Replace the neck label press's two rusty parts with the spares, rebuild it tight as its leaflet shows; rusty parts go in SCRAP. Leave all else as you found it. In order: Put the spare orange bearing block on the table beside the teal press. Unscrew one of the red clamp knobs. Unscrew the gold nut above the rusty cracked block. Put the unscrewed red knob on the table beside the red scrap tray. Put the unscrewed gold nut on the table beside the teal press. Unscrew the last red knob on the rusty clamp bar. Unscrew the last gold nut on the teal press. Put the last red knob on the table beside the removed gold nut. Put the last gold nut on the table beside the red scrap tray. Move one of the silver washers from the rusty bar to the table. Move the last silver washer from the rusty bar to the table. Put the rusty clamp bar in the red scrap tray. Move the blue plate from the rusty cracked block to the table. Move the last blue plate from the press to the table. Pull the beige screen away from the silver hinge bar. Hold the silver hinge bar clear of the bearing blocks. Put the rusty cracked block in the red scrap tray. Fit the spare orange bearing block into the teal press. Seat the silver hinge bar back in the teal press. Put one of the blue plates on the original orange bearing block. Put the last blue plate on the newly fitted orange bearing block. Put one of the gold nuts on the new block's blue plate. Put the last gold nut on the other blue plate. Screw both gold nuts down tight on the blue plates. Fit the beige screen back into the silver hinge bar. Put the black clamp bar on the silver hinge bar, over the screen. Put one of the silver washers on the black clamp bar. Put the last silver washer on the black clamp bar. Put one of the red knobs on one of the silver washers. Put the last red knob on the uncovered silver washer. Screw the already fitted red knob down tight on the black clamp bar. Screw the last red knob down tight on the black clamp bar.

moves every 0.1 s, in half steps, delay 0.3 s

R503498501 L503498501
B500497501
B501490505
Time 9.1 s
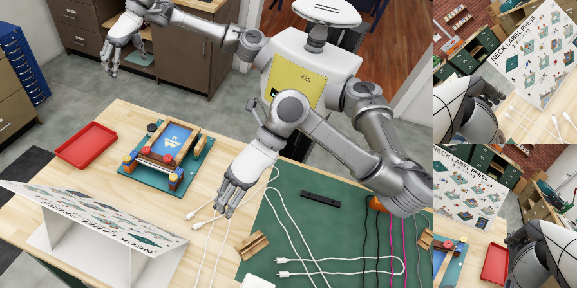C549 R440626437500600500433500426104t509490633i525612635m507613635r489613631e451624528 L520643339500600500567500574104t509510633i525388635m506387635r489387631e616629336

B502479511
B503469516
B504459521
B505450525
B505443529
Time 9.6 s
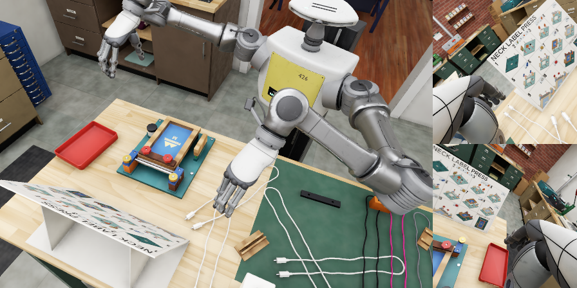C549 R437626437500600500435500424104t509490633i525612635m507613635r489613631e447624528 L519643340500600500565500576104t509510633i525388635m506387635r489387631e615629339

B506438532
B507434534
B508431535
B508430536
B507431535
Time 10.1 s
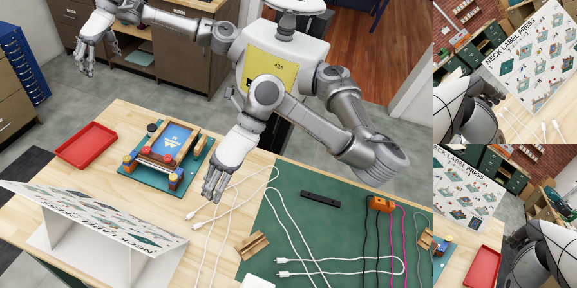C549 R419626437500600500443500418104t509490633i525612635m507613635r489613631e422624528 L510643350500600500557500582104t509510633i525388635m506387635r489387631e607629356

B506434533
B506439531
B506445529
B505452525
B504460520
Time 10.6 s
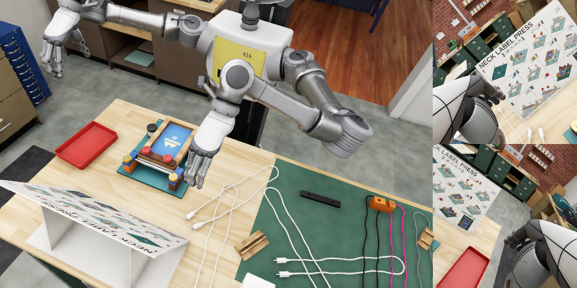C549 R396627435500600500453500412104t509490633i525612635m507613635r489613631e388624525 L498643359500600500547500588104t509510633i525388635m506387635r489387631e594629378

B503470515
B501481510
B500491505
hold
hold
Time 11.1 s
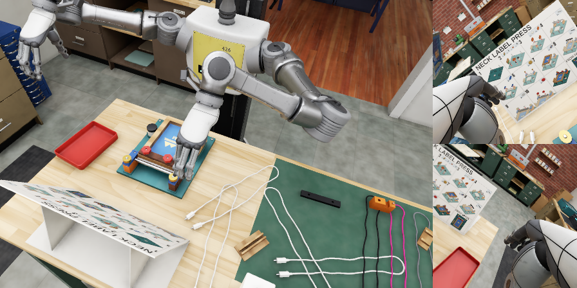C549 R383627432501600500460500408104t509490633i525612635m507613635r489613631e367624520 L490643364500600500540500592104t509510633i525388635m506387635r489387631e584629391

hold
hold
hold
hold
hold
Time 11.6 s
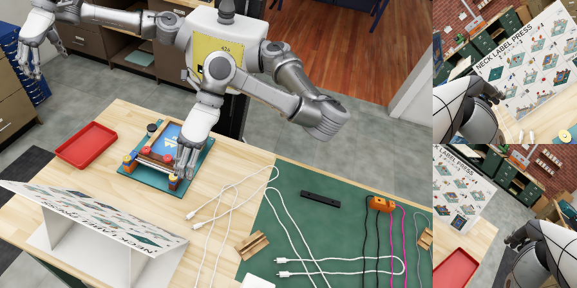C549 R384626431500600500461500408104t509490633i525612635m507613635r489613631e365624520 L491643364500600500539500592104t509510633i525388635m506387635r489387631e583629393

hold
Lr500501500
Lr499519501
Lr499551488
Li501500500r500565456
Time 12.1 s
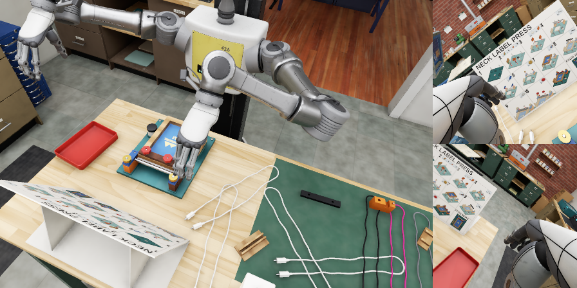C549 R383626431500600500461500408104t509490633i525612635m507613635r489613631e365624520 L491643364500600500539500592104t509510633i525388635m506387635r489387631e583629393

Lr501544447
Lr502515462
Lr501501485
Lr501500494
L506500501t500497501i500502501m500501500r500499495
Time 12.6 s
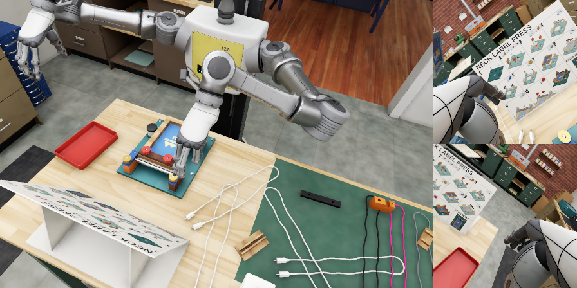C549 R383626431500600500461500408104t509490633i525612635m507613635r489613631e365624520 L491643364500600500539500592104t509510633i526388635m506387635r488457583e583629393

L523504502t501493501i500505501m500505500
L549510501t501491500i500509500m500508500
L579518502500498500500t502490500i500508499m500510500
L600524502t502491500m500510500
L609526501500498500500t502490500i500505499m500510500
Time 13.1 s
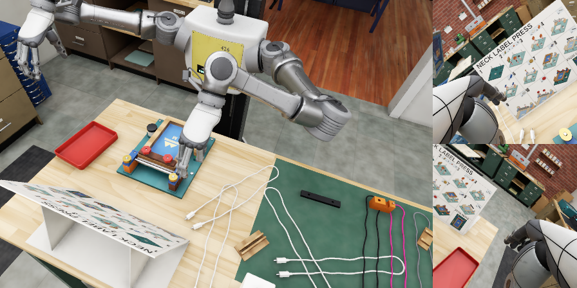C549 R383627431500600500461500408104t509490633i525612635m507613635r489613631e365624520 L493643364500600500539500592096t510504634i526393637m506391635r489457572e584629393

L609526501500498500500t502490500i500508500m500511500
L609528501502496499500t502490500i500510500m500511500
L609528501t502490500i500510500m500511500
L609526501t502490500i500510500m500510500
L608526502500498500500t501492500i500510500m500505500e596484578
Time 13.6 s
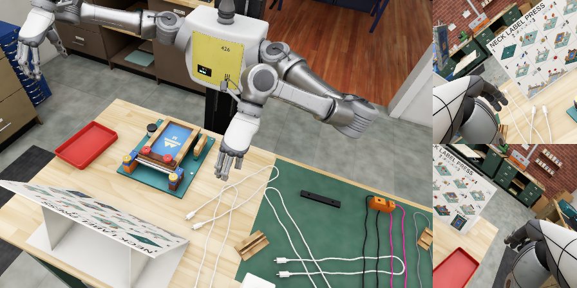C549 R384626431500600500461500408104t509490633i525612635m507613635r489613631e365624520 L519650365500600499538501593066t512489634i526406635m506408635r489457571e609633401

L608526502t500498500i500505500m500505500e590472587
L609526504502496499500t500498500i500505500e582462594
L609526501t500495499m500504499r500500499e571452599
L608526502t500501500i500500501m500501500r500499500e558436604
L608526502500498500500t500498500i500501500m500501500r500500501
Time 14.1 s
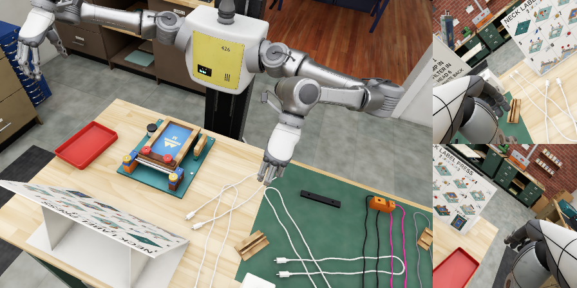C549 R384626431500600500461500408104t509490633i525612635m507613635r489613631e365624520 L547658365500600500536500593042t514478634i526419635m506421635r489457571e635630421

L608526502t500501501m500500501r500500501
L608526502500496500500
L608524502t500501500
L608526502e495446564
L608526502500498500500e496462551
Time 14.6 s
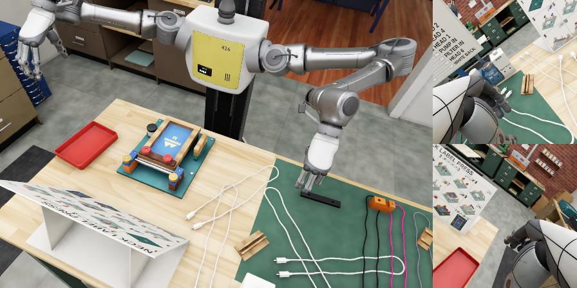C549 R384626431500600500461500408104t509490633i525612635m507613635r489613631e365624520 L576665365500600500534500594037t514476634i526422635m506423636r489456572e648611449

L608526502500496500500e495472539
L608526502e496480529
L608526502499498498500e499490520
L608526502499496498500
L608526502
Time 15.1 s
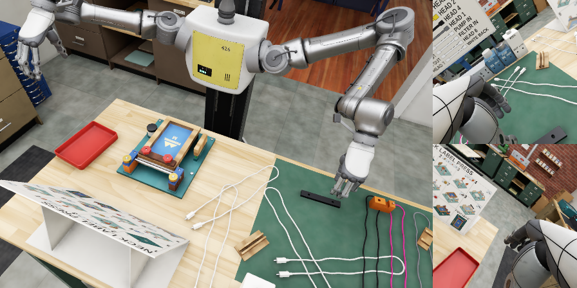C549 R384626431500600500461500408104t509490633i525612635m507613635r489613631e365624520 L604673365500600500532500595038t514476634i526422635m506423636r489456572e647597466

L606526503
L606526503502498499500
L605526502
L590522502499498498500
L569516502499498498500
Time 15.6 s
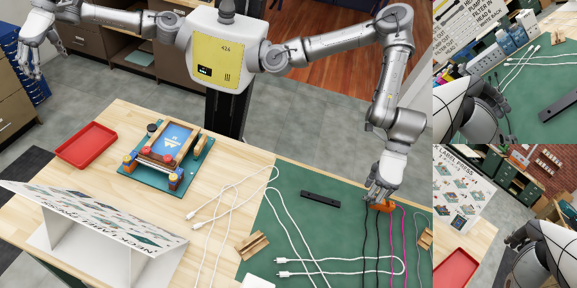C549 R384626431500600500461500408104t509490633i525612635m507613635r489613631e365624520 L632680365499600500530500595038t514476634i526422635m506423636r489456572e648596470

L538506503
hold
L501498504
hold
L499500503
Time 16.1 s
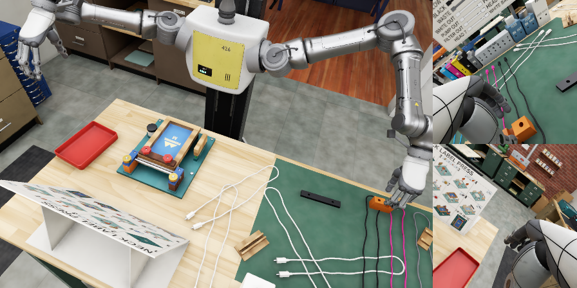C549 R384626431500600500461500408104t509490633i525612635m507613635r489613631e365624520 L649685365499600500529500596038t514476634i526422635m506423636r489456572e650601470

L498514501
L498530501
L498538501
L498538501t500499500i500501500m500502499
L499534503t501495500i500504500m500506499
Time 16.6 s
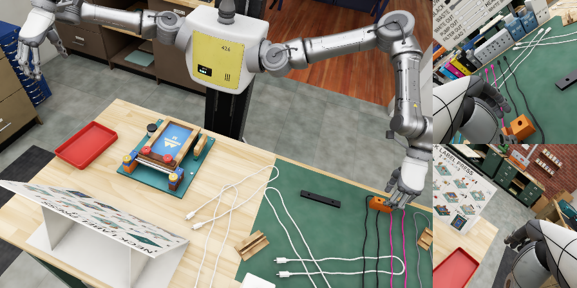C549 R384626431500600500461500408104t509490633i525612635m507613635r489613631e365624520 L649687366500600500529500596038t514476634i526422635m506423636r489456572e650601469

L499530503i500504500
L499518503t501496500i500504500m500504500
L499506503t501496500i500504500m500504500
L499500503i500504500m500504500
Lt501496500i500505500m500499500
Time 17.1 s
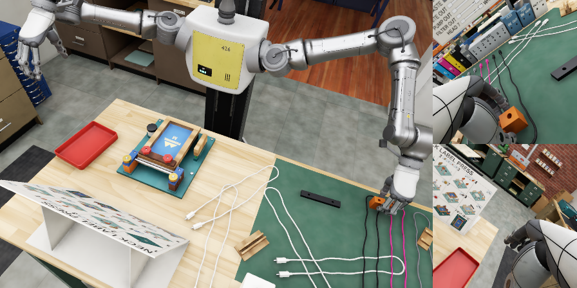C549 R384626431500600500461500408104t509490633i525612635m507613635r489613631e365624520 L649697365500600500529500596029t515472634i526426635m506428635r489456572e651603465

Lt501496500i500505500
Lt500497499i500502499m500502499r500500499
Lt501484495i499508497m500509497r500500497
Lt503472489i498514495m500515494r500500497
Lt504467486i497516494m499516493r500500497
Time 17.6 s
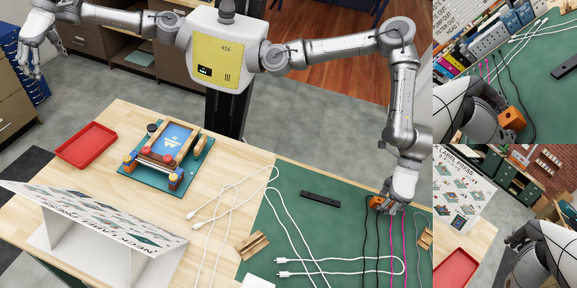C549 R384626431500600500461500408104t509490633i525612635m507613635r489613631e365624520 L649697365500600500529500596022t515468634i526431636m506429635r489456572e651604465

Lt503468487r500500497
Lt503469487i497517494r500500497
Lt503469487r500500497
L499496503t503468487r500499497
L501494504t503468487r500499497
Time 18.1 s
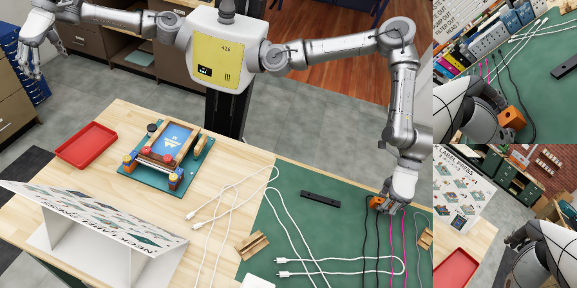C549 R384626431500600500461500408104t509490633i525612635m507613635r489613631e365624520 L649697365500600500529500596018t516466634i525432635m506432634r489456567e651604465

Lt503468487r500499497
Lt503468487
Lt503469487r500499498
Lt503469487
L499488503t502469487r500499499
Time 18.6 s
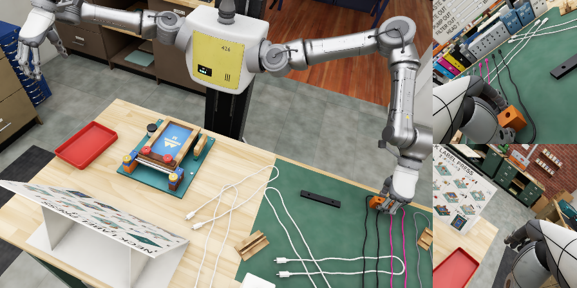C549 R384626431500600500461500408104t509490633i525612635m507613635r489613631e365624520 L649697366500600500529500596018t516466634i525432635m506432634r489455562e651604465

L499472503t502469487
L499460503t502469487
L498456501t502469487
L487456502t502469487
L465454502t502469487
L438462501500498500500t502469487
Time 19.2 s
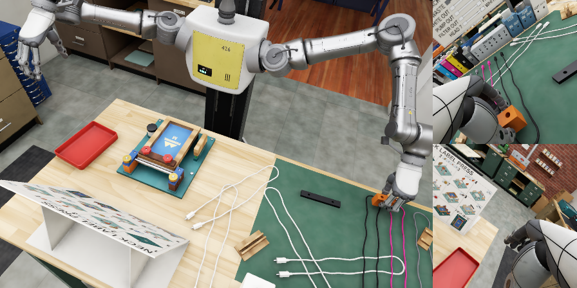C549 R384626431500600500461500408104t509490633i525612635m507613635r489613631e365624520 L649692366500600500529500596018t516466634i525432635m506432634r489454560e651602467

L412478501500496500500t502469487
L396492503500496500500t502469487
L389498503500498500500t501469487
L387498501500498500500t501469487
L390498502498496501500t501469487e502512477
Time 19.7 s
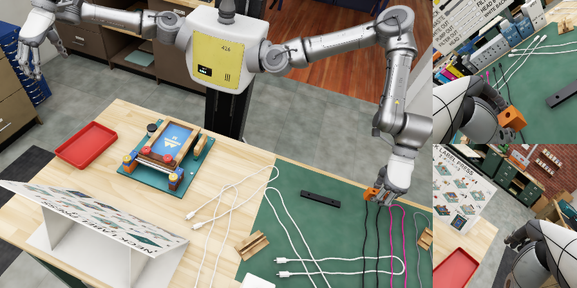C549 R384626431500600500461500408104t509490633i525612635m507613635r489613631e365624520 L635684365500600500527500596018t516466634i525432635m506432634r489454560e648597469

L390498502t501469487
L392498500499496503500t501469487
L392498500499496503500t501469487
L390498502t501469487
L390498502498498501500t501469487
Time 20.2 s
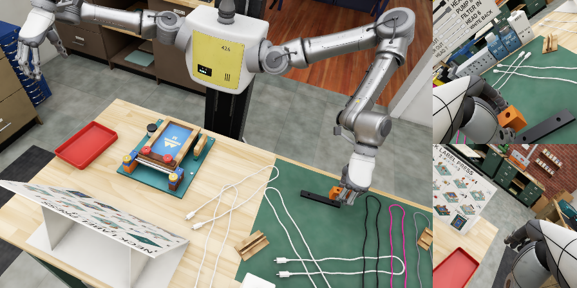C549 R384626431500600500461500408104t509490633i525612635m507613635r489613631e365624520 L606684365501600500524499597018t516466634i525432635m506432634r489454560e647597464

L392498500500496500500t501469487
L392498500t500469487
L392498500498498501500t500469487
L392498505498496501500t500469487
L392498508t500469487
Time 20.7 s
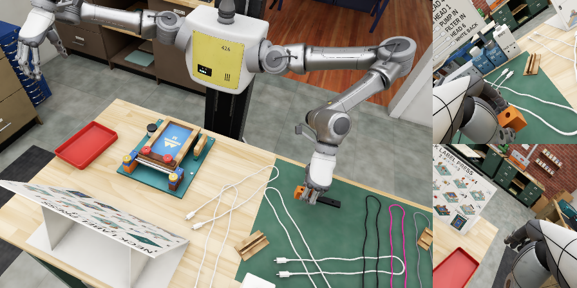C549 R384626431500600500461500408104t509490633i525612635m507613635r489613631e365624520 L577684365501600500521499598018t516466634i525432635m506432634r489454560e649612450

L391498513500498500500t500469487e436586401
L390498519500498500500t500469487e425568406
L392498526500496500500t500469487e415560410
L397498533t500469487e408552417
L399496539500498500500t500469487
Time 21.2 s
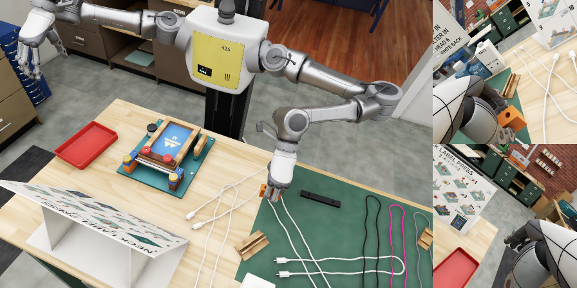C549 R384626431500600500461500408104t509490633i525612635m507613635r489613631e365624520 L549684366500600500518500598018t516466634i525432635m506432634r489454560e640637425

L401500547500498500500t499469487
L404496550500496500500t499469487
L406498554t499469487e389522447
L415510550500498500500t499469487e402498458
L438534537t499469487e434502474
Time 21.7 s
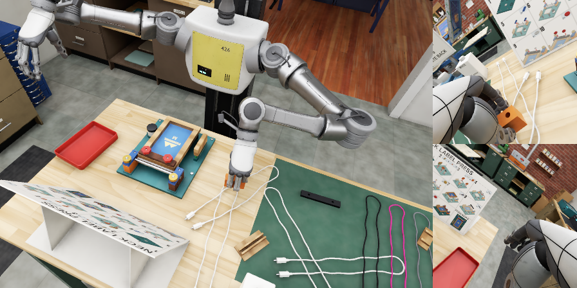C549 R384626431500600500461500408104t509490633i525612635m507613635r489613631e365624520 L522684375500600500515500599018t516466634i525432635m506432634r489454560e617650405

L464554522t499469487e463524488
L487558509501500502500t499469487
L499546503501498502500t499482494i499509497m500509497
L504524502t500498500i500501500m500501500
L504506502500500500500t500501500i500499500m500499500
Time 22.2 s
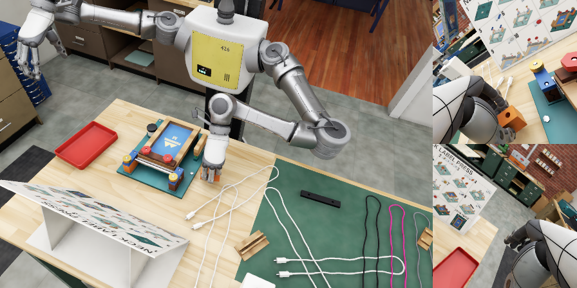C549 R383626431500600500461500408104t509490633i525612635m507613635r489613631e365624520 L505692384501600500513500599018t516466634i525432635m506432634r489454560e596653396

hold
Lt500500499i500499499m500499499
Li500499500
Lt499503500i500496500m500496500
Lt499509500i500493501m500492501r500502505
L501500502m501493501r500503507
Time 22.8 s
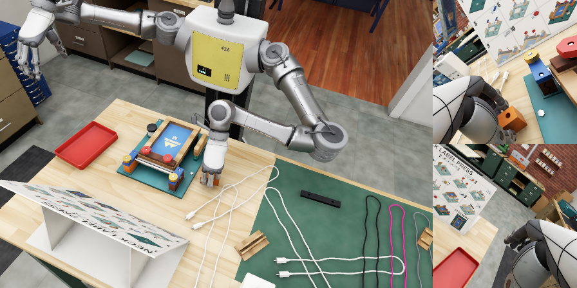C549 R383626431500600500461500408104t509490633i525612635m507613635r489613631e365624520 L505697384501600500513500599023t515469634i525430635m506430634r489454560e596658396

L503500501t499504500m501497500r500502507
Lr500500505
Lr500500504
hold
hold
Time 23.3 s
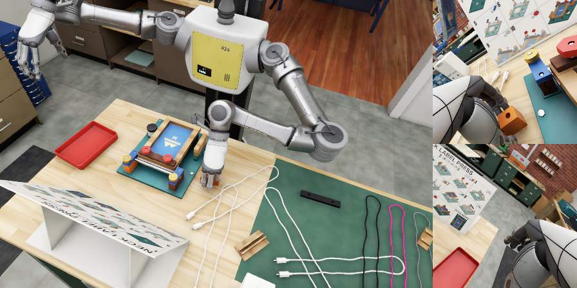C549 R383626431500600500461500408104t509490633i525612635m507613635r489613631e365624520 L505697384501600500513500599038t514477634i525423636m507423635r489457568e596658396

R503498501
R511502498498500497500
R525508490496498491500e500506493
R544516483496496483500e501504490
R563522475494496473500e499510488
R582528471493496464500e498518487 L503500501
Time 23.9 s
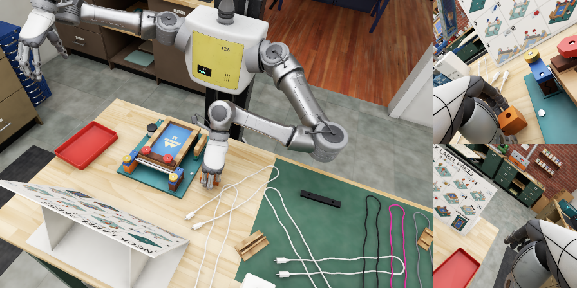C549 R385627431502600499461500408104t509490633i525612635m507613635r489613631e365624520 L505697384501600500513500599038t514477634i525423636m507423635r489457571e596658396

R601532471492496452500e499522484
R619532473496498440500e499524484
R634528477500502428500e499526484
R645520482508506415500e498534482
R648510487516512402500e499534481
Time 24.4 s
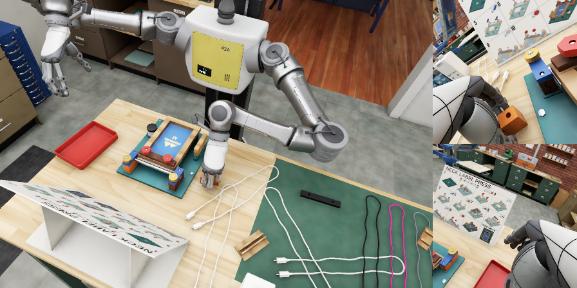C549 R406634423532595495465507407104t509490633i525612635m506613635r489613631e364627518 L505697384501600500513500599038t514477634i525423636m507423635r489457571e596658396

R643496491528520392500e499540481
R629480491542526383500e501542480
R604464483556532376500e500542483
R573454468569540369500e502544484
R537450451581546366500e502542484 Le500502500
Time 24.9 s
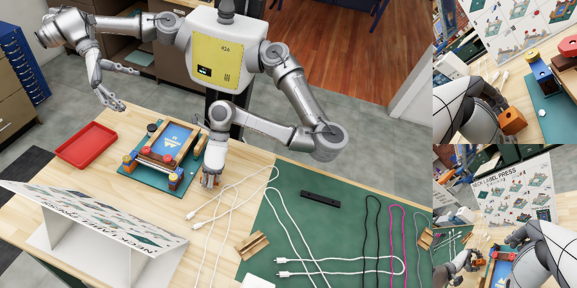C549 R445635419591541498476547415104t509490633i525612635m506613635r489613631e364634513 L505697384500600500513500599038t514477634i525423636m507423635r489457571e596658396

R501450434591548367500e503536483
R470456424594550367500e502524484
R444464420595552369500
R428476425593550370500
R422484437587548372500
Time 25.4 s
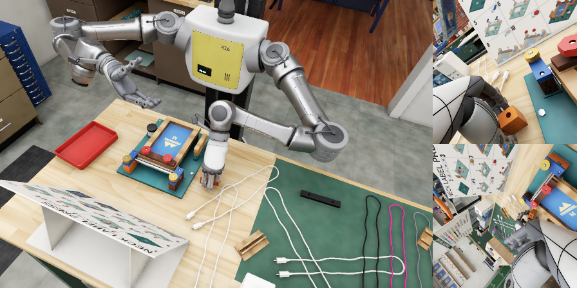C549 R456618405573449454538586466104t509490633i525612635m506613635r489613631e365642509 L505697384501600500513500599038t514477634i525423636m507423635r489457571e597658396

R423500450584548374500
R429514466579548377500e505486482 Le500500500
R440530482575548382500e506480484
R453542498570550385500e505484482
R466552511567552392500e505482482
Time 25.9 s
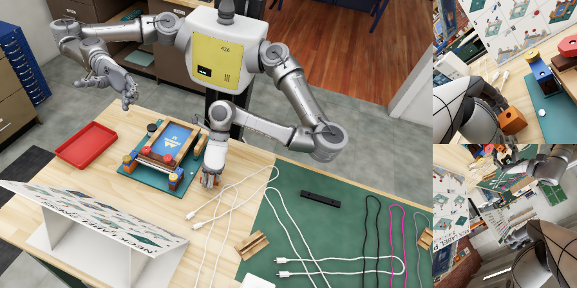C549 R433616385486479403597517482104t509490633i525612635m506613635r489613631e366643506 L505697384500600500513500599038t514477634i525423636m507423635r489457571e596658396

R480558523564552402500
R488556537559554412500
R498554547554556423500
R502552554549556433500
R505546557547552444500
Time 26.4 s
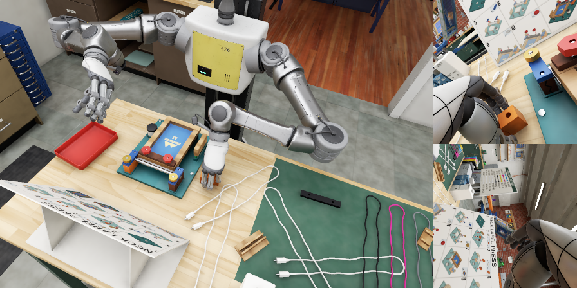C549 R422633387467563430562458433104t509490633i525612635m506613635r489613631e367638502 L505697384500600500513500599038t514477634i525423636m507423635r489457571e596658396

R505540557542550455500
R506534556538548463500
R507526553532544472500
R504520548527538479500
R502516542524532486500
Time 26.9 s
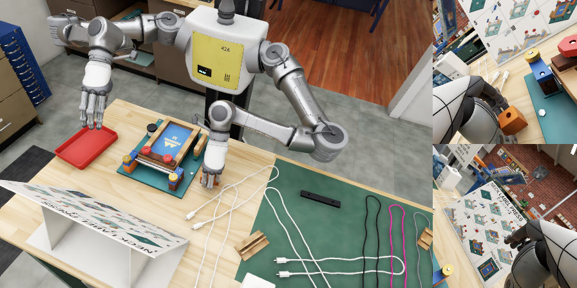C549 R423647402487596475502475403104t509490633i525612635m506613635r489613631e368635499 L505697384500600500513500599038t514477634i525423636m507423635r489457571e596658396

R502510535519524489500
R502506528513518494500
R502502518508512497500e503502491
R501500509504506499500
hold
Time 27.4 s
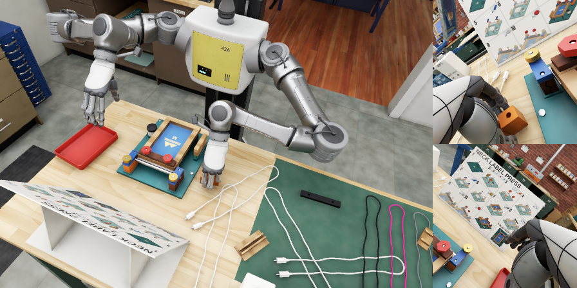C549 R425652414499600497471497404104t509490633i525612635m506613635r489613631e369631498 L505697384500600500513500599038t514477634i525423636m507423635r489457571e596658396

hold
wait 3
R501496504
hold
hold
hold
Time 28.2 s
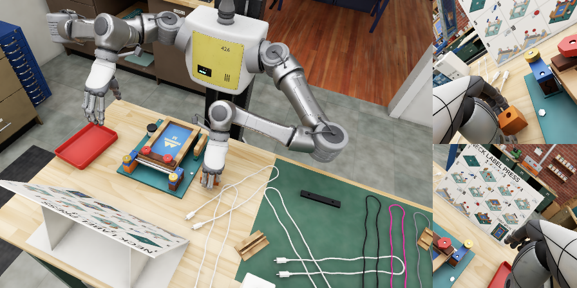C549 R425653416500600500468500405104t509490633i525612635m506613635r489613631e370631497 L505697384500600500513500599038t514477634i525423636m507423635r489457571e596658396

hold
Rr500497500
Rr499473500
Ri501500500r499442481
Rr500440454
Rr501464449
Rr502490466
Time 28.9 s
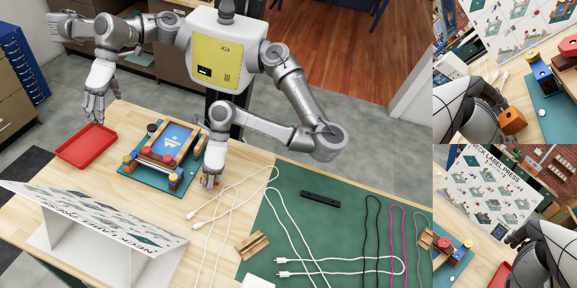C549 R425653416500600500468500405104t509490633i525612635m506613635r488603632e369631497 L505697384500600500513500599038t514477634i525423636m507423635r489457571e596658396

hold
Rr501500494
R503500501t501504501i500497501m500498500r500501496 L501494502
R508502497500506500500t501507501i500494501m500494500 L501480502
R514506496500512500500t502510500i500491500m500491500 L501466502
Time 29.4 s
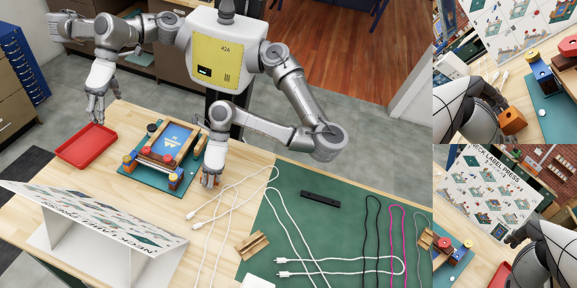C549 R425653416500600500468500405104t509490633i526612635m506613635r489543575e369631497 L505697384500600500513500599038t514477634i525423636m507423635r489457571e596658396

R522512490500518500500t502510500i500491499m500490500 L501460502
R529518485500524500500t502510500i500491499m500490500 L499460503500502500500i500499500m500499501
R531520482500526500500t502509500i500491500m500490500e528492448 L496466501500512500500
R531520482500528500500t502510500i500490500m500490500e528474455 L493474497500524500500
R532518483498528501500t502510500i500490500m500490500e528464459 L491480497500532500500
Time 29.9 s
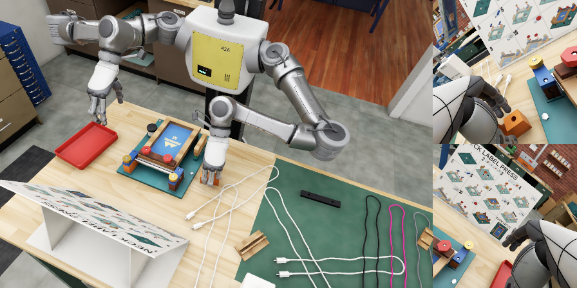C549 R427654414500600500460500408085t511501634i526602635m506603635r489544571e371631493 L505692384500600500513500599038t514477634i525423636m507423635r489457571e596655396

R533518485499528503500t502510500i500489500m500489500e532470454 L489486498500536500500
R530518484500528500500t501509500i500495500m500489500e536466457 L489488498501538502500
R529520483500528500500t500502500i500495500m500495500e535466459 L489490498499540503500
R531520482500528500500t500502500i500496500m500497500e540468456 L487490499499540503500
R532520483500528500500i500498500e543470457 L489490498500538500500
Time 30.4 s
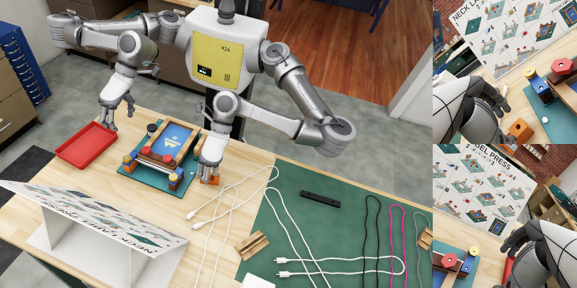C549 R435660409500600500439500421053t513517634i526585635m506586635r489544571e379625481 L503686383501600500534499594039t514477634i525422636m507422636r489457571e599650396

R530518484500528500500t500509499i500496500m500495499r500500498e544470458 L489490498500538500500
R530518484500526500500t500501500i500499500m500499500r500499500e546468462 L487490499499538503500
R529518483498526501500t500506499i500496499m500497499r500500499e551468461 L487488499499538503500
R529520483498528501500t499497500i500501500m500502500r500500501e552470463 L489490498501538502500
R529518483500528500500e553470464 L487488499501538502500
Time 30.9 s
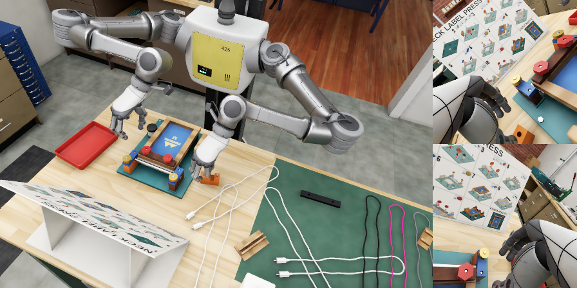C549 R443666404500600500420500439039t514523634i526579635m506579635r489544571e389616470 L500684382501600500564499577039t514477634i525422636m507422636r489457571e604648398

R527518487500524500500e553472467 L486488497500538500500
R522514490500520500500e542478477 L486490497500538500500
R514508493500514500500e530484484 L487490499500538500500
R506502498 L487490499501538502500
L487488499501538502500
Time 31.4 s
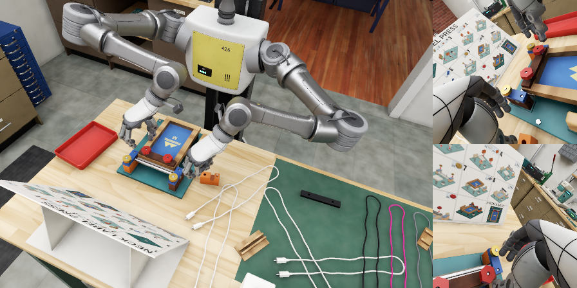C549 R451671399500600500408500460040t514523634i526579635m506579635r489544571e403608461 L497681381501600500587499550039t514477634i525422636m507422636r489457571e606646399

L486488500500538500500
L484488498498538501500
L486490497500538500500
L489492498500538500500
L487494499500538500500
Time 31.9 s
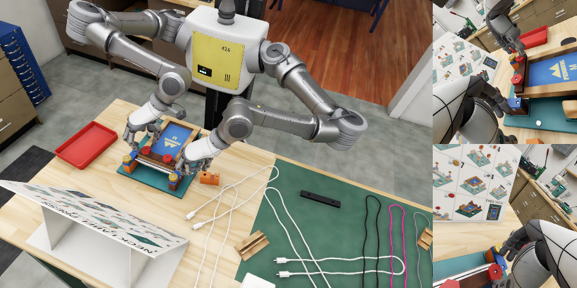C549 R453672398500600500406500466040t514523634i526579635m506579635r489544571e407605459 L493679380500600500598499517039t514477634i525422636m507422636r489457571e604644398

L486494500500538500500
L484494498500538500500
L486494497500538500500
L487494499500538500500
L487494499500538500500e453498488
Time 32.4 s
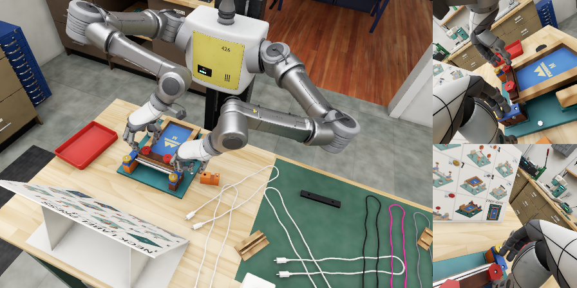C549 R453672398500600500406500466040t514523634i526579635m506579635r489544571e407605459 L490677379500600500598500482039t514477634i525422636m507422636r489457571e597644395

L486494500500538500500
L486494500499538498500
L486494497499538498500
L486494497500538500500
L487494499500538500500
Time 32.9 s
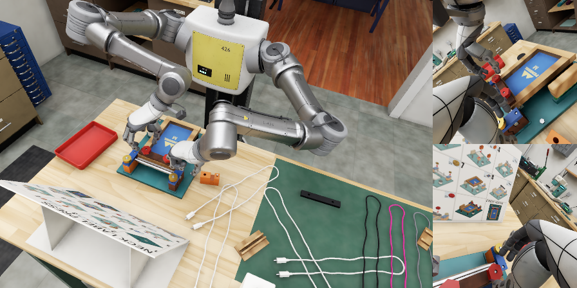C549 R453672398500600500406500466040t514523634i526579635m506579635r489544571e407605459 L487676378499600500586501449039t514477634i525422636m507422636r489457571e587645392

L487494499499538498500
L486494500499538498500
L486494500499538498500
L487494499499538498500
L487494499499538498500
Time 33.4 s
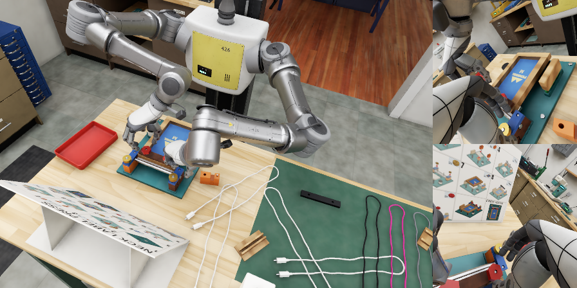C549 R453672398500600500406500466040t514523634i526579635m506579635r489544571e407605459 L483675377499600500563500423039t514477634i525422636m507422636r489457571e573645390

L487494499499538498500e439478502
L487494499500538500500e442464503
L487494499500538500500e441460506
L487498499499534498500e446462510
L490508499499526498500e455476508
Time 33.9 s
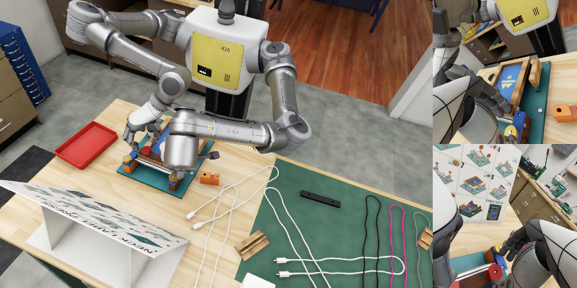C549 R453672398500600500406500466040t514523634i526579635m506579635r489544571e407605459 L480674376500600500533500406039t514477634i525422636m507422636r489457571e559642390

L494516502499518498500e468492507
L498514501500510500500
hold
hold
hold
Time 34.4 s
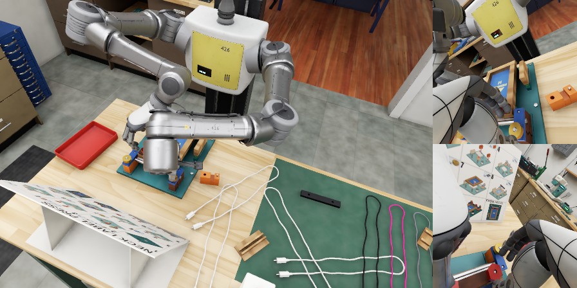C549 R453673398500600500406500466040t514523634i526579635m506579635r489544571e407605459 L477676375500600501506501400039t514477634i525422636m507422636r489457571e549635392

hold
hold
L499498503
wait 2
R501500502 L501500504
R501506502e502502496 L501506504497500499500
R500516500497502499500e505496497 L499516503e494498502
R498522501e508492497 L499524503e494494502
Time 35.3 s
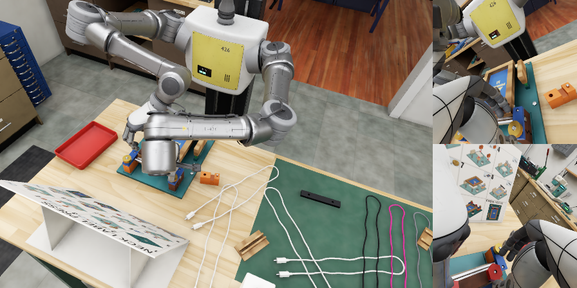C549 R453672398500600500406500466040t514523634i526579635m506579635r489544571e407605459 L477677375500600501505501400039t514477634i525422636m507422636r489457571e548635392

R499526503t500501500i500499500m500499500e507500496 L499526503t500499501i500503500m500503500e494502502
R499522503t501504500i500495500m500496500 L502520503t501496501i500506500m500506500e498510501
R499516503t501508500i500492500m500493500 L499518503t501492500i500509500m500507500e490512499
Rt502510500i500490500m500490500 L499508503t502490500m500505500
R501502504500492500500t501509500i500495500m500491500 L499500503500494500500t501495500i500506500m500505500
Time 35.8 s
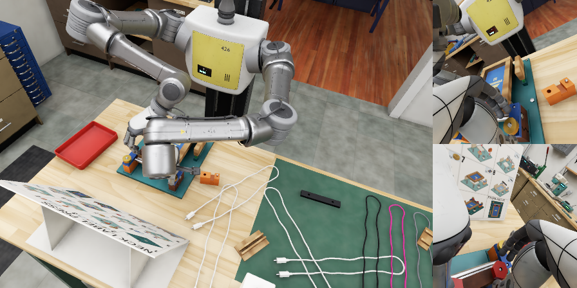C549 R453678398500600499406500467039t514523634i526578635m506579635r489544571e408604459 L477682375500600500505500400036t514476634i525424636m507425635r489457571e549634392

R499498503500454500500t499497500i500495500m500496500 L502498503498456501500t500500499i500502500m500501500
R499500503500412500500t500505499i499497499m500498499 L502498503498416501500t501489496i499507497m500505497r500500499
R501500504500390500500t502519494i499491497m500493496r500500497e417518563 L501498502500396500500t502476491i498512495m499510495r500500497e605494492
R502498503500384500500t503531489i498486495m500489495 L501496502501392502500t503468488i498515495m499514494
R501496504499382498500t503531488i498485494m500488494r500500497 L502496503499390503500t503470488i498515495m499512495r500500497e608474507
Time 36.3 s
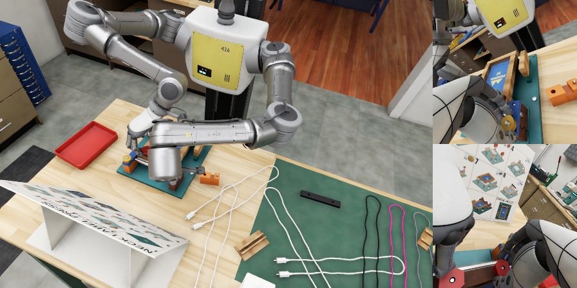C549 R452679398500600500415500448026t515527634i526569636m506569635r489544571e405605460 L477684375500600499525499403022t515470634i526431636m507432635r489457571e552636391

R499496503499384498500t503531488i497483494m500486494r500500497 L502496503499390503500t503470488i498516494r500500497
R499496503499390498500t503530489r500500497e447512565 L502496503501396504500t503470488r500500497
R499496503499396498500t503530489r500500497e472492548 L502496503499402506500t503470488r500500497
R499496503499404498500t503530489r500501497e491474530 L501496504498410504500t503470488r500499497
R498496504499412496500t503530489r500501497 L500496507499418503500t503471488r500499497e519486507
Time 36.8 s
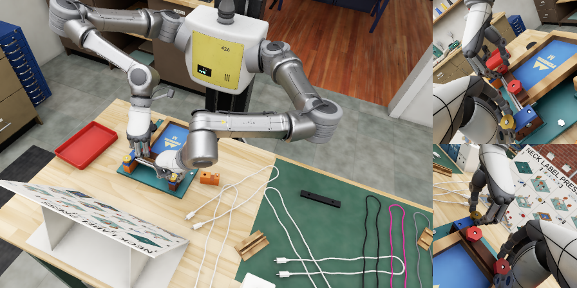C549 R452680398499600501501501400022t515531633i526570635m507569634r489544567e385611477 L477684375502600500594498466018t516467633i526432635m506434634r489457566e579630392

R498496501499418498500t503530488r500501497e500510493 L499496506499424503500t503471488e508522497
R500496500499416498500t503529489i497482494e489572473 L499496506499420503500t503470488r500499498
R498496501500410500500t503530489r500501498e491608458 L499496506498414501500t502471489i496517494m500512495
R499496503502400499500t501517495i499490497m499492497r500501500 L496496505498406501500t501484495i498510497m500507497
R499496503502392499500t500501500i500499500m500499500r500500501 L498496504498398501500t500499500i500501500m500501500r500501501
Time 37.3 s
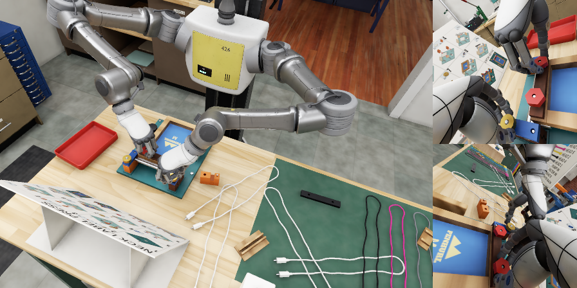C549 R452679398499600500573501432021t515531634i526570635m507569634r489545562e382608484 L477684375501600500591499541017t516466633i527432635m506434634r489456562e588624394

R502496503501428497500t500499500i500501500m501500500r500499501 L498496504497432499500t500501500i501500500m500499500
R501498502502512499500m501500500 L498496504497512499500i500499500
R499498503501578502500t500500499i500501500m500501500e474460547 L499496506499574498500m500499500
R501496504500598500500e475438556 L502496503499594498500t500499500i500498500m500499500
R501496504499596498500t499496500i500504500m500504499e488430547 L501496502500592500500t500503500i500496500m500496500
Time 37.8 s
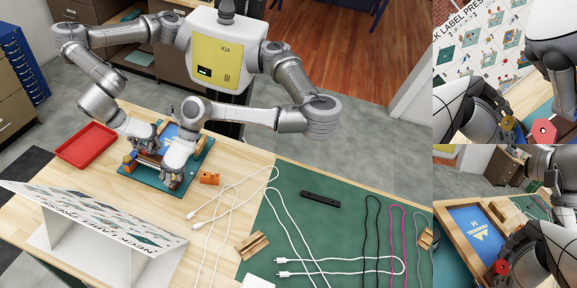C549 R452679398500600499600500497025t515529634i526571636m507570635r489545562e385628472 L477684375500600500545500589022t515470634i527432635m506433635r489456562e579627392

R499498503499592498500t499495500i500506499m500506499r500499504 L498498501501588502500t499505500i500494500m500494500r500501504
R502498503497590499500i500505500m499506500r500499506 L500498500501584502500i499496500m501494500r500501506
R505498504497590499500t500498501i500502500m499503501r500499506e489524502 L501496497501584502500i499498500m501497500r500501506
R504498502497594499500m500500501r500500505 L499496498500590500500r500500505e471536488
R500498500497600499500t500501500i500499500 L498496501501596502500
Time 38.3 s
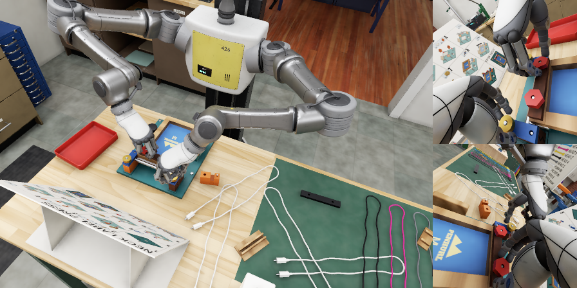C549 R452679398499600501565502424035t514525634i526577635m507576634r490544564e381613483 L477684375501600500595499530031t515473634i527426635m506426635r489457564e588626394

R503498501497608499500t500501500r500500502 L499498503503602501500
R506496501498614501500t500503500i500499500m500498500 L501496504502608499500t500499500i500502500m500501500r500500501
R503496501499614503500t501506500i500495500m500495500 L499498506502610499500t501496500i500505500m500505500
R503496501499614503500t501508500i500492500m500492500 L499498503502610499500t501493500i500508500m500508500
R501498502499616503500t501504500m500494500e592478421 L499498503501610497500t501491500i500505500e371506502
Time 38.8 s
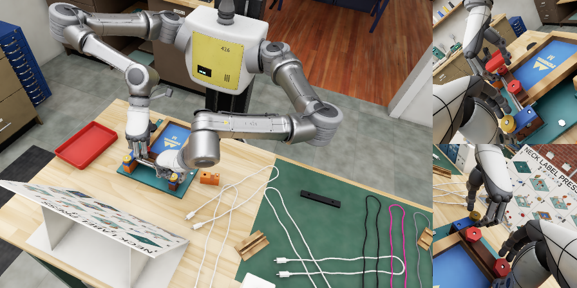C549 R452680398501600501480501402036t514524634i526577635m507577636r490543571e383617478 L477684375500600499586499449033t515474634i526425635m507424635r489457570e580633392

R502496503501600504500t500499500i500495500m500498500e587468436 L499498506501596497500t500498500i500505500m500505500
R501496502501524504500t501507498i499498499m500497498 L499498506501522497500t500496499i499504499m500502499
R503496501499440503500t502521494i498493497m499492496r500500498 L501498504501442497500t501484495i498509497m500506497r500499498
R502496503499396503500t503530490i498488496m499487495r500500497 L502496503499400498500t503471489i498513495m499511495r500500497e596494493
R501496504498386501500t503532489i498487496m499486495r500500497e419518574 L502496503500392500500t503470488i498514495m499512495r500500497
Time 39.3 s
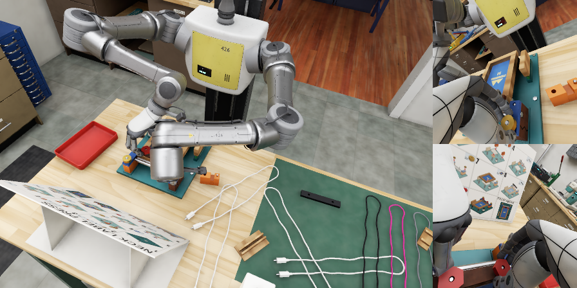C549 R452679398501600499410501456026t515528635i526570636m507571636r490543571e402612460 L476684375499600500514500401021t515469634i526432636m507432635r489457571e553637391

R499496503500382500500t503532488i498485495m500485494r500500497 L502496503501390502500t503469488i498516495m499513495r500500497
R499496503499384498500t503532488r500500497 L502496503499390503500t503469488m500512495r500500497
R499496503499388498500t503531488r500500497e447516565 L502496503499394503500t503470488i497517494r500500497
R498496501499392498500t503531488r500501497 L503496505499398503500t503470488r500499497
R498496501499398498500t503531488r500501497 L502496506499406503500t503469488i497516494r500499497
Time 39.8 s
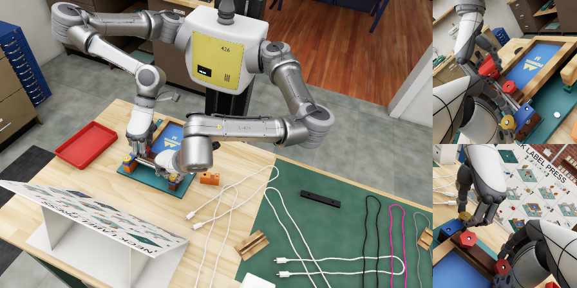C549 R453679398499600501481501402022t515531634i525569635m506569635r490543567e387614473 L477684375501600499586498449018t516467634i526433635m506435634r489456567e575634391

R498496501498406497500t503531488r500501497 L500496507499412503500t503470488r500499497e519504504
R499496498499410498500t503531488e504516485 L500498507499414503500t503470488
R501496497499406498500t502531488r499501498e504564466 L500498507499410503500t503470488r500499498e487528492
R500496500501400497500t502525491i498488496m499489495 L499498506498406501500t502476491i498514495m499510495
R501496502501394497500t501510498i499496499m500496499r500500501 L496498505498400501500t500491497i499506498m500504498r500500501
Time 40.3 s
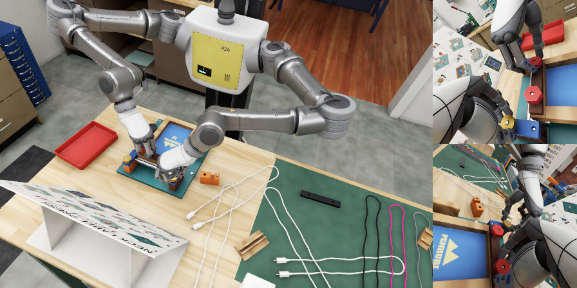C549 R452679398499600500566501425022t515531634i526570635m507569635r490545562e380614484 L477684375501600500595499532018t516467634i526432636m507434634r489455562e588627394

R503496501502392499500t500499500i499500500m500501500 L496496505497400499500t500501500i499500500m501500500
R503496501502426499500i500501500 L498496504497432499500i500499500m500499500
R503496501502468499500 L498496504499470498500t500499500i500499500
Rt500500499m500501500 L499496506499494498500t500499500i500499500m500499500
Rt500498500i500502500m500503500 Lt500501500i500497500m500498500
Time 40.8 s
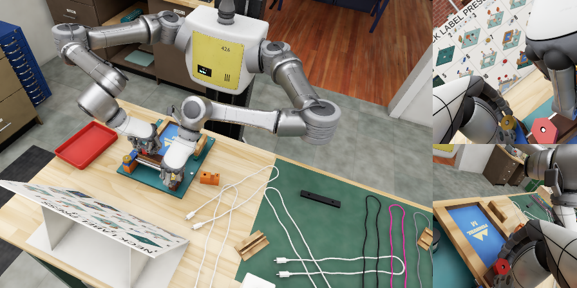C549 R452679398500600499600500505025t515529634i525571635m507570635r489545562e385629472 L477684375499600500539500592021t515469634i526431636m507433635r489455562e579631392

Rt499494500i500506500m500507500r500499502 Lt499505500i500494500m500494500r500501502
Ri500506500r500499505 Li500494500m500493500r500501505
Rt500497500i500503500m500503500r500499506 Lt500503500r500501506
R502498503500502500500r500499506 L501498502500502500500i500499500m500498500r500501506
R501498502500538500500t500501500i500499500 L501498502500534500500e527496504
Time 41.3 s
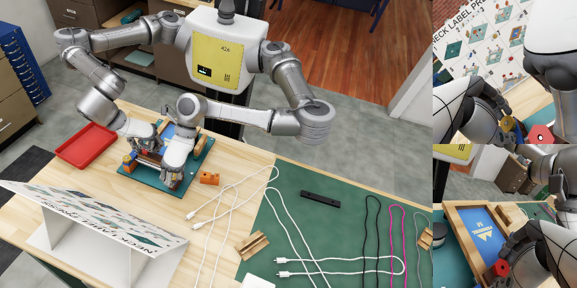C549 R452679398500600500599500511035t514525634i525576635m507576635r489544563e387631468 L477683375500600500534500594030t515473634i526426636m507427635r489456563e575631391

R499498503499582503500r500500502 L501498502500576500500r500500502
R501498504498602501500r500500501e460450566 L502498503500596500500r500500501
R501496504497600499500r500500501 L504496502501596502500
R499498503497596499500 L503498501501592502500
R502498503497594499500 L502500499501590502500
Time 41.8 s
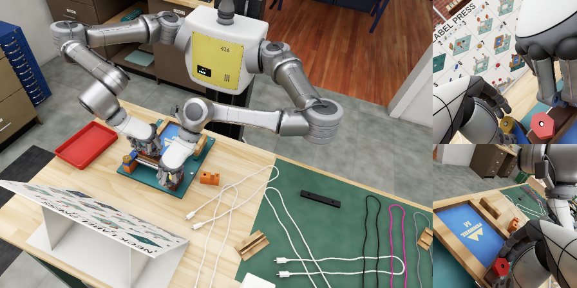C549 R452679398498600501597502474037t514524634i525577635m507577635r489543570e383628474 L476684375501600500564500577035t514475634i526424636m507424635r489457570e581631392

R505498504496592498500e493512507 L502498499501588502500
R505498504496596498500 L500496500501592502500
R502500503497602499500 L498498501501596502500
R501498502498608501500 L498498501503602501500
R503498501498614501500m500499500 L499498503502608499500t500499500i500502500
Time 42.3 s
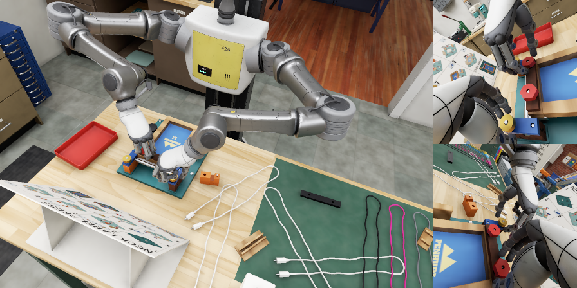C549 R452679398499600501543501410036t514524634i525577635m507577635r489543571e379618483 L477684375501600499600499506035t514475634i526424636m507424635r489457571e588629394

R503498501498616501500t501504500i500496500m500496500 L501498504502610499500t501496500i500505500m500504500
R503498501499616503500t501507500i500493500m500493500e580484415 L501498504502612499500t501493500i500506500m500507500e379520495
R502498503501616504500t502510500i500490500m500490500e593462420 L501498504501610497500t502491500i500506499m500510500
R502496503501612504500t501504500i500495500m500495500e601442432 L498496504501608497500t501496500i500506500m500504500
R502496503501548504500t500502499i500500499m500499499 L499498506501548497500t500500499i500502500m499500500
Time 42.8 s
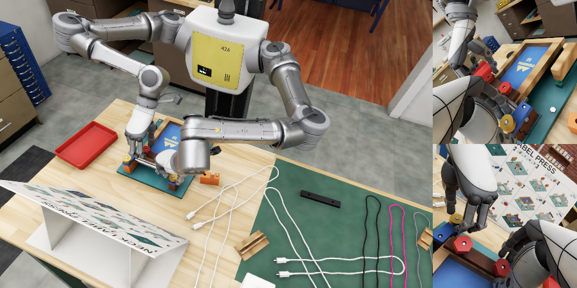C549 R452679398502600500448501415032t515527634i526574635m507575635r489543571e388620471 L477684375500600499564499423029t515472634i526428636m507426635r489457571e572637390

R502496503499460503500t501510497i499496498m500496497r500500498e482490519 L501498504501464497500t500492497i499506498m500502498r500499499
R502496503499404503500t502518494i498492497m499492496r500500497 L504498502499408498500t502483495i498508497m500506497r500500497
R502496503498388501500t502521493i498490497m499491496r500500497e422516570 L502496503500392500500t502479494i498510497m500508497r500500497e607492498
R501496502500384500500t502520494i499489497m500490496r500500497 L502496503500390500500t502480494r500500497
R499494503499384498500t501519494r500500497 L502496503501390502500t502480494i498511497r500500497
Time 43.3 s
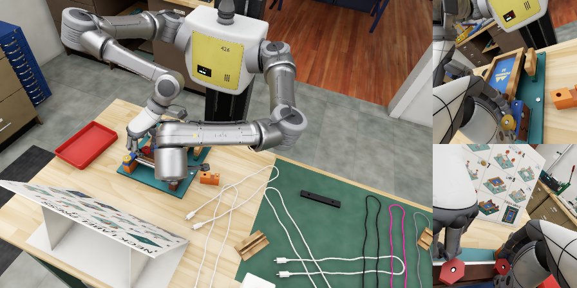C549 R453679398500600500423500436024t515530634i526571635m507570635r489543570e400612461 L477684375500600499537499407020t516468634i526432635m507432634r489456570e556637391

R499494503499386498500t501519494r500500497e442518568 L502496503499392503500t502480493m499507497r500500497e585464515
R499496503499390498500t501519494r500501497 L502496503498398504500t501480493r500500497
R499496503501396497500t501519494r500501497 L502496503498404504500t501481494r500499497
R498496501501404497500t501519494r500501497 L501498504499410506500t501481494r500499497
R500496500501410497500t501519495i498489497 L501498504499414503500t501481494e509522499
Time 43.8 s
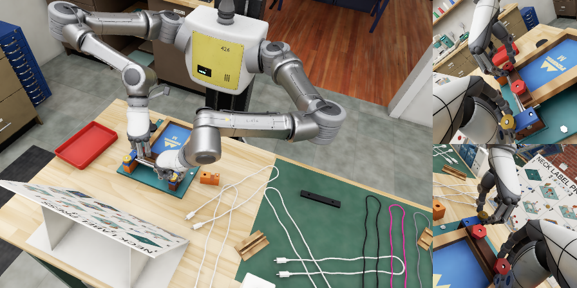C549 R453680398498600501515501401022t515531633i526570635m507570635r489543565e382616479 L477684375502600499598498479019t516467634i526431636m506433634r489456565e582632392

R500494500499408498500t501519495r500501498e500552476 L499496506499412503500t501481494r500499498
R500496500501404497500t501518495m499491497 L498498504498408501500t501482494
R499496503502396496500t500509498i499495499m500496499 L498498504498402501500t500491498i499506498m500503499r500499500
R502494503502390499500t500500499i501500500m501500500r500499501 L498496504497396499500t500499500i500499500m500499500r500501501
R504496502502442499500t500499500i500501500m500500499 L499496503497446499500t500500499
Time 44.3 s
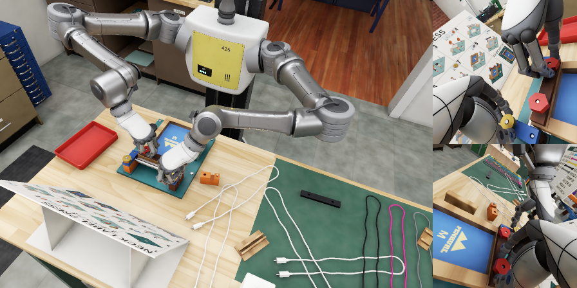C549 R452680398498600500585501447022t515531634i526570635m507570635r489545561e380618482 L477684375500600501583500556018t516467634i525431636m506433634r489455561e588630394

R502496503502530499500m500500499 L499498503499530498500t500500499i500499500m500499500
R501496504500590500500t500500499i500501500m500501500 L501496504499584498500i500498500m500499500e552500509
R502496506500604500500t500499499i500502499m500502500 L502496503499598498500t500499500i500498500m500498500
R502496503499600498500t499496500i500505500m500505500r500500501 L501498502500596500500t499504500i500494500m500495500r500500501
R501498502499596498500m500505500r500499505 L500500500501592502500t499505501m501494500r500501505
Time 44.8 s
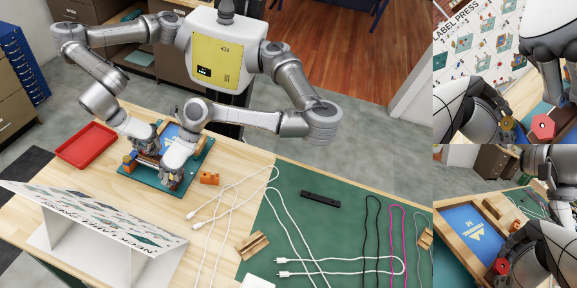C549 R452679398499600500598501478026t515529634i526572635m507572635r489544562e383628473 L477684375501600500561499579023t515470634i525430636m506431634r489456562e581632392

R502500503497594499500r500499506e494504509 L501498497501590502500r500501506
R502498503497596499500m500501500r500499506 L502496499501592502500m501498501r500501506
R504498502497602499500i499500500r500500505 L498496501501596502500r500500504
R503498501497608499500t500499500 L498496504503602501500i500501500r500500503
R503500501498612501500 L498498504502608499500t500498500i500502500
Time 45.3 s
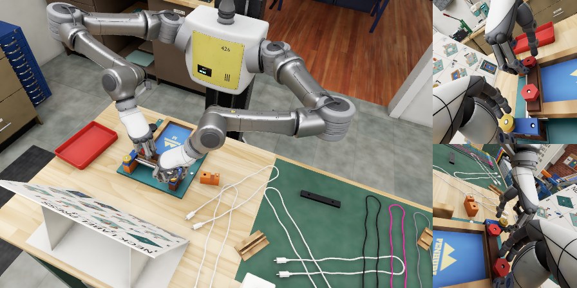C549 R452679398499600501545502411036t514525634i526577635m507578635r489543567e379619483 L477684375501600499600499508034t515474634i525424636m507424635r490457567e589629394

R503500501499616503500t500503500i500496500m500496500 L499498503502610499500t501495500i500505500m500504500r500500501
R503498501499616503500t501507500i500493500m500493500e580482415 L499498503502610499500t501494500i500506500m500507500e380518494
R503498501501616504500t502510500i500490500m500491500e591466420 L499496506502610499500t501495500i500507500m500507500
R502496503501614504500t501505500i500495500m500495500e601440432 L499496506501610497500t501496500i500507500m500506500
R502494503501558504500t500498500i500500499 L499498506501556497500t500499499i500503499m500501499
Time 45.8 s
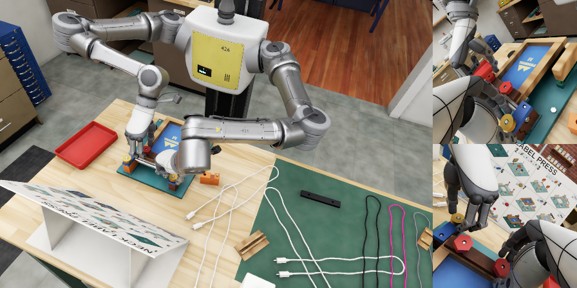C549 R453679398501600500450501413032t515526634i525575635m507575635r489543571e387620471 L477684375500600499566499425028t515471634i526427636m507426636r489457571e572637390

R501494502501470504500t501508498i499495498m499497498r500500499 L501498504501472497500t501491497i499506498m499503498r500500499
R501496502501408502500t501516496i499491498m499493497r500500497e437510550 L502498503501414497500t502482495i498508497m499507497r500500497e582498496
R502496503500388500500t502523493i498489497m499491496 L502496503500394500500t502478493i498511496m499509496
R501496504499384498500t502521494r500500497e420520578 L502496503498390501500t502479493m500508497r500500497
R501498504499384498500t502521493i498488496m500490496r500500497 L502496503499390503500t502479493i498512496m500508497r500500497
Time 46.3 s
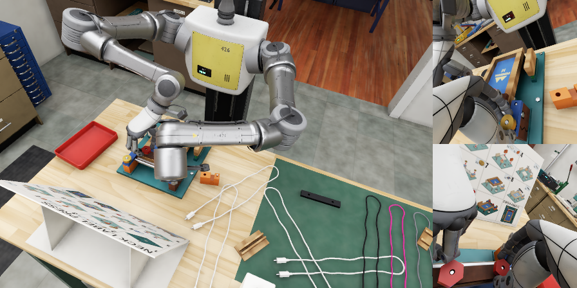C549 R452679398500600501422500437024t515529634i526570635m507570635r489543570e401612461 L477684375500600499536499407020t516468634i526431636m507432635r489457570e556638391

R501496504499386498500t502521494r500500497 L502496503499394503500t502479493r500500497e584466514
R499496503499390498500t501520494r500501497 L502496503499398503500t501480493r500500497
R499498503499396498500t501520494r500501497 L501496504498404504500t501480493r500499497
R499498503501404497500t501520494i499487497r500501497 L501496504499410506500t501480493r500499497
R498496501501410497500t501520494r500501497 L501496504499414506500t501480493e510518501
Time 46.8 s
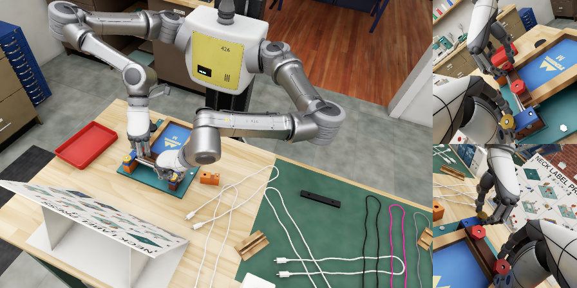C549 R453679398499600501513501401022t515531634i525570635m506569635r489543565e382616479 L477684375502600499597498477018t516466634i526431635m507433634r490457565e582632392

R500496500501408497500t501520494m500490497e502546474 L499496506499412503500t501480494r500499498
R500498500501404497500t501520494r500501499e508582454 L498496504498408501500t501480494
R499498503502398499500t500511497i499494498m500496498 L498496504497404499500t500490497i499507498m500505498
R502498503502390499500t500501500i500501500m500501500r500499501 L498496504497396499500t500499500i500499500m500499500r500501501
R502496503503408498500t500500499r500499501 L499496503498416501500t500500499
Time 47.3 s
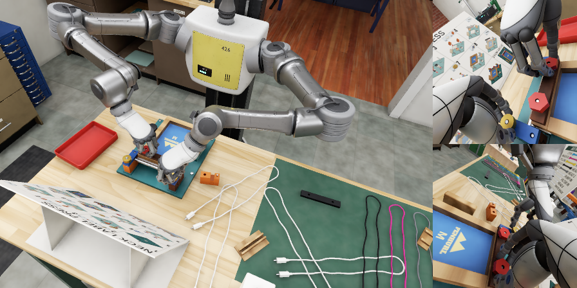C549 R452679398499600500584501446022t515531634i527569636m507569635r489545561e380618482 L477683375500600500583500555018t516466634i525431636m506433635r489455561e588630394

R502496503503452498500t500499500i500501500m500501500 L498496501497456499500t500500499i500499500
L499496503t500499500i500499500m500499500
Rt500499500i500501500m500501500 L499496506499498498500t500499500i500498500m500498500
R502498503t499496500i500505500m500505500 Lt500502500i500495500m500495500r500500501
Rt499495500i499506500m500507500r500499505 Lt499505500i500495500m500494500r500500505
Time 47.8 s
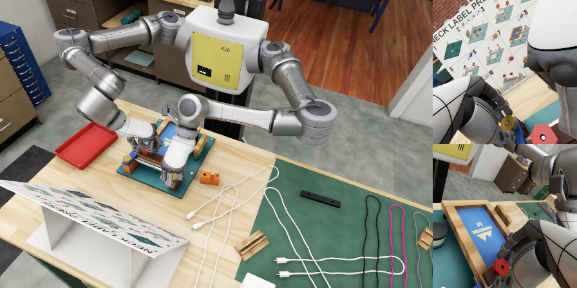C549 R452679398500600500599500511026t515529634i527572636m507571635r489545562e387631469 L477683375500600500534501594023t515470634i526430636m506432635r489456562e576631391

Rr500499506 Lr500501506
Rt500499500m500502500r500499506 Lr500501506
R501498502498524501500r500500505e488492515 L501498502500524500500r500500504
R501500502498568501500i500499500m500499500 L501498502502566499500r500500503
R499498503498598501500e459454564 L501498502500594500500
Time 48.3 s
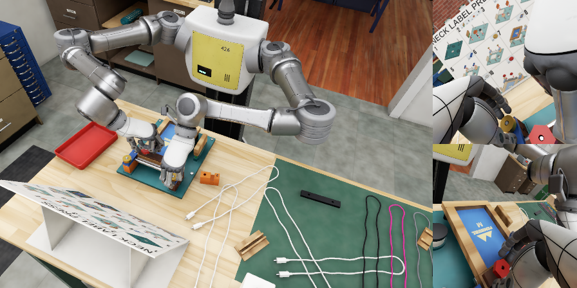C549 R452679398500600500599500511038t514524634i526578636m507578635r489544567e387631468 L477683375500600499533501594033t514474634i526424636m507425635r490457567e575631391

R501496504497606499500r500500501 L501496502501600502500r500500501
R501496504497602499500 L503498501501596502500
R502498503498596497500 L502498499501592502500
R502500503498592497500e492504513 L502498499501588502500
R502500503497596499500e497528492 L500496500501590502500
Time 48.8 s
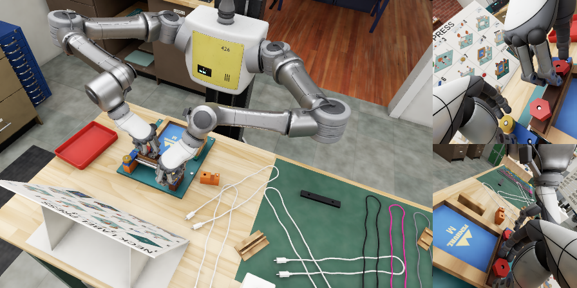C549 R452679398498600501584502445037t514524634i526577636m507577635r489544571e380623479 L477683375502600500584499554034t514475634i526424636m507425635r490457571e586631393

R502500503496602501500 L498496501501596502500
R503496501496606501500 L499496503503600501500
R503498501498612501500 L499498503503606501500
R503498501498614501500t501504500i500495500m500496500e566484422 L499498503503610501500t501496500i500504500m500503500
R503498501499616503500t501507500i500493499m500493500 L499498503502610499500t501493500i500508500m500506500
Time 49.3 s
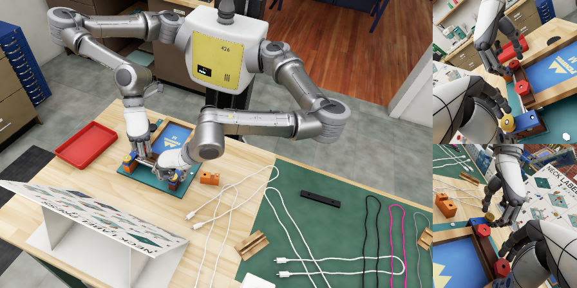C549 R452679398500600501511501401037t514524634i526577636m507577635r489544571e379622481 L477683375501600499597499475034t514475634i526424636m507425635r490457571e585631393

R503498501499616503500t502509500i500493499m500490500e590472418 L499496506501610497500t502490500i500506500m500509500e373508501
R503496501501616504500t501504500i500494500m500495500e601446427 L499498506501610497500t501496500i500506500m500504500
R502494503501566504500t500504499i499498500m500499499 L499498506501564497500t500501500i500502500m501500500
R502496503501478504500t501512496i499495498m500495497r500500498e495482511 L501498504501480497500t500493498i499506498m500502499r500500499
R502496503499412503500t502520494i498492497m499491496r500500497 L501498502499416498500t502483495i499509497m500506497r500500497
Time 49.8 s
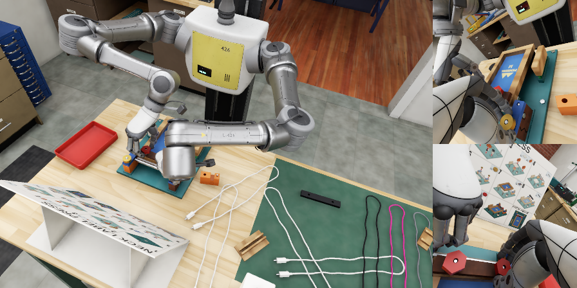C549 R453680398502600500421501439025t515529635i526571635m507571636r489544571e395618463 L477683375499600499533500406022t515468635i526430636m506431635r489457571e561638390

R502496503498388501500t502521493i498490497m499490496r500500497 L502496503499394498500t502480494i498510497m499508497e606494496
R501496502500384500500t502521494i498489497m500490496r500500497e417522577 L502496503500390500500t502480493i498510497r500500497
R499494503499384498500t502520494r500500497 L502496503499390503500t502480493r500500497
R499496503499386498500t501520494r500500497 L502496503499392503500t502480493i498511496r500500497
R499496503499390498500t501521494i499489497r500501497e457506558 L502496503499396503500t501481493r500500497
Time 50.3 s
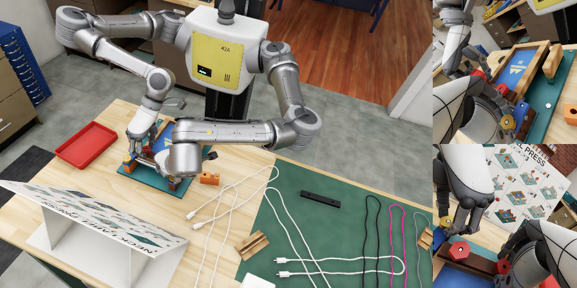C549 R453680398499600501452500412023t515531634i525570635m506570635r489544568e393614467 L477684375502600499567498426019t516467634i526432636m506433634r490457568e566637390

R498496501501396497500t501520494r500501497 L502496503498402504500t501481493r500499497
R498496501501402497500t501520494r500501497 L501496504498410504500t501481494r500499497
R500496500501408497500t501520494r500501497 L501496504498414504500t501481494e513516501
R499496498499408498500t501520494e502544477 L499496503499412503500t501481494r500499498
R500496500501404497500t501520494r500501499e505580458 L498496504499408503500t501481494
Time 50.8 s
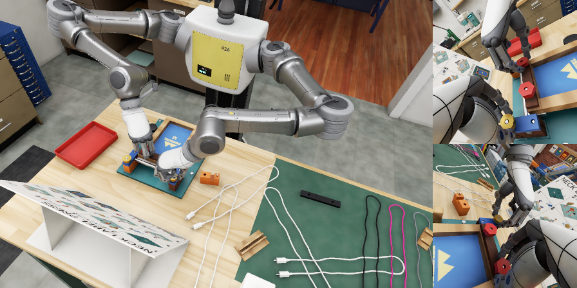C549 R452680398498600501547502412023t515531634i526570635m507570635r489545563e380615483 L477684375502600500600498509018t516466633i525431635m506433634r489456563e587628393

R500496500501398497500t500512497i499494498m500495498 L497496502498404501500t500490497i499507498m500504498
R503496501502390499500t500501500i500499500m500499500r500500501 L497496502497398499500t500499500i500501500m500501500r500501501
R503494501502426499500t500499500i500501500m500501500r500499501 L499494503497432499500t500500499i500499500m500499500
R503496501502512499500 L498496501497512499500t500500499i500499500m500499500
R502496503502582499500t500500499i500501500m500501500e469464550 L499496503499576498500i500498500m500498500
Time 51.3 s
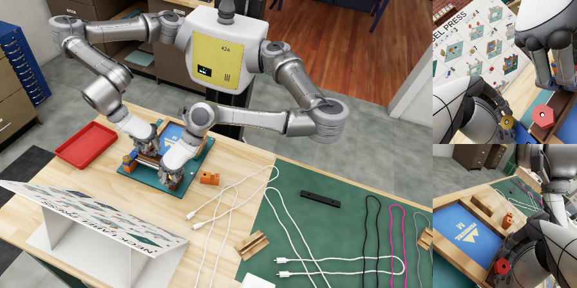C549 R452679398499600499598501479023t515531634i526570635m507570635r489546561e381626477 L477684375500600501561499579019t516468634i526431635m506433634r489455561e585631393

R502496506500604500500t500499500i500501500m500502500 L501496504500598500500t500499500i500498500m500498500
R501496504499604498500t499496500i500504500m500505500 L502496503501596502500t500502500i500495500m500495500
R501498502497598499500t499496500i500505500m500505500r500499504 L502498499501592502500t499505500m500494500r500500504
R502498503497594499500r500499506e490498517 L501498497501590502500r500501506
R503498505497596499500r500499506e497530492 L500496500501592502500r500501506
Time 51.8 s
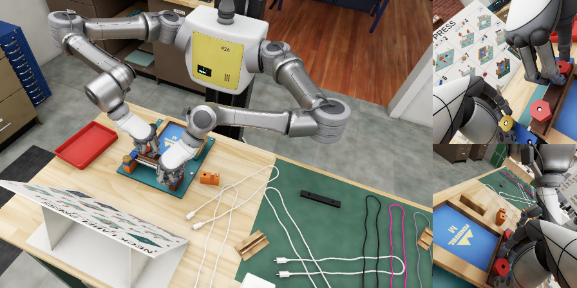C549 R452679398498600501585502447029t515528634i526573636m507573635r489545561e380623479 L477683375501600500583499556025t515470634i526429635m506430635r489456562e586631393

R502500503497600499500i499500500r500499505 L498496501501594502500i500499500m501499500r500500505
R503498501497606499500r500500504 L499496503501600502500
R503498501497612499500 L499496503501606502500t500500501
R503498501498614501500t500503500i500496500m500497500e564486423 L499498503502610499500t500498501i500503500m500502501r500500501
R503498501499616503500t501506500i500493500m500493500 L498498504502610499500t501494500i500507500m500506500
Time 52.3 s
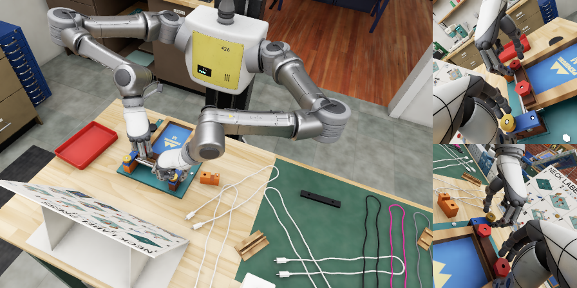C549 R452679398500600501514501401037t514524634i526577636m507577635r489543569e379622481 L477683375501600499597499477034t514475634i526425635m507424635r490457570e586631393

R503496501499616503500t501509500m500490500e590470418 L499496506502610499500t501492500i500510500m500509500e372510497
R504496502499616503500t501506501i500494500m500495500e601444427 L499496506501610497500t501495500i500505500m500505500
R502496503501574504500t500502499i500497499m499499499e572450456 L499496506501570497500t501497500i500500499m500499500
R502496503501488504500t501510497i499494498m499496497r500500498 L501498504501490497500t500495498i499505498m500503498r500500499
R501496502499418503500t501518494i499491497m499491496r500500497e446504546 L502498503499422498500t501487496i499509498m500507498r500500497
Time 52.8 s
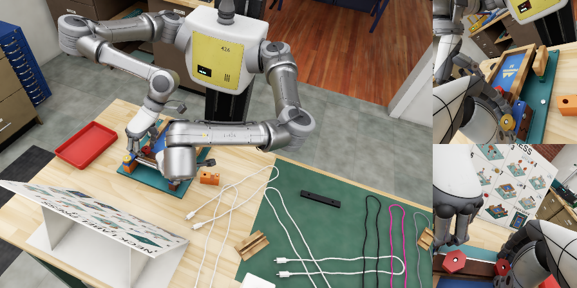C549 R453679398502600500422501437026t515529635i525571636m507571636r489544571e395619464 L477683375499600500536500407022t515469634i526430636m507430636r490457571e562638390

R502496503500390500500t502520494i499490497m500491497r500500497 L502496503499396498500t502480493i498513497m499510496
R502496503500384500500t502521494i499488497m500491497r500500497 L502496503500390500500t502480494r500500497e607484501
R499496503500384500500t501520494r500500497 L501498502501390502500t502479493r500500497
R499496503499386498500t501520494m500491497r500500497e436516574 L502496503499392503500t502479493m500507497r500500497
R499496503499390498500t501520494r500501497 L502496503498396504500t502479493i498512496r500500497
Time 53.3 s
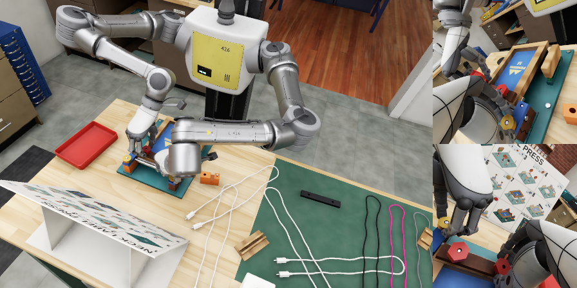C549 R453679398500600501450501413023t515531634i526570635m507570635r489544568e393613467 L477683375501600499565499424019t516467634i526432636m507433634r490457568e566638390

R499496503501394497500t501520494r500501497 L502496503498400504500t501480493r500499497
R498496501501402497500t501520493i497488496r500501497 L502496503499408503500t501480493r500499497
R498496501499408496500t501520494r500501497 L501496504499414503500t501480493r500499497e513514501
R500496500501410497500t501520494e501538480 L501496504498414501500t501480493
R500496500502406499500t501520494r500501499e507576457 L499496503498408501500t501480493r499499499
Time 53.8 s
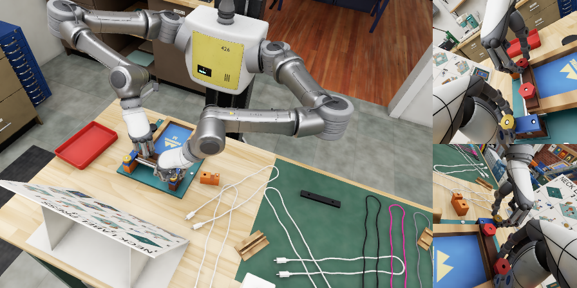C549 R453679398498600501545502411022t515531634i527570636m507569635r489545563e380616483 L477683375501600500600499508018t516467634i526432636m507433634r490456563e587628393

R501496502502398499500t501513497i499493498m500495498 L498498504498404501500t500488497i499508498m500505499r500499500
R501496502502390499500t500502500i500499500m500499500r500500501 L498496504497398499500t500498500i500501500m500501500r500500501
R503496501502402499500t500499500i500501500m500501500 L499496503497408499500t500501500i500499500m500499500
R504496502503444498500 L498496501497446499500
Ri500500499m500501500 Li500499500m500499500
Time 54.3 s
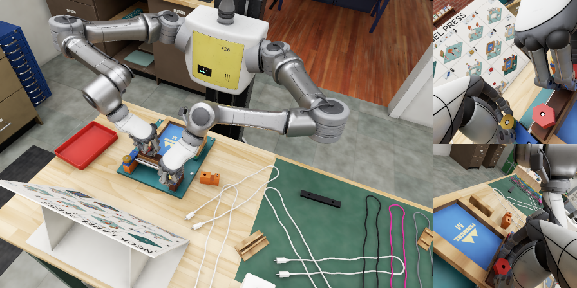C549 R452679398498600499597501477023t515530634i526570636m507570635r489546560e381626477 L477683375500600501562499578019t516468634i527432636m507433635r489454561e585631393

Rt500500499i500501500m500502500 L499496506t500499499i500498500m500498500
R502496503500500500500t500497499i500504500m500505500 Lt500501499i500495500m500496500
R501498502t499495500i500506500m500506500r500498504 Lt499504500i500494500m500494500r500501504
Rt499495500i500504500r500499506 Lt499504500i499495500r500501506
Rt500498500r500499506 Li499498500m500497501r500501506
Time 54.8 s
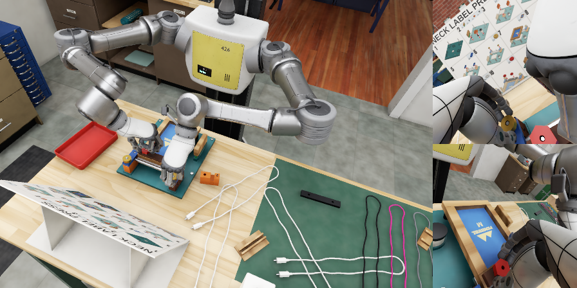C549 R453679398500600500599500511028t515527634i526572636m507572635r489546561e387631468 L477683375500600500533500594024t515470634i526430636m507431635r489455562e576631391

R499498503500520500500t500501500r500499505 L501498502500520500500r500501505
R499498503500564500500r500499504e469474543 L501500502500560500500
R499498503500598500500 L502498503500592500500r500500502
R501496504498606501500 L502496503500600500500
R501496504497602499500 L503496501501596502500
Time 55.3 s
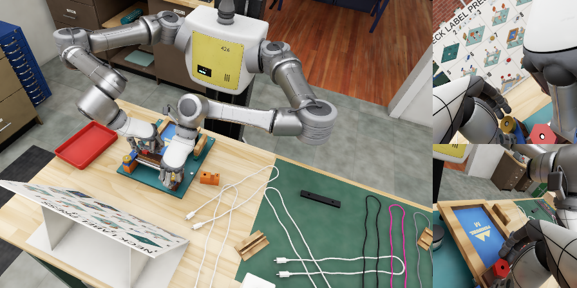C549 R453679398500600500600500501037t514524634i526577636m507577635r489544569e386631469 L477683375500600500543500590034t514475634i525424636m507425635r489457570e577631391

R499498503497598499500 L502498499501594502500
R502498503497596499500e490498517 L502498499501592502500
R504498502497600499500e497526492 L499498498501594502500
R502498503497606499500 L498496501501600502500
R501498502496610501500 L499496503503606501500
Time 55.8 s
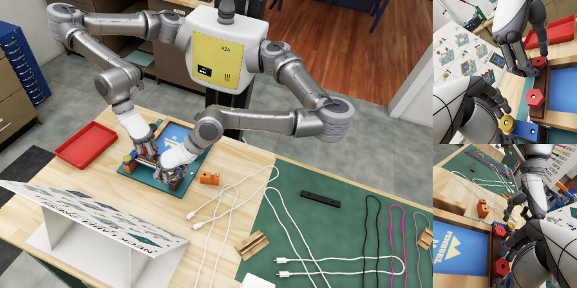C549 R452679398499600502561502421037t514524634i526577636m507577635r489543571e379619483 L477683375502600499597498525034t514475634i525424636m507425635r489457571e589631394

R503498501497614502500t500499500i500499500m500499500 L501496504503608501500t500501501i500501500
R503498501498616501500t500503500i500495500m500496500e566484422 L499498503503608501500t500498501i500504500m500504500
R503496501499616503500t501506501i500492500m500493500 L498498504502610499500t501494500i500508500m500508500
R501496502499614503500t501509501i500494500e587466422 L499498506501610497500t502491500i500506500m500505500e368506504
R502496503501614504500t501504500i500494500m500495500e598444431 L499498506501610497500t501495500i500506500m500506500
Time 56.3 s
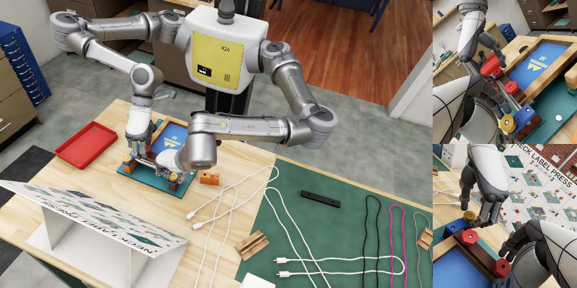C549 R452679398501600501469501405036t514524634i526577636m507577635r489543571e384622475 L477683375500600499579499439034t514475634i525425636m507425635r489457571e577635391

R502494503501558504500i500498499m500499499 L501496504501556497500t501496500i500501500m500501500
R501494502501470504500t501511497i499494498m500496498r500500499e490486514 L501496504501472497500t500496498i499505498m500503498
R499496503499408503500t502519495i498491497m500492497r500500497 L502498503499412498500t501487496i499508497m500505497r500500497
R501496504498388501500t502523493i498489497m499491497e420516571 L502496503499392498500t502480493i498512496m500510496
R499496503499384498500t502522493r500500497 L502496503500390500500t502479494r500500497e608486502
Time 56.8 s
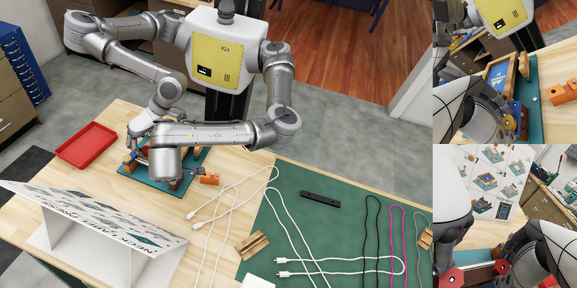C549 R453679398501600500413501451025t515529635i526570636m507571635r489543571e402613459 L476683375499600500520500402021t515469635i526430636m507432636r489457571e552638391

R499496503499382498500t502522493i498488497m500490497r500500497 L502496503499390503500t502480494r500500497
R499496503499386498500t502522493r500500497 L502496503499392503500t502480494r500500497
R499496503499390498500t502522493r500500497e460508556 L502496503499396503500t502480494r500500497e568460515
R499496503499396498500t502521493i499487496r500501497 L502496503499402503500t502480494r500499497
R499496503501402497500t502522493m499490496r500501497 L502496506498408504500t502480493r500499497e530486509
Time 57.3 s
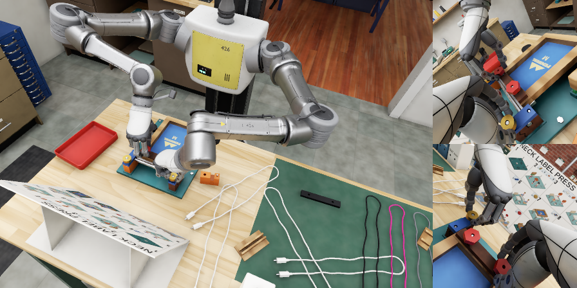C549 R453679398499600501494501400022t515531634i525570636m507569635r489544566e385616476 L477683375502600499591498459018t516468634i525432635m507434635r489457566e577634391

R498496501501406497500t501522493 L502496506498410504500t502480494r500499497e512524499
R500496500499406498500t501521493r500501498e501556473 L501496504499410503500t501480493r500499498
R500496500499402498500t501520493i497488496m500491496 L499496506498406501500t501481494
R499496503502396496500t501510498i499495499m500496499 L496496505498402501500t500491498i499506499m500504499
R501496502503388498500t500501500i501500500m500501500r500499501 L498496504498396501500t500501500i500499500m500500501r500501501
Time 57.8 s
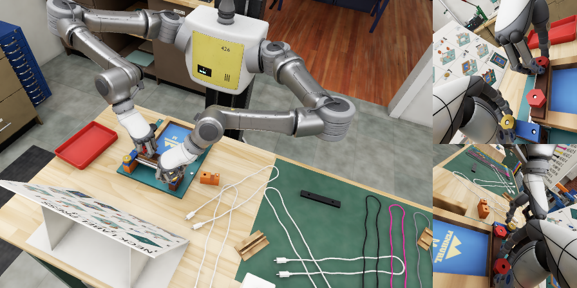C549 R452679398498600500574501433022t515531634i527570636m506569635r489545562e380615483 L477683375501600500591499542018t516467634i525432635m507433635r489455562e589629394

R504496502502440499500t500499500i501500500 L498496504497446499500m500499500
R502496503502530499500i500501500m500501500 L498498504497530499500e514498503
R501496504501590502500 L501496504499584498500t500499499i500499500m500499499
R501496504498604501500t500499500i499502500m500502500 L503496505500598500500t500499500i500498500m500498500
R501496502497602499500t499496500i500506500m500505500r500500501 L501498502501598502500t499504500i500494500m500494500r500500501
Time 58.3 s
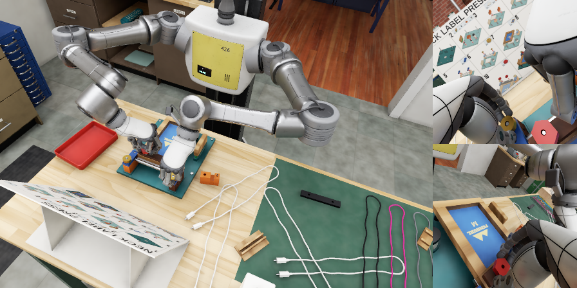C549 R452679398500600500600500496025t515529634i527571636m506570635r489544562e385630471 L476683375500600500547500588023t515471634i525431635m507432636r489456562e578632391

R502498503499598498500t499495499i499506499m500507499r500499505 L500498500501594502500t499505500m500493499r500501505
R503498505499596498500t499497500m500504500r500499506e494504509 L499498498501592502500r500501506
R502498503497600499500i499501500r500499506 L500496500501594502500m500498500r500500506
R503498501496608501500r500500504 L500496500501600502500m500501500r500500504
R503498501497612499500r500500503 L499496503503606501500r500500503
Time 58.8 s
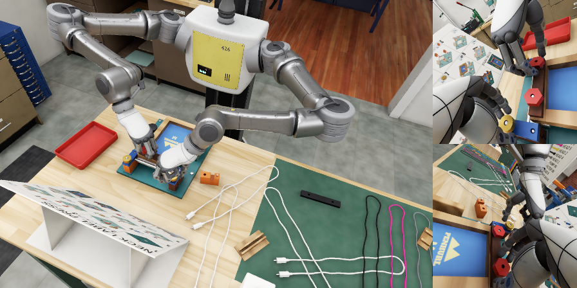C549 R452679398499600502559502419036t514525634i526577635m506578635r489543565e379619483 L477683375501600500597499522033t515474634i526425636m507424635r489457565e589630394

R504498499498614501500t500502500i500498500m501499500 L499498503502610499500t500499500i500502500
R502498499499616503500t501505500i500495500m501495500 L498498504502610499500t501496500i500505500m500503500
R503498501499616503500t501508500i500492500m500492500e582482414 L499498506502610499500t501493501i500508500m500507501e376516499
R504498502501616504500t501505500m500494500e595456422 L499498506501610497500t502491501i500506500m500509501
R502496503501610504500t500500499i500494500m500494500e598442434 L499496506501604497500t501496500i500506500m500505500
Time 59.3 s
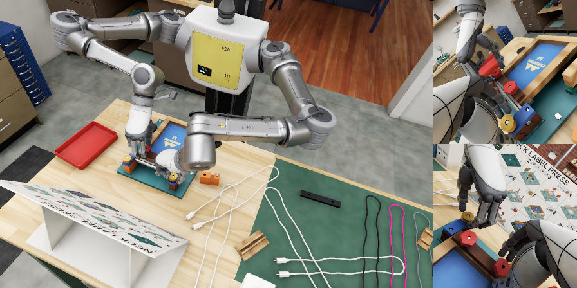C549 R452679398501600501466501406035t514525634i526576636m507577636r489543571e384621474 L477683375500600499576499436033t515474634i526426636m507424635r489457571e576636391

R501494502501542504500t501506498i500497499m500497499 L501496504501540497500i500503499
R501494502499454503500t501515496i499494498m499494497r500501497e477492523 L501496504501456497500t501491497i499506498m500503498r500500499
R501496504499400503500t502524493i498491496m499491495r500500497 L502496503499406498500t502482495i498509497m499507497r500500497
R501494504498386501500t502523493r500500497 L502496503499392498500t502477492i498512496m499510495e607494498
R499494503500384500500t502522494i499489497m500491496r500500497 L502496503500390500500t502477492m499510496r500500497
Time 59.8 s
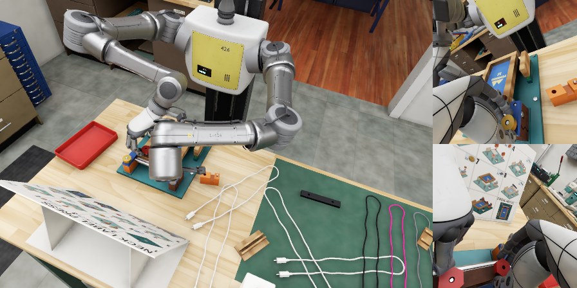C549 R452679398501600500414501449025t515528634i526569636m507570636r489543571e402612459 L476683375499600500522500403021t515469635i526431636m507432636r489457571e553638391

R499494503499384498500t502521494r500500497e432520577 L502496503499390503500t502478492r500500497e599472511
R499494503499386498500t502521494r500500497 L502496503501394504500t502478493r500500497
R499494503499390498500t501521494r500501497 L503496505499398503500t502478493m500508497r500500497
R500496500498398497500t501520494m500490496r500501497 L501496504499404503500t502478493r500499497
R500496500499406496500t501520493r500501497 L500496507498410504500t502478493i498512496r500499497e523492506
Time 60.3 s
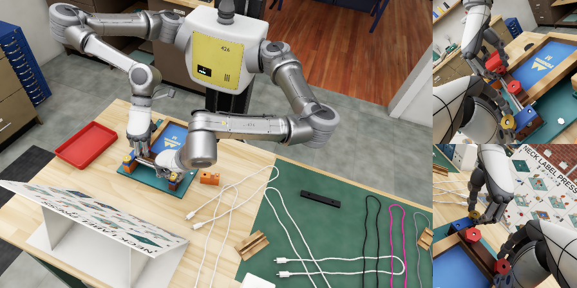C549 R452679398499600501498501400022t515531634i526570636m506570635r489543565e384616476 L477683375502600499593498462018t516467634i526432636m506434634r489457566e578634391

R499496498501410497500t501520493r500501498 L500496507498414504500t502478493e509522499
R501496497499408498500t501520493e503554472 L499496506499412503500t502478493r500499498
R501494502499402498500t501518495i498490497m500491497r500501499 L499496506498406501500t501480494i498511497m500508497
R499494503501394497500t501509498i499496499m500497499 L496496505498400501500t500491498i499505499m500504499r500499500
R501494502502390499500t500501500i500501500m500501500r500499500 L496496505498396501500t500501500i499500500m499500500r500501501
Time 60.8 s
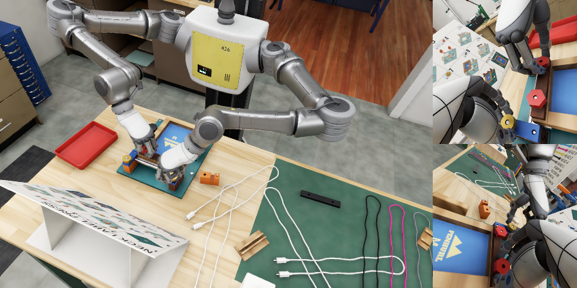C549 R452679398499600500576501435022t515531634i527570636m507570635r489545561e380616483 L477683375501600500590499543018t516467634i526432635m506434635r489456562e589630394

R504494502502416499500t500499500r500499501 L498496504497422499500i500499500m500499500
R504496502503460498500m500501500
Ri500501500m500501500 L498496504499492498500t500499500i500498500m500499500
Rt500499500i500502500m500502500 Lt500500499i500497500m500498500
R502498503t499495500i500506500m500505500r500500502 Lt499504499i500495499m500494499r500500502
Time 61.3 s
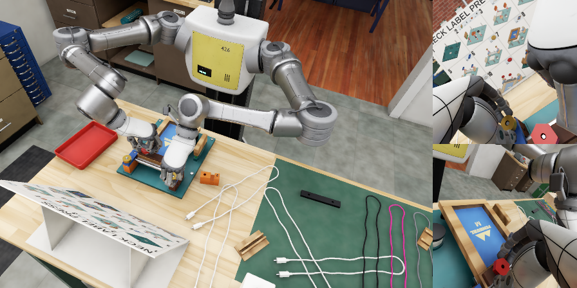C549 R452679398500600499599500511026t515529634i527572636m507571635r489545561e386631470 L477683375500600500535500594022t515470635i526431636m506432635r489456562e577632391

Rt499494500m500505500r500499505 Lt499505499i500495500m500492500r500501505
Rt499496500i499503500r500499506 Lm500495500r500501506
Rt500499500r500499506 Lt500501500r500500506
R501498502498528501500t500501500r500500505 L502498503500526500500r500500504
R501498502499574503500r500500503 L502500503500568500500e551502507
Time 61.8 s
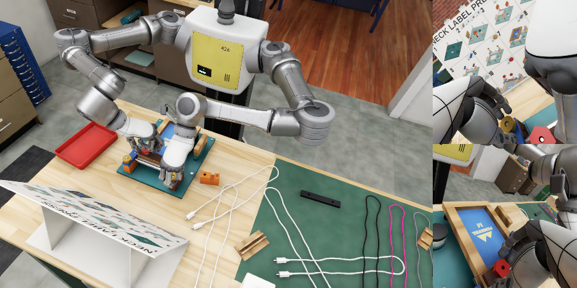C549 R452679398500600500599500511037t514524634i527577636m507576635r489544565e387631468 L477683375500600500534500594033t515474634i526425635m506425635r489457566e575632391

R499498503498602501500 L502498503500594500500r500500501
R501496504497606499500 L504496502501600502500
R501496504497602499500 L503496501501596502500
R502498503497598499500 L502498499501594502500
R502498503496596498500e492502513 L501498497501592502500
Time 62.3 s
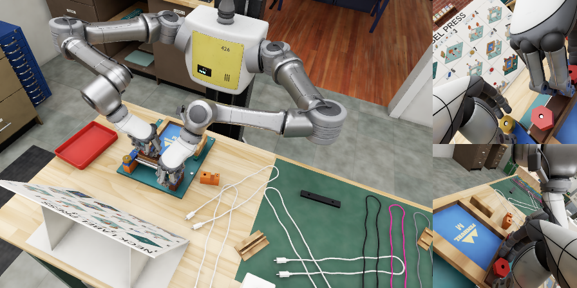C549 R452679398498600501592502460037t514524634i526578636m507577635r489544571e382626476 L477683375502600500574499567034t514475634i526424636m506424635r489457571e583632392

R502498503496600498500 L501498497501596502500
R501498502497606499500 L498498501501600502500
R503498501498612501500 L499496503503604501500
R504498499497614502500t500501500i500497500m500499500 L499498503503608501500i500502500
R503498501497616502500t501504500i500494500m500495500 L499498503503610501500t501496500i500506499m501504500
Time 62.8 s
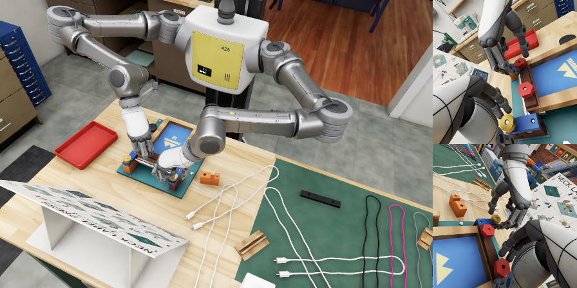C549 R452679398500600501526501403037t514524634i526578636m507577635r489544571e378621483 L477683375502600499599498488034t514475634i526424636m506424635r489457571e587631393

R501498502499616503500t501508500i500493500m500492500 L501498504502610499500t501493500m500507500e377514493
R502498503499616503500t502510500i500493500m500495500e595458422 L499498506501610497500t502490500i500505500m500510500
R504496502501610504500t500501500i500494500m500494500e598438434 L499496506501604497500t500497500i500503500m500505500
R502492503501542504500t500505499i499496499m500497499 L501496504501540497500t500502500i499504500m500499500
R503494501499452503500t501514496i499493497m500493497r500500497e475492524 L502498503501456497500t500494498i499503499m500502499
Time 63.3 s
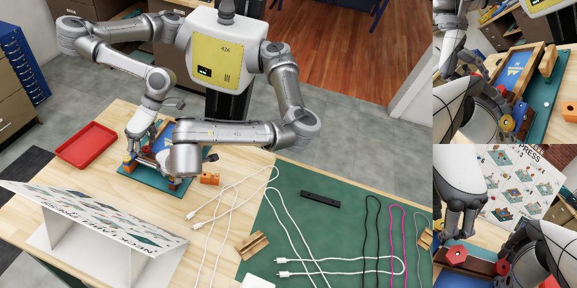C549 R452679398502600500431501428026t515529634i526571636m507571636r489544571e392621466 L477683375499600499547499411024t515469634i526430635m507429635r489457571e566638390

R502496503499400503500t502522493i498490496m500490495 L502498503499404498500t501485496i499506498m500507497r500500497
R502494503500386500500t502522493i498489497r500500497 L502496503500392500500t502478494i498509497m500511496
R499494503500384500500t502522493i498487496m499489495r500500497e420524578 L501496502501390502500t502479493r500500497e604486505
R499494503499382498500t502521494m499489496r500500497 L502496503501390502500t502479493i498510497r500500497
R499494503499386498500t502521493r500500497e445514568 L502496503499394503500t502480493m499510496r500500497
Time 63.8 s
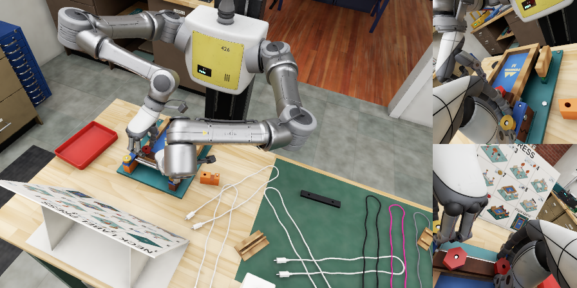C549 R453679398499600501440500420022t515531634i526570636m507570635r489544568e396613464 L477683375501600499557499418020t515468634i526432635m507433635r489457569e563637390

R499494503498390497500t502521493r500501497 L502498503498396504500t501480494r500500497
R499494503499398496500t502521493r500501497 L502496503498402504500t501480494r500499497
R498494501501404497500t501521494r500501497 L501496504499408503500t501480494r500499497e523496506
R498494501499406498500t501520494r500501498 L501498504499412503500t501480494r500499497e503524498
R500494500499404498500t501520494r500501499e503558469 L501498504499408503500t501480494r500499498
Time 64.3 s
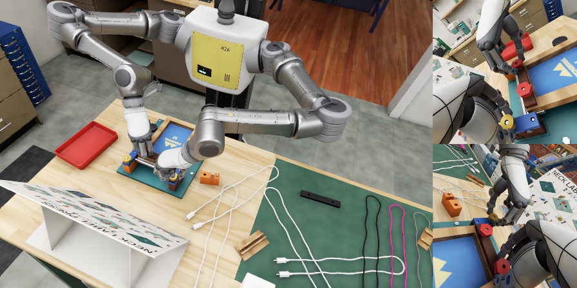C549 R453679398498600501536501407022t515531634i526570636m506569635r489544563e380617482 L477683375502600499600498498019t516467634i525431635m507433635r489456564e586630393

R500494500501400497500t501518495i498489497m500491497r500501499 L499498503498406501500t501483494i499509497m500509496
R501494502502394496500t500508498i499496499m500497499r499500500 L499498503498400501500t500493498i500504499m500504499
R502494503502394499500t500500499i500501500m500501500r500499501 L499496503497400499500t500501500i500499500m500499500r500501501
R504494502502458499500t500499500r500499501 L499496503497462499500
R503496501502546499500i500501500m500501500 L499498503497544499500i499499500
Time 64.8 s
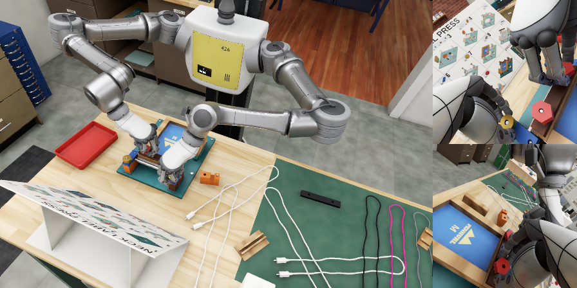C549 R452679398499600500595501467022t515531634i526570636m506569636r489546560e380624479 L477683375501600501569499572019t516467634i526431635m507433635r489455561e586631393

R501496504501596502500m500501500e464458558 L502498503499590498500t500499500i500498500m500499500
R502496506498604501500t500499500i500502500m500503500 L502496503500598500500t500501500i500497500m500497500
R502496503497602499500t499495500i500506500m500506500r500500502 L501496502501596502500t499505500i500494500m500493500r500500502
R502498503496598498500m500507499r500499505 L500498500501592502500i500496500m500493499r500501505
R502498503496596498500t500497500m501504500r500499506e493514507 L499498498501592502500m500496500r500501506
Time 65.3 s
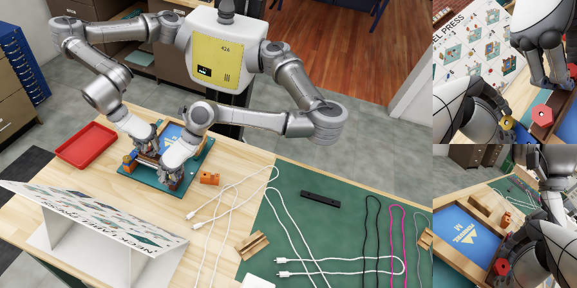C549 R452679398498600501590502457027t515528634i526572636m506572636r489545561e381626477 L477683375502600499576499565024t515469634i525429635m506430636r489456562e585632392

R502498503497602499500i500500499m501501500r500499506 L499498498501596502500m501500500r500500506
R503500501497608499500m500499500r500500505 L498496501501602502500m500501500r500500504
R503496498498612501500r500500503 L499496503503606501500m500501500
R504498499498614501500t500502500i500499500m500498500 L501498504502610499500t500498500i500501500m500502500r500500501
R503498501499616503500t501506500i500495500m500495500 L499498503502610499500t501494500i500505500m500505500r500500501e387522489
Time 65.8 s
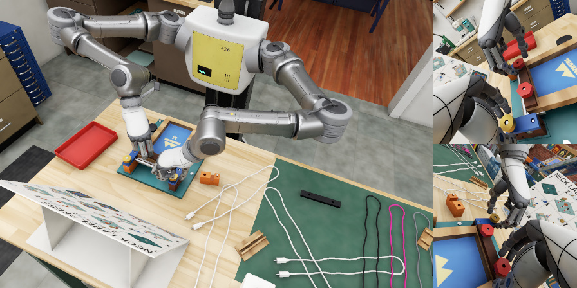C549 R452679398500600501522501402037t514524634i526577635m507578636r489544569e379622482 L477683375501600499599499485034t515474634i525424635m507424635r489457569e587631393

R501498502499616503500t501509500i500492500m500492500e581482416 L498498504503610498500i500508500m500508500
R501496502501616504500t501505500i500490500m500494500e598446424 L498496504501610497500t501495500i500505500m500505500
R502496503501600504500t500499500i500496500m500494500e603408445 L499496506501596497500t501496500i500505500m500505500
R502494503499524506500t500506499i499500500m500498499e548422492 L501498504501524497500t500496499i500502499m500501499
R502494503499440503500t502515496i499497498m500495497r500500498 L501498504501444497500t501488497i499506498m500505498r500500497
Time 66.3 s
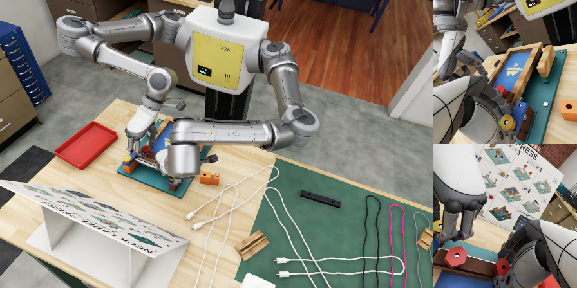C549 R453679398502600500428501431026t515529635i526571635m507572636r489544571e392620465 L477683375499600499543500410023t515469634i525430636m507430635r489457571e565638390

R502496503501396502500t502523493i498492497m500492496r500500497 L502498503499400498500t502481493i498509497m500508496
R499496503500386500500t502521493i499490497m500490496r500500497 L502496503500390500500t502479493i498510497m499509496r500500497e610490498
R499494503500384500500t502521493i499489497m500489496r500500497 L502496503501390502500t502479493i499511497m499509497r500500497
R501494502499384498500t502520494r500500497 L502496503499390503500t502479493r500500497
R501494502499386498500t502520494i498489497r500500497 L502496503499392503500t502479493r500500497
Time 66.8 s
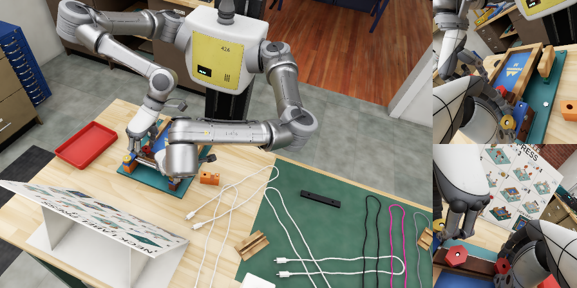C549 R453679398499600501443500418023t515532634i525571635m507570635r489544568e396609466 L477683375501600499560499420019t516467634i525431635m507433634r489457569e564638390

R498494501501388497500t502520494r500501497e468502546 L502496503499396503500t502479493r500499497
R498494501501396497500t502520494r500501497 L502496506498404504500t502479493r500499497
R498494501499406496500t502520494r500501497 L502496506498412504500t501480493r500499497
R499494498498410497500t502520494e497536485 L501496504499412503500t501480493i497512496
R500494500499406498500t501520494r500501498e499584462 L499496506498410501500t501480493r500499498
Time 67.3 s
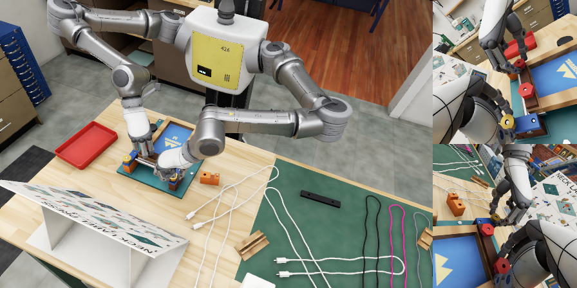C549 R453679398498600502540502409022t515532634i526571635m507570635r489544564e381613482 L477683375502600500600498503018t516467634i526431635m506433635r489456564e586630393

R501494502502400499500t501516496i499492498m499492497r500501499 L498496504498406501500t501485495i498509497m500507497r500499499
R501494502503392498500t500505499i500497499m500497499r500500501 L498496504498400501500t500495499i500503499m500502499r500500501
R504494502503394498500t500499500i500501500m501500500 L499496503498400501500t500499500i501499500m500499500
R504494502501430497500m501501500 L499496503497434499500t500500499
R504496502502472499500i500501500 Lt500500499i500499500m500499500
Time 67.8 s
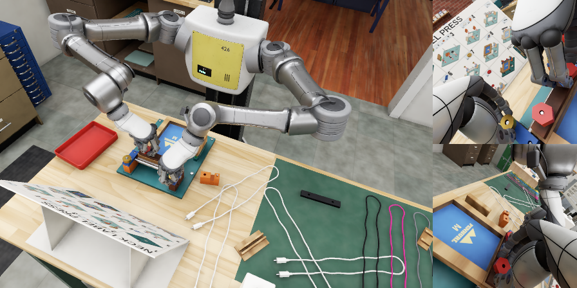C549 R452679398498600500596501471023t515532634i526571635m506570635r489546560e381624478 L477683375500600501566499575019t516467634i526431635m506433635r489454561e586629393

Rt500500499i500501500m500501500 Li500498500m500498500
Rt500498500i500503500m500503500 Lt500501500i500496500m500496500
R502498503t499495499i500505500m499507499r500499503 Lt499505500i500494500m500493500r500501503
Rt499495500m499505500r500499505 Lt499506500i500496500m500495500r500501506
Rt500497500i500501500m500502500r500499506 Lt499503500i499498500r500501506
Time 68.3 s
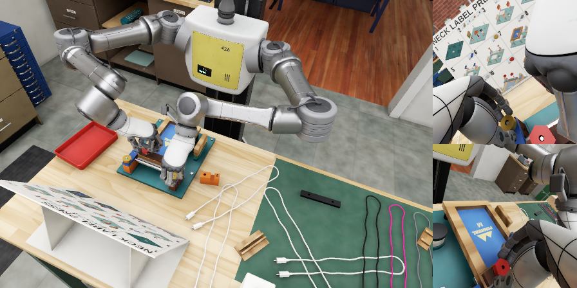C549 R453678398500600500599500512028t515528634i526573635m507572636r489545562e387631468 L477682375500600500533500594024t515469634i526429635m506430635r489455562e576629391

R499498503500508500500r500499505 L501498502500506500500r500501505
R499498503500546500500r500499504e477482530 L499498503500542500500r500500503e532500505
R499498503498588501500 L499498503500582500500r500500502
R499496503498604501500 L502498503500600500500m501500500
R502496503497604499500 L504496502501598502500r500500501
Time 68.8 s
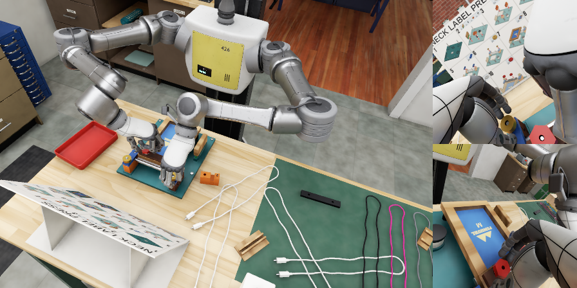C549 R453678398500600500600500506037t514524634i526577635m507577635r489543569e387631468 L477683375500600500538500593034t515474634i525424635m506425635r489457570e576629391

R501498502497600499500 L503498501501594502500
R502500503497598499500 L501498497501592502500
R502498503496596498500e493512504 L501498497501592502500
R502498503494600499500 L500498500503594501500
R501498502496604501500r500500501 L498498501503598501500
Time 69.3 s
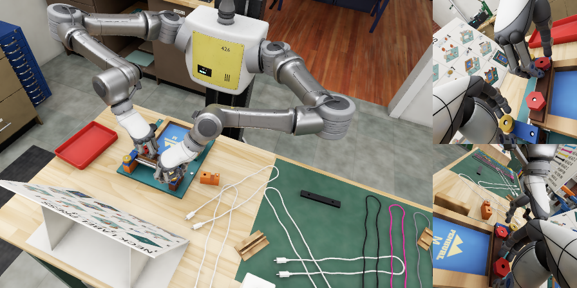C549 R452679398498600502567502426037t514524634i526577635m507577635r489543571e379619482 L477683375502600499595499532034t515474634i525424635m507425635r489456571e588628394

R503498501498610501500 L499498503503604501500
R504498499498614501500t500502500i500498500m500498500 L499498503503608501500t500499500i500502500m500502500
R503498501499616503500t501505500i500494500m500494500e574484417 L498498504503610501500t501496500i500505500m500505500e385528490
R501498502499616503500t501508500i500491500m500491500 L499498506502610499500t501492500i500508500m500508500
R502498503501616504500t502509500i499495500m500494500e600448426 L499498506501612497500t501491501i500505500m500505500
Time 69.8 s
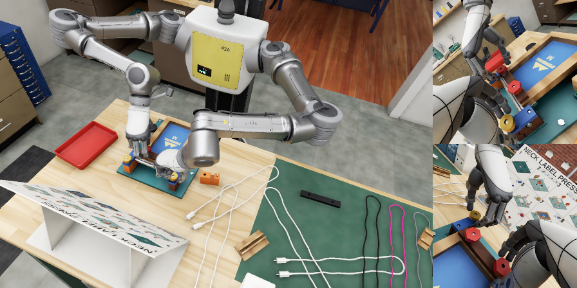C549 R452679398501600501479501402037t514524634i526576635m507577635r489543572e382621477 L477683375500600499585499447034t515474634i525424635m507425635r489456571e580633392

R502498503501596504500t500499500i499500500m500494500e590442444 L499498506501592497500t500497500i500505500m500502500
R501494502501520504500t500505498i499496498m499496498r500500499 L501498504501514497500t500497499i500503499m500502499
R501496502499442503500t501516495i499491497m499493496r500500497 L502498503499436496500t501487495i499508497m499506497r500500497e554494495
R502496503499404503500t502525492i499487496m499489494r500500497e433510555 L502496503499398498500t502477492i498511496m499510496
R502494503500398500500t502525492r500500497 L502496503500392500500t502477492i498512496m499511496r500500497
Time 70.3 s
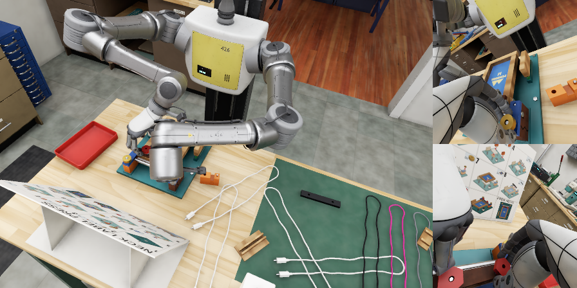C549 R453679398501600500410501457026t515528634i525571636m507570636r489543572e402612460 L476683375499600500515500401022t515469635i526431636m507431635r489456571e553637391

R502494503500396500500t502524493r500500497 L502496503499390503500t502476492i498513496r500500497
R499494503499396498500t502523492i497487496r500500497e435524568 L502496503499390503500t502477492r500500497
R499496503498398497500t502523492m500489496r500500497 L502496503499394503500t502477491r500500497
R499496503498402497500t501523492r500501497 L502496503499398503500t502477491r500499497
R499494503499406498500t501523492r500501497e477496537 L501496504498402504500t502477492r500499497
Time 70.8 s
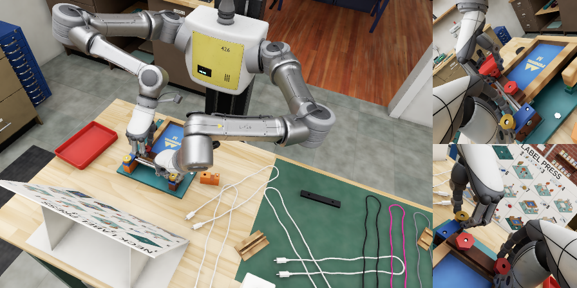C549 R453679398499600501473501404022t515531634i526570635m506569635r489543567e389614472 L477683375502600499587498450018t516467634i526432635m506434634r489456567e575634391

R498496501501408497500t501522493i499486496r500501497 L502496506498404504500t501477492r500499497e519504504
R498496501501410497500t501522493r500501498 L501496504499406503500t501477492
R500496500501412497500t501522493e502528484 L499496506499404503500t501477492r500499498
R501496502499410498500t501522492r500502499e504562466 L498498504498402501500t501477492i498514496
R499498503502402499500t501523492 L498498504497398499500t501477492r500498499
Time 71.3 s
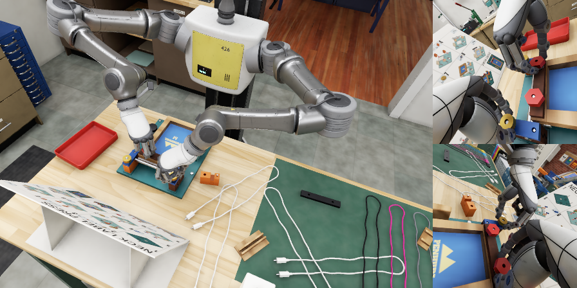C549 R453679398499600501556501417022t515532634i526570635m506569635r489544562e380614483 L477683375501600500593499537018t516467633i526431635m506434634r489455562e589626394

R499496503502412499500t500523492 L498498504497410499500t501477492
R502496503502448496500t500522493 L498496504497448499500t501477492i497514495
Rt500522493 L498496504497482499500t501477492
Rt500522493i497486496m500489495 Lt501477491
Rt500523492 Lt501476492
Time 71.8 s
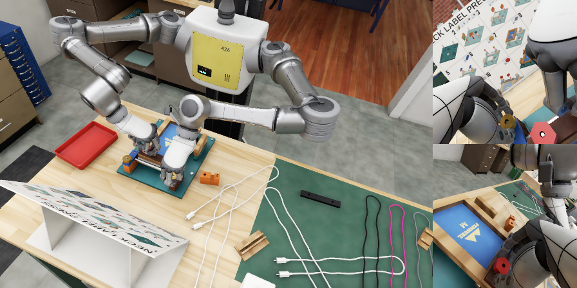C549 R453679398499600499598501480021t515531633i527570635m506569635r489547561e382625476 L477683375500600500536500593018t516467634i526432636m506434634r489453560e578629392

Rt500523492 Lt501477492
R501496504t500523492 L498496501t501477492
R501494504t500523492 L499494503t501476492
R499492503t500523492 L499492503t501476492
R501492502t500523492 L499490503t501476492
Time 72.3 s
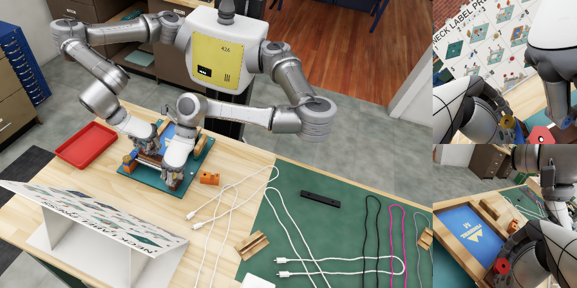C549 R453679398500600500599500483022t515531634i526569635m507569635r489547561e383627474 L477683375500600500533500594018t516467634i526432635m506434634r489453560e575629391

R502490503t500523492 L499490503t501476492
Rt500523493 L499490503t501476492
R499494503t500523493 Lt501476492
Rt500523492 Lt500476491
Rt500524492 Lt500476491
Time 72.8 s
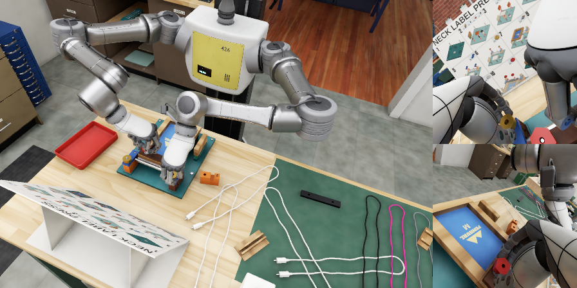C549 R453677398500600500598500483022t515531634i526569636m507568635r489547561e383626474 L477682375500600500533500594018t516467634i526432635m506435634r489453560e575628392

Rt500524492 Lt500476491m500508497
R501496502t500523492 L499496503t500476491
R501492502t499523492m499490496 L499492503t500477492
R502490503t499523492 L498486501t500477491
R501490504t499523492 L498484501t500477491
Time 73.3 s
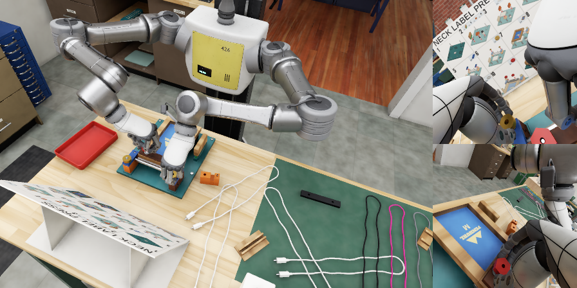C549 R453677398500600500598500483022t515531634i526569635m507568635r489547561e383626474 L477681375500600500533500594018t516467634i526432635m506434635r489453560e575628392

R493490514t499523492m500490496 L498484501500504500500t500477491
R476492540500506500500t499523492 L496488498500514500500t500477492
R460502566500510500500t499523492e458488567 L492492496500526500500t500477492
R450520584500512500500t499523492 L488494493500534500500t500477492
R448534588500514500500t499523492 L487496492500536500500t499477492
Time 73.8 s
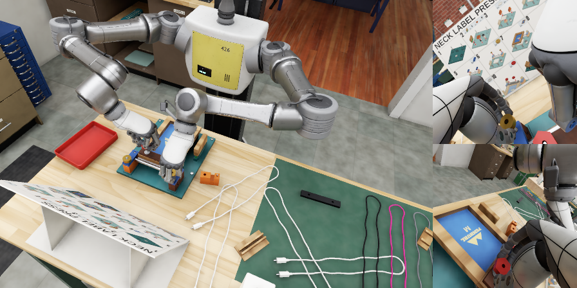C549 R452675400500600500598500482022t515531634i526569636m506568635r489547561e383625475 L476678375500600500535500594018t516467633i526432635m506434635r489453560e575626392

R448544588500514500500t499523492 L486498490500536500500t499477492
R449548585501512502500t499523492 L487500492501538502500t499477492
R449550585503512501500t498523492 L489498491501538502500t499477492
R453550580502512499500t498523492e477506588 L489498491501538502500t499477492
R459552568500510500500t498523492 L489498491498536501500t499477492
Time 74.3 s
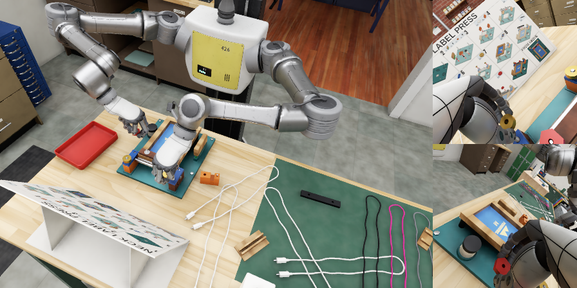C549 R438682421500600499596500471022t515531634i526569636m506568635r489547561e370625498 L473678372501600500562500579018t516467633i526432635m506434635r489453560e578627392

R471550551500508500500t498523492 L489498491498536501500t499477492
R486544526t498523492 L488498489501536502500t499477492e494500499
R498532508t499514496i499492498m500494498 L488502489501538502500t499477492e492500498
R503516501t500502500i500499500m500499500 L489510491500538500500t499477492e489506498
R503504501t500499500i500501500m500501500 L489518491500536500500t499477492e483512497
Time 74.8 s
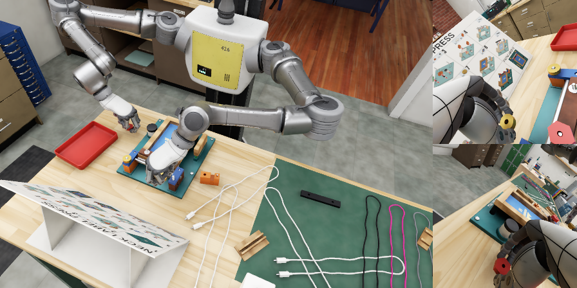C549 R428696438500600500592500462022t515531634i526569636m506568635r489547561e364627520 L469678370501600499585500553018t516467633i526432635m506434635r489453560e580628392

L487522492501536502500t499477492
Ri500501500m500501500 L489524491501536502500t499477492i497515495
Rt500500499i500501500m500501500 L489528491500538500500t499477492
Rt500497500i500504500m500504500 L489528491498538501500t498477492m501508497
Rt499492500i499510499m500509499r500498504 L489528491498536501500t498477492
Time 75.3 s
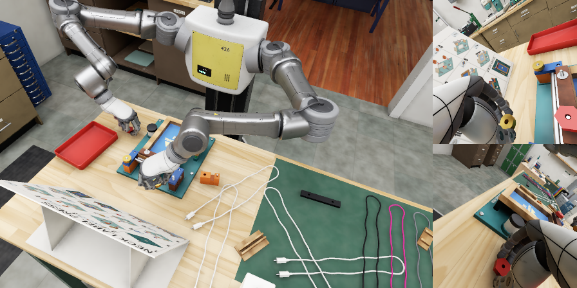C549 R427699438500600500593500462026t515528634i526571636m506570635r489547561e364629520 L465682367500600500598500522018t516467633i526432635m506434635r489453560e577630392

Rt499494501m500508500r500497507 L489530491500536500500t498477492
Ri500504500r500497507 L487528492500538500500t498477492
Rr500499506 L487528492500536500500t498477492
Rt500501500 L490528492500536500500t498477492
Ri500499500 L491528494500530500500t498477492i498514495e451524502
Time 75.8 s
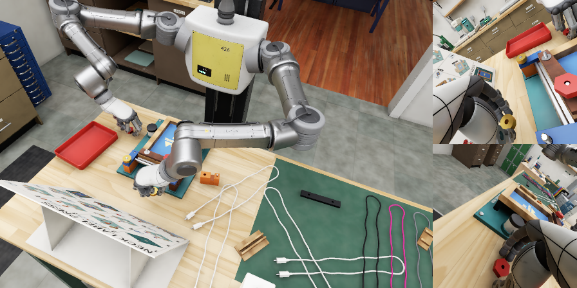C549 R428699438500600500593500462041t514522634i525580635m507579635r489544566e364628520 L462690364500600500599500488018t516467633i525432635m508434635r489453560e570637390

Rr500500501 L495530496500520500500t498477492e463520503
L499526498499510498500t499486496i499509497m499505498
L503516501t500498500i499501500m500501500
Lt500501500i499499500m500499500
L503500501498500501500
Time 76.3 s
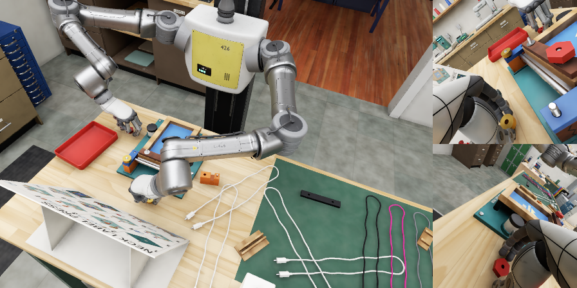C549 R427699438500600500593500462041t514522634i526579635m507579635r489543571e364628520 L459698362500600500593500463018t516467633i526432635m508434635r489453560e559644390

Lt500500499i500499500m500499500
Li500498500m500499500
L503500501t500502499i500495500m500495499
Lt499507500i500490500m500489500r500502504
Lt499508500i500488500m500490500r500501505
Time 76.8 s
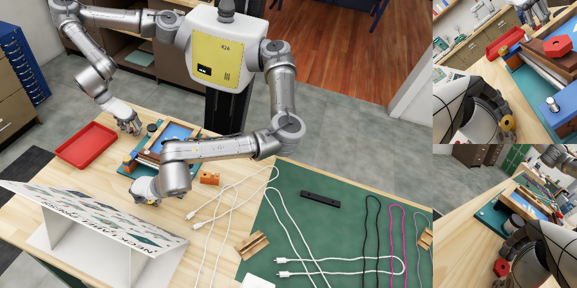C549 R428699438500600500593500462041t514522634i526579635m507579635r489543571e364628520 L459700362500600500593500462022t515470634i525431635m507432635r489453560e558645390

Lt499504501i501489501r500501506
Lr500501506
R503486501 L501486502
R503466501t500501500m500499500 L502466503t500501500i500496500r500502504
R504456495500508500500t500503500i500498500 L506446513500506500500t500501500i500501500
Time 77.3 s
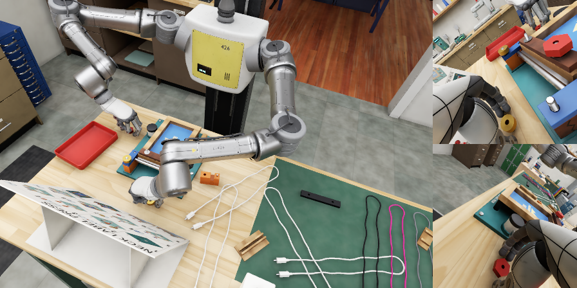C549 R428699438500600500593500462041t514522634i526579635m507579635r489543571e364628520 L459700362500600500593500462041t514477634i525420635m507421635r489455566e558645390

R507458486500518500500t500501500i500499500 L513434527500514500500i500504500
R508466476500526500500 L520428544500522500500
R508474468501532502500 L525424555500528500500e512460499
R510480464501536502500 L526426564502532499500
R511482466500536500500 L530432569502534499500
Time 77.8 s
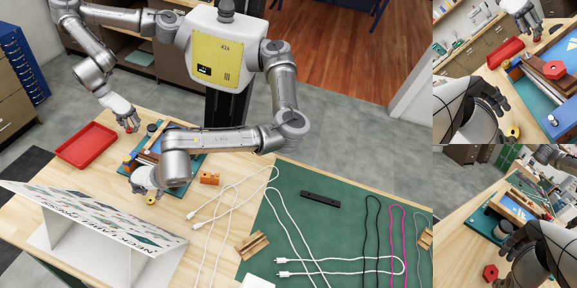C549 R428691436500600500589500454038t514524634i526578635m507579635r489543571e364625521 L460689365500600499590500456042t514478634i526419636m507421635r489457571e560641390

R510480464497536499500 L531450571502534499500
R510480464497536499500e506490477 L530474569502534499500
R510480464498538501500e505494475 L527490561503532498500
R513480465498538501500 L521498549503524498500
R511482466498536501500 L513500530502514499500
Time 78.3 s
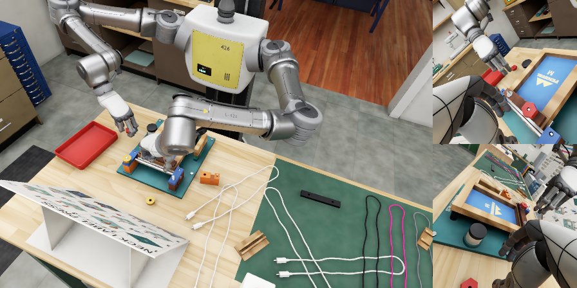C549 R430686426500600501570500429038t514524634i526578635m507578635r489543571e365623517 L467673382500600498574499433041t514478634i526420636m507421635r489457571e565633390

R510480464498536501500
R510480464498536501500 L503498505503502501500
R510480464498536501500
R510480464498536501500
R510480464498536501500
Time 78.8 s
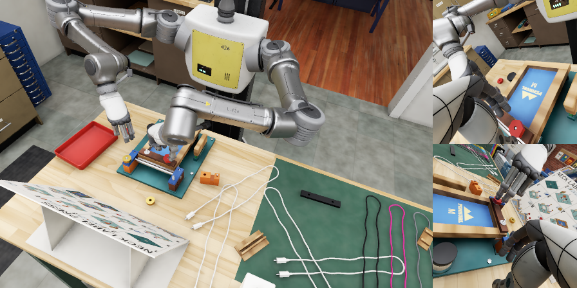C549 R432681417500600501543501410038t514524634i526578635m507578635r489543571e367622510 L471672390501600499563499422041t514478634i526420636m507421635r489457571e567633390

R508486466498536501500
R509490467498538501500
R511494466498536501500e522498447
R510496464498536501500
R510498464500536500500
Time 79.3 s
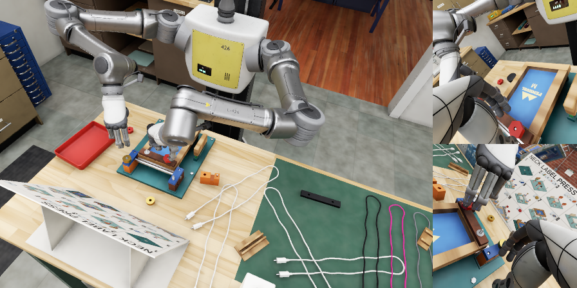C549 R434677407500600500511500401038t514524634i526578635m507578635r489543571e370623500 L471672391500600500563500422041t514478634i526420636m507421635r489457571e567633390

R511498466500536500500
R511498466499536503500
R509498467499536503500
R508498473500530500500
R507498478500524500500 L501498502
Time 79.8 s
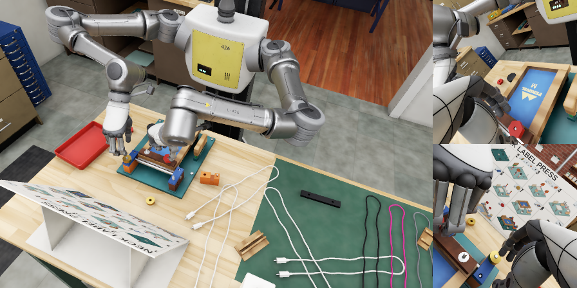C549 R436677398501600500478500402038t514524634i526578635m507578635r489543571e376623486 L471672391500600500563500422041t514478634i526420636m507421635r489457571e567633390

R504498488499516503500
R502498496
hold
hold
R501508502499498498500 L504508502498500501500
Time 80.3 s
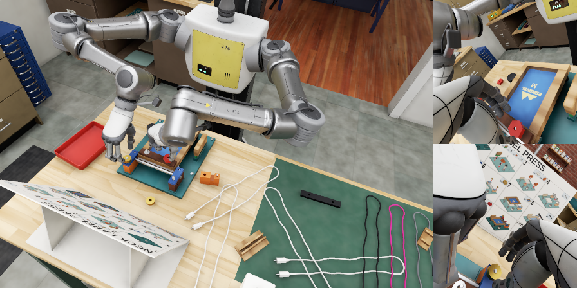C549 R437677391500600500457500410038t514524634i526578635m507578635r489543571e382623476 L471672390500600500563500422041t514478634i526420636m507421635r489457571e567633390

R501518502 L506516501498502501500
R501526502 L504524502
R503526501t500502500i500498500m500498500 L501526502t500499500i500502500m499501500
R501522502t501505500i500495500m500495500 L501524502t501495500i500506500m499504500
R499516503t501508500i500492500m500492500e502508496 L501516502t501492500i500509500m500508500
R499508503t502510500i500490500m500490500 Lt502490500i500510499m500510500
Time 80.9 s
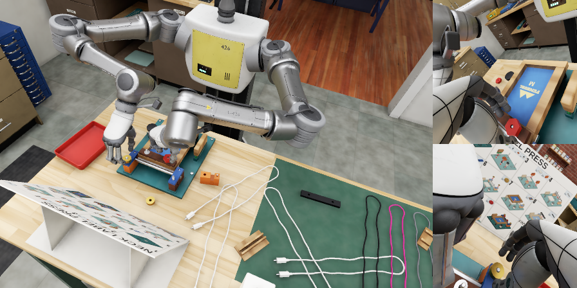C549 R438680391500600500458500409038t514524634i526578635m507578635r489543571e382625476 L471675391500600500562500422041t514478634i526420636m507421635r489457571e568635390

R501500502500494500500t501504500i500495500m500495500 L502500503500492500500t501491500i500506499m500504500
R501498502500456500500t500499500i500495500m500495500 L501500502500454500500t500500499i500501500m500499500e541486504
R501498502500416500500t501512497i499495499m500495498r500500499 L501500502500412500500t501488497i499506499m500505498r500499499
R501498504499400498500t503525491i498490496m500490495r500500497e469500550 L501498502498394501500t502477492i498512496m499511495r500500497
R499498503499400498500t504533487i497484494m500486493 L502496503498392501500t503469488i497517494m499514494r500500497
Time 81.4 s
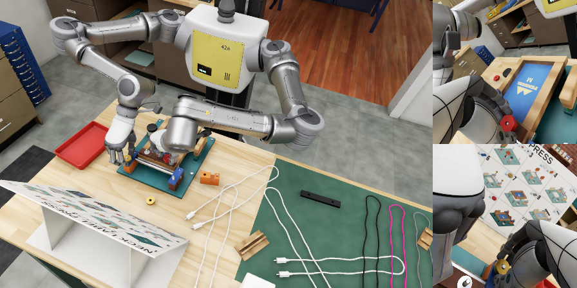C549 R438684391500600500459500409022t515531635i526569636m507569636r489543571e382627476 L471679390500600500564500423026t515471635i526430635m507429635r489457571e568637390

R501496502499400498500t503531488r500500497 L502496506498396504500t503470488i497517494m500511495r500500497e542486508
R501496502499402498500t503530488i497482494m499486494r500500497 L500496507499398506500t503470488i497518494m500512496r500500497
R500496500499404498500t503530488r500500497e508514480 L499494506499398506500t503470488r500500497e493522497
R501496502499404498500t503530488r500501497e515550461 L499494506499396503500t503470489r500500497
R501496502501400497500t503531488r500501497 L496496505498394501500t503470489i496519494r500499497
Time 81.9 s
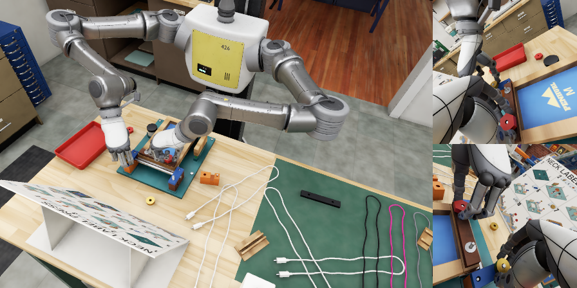C549 R437684391499600501539501408018t516534634i526568635m507567635r489543568e375625486 L471680390502600499600498499021t515468634i526430635m506432634r489457568e584629393

R501496502501394497500t503531488r500501497 L495496503498390501500t503470489r500499497
R503496501500390500500t503530488 L497496502498386501500t503470488
R503496501500390500500t503530488r500501498 L497496502497384499500t503469488m500511495r500499498e386480499
R504496502503390501500t501519494i498489497m500492497r500501499 L497496502499384498500t501481494i498511496m500507497r500499499e379436514
R504496502501390502500t500503499i500498499m500498499r500500501 L497496502499384498500t500497500i500502500m500501500r500500501e383392530
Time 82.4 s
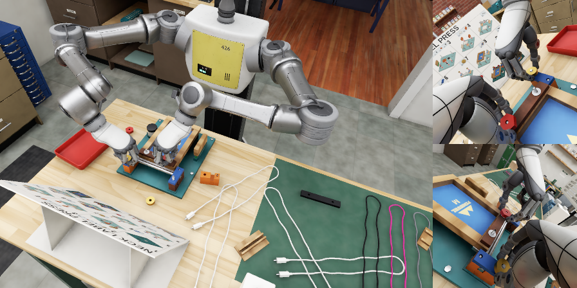C549 R437684391500600500596500472017t516534634i526568636m506567635r489544563e380634476 L471680391500600501559500580021t515469634i526430636m506432634r489456563e575632391

R504496502501422502500t500499500i500501500m500501500 L498494501498418497500t500501500i500499500m500499500e415408531
R502496503501502502500r500499501 L500494500496502498500
R501498502502574503500t500501500i500501500m500501500e450498543 L500496500499576498500i500499500m500499500e565496493
R501498504501604502500t500500499i500501500m500501500 L502496503499610498500t500499500i500498500
R501496504500610500500t500497500i500504500m500504500 L504496502500616500500t500502499i500496500m500496500e610516491
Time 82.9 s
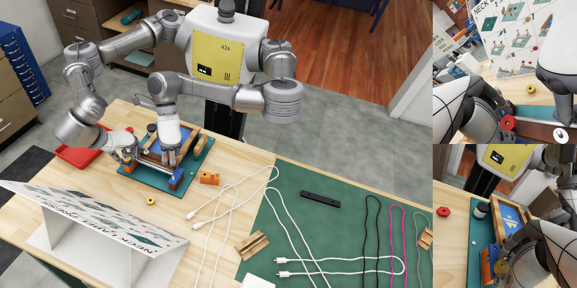C549 R438684391502600499581499559020t515531634i526569636m506567635r489545562e398637457 L471680391499600500469500595025t515471634i526430636m506431635r489455562e549615395

R499496503499612498500t499494500i500506500m500508500r500499504 L504498502501616502500t499505500i500493500m500492500r500501504
R501498502499610498500t499495500r500499506e446468575 L503498501501616502500t499505500i500495500r500501506
R502498503499604498500t500498500i499502500m501503500r500499506 L503498501499610503500t500502500m500497500r500501506
R502498503497600499500r500500504 L503496498499606503500i499500500r500500504e559500509
R503496505496592498500r500500503 L503496498501598502500t500499500r500500503
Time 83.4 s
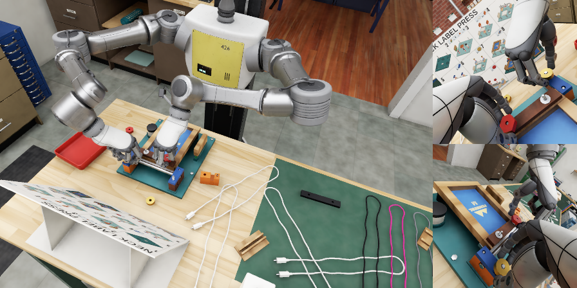C549 R437684391499600500598501480029t515528634i526574636m506573635r489544563e382635474 L471679391501600500552499585033t514474634i526425636m506426635r489456564e571616393

R503498505496586498500e488514518 L502496499503592501500
R502498503497584499500t501504500i500495500m500496500 L499498498501588502500t501497500i500505499m500503500e489512495
R501500502497588499500t501507500i500493500m500493500 L499496498501590502500t501494500i500508499m500506500e477552484
R504498499497590499500t501509500i500493499m500490500 L500498500503594501500t501491500i500505500m500509500
R504498499498596501500t501504500i500493499m500495500 L501498502504602499500t500499500i500499500m501500500
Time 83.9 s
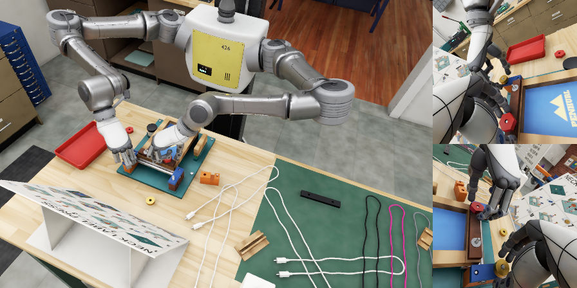C549 R437683391500600501548501412034t514526634i525576636m507576635r489543571e375627486 L471680391502600499600498509037t514476634i525423636m506423635r489456571e583615395

R503498501498590501500t500503499i500496499m500498499 L502498503503596501500t500495498i499503499m500500499r500500499
R504498502498522501500t501516495i499491498m499494497r500501498 L502498506503524501500t501484495i499510497m500506497r500500497
R504496502499444503500t503529489i498487495m499489494r500500497 L502496503502440499500t502473490i498516495m499513495r500500497e539470508
R502496503499408503500t504533487i498486495m499488495r500500497 L502494503499402498500t502474490r500500497
R502496503498404501500t503532487i497484494m500488495r500500497 L502496503500400500500t502473490i498517495m500512496r500500497
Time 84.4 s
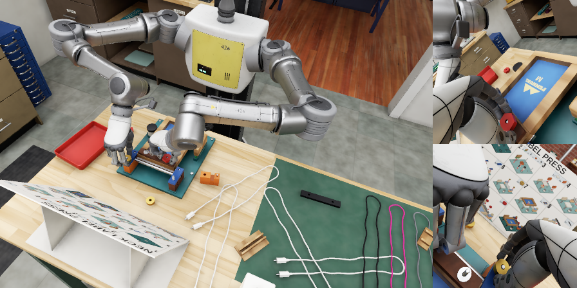C549 R437684391501600500470500405021t515530635i526568636m507568636r489543571e379631478 L471680390499600499573500432027t515469634i525426635m507427635r489456571e572629391

R501494502499408498500t503531488r500500497 L502496503499404503500t502473490i498518495r500500497
R500494500499410498500t503530488m500487494r500500497 L502496503499406503500t502473489r500500497e518464512
R500496500499412498500t503530488i497483494r500501497 L501496504499406503500t502472489i497517495r500499497
R500496500500408500500t503530487r500501497 L501496504499400503500t502472489r500499497
R500496500500402500500t503530487r500501497 L499496503499396503500t502472489e454504492
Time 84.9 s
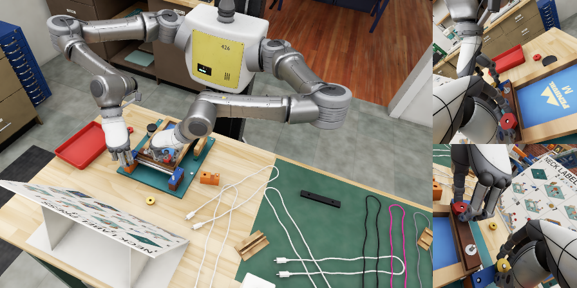C549 R437684391499600501536501407017t516534634i526568635m506567635r489544566e375630486 L471680390502600499600498495021t516467633i526428635m507431634r490456566e583618394

R503494501501396497500t503530488 L499496503498392501500t502472489r500499498
R503494501501392497500t503530488r500501498 L498496501497386499500t502472489
R503496501500390500500t503530488 L498496501497384499500t502472489r499499499e387482501
R503496501501390502500t502524491i497486495m500489495r500501499 L498496501497384499500t502477492i498513496m499508497
R504494502501390502500t501509498i499495499m500496499r500500501e593502409 L498496501497384499500t501491498i499505499m500503499r500499500e380478515
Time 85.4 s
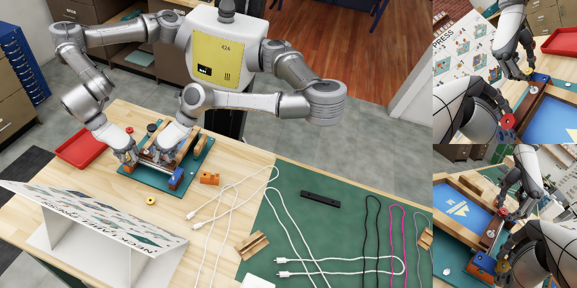C549 R437684391500600500594500465017t516534633i527567635m506567635r489545562e379634478 L471680391500600501566499575021t516467633i526429635m507431634r489455562e576616394

R504496502501394502500t500499500i500501500m500499500r500499501e594488418 L498496501499388498500t500499500i500499500m500499500r501501500e384450532
R504494502501430502500m500501500 L500496500498424497500t500499500e419452530
R502496503502470503500i500501500 Lt500499499i500498500m500499500
R502496503t500500499m500501500 Lt500499499i500498500m500499500
Rt500499500i500503500m500502500 Lt500501499i500497500m500497500
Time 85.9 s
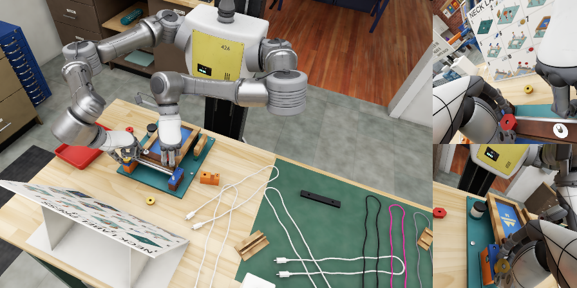C549 R437684391501600499581500558019t516532634i527568636m506568635r489545561e398637457 L471680391499600501470499595024t515470634i526429635m507431634r489454561e549609397

Rt499495500i500506500m500507500r500499502 L501496502t499504500i500495500m500494500r500500503
Rt499494500i499506500m501507500r500499506 Lt499504500i500497500r500501506
Rt499496500m501504500r500499506 Li499498500m500496501r500501507
R501498502500508500500i499501500r500500506 L501498502500506500500r500501506
R501500502500544500500r500500504e471500525 L501498502500544500500r500500504
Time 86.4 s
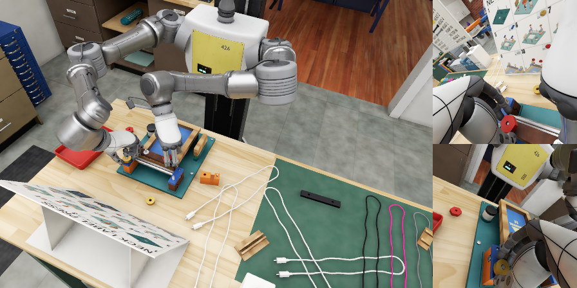C549 R437683391500600500573500568026t515529634i527572636m506572635r489544562e402636455 L471679390500600500457500590031t515473633i526425635m507427634r490455561e544605399

R501500502498584501500r500500503 L503500501500588500500e578508484
R501498504498606501500 L504498502500612500500r500500502
R502496503499610498500e422490581 L503498505501616502500e614522483
R502496503498610497500 L502498503501616502500
R501498502498608497500 L503498501501614502500
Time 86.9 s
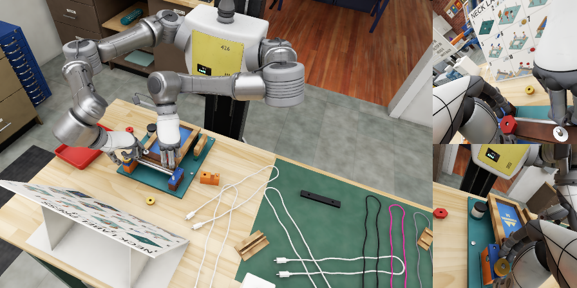C549 R437684391499600500590501543034t514525634i526576636m507576635r489544570e395635460 L471679390501600500487500599037t514476634i525423635m507423635r490456570e552606397

R499498503497606499500e456458571 L504498499501612502500e589518503
R501498504497602499500 L503498501502608503500
R503496505496592498500 L503496501502598503500e531476513
R505496504496582498500e488490522 L502496499502588503500
R504498502496576498500i500498500m500499500e491522508 L499496498499582503500i500501500m500501500e496502498
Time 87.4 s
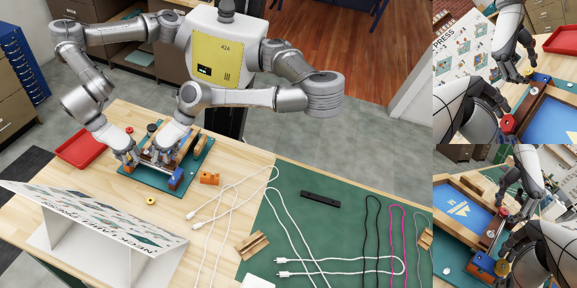C549 R437684391498600501586502450034t514525634i526576636m507576635r489544571e378628480 L471679391502600499578499563037t514476634i525423635m507423635r490456572e577610396

R501500502497580499500t501504500i500494500m500495500 L497498499501582502500t501496501i500505500m500505500e492568477
R503500501498584501500t501507501m500492500 L500500500503588501500t501493501i500508500m500508500e480604467
R504498499498590501500t502510501i500494500m500495500 L503498501503596501500t502490500i500510500m500505500
R504500502498600501500t501504500i500494500m500495500 L502496503503606501500t501495500i500502500m500505500
R502498503498568501500t500503499i499498500m500498500 L502496506502572499500t500499500i500500499m500500499
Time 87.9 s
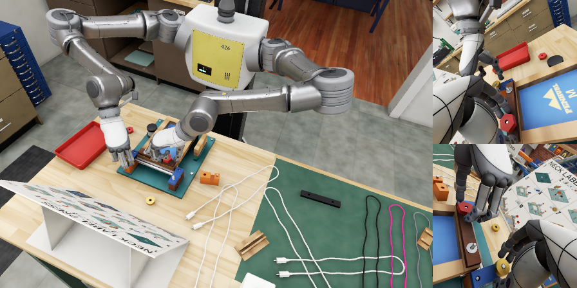C549 R437684392500600501527501404031t515526634i526573636m507574635r489544571e376626486 L471679390501600498599499487035t514475634i525424635m507425635r490456572e581611396

R504498502499488503500t501511496i498494498m500495498r500500498 L501498504502488499500t500493498i499506498m500504498r500500499
R502496503499424503500t502520494i498492497m499493497r500500497 L502498503502420499500t501485495i499510497m500506497r500500497e551462511
R502496503498406501500t502523492i499491496m499492496r500500497 L503496505500400500500t501484495i499511498m500507498
R502496503499410498500t502522493i499489496m500490496r500500497 L503496505498404501500t501482495m500507498r500500497
R501494502499412498500t502521493i498488496m500490496r500500497 L502496506499408503500t502481494i498512497m500508497r500500497
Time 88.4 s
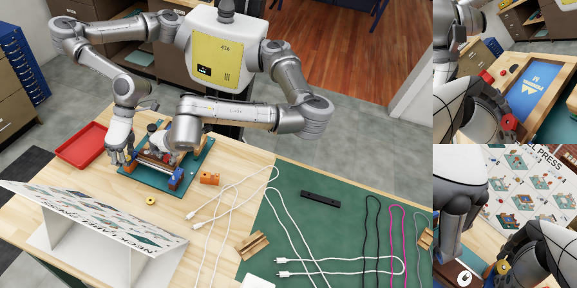C549 R438684391500600501475501403020t515531634i525568636m507567635r489544571e379627479 L471679390500600499577499437024t515469634i526428635m507430635r490456571e573625392

R501494502499414498500t501520493r500500497 L502496506499410503500t502479493r500500497e509468511
R501496502500414500500t501520493r500501497 L502496506499410503500t502479493r500500497
R501496502500410500500t501521493r500501497e516530463 L500496507499404503500t502479493r500500497e475502495
R503494501500402500500t501521493r500501497 L499496506498396504500t502480493r500499497
R501494502502396499500t501521493 L496496505498390501500t502480493r499499497e425492493
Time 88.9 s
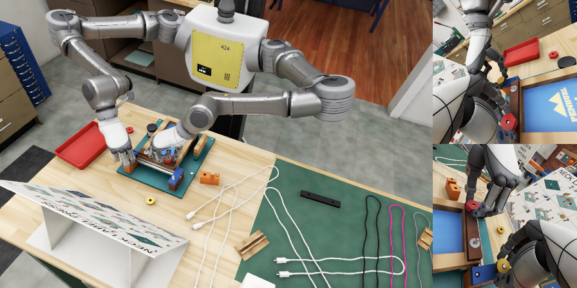C549 R437684391499600500553501415018t516533634i525568635m506567635r489544565e375625486 L471679390502600500599498517022t515468634i526430636m507432635r490456566e583612396

R501496502502392499500t501521493r500501498 L497496502498386501500t502479493
R501496502502390499500t501521493 L497496502497384499500t502479493r500499498e387478504
R504496502503390501500t500515496i499492498m500494498 L498494504497384499500t501485496i499508498m499505498r500499499
R504496502502390503500t500504499i500498499m500498499r500500501e594506408 L497494502497384499500t500495499i500502500m500501500r500500501e379486517
R504494502502410503500t500499500i500501500m500501500r500499501 L498496501499404498500t500499500i500499500m500499500e399472525
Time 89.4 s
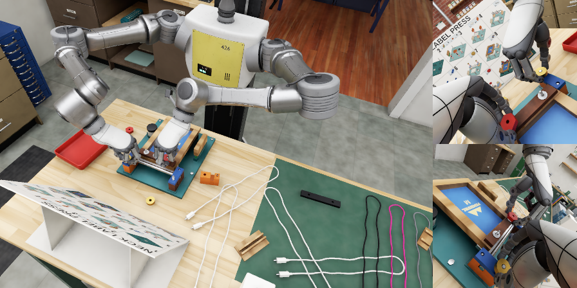C549 R437684391500600499599500488018t516533634i525568635m506567635r489545561e383634473 L471679390500600501545499589022t515469634i526430636m507432634r489455561e570611395

R502496503502486503500 L498496501498484497500t500499500e471466517
R501498504502564503500i500501500m500501500 L499496503499566498500t500499500i500498500m500498500e550500493
R499498506502602503500t500500499i500501500m500502500 L502496503499608498500t500499499i500498500
R499498503501610502500t500498500i500503500m500504500e425488579 L502496503498616501500t500502499i500496500m500497500
R499498503500610500500t499495500i500505500m500507500r500499503 L501498502499616503500t499505500i500494500m501493500r500501503
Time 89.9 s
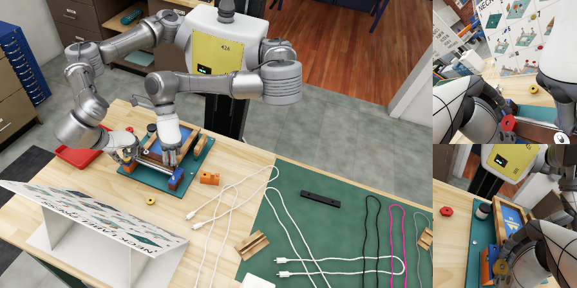C549 R438684391501600499583499556022t515530634i525570635m506568635r489545561e398636457 L471679390500600500472500596026t515472635i526429636m507431635r489455562e548604399

R499498506500610500500r500499506 L503498501501614502500t499506500i500496500m500493500r500501506e601526497
R499498503498606501500t500498500i500503500r500499506 L503498501501612502500t500503500m500496500r500501506
R499498503497600499500r500500506 L503498501501608502500r500501505
R501500504497592499500 L502498499502598503500t500499500m500501500r500500503e533488509
R503500505497584499500e487496523 L502496499502588503500r500500502
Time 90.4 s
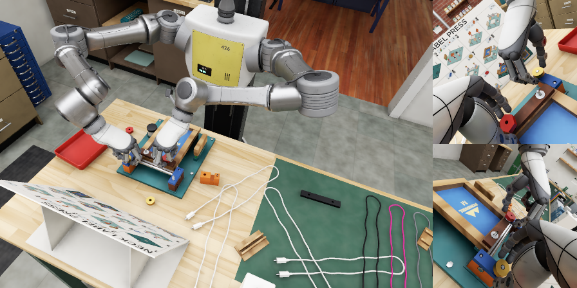C549 R438684391499600501594502465033t514525634i526574635m506575635r489544565e380631477 L471679391502600500565499576037t514476634i526422636m507423635r489456565e574610395

R503500505497580499500t500502500i500498500m500498500r500500501e492526506 L499494498501582502500t500498500i499504499e493506497
R502500503496584501500t501506500i500494500m500495500 L497496499501584502500t501495500i499507499m500504500r500500501e487566477
R501500502497586502500t501509500i500491500m500492500 L498498501503590501500t501492500i500510500m500508500e474598469
R502498499498594501500t501504500i500495500m500495500 L501498502503600501500t502490500i500504500m500510500
R503498501498602501500t501503500i500499500m501500500 L502498503503608501500t499500500i500499500m500499500
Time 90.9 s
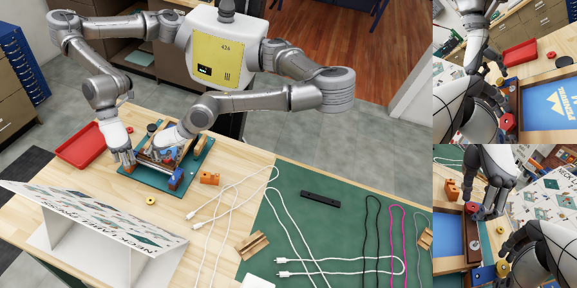C549 R438683392500600502539501408033t515526634i525575635m506575635r489544571e375627486 L471679390501600499600499500036t514476634i526423635m507423635r489457571e582608397

R501498502498554501500t500505499i499497499m500498499 L502498506503556501500t500494498i499504498m500501498r500500498
R501498502498472504500t501513496i499493497m500494497r500500497 L501498504502470499500t501486495i498509497m500505497r500500497
R501496504499418503500t502521493i499490497m499490496 L502496503499414498500t501482494i499509497m500507497r500500497e555452514
R499494503498408501500t502521493r500500497 L502496503500402500500t501486496i499508498m499505498r500500497
R498496501497412499500t502519493i498490497m500490496r500500497 L502496503499404503500t501485495i499509498m499506498r500500497
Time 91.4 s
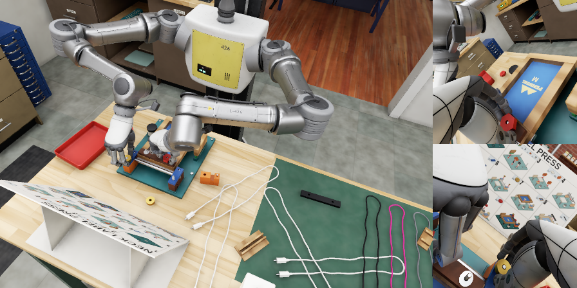C549 R438684391501600501468501405022t515531635i526569636m507570635r489544571e380630478 L471679390499600499572500431026t515470634i526428635m507428635r489457571e572627391

R500496500499414498500t501519494r500500497 L501496504499408503500t501485495r500500497
R500496500500416500500t501519494r500500497 L501496504499412503500t501483495i498512497m500508498r500499497e505466511
R499496498500412500500t501519494r500501497 L501496504499408503500t501482495r500499497
R499494498500406500500t501520494r500501497 L499496503499400503500t501482495r500499497
R500496500500402500500t501519494r500501497 L498496504499394503500t501482495r500499497
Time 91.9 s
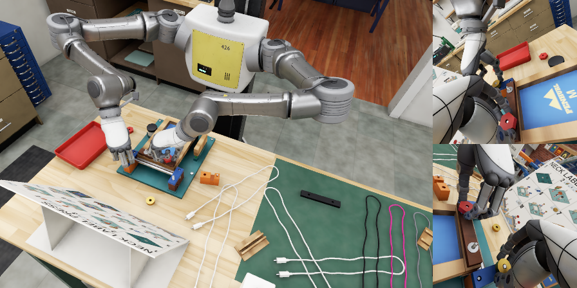C549 R438684392499600501542501409018t516533634i526567635m506569635r489544566e375628486 L471679390501600499600499504023t516468633i526428635m506430634r489456566e583614395

R500496500502396499500t501520494m500491497r500501498 L497496502498390501500t501482494r500499498e418492493
R502496499502392499500t501520494 L497496502497386499500t501482494r500499499
R503496501502390499500t501520493r500502499 L498496501497384499500t501481494m500506498r500499499e384476506
R503496501501390502500t501512497i499494499m500494498r500501500 L498494501497384499500t500488497i499506499m500504499
R504496499501390502500t500502500i500499500m500499500r500499500e598502405 L498494501499384498500t500498500i500501500m500501500r500501500
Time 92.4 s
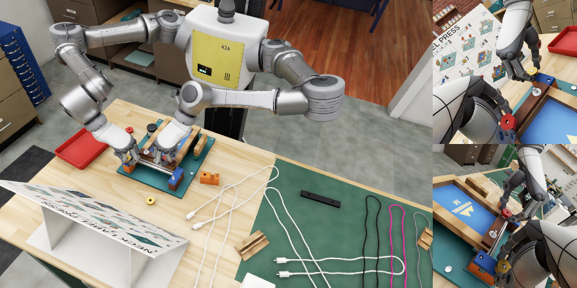C549 R437684392499600500596501472018t516533634i526567635m507568635r489545561e380633476 L471679390500600501559499581022t515468634i526429635m506431634r489455561e574612395

R506496501502406503500t500499500i500500499m500500499 L499496503498400497500t500499500i500499500m500499500e400478524
R506496501502446503500i500501500m500501500 L499496503498444497500t500499500i500498500
R502496503t500500499m500502500 Lt500499499i500498500m500498500
Rt500500499i499501500m500502500 L501498502t500499499i500498500
Rt500498500i500504500m500504500 Lt500503499i500496500m500496500
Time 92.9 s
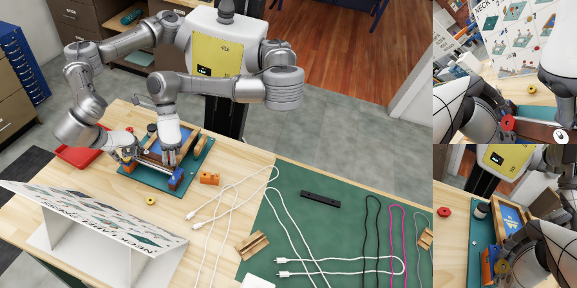C549 R438684391501600499579499561021t515531634i526568635m506568635r489545561e399636456 L471679390499600501464499593025t515471634i526429635m506431635r489455560e547607398

Rt499496500i500506500m500505500r500499504 Lt499504500i500496500m500495500r500501505
Rt499496500r500499506 Lt499504500r500501506
R501498502501502502500r500498507 L501498502500502500500m500497501r500502507
R501498502500536500500r500499506 L501498502500536500500t500501500r500501506
R501498502498578501500r500500504 L501500502500580500500e571508484
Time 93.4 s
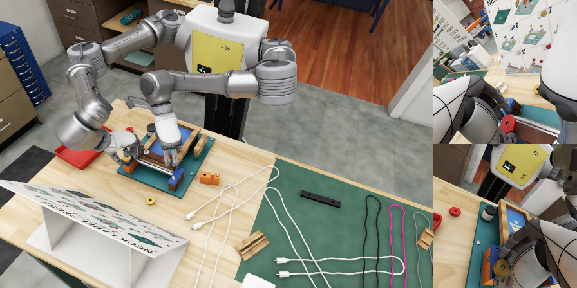C549 R438683391500600500574500568029t515528634i526573635m507573635r489545562e402636455 L471679390500600500457500590033t515474634i526424635m506426635r489455562e544606399

R499498506498602501500 L502500503500608500500
R501496504499610498500r500500501 L503498505501616502500e613522482
R501496504499610498500t500501500 L504498502501616502500r500500501
R501496502497610499500e439470582 L503498501499616503500e609526494
R501498502496606498500 L503500501499614503500
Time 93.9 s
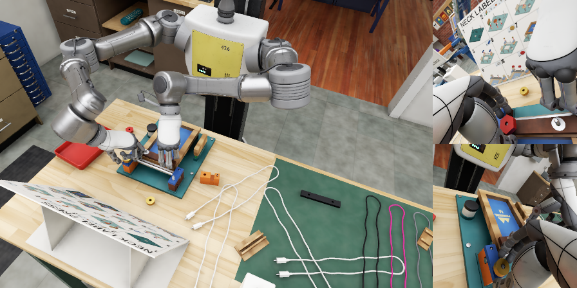C549 R438683391498600500596502529034t514525634i526575635m507575635r489543570e392636463 L471679390501600500502500600037t514476634i526423635m506423635r489457570e556607396

R499498503496602498500 L504498502502608503500
R501498504496594498500 L503498501504600502500e539482512
R503498505496586498500 L502496499502592503500
R503498505496580498500i500499500e492518510 L501494497499584503500i500501500m500501500e497494502
R502498503497580499500t501504500i500495500m500496500 L499496498501584502500t501496501i500505500m500505500e492556481
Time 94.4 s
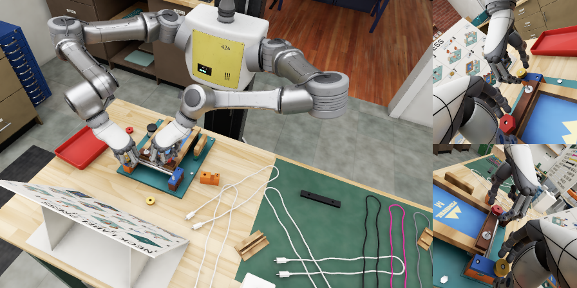C549 R437683391498600502578502438033t515526634i526575635m507575635r489543571e377628482 L471679391502600499586499550037t514476634i526423635m506423635r489457571e580611396

R503500501498584501500t501507500i500492500m500493500 L498498501503588501500t501493501i500508500m500508500e479600468
R503498498498590501500t501509500i500495500m500490500 L502500503503596501500t502491500i500505500m500505500
R503498501498600501500t500503500i499500500m500495500 L502498503503606501500t501495500i500505500m500505500
R502496503497574502500i499498499m500500499 L501496504503580501500t500497499i499503499m500502499
R502496503498496504500t501510497i499493498m500498498r500501498 L501498504502496499500t501490497i498508498m500506497r500499498
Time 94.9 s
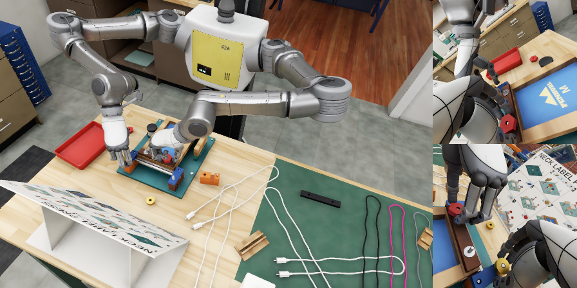C549 R437683392500600501514501401025t515530634i526571636m507571635r489543571e376628484 L471679390501600499596499473029t515473635i526428635m506428636r489457571e580617394

R502496503499428503500t502518494i499489497m500494497r500500497 L502498503501424497500t502481494i498510497m500508496r500500497e548460511
R501496504500406500500t502520493m500492496r500500497 L503496505500402500500t502480494i499511497m500508497r500500497
R499496503500410500500t501519494i498489497m500490496r500500497 L502496503499404503500t502480494m500509497r500500497
R501496502499414498500t501518494r500500497 L502496503499408503500t501480494r500500497
R500496500499414498500t501518495r500500497 L502496506499410503500t501480494r500500497e511464512
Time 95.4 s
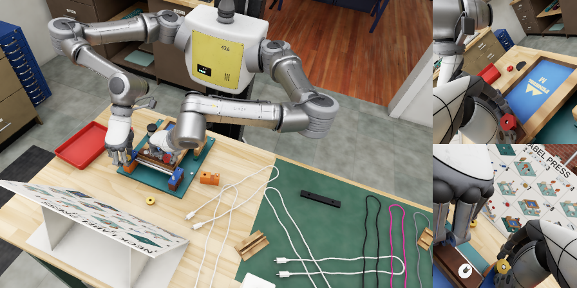C549 R438684391499600501491501400019t516533634i526568635m507568635r489544569e377629481 L471679390501600499587499450023t515469634i526429636m506431635r489456570e576623392

R498496501500414500500t501518494r500501497 L502496506499410503500t501480493r500499497
R498496501500408500500t501519494r500501497 L501496504499404503500t501480493r500499497
R501496502502404499500t501519494r500501497 L498496504498396501500t501481493i497511496r500499497e453504491
R501496502502396499500t501519494 L498496504498390501500t501481494i497512496r500499497
R501496502502392499500t501519494r500501498 L498496504498386501500t501480494e404482497
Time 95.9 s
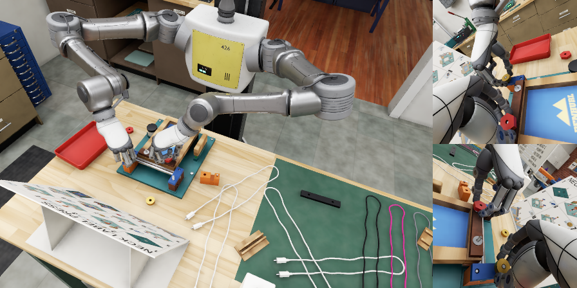C549 R437684391499600500564501423018t516533634i526568635m507568634r489544564e375627485 L471679390501600500595499531022t515468634i527430636m507431635r489456565e583612396

R501496502502390499500t501519494r500502499 L498496504498384501500t501480494r500499499
R501496502503390501500t501514496i498492498m500493498r500501499 L497496502499384498500t501484496i499508498m500506498e377478510
R501496502503390501500t500505499i499497499m500498499r500499501 L497496502499384498500t500494498i500503499m500502499
R502496503501404502500t500499500i500501500m500500499 L498494504498398497500t500499500i500499500m500499500r500501500e394474525
R504496502502478503500m500501500e528496477 L499494503498476497500t500500499e463468517
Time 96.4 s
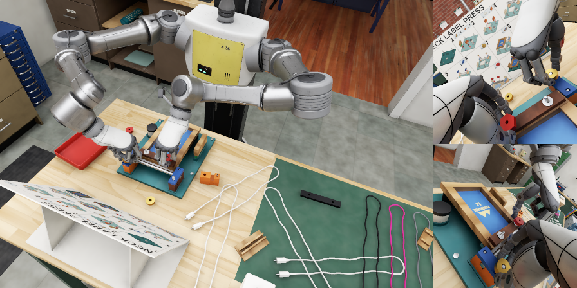C549 R437683391500600499600500505018t516533634i526567635m507568635r489546560e386635469 L471679390499600501527500596022t515469634i525430635m506432635r489454561e565611395

R502496503502558503500m500501500 L499496503499560498500i500499500m500499500
R501496504501600502500t500500499i500501500e428496568 L502496503500606500500t500500499i500499500m500499500
R501498504500608500500t500498500i500503500m500503500 L502498503498616501500t500502500i500497500m500497500
R501498502498610501500t499495500i500506500m500505500r500499503e433480579 L501498502498616501500t499506501i500494500m500493500r500501503
R499498503497610499500m500505500r500499506 L501500502501616502500t499504501i500495500m500493500r500501506
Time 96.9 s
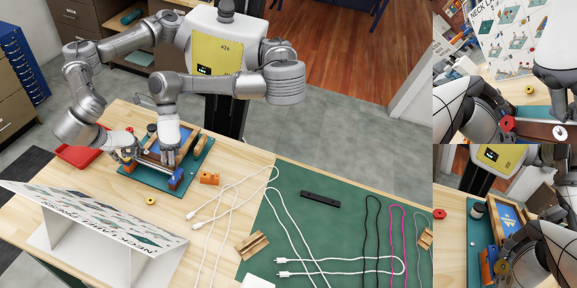C549 R437683391500600500590500543022t515531634i526570636m507569635r489545561e395636460 L471679390500600500486500599026t515472634i526429635m506430635r489455561e552605398

R499496503497606499500t500497500r500499506 L503498501501612502500i500498500m500496500r500500507
R501496504497602499500r500500506e470456556 L503496501499606503500r500501506
R502498503496594498500r500500504 L503496501502598503500m500501500r500500504
R505498504496584498500 L502496499502590503500r500500503
R505500504497578499500t500501501i499497500m500499501r500500501e493524504 L499496498501584502500t500497500i500502500m501502500
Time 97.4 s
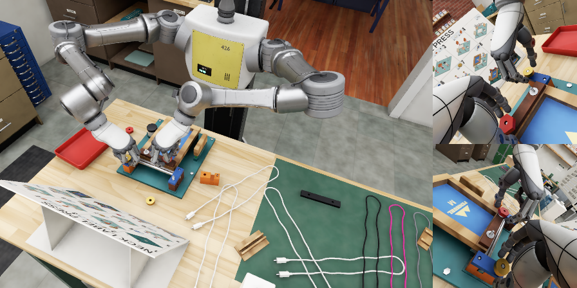C549 R437683391498600501586502450033t514526634i526575636m507575635r489544567e378630480 L471679391502600500578499563038t514476634i526423635m506422635r489456566e578611396

R501498502497582499500t501505501i499494500m500496501 L499496498501584502500t501494500i500505500m501505500e485554481
R501500502497586499500t501508500i500494500m500492500 L498498501503588501500t501491500i500508500m500508500e473594470
R503498501498592501500i500494500m500494500 L501500502503598501500t501495500i500505500m500505500
R503498501499602503500t501505500i500499500m500494500 L499496503503608501500t500501500m500505500
R501498502497562502500t500504499i499497499m500497499 L499496506503564501500t500495499i499504499m500503499
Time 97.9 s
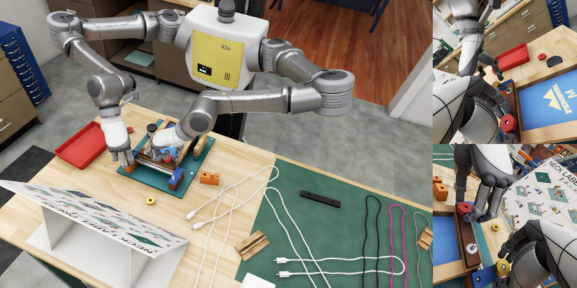C549 R437683392500600501526501404030t515527635i525572636m507574636r489544571e375628485 L471679390501600498599499486032t515473634i526425635m507425635r489456571e581612396

R501498502497480502500t501512496i499493497m500495497r500500498 L501498504502478499500t501487496i499508498m500506497r500500497
R502496503499422503500t502521493i499490497m500493496r500500497 L503496505501416497500t502480494i499509497m499507496
R502494503500406500500t502522493i499490497m500492497r500500497 L503496505500402500500t501484496m499506498r500500497e556442518
R501496502499410498500t502521493i498488496r500500497 L502496503499406503500t501483495i498509497m500506498r500500497
R501496502499412498500t502520493m499491496r500500497 L501496504499408503500t501481494i498510497m500507498r500500497
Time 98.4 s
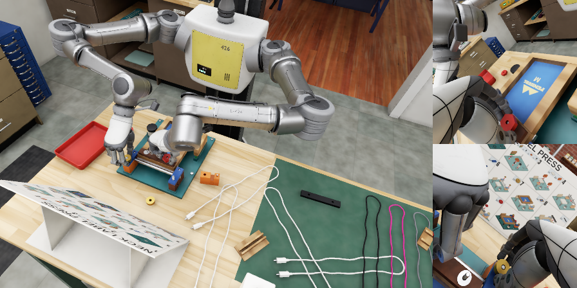C549 R437684391500600501477501403020t515531634i525568635m507567635r489544571e379630479 L470679390500600499579500438023t515469634i526429636m507431635r489456570e574626392

R501496502500416500500t502520493r500500497 L502496506499410503500t501480493i498511497m500507497r500500497e507470510
R501496502500414500500t501520493r500501497 L501496504499408503500t501480493r500499497
R501494502500408500500t501520494i498489497r500501497 L499496506499402503500t501480494r500499497
R501494502502402499500t501520494r500501497 L498496504499396503500t501481494r500499497
R501494502502396499500t501520493 L498496504498390501500t501481494e421492493
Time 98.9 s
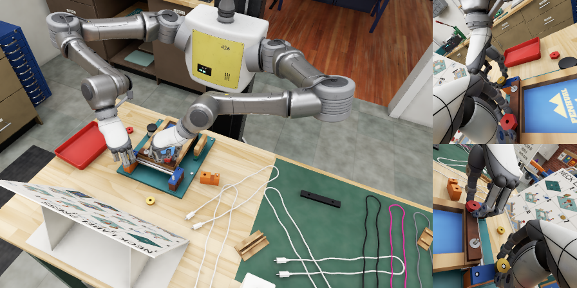C549 R437684391499600501554501416018t516533634i526568635m506567635r489544565e375628486 L471679390501600500598499518022t516468634i526429635m506432635r489456565e583613396

R501496502502392499500t501520493r500501498 L498496504498386501500t501480494r500499498
R501496502502390499500t501520493 L497496502497384499500t501480494e382476504
R504496502503390501500t501513496i499492498m500495498 L497496502499384498500t500487496i499507498m500504498
R504496502502390503500t500503499i500498499m500499499r500500501e596502409 L497496502499382498500t500496499i500501500m500501500r500500501e378480519
R504496502502404503500t500499500i500501500m500501500r500499501 L498494504498398497500t500499500i500499500m500499500r500501501e392468529
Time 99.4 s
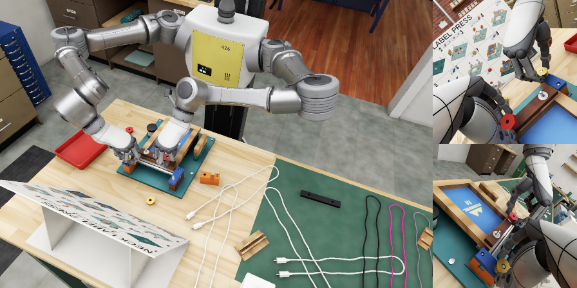C549 R437683391499600499599501489018t516534634i526569635m506567635r489545561e383635473 L471679390499600501543499590022t515468634i526429635m507432634r489455561e570612394

R502494503502442503500 L498494504496438498500t500499500i500498500m500499500e430468525
R502496503502478503500i499501500m500501500 Lt500499500m500499500
R501498504t500500499i500501500m500501500 L501496502499496498500t500500499i500498500m500499500
Rt500498500i500504500m500504500 Lt500502499i500496500m500497500
Rt499495500i500506500m500506500r500499504 Lt499505499i500495500m500494500r500501504
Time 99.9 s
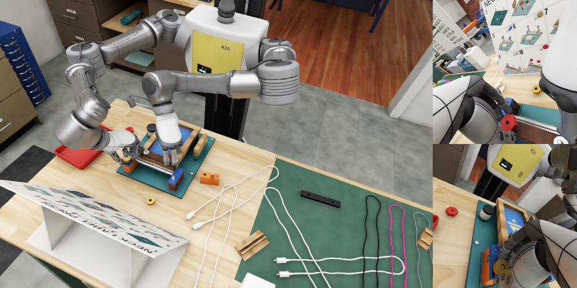C549 R438683391501600499575499566022t515531634i526570636m506568635r489545561e401636455 L471679391499600500458500591026t515471634i526428635m507430635r489455561e545604399

Rt499495500m501505500r500499506 Lt499505500r500501506
Rt500497500r500499506 Lt500503500r500501506
R501498502500514500500r500500505 L501500502500514500500i499500500r500500505
R501498502498552501500r500500504 L501500502500556500500t500499500r500500504
R501498502498590501500 L501500502500594500500
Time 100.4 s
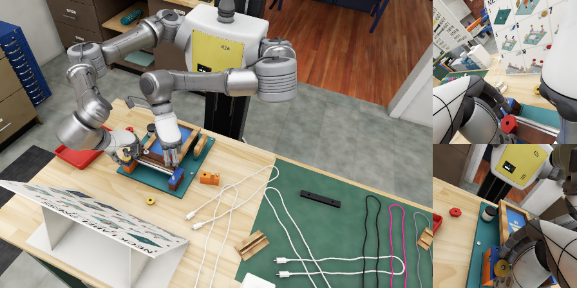C549 R437683391500600500574500568032t515526634i526575635m506574635r489544565e402636455 L471679391500600500456500590036t514476634i526423635m507424635r489456565e544604399

R502498503500606500500e420496575 L502498503500612500500m500499500e606516482
R501498504499610498500 L504498502501616502500
R499496503497610499500 L504498502501616502500e614526491
R501496502496608498500 L503498501501614502500
R502498503496604498500 L503498501502610503500
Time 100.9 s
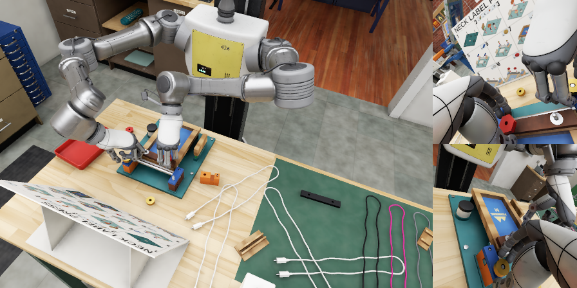C549 R437683391498600501598502521034t514525634i526576635m507575635r489544571e390636465 L470679390501600500511500599037t514476634i525423635m507423635r489456571e558606397

R502498503496600498500e472458552 L503498501502606503500e556496508
R502498503496590498500 L503498501502596503500e523472513
R505498504496580498500e489498519 L502496499502586503500
R502500503497576499500t500502500i500498500m500499500e493530504 L499496498501580502500t500499500i500501500m500501500e494520492
R501498502496580501500t501505500i500494500m500495500 L496496498501584502500t501496500i500505500m500504500e488582472
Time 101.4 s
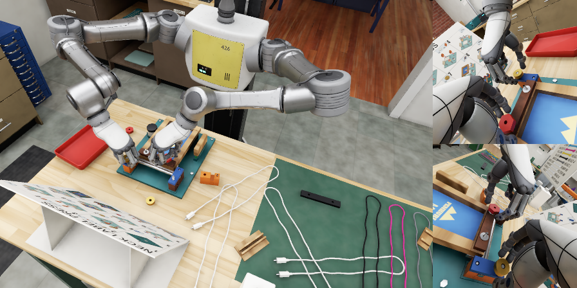C549 R437683391498600502573502432034t514525634i526576635m507575635r489544571e377627483 L471679391502600500590498543037t514476634i525423635m507423635r489456571e580609397

R503498501497586502500t501508500i500491500m500492500 L500500500501590502500t501493500i500508500m500508500e477610465
R504500499498592501500t501509500i500494500m500496500 L502500503503598501500t501490500i500510500m500510500
R504498499498600501500t501503500i500494500 L502498503502608499500t500497500i500501500m500501500
R501498502498552501500t500504499i499498499m500498499 L499498506503558501500t500492498i499505498m500501499r500500498
R501498502499472503500t501512496i498494498m500494498r500500497 L501498504503470501500t501484495i499509497m500505497r500500497e517488503
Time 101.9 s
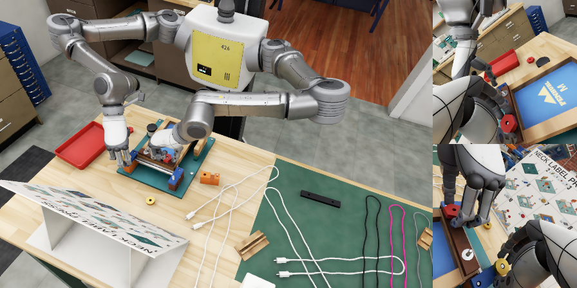C549 R437683392500600501509501400024t515530634i526570636m507570635r489544571e376629484 L470679390501600499595499468029t515472634i525428635m507427635r489456571e579618394

R502498503501418502500t502521493i498492497m500491497 L503496505501412497500t501482494i499509497m500506497r500500497
R501496504500406500500t502521493r500500497e478490539 L502496506500402500500t501485495m500504498r500500497
R499496503500410500500t502521493i499490497m500490496r500500497 L501496504501406502500t501484495i498510497m500505498r500500497
R498496501499412498500t501520494m500489496r500500497 L501496504499408503500t501483495r500500497
R498496501499414498500t501520494r500500497 L502496506498410501500t501481494i498511497m500507498r500499497e509494503
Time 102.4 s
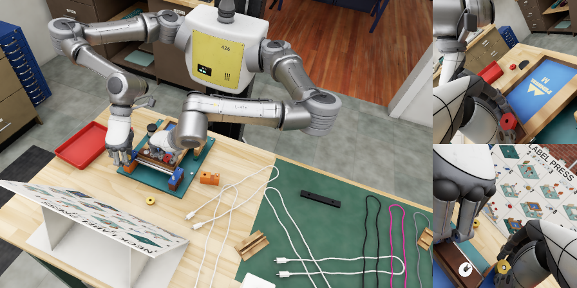C549 R438683391499600501495501400019t516532634i525567635m507569635r489544569e377630482 L471679390501600499589499455022t516468633i526429635m507431634r489456568e577621393

R498496501500412500500t501520493r500501497 L499496506499408503500t501481494r500499497
R500496500500408500500t501520494r500501497 L498496504499402503500t501481494r500499497
R500496500502400499500t501520494r500501497 L498496504498394501500t501481494
R500496500501394497500t501520493r500501498 L496496505498388501500t501481494r500499498e421490493
R503496501502392499500t501520493 L495496503498386501500t501481494
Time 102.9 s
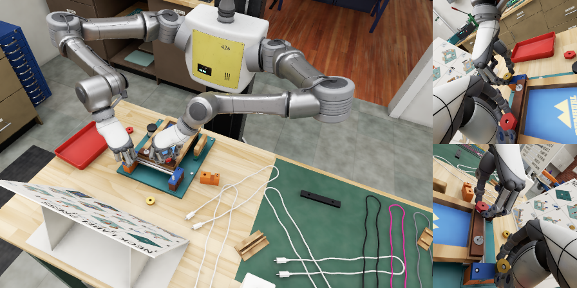C549 R438683391498600501568501426018t516533634i526567635m507568635r489544564e376627485 L471679390501600500594499535022t516468633i525429635m507431634r489455563e583615395

R503496501502390499500t501520493r500502499 L497494502497384499500t501480494i499511497r500499499e385478505
R503496501502388499500t501512496i499494498m499494497r500501499 L497494502498384497500t501488497i499507499m500504499
R503496501503388501500t500502500i500499500m500499500r500499500 L497496502498384497500t500498500i500501500m500501500e379466524
R503496501501422502500t500499500i500501500m501500500 L497496502498418497500t500500499i500499500m500499500r500501501e411460526
R504496502501502502500m501500500r500499501 L498496501496504498500i500498500
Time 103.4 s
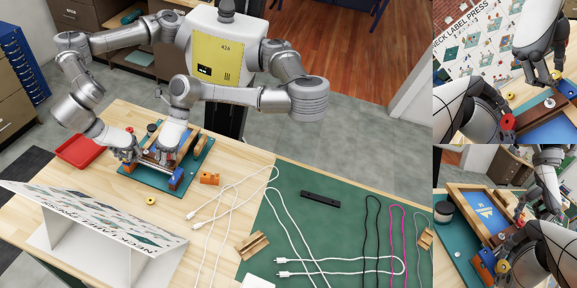C549 R437683391499600500599501510018t516533634i526567635m507568635r489546561e387636468 L471679390499600501521499598022t515469634i526430635m507432634r489454560e563613394

R502498503501574502500t500500499i500501500m500501500e447496547 L499496503497578499500t500499500m500499500
R502498503501604502500t500499500 L502496503500610500500t500499500i500498500m500499500e604530479
R502496503498610501500t499497500i500504500m500504500 L502496503500616500500t500502500i500496500m500496500
R501498502497610499500t499494500i499507500m500506500r500499504e434480581 L503498501500616500500t499503499i500496499m500496499
R499498503496608498500m500504500r500499506 L503498501499614503500i500498500
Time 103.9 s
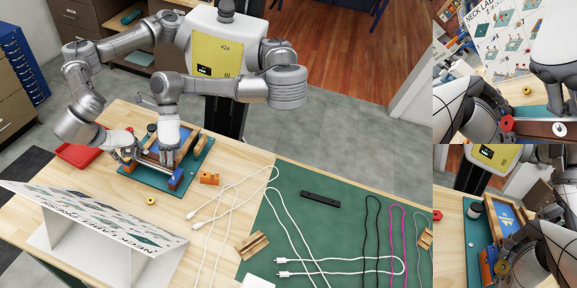C549 R437683391499600500593501537022t515531634i527569636m507570635r489545561e393636461 L470679390500600500493500600027t515472634i526428635m507430634r489455561e554607396

R501498504496604498500t500498500i499503500r500499506 L503498501501610504500t500502500i500499500m500498500r500501503e581514506
R502496503496600498500r500499505 L503498501502606503500t500501501m500498501r500501506
R504496502496590498500t500501500r500499504 L503496501501598502500t500501501i500499500r500501506
R504498502496582498500e492506513 L501496497501590502500r500501506
R504500502497582499500t500503500i500496500m500497500e496528501 L498496497501586502500t500498500i500503500m500502500r500501505e492522491
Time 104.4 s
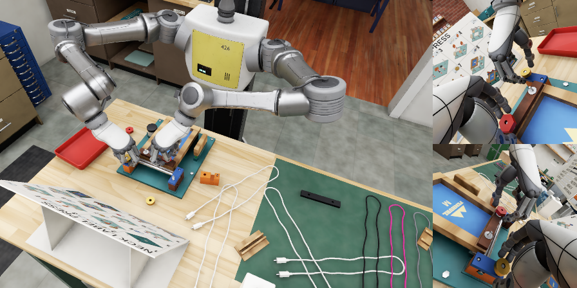C549 R437683391498600501583502444035t514525634i526576636m507575635r489544567e378629481 L471679391501600500581499558034t515474633i526424635m507425634r489455562e579613395

R501500502497586499500t501506500i500492500m500493500 L497496499501588502500t501494500i500507500m500506500e482578476
R503498501497588502500t501509501i500494500m500495500 L501498502503592501500t501491500i500509500m500509500
R506498501498594501500t501504501i500494500m500494500 L502498503503602501500t501496500i500505500m500504500
R504498502498594501500t500501499i500497499m500498499 L501498504503602501500t500499500i499502500m500501500
R501498502499530503500t501509496i499494498m499494497r500501499 L501498504503532501500t501491497i499506498m500504498r500499498
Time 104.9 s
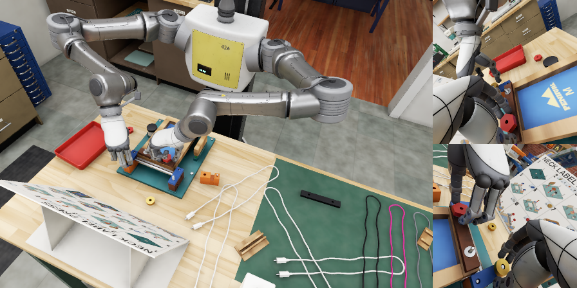C549 R437683391500600501519501402027t515528634i526572636m507572636r489543571e375629485 L470679390501600498598499479031t515473634i526426635m507426635r489457571e581617394

R501498502499450503500t501517494i498492497m499491496r500500497 L501498504502448499500t501483495i499509497m500508497r500500497
R502496506501410502500t502521493i498492497m499491496r500500497e472492545 L503496505501404497500t502479493i498511496m500509496r500500497
R501496504500404500500t502521494i499492498m500491497r500500497 L502496503500400500500t502480494i498512497m499510496r500500497
R499496503500408500500t501519494i499490497m500489496r500500497 L502496503500402500500t502480494r500500497
R498496501499410498500t501518494r500500497 L501496504499406503500t501480494r500500497
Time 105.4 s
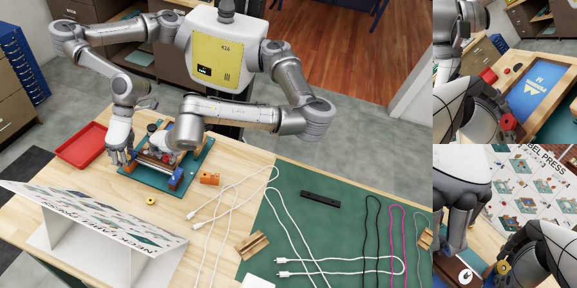C549 R438683391500600501483501401019t515531634i525566635m506568635r489544570e378630480 L471679390500600499583500444024t515469634i526429635m507429635r489456570e575626392

R500496500499410498500t501518495r500500497 L501496504499406503500t501480494r500499497e499478506
R500496500500408500500t501518494r500501497 L501496504499402503500t501480494m500509497r500499497
R500496500502404499500t501519494i498491497r500501497 L499496503498398501500t501480494r500499497
R500496500502398499500t501519494 L497496502498392501500t501480494r500499497e430496492
R500496500502392499500t501519494r500501498 L497496502497388499500t501480494
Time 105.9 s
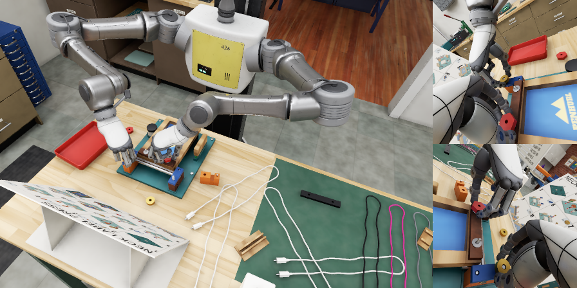C549 R438683391499600500561501421018t516533634i526566635m506569635r489543565e375627485 L471679390501600501596499527023t515469634i526429636m506430635r489456565e583616395

R501496502502390499500t501519494 L498496501497384499500t501479494r500499499e390480502
R503496501502388499500t500516495i498492498m500491497r500501499 L498496501499384498500t501482494i498509497m500507497
R503496501503388501500t500507498i499497499m500496499r500500501 L498496501499384498500t500492498i499504499m500503499e380478515
R504496499503392501500t500499500i501500500m500500499r500499501 L499496503498386497500t500499500i500499500m500499500r500501500e381452532
R506496501501426502500i500501500m500500499 L499496503498420497500t500499500e413450532
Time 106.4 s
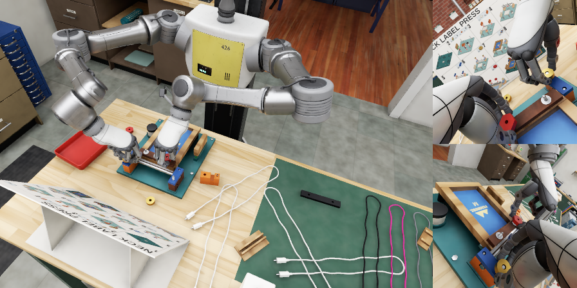C549 R437683391499600500600501500018t516533634i526566635m506569635r489545561e385635470 L471679391499600501532499595023t515470634i526430636m506430635r489454561e566614394

R504496502501468502500m500501500 L499496503498466497500t500499500i500499500m500499500
Rt500500499i500501500 L501496502498492497500t500500499i500499500m500499500
R504498502501498502500t500499500i500502500m500502500 Lt500502500i500497500m500498500
Rt499495500i500507500m500505500r500500502 Lt499505500i500494500m500495500r500500502
Rt499494500r500499505 Lt499505500r500501506
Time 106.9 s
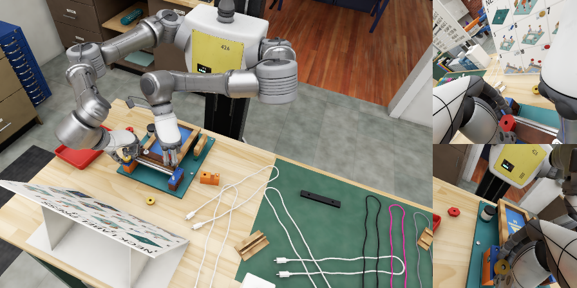C549 R437683391500600500575500567022t515531634i526569636m507570635r489544562e401636455 L470679391499600500457499590027t515471634i526429636m506428635r489455561e545605399

Rt499496500r500499506 Lt500502500r500501507
R501498502500516500500t500499500r500499506 L501498502500518500500r500501506
R501498502498556501500r500500504 L501498502501560502500r500500504
R499498503498592501500r500500503e429498560 L502498503501596502500r500500503e589512481
R501496504500606500500 L503498505500612500500
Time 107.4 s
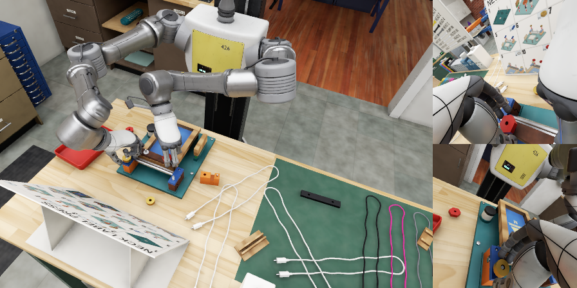C549 R438683391500600500574500567034t514525634i526575636m507575635r489543566e402636455 L471679390500600500457500590038t514477634i526423636m506423635r489456566e544605399

R501496504499610498500 L502498503500616500500e613524485
R501498502496610498500 L503500501501618502500
R501498502496610498500e443468580 L506500501502616503500e604524497
R499498503496604498500 L506498501502610503500
R501496504496598498500 L503498501502604503500e554494509
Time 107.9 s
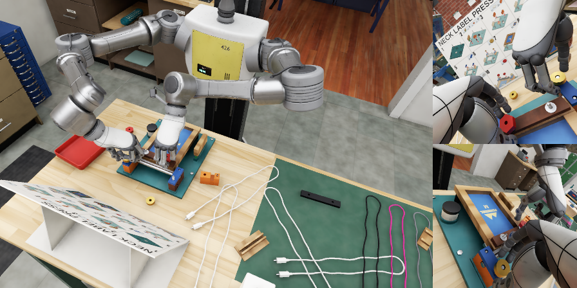C549 R438683391498600501600502499034t514525634i526576636m507575635r489543571e386635469 L470679391502600500533500594037t514476634i526422636m506423635r489456571e564607396

R503498505496588498500 L502498499502594503500e522478512
R505498504496580498500e490506517 L501496497502584503500
R504498502497576499500t500502501i499497500m500497500e494532502 L499496498499580503500t500497500i500503500m500502500e494522492
R501500502497582499500t501505501i499493500m500494500 L497498499501584502500t501494500i500507500m500506500e488584472
R502500499496586501500t501508500i500494500 L501498502503590501500t501491500i500509500m500509500e475610466
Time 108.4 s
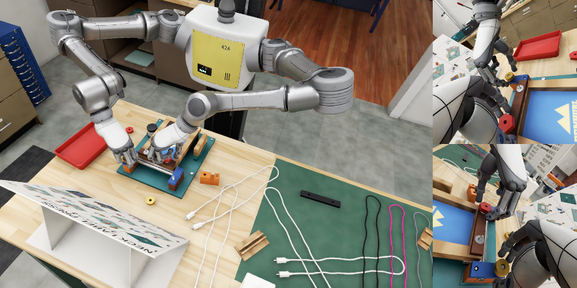C549 R437683391499600502561502421034t514525634i526576636m507575635r489543571e376625485 L471679391502600500597498526037t514476634i526422636m506423635r489456571e581607397

R503500501498594501500i500494500m500495500 L502498503503600501500t501496500m500505500
R503498501498598501500t500502500i500495500m500495500 L501498504503606501500t500499500i500502500m501500500
R501496502499544503500t500505499i500497499m500497499 L501498504503548501500t501492498i499506498m500504498r500500499
R501498502499464503500t501513496i499494498m500494497r500501497 L501498504502462499500t501483495i498509497m500508496r500500497e522482504
R502496506499416503500t502522493i498492497m500492496r500500497 L502496503501410497500t502477493i498511497m499510496
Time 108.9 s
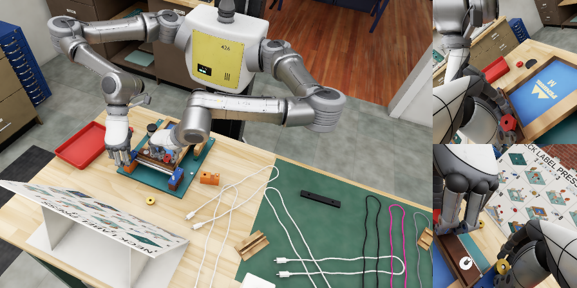C549 R437683391500600501490501401022t515531635i526569636m507570636r489543571e377630482 L471679390500600499586499450026t515471635i526429636m506429636r489456571e577623392

R501496504498406501500t502522493m500491496r500500497 L502496503500402500500t502479494i498511497r500500497e551440519
R498496501499410498500t501519494i498491497r500500497 L501496502501406502500t502479493m500511496r500500497
R500496500501414497500t501518494r500500497 L501496502499408503500t502479493r500500497
R500496500500416500500t501518494r500500497 L502496503499410503500t502479493r500499497e502468511
R500496500500412500500t501519494i499491497m500489496r500501497 L501496504499408503500t501479493i498511496r500499497
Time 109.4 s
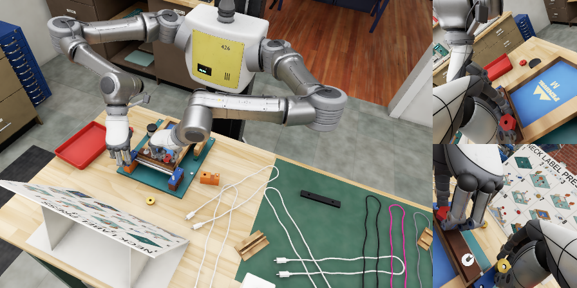C549 R438683392499600501514501401018t516533634i525567635m507569635r489543568e376630484 L471679390501600500596499472023t515469634i526430636m506430635r489456568e580618394

R500496500500406500500t501519494r500501497 L501496504498400501500t501480493r500499497
R500496500501398497500t501519494r500501497 L499496503498394501500t501479493r500499497
R500496500502394499500t501519494m499490496r500501498 L498496501498388501500t501480494e417488495
R503496501502392499500t501519494 L498496501500386500500t501480494i498511497r500499499
R503496501502390499500t501519494r500502499e578518404 L499496503499384498500t501479493
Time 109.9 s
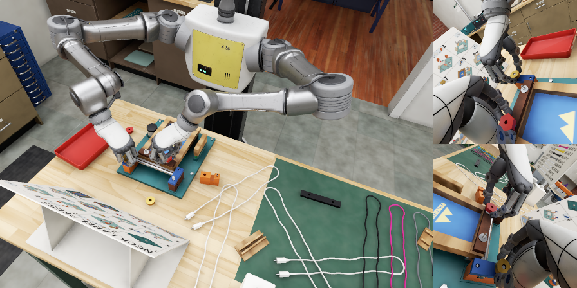C549 R438683391498600500580501440018t516533634i526567635m507569635r489544563e377630483 L471679391501600501585499553023t515469634i526430635m507429635r489455563e580612395

R503496501502388499500t500510497i499495499m500494498r500501500 L499496503499382498500t501488497i499506498m500506498e379478514
R503496501501388502500t500501500i500499500m501499500r500499500 L501494502498384497500t500499500i500501500m500501500
R506496501501430502500t500499500i500501500m501500500 L499494503498426497500t500501500i500499500m500499500r500501500e420478520
R506496501501512502500m500500499 L499496503498512497500i500499500m500499500
R502496503501578502500t500500499i500501500m500501500e446498548 L502496503499582498500i500498500m500499500e567504489
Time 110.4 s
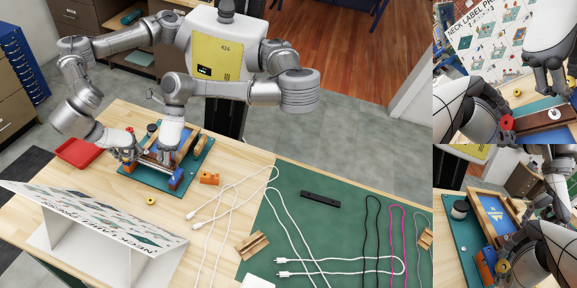C549 R437683391500600499595500532018t516533634i526567635m506569635r489547561e391636463 L471679391499600501499499600023t515470634i526431635m507430635r489454560e557608396

R502496503501604502500t500500499m500502500 L505498504500612500500t500501500m500499500
R502498503500610500500t499496500i500504499m500505500 L504498502500616500500t499504500i500496500m500496500e613526485
R501498502497610499500t499494500i499506500m500505500r500499505 L503500501498616501500i500494500m500494500r500501505
R499498503496608498500r500499506e446466577 L501498502499614503500r500501506e598522499
R501498504496604498500t500498500r500500507 L503498501502610503500i500498500m500499500r500501506
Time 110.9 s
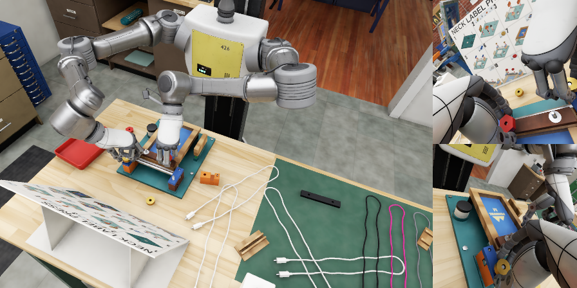C549 R437683391499600500598501517024t515530634i526570636m507571635r489545561e389636466 L470679391500600501515499599028t515472634i526428635m507427635r489455561e560606396

R502496503496598498500r500499505 L504498499502604503500r500501506
R504498502496588498500r500499504 L504498499501596502500
R504498502496580498500t500501500e490512514 L501498497501586502500
R502498503497580499500t500503501i500496500m500496500 L498496497501584502500t501496500i500503500m500503500r500500501e489522491
R501498502497584499500t501506501i500494500m500493500e504530485 L497498499501586502500t501493500i500507500m500507500e482580473
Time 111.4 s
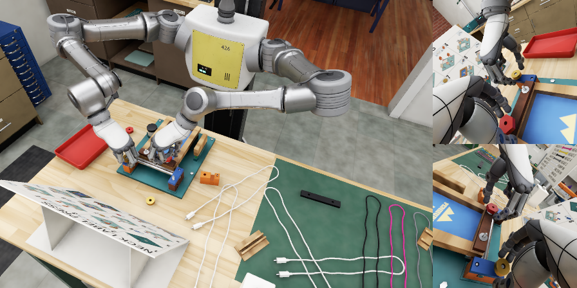C549 R437683391498600501571502430034t514525634i525575636m507575635r489544569e376626484 L471679391501600500592499540037t514476634i526423635m507423635r489457568e581610396

R503500501498588501500t501509500i500494500m500495500 L501498502503592501500t502490500i500509500m500509500
R503500501498596501500t501506500i500494500m500494500 L502500503503602501500t500499500i500505500m500505500
R503498501498594501500t500502499i500499499m500499499 L501498504503602501500t500498499i499503499m500502499
R504498502499528503500t501509497i499496498m500496498r500501499 L501498504503532501500t501490497i498506498m500505497r500499498
R502498503499450503500t502517495i499493498m500492497r500500497e485496524 L501498504502448499500t502481494i498509497m499509496r500500497
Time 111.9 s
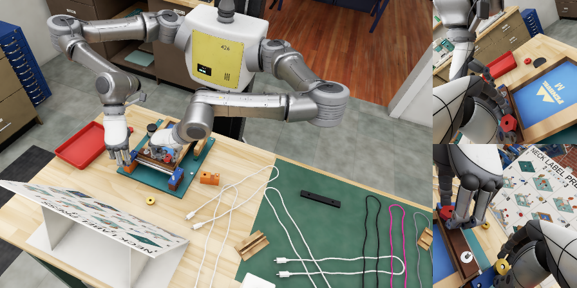C549 R437683391500600501504501400023t515530635i525570636m507570636r489543571e376630483 L471679390501600499593499463026t515470634i526428636m507429636r489457571e579619393

R501496504499412503500t502523492i499491497m499490496r500500497 L502496503499406498500t502478494i498511497m499509497r500500497
R499496503500408500500t502521493r500500497 L502496503500402500500t502479494m500510497r500500497
R500496500499410498500t502520494i498490497m500488495r500500497 L502496503501406502500t501480494i498511497r500500497
R500496500499414498500t501519494r500500497 L501496504501410502500t501480494r500500497
R498496501500416500500t501520494i498491498r500500497 L501496504499412503500t501480494r500499497e506510498
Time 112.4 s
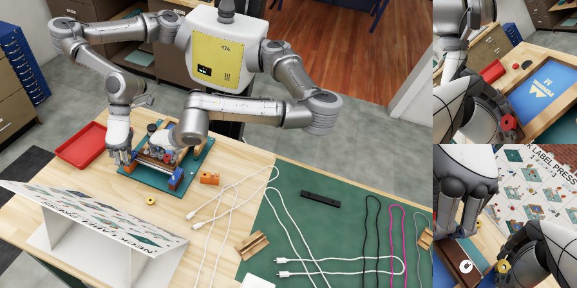C549 R438683391499600501500501400019t516533634i526567635m507569635r489543568e377630483 L471679390501600499591499459023t515469634i526429635m506430635r489457568e578621393

R497496499500412500500t501520493r500501497 L501496504499406503500t501480494r500499497
R500496500500404500500t501520494r500501497 L501496504498400501500t501480494m499510496r500499497
R500496500501398497500t501520494m499489496 L498496504498394501500t501480494
R500496500502394499500t501520494r500501498 L498496504498388501500t501481494r500499498
R502496499502390499500t501520493 L497496502497384499500t501480494e392482498
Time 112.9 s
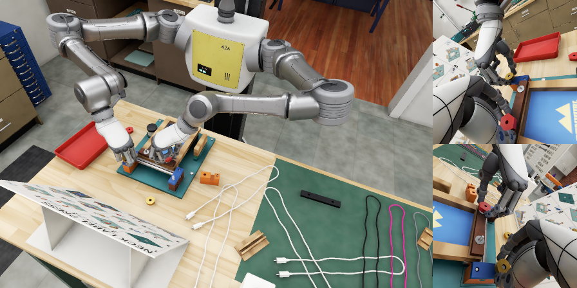C549 R438683391498600500571501430018t516533634i525567635m507569635r489544563e376628484 L471679390501600501592499540023t515469634i526429636m507430635r489456563e583617395

R502496499502390499500t501519494r500501499 L497496502499384498500t501481494m500509496r500499499e379464509
R503496501503390501500t500509497i499496498m500495498 L498496501499384498500t500491498i499505499m500504499e377464518
R504496499501388502500t500499500i500499500m501500500r500499501e598498410 L499496503498384497500t500499500i500499500m500500501r500501501e379450531
R504496499501416502500i500501500m500501500r500499501e579488435 L499496503498412497500t500500499m500499500r500501501e405446535
R504496502501458502500 L499496503498456497500t500500499i500499500m500499500
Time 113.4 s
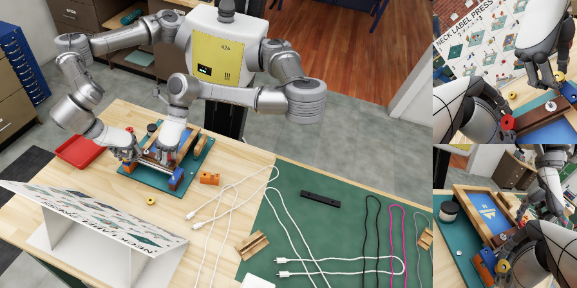C549 R437683391500600499599500516018t516533634i525567635m506569635r489545560e388636467 L471679391499600501516499599023t515469634i526430636m506431635r489454560e562614394

Rt500500499i500501500m500501500 L501496504i500499500m500499500
Rt500499500i500501500m500502500 Lt500501500i500498500m500499499
Rt499496500i500505500m500505500r500500501 Lt499504500i500494499m500494499r500500501
Rt499495500i500506500m500505500r500499505 Li500495500r500501505
Rr500499506 Li500497500m501496500r500501506
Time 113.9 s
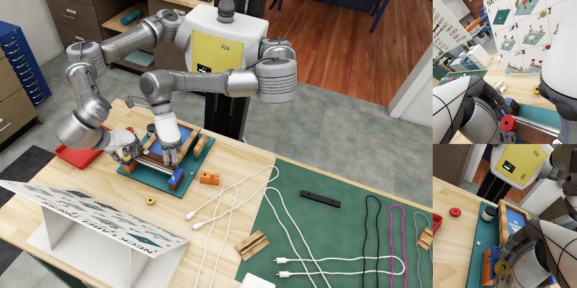C549 R437683391500600500574500568023t515530634i526569636m507570636r489545561e401635455 L470679391500600500457500590027t515471634i526428636m506428636r489455561e544604399

Rt500499500r500499506 Lr500501506
R501498502500510500500r500500505 L501498502500510500500r500501505
R501498502500548500500 L502498499500550500500
R501498502500586500500e438498554 L503498501501590502500r500500502e581512481
R502498503500606500500r500500501 L502498503501612502500
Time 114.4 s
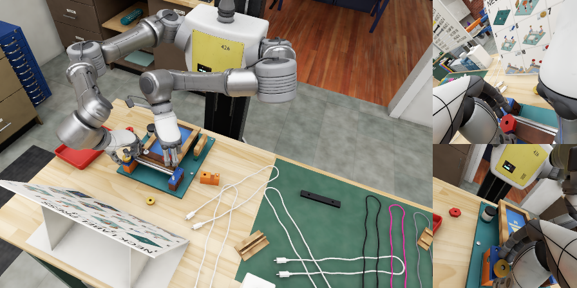C549 R438683391500600500574500568034t514525634i526575636m507576636r489543568e402635455 L471678391500600500457500590037t514475634i526422635m507423635r489456567e544604399

R502496503497610499500 L503498505501616502500e614524483
R499496503496610498500 L504500502501616502500
R499498503496608498500e443466580 L504500499499616503500e604526497
R499498503496604498500 L504500499499612503500
R502498503497600499500 L504498499502606503500
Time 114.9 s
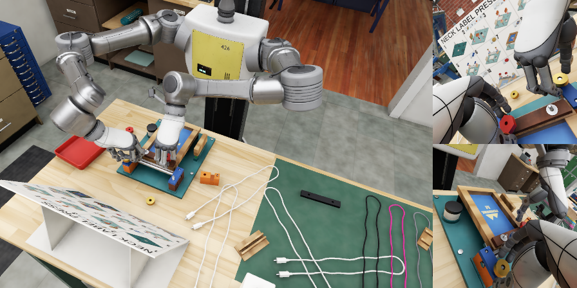C549 R438683391498600501600502503034t514526634i526575636m507576636r489544571e386633469 L470678391501600500530499596037t514475634i526422635m507423635r489457571e563607396

R502498503496592498500 L503498501502596503500e529480512
R505496504496582498500 L501496497502586503500
R503496505496576498500e493518507 L499494498501580502500i500502500m500501501e494510494
R502500503497578499500 L497496499501584502500t501497501i500505500m500504501e490574475
R502502499498584501500 L500500500501590502500t501493501i500508500m500508500e478606467
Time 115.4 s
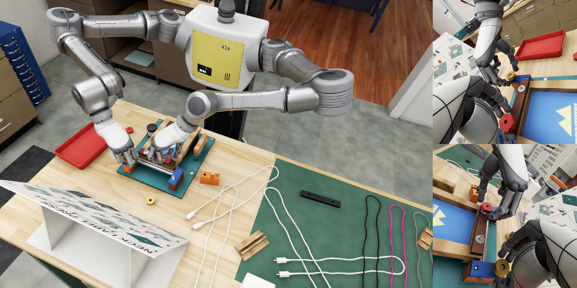C549 R437683391498600502563502422034t514526634i526575636m507576636r489544571e377622485 L471679391502600500596499529037t514475634i526422635m507423635r489457571e581608397

R503500498498592501500 L501500502503596501500t502490501i500505500m500506500
R503496501498600501500 L502498503503606501500t501495500i500505500m500506500
R502496503497560502500 L502498506t500497499i499504499m500502499
R502496503499478503500 L501498504502478499500t501490496i498508497m500506497r500500498
R502498503499420503500 L502498503501416497500t502480494i498511497m499508496r500500497e554458512
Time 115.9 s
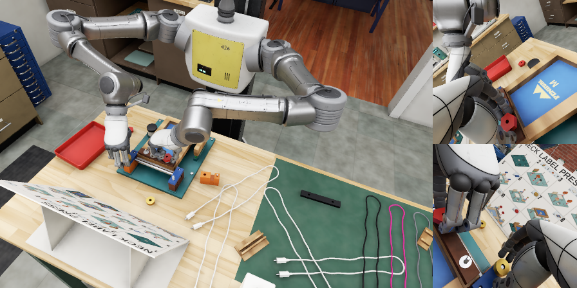C549 R437683391500600501493501400034t514526634i526575636m507576636r489544571e378625482 L470679390500600499588500453026t515470635i526427636m507429636r489457571e577622393

R501496504498406501500 L505496504500400500500t502479493i498512497m499509497r500500497
R499496503500410500500 L503496505500404500500t501484496i499509498m500506498
R500496500499414498500 L502498503501408502500t500495499i500503499m501501499r500500501
R499496498499416498500 L502498506499412503500t500501500i500499500m501499500r500500502e512496504
R499496498500414500500 L500498507499408503500t500501500m500499500
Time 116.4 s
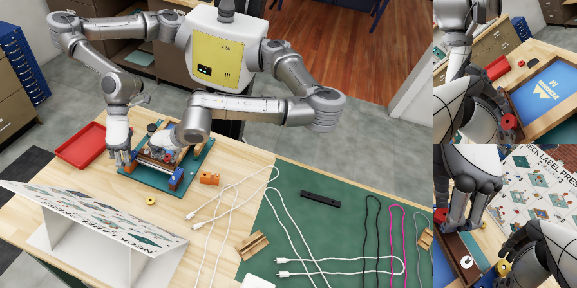C549 R438683392499600500511501401034t514526634i526575636m507576636r489544571e376626484 L471679390501600499595499469022t516468634i526428636m506432635r489457568e580619393

R502496499502406499500e516538463 L501498504499400503500t500501500i499499500m500499500
R503496501501400497500 L499498503498394501500t500501500i500498500m500499500
R502498503501394497500 L497498502498390501500t500502500i500497500m500498500
R502498503502392499500 L497498502497386499500t499505500i500495500m500494500
R504498502503390501500e575524407 L499498503499384498500t499505500i500497500m500495500r500500501e382476504
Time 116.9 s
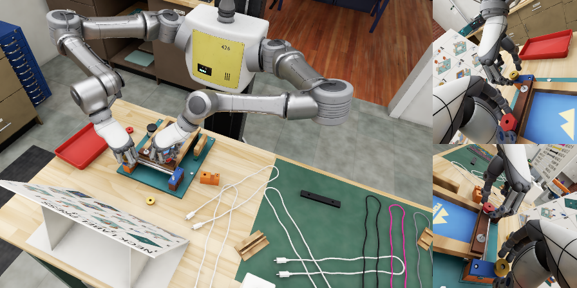C549 R437683391498600500578502437034t514526634i526575636m507576636r489544571e377627483 L471679390501600501587499550027t515471634i526427636m507429635r489457570e582616395

R506498501503390501500 L499496503499384498500i500499500e379466514
R504496502503388501500 L499496503498384497500t500501500i500501500r500500501e379460524
R504496502503402501500 L501496504498398497500r500500501e391446535
R504496502503442501500 L501494504496440498500
L501494504496478498500
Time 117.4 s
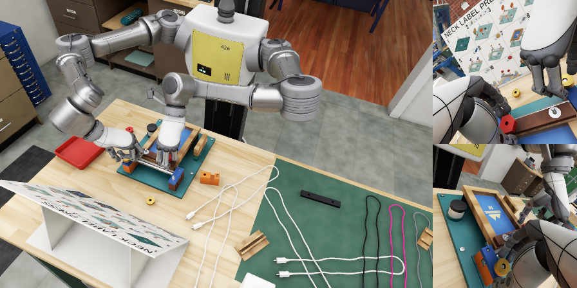C549 R437683391500600499596501528034t514526634i526575636m507576636r489544571e391635464 L471679390499600502503498600038t514476634i526422636m507423635r489457570e558612394

hold
hold
hold
R501500502499542503500 L502498499500546500500e536500493
R502500503498586501500 L500498500500592500500
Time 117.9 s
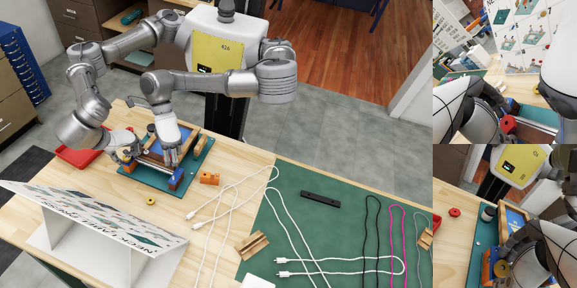C549 R438682391500600500574500567034t514526634i526575636m507576636r489544571e401635455 L471679391500600500457500590037t514476634i526423636m507423635r489457571e544605399

R501498504499608498500e418498575 L502498503500614500500
R502496503499610498500 L503498505501616502500e614524483
R501498502499610498500 L504498502501616502500
R501498502496608498500 L504500499501616502500
R499498503496606498500 L503500501502612503500e588520501
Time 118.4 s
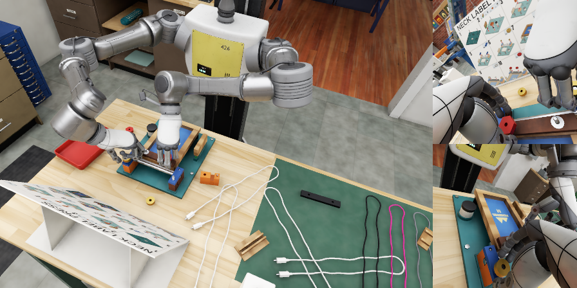C549 R438683391498600500597501525034t514526634i526575636m507576636r489544571e391635464 L470679390501600500507500600037t514476634i526423636m507423635r489457571e557606397

R501498504496602498500 L503498501502608503500
R503498505496592498500 L503496501502598503500e532478512
R505496504496582498500e488492522 L502496499502586503500
R504498502494576499500t500501500i500498500m500498500e493522507 L499496498501580504500t500498500i500503500m500501500e498506497
R501500502496578501500t501505500i500494500m500494500 L499498498502584503500t501494500i500506500m500505500e489554481
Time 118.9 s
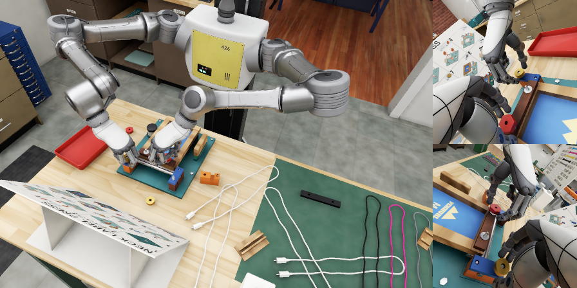C549 R437683391498600502576502435034t514526634i526575636m507576636r489544571e377626483 L471679391502600500589498546037t514476634i526423636m507423635r489457571e580609396

R503500501497584499500t501508500m500491500 L500500500501590502500t501491500i500506500m500508500
R503500501498592501500t501505500i500494500m500494500 L499498503503596501500t501495500i500506500m500505500
R504500502498600501500t500499500 L501498504503606501500t500500499i500502500m500505500
R504498502498566501500t500506498i499497499m500497498r500500499 L501498504503572501500t500497499i499504499m500502500
R504498502499486503500t501516495i499493497m500492496r500500497 L502498503502488499500t501486497i499509498m499505498r500500498e503496501
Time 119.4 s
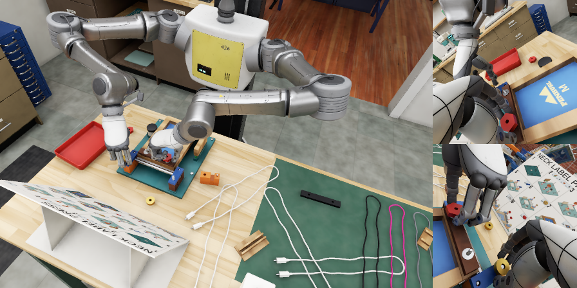C549 R437683391500600500512500401024t515530634i526570636m507570636r489544571e376628484 L471679390501600499596499471028t515471635i526427636m507428635r489457571e579614395

R503496505501424502500t502522493i498491496m500490495 L502496503501422497500t502477493i498513496m499508496r500500497e549446515
R501494504500406500500t501519495i499493498m500492497r500500497 L503496505500402500500t502478493i498514496m499509496r500500497
R499496503499408498500t501519494i499491497m499490496r500500497 L501496504498404501500t502476491i498515495m500509496r500500497e528404532
R501496502499414498500t501521493i499489497m499488495r500500497 L501496504499410503500t502476491r500500497e511404534
R501496502499420498500t502522492r500500497 L502496506499418503500t502476491r500500497e507456517
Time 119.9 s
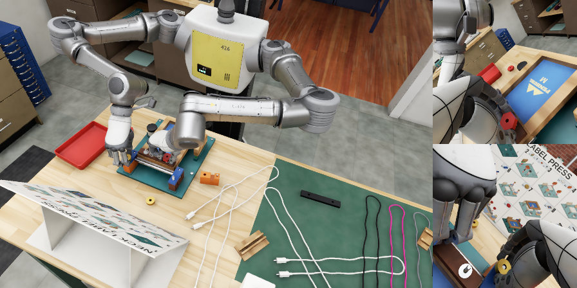C549 R438684391499600501493501400019t516532634i525567635m507568635r489544569e377629482 L470679390501600500587499451022t516468634i526428636m506432635r489457569e576619393

R500496500500422500500t501522492r500501497 L500496507499420503500t502476492r500499497e506510498
R500496500500414500500t501521492r500501497e513530469 L499496506499412503500t502476492r500499497
R501494502500406500500t501522492i497490496r500501497 L499496506499402503500t502476492r500499497
R501496502502398499500t501522492 L496496505498394501500t502476492r500499497
R503496501502392499500t501522492r500501499 L496494505498388501500t502475491m500507497r500499498e411490497
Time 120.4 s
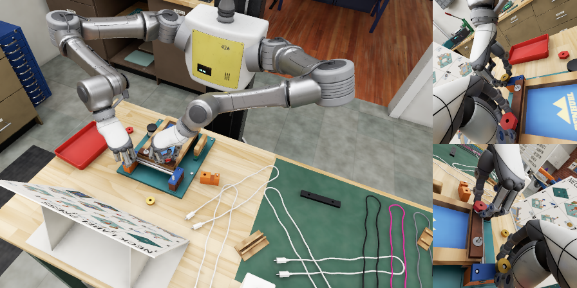C549 R437683391499600500564501423018t516533634i526566635m506568635r489544564e376626485 L471679390501600500596498528021t516468634i527429636m507433634r489456565e581604398

R503494501502390499500t501522493r499502499 L495496503498386501500t502475491r500499499
R503494501503390501500t501522493 L495496503497386499500t502475491r500499499e382476512
R503496501503390501500t501522493 L495496503498388497500t502475492
R504496502502396503500t501522492e594490418 L497494502498392497500t502475492e387486523
R503498501502430503500t501522492 L496496501499428498500t502475491
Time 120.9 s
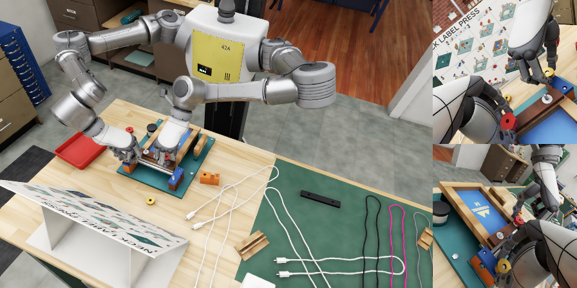C549 R437683391500600499600500504018t516533633i526567635m506568635r489546561e385636470 L471679390499600501533499594021t515468634i526430636m507433634r489454561e565604397

Rt501522492 L497496502497470499500t502474491
Rt500522492 Lt502475491
R502498503t500522492m500490496 Lt502475492
R502498503501500502500t500522492 Lt502475492
Rt500522492 L498496501500500500500t502475492
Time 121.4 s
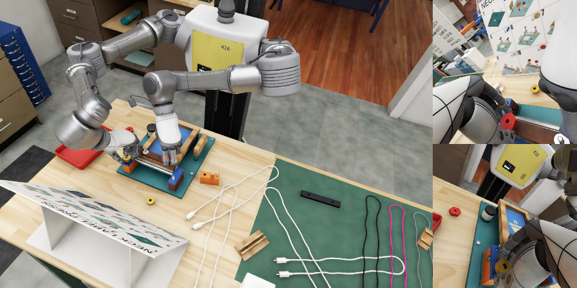C549 R437683391500600499574500568018t516533634i526567635m506567635r488547560e401636455 L471679390499600501462499593021t515468634i526430635m507433634r489454560e545601401

R501496502t500522492 L500494500t502475491
R501494502t500522492 L500492500t502475491m500506498
R502492503t500522492 L500492500t502475491
R502492503t498516495i499493498m501493497 L500492500t502475491
R501490502t498516495 L500490500t501475491
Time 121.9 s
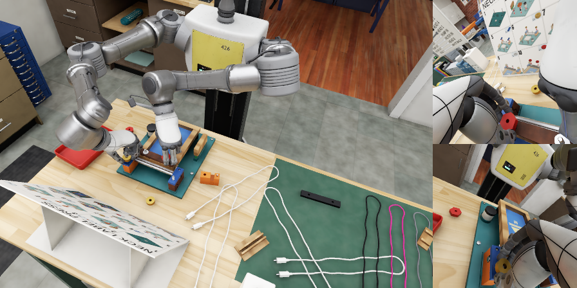C549 R437683391500600500573500568018t516533633i526567635m506568635r488547560e402636455 L471679391500600500462500593021t515468634i526430635m507433634r489454560e545600401

Rt498514495 L500490500t501475491
Rt498514496 Lt501475491
R502498503t498514496 Lt501475491i497515495
Rt498515496 Lt501475491
Rt498515495 Lt501475491
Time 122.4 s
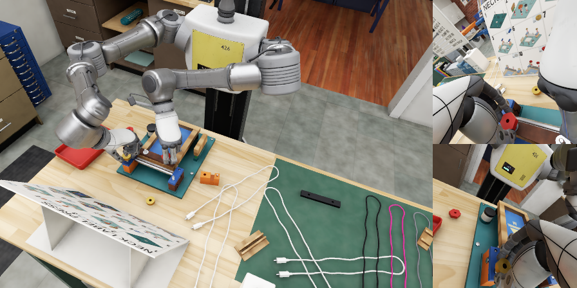C549 R438681391500600500574500568018t516533633i526567635m507568635r488547560e402635454 L471677391500600500462500593021t516468634i526430636m507433634r489454560e545600401

R501494502t498515495 L500492500t501475491
R501488502t498515495 L501488502t501475491
R502484503t498515495 L501488502t501475491
R502484503t498515495 L501492502t500482495i498512497m500504499
R499486506500510500500t498515495e496490505 L502492496500510500500t500484495m500503499
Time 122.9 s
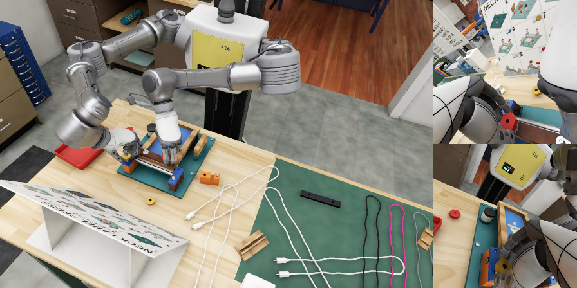C549 R437681391500600500574500568018t516533633i526567635m507568635r488547560e402635454 L471676390500600500462500593021t516468634i526429636m507433634r489454560e545600401

R494492506500522500500t498515496e485492513 L503492491500522500500t500484495
R493494507500532500500t498516495e474498522 L503494486500532500500t500484495m500504498
R492498510500536500500t498517495i498492498m500491497e470502523 L503496483500536500500t500484495
R491498511500536500500t498520493i498491497m500490496 L504498481498538501500t500483495i498513496m500505498
R491498511499538498500t498521493i498490497 L505500482498538501500t500480494i497515496m500506498
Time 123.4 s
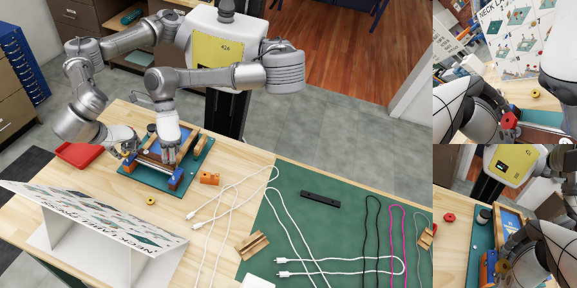C549 R437678392499600500580500560018t516533633i526567635m507568635r488547560e400632456 L471675389500600500472500596021t516467634i526428636m507432635r489454560e548599401

R491496508499538498500t498522492m499489495 L505498482501538502500t501478493i497516495m499507498
R489498509500538500500t498522492 L504498481501538502500t501476492m499508497
R492498510500538500500t498521492 L504498481499538503500t501476492e542512494
R492498510499536498500t498521493i498489496 L505500482498538501500t501477492
R492498510497536499500t498521493e471492536 L503498483500538500500t501477491i497517494
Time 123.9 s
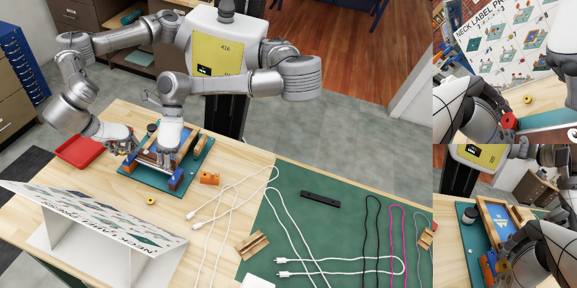C549 R434678394499600500596500530018t516534633i526567635m506568635r488547560e390632465 L471674384501600500506500600021t516467634i526429636m507432635r489454560e559601398

R491498511497536499500t498521493 L502502482501538502500t500477491
R489496509500538500500t497519494i498491497m501490497 L504502481499538503500t500477492
R489498509500538500500t498521493i497490497m501489496 L504504481499538503500t500476492i498516495
R492498510499538498500t498522493 L504504481501538502500t500476492
R492498510499538498500t498522492 L504502481501538502500t500476492
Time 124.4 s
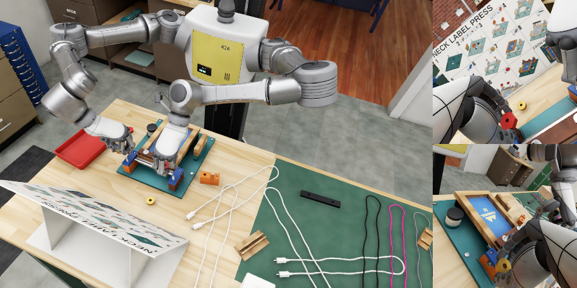C549 R432678396499600500600501496017t516533633i526567635m506568635r488547560e382630475 L472675378501600500540500592021t516467633i525429636m506433634r489454560e569604397

R491498508499536498500t498522492i498489496e481486537 L503502483501536502500t500476492
R491498508498536501500t498522492 L503504483501536502500t500476492m500506498
R491504511498536501500t498521492 L504502481498538501500t500476492e514506500
R491510511500538500500t498522492 L504502481500538500500t500476492e511502502
R489514509500538500500t498521492 L505502482500538500500t500477492m500507497e506502501
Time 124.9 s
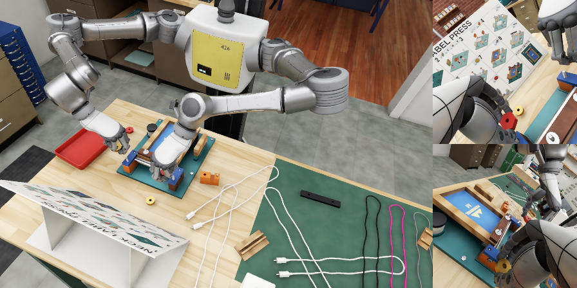C549 R429678397500600500593500463018t516533633i526567635m507568635r488547560e375628485 L472676373500600500569499573021t516468634i526429636m506433634r489454560e578608396

R491516508498536501500t498521492 L503504483501538502500t500477492
R492518510498536501500t497521492 L502506482501538502500t499477492
R492518510499538498500t497521492 L504512481500536500500t499476492
R491518508499538498500t497521493 L504520481498536501500t499476492
R489518509498538501500t497521493 L502526482498538501500t499477492
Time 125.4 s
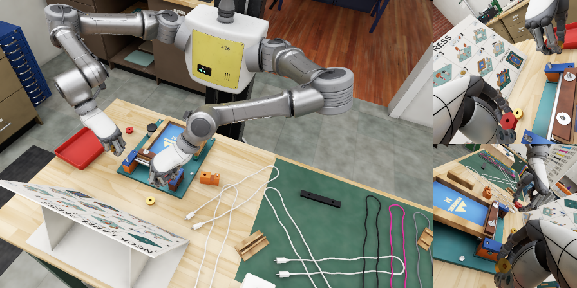C549 R426682400499600500575501434018t516533633i526567635m507568635r488547560e372624494 L473678368500600500590499545021t516468634i526429636m506433634r489454560e581608397

R492518510498536501500t497521493 L502530482500538500500t499476492
R492518510500536500500t497522493e495504511 L504530481500538500500t499476492
R492518510500538500500t497522493i498490497 L505530482500538500500t499476492
R492518510498538501500t497522492 L505530482500538500500t499477492
R492520510498536501500t497522492 L505532482500538500500t499477492
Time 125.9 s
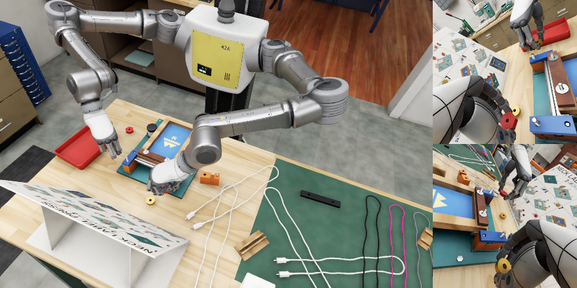C549 R423687401499600500549500413018t516533633i526567635m507568635r488547560e369624500 L473684363500600500599500512021t516468634i526429636m506433634r489454560e580615395

R491518508500536500500t497521492 L502530482500538500500t499476492m500506498e464550490
R491518508499538498500t497521492m499489495 L502530482500538500500t499476492e456544491
R492518510499538498500t497521492 L503530483500536500500t499477492
R492518510498536501500t497521493i497489496 L502530489500526500500t498477492
R494518509499534503500t497521493 L502530496499514498500t499481494i498513496m500505498
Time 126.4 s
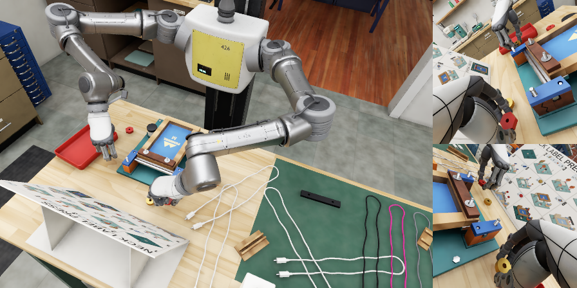C549 R421692403499600500516500401018t516534633i527567635m507568635r488547560e368628502 L474693357500600500597500478021t516468634i526429636m507433635r489454560e574628391

R497522507501524502500t497521493 L502520499t499493498i499505499m500502499
R498526504500514500500t498517494i498491497m500491496 L501508502t500501500i500499500m500499500
R499520503500506500500t499507498i499497499m500497499 L503502501498500501500
Rt500500499i500501500m500501500 Li500499500m500499500
Rt500499500 Lt500500499i500498500m500499500
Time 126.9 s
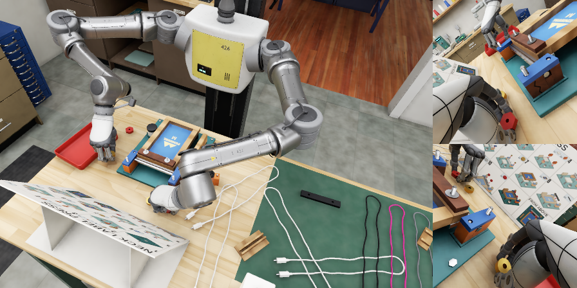C549 R419698405500600500489500401018t516533633i526567635m506568635r488547560e367634501 L474700355500600501593500462022t515469634i526429636m507432635r489454560e568636390

Ri500501500m500501500 Lt500502500i500496500m500497500
R500500500i500501500m500501500 Lt499506500i500492500m500492500r500501503
Rt500499500i500504500m500503500 Lt499509500i500489500m500491500r500502506
Rt499495500i500509500m500508500r500499503 Lt498510500i500490500r500502508
Rt499491500i500512500m501510500r500499505 Lt499508500i499493500r500501506
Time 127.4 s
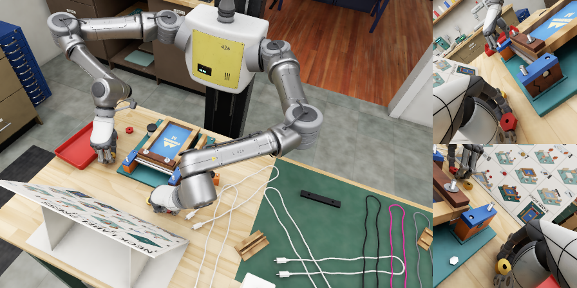C549 R419700405500600500487500401022t515530633i526568635m506569635r488547560e367636501 L474700355500600500592500462027t515471634i526427635m507429635r489454560e568636390

Rt498490500i499511500m501509500r500499506 Lt499505501r500501505
Rt499492501i499507501m501506501r501499506 Lt500502501
R503496501t500498501i499505501r501498506 L501496502t500498501i501503501r500500502
R503486501t500502500i500501500m500501500e502486496 L503484501i501504500
R503478501t501514498i500494499m499495498r500499500 L503470501500500500500i500505500
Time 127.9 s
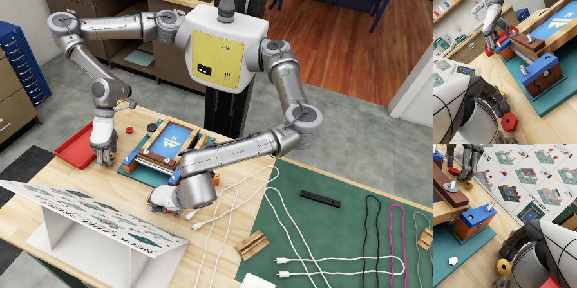C549 R418700405500600500487500401043t514521633i525581635m507580635r489545566e367636501 L474700355500600500592500462046t514480634i525416635m507421635r489457570e568636390

R502472503t502522495i500489498m499489497r500500497 L504462502m500499501
R502474503t500498501i500501501m500501501r500500501 L502468503
R501484502t498491502i501502501m500502502 L499482503
Ri500502501
hold
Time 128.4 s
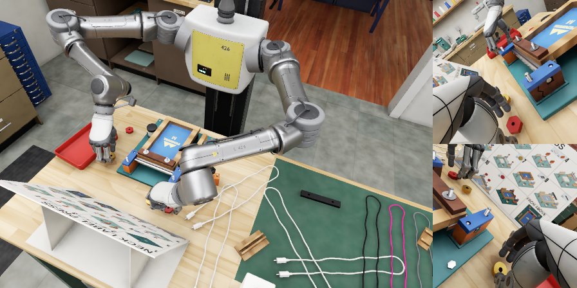C549 R419696405500600500487500401023t516536631i525575634m506574633r489544569e368633501 L474694355500600500592500462042t514478635i525421635m507420635r489456571e568634390

Ri500499500
Rt500499500i500501500
Rt499493501i499508501m500492495
Rt497482502i496516502m499479481
Rt496473500i495525500m499472461
Rt497478499i495521499m500481456
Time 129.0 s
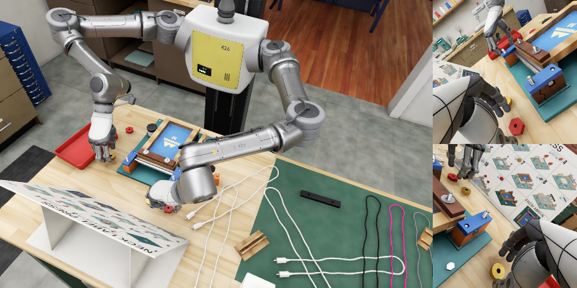C549 R419695405500600500487500401038t514524634i525579636m507578635r489544571e368632501 L474693355500600500592500462042t514478635i525421635m507420636r489456571e568633390

Rt498484497i495514497m501492473
Ri496507498m501499487
Rm501500494
hold
hold
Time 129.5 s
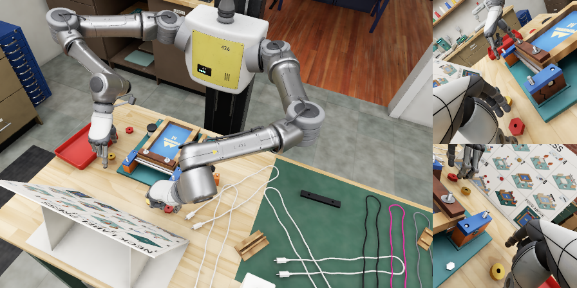C549 R419695405500600500487500401068t509493634i519608636m506547586r489544571e368632501 L474693355500600500592500462042t514478635i525421635m507420636r489456571e568633390

Li500499500m500501500
Lt499505501i499492502m499509495
Lt497516501i496481502m499524480
Lt496522500i493474499m500530459
Lt497522498i494478497m500519460
Lt497517497i495487497m501506471
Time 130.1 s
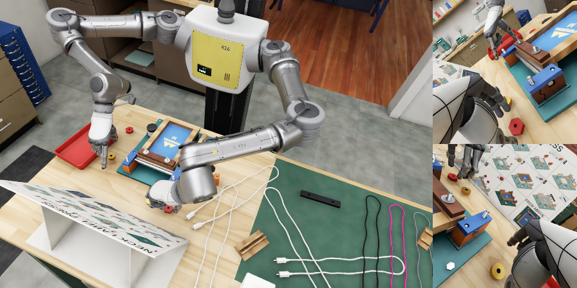C549 R419695405500600500487500401074t509490633i516612634m507547580r489544571e368632501 L474693355500600500592500462043t514480635i525418636m506423634r489456571e568633390

hold
Lm501501494
Lt500501500m500500497
Lm500500498
hold
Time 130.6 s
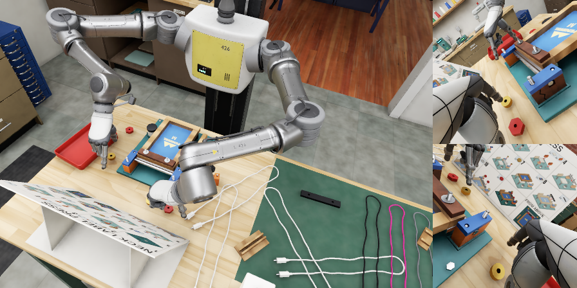C549 R419695405500600500487500401074t509490633i516612634m507547580r489544571e368632501 L474693355500600500592500462073t509509633i516388634m506452583r489456571e568633390

Rt500503501i500499500 Lt500498500i500504501
R503484501500498500500t501507501i500496501 L505494504t501495501i500508501
R507464500500494500500t502510501i500493501 L509488506t501492501i500511501
R516450499498484501500t502510500i500491501 L516480509t501491500i500510500
R525450498498474501500t502509500i500490500 L522474512t502490500i500510499e516484502
R531452496500468500500t502509497i500491499 L526468514t502490499i500510495e522476504
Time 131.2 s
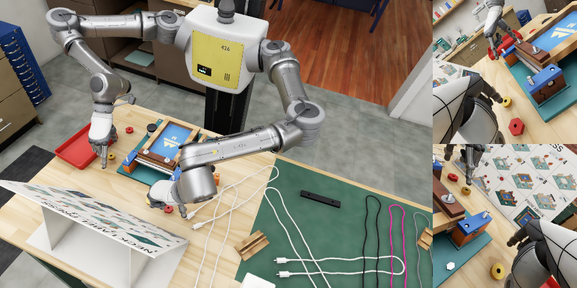C549 R419694405500600500487500401069t509493634i516610635m507547580r489544571e368631501 L474693355500600500592500462069t509508633i516393635m507453580r489456571e569633390

R531454496499468498500t502510494i500491496 L531464518t502490496i500510492
R531462496499468498500t503510491i500490493 L534462518t502490492i500509490
R530470494497466499500t503510491i500490490 L536462517t502491490i500509493
R530480494497466499500t502509494i500491492 L537464519t502491493i501509497
R531490496499466498500t502508498i501491496 L539468522t502491496i501509499
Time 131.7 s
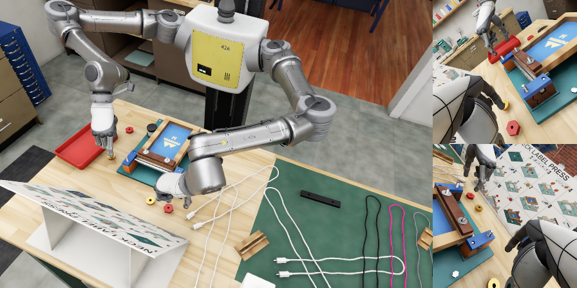C549 R425682404500600499510499400044t512510631i516593634m507547580r489544571e369624502 L479686358500600500592500462043t512491633i516412630m507453580r489456571e575627391

R531494496499466498500i501491499 L540472524t502492499i501505500
R531496496499466498500t501504500i501495500e510492479 L542474523i500503500
R529494497500466500500i500496500 L544476523t501496500
R531494496500468500500t501503500 L547480524t499506501
R531494496499468498500t499498499i500496499r500500499 L547484524t500500499i501505499m500500498r500500498e539486515
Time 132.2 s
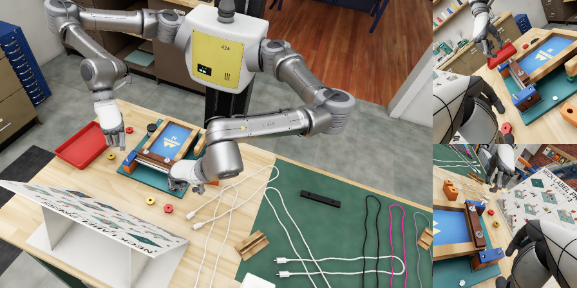C549 R432677402500600498540498408021t515524623i517577624m507547580r489544571e370621499 L489678363500600500592500462021t515476622i517426623m507453580r489456571e587623394

R531496496499466498500t500499500i500499500r499500500 L544484523t500497500i500501500m500500501r500501500
R529496497499466498500t500502500i500499500r499500500 L543482524t500496499i500501499m500500501r500501500
R528496495499466498500t500506499i500497499m500500498r500500499 L543482524t500494499i500504499m500500498r500500498
R531494496499466498500t500502500i500501500m499500500r501500500 L542484523t500498500i500499500m500499500r500499500
R531494496499468498500m500500501 L536486521m500500501
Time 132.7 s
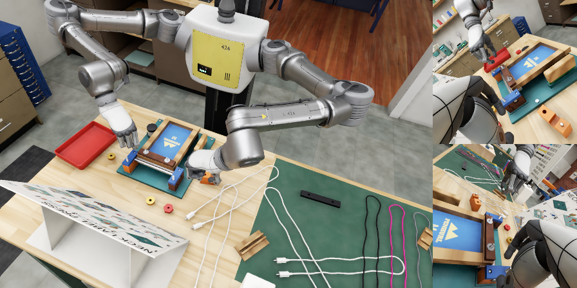C549 R440677401502600497566497425018t516525622i518572623m507547580r489544571e373620493 L501673369500600500592500462018t516475622i518429623m507453579r489457570e599618399

R528496495499468498500m500500501 L528488517r500500502
R527496497500468500500 L521490513
R524500496502472499500 L510494508
R518506498502480499500
R510508501500488500500
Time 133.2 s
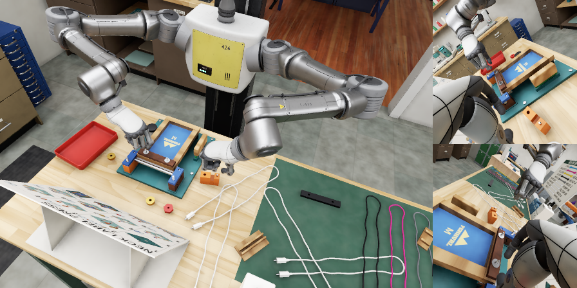C549 R448676399504600497585495448015t516529622i518573623m507547580r490544571e376623486 L511669374500600500592500462015t516471622i518427623m507453580r489456571e609617404

hold
hold
hold
hold
R498498501
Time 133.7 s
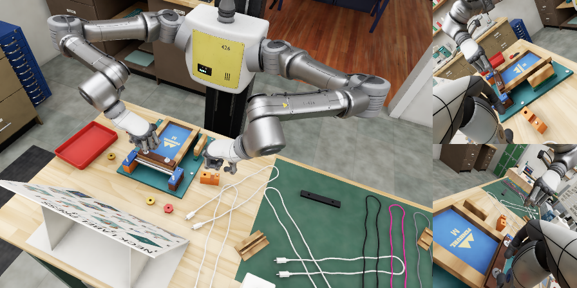C549 R452677398504600498592495462015t516528622i518573623m507547580r490544571e379626480 L512669374500600500592500462015t516471622i518427623m507453580r489457571e610616404

hold
hold
R499512503e502504496
R498526501e501510497
R498530501
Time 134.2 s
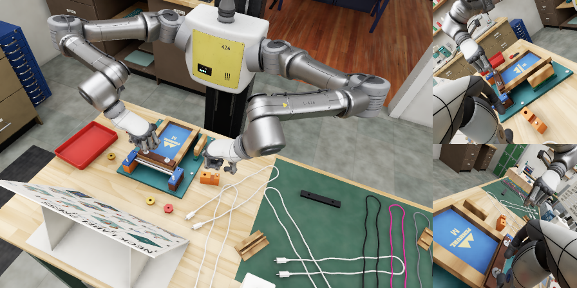C549 R452677398504600498592495462015t516528622i518573623m507547580r490544571e379626480 L512669374500600500592500462015t516471622i518427623m507453580r489457571e610616404

R499528503t500502500i500498500
R501518504t501505500i501495500
hold
R499502503t501504500i501495500
Rt501504500i500495500
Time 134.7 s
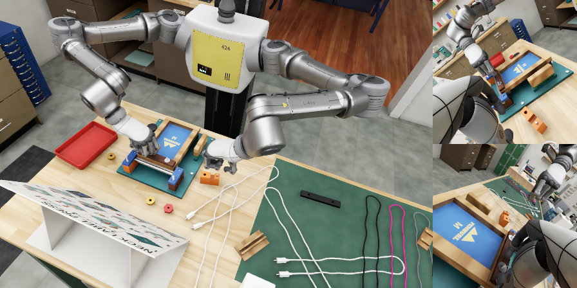C549 R452683398504600498592495462014t516529622i518572624m507547580r490544571e378629480 L512669374500600500592500462015t516471622i518427623m507453580r489457571e610616404

hold
Rt501504501i500496501
Rt500504501i500496501
Rt501504500i501495500
Rt500502499i500498499
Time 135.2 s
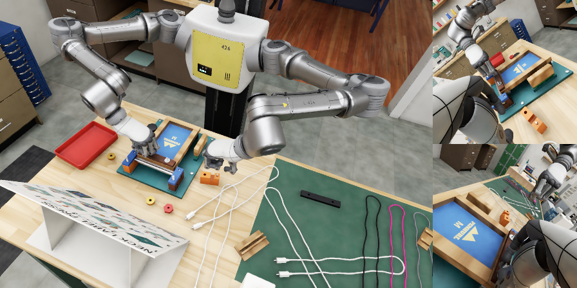C549 R452683398504600498592495462003t517536622i519564623m507547580r490544571e378629480 L512669374500600500592500462015t516471622i518427623m507453580r489457571e610616404

R499498503t500505498i501495497m500500497r500500497
R499492503t501506498i501494497
R499486503t501507498i501493497m500500496r500500497
R501484502t501505498i501495498m500500497r500500497
R501484502t500504498i500496498m500500497r500500497
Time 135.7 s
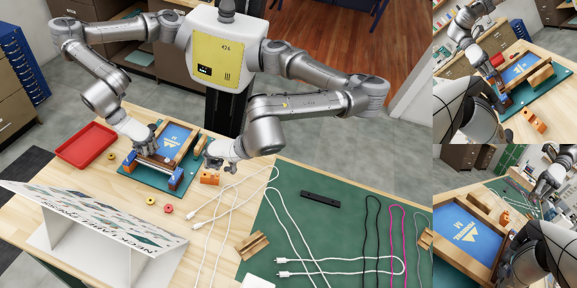C549 R452683398504600498592495462002t517537623i519564624m507547578r490544569e378629480 L512669374500600500592500462015t516471622i518427623m507453580r489457571e610616404

R499484503m500500497r500501498
R499484503
R499484503i501496498
hold
hold
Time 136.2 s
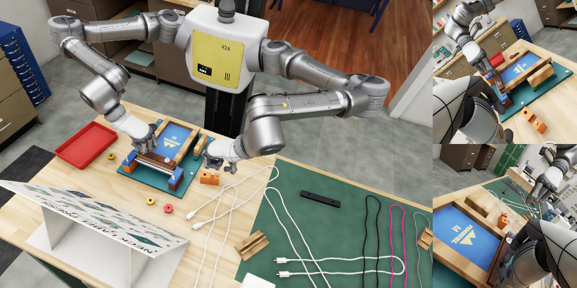C549 R452679398504600498592495462002t517537622i519564624m507547573r490544565e378628480 L512669374500600500592500462015t516471622i518427623m507453580r489457571e610616404

hold
R496482512 L481502511
R489470527 L456508520501500502500e467500483
R474476554e476482547 L429512531e450500476
R461496579501500502500e466488568 L412512538499500503500e441504472
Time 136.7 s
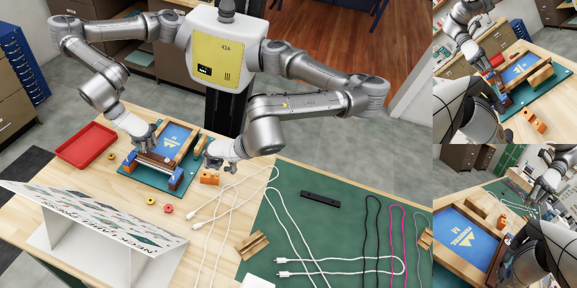C549 R452678398504600498592495462002t517537622i519564624m507547572r490545565e379627480 L512669374500600500592500462015t516471622i518427623m507453580r489457571e610616404

R455512591e463496581 L404516543501500504500e431508469
R455522591503500501500e465502581 L401516543e428508471
R457528589504500502500i501494498r499500499 L403516541501500504500e424508474
R457530589t501505499i501494497m500500499 L406516539501500504500e425508478
R458532588t501506499i501493497m500501498r500501498 L423512532501500504500
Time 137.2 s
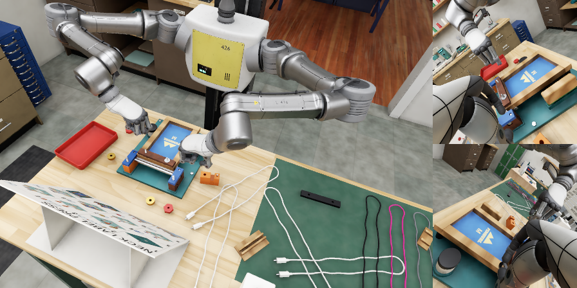C549 R443676415503600498592496462002t517537622i519564624m507547572r490545565e372623495 L491673382498600501592502462015t516471622i518427623m507453580r489457571e598617399

R460536587501500502500t501507498m500501497r500501498 L443510526
R462540586502500503500t501507498r500501498 L470504516
R464546579m500500498r500501498
R473556564504498502500r500501498 L503498501499500503500
R481566544
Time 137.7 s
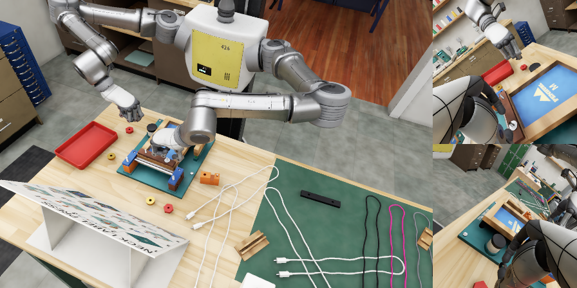C549 R432685438502600498592498461003t517537623i519563624m507548570r489546563e365623518 L471677390497600502592504462015t516471622i518427623m507453580r489457571e581618394

R491564523t501505498i501495497
R498552508t500503499i500497499m500500501r500499501
R502530503t500501500i500499500r500500501
R503510501t500499500i500501500m500500499r500501500e501500490
Rm500500499r500500499
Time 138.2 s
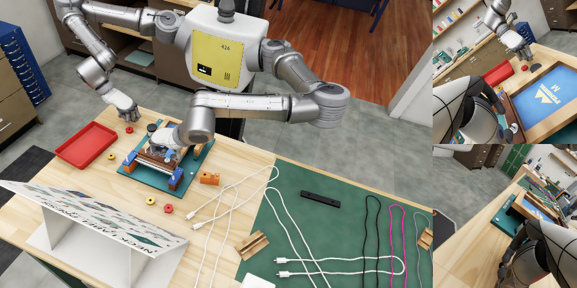C549 R426700450501600500593499462003t517537623i519564624m507548568r489547560e363627532 L470677390496600502592505462015t516471622i518427623m507453580r489457571e580618394

Rt500499500i500502500
R501500502t500498500
Rt499496500i499505501 L501498502
Rt499492500i499509501m500499504r500499503
Rt499491500i499510501m500500506r500499506
Ri499509501m500500507r500499506
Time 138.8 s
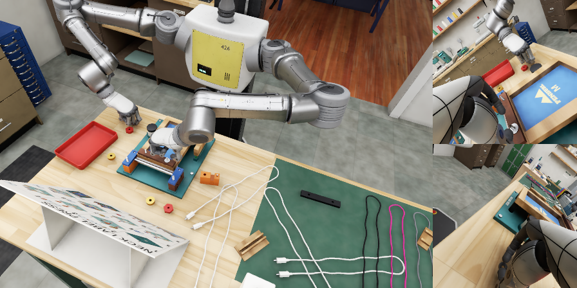C549 R426703450501600500593499462004t517536622i519564623m507548568r489546560e363628531 L470677390495600502592505462015t516471622i518427623m507453580r489457571e580618394

Rm500500506r500499506 L503500501
Rt500500499i499502501m500499506r500498506 L503512501
Rt500503499i500498499r500499503 L503524501
Rt501507499i501494499m500500499r500500499 L501532502
Rt500506499i501494498m500500496r500500497 L501530502t500498500i500501500e495512496
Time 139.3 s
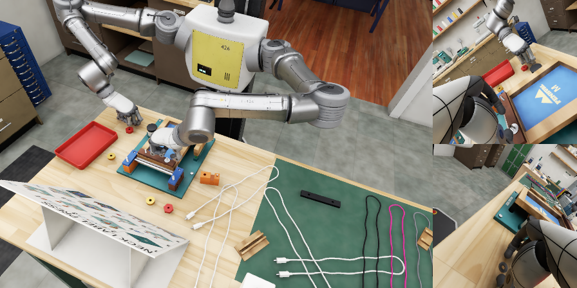C549 R426703450501600500593499462017t516527622i518573623m507547576r489544567e363627531 L470677391495600502592505462015t516471622i518427623m507453580r489457571e580618394

Rt500505500i500495499r500500497 L503518501t501495500i500504500
Rt499497501i499503501m500500502r500500503 L504506502t501495500
Rt499496501m500500502 Lt501495500i501504500
Rm500500502r500500503 Lt501496500i501504500
Ri500502501m500500502 Lt500496500i500504500
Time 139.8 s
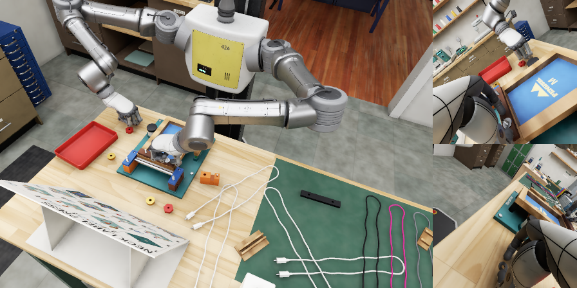C549 R426703450501600500593499462007t517533621i518567622m507547576r489543568e363627531 L470683390495600502592505462012t516469622i518428623m507453580r489457571e580621393

Lt501496501i500504501
Ri500502501 Li500504501
Ri499502501 Lt500501500i501505500
L501500502i501506500
L503496501t500496499i500503499r500500499
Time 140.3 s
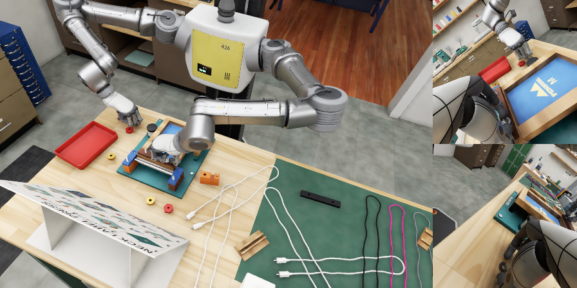C549 R426703450501600500593499462013t516530622i518571623m507547580r489543572e363627531 L470683391495600502592505462003t518463622i519434623m507453580r489457571e580621393

L503490501t501491498i500504498m500500497r500500497
L503486501i500504497
L501484502t501494498i501504497m500500496r500500497
Ri499502501 L501484502t501496499i501504498m500500497r500500497
L501484502m500500497
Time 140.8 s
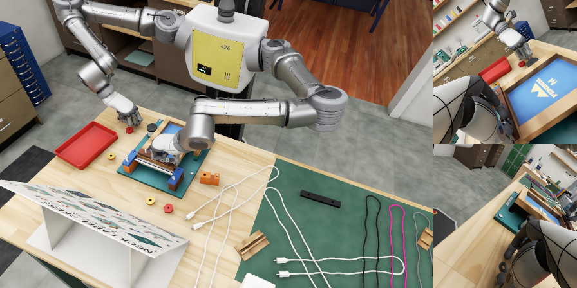C549 R426703450501600500593499462013t516529622i518571623m507547580r489543572e363627531 L470683391495600502592505462002t517462623i519436625m507453579r489457570e580621393

L501484502m500500497r500499498
L503486501
L503490501
hold
hold
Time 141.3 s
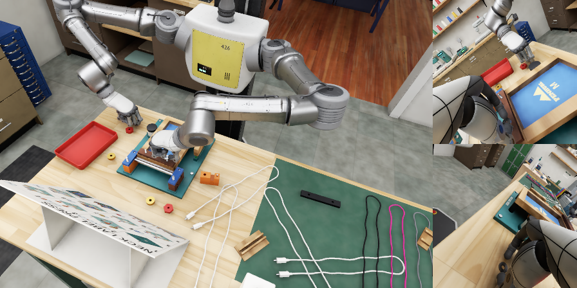C549 R426703450501600500593499462013t516529622i518572623m507547580r489543572e363627531 L470679391495600502592505462002t518462623i519436624m507453574r489456566e580619394

Ri499502502
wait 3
L503500501
Ri499503501
L503498501
hold
hold
R503480501 L509496496500492500500
R502458499498502501500t500499500i499505500 L519492489500482500500
R505442489498510501500t499496500 L530492480500472500500
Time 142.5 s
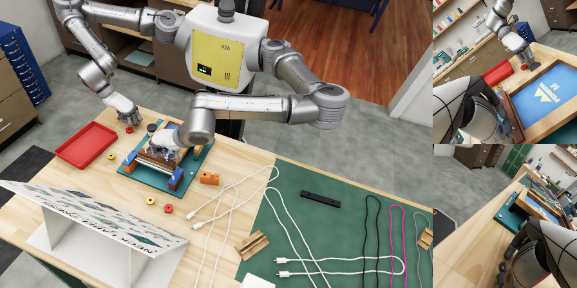C549 R426702450501600500593499462013t516529622i518572624m507547580r489543572e363627531 L470678390495600502592505462002t518462623i519436624m507453573r489456565e580619394

R509442477500518500500 L535498477499466498500e534472515
R513454462500526500500i500500499 L537504473499462498500
R514466452500532500500 L537508473499462498500
R516472448500534500500 L537512473499462498500t501495498i501505498
R516476448500536500500 L537514475499462498500t501496498i501504498
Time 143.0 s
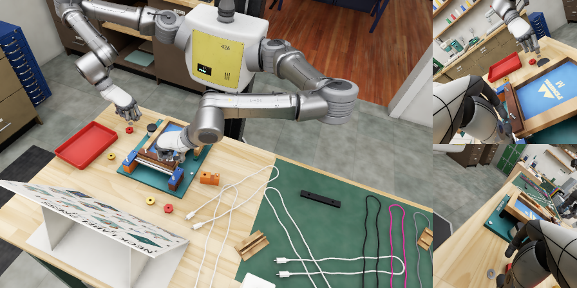C549 R426693447501600500590499456019t516526622i517576624m507547580r489543572e364624532 L475677386496600501598504479002t518462623i519436624m507453573r489456565e587615396

R516478448500536500500 L537516475499462498500t501495498
R517480450498536501500 L537520475499462498500i501505497m500499499r500499499
R520478451498536501500 L537524473500462500500t501494498i501506497m500499498r500499498
R525478454498536501500 L537528473500462500500i501507497m500499498r500499497e521516503
R529480457498536501500 L535534474499462498500m500500497r500499497
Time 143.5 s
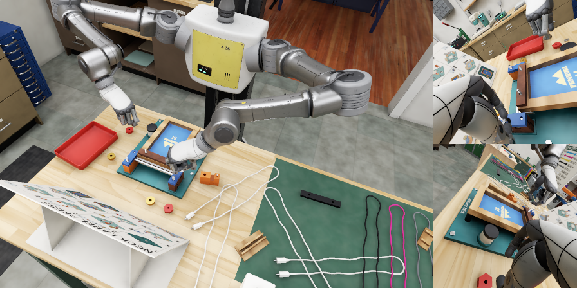C549 R430686434501600501572500431019t516525622i517576623m507547580r489543572e364623524 L485681379498600500599502514002t518462622i519435624m507453573r489456565e595611400

R533480459497536499500 L535542474501462497500m500500498
R534482460497536499500e515504439 L535550474502464499500
R535482462498536501500 L532554476500466500500i500506497
R538482463498536501500 L523558484499478498500t501495498
R538482463498536501500 L511554495499490498500t501496499i501504498
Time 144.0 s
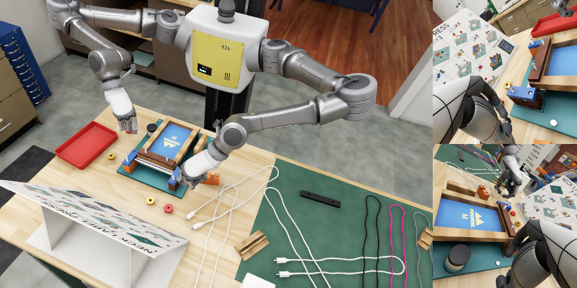C549 R436680422501600501546500411020t516525622i517576623m507547580r489543572e366624511 L494689372499600500589501547002t518462622i519435624m507452569r489454561e602616400

R535486462498536501500 L503534501t500499500i501502500
R535488462498536501500 L501514502t500501500i501500500
R536492464498536501500 Li500499500
R539494464498536501500 Lt500501500i500498500
R536498464500534500500 Lt500502500i500498500
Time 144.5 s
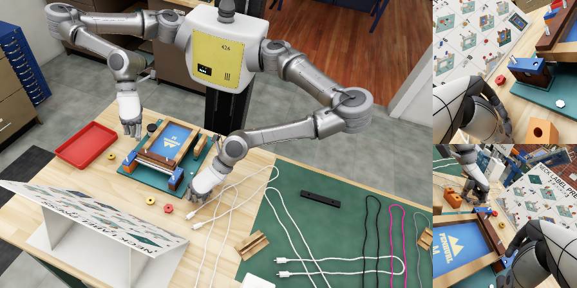C549 R445676411501600500515500401020t516525622i517576623m507547580r489543572e372624494 L499702368500600500579500561002t518462623i519435624m507452569r489454561e603626399

R536498464500534500500 Lt499503500i499495501
R536502464500536500500e554496430 Lt499507500i499491501m500501503r500501503
R534504465499534503500e553496435 Li498490501m500500506r500501505
R529508471499528503500e548500446 Li498492500m500500507r500501506
R520512479500520500500 Li498495500m500500506r500501505
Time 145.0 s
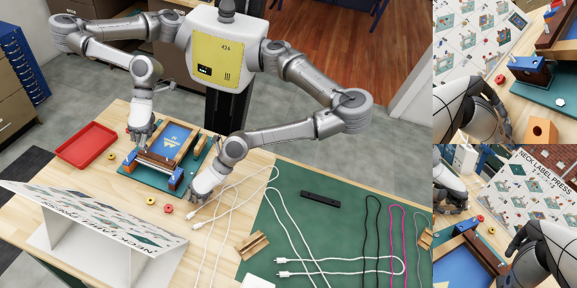C549 R455675401501600500483500401020t516525622i517576623m507547580r489543572e382625475 L499703368500600500579500561005t517464623i519434623m507452569r489454561e603627399

R511510491500512500500 Lm500501505r500502505
Lr500501503
R499498503498500501500 Li500501501m500500502
Lt500498499i500502500
R499502503 Lt501495499i501505499m500500497r500500498
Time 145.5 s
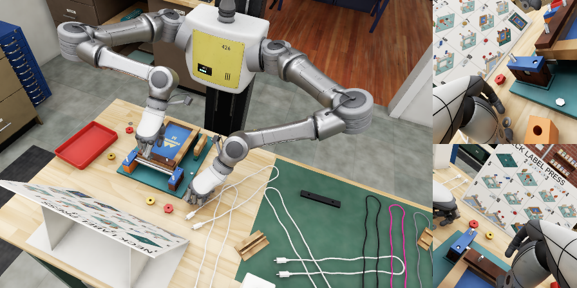C549 R461678394501600501461501408020t516525622i517576623m507547580r489543572e393625463 L499703368500600500579500561015t516470622i517425623m507453578r489456569e604627399

R499516503 Lt500494498i501506498r500500497
R499530503 Lt500502501i500501501m500500501r500500501
R498536501
R499532503t500502500i500499500 Lt499504501
R499518503t501505500i501496500
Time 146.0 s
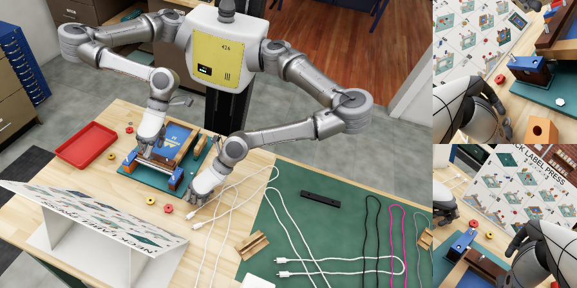C549 R461679394500600500461500408020t516525622i517576623m507547580r489543572e393626463 L499703368500600500579500561009t517466621i518429622m507453577r489456569e604627399

hold
Rt501505500i501496500 Li500498501
Rt501505500i500496500 L499498503
Rt499496500i499503500 Li499498501
Rt499493500i499505500
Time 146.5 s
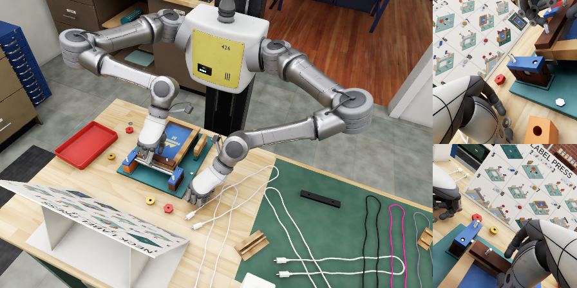C549 R461685394500600500461500408014t516529622i518573623m507547580r489543572e393630462 L499703368500600500579500561013t516470622i518429623m507453580r489456571e604627399

Rt500499500i500498500
R499500503t500501500
R499502503t500501500
Rt500499500i501496500
Ri501496500 Li500498500
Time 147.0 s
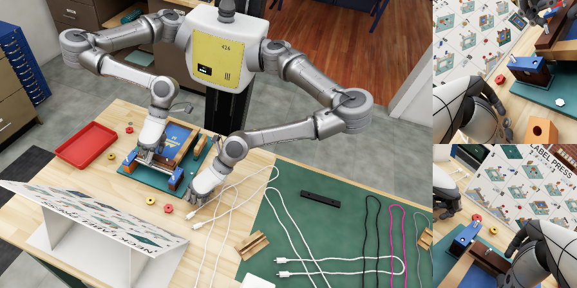C549 R461685394500600500461500408016t516527622i517573623m507547580r489543572e393630462 L499703368500600500579500561013t516470622i518428624m507453580r489456571e604626399

Rt500501500i500501500
Rt500504499i500498499m500500499r500500499
Rt501508498i501494497m500500497r500500497
Rt501511497i502490496m500500496r500500497
Rt500509498m500500496r500500497
R499496503t500509498i501491497m500500497r500500497 Li499500501
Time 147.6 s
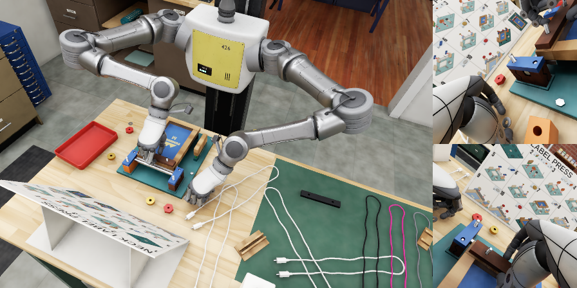C549 R461686394500600500461500408012t516530622i518568623m507547580r489543571e393630462 L499703368500600500579500561014t516470622i518427623m507453580r489456571e604626399

R499490503t500508498m500500497r500500497 L499488503
R499484503t500508498m500500497r500500497 L499476503t500502500i499499501
R499476503t500508498m500500497r500501497 L496458505500506500500t499505500i499496500
R499470503t500508498m500500497r500501497 L489442509500514500500
R499466503 L482438512500524500500i500498499
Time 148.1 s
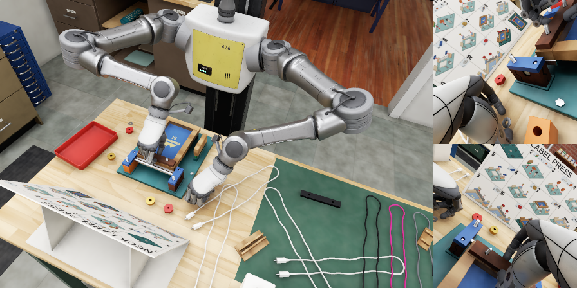C549 R461686394500600500461500408007t517533622i519566623m507547574r489543566e393630462 L499702368500600500579500561014t516470622i517427624m507453580r489456571e604626399

R498466504500498500500t500509497m500501497r500501498 L477446516500532500500
R474476515500490500500t500509497r500501498 L474454515500536500500
R443486526500478500500t500508497m500501498r500501498 L474456515500536500500
R415494538500470500500t500508498m500501499r500501499e423502593 L472460516500536500500e470466498
R401498547499466498500t500508498e419498612 L473466518500536500500
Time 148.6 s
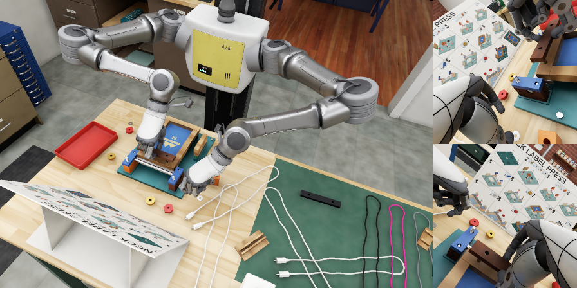C549 R461679394500600500462500408007t517533622i518566623m507547569r489545562e393626463 L496689370500600500588500548020t515475622i517424624m507453580r489456571e603617401

R398502549499464498500t500508498r500501500 L475478517499536498500
R400506548500464500500t500508497 L475486517500536500500
R400516545500464500500t500508497 L477494516502536499500
R404524543500464500500t500508497 L478498515502536499500
R404530543502464499500t500508498 L477498516500536500500
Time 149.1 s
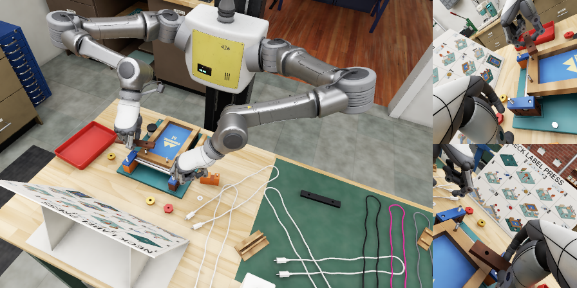C549 R441678403500600499487499401008t517533622i518566623m507549567r489546560e375626487 L489681373500600499599500516020t515475622i517424624m507453580r489456571e597610401

R405532545502464499500t500508498 L477498516500536500500
R405530545500466500500t500508498e488488583 L477496516500536500500e460520484
R406530544500466500500t500508497e494484569 L478498517500536500500
R421524536500470500500t500508497 L483506514500528500500
R440520529500476500500t500508498 L488516508500520500500
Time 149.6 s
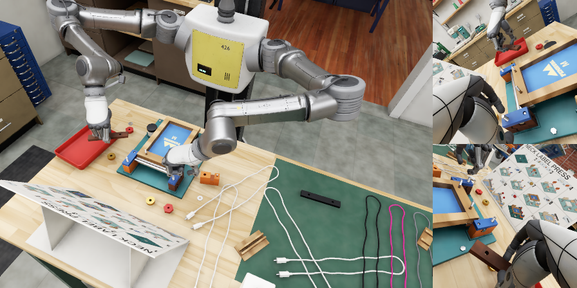C549 R415685414500600500520500402008t517533622i518566623m507549567r489547560e365626516 L483680377500600500599500484020t515475622i517424624m507453580r489456571e590614397

R466510518500486500500t500508498 L495514503500510500500
Rt500508498 L501506502
Rt500509497
Rt500509497 L504498502500500500500
R503496501t500509497
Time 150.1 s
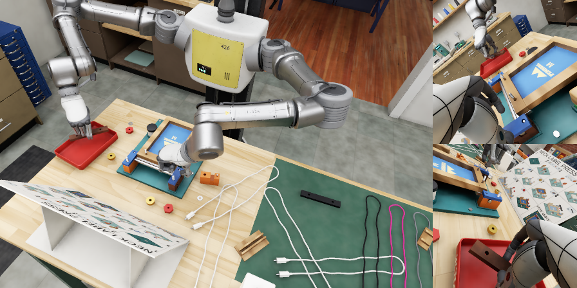C549 R396691422501600499542499409008t517532622i518566623m507549567r489547560e364624529 L478682379500600500593500462020t515475622i517424624m507453580r489456571e583619394

Rt500508498
R503504501501500502500t500508498e500514493 L503504501
R505522497t500508498e498524487 L506518501
R507538496t500509497e498524482 L507528500
R505542497t500509497 L504530499
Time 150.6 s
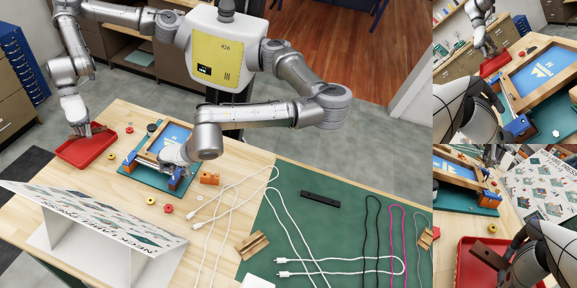C549 R396691423501600500542499409008t517533622i518566623m507549567r489547560e364624529 L478682379500600500592500462020t515475622i517424624m507453580r489456571e583619394

R503540501t500505499i501495498 L503526501t500497500i500503500
R501522502t500501500i500499500 L501514502t501494500i501505500
Rt500499500i500501500 Li501505500
R504498502 Lt501495500i501505500
Rt500499500i500501500 Lt501495500i500505500
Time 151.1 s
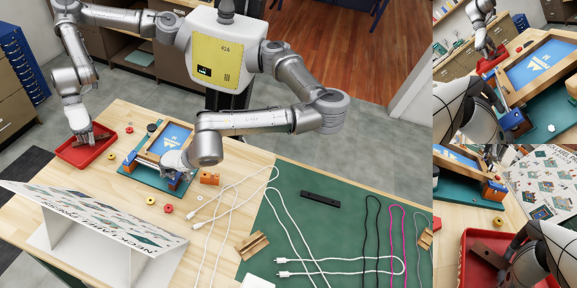C549 R397701422500600500542500409008t517532622i519566623m507549567r489547560e363629527 L478689379500600500592500462020t516474622i517424624m507453580r489456571e583623393

Rt500499500 Lt501495500i500505500
Rt499496500i499504500 Lt500497499i500502499
Rt499493500i499509500m500499505r500498504 Lt500494498i501506497m500500497r500500498
Rt499495500i498510499m500499506r500499505 Lt501490496i502509495r500500497
Rt500499500i499508499m500500506r500499506 Lt501490497m500500496r500500497
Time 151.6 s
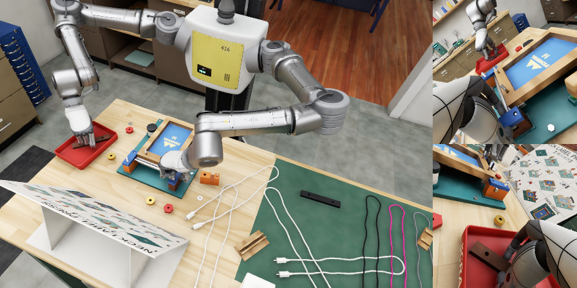C549 R397702422500600500542500409012t516530622i518568624m507549567r489547560e363630527 L478690379500600500592500462009t517467623i518431624m507453580r489456571e583623393

Ri499503500m499500507r500499506 Lt501490497i502510496m500500497r500500497
R504498502i500499501r500499505 Lt500490497i501509497m500500497r500500497
Ri500497501m500499504r500499504 Lt500490497m500500497r500500497
Lt500490498m500500497r500499497
R503498501i500498500m500500501 Lt501491497m500500497r500499497
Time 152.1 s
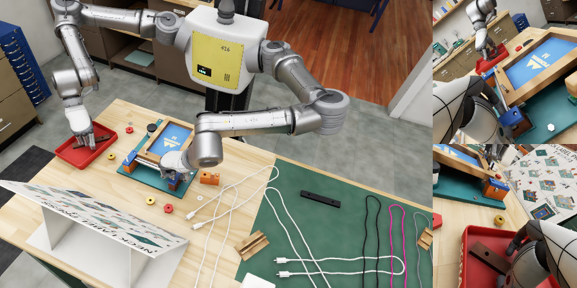C549 R397702422500600500542500409021t516525622i517579623m507548577r489544569e363630527 L478690379500600500592500462008t517467622i519432623m507453575r489456567e583623393

Ri500498500m500500501 Lt501491497i502510496m500500497r500499497
Lt501491497m500500497
L503492501t500491497m500499498r500499498
L503484501t500491497m500499498
L501476502t500491497m500499499r500499499
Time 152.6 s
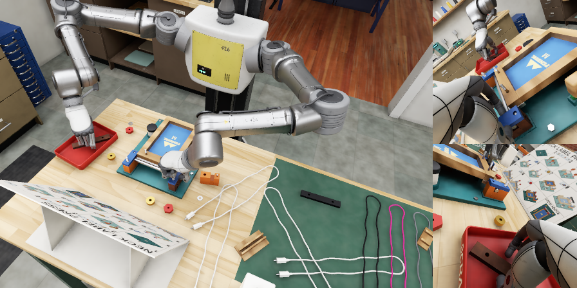C549 R397701422500600500542500409019t516526622i517575624m507547580r489544571e363630527 L478690379500600500592500462008t517466622i518431623m507453570r489455562e583623393

L502470503t500491497
Ri500501500 L502466503t500491497
L504466502t500491497
L521468510t500491497
L546472522t500491497e541480514
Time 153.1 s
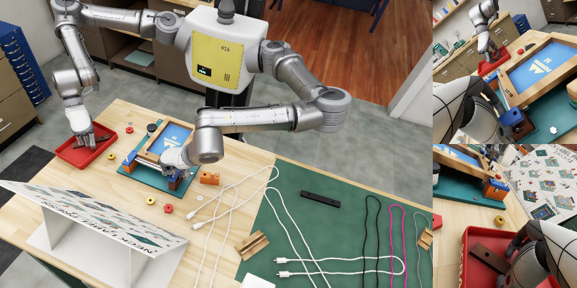C549 R397701422500600500542500409019t516526622i517575624m507547580r489544571e363630527 L479685379500600500592500462009t517466622i518431623m507452568r489454560e583622394

L576486534t500491497e568482522
L596504542t500491497e584494528
L603516546t500491497e594498536
L603522546t500491497
L601530546t500491497
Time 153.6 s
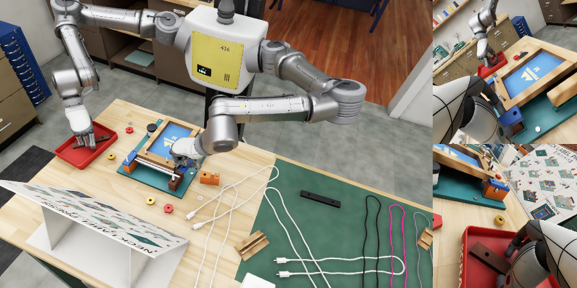C549 R397701422500600500542500409019t516526622i517576623m507547580r489544571e363630527 L489679384500600499593500462009t517466622i518431623m507452568r489454560e592617397

L597540543t500491497
L577556535t500491497
L553572525t500491498
L526574514t500491498e506524498
L511566505t500492498i501508497
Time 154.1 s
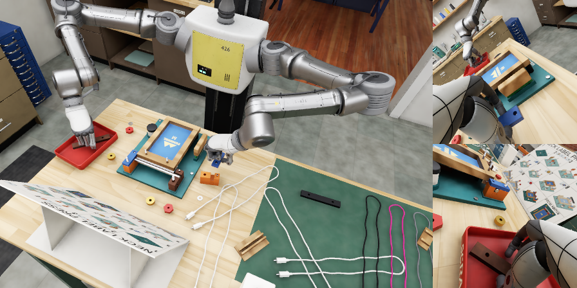C549 R397701422500600500542500409019t516526622i517576624m507547580r489544571e363630527 L515687396499600499593500462009t517466622i519431623m507452568r489454560e617618409

L502540503t500497499i500503499
L502516503t500500499i500499500
Lt500501500
Li500499500
Lt500501500
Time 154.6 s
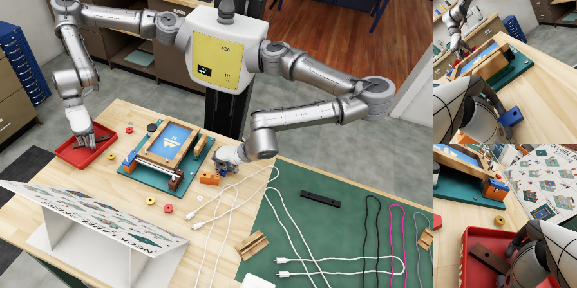C549 R397701421500600500542500409019t516526622i517576623m507547580r489544571e363630526 L520703398500600500592500462010t517467622i518431623m507452568r489454560e621623410

Lt500502500i500498500
Lt499506500i499494500m500501502r500501502
Lt499506500i499492500m500501506r500501506
Li499496500m500502508r500503507
R501488502 L501494502m500501507r500502507
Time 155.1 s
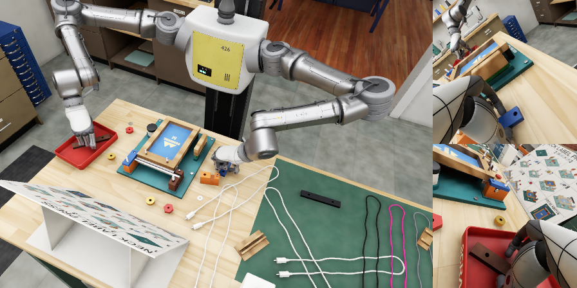C549 R397701422500600500542500409019t516526622i517576624m507547580r489544571e363630526 L520703398500600500592500462014t516470622i518429623m507452568r489454560e621623410

R501468502 L501480502m500500506r500501505
R509450499500496500500t500499500i500501500 L501468502
R522440490500490500500 L501464502
R539444476500480500500 L501472502
R558456464500472500500
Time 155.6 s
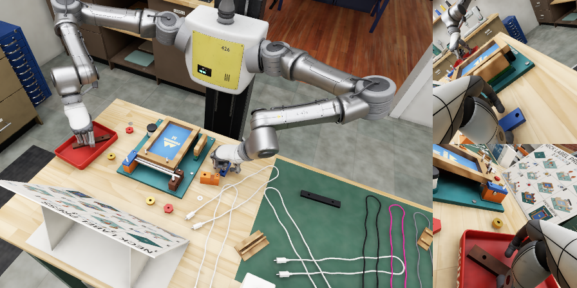C549 R397698421500600500542500409019t516526622i517576624m507547580r489544571e363629527 L520700398500600500592500462021t515475622i517423623m507454579r489457570e621623410

R570466458501466502500e511498423 L500496500
R575468454500462500500e515498415
R575468454500462500500
R576468456500464500500
R576468456500464500500
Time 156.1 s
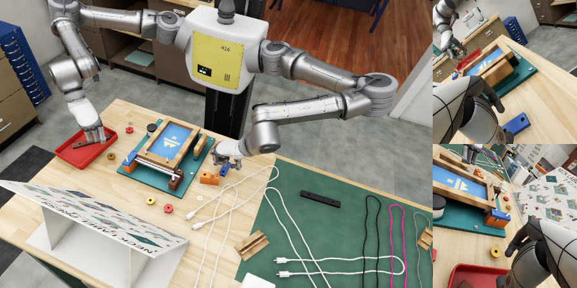C549 R410686413499600500562501422020t515525622i517577624m507547580r489544571e365626517 L520696398500600500592500462021t515475622i517423623m507453580r489457571e622621411

R575470454500462500500
R574474455500462500500e539504411
R573482458500464500500e543506413
R558500468500472500500e537514429
R532528483499486498500e519524461
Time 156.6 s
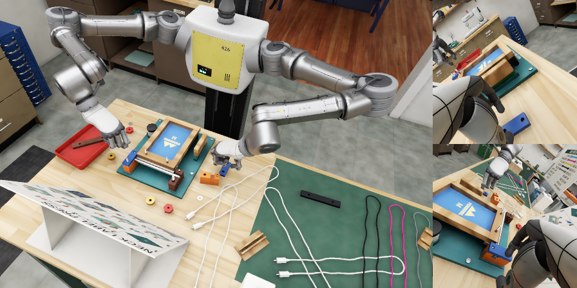C549 R430678401499600500585501447020t515525622i517577624m507547580r489544571e371627494 L520696398500600500592500462021t515475622i517423623m507453580r489457571e622621411

R508538497499496498500
R497524502
R498506504
hold
hold
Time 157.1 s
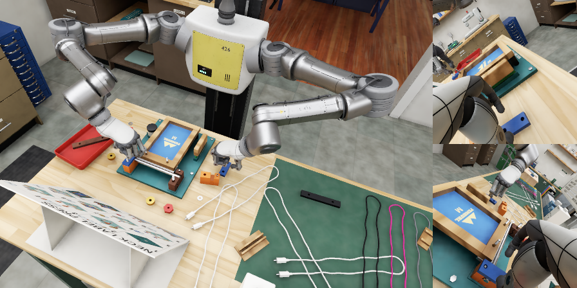C549 R440682395500600500592500462020t515525622i517577624m507547580r489544571e378630481 L520696398500600500592500462021t515475622i517423623m507453580r489457571e622621411

hold
hold
R497498502
L498498504
hold
hold
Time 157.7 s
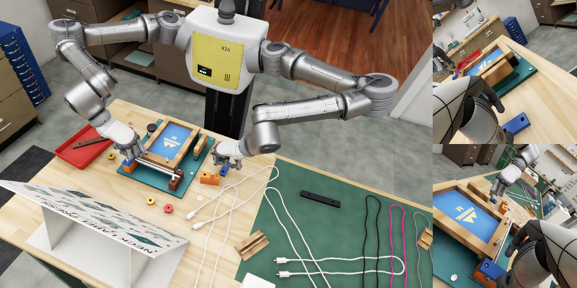C549 R440683395500600500592500462020t515525622i517577624m507547580r489544571e378631481 L520696398500600500592500462021t515475622i517423623m507453580r489457571e622621411

hold
Lt500501501i500499502m500500501
Lt499505506i500492508m499499511
Lt496517511i502479512m498489533
Lt495528510i507472509m499460549
Lt495527504i506479503m500445540
Li506488498m502452518
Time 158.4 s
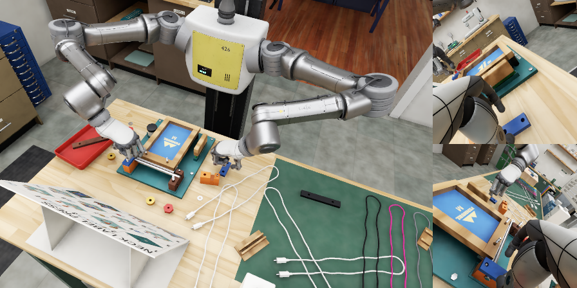C549 R439683395500600500592500462020t515525622i517577624m507547580r489544571e378631481 L520696398500600500592500462028t514479627i517416630m506453588r489457571e622621411

Lt499507499m502471503
Li502497499
hold
R499504503 L500490500t500497501i500499500m500504500
R498518504500498500500 L500476500t501494501i500504500m500509500
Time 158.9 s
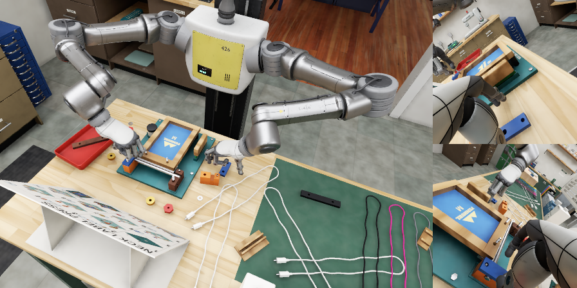C549 R439683395500600500592500462020t515525622i517577624m507547580r489544571e378631481 L520696398500600500592500462103t509510633i525392636m507390636r489457571e622621411

R496528505 L499464498500494500500t501492501i500507500m500511500
R498530504 L494456492500486500500t502491500i500509500m500511500
R501524504t500503500i500497500 L492456484500478500500t502491499i500509499m500510499
R499512503t501505500i501495500 L493464478500474500500t501491500i500509500m500510500
R499504503 L493476478500472500500t501491500i500509500m500510500e498484504
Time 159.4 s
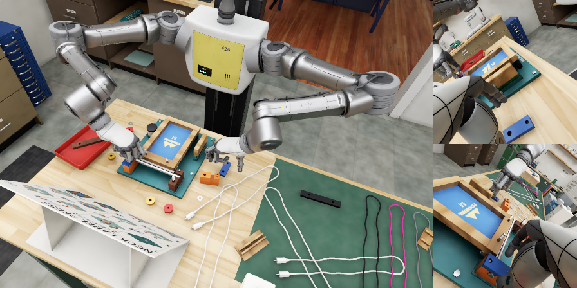C549 R439687395500600500593500463020t515525622i517577624m507547580r489544571e377633481 L519691397500600500594500465088t510502634i525397636m507398636r489457571e622619412

Rt501505500i501495500 L491478480500472500500t502491500i500510500m500511500
Rt501504500i500495500 L491478480500472500500t502490500i500510500m500511500
Rt501504500i500495500 L492478477500472500500t502490500i500510500m500505500
Rt500499500i500499500 L492480477498472501500t501491500i500505500m500505500
Rt500503499i500496498m500500499r500500499 L491480480497472499500t500497500i500505500
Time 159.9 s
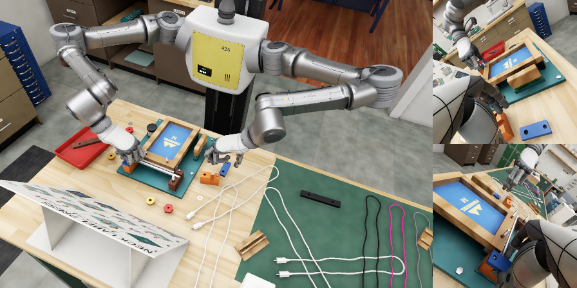C549 R439690396500600500593500463011t516531622i518570624m507547580r489544571e377635481 L517683391500600501599500488057t512487634i525413636m507415635r489457571e623615414

Rt500507498i501493497m500500497r500500497 L491478480497472499500t500497500
Rt501510497i502490496m500500496 L491478480500472500500t500497499i500504499m500502499
Rt501509497r500500497 L491478480500472500500t500499500i501500500m499500500
Rt500509497m500500497r500500497 L493480478498472501500t500499500m500500501
Rt500509498i501490496m500500497r500500497 L493478478498472501500i500499500m500499500
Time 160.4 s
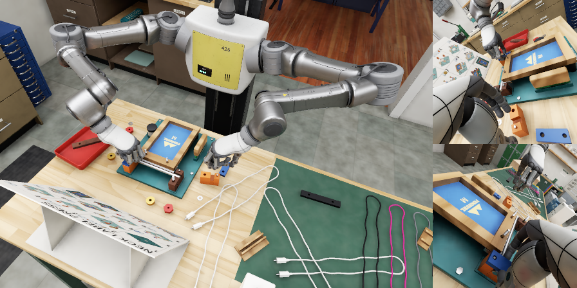C549 R439690396500600500593500463008t517533622i518569623m507547578r489544569e377635481 L515678385500600500599500514039t514477634i525422636m507422635r489457571e623613415

Rt500509498m500500497r500500497 L491478480498472501500e487490495
Rt500509498m500500497r500501497 L490478478499472498500
Rt501509497m500500497r500501497 L491478480499472498500
Rt501509497m500500497r500501497 L493480483498476501500
Rt500509497m500501497 L494486487498482501500
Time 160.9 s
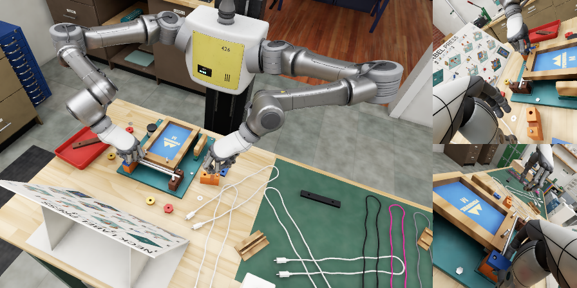C549 R439690396500600500593500463008t517533622i518568623m507547573r489544565e377635481 L513673378500600500592500538038t514476634i525423635m507422635r489457571e621611414

Rt500509497r500501498 L497490492500488500500
Rt500509497m500501498r500502499
Rt500509498m500501499
Rt500509498
Rt500509497
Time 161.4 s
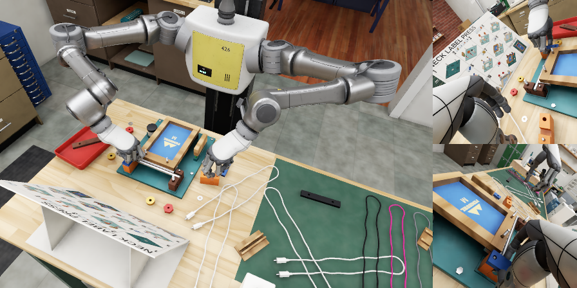C549 R439690396500600500593500463008t517533622i518568623m507548568r489546561e377635481 L512669374500600501584500554038t514476634i525422635m507422635r489457571e619610413

R499494503t500509497
R499486503t500509497
R499478503t500509497
R501472502t500509497 L499498503
R501468502t500509497e506482494
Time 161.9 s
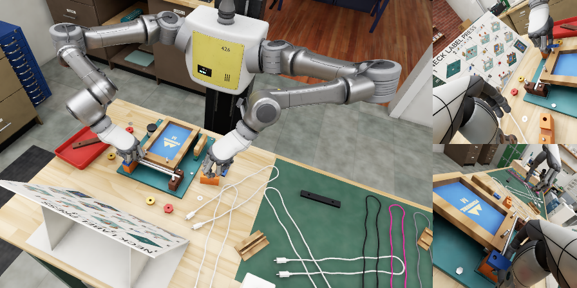C549 R439689396500600500593500463009t517533622i518568623m507549568r489547560e377635481 L512669374500600501584500554038t514476634i525422635m507422635r489457571e619610413

R499466503t500509498
R490464499t500509498
R473460489t500509497
R451470477t500509497
R427494467t500509497
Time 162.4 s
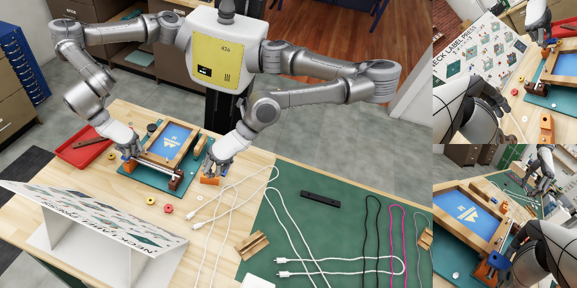C549 R439682396500600500593500463009t517533622i518568623m507549568r489547560e377631481 L512669374500600501584500554038t514476634i525422635m507422635r489457571e618610413

R417526462t500509497
R423554465t500509497e511532481
R438574472t500509497
R452582479498502501500t500509498
R469580487t500509498
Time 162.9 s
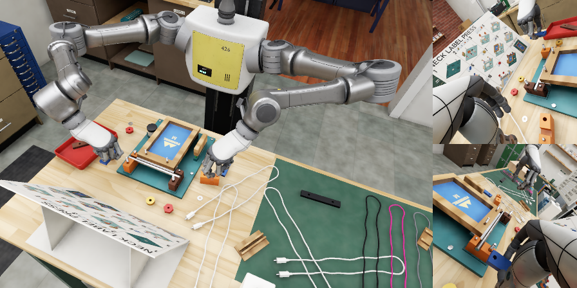C549 R423681388500600500593500463009t517533622i518568623m507549568r489547560e379632479 L512669374500600501584500554038t514476634i525422635m507422635r489457571e619610413

R485568496t500509497
R496548501t500505498i501495498
R499524503t500501500i500499500
Rt500499500i500501500
hold
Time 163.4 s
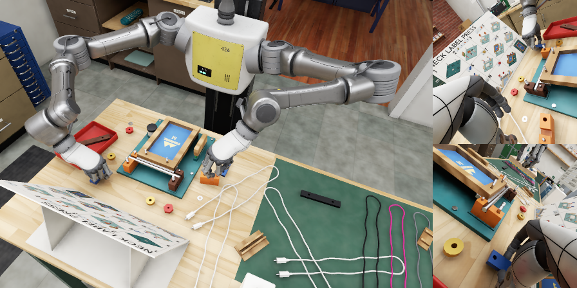C549 R414701383501600500592500462009t517533622i518568623m507549568r489547560e380643476 L512669374500600501584500554038t514476634i525422635m507422635r489457571e619610413

Rt500499500i500501500
Ri500501500
Rt499496500i499505500
Rt499493500i499509500m500499505r500498505
Ri499509500m500499506r500497507
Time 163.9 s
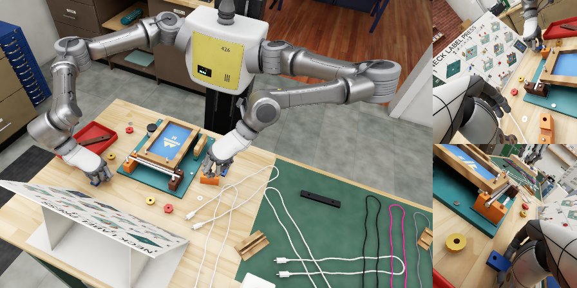C549 R414703383500600500592500462012t516531622i518570623m507549568r489547560e380645476 L512669374500600501584500554038t514476634i525422635m507422635r489457571e619610413

R501488502t499497500i499506500m500500506r500497507e503488493 L490500507499496498500
R501466502m500500506r500499505 L471502515499490498500
R499446503i500499500m500499506r500500504 L446504524499482498500
R499442503i500497500 L423508532502474499500
R499452503m500500502 L408510538503470498500e401496449
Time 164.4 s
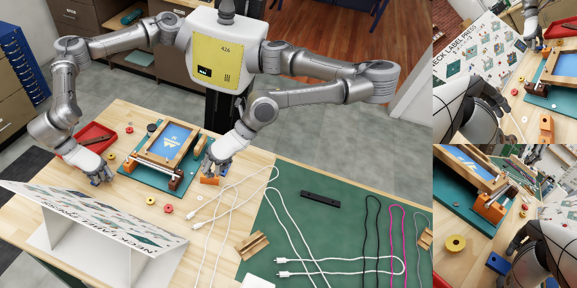C549 R414701383500600500592500462023t515524622i517580623m507548574r489544568e380644476 L510669375501600500583499555038t514476634i525423635m507422635r489457571e618610412

R499474503 L403512541502468496500e384494450
L401510543501466497500e374494457
L404512543502466499500e371496466
L405514542502468499500e366496477
L407520541502468499500
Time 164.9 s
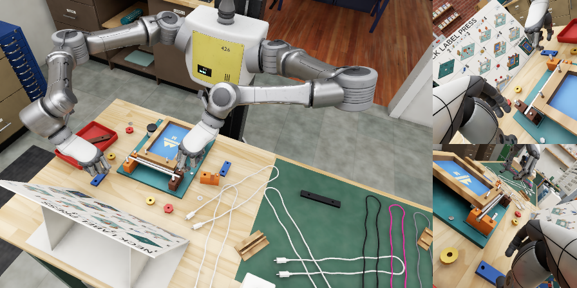C549 R414690383500600500592500462021t515524622i517577623m507547580r489544571e380638477 L489672383503600503567496574038t514476634i525422635m507422635r489457571e598609402

L416522537502470499500
L435522529502476499500
L458516521500486500500
L482508509500494500500
L498500504
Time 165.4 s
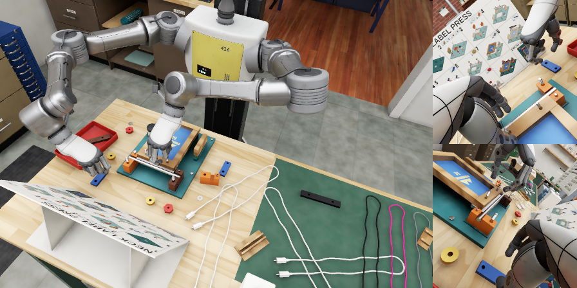C549 R413691383500600500592500462021t515524622i517577623m507547580r489544571e380638477 L465677393503600506543493590038t514476634i525422635m507422635r489457571e565608396

hold
hold
L503498501
hold
R504498499 L504498499
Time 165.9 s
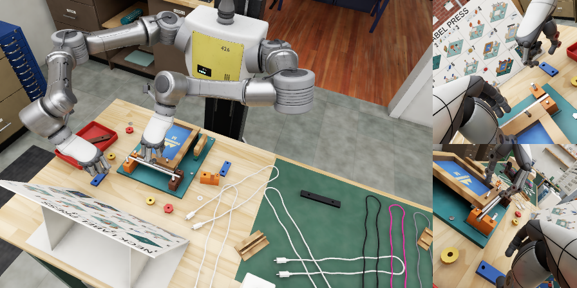C549 R413691383500600500592500462021t515524622i517577623m507547580r489544571e380638477 L461679395503600507539493592038t514476634i525422635m507422635r489457571e556609396

L504498499
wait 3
Rt500500501i500501502m500500501
Rt499495506i500508508m499500511
Rt496484511i502520512m498508532
Rt495472510i504528509m499536549
Rt495473504i507523503m500560540
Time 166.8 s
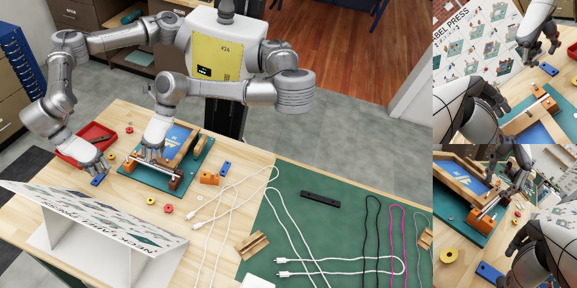C549 R414691383500600500592500462022t515524622i517578624m507547580r489544571e380638476 L461679394503600507539493592038t514476634i525422635m507422635r489457571e557610396

Ri507512499m502548518
Rt499493498m502530502
hold
hold
R502494506t501505500i500497500m500494500 L504514502
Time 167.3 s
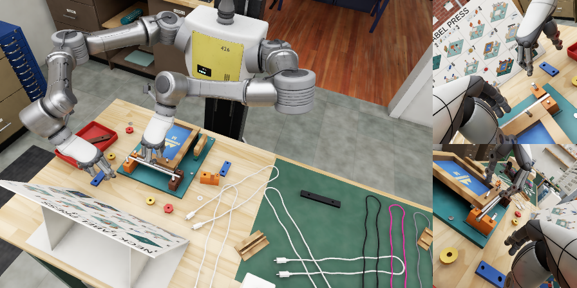C549 R414691383500600500592500462097t509492634i524611635m506601636r489544571e380638476 L461679394503600507539493592038t514476634i525422635m507422635r489457571e557610396

R502488511t501509501i500493500m500489500 L504528502t500499500i500501500m500501500
R502482518t502510501i500491500m500488500 L502534503t501496500i500505500m500504500
R501478523t502510500i500491500m500489500 L502528503e492516496
R501474531t502510500i500491500m500490500 L502516503t501496500i500505500m500504500
R500472536t502510500i500490500m500489500 L501506502t500497500i500505500m500504500
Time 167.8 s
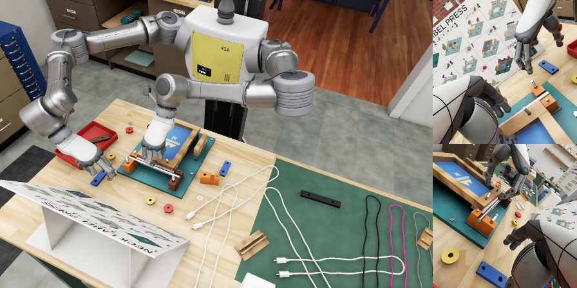C549 R414690384500600500592500462095t510496633i525607635m507606635r489544571e379637477 L461682394503600507539493592037t514476634i525423635m507422635r489457571e557611395

R500472539t502510500i500490500m500489500 Lt500497500i500505500m500504500
R501474540t502511500i500489500m500489500 Lt500497501i500499500m500504501
R502474542t502511500i500489500m500494500 Lt501497500m500504500
R502472542t501509500i500490500m500495500 L504498502t500493498i499506499m500503499
R499472542t500502500i500495500m500496500 Lt502478492i498514496m499510495r500499498
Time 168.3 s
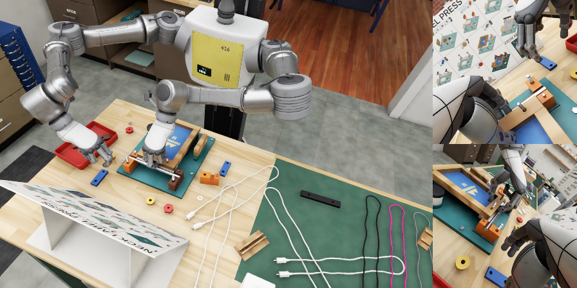C549 R413684392500600499592500462061t512512634i525591635m507587635r489544571e375634485 L461686395503600507539493592025t515470634i526429636m507429635r489457571e556613395

R501474540t500502500i500497500e490480528 Lt504465484i498521493m499517491r500500497
R501474540t500507499i500496499m500496499r500500499 Lt504462482i497522492m499519491r500500497
R501472540t500499500i500499500m500499500r500499500 Lt504462482i497522492m499519491r500500497
R501472540t500502500i500499500m500499500 Lt504463482r500500497
R502474539t500498501i500501501m500501501r500500501 Lt504463482r500500497
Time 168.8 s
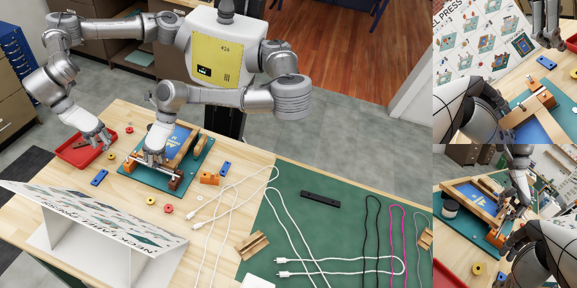C549 R413677402500600499592500462040t514522634i525579635m507578635r489544571e371629494 L461686395503600507539493592021t516467634i526431635m506431635r489456569e556614395

R502478535 Lt504463483r500499497
R500482529m500501500 Lt504463483r500499497
R501486523 Lt504463483r500499497
R504488517 Lt504462483r500499498
Lt504462483
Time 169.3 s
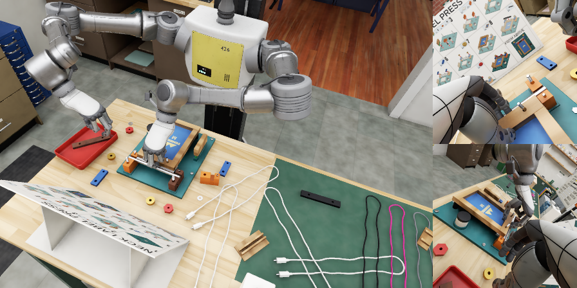C549 R413671412500600499592500462037t514524634i525577636m507577635r489543571e368625504 L461686395503600506539493592020t516467633i526431635m506431635r489456564e556614395

R502496503 Lt504462483r500498499
Lt504462483r500499499
Lt504462483
Lt504462483
R503498501501500502500 Lt504462483
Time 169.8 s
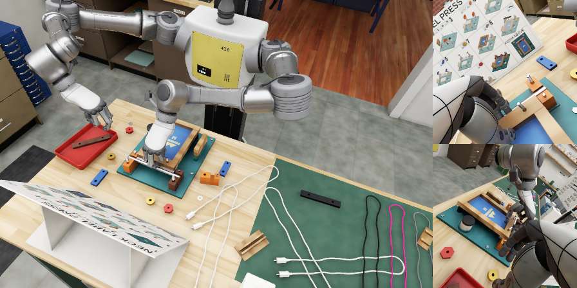C549 R412669416500600500592500462037t514524634i525577636m507578635r489544572e367624507 L461686395503600506539493592020t516467634i526431635m506431635r489453561e556614395

Lt504462483
Lt503462483
Lt503462483
Lt503462483
Lt503462483
Lt503462483
L504492502t503462483
L502482503502500499500t503462483
L502470503t503462483
L503458501t503462483
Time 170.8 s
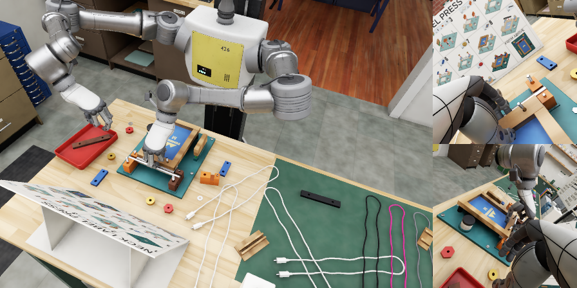C549 R412669415500600500592501462037t514524634i525577636m507578635r489544572e367624506 L461686395503600506539493592020t516467634i526431635m506431635r489453560e556614395

L503450501t503462483m500518492
L502450503503500501500t503462482
L502460503t503462482
L503478501502500499500t503462482
L503492501t503462482
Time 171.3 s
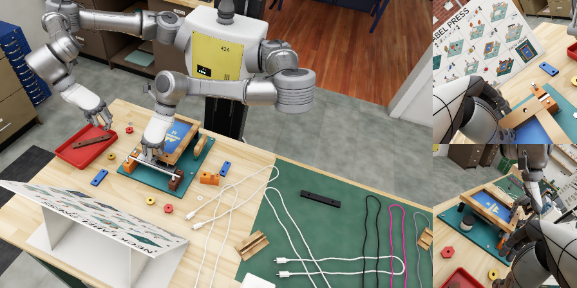C549 R412669416500600500592501462037t514524634i525577636m507578635r489544572e367624506 L461677395503600507539492592020t516467634i526431635m507431634r489453560e557609396

Lt503461482
Lt503461482
L507498507t503461482
L515498522t503461482e504492502
L520498537503498501500t503461482
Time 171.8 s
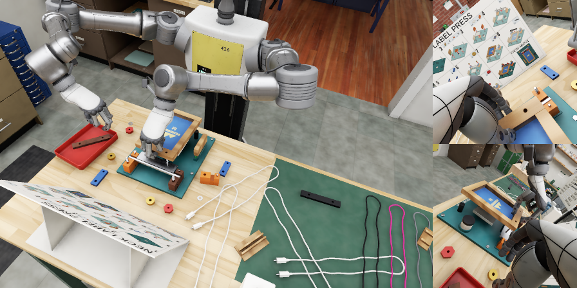C549 R412669415500600500592501462037t514524634i525577636m507578635r489544572e367624506 L461674395504600508538492592020t516467634i526432635m507431634r489453560e557607397

L525502551t503461482
L525514555503498501500t503461482
L526526553503498501500t503461482
L524536547504498499500t503461482
L521540539504500499500t503461482
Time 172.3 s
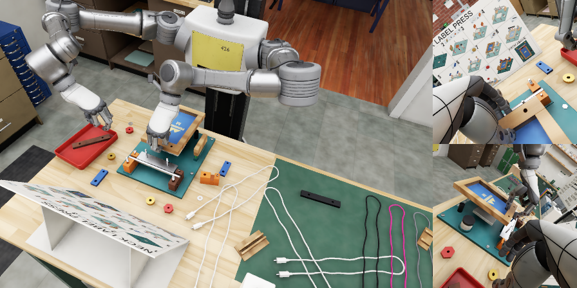C549 R412669416500600500592501462037t514524634i525577636m507578635r489544572e367624506 L465674403503600508538491592020t516468634i526432635m507431634r489453560e559605397

L515540529504500499500t503461482
L507532514504500499500t503461482e494520494
L503522505t501479493i498511497m500509497e495512496
L503510501t500499500i500501500m500501500
L504502502t500501500i500499500m500499500
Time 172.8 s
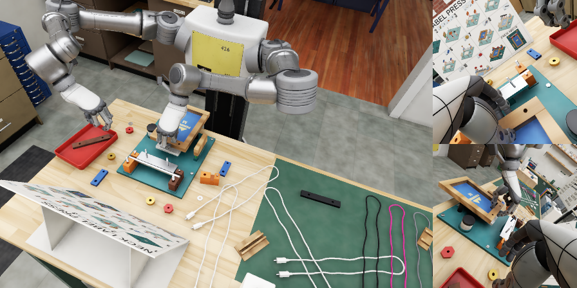C549 R412669415500600500592501462037t514524634i525577636m507578635r489544572e367624506 L470684413502599511537489592020t516468634i526432635m507431634r489453560e558610396

hold
Lt500500499i500499500m500499500
Li500499500
Lt499504500i500495500m500495500r500500501
Lt499508500i500493500m500491500r500502505
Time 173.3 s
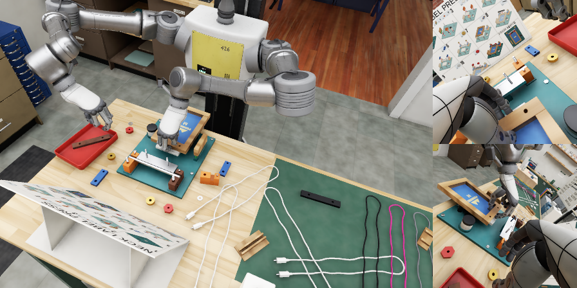C549 R412669415500600500592501462037t514524634i525577636m507578635r489544572e367624506 L470687413503599512537488592025t515470634i526430636m507429635r489453560e557611395

L503488501t499506500i499494500m500493500r500503507
L503472501t500502500m500498500r500502507
L496460498497500502500t500501500i500498499m500499500r500501505
L487458492489500505500t499503500i500496499m499497500r500500504
L477464484478500507500i500496500
L471472478472502509500
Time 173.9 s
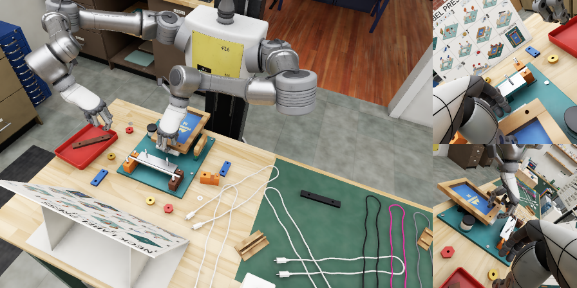C549 R412669415500600500592501462037t514524634i525577636m507578635r489544572e367624506 L470684413503599512537488592039t514477634i526422636m507421635r489456567e558609396

L467480476471502510500
L466490475469500511500
L466496475469500511500e463508503
L467502476469500511500
L472508480473502511500
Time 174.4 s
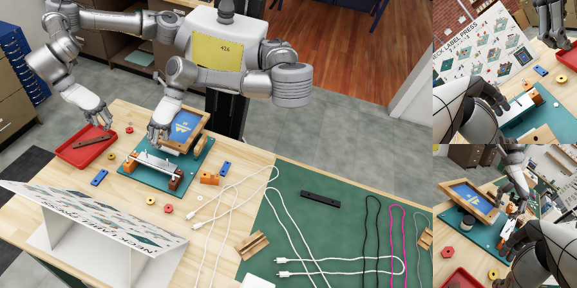C549 R412669415500600500592501462037t514524634i525577636m507578635r489544572e367624506 L463676408496600494538507592046t514480634i526418635m506418635r489456571e553606397

L481516486481502508500
L492516491489500505500
hold
hold
hold
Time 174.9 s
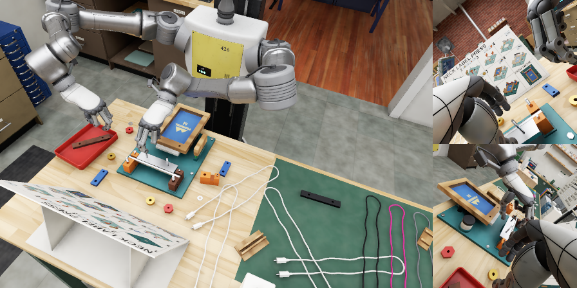C549 R412669416500600500592501462037t514524634i525577636m507578635r489544572e367624506 L454677401488595470537532587046t514480634i526418635m506418635r489456571e545610398

L499534496t500498500i500501500
L497566488t501492499i500504499m500503499r500500499e486546490
L496570486t500498500i500501500m501500500r500501500
L498552489t500502501m500500501r500500501
L498528489498500501500m500500501r500500501
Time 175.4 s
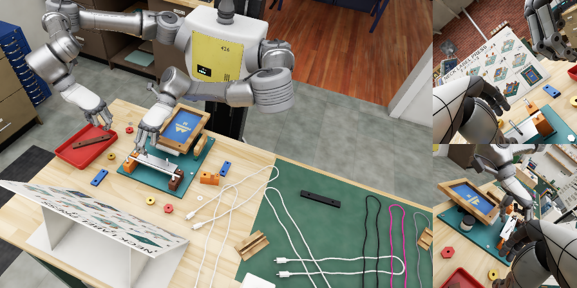C549 R412669416500600500592501462037t514524634i525577636m507578635r489544572e367624506 L453680400487594468536534587045t514480634i526418635m506418635r489456571e543613397

L497510485495500503500t500502500
L498490489492500506500
L502476496489500505500
L506468498486500507500t500498500e501486502
L514468496481500508500
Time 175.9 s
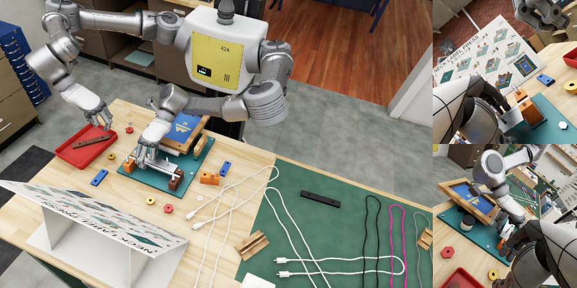C549 R412669415500600500592501462037t514524634i525577636m507578635r489544572e367624506 L452692396487593467536536586044t514479634i526419635m507419635r489457572e541621395

L528474491480500509500t501495500
L539482486480500509500t501494500
L539492483480500509500
L530498487480500509500t501495499e509510496
L516500492486500504500
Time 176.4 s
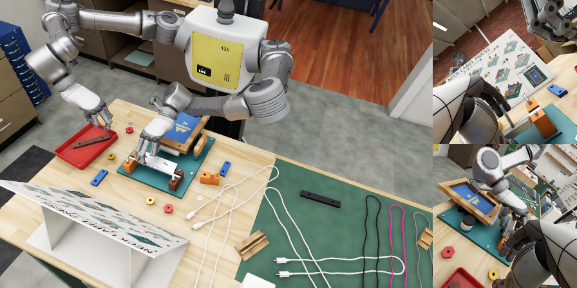C549 R412669416500600500592500462037t514524634i525577636m507578635r489544572e367624506 L454686394481587454533549580047t513482634i526419635m507420635r489457572e542620396

L506498498494500502500t501495499
hold
L503498501t500498500i500501500m500502500
Lt500499500i500505500m500505500
Lt500499500m500505500
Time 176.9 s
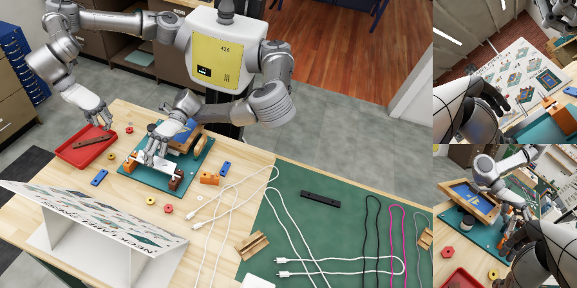C549 R412669416500600500592500462037t514524634i525577636m507578635r489544572e367624506 L459685391476579443530562573045t514480634i526419635m507420635r489457572e545621395

Lt500499500i500505500m500505500
L503498501i500505500m500505500
Li500505500m500505500
Li500505500m500505500
Li500505500m500505500
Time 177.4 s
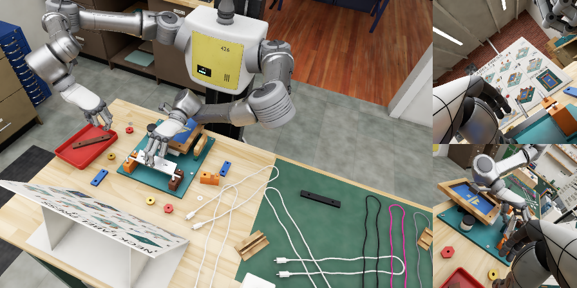C549 R412669415500600500592501462037t514524634i525577636m507578635r489544572e367624506 L459685391476579443530562573041t513482634i526424635m507425635r489457572e545621395

Li500505500m500505500
Li500505500m500505500
Li500505500m500505500
Li500505500m500505500
Li500505500m500506500
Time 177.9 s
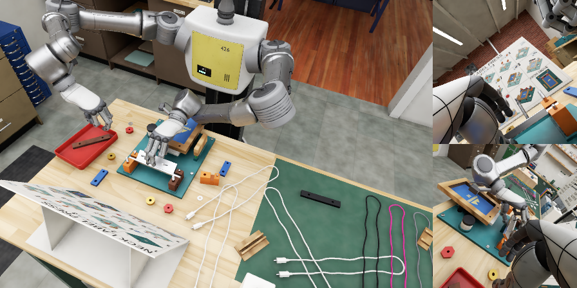C549 R412669415500600500592501462037t514524634i525577636m507578635r489544572e367624506 L459685391476579443530562573034t513483634i526433635m507433636r489457572e545621395

Li500505500m500506500
Li500506500m500505500
Lt501491499i499502499m500502499
Lt502478496i498506497m500506496r500500498
Lt504464491i497511494m499512492r500500497
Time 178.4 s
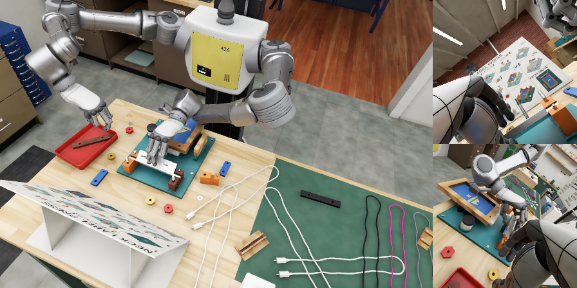C549 R412669415500600500592501462037t514524634i525577636m507578635r489544572e367624506 L459685391476579443530562573025t513483634i526440636m507442636r489457572e545621395

Lt505458484i496515492m498515490r500500497
Lt503467486i497513493m498514491r500500497
Lt504465485i498517493m497518490r500500497
L501502502t503465486r500500497
L502506503t503465485r500499497
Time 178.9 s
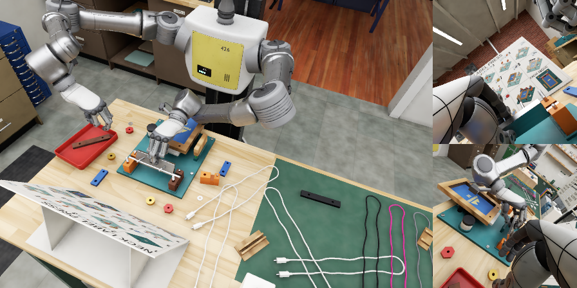C549 R412669415500600500592501462037t514524634i525577636m507578635r489544572e367624506 L460685391476579443530562573005t516469633i522448633m507448633r489457569e545621395

L502506503t503464484i496514492r500499497
Lt504463484i495513493r500499497
Lt504463484i496513493r500499497
L503504501t503463484
Lt504463484r500499498
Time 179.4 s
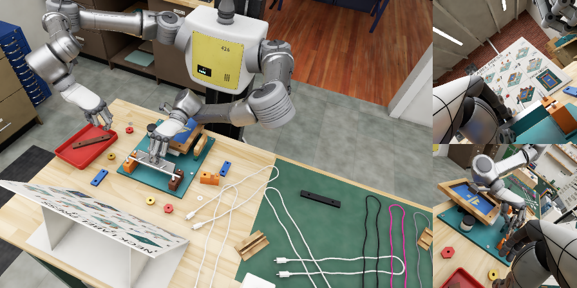C549 R412669416500600500592501462037t514524634i525577636m507578635r489544572e367624506 L460685391476578443530562573004t515470633i525450633m507450633r489456564e544622394

L503498501t503463484r500499499
L503492501t503463484
L503480501t503463484
L503466501t503463484
L502456503t503463484e508470504
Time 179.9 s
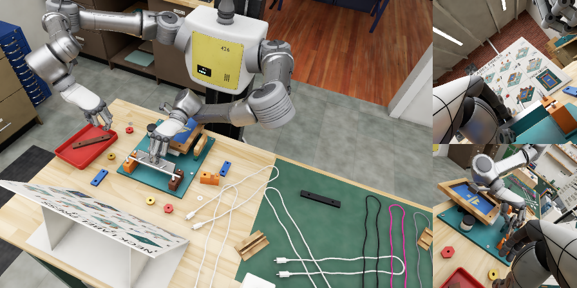C549 R412669415500600500592501462037t514524634i525577636m507578635r489544572e367624506 L460685391476579443530562573004t515470633i524450633m507450633r489454560e545622394

L503450505t503463484e509466506
L503456505t503463484e509472506
L502466503t503463484e508480504
L503480501t503463484
Lt503463484
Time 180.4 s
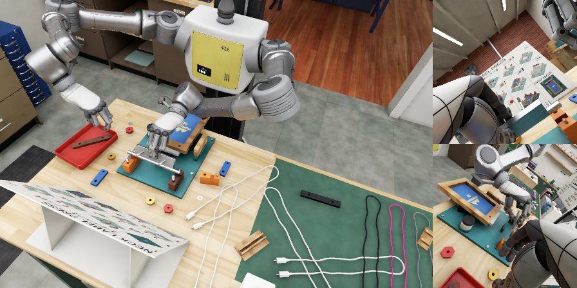C549 R412669415500600500592501462037t514524634i525577636m507578635r489544572e367624506 L460677391476579443530562573004t515470633i524449634m507450633r489454560e547616395

Lt503463484
Lt503463484
L504494502t503463484
L512486497t503463484m498517489
R507498500 L523474487t503463484
R525498490 L536460478t503463484
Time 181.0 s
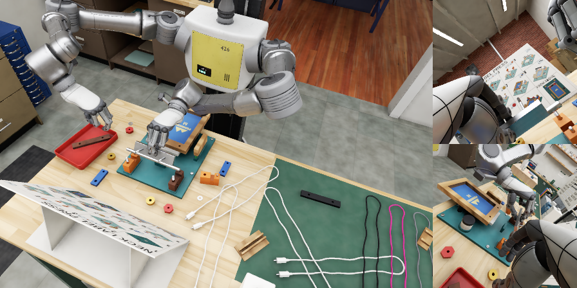C549 R412669415500600500592501462037t514524634i525577636m507578635r489544572e367624506 L460674391476579443530562573004t515470633i524449634m507450633r489454560e548614396

R546502479 L546450472t503463484e568466505
R570506465 L554440466t503463484e579462510
R587508454 L558436461t503463484m498517488e593460512
R595508448 L560432460t503463484e592466518
R598508449 L561432459t503463484e595468523
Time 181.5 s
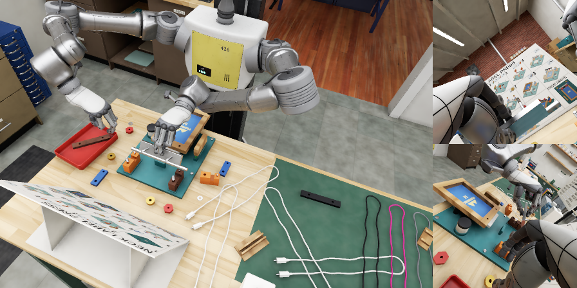C549 R418670412500600500592501462037t514524634i525577636m507578635r489544572e368624503 L467666386476579443530562573004t515470633i524449634m506450634r489454560e558609396

R596508450 L560432460t503463484e593472527
R596508450e545502424 L558434461t503463484e589478529
R595510448e550504423 L558432461t503463484e584482532
R596510450e555506424 L558432461t503463484e581484535
R595510448e559508427 L559432463t503463484e576486538
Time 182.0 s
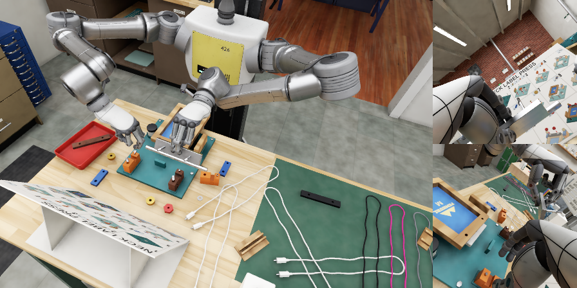C549 R442672399499600501592501462037t514524634i525577636m507578635r489544572e377625484 L482650375476579443530562573004t515470633i524449634m507450634r489454560e582600401

R595508448e565508428 L559432463t502463484e572490539
R595510451e569510430 L558432461t502463484e566494537
R589514453e569512437 L556432462t502463484e558496536
R563528468e549518455 L551436465t502463484e548498533
R532536483e525524476 L545444470t502463484e538498528
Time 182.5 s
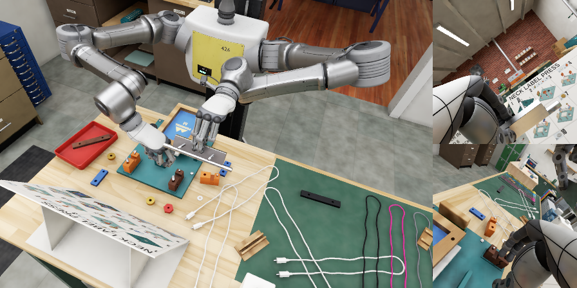C549 R467675384499600501592501462037t514524634i525577636m507578635r489544572e392626465 L497634364476579443530561573004t515470633i524449634m507450634r489454560e604595411

R509528496e509518492 L533454478t502463484
Re504514495 L523466487t502463484
L512478497t502463484
R501496504499500498500 Lt502463484
L501494504t502463484
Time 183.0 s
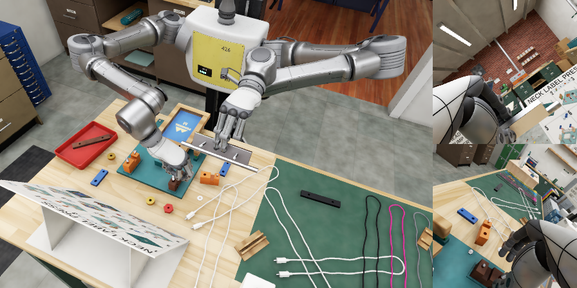C549 R479682378499600501592501462037t514524634i525577636m507578635r489544572e402629455 L509621355476579443530561573004t515470633i524449634m507450634r489454560e617595419

R498498504 Lt502463484
Lt502463484
Lt502463484
R498498504 L497494507t502463484
R496498505 L494494506t502463484
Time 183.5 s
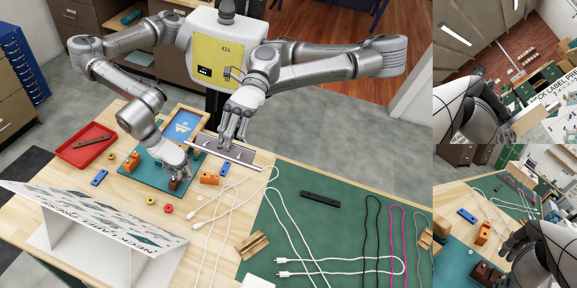C549 R479682378500600500592500462037t514524634i525577636m507578635r489544572e402630455 L511619354476579443530562573004t515470633i524449634m507450634r489454560e618595421

L494494506t502463484
Lt502463484m498517487
Lt502463484
Lt502463484
R499502503 Lt502463484m498517488
R499518503 Lt502463484
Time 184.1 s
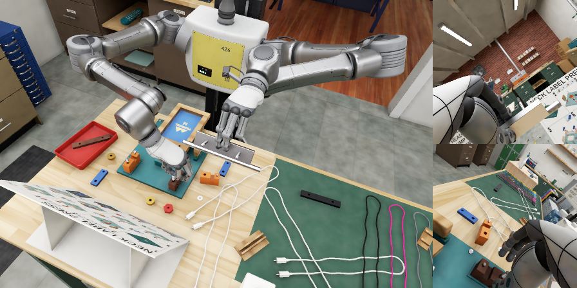C549 R478682378500600500592500462037t514524634i525577636m507578635r489544572e402630455 L510619354476579443530562573004t515470633i524449634m506450633r489454560e618595420

R498534504 Lt502463484
R498540504 Lt502463484
R499538503t501503500i500496500m500498500e504518495 Lt502463484
R501534504t501506500i500494500m500495500 Lt501463484
R501528504i500494500 Lt501463484
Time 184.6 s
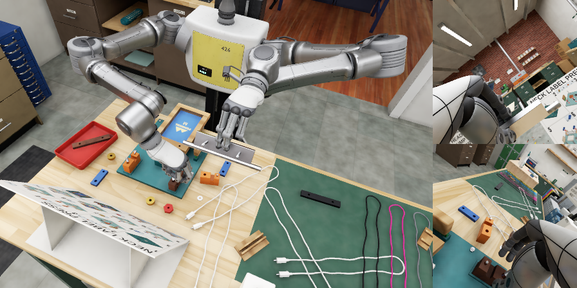C549 R478686378500600500592500462037t514524634i525577636m507578635r489544572e401632455 L510619354476579443530562573004t515470633i524449634m506450633r489454560e618595420

R499516503t501505500i500493500m500495500 Lt501463484i497513493
Rt501504500i500493500m500495500 Lt501463484
R498500504t500499500i500493500m500495500 Lt501463485i497514493
Ri500498499m500495500 Lt501463485i499515492
Rm500495500 Lt501463484
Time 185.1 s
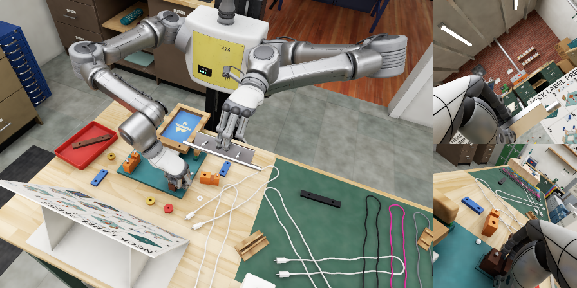C549 R479695378500600500592500462025t515529634i525570636m507572635r489544572e401636455 L510619354476579443530562573004t515470633i523449634m506450633r489454560e618595420

Rt500504500i500495499m500499500 Lt501463484i496513493
Rt502518495i498488497m500494496r500500498 Lt501463484
Rt503530490i497483495m499488494r500500497 Lt501463484i496512494
Rt504535486i496479492m499484492r500500497 Lt501463484i495510495
Rt504534486r500500497 Lt501463484
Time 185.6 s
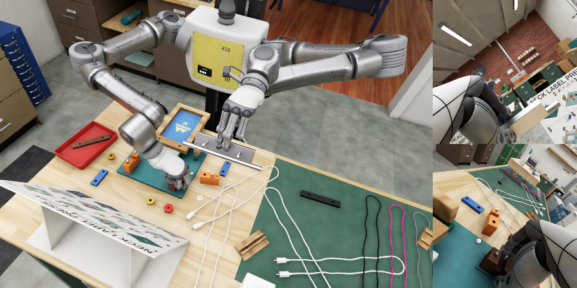C549 R479695378500600500592500462022t515529635i526567636m507567636r489544572e401636455 L510619354476579443530562573004t515470633i525450633m506450633r489454560e618595420

R499496503t504534486i496478491m499484493r500500497 Lt501463485i496512494
R499492503t504534486r500500497 Lt501464485i499517491
R499486503t503534486r500501497 Lt500464485
R499474503t503534486r500501497 Lt500464485i499516491
R498458504t503534486r500501497 Lt500463485i497514493
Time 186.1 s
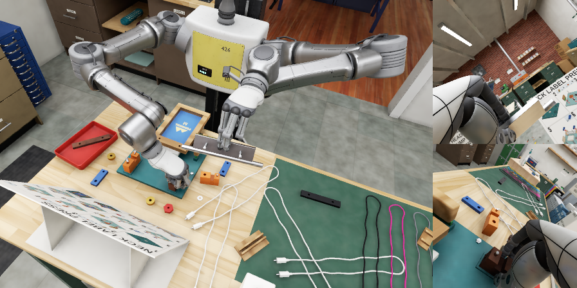C549 R478695378500600500592500462018t515532634i525566636m507566635r489544567e401636455 L510619354476579443530562573004t515469633i520448634m506450633r489454560e618595420

R498442504t503534486r500501497 Lt500463485i497512494
R499430503t503534486 Lt500463484
R499426503t503534486r500501498 Lt500463484i495510495
R493426504500502500500t503534486r500501499e503460505 Lt500462484i494508496
R481432508500510500500t502534486m500485493 Lt500463484i496511494
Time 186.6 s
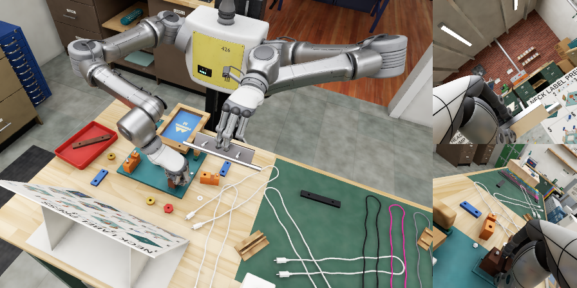C549 R479688378500600500592500462018t515532634i524566636m506566635r489545562e401633455 L510619354476579443530562573004t515470633i526450633m506450633r489454560e618595420

R464440515500520500500t502534486 Lt500464485i498516491
R450464522500528500500t502534486 Lt500464485
R436484524500536500500t502534486 Lt500463485i497514493
R431494527500538500500t502534486i498478491 Lt500463485i496511495
R431494527500538500500t502534486e456480553 Lt500463484i497512494
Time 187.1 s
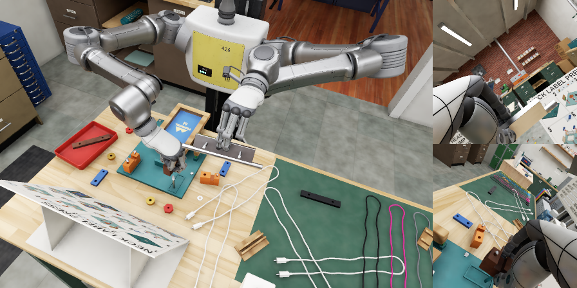C549 R475672379500600500590500456018t515532634i524566636m506566635r489546560e399623459 L510619354476579443530562573004t515470633i524449634m506450633r489454560e618594420

R431496527500538500500t502534486e461480553 Lt500463485i498515492
R433496526500538500500t502534486e464484551 Lt499464484i500517490
R433496526500538500500t501534486e466488550 Lt499464484i500516491
R432496524500538500500t501534486e469492547 Lt499463484i497511494
R431496527501538502500t501534486e472494548 Lt499462484i497510495
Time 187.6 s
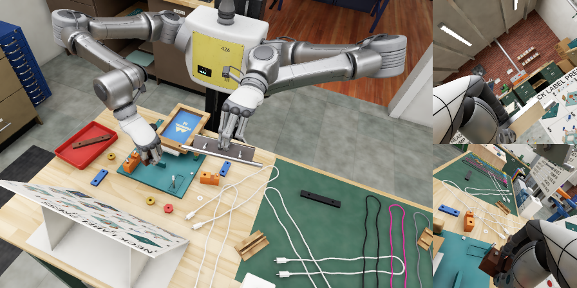C549 R458670385500600500570500428018t515531634i526565636m507566635r489546560e387617473 L510619354476579443530562573004t515470633i520449634m506451633r489454560e618595420

R431496527501538502500t501534486e475496546 Lt499462484i496509496
R433496526500538500500t501534485e477496544 Lt499462484i496508496
R433496526500538500500t501534485 Lt499463484i497514493
R433496526501538502500t501535486 Lt499464485
R432496524501538502500t501534486m499486493 Lt499463485i496512494
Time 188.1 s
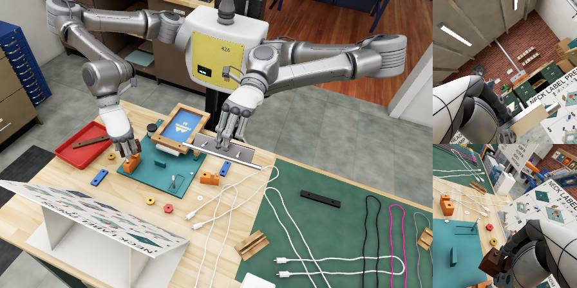C549 R440670391500600500541500409018t515531634i526565636m507566635r489546560e378615487 L510619354476579443530562573004t515470633i523449634m506451633r489454560e618595420

R432500524498538501500t501534486 Lt499463484i496509495
R433506526498538501500t501535486 Lt499463484
R433516526500538500500t501535486 Lt499463484
R433524526501538502500t501535486e490508524 Lt499463484i495510495
R433528526501538502500t501535486e490510521 Lt499463485
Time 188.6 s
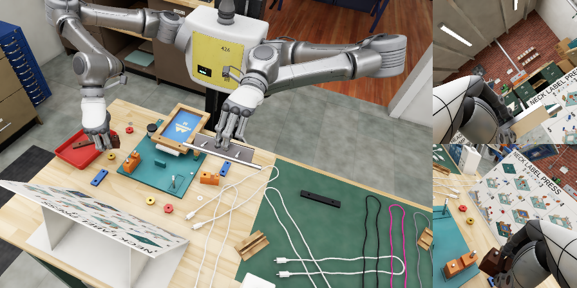C549 R422671396500600500507500400018t515531634i526565636m507566635r489546560e372615498 L510619354476579443530562573004t515470633i526450634m506450633r489454560e618595420

R435528525500538500500t501535486e490514521 Lt499463485i496512494
R433530526500538500500t501535486m499486494e491518518 Lt499464485i498516492
R440528521501534502500t501535486e492518513 Lt499464485i497514493
R458534516501524502500t501534486e493520504 Lt499462484i495508496
R478534510500514500500t501534486e496518498 Lt499463484i497512494
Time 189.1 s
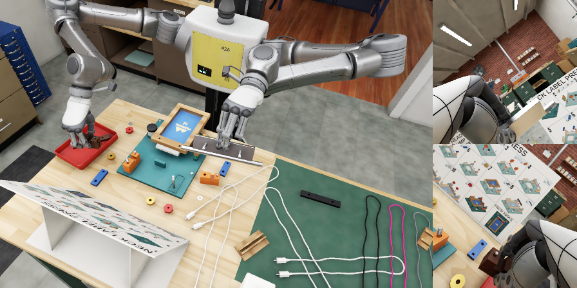C549 R404678402500600500472500404018t515531634i526565636m507566635r489546560e369618507 L510619354476579443530562573004t515470633i524448634m506450633r489454560e618595420

R492520506t501534486e500512493 Lt499463484i498514492
R499502503498502501500t501534486e501504494 Lt499464485i499516492
Rt501534486 Lt498464485i500516491
Rt501534486 Lt498463485i498514493
Rt501534486 Lt498463485i498512494
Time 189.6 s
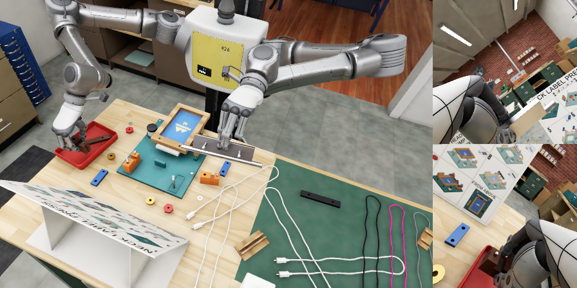C549 R394686405501600500454501411018t515531634i526565636m507566635r489546560e367622509 L509619354476579443530562573004t515470633i520449634m506451633r489454560e618595420

Rt501534486 Lt498463484
R503494501t501534486 Lt498463484i498513493
Rt501534486 Lt498463484i500516491
Rt501534486 Lt498463485i499516492
Rt501534486 Lt498463484i498512494
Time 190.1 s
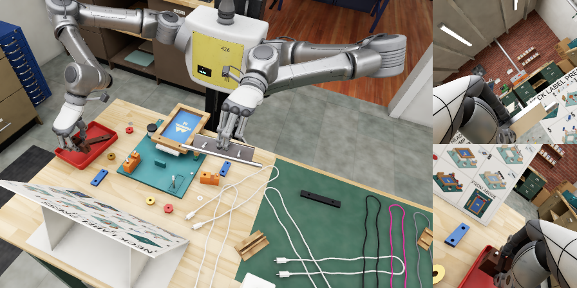C549 R394686405500600500454500411018t515531634i526565636m507566635r489546560e367622509 L509619354476579443530562573004t515470633i520449634m506451633r489454560e618595420

Rt501534486 Lt498463484i497511495
R502496503t501534486 Lt498463484i498512494
R502510503500502500500t501534486 Lt497463484i500516491
R501528502497506499500t501534486 Lt497464484i500518490
R499542503t501534486 Lt497464485i499515492
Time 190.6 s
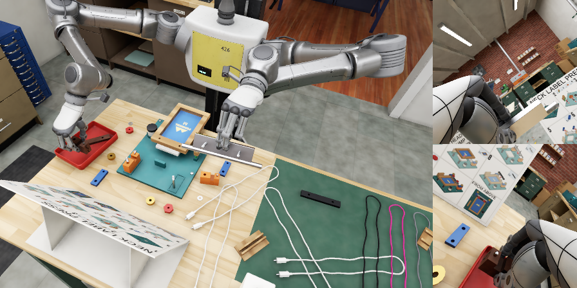C549 R394686405500600500454500411018t515531634i526565636m507566635r489546560e367622509 L509619354476579443530562573004t515470633i520449634m506451633r489454560e618595420

R499548503497502499500t501531488i496480492m499488494 Lt497463484i498511494
R499534503t500515496i498491497m500494498 Lt497462484i498509495
R501514504t500499500i500501500m500500501 Lt497463484
R502498503m500501500 Lt497463485i497509496
Ri500501500 Lt497463485i496508497
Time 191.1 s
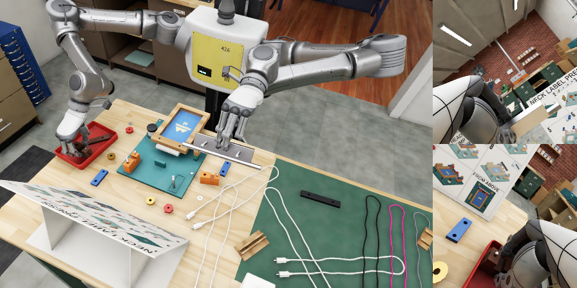C549 R394695405500600499452499412018t515531634i526565636m507566635r489546560e367627508 L509619354476579443530562573004t515470633i524450633m506451633r489454560e618595420

Rt500500499m500501499 Lt497463484i496509496
Rt500499500i500501500m500502500 Lt497463484i497511494
Rt499496500i500506500m500505500r500499502 Lt497463484i497513493
Rt499493500i499511499m500508500r500499505 Lt497463485i497510495
R501486502m500508500r500497507 Lt497463484i496508496
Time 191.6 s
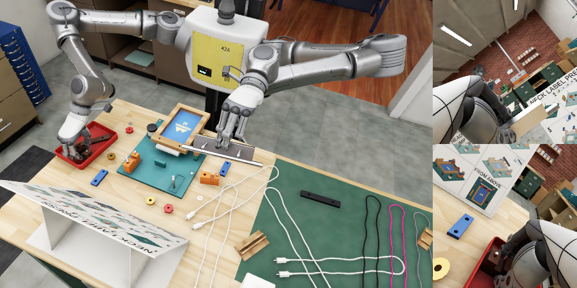C549 R394697405500600498452499412022t515529634i527567636m507568636r489546560e366628508 L510619354476579443530562573004t515470633i524449634m506451633r489454560e618595420

R501466502t500498500r500498507 Lt497463484i497510495
R499450503t500501500i500501500r500499505 Lt497463485
R501446504r500500503e506470501 Lt496463485
R513444501r500500502e507470496 Lt497463484i496508496
R534440497500496500500e512470482 Lt497463484i495507496
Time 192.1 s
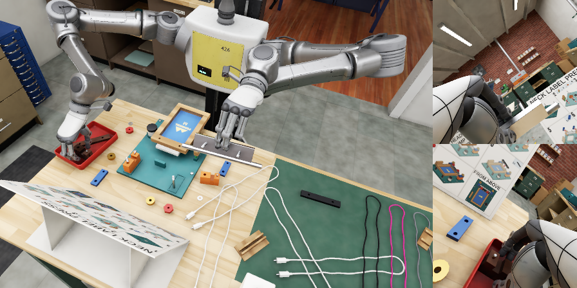C549 R394694405500600498452499412039t514522634i526578635m507577636r489543568e367627508 L510619354476579443530562573004t515470633i525449634m506451633r489454560e618595420

R563448489500494500500e515474466 Lt497463484i495508496
R590462483501492502500 Lt497463485i496510495
R605472480501490502500 Lt497464485i497513494
R610478481500488500500 Lt497464485
R610480481500488500500e534488429 Lt496464485i497514493
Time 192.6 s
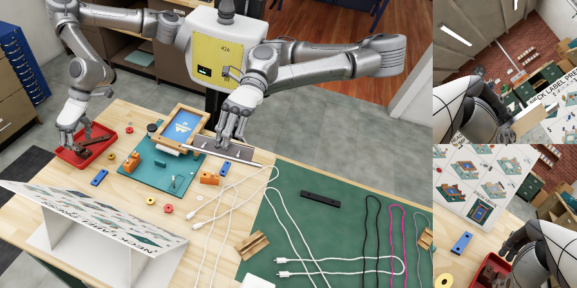C549 R401680404501600498454498411038t514523634i526578635m507578636r489543571e369619506 L509619354476579443530562573004t515470633i524448634m506450633r489454560e618595420

R610484481502488499500e541486424 Lt496464485i499517491
R610488481502488499500e546492421 Lt496464485i498515492
R610494481500488500500e549496422 Lt496463485i497508496
R610498481500488500500e554498423 L501496504t496463484
R610498481500488500500e558498425 Lt496463485
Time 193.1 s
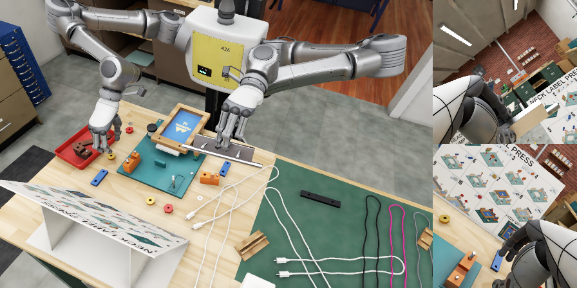C549 R429675398500600499463499407038t514523634i526578635m507578636r489543571e377616489 L510619354476579443530562573004t515470633i525450633m506450633r489454560e618595420

R610498481500490500500e562498427 Lt496463484i496509495
R610496481499488498500e566500429 Lt496463484
R609498482499488498500e569502434 Lt496463485i496510495
R609498482499488498500 Lt496464484i497512494
R609502482500490500500 Lt496464485i497513494
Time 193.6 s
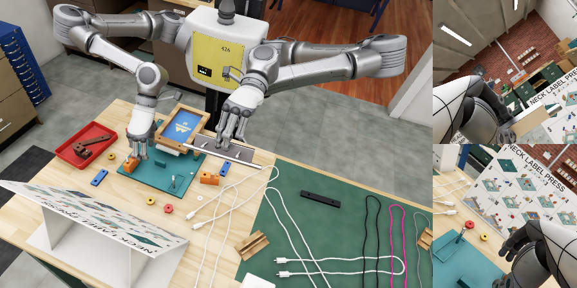C549 R458674393499600500472500404038t514523634i526578635m507578636r489543571e391614469 L510619354476579443530562573004t515470633i525450634m506450633r489454560e618595420

R609506482500488500500 Lt496464485i498515493
R607518483499488498500e578516448 Lt496464485i497512494
R603532484499490498500e580522451 Lt496463485i496509495m498517487
R581540489499492498500 Lt496464485i497512494
R553544493499494498500 Lt496464485
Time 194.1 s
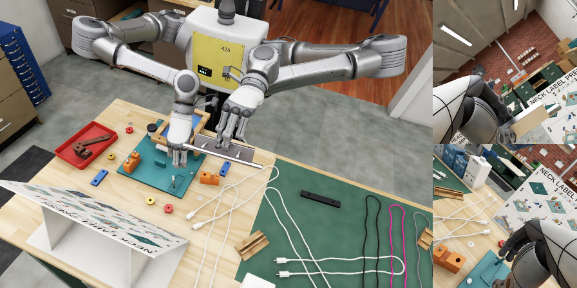C549 R487675387499600500482500402038t514523634i526578635m507578636r489543571e411614453 L510619354476579443530562573004t515470633i525450634m506450633r489454560e618595420

R525532498 Lt496464485i498515492m498517488
Lt496464485
Lt495464485
R498498504 Lt495464485i498514493
Lt495464485
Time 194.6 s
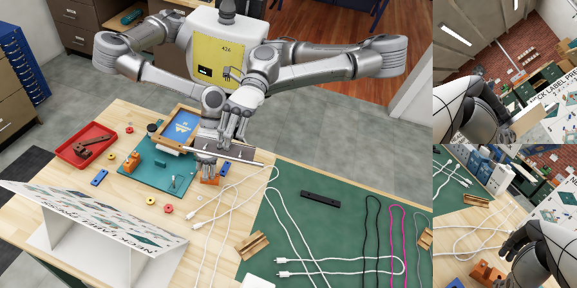C549 R506685384500600501489501401038t514523634i526578635m507578636r489543571e426621444 L510620354476579443530562573004t515470633i523449634m506451633r489454560e617594420

Lt495464485i498513493
Lt495464485
R495498503 Lt495464485
Lt495464485
R498498504 Lt495464485
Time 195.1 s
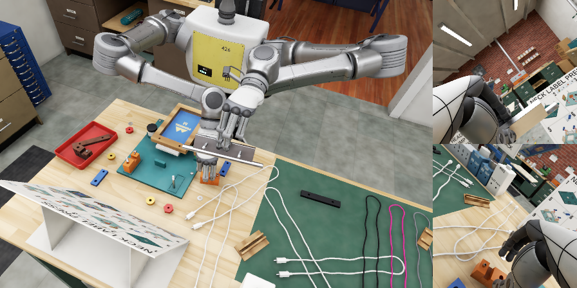C549 R506685384500600500489500401038t514523634i526578635m507578636r489543571e426621444 L510619354476579443530562573004t515470633i523449634m506451633r489454560e618594420

Lt495464485
Lt494464485
R499502503 Lt494464485
R501516504 Lt494464485
R499532506 Lt494464485
R499538506 Lt494464485
R499536503498500501500t500502500i500498500m500497500 Lt494464485
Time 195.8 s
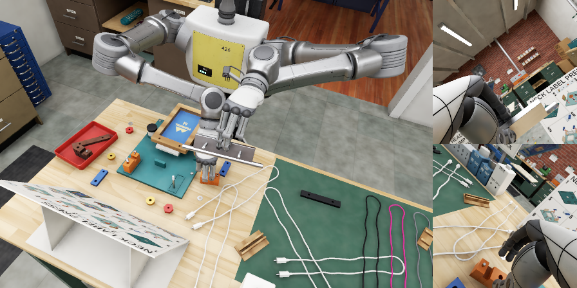C549 R505686384500600500489500401038t514523634i526578635m507578636r489543571e425621444 L510619354476579443530562573004t515470633i523449634m506451633r489454560e618594420

R499534503t501504500i500495500m500494500e502518496 Lt494464485
R501530504t501504500i500495500e501516497 Lt494464485
R499516503t501504500i500495500m500494500 Lt494464485
R498506504t501503500i500495500m500494500 Lt494464485
Rt501503501i500495500m500494500 Lt493464485
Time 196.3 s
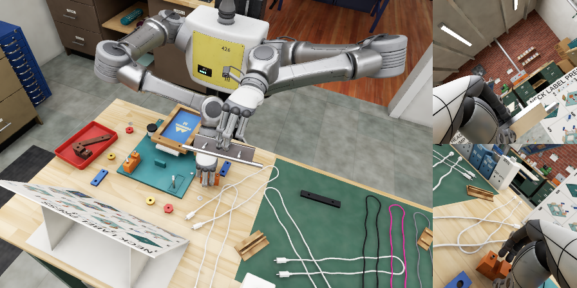C549 R505695384500600500489500401033t514525634i526575636m507575636r489543571e426627443 L510619354476579443530562573004t515470633i523449634m506451633r489454560e618594420

Rt501503501i500494500m500494500 Lt493464485
Rt500499500i500494500m499500499 Lt493464485
R499498503t500504499i500499500m499498499 Lt493464485
Rt502518495i499494498m499492497r500500498 Lt493464485
Rt504532489i498488495m499486494r500500497 Lt493464485
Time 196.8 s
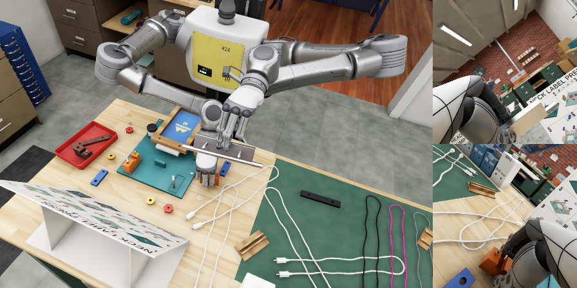C549 R505698384500600500489500401022t515529635i526568636m507567636r489543571e426629442 L510619354476579443530562573004t515470633i523449634m506451633r489454560e618594420

Rt504537485i497483493m499482491r500500497 Lt493464485
Rt504535485r500500497 Lt493464485
R499496503t504535485r500500497 Lt493464485
R499494503t504535485r500500497 Lt493464485
R497486502500496500500t504535485i497483493r500501497 Lt493464485
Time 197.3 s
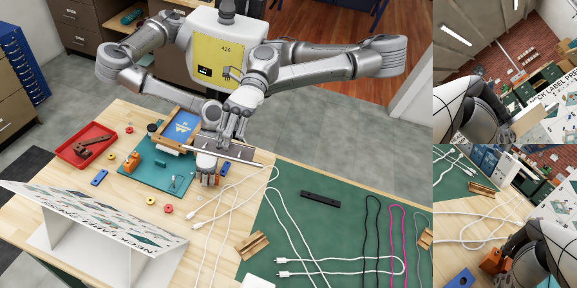C549 R505698384500600500489500401018t515532634i526566635m506566635r489543568e426629442 L510619354476579443530562573004t515470633i523449634m506451633r489454560e618594420

R491464501500488500500t504535486m500482491r500501497 Lt493464485
R484446501500478500500t504535486r500501497 Lt493464485
R477446498500470500500t504535485 Lt493464485
R472460497499464498500t504535485r500501498 Lt493464485
R469470497499462498500t504535485 Lt493464485
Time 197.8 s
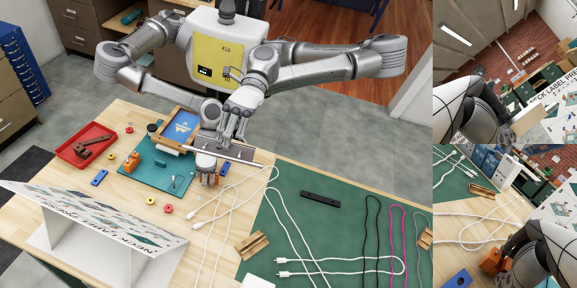C549 R505695384499600500492500400018t516532634i526566635m506566635r489544563e425627443 L510620354476579443530562573004t515470633i523449634m506451633r489454560e618594420

R469474497500462500500t504535485r500502499e459484525 Lt493464485
R472474497502460499500t504535485 Lt493464485
R472472497502460499500t504535485 Lt493464485
R472472497499462498500t504535485 Lt493464485
R471472496499462498500t504535485 Lt493464485
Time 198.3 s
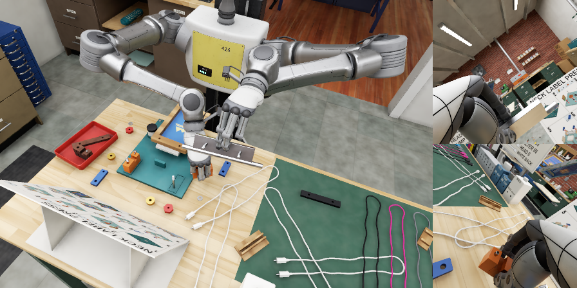C549 R498685382499600500524500403018t515532634i526566635m508566635r489546560e413622449 L510619354476579443530562573004t515470633i523449634m506451633r489454560e618595420

R472474497500462500500t504535485 Lt493464485
R472474497500462500500t504535485 Lt493464485
R472476497500462500500t504535485 Lt493464485
R469478497500462500500t504535486 Lt493464485
R470484498500460500500t504535486m498481491 Lt493464485
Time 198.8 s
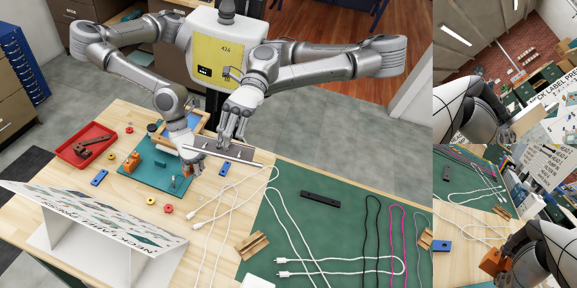C549 R491679381500600500556500417017t515532634i526566635m508566635r489547560e406618455 L510619354476579443530562573004t515470633i523449634m506451633r489454560e618595420

R470490498500460500500t504535486 Lt493464485
R472494497500462500500t504535486 Lt493464485
R472496497500464500500t504535486 Lt493464485
R478504500503470501500t504535486 Lt493464485
R484510501500480500500t504535486 Lt493464485
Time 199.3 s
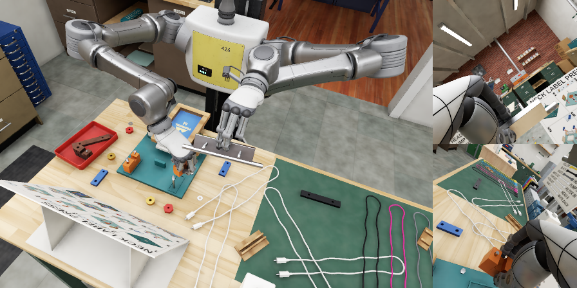C549 R483675379500600499581500442018t515532634i526566635m508566635r489547560e402619457 L510619354476579443530562573004t515470633i523449634m506451633r489454560e618595420

R494506502500490500500t504535486 Lt493464485
Rt504535486 Lt493464485
Rt504535486 Lt493464485
Rt504535486 Lt493464485
R498498504t504535486 Lt493464485
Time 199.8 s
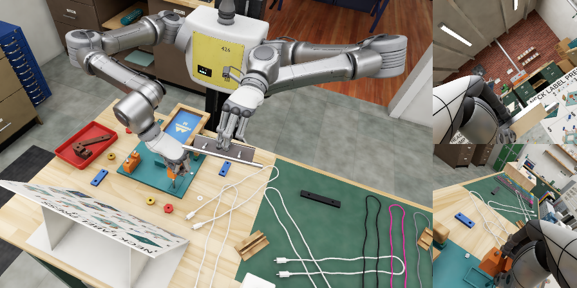C549 R479677378500600500592500462018t515532634i526566635m507566635r489547560e402626456 L510620354476579443530562573004t515470633i523449634m506451633r489454560e618595420

R497502502498500501500t504535486 Lt493464485
R497506502497500502500t504535486e502500499 Lt493464485
R499508503t504535486e503500498 Lt493464485
R499506503t504535486 Lt493464485
Rt504535486 Lt493464485
Rt504535486 Lt493464485
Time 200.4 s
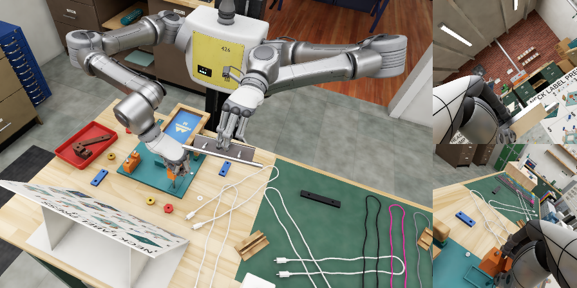C549 R478678378499600499592500462018t515532634i526566635m507566635r489547560e402626456 L510619354476579443530562573004t515470633i523449634m506451633r489454560e618595420

Rt504535486 Lt493464485
Rt504535486 Lt493464485
R498502504t504535486 Lt493464485
R498516504497500499500t504535486 Lt493464485
R498532504t504535486 Lt493464485
R499542503t504535486 Lt493464485
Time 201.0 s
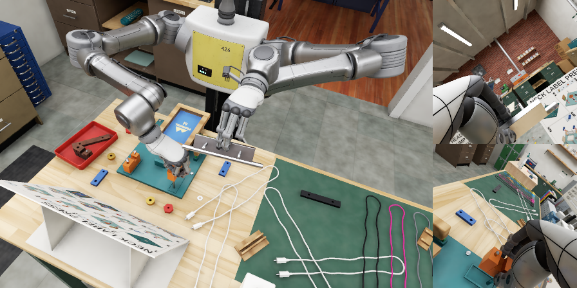C549 R478679378499600499592500462018t515532634i526566635m507566635r489547560e402626456 L510619354476579443530562573004t515470633i523449634m506451633r489454560e618595420

R499544503t504535486 Lt493464485
R499542503t504535486i497484494 Lt493464485
R499534503t505535486 Lt493464485
R499520503t505535486m498481490 Lt493464485
Rt505535486 Lt493464485
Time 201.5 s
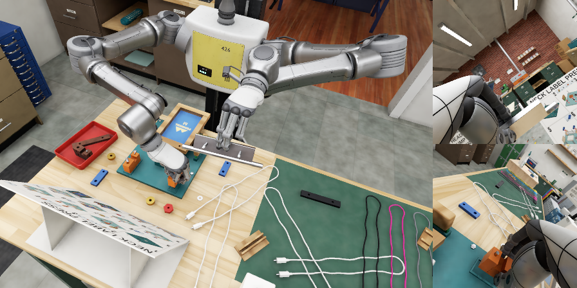C549 R478689378499600498592500462018t515532634i526566635m507566635r489547560e401631456 L510619354476579443530562573004t515470633i523449634m506451633r489454560e618595420

Rt505535486 Lt493464485
Rt505535486 Lt493464485
Rt505535486 Lt493464485
R499500503502498499500t505535486 Lt493464485
R498502504505498497500t505535486e509504492 Lt493464485
R498502504t504535486 Lt493464485
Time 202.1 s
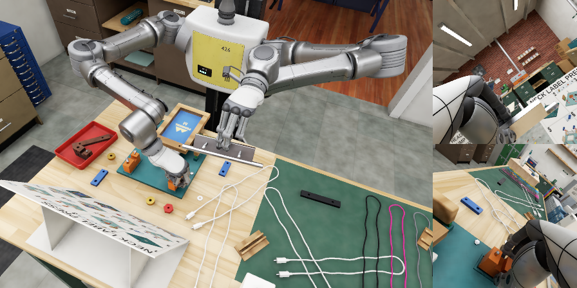C549 R478693378499600498592500462018t515532634i526566635m506566635r489547560e401634455 L510619354476579443530562573004t515470633i523449634m506451633r489454560e618595420

R496500505t504535486 Lt493464485
Rt504535486 Lt493464485
R498498504t504535486 Lt493464485
R501498504t504535486 Lt493464485
R502500503t504535486 Lt493464485
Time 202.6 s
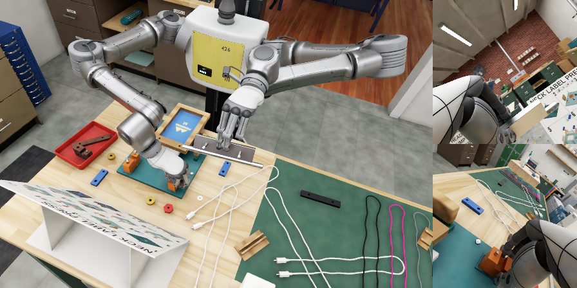C549 R478694378501600500593499463018t515532634i526566635m506566635r489547560e401634455 L510620354476579443530562573004t515470633i523449634m506451633r489454560e618594420

Rt504535486 Lt493464485
R498500501t504535486 Lt493464485
R497500499498498501500t504535486 Lt493464485
R496500501497498502500t504535486 Lt493464485
R496500501496502501500t504535486 Lt493464485
R498500501496504501500t504535486 Lt493464485
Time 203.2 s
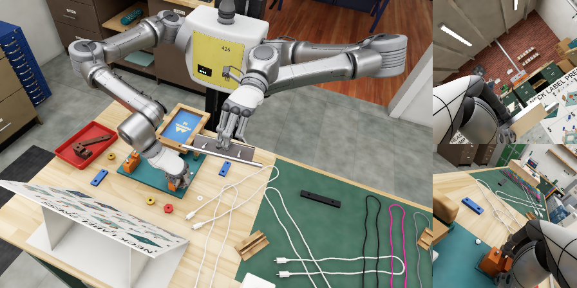C549 R478694378501600500593500463018t515532634i526566635m506566635r489547560e402634455 L510619354476579443530562573004t515470633i523449634m506451633r489454560e618594420

R497502502t504535486 Lt493464485
R498504504498498501500t504535486 Lt493464485
Rt504535486 Lt493464485
Rt504535486 Lt493464485
Rt504535486 Lt493464485
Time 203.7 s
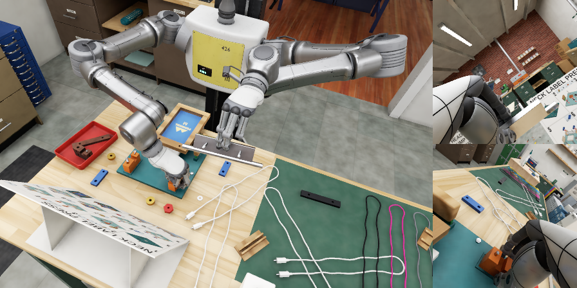C549 R478695378499600498593500462018t515532634i526566635m506566635r489547560e401634455 L510619354476579443530562573004t515470633i523449634m506451633r489454560e618594420

Rt504535486 Lt493464485
Rt502525492i497488496m500486494 Lt493464485
Rt501508498i499496499m500496498 Lt493464484
Rt500499500i501500500m499500500 Lt493464484
Ri501501500m499501500 Lt493464485
Lt493464485
Rt500500499i499501500m500501500 Lt493464485
Rt500497500i499503500m500503500 Lt493464485
Rt499494499i499507499m501507499r500498504 Lt493464485
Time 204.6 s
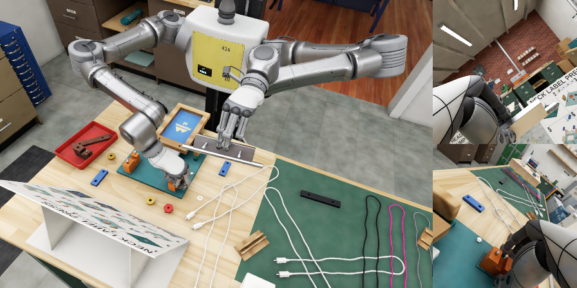C549 R478695378499600498593500463022t515530634i527568636m506568636r489547560e401634455 L510619354476579443530562573004t515470633i523449634m506451633r489454560e618594420

R499496503t499493500i500509499m501509499r500499505 Lt493464485
Rt499496500i500506500r500499506 Lt493464485
Rt500499500r500499506 Lt493464485
Rr500499505 Lt493464485
Rt500501500r500499504 Lt493464485
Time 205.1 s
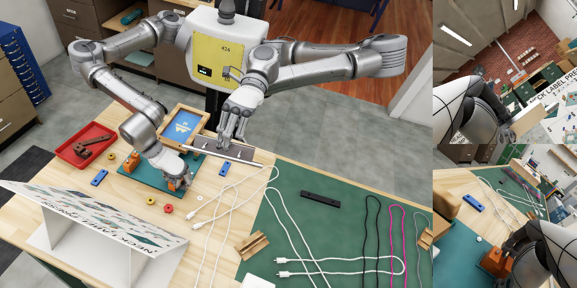C549 R478695378499600498593500463037t514523634i526576635m507576635r489545564e401634455 L510619354476579443530562573004t515470633i523449634m506451633r489454560e618594420

Rr500499502 Lt493464485
Lt493464485
Lt493464485
Lt493464485
R499494503 Lt493464485
R499478503 Lt493464485
R501460504 Lt493464484
R499450506 Lt493464484
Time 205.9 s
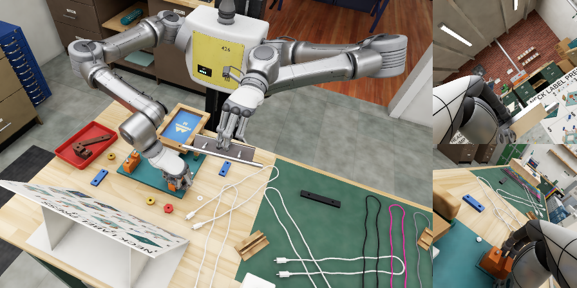C549 R478695378499600498593500463038t514524634i526578635m507578635r489543571e401634455 L510619354476579443530562573004t515470633i523449634m506451633r489454560e618594420

R498454504 Lt493464485
R498472504 Lt493464485
Lt493464485
Lt493464485
Lt493464485
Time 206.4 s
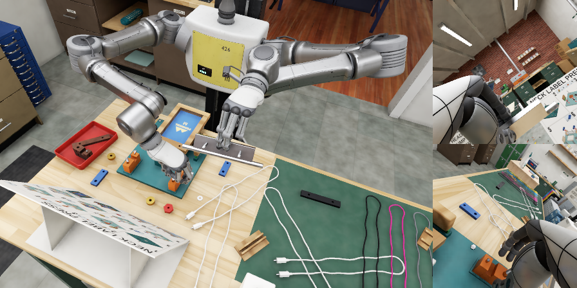C549 R478686378499600497593500463038t514524634i526578635m507578635r489543571e401630456 L510619354476579443530562573004t515470633i523449634m506451633r489454560e618594420

R499498503 Lt493464485
Rt499496501i499506501m500494498 Lt493464485
Rt497485502i496518502m499479484 Lt493464485
Rt496474501i495528501m499473466 Lt493464485
Rt496473498i494526497m500479454 Lt493464485
Rt497482497i494514497m501489465 Lt493464485
Rm501498483 Lt493464485
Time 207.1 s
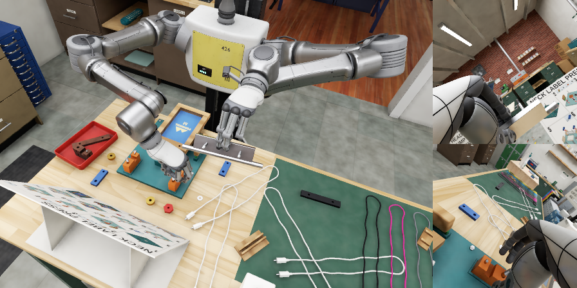C549 R478685378499600498593500463043t513518635i525586637m506568629r489543571e401630456 L510619354476579443530562573004t515470633i523449634m506451633r489454560e618594420

Rm500499494 Lt493464485
Rm500499497 Lt493464485
R499494503t500503501i499495501 L497496507t493464485
R498480504t501507501i500491501 L491504511t493464485
R489466505t502509501i500489501 L479514519t493464485
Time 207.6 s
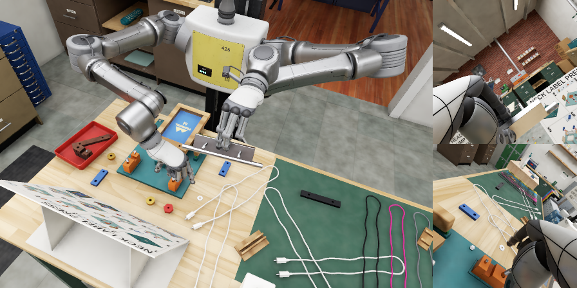C549 R478685378499600498593500463073t509490633i517611635m507547581r489543571e401630456 L510619354476579443530562573004t515470633i523449634m506451633r489454560e618594420

R466462506t502510500i500490500e489482512 L468528528t493464485
R442466507t502509499i500490497e479488519 L459536535t493464485
R425476510t502509498i500490494e471496525 L450546541t493464484
R419486511502500499500t502509494i500491491 L445550544t493464485
R416494511t502509492i500491491 L444554545t493464485e433504461
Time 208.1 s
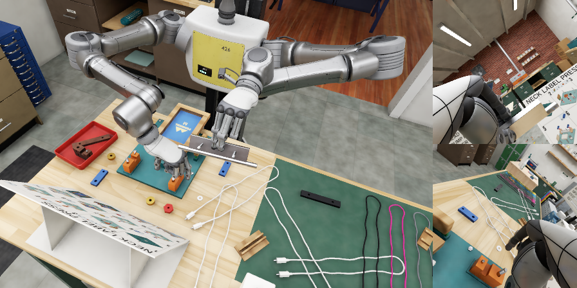C549 R475680378499600497593500463056t510500634i516599636m506547580r489543571e400627457 L506623357476579443530562573004t515470633i523449634m506451633r489454560e615595418

R416498511t502509490i500491494 L445554544501500497500t493464485e427504463
R417502510t502510494i500496498 L446554546t493464484e422508463
R417508510503500501500t502508497i501497500 L446554546t493464484e418514464
R419514509t499500503i500497499 L446554546t493464485e417516466
R420520510t499505502i501489497m500500498r500500498 L446554546t493464485e412520470
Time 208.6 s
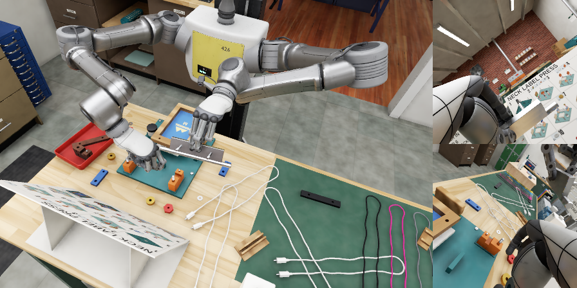C549 R455677380500600498593499463031t514516625i516581624m506547580r489543571e390627466 L493638367477579443530562573004t515470633i523449634m506451633r489454560e600596409

R422524509t500497499i500499500m500501500r500500501 L446554546t493464485e409524472
R422526509t500500497m500500501r500500501 L445552544t493464485e407526476
R425528510t500499498r500500501 L445554544t493464485e406528482
R425530510503500501500i500500501 L446554546t493464485e406532486
R433534509t501510498i502491497m500500498r500500498 L448554545t493464485e408538489
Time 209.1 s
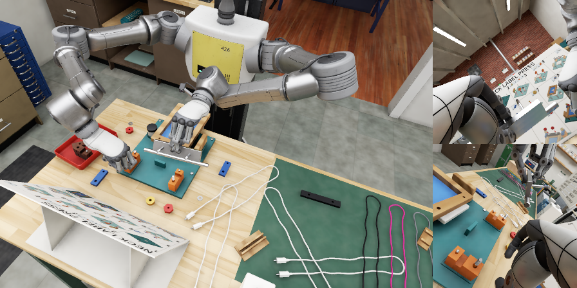C549 R433682382500600499593499463020t515523624i518573622m507547579r489543570e384631472 L478653378477579443530561573004t515470633i523449634m506451633r489454560e578600400

R448540506t500502500i500499500m500500499r500500499 L451554542499500498500t493464485e412542491
R472540505t500500501i499503501m500500501r500500501 L459552535t493464485e425542495
R491534504m500500501r500500501 L472548526t493464485m498517487e445540496
R501518502 L488540515t493464485e468536495
L500532507t493464485e485526496
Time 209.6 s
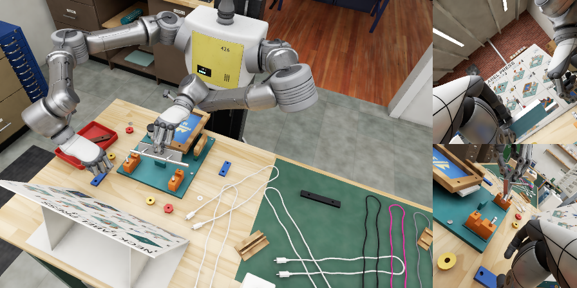C549 R415691383500600500593500463016t516527621i518572622m507547579r489543570e380637476 L464669389477579443531561573004t515470633i523449634m506451633r489454560e554609396

R504498502 L504514502t493464485e496514498
L504502502t493464485m498517488e502506499
Lt493464485e502502499
Lt493464485
Lt493464485
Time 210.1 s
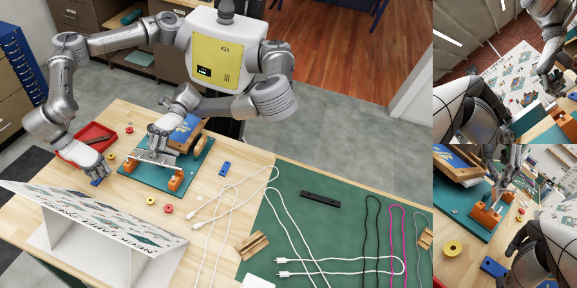C549 R413696383500600500593500463021t515524623i517577624m507547580r489543571e380640476 L460679392478579443531562572004t515470633i523449634m506451633r489454560e545617396

Lt493464485
Lt493464485
R506496501 L504494502t493464485
L506494501t493464485
R506496501 Lt493464485
R504496502 Lt493464485
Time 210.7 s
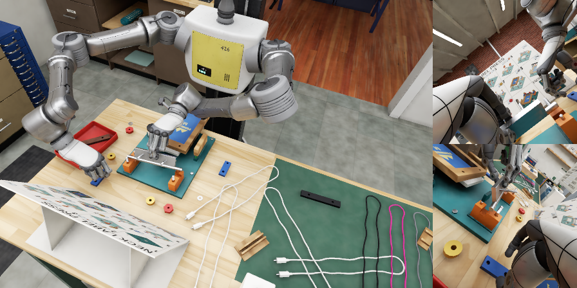C549 R413696383500600500593500463021t515524623i517577624m507547580r489543571e380639476 L460679392478579443531561573004t515470633i523449634m506451633r489454560e545617395

Lt493464485
L504494502t493464485
R502504503 Lt493464485
R501518502 Lt493464485
R501528502 Lt493464485
R501528502 Lt493464485
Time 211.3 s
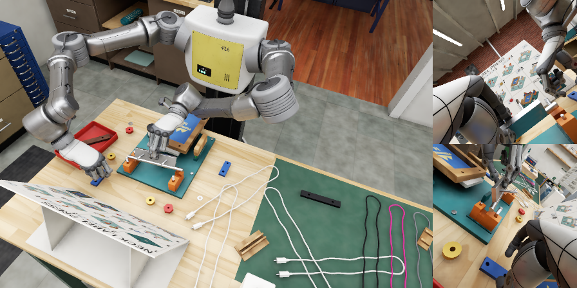C549 R414696383500600500593500463021t515524623i517577624m507547580r489543571e380639476 L460679391478579443531561573004t515470633i523449634m506451633r489454560e546617395

R502520503t501504500i501496500 Lt493464485
R502510503t501506500i501494500 Lt493464485
Rt501506500i501494500 Lt493464485
Rt501505500i500494500 Lt493464485
Rt501505500i500494500 Lt493464485
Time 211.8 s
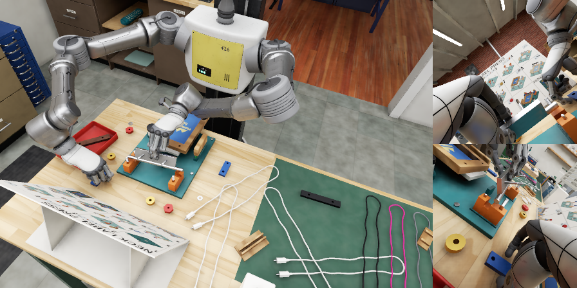C549 R414702383500600500593500463020t515525623i517576624m507547580r489543571e380643476 L460679391478579443531561573004t515470633i523449634m506451633r489454560e546617395

Rt501506500i501494500 Lt493464485
Rt500503499i500497499 Lt493464485
Rt500507497i501493496m500500497r500500497 Lt493464485
Rt501510496i502490495 Lt493464485
Rt501510497m500500496r500500497 Lt493464485
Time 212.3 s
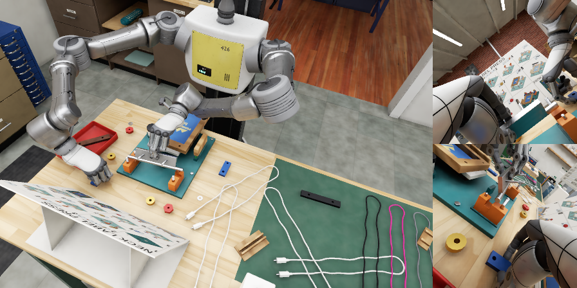C549 R414702383500600500593500463009t517532623i518569625m507547580r489543571e380643476 L460679391478579443531561573004t515470633i523449634m506451633r489454560e546617395

R504498502t501510497i502490496m500500497r500500497 L502494503500502500500t493464485
Rt500510497m500500497r500500497 L503496501501512502500t493464485
Rt501510497m500500497r500500497 L503498501501522504500t493464485e543496493
L504502499501520504500t493464485
Rt501510497m500500497r500501497 L504506502t493464485
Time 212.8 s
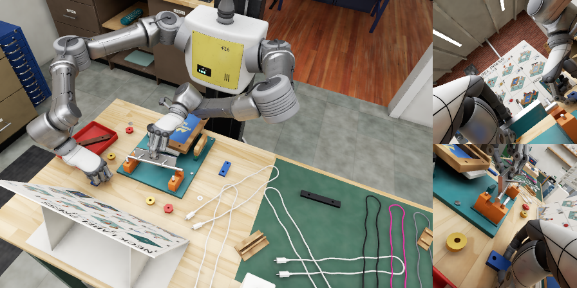C549 R414703383500600500593500463008t517533622i519568623m507547575r489544567e380643476 L460679391477579443532561572004t515470633i523449634m506451633r489454560e546617395

R501498502 L503510501t493464485
Rt501510497m500500497r500501497 L501512502t493464485
L502510503t493464485
Rt501510497m500501498r500501498 L503508505t493464485e497506499
L505506504t493464485e496504501
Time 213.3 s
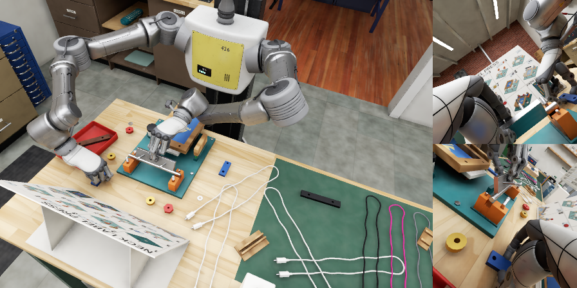C549 R414703383500600500593500463008t517533622i519568623m507547571r489545562e380643476 L460681391469579446538562569004t515470633i523449634m506451633r489454560e552618394

L504504502t493464485e496506501
L503502501t493464485e497506499
Lt493464485
Lt493464485
Lt493464485
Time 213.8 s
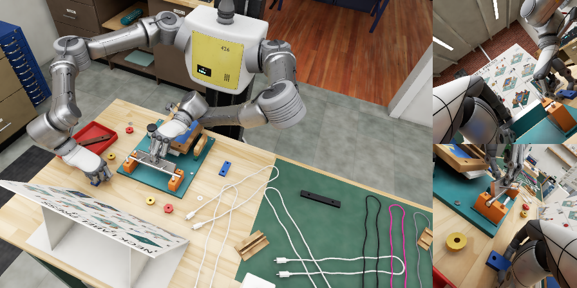C549 R414703383500600500593500463008t517533622i519568623m507548568r489546560e380643476 L460685391469579446538562569004t515470633i523449634m506451633r489454560e551620394

L502500503502498499500t496471490i498512494m498514490
L506504513503488498500t497488497i500504498m499506497
L510510522507478496500t500500499i500499500m500499500
L509508520507480496500t500500499
L505502511505490497500i499498500
L502500503505498497500t500498500m500501499
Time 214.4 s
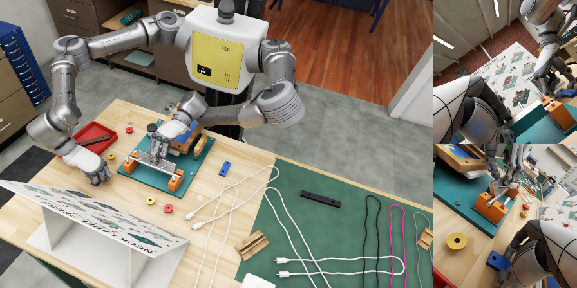C549 R414703383500600500593500463008t517533622i519568623m507548568r489546560e380643476 L460685392471579446536561571005t515471633i524450633m506451633r489454560e549620394

L503498501t500499500i500498500m500500499
L503498501504500499500t500501500i500490501m500493499r500501503e506492501
L503498501506500498500t499504500i501483501m500482500r500501506
L503500501t499508500i502482501m500478501r500501506
L501500502503500498500t498509501i502487501m500485502r500501506
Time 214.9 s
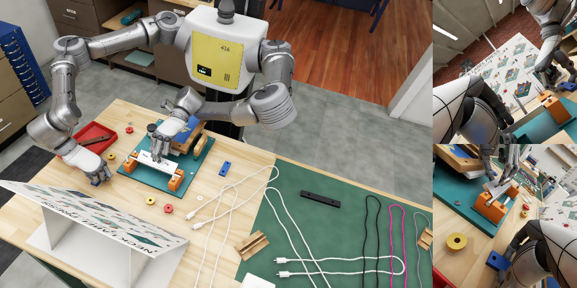C549 R414703383500600500593500463008t517533622i519568623m507548568r489546560e380643476 L461686394478582448532557576012t515475633i523446634m507447634r489454560e546622394

L502502503506500498500t499505501r500501505
L504506507508500497500t500500501r500501504
L507506510506500498500t501497500i500499500
L507500510t501495500
L506474508t501496500
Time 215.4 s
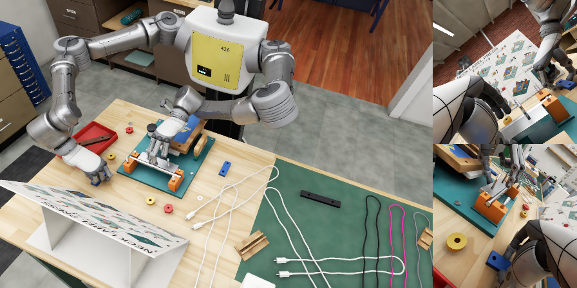C549 R414703383500600500593500463008t517533622i519568623m507548568r489546560e380644476 L461687394480585452532553579044t513484634i525425635m507424635r489456569e547621394

L504448507t501496500e512462507
L504436507e514452510
L504442507t501497500e514458510
L503462505t500497500e509476506
Le504492502
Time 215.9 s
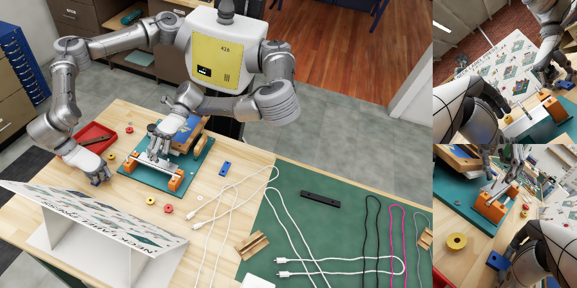C549 R414703383500600500593500463008t517533622i519568623m507548568r489546560e380644476 L462683396480587454533550580039t514479634i525424635m507424635r489456571e548618395

hold
hold
L501498502
hold
L501496502
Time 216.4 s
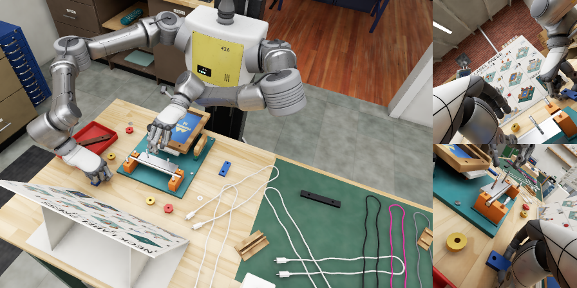C549 R414703383500600500593500463008t517533622i519568623m507548568r489546560e380644476 L463675397481587454533550580036t514475634i525424635m507424635r489456571e550611396

L501494502
L503492501
L503494501
hold
hold
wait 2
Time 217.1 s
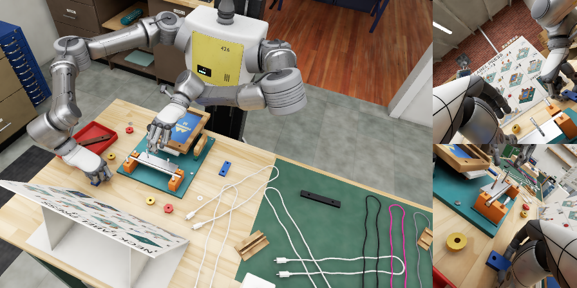C549 R414703383500600500593500463008t517533622i519568623m507548568r489546560e380644476 L463674397480587454533550580036t514475634i525424635m507424635r489456571e550611396

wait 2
Lt500501500i500498500
Lt499507501i499490502m499509494
Lt497519502i496478502m499523478
Lt496528500i493471500m500525461
Lt496526497i493476497m500516457
Lm501506472
Lm501502490
Lm501500496
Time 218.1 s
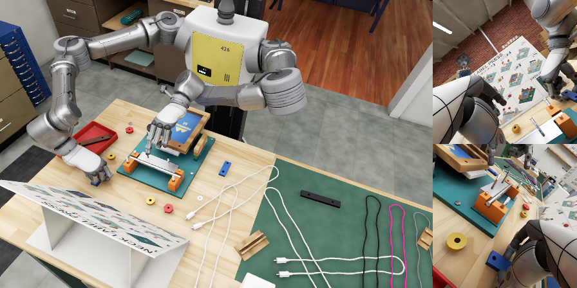C549 R414703383500600500593500463008t517533622i519568623m507548568r489546560e380644476 L463674397480587454533550580061t510500636i520396636m506450601r489456571e550611396

hold
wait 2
L501500502e503516493
Le510550483
Le516580477
Le518598476
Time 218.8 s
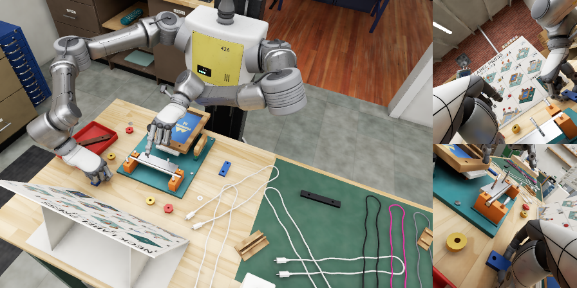C549 R414703383500600500593500463008t517533622i519568623m507548568r489546560e380644476 L463674397480587454533550580074t509510633i517388634m507453581r489456571e550611396

Le512598482
Le512600485
Le506604491
Le503588498
L503500501
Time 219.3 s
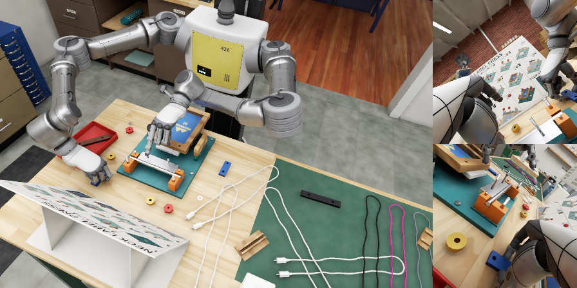C549 R414703383500600500593500463008t517533622i519568623m507548568r489546560e380644476 L462674397481587454533550580074t509510633i517388634m507453581r489456571e553629392

hold
hold
hold
hold
R501492502 L513496494502508499500t501495501i500506501
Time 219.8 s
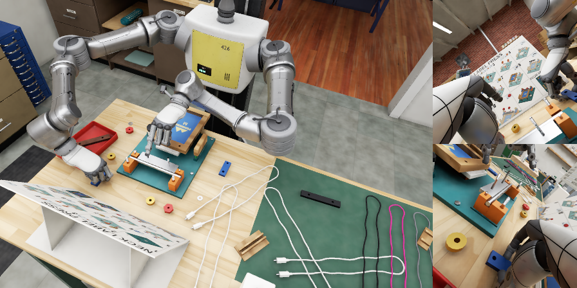C549 R414703383500600500593500463008t517533622i519568623m507548568r489546560e380643476 L463675397481587454533550580074t509510633i517388634m507453581r489456571e554645391

R504484502 L524498482505516497500t501492501i499509501
R511460505 L538498470507524496500t502490501i500510501
R517436508 L545500463509532496500t502490500i500510500
R533420517 L549500462511536495500t502490499i500510498
R549418523e498456508 L550500464511536495500t502490496i500510495e629474519
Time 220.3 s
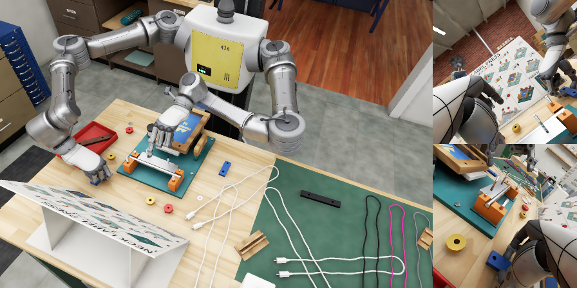C549 R414701383500600500593500463008t517533622i519568623m507548568r489546560e380642476 L465675394479588457540548578063t510503634i516396635m507453581r489456571e560644390

R562428531e497456509 L548502470508534494500t503490492i500509492e618470525
R569442535502502499500 L548502478508536494500t503490490i500509490
R576464538 L546502486509536492500t502491493i500509494
R579484539 L545500492509536492500t502491496i500504497
R561504529 L545500499509534492500t501494499i500504500
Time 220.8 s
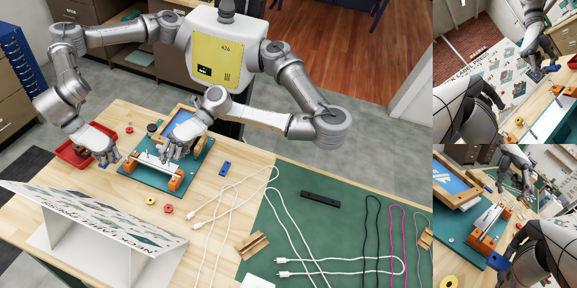C549 R425682389499600500593500463008t517533622i519568623m507548568r489546560e379632479 L477676386474592472565539566037t513486628i517413628m507453581r489456571e591638393

R533516517499502498500 L545502506508534490500t500499501i500501499
R513516508 L544504511506536491500t499505504i501504499m500500499r500500499
L542502515506536491500t499506501i500502500r500500501
Rt503510497i501491497m500501499r500501500 L543502517505534489500t500501498r500500501
L543502517504534488500t501498497
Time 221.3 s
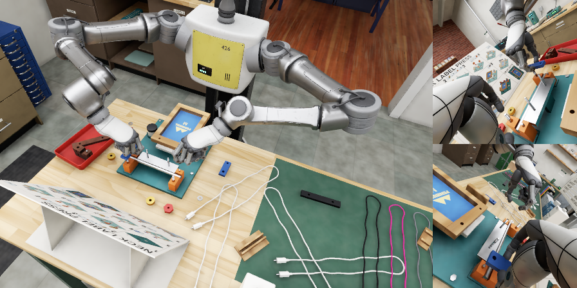C549 R439681395500600500592500461008t517533622i519568623m507548568r489546560e378629481 L488677386475596486585528544024t515477623i517421623m507453581r489456571e610629402

L543502517504534488500t501496499
L542502515504534488500t500499500r500500499e503438522
L542504515504534488500t500496499i501505499
L541502518501536487500t500499500i500501500
L541506521500536486500t500498500i500501500
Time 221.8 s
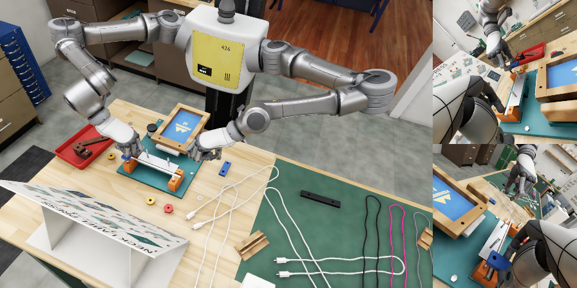C549 R440682395500600500592500461009t517533622i518568624m507549567r489547560e377630481 L500678390481598496597519516024t515478622i517423624m507453580r489456572e619617410

L541508521500536486500i499498500
L541514521500536486500i500498500
L542522520498536487500
L541540521499534488500
L537556519499530488500e490520485
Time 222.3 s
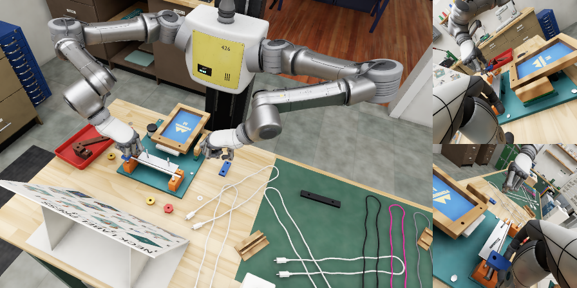C549 R440682395500600500592500461009t517533622i518568624m507549567r489547560e377630481 L511680394491600501599509485021t515476622i517424623m507453580r489456571e621610414

L523564513499520491500e486518483
L512556507498510494500
L503532505
hold
L501498504500500500500
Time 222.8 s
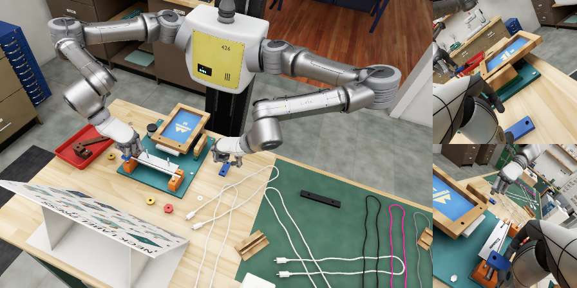C549 R440682395500600500592500461009t517533622i518568624m507549567r489547560e377630481 L520693398499600500592501462022t515476622i517423623m507453580r489456571e621614412

hold
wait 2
R499498503
R498498504 L498498501
hold
R497500502
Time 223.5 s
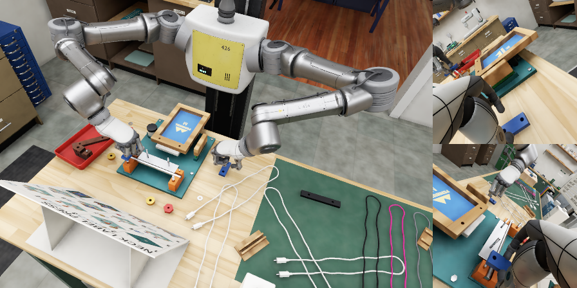C549 R440682395500600500592500461009t517533622i518568624m507549567r489547560e377630481 L520696398500600500592500461022t515476622i517423623m507453580r489456571e620616411

hold
R499498503
L499498503
R501498502 L499506503
R501502502 L498520504500502500500
R502506503500502500500 L499530503
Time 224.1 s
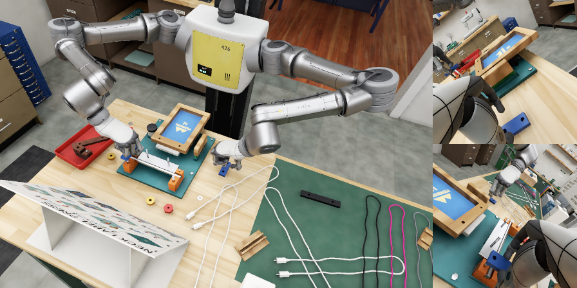C549 R439682396500600500592500461009t517533622i518568624m507549567r489547560e377630482 L520696398500600500592500461022t515476622i517423623m507453580r489456571e620616411

R502510503 L499530503
R501508502 L499522503t500497500i500503500
L499510503t501495500i500505500
Lt501495500
Lt501495500i501505500
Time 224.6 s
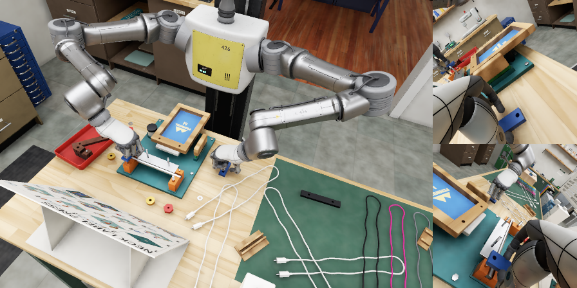C549 R439683396500600500592500460009t517533622i518568624m507549567r489547560e377631482 L520702398500600501592500460022t515475622i517423623m507453580r489456571e619618410

Lt501495500i501505500
Lt501495500i501505500
Lt500499500i499500500
L501500502t500496499i500504499
Lt500493498i501507497m500500496r500500497
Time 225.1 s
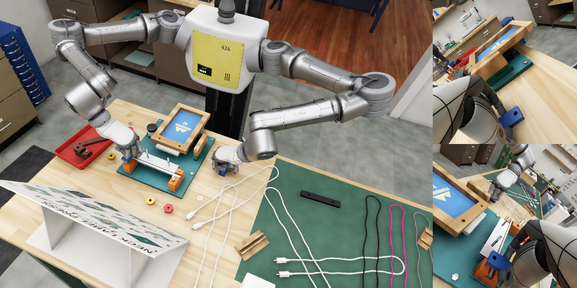C549 R439684395500600500592500460009t517533622i518568624m507549567r489547560e377631481 L520703398500600500592500460011t517468622i518430624m507453580r489456571e619619409

R499504503499500498500e502498496 L499498503t501491497i502510496
R499516503e501508497 L499494503t501491497m500500497r500500497
R499520503499500498500e498514501 L493478500t501490497i502510496m500500497r500500497
R501518504499500498500t503510498i501490496 L481454493t500490497m500500497r500500497
R499512503 L464438486t500490497m500500497r500500497
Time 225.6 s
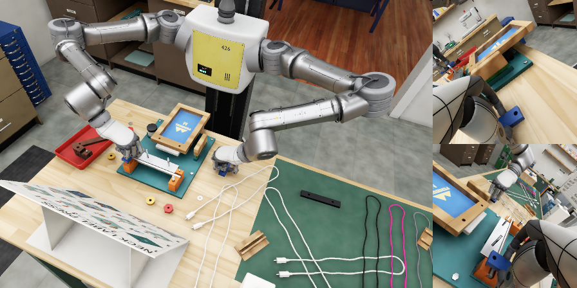C549 R439685395501600500592499460009t517533622i518568624m507549567r489547560e377631482 L520703398500600500592500460009t517467622i518432623m507453576r489456568e619619409

R499510503 L447434478t501490497m500500497r500499497e454476478
R499508503t502505499i501495498 L431440472t501490497m500500497r500499497
R499504503t500500499i500499500 L420454467
R499502503t500499500i500501500 L413466464500498500500t501490497m500499497r500499498
L412472463
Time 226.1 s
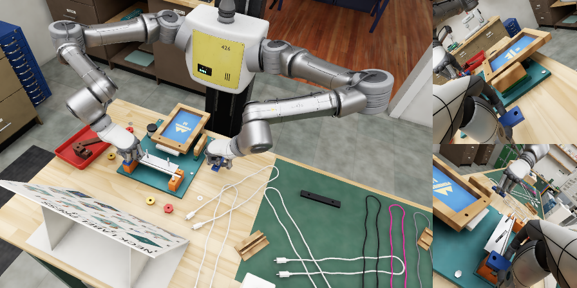C549 R439689396501600499592498460009t517533622i518568624m507549567r489547560e377633482 L511690394500600500592500460009t517467622i519432623m507453571r489456563e614615407

Rt500499500i500501500 L412474463498498501500e414500469
Ri500501500 L413476464t501490497r500499499e413498474
Rt499495500i499505500m500500501 L424484469e421504479
Rt499493500i499507500m500499506r500498505 L447500478
Rt499495500r500497507 L471506488
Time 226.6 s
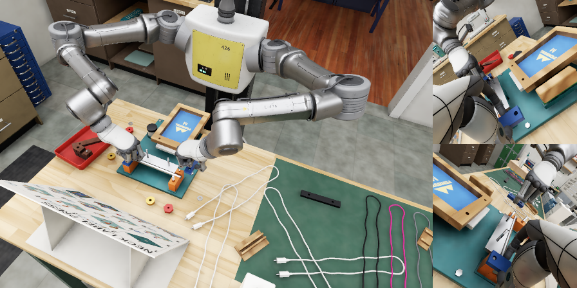C549 R439690396501600499592498460012t516531622i518570624m507549567r489547560e377633482 L488682384501600501592500461009t517467622i519432623m507452568r489454561e594614398

Rm500500506r500498508 L489504495
Rm500500506r500499506
Rm500499506
Rr500500502
hold
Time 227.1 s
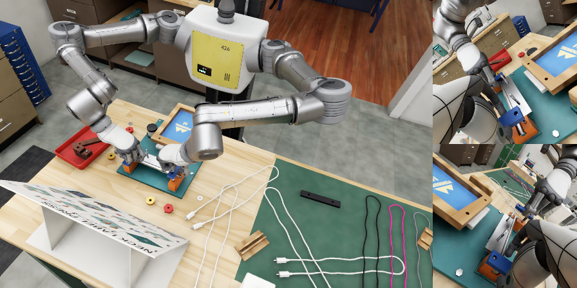C549 R439690396501600499592498460021t515525622i517577624m507548575r489544568e377633482 L478682379501600501592500461009t517467622i519432623m507452568r489454560e581615395

Rm500500501
R503498501 L504498502
hold
hold
hold
L499502503500496500500
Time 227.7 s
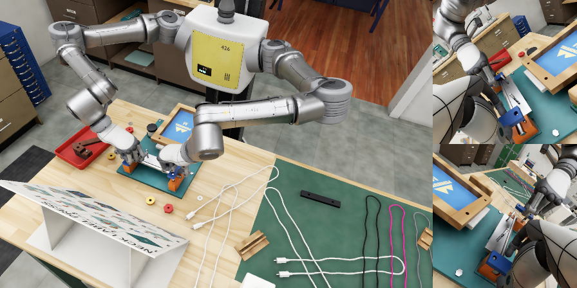C549 R439690396502600499592498460021t515525622i517577624m507547580r489543571e377633482 L478682379500600500592500461009t517467622i519432623m507452568r489454560e581615395

L498504501
L500506500500496500500
L501508502
L502506503
hold
hold
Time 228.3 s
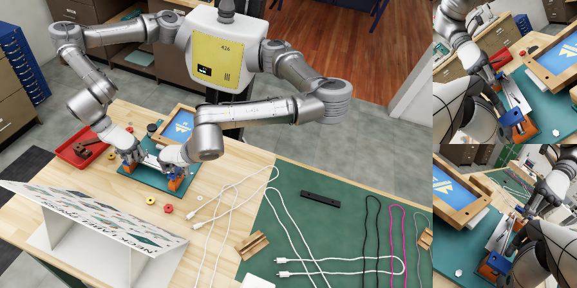C549 R439690395502600499592498460021t515525622i517577624m507547580r489543571e377633482 L478683379500600500593500464009t517467622i519432623m507452568r489454560e582615395

L501510502
L501522502
L501524502
L501514502
L501508502498500501500
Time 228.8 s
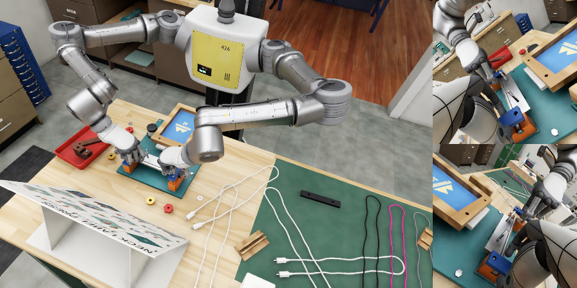C549 R439690396502600499592498460021t515525622i517577624m507547580r489543571e377633482 L478685379500600500593500464009t517467622i519432623m507452568r489454560e582616395

L502508503t501493498i501507497
L502506503t500498499i500502499
L501502502t500501500i500499500
hold
Lt500501500
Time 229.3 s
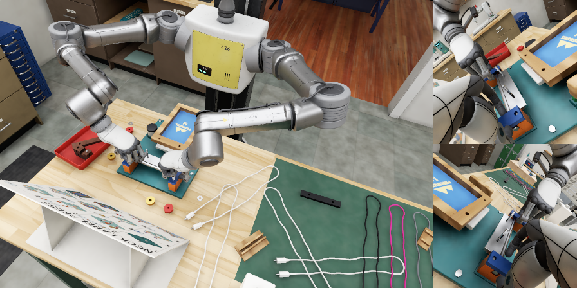C549 R439690396502600499592498460021t515525622i517577624m507547580r489543571e377633482 L478690379500600500593500464009t517467622i519432623m507452568r489454560e582618394

Li500499500
Lt500503500i500497500
Lt499507500i499493500m500501504r500501503
R501494502 L501494502t499506500m500501506r500501506
R501482502 L501478502i499497500m500500506r500501506e494488502
R499466503 L501462502t500501500m500500507r500501506
R496446505500494500500 L502448503m499500506r500501505
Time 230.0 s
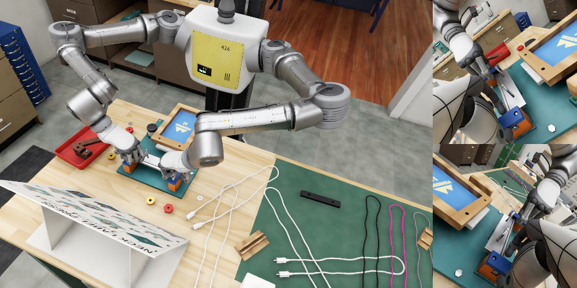C549 R439690395502600499592498460021t515525622i517577624m507547580r489543571e377633482 L478690379500600500593500464017t516472622i518427623m507452569r489454561e582618394

R493438507500490500500 L507448500r500501504
R490446507500486500500 L517464496m500500502
R490464507500486500500 L522484493
R493482504500490500500
L504498499
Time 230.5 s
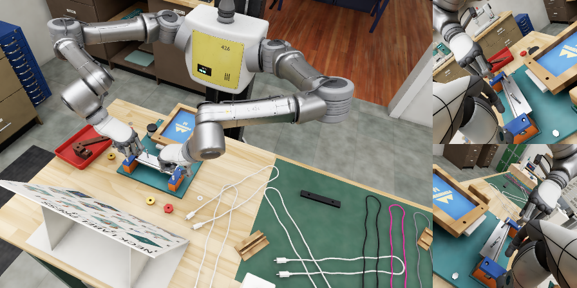C549 R438680396502600499593498464021t515525622i517577624m507547580r489543571e377630482 L479681379500600500593500464021t515475622i517423623m506453579r489456570e583614395

hold
hold
R502498503
hold
hold
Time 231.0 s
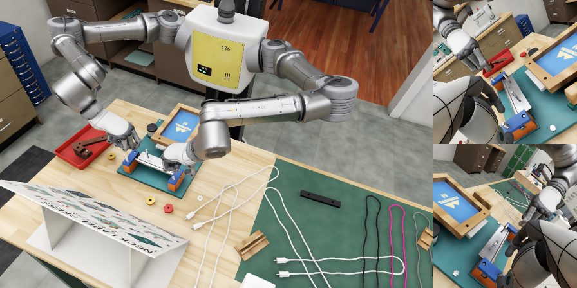C549 R437675397502600499595498470021t515525622i517577624m507547580r489543571e377629482 L482679378500600500593500464021t515475622i517424623m507453580r489456571e585614396

R502498503
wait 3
Lt500501502i500497503m500500502
Lt498508508i501488510m499498517
Lt496521512i502476512m498480541
Lt495528508i504475507m499455548
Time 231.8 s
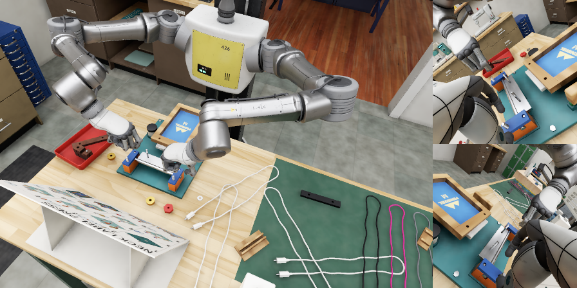C549 R437675397502600499595498470021t515525622i517577624m507547580r489543571e377629482 L482679378500600500593500464021t515475622i517424623m507453580r489456571e585614396

Lt496523502i506482501m501443533
Li506489498m502456511
Lt499506499i504495499m501478501
hold
hold
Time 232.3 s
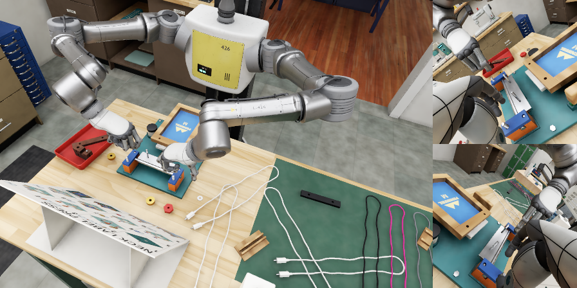C549 R437675397502600499595498470021t515525622i517577624m507547580r489543571e377629482 L482679378500600500593500464087t510504634i522393636m505409634r489456571e585614396

Ri500499499
Rt500499501i500502502m500500502
Rt498492508i501511509m499502517
Rt495479512i502524512m498519540
Rt495472509i504525508m500551549
Rt496477502i507520501m500554533
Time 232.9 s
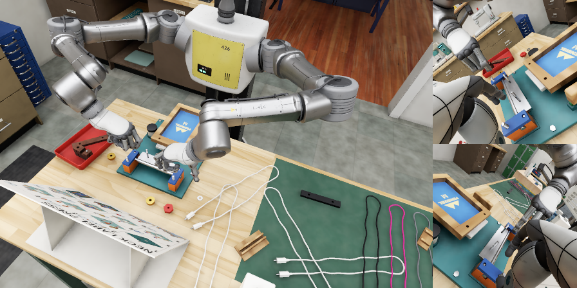C549 R437675397502600499595498470023t515524623i517579626m507547582r489543571e377629482 L482679378500600500593500464104t509510633i526388635m507388635r489456571e585614396

Ri507510499m502543511
Rt499494499m501521501
Rt500496499
Rt500501500m500500499 Lt500497501i500502501
R498496504501498502500t501506501i500498500m500494500 L500490500t501494501i500506501m500504500
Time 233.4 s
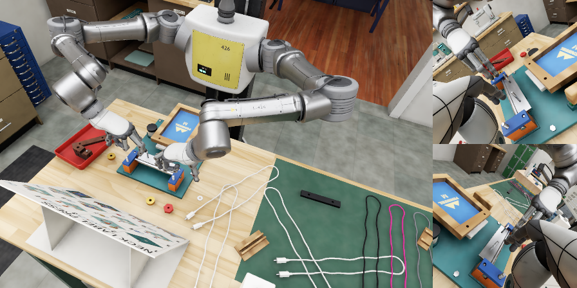C549 R437675397502600499595498470101t509493634i525612635m506608636r489543571e377629482 L482679378500600500593500464104t509510633i526388635m507388635r489456571e585614396

R493494504501492502500t501509501i500494500m500491500 L497478499500496500500t501491501i500510501m500507500
R490494507500486500500t502510500i500492499m500490500e506500491 L488476493500488500500t502490500i500510500m500510500e487484502
R485496510500482500500t502510500i500494499m500490500 L479486487500480500500t502491500i500509500m500510500e479482502
R479498512500478500500t502509500i500494499m500490500 L473496485500474500500t501491500i500509500m500510500
R477502513500474500500t501509500i500492500m500490500 L473502485500472500500t501491500i500509500m500510500
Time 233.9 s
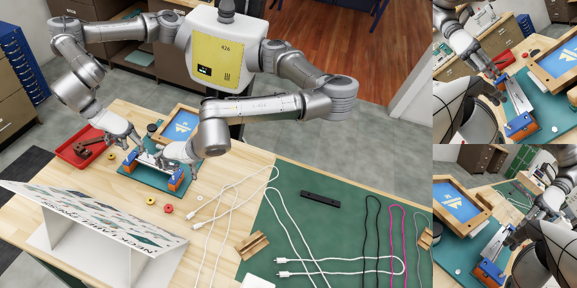C549 R436675397501600500597499474090t510498634i526604637m506605635r489543571e377628482 L481676377500600500594500466090t510502634i525397636m507393635r489456571e585613396

R479506512501474502500t502510500i500490500m500490500 L472502483498472501500t502490500i500509499m500511500
R479508512501474502500t502510500i500490500m500489500 L472502483498472501500t501491500i500509500m500511500
R479510512501474502500t502510500i500490500m500489500 L472504483498472501500t501491500i500510500m500511500
R479512512501474502500t501508500i500490500m500495500 L473504482498472501500t501492500i500505500m500505500
R479512512501476502500t500502500i500495500m500496500 L474504483498470501500t500498500i500505500m500505500e465478505
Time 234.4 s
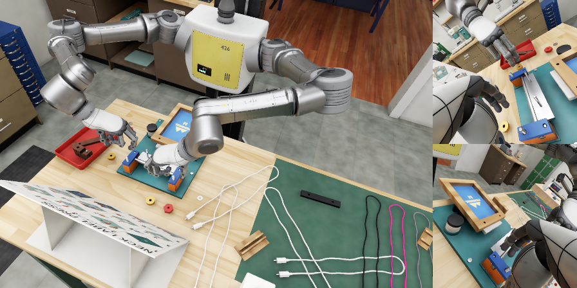C549 R431676400501600500600499495059t513514634i526591635m506588635r489543571e378630481 L474676372500600500599500489059t512486634i525412635m506411635r489456571e580608397

R479512512501476502500t500502500i500495500 L473502485498470501500t500497500m500504500e460476505
R480512513501474502500t500503499i500498499m500497499 L473502485498472501500t500497499i500503499m500503499e460480505
R480514513501474502500t500499500i500499500m501500500 L472504483498472501500t500500499i500501500m500501500e455484504
R479514512501474502500t500501500i500499500m500499500 L473514482500472500500t500499500e453486505
R479516512500474500500t500507499i500496500m500496499r500500499 L474524483500472500500e452492504
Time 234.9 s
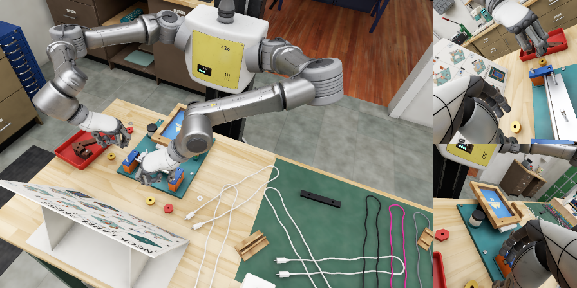C549 R425679402501600500598499518040t514522634i526579635m506578635r489543571e379633478 L466677367500600500599500515041t514478634i525421636m506421635r489456571e572602398

R483528511498478501500t500501500i500499500m500501500r500500501 L479540487498478501500
R488544508499486503500m500502500r500500501 L486554493498486501500
R493546504501492502500e507520488 L494558499
R499538503 L500548500498498501500
R501520502t500499500 L504528502
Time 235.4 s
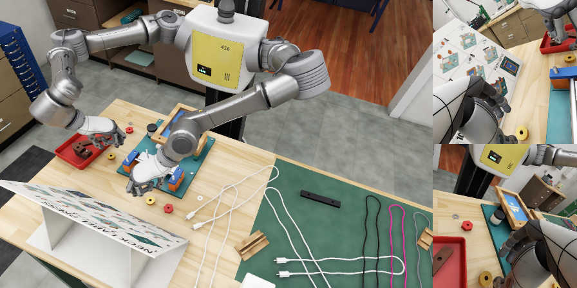C549 R419685405500600500592500539035t515526634i526577635m507577635r489543571e380636476 L460684363500600501593500536039t514476634i525422636m506422635r489456571e562599399

R502506503
R502498503 L502500503
hold
hold
hold
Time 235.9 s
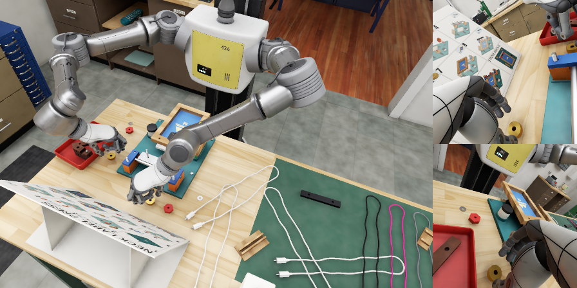C549 R418692405500600500591500541038t514524634i526578635m507578635r489543572e380640476 L459692362500600500593500538039t514476634i525422636m506422635r489456571e559604397

hold
R500498500
hold
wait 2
R504512502 L502514503
R505526504 L504528502
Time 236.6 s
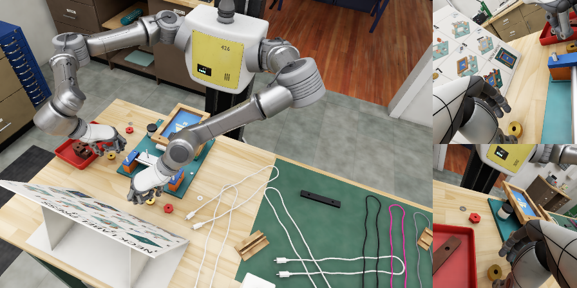C549 R418692405500600500591500541038t514524634i526578635m507578635r489543572e380640476 L459692362500600500593500538039t514476634i525422636m506422635r489456571e559604397

R504532502 L503532501e488520493
R504528502t500501500i500499500m500499500 L501526502t500498500i500503500m500502500
R504516502t501504500i500496500m500496500 L502516503t501495500i500506500m500505500
R502506503i500496500 Li500506500m500505500
Rt501504500i500496500m500496500 L502500503t501496500i500506500m500505500
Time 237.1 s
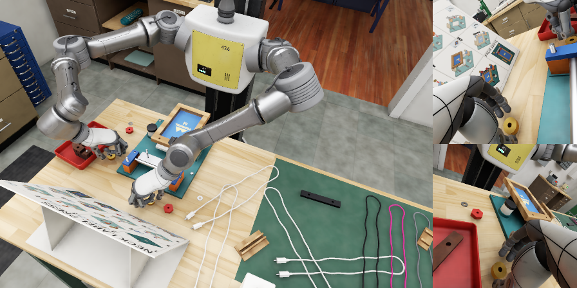C549 R419698405500600501591500541038t514524634i526578635m507578635r489543572e380642476 L459698362500600500593500538038t514476634i525422636m506422635r489456571e559607396

R501498502t500503500i500496500m500496500 Lt501496500i500506500m500505500
Rt500503500i500496500m500496500 Li500506500m500505500
Rt500503500i500496500m500496500 Lt500501500i500507500m500505500
Rt501503500i500496500m500496500 Li500501499m500505500
Rt500501500i500495500m500496500 Lm500505500
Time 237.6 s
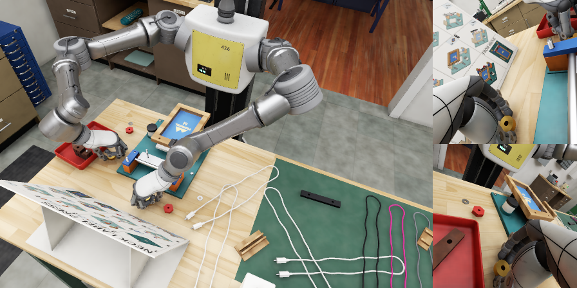C549 R419699405500600500591500541027t515529634i526571635m507572635r489543572e380644476 L459699362500600500593500538024t515470634i526432636m506430635r489456571e558608396

Rt500499500i500501500m500496500 Lm500506500
Ri500501500m500495500 Lt501494499i500505500m500502499
Rt501508498i499496499m500499499r500500499 Lt501487497i499508498m500503497r500500497
Rt501514497i499492498m500497498r500500497 L504498502t502482495i499509497m500505496
Rt501510498i499495499m500499499 Lt501485496i499507497r500500497
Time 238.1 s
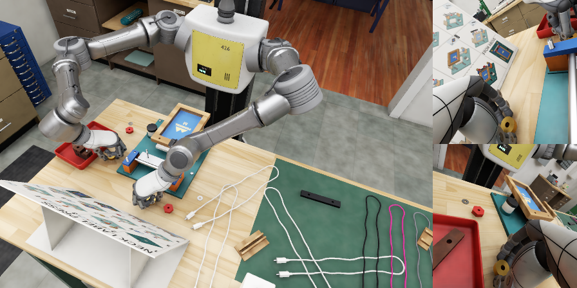C549 R419699405500600500591500541022t515529634i526569636m507567635r489543572e380644476 L459699362500600500593500538022t515473634i526433635m506436636r489456571e558608396

Rt501510498i499494499m500497499r500500497 L502498503t501487497i498507498m500505498r500500497
Rt501512497i499493498m500496498r500500497 Lt501487497i498508498r500500497
Rt501513497i499492498m500495498r500500497 Lt501487497r500500497
Rt501514497i499491498m500494498r500500497 Lt501487497r500499497
Rt501514496i499491497r500501497 Lt501487497r500499497
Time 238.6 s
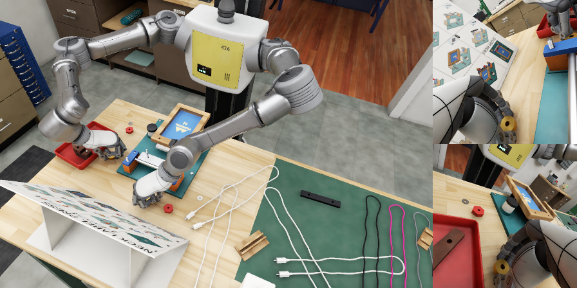C549 R419699405500600500591500541019t515531634i526568636m507567635r489544568e380644476 L459699362500600500593500538019t515470634i526434635m507436635r489456567e559608396

Rt501514496r500501497 Lt501487497r500499497
Rt501515496i498491497r500501497 Lt501487497m500504498
R501496502t501515496 L502496503t501487497r500499498
R501494502t501516495r500501498 L502492503t501487497
R506476498498502501500t501516495m499494497 L505472504t501487497r500499499
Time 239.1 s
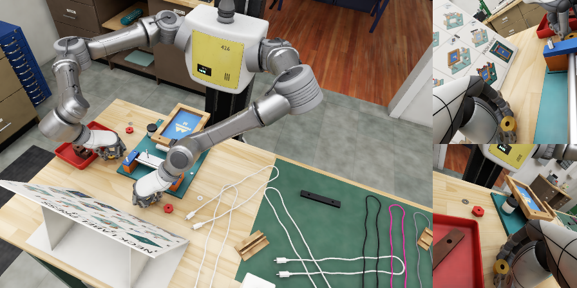C549 R419699405500600500591500541019t515531634i526567636m507566635r489545563e380644476 L459699362500600500593500538019t515470634i526435636m507436635r489455562e559608396

R514446493498508501500t501516495i498490497r500502499 L510446508t501487497
R526424485500518500500t501516496e509462489 L521422517t501486496i498509497m499505498e518448519
R539420476500530500500t501516496m500494498e512456485 L535410527t501486496
R546428469500536500500t501516496 L550420539t501484496i498510497m500506498
R550440467500536500500t501517495 L565440550t501483495i498511496
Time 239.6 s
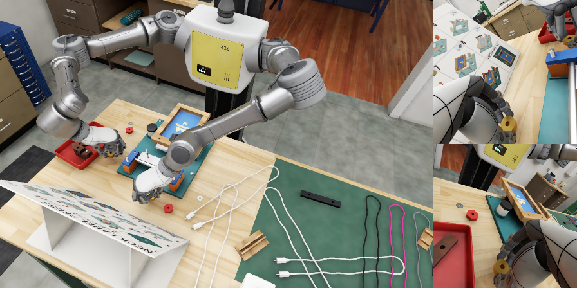C549 R420692404500600500593500537018t515532634i526567636m506566635r489547560e381641476 L460692363500600500593500538019t515470634i526435636m507436635r489454560e560604397

R550458467499536498500t501518494i499489496m500493497 L567470549t501482495i498512496m500507497
R550476467499538498500t501518494 L553496539t501482495
R542492469499534498500t501518494 L531510525t501482495
R529508478498526501500t501518495 L513510513t501482495
R517512489497514499500t501518495 Lt500488497i499509497m500504499
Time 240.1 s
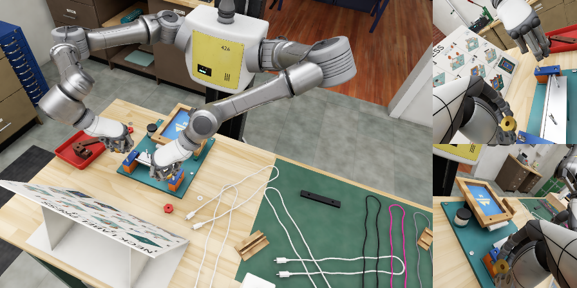C549 R432677396500600501600500506018t516532634i526567636m507566635r489547560e383632473 L474677373499600499593501538019t515470634i526435636m507436635r489454560e576592404

R508506497497506499500t501518495 Lt500487497
Rt501518495 Lt500487497
Rt501518494 Lt501487497
Rt501518494 Lt501487497
Rt501518495 L501498502t501487497
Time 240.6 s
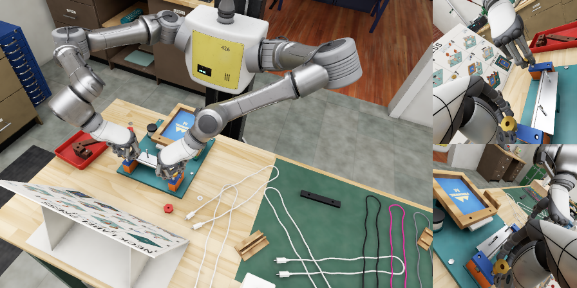C549 R438678391500600500600500490018t515532634i527567635m507566635r489547560e384632472 L477679375500600500593500538019t515470634i526435636m507436635r489454560e580593404

Rt501518495 Lt501487497
R501498504t501518495 Lt501487497
Rt501518495 Lt501487497
Rt502518494 Lt501487497
Rt502518494 Lt501487497
Rt502518495 Lt501487497
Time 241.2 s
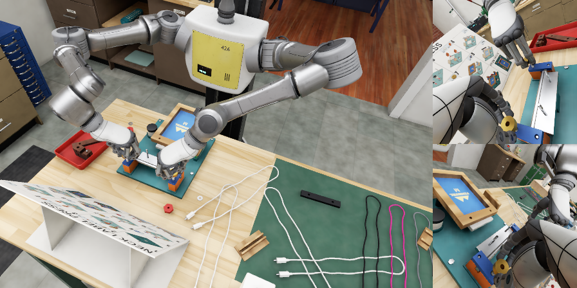C549 R438678391500600500600500490018t515532634i527567635m507566635r489547560e384632472 L477678375500600500593500538019t515471634i527435636m507436635r489454560e580593404

R501500502t502518495 Lt501487497
R500502500t502518495 L500498500t501487497
R500504500502500499500t502518495 L498500497500498500500t501487497e484496498
R500506500t502518495 L499502498t501487497e486498497
R501506502t502518494 L498504501t501487497
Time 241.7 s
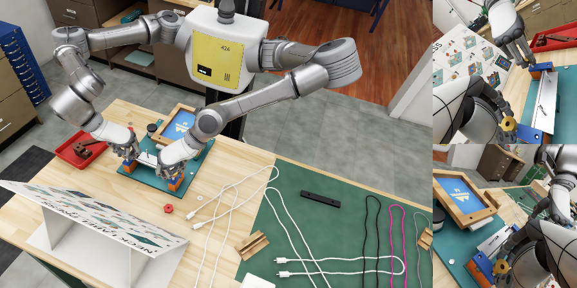C549 R438679391500600500600500490018t515532634i527567635m507566635r489547560e384632472 L477678375500600500593500538019t515471634i527435636m507436635r489454560e580592404

R501504502t502518494 L499508503
Rt502518494 L501508502
Rt502518495i497489497 L502504503
Rt502518495
Rt502518495
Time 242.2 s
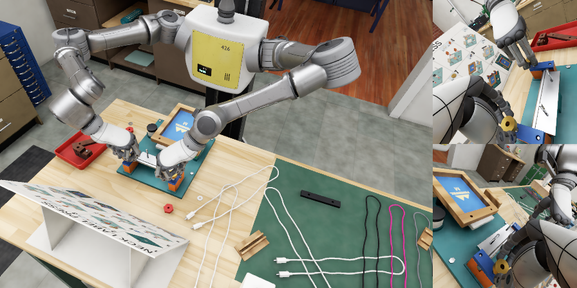C549 R438680391500600501600500490018t516532634i527567635m507566635r489547560e384633472 L476680374500600500592500539019t515471634i527435636m507436635r489454560e579592404

Rt502518494i498488496
Rt502518494 L501500502
Rt502518494 Le507530486
Rt502518495 Le522558476
Rt502518495 Le527572472
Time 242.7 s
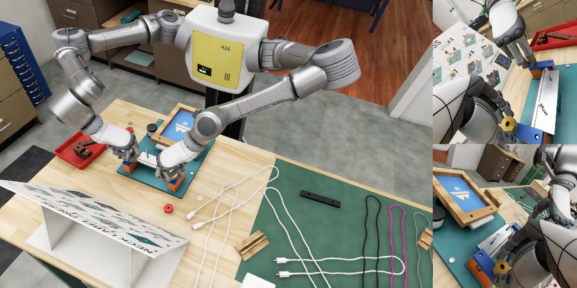C549 R438680391500600501600500490018t516532634i526567636m507566635r489547560e384633472 L476680375500600500592500539019t515471634i527435636m507436635r489454560e579593403

Rt502518495 L501498502e523576473
Rt502518494 Le519578475
Rt502518494 Le514578478
Rt502518494 Le511582481
Rt502518495 Le505582482
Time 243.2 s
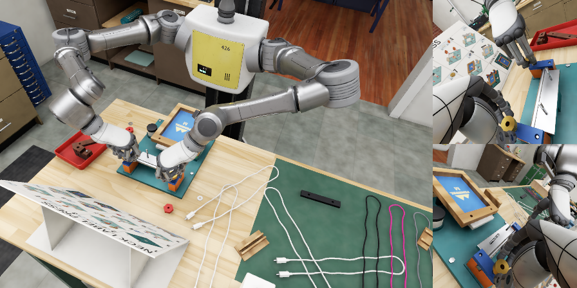C549 R438680391500600501600500490018t515532634i526567636m507565635r489547560e384633472 L476681374500600500592500539019t515470634i527435636m507436635r489454560e585606398

Rt501518495m500494498 Lt502486497i498510497e502586484
Rt501518495 Lt502487497i498509497m499503498e497578488
Rt501518494 Lt502486496m499504498e497554492
Rt501518495 Lt502487497
Rt501518495 Lt502487497m500503499
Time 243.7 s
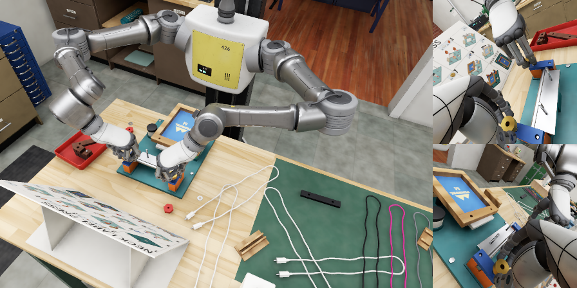C549 R438680391500600501600500490018t515532634i526567636m507566635r489547560e384633472 L476680374500600500592500539019t515470634i527435636m507436635r489454560e589626394

Rt501518495
Rt501518495 L501498502
R501500502t501518495 L501500502
R501504502t501518494 L501504502
R499508503t501518494 L501508502
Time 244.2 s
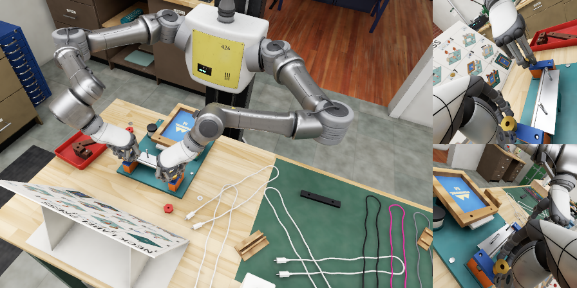C549 R438680391500600501600500490018t515532634i526567636m507566635r489547560e384633472 L476681374500600500592500539019t515470634i526435636m506436635r489454560e589633393

R499510503t501518495 L501510502
R501508504498516501500t501518495m499493497 L499508503499512498500
R499504503498556501500t501518495e475484534 L501504504499542498500
R497502502500588500500t501519494m499494497 L501500504500566500500t502485496i497511496
R497502502500598500500t501518494 L499500503500574500500t502484496i497512496m500504499
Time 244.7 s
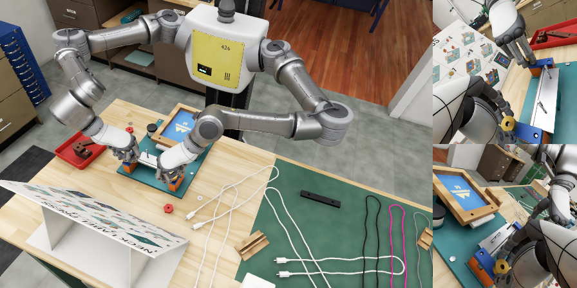C549 R438682391500600501600500490018t516532634i526567636m507566635r489547560e384634472 L476682374500600500592500539019t515470634i527435636m506436635r489454560e589634393

R497502502498598501500t501518494 L499500503500572500500t502482495i497514495m500506498
R498500504498596501500t501518495 L499500503500572500500t502482495
R501500504497596499500t501518495e490510514 L501500502502572499500t502482495
R501502504497600499500t501517495m500494498 L502500503502576499500t502483495
R501502504497604499500t501518495 L501500504502578499500t502483495
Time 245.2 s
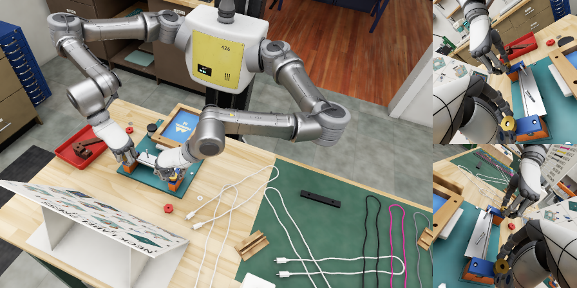C549 R437683391499600501570502429018t516532634i526567636m506565634r489547560e377625484 L476683375500600499599500488018t515470634i526434636m506436635r489454560e586634392

R501502504498606501500t501517495 L502500503502578499500t502483495m500505498
R502502503499608503500t501514496i498490497m500495498 L502500503499580498500t501486496i498511496m500504498
R502502503499606503500t500505499i499496499m500498499e554494425 L502500503499580498500t500495499i499504499m500502499e408500499
R502500503501596502500t500499500i500501500m500501500 L502500503501570497500t500501500i500499500m500499500
R502500503502526503500 L502500503501508497500
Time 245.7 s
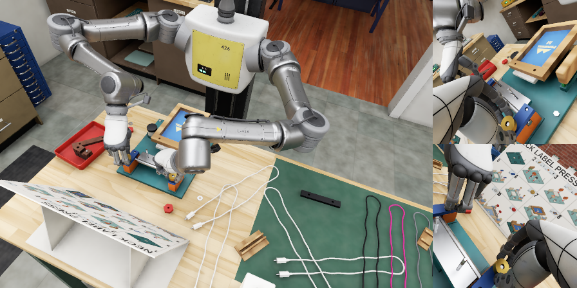C549 R437683391501600501487501401018t516532634i526567636m506565635r489547560e377628482 L476683375500600500570500428018t515470634i526435636m506436635r489454560e570640390

R504500502502444503500i500501500m500501500 L501500502499436498500i500499500m500499500
R502498503499396503500t500500499i500501500m500501500e451508564 L504498502499394498500t500500499i500499500m500499500e605492502
R501496504500386500500t500498500i500503500m500503500 L505496504500386500500t500502500i500498500m500498500
R499496503499388498500t499494500i500507500m500508500r500499503 L504496502499388503500t499505500i500493500m500493500r500501503
R501498502498392497500t499495500i499507499m500508499r500499505 L504498499499390503500i500492500m500489499r500502506
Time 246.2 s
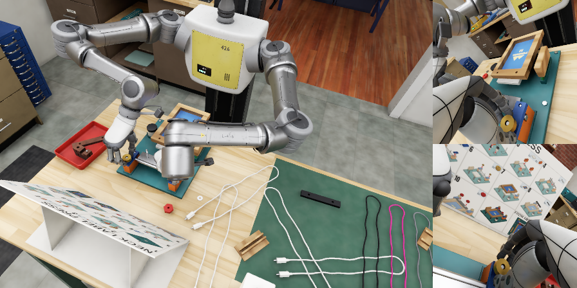C549 R437683391500600501451501413022t515530634i526569636m506567635r489547560e383628474 L476683375500600500553500415022t515472634i526433636m506434635r489454560e564640390

R500498500498396497500t500498500i500503499m501505500r500499506 L503498501499396503500t500502500m500492499r500503507
R499496498501400497500m501501500r500499506 L501498504498402504500t500499500m500497500r500501506
R499494498501400497500i500499500r500498505e513530469 L499498506498402504500t500498500m500501500r500500505e514514503
R502496499501394497500r500498504 L501498504499394503500r500500503
R503498501501388497500t500502500i500499500m500498500 L499498503498386501500t500497500i500505499m500502500r500500502
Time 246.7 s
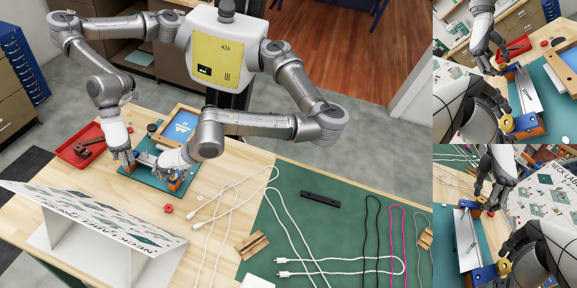C549 R437684392499600501545502411035t514525634i525577635m506577635r489546565e375627486 L477683375502600501600498497037t514477634i526424636m506423635r489456566e587633393

R504496499501384497500t501506500i500495500m500495500 L498496501497384502500t501494500i500507499m500505500
R504498502502382499500t501509500i500492500m500492500 L499496503496384501500t501491500i500506500m500508500
R506498501502382499500t501506500i500490500 L499496503497384499500t501494500i500504500
R507496503502418499500i500499500m500496500 L499496503497418499500t500499500i500505500m500504500
R504498502503504501500t500504499i499499499m500499499e508494490 L499496503497504499500t500498499i500501500m501500500
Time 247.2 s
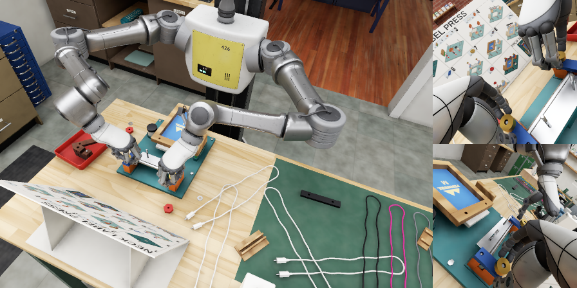C549 R437683391499600499599501486030t515528634i526574635m507574635r489543571e382636473 L477683375500600501559499580029t515472634i526428635m506426635r489456571e582636392

R501498504504578502500t501512496i499496498m499497498r500500497e450486551 L498496504499578498500t501489497i499503499m500503499r500500499e562496506
R502496506501610502500t502518494i499492498m499494497 L501496504499610498500t502482495i499505498m500505497r500500497
R502496506500614500500t501516495r500500497 L502496503498614501500t502480494i499508497m499507497
R502496506499614498500t501517495i499491498m500493498r500500497 L501496502499614503500t501482495i499509497r500500497
R502496503497610499500t501517495m500494498r500500497e463456563 L501494502502612503500t501483495i498510497m500507497r500500497
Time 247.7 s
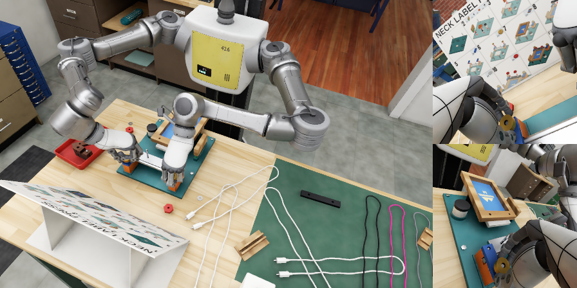C549 R437683391499600500599501515020t516533634i525570635m507568634r489543570e388637466 L477683375501600501534499594021t515469634i526431636m507432635r489456571e575637391

R503496505497606499500t501517495r500500497 L503496501502606503500t501483495r500500497
R503496505496602498500t501517495r500501497e486490526 L502496499502602503500t501484495m500508497r500500497
R505496504496604498500t501517494r500501497e493528504 L500496500501604502500t501484495r500499497
R505496504497608499500t501517495r500501497 L499496503501608502500t501484495r500499497
R506496501498612501500t501517495i498491497r500501498 L501496502501612502500t501484495r500499497
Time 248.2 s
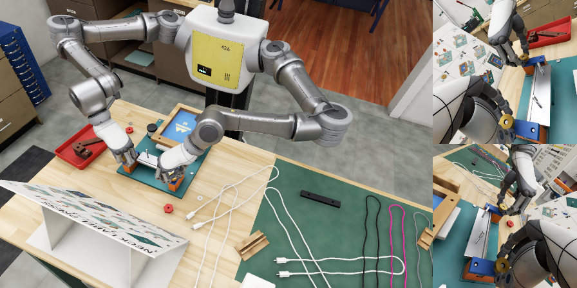C549 R437683391499600502566502425018t516534634i526569635m506567634r489544565e376628484 L477683375502600500598498522019t516466634i526431635m507432635r489456566e589635393

R507496500498614501500t501514496i498492498 L501496502503614501500t501486496i499509498m500506498
R506496501499616503500t500506498i499497499m500498499 L499496503503616501500t500494499i500504499m500503499r500500501
R504496499499612503500t500501500i501501500m500501500r500499501e566496415 L501496504502614499500t500501500i500500499m500500499
R504496499498578504500t500500499 L501496504502580499500i500499500
R504494499499534506500t500501499i500502500m500502500 L501496504501534497500m500499500
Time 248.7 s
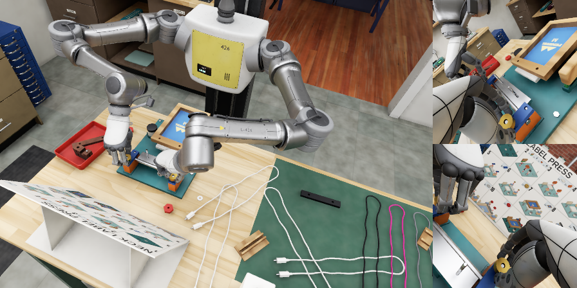C549 R437683392501600501475501403018t516533634i526569635m506567634r489545561e378632479 L477683375500600499573499432019t516466634i526430636m506432635r489455561e572639390

Rt500501499i500502500 Lt500500499i500499500
R503498501501502502500t500501500i500503500m500503500 L502496503t500501500i500498500m500498500
R501498502t499497500i500505500m500505500r500500502 Lt499505500i500495500m500494500r500501502
Rt499495500m500505501r500499505 Lt499506500m500493500r500501505
Rm500504501r500499506 Lt499504500m500496501r500501506
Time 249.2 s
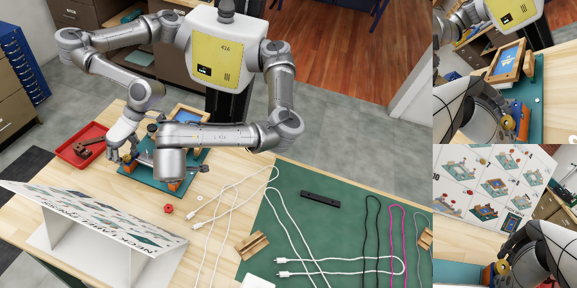C549 R438683391500600500428500431024t515530634i526571635m506569634r489544562e388631467 L477683375500600500525501403023t515469634i526429636m506431635r489455563e555640391

Rt500498500r500500506 Lt500501500r500501505
Rr500500504 L500498500r500500503
Lr500500502
Rr500500501 L499498503
hold
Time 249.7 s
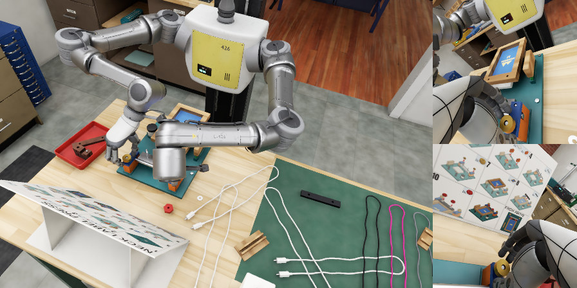C549 R438683391500600500427500431034t514525634i526576635m506575635r489543569e388631467 L477683375500600500525500403035t514475634i526424636m506424636r489457569e555640391

hold
R501500502500454500500 L501498502498454501500e545496496
R501500502500408500500 L501498502498408501500
R501496504499386498500e440508579 L505498504500386500500
R501494504499384498500 L503496505501384502500
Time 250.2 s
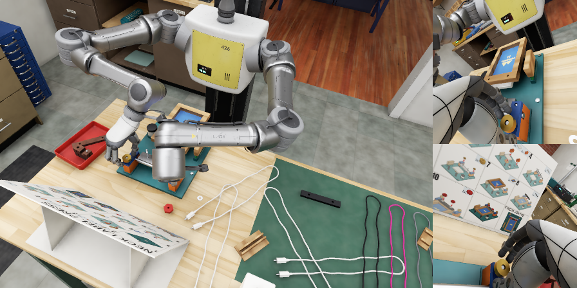C549 R438683391500600500427500431034t514525634i526576635m506575635r489544571e388631467 L477683375500600500525500403034t514474634i526424636m506424636r489457571e554640391

R498496504499386498500 L504498502499386503500
R498498501499388496500 L503498501498390504500
R498498501499392496500 L501498502498394504500
R497496499498398497500 L499498506499398506500e534494508
R498496501499396498500e517532467 L500498507499396506500e510524501
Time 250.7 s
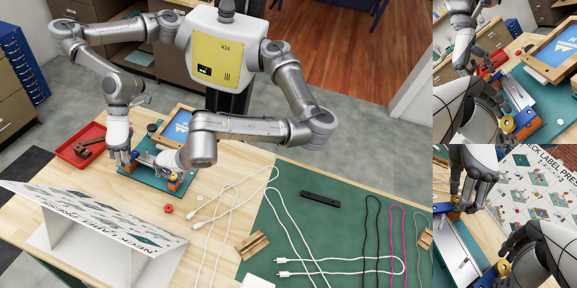C549 R438683392498600501512502401034t514525634i526576635m506575635r489544571e376632483 L477683375502600500593498463034t514474634i526424636m506424636r489457571e581636391

R503496501501390497500 L501498504499390503500i500501500m501501500
R503498501502386496500t501503500i500497500m500496500 L499498503498386501500t500497500i500504500m501504500
R503496501502384496500t501507500i500493500m500493500 L498498504498384501500t501493500i500508500m500508500
R502496503502382499500t501509500i500490500 L498498504497384499500t501491501i500506500m500506500
R505496504502382499500t501505500i499495500m500495500 L499498503497384499500t501496501i500506500m500506500e392496490
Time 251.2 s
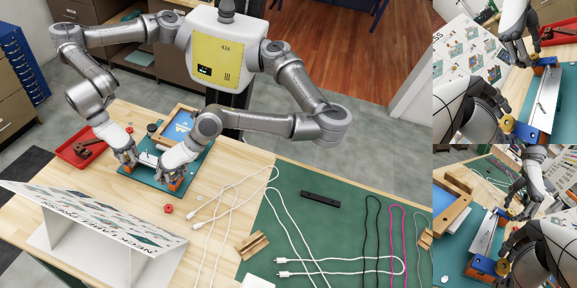C549 R437683391498600500588501453034t514525634i526576635m506575635r489544571e378635480 L477683375501600501584499555034t514474634i526424636m507424636r489457571e588636393

R504496502503440501500t500499500i499500500m501500500 L499496503496442498500t500500499i499502499m500501499e442484496
R502498503503530501500t500505499i499497499m500497499 L499496503496530498500t501492497i499504499m500504498r500500499
R501498504501594502500t501513496i499493498m500494497r500500497e435496565 L501498504499592498500t502483494i499505498m499506497r500500497e575494507
R501496504500614500500t502518495i499490497m499492497 L502496503500614500500t502480494i499507498m499507497
R501496504500616500500t501517495m500493497r500500497 L502496503500616500500t501482494i499508497r500500497
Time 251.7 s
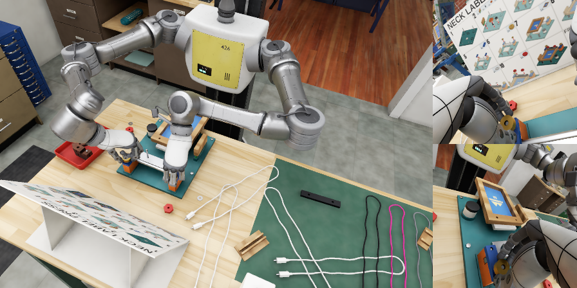C549 R438683391501600500592499540022t515531634i526570636m507569636r489544571e394640461 L477683375499600500510500600023t515471635i526433636m507432636r489457571e569636390

R501496504497614499500t501518495i498490497m500492497r500500497 L501496502499612503500t501483495i498510497m500508497r500500497
R501496504497610499500t501517494r500500497e464466561 L501496502499610503500t501483495r500500497
R501496504497604499500t501517494r500500497 L501496502501604502500t501483495r500500497
R503496505497602499500t501517494r500501497e487508521 L502496499501602502500t501483495r500499497
R503496505497604499500t501517495r500501497 L500496500501604502500t501483495r500499497
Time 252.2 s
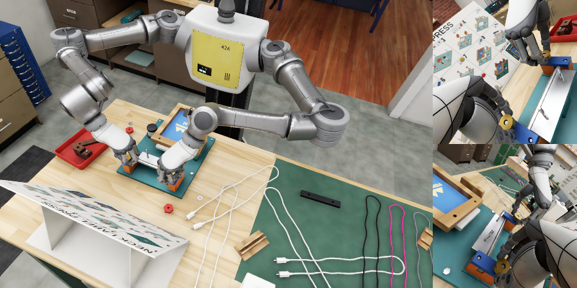C549 R437683391499600501586502450018t516533634i526568635m507567635r489544567e378635480 L477683375502600500585499552019t516467633i526432635m506433635r489457567e588634393

R502496503497608499500t501516495r500501497 L499496503501610502500t500484495i499511497
R504496502497612499500t501516495r500501498 L501496502503614501500t500484495r500499498
R504496502498616501500t500512497i499492498m500494498 L499496503502616499500t500488497i499507498m500505498r500499499
R504496502499616503500t500504499i500498499m500499499r500500501 L499496503502616499500t500497499i499502499m500502499r500500501
R503496501499594503500t500500499i500501500m500501500 L501496504502596499500t500501500i499500500m500499500
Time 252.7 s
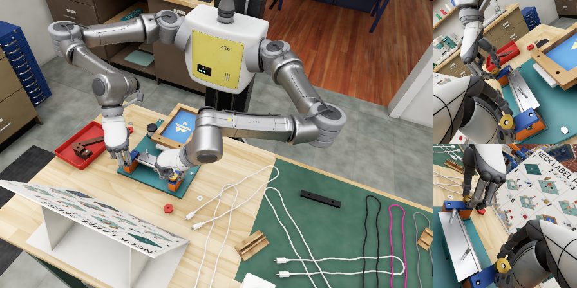C549 R437683391500600501510501401018t516533634i526569635m507567635r489545562e375635484 L477683375500600499592499461019t516467634i525432635m506433635r489456562e582636392

R503496501499514503500t500500499r500499501 L501496504501516497500i500499500e473492503
R504496502499434503500i500502500m500501500 L501496504501434497500m500499500
R502496503499394503500t500501500i500502500m500501500e451500567 L504496502499392498500t500500499i500499500
R502496503500384500500t500498500i500504500m500503500 L504496502500384500500t500502500i500497500m500497500
R499498503499386498500t499494501i500505500m500506500r500500503 L502498503499386503500t499505500i500495500m500493500r500501503
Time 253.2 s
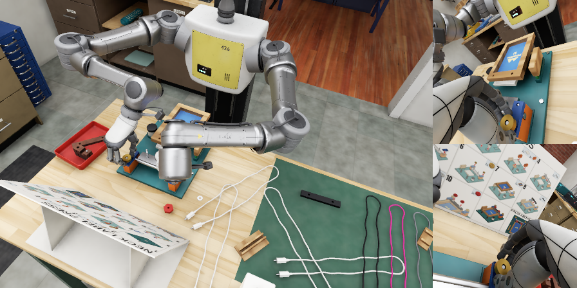C549 R437684391501600500440501420022t515530634i526569635m507568635r489545562e384637471 L476683375499600500540500409022t515469634i525430636m506432635r489455562e560639390

R497500502498388497500m500507500r500499506 L502500503499388503500i500495500m500493500r500501506
R497496499498394497500t500497500m500504500r500499506 L501498502499394503500t500502500i500497500m500496500r500501506
R497494499499398498500m500501500r500500505 L501498504501398504500r500500505e532502508
R499496498501396497500m500499500r500500503 L499498506498396504500r500500503e507528500
R502496499501392497500m500500501r500500502 L501498504497392502500t500500501i500501500r500500502
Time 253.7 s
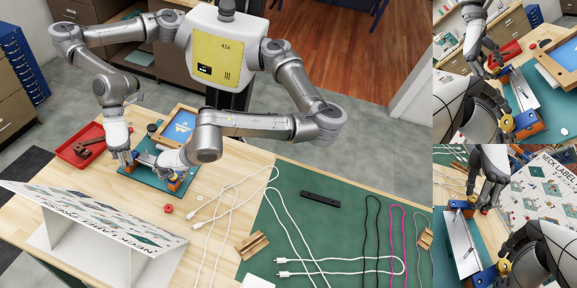C549 R438684392499600501533501406033t515526634i526575635m507576635r489544565e374635485 L477683375502600500599498484033t515474634i525425636m506425635r489456566e585632392

R504494499501388497500t500503501i500496500m500497500 L499496503498388501500t500497501i500505500m500504500
R504496502502386499500t501506501i500493500m500493500r500500501 L498498504498386501500t501494500i500508500m500507500
R502498503502384499500t501509500i500490500m500490499 L497498502498386501500i500506500m500510500
R502498503502384499500t501505500i500495500m500495500e592504404 L499498503497386499500t501495500i500506500m500505500e392502490
R504498502503440501500t501504500i500499500m500500499 L499496503496442498500t500501500i500502500
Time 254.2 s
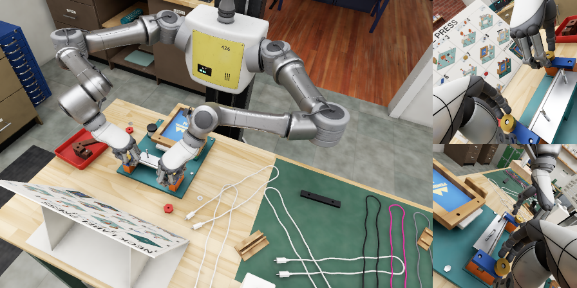C549 R437683391499600499596501473033t515526634i526575635m507576636r489543571e380638476 L477683375501600501570499571032t515473634i525426636m506425635r489457571e585635392

R502498503503530501500t500505499i499496499m500498499r500500499 L498496504496530498500t501492498i499504499m500501499r500500499
R501498504501592502500t501512496i498492498m500494498r500500497 L501496504499592498500t502484495i499506497m500505497r500500497e577504506
R501496504501614502500t502517495i498490497m500492498 L502496503500612500500t502482495i499507498m500507497
R501496504500614500500t502518494i498490497m500492497r500500497e436480584 L502496503500614500500t501482495i499509497m500507497r500500497
R501496504499612498500t501518494r500500497 L501496502499612503500t501484495m500508497r500500497
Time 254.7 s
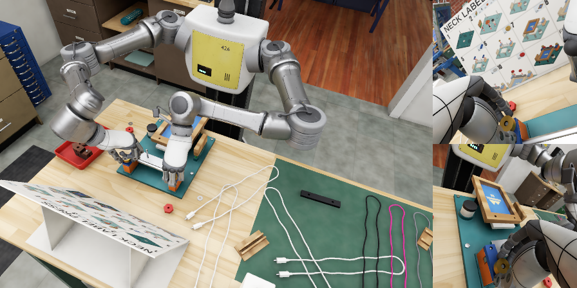C549 R437683391500600500596500528021t515532635i526569636m507569635r489543571e391640463 L477683375500600500522500598022t515470634i525433636m506432635r489457571e572636390

R501496504497610499500t501518494r500500497 L501496502499610503500t501483495i498511497m500509497r500500497
R501496504497608499500t501517494m499493497r500500497 L503496501501608502500t501483495r500500497
R503496505496606498500t501517494r500501497e487512521 L502496499501606502500t501483495r500499497
R503496505497608499500t501517494r500501497 L500496500501608502500t501484495r500499497
R504496502497610499500t501517495i499489496r500501497 L501496502503610501500t501484495r500499497
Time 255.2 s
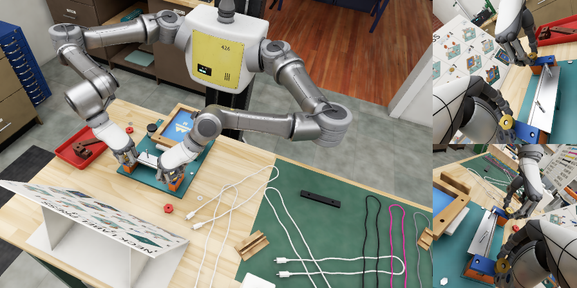C549 R437684391499600502575502434018t516533634i526568636m507567635r489544566e376634483 L477683375501600499594499534019t516467634i526432636m507433635r489456566e589634393

R504496502498612501500t501516495r500501498 L501496502503612501500t501483495r500499498
R503496501498614501500t500511497i499493498m500495498 L499496503503614501500t501489497i499507498m500506498
R503496501499616503500t500503499i499499500m500499500r500500501 L499498503502616499500t500497499i500502499m500501499r500500501
R503494501501602504500t500500499i499501501m500501501 L499496503501604497500t500501500i500499500m500500499
R503496501501562504500t500500499i499502500m500502500r500499501e539502450 L501496504501562497500m500499500r500501501e420492506
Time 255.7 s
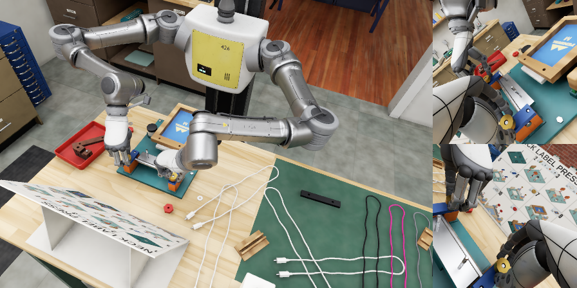C549 R437684392501600501488501401018t516533634i526569635m506567634r489545561e377637481 L477683375500600499581500441019t516467634i525432636m507433635r489455561e576638391

Rt500501500 L501496504501522497500t500501500
R504496502t500501500i500502500m500502500 Lt500501500i500499500m500499500
Rt500499500i500504500m500504500 L502498503t499503500i500497500m500496500
Rt499495500i500506500m500506500r500499503 Lt499506500i500494500m500493500r500501504
Ri500504500r500499506 Lt499505500r500501506
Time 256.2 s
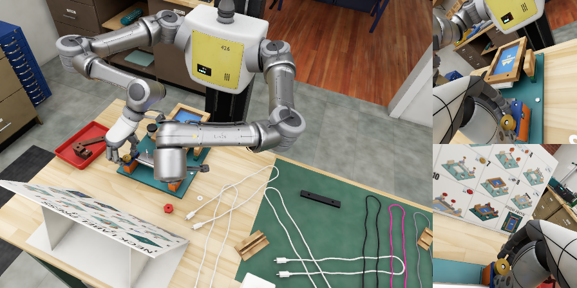C549 R437684391501600500427500431023t515530634i525570636m506569635r489544562e387638467 L477683375499600500525500403023t515469634i526430636m507431635r489456562e555639391

Rt500497500r500499506 Lt500502500r500501506
R501498502500498500500r500500505 L499498503500498500500i500500499r500500504
R501498502500462500500 L501498502498462501500t500499500r500500503
R499498503500418500500e451496560 L501498502498418501500
R501496504499392498500r500500501 L504498502498392501500e609494497
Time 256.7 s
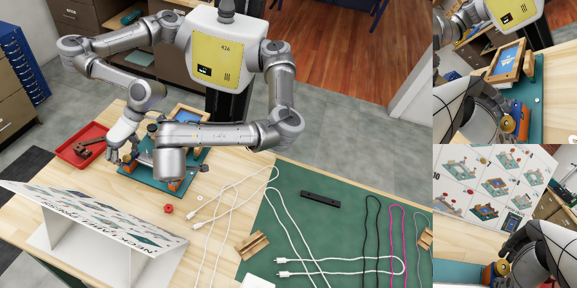C549 R438683391500600500428500431034t514526634i525576636m507575635r489543568e388637467 L477683375500600500525500403035t514475634i526424636m507424635r489457568e555639391

R501494504499386498500 L502496503501386502500
R498496504499386498500 L502498503499386503500
R497498502498388497500 L503500501499388503500e585464515
R498498501499392496500 L501498502498392504500
R498496501499396496500 L501496504499396506500e540490509
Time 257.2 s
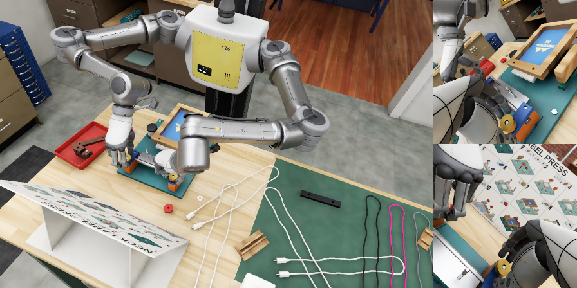C549 R438683391499600501488501401034t514526634i525576636m506575635r489543571e378636480 L477683375502600499581498441034t514474634i526425635m507424635r489457571e575637391

R499496498501398497500 L502496506499398506500e516526502
R502496499499396498500 L501500504499396503500
R503496501501390497500t500502500i500496499m500498500 L499500503498390501500t500498500i500502500m500503500
R501496502501386497500t501505500i500493499m500495500 L498498501497388502500t501494500i500505500m500506500
R502496503501384497500t501508501m500492501 L498496501497386502500t501491500i500508500m500509500
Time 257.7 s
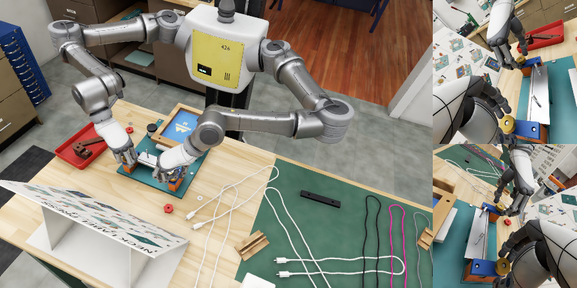C549 R437683392499600501574502433034t514526634i525576636m506575635r489543571e376634483 L477683375501600500594499533034t515474634i526425635m507424635r489457571e589633393

R505498504502384499500t501509500i500496500m500496500 L499498503497384499500t501496500i500504500m500505500
R504498502503418501500t501504500i500501500m501500500 L499498503498418497500t500502500i500504500m500505500
R502498503503502501500t500502499i500499500m500498499e507494493 L498498504498504497500t500497499i500501500m500501499e494498499
R501498504502578503500t501509497i499496499m500494498r500501498e448492555 L501498504499578498500t501489497i499503499m499504498r500499499e562494506
R502496506501610502500t501516495i499491498m499491497r500500497 L503496505497610499500t502481495i499506498m499507497r500500497
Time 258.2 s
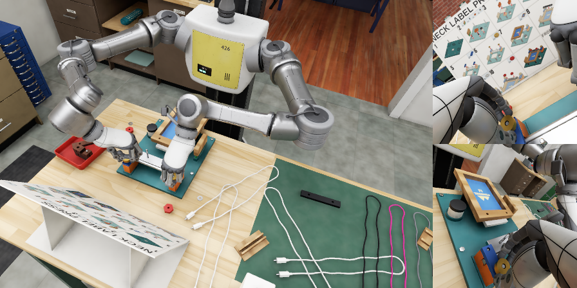C549 R437683391501600499596500528021t515532635i525571635m506570636r489543571e390641464 L477683375499600501522499598022t515470635i526431635m507432635r489457571e573636390

R502496506500616500500t501518494i499490497m500491496r500500497 L502496503498616501500t502480495i499508498m500509497r500500497
R501496504499614498500t501518494m500492497r500500497e444474578 L501496502501614502500t501483495i499510497m500509496r500500497
R501496504499612498500t501518494r500500497 L501496502501610502500t501484495r500500497
R501496504497608499500t501518495r500500497 L502496499501608502500t501484495r500500497
R503496505496606498500t501517494r500501497e485500527 L502496499501606502500t501484495r500500497
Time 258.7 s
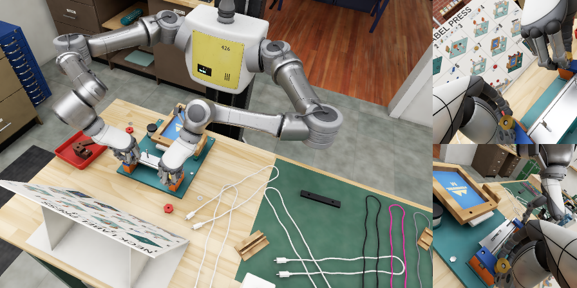C549 R437684391498600501597502474019t516533634i526569635m507568635r489543568e381638475 L477684375501600500569499572019t516468634i526432635m506433635r489457568e584636392

R503496505496606498500t501517495r500501497e494528506 L502496499501608502500t501484495r500499497
R504496502497608499500t501517495m499491497r500501497 L500496500501610502500t500484496r500499497
R503496501498612501500t501516495 L500496500502612503500t500484495
R503496501498616501500t501513496i498492498m500493498 L501496502503614501500t500487497i498508498m500507498r500499499
R503496501498616501500t500506498i499497499m500498499 L501496502502616499500t500495499i499503499m500503499r500500501
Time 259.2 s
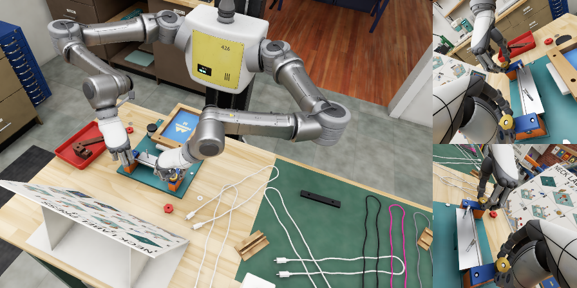C549 R437684392500600501533501406018t516534634i526570635m507568635r489544563e374635486 L477684375502600499599498484019t516467634i526432635m507433635r489456563e585634392

R503496501499606503500t500501500i500501500m500501500r500500501 L499496503502608499500t500501500i501500500m500500499
R503496501501534504500t500501500i501502500m500502500e525496469 L499496503502534499500i501500500e451496499
R503496501501448504500t500501499m500502500 L501496502499446498500t500501500i500500499m500499500
R502496503499398503500i500502500m500502500 L504496502499396498500i499499500
R501496504500384500500t500500499i500503500m500503500e450498572 L502496503500386500500t500502500i499497500m500497500e608482507
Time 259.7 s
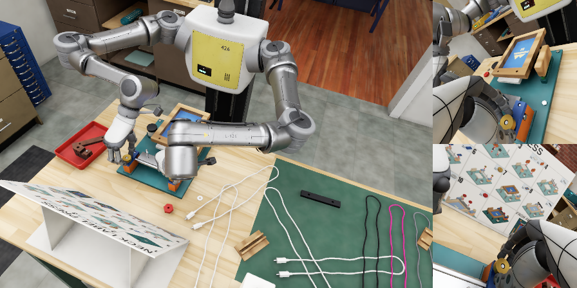C549 R437684392502600500439501421020t515532634i526569635m506567635r489545562e384638471 L477683375499600500540500408021t515468634i526431636m507432635r489455562e560640390

R498498501499384498500t499495500i500505500m501506500r500499502 L501498502499386503500t499505499i500494500m500493499r500501502
R497496499498388497500t499493500r500499505 L501498502499388503500t499505500i500495500m500493500r500501505
R498498501498392497500t499495500i499501500m500503500r500499506 L502500503499392503500t500503500m500496501r500501506
R498498501499398496500t500499500r500499505 L502498506499398503500r500500505e534492508
R497496499501398497500r500500504 L502498506498398504500r500500503e513524501
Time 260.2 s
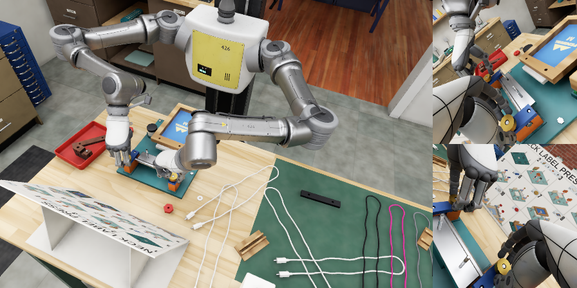C549 R438683392499600502510502401027t515530634i526574635m507573635r489545563e376636483 L477683375502600499592498461028t515472634i526427635m507428635r489456563e580635391

R500496500501390497500 L501500504498392504500r500500502
R503496501501384497500t500502500i500498500m500497500 L498498501497386502500t501497500i499504500m500504500
R504498502501384497500t501506500i500495500m500493500 L498498501498384501500t501493500i499507500m500507500
R504498502502384499500t501509500i500492500m500490500 L498496501497384499500t502490501i500507500
R504496502502382499500t501508501i500496501m500495500 L499496503497384499500t501495501i500505500m500506500
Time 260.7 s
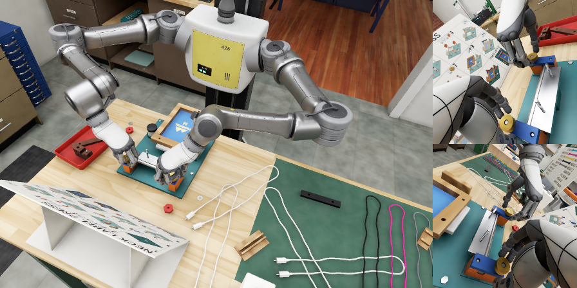C549 R437683391499600500587501451033t515526634i525575635m507576635r489544571e377636480 L477684375501600501585499553034t514475634i526424635m507424636r489457570e588635393

R502496503503432501500t500502500i500501500m500501499 Lt500500499i500501500m500501500
R502498503503522501500t500504498i500497498m500497498e491494508 L498498504496522498500t501493497i499503499m500503498r500500499e508494502
R502498506501588502500t501511496i499493498m500493498r500500497 L499498506498588497500t501485495i499506498m500505497r500500497
R500496507500612500500t501516495i499491498m500490497 L502496503499612498500t502480494i499508497m500507496
R501496504500616500500t501516495m500492497r500500497e434480585 L501496502501616502500t501482495m500507497r500500497
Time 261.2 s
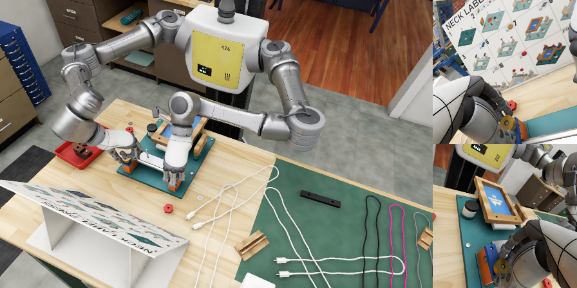C549 R437683391501600499592499540021t515532635i526571636m507569635r489544571e394641461 L477683375499600501509499600023t515471635i526432636m507432636r489457571e569637390

R501496504500614500500t501517495i499492498m500492497r500500497 L503496501499614503500t501483495i499509497m500508497r500500497
R499498506497610499500t501517495r500500497 L503494501499610503500t501483495r500500497
R501498504496608498500t501517495m499492497r500500497 L502496499501608502500t501483495r500500497
R503498505496606498500t501517495i498491498m499491497r500501497e487512521 L502496499501606502500t501484495i498510497m499508497r500499497
R503498505497606499500t501516495r500501497 L500496500501606502500t501484495r500499497
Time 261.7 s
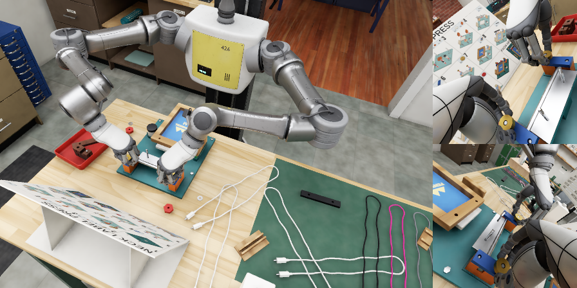C549 R437684391498600502588502452018t516533634i526569635m507567635r489544567e378636479 L477684375501600500584499554019t516468634i526432635m507433634r489457567e587636393

R504498502497610499500t501516495i499490497r500501497 L500496500501610502500t501484495
R504498502498612501500t501516495i499490497 L500494500503614501500t501484495r500499498
R503498501498614501500t501511497i499493498m500494498 L500494500503616501500t500489497i499507498m500505498r500499499
R503498501499616503500t500504499i499499500m500498499r500500501 L498496501502616499500t500497499i500502499m500502499r500500501
R503496501499606503500t500501500i499501500m500501500 L499496503500606500500t500501500i500500499m500500499e376498506
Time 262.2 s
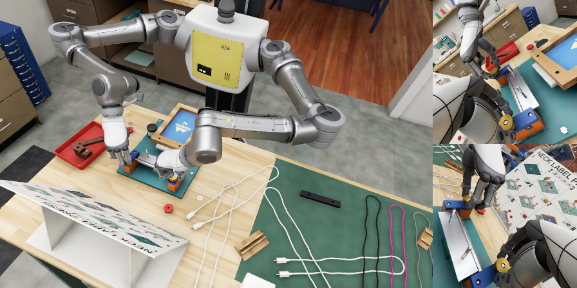C549 R437684392500600501509501400018t516534634i526569636m506567635r489545562e375636484 L477684375501600499592499461019t516468634i526432635m506433634r489456562e581637391

R503496501499566503500t500501499i500502500m500502500 L499496503501566497500t500501500i499500500m500499500
Rt500501499i500502500 L501494504501526497500t500501500
Rt500501499i500502500m500502500 L502496503t500501500i499500500m500499500
R501498502501500502500t500499500i500504500m500504500 Lt499503500i500497500m500497500
R501498502t499496500i500505500m500507500r500499503 Lt499505500i501494500m500494500r500501503
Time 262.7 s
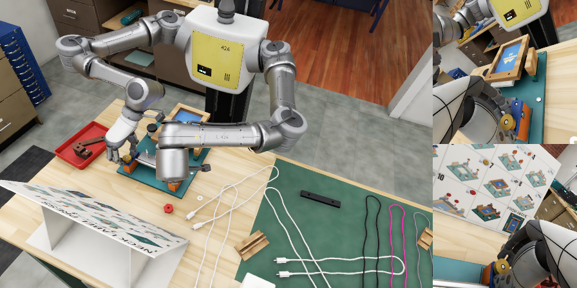C549 R437684391501600499429500430022t515530634i525570635m506568635r489545562e387638468 L476684375499600500527500404022t515469634i526430635m506432634r489455562e556639391

Rt499495500r500499506 Lt499504500m500494500r500501506
Rr500499506 Li500498500m500496501r500501506
R501498502500492500500t500499500r500499505 L502498503500492500500r500500505
R501498502500454500500 L501498502498454501500
R501498502502412499500r500500502e449500561 L501498502498412501500r500500502
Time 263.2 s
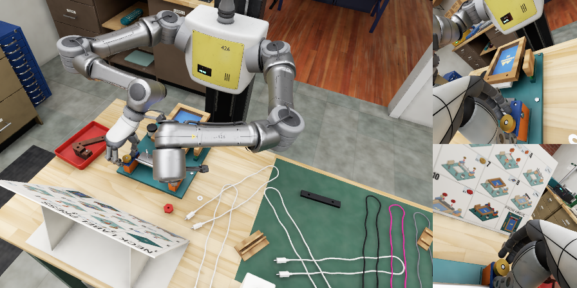C549 R437683391500600500428500431032t515526634i525575636m506575635r489544566e387638467 L477684375500600500525500403033t515474634i526425635m506426635r490456566e555639391

R501498504500390500500 L504496502498388501500
R501496504499386498500 L502494503499384503500
R501500504499386498500 L502500503499386503500
R498496501499388496500 L503500501499390503500
R498498501499394496500 L502498503499394503500e558470514
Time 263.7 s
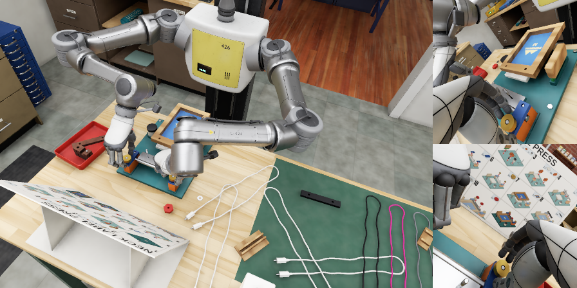C549 R437683391499600501471501404034t514525634i525576636m506576635r489543571e380637477 L477683375501600499570498429034t514475634i526425635m506424636r490457571e571638390

R499496498499398496500 L501498504499398506500e533492509
R500496500501396497500 L501498504498396504500e510528501
R502492499499390496500i500499500 L501496504498390504500t500501501m500501500
R503496501501386497500t500503500i500496500m500496500 L499498503497386502500t500497501i500504500m500504500
R504498502501384497500t501506500i500493500m500493500 L499500503498384501500t501494500i500507500m500507500
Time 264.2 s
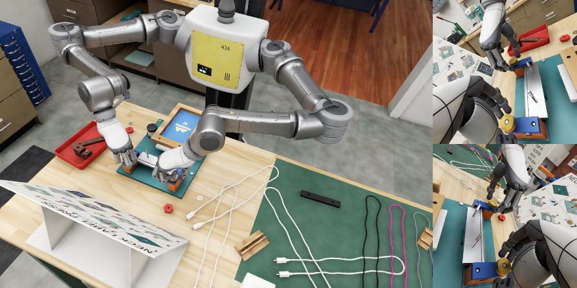C549 R437684392498600502564502423034t514525634i525576636m506576635r489543571e375636484 L477684375502600500598498519034t514475634i526425635m506424636r490457571e588632393

R504496502502382499500t501509500m500490500 L498498501497384499500t502491500i500505500e405502487
R504496502502384499500t501508501i500494500m500495500 L499498503497386499500t501494500i500505500m500506500
R505496504503442501500t500503501i500499500m500501500 L499496503496444498500t500500499i500501500m500501500
R502498503503530501500t500502499i500496499m500497499e485498513 L498496504498532497500t501492497i499503499m500503498r500500499
R501498504501592502500t501511496i499494498m500494498r500500497 L501496504499592498500t501485496i499506498m500505497r500500497e575496507
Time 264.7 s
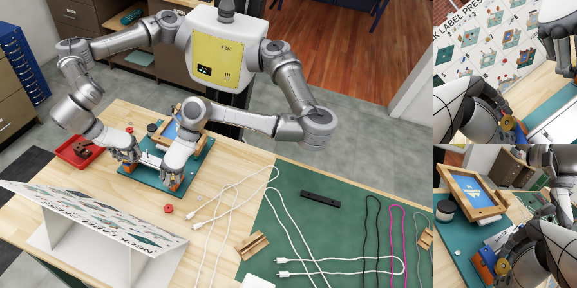C549 R437684391500600499599500513022t515531634i525571636m506569636r489543571e388641467 L477684375500600501535499594023t515470634i526430635m506431636r490457571e576637391

R500498507501614502500t501516494i499491497m500492497 L502496503500612500500t502481495i499508498m500507497
R501496504500616500500t502518494m500492496r500500497e437480581 L502496503500616500500t501483495i499508497r500500497
R501496504497616499500t501517494r500500497 L501496502499618503500t501483495i499510497m500509497r500500497
R501496504497614499500t501517494m500493497r500500497 L503496501501614504500t501483495r500500497
R502496506496608498500t501517495r500500497 L503496501501608502500t501483495r500500497
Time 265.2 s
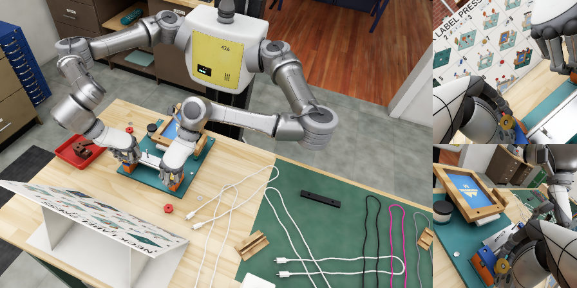C549 R437684391498600501599502488019t516532634i526568635m506567635r489544569e383640472 L477684375501600500558499582019t516468634i526432635m506433635r490457569e581637391

R503496505497606499500t501516495r500501497e486518519 L502496499501606502500t501484495i498511497r500499497
R505496504497608499500t501516495r500501497 L500496500501608502500t501484495r500499497
R504496502497610499500t501515495i498490497r500501497 L501496502503610501500t501484495
R506496501497612502500t501516495r500501498 L501496502503614501500t501484495r500499498
R506496501499616503500t501509497i499494498m500495498 L501496502502616499500t500490497i499507498m500505498r500499499
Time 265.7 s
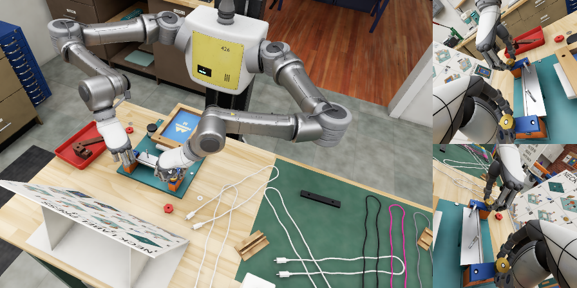C549 R437684391499600502544502410018t516534634i526569635m507567635r489544564e374635485 L477684375501600499600499495019t516467634i526432635m507433635r490456564e587635393

R506496501499618503500t500502500i500499500m500499500r500500501 L502496503502618499500t500499500i500501500m500501500r500500501
R503494501499582503500t500501500i500501500m500501500 L502496503502582499500t500501500i500500499m500500499
R503494501499496503500t500501500i500502500r500499501 L502496503501498497500t500501500i500500499m500500499e490492499
R504496502499422503500t500501499i500502500m500502500 L502496503499422498500t500501500i500500499m500499500e573490497
R502496503499390503500t500501499i500502500 L504496502499390498500t500501500i500499500m500499500
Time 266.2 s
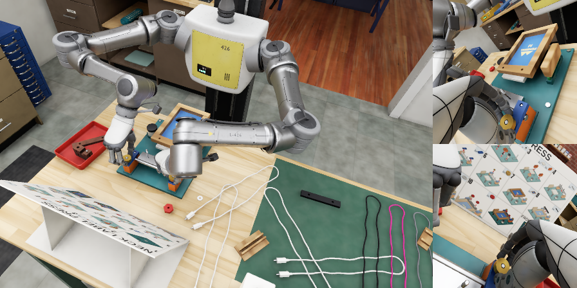C549 R437684392501600501446501416020t515532634i526569635m507567635r489545561e383639472 L477684375499600499548500413020t516468634i526431636m507432635r490455561e563641390

R502498503500384500500t500497499i500504500m500504500e457496565 L504498502500384500500t499503500i500496501m500497500e608482510
R500498500501386497500t499495500i500505500m500506499r500499504 L503500501499386503500t499505500i500494501m500493500r500501504
R498496501499390496500r500499506 L501500502498390504500t499503500i499496500r500501506
R497496499498394497500m500503500r500499506 L501498504498396504500m500497500r500501506
R497496499498398497500r500500504 L500496507499398506500r500500504e531510506
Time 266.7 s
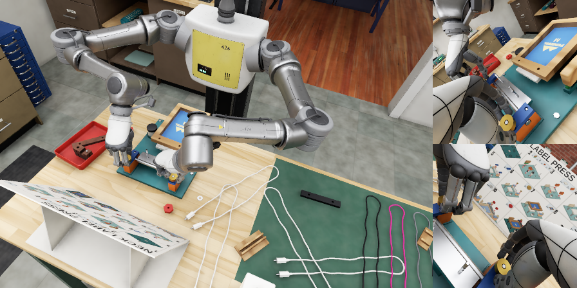C549 R438684392499600502498502400025t515530633i526572635m507571635r489544562e377638481 L477683375502600499587498450026t515471634i526428635m507429635r490455563e577637391

R500496500501394497500i499500500r500500503 L499498506498394504500r500500503
R503496501501388497500i499499500 L499500503499388503500t500498500i500501500m500502500
R504496499501384497500t501504500i500495500m500496500 L498498501497386502500t501495500i500505500m500505500
R503498501502384499500t501507500i500492500m500493500 L499498503497384502500t501492500i500508500m500508500
R504496502502382499500t501509500i500493500m500490500 L498496504497384499500t501496500i500505500m500505500
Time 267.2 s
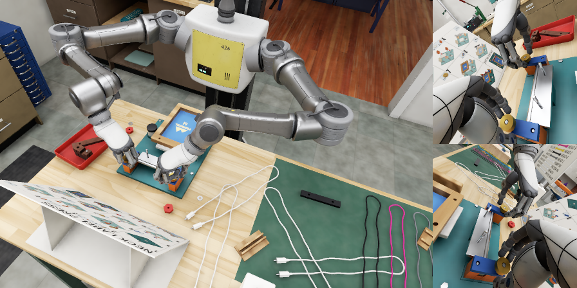C549 R437684392498600501581502441033t515526634i526576635m507576635r489543570e376636482 L477684375502600500591498542034t515474634i525425635m507424635r490457570e588635393

R504496502503394498500t500502500i500495500m500496500 L498496504497394499500t500501500i500505500m500505500
R504496502503466501500t500499500i500498500m500501500e535496462 L498498504497466499500t500496499i500502499m500501499
R502498503502554503500t500507498i499495499m500498499r500501499 L499498503499554498500t501488497i499504498m500504498r500500498
R500496507501604502500t501515496i498492497m500494497r500500497e429494574 L503496505499604498500t502480495i499506498m500506497r500500497e583496509
R501496504500614500500t501517495i498491497m499492497r500500497 L502496503499616498500t502480494i499507498m499507497r500500497
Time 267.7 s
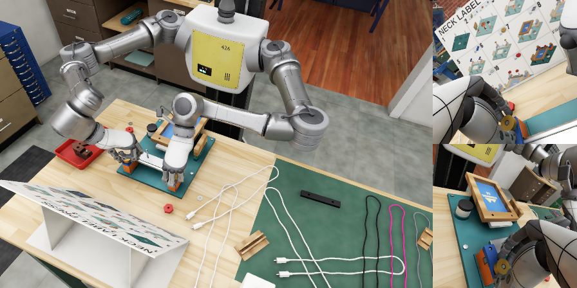C549 R437684391501600499593500537021t515531634i526570636m507568635r489543571e393642462 L477684375499600501512499599023t515471635i526432636m507432635r490457571e570637390

R501498504499616498500t501517495m499494497r500500497 L501496502500616500500t501482495i499510498m499508497r500500497
R501498504497616499500t501518495i499490497m500493498r500500497 L503496501501616502500t501483495i499511497m500509497r500500497
R501496504497612499500t501517495r500500497 L502496499502612503500t501483495r500500497
R503496505497606499500t501517495r500500497 L502498499502608503500t501483495r500500497
R505498504497606499500t501516495r500501497e492520510 L502498499501606502500t501483495r500499497
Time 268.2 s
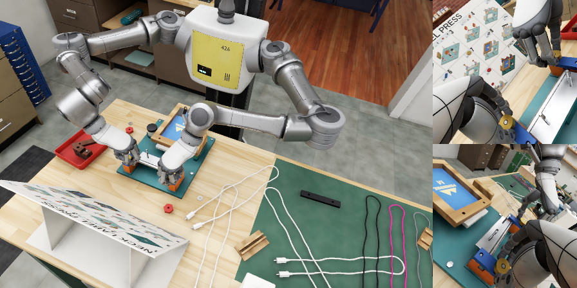C549 R437684391498600502593502462019t516533634i525568635m506567634r489543568e379638477 L477684375502600500578498563019t516467634i526432635m506432635r490456568e586636392

R504498502497608499500t501516495r500501497 L501496502501608502500t501483495r500499497
R504498502497612499500t501516495m499492497 L501496502501612502500t501483495
R504498502497614502500t501515495m499493497r500501498 L501498502503616501500t501484495i498510497r499499498
R503496501499616503500t500508498i499495499m500497499r500501500 L501498502502616499500t500492498i499505498m500504498r500499500
R503496501499616503500t500501500i500501500m501500500r500500501 L501498502502616499500t500501500i500501500m500501500r500500501e366504501
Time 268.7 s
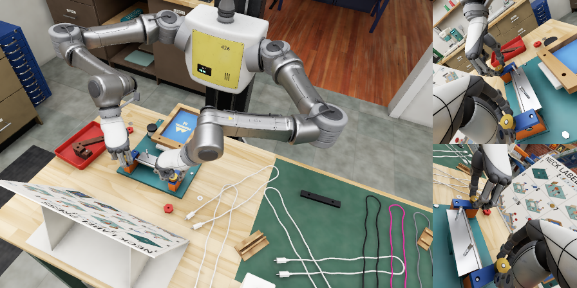C549 R437684391500600502520502402019t516533634i526569636m507568635r489544563e375637484 L477684375501600499596499471019t516467634i526432635m507433635r490456562e583636392

R503496501501588504500t500500499m501501500 L501496504501588497500i500499500m500499500
R503496501501542504500t500500499i500501500m500502500r500499501 L501496504501542497500t500501500r500501501
Rt500501500i500501500 Lt500501500
R504496502499502503500t500501500i500502500m500502500 Lt500501500i500499500m500499500
Rt499497500i500506500m500506500r500500501 Lt499505500i500495500m500494500r500500501
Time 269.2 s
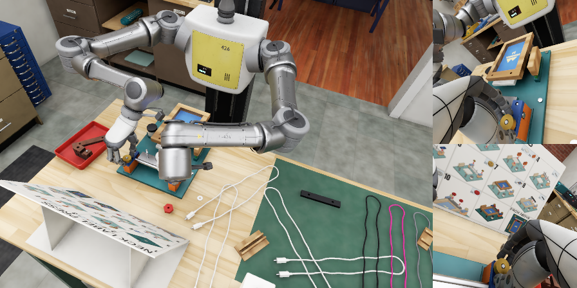C549 R437684391501600500431501428022t515530634i526569636m507568635r489545562e386640468 L477684375499600500530500405022t515469634i527430636m507432636r489455562e557640390

Rt499495500r500499504 Lt499505500i500494500m500492500r500501504
Rr500499506 L501500502500502500500i499496500m500495500r500501506
Rt500499500r500500506 Lt500501500r500500506
R501498502500476500500r500500504e484494516 L501498502500476500500r500500504
R501498502502430499500 L501498502499430498500
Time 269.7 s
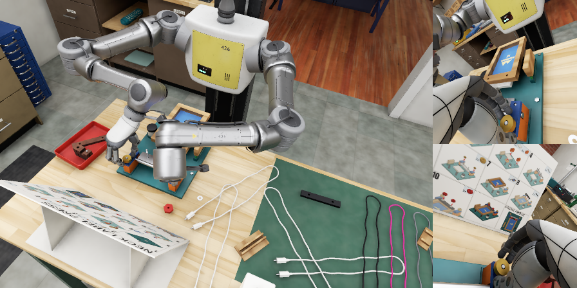C549 R438684391500600500427500431031t515527634i526575636m507574635r489544564e388640467 L477684375500600500526500403032t515473634i526426636m507425635r489456564e555640391

R501498502502398499500r500500501 L502498503498396501500r500500501
R501500504499386498500r500500501 L503498505499386503500r500500501
R499496503498384497500 L502496503499386503500e602480508
R498498504498386497500e470486552 L501498502499388503500
R497498502498390497500 L501498502499390503500
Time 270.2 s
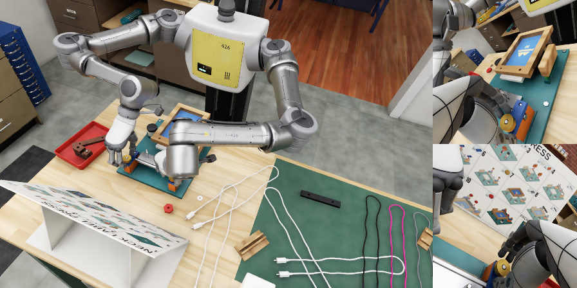C549 R438684391499600502461501408033t515526634i526576636m507575635r489543571e381639474 L477684375502600499562498422035t514475634i525424636m507424636r489457571e567639390

R496494501498394497500 L501494504499394506500
R497496499501394497500 L502496506499394506500e527520504
R500496500501390497500 L499498506498390504500
R503496501501386497500t500502500i499497499m500498500 L498500501497386502500t501497500i500503500m500503500
R503498501502384496500t501505501i499493500m500495501 L497498502497384502500t501494500i500507500m500506500
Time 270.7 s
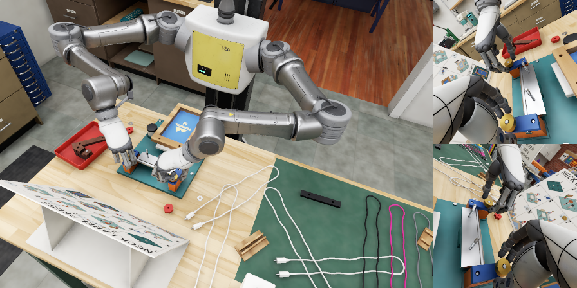C549 R437684392498600501557502418033t515526634i526576636m507575635r489543571e375636485 L477684375502600500599498510035t514475634i525424636m507424636r489457571e588632393

R501498502502384496500t501508500i500490500m500492500 L498498504498384501500t501491500m500509500
R504498502502384499500t501504500i500496500m500495500 L501498504497386499500t501495500i500506500m500506500
R504498502503410501500t501505500i500500499m500495500 L499496503496412498500t500501500i500505500m500505500
R502498503503494501500t500505499i499496499m500498499r500500499e513496487 L498496504496494498500t501493498i500503499m499502499r500500499e489498498
R501498504501572502500t501512496i499491498m499496497r500500497e449496549 L498498504499572498500t502485496i499505498m499504497r500500497
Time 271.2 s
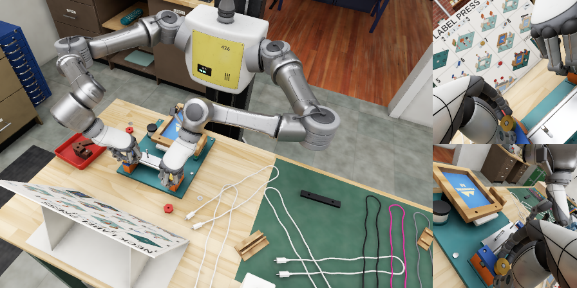C549 R437684391500600500600500505023t515531634i526570636m507570636r489543571e386641469 L477684375500600501543499590024t515470635i525430636m507430636r489457571e578638391

R500496507501610502500t502519493i499489497m499493496 L502496506499610498500t502478493i499506497m499507496
R499498506500616500500t502518494r500500497 L502496503500618500500t502480494i499507498r500500497
R499498506500616500500t501518494i498490497r500500497e440474583 L503496501501616502500t502481494i499510497m500508497r500500497
R499496506498616501500t501518494m500494498r500500497 L503496501501616502500t501482495i498510497r500500497
R501496504497610499500t501518495r500500497 L502496499502610503500t501482495r500500497
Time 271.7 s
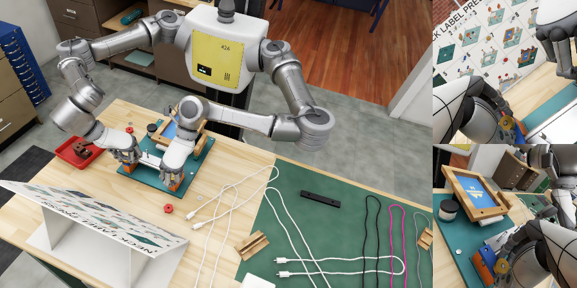C549 R437684391499600501600501497019t516532634i526568635m506566634r489543569e385640470 L477684375501600500551499586020t515468634i526432635m506433635r489457569e579637391

R503498505496606498500t501517495i498489497r500501497e485504527 L502496499502606503500t501482495r500499497
R503498505497606499500t501517495r500501497e498536501 L500496500501606502500t501482495r500499497
R504498502497610499500t501518495r500501497 L500496500501610502500t501482495r500499497
R504498502498614501500t501517495r500501498 L500496500501614502500t501482495r500499498
R504498502499614503500t501514496i499491498m500495499 L500496500503616501500t501486496i499509498m500507498
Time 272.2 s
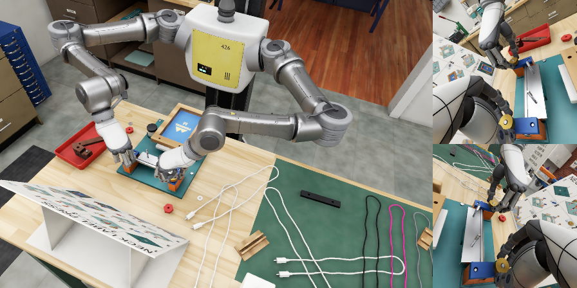C549 R437684391499600502551502414018t516533634i526569636m506566634r489544564e375635485 L477684375502600500600498503019t516467634i526432635m506433635r489456564e587635393

R506498501499616503500t500506498i500497499m500499499r500500501e555502420 L498496501502616499500t500495499i500503499m500503499r500500501
R506496501498606504500t500501500i500501500m500501500r500499501 L499496503502606499500t500501500i500501500m500500499r500501501
R506496501499532503500t500501500 L503498505502534499500i500502499m500499500
R506496501499446503500t500501499i500502500m500502500 L505498504501446497500t500501500m500497501e548500496
R504498502499398503500t500501499i500502500 L507498503499396498500i500503499
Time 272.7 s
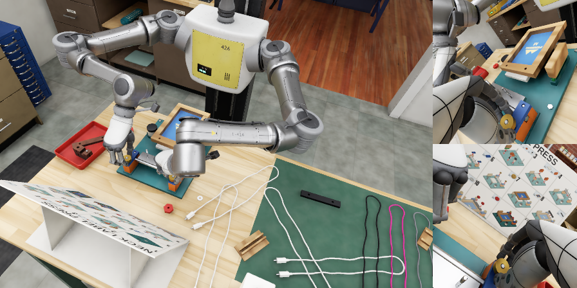C549 R437684391501600501454502411019t515532634i526568636m506566634r489545561e382640474 L476684375500600499555500417020t516467634i525429636m507433635r489455561e565640390

R501498504500386500500t500499500i500503500m500503500 L505496504499384498500t500502500i500500499m500496500
R498498504499386498500t499495500i500506500m500506500r500500502e463490559 L502498503500386500500t499505500i500495500m500493500r500500502e597470512
R497498502498388497500t499494500m500507500r500499506 L501498502499388503500t499505499m500494499r500501506
R497496499498390497500t499496500m500504501r500499506 L501498502498390504500t500503500m500496500r500501506
R499496498499392498500t500499500r500500505 L501496504499394506500m500499500r500500506e539502508
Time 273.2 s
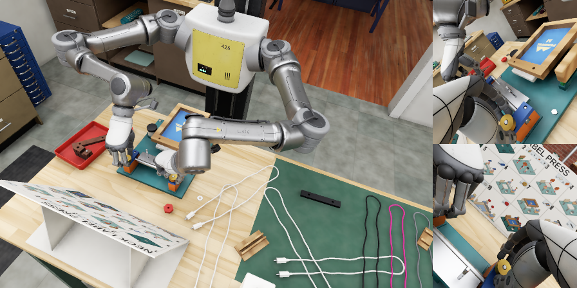C549 R438684391499600502489502401024t515530634i526571636m506570635r489544562e378640480 L477684375502600499582498443025t515470635i525429636m507429636r489456562e575639391

R500496500501392497500t500501500r500500503 L500498507499392506500e510532501
R500496500501390497500i500499500r500500503 L499498506498388504500t500498500i500501500r500500503
R501496502501384497500t501505500i500495500m500496500 L498498504497386502500t501494500i500505500m500503500r500500501
R501496502501382497500t501508500i500492500m500493500 L498496504497384502500t501494500i500506500m500507500
R504496502503382498500t502510500i500494500 L498498504498384501500t501494500i500506500m500509500
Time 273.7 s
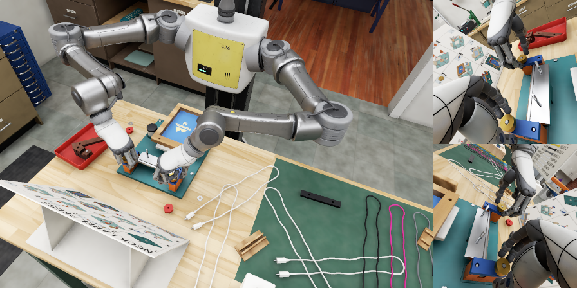C549 R437684391498600501577502436034t514525634i526576636m506576636r489543570e376636483 L477684375502600500593498536035t514475635i525425636m507424635r489456570e588635393

R504498502502384499500t501504500m500494500 L498498504498384501500t500500499i500506500m500505500e395492491
R504498502503442501500t500500499i499497499m500499499 L498496504497442499500m500505500
R502498503503532501500t500507498i499493498m500497498r500500498 L498496504496532498500t501492498i500502499m500501499e523486502
R501498504501592502500t501515495i498490497m500495497r500500497 L501498504499592498500t502483496i499504498m500504498r500500497
R499498506499612503500t502518494i498489497m500492497r500500497e427490581 L502496506500612500500t502479495i499506497m500505497
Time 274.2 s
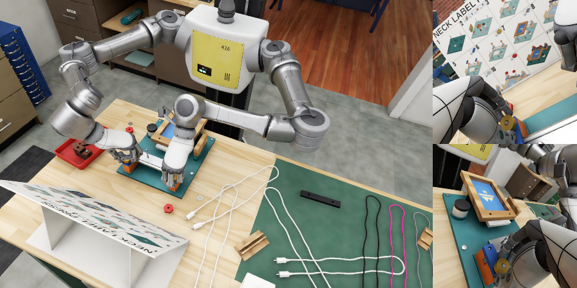C549 R437684391500600499594500534021t516532635i526570636m506569636r489543572e392641462 L477684375499600501516499599022t515470635i526432636m507432635r489456571e571638390

R501498504500616500500t501517494r500500497 L502498503501616502500t502480495i498509497m500507497r500500497
R501498504499618498500t501517495r500500497 L501498502502618503500t501482495r500500497
R501498504497614499500t501517495m500494498r500500497 L501496502502614503500t501483495i498511497r500500497
R502498503497608499500t501517495r500500497 L500498500502608503500t501483495r500500497
R503498505497606499500t501517495r500501497e491512516 L500498500501606502500t501483495r500499497
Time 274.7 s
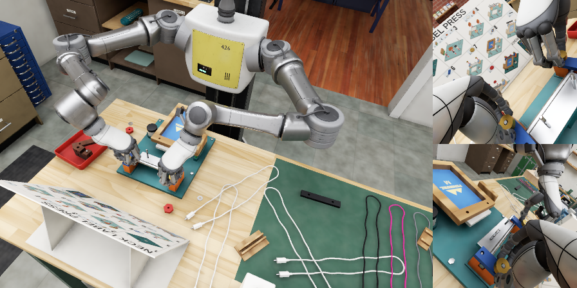C549 R437684391498600501595502468018t516533634i526569636m506566634r489543568e380639476 L477684375502600500574498568019t516467634i526432635m507433635r489456568e585635392

R502498503497608499500t501517495r500501497 L500496500501608502500t501483495r500499497
R504498502497610499500t501517495 L500496500502610503500t501483495r500499497
R504498502497612502500t501517495r500501498 L501498502504614502500t501483495
R503498501499616503500t501510497i499494498m500496498r500501499 L499498503503616501500t501490497i499507498m500505498e382516493
R503498501499616503500t500502500i500499500m500499500r500500501 L499498503502616499500t500498500i500501500m500501500r500500501
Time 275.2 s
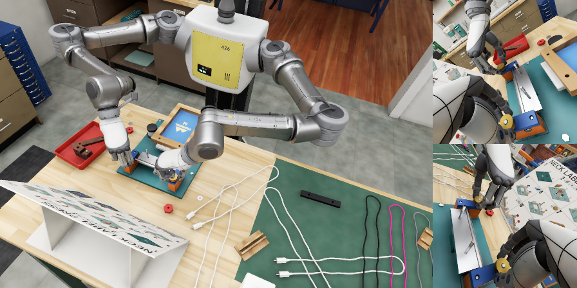C549 R437684391500600502525502403018t516533634i526569636m507567635r489544563e375638485 L477684375502600499597498475019t516467634i525431636m507433635r489455563e584635392

R503496501499598503500t500500499i500501500m500501500 L499496503501598497500t500501500i500501500m500499500
R506496501501556504500t500501499i500502500 L502498503501556497500i501503499
R506498501501520504500t500501499i500502500m500502500 Lt500500499i501504499m500498500
Rt500501500i500502500m500502500 L509498503i501504499m500498500
Rt500498500i500504500m500505500 Lt500502500i501501499m500496500
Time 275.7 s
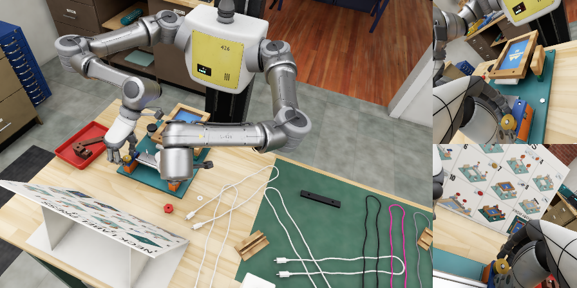C549 R437684391502600500434501425021t515530634i526569636m507567635r489545562e385640469 L476684375499600500533500406024t515469635i524425637m507433635r489455562e557639390

Rt499495500i500505500m500506500r500499504 Lt499504500i502499498m500494500r500501504
Rt499495500m500505501r500499506 Lt499504500r500501506
Rt500498500m500503501r500499506 Lt500502500i502502498r500501506
R503498501500482500500r500500504 L506498501499484498500i502504499r500500504
R503498501500440500500m500501500r500500503 L506498501499440498500i502506499r500500503
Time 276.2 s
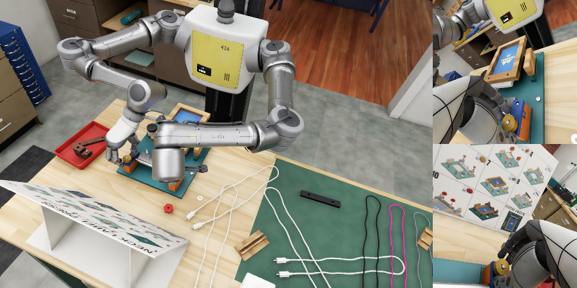C549 R437684391500600500427500431029t515528634i526574636m507572634r489544564e388640467 L476684375499600500525500403032t515473634i524422636m507428635r489455563e555640391

R501496502500404500500 L504498502499402498500i500502500e596496496
R501496504500388500500 L504496502498386501500i499500501m500499501
R498496504499384498500 L504496502499386503500i499499501
R498498504499386496500e466490554 L504496502499386503500e597468515
R498498501499390496500 L501498502498388504500
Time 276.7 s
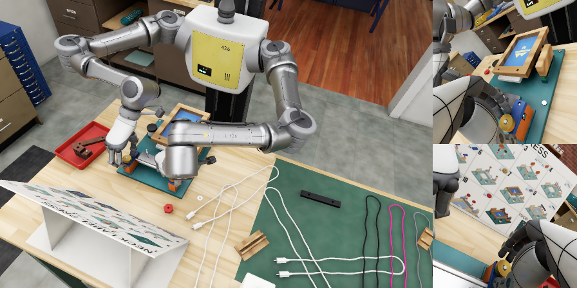C549 R438684391499600501458501409033t515526634i526576636m507576635r489543571e382640474 L477684375502600499559498419033t514475634i526426634m507425635r489456571e566639390

R498496501499396496500 L501496504499394506500
R500496500501398497500 L500496507499400506500e525512505
R500496500499394498500 L502496506498394504500
R502496499499388496500i500498500m500499500 L501498504498388504500t500498500i500501500m500502500
R503496501502384496500t501504501i500494500m500495500 L499498503497384502500t501495500i500505500m500506500
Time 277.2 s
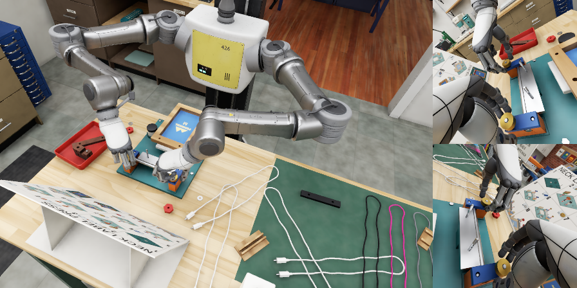C549 R437684391498600502553502415034t514526634i526576636m507576635r489543571e375637485 L478684374503600500600497506034t514475634i525425635m507424636r489456571e588631393

R504496502501384497500t501507501m500492500 L498498504497384502500t501492500i500508500
R504496502502384499500t502510500i500494500m500495500 L501496504497384502500t501496500i500505500m500506499
R504496502503394501500t501505500i500494500m500495500e588498409 L501496504497396499500t501496500i500499500m500506500
R505496504503466501500t500501500i499498500m500499500 L501496504497468499500t500496499i499503499m500503499
R502498503501554502500t501508498i499495498m500497499r500500499 L499498506499554498500t501488497i499507498m500504498r500500497
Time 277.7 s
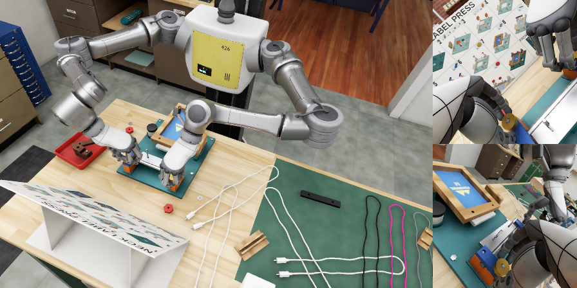C549 R437684391500600499600500499025t515529635i526571636m507571635r489543571e385641470 L478684375501600501549499587025t515470634i526429636m507429636r489456571e580636391

R501498504501604502500t502516495i498493497m500495497r500500497e428500572 L501498504499602498500t502482494i499510497m499506496
R501498504500614500500t502520493i499491497m500493497 L501496504500616500500t501484494i499510497r500500497
R501498504499616498500t502520493r500500497e438476583 L502496503501618502500t501484495i499512497m500507498r500500497e572488514
R502496506497616499500t502520494i499490498m499493498r500500497 L501496504502616503500t501485496m500507498r500500497
R503496505497612499500t502519494i498490497r500500497 L502496506502612503500t500486496i498514496r500500497
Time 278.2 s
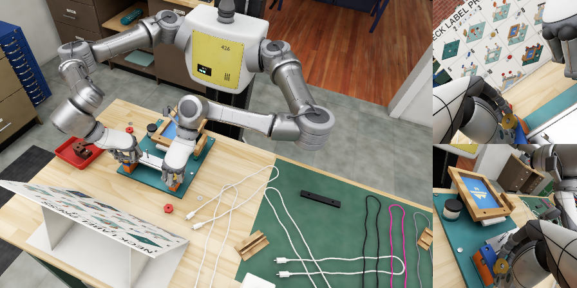C549 R438684391499600500600501503019t515532635i526569635m507567635r489544570e386641468 L478684375502600500546499589018t516466634i526430635m507434634r489456569e579636391

R506496506497608499500t502519494r500500497e481498532 L503496505504608502500t500487496r500499497
R506496506497606499500t502519494r500501497e494532506 L503496505503606501500t500487496r500499497
R507496503497608499500t502519494r500501497 L503496508503608501500t500487496r500499497e439532485
R507496503496610501500t502519494r500501497 L506496508504612502500t500487496e420540484
R508496502497614502500t501518494m500494497 L506496508504616499500t500487496i498514496r500499499
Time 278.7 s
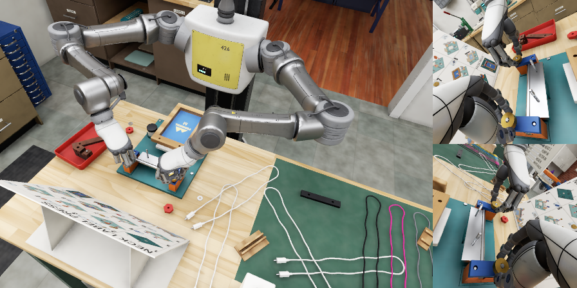C549 R437684391499600502555502416017t516533634i526568636m506565635r489544565e375635485 L478684374502600499600498508017t516464633i526429636m506433635r489456564e588633393

R508496502499616503500t501509498i499496499m500497499r500501500 L507496507503616498500t500494498i499506498m500504498
R507496500499616503500t500501500i500501500m500501500r500500502e565500413 L507498507503616498500t500499500i500499500m501500500r500500501
R507496500499558503500t500500499e536488454 L509498506503560498500t500499500m500499500r500501501
R507496500499470503500t500500499i500501500m500501500r500499501 L508498504501468497500t500500499i500499500
R506498501499408503500i500502500e454496560 L507498503498406497500t500499499i500498500m500501499e591490499
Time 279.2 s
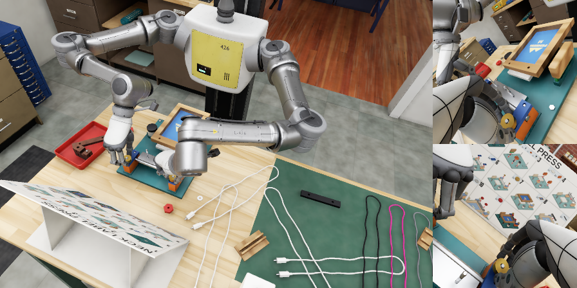C549 R437684391501600501460501409018t516532634i526568635m506565635r489545561e381640475 L477684374500600499560499420018t516466634i526430636m506433635r489454561e568639390

R502498503500388500500t500501500m500501499 L505498504500386500500t500500499i500497500m500501499
R501498502499384498500t499496500i500505500m500505499r500500501 L503498501499384503500t499504500i500494500m500498499r500500501
R500498500499386498500t499495500i500505500m501507499r500499504 L503498498499386503500t499506501i500496500m500497499r500501505
R500496500499392498500m501507500r500499506 L503498501498390504500t499505501i500499500m501497499r500501506e566460516
R498496501501398497500m500503501r500499505 L501496504498396504500r500501506e544476511
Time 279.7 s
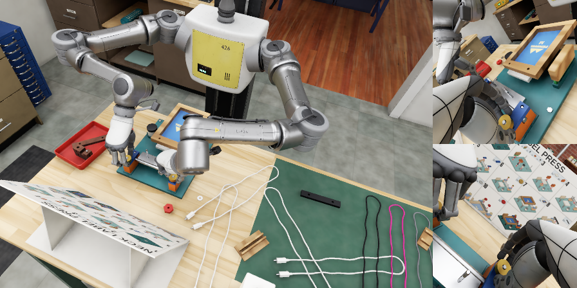C549 R438684391499600501483501401023t515530634i526570635m506569635r489544563e378638479 L478684375502600499578498437024t516467633i526427636m506427636r489455562e574638391

R498496501501396497500m500500501r500500504 L500496507498396504500t500502500r500500504e524518503
R500496500499392496500 L499498506498392504500m500501500r500500503
R504498499501386497500t500502500i500497500m500498500 L498500504498386504500t500497500i500502499m500502500
R503498501502384496500t501506500i500494500m500495500 L498498504497384502500t501493500m500505500
R504496502503384498500t501509500m500492500 L498496504497384502500t502490500m500508500
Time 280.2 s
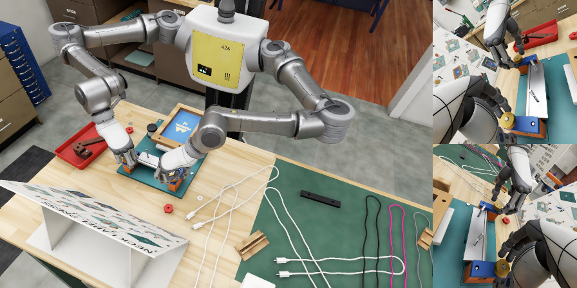C549 R437684391498600501572502430034t514526634i526575635m507577635r490543570e376635483 L478684375503600500596497529034t515473634i526423636m507423635r489457570e589633393

R502496503502384499500t501508501i500495500m500495500 L498496504496384501500t501496500i500499500e400500488
R505496504503410501500t500498500i500499500m500495500 L498496504497412499500t500501500m500504500
R504498502503494501500t500503499i499498499m500498499 L496498505497496499500t500499499m500499500
R502498503502572503500t501511496i499495498m500495498r500500498e452496544 L498498504499572498500t501492498i499502500m500501499r500500499
R500496507501610502500t502518495i499491498m500494497r500500497 L501496504500608500500t501485496i499505499m499504498r500500497
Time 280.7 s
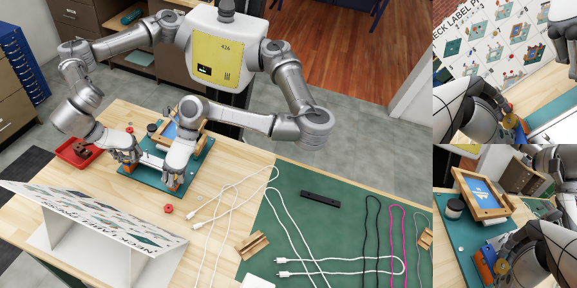C549 R437684391500600499597500525022t515531635i526570636m507569636r489543571e390641464 L478684375500600501524499597024t515468635i526425635m507431635r489456571e574637391

R502496506500616500500t501518495i499491498m500493497r500500497e429482588 L502496503501616502500t502480494i499508498m499508497r500500497
R502496506499614498500t501518495i499491498m500493497r500500497 L503496501502614503500t501483495r500500497
R502496506497610499500t501518494r500500497 L501496502502612503500t501484495r500500497
R503496505497608499500t501518494r500500497 L501496502502608503500t501485495r500500497
R504496507496606498500t501518494r500501497e485496527 L501496502502604503500t500486495i499508498r500500497
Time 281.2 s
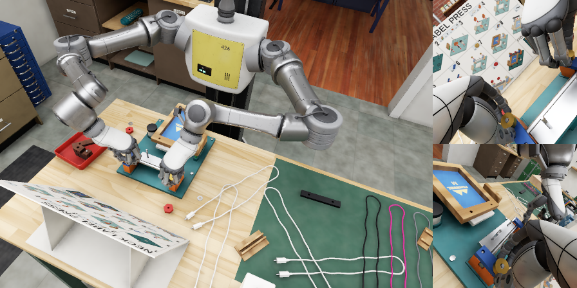C549 R437684391498600501597502476019t515532634i526568635m507566634r490543568e382639474 L478684375503600500568498573019t516465633i525427634m506433634r489456568e584636392

R507496507496606498500t501518494r500501497e494528506 L501496504502606503500t500487496r500499497
R508498504497610499500t502519494r500501497e508536480 L499496506504608502500t500487496r500499497
R503498501498614501500t501517495m499491497 L500496507504612499500t500487496m501508497
R503498501498616501500t501515496i498494498m499492497r500501499 L503496508504616499500t500489496i500508498m501507497r500499498
R506496501498616501500t501507498i499497499m500498499 L502496511502618499500t500495499i500503500m501503499r500499500
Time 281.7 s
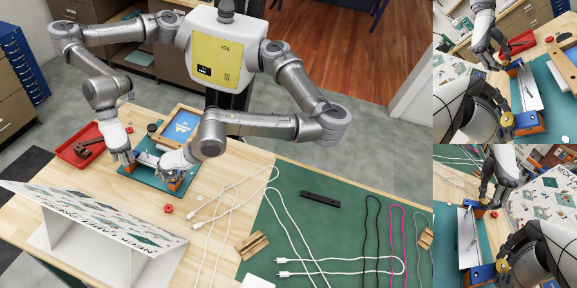C549 R437684391500600501535501406018t516533634i527567635m507567635r489544563e375636485 L478684374502600499599498485018t516463633i525425635m506432635r489456564e586635392

R510496501499614503500t500501500i501500500m501503501r500500501e566502412 L504496509502614499500t500499500i500498500m500501500r500500501e370502501
R506496501499580506500i500501500m501503501r500499501e553498435 L508496512502580496500t500499500m500499500
R506496501499536506500t500501499i500501500m500502500 L504496507502536496500t500499499i500497500m500500499r500501501
Rt500501499i500501500m500501499 Lt500499499i500498500
R501498502501502502500t500499500i500502500m500502500 Lt500499499i500497500m500500499
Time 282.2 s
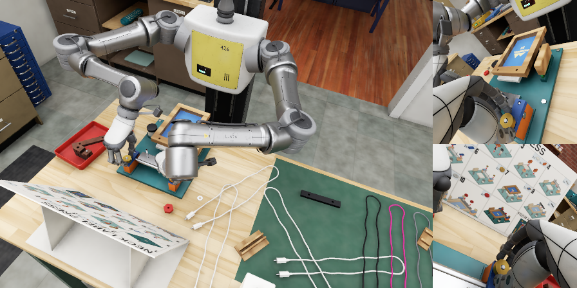C549 R437684391502600500439502421021t515530634i527567635m507567635r489545561e384639471 L477684374500600499540499408021t516465634i525427635m505430635r489455562e561640390

R501498502t499495500i500507500m500506500r500500502 Lt500500499i500497500m500499499
Rt499494500i499507500r500499505 Li500499500m500499499
Rt499497500i499504500r500499506
Rr500499506 Li500502500
R499484503t500501500r500500504 L501486502i500503500
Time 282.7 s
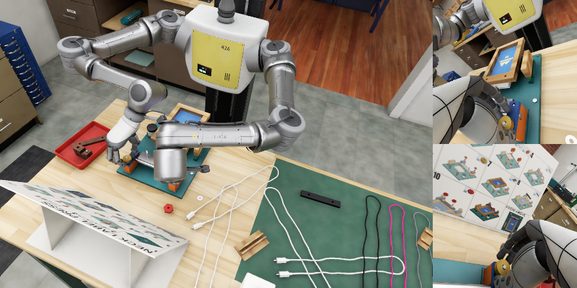C549 R438684391500600500427500431027t515528634i527571635m507572635r489544563e388639467 L478684375501600500525500403027t516468634i525422634m505428635r489456563e555639391

R501466502t500500501i500501500e502474499 L501470502
R510450508500496500500t500499500i500502500m500502500e503458501 L502460503498500501500i500503500
R524444518502492499500e504448502 L501458504t500503501m501499501r500500502
R544456533503484498500e507446503 L502470503t499505501i500500501m501498501r500501505
R567474546505476497500e506456501 L501484502t499505501m501498501r500501506
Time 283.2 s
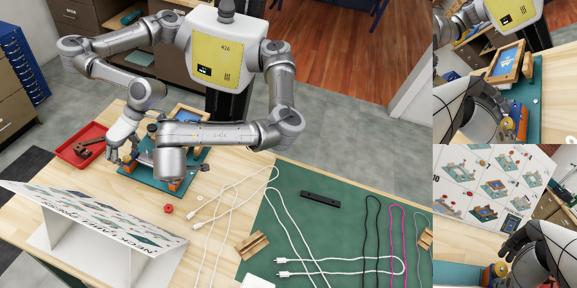C549 R438681391500600500427500431034t514525634i526576635m507576635r490543571e388636467 L478681375501600500525500403026t516468633i525424634m505427634r489456563e555638391

R581492556507470496500 Lr500500505
R585498558507468496500 Lt500502500i500499500r500500503
R584506557507468496500 Lr500500502
R581518556507470496500
R566530547507476496500
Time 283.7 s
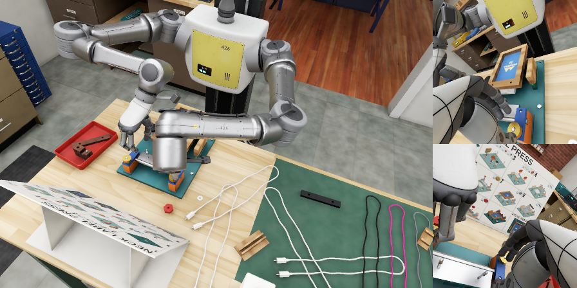C549 R451672400501600503440503420037t514524634i526577635m507578635r490543571e390625467 L478675375501600500525499403032t515473634i525425635m506425635r490457569e555635391

R547534534505482497500
R524526518
R510512508
hold
hold
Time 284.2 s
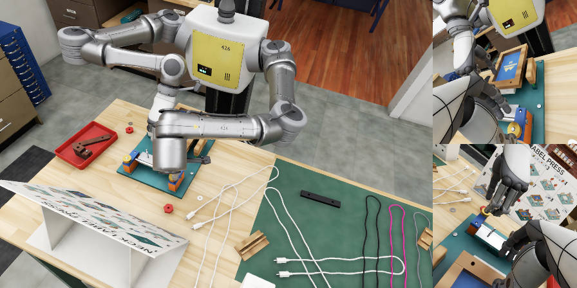C549 R469678413502600508460508409037t514524634i526577635m507578635r490543571e393628462 L478675375501600500525499403033t515474634i525424635m506425635r490457571e555635391

hold
Lt500502501i500497501m500501499
Lt498511502i498487503m499513490
Lt496523501i495474501m499524473
Lt495530499i494471498m500522459
Lt496524497i493479496m501513463
hold
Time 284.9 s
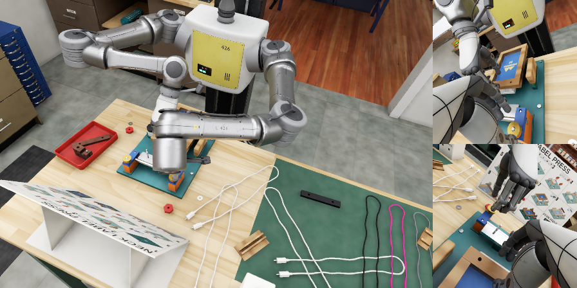C549 R470679413503600509461509408037t514524634i526577635m507578635r490543571e394629462 L478675375501600500525499403038t514478635i525419637m506430632r490457571e555635391

Lm501502492
Lm500500494
Lt500497501i499500500
R499510503 L511496502500494500500t501494501i500503501
R499524503t500501500i500499500 L523492502500486500500t501491500i500507500
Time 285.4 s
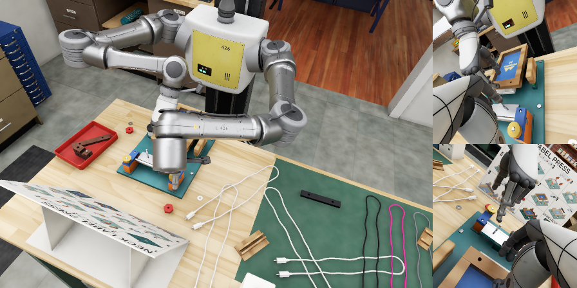C549 R470679413503600509461509408037t514524634i526577635m507578635r490543571e394629462 L478675375501600500525499403072t509509633i516390635m507454585r490457571e555635391

R501532504t501504500i500495500m500496500e496520501 L540494499500478500500t502490500i501509500
R502532503t501505500m500495500 L553498500500470500500t501491499i500509499
R502522503i500495500m500495500 L563504501501464502500t502491498i500509498
R501510502t501503500i500495500m500495500 L563506501501462502500t502490494i500510494
Rt500503500i500495500m500495500 L562508499501462502500t502490491i500510491e589500510
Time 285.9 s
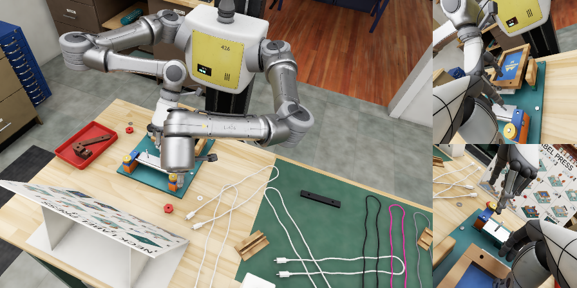C549 R470684413503600509461509408034t514526634i526576636m507577635r490543571e393632462 L482675375501600499534499406058t510500634i516398636m506453580r490457571e562635390

Rt501503500i499500500m500495500 L562508499500462500500t502491491i500509491
Rt500502500i499498500m499499500 L562506499500464500500t502491494i500509494
Rt501518495i498490497m499493497r500500499 L560506500501464502500t501491498i500504498
Rt503532488i498482494m499485493r500500497 L560506500501464502500t501494499i500503499
Rt505539482i497479492m499481491 L560508500500462500500t500499501i500501500
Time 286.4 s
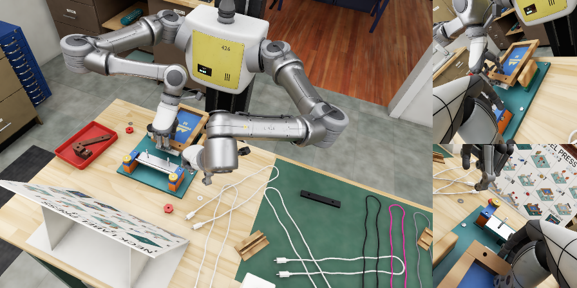C549 R470687413503600509461509408024t515530634i526570636m507570636r490543571e393634462 L498677374501600499563499422033t514483625i516416626m506453580r490457571e587635393

Rt504538482i497479492r500500497 L562508499500462500500t499499502i502510497m500500498r500500499
Rt504539482i497478491m499481491r500500497 L560508500500464500500t499506500i500502500m501500500r500500501e571486537
Rt504538482r500500497 L560508500500464500500t500502499i500501501m500500501r500500501
Rt504538482r500500497 L560506500500464500500t500498499
Rt504539482i496478492r500501497 L562508502500462500500t501489498i501507498m500500499r500500499
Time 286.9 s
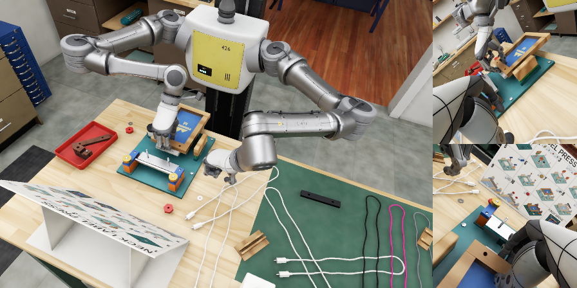C549 R470687413503600509461509408020t516533634i525569635m506569635r490543568e393634462 L514679374501600500585499448022t515476623i517424623m506453580r490457571e609634401

Rt504539482r500501497 L560506500500462500500t500499500i500499500m500500499
Rt504539482 L560506500500464500500t500499500i500498501m500499500r499500500
Rt504539482r500501498 L560506500500464500500t500502500m500500501r500500501
Rt504539482 L560508500500464500500
Rt504539482r499502499 L560508500498462501500
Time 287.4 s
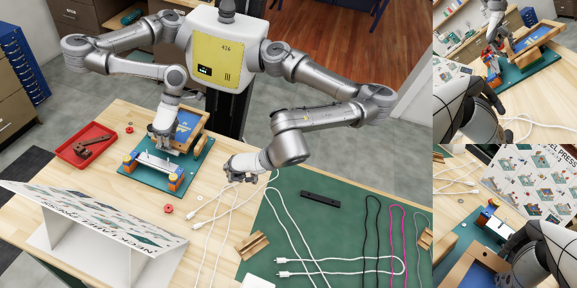C549 R470687413503600509461509408020t516533634i526568636m507569635r490544562e393634462 L531682373501600500598499479016t516472622i518428622m507453579r490457571e627629413

Rt504539482 L560508500498462501500
Rt504539482 L560506500500464500500
Rt504539482 L560506500500464500500
Rt504539482 L560508500499464498500
Rt504539482 L559508501499464498500
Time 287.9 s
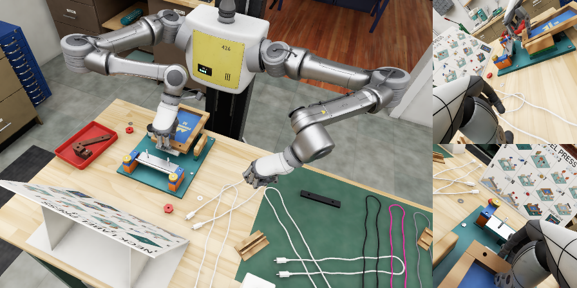C549 R470687413503600509461509408020t516533634i526568636m507569635r489547560e393634462 L547684372500600500599500513019t516474622i518424624m507453580r489457572e640623428

Rt504539482 L559506501500464500500
Rt504539482 L560508500500462500500
Rt504539482 L560508500499462498500
Rt504539482 L560506500497464499500
Rt503539482 L560506500500464500500
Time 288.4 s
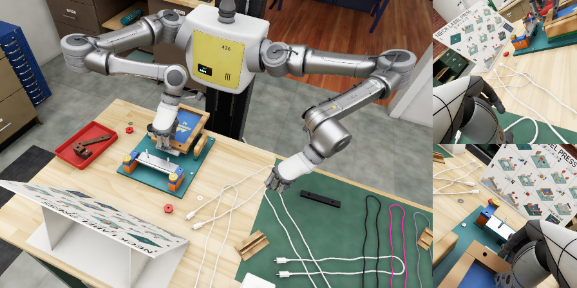C549 R470687413503600509461509408020t516532634i526568636m507569635r489547560e393634462 L563686372500600500589500545019t516474622i518424624m507453580r489457572e647616442

Rt503539482 L560508500500462500500
Rt503539482i496478491 L560508500499462498500
Rt503539482 L560508500499464498500
Rt503539482 L560506500499464498500
Rt503539482 L560506500498462501500e505492525
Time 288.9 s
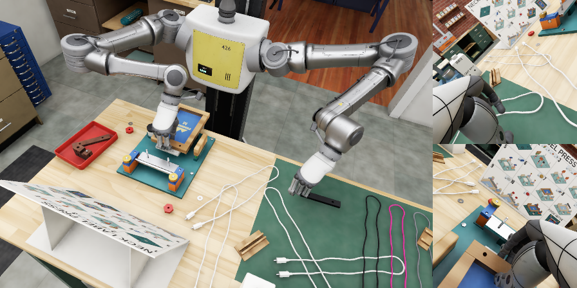C549 R470687413503600509461509408020t516532634i526568636m507569635r489547560e393634462 L579689371500600500569500572019t516474622i518424624m507453580r490457572e650610453

Rt503539482 L560508500498462501500
Rt503539482 L549512501499470498500
Rt503539482 L534518501501478497500
Rt503539482 L517514500499488498500
Rt503539482 L508506502
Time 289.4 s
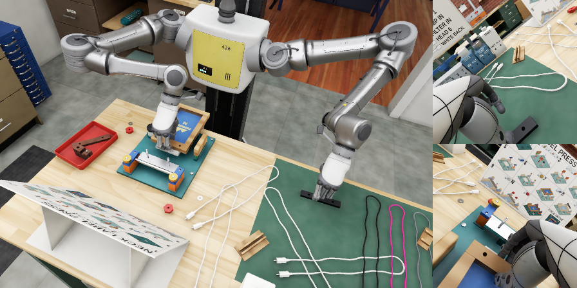C549 R470687413503600509461509408020t516532634i526568636m507569635r489547560e393634462 L595691371499600500541500591019t516474622i518424624m507453580r489457572e651605462

Rt503539482 L502500503
Rt503539482 L499498503500500500500
Rt503539482
Rt503539482
Rt503539482 L499510503
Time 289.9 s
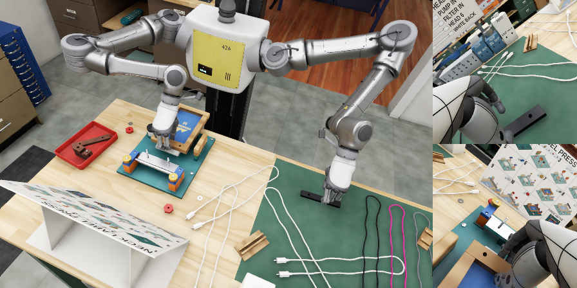C549 R470687413503600509461509408020t516532634i526568636m507569635r489547560e393634462 L600694371501600500531500595019t516474622i518424624m507453580r490457572e651605463

Rt503539482 L499526503
Rt503539482 L499536503500498500500
Rt503539482 L499534503i500501499
Rt502539482 L499522503t500496501i500505500
Rt502539482 L499510503
Rt502539482 Lt501495500i501505500
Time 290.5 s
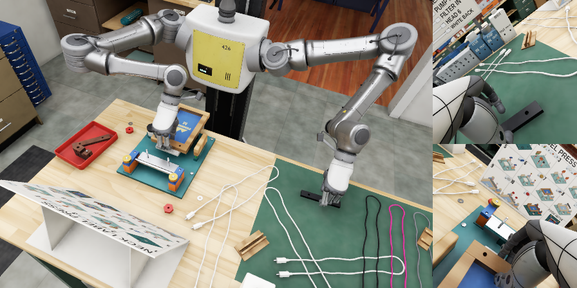C549 R470687413503600509461509408020t516532634i526568636m507569635r489547560e393634462 L600699371500600500531500595019t516474622i518424624m507453580r489457572e652607460

Rt502539482 Lt501494500i501505500
Rt502539482 Lt501494500i501505500
Rt502539482 Lt501495500i500505500
Rt502539482 Lt500497499i500503499r500500499
Rt502539482 Lt501493497i501507496m500500497r500500497
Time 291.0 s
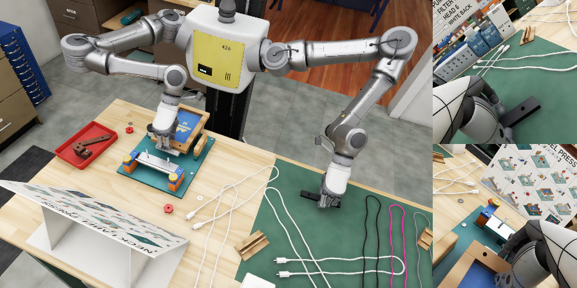C549 R470687413503600509461509408020t516532634i526568636m507569635r489547560e393634462 L600703371500600500531500595010t517468623i518431624m507453580r490457572e652608459

Rt502539482 Lt501489496i502511495
R499492503502500499500t502539482 Lt501489496m500500496r500500497
R499482503503500498500t502539482 Lt501489497m500500497r500500497
R493468490t502539482 Lt501489497m500500497r500500497
R488456475502500499500t502539482 Lt501489497m500500497r500500497
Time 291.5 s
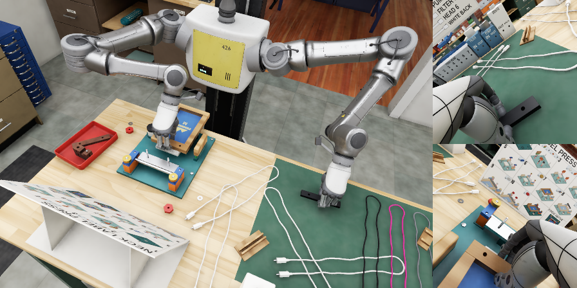C549 R470687413503600509461509408020t516532634i526568636m507569635r489547560e393634462 L600703371500600500531500595007t517466622i518433623m507453577r490457569e652608459

R482452459502500499500t502539482 Lt501489497m500500497r500500497
R479456451t502539482 Lt501489496m500500497r500499497
R478462445502500499500t502539482 Lt501489496m500500497r500499497
R476468444t502539482m499481492 Lt501489496m500500497
R479482451502498499500t502539482 Lt501489497m500499498r500499498
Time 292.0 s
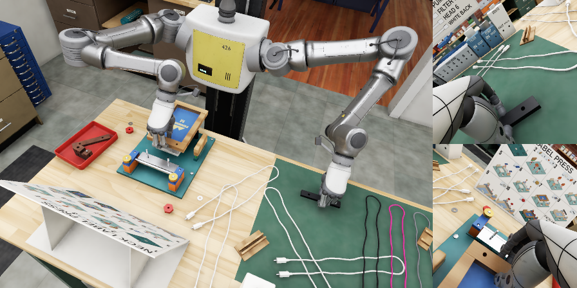C549 R467678407504599511461511409020t516532634i526568635m507568635r489547560e393629462 L600703371500600500531500595007t517465622i518433624m507453572r490456564e652608459

R484500465t502539482 Lt501489497m500499498
R489506481t501539482 Lt501489497m500499499r499498499
Rt501539482 Lt501489496i502511495m500499499
Rt501539482 Lt501489496
R499498506t501539482 Lt501489496
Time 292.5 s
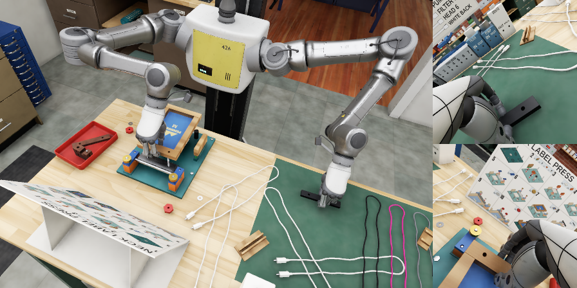C549 R463674394504599513462513408020t516532634i526568635m508568635r489547560e395627461 L600703370500600500531500595007t517465622i518433624m507452568r489455561e652608459

Rt501539482 Lt500489497
R498500504502502499500t501539482 Lt500489497
R497502502503504498500t501539482 Lt500489497
R497506502503504498500t501539482 Lt500489496
R499508503t501539482 Lt500489496
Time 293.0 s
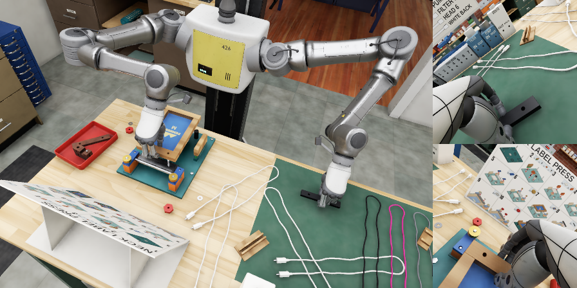C549 R462674394504599512462513408020t516532634i526568635m508568635r489547560e394628461 L600703371500600500531500595007t517465622i519433623m507451568r489453560e652608459

R499506503t501539482i496479492 Lt500489496
Rt501539482 Lt500489497
Rt501539482i497479492 Lt500489497
Rt501539482 Lt500489497
Rt501539482 Lt500489496
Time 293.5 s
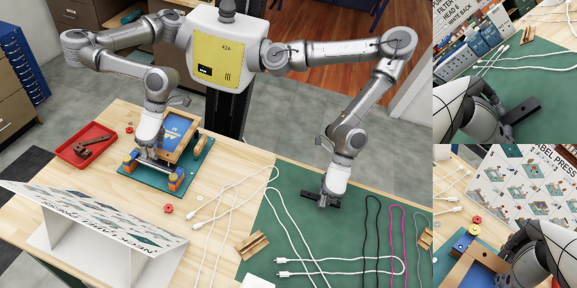C549 R462676394505599513460514409020t516532634i525568635m508568635r489547560e395629461 L600703371500600500531500595007t517465622i519433623m507451568r489453560e652608459

Rt501539482 Lt500489496
Rt501539482 Lt500489496
R498496504t501539482m497481491 Lt500489497
Rt501539482 Lt500489497
Rt501539482 Lt500489497
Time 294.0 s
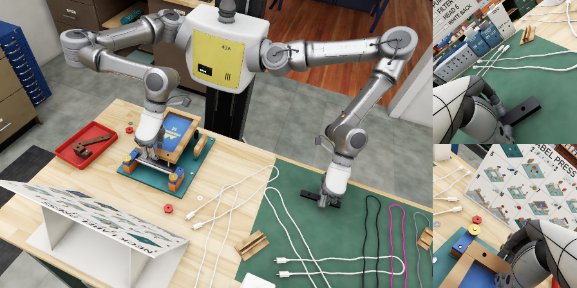C549 R462676394505599513460514409020t516532634i527568635m508568635r489547560e394629461 L600703371500600500531500595007t517465622i519433623m507451568r489453560e652608459

Rt501539482 Lt500489496
Rt501539482m500481491 Lt500489496
R499500503t501539482 Lt500489496
R499514503t501539482e502502499 Lt500489497
R499528503t501539482e499514498 Lt500489497
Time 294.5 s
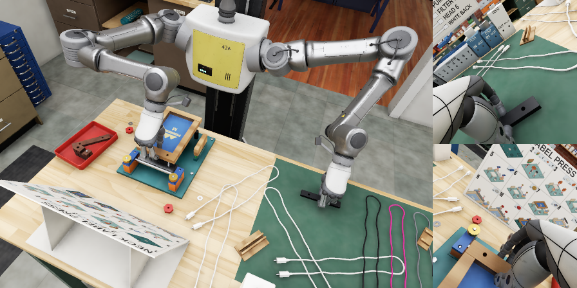C549 R462676394505599513460514409020t516532634i526568635m506568635r489547560e394629461 L600703371500600500531500595007t517465622i519433623m507451568r489453560e652608459

R497534502502498499500t501539482e497522499 Lt500489497
R499532503499498498500t501539482 Lt500489497
R499528506496500501500t501539482 Lt500489496
R499520506491500504500t500527490i497486495m500488495 Lt500489496
R501510504t500507498i499497499m500497499 Lt500489497
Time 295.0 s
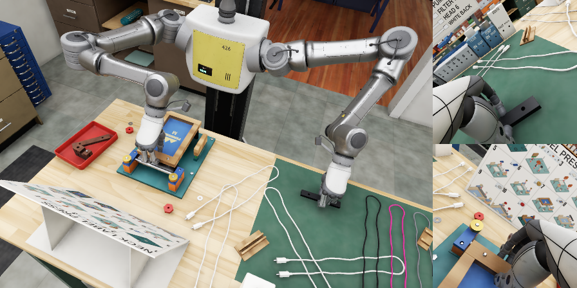C549 R462682394505599514461515409020t516532634i526568635m506568635r489547560e394631461 L600703371500600500531500595007t517466622i519433623m507451568r489453560e652608459

R501504504t500499500i500501500m499500500 Lt500489497
Rm499501500 Lt500489497
Ri500501500 Lt500489496
Rt500500499m500501500 Lt500489496
Rt500497500i500503500m500503500 Lt500489496
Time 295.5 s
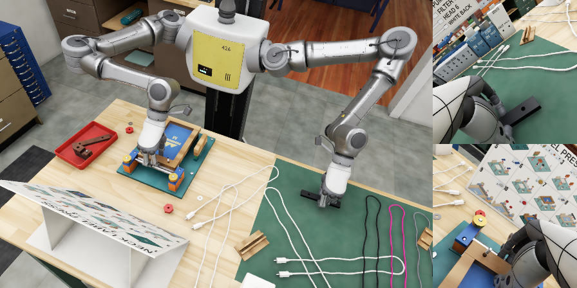C549 R462686394504600509461510408023t515530634i526569636m506570635r489547560e393635461 L600703371500600500531500595008t517466622i519433623m507451568r489453560e652609459

Rt499493500i500507500m501508500r500498504 Lt500489497
R499494503i500510500m501508500r500499506 Lt500489497
R499484503t499497500i500510500m501504500r500499506 Lt500489497
R499476503i499504500r501499506 Lt500489496
R499470503i499499500m500499500 Lt500489496
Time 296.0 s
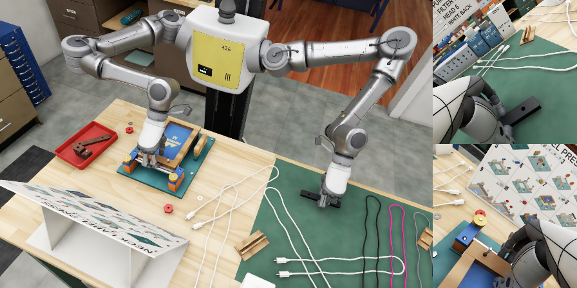C549 R462686394504600509461510409033t514525634i526573635m506576635r489545563e393635461 L600703371500600500531500595007t517466622i519433623m507451568r489453560e652609459

R499474503i500497500r500499503 Lt500489496
R498484504 Lt500489497
Lt500489497
R498498501r500500501 Lt500489497
Lt500489496i501510496
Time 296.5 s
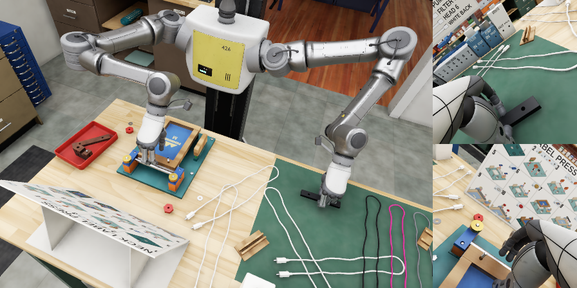C549 R462681394504600509461510409039t514523634i526578635m507578635r489544570e394632462 L600703371500600500531500595007t517466622i519433623m507451568r489453560e652609459

Ri500501500 Lt500489496
Rt499495502i499508502m499492495 Lt501489496
Rt497483502i496520502m498480481 Lt501489497
Rt496473500i493527500m499472461 Lt501489497
Rt496474497i493524497m501481456 Lt500489497
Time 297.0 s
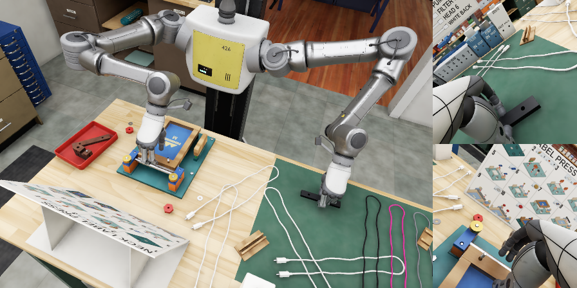C549 R462681394504599509461510409039t514523634i526579636m507577635r489544572e394631462 L600703371500600500531500595008t517466622i518433623m507451568r489453560e652609459

Ri495513497m501492473 Lt500489496
Rm501499487 Lt500489496
Rm500500494 Lt500489496
Rm500500496 Lt500489497
R496494508497496499500t501505501i500497501 L499492503t500489497
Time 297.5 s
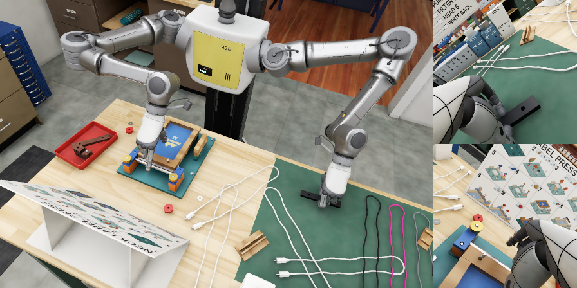C549 R462681394504599509461510409072t509491633i517612635m506547585r489544572e394631462 L600703371500600500531500595008t517466622i518433623m507451568r489453560e652609459

R488482515497490499500t501509501i499494501 L499478503t500489497
R480474523498482501500t502511500i500491500 L498466504t500489496
R472474533498472501500t502510500i500490500 L498460504t500489496
R466480540497466499500t502509498i500491498 L489460502t500489496
R463484542496464501500t502510495i500491495 L464458500t500489497
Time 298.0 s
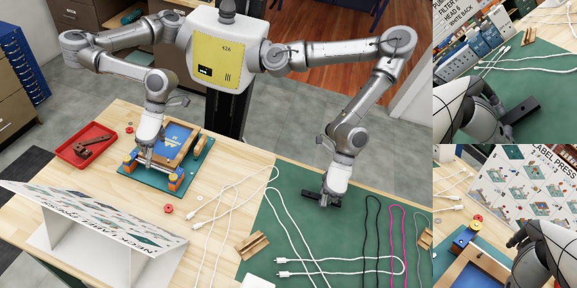C549 R461679396503600508465509407062t510497634i516605636m506547580r489544572e392631463 L600700370500600500531500595008t517466622i518433624m507451568r489453560e652608460

R463486542496464501500t503510492i500491492e451492567 L436460497500502500500t500489497
R463490542497464499500t503510491i500491491 L412468494t500489496
R463494542497464499500t502509493i500491493 L396476493500502500500t500489496
R463498542497464499500t502509497i501490497 L389480493t500489496
R460500541497464499500i501490499 L388480495500502500500t500489497
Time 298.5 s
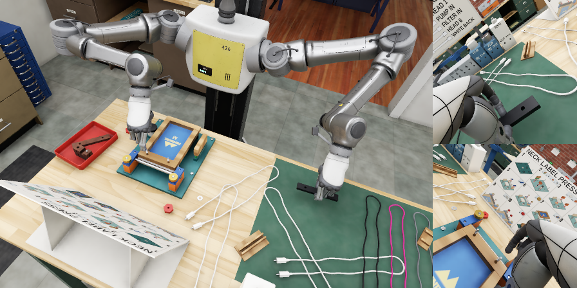C549 R452674405500600505495505400036t513515627i517588629m506547580r489544572e380629478 L591690370500600500531500595007t517466622i518433624m507451568r489453560e651607460

R461504543499464498500t501504500i501494500 L388480495t500489497
R461506543498464497500t500503500i500497500 L388480495500502500500t500489496
R463510542498464497500t501503500 L389480500500502500500t500489496e451546405
R463514542499464498500t500500499i501494498r500500499 L390480504t500489496e443538408
R464516543499464498500t500501500i500499500r500499500 L390480512498502501500t500489497
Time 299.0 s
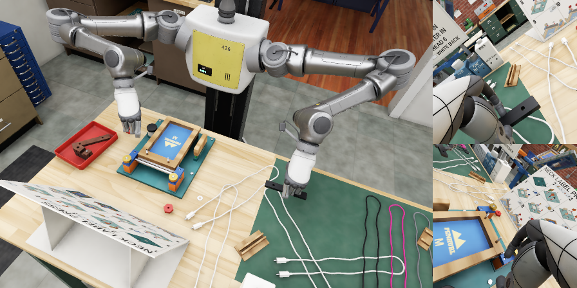C549 R442675416499600503528503404019t516525622i518574624m506547580r489544572e370629497 L563686368500600500532500595007t517466622i518433624m507451568r489453560e647618441

R468516546498464497500t500502500 L390480516498504501500t500489497
R472516548498464497500 L392480522t500489496i502511495
R476516550498464497500 L394480528t500489496
R478516553499464498500r500501500 L395480534500502500500t500489496
R482516556499462498500 L398480538t500489497e404510437
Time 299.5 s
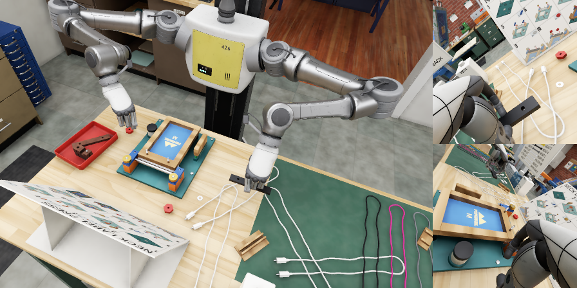C549 R433679426500600500558500419015t516528622i518572624m506547580r489543571e364629515 L534681369500600500534500594007t517466622i518433624m507451568r489453560e632628418

R486518555498462497500 L399482539500502500500t500489497e394504443
R486526555499464496500 L397482540t499489497e391502448
R486542555501464497500 L397484540500502500500t499489496e388504455
R487552549501468497500 L397486540t499489496e388502462
R492556539502476499500 L397490540498502501500t499489496e388502469
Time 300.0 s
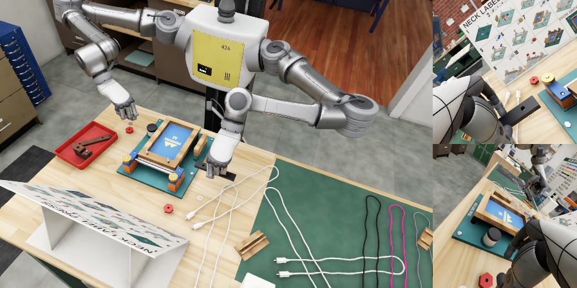C549 R428684440503600497582496442014t516529622i518573624m506547580r489544572e363627529 L506676378500600500535500593007t517466622i518433623m507451568r489453560e608632401

R497546524502484499500 L398492542498504501500t499489497e385500479
R501524512 L400494541t499489497
L403498539t499489497
L412500535t499489496
L432508529t499489496
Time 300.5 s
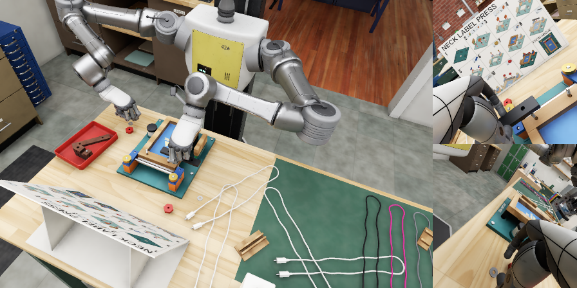C549 R426696449505600497592494462014t516529622i518573624m506547580r489544572e363630535 L479674388501600500537500593007t517466622i518433623m507451568r489453560e579632391

L467520515t499489496
L493526504501502502500t499489497
Lt499489497
Lt499489496
R501498502 L501498502t499489496
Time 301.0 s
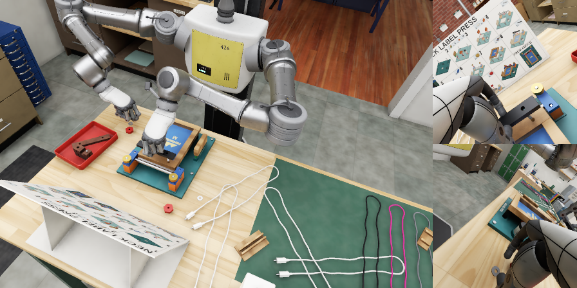C549 R425696449505600498592494462014t516529622i518573624m506547580r489544572e363631535 L461677394501600500538500593007t517466622i518433623m507451568r489453560e557634391

Lt499489496
Lt499489497
Lt499489497
R504498499 L506498501t499489496
R506498498 L506496501t499489496
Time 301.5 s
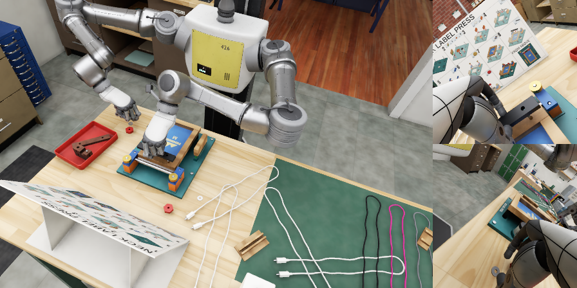C549 R425696449505600498592494462014t516529622i518573624m506547580r489544572e363631535 L461679394500600500538500592007t517466622i518433623m507451568r489453560e557636391

Lt499489496
L503498501t499489497
Lt499489497
Lt499489496
R501508502 Lt499489496
R502520503 Lt499489496
R502528503 Lt499489497
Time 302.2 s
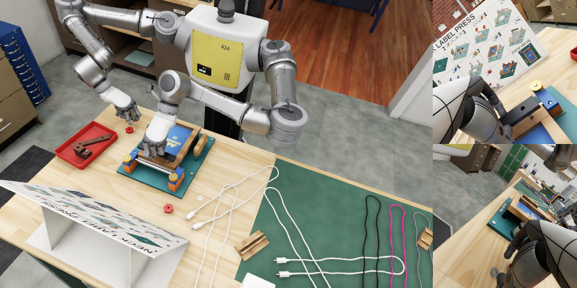C549 R426696449505600498592494462014t516529622i518573624m506547580r489544572e363631535 L462679394500600500538500592007t517466622i518433623m507451568r489453560e557636390

R503528505i500499500 Lt499489497
R502518503t501504500i501495500 Lt499489496
R502508503t501505500 Lt499489496
Ri501494500 Lt499489496
R503502501t501504501i500495500 Lt499489497
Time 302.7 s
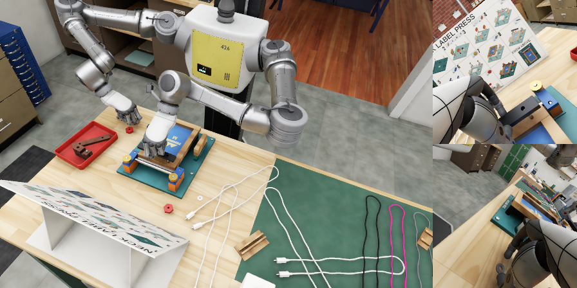C549 R426702449505600498592494462014t516529622i518572624m506547580r489544572e362633534 L462679394500600500538500592007t517466622i518433623m507451568r489453560e557636390

Rt501504501i500495500 Lt498489497
Rt501504500i500495500 Lt498489496
Rt501505500i501495500 Lt498489496
Rt500502500i500497500 Lt498489496
Rt500503499i500497498r500500499 Lt498489496
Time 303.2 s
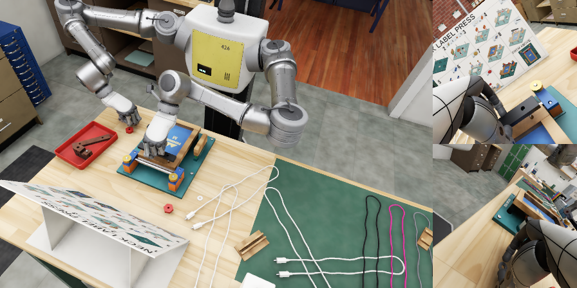C549 R426703450505600498592494462004t517535622i519565624m506547580r489544572e362634534 L462678394500600500538500592007t517466622i518433623m507451568r489453560e557636390

Rt501506498i501494497m500500497r500500497 L503500501500498500500t498489496
Rr500500497 L503504501t498489497
Rm500500496r500500497 L504506502500498500500t498489497i502511496
Rm500500497r500500497 L504508502t498489497
Rm500500497r500500497 L503506501t498489496
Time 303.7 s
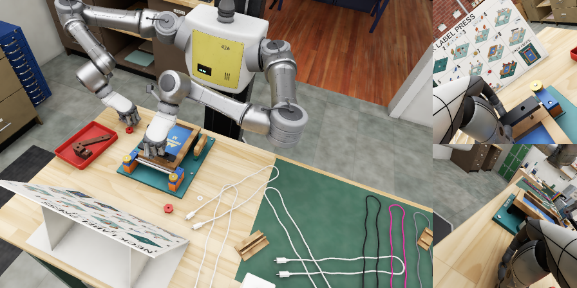C549 R426703449505600498592494462002t517537622i519564624m507547579r489544570e362634534 L462679394500600500538500593008t517466622i518433623m507451568r489453560e557636391

Rm500500497r500500497 Lt498489496
Lt498489496
Rm500500497r500501497 Lt498489496
Lt498489496
Rm500500497r500501497 L503506501498500501500t498489496i502511495e497500502
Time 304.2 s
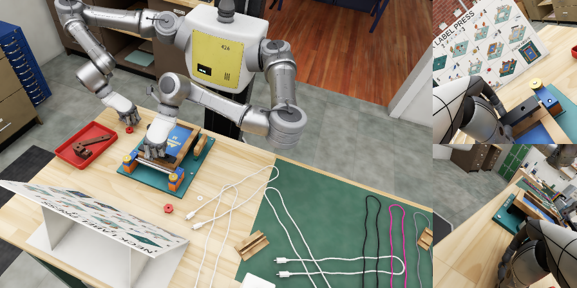C549 R426703449505600498592494462002t517537622i519564624m507547573r489544565e362634534 L462681394500600500537500593008t517466622i518433624m507451568r489453560e557637390

L504516502497498499500t498489496e499506498
Rm500501498r500501498 L502522503t498489496e499510498
Re502500492 L501522502t498490497i501510496e496514498
L503516501498500501500t499496499i501504499
L503506501t500501500i501500500
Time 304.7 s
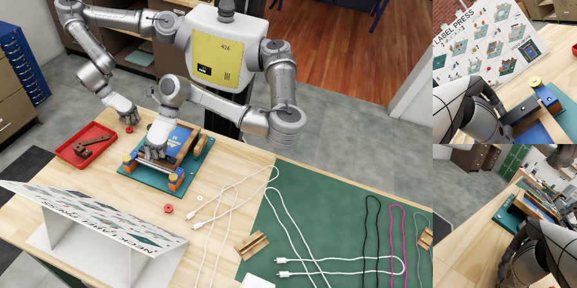C549 R426703449505600498592494462002t517537622i519564624m507547569r489545561e362634534 L462683394500600499536501593008t517466622i519433624m507451568r489453560e557638390

Li500499500
hold
Lt500501500i500499500
Lt500502500i500499500
Lt499506500i499495499m500501502r500501502
Lt499507500i499493499m500501506r500502505
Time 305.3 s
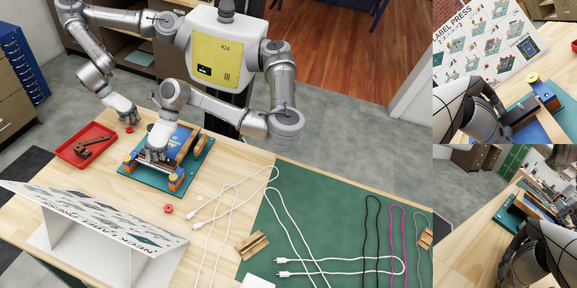C549 R426703449505600498592494462003t517537622i519563624m507548568r489546560e362633534 L462686394500600498536502593010t517467622i518431624m507451568r489453560e557640390

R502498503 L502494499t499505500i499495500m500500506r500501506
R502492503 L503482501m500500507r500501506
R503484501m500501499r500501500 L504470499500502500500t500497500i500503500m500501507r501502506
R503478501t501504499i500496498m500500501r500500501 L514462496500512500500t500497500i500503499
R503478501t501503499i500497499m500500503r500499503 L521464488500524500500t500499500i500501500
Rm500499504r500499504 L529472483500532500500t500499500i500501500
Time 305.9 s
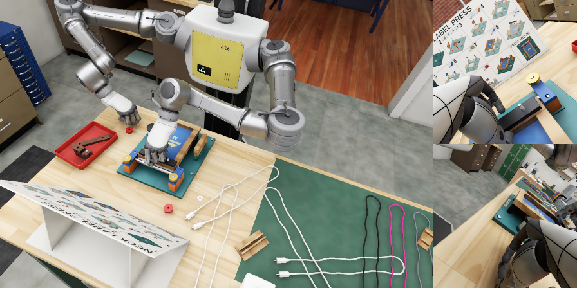C549 R426702450505600498592494462002t517537623i519563624m507548568r489546560e362633534 L462685394500600498536501593020t516474622i517424624m507452575r489455567e557639390

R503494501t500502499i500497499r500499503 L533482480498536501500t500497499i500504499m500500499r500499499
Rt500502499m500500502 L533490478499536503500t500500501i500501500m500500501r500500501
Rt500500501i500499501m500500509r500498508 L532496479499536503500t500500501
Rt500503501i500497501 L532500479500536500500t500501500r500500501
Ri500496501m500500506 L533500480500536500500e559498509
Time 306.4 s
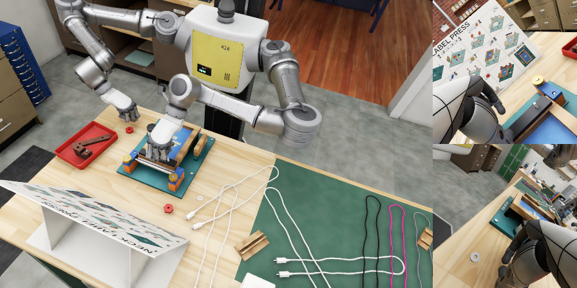C549 R426699450505600498592494462000t518540622i519560623m507547571r489545564e363631535 L467678391500600498555502583015t516471622i518428623m507453579r490457571e568635390

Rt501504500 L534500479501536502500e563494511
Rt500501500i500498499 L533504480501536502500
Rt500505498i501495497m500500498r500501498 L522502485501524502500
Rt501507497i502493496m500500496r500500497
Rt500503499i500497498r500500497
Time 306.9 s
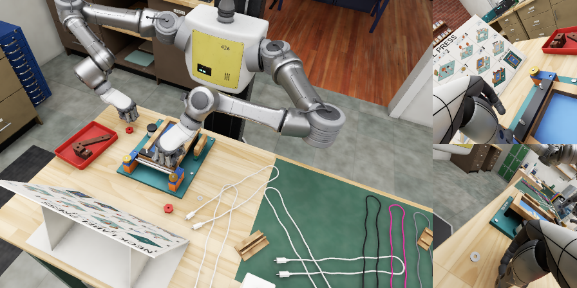C549 R426699450505600498592494462000t518543622i519557625m507547580r489543572e363631535 L475677385499600498580502561015t516471622i518427623m507453580r490457572e585635392

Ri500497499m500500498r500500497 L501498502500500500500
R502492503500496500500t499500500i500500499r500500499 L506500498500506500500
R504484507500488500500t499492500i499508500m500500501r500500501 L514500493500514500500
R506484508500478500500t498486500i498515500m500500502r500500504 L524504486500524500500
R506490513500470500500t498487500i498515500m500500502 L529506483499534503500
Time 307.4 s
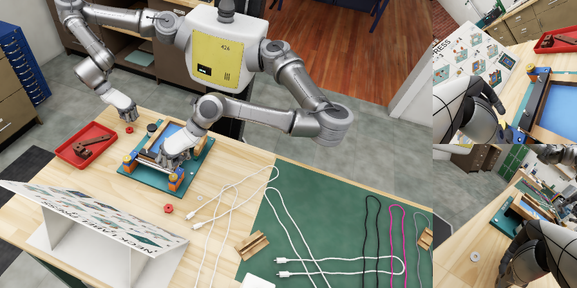C549 R426699450505600498592494462000t519544622i520556624m507547576r489544568e363631535 L477678383498600498586502552015t516471622i518427623m507453580r490457572e590635393

R507496514500466500500m500500502 L532506479499538503500
R507498514501464502500i500503500m500500502 L533504478499538503500
R507498514501464502500 L533506478501538502500
R504498514500464500500 L532506479501538502500
R506498516502464499500 L532508479500538500500
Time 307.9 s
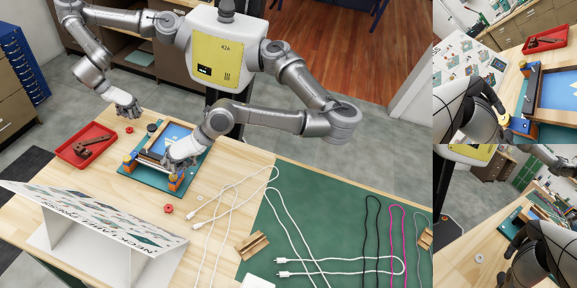C549 R427696452506600498598494481014t516530622i518572623m507547578r489544571e362632532 L483679379497600498595503530015t516471622i518427623m507453580r490457572e597635395

R506498516503464501500 L532512479500538500500
R507498514501464502500 L532516479501538502500
R507498514501464502500e502506467 L532522479501538502500
R506498516500464500500e504504463 L532530479500538500500
R506498516500464500500 L532536479500538500500
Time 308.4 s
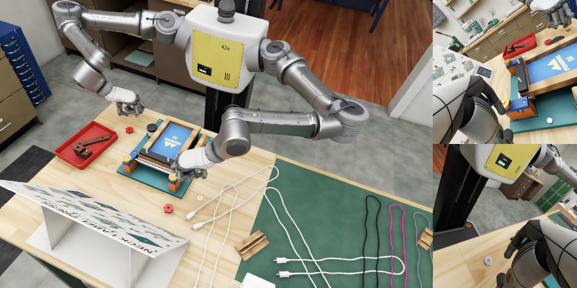C549 R428696456506600500599494514015t516529622i518573623m507547580r489544571e362635525 L491682373496600500600504496015t516471622i518427623m507453580r490457572e601635397

R506498516501464502500 L524544486500528500500
R506498516501464502500 L514552493500516500500
R506498513501468502500 L506542498
R505498511500476500500 L503518501499502498500
R503498508500486500500
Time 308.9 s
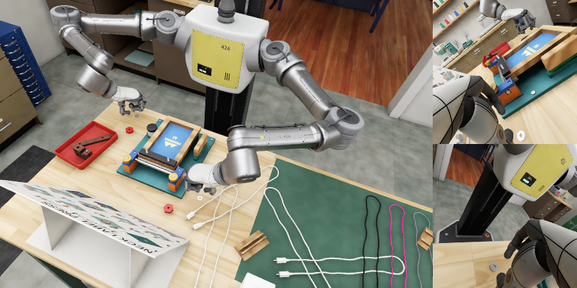C549 R429696459505600502589495545015t516529622i518573623m507547580r489544571e363637518 L498690368494600502593506465015t516471622i518427623m507453580r490457572e600642397

hold
hold
hold
hold
hold
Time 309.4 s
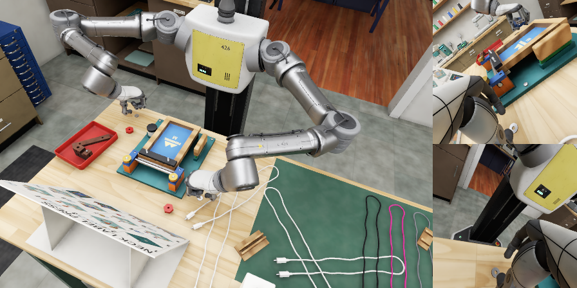C549 R430696462504600503579495561015t516529622i518573623m507547580r489544571e364638514 L499696368495600502592505462015t516471622i518427623m507453580r490457572e600646396

L498498504
R501500504
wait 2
R501510502 L501510502e491502497
R502524499 L500524500e491508497
R502530499502498499500 L502530499
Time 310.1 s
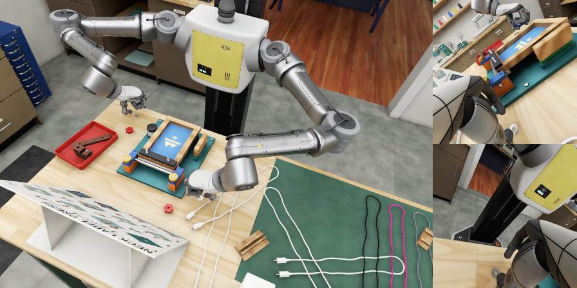C549 R430696462504600503579495561015t516529622i518573623m507547580r489544571e364638514 L498696368495600502592505462015t516471622i518427623m507453580r490457572e600646396

R503528501t500502500i500498500 L503528501t500499500i500501500
R501516502500500500500t501505500i500495500 L501516502t501495500i501505500
R501508502 L502506503
Rt501504500i501495500 L502500503500500500500t501495500i501505500
R501500502t501504500i501495500 Lt501496500i500505500
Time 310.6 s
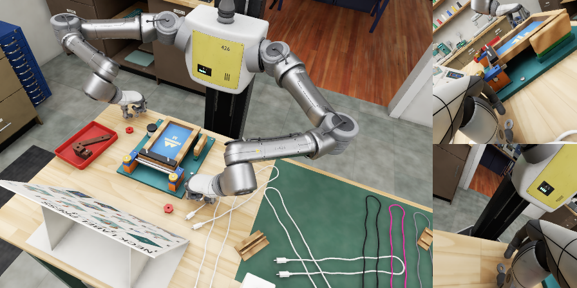C549 R430702461505600504579494561014t516529622i518573624m507547580r489544571e364642513 L499702367495600502592505462015t516471622i518427623m507453580r490457572e599647396

Ri501495500 Lt501496500i500505500
Rt500504500i500495500 Lt501496500i500505500
Rt501504500i500495500 Lt501496500i501505500
Rt500499500i499500500 Lt501496500i501505500
Rt500503499i500497498m500500499r500500499 Lt500498500i500502499
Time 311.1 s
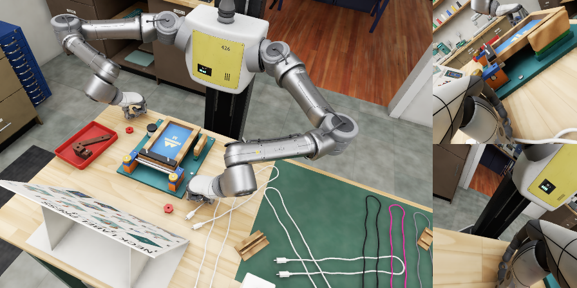C549 R430703461504600504579494561004t517536622i519565624m507547580r489544571e364642513 L499703368495600502592505462005t517465622i519435624m507453580r490457572e599648396

R501496502t500506498i501495497m500500496r500500497 Lt501494498i501505497m500500498r500500498
R501486502t500505499 Lt501492497i501507496m500500496r500500497
R501480502i501495498m500500497r500500497 Lt501492498r500500497
R501478502t500503499i500497499m500500497r500500497 Lt501492498m500500496r500500497
R501484502m500500497r500500497 Lt501492498i501507497m500500497r500500497
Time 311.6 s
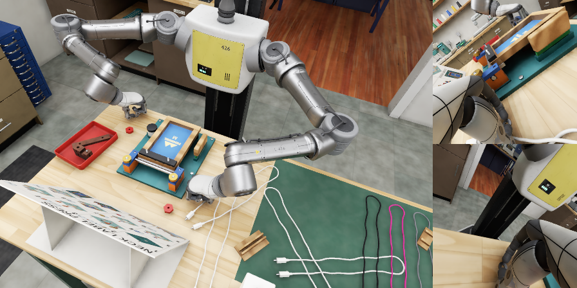C549 R430703462504600504579494561002t517537622i519563623m507547578r489544570e364642513 L499703368495600502592505462002t517464623i519438624m507453580r490457571e599648396

Rr500501498 Lt501492498m500500497r500500497
Lt501492498m500500497r500500497
hold
Lm500500497r500499497
R503492491500504500500
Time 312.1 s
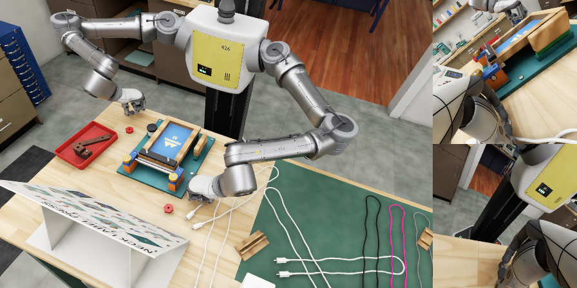C549 R430699461504600503579494561002t517537622i519563624m507547573r489544565e364640513 L499703368495600502592505462002t517464623i519438624m507453574r490456566e599648396

R509484474500512500500 Lm500499497r500499498
R518474454498522501500e508488468
R525464437499530503500 Lm500499498r499499499
R529458428499536503500
R529458425498536501500
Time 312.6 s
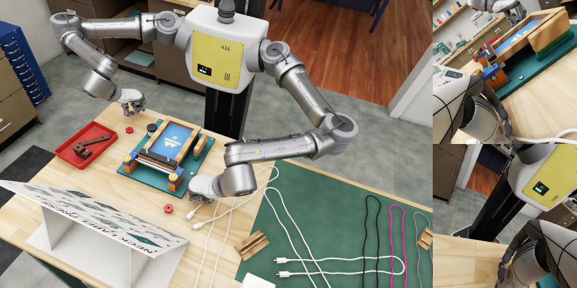C549 R430697459505600504581494558002t517537622i519563624m507547573r489545565e364640512 L499702368495600502592505462003t517464623i519438624m507453570r490455562e599648396

R527460426497536502500t500504499r500500499 Lm500499500r500499499
R527466426497536502500i501496498m500501499
R530470427498538501500t500505498i501495498m500501498r500501498
R529474425498538501500t500506498m500500497r500501498
R527476426497538502500m500500497r500501498e518486459
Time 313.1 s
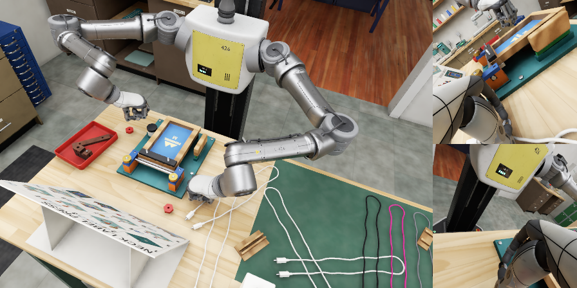C549 R437688441503600502595497531002t517537622i519563624m507547573r489545565e367636501 L499702368495600502592505462003t517464623i519438624m507452568r489454561e599648396

R527478426497536502500i501494497r500501498e520486458
R529476425497536502500t500506498m500501498r500501498e523482456
R529478425498536501500
R527480426498536501500
R527484426497538502500
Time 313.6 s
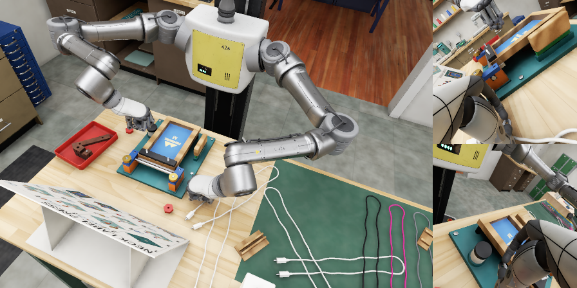C549 R445681421501600501600499499002t517537622i519563624m507548569r489546562e372633490 L499702368495600502592505462003t517464623i519438624m507451568r489454560e599648396

R525494437497532502500
R518506454496524501500
R509510474497514499500
hold
Rt501505498i501495498
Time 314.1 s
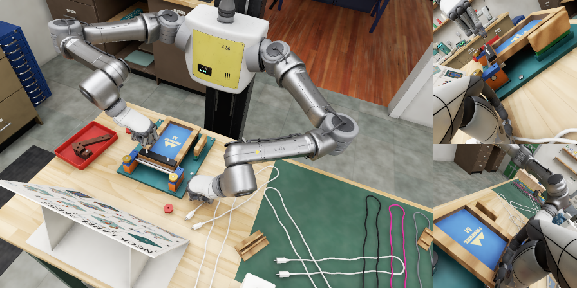C549 R452677401500600501595500468003t517537622i519563624m507549568r489547560e379630479 L499702368495600502592505462003t517464623i519438624m507451568r489454560e599648396

Rt500503499i500496499m500499502r500499501
R499498503498500501500i500497499m500499503r500499503
Rm500499504r500499503
Rr500499503
R498502501
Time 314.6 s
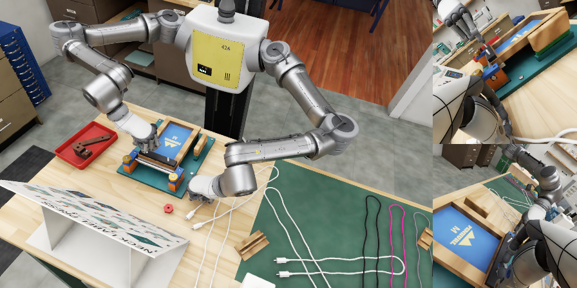C549 R453679398500600500592500462002t517537622i519563624m507548568r489546561e380630477 L499702368495600502592505462003t517464623i519438624m507451568r489454560e599648396

R497506499
R498508501
R501508502
hold
hold
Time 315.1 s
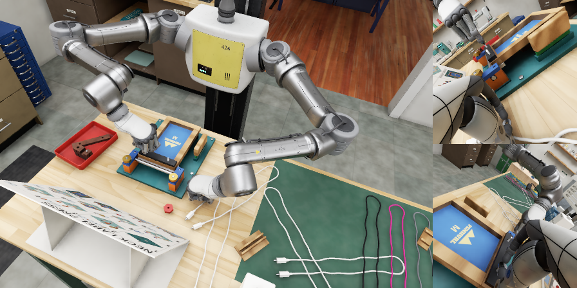C549 R453679398500600500592500462002t517537622i519563624m507547572r489545565e380630477 L499702368495600502592505462003t517464623i519438624m507451568r489454560e599648396

hold
R499510503m500500501r500500501
R499518503t500502500
R499516503t500501500i500499500r500500499e502504496
Rt500499500i500501500m500500499r500500499
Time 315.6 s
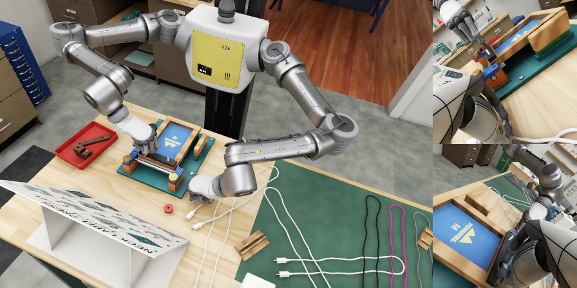C549 R453680398500600500592500462002t517537622i519563624m507547572r489545565e380631477 L499702368495600502592505462003t517464623i519438624m507451568r489454560e599648396

hold
R501502502t500499500i500502500
Rt500498500
Rt499496500i499505501
Rt499493500i498511501m500500503r500499502
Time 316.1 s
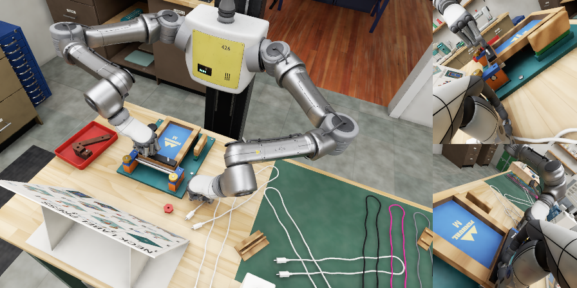C549 R453683398500600500592500462002t517536622i519563624m507547572r489545564e380632477 L499702368495600502592505462003t517464623i519438624m507451568r489454560e599648396

R498496501i498512501m500500505r500499504 L498500501
R498482501t500498500i499510501m499500506r500499505 L498492501
R499468503i499506500m499500505r500500504 L499484503
R502458503i500498500 L501478502
R502460503i500496500r500500502 L501478502
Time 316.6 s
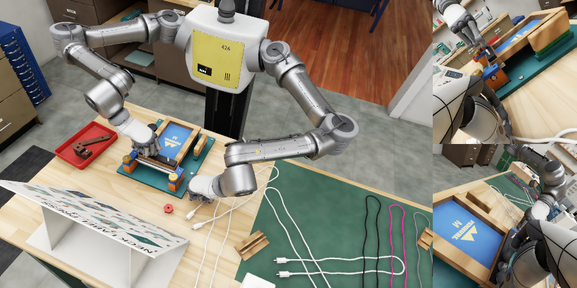C549 R453683398500600500592500462013t516530622i518572624m507547575r489544566e380632477 L499702368495600502592505462003t517464623i519438624m507451568r489454560e599648396

R499476503i501496500 L499486503
L499494503
hold
hold
hold
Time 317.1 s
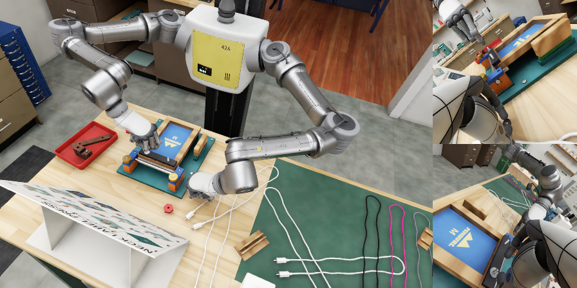C549 R453675398500600500592500462014t516530622i517573624m506547580r489544571e380628478 L499699367495600502592505462003t517464623i519438624m507451568r489454560e599646396

Rt499496504i499505505m500500506
Rt497485510i499518511m499506526
Rt494471511i505531510m498532547
Rt494468506i508529505m499556545
Rt496477501i505515501m500554525
Rt498488498i504508499m502533505
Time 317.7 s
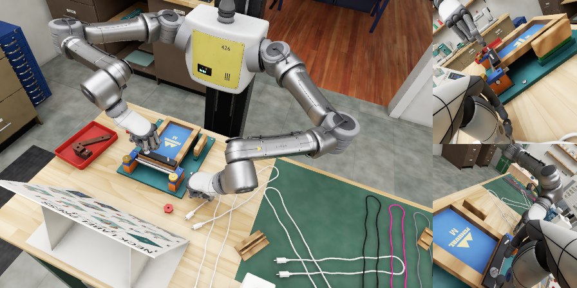C549 R453675398500600500592500462024t515524628i517581631m506547591r489544571e380628478 L499699367495600502592505462003t517464623i519438624m507451568r489454560e599646396

Ri502503499m502514500
hold
R499498503t500501500i501500500m500497500 L499496503
R495494511500496500500t501505501i500497500m500491500 L499490503
R490492521500492500500t501508501i500494500m500489500 L498478504
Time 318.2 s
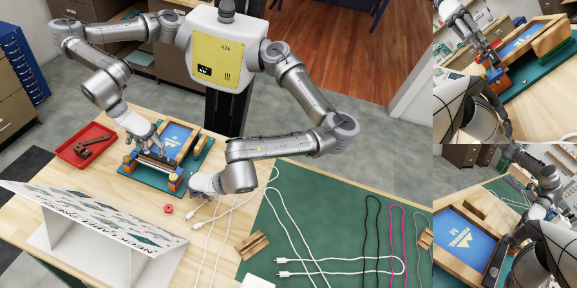C549 R453675398500600500592500462104t509490633i525610636m506611635r489544571e380628478 L499699367495600502592505462003t517464623i519438624m507451568r489454560e599646396

R482494534500486500500t502510500i500493499m500489500 L494456509
R474498544500482500500t502510500m500490500 L483436518
R470502549500478500500t502509500i500495499m500490500 L462428533499500498500
R468504553500476500500t501509500i500493500m500490500e481506529 L444434550499500496500e459464489
R469510554502476499500t502510500i500491500m500489500 L432448560499500496500e449464486
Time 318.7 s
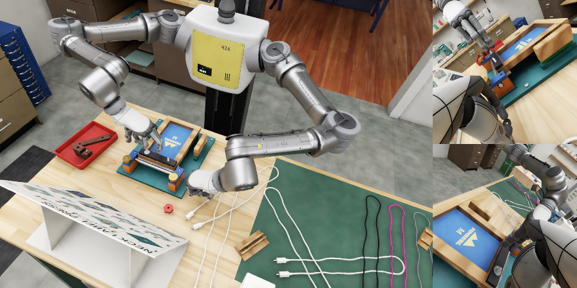C549 R451674401500600500594500467085t510499634i525602636m507600635r489544572e378628480 L498694368495600502592505462003t517464623i519438624m507451568r489454560e599644396

R468512553502476499500t502510500i500490500m500489500 L425458565498500497500
R468514553503476501500t502510500i500490500m500495500 L425470567498500497500
R469514554501476502500t501508500i500489500m500497500 L427478564
R469514554501476502500t500502500i500499500m500497500r500500499e486506529 L445496551499500498500
R471514553502476499500t500506499i500498499m500494499r500500497e487504528 L466506535
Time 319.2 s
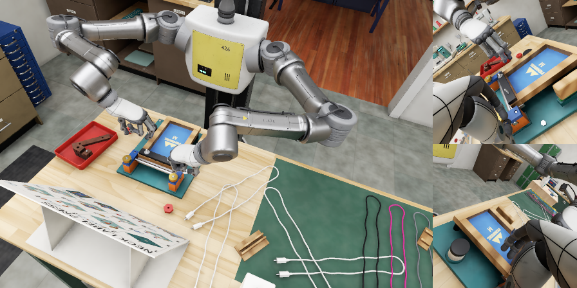C549 R443676414500600499599500487055t513515634i526590636m507583636r489544572e373631489 L484679380498600501592502462003t517464623i519438624m507451568r489454560e590635393

R472514552502476499500t500501500i500497500m500499500r501500500 L485506517
R470516552501476502500t500501500i500497500m500500499r500500501
R471518551501476502500t500505500i500496500m500499500r500500499
R475524548503478501500t500499500i500499500m500502500r500500501
R480536538503484501500r500500501
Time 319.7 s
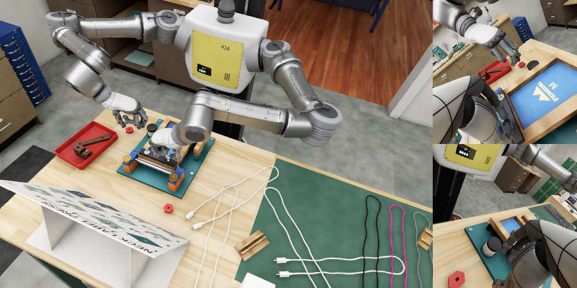C549 R434680428501600499600499509039t514524634i526581635m507577635r489544570e369632499 L471678391500600500592500462003t517464623i519438624m507451568r489454560e580634391

R486542526501488502500i500501500
R495538513t500499500
R501528504
R501514502
R501504502500500500500
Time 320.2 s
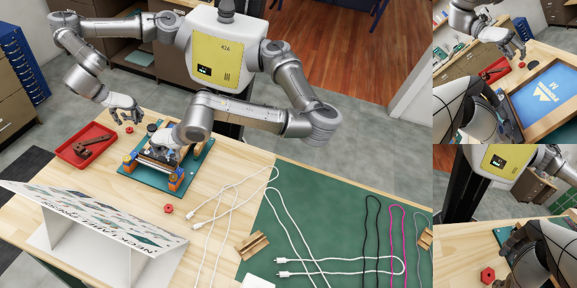C549 R428688438500600500597500525040t514522634i526579635m507579635r489544571e366636505 L471678391500600500592500462003t517464623i519438624m507451568r489454560e580634391

hold
hold
R503512501
R504526499e502512492
R503532501e502514492
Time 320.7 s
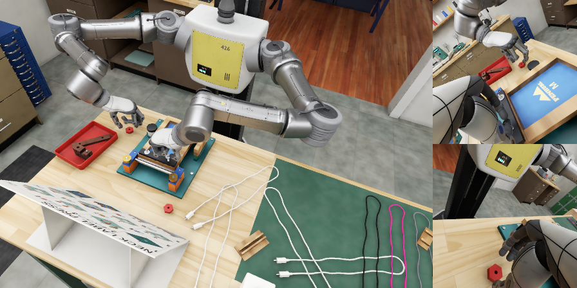C549 R428692439500600500596500526041t514522634i526579635m507579635r489544571e366638506 L471678391500600500592500462003t517464623i519438624m507451568r489454560e580634391

R501526502t500501500i500499500m500499500e501510494
R502516503t501505500i500495500m500496500
R501506502m500496500
Ri500495500m500496500
Rt500503500i500495500m500496500
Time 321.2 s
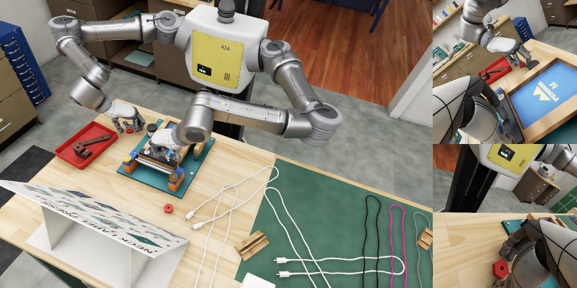C549 R428699438500600500596500526039t514523634i526578635m507579635r489544571e366640505 L471678391500600500592500462003t517464623i519438624m507451568r489454560e580634391

Rt500503500i500495500m500496500
Rt500503500i500495500m500496500
Rt500499500i500500499m500496500
Ri500501500m500495500
Ri500501500m500498500
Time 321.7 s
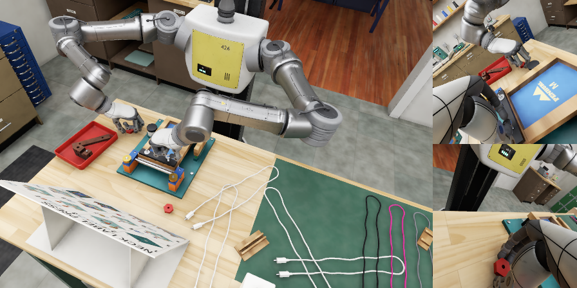C549 R428699438500600500596500526027t515528634i526571636m507572635r489544571e366640505 L471678391500600500592500462003t517464623i519438624m507451568r489454560e580634391

Rt501507499i499496500m500499499r500500499
Rt501512498i499493499m500498499r500500497
Rt501509499i499495499m500498499
Rt500509498i499495498m500496498r500500497
Rt500510497i499493498r500500497
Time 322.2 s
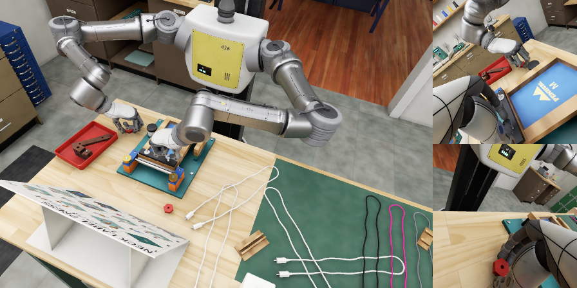C549 R428699438500600500596500526024t515529634i525570636m507569635r489544571e366640505 L471678391500600500592500462003t517464623i519438624m507451568r489454560e580634391

Rt500511497m500496498r500500497
Rt501513497i499492498m500495499r500500497 L501502502
Rt501513497r500501497 L500504500
Rt500513497i499491498r500501497 L501508502
Rt500514497m500494498r500501497 L501508502
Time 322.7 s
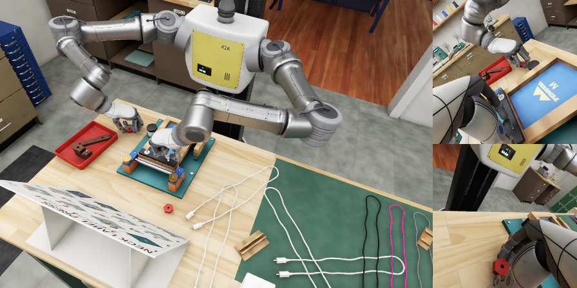C549 R428699438500600500596500526023t515530634i525570635m507568634r489544565e366640505 L471678391500600500592500462003t517464623i519438624m507451568r489454560e580634391

Rt500514496r500501498
Rt501515496 L501500502
Rt501515496i499491497r500502499
Rt501515496
Rt501516496m499494497
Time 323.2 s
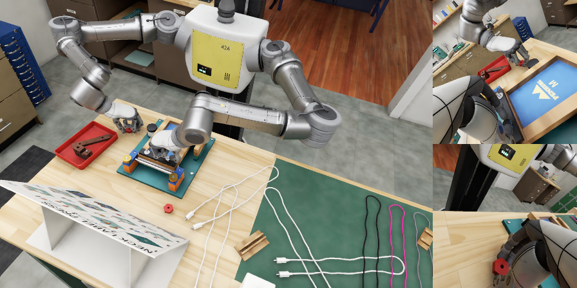C549 R428699438500600500596500526022t515530634i526569636m507567635r489545561e366640505 L471680391500600500592500462003t517464623i519438624m507451568r489454560e580635391

Rt501516495 L501506502
Rt501516495 L501516502t501493497
Rt501517495i498490497 L501518502t500496499i500503499
R503498501t501517495 Lt500500501i500499500
Rt501517495i498489497 L502500503t500501500
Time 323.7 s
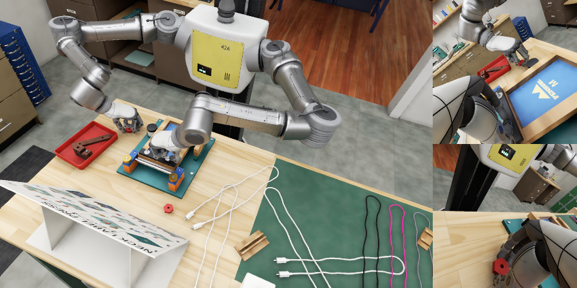C549 R428699438500600500596500526021t515530634i526569635m506567634r489547560e366640505 L471681391500600500592500462003t517464623i519438624m507451568r489454560e580635391

Rt500517495 L502500503
Rt500517495 Lt500502500i500498500
Rt500517495 Lt500502500i500497500
Rt500517495 Lt499505500i499493500m500500501r500501501
Rt500517495 Lt498509499i498489500m500501506r500502505
Rt500517495 Lt499508499i499490500m500502508r500501506
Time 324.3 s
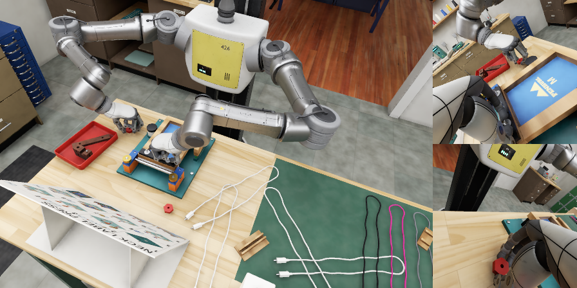C549 R428699438500600500596500526021t515531634i526570636m506567634r489547560e366640505 L471683391500600500592500462005t517465623i519437624m507451568r489454560e580637391

Rt500517495 Lt500504499i499493499m500502508r500501506
Rt500517495 L501486502t500498500m499501506r500501506
Rt500517495 L501470502i500501500
Rt500517495 L503460501i500504501r500501503
Rt500517495 L503460501m500499501
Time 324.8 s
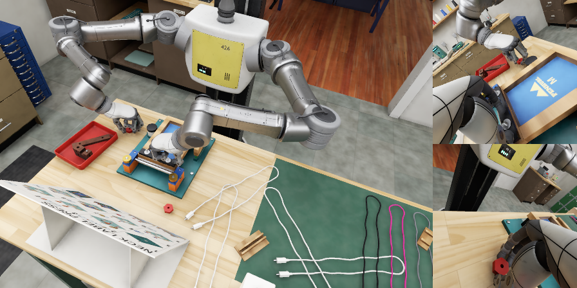C549 R428699438500600500596500526021t515531634i526570636m506567634r489547560e366640505 L471683391500600500592500462019t516474622i517425623m507453576r489455566e580637391

Rt500517495 L503474501
Rt500517495
Rt500517495
Rt500517495 L501498502
Rt500517495i498488496m500495498
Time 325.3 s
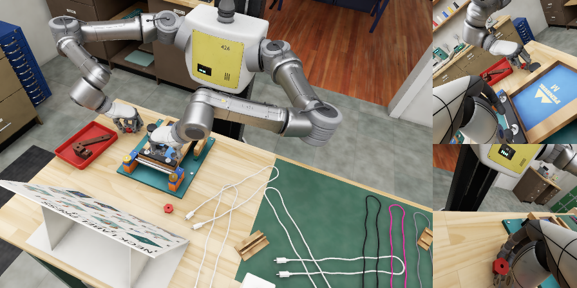C549 R428699438500600500596500526021t515531634i526570636m506567634r489547560e366640505 L471675391500600500592500462015t516471622i517427624m506453580r489457571e580633391

Rt500517495m500495499 Lt500501502i500498503m500500503
Rt499517495 Lt498510508i499487509m499499518
Rt499517495 Lt495525512i501474511m498479542
Rt499517495 Lt494533508i506471507m499453547
Rt499517495 Lt495527501i508478501m500440532
Rt499517495 Li507488499m502460510
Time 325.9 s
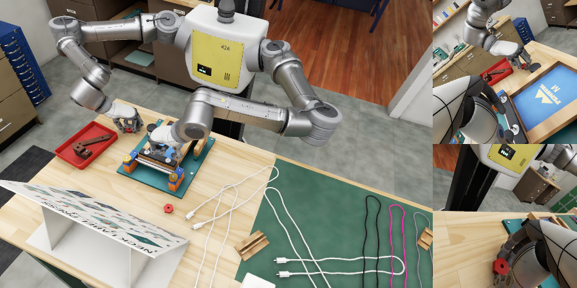C549 R428699438500600500596500526021t515530634i526569635m506567635r489547560e366640505 L471675391500600500592500462020t515474626i517421629m506454587r489457571e579633391

Rt499517495 Lm502479501
Rt499517495 Li501499500
Rt499517495 Lt500501500
R501496502t499517495 L502496499t501495501i500501500m500504500
R501490502t499517495 L503494493500496500500t501491501i500505500m500508500
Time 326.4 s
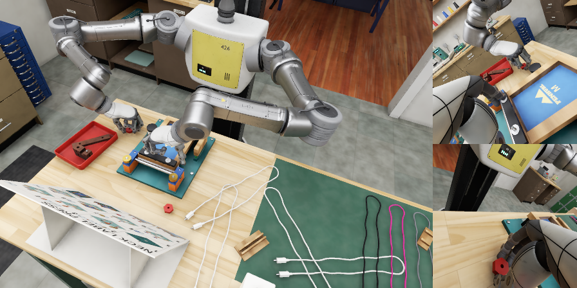C549 R428699438500600500596500526021t515530634i526569635m506567635r489547560e366640505 L471675391500600500592500462103t509509633i526388635m506391635r489457571e579633391

R504476499t499517495 L504492485500490500500t502489500i500508500m500511500
R511450491500504500500t499517495 L505496475500484500500t502490500i500509500m500511500
R518428476500508500500t499517495 L505498465500478500500t502490500i500510500m500511500
R531424453500512500500t499517495 L506502459500474500500t502490500i500510500m500510500e506496501
R542430433500516500500t499517495 L505504458498474501500t502489500i500510500m500510500e506496501
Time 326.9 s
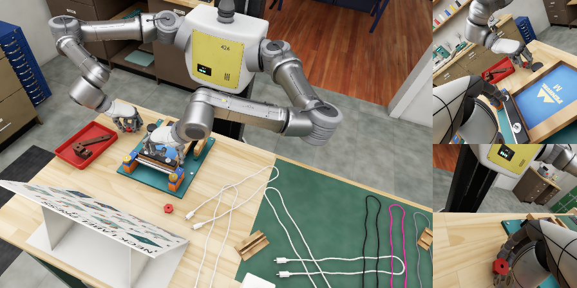C549 R428697438500600500596500526021t515530634i526569635m506567635r489547560e366639505 L471675389500600500594500465090t510501634i526394635m507396635r489457571e580632392

R550442420500520500500t499517495 L505508458498474501500t502489500i500510500m500510500e506498501
R556452414500522500500t499517495 L506508459500474500500t502490500i500511500m500511500
R557458413500524500500t499517495 L506506459500474500500t500498500i500510500m500505500
R557464413498524501500t499517495e545482424 L506506459498474501500t500498500i500505500m500504500
R558474410497524499500t499517495e547484430 L506510459497474499500t500501500i499500500m500501500
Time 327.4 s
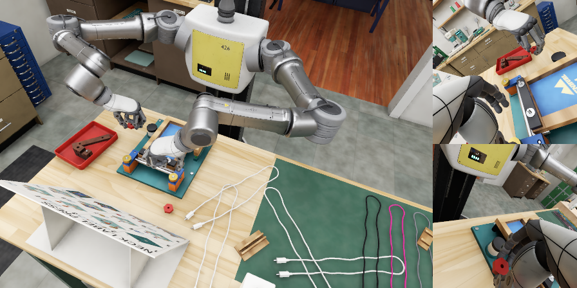C549 R436680425500600500599500514021t515530634i526569635m506567635r489547560e371633493 L472676378500600500599500486056t513484634i526411635m507413635r489457571e582631392

R552486419497520499500t498517495 L505516461497474499500t500495500i500502500m500504500r500499499
R535506445497514499500t498517495 L502528460498474501500t500499500i500502500m500501500r500499500
R518518473497508499500t498517495 L504540459498474501500t500498500i500501500m500501500
R507514493t498517495 L503548462500474500500m500499500
R501504502t498517495 L502550467500478500500
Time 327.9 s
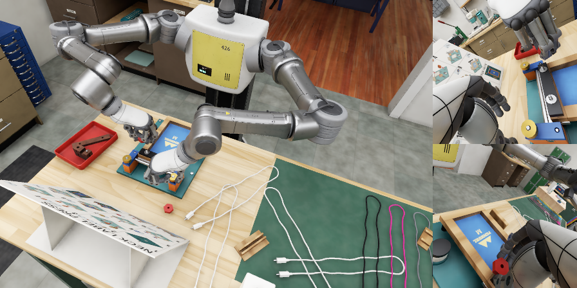C549 R451672402500600501600500494021t515530634i526569635m506567635r489547560e382629474 L473678367500600500600500510043t514479634i525419635m507421635r489457571e583632392

Rt498517495 L503542476497482499500
Rt498517495m501495498 L503528483497488499500i500501500
R501498502498500501500t498517495 L503514493498494501500
Rt498517495
Rt498517495
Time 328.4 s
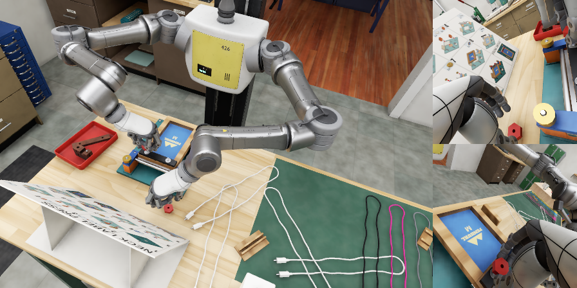C549 R453675398500600500600500491021t515530634i526569635m506567635r489547560e384631472 L474690357500600501595499530041t514477634i525420635m507421635r489456571e582638392

Rt498517495
R499500503t498517495 L499502503
R498504501t498517495 L498516501e492506498
R499506498500502500500t498517495 L498526501
R499508498t498517495 L499528503
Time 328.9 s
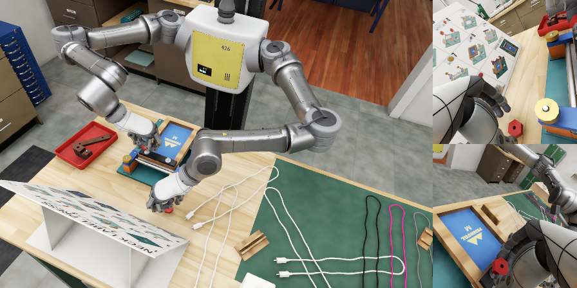C549 R453675398500600500600500491021t515530634i526569635m507567635r489547560e384631472 L474692356500600500594500533040t514477634i525421635m507421635r489456571e583639392

R499508503t498517495 L501526504t500498500i500502500m500502500
R499504503t498517495 L501516502t501496500i500505500m500505500
Rt498517495 Lm500505500
Rt498517495 L499498503t501496500i500505500m500505500
Rt498517495 Lt501497500i500505500m500505500
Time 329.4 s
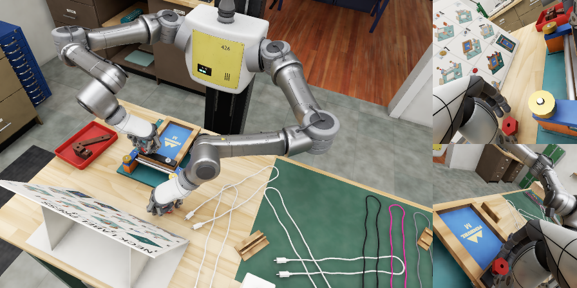C549 R453677397500600500599500490021t515530634i526569635m507567635r489547560e384631472 L474698356500600500594500533039t514477634i525422635m507421635r489456571e582642391

Rt498517495 Lt501497500i500505500m500505500
Rt498517495 Lt501497500i500505500m500505500
Rt498517495 L501498502t500501500i500499500m500505500
Rt498517495 Lt500496499i500502499m500502499
R501500502t498517495 Lt501488497i499506498m500504498r500500498
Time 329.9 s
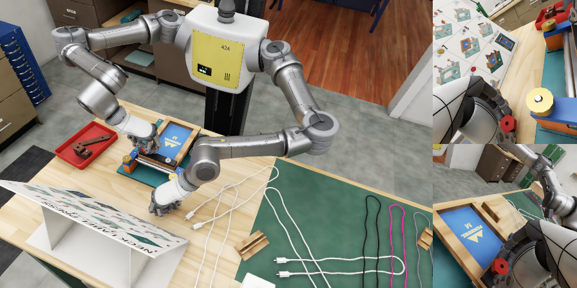C549 R453677397500600500599500490021t515530634i526569635m507567635r489547560e384632472 L474699356500600500594500533027t515472634i525429636m507430635r489456571e582643391

R501504502t498517495 Lt502483496i499508498m500505497r500500497
R501506504t498517495 Lt501487497i499506498r500500497
R501506504t498517495 Lt501487497i499507498r500500497
R499504503500512500500t498517495 Lt501487497i499508498r500500497
R498502501500550500500t498517495 Lt501487497r500499497
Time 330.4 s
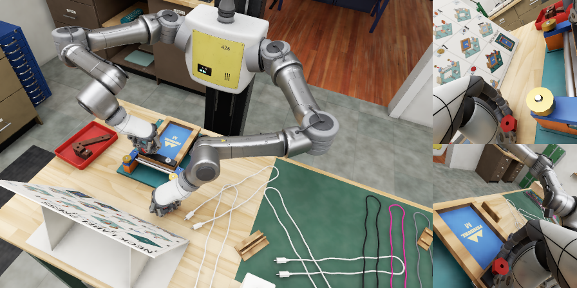C549 R453678397500600500599500490021t515530634i526569635m507567635r489547560e384632472 L474699356500600500594500533023t515471634i525431635m507432635r489456569e582643391

R497500502500586500500t499517495e469464550 Lt501486497r500499497
R495500503500600500500t499517495 Lt501486496m500506498r500499497
R495500503498600501500t499517495 Lt501486496i499508498r500499497
R498502504497600499500t499517495 Lt501485496r500499497
R501502504497602499500t499517495 Lt501485496i499509497r500499498
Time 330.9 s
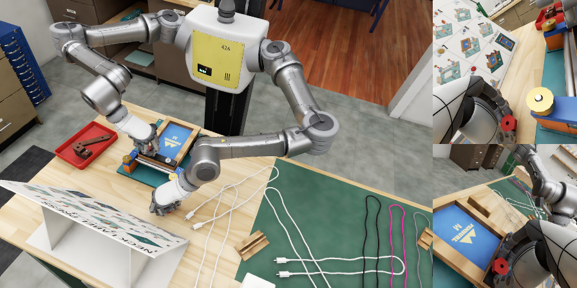C549 R453679397499600501591501459021t515530634i526569635m507567635r489547560e380629478 L474699356500600500594500533023t515470634i526431635m507432635r489455564e582643391

R501500504497604499500t499517495 Lt501485496
R501500504498604501500t499517495 Lt501484496m499507497
R501500504498606501500t499517495 Lt501484496
R501500504501606502500t499513497i498491498m499497499e556492429 Lt501484495i498510497
R502500503501606502500t500504499i499497499m500499500 Lt501483496
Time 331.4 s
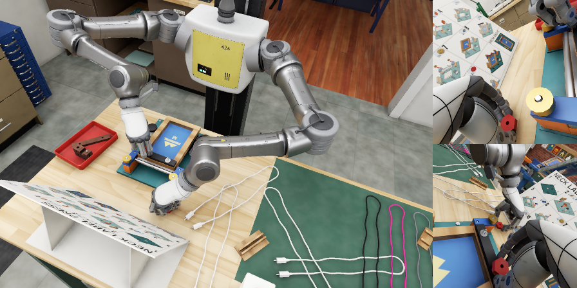C549 R452679398500600501523501403021t515530634i526569635m507567635r489547560e378624481 L474699356500600500594500533023t515470634i526431635m507432635r489454560e582643391

R502500503499592503500t500499500i500501500m500501500 Lt501483495
R502500503499518503500e517498482 Lt501483495
R502500503501436502500i500501500m500501500 Lt501483495m500506498
R499498506501394502500t500500499i500501500m500501500 Lt501483495
R499498506500386500500t500498500i500503500m501503500e439514575 Lt501483495
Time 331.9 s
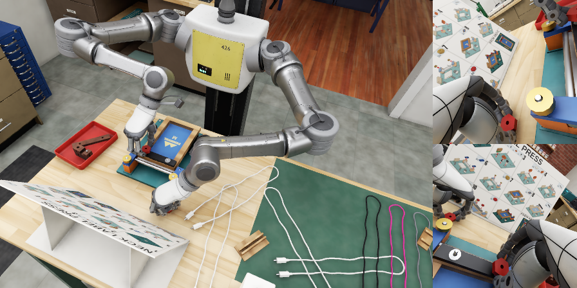C549 R452679398501600500437501423024t515528634i526569635m507568635r489547560e391623466 L474699356500600500594500533022t515470634i526431635m506433634r489454560e582643391

R502498503499384498500t499495500i500506500m500508500r500498503 Lt501483495
R504496502498384497500i499505500m500509500r500497507 Lt501483495
R503496501498390497500t500498500i499503500r500497507 Lt501483495
R500496500498394497500m500501500r500499506 Lt501483495
R499496498501400497500i500499499r500500504e510516479 Lt501483495
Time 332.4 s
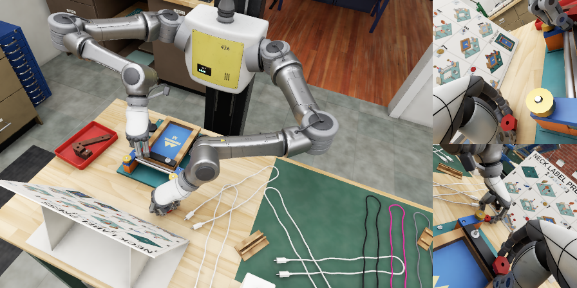C549 R452679399499600502512502401032t515526634i527575636m508573635r489546561e379625480 L474699356500600500594500533022t515470634i526431635m507433635r489454560e582643391

R502494499501400497500i500499500r500500503e516552460 Lt501483495
R504496499501396497500t500502500i500497500m499498500 Lt501483495i498511497
R504498502501390497500t501506500i500493500m499495500 Lt501483495
R507496503502386499500t501509500i500491500m500492500 Lt501483495
R507496503502382499500t501509501i500501500m500490500e583518405 Lt501483495
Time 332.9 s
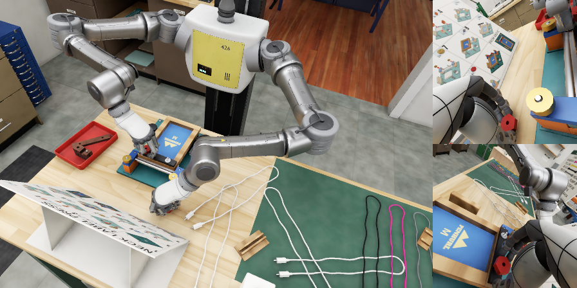C549 R452679398499600500587501451037t514524634i526577635m507578635r489544570e379628480 L474699356500600500594500533022t515470634i526431635m507433635r489454560e582643391

R504496502503424501500t499500499i499500499m500501499 Lt501483495
R502496503503512501500t500506497i499496498m500500498r500500497 Lt501483495
R501498504501584502500t501512495i499493498m500499498 Lt501483495m500506498
R497498507500612500500t500510497r500500497 Lt501483495
R499496506499614498500t500510498i499494499m500497499r500500497e443462577 Lt501483495
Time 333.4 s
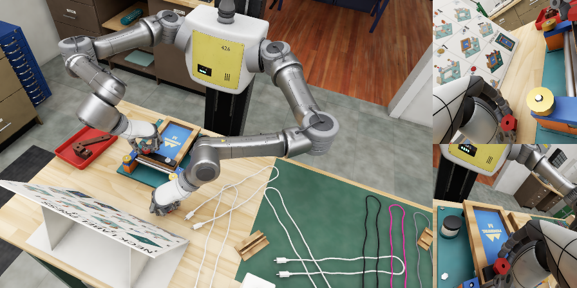C549 R452679398500600499592500539026t515530635i526573635m507570635r489544571e392635462 L474699356500600500594500533022t515470634i526431635m507433635r489454560e582643391

R501496504499610498500t500511497i499493498r500500497 Lt501483495
R502498503499606498500t500512497i499492498m500496499r500500497 Lt501483495
R503498505497602499500t501514497i499490498m500494499r500501497e484484530 Lt500483495
R505496504497600499500t501514496r500501497e491520508 Lt500483495
R505498504497606499500t501515496i499489498r500501497 Lt500483495
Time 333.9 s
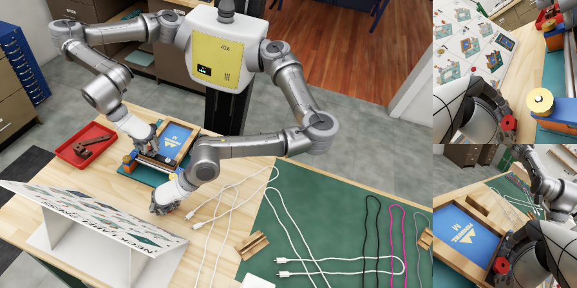C549 R452679398499600501589502454023t516532633i525572635m507571634r489544566e379628479 L474699356500600500594500533022t515470634i526430635m507432635r489454560e582642391

R504498502497612499500t501516496m500494498 Lt500483495
R506498501498614501500t501516495r500501498 Lt500483495
R506498501498616501500t501513497i498492498m499496499r500501499 Lt500483495
R506498501499616503500t500505499i499497500m500499500r500500501 Lt500483495
R504498499499610503500t500501500i500501500m500501500r500499501e576478420 Lt500483495
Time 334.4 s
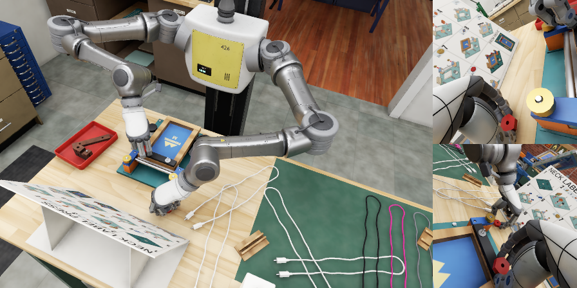C549 R452679398500600501514501401022t515531634i526571635m507569634r489545561e379628480 L474699356500600500594500533022t515470634i526430635m507433635r489454560e582643391

R504498499499574503500t500500499e560470445 Lt500483495
R503498501501532504500i500502500m500502500 Lt500483495
Rt500501500i500502500 Lt500483495
Rt500499500i500503500m500503500 Lt500483495
Rt500498500i500504500m500504500 Lt500483495
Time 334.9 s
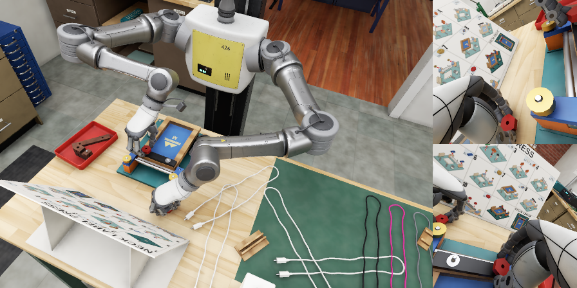C549 R452679398501600500429501429026t515529634i526571636m507570634r489545561e393625463 L474699356500600500594500533022t515470634i526430635m507433635r489454560e582643391

Rt500498500 Lt500483495
Lt500483495
R499498503500476500500t500499500i500501500m500501500r500499504 Lt500483495
R499498503499432498500t500499500m500502501r500499506 Lt500483495
R499498503499398498500t500499500r500499506 Lt500483495
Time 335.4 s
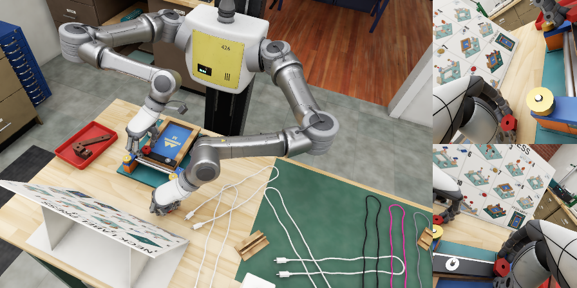C549 R453679398500600500427500431033t515526634i526576636m507575634r489545561e395624462 L474699356500600500594500533022t515470634i526430635m507433635r489454560e582643391

R498498504499386498500r500500505e429514581 Lt500483495
R498496504499382498500t500499500r500500504 Lt500483495
R499496503499382498500 Lt500483495
R498496501498386497500 Lt500483495
R498496501498394497500 Lt500483495
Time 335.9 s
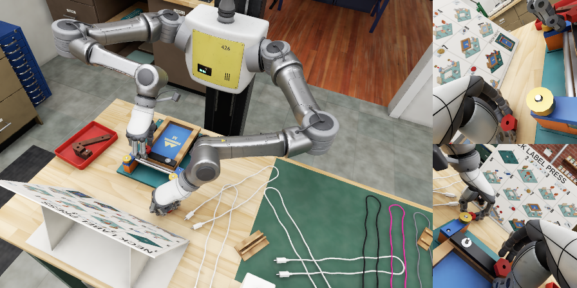C549 R453679398499600501481501402035t514525634i526577636m507577635r489543569e383626473 L474699356500600500594500533022t515470634i526430635m507433635r489454560e582643391

R498496501499398496500 Lt500483495
R500496500501398497500e513534469 Lt500483495
R503494501501396497500t500501500i500498500m500498500 Lt500483495
R503496501501390497500t501504501i500494500m500495500 Lt500483495
R503496501501386497500t501508501i500491500m500492500 Lt500483495
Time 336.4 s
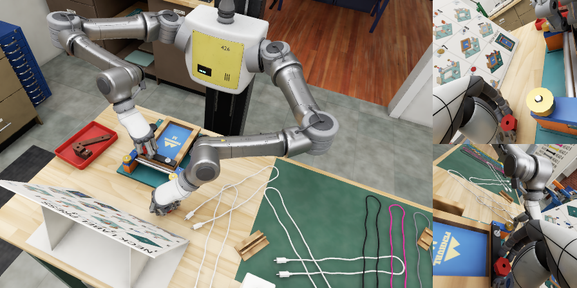C549 R452679398498600501572502430036t514525634i526577636m507577635r489544571e378626482 L474699356500600500594500533022t515470634i526430635m507433635r489454560e582643391

R504496502502384499500t502510500i500494500m500495500 Lt500483495
R504498502503398501500t501505500i500499500m500500499 Lt500483495
R502498503503476501500t500504499i499495499m500497499 Lt500483495m500505498
R501498504501560502500t501511497i499492498m500494498r500500498e464494536 Lt500483495
R497498507501606502500t502519494i498489497m500491497r500500497 Lt500483495
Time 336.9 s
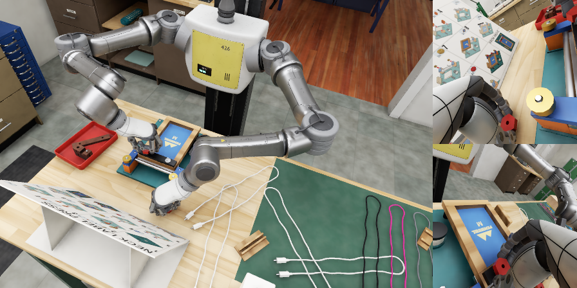C549 R452679398500600499598500521025t515530635i526571636m507571636r489544571e389636466 L474699356500600500594500533022t515470634i526430635m507433635r489454560e582643391

R497498507500614500500t502519493r500500497e437472578 Lt500483495
R498498504499612498500t502520493i498487496m499491497r500500497 Lt499483495
R501498504497608499500t502520494r500500497 Lt499483495
R501498504497604499500t502519494r500500497 Lt499483495
R503498505496602498500t502520495m500493498r500501497e486504522 Lt499483495
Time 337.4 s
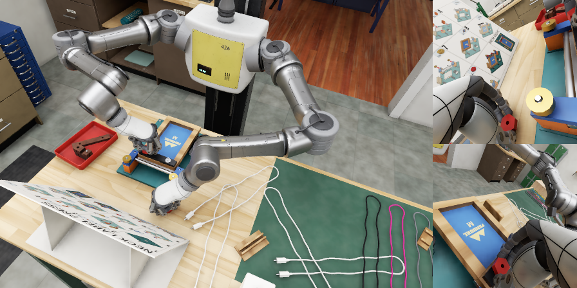C549 R452679398499600501598502480022t515531634i526570636m507569635r489544568e383633473 L474699356500600500594500533022t515470634i526430635m507432635r489454560e582642392

R503498505497604499500t502520494i498488497r500501497e498528497 Lt499483495
R502498503497610499500t502520494r500501497 Lt499483495
R504498502497614499500t501520494 Lt499483495i498512496
R506498501498616501500t501520494r500501498 Lt499483495
R506498501498616501500t501510498i499494499m500496499r500501500e563492419 Lt499483495
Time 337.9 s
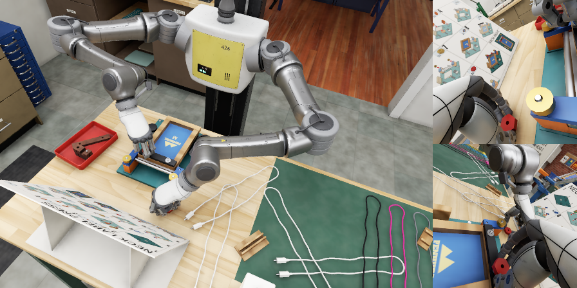C549 R452679398499600501541501409021t515531634i526570636m506568635r489544563e377630482 L474699356500600500594500533022t515470634i526430635m507432635r489454560e582643391

R504498499499616503500t500501500i500501500m500501500r500500501e578470416 Lt499483495
R503498501t500500499e551460451 Lt499483495
R503498501499478503500t500500499i500501500m500501500e492482513 Lt499483495
R499498503501412502500i500501500m500501500 Lt499483495
R496498505500386500500t500501500i500502500m500501500 Lt499483495
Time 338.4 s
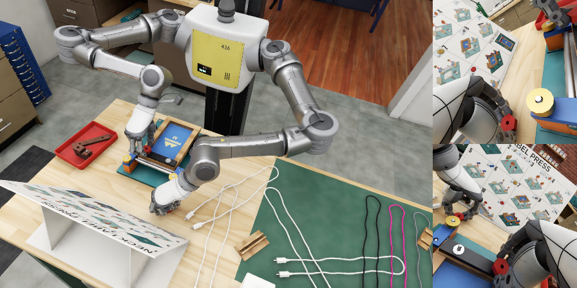C549 R452679398501600500443501418023t515529635i526570636m507568635r489546561e389629466 L474699356500600500594500533022t515470634i526431635m507432635r489454560e582642391

R498498504499384498500t499496500i500505499m500505499r500499501 Lt499483495
R499498503499384498500t499494500i499507499m500508500r500499505 Lt499483495
R501496502499386498500t499495500i499504500r500499506 Lt499483495
R500496500498392497500t500499500i500501500m500503500r500499506 Lt499483495
R499496498499398496500m500499500r500499504 Lt499483495
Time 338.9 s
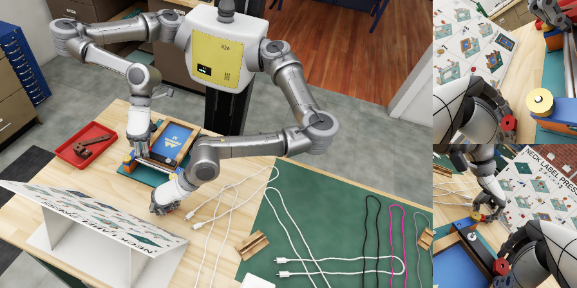C549 R453679398499600501502501400029t515528634i526574636m506572635r489545562e380628477 L474699356500600500594500533022t515470634i526431635m507433635r489454560e582642391

R500496500501398497500m500499500 Lt499483495
R503496501501396497500t500502500i500498500r500500502 Lt499483495
R504496502501390497500t501506500i500494500m500496500 Lt499483495
R502496503502386499500t501509500i500491500m500493500 Lt499483495
R502496503502384499500t502509500i500494500m500490500 Lt499483495
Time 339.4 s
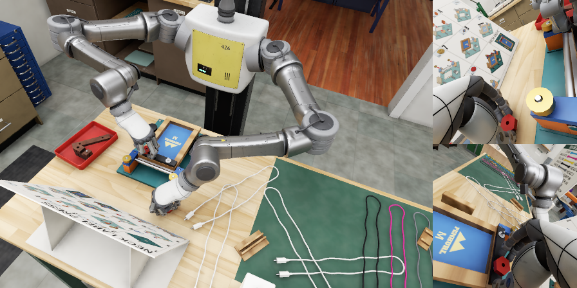C549 R452679398499600500583501445037t514524634i526577635m506577635r489543570e378628480 L474699356500600500594500533022t515470634i526431635m507433635r489454560e582642391

R504498502502398499500t501504500i499500500m501500500 Lt499483495
R502498503503474501500t500503499i499496499m500499499r500500499e525502476 Lt499483495m500505499
R501498504503560501500t501511497i499492498m500496498r500500497 Lt499483495
R497498507501606502500t502518494i499489497m500492497 Lt499483495
R497498507500616500500t501518494m500493497r500500497e439468577 Lt499483495m500505498
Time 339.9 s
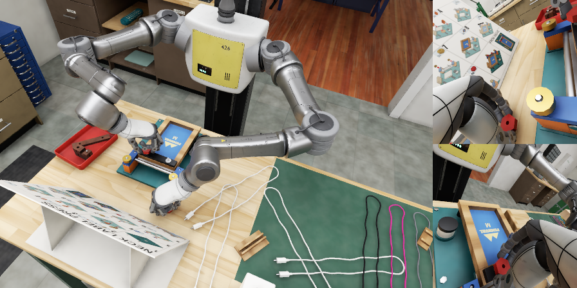C549 R453679398501600499593500538025t515530635i526572636m507571636r489543572e392636463 L474699356500600500594500533022t515470634i526431635m507433635r489454560e582642391

R499498503499612498500t501518494i498488496m500492497r500500497 Lt499483495
R499498503497608499500t501517495r500500497 Lt499483495
R501496504497604499500t501518495i498488497r500500497 Lt499483495
R503496505497602499500t501518495m499493498r500501497e486508519 Lt499483495
R502498503497604499500t502518495r500501497 Lt499483495
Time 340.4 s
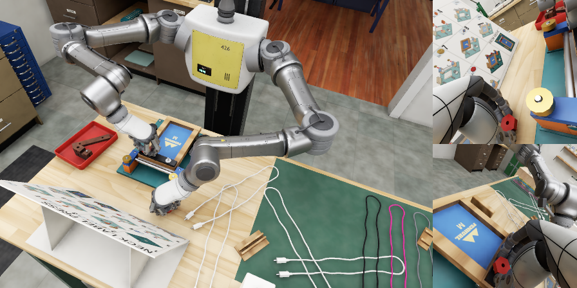C549 R452679398499600501592501461022t515532634i526571636m507570634r489543567e380629477 L474699356500600500594500533022t515470634i526431635m507433635r489454560e582643391

R502498503497610499500t502518495r500501497 Lt499483495
R504498502497614499500t502519495 Lt499483495
R503498501497616499500t502518495r500501498 Lt499483495
R503498501498616501500t501510498i499494499m500497499r500501500 Lt499483495
R503498501499616503500t500501500i500501500m500501500r500500501e577488414 Lt499483495
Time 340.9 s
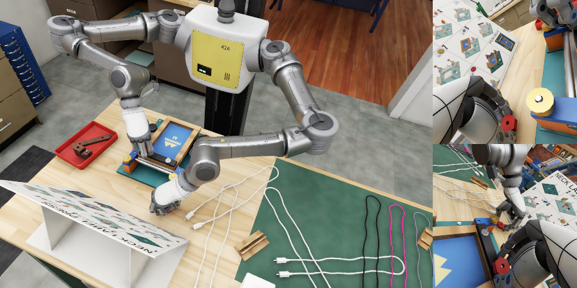C549 R452679398500600501522501403022t515531634i526570636m506569635r489544562e378628480 L474699356500600500594500533022t515470634i526431635m507433635r489454560e582643391

R503496501501592504500t500500499e566474434 Lt499483495
R503496501501548504500i500502500m500501500r500499501 Lt499483495
Rt500501500m500501500 Lt499483495
Rt500501500i500502500m500502500 Lt499483495
Rt500497500i500505500m500505500 Lt498483495
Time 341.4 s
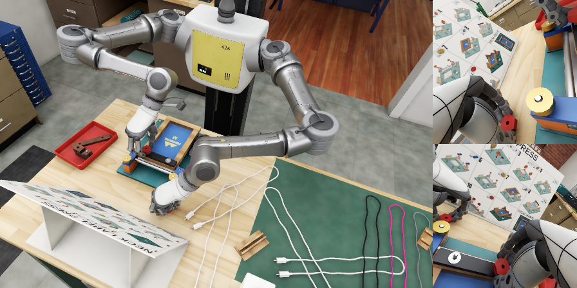C549 R453679398501600500432501427025t515529635i526571636m506570635r489545562e393626463 L474699356500600500594500533022t515470634i526431635m507433635r489454560e582643391

Rt499496499i500506499m500506500r500499504 Lt498483495
Rt499496499i500504499m500504500r500499506 Lt498483495
R499500503500494500500t500498500r500499506 Lt498483495
R499500503500458500500i499500500r500500505 Lt498483495
R499500503500416500500t500501500e441506559 Lt498483495
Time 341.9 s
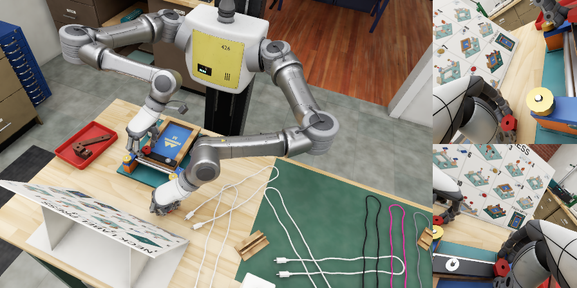C549 R453679398500600500427500431034t514526634i526576636m506575635r489544563e395625462 L474699356500600500594500533022t515470634i526431635m507433635r489454560e582643391

R498498504499392498500t500501500 Lt498483495
R496496505499384498500 Lt498483495
R498496504499384498500 Lt498483495
R499498503501384497500 Lt498483495
R498496501499388496500e479488536 Lt498483495
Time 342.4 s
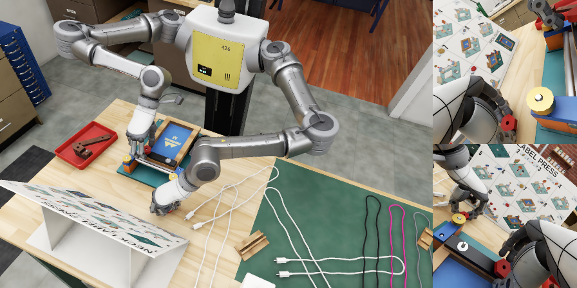C549 R453679398499600501469501405037t514524634i525578635m506577635r490543571e386626471 L474699356500600500594500533022t515470634i526431635m507433635r489454560e582643391

R498498501499396496500 Lt498483495
R499496498498400497500e508518483 Lt498483495
R502496499499396498500e518550462 Lt498483495
R501498502501392497500t500502500i500498500m500498500 Lt498483495
R502498503503388498500t501506500i500495500m500494500 Lt498483495
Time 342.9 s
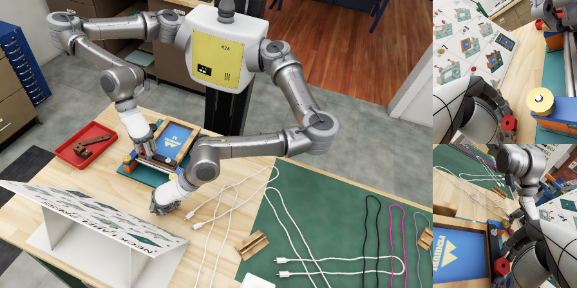C549 R452679398498600501564502423037t514524634i525578635m506577635r489543571e377625483 L474699356500600500594500533022t515470634i526431635m507433635r489454560e582642391

R504496502503386498500t501509500i500492500m500491500 Lt498483495
R505498504502384499500t501506500i500493500m500497500 Lt498483495
R502498503502424499500t500501499i500500499m500501499 Lt498483495
R502498503503512501500t500507497i499498498m500499498r500501497e500492500 Lt498483495
R501498504501584502500t501513496i499496498m500496498r500500497 Lt498483495
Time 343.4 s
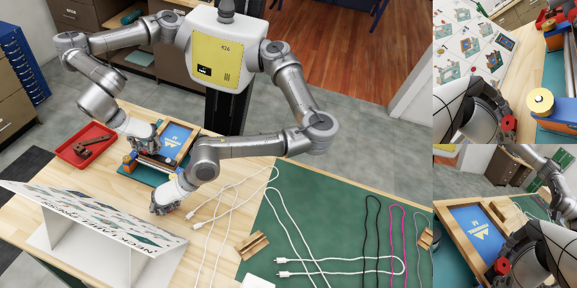C549 R452679398500600499600500509027t515530634i525574635m506572635r489543571e386636468 L474699356500600500594500533022t515470634i526431635m507433635r489454560e582643391

R497496507501612502500t500510498i500497500m500497499r500500497 Lt498483495
R499496506500614500500t500510497i500496499m500497499r500500497 Lt498483495
R501498504499610498500t500511497i499494499m500496499r500500497 Lt498483495
R503498505497606499500t500512496i499493498r500500497 Lt498483495
R503496505497604499500t501514496i499491498m500494498r500501497 Lt498483495
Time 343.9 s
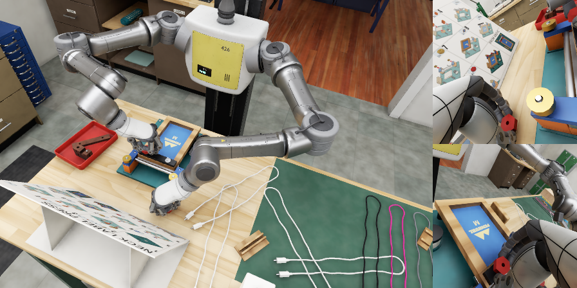C549 R452679398499600500600501492023t516532633i525573635m506570634r490544568e384635471 L474699356500600500594500533022t515470634i526431635m507433635r489454560e582643391

R505498504496606498500t501515496r500501497e493520507 Lt498483495
R505498504496610498500t501515496r500501497 Lt498483495
R506498501497614499500t501515496 Lt498483495
R506498501498616501500t501515496r499501499 Lt498483495
R506496501498616501500t500512497i499494499m500496499r500501499 Lt498483495
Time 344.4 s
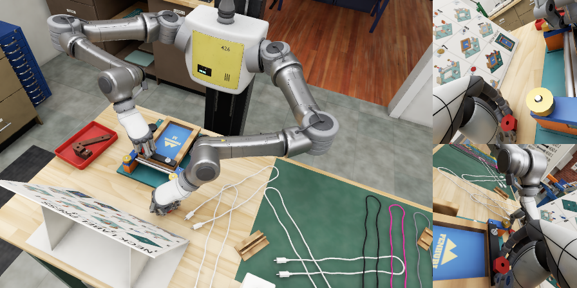C549 R452679398499600501551502414022t516532633i526572635m506569634r489545563e377629482 L474699356500600500594500533022t515470634i526431635m507433635r489454560e582643391

R504496499499616503500t500504499i500498500m500499500r501500500e573488415 Lt498483495
R504498499499600503500t500501500i500501500m500501500r501499501e573462426 Lt498483495
R503498501499524503500t500500499r500499501e524464482 Lt498483495
R503496501499440503500i500502500m500502500 Lt498483495
R497498502499396503500t500501500i500502500e436528567 Lt498483495
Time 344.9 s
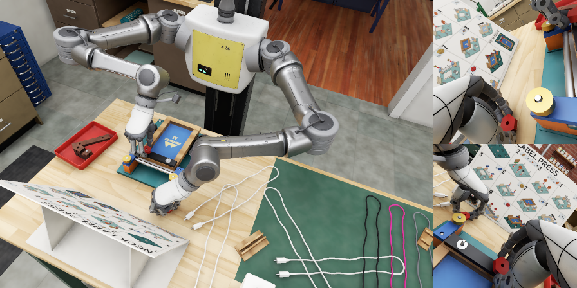C549 R452679398502600501452501412023t515531634i526571635m507569634r490546561e387631468 L474699356500600500594500533022t515470634i526431635m507433635r489454560e582643391

R496498505498384501500t500499500i500503500m500503500 Lt498483495
R498498504499384498500t500498500 Lt498483495
R501498502501384497500i500501500 Lt498483495
R500496500499388496500t500497500m500502500r500499504 Lt498483495
R499496498498392497500i500501501m500502501r500499506 Lt498483495
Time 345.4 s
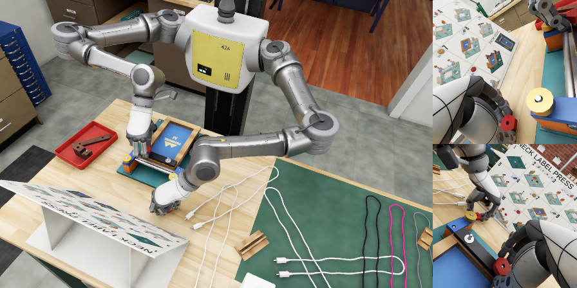C549 R452679398499600501492501400028t515529634i526574635m506572634r490545561e382630475 L474699356500600500594500533022t515470634i526431635m507433635r489454560e582642391

R497496499499396498500 Lt498483495
R503496501501396497500t500499501m500502501r500500506 Lt498483495
R504496502501392497500t500502501i500496500m500497501 Lt498483495
R504496502501386497500t501506500i500494499m500494500 Lt498483495
R504496502502384499500t501506500i500493500e571528412 Lt498483495
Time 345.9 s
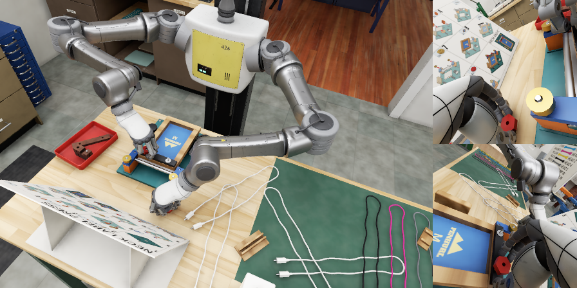C549 R452680398498600500579501439034t515526633i526577636m506576635r490544567e378629481 L474699356500600500594500533022t515470634i526431635m507433635r489454560e582643391

R504496502503384501500i500499500m500500499 Lt498483495
R502496503503442501500t501503501 Lt498483495
R502498503503530501500t500503499i499495498m500497499e487494513 Lt498483495
R499498506501592502500t501511497i499492498m500493499r500500497 Lt498483495
R497498507500614500500t501518494i499490497m500490497 Lt498483495
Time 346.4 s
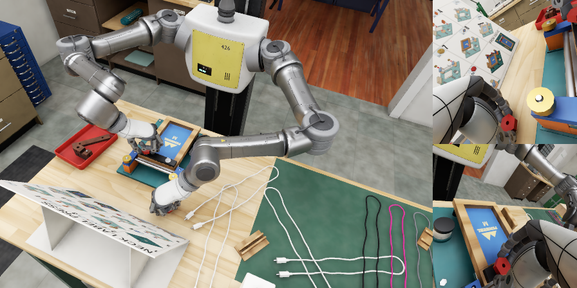C549 R452679398500600498594500533026t515530634i526573636m506572635r490544571e391636464 L474699356500600500594500533022t515470634i526431635m507433635r489454560e582642391

R499498506499614498500t501517495i499490498r500500497e445464576 Lt498483495
R501498504499610498500t501517495i498489498r500500497 Lt498483495
R502498503499604498500t501517495r500500497 Lt498483495
R503498505497602499500t501517495r500500497e485496524 Lt497483495
R503498505497602499500t501517495r500500497e492526506 Lt497483495
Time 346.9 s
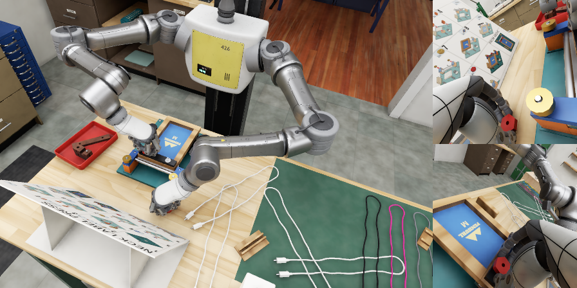C549 R452680398499600501595502468022t516532634i526571635m506569634r490544568e381631476 L474699356500600500594500533022t515470634i526431635m507433635r489454560e582643391

R502498503497606499500t501518495r500501497 Lt497483495
R504498502497612499500t501517495r500501497 Lt497483495
R504498502498616501500t501517495 Lt497483495
R504498499498616501500t501512497i499493498m500495499 Lt497483495
R504498499499616503500t500504499i500498499m500499499r500500501e575488414 Lt497483495
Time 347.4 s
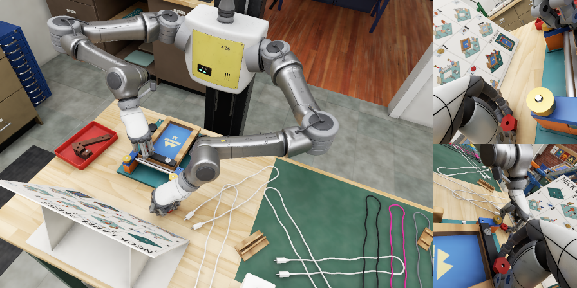C549 R452680398500600501531501405022t515532634i526571636m506569634r490544563e377629481 L474699356500600500594500533022t515470634i526431635m507433635r489454560e582643391

R503498501499606503500t500501500i500501500m500501500e577462424 Lt497483495
R503496501501566504500t500500499 Lt497483495
Ri500502500m500501500e529478478 Lt497483495
R498498501499504503500t500500499i500502500m500501500 Lt497483495
R499498503t500498500i500504500m500504500 Lt497483495
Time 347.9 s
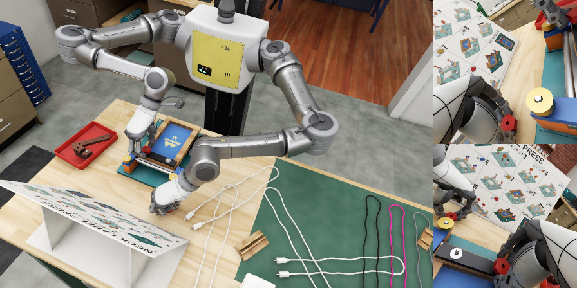C549 R452680398502600500435501424024t515529634i526571635m506569634r490545562e391627465 L474699356500600500594500533022t515470634i526431635m507433635r489454560e582643391

Rt499496500i500506500m500506500r500499503 Lt497483495
Rt499496500i500504500r500499506 Lt497483495
R501498502500496500500t500498500m500503501r500499506 Lt497483495
R501498502502458499500r500500505 Lt497483495
R499498503502416499500 Lt497483495
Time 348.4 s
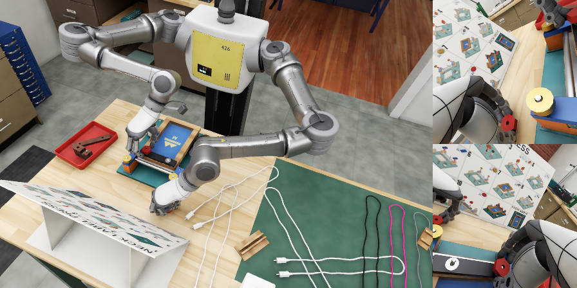C549 R452679398500600499427500431032t515526634i526576636m507574634r490544563e394624462 L474699356500600500594500533022t515470634i526431635m507433635r489454560e582643391

R496498505500390500500e429512577 Lt497483495
R496498505499384498500r500500501 Lt497483495
R498496504499384498500i500499500 Lt497483495
R498496501498384497500 Lt497483495
R498496501498390497500 Lt497483495
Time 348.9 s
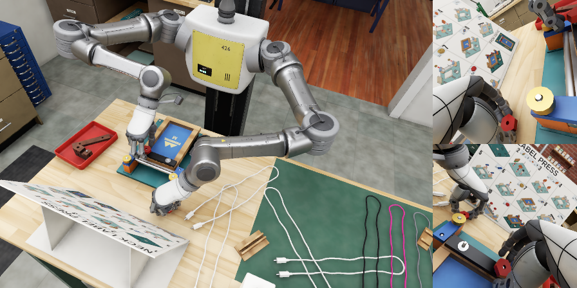C549 R453680398499600501469501405037t514524634i526578636m507577635r490544570e386625471 L474699356500600500594500533022t515470634i526431635m507433635r489454560e582643391

R497496499499396496500 Lt497483495
R499496498501400497500e508516483 Lt497483495
R502496499501400497500e518544462 Lt497483495
R504496502501396497500t500502500i500496500m500497500 Lt497483495
R502496503501392497500t501505501i500493500m500493500 Lt497483495
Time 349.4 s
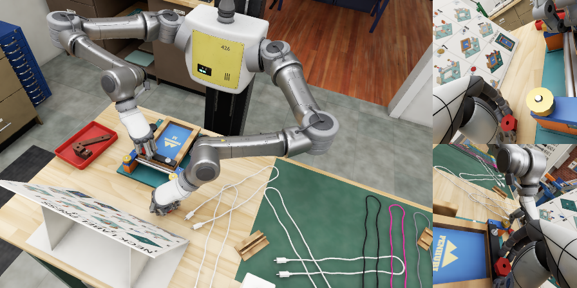C549 R452680398498600501564502423036t514524634i526577636m506577635r490544571e377625483 L474699356500600500594500533022t515470634i526431635m507433635r489454560e582643391

R504496502502386499500t501508501m500491500 Lt497483495
R504496502503384501500i500494500m500495500 Lt497483495
R502498503503418501500t501505499i499499499m500500499 Lt497483495
R501498504503504501500t501506498i499495499m500497499e504498495 Lt497483495
R501498504501578502500t501514496i499492498m500493498r500500497e452484551 Lt497483495
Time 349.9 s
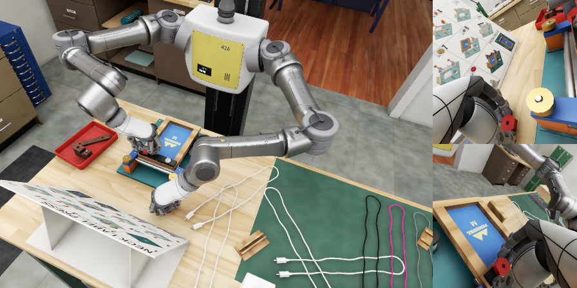C549 R452679398500600499600501507026t515529635i526572636m506571636r490544571e386635469 L474699356500600500594500533022t515470634i526431635m507433635r489454560e582643391

R497498507500610500500t502519494i499490497m500491497 Lt497483495
R498498504499614498500t502520494i498490497r500500497 Lt497483495
R498498504499610498500t502519494i498490497m500492497r500500497 Lt497483495
R501498504497608499500t501519494r500500497 Lt497483495
R502498506497604499500t501518495r500500497 Lt497483495
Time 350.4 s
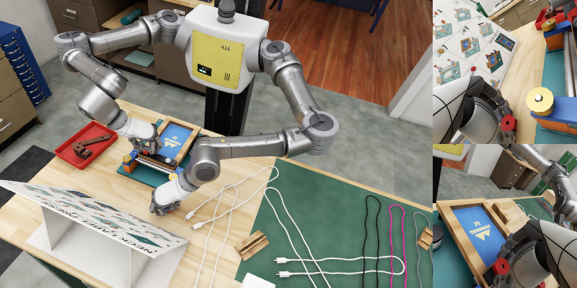C549 R453679398499600500600501494022t515531634i526570636m507569635r490544569e385634471 L474699356500600500594500533022t515470634i526431635m507433635r489454560e582643391

R503498505497600499500t501518495r500501497e492512510 Lt497483495
R502498503497604499500t501519494r500501497 Lt497483495
R504498502497612499500t501519494r500501497 Lt497483495
R504498502497616499500t501519494 Lt497483495
R504498502498616501500t501516495i499491497m500493497r499501499 Lt497483495
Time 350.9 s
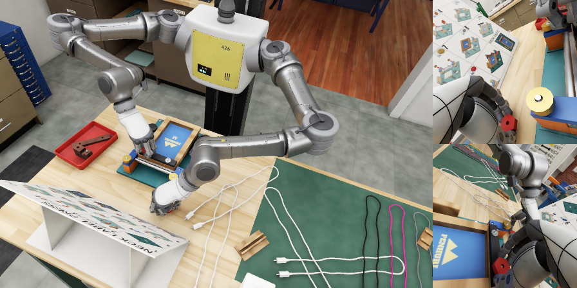C549 R452679398499600501553502415022t515531634i526570636m507568635r490544564e377628482 L474699356500600500594500533022t515470634i526431635m507433635r489454560e582643391

R503498501499616503500t500507498i499496499m500497499r500500501 Lt497483495
R504496499499610503500t500500501i500501500m500501500e581462419 Lt497483495
R503496501499542503500t500501500e538454470 Lt497483495
R503496501499454503500t500501500i500502500m500501500e476492528 Lt497483495
R498498504501400502500t500500499m500501500 Lt497483495
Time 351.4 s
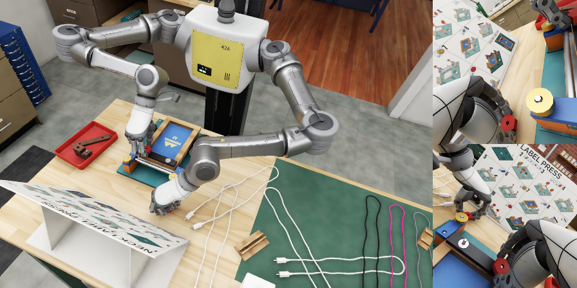C549 R452679398501600500456501410023t515530634i526570635m507568635r489545561e387630469 L474699356500600500594500533022t515470634i526431635m507433635r489454560e582643391

R496498505500386500500t500499499i500502500m500502500 Lt497483495
R498498504499384498500t499495499i500506500m500507500r500499502 Lt497483495
R501498502499384498500t499494500i500506500m500507500r500499505 Lt497483495
R501498502498388497500t499497500i500503500r500499506 Lt497483495
R498496501499396496500m500501500r500499506 Lt497483495
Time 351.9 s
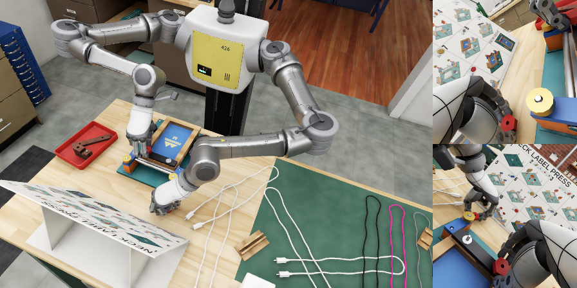C549 R453679398499600501487501401028t515528634i526573636m507572636r490545562e382628474 L474699356500600500594500533022t515470634i526431635m507433635r489454560e582643391

R497496499501398497500i500499500m500499500 Lt497483495
R500496500501398497500 Lt497483495
R503498501501394497500t500503500i500497500m500497500r500500501 Lt497483495
R504496502501390497500t501506500i500493500m500494500 Lt496483495
R504496502503386498500t501509501i500491500m500491500e566530415 Lt496483495
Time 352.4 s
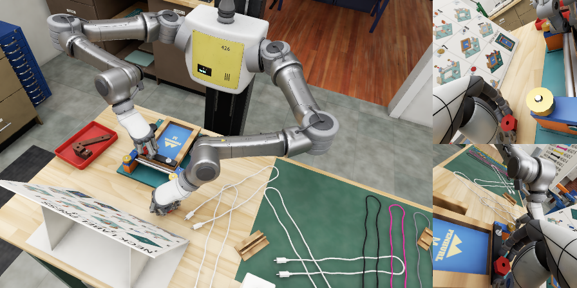C549 R452679398498600500576502434038t514524634i526578636m507578636r490543570e378627482 L474699356500600500594500533022t515470634i526431635m507433635r489454560e582643391

R504496502504384499500t501509501m500499500 Lt496483495
R502498503503416501500t501504500i499499499 Lt496483495
R502498503503502501500t500505498i499495498m500495498 Lt496483495
R501498504501578502500t501512496i499491498m500491498r500500497e452488551 Lt496483495
R497498507500610500500t502519493i499489497m500489496 Lt496483495
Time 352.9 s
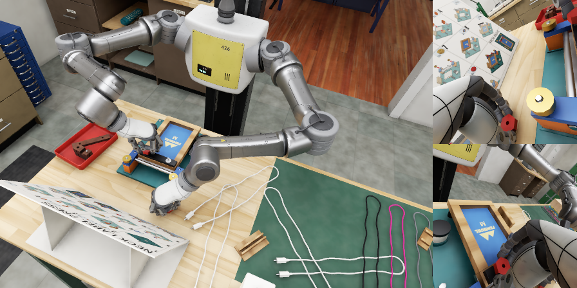C549 R452679398500600499596500527025t515530635i526572636m507572636r490543571e390635465 L474699356500600500594500533022t515470634i526431635m507433635r489454560e582642391

R497496507500614500500t502519494m500492497r500500497 Lt496483495
R499498506500612500500t501518494i498490497r500500497 Lt496483495
R501498504497606499500t501518494r500500497e471454553 Lt496483495
R502496503497602499500t501518494r500500497 Lt496483495
R503496505497602499500t501518494r500501497e491514511 Lt496483495
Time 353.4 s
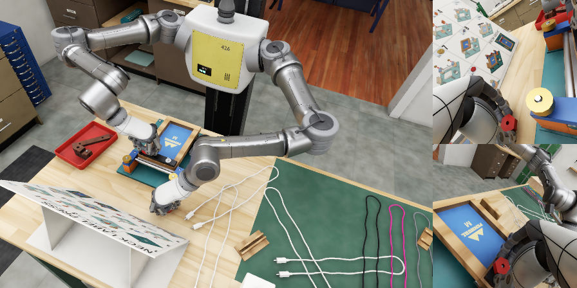C549 R452679398499600501597501474022t515531634i527570635m507569635r490543568e382631475 L474699356500600500594500533022t515470634i526431635m507433635r489454560e582643392

R504498502497606499500t501518494r500501497 Lt496483495
R504498502497612499500t501518494 Lt496483495
R504496502498616501500t501518495r499501498 Lt496483495
R504496502498616501500t501516496i498492498m499494498 Lt496483495
R503496501499616503500t500507498i499497499m500498499r500501500 Lt496483495
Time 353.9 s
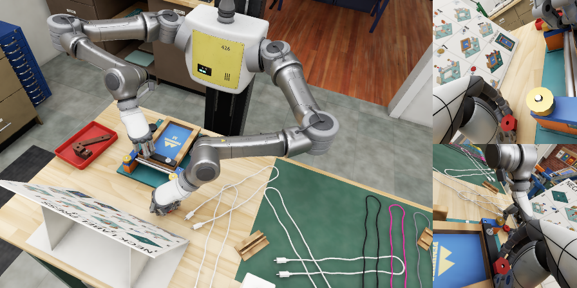C549 R452680398500600501536502407022t515531634i526570635m507569635r490544563e377628482 L474699356500600500594500533022t515470634i526431635m507433635r489454560e582643391

R503496501499614503500t500500499i500501500m501500500r501499501e580474418 Lt496483495
R503496501498580504500t500500499m500501500 Lt496483495
R503496501499534506500t500501500i500501500m500501500 Lt496483495
Rt500501500i500501500m500501500 Lt496483495
R499498503501502502500t500499500i500503500m500502500 Lt496483495
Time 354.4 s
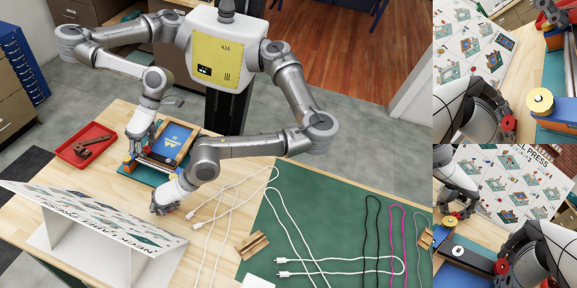C549 R452680398502600500439501421024t515529634i526570635m507569635r489545562e391627465 L474699356500600500594500533022t515470634i526431635m507433635r489454560e582643391

Rt499496500i500505500m500506500r500500502 Lt496483495
Rt499496500i500505500r500499505 Lt496483495
R499498503500496500500r500499506 Lt496483495
R499498503500462500500t500499500r499500506e473500525 Lt496483495
R498498501502420499500 Lt496483495
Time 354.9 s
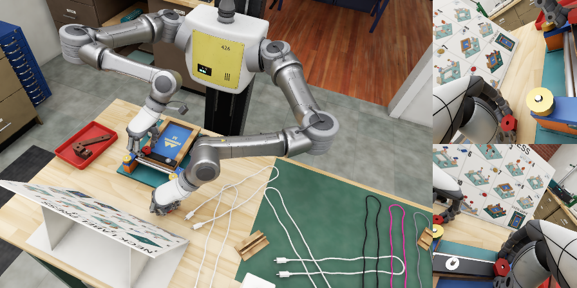C549 R453679398500600500427500431031t515526634i526574635m507574635r490544563e395625462 L474699356500600500594500533022t515470634i526431635m507433635r489454560e582643391

R498498504501392497500 Lt496483495
R496498505499384498500r500500501e431518580 Lt496483495
R498498504498384497500 Lt496483495
R499498503498384497500 Lt496483495
R498498501499388496500 Lt496483495
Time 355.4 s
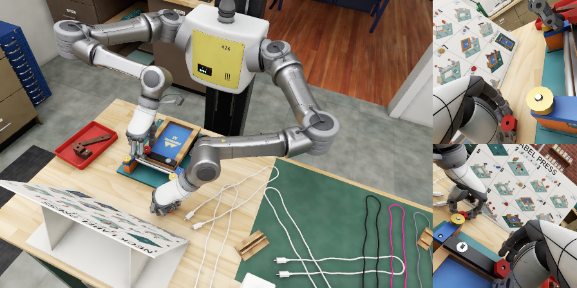C549 R453679398499600502467501406037t514524634i526577635m507577635r489544570e386626470 L474699356500600500594500533022t515470634i526431635m507433635r489454560e582642391

R497496499499396496500 Lt496483495
R499496498499400496500 Lt496483495
R502496499499400498500e517542464 Lt496483495
R504496502501398497500t500502500i500498500m500498500 Lt496483495
R502498503501392497500t501506500i500494500m500494500 Lt496483495
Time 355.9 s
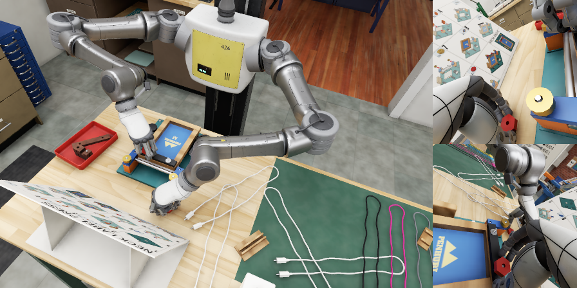C549 R452680398499600501562502422037t514524634i526577635m507577635r489543571e377626482 L474699356500600500594500533022t515470634i526431635m507433635r489454560e582642391

R504496502501386497500t501509500i500491500m500491500 Lt496483495
R504498502502384499500t501509500i500495500m500495500 Lt496483495
R502498503503410501500t501503500i499501500m500501500 Lt496483495
R502498503503494501500t500503499i499496499m500497499e513498484 Lt496483495
R501498504504572502500t501510497i499492498m499493498r500500497e458486545 Lt496483495
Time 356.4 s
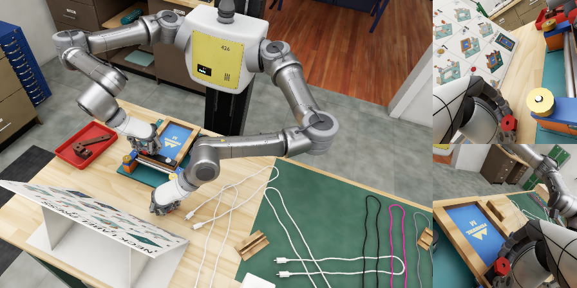C549 R452679398500600499600500505027t515529634i526573636m507572636r489543571e385636470 L474699356500600500594500533022t515470634i526431635m507433635r489454560e582643391

R497498507501610502500t501518494i499489497m499490496 Lt496483495
R497498507500614500500t501518495r500500497 Lt496483495
R498498504497612499500t501518495i498489497m500492497r500500497e451460571 Lt496483495
R501498504497608499500t501517495r500500497 Lt496483495
R502498506497604499500t501517495r500501497 Lt496483495
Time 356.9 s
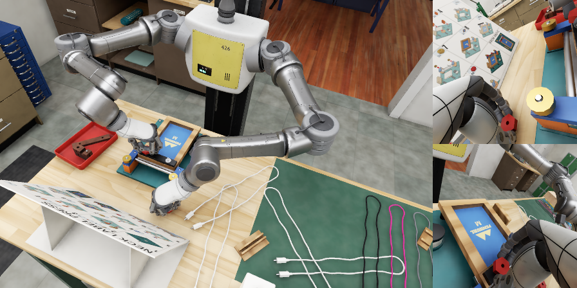C549 R452679398499600501600501496022t515531634i526571635m506569635r489543569e385635470 L474699356500600500594500533022t515470634i526431635m507433635r489454560e582642391

R503498505499600498500t501517494r500501497e491518511 Lt496483495
R502498503497604499500t501518494r500501497 Lt496483495
R504498502497610499500t501518494r500501497 Lt496483495
R504498502498616501500t501518495 Lt496483495
R506498501498616501500t501516496i499490498m500494498r500501499 Lt496483495
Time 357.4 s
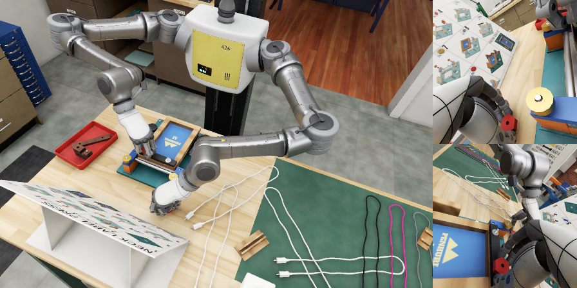C549 R452680398499600502555502416022t515531634i526571635m507569635r489544564e377628482 L474699356500600500594500533022t515470634i526431635m507433635r489454560e582642391

R504498499499616503500t500507498i499496499m500497499 Lt496483495
R504498499499614503500t500501500i500501500m500501500r500499501e578468419 Lt496483495
R503498501499550503500t500501500r500499501e541456465 Lt496483495
R503496501499460503500t500501499i500502500m500502500 Lt496483495
R498496504499404503500t500501499i500502500e440522562 Lt495483495
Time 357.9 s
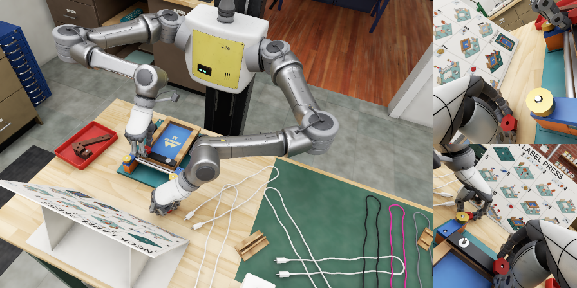C549 R452680398502600501457501410022t515530634i526570636m507568635r489546561e386631469 L474699356500600500594500533022t515470634i526431635m507433635r489454560e582642391

R496498505498386501500t500499499i500503500m500502500 Lt495483495
R498498504499384498500t499495500i500505500m500506500r500500502 Lt495483495
R501498502501384497500t499495500m500507500r500499505 Lt495483495
R500498500499388496500t499497501m500505500r500499506 Lt495483495
R500496500498394497500m500501500r500499506 Lt495483495
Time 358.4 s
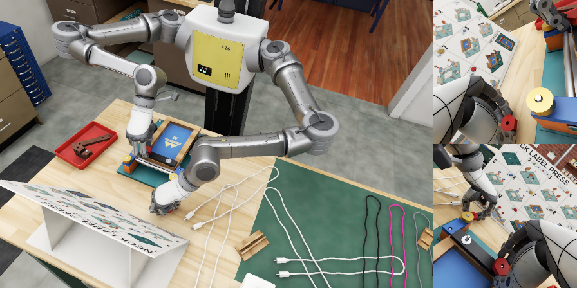C549 R452680398499600501485501401028t515528634i526574636m507571635r489545562e383629474 L474699356500600500594500533022t515470634i526431635m507433635r489454560e582642391

R498496501498398497500 Lt495483495
R500496500501398497500r500500503 Lt495483495
R503496501502394496500t501504500i500497500m500499501 Lt495483495
R504496502502390496500t501507500i500493500m500495501 Lt495483495
R504498502501386497500i500490500m500492500 Lt495483495
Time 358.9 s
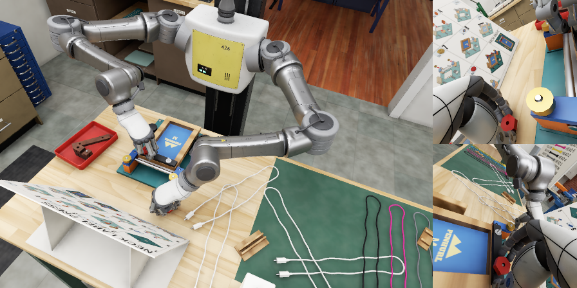C549 R452680398498600500574501433037t514524634i526578636m507577635r489543570e377628482 L474699356500600500594500533022t515470634i526431635m507433635r489454560e582643391

R504498502502384499500t501505500i500499500e580522408 Lt495483495
R502498503503410501500t501505500i499501499m500500499 Lt495483495
R502496503503492501500t500502499i499495499m500499499 Lt495483495
R501498504501572502500t501509497i499490498m500496498r500500498e456490546 Lt495483495
R497498507501610502500t501516495i499488498m500491498r500500497 Lt495483495
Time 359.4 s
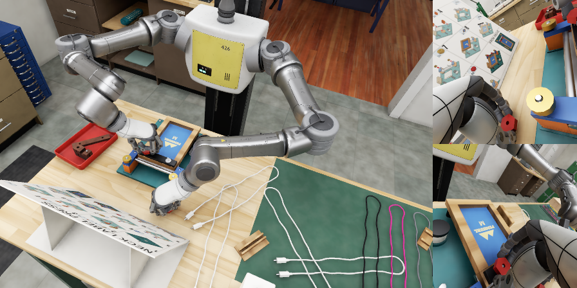C549 R452680398500600499597500525025t515530635i526572636m506571636r489544571e389636465 L474699356500600500594500533022t515470634i526431635m507433635r489454560e582643391

R499496506500614500500t502519494i498489497m500492497r500500497 Lt495483495
R501498504499612498500t502519494r500500497 Lt495483495
R501498504497606499500t502519495i498489497r500500497 Lt495483495
R503498505497604499500t502519494m500494498r500500497 Lt495483495
R505498504497602499500t502518494r500501497e488504515 Lt495483495
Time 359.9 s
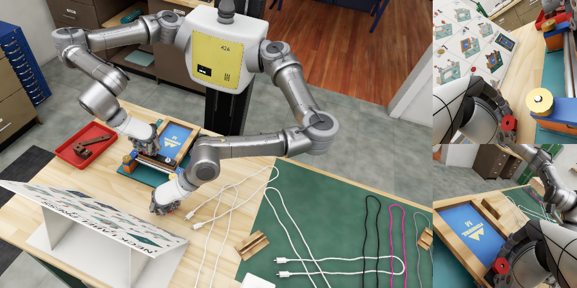C549 R452680398499600501597502476022t515531634i526571636m507568635r489544569e382632474 L474699356500600500594500533022t515470634i526431635m507433635r489454560e582643392

R505498504497604499500t502518494r500501497 Lt495483495
R504498502497610499500t502519495r500501497 Lt495483495
R504498502497614499500t502518495r500501497 Lt495483495
R506498501498616501500t501517495i499490497 Lt495483495
R504498499499616503500t501508498i499496499m500498499r500500501 Lt495483495
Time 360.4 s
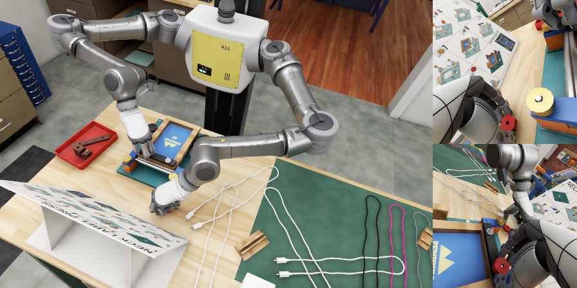C549 R452680398499600501538502407022t515531634i526570636m507568634r489545564e377628482 L474699356500600500594500533022t515470634i526431635m507433635r489454560e582642391

R504498499499616503500t500500499i500501500m500501500e580480415 Lt495483495
R503496501499584503500t500500499 Lt495483495
R503496501501540504500i500502500m500501500 Lt495483495
Rt500501500m500501500 Lt495483495
Rt500500501i500502500m500502500 Lt495483495
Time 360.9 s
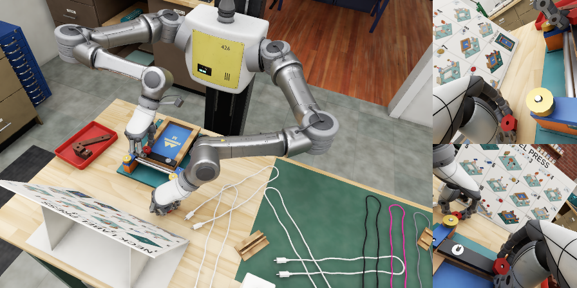C549 R452680398502600500440501420024t515529634i526570636m507568634r489545562e390628466 L474699356500600500594500533022t515470634i526431635m507433635r489454560e582643391

Rt499496500i500506500m500506500r500499502 Lt495483495
Rt499496500r500499505 Lt495483495
Ri500503500m500504501r500499506 Lt495483495
R499498503500482500500t500499500r500499505e486500512 Lt495483495
R499498503499440498500m500501500r500500503 Lt495483495
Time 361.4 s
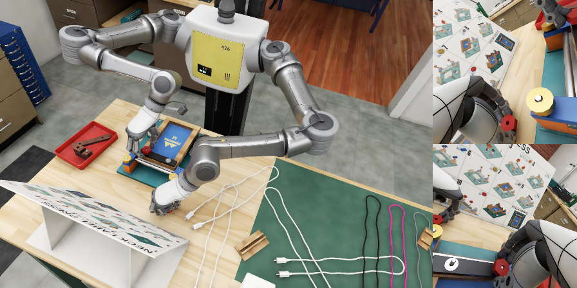C549 R452680398500600500427500432031t515526634i526574636m507573635r489545563e395626462 L474699356500600500594500533022t515470634i526431635m507433635r489454560e582643391

R501498504499404498500r500500502e435508568 Lt495483495
R499498506499386498500 Lt495483495
R498498504499384498500r500500501 Lt495483495
R499496503499384498500 Lt495483495
R498498501499386498500 Lt495483495
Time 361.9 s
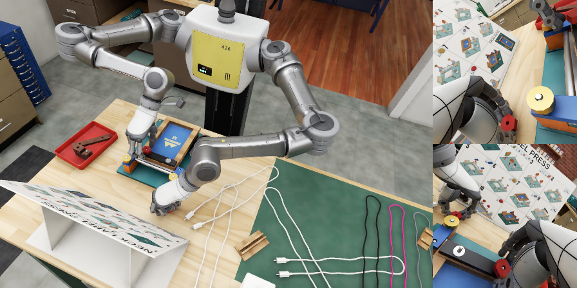C549 R453680398500600501457501410037t514524634i526577636m507577635r489544570e387626469 L474699356500600500594500533022t515470634i526431635m507433635r489454560e582643391

R498496501499392496500 Lt495483495
R498496501499398496500 Lt495483495
R500496500501398497500e510526476 Lt495483495
R503498501501396497500t500501500i500498500 Lt495483495
R504498502501392497500t501505500i500494500m500496500 Lt495483495
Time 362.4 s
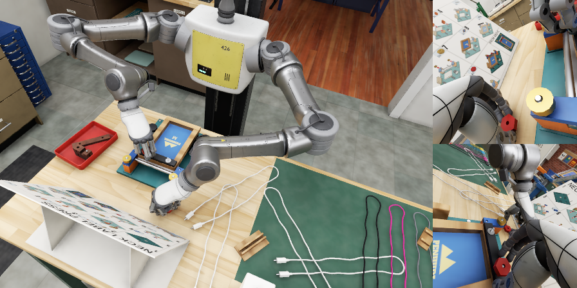C549 R452680398498600501555502417037t514524634i526577636m507577635r489544571e377627482 L474699356500600500594500533022t515470634i526431635m507433635r489454560e582643391

R504496502501386497500t501508500i500491500m500493500 Lt495483495
R504496502502382499500t502510500i500494500m500490500 Lt495483495
R504498502503390501500t501504500i499499499m500495500 Lt495483495
R502498503503458501500i499495498m500500499 Lt495483495
R501498504503546501500t501509497i499492498m500498498r500500498e475496524 Lt495483495
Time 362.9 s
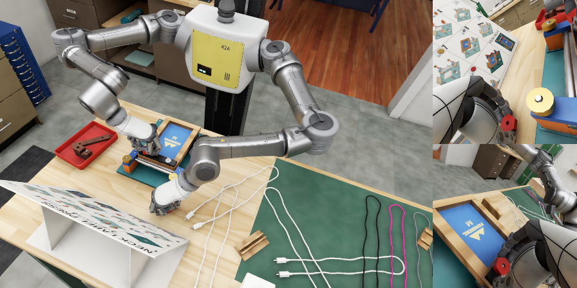C549 R452680398499600499600501497028t515528634i526572636m507573635r489544571e384635471 L474699356500600500594500533022t515470634i526431635m507433635r489454560e582642391

R497498507501600502500t501517495i499490498m499494497r500500497 Lt495483495
R497498507500614500500t502519494i498490498r500500497e438470576 Lt495483495
R501498504499614498500t501518495i498488497m500493498r500500497 Lt495483495
R501498504499610498500t501518495r500500497 Lt495483495
R501498504499606498500t501518495r500500497 Lt495483495
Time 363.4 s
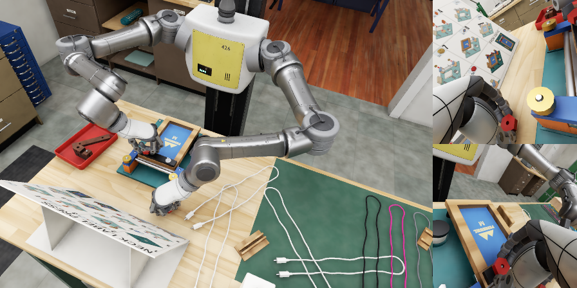C549 R453680398499600500600501505023t515531634i526570636m507569634r489544569e386636469 L474699356500600500594500533022t515470634i526431635m507433635r489454560e582642391

R503498505497604499500t501518494r500501497e484506523 Lt494483495
R505498504497606499500t501518494r500501497e496532498 Lt494483495
R505498504497610499500t501518494r500501497 Lt494483495
R505498504498614501500t501519495r500501497 Lt494483495
R506498501498616501500t501518495r500501498 Lt494483495
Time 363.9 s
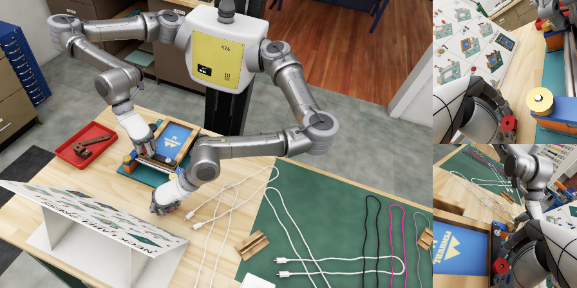C549 R452680398499600501560502420022t515531634i526570636m507569634r489544564e377628482 L474699356500600500594500533022t515470634i526431635m507433635r489454560e582643391

R506496501499616503500t500510498i499494499m500497499r500501500 Lt494483495
R506498501499616503500t500501500i500499500m500499500r500499501e577478414 Lt494483495
R503496501499574503500t500500499i500501500m500501500e558456447 Lt494483495
R503496501499488503500m500501500r500499501 Lt494483495
R501498502501418502500t500501500i500502500m500501500 Lt494483495
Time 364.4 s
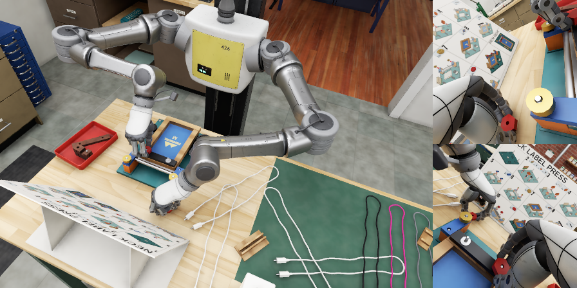C549 R452680398501600500463501407022t515530634i526570636m507568634r489546561e385632470 L474699356500600500594500533022t515470634i526431635m507433635r489454560e582642391

R498498504500388500500t500501500i500502500m500501500 Lt494483495
R498498504500384500500t499496500i500505500m500504500 Lt494483495
R499498503499382498500t499494500i500506500m500507500r500499504 Lt494483495
R501496502498386497500t499496500i499504500m500507500r500499506 Lt494483495
R498496501498392497500t500499500m500503500r500499506 Lt494483495
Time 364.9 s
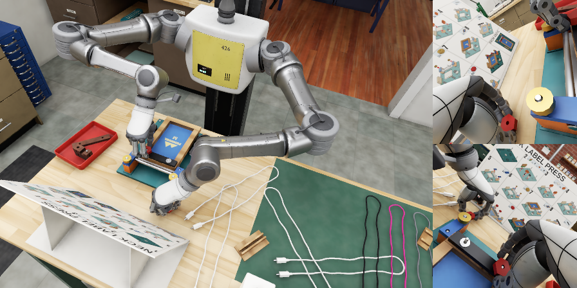C549 R453680398500600501479501402027t515528634i526572636m507571635r489545562e384628473 L474699356500600500594500533022t515470634i526431635m507433635r489454560e582643391

R498496501499398498500r500500505 Lt494483495
R500496500501398497500 Lt494483495
R503496501501396497500t500502500i500496499r500500502 Lt494483495
R503496501501390497500t501505500i500493499m500496500 Lt494483495
R504496502501386497500t501508500m500493500 Lt494483495
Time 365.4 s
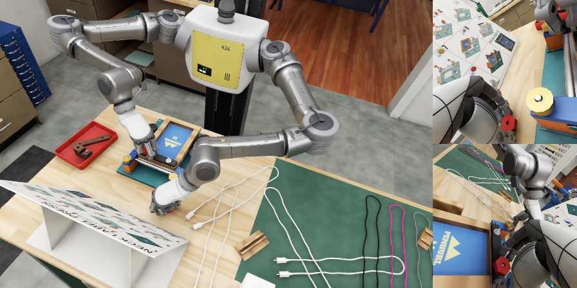C549 R452680398498600501570502429038t514524634i525578636m507578635r489543569e377628482 L474699356500600500594500533022t515470634i526431635m507433635r489454560e582643391

R504498502502384499500t502509500i500500499m500490500 Lt494483495
R502498503503394501500t501504500i500502500m500495500e581514412 Lt494483495
R502498503503466501500t500501499i500497500m500500499 Lt494483495
R501498504503552501500t500508497i499493499m500497498r500500498 Lt494483495
R497498507501602502500t501516495i499491498m500494497r500500497e437482571 Lt494483495
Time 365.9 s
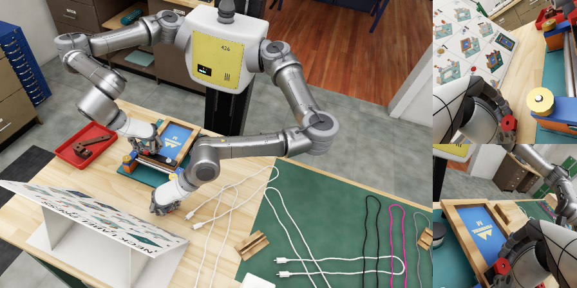C549 R452679398500600499598500519026t515531634i526574635m507572636r489543571e388636467 L474699356500600500594500533022t515470634i526431635m507433635r489454560e582643391

R497498507500614500500t501518495i499492498r500500497 Lt494483495
R499498506499614498500t501517495i499491498m500493498r500500497 Lt494483495
R501496504499610498500t501516495r500500497 Lt494483495
R503496505497604499500t501516496m499493498r500500497 Lt494483495
R503498505497602499500t501516495r500501497e487498521 Lt494483495
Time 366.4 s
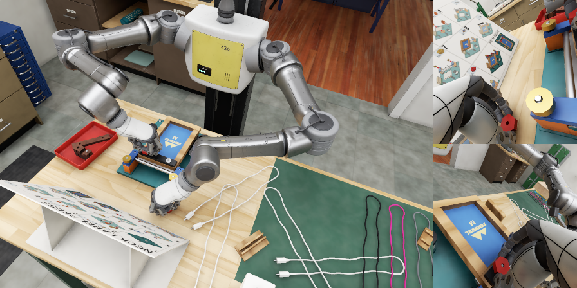C549 R452680398499600501599502483022t516532634i526572635m507570634r489543569e383633473 L474699356500600500594500533022t515470634i526431635m507433635r489454560e582643392

R505498504497604499500t501516495r500501497e496526498 Lt494483495
R504498502497610499500t501516495r500501497 Lt494483495
R506498501497614499500t501516495 Lt494483495
R506496501497616499500t501517495r500501498 Lt494483495
R506496501498616501500t501510498i499495499m500497499r500501500 Lt494483495
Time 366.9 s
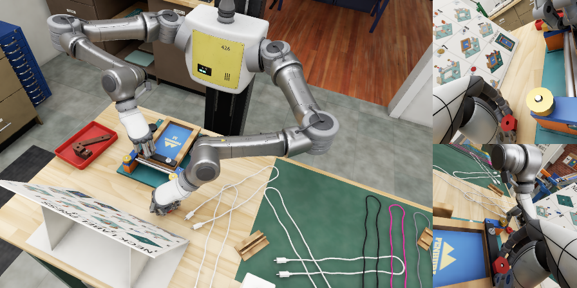C549 R452680398499600502543502410022t516532634i526572635m506570635r489544564e377629482 L474699356500600500594500533022t515470634i526431635m507433635r489454560e582642391

R507498500499618503500t500501500i500499500m500501500r500500501e579476413 Lt494483495
R506498498501596504500t500501500i499500500m500503501r500499501e577452429 Lt494483495
R504496499499554506500t500500499i500501500m500503501 Lt494483495
Rm500502500 Lt494483495
Rt500500499i500502500m500502500 Lt494483495
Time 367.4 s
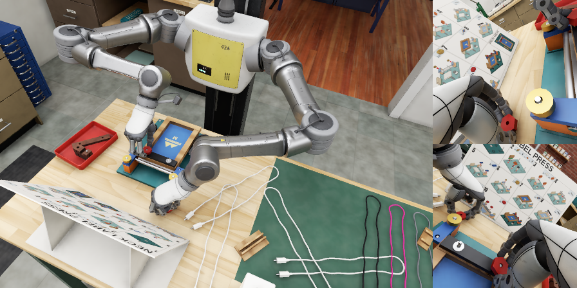C549 R452680398502600500445501416023t515530634i526572636m506568634r489545562e389629467 L474699356500600500594500533022t515470634i526431635m507433635r489454560e582642391

Rt500497500i500505500m500505500 Lt494483495
Rt499495500m500505500r500499504 Lt494483495
Ri500502500r500499506 Lt494483495
R501490502t500498501i499500500m500502501r500499506 L499496503t494483495
R499472503r500500505e502476503 L499488503t494483495
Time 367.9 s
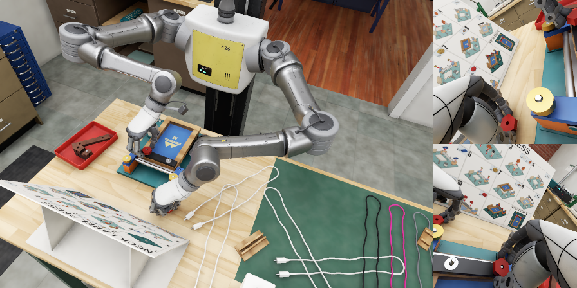C549 R453679398500600500427500431030t515528634i526575636m506573635r489544562e395624462 L474699356500600500594500533022t515470634i526431635m507433635r489454560e582642391

R494458506500496500500t500501500e497458514 L501472504t494483495
R486458512500486500500 L500448507t494483495
R476466521500476500500 L500428517t494483495
R467478527499468498500 L496414529t494483495
R462486530502464499500 L495416547500498500500t494483495
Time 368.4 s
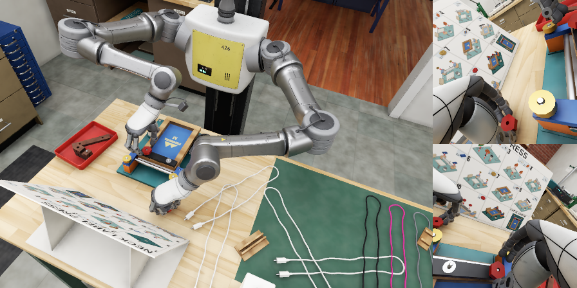C549 R452675398500600500428500430037t514524635i525577636m506577636r489543570e395619463 L474697356500600500594500533022t515470634i526431635m507433635r489454560e582641391

R461490528502462499500 L495428564500496500500t494483495e505460504
R463488527500464500500 L496446580502496499500t494483495e503462505
R464490529499464498500 L494466591502496499500t494483495
R462490530499464498500 L493478597t494483495
R463488527499464498500 L493486594502496499500t494483495
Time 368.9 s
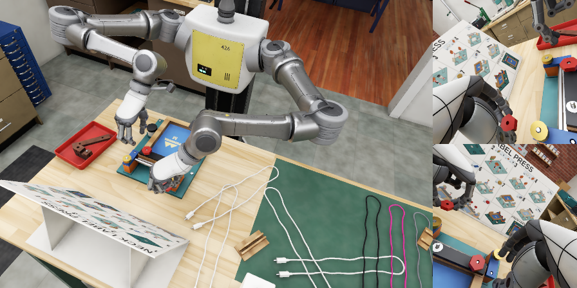C549 R444669404500600500450500413036t514525634i525577636m506577636r489543571e383617477 L473678365499600499594501534022t515470634i526431635m507433635r489454560e584631392

R463490527500464500500 L495496578t494483495
R463488527500462500500 L496512548t494483495
R463488527502462499500e476492572 L500520522500500500500t493483495
R463488527502464499500 Lt493483495
R466490528502464499500 L502502503t493483495
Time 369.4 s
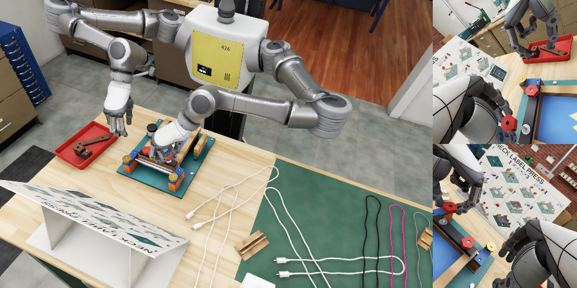C549 R435667411500600500482500402036t514525634i525577636m506577636r489543571e372619496 L471672388500600500593500538022t515470634i526431635m507433635r489454560e584627393

R464490529500464500500 Lt493483495
R463488527500464500500 Lt493483495
R463488527500464500500 Lt493483495
R466488528502462499500 Lt493483495
R466488528502464499500 Lt493483495
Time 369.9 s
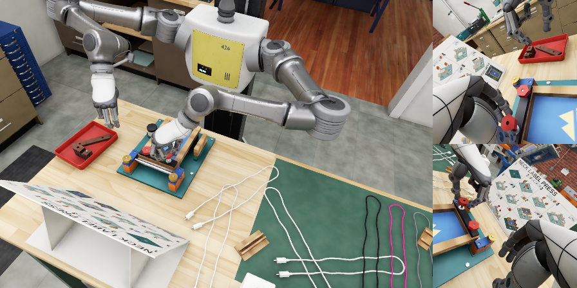C549 R425665418500600500515500401036t514525634i525577636m506577636r489543571e367617514 L471675390500600500593500538022t515470634i526431635m507433635r489454560e584628393

R468488524500466500500 Lt493483495
R475490520500472500500 Lt493483495
R483492514500482500500 Lt493483495
R494496509500492500500 Lt493483495
R499498503 Lt493483495
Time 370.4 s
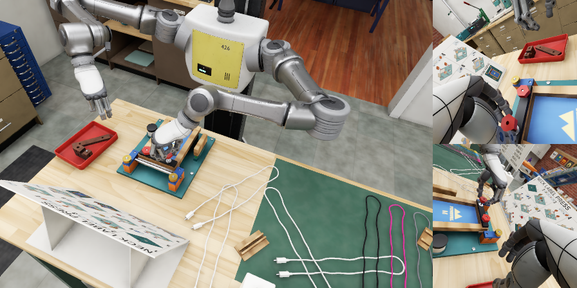C549 R415662425500600500546500411036t514525634i525577636m506577636r489543571e366615526 L471675390500600500593500538022t515470634i526431635m507433635r489454560e584628393

Lt493483495
Lt493483495
L503498501t493483495
L503500498t493483495
L505500497500498500500t493483495
L505504497t493483495
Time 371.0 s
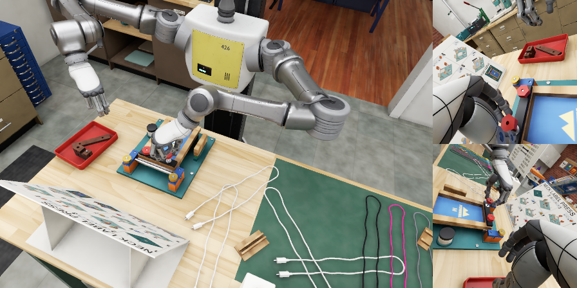C549 R413661426500600500554500416036t514525634i525577636m506577636r489543571e366615528 L471675390500600500593500538022t515470634i526431635m507433635r489454560e584628393

L504506499t493483495
L503508501t493483495
L501506502t493483495
Lt493483495
Lt493483495
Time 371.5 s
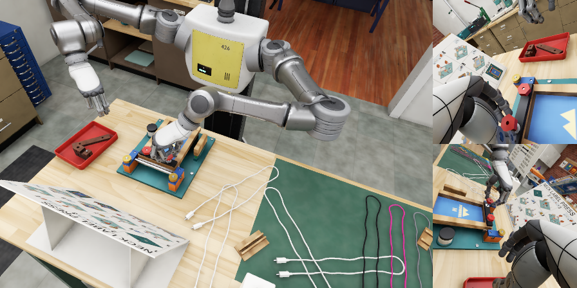C549 R413661426500600500554500416036t514525634i525577636m506577636r489543571e366615528 L472676390500600500592500538022t515470634i526431635m507433635r489454560e584629393

Lt493483495
Lt493483495
Lt493483495
L501502502t493483495
L501506502t493483495
L504508502t493483495
L504506502500506500500t493483495
L501504502500538500500t493483495
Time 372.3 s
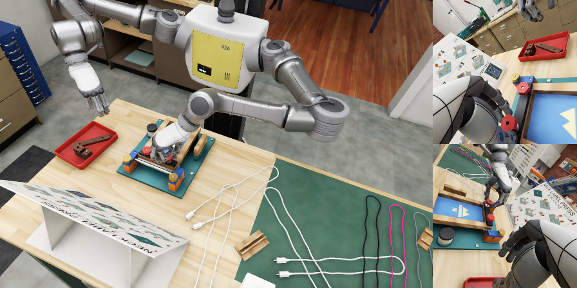C549 R413661426500600500554500416036t514525634i525577636m506577636r489543571e366615528 L471677390500600500592500538022t515470634i526431635m507433635r489454560e584630393

L501500502500574500500t493483494
L502500499500592500500t493483494
L502500499502594499500t493483494
L500500500503594501500t493483495
L501500502503594501500t493483495
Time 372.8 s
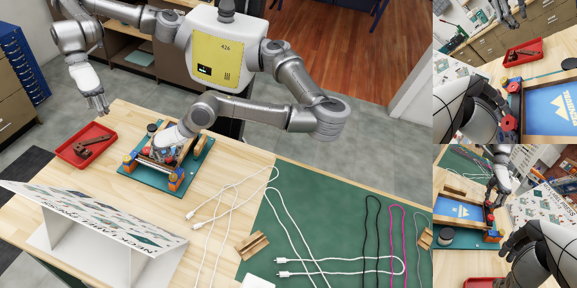C549 R413661426500600500554500416036t514525634i525577636m506577636r489543571e366615528 L471679390501600499600499505022t515470633i526431635m507433635r489454560e585630393

L501500502500596500500t493483495
L499500503500596500500t494487497i498509498m500504499
L499500503502596499500t498496499i499503499m500501499
L501500502501582497500t500501500i501500500m500499500e406506503
Re501498494 L501500502499512498500i500499500
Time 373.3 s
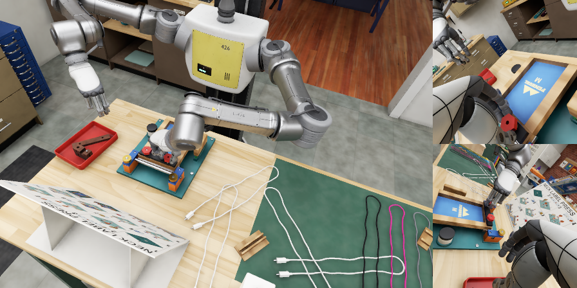C549 R413661426500600500554500416036t514525634i525577636m506577636r489543571e366615528 L471679390500600499569500428022t515470633i526431635m507433635r489454560e573635390

L503500501499434498500t500501500m500499500
L508496502499394498500i500499500m500499500
L508498502500386500500t500502500i500497500m500497500
L504498502499388503500t499505500i500494500m500493500r500501503e587464511
L501498502499392503500t499504500i500494500m500492500r500501506
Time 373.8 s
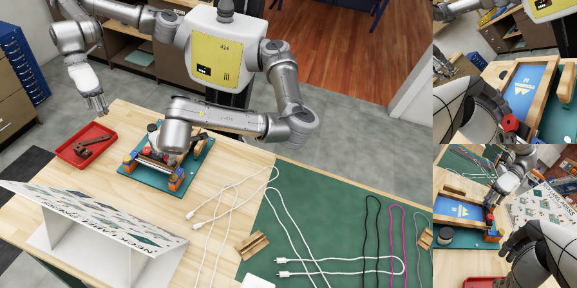C549 R412661426500600500554500416036t514525634i525577636m506577636r489543571e366615528 L471679390501600500562499422026t515472634i526429635m507431635r489454560e565636390

L502496503499394503500t500502500i500497500m500495500r500501506
L503498505499394503500t500499500r500501506e521512503
L503498505498392504500r500502505
L501498502498388504500t500500501r500501504
L499496503497386502500t500497500i500504500m500503500
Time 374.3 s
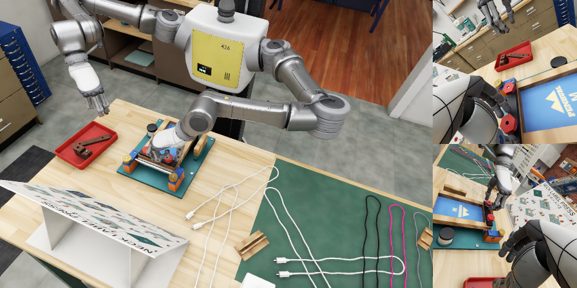C549 R413661426500600500554500416036t514525634i525577636m506577636r489543571e366615529 L471679390502600501600498508038t514477634i526422635m507422635r489455567e584627393

L498496504497384499500t501494500i500507500m500507500
L499496503497384499500t501491500i500510500m500509500
L501496502497384499500t501491500i500505500m500505500e389472503
L501498502496442498500t500501500i500501500m499500500e441456506
L501498502496530498500t500493498i499504499m500502499r500500499
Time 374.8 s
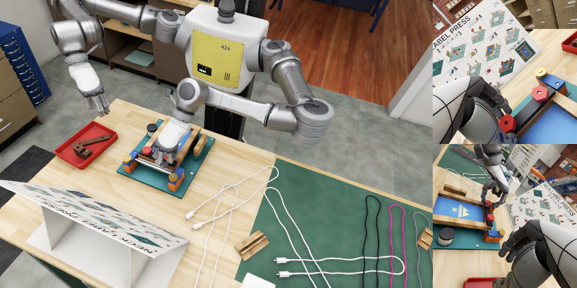C549 R413661426500600500554500416036t514525634i525577636m506577636r489543571e366615528 L471679390500600502546499589028t515472634i526428636m507427635r489456571e574631391

L503498501499592498500t501486496i499507498m500506498r500500497e584520496
L506498501500614500500t502481494i498509497m500509497
L504498499501616502500t501482495i498509497r500500497
L503496501501616502500t501482495i498511497m500509497r500500497
L503496501502612503500t501482495r500500497
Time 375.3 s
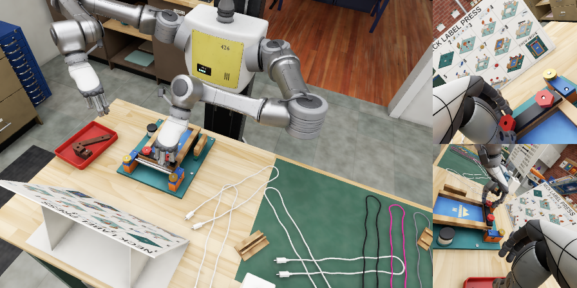C549 R413661426500600500554500416036t514525634i525577636m506577636r489543571e366615528 L471679390501600500549499587024t515470634i526430636m507430635r489456569e569627391

L503498498502608503500t501482495r500499497
L503498498502606503500t501482495r500499497
L503498498501604502500t501482495r500499497
L502496499501606502500t501482495r500499497
L500496500503610501500t501482495
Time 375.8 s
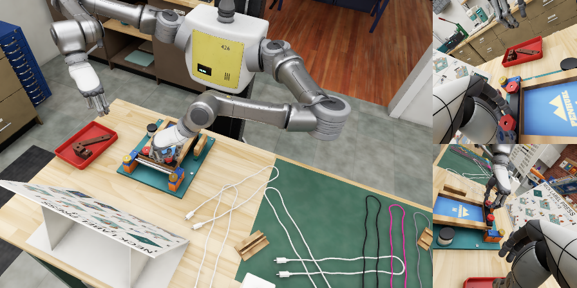C549 R413661426500600500553500416036t514525634i525577636m506577636r489543571e366615529 L471679390502600500600498504023t515469634i526430636m507430635r489455564e584629393

L500498500503614501500t501488497i499507498m500506498e397530490
L500498500502616499500t500497500i500502500m500501500r500500501
L501496502502604499500t500501500i500499500m500499500
L501496502502562499500r500501501
Lt500501500
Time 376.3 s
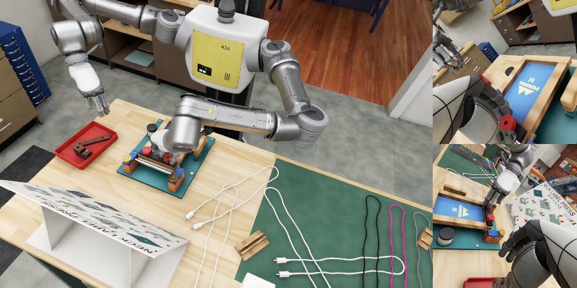C549 R413661426500600500554500416036t514525634i525577636m506577636r489543571e366615528 L472679390500600500559500419024t515469634i526430636m507430635r489454561e570635390

L504498502499504498500i499500500m500499500
L504498502t499503500i499497500m500496500
Lt499505499i500493499m500493499r500501503
Lt499504500i500495500m500495500r500501506
Lt500502500i500498500m500498500r500501506
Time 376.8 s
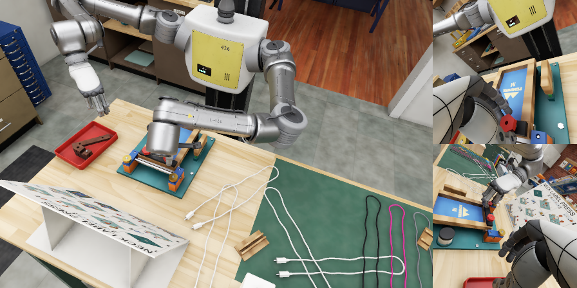C549 R413661426500600500554500416036t514525634i525577636m506577636r489543571e366615528 L471679390500600500525500403028t515472634i526428636m507428636r489455562e556637391

Lr500500505
L506498501
hold
Lr500500501
hold
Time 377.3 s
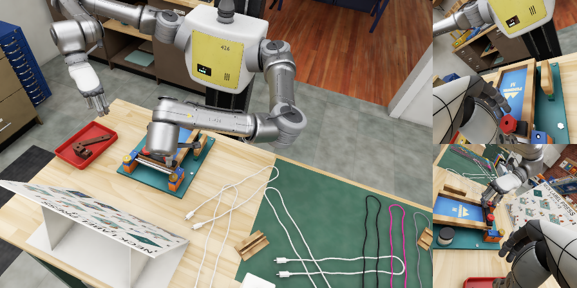C549 R413661426500600500554500416036t514525634i525577636m506577636r489543571e366615529 L471679390500600500525500403038t514476634i525422636m507422635r489456570e556637391

L503500501500498500500
L503500501500466500500e527494497
L503498501498422501500
L504496502498394501500
L506496501499386503500e603474506
L504498502499388503500
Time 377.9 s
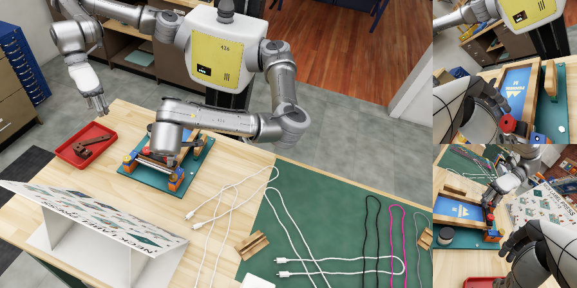C549 R412662426500600500554500416036t514525634i525577636m506577636r489543571e366615529 L471679390501600500540500409038t514476634i525422636m507422635r489456571e558636390

L502498503499390503500
L501498504499394503500
L501496504499398506500e528498505
L501498504498398504500e505526497
L501498504498394504500
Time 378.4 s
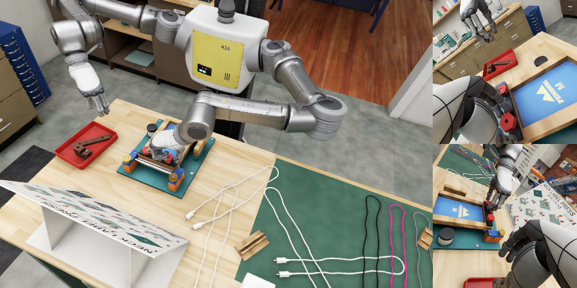C549 R413661426500600500554500416036t514525634i525577636m506577636r489543571e366615529 L472679390502600500599498484038t514476634i525422636m507423635r489456571e581628392

L499498503497388502500t500498500i500504500m500502500
L498498504498384501500t501494500i500507500m500506500
L498498504498384501500t501491500m500509500
L499498503497384499500i500506500m500505500e388484498
L501498502496412498500t500501500i500502500e406456508
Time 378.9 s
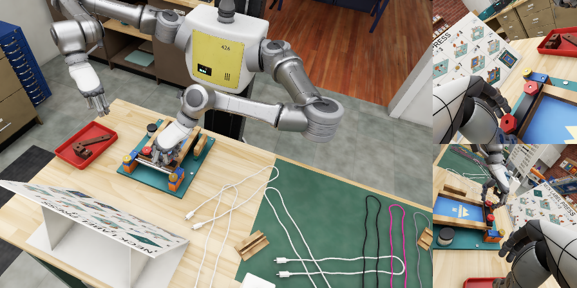C549 R413661426500600500554500416036t514525634i525577636m506577636r489543571e366615528 L472679390500600501569499572035t514475634i525425636m507424635r489456571e580630392

L499496503496496498500t500494498i500504499m500501499
L501496502499572498500t501486496i499506498m500505498r500500497
L507498500500608500500t502480494i499508497m500509496
L506498501500616500500t502481495r500500497
L503498501500618500500t502481495i499509497r500500497
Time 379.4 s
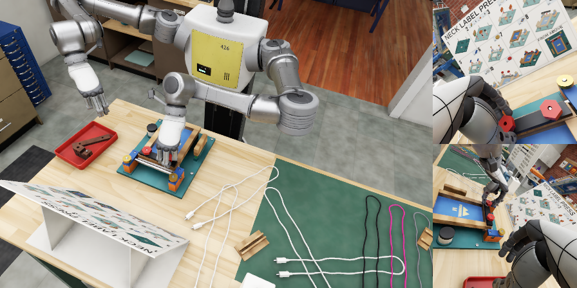C549 R412662426500600500554500416036t514525634i525577636m506577636r489543571e366615528 L471679390500600500523500597026t515471634i526430636m507429635r489456571e562624391

L502496499501616502500t501482495r500500497
L502496499501608504500t502481495r500499497
L503498498502604503500t502481495r500499497
L503498498501602502500t502481495i498509498r500499497
L499496498501604502500t501482495r500499497
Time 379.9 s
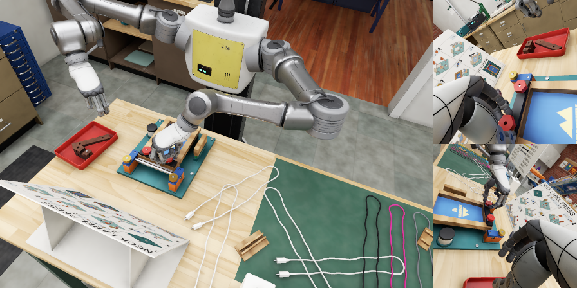C549 R413661426500600500554500416036t514525634i525577636m506577636r489543571e366615529 L471679391502600500595498531023t515470634i526431635m507430635r489456565e583627393

L499496498501608502500t501482494m499509497
L500496500503612501500t501484495m499508497
L500498500503616501500t500493498i499504499m500504499
L498498501502614499500t500501500i500501500m501500500r500500501e379518499
L499496503502550499500i500500499m501499500
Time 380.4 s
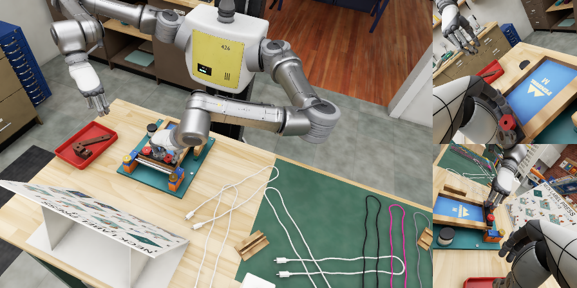C549 R413661426500600500554500416036t514525634i525577636m506577636r489543571e366615528 L472679390500600499581499441023t515469634i526430636m507430635r489454561e577631391

L499496503499462498500t500501500i500500499
L506498501499404498500i500499500m500498500e588482501
L508498502500386500500t500501500i500498501m500498500
L504496502499388503500t499504500i500493500m500495500r500501501
L501498502499394503500m500495500r500502505
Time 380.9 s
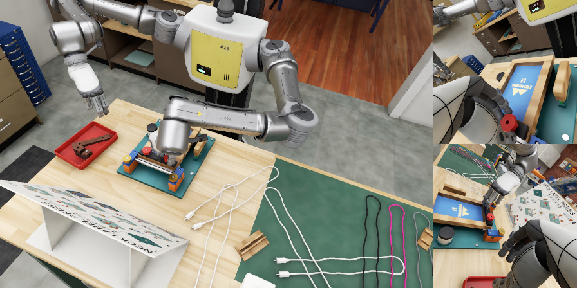C549 R412662426500600500554500416036t514525634i525577636m506577636r489543571e366615528 L471679390501600499557499418027t515472634i526429635m507429635r489454562e564635390

L499498503499398503500r500501506
L501498504499402503500i499500500m499499500r500501506
L502498506498400504500i500501500r500500504e506518498
L501498504497394502500m500501500
L499498503497386502500t500498500i500502500m500502500r500500502
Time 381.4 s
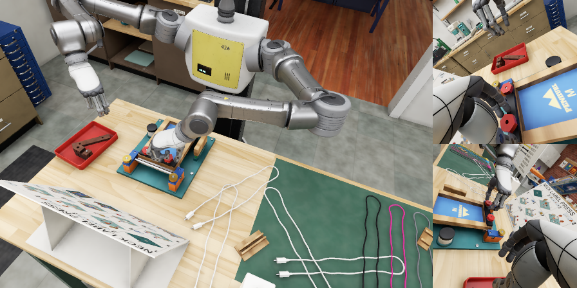C549 R412661426500600500553500416036t514525634i525577636m506577636r489543571e366615529 L471679390502600500600498501038t514475634i526421635m507422635r489456567e583625393

L499498503498384501500t501494500i500505500m500505500
L499498503498384501500t501491500i500508500m500508500
L498498501497384499500t501494500i500507500e390488497
L499496503496406498500t500501500i500505500m500505500e400472505
L499496503496486498500t500495499i499501500m500501500
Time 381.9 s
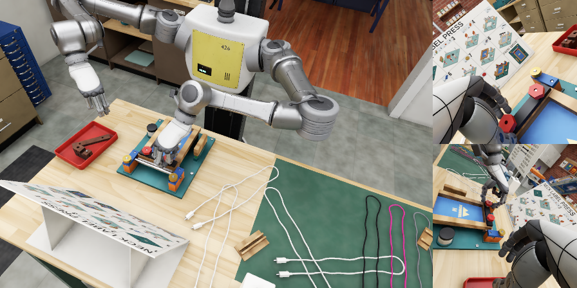C549 R413661426500600500554500416036t514525634i525577636m506577636r489543571e366615528 L472679390500600502554499584030t515472634i526426635m507426635r489456572e576628392

L501498502498566497500t501487497i499504499m500504498r500500497e555500499
L507500500499606498500t502480494i499507497m500507496
L507498500500616500500t502480494i499508497m500508496r500500497e600512505
L504498499500618500500t502481494i499510497m499509496r500500497
L503498498501616502500t501482495m499510497r500500497
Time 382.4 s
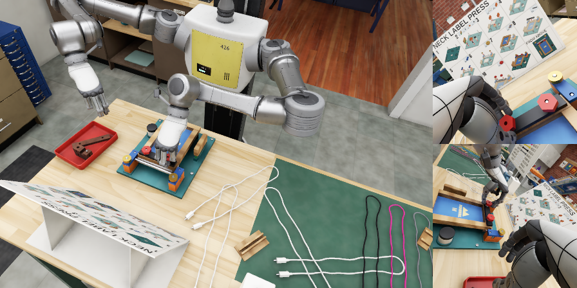C549 R412661426500600500554500416036t514525634i525577636m506577636r489543571e366615528 L471679391501600500540499592024t515470634i526430636m507430635r489456570e566625391

L503496498502610503500t501482495r500500497
L503498498501604502500t501482495m500509497r500499497
L502498499501600502500t501482495r500499497
L502498499501600502500t501482495r500499497e461536488
L502498499501604502500t501482495r500499497
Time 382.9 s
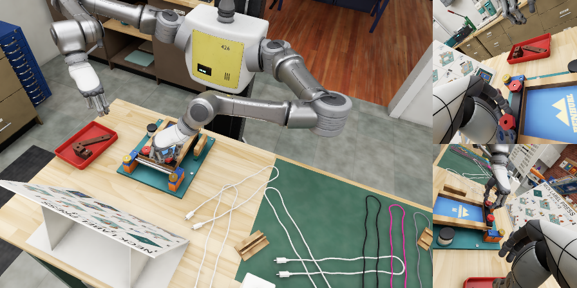C549 R413661426500600500553500416036t514525634i525577636m506577636r489543571e366615529 L471679390501600500599499515023t515468634i526429635m506430635r489456565e584625393

L500498500503612501500t501482495
L501498502502616499500t500491498i499506499m500505499r500499500
L501498502502616499500t500501500i500501500m500501500r500501502e381522498
L501498502502592499500i500499500m500500499
L502498503502548499500t500501500m500500499
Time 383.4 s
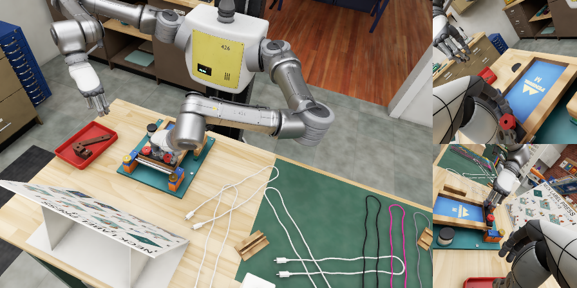C549 R413661426500600500554500416036t514525634i525577636m506577636r489543571e366615528 L471679390500600499570500429023t515468634i526429635m506430635r489455561e574633391

Li500499500m500499500
L504498502499502498500t500501500m500498501
Lt499505499i500496499m500494500
L501498502t499506500i499496500m500493500r500501504
Lt499504500m500496500r500501506
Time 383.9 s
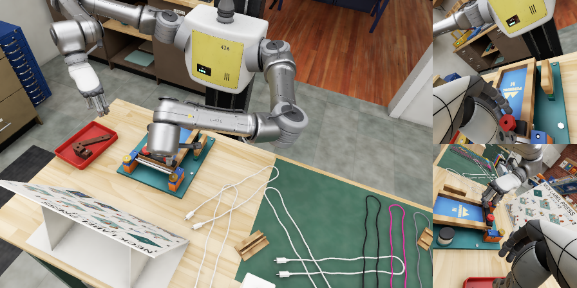C549 R413661426500600500554500416036t514525634i525577636m506577636r489543571e366615528 L471679390499600500525500403027t515471634i527427636m506428635r489456563e557636391

L503498501500492500500t500501500r500501506
L504498502500454500500m500501500r500500504
L504498502498412501500e587488497
L506498501498390501500r500500502
L504496502499386503500
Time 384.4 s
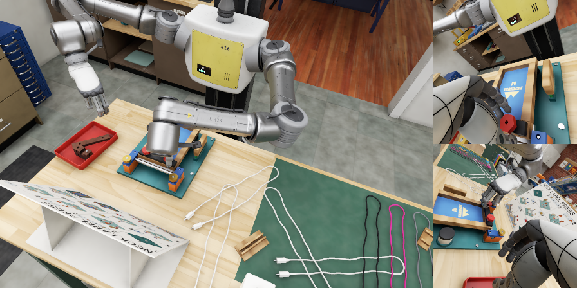C549 R412661426500600500554500416036t514525634i525577636m506577636r489543571e366615529 L471679390500600500531500405037t514476634i526423636m506422635r489457569e556636391

L502496503499390503500e581458513
L502496503499396503500
L501496504498400504500
R503498501 L501498504499402506500e521506503
L501498504498398504500e498532494
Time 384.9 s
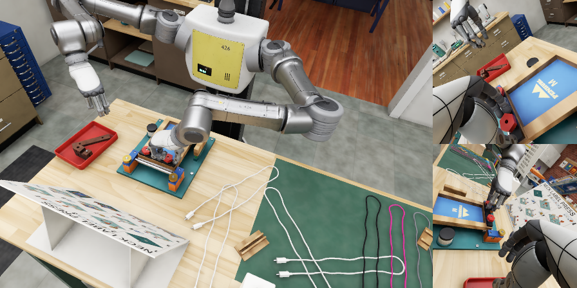C549 R413661426500600500553500416036t514525634i525577636m506577636r489543571e366615529 L471679390503600499596497471037t514476634i526423636m506423635r489457572e579628392

L501500504498392504500
L499498503497386502500t500498501i500505500m500503500
L498496504498384501500t501495501i500506500m500507500
L498496504497384499500t501491500i500507500m500509500e395490494
L499498503497384499500t501494500i500507500m500505500e386472502
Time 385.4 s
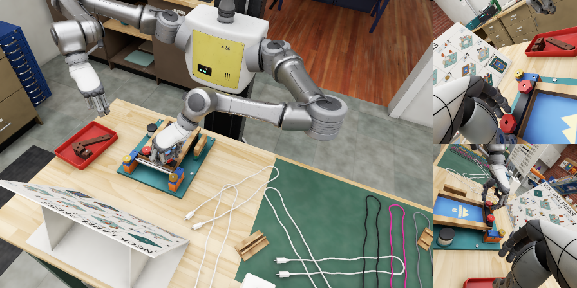C549 R413661426500600500554500416036t514525634i525577636m506577636r489543571e366615528 L471679390501600501580499560036t514476634i526423636m506423635r489457572e582628392

L501498502496426498500t500497499i500503499m500501499e423454508
L501498502498514497500t501490497i499504498m500504498r500499498
L501498502499584498500t502482495i498507498m500507497r500500497
L507498500500612500500t502482495i499508498m500508497r500500497
L506498501500616500500t502481494i499509497m500508497r500500497
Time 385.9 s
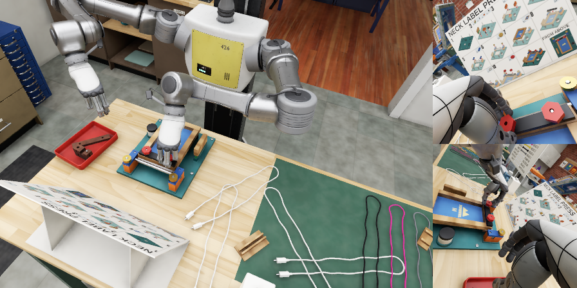C549 R412662426500600500554500416036t514525634i525577636m506577636r489543571e366615528 L471679391500600500511500599026t515471635i526430636m506429635r489457571e561623392

L504498499501616502500t501482495r500500497
L502496499501614502500t501482495r500500497
L502496499502608503500t501482495r500499497
L502498499501602502500t501482495r500499497
L501496497501600502500t501482494r500499497e476522492
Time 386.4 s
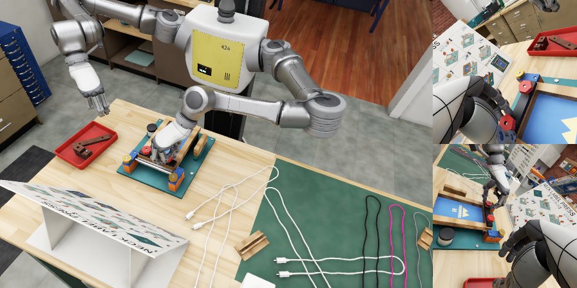C549 R413661426500600500554500416036t514525634i525577636m506577636r489543571e366615528 L471679391502600500589498545023t515469634i526430635m506430635r489456566e580626392

L502496499503602501500t501482494r500499497
L500496500503606501500t501482494
L500496500503612501500t501485496i498508498m500507498r500499499
L500496500503616501500t500494499i499504499m500503499
L498496501502612499500t500501500i500501500m500501500r500501501
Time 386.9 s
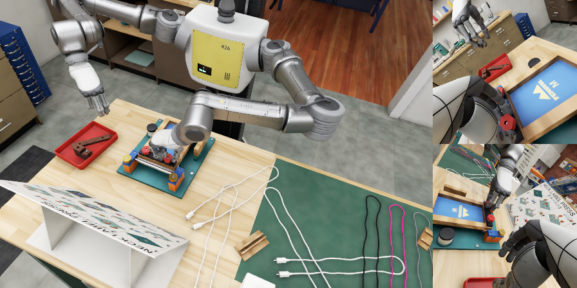C549 R413661426500600500553500416036t514525634i525577636m506577636r489543571e366615528 L471679390501600499590498456023t515469634i526430635m506430635r489455561e580628392

L499498503502542499500i501500500m500500499e448502501
L501498502501454497500t500501500i500500499m500499500
L508496502499400498500i500499500m500498500
L508496502498386501500t500502500i500497500m500497500
L504496502499388503500t499505500i500494500m500495500r500500502e587460511
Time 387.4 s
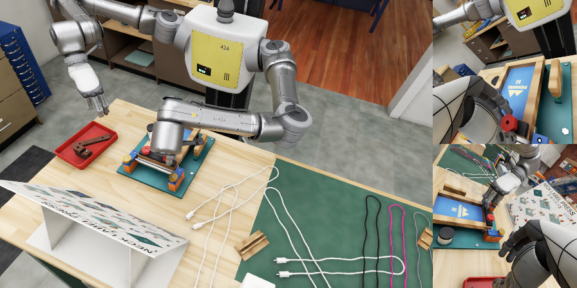C549 R412662426500600500554500416036t514525634i525577636m506577636r489543571e366615528 L470679390500600500543500410026t515471634i527429636m507430635r489455562e560636390

L499498503499394503500t499504500i499495500m500495500r500501505
L501498504499400503500r500501506
L502498506498402504500i499500500m500499500r500501506e525500505
L502498506498398504500e505528497
L502500503498392504500r500500503
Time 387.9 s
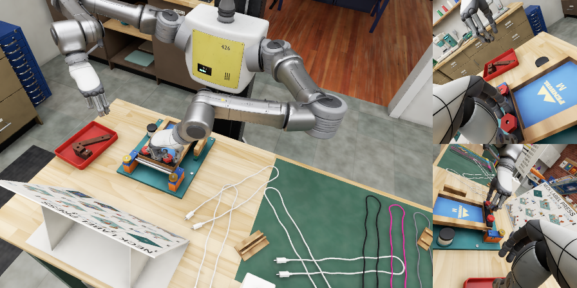C549 R413661426500600500553500416036t514525634i525577636m506577636r489543571e366615529 L471679390502600500599498484037t514475634i526423635m507423635r489456565e581626392

L501498502498386501500t500497500i500502500m500502500
L498498501498384501500t501494500i500505500m500505500
L497498502497384499500t501491500i500508500m500508500
L499498503496384498500t501496500i500505500m500505500e386482499
L499496503496412498500t500501500i500505500m500505500e405456509
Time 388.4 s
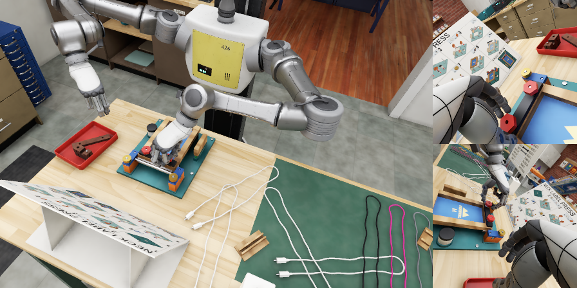C549 R413661426500600500554500416036t514525634i525577636m506577636r489543571e366615528 L471679390501600501569499572034t515474634i525424635m507424635r489457571e580628392

L499496503496494498500t500497499i500501500m500501500
L503496501499572498500t501488497i500504499m500504498r500500498
L507498500500610500500t502481495i499506498m500507497r500500497
L507498500500616500500t502479494i499508497m500509496r500500497
L503498501500616500500t502481494i499509497r500500497
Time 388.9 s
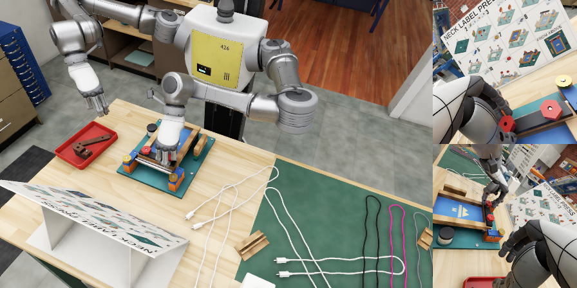C549 R412662426500600500554500416036t514525634i525577636m506577636r489543571e366615528 L470679391501600500523500597026t515472634i526430636m506429636r489457571e562623392

L502498499501614502500t501482495r500500497
L502498499502608503500t502482495r500500497
L502498499502602503500t502482495i498509498r500499497
L502498499501600502500t502481495r500499497
L502498499503600501500t502482495r500499497e459534489
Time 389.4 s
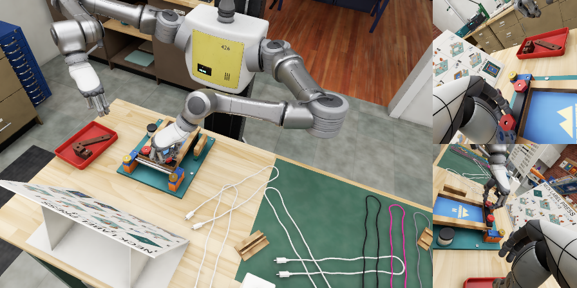C549 R413661426500600500554500416036t514525634i525577636m506577636r489543571e366615528 L471679391502600499595498530023t515469634i526430635m507430635r489457566e582626393

L502498499503604501500t502482495
L500498500503612501500t501483495r500499498
L500498500502616499500t501492498i499505499m500504499r500499500
L499498503502616499500t500501500i500501500m500501500r500500501e379522499
L499498503502588499500i500500499m500500499
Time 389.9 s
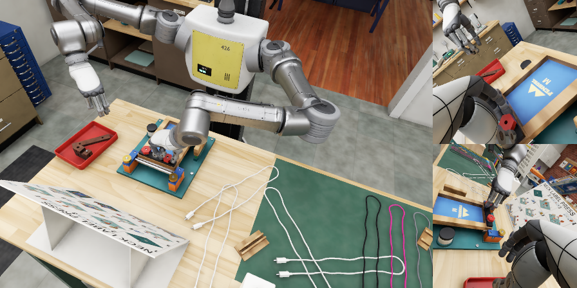C549 R413661426500600500553500416036t514525634i525577636m506577636r489543571e366615528 L471679390501600499582499443023t515469634i526429636m507430635r489455562e577631391

L499498503502544499500t500501500i500499500r500501501
L504498502501512497500m500499500
Lt500501500i500499500m500498501
Lt499505500i500495500m500494501r500500501
Lm500493500r500501504
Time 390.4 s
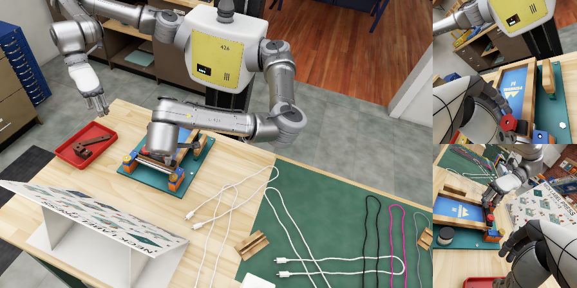C549 R412662426500600500554500416036t514525634i525577636m506577636r489543571e366615528 L471679390500600500525500403027t515471634i526427636m507429634r489455562e556636391

Lm500496500r500501506
L501498502500490500500r500501506
L503498501500450500500m500501500
L506498501498408501500r500500502e592488496
L506498501498388501500
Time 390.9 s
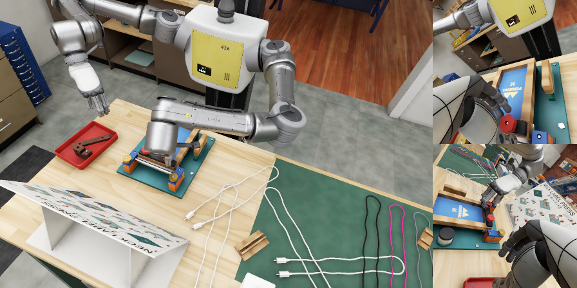C549 R413661426500600500554500416036t514525634i525577636m506577636r489543571e366615528 L471679390501600500525500403037t514476634i526422636m507422635r489457568e555636391

L504496502499386503500r500500501
L502496503499392503500e583462512
L502498503498396504500
L502498503498398504500
L503498505499400506500e519506504
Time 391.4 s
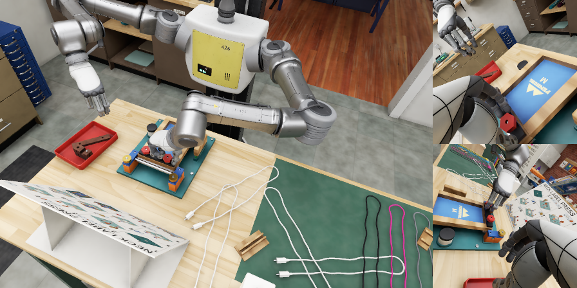C549 R413661426500600500554500416036t514525634i525577636m506577636r489543571e366615529 L471679390502600500589498454037t514476634i526422636m507423635r489457571e575632391

L503498505498398504500e497532495
L502498503498392504500
L498498501497386502500t501497500i500505499m500503500
L497498502498384501500t501493500i500509499m500507500e410498491
L498498504497384499500t502490500i500506500m500510500
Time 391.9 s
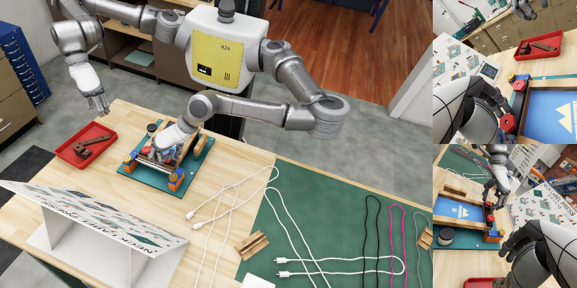C549 R413661426500600500554500416036t514525634i525577636m506577636r489543571e366615528 L471679390501600501590498544037t514476634i526422636m507423635r489457571e584628393

L499496503496384498500t501496500i500504500m500505500e384470503
L501496502496434498500t500499500i499500500m500501500e432456507
L501496502496522498500t501493498i499503499m500503498r500500499
L504498502499588498500t501485496i499506498m500506497r500500497
L507498500500612500500t502480494i499509497m500509496
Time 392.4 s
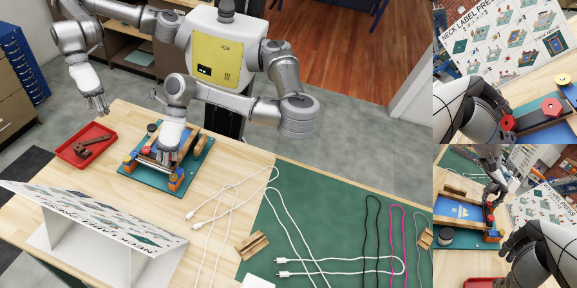C549 R413661426500600500554500416036t514525634i525577636m506577636r489543571e366615528 L471679391499600501511499599026t515471635i526429636m507430636r489457571e563627391

L504498499500616500500t502482495r500500497
L503498501501618502500t501482495i498510498m499509497r500500497
L503496501501614502500t501482495r500500497
L504496499501608502500t501482495r500499497
L503498498501602502500t501482495i499510497r500499497
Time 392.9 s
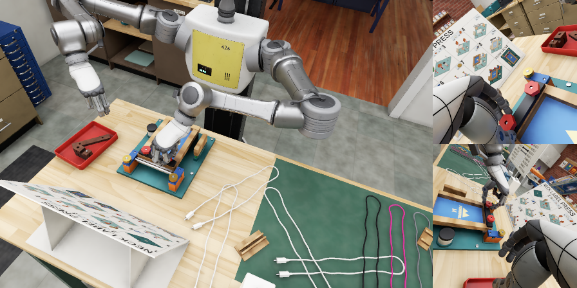C549 R413661426500600500554500416036t514525634i525577636m506577636r489543571e366615528 L471680391502600499579499561023t515469634i526430635m507430635r489457567e577626392

L503498498503600501500t501483495r500499497e476524492
L502498499503600501500t501483495r500499497
L500498500503606501500t501483495
L501498502503612501500t501486496i499508498m500507497r500499499
L501498502502616499500t500495499i499503499m500503499r500500501
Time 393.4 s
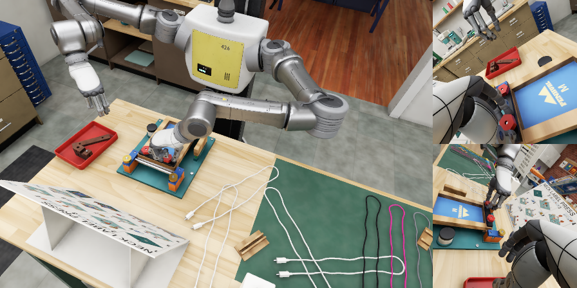C549 R413661426500600500553500416036t514525634i525577636m506577636r489543571e366615528 L471679390501600499596498472023t515469634i526430635m506431635r489456562e582627393

L501498502502608499500t500501500i499500500m500499500
L501498502502534499500i500499500r500501501e454502500
L502498503501446497500t500501500m500499500
L508496502499396498500i500499500
L507496503498386501500t500502500i500498500m500497500e599468508
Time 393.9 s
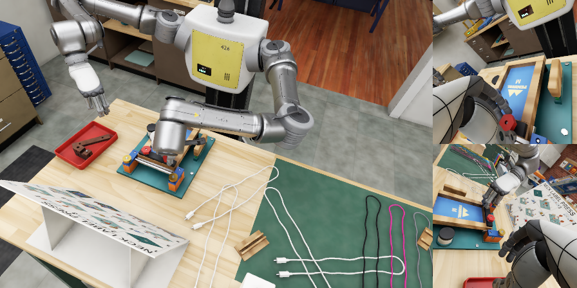C549 R413662426500600500554500416036t514525634i525577636m506577636r489543571e366615528 L471679390499600500535500406026t515471634i525428636m506430635r489455562e561637390

L504496502499390503500t499505500i500495500m500494500r500500502
L501498502499396503500t499504500i500495500m500495500r500501505
L502498503499400503500i500497500r500501506
L502498506499400503500m501499500r500501506e524502503
L502498506498398504500i500501500e499530496
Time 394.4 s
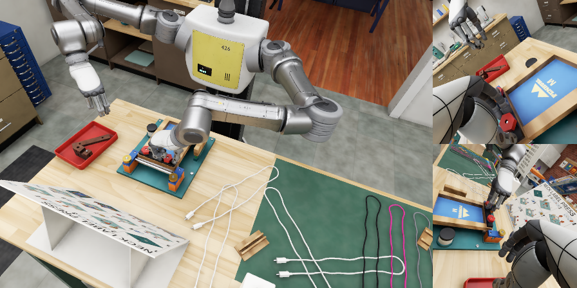C549 R413661426500600500553500416036t514525634i525577636m506577636r489543571e366615529 L471679390502600499595498469034t514474634i526424636m506424635r489456563e578629392

L499498503498392504500
L499498503497386502500t501496500i500504500m500503500r500500501
L499498503498384501500t501493500i500507500m500507500
L499498503497384499500t502490500m500510500
L499498503497384499500t501496500i500506500m500506500e385480500
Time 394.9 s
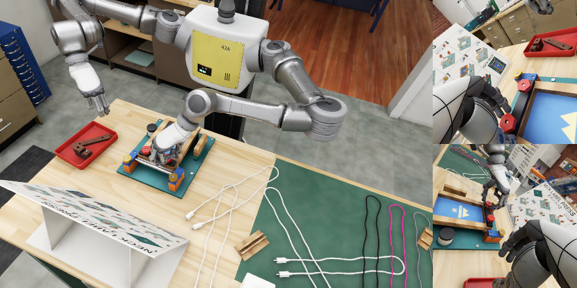C549 R413661426500600500554500416036t514525634i525577636m506577636r489543571e366615528 L471679390501600501582499558037t514475634i526423636m507422636r489457570e582629392

L499496503496418498500t500499499i499503499m500501499e413454508
L499496503496502498500t501491497i499505498m499503498r500499499
L503496501499578498500t502483495i499507498m499507497r500500497
L507498500500610500500t502480494i499509498m500509497
L504498499500616500500t502481495r500500497
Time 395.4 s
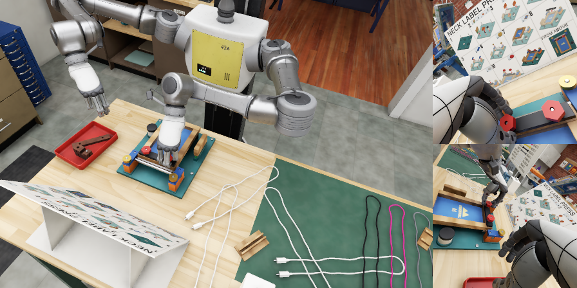C549 R412662426500600500554500416036t514525634i525577636m506577636r489543571e366615528 L471679391500600500510500599026t515471634i526430636m507429636r489457571e561625391

L503498501500616500500t501482495i498510497r500500497
L503498501501614502500t501482495r500500497
L504498499502608503500t501482495r500499497
L503498498503602501500t501482495r500499497
L502498499503600501500t501482495r500499497e477514494
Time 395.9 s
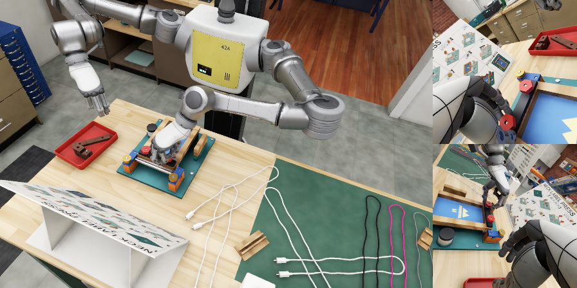C549 R413661426500600500554500416036t514525634i525577636m506577636r489543571e366615528 L471680391502600499588499547023t515469634i526430635m507430635r489457566e580627392

L500498500503600501500t501482495
L503498501503606501500t501482495r500499498
L501498502503612501500t501484495i499509498r500499499
L501498502502616499500t500493498i500504499m500504499
L501496502502616499500t500501500i499500500m500501500r500501501
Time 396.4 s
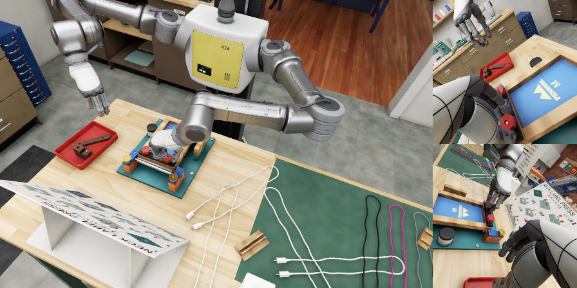C549 R413661426500600500554500416036t514525634i525577636m506577636r489543571e366615528 L471680390501600499591499458023t515469634i526429635m507430635r489455562e580629392

L502496503502584499500i499500500m500500499
L502498503501538497500t500501500i499500500m500500499
L504498502501510497500t500501500i500500499m500499500
Lt500502500i500498500m500498501
Lt499505500i500495500m500493500r500500502
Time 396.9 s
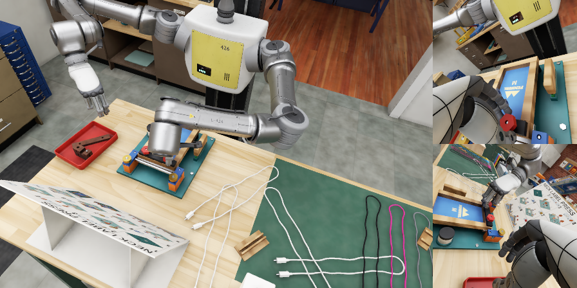C549 R412662426500600500554500416036t514525634i525577636m506577636r489543571e366615528 L471679390499600500527500404026t515470634i525428636m507429635r489456562e558637390

L502498503i500495500m500493500r500501505
Li500497500m500496500r500501506
L502498503500480500500r500500506e516494499
L503498501497436499500i500501500m500501500
L504498499497400499500r500500503
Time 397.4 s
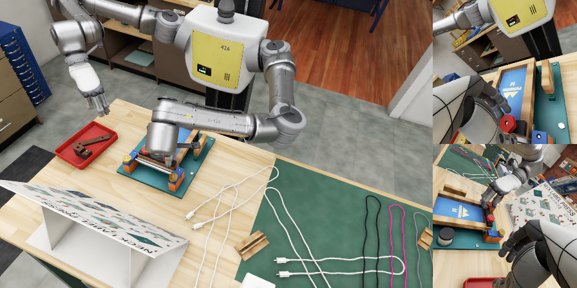C549 R413661426500600500554500416036t514525634i525577636m506577636r489543571e366615528 L471679391500600500525500403037t514475634i525423636m507422636r489457566e555637391

L506498501499386503500e606474503
L504498502501386504500
L504496502498390504500
L502498503498394504500
L501496504498398504500e536488507
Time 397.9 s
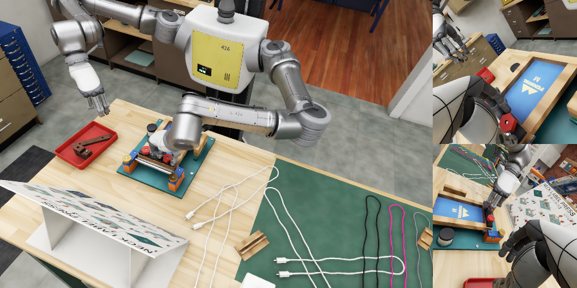C549 R413661426500600500554500416036t514525634i525577636m506577636r489543571e366615528 L471680390502600499582498443037t514476634i525423636m507423636r489457571e572633391

L502498506501400504500e513526498
L502498503498394504500
L501500502497388502500t500499500i500502500m500502500
L499496503497386502500t501495500i500505500m500506500
L499496503498384501500t501492500i500508500m500509500
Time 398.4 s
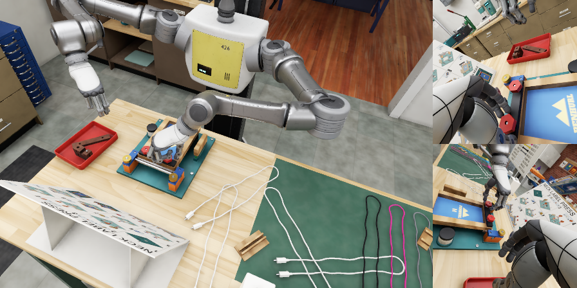C549 R413661426500600500554500416036t514525634i525577636m506577636r489543571e366615528 L471680391502600501595498533037t514476634i525423636m507423636r489457571e584627393

L499496503497384499500t502490500i500506500m500506500
L499498503496394498500t501496500i500500499m500501499e391462506
L499498503496468498500t500495498i500503499m500503498r500500499e461458507
L501498502497554499500t501488496i499507498m500507497r500500497
L506498501500602500500t502482494i499510497m499510496e594524497
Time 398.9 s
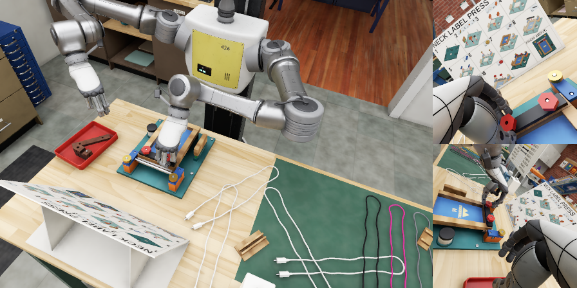C549 R413661426500600500554500416036t514525634i525577636m506577636r489543571e366615528 L471679391500600501521499598025t515470635i526429636m507429636r489457571e566629391

L507498500500614500500t501482495i499509498m499509497r500500497
L504498499500616500500t501483495i499510498m500509497r500500497
L503498501501616502500t501483495r500500497
L503498501501612502500t501483495r500499497
L504498499501604502500t501483495i498509497r500499497
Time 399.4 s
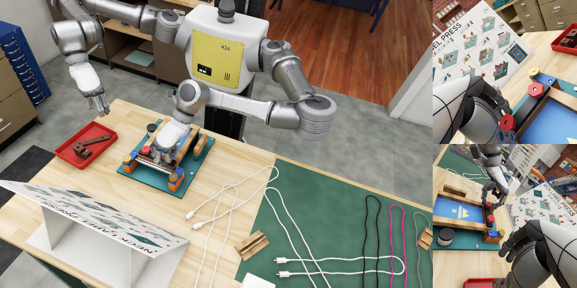C549 R413661426500600500554500416036t514525634i525577636m506577636r489543571e366615528 L471680391502600500571499571023t515469634i526430635m506430635r489457568e575627391

L503498498503600501500t501483495r500499497
L502498499503600501500t501483495r500499497e467530491
L503498501503602501500t501483495
L503498501503610501500t501483495r500499498
L501498502502614499500t501490497i499506498m500505498r500499500
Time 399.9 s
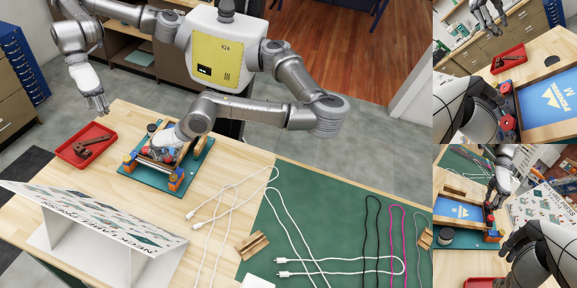C549 R413661426500600500553500416036t514525634i525577636m506577636r489543571e366615528 L471680390502600499598498482023t515469634i526430635m507430635r489455562e583627393

L499498503502616499500t500498500i500501500m500501500r500500501
L501496504502584499500t500501500i500499500m500499500r500501501e410510503
L502496503502498499500
L504498502501422497500t500500499i500499500m500499500
L508498502499390498500t500500499m500498500e599474503
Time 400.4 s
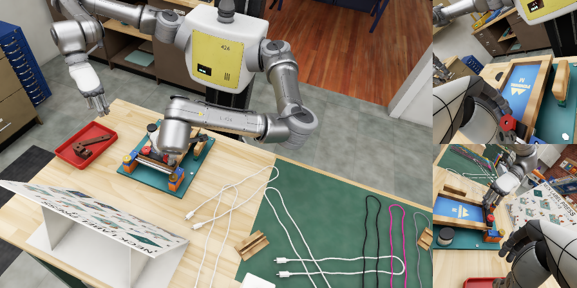C549 R413661426500600500554500416036t514525634i525577636m506577636r489543571e366615528 L471680390499600499541500409025t515471634i526429635m507430635r489454561e563637390

L507496503498386501500t500503500i500496500m500496500
L501496502499388503500t499504500i500495500m500494500r500501504
L501498502499394503500m500495500r500501506
L501500504499398503500m500498500r500501506
L502498506498398504500r500500505e514518500
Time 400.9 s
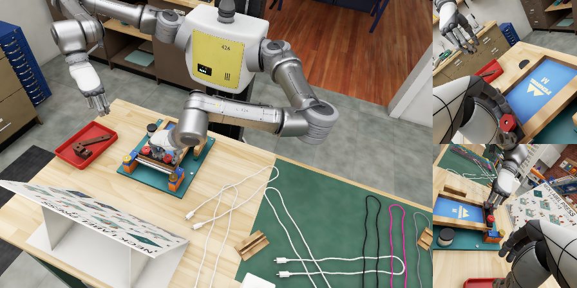C549 R413661426500600500554500416036t514525634i525577636m506577636r489543571e366615528 L471679390502600499591497458032t515473634i526426635m507426635r489455562e576631391

L501498504498394504500t500500501
L501498502498388504500i500501500m500501500r500500503
L499498503497384502500t501496500i500505500m500504500
L499498503496384501500t501493500i500508500m500508500
L498496501497384499500t502491500i500505500m500510500
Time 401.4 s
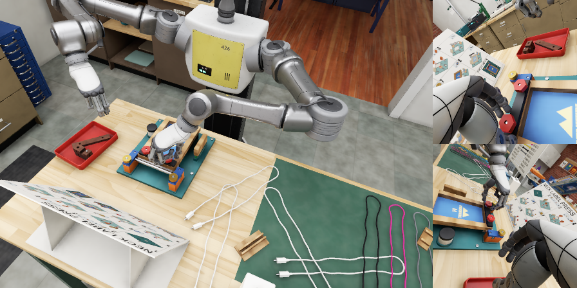C549 R413661426500600500554500416036t514525634i525577636m506577636r489543571e366615528 L471680390502600501587498549037t514476634i526423635m507423635r489456570e583629392

L499498503497390499500t501496500i499501500m500502500e392464505
L502496503496458498500i499502499m499501499e456458506
L501496502496546498500t501491497i499506498m499504497r500500498
L504498499499600498500t501484495i499509498m500509497r500500497
L507498500500614500500t501482495i499510498m500509497r500500497
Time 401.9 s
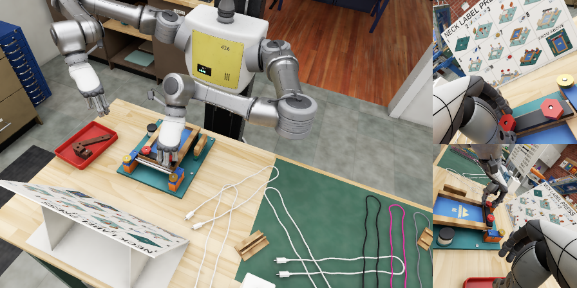C549 R413661426500600500554500416036t514525634i525577636m506577636r489543571e366615528 L471680391499600501508500600026t515471635i526429636m507429636r489456572e561627391

L506498501501616502500t501482495r500500497
L503498501501616502500t501482495r500500497
L503496501501612502500t501483495i498510497m500509497r500500497
L502498499503606501500t501482495r500499497
L503498498503602501500t501482495r500499497
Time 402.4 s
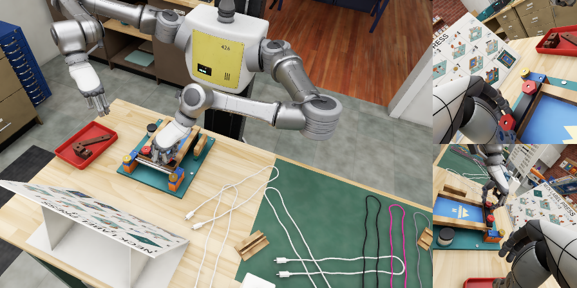C549 R413661426500600500554500416036t514525634i525577636m506577636r489543571e366615528 L471680391502600499583499556023t515469634i526430636m507430635r489456567e578628392

L502498499503602501500t501482495r500499497e464532490
L502498499503604501500t501482495r500499497
L501496502503610501500t501482495
L501498502503616501500t500489497i499506498m500505498
L501498502503616498500t500499500i500501500m500501500r500500501
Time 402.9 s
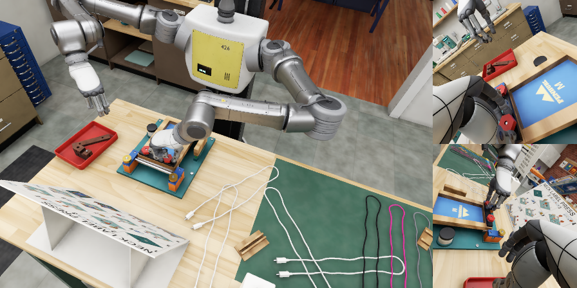C549 R413661426500600500554500416036t514525634i525577636m506577636r489543571e366615528 L471680391501600499594498465023t515470634i525430635m507431635r489455562e581628392

L499496503503600498500t500501500i499500500m500500499r500501502e390510504
L499496503501556497500t500501500i499500500m500500499
L502498503501520497500t500501500i500500499m500499500
Lt500501500i500499500
L504498502t499504500i500496500m500495501
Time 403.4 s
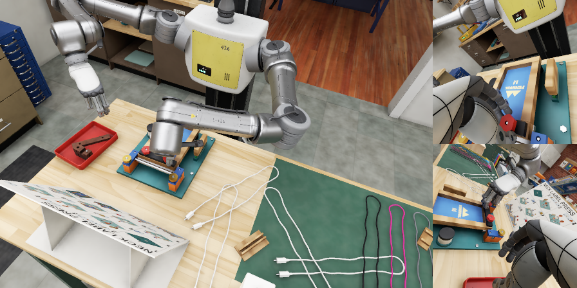C549 R413661426500600500554500416036t514525634i525577636m506577636r489543571e366615528 L471680390499600500528500404026t515471634i525428636m507430635r489455563e558637390

Lt499505499i500495500m500493500r500501503
Lt500503500r500501506
L503498501500496500500m500498500r500501506
L503498501498462501500r500500504
L503498501498418501500r500500502
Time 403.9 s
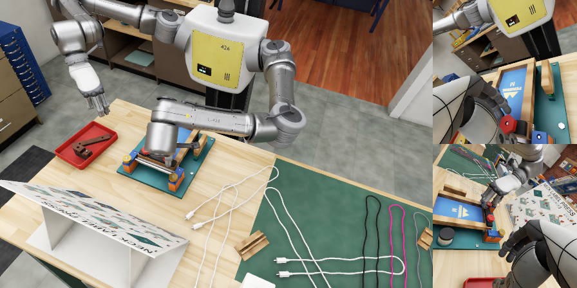C549 R413661426500600500554500416036t514525634i525577636m506577636r489543571e366615528 L471680391501600500524500403036t514476634i525424635m507423635r489456565e555636391

L506498501498392501500r500500502e603486498
L506496501499384503500
L504498502499388503500e590458512
L504498502499392503500
L502496503498396504500
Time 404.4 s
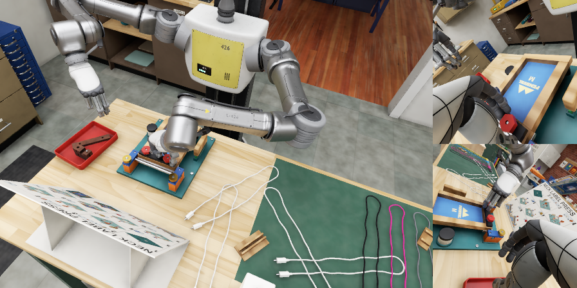C549 R413661426500600500554500416036t514525634i525577636m506577636r489543571e366615528 L471680390502600499574498433038t514476634i525423635m507422636r489457571e569635390

L502496506498400504500e524506503
L502498506498398504500e501538494
L501498502498390504500
L501498502498386504500t501496500i500502500m500503500
L499498503497386502500t501493500i500505500m500507500
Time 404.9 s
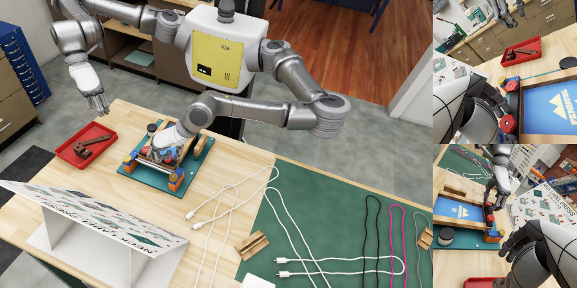C549 R413661426500600500554500416036t514525634i525577636m506577636r489543571e366615528 L471680391502600500598498522038t514476634i525423635m507423636r489457571e584627393

L499498503497384499500t502491500i500508500m500509500e397488494
L499496503497384499500t501495500m500506500e383478502
L501496502496418498500t500499499i500499500m500501499e415460506
L501496502496504498500t501492497i500501499m500502498r500500499e496466505
L501496502499578498500t502485495i499505498m500506497r500500497e567506499
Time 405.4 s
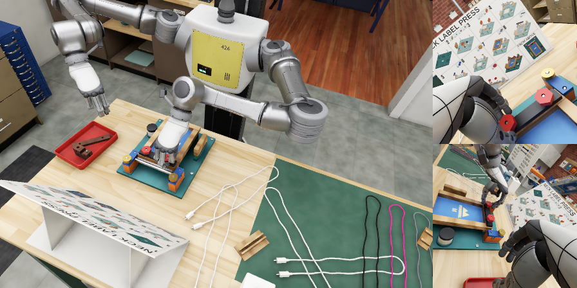C549 R413661426500600500554500416036t514525634i525577636m506577636r489543571e366615528 L471680390500600501532499595026t515471635i525429635m507430636r489457571e570630391

L507498500500610500500t502480495i499508498m499510497
L506496498500616500500t501482495r500500497
L503496501500616500500t501483495i499508498r500500497
L503498501501614502500t501483495m500509496r500500497
L502496499502608503500t501483495r500499497
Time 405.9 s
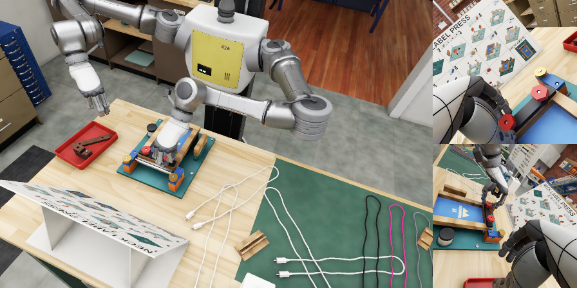C549 R413661426500600500554500416036t514525634i525577636m506577636r489543571e366615528 L471680391501600500561499579023t515469634i525429635m506430635r489457569e572628391

L503498498501604502500t501483495r500499497
L502498499501604502500t501483495r500499497
L502496499503604501500t501483495m500509497r500499497
L502496499503608501500t501483495
L500496500503614501500t500486496i499507498m500508497r500499499
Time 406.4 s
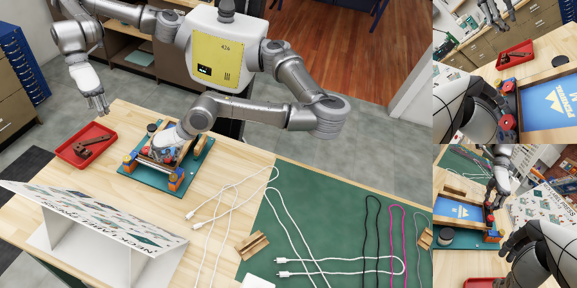C549 R413661426500600500553500416036t514525634i525577636m506577636r489543571e366615528 L471680390502600499600498493023t515469634i525429635m506430635r489456564e584627393

L501496502502616499500t500494499i500503500m500503499e390528494
L501496502502612499500t500501500i500501500m500500499r500501501
L499496503502542499500i499500500
L501498502501454497500t500501500i500499500m500500499e539492500
L508498502499400498500m500498501
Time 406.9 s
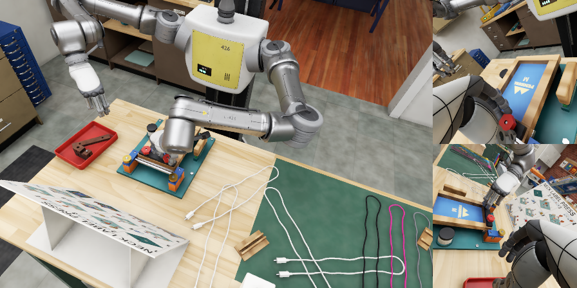C549 R413662426500600500554500416036t514525634i525577636m506577636r489543571e366615528 L471680390500600499549499413024t515469634i526428635m507429635r489454561e566635390

L508496502498386501500t500502500i500498500m500497501e601466507
L504498502499388503500t499504499i500496499m500496500
L501498502499396503500i500496499m500497499
L499498503499400503500t500502500r500500501
L501496504498402504500i500499501r500501505e525498505
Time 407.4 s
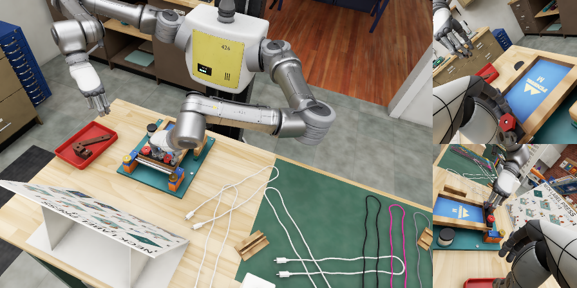C549 R413661426500600500554500416036t514525634i525577636m506577636r489543571e366615528 L471680390502600499587498450030t515472634i526426635m507426635r489456562e574632391

L502498506498400504500m500499501r500501506e501526497
L502500503497392502500r500500506
L501500502497386502500t500498500i500502500m500501500r500500505
L499498503497384502500t501495501i500505500m500505500
L499496503497384499500t501492501i500508500m500508500
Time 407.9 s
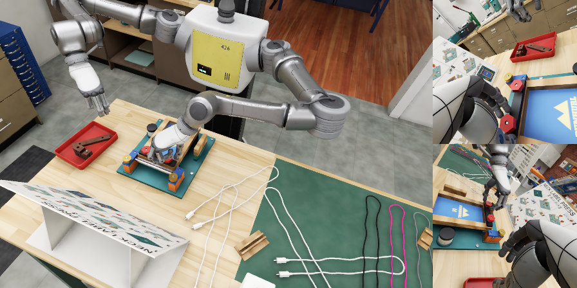C549 R413661426500600500554500416036t514525634i525577636m506577636r489543571e366615528 L471680390502600501592498538036t514475634i526423636m507423635r489457568e584627393

L499496503497384499500t501496500i500506500e386482499
L499496503496412498500t500500499i500506500m500505500e405456509
L501496502496494498500t501495499i499502500m500501500
L503498501498572497500t501487497i499504498m500504498r500500498
L507498500499610498500t502479495i499507498m500507497r500500497
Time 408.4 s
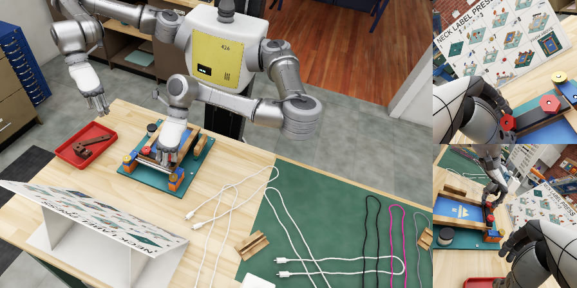C549 R413661426500600500554500416036t514525634i525577636m506577636r489543571e366615528 L471680391499600501515499599026t515471635i526429636m507430636r489457572e565628391

L506498501500616500500t502478494i499509497m500509496r500500497
L503498501501616502500t502480494r500500497
L502498499501616502500t502481494i498511497r500500497
L502496499501610502500t502481494r500500497
L502496499501604502500t502481494r500499497
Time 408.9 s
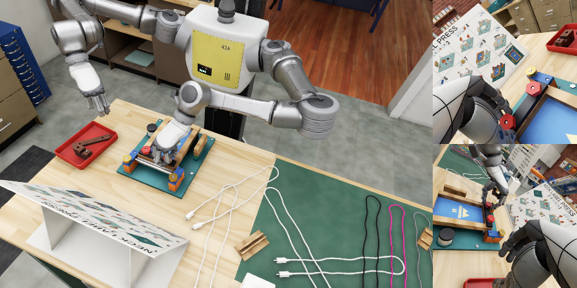C549 R413661426500600500554500416036t514525634i525577636m506577636r489543571e366615528 L471680391502600500575499566023t515468634i526429636m507430635r489457568e576626392

L502496499501600502500t502481495r500499497
L502496499503600501500t501481495r500499497e458538487
L500496500503604501500t501481495r500499497
L501496502503610501500t501482495
L501496502502616499500t501491498i499505499m500504499r501500500
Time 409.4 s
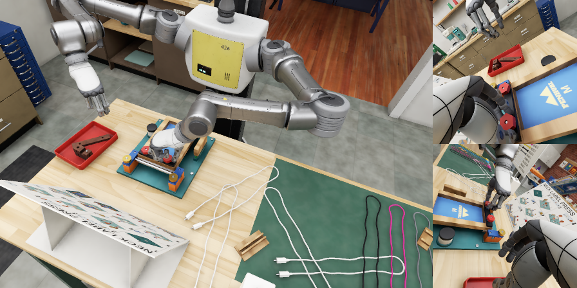C549 R413661426500600500553500416036t514525634i525577636m506577636r489543571e366615528 L471680390501600499597498477023t515468634i526429636m507430635r489456563e583626393

L501496504502618499500t500501500i500501500m501500500r500501502e376522499
L501496504502590499500i500501500m500499500
L503496505502544499500t500501500i500501500m500498500
Li500500499m500499500
Lt500500499i500498499m500498500
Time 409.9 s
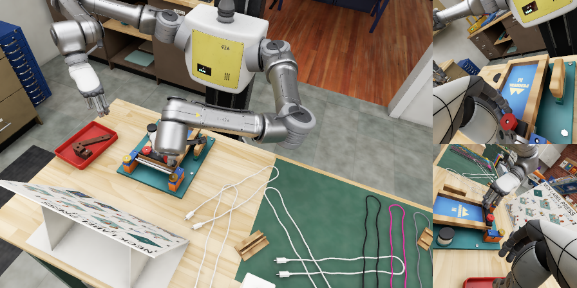C549 R413662426500600500554500416036t514525634i525577636m506577636r489543571e366615528 L471680390500600499536500407026t515471635i526427636m507430635r489456562e562636390

Lt499504499i500495500m500495500r500500501
Lt499505499i500495500m500494500r500501504
Lm500496500r500501506
L501490502t500501500m500499500r500500506
L503472501
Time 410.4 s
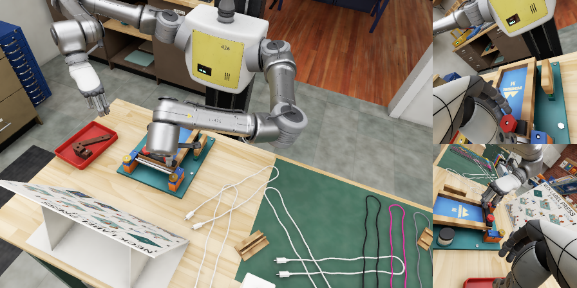C549 R413661426500600500554500416036t514525634i525577636m506577636r489543571e366615528 L471680390500600500526500403033t515474634i526424636m507425635r489456564e556636391

L507460500500496500500
L519460499500486500500r500500501e522472500
L529468497500476500500e539478498
L538478496500468500500e557488498
L542486494500464500500e565494500
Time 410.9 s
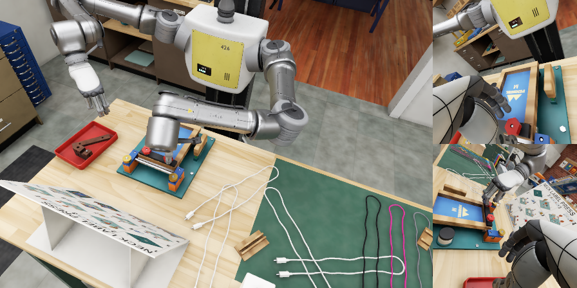C549 R413661426500600500554500416036t514525634i525577636m506577636r489543571e366615528 L471674390500600500528500404038t514476634i526422636m507423635r489456570e556634391

L544490494500464500500e573494504
L544490494500464500500e568494505
L544490494500462500500e568494508
L542490494501462502500e568488512
L542490494501464502500
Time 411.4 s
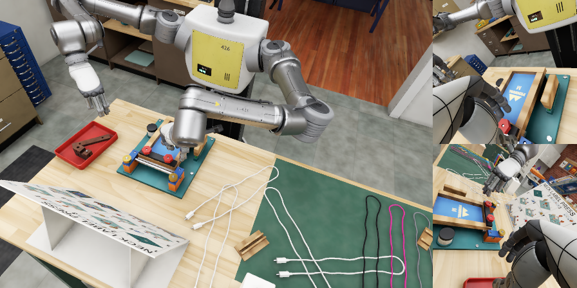C549 R413661426500600500554500416036t514525634i525577636m506577636r489543571e366615528 L481670389501600499555499416038t514476634i526422636m507423635r489456571e572629391

L543488493500464500500
L543490495500462500500
L543490495498462501500
L543490495498464501500
L542488494501464502500
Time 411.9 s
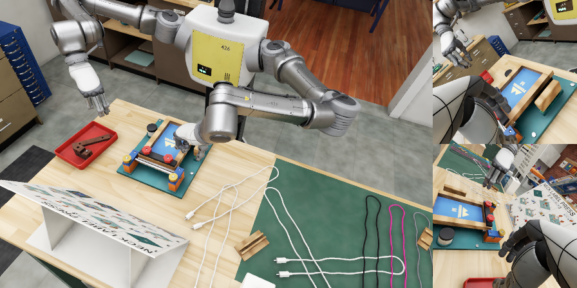C549 R413661426500600500554500416036t514525634i525577636m506577636r489543571e366615528 L492667387501600500580499440038t514476634i526422636m507423635r489456571e590626394

L542490494501464502500
L542490494500462500500
L543490495500462500500e550478531
L543490495500464500500
L543488495500464500500
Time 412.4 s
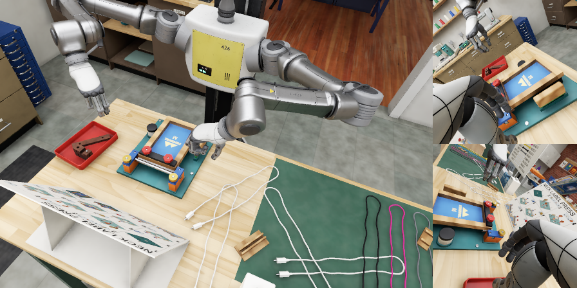C549 R413661426500600500554500416036t514525634i525577636m506577636r489543571e366615528 L502665385500600500595499470038t514476634i526422636m507423635r489456571e606622401

L542490494500464500500
L540490495498462501500
L538492496500466500500
L531492496500472500500
L521494498499482498500
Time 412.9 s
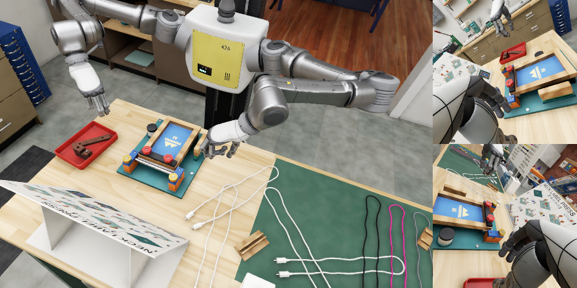C549 R413661426500600500554500416036t514525634i525577636m506577636r489543571e366615528 L513663383500600500600500503038t514476634i526422636m507423635r489456571e620617410

L510496501
hold
L501498502500500500500
hold
hold
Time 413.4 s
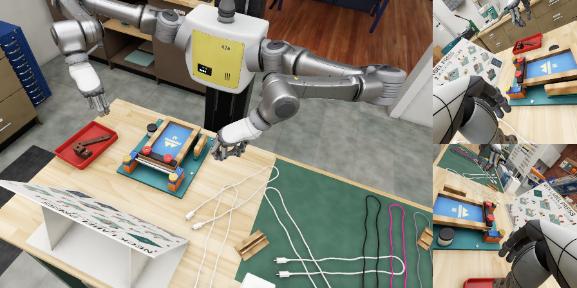C549 R413661426500600500554500416036t514525634i525577636m506577636r489543571e366615528 L519661382501600500598499521038t514476634i526422636m507423635r489456571e626615416

hold
hold
hold
hold
hold
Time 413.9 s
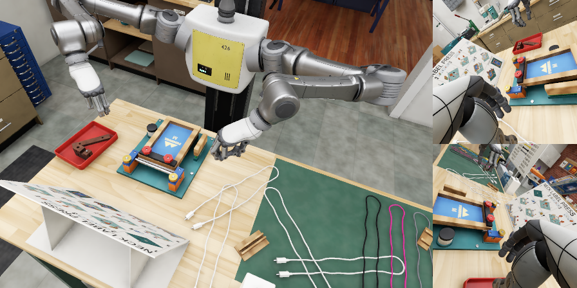C549 R413661426500600500554500416036t514525634i525577636m506577636r489543571e366615528 L519661382501600500598499521038t514476634i526422636m507423635r489456571e626615416

hold
hold
hold
hold
hold
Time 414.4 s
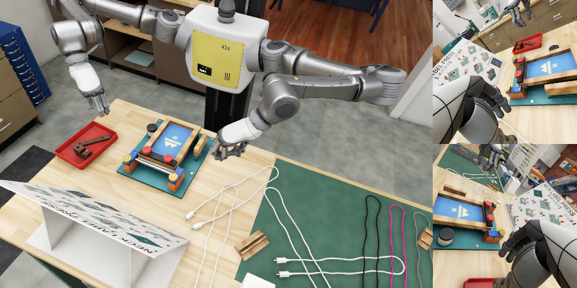C549 R413661426500600500554500416036t514525634i525577636m506577636r489543571e366615528 L519661382501600500598499521038t514476634i526422636m507423635r489456571e626615416

done
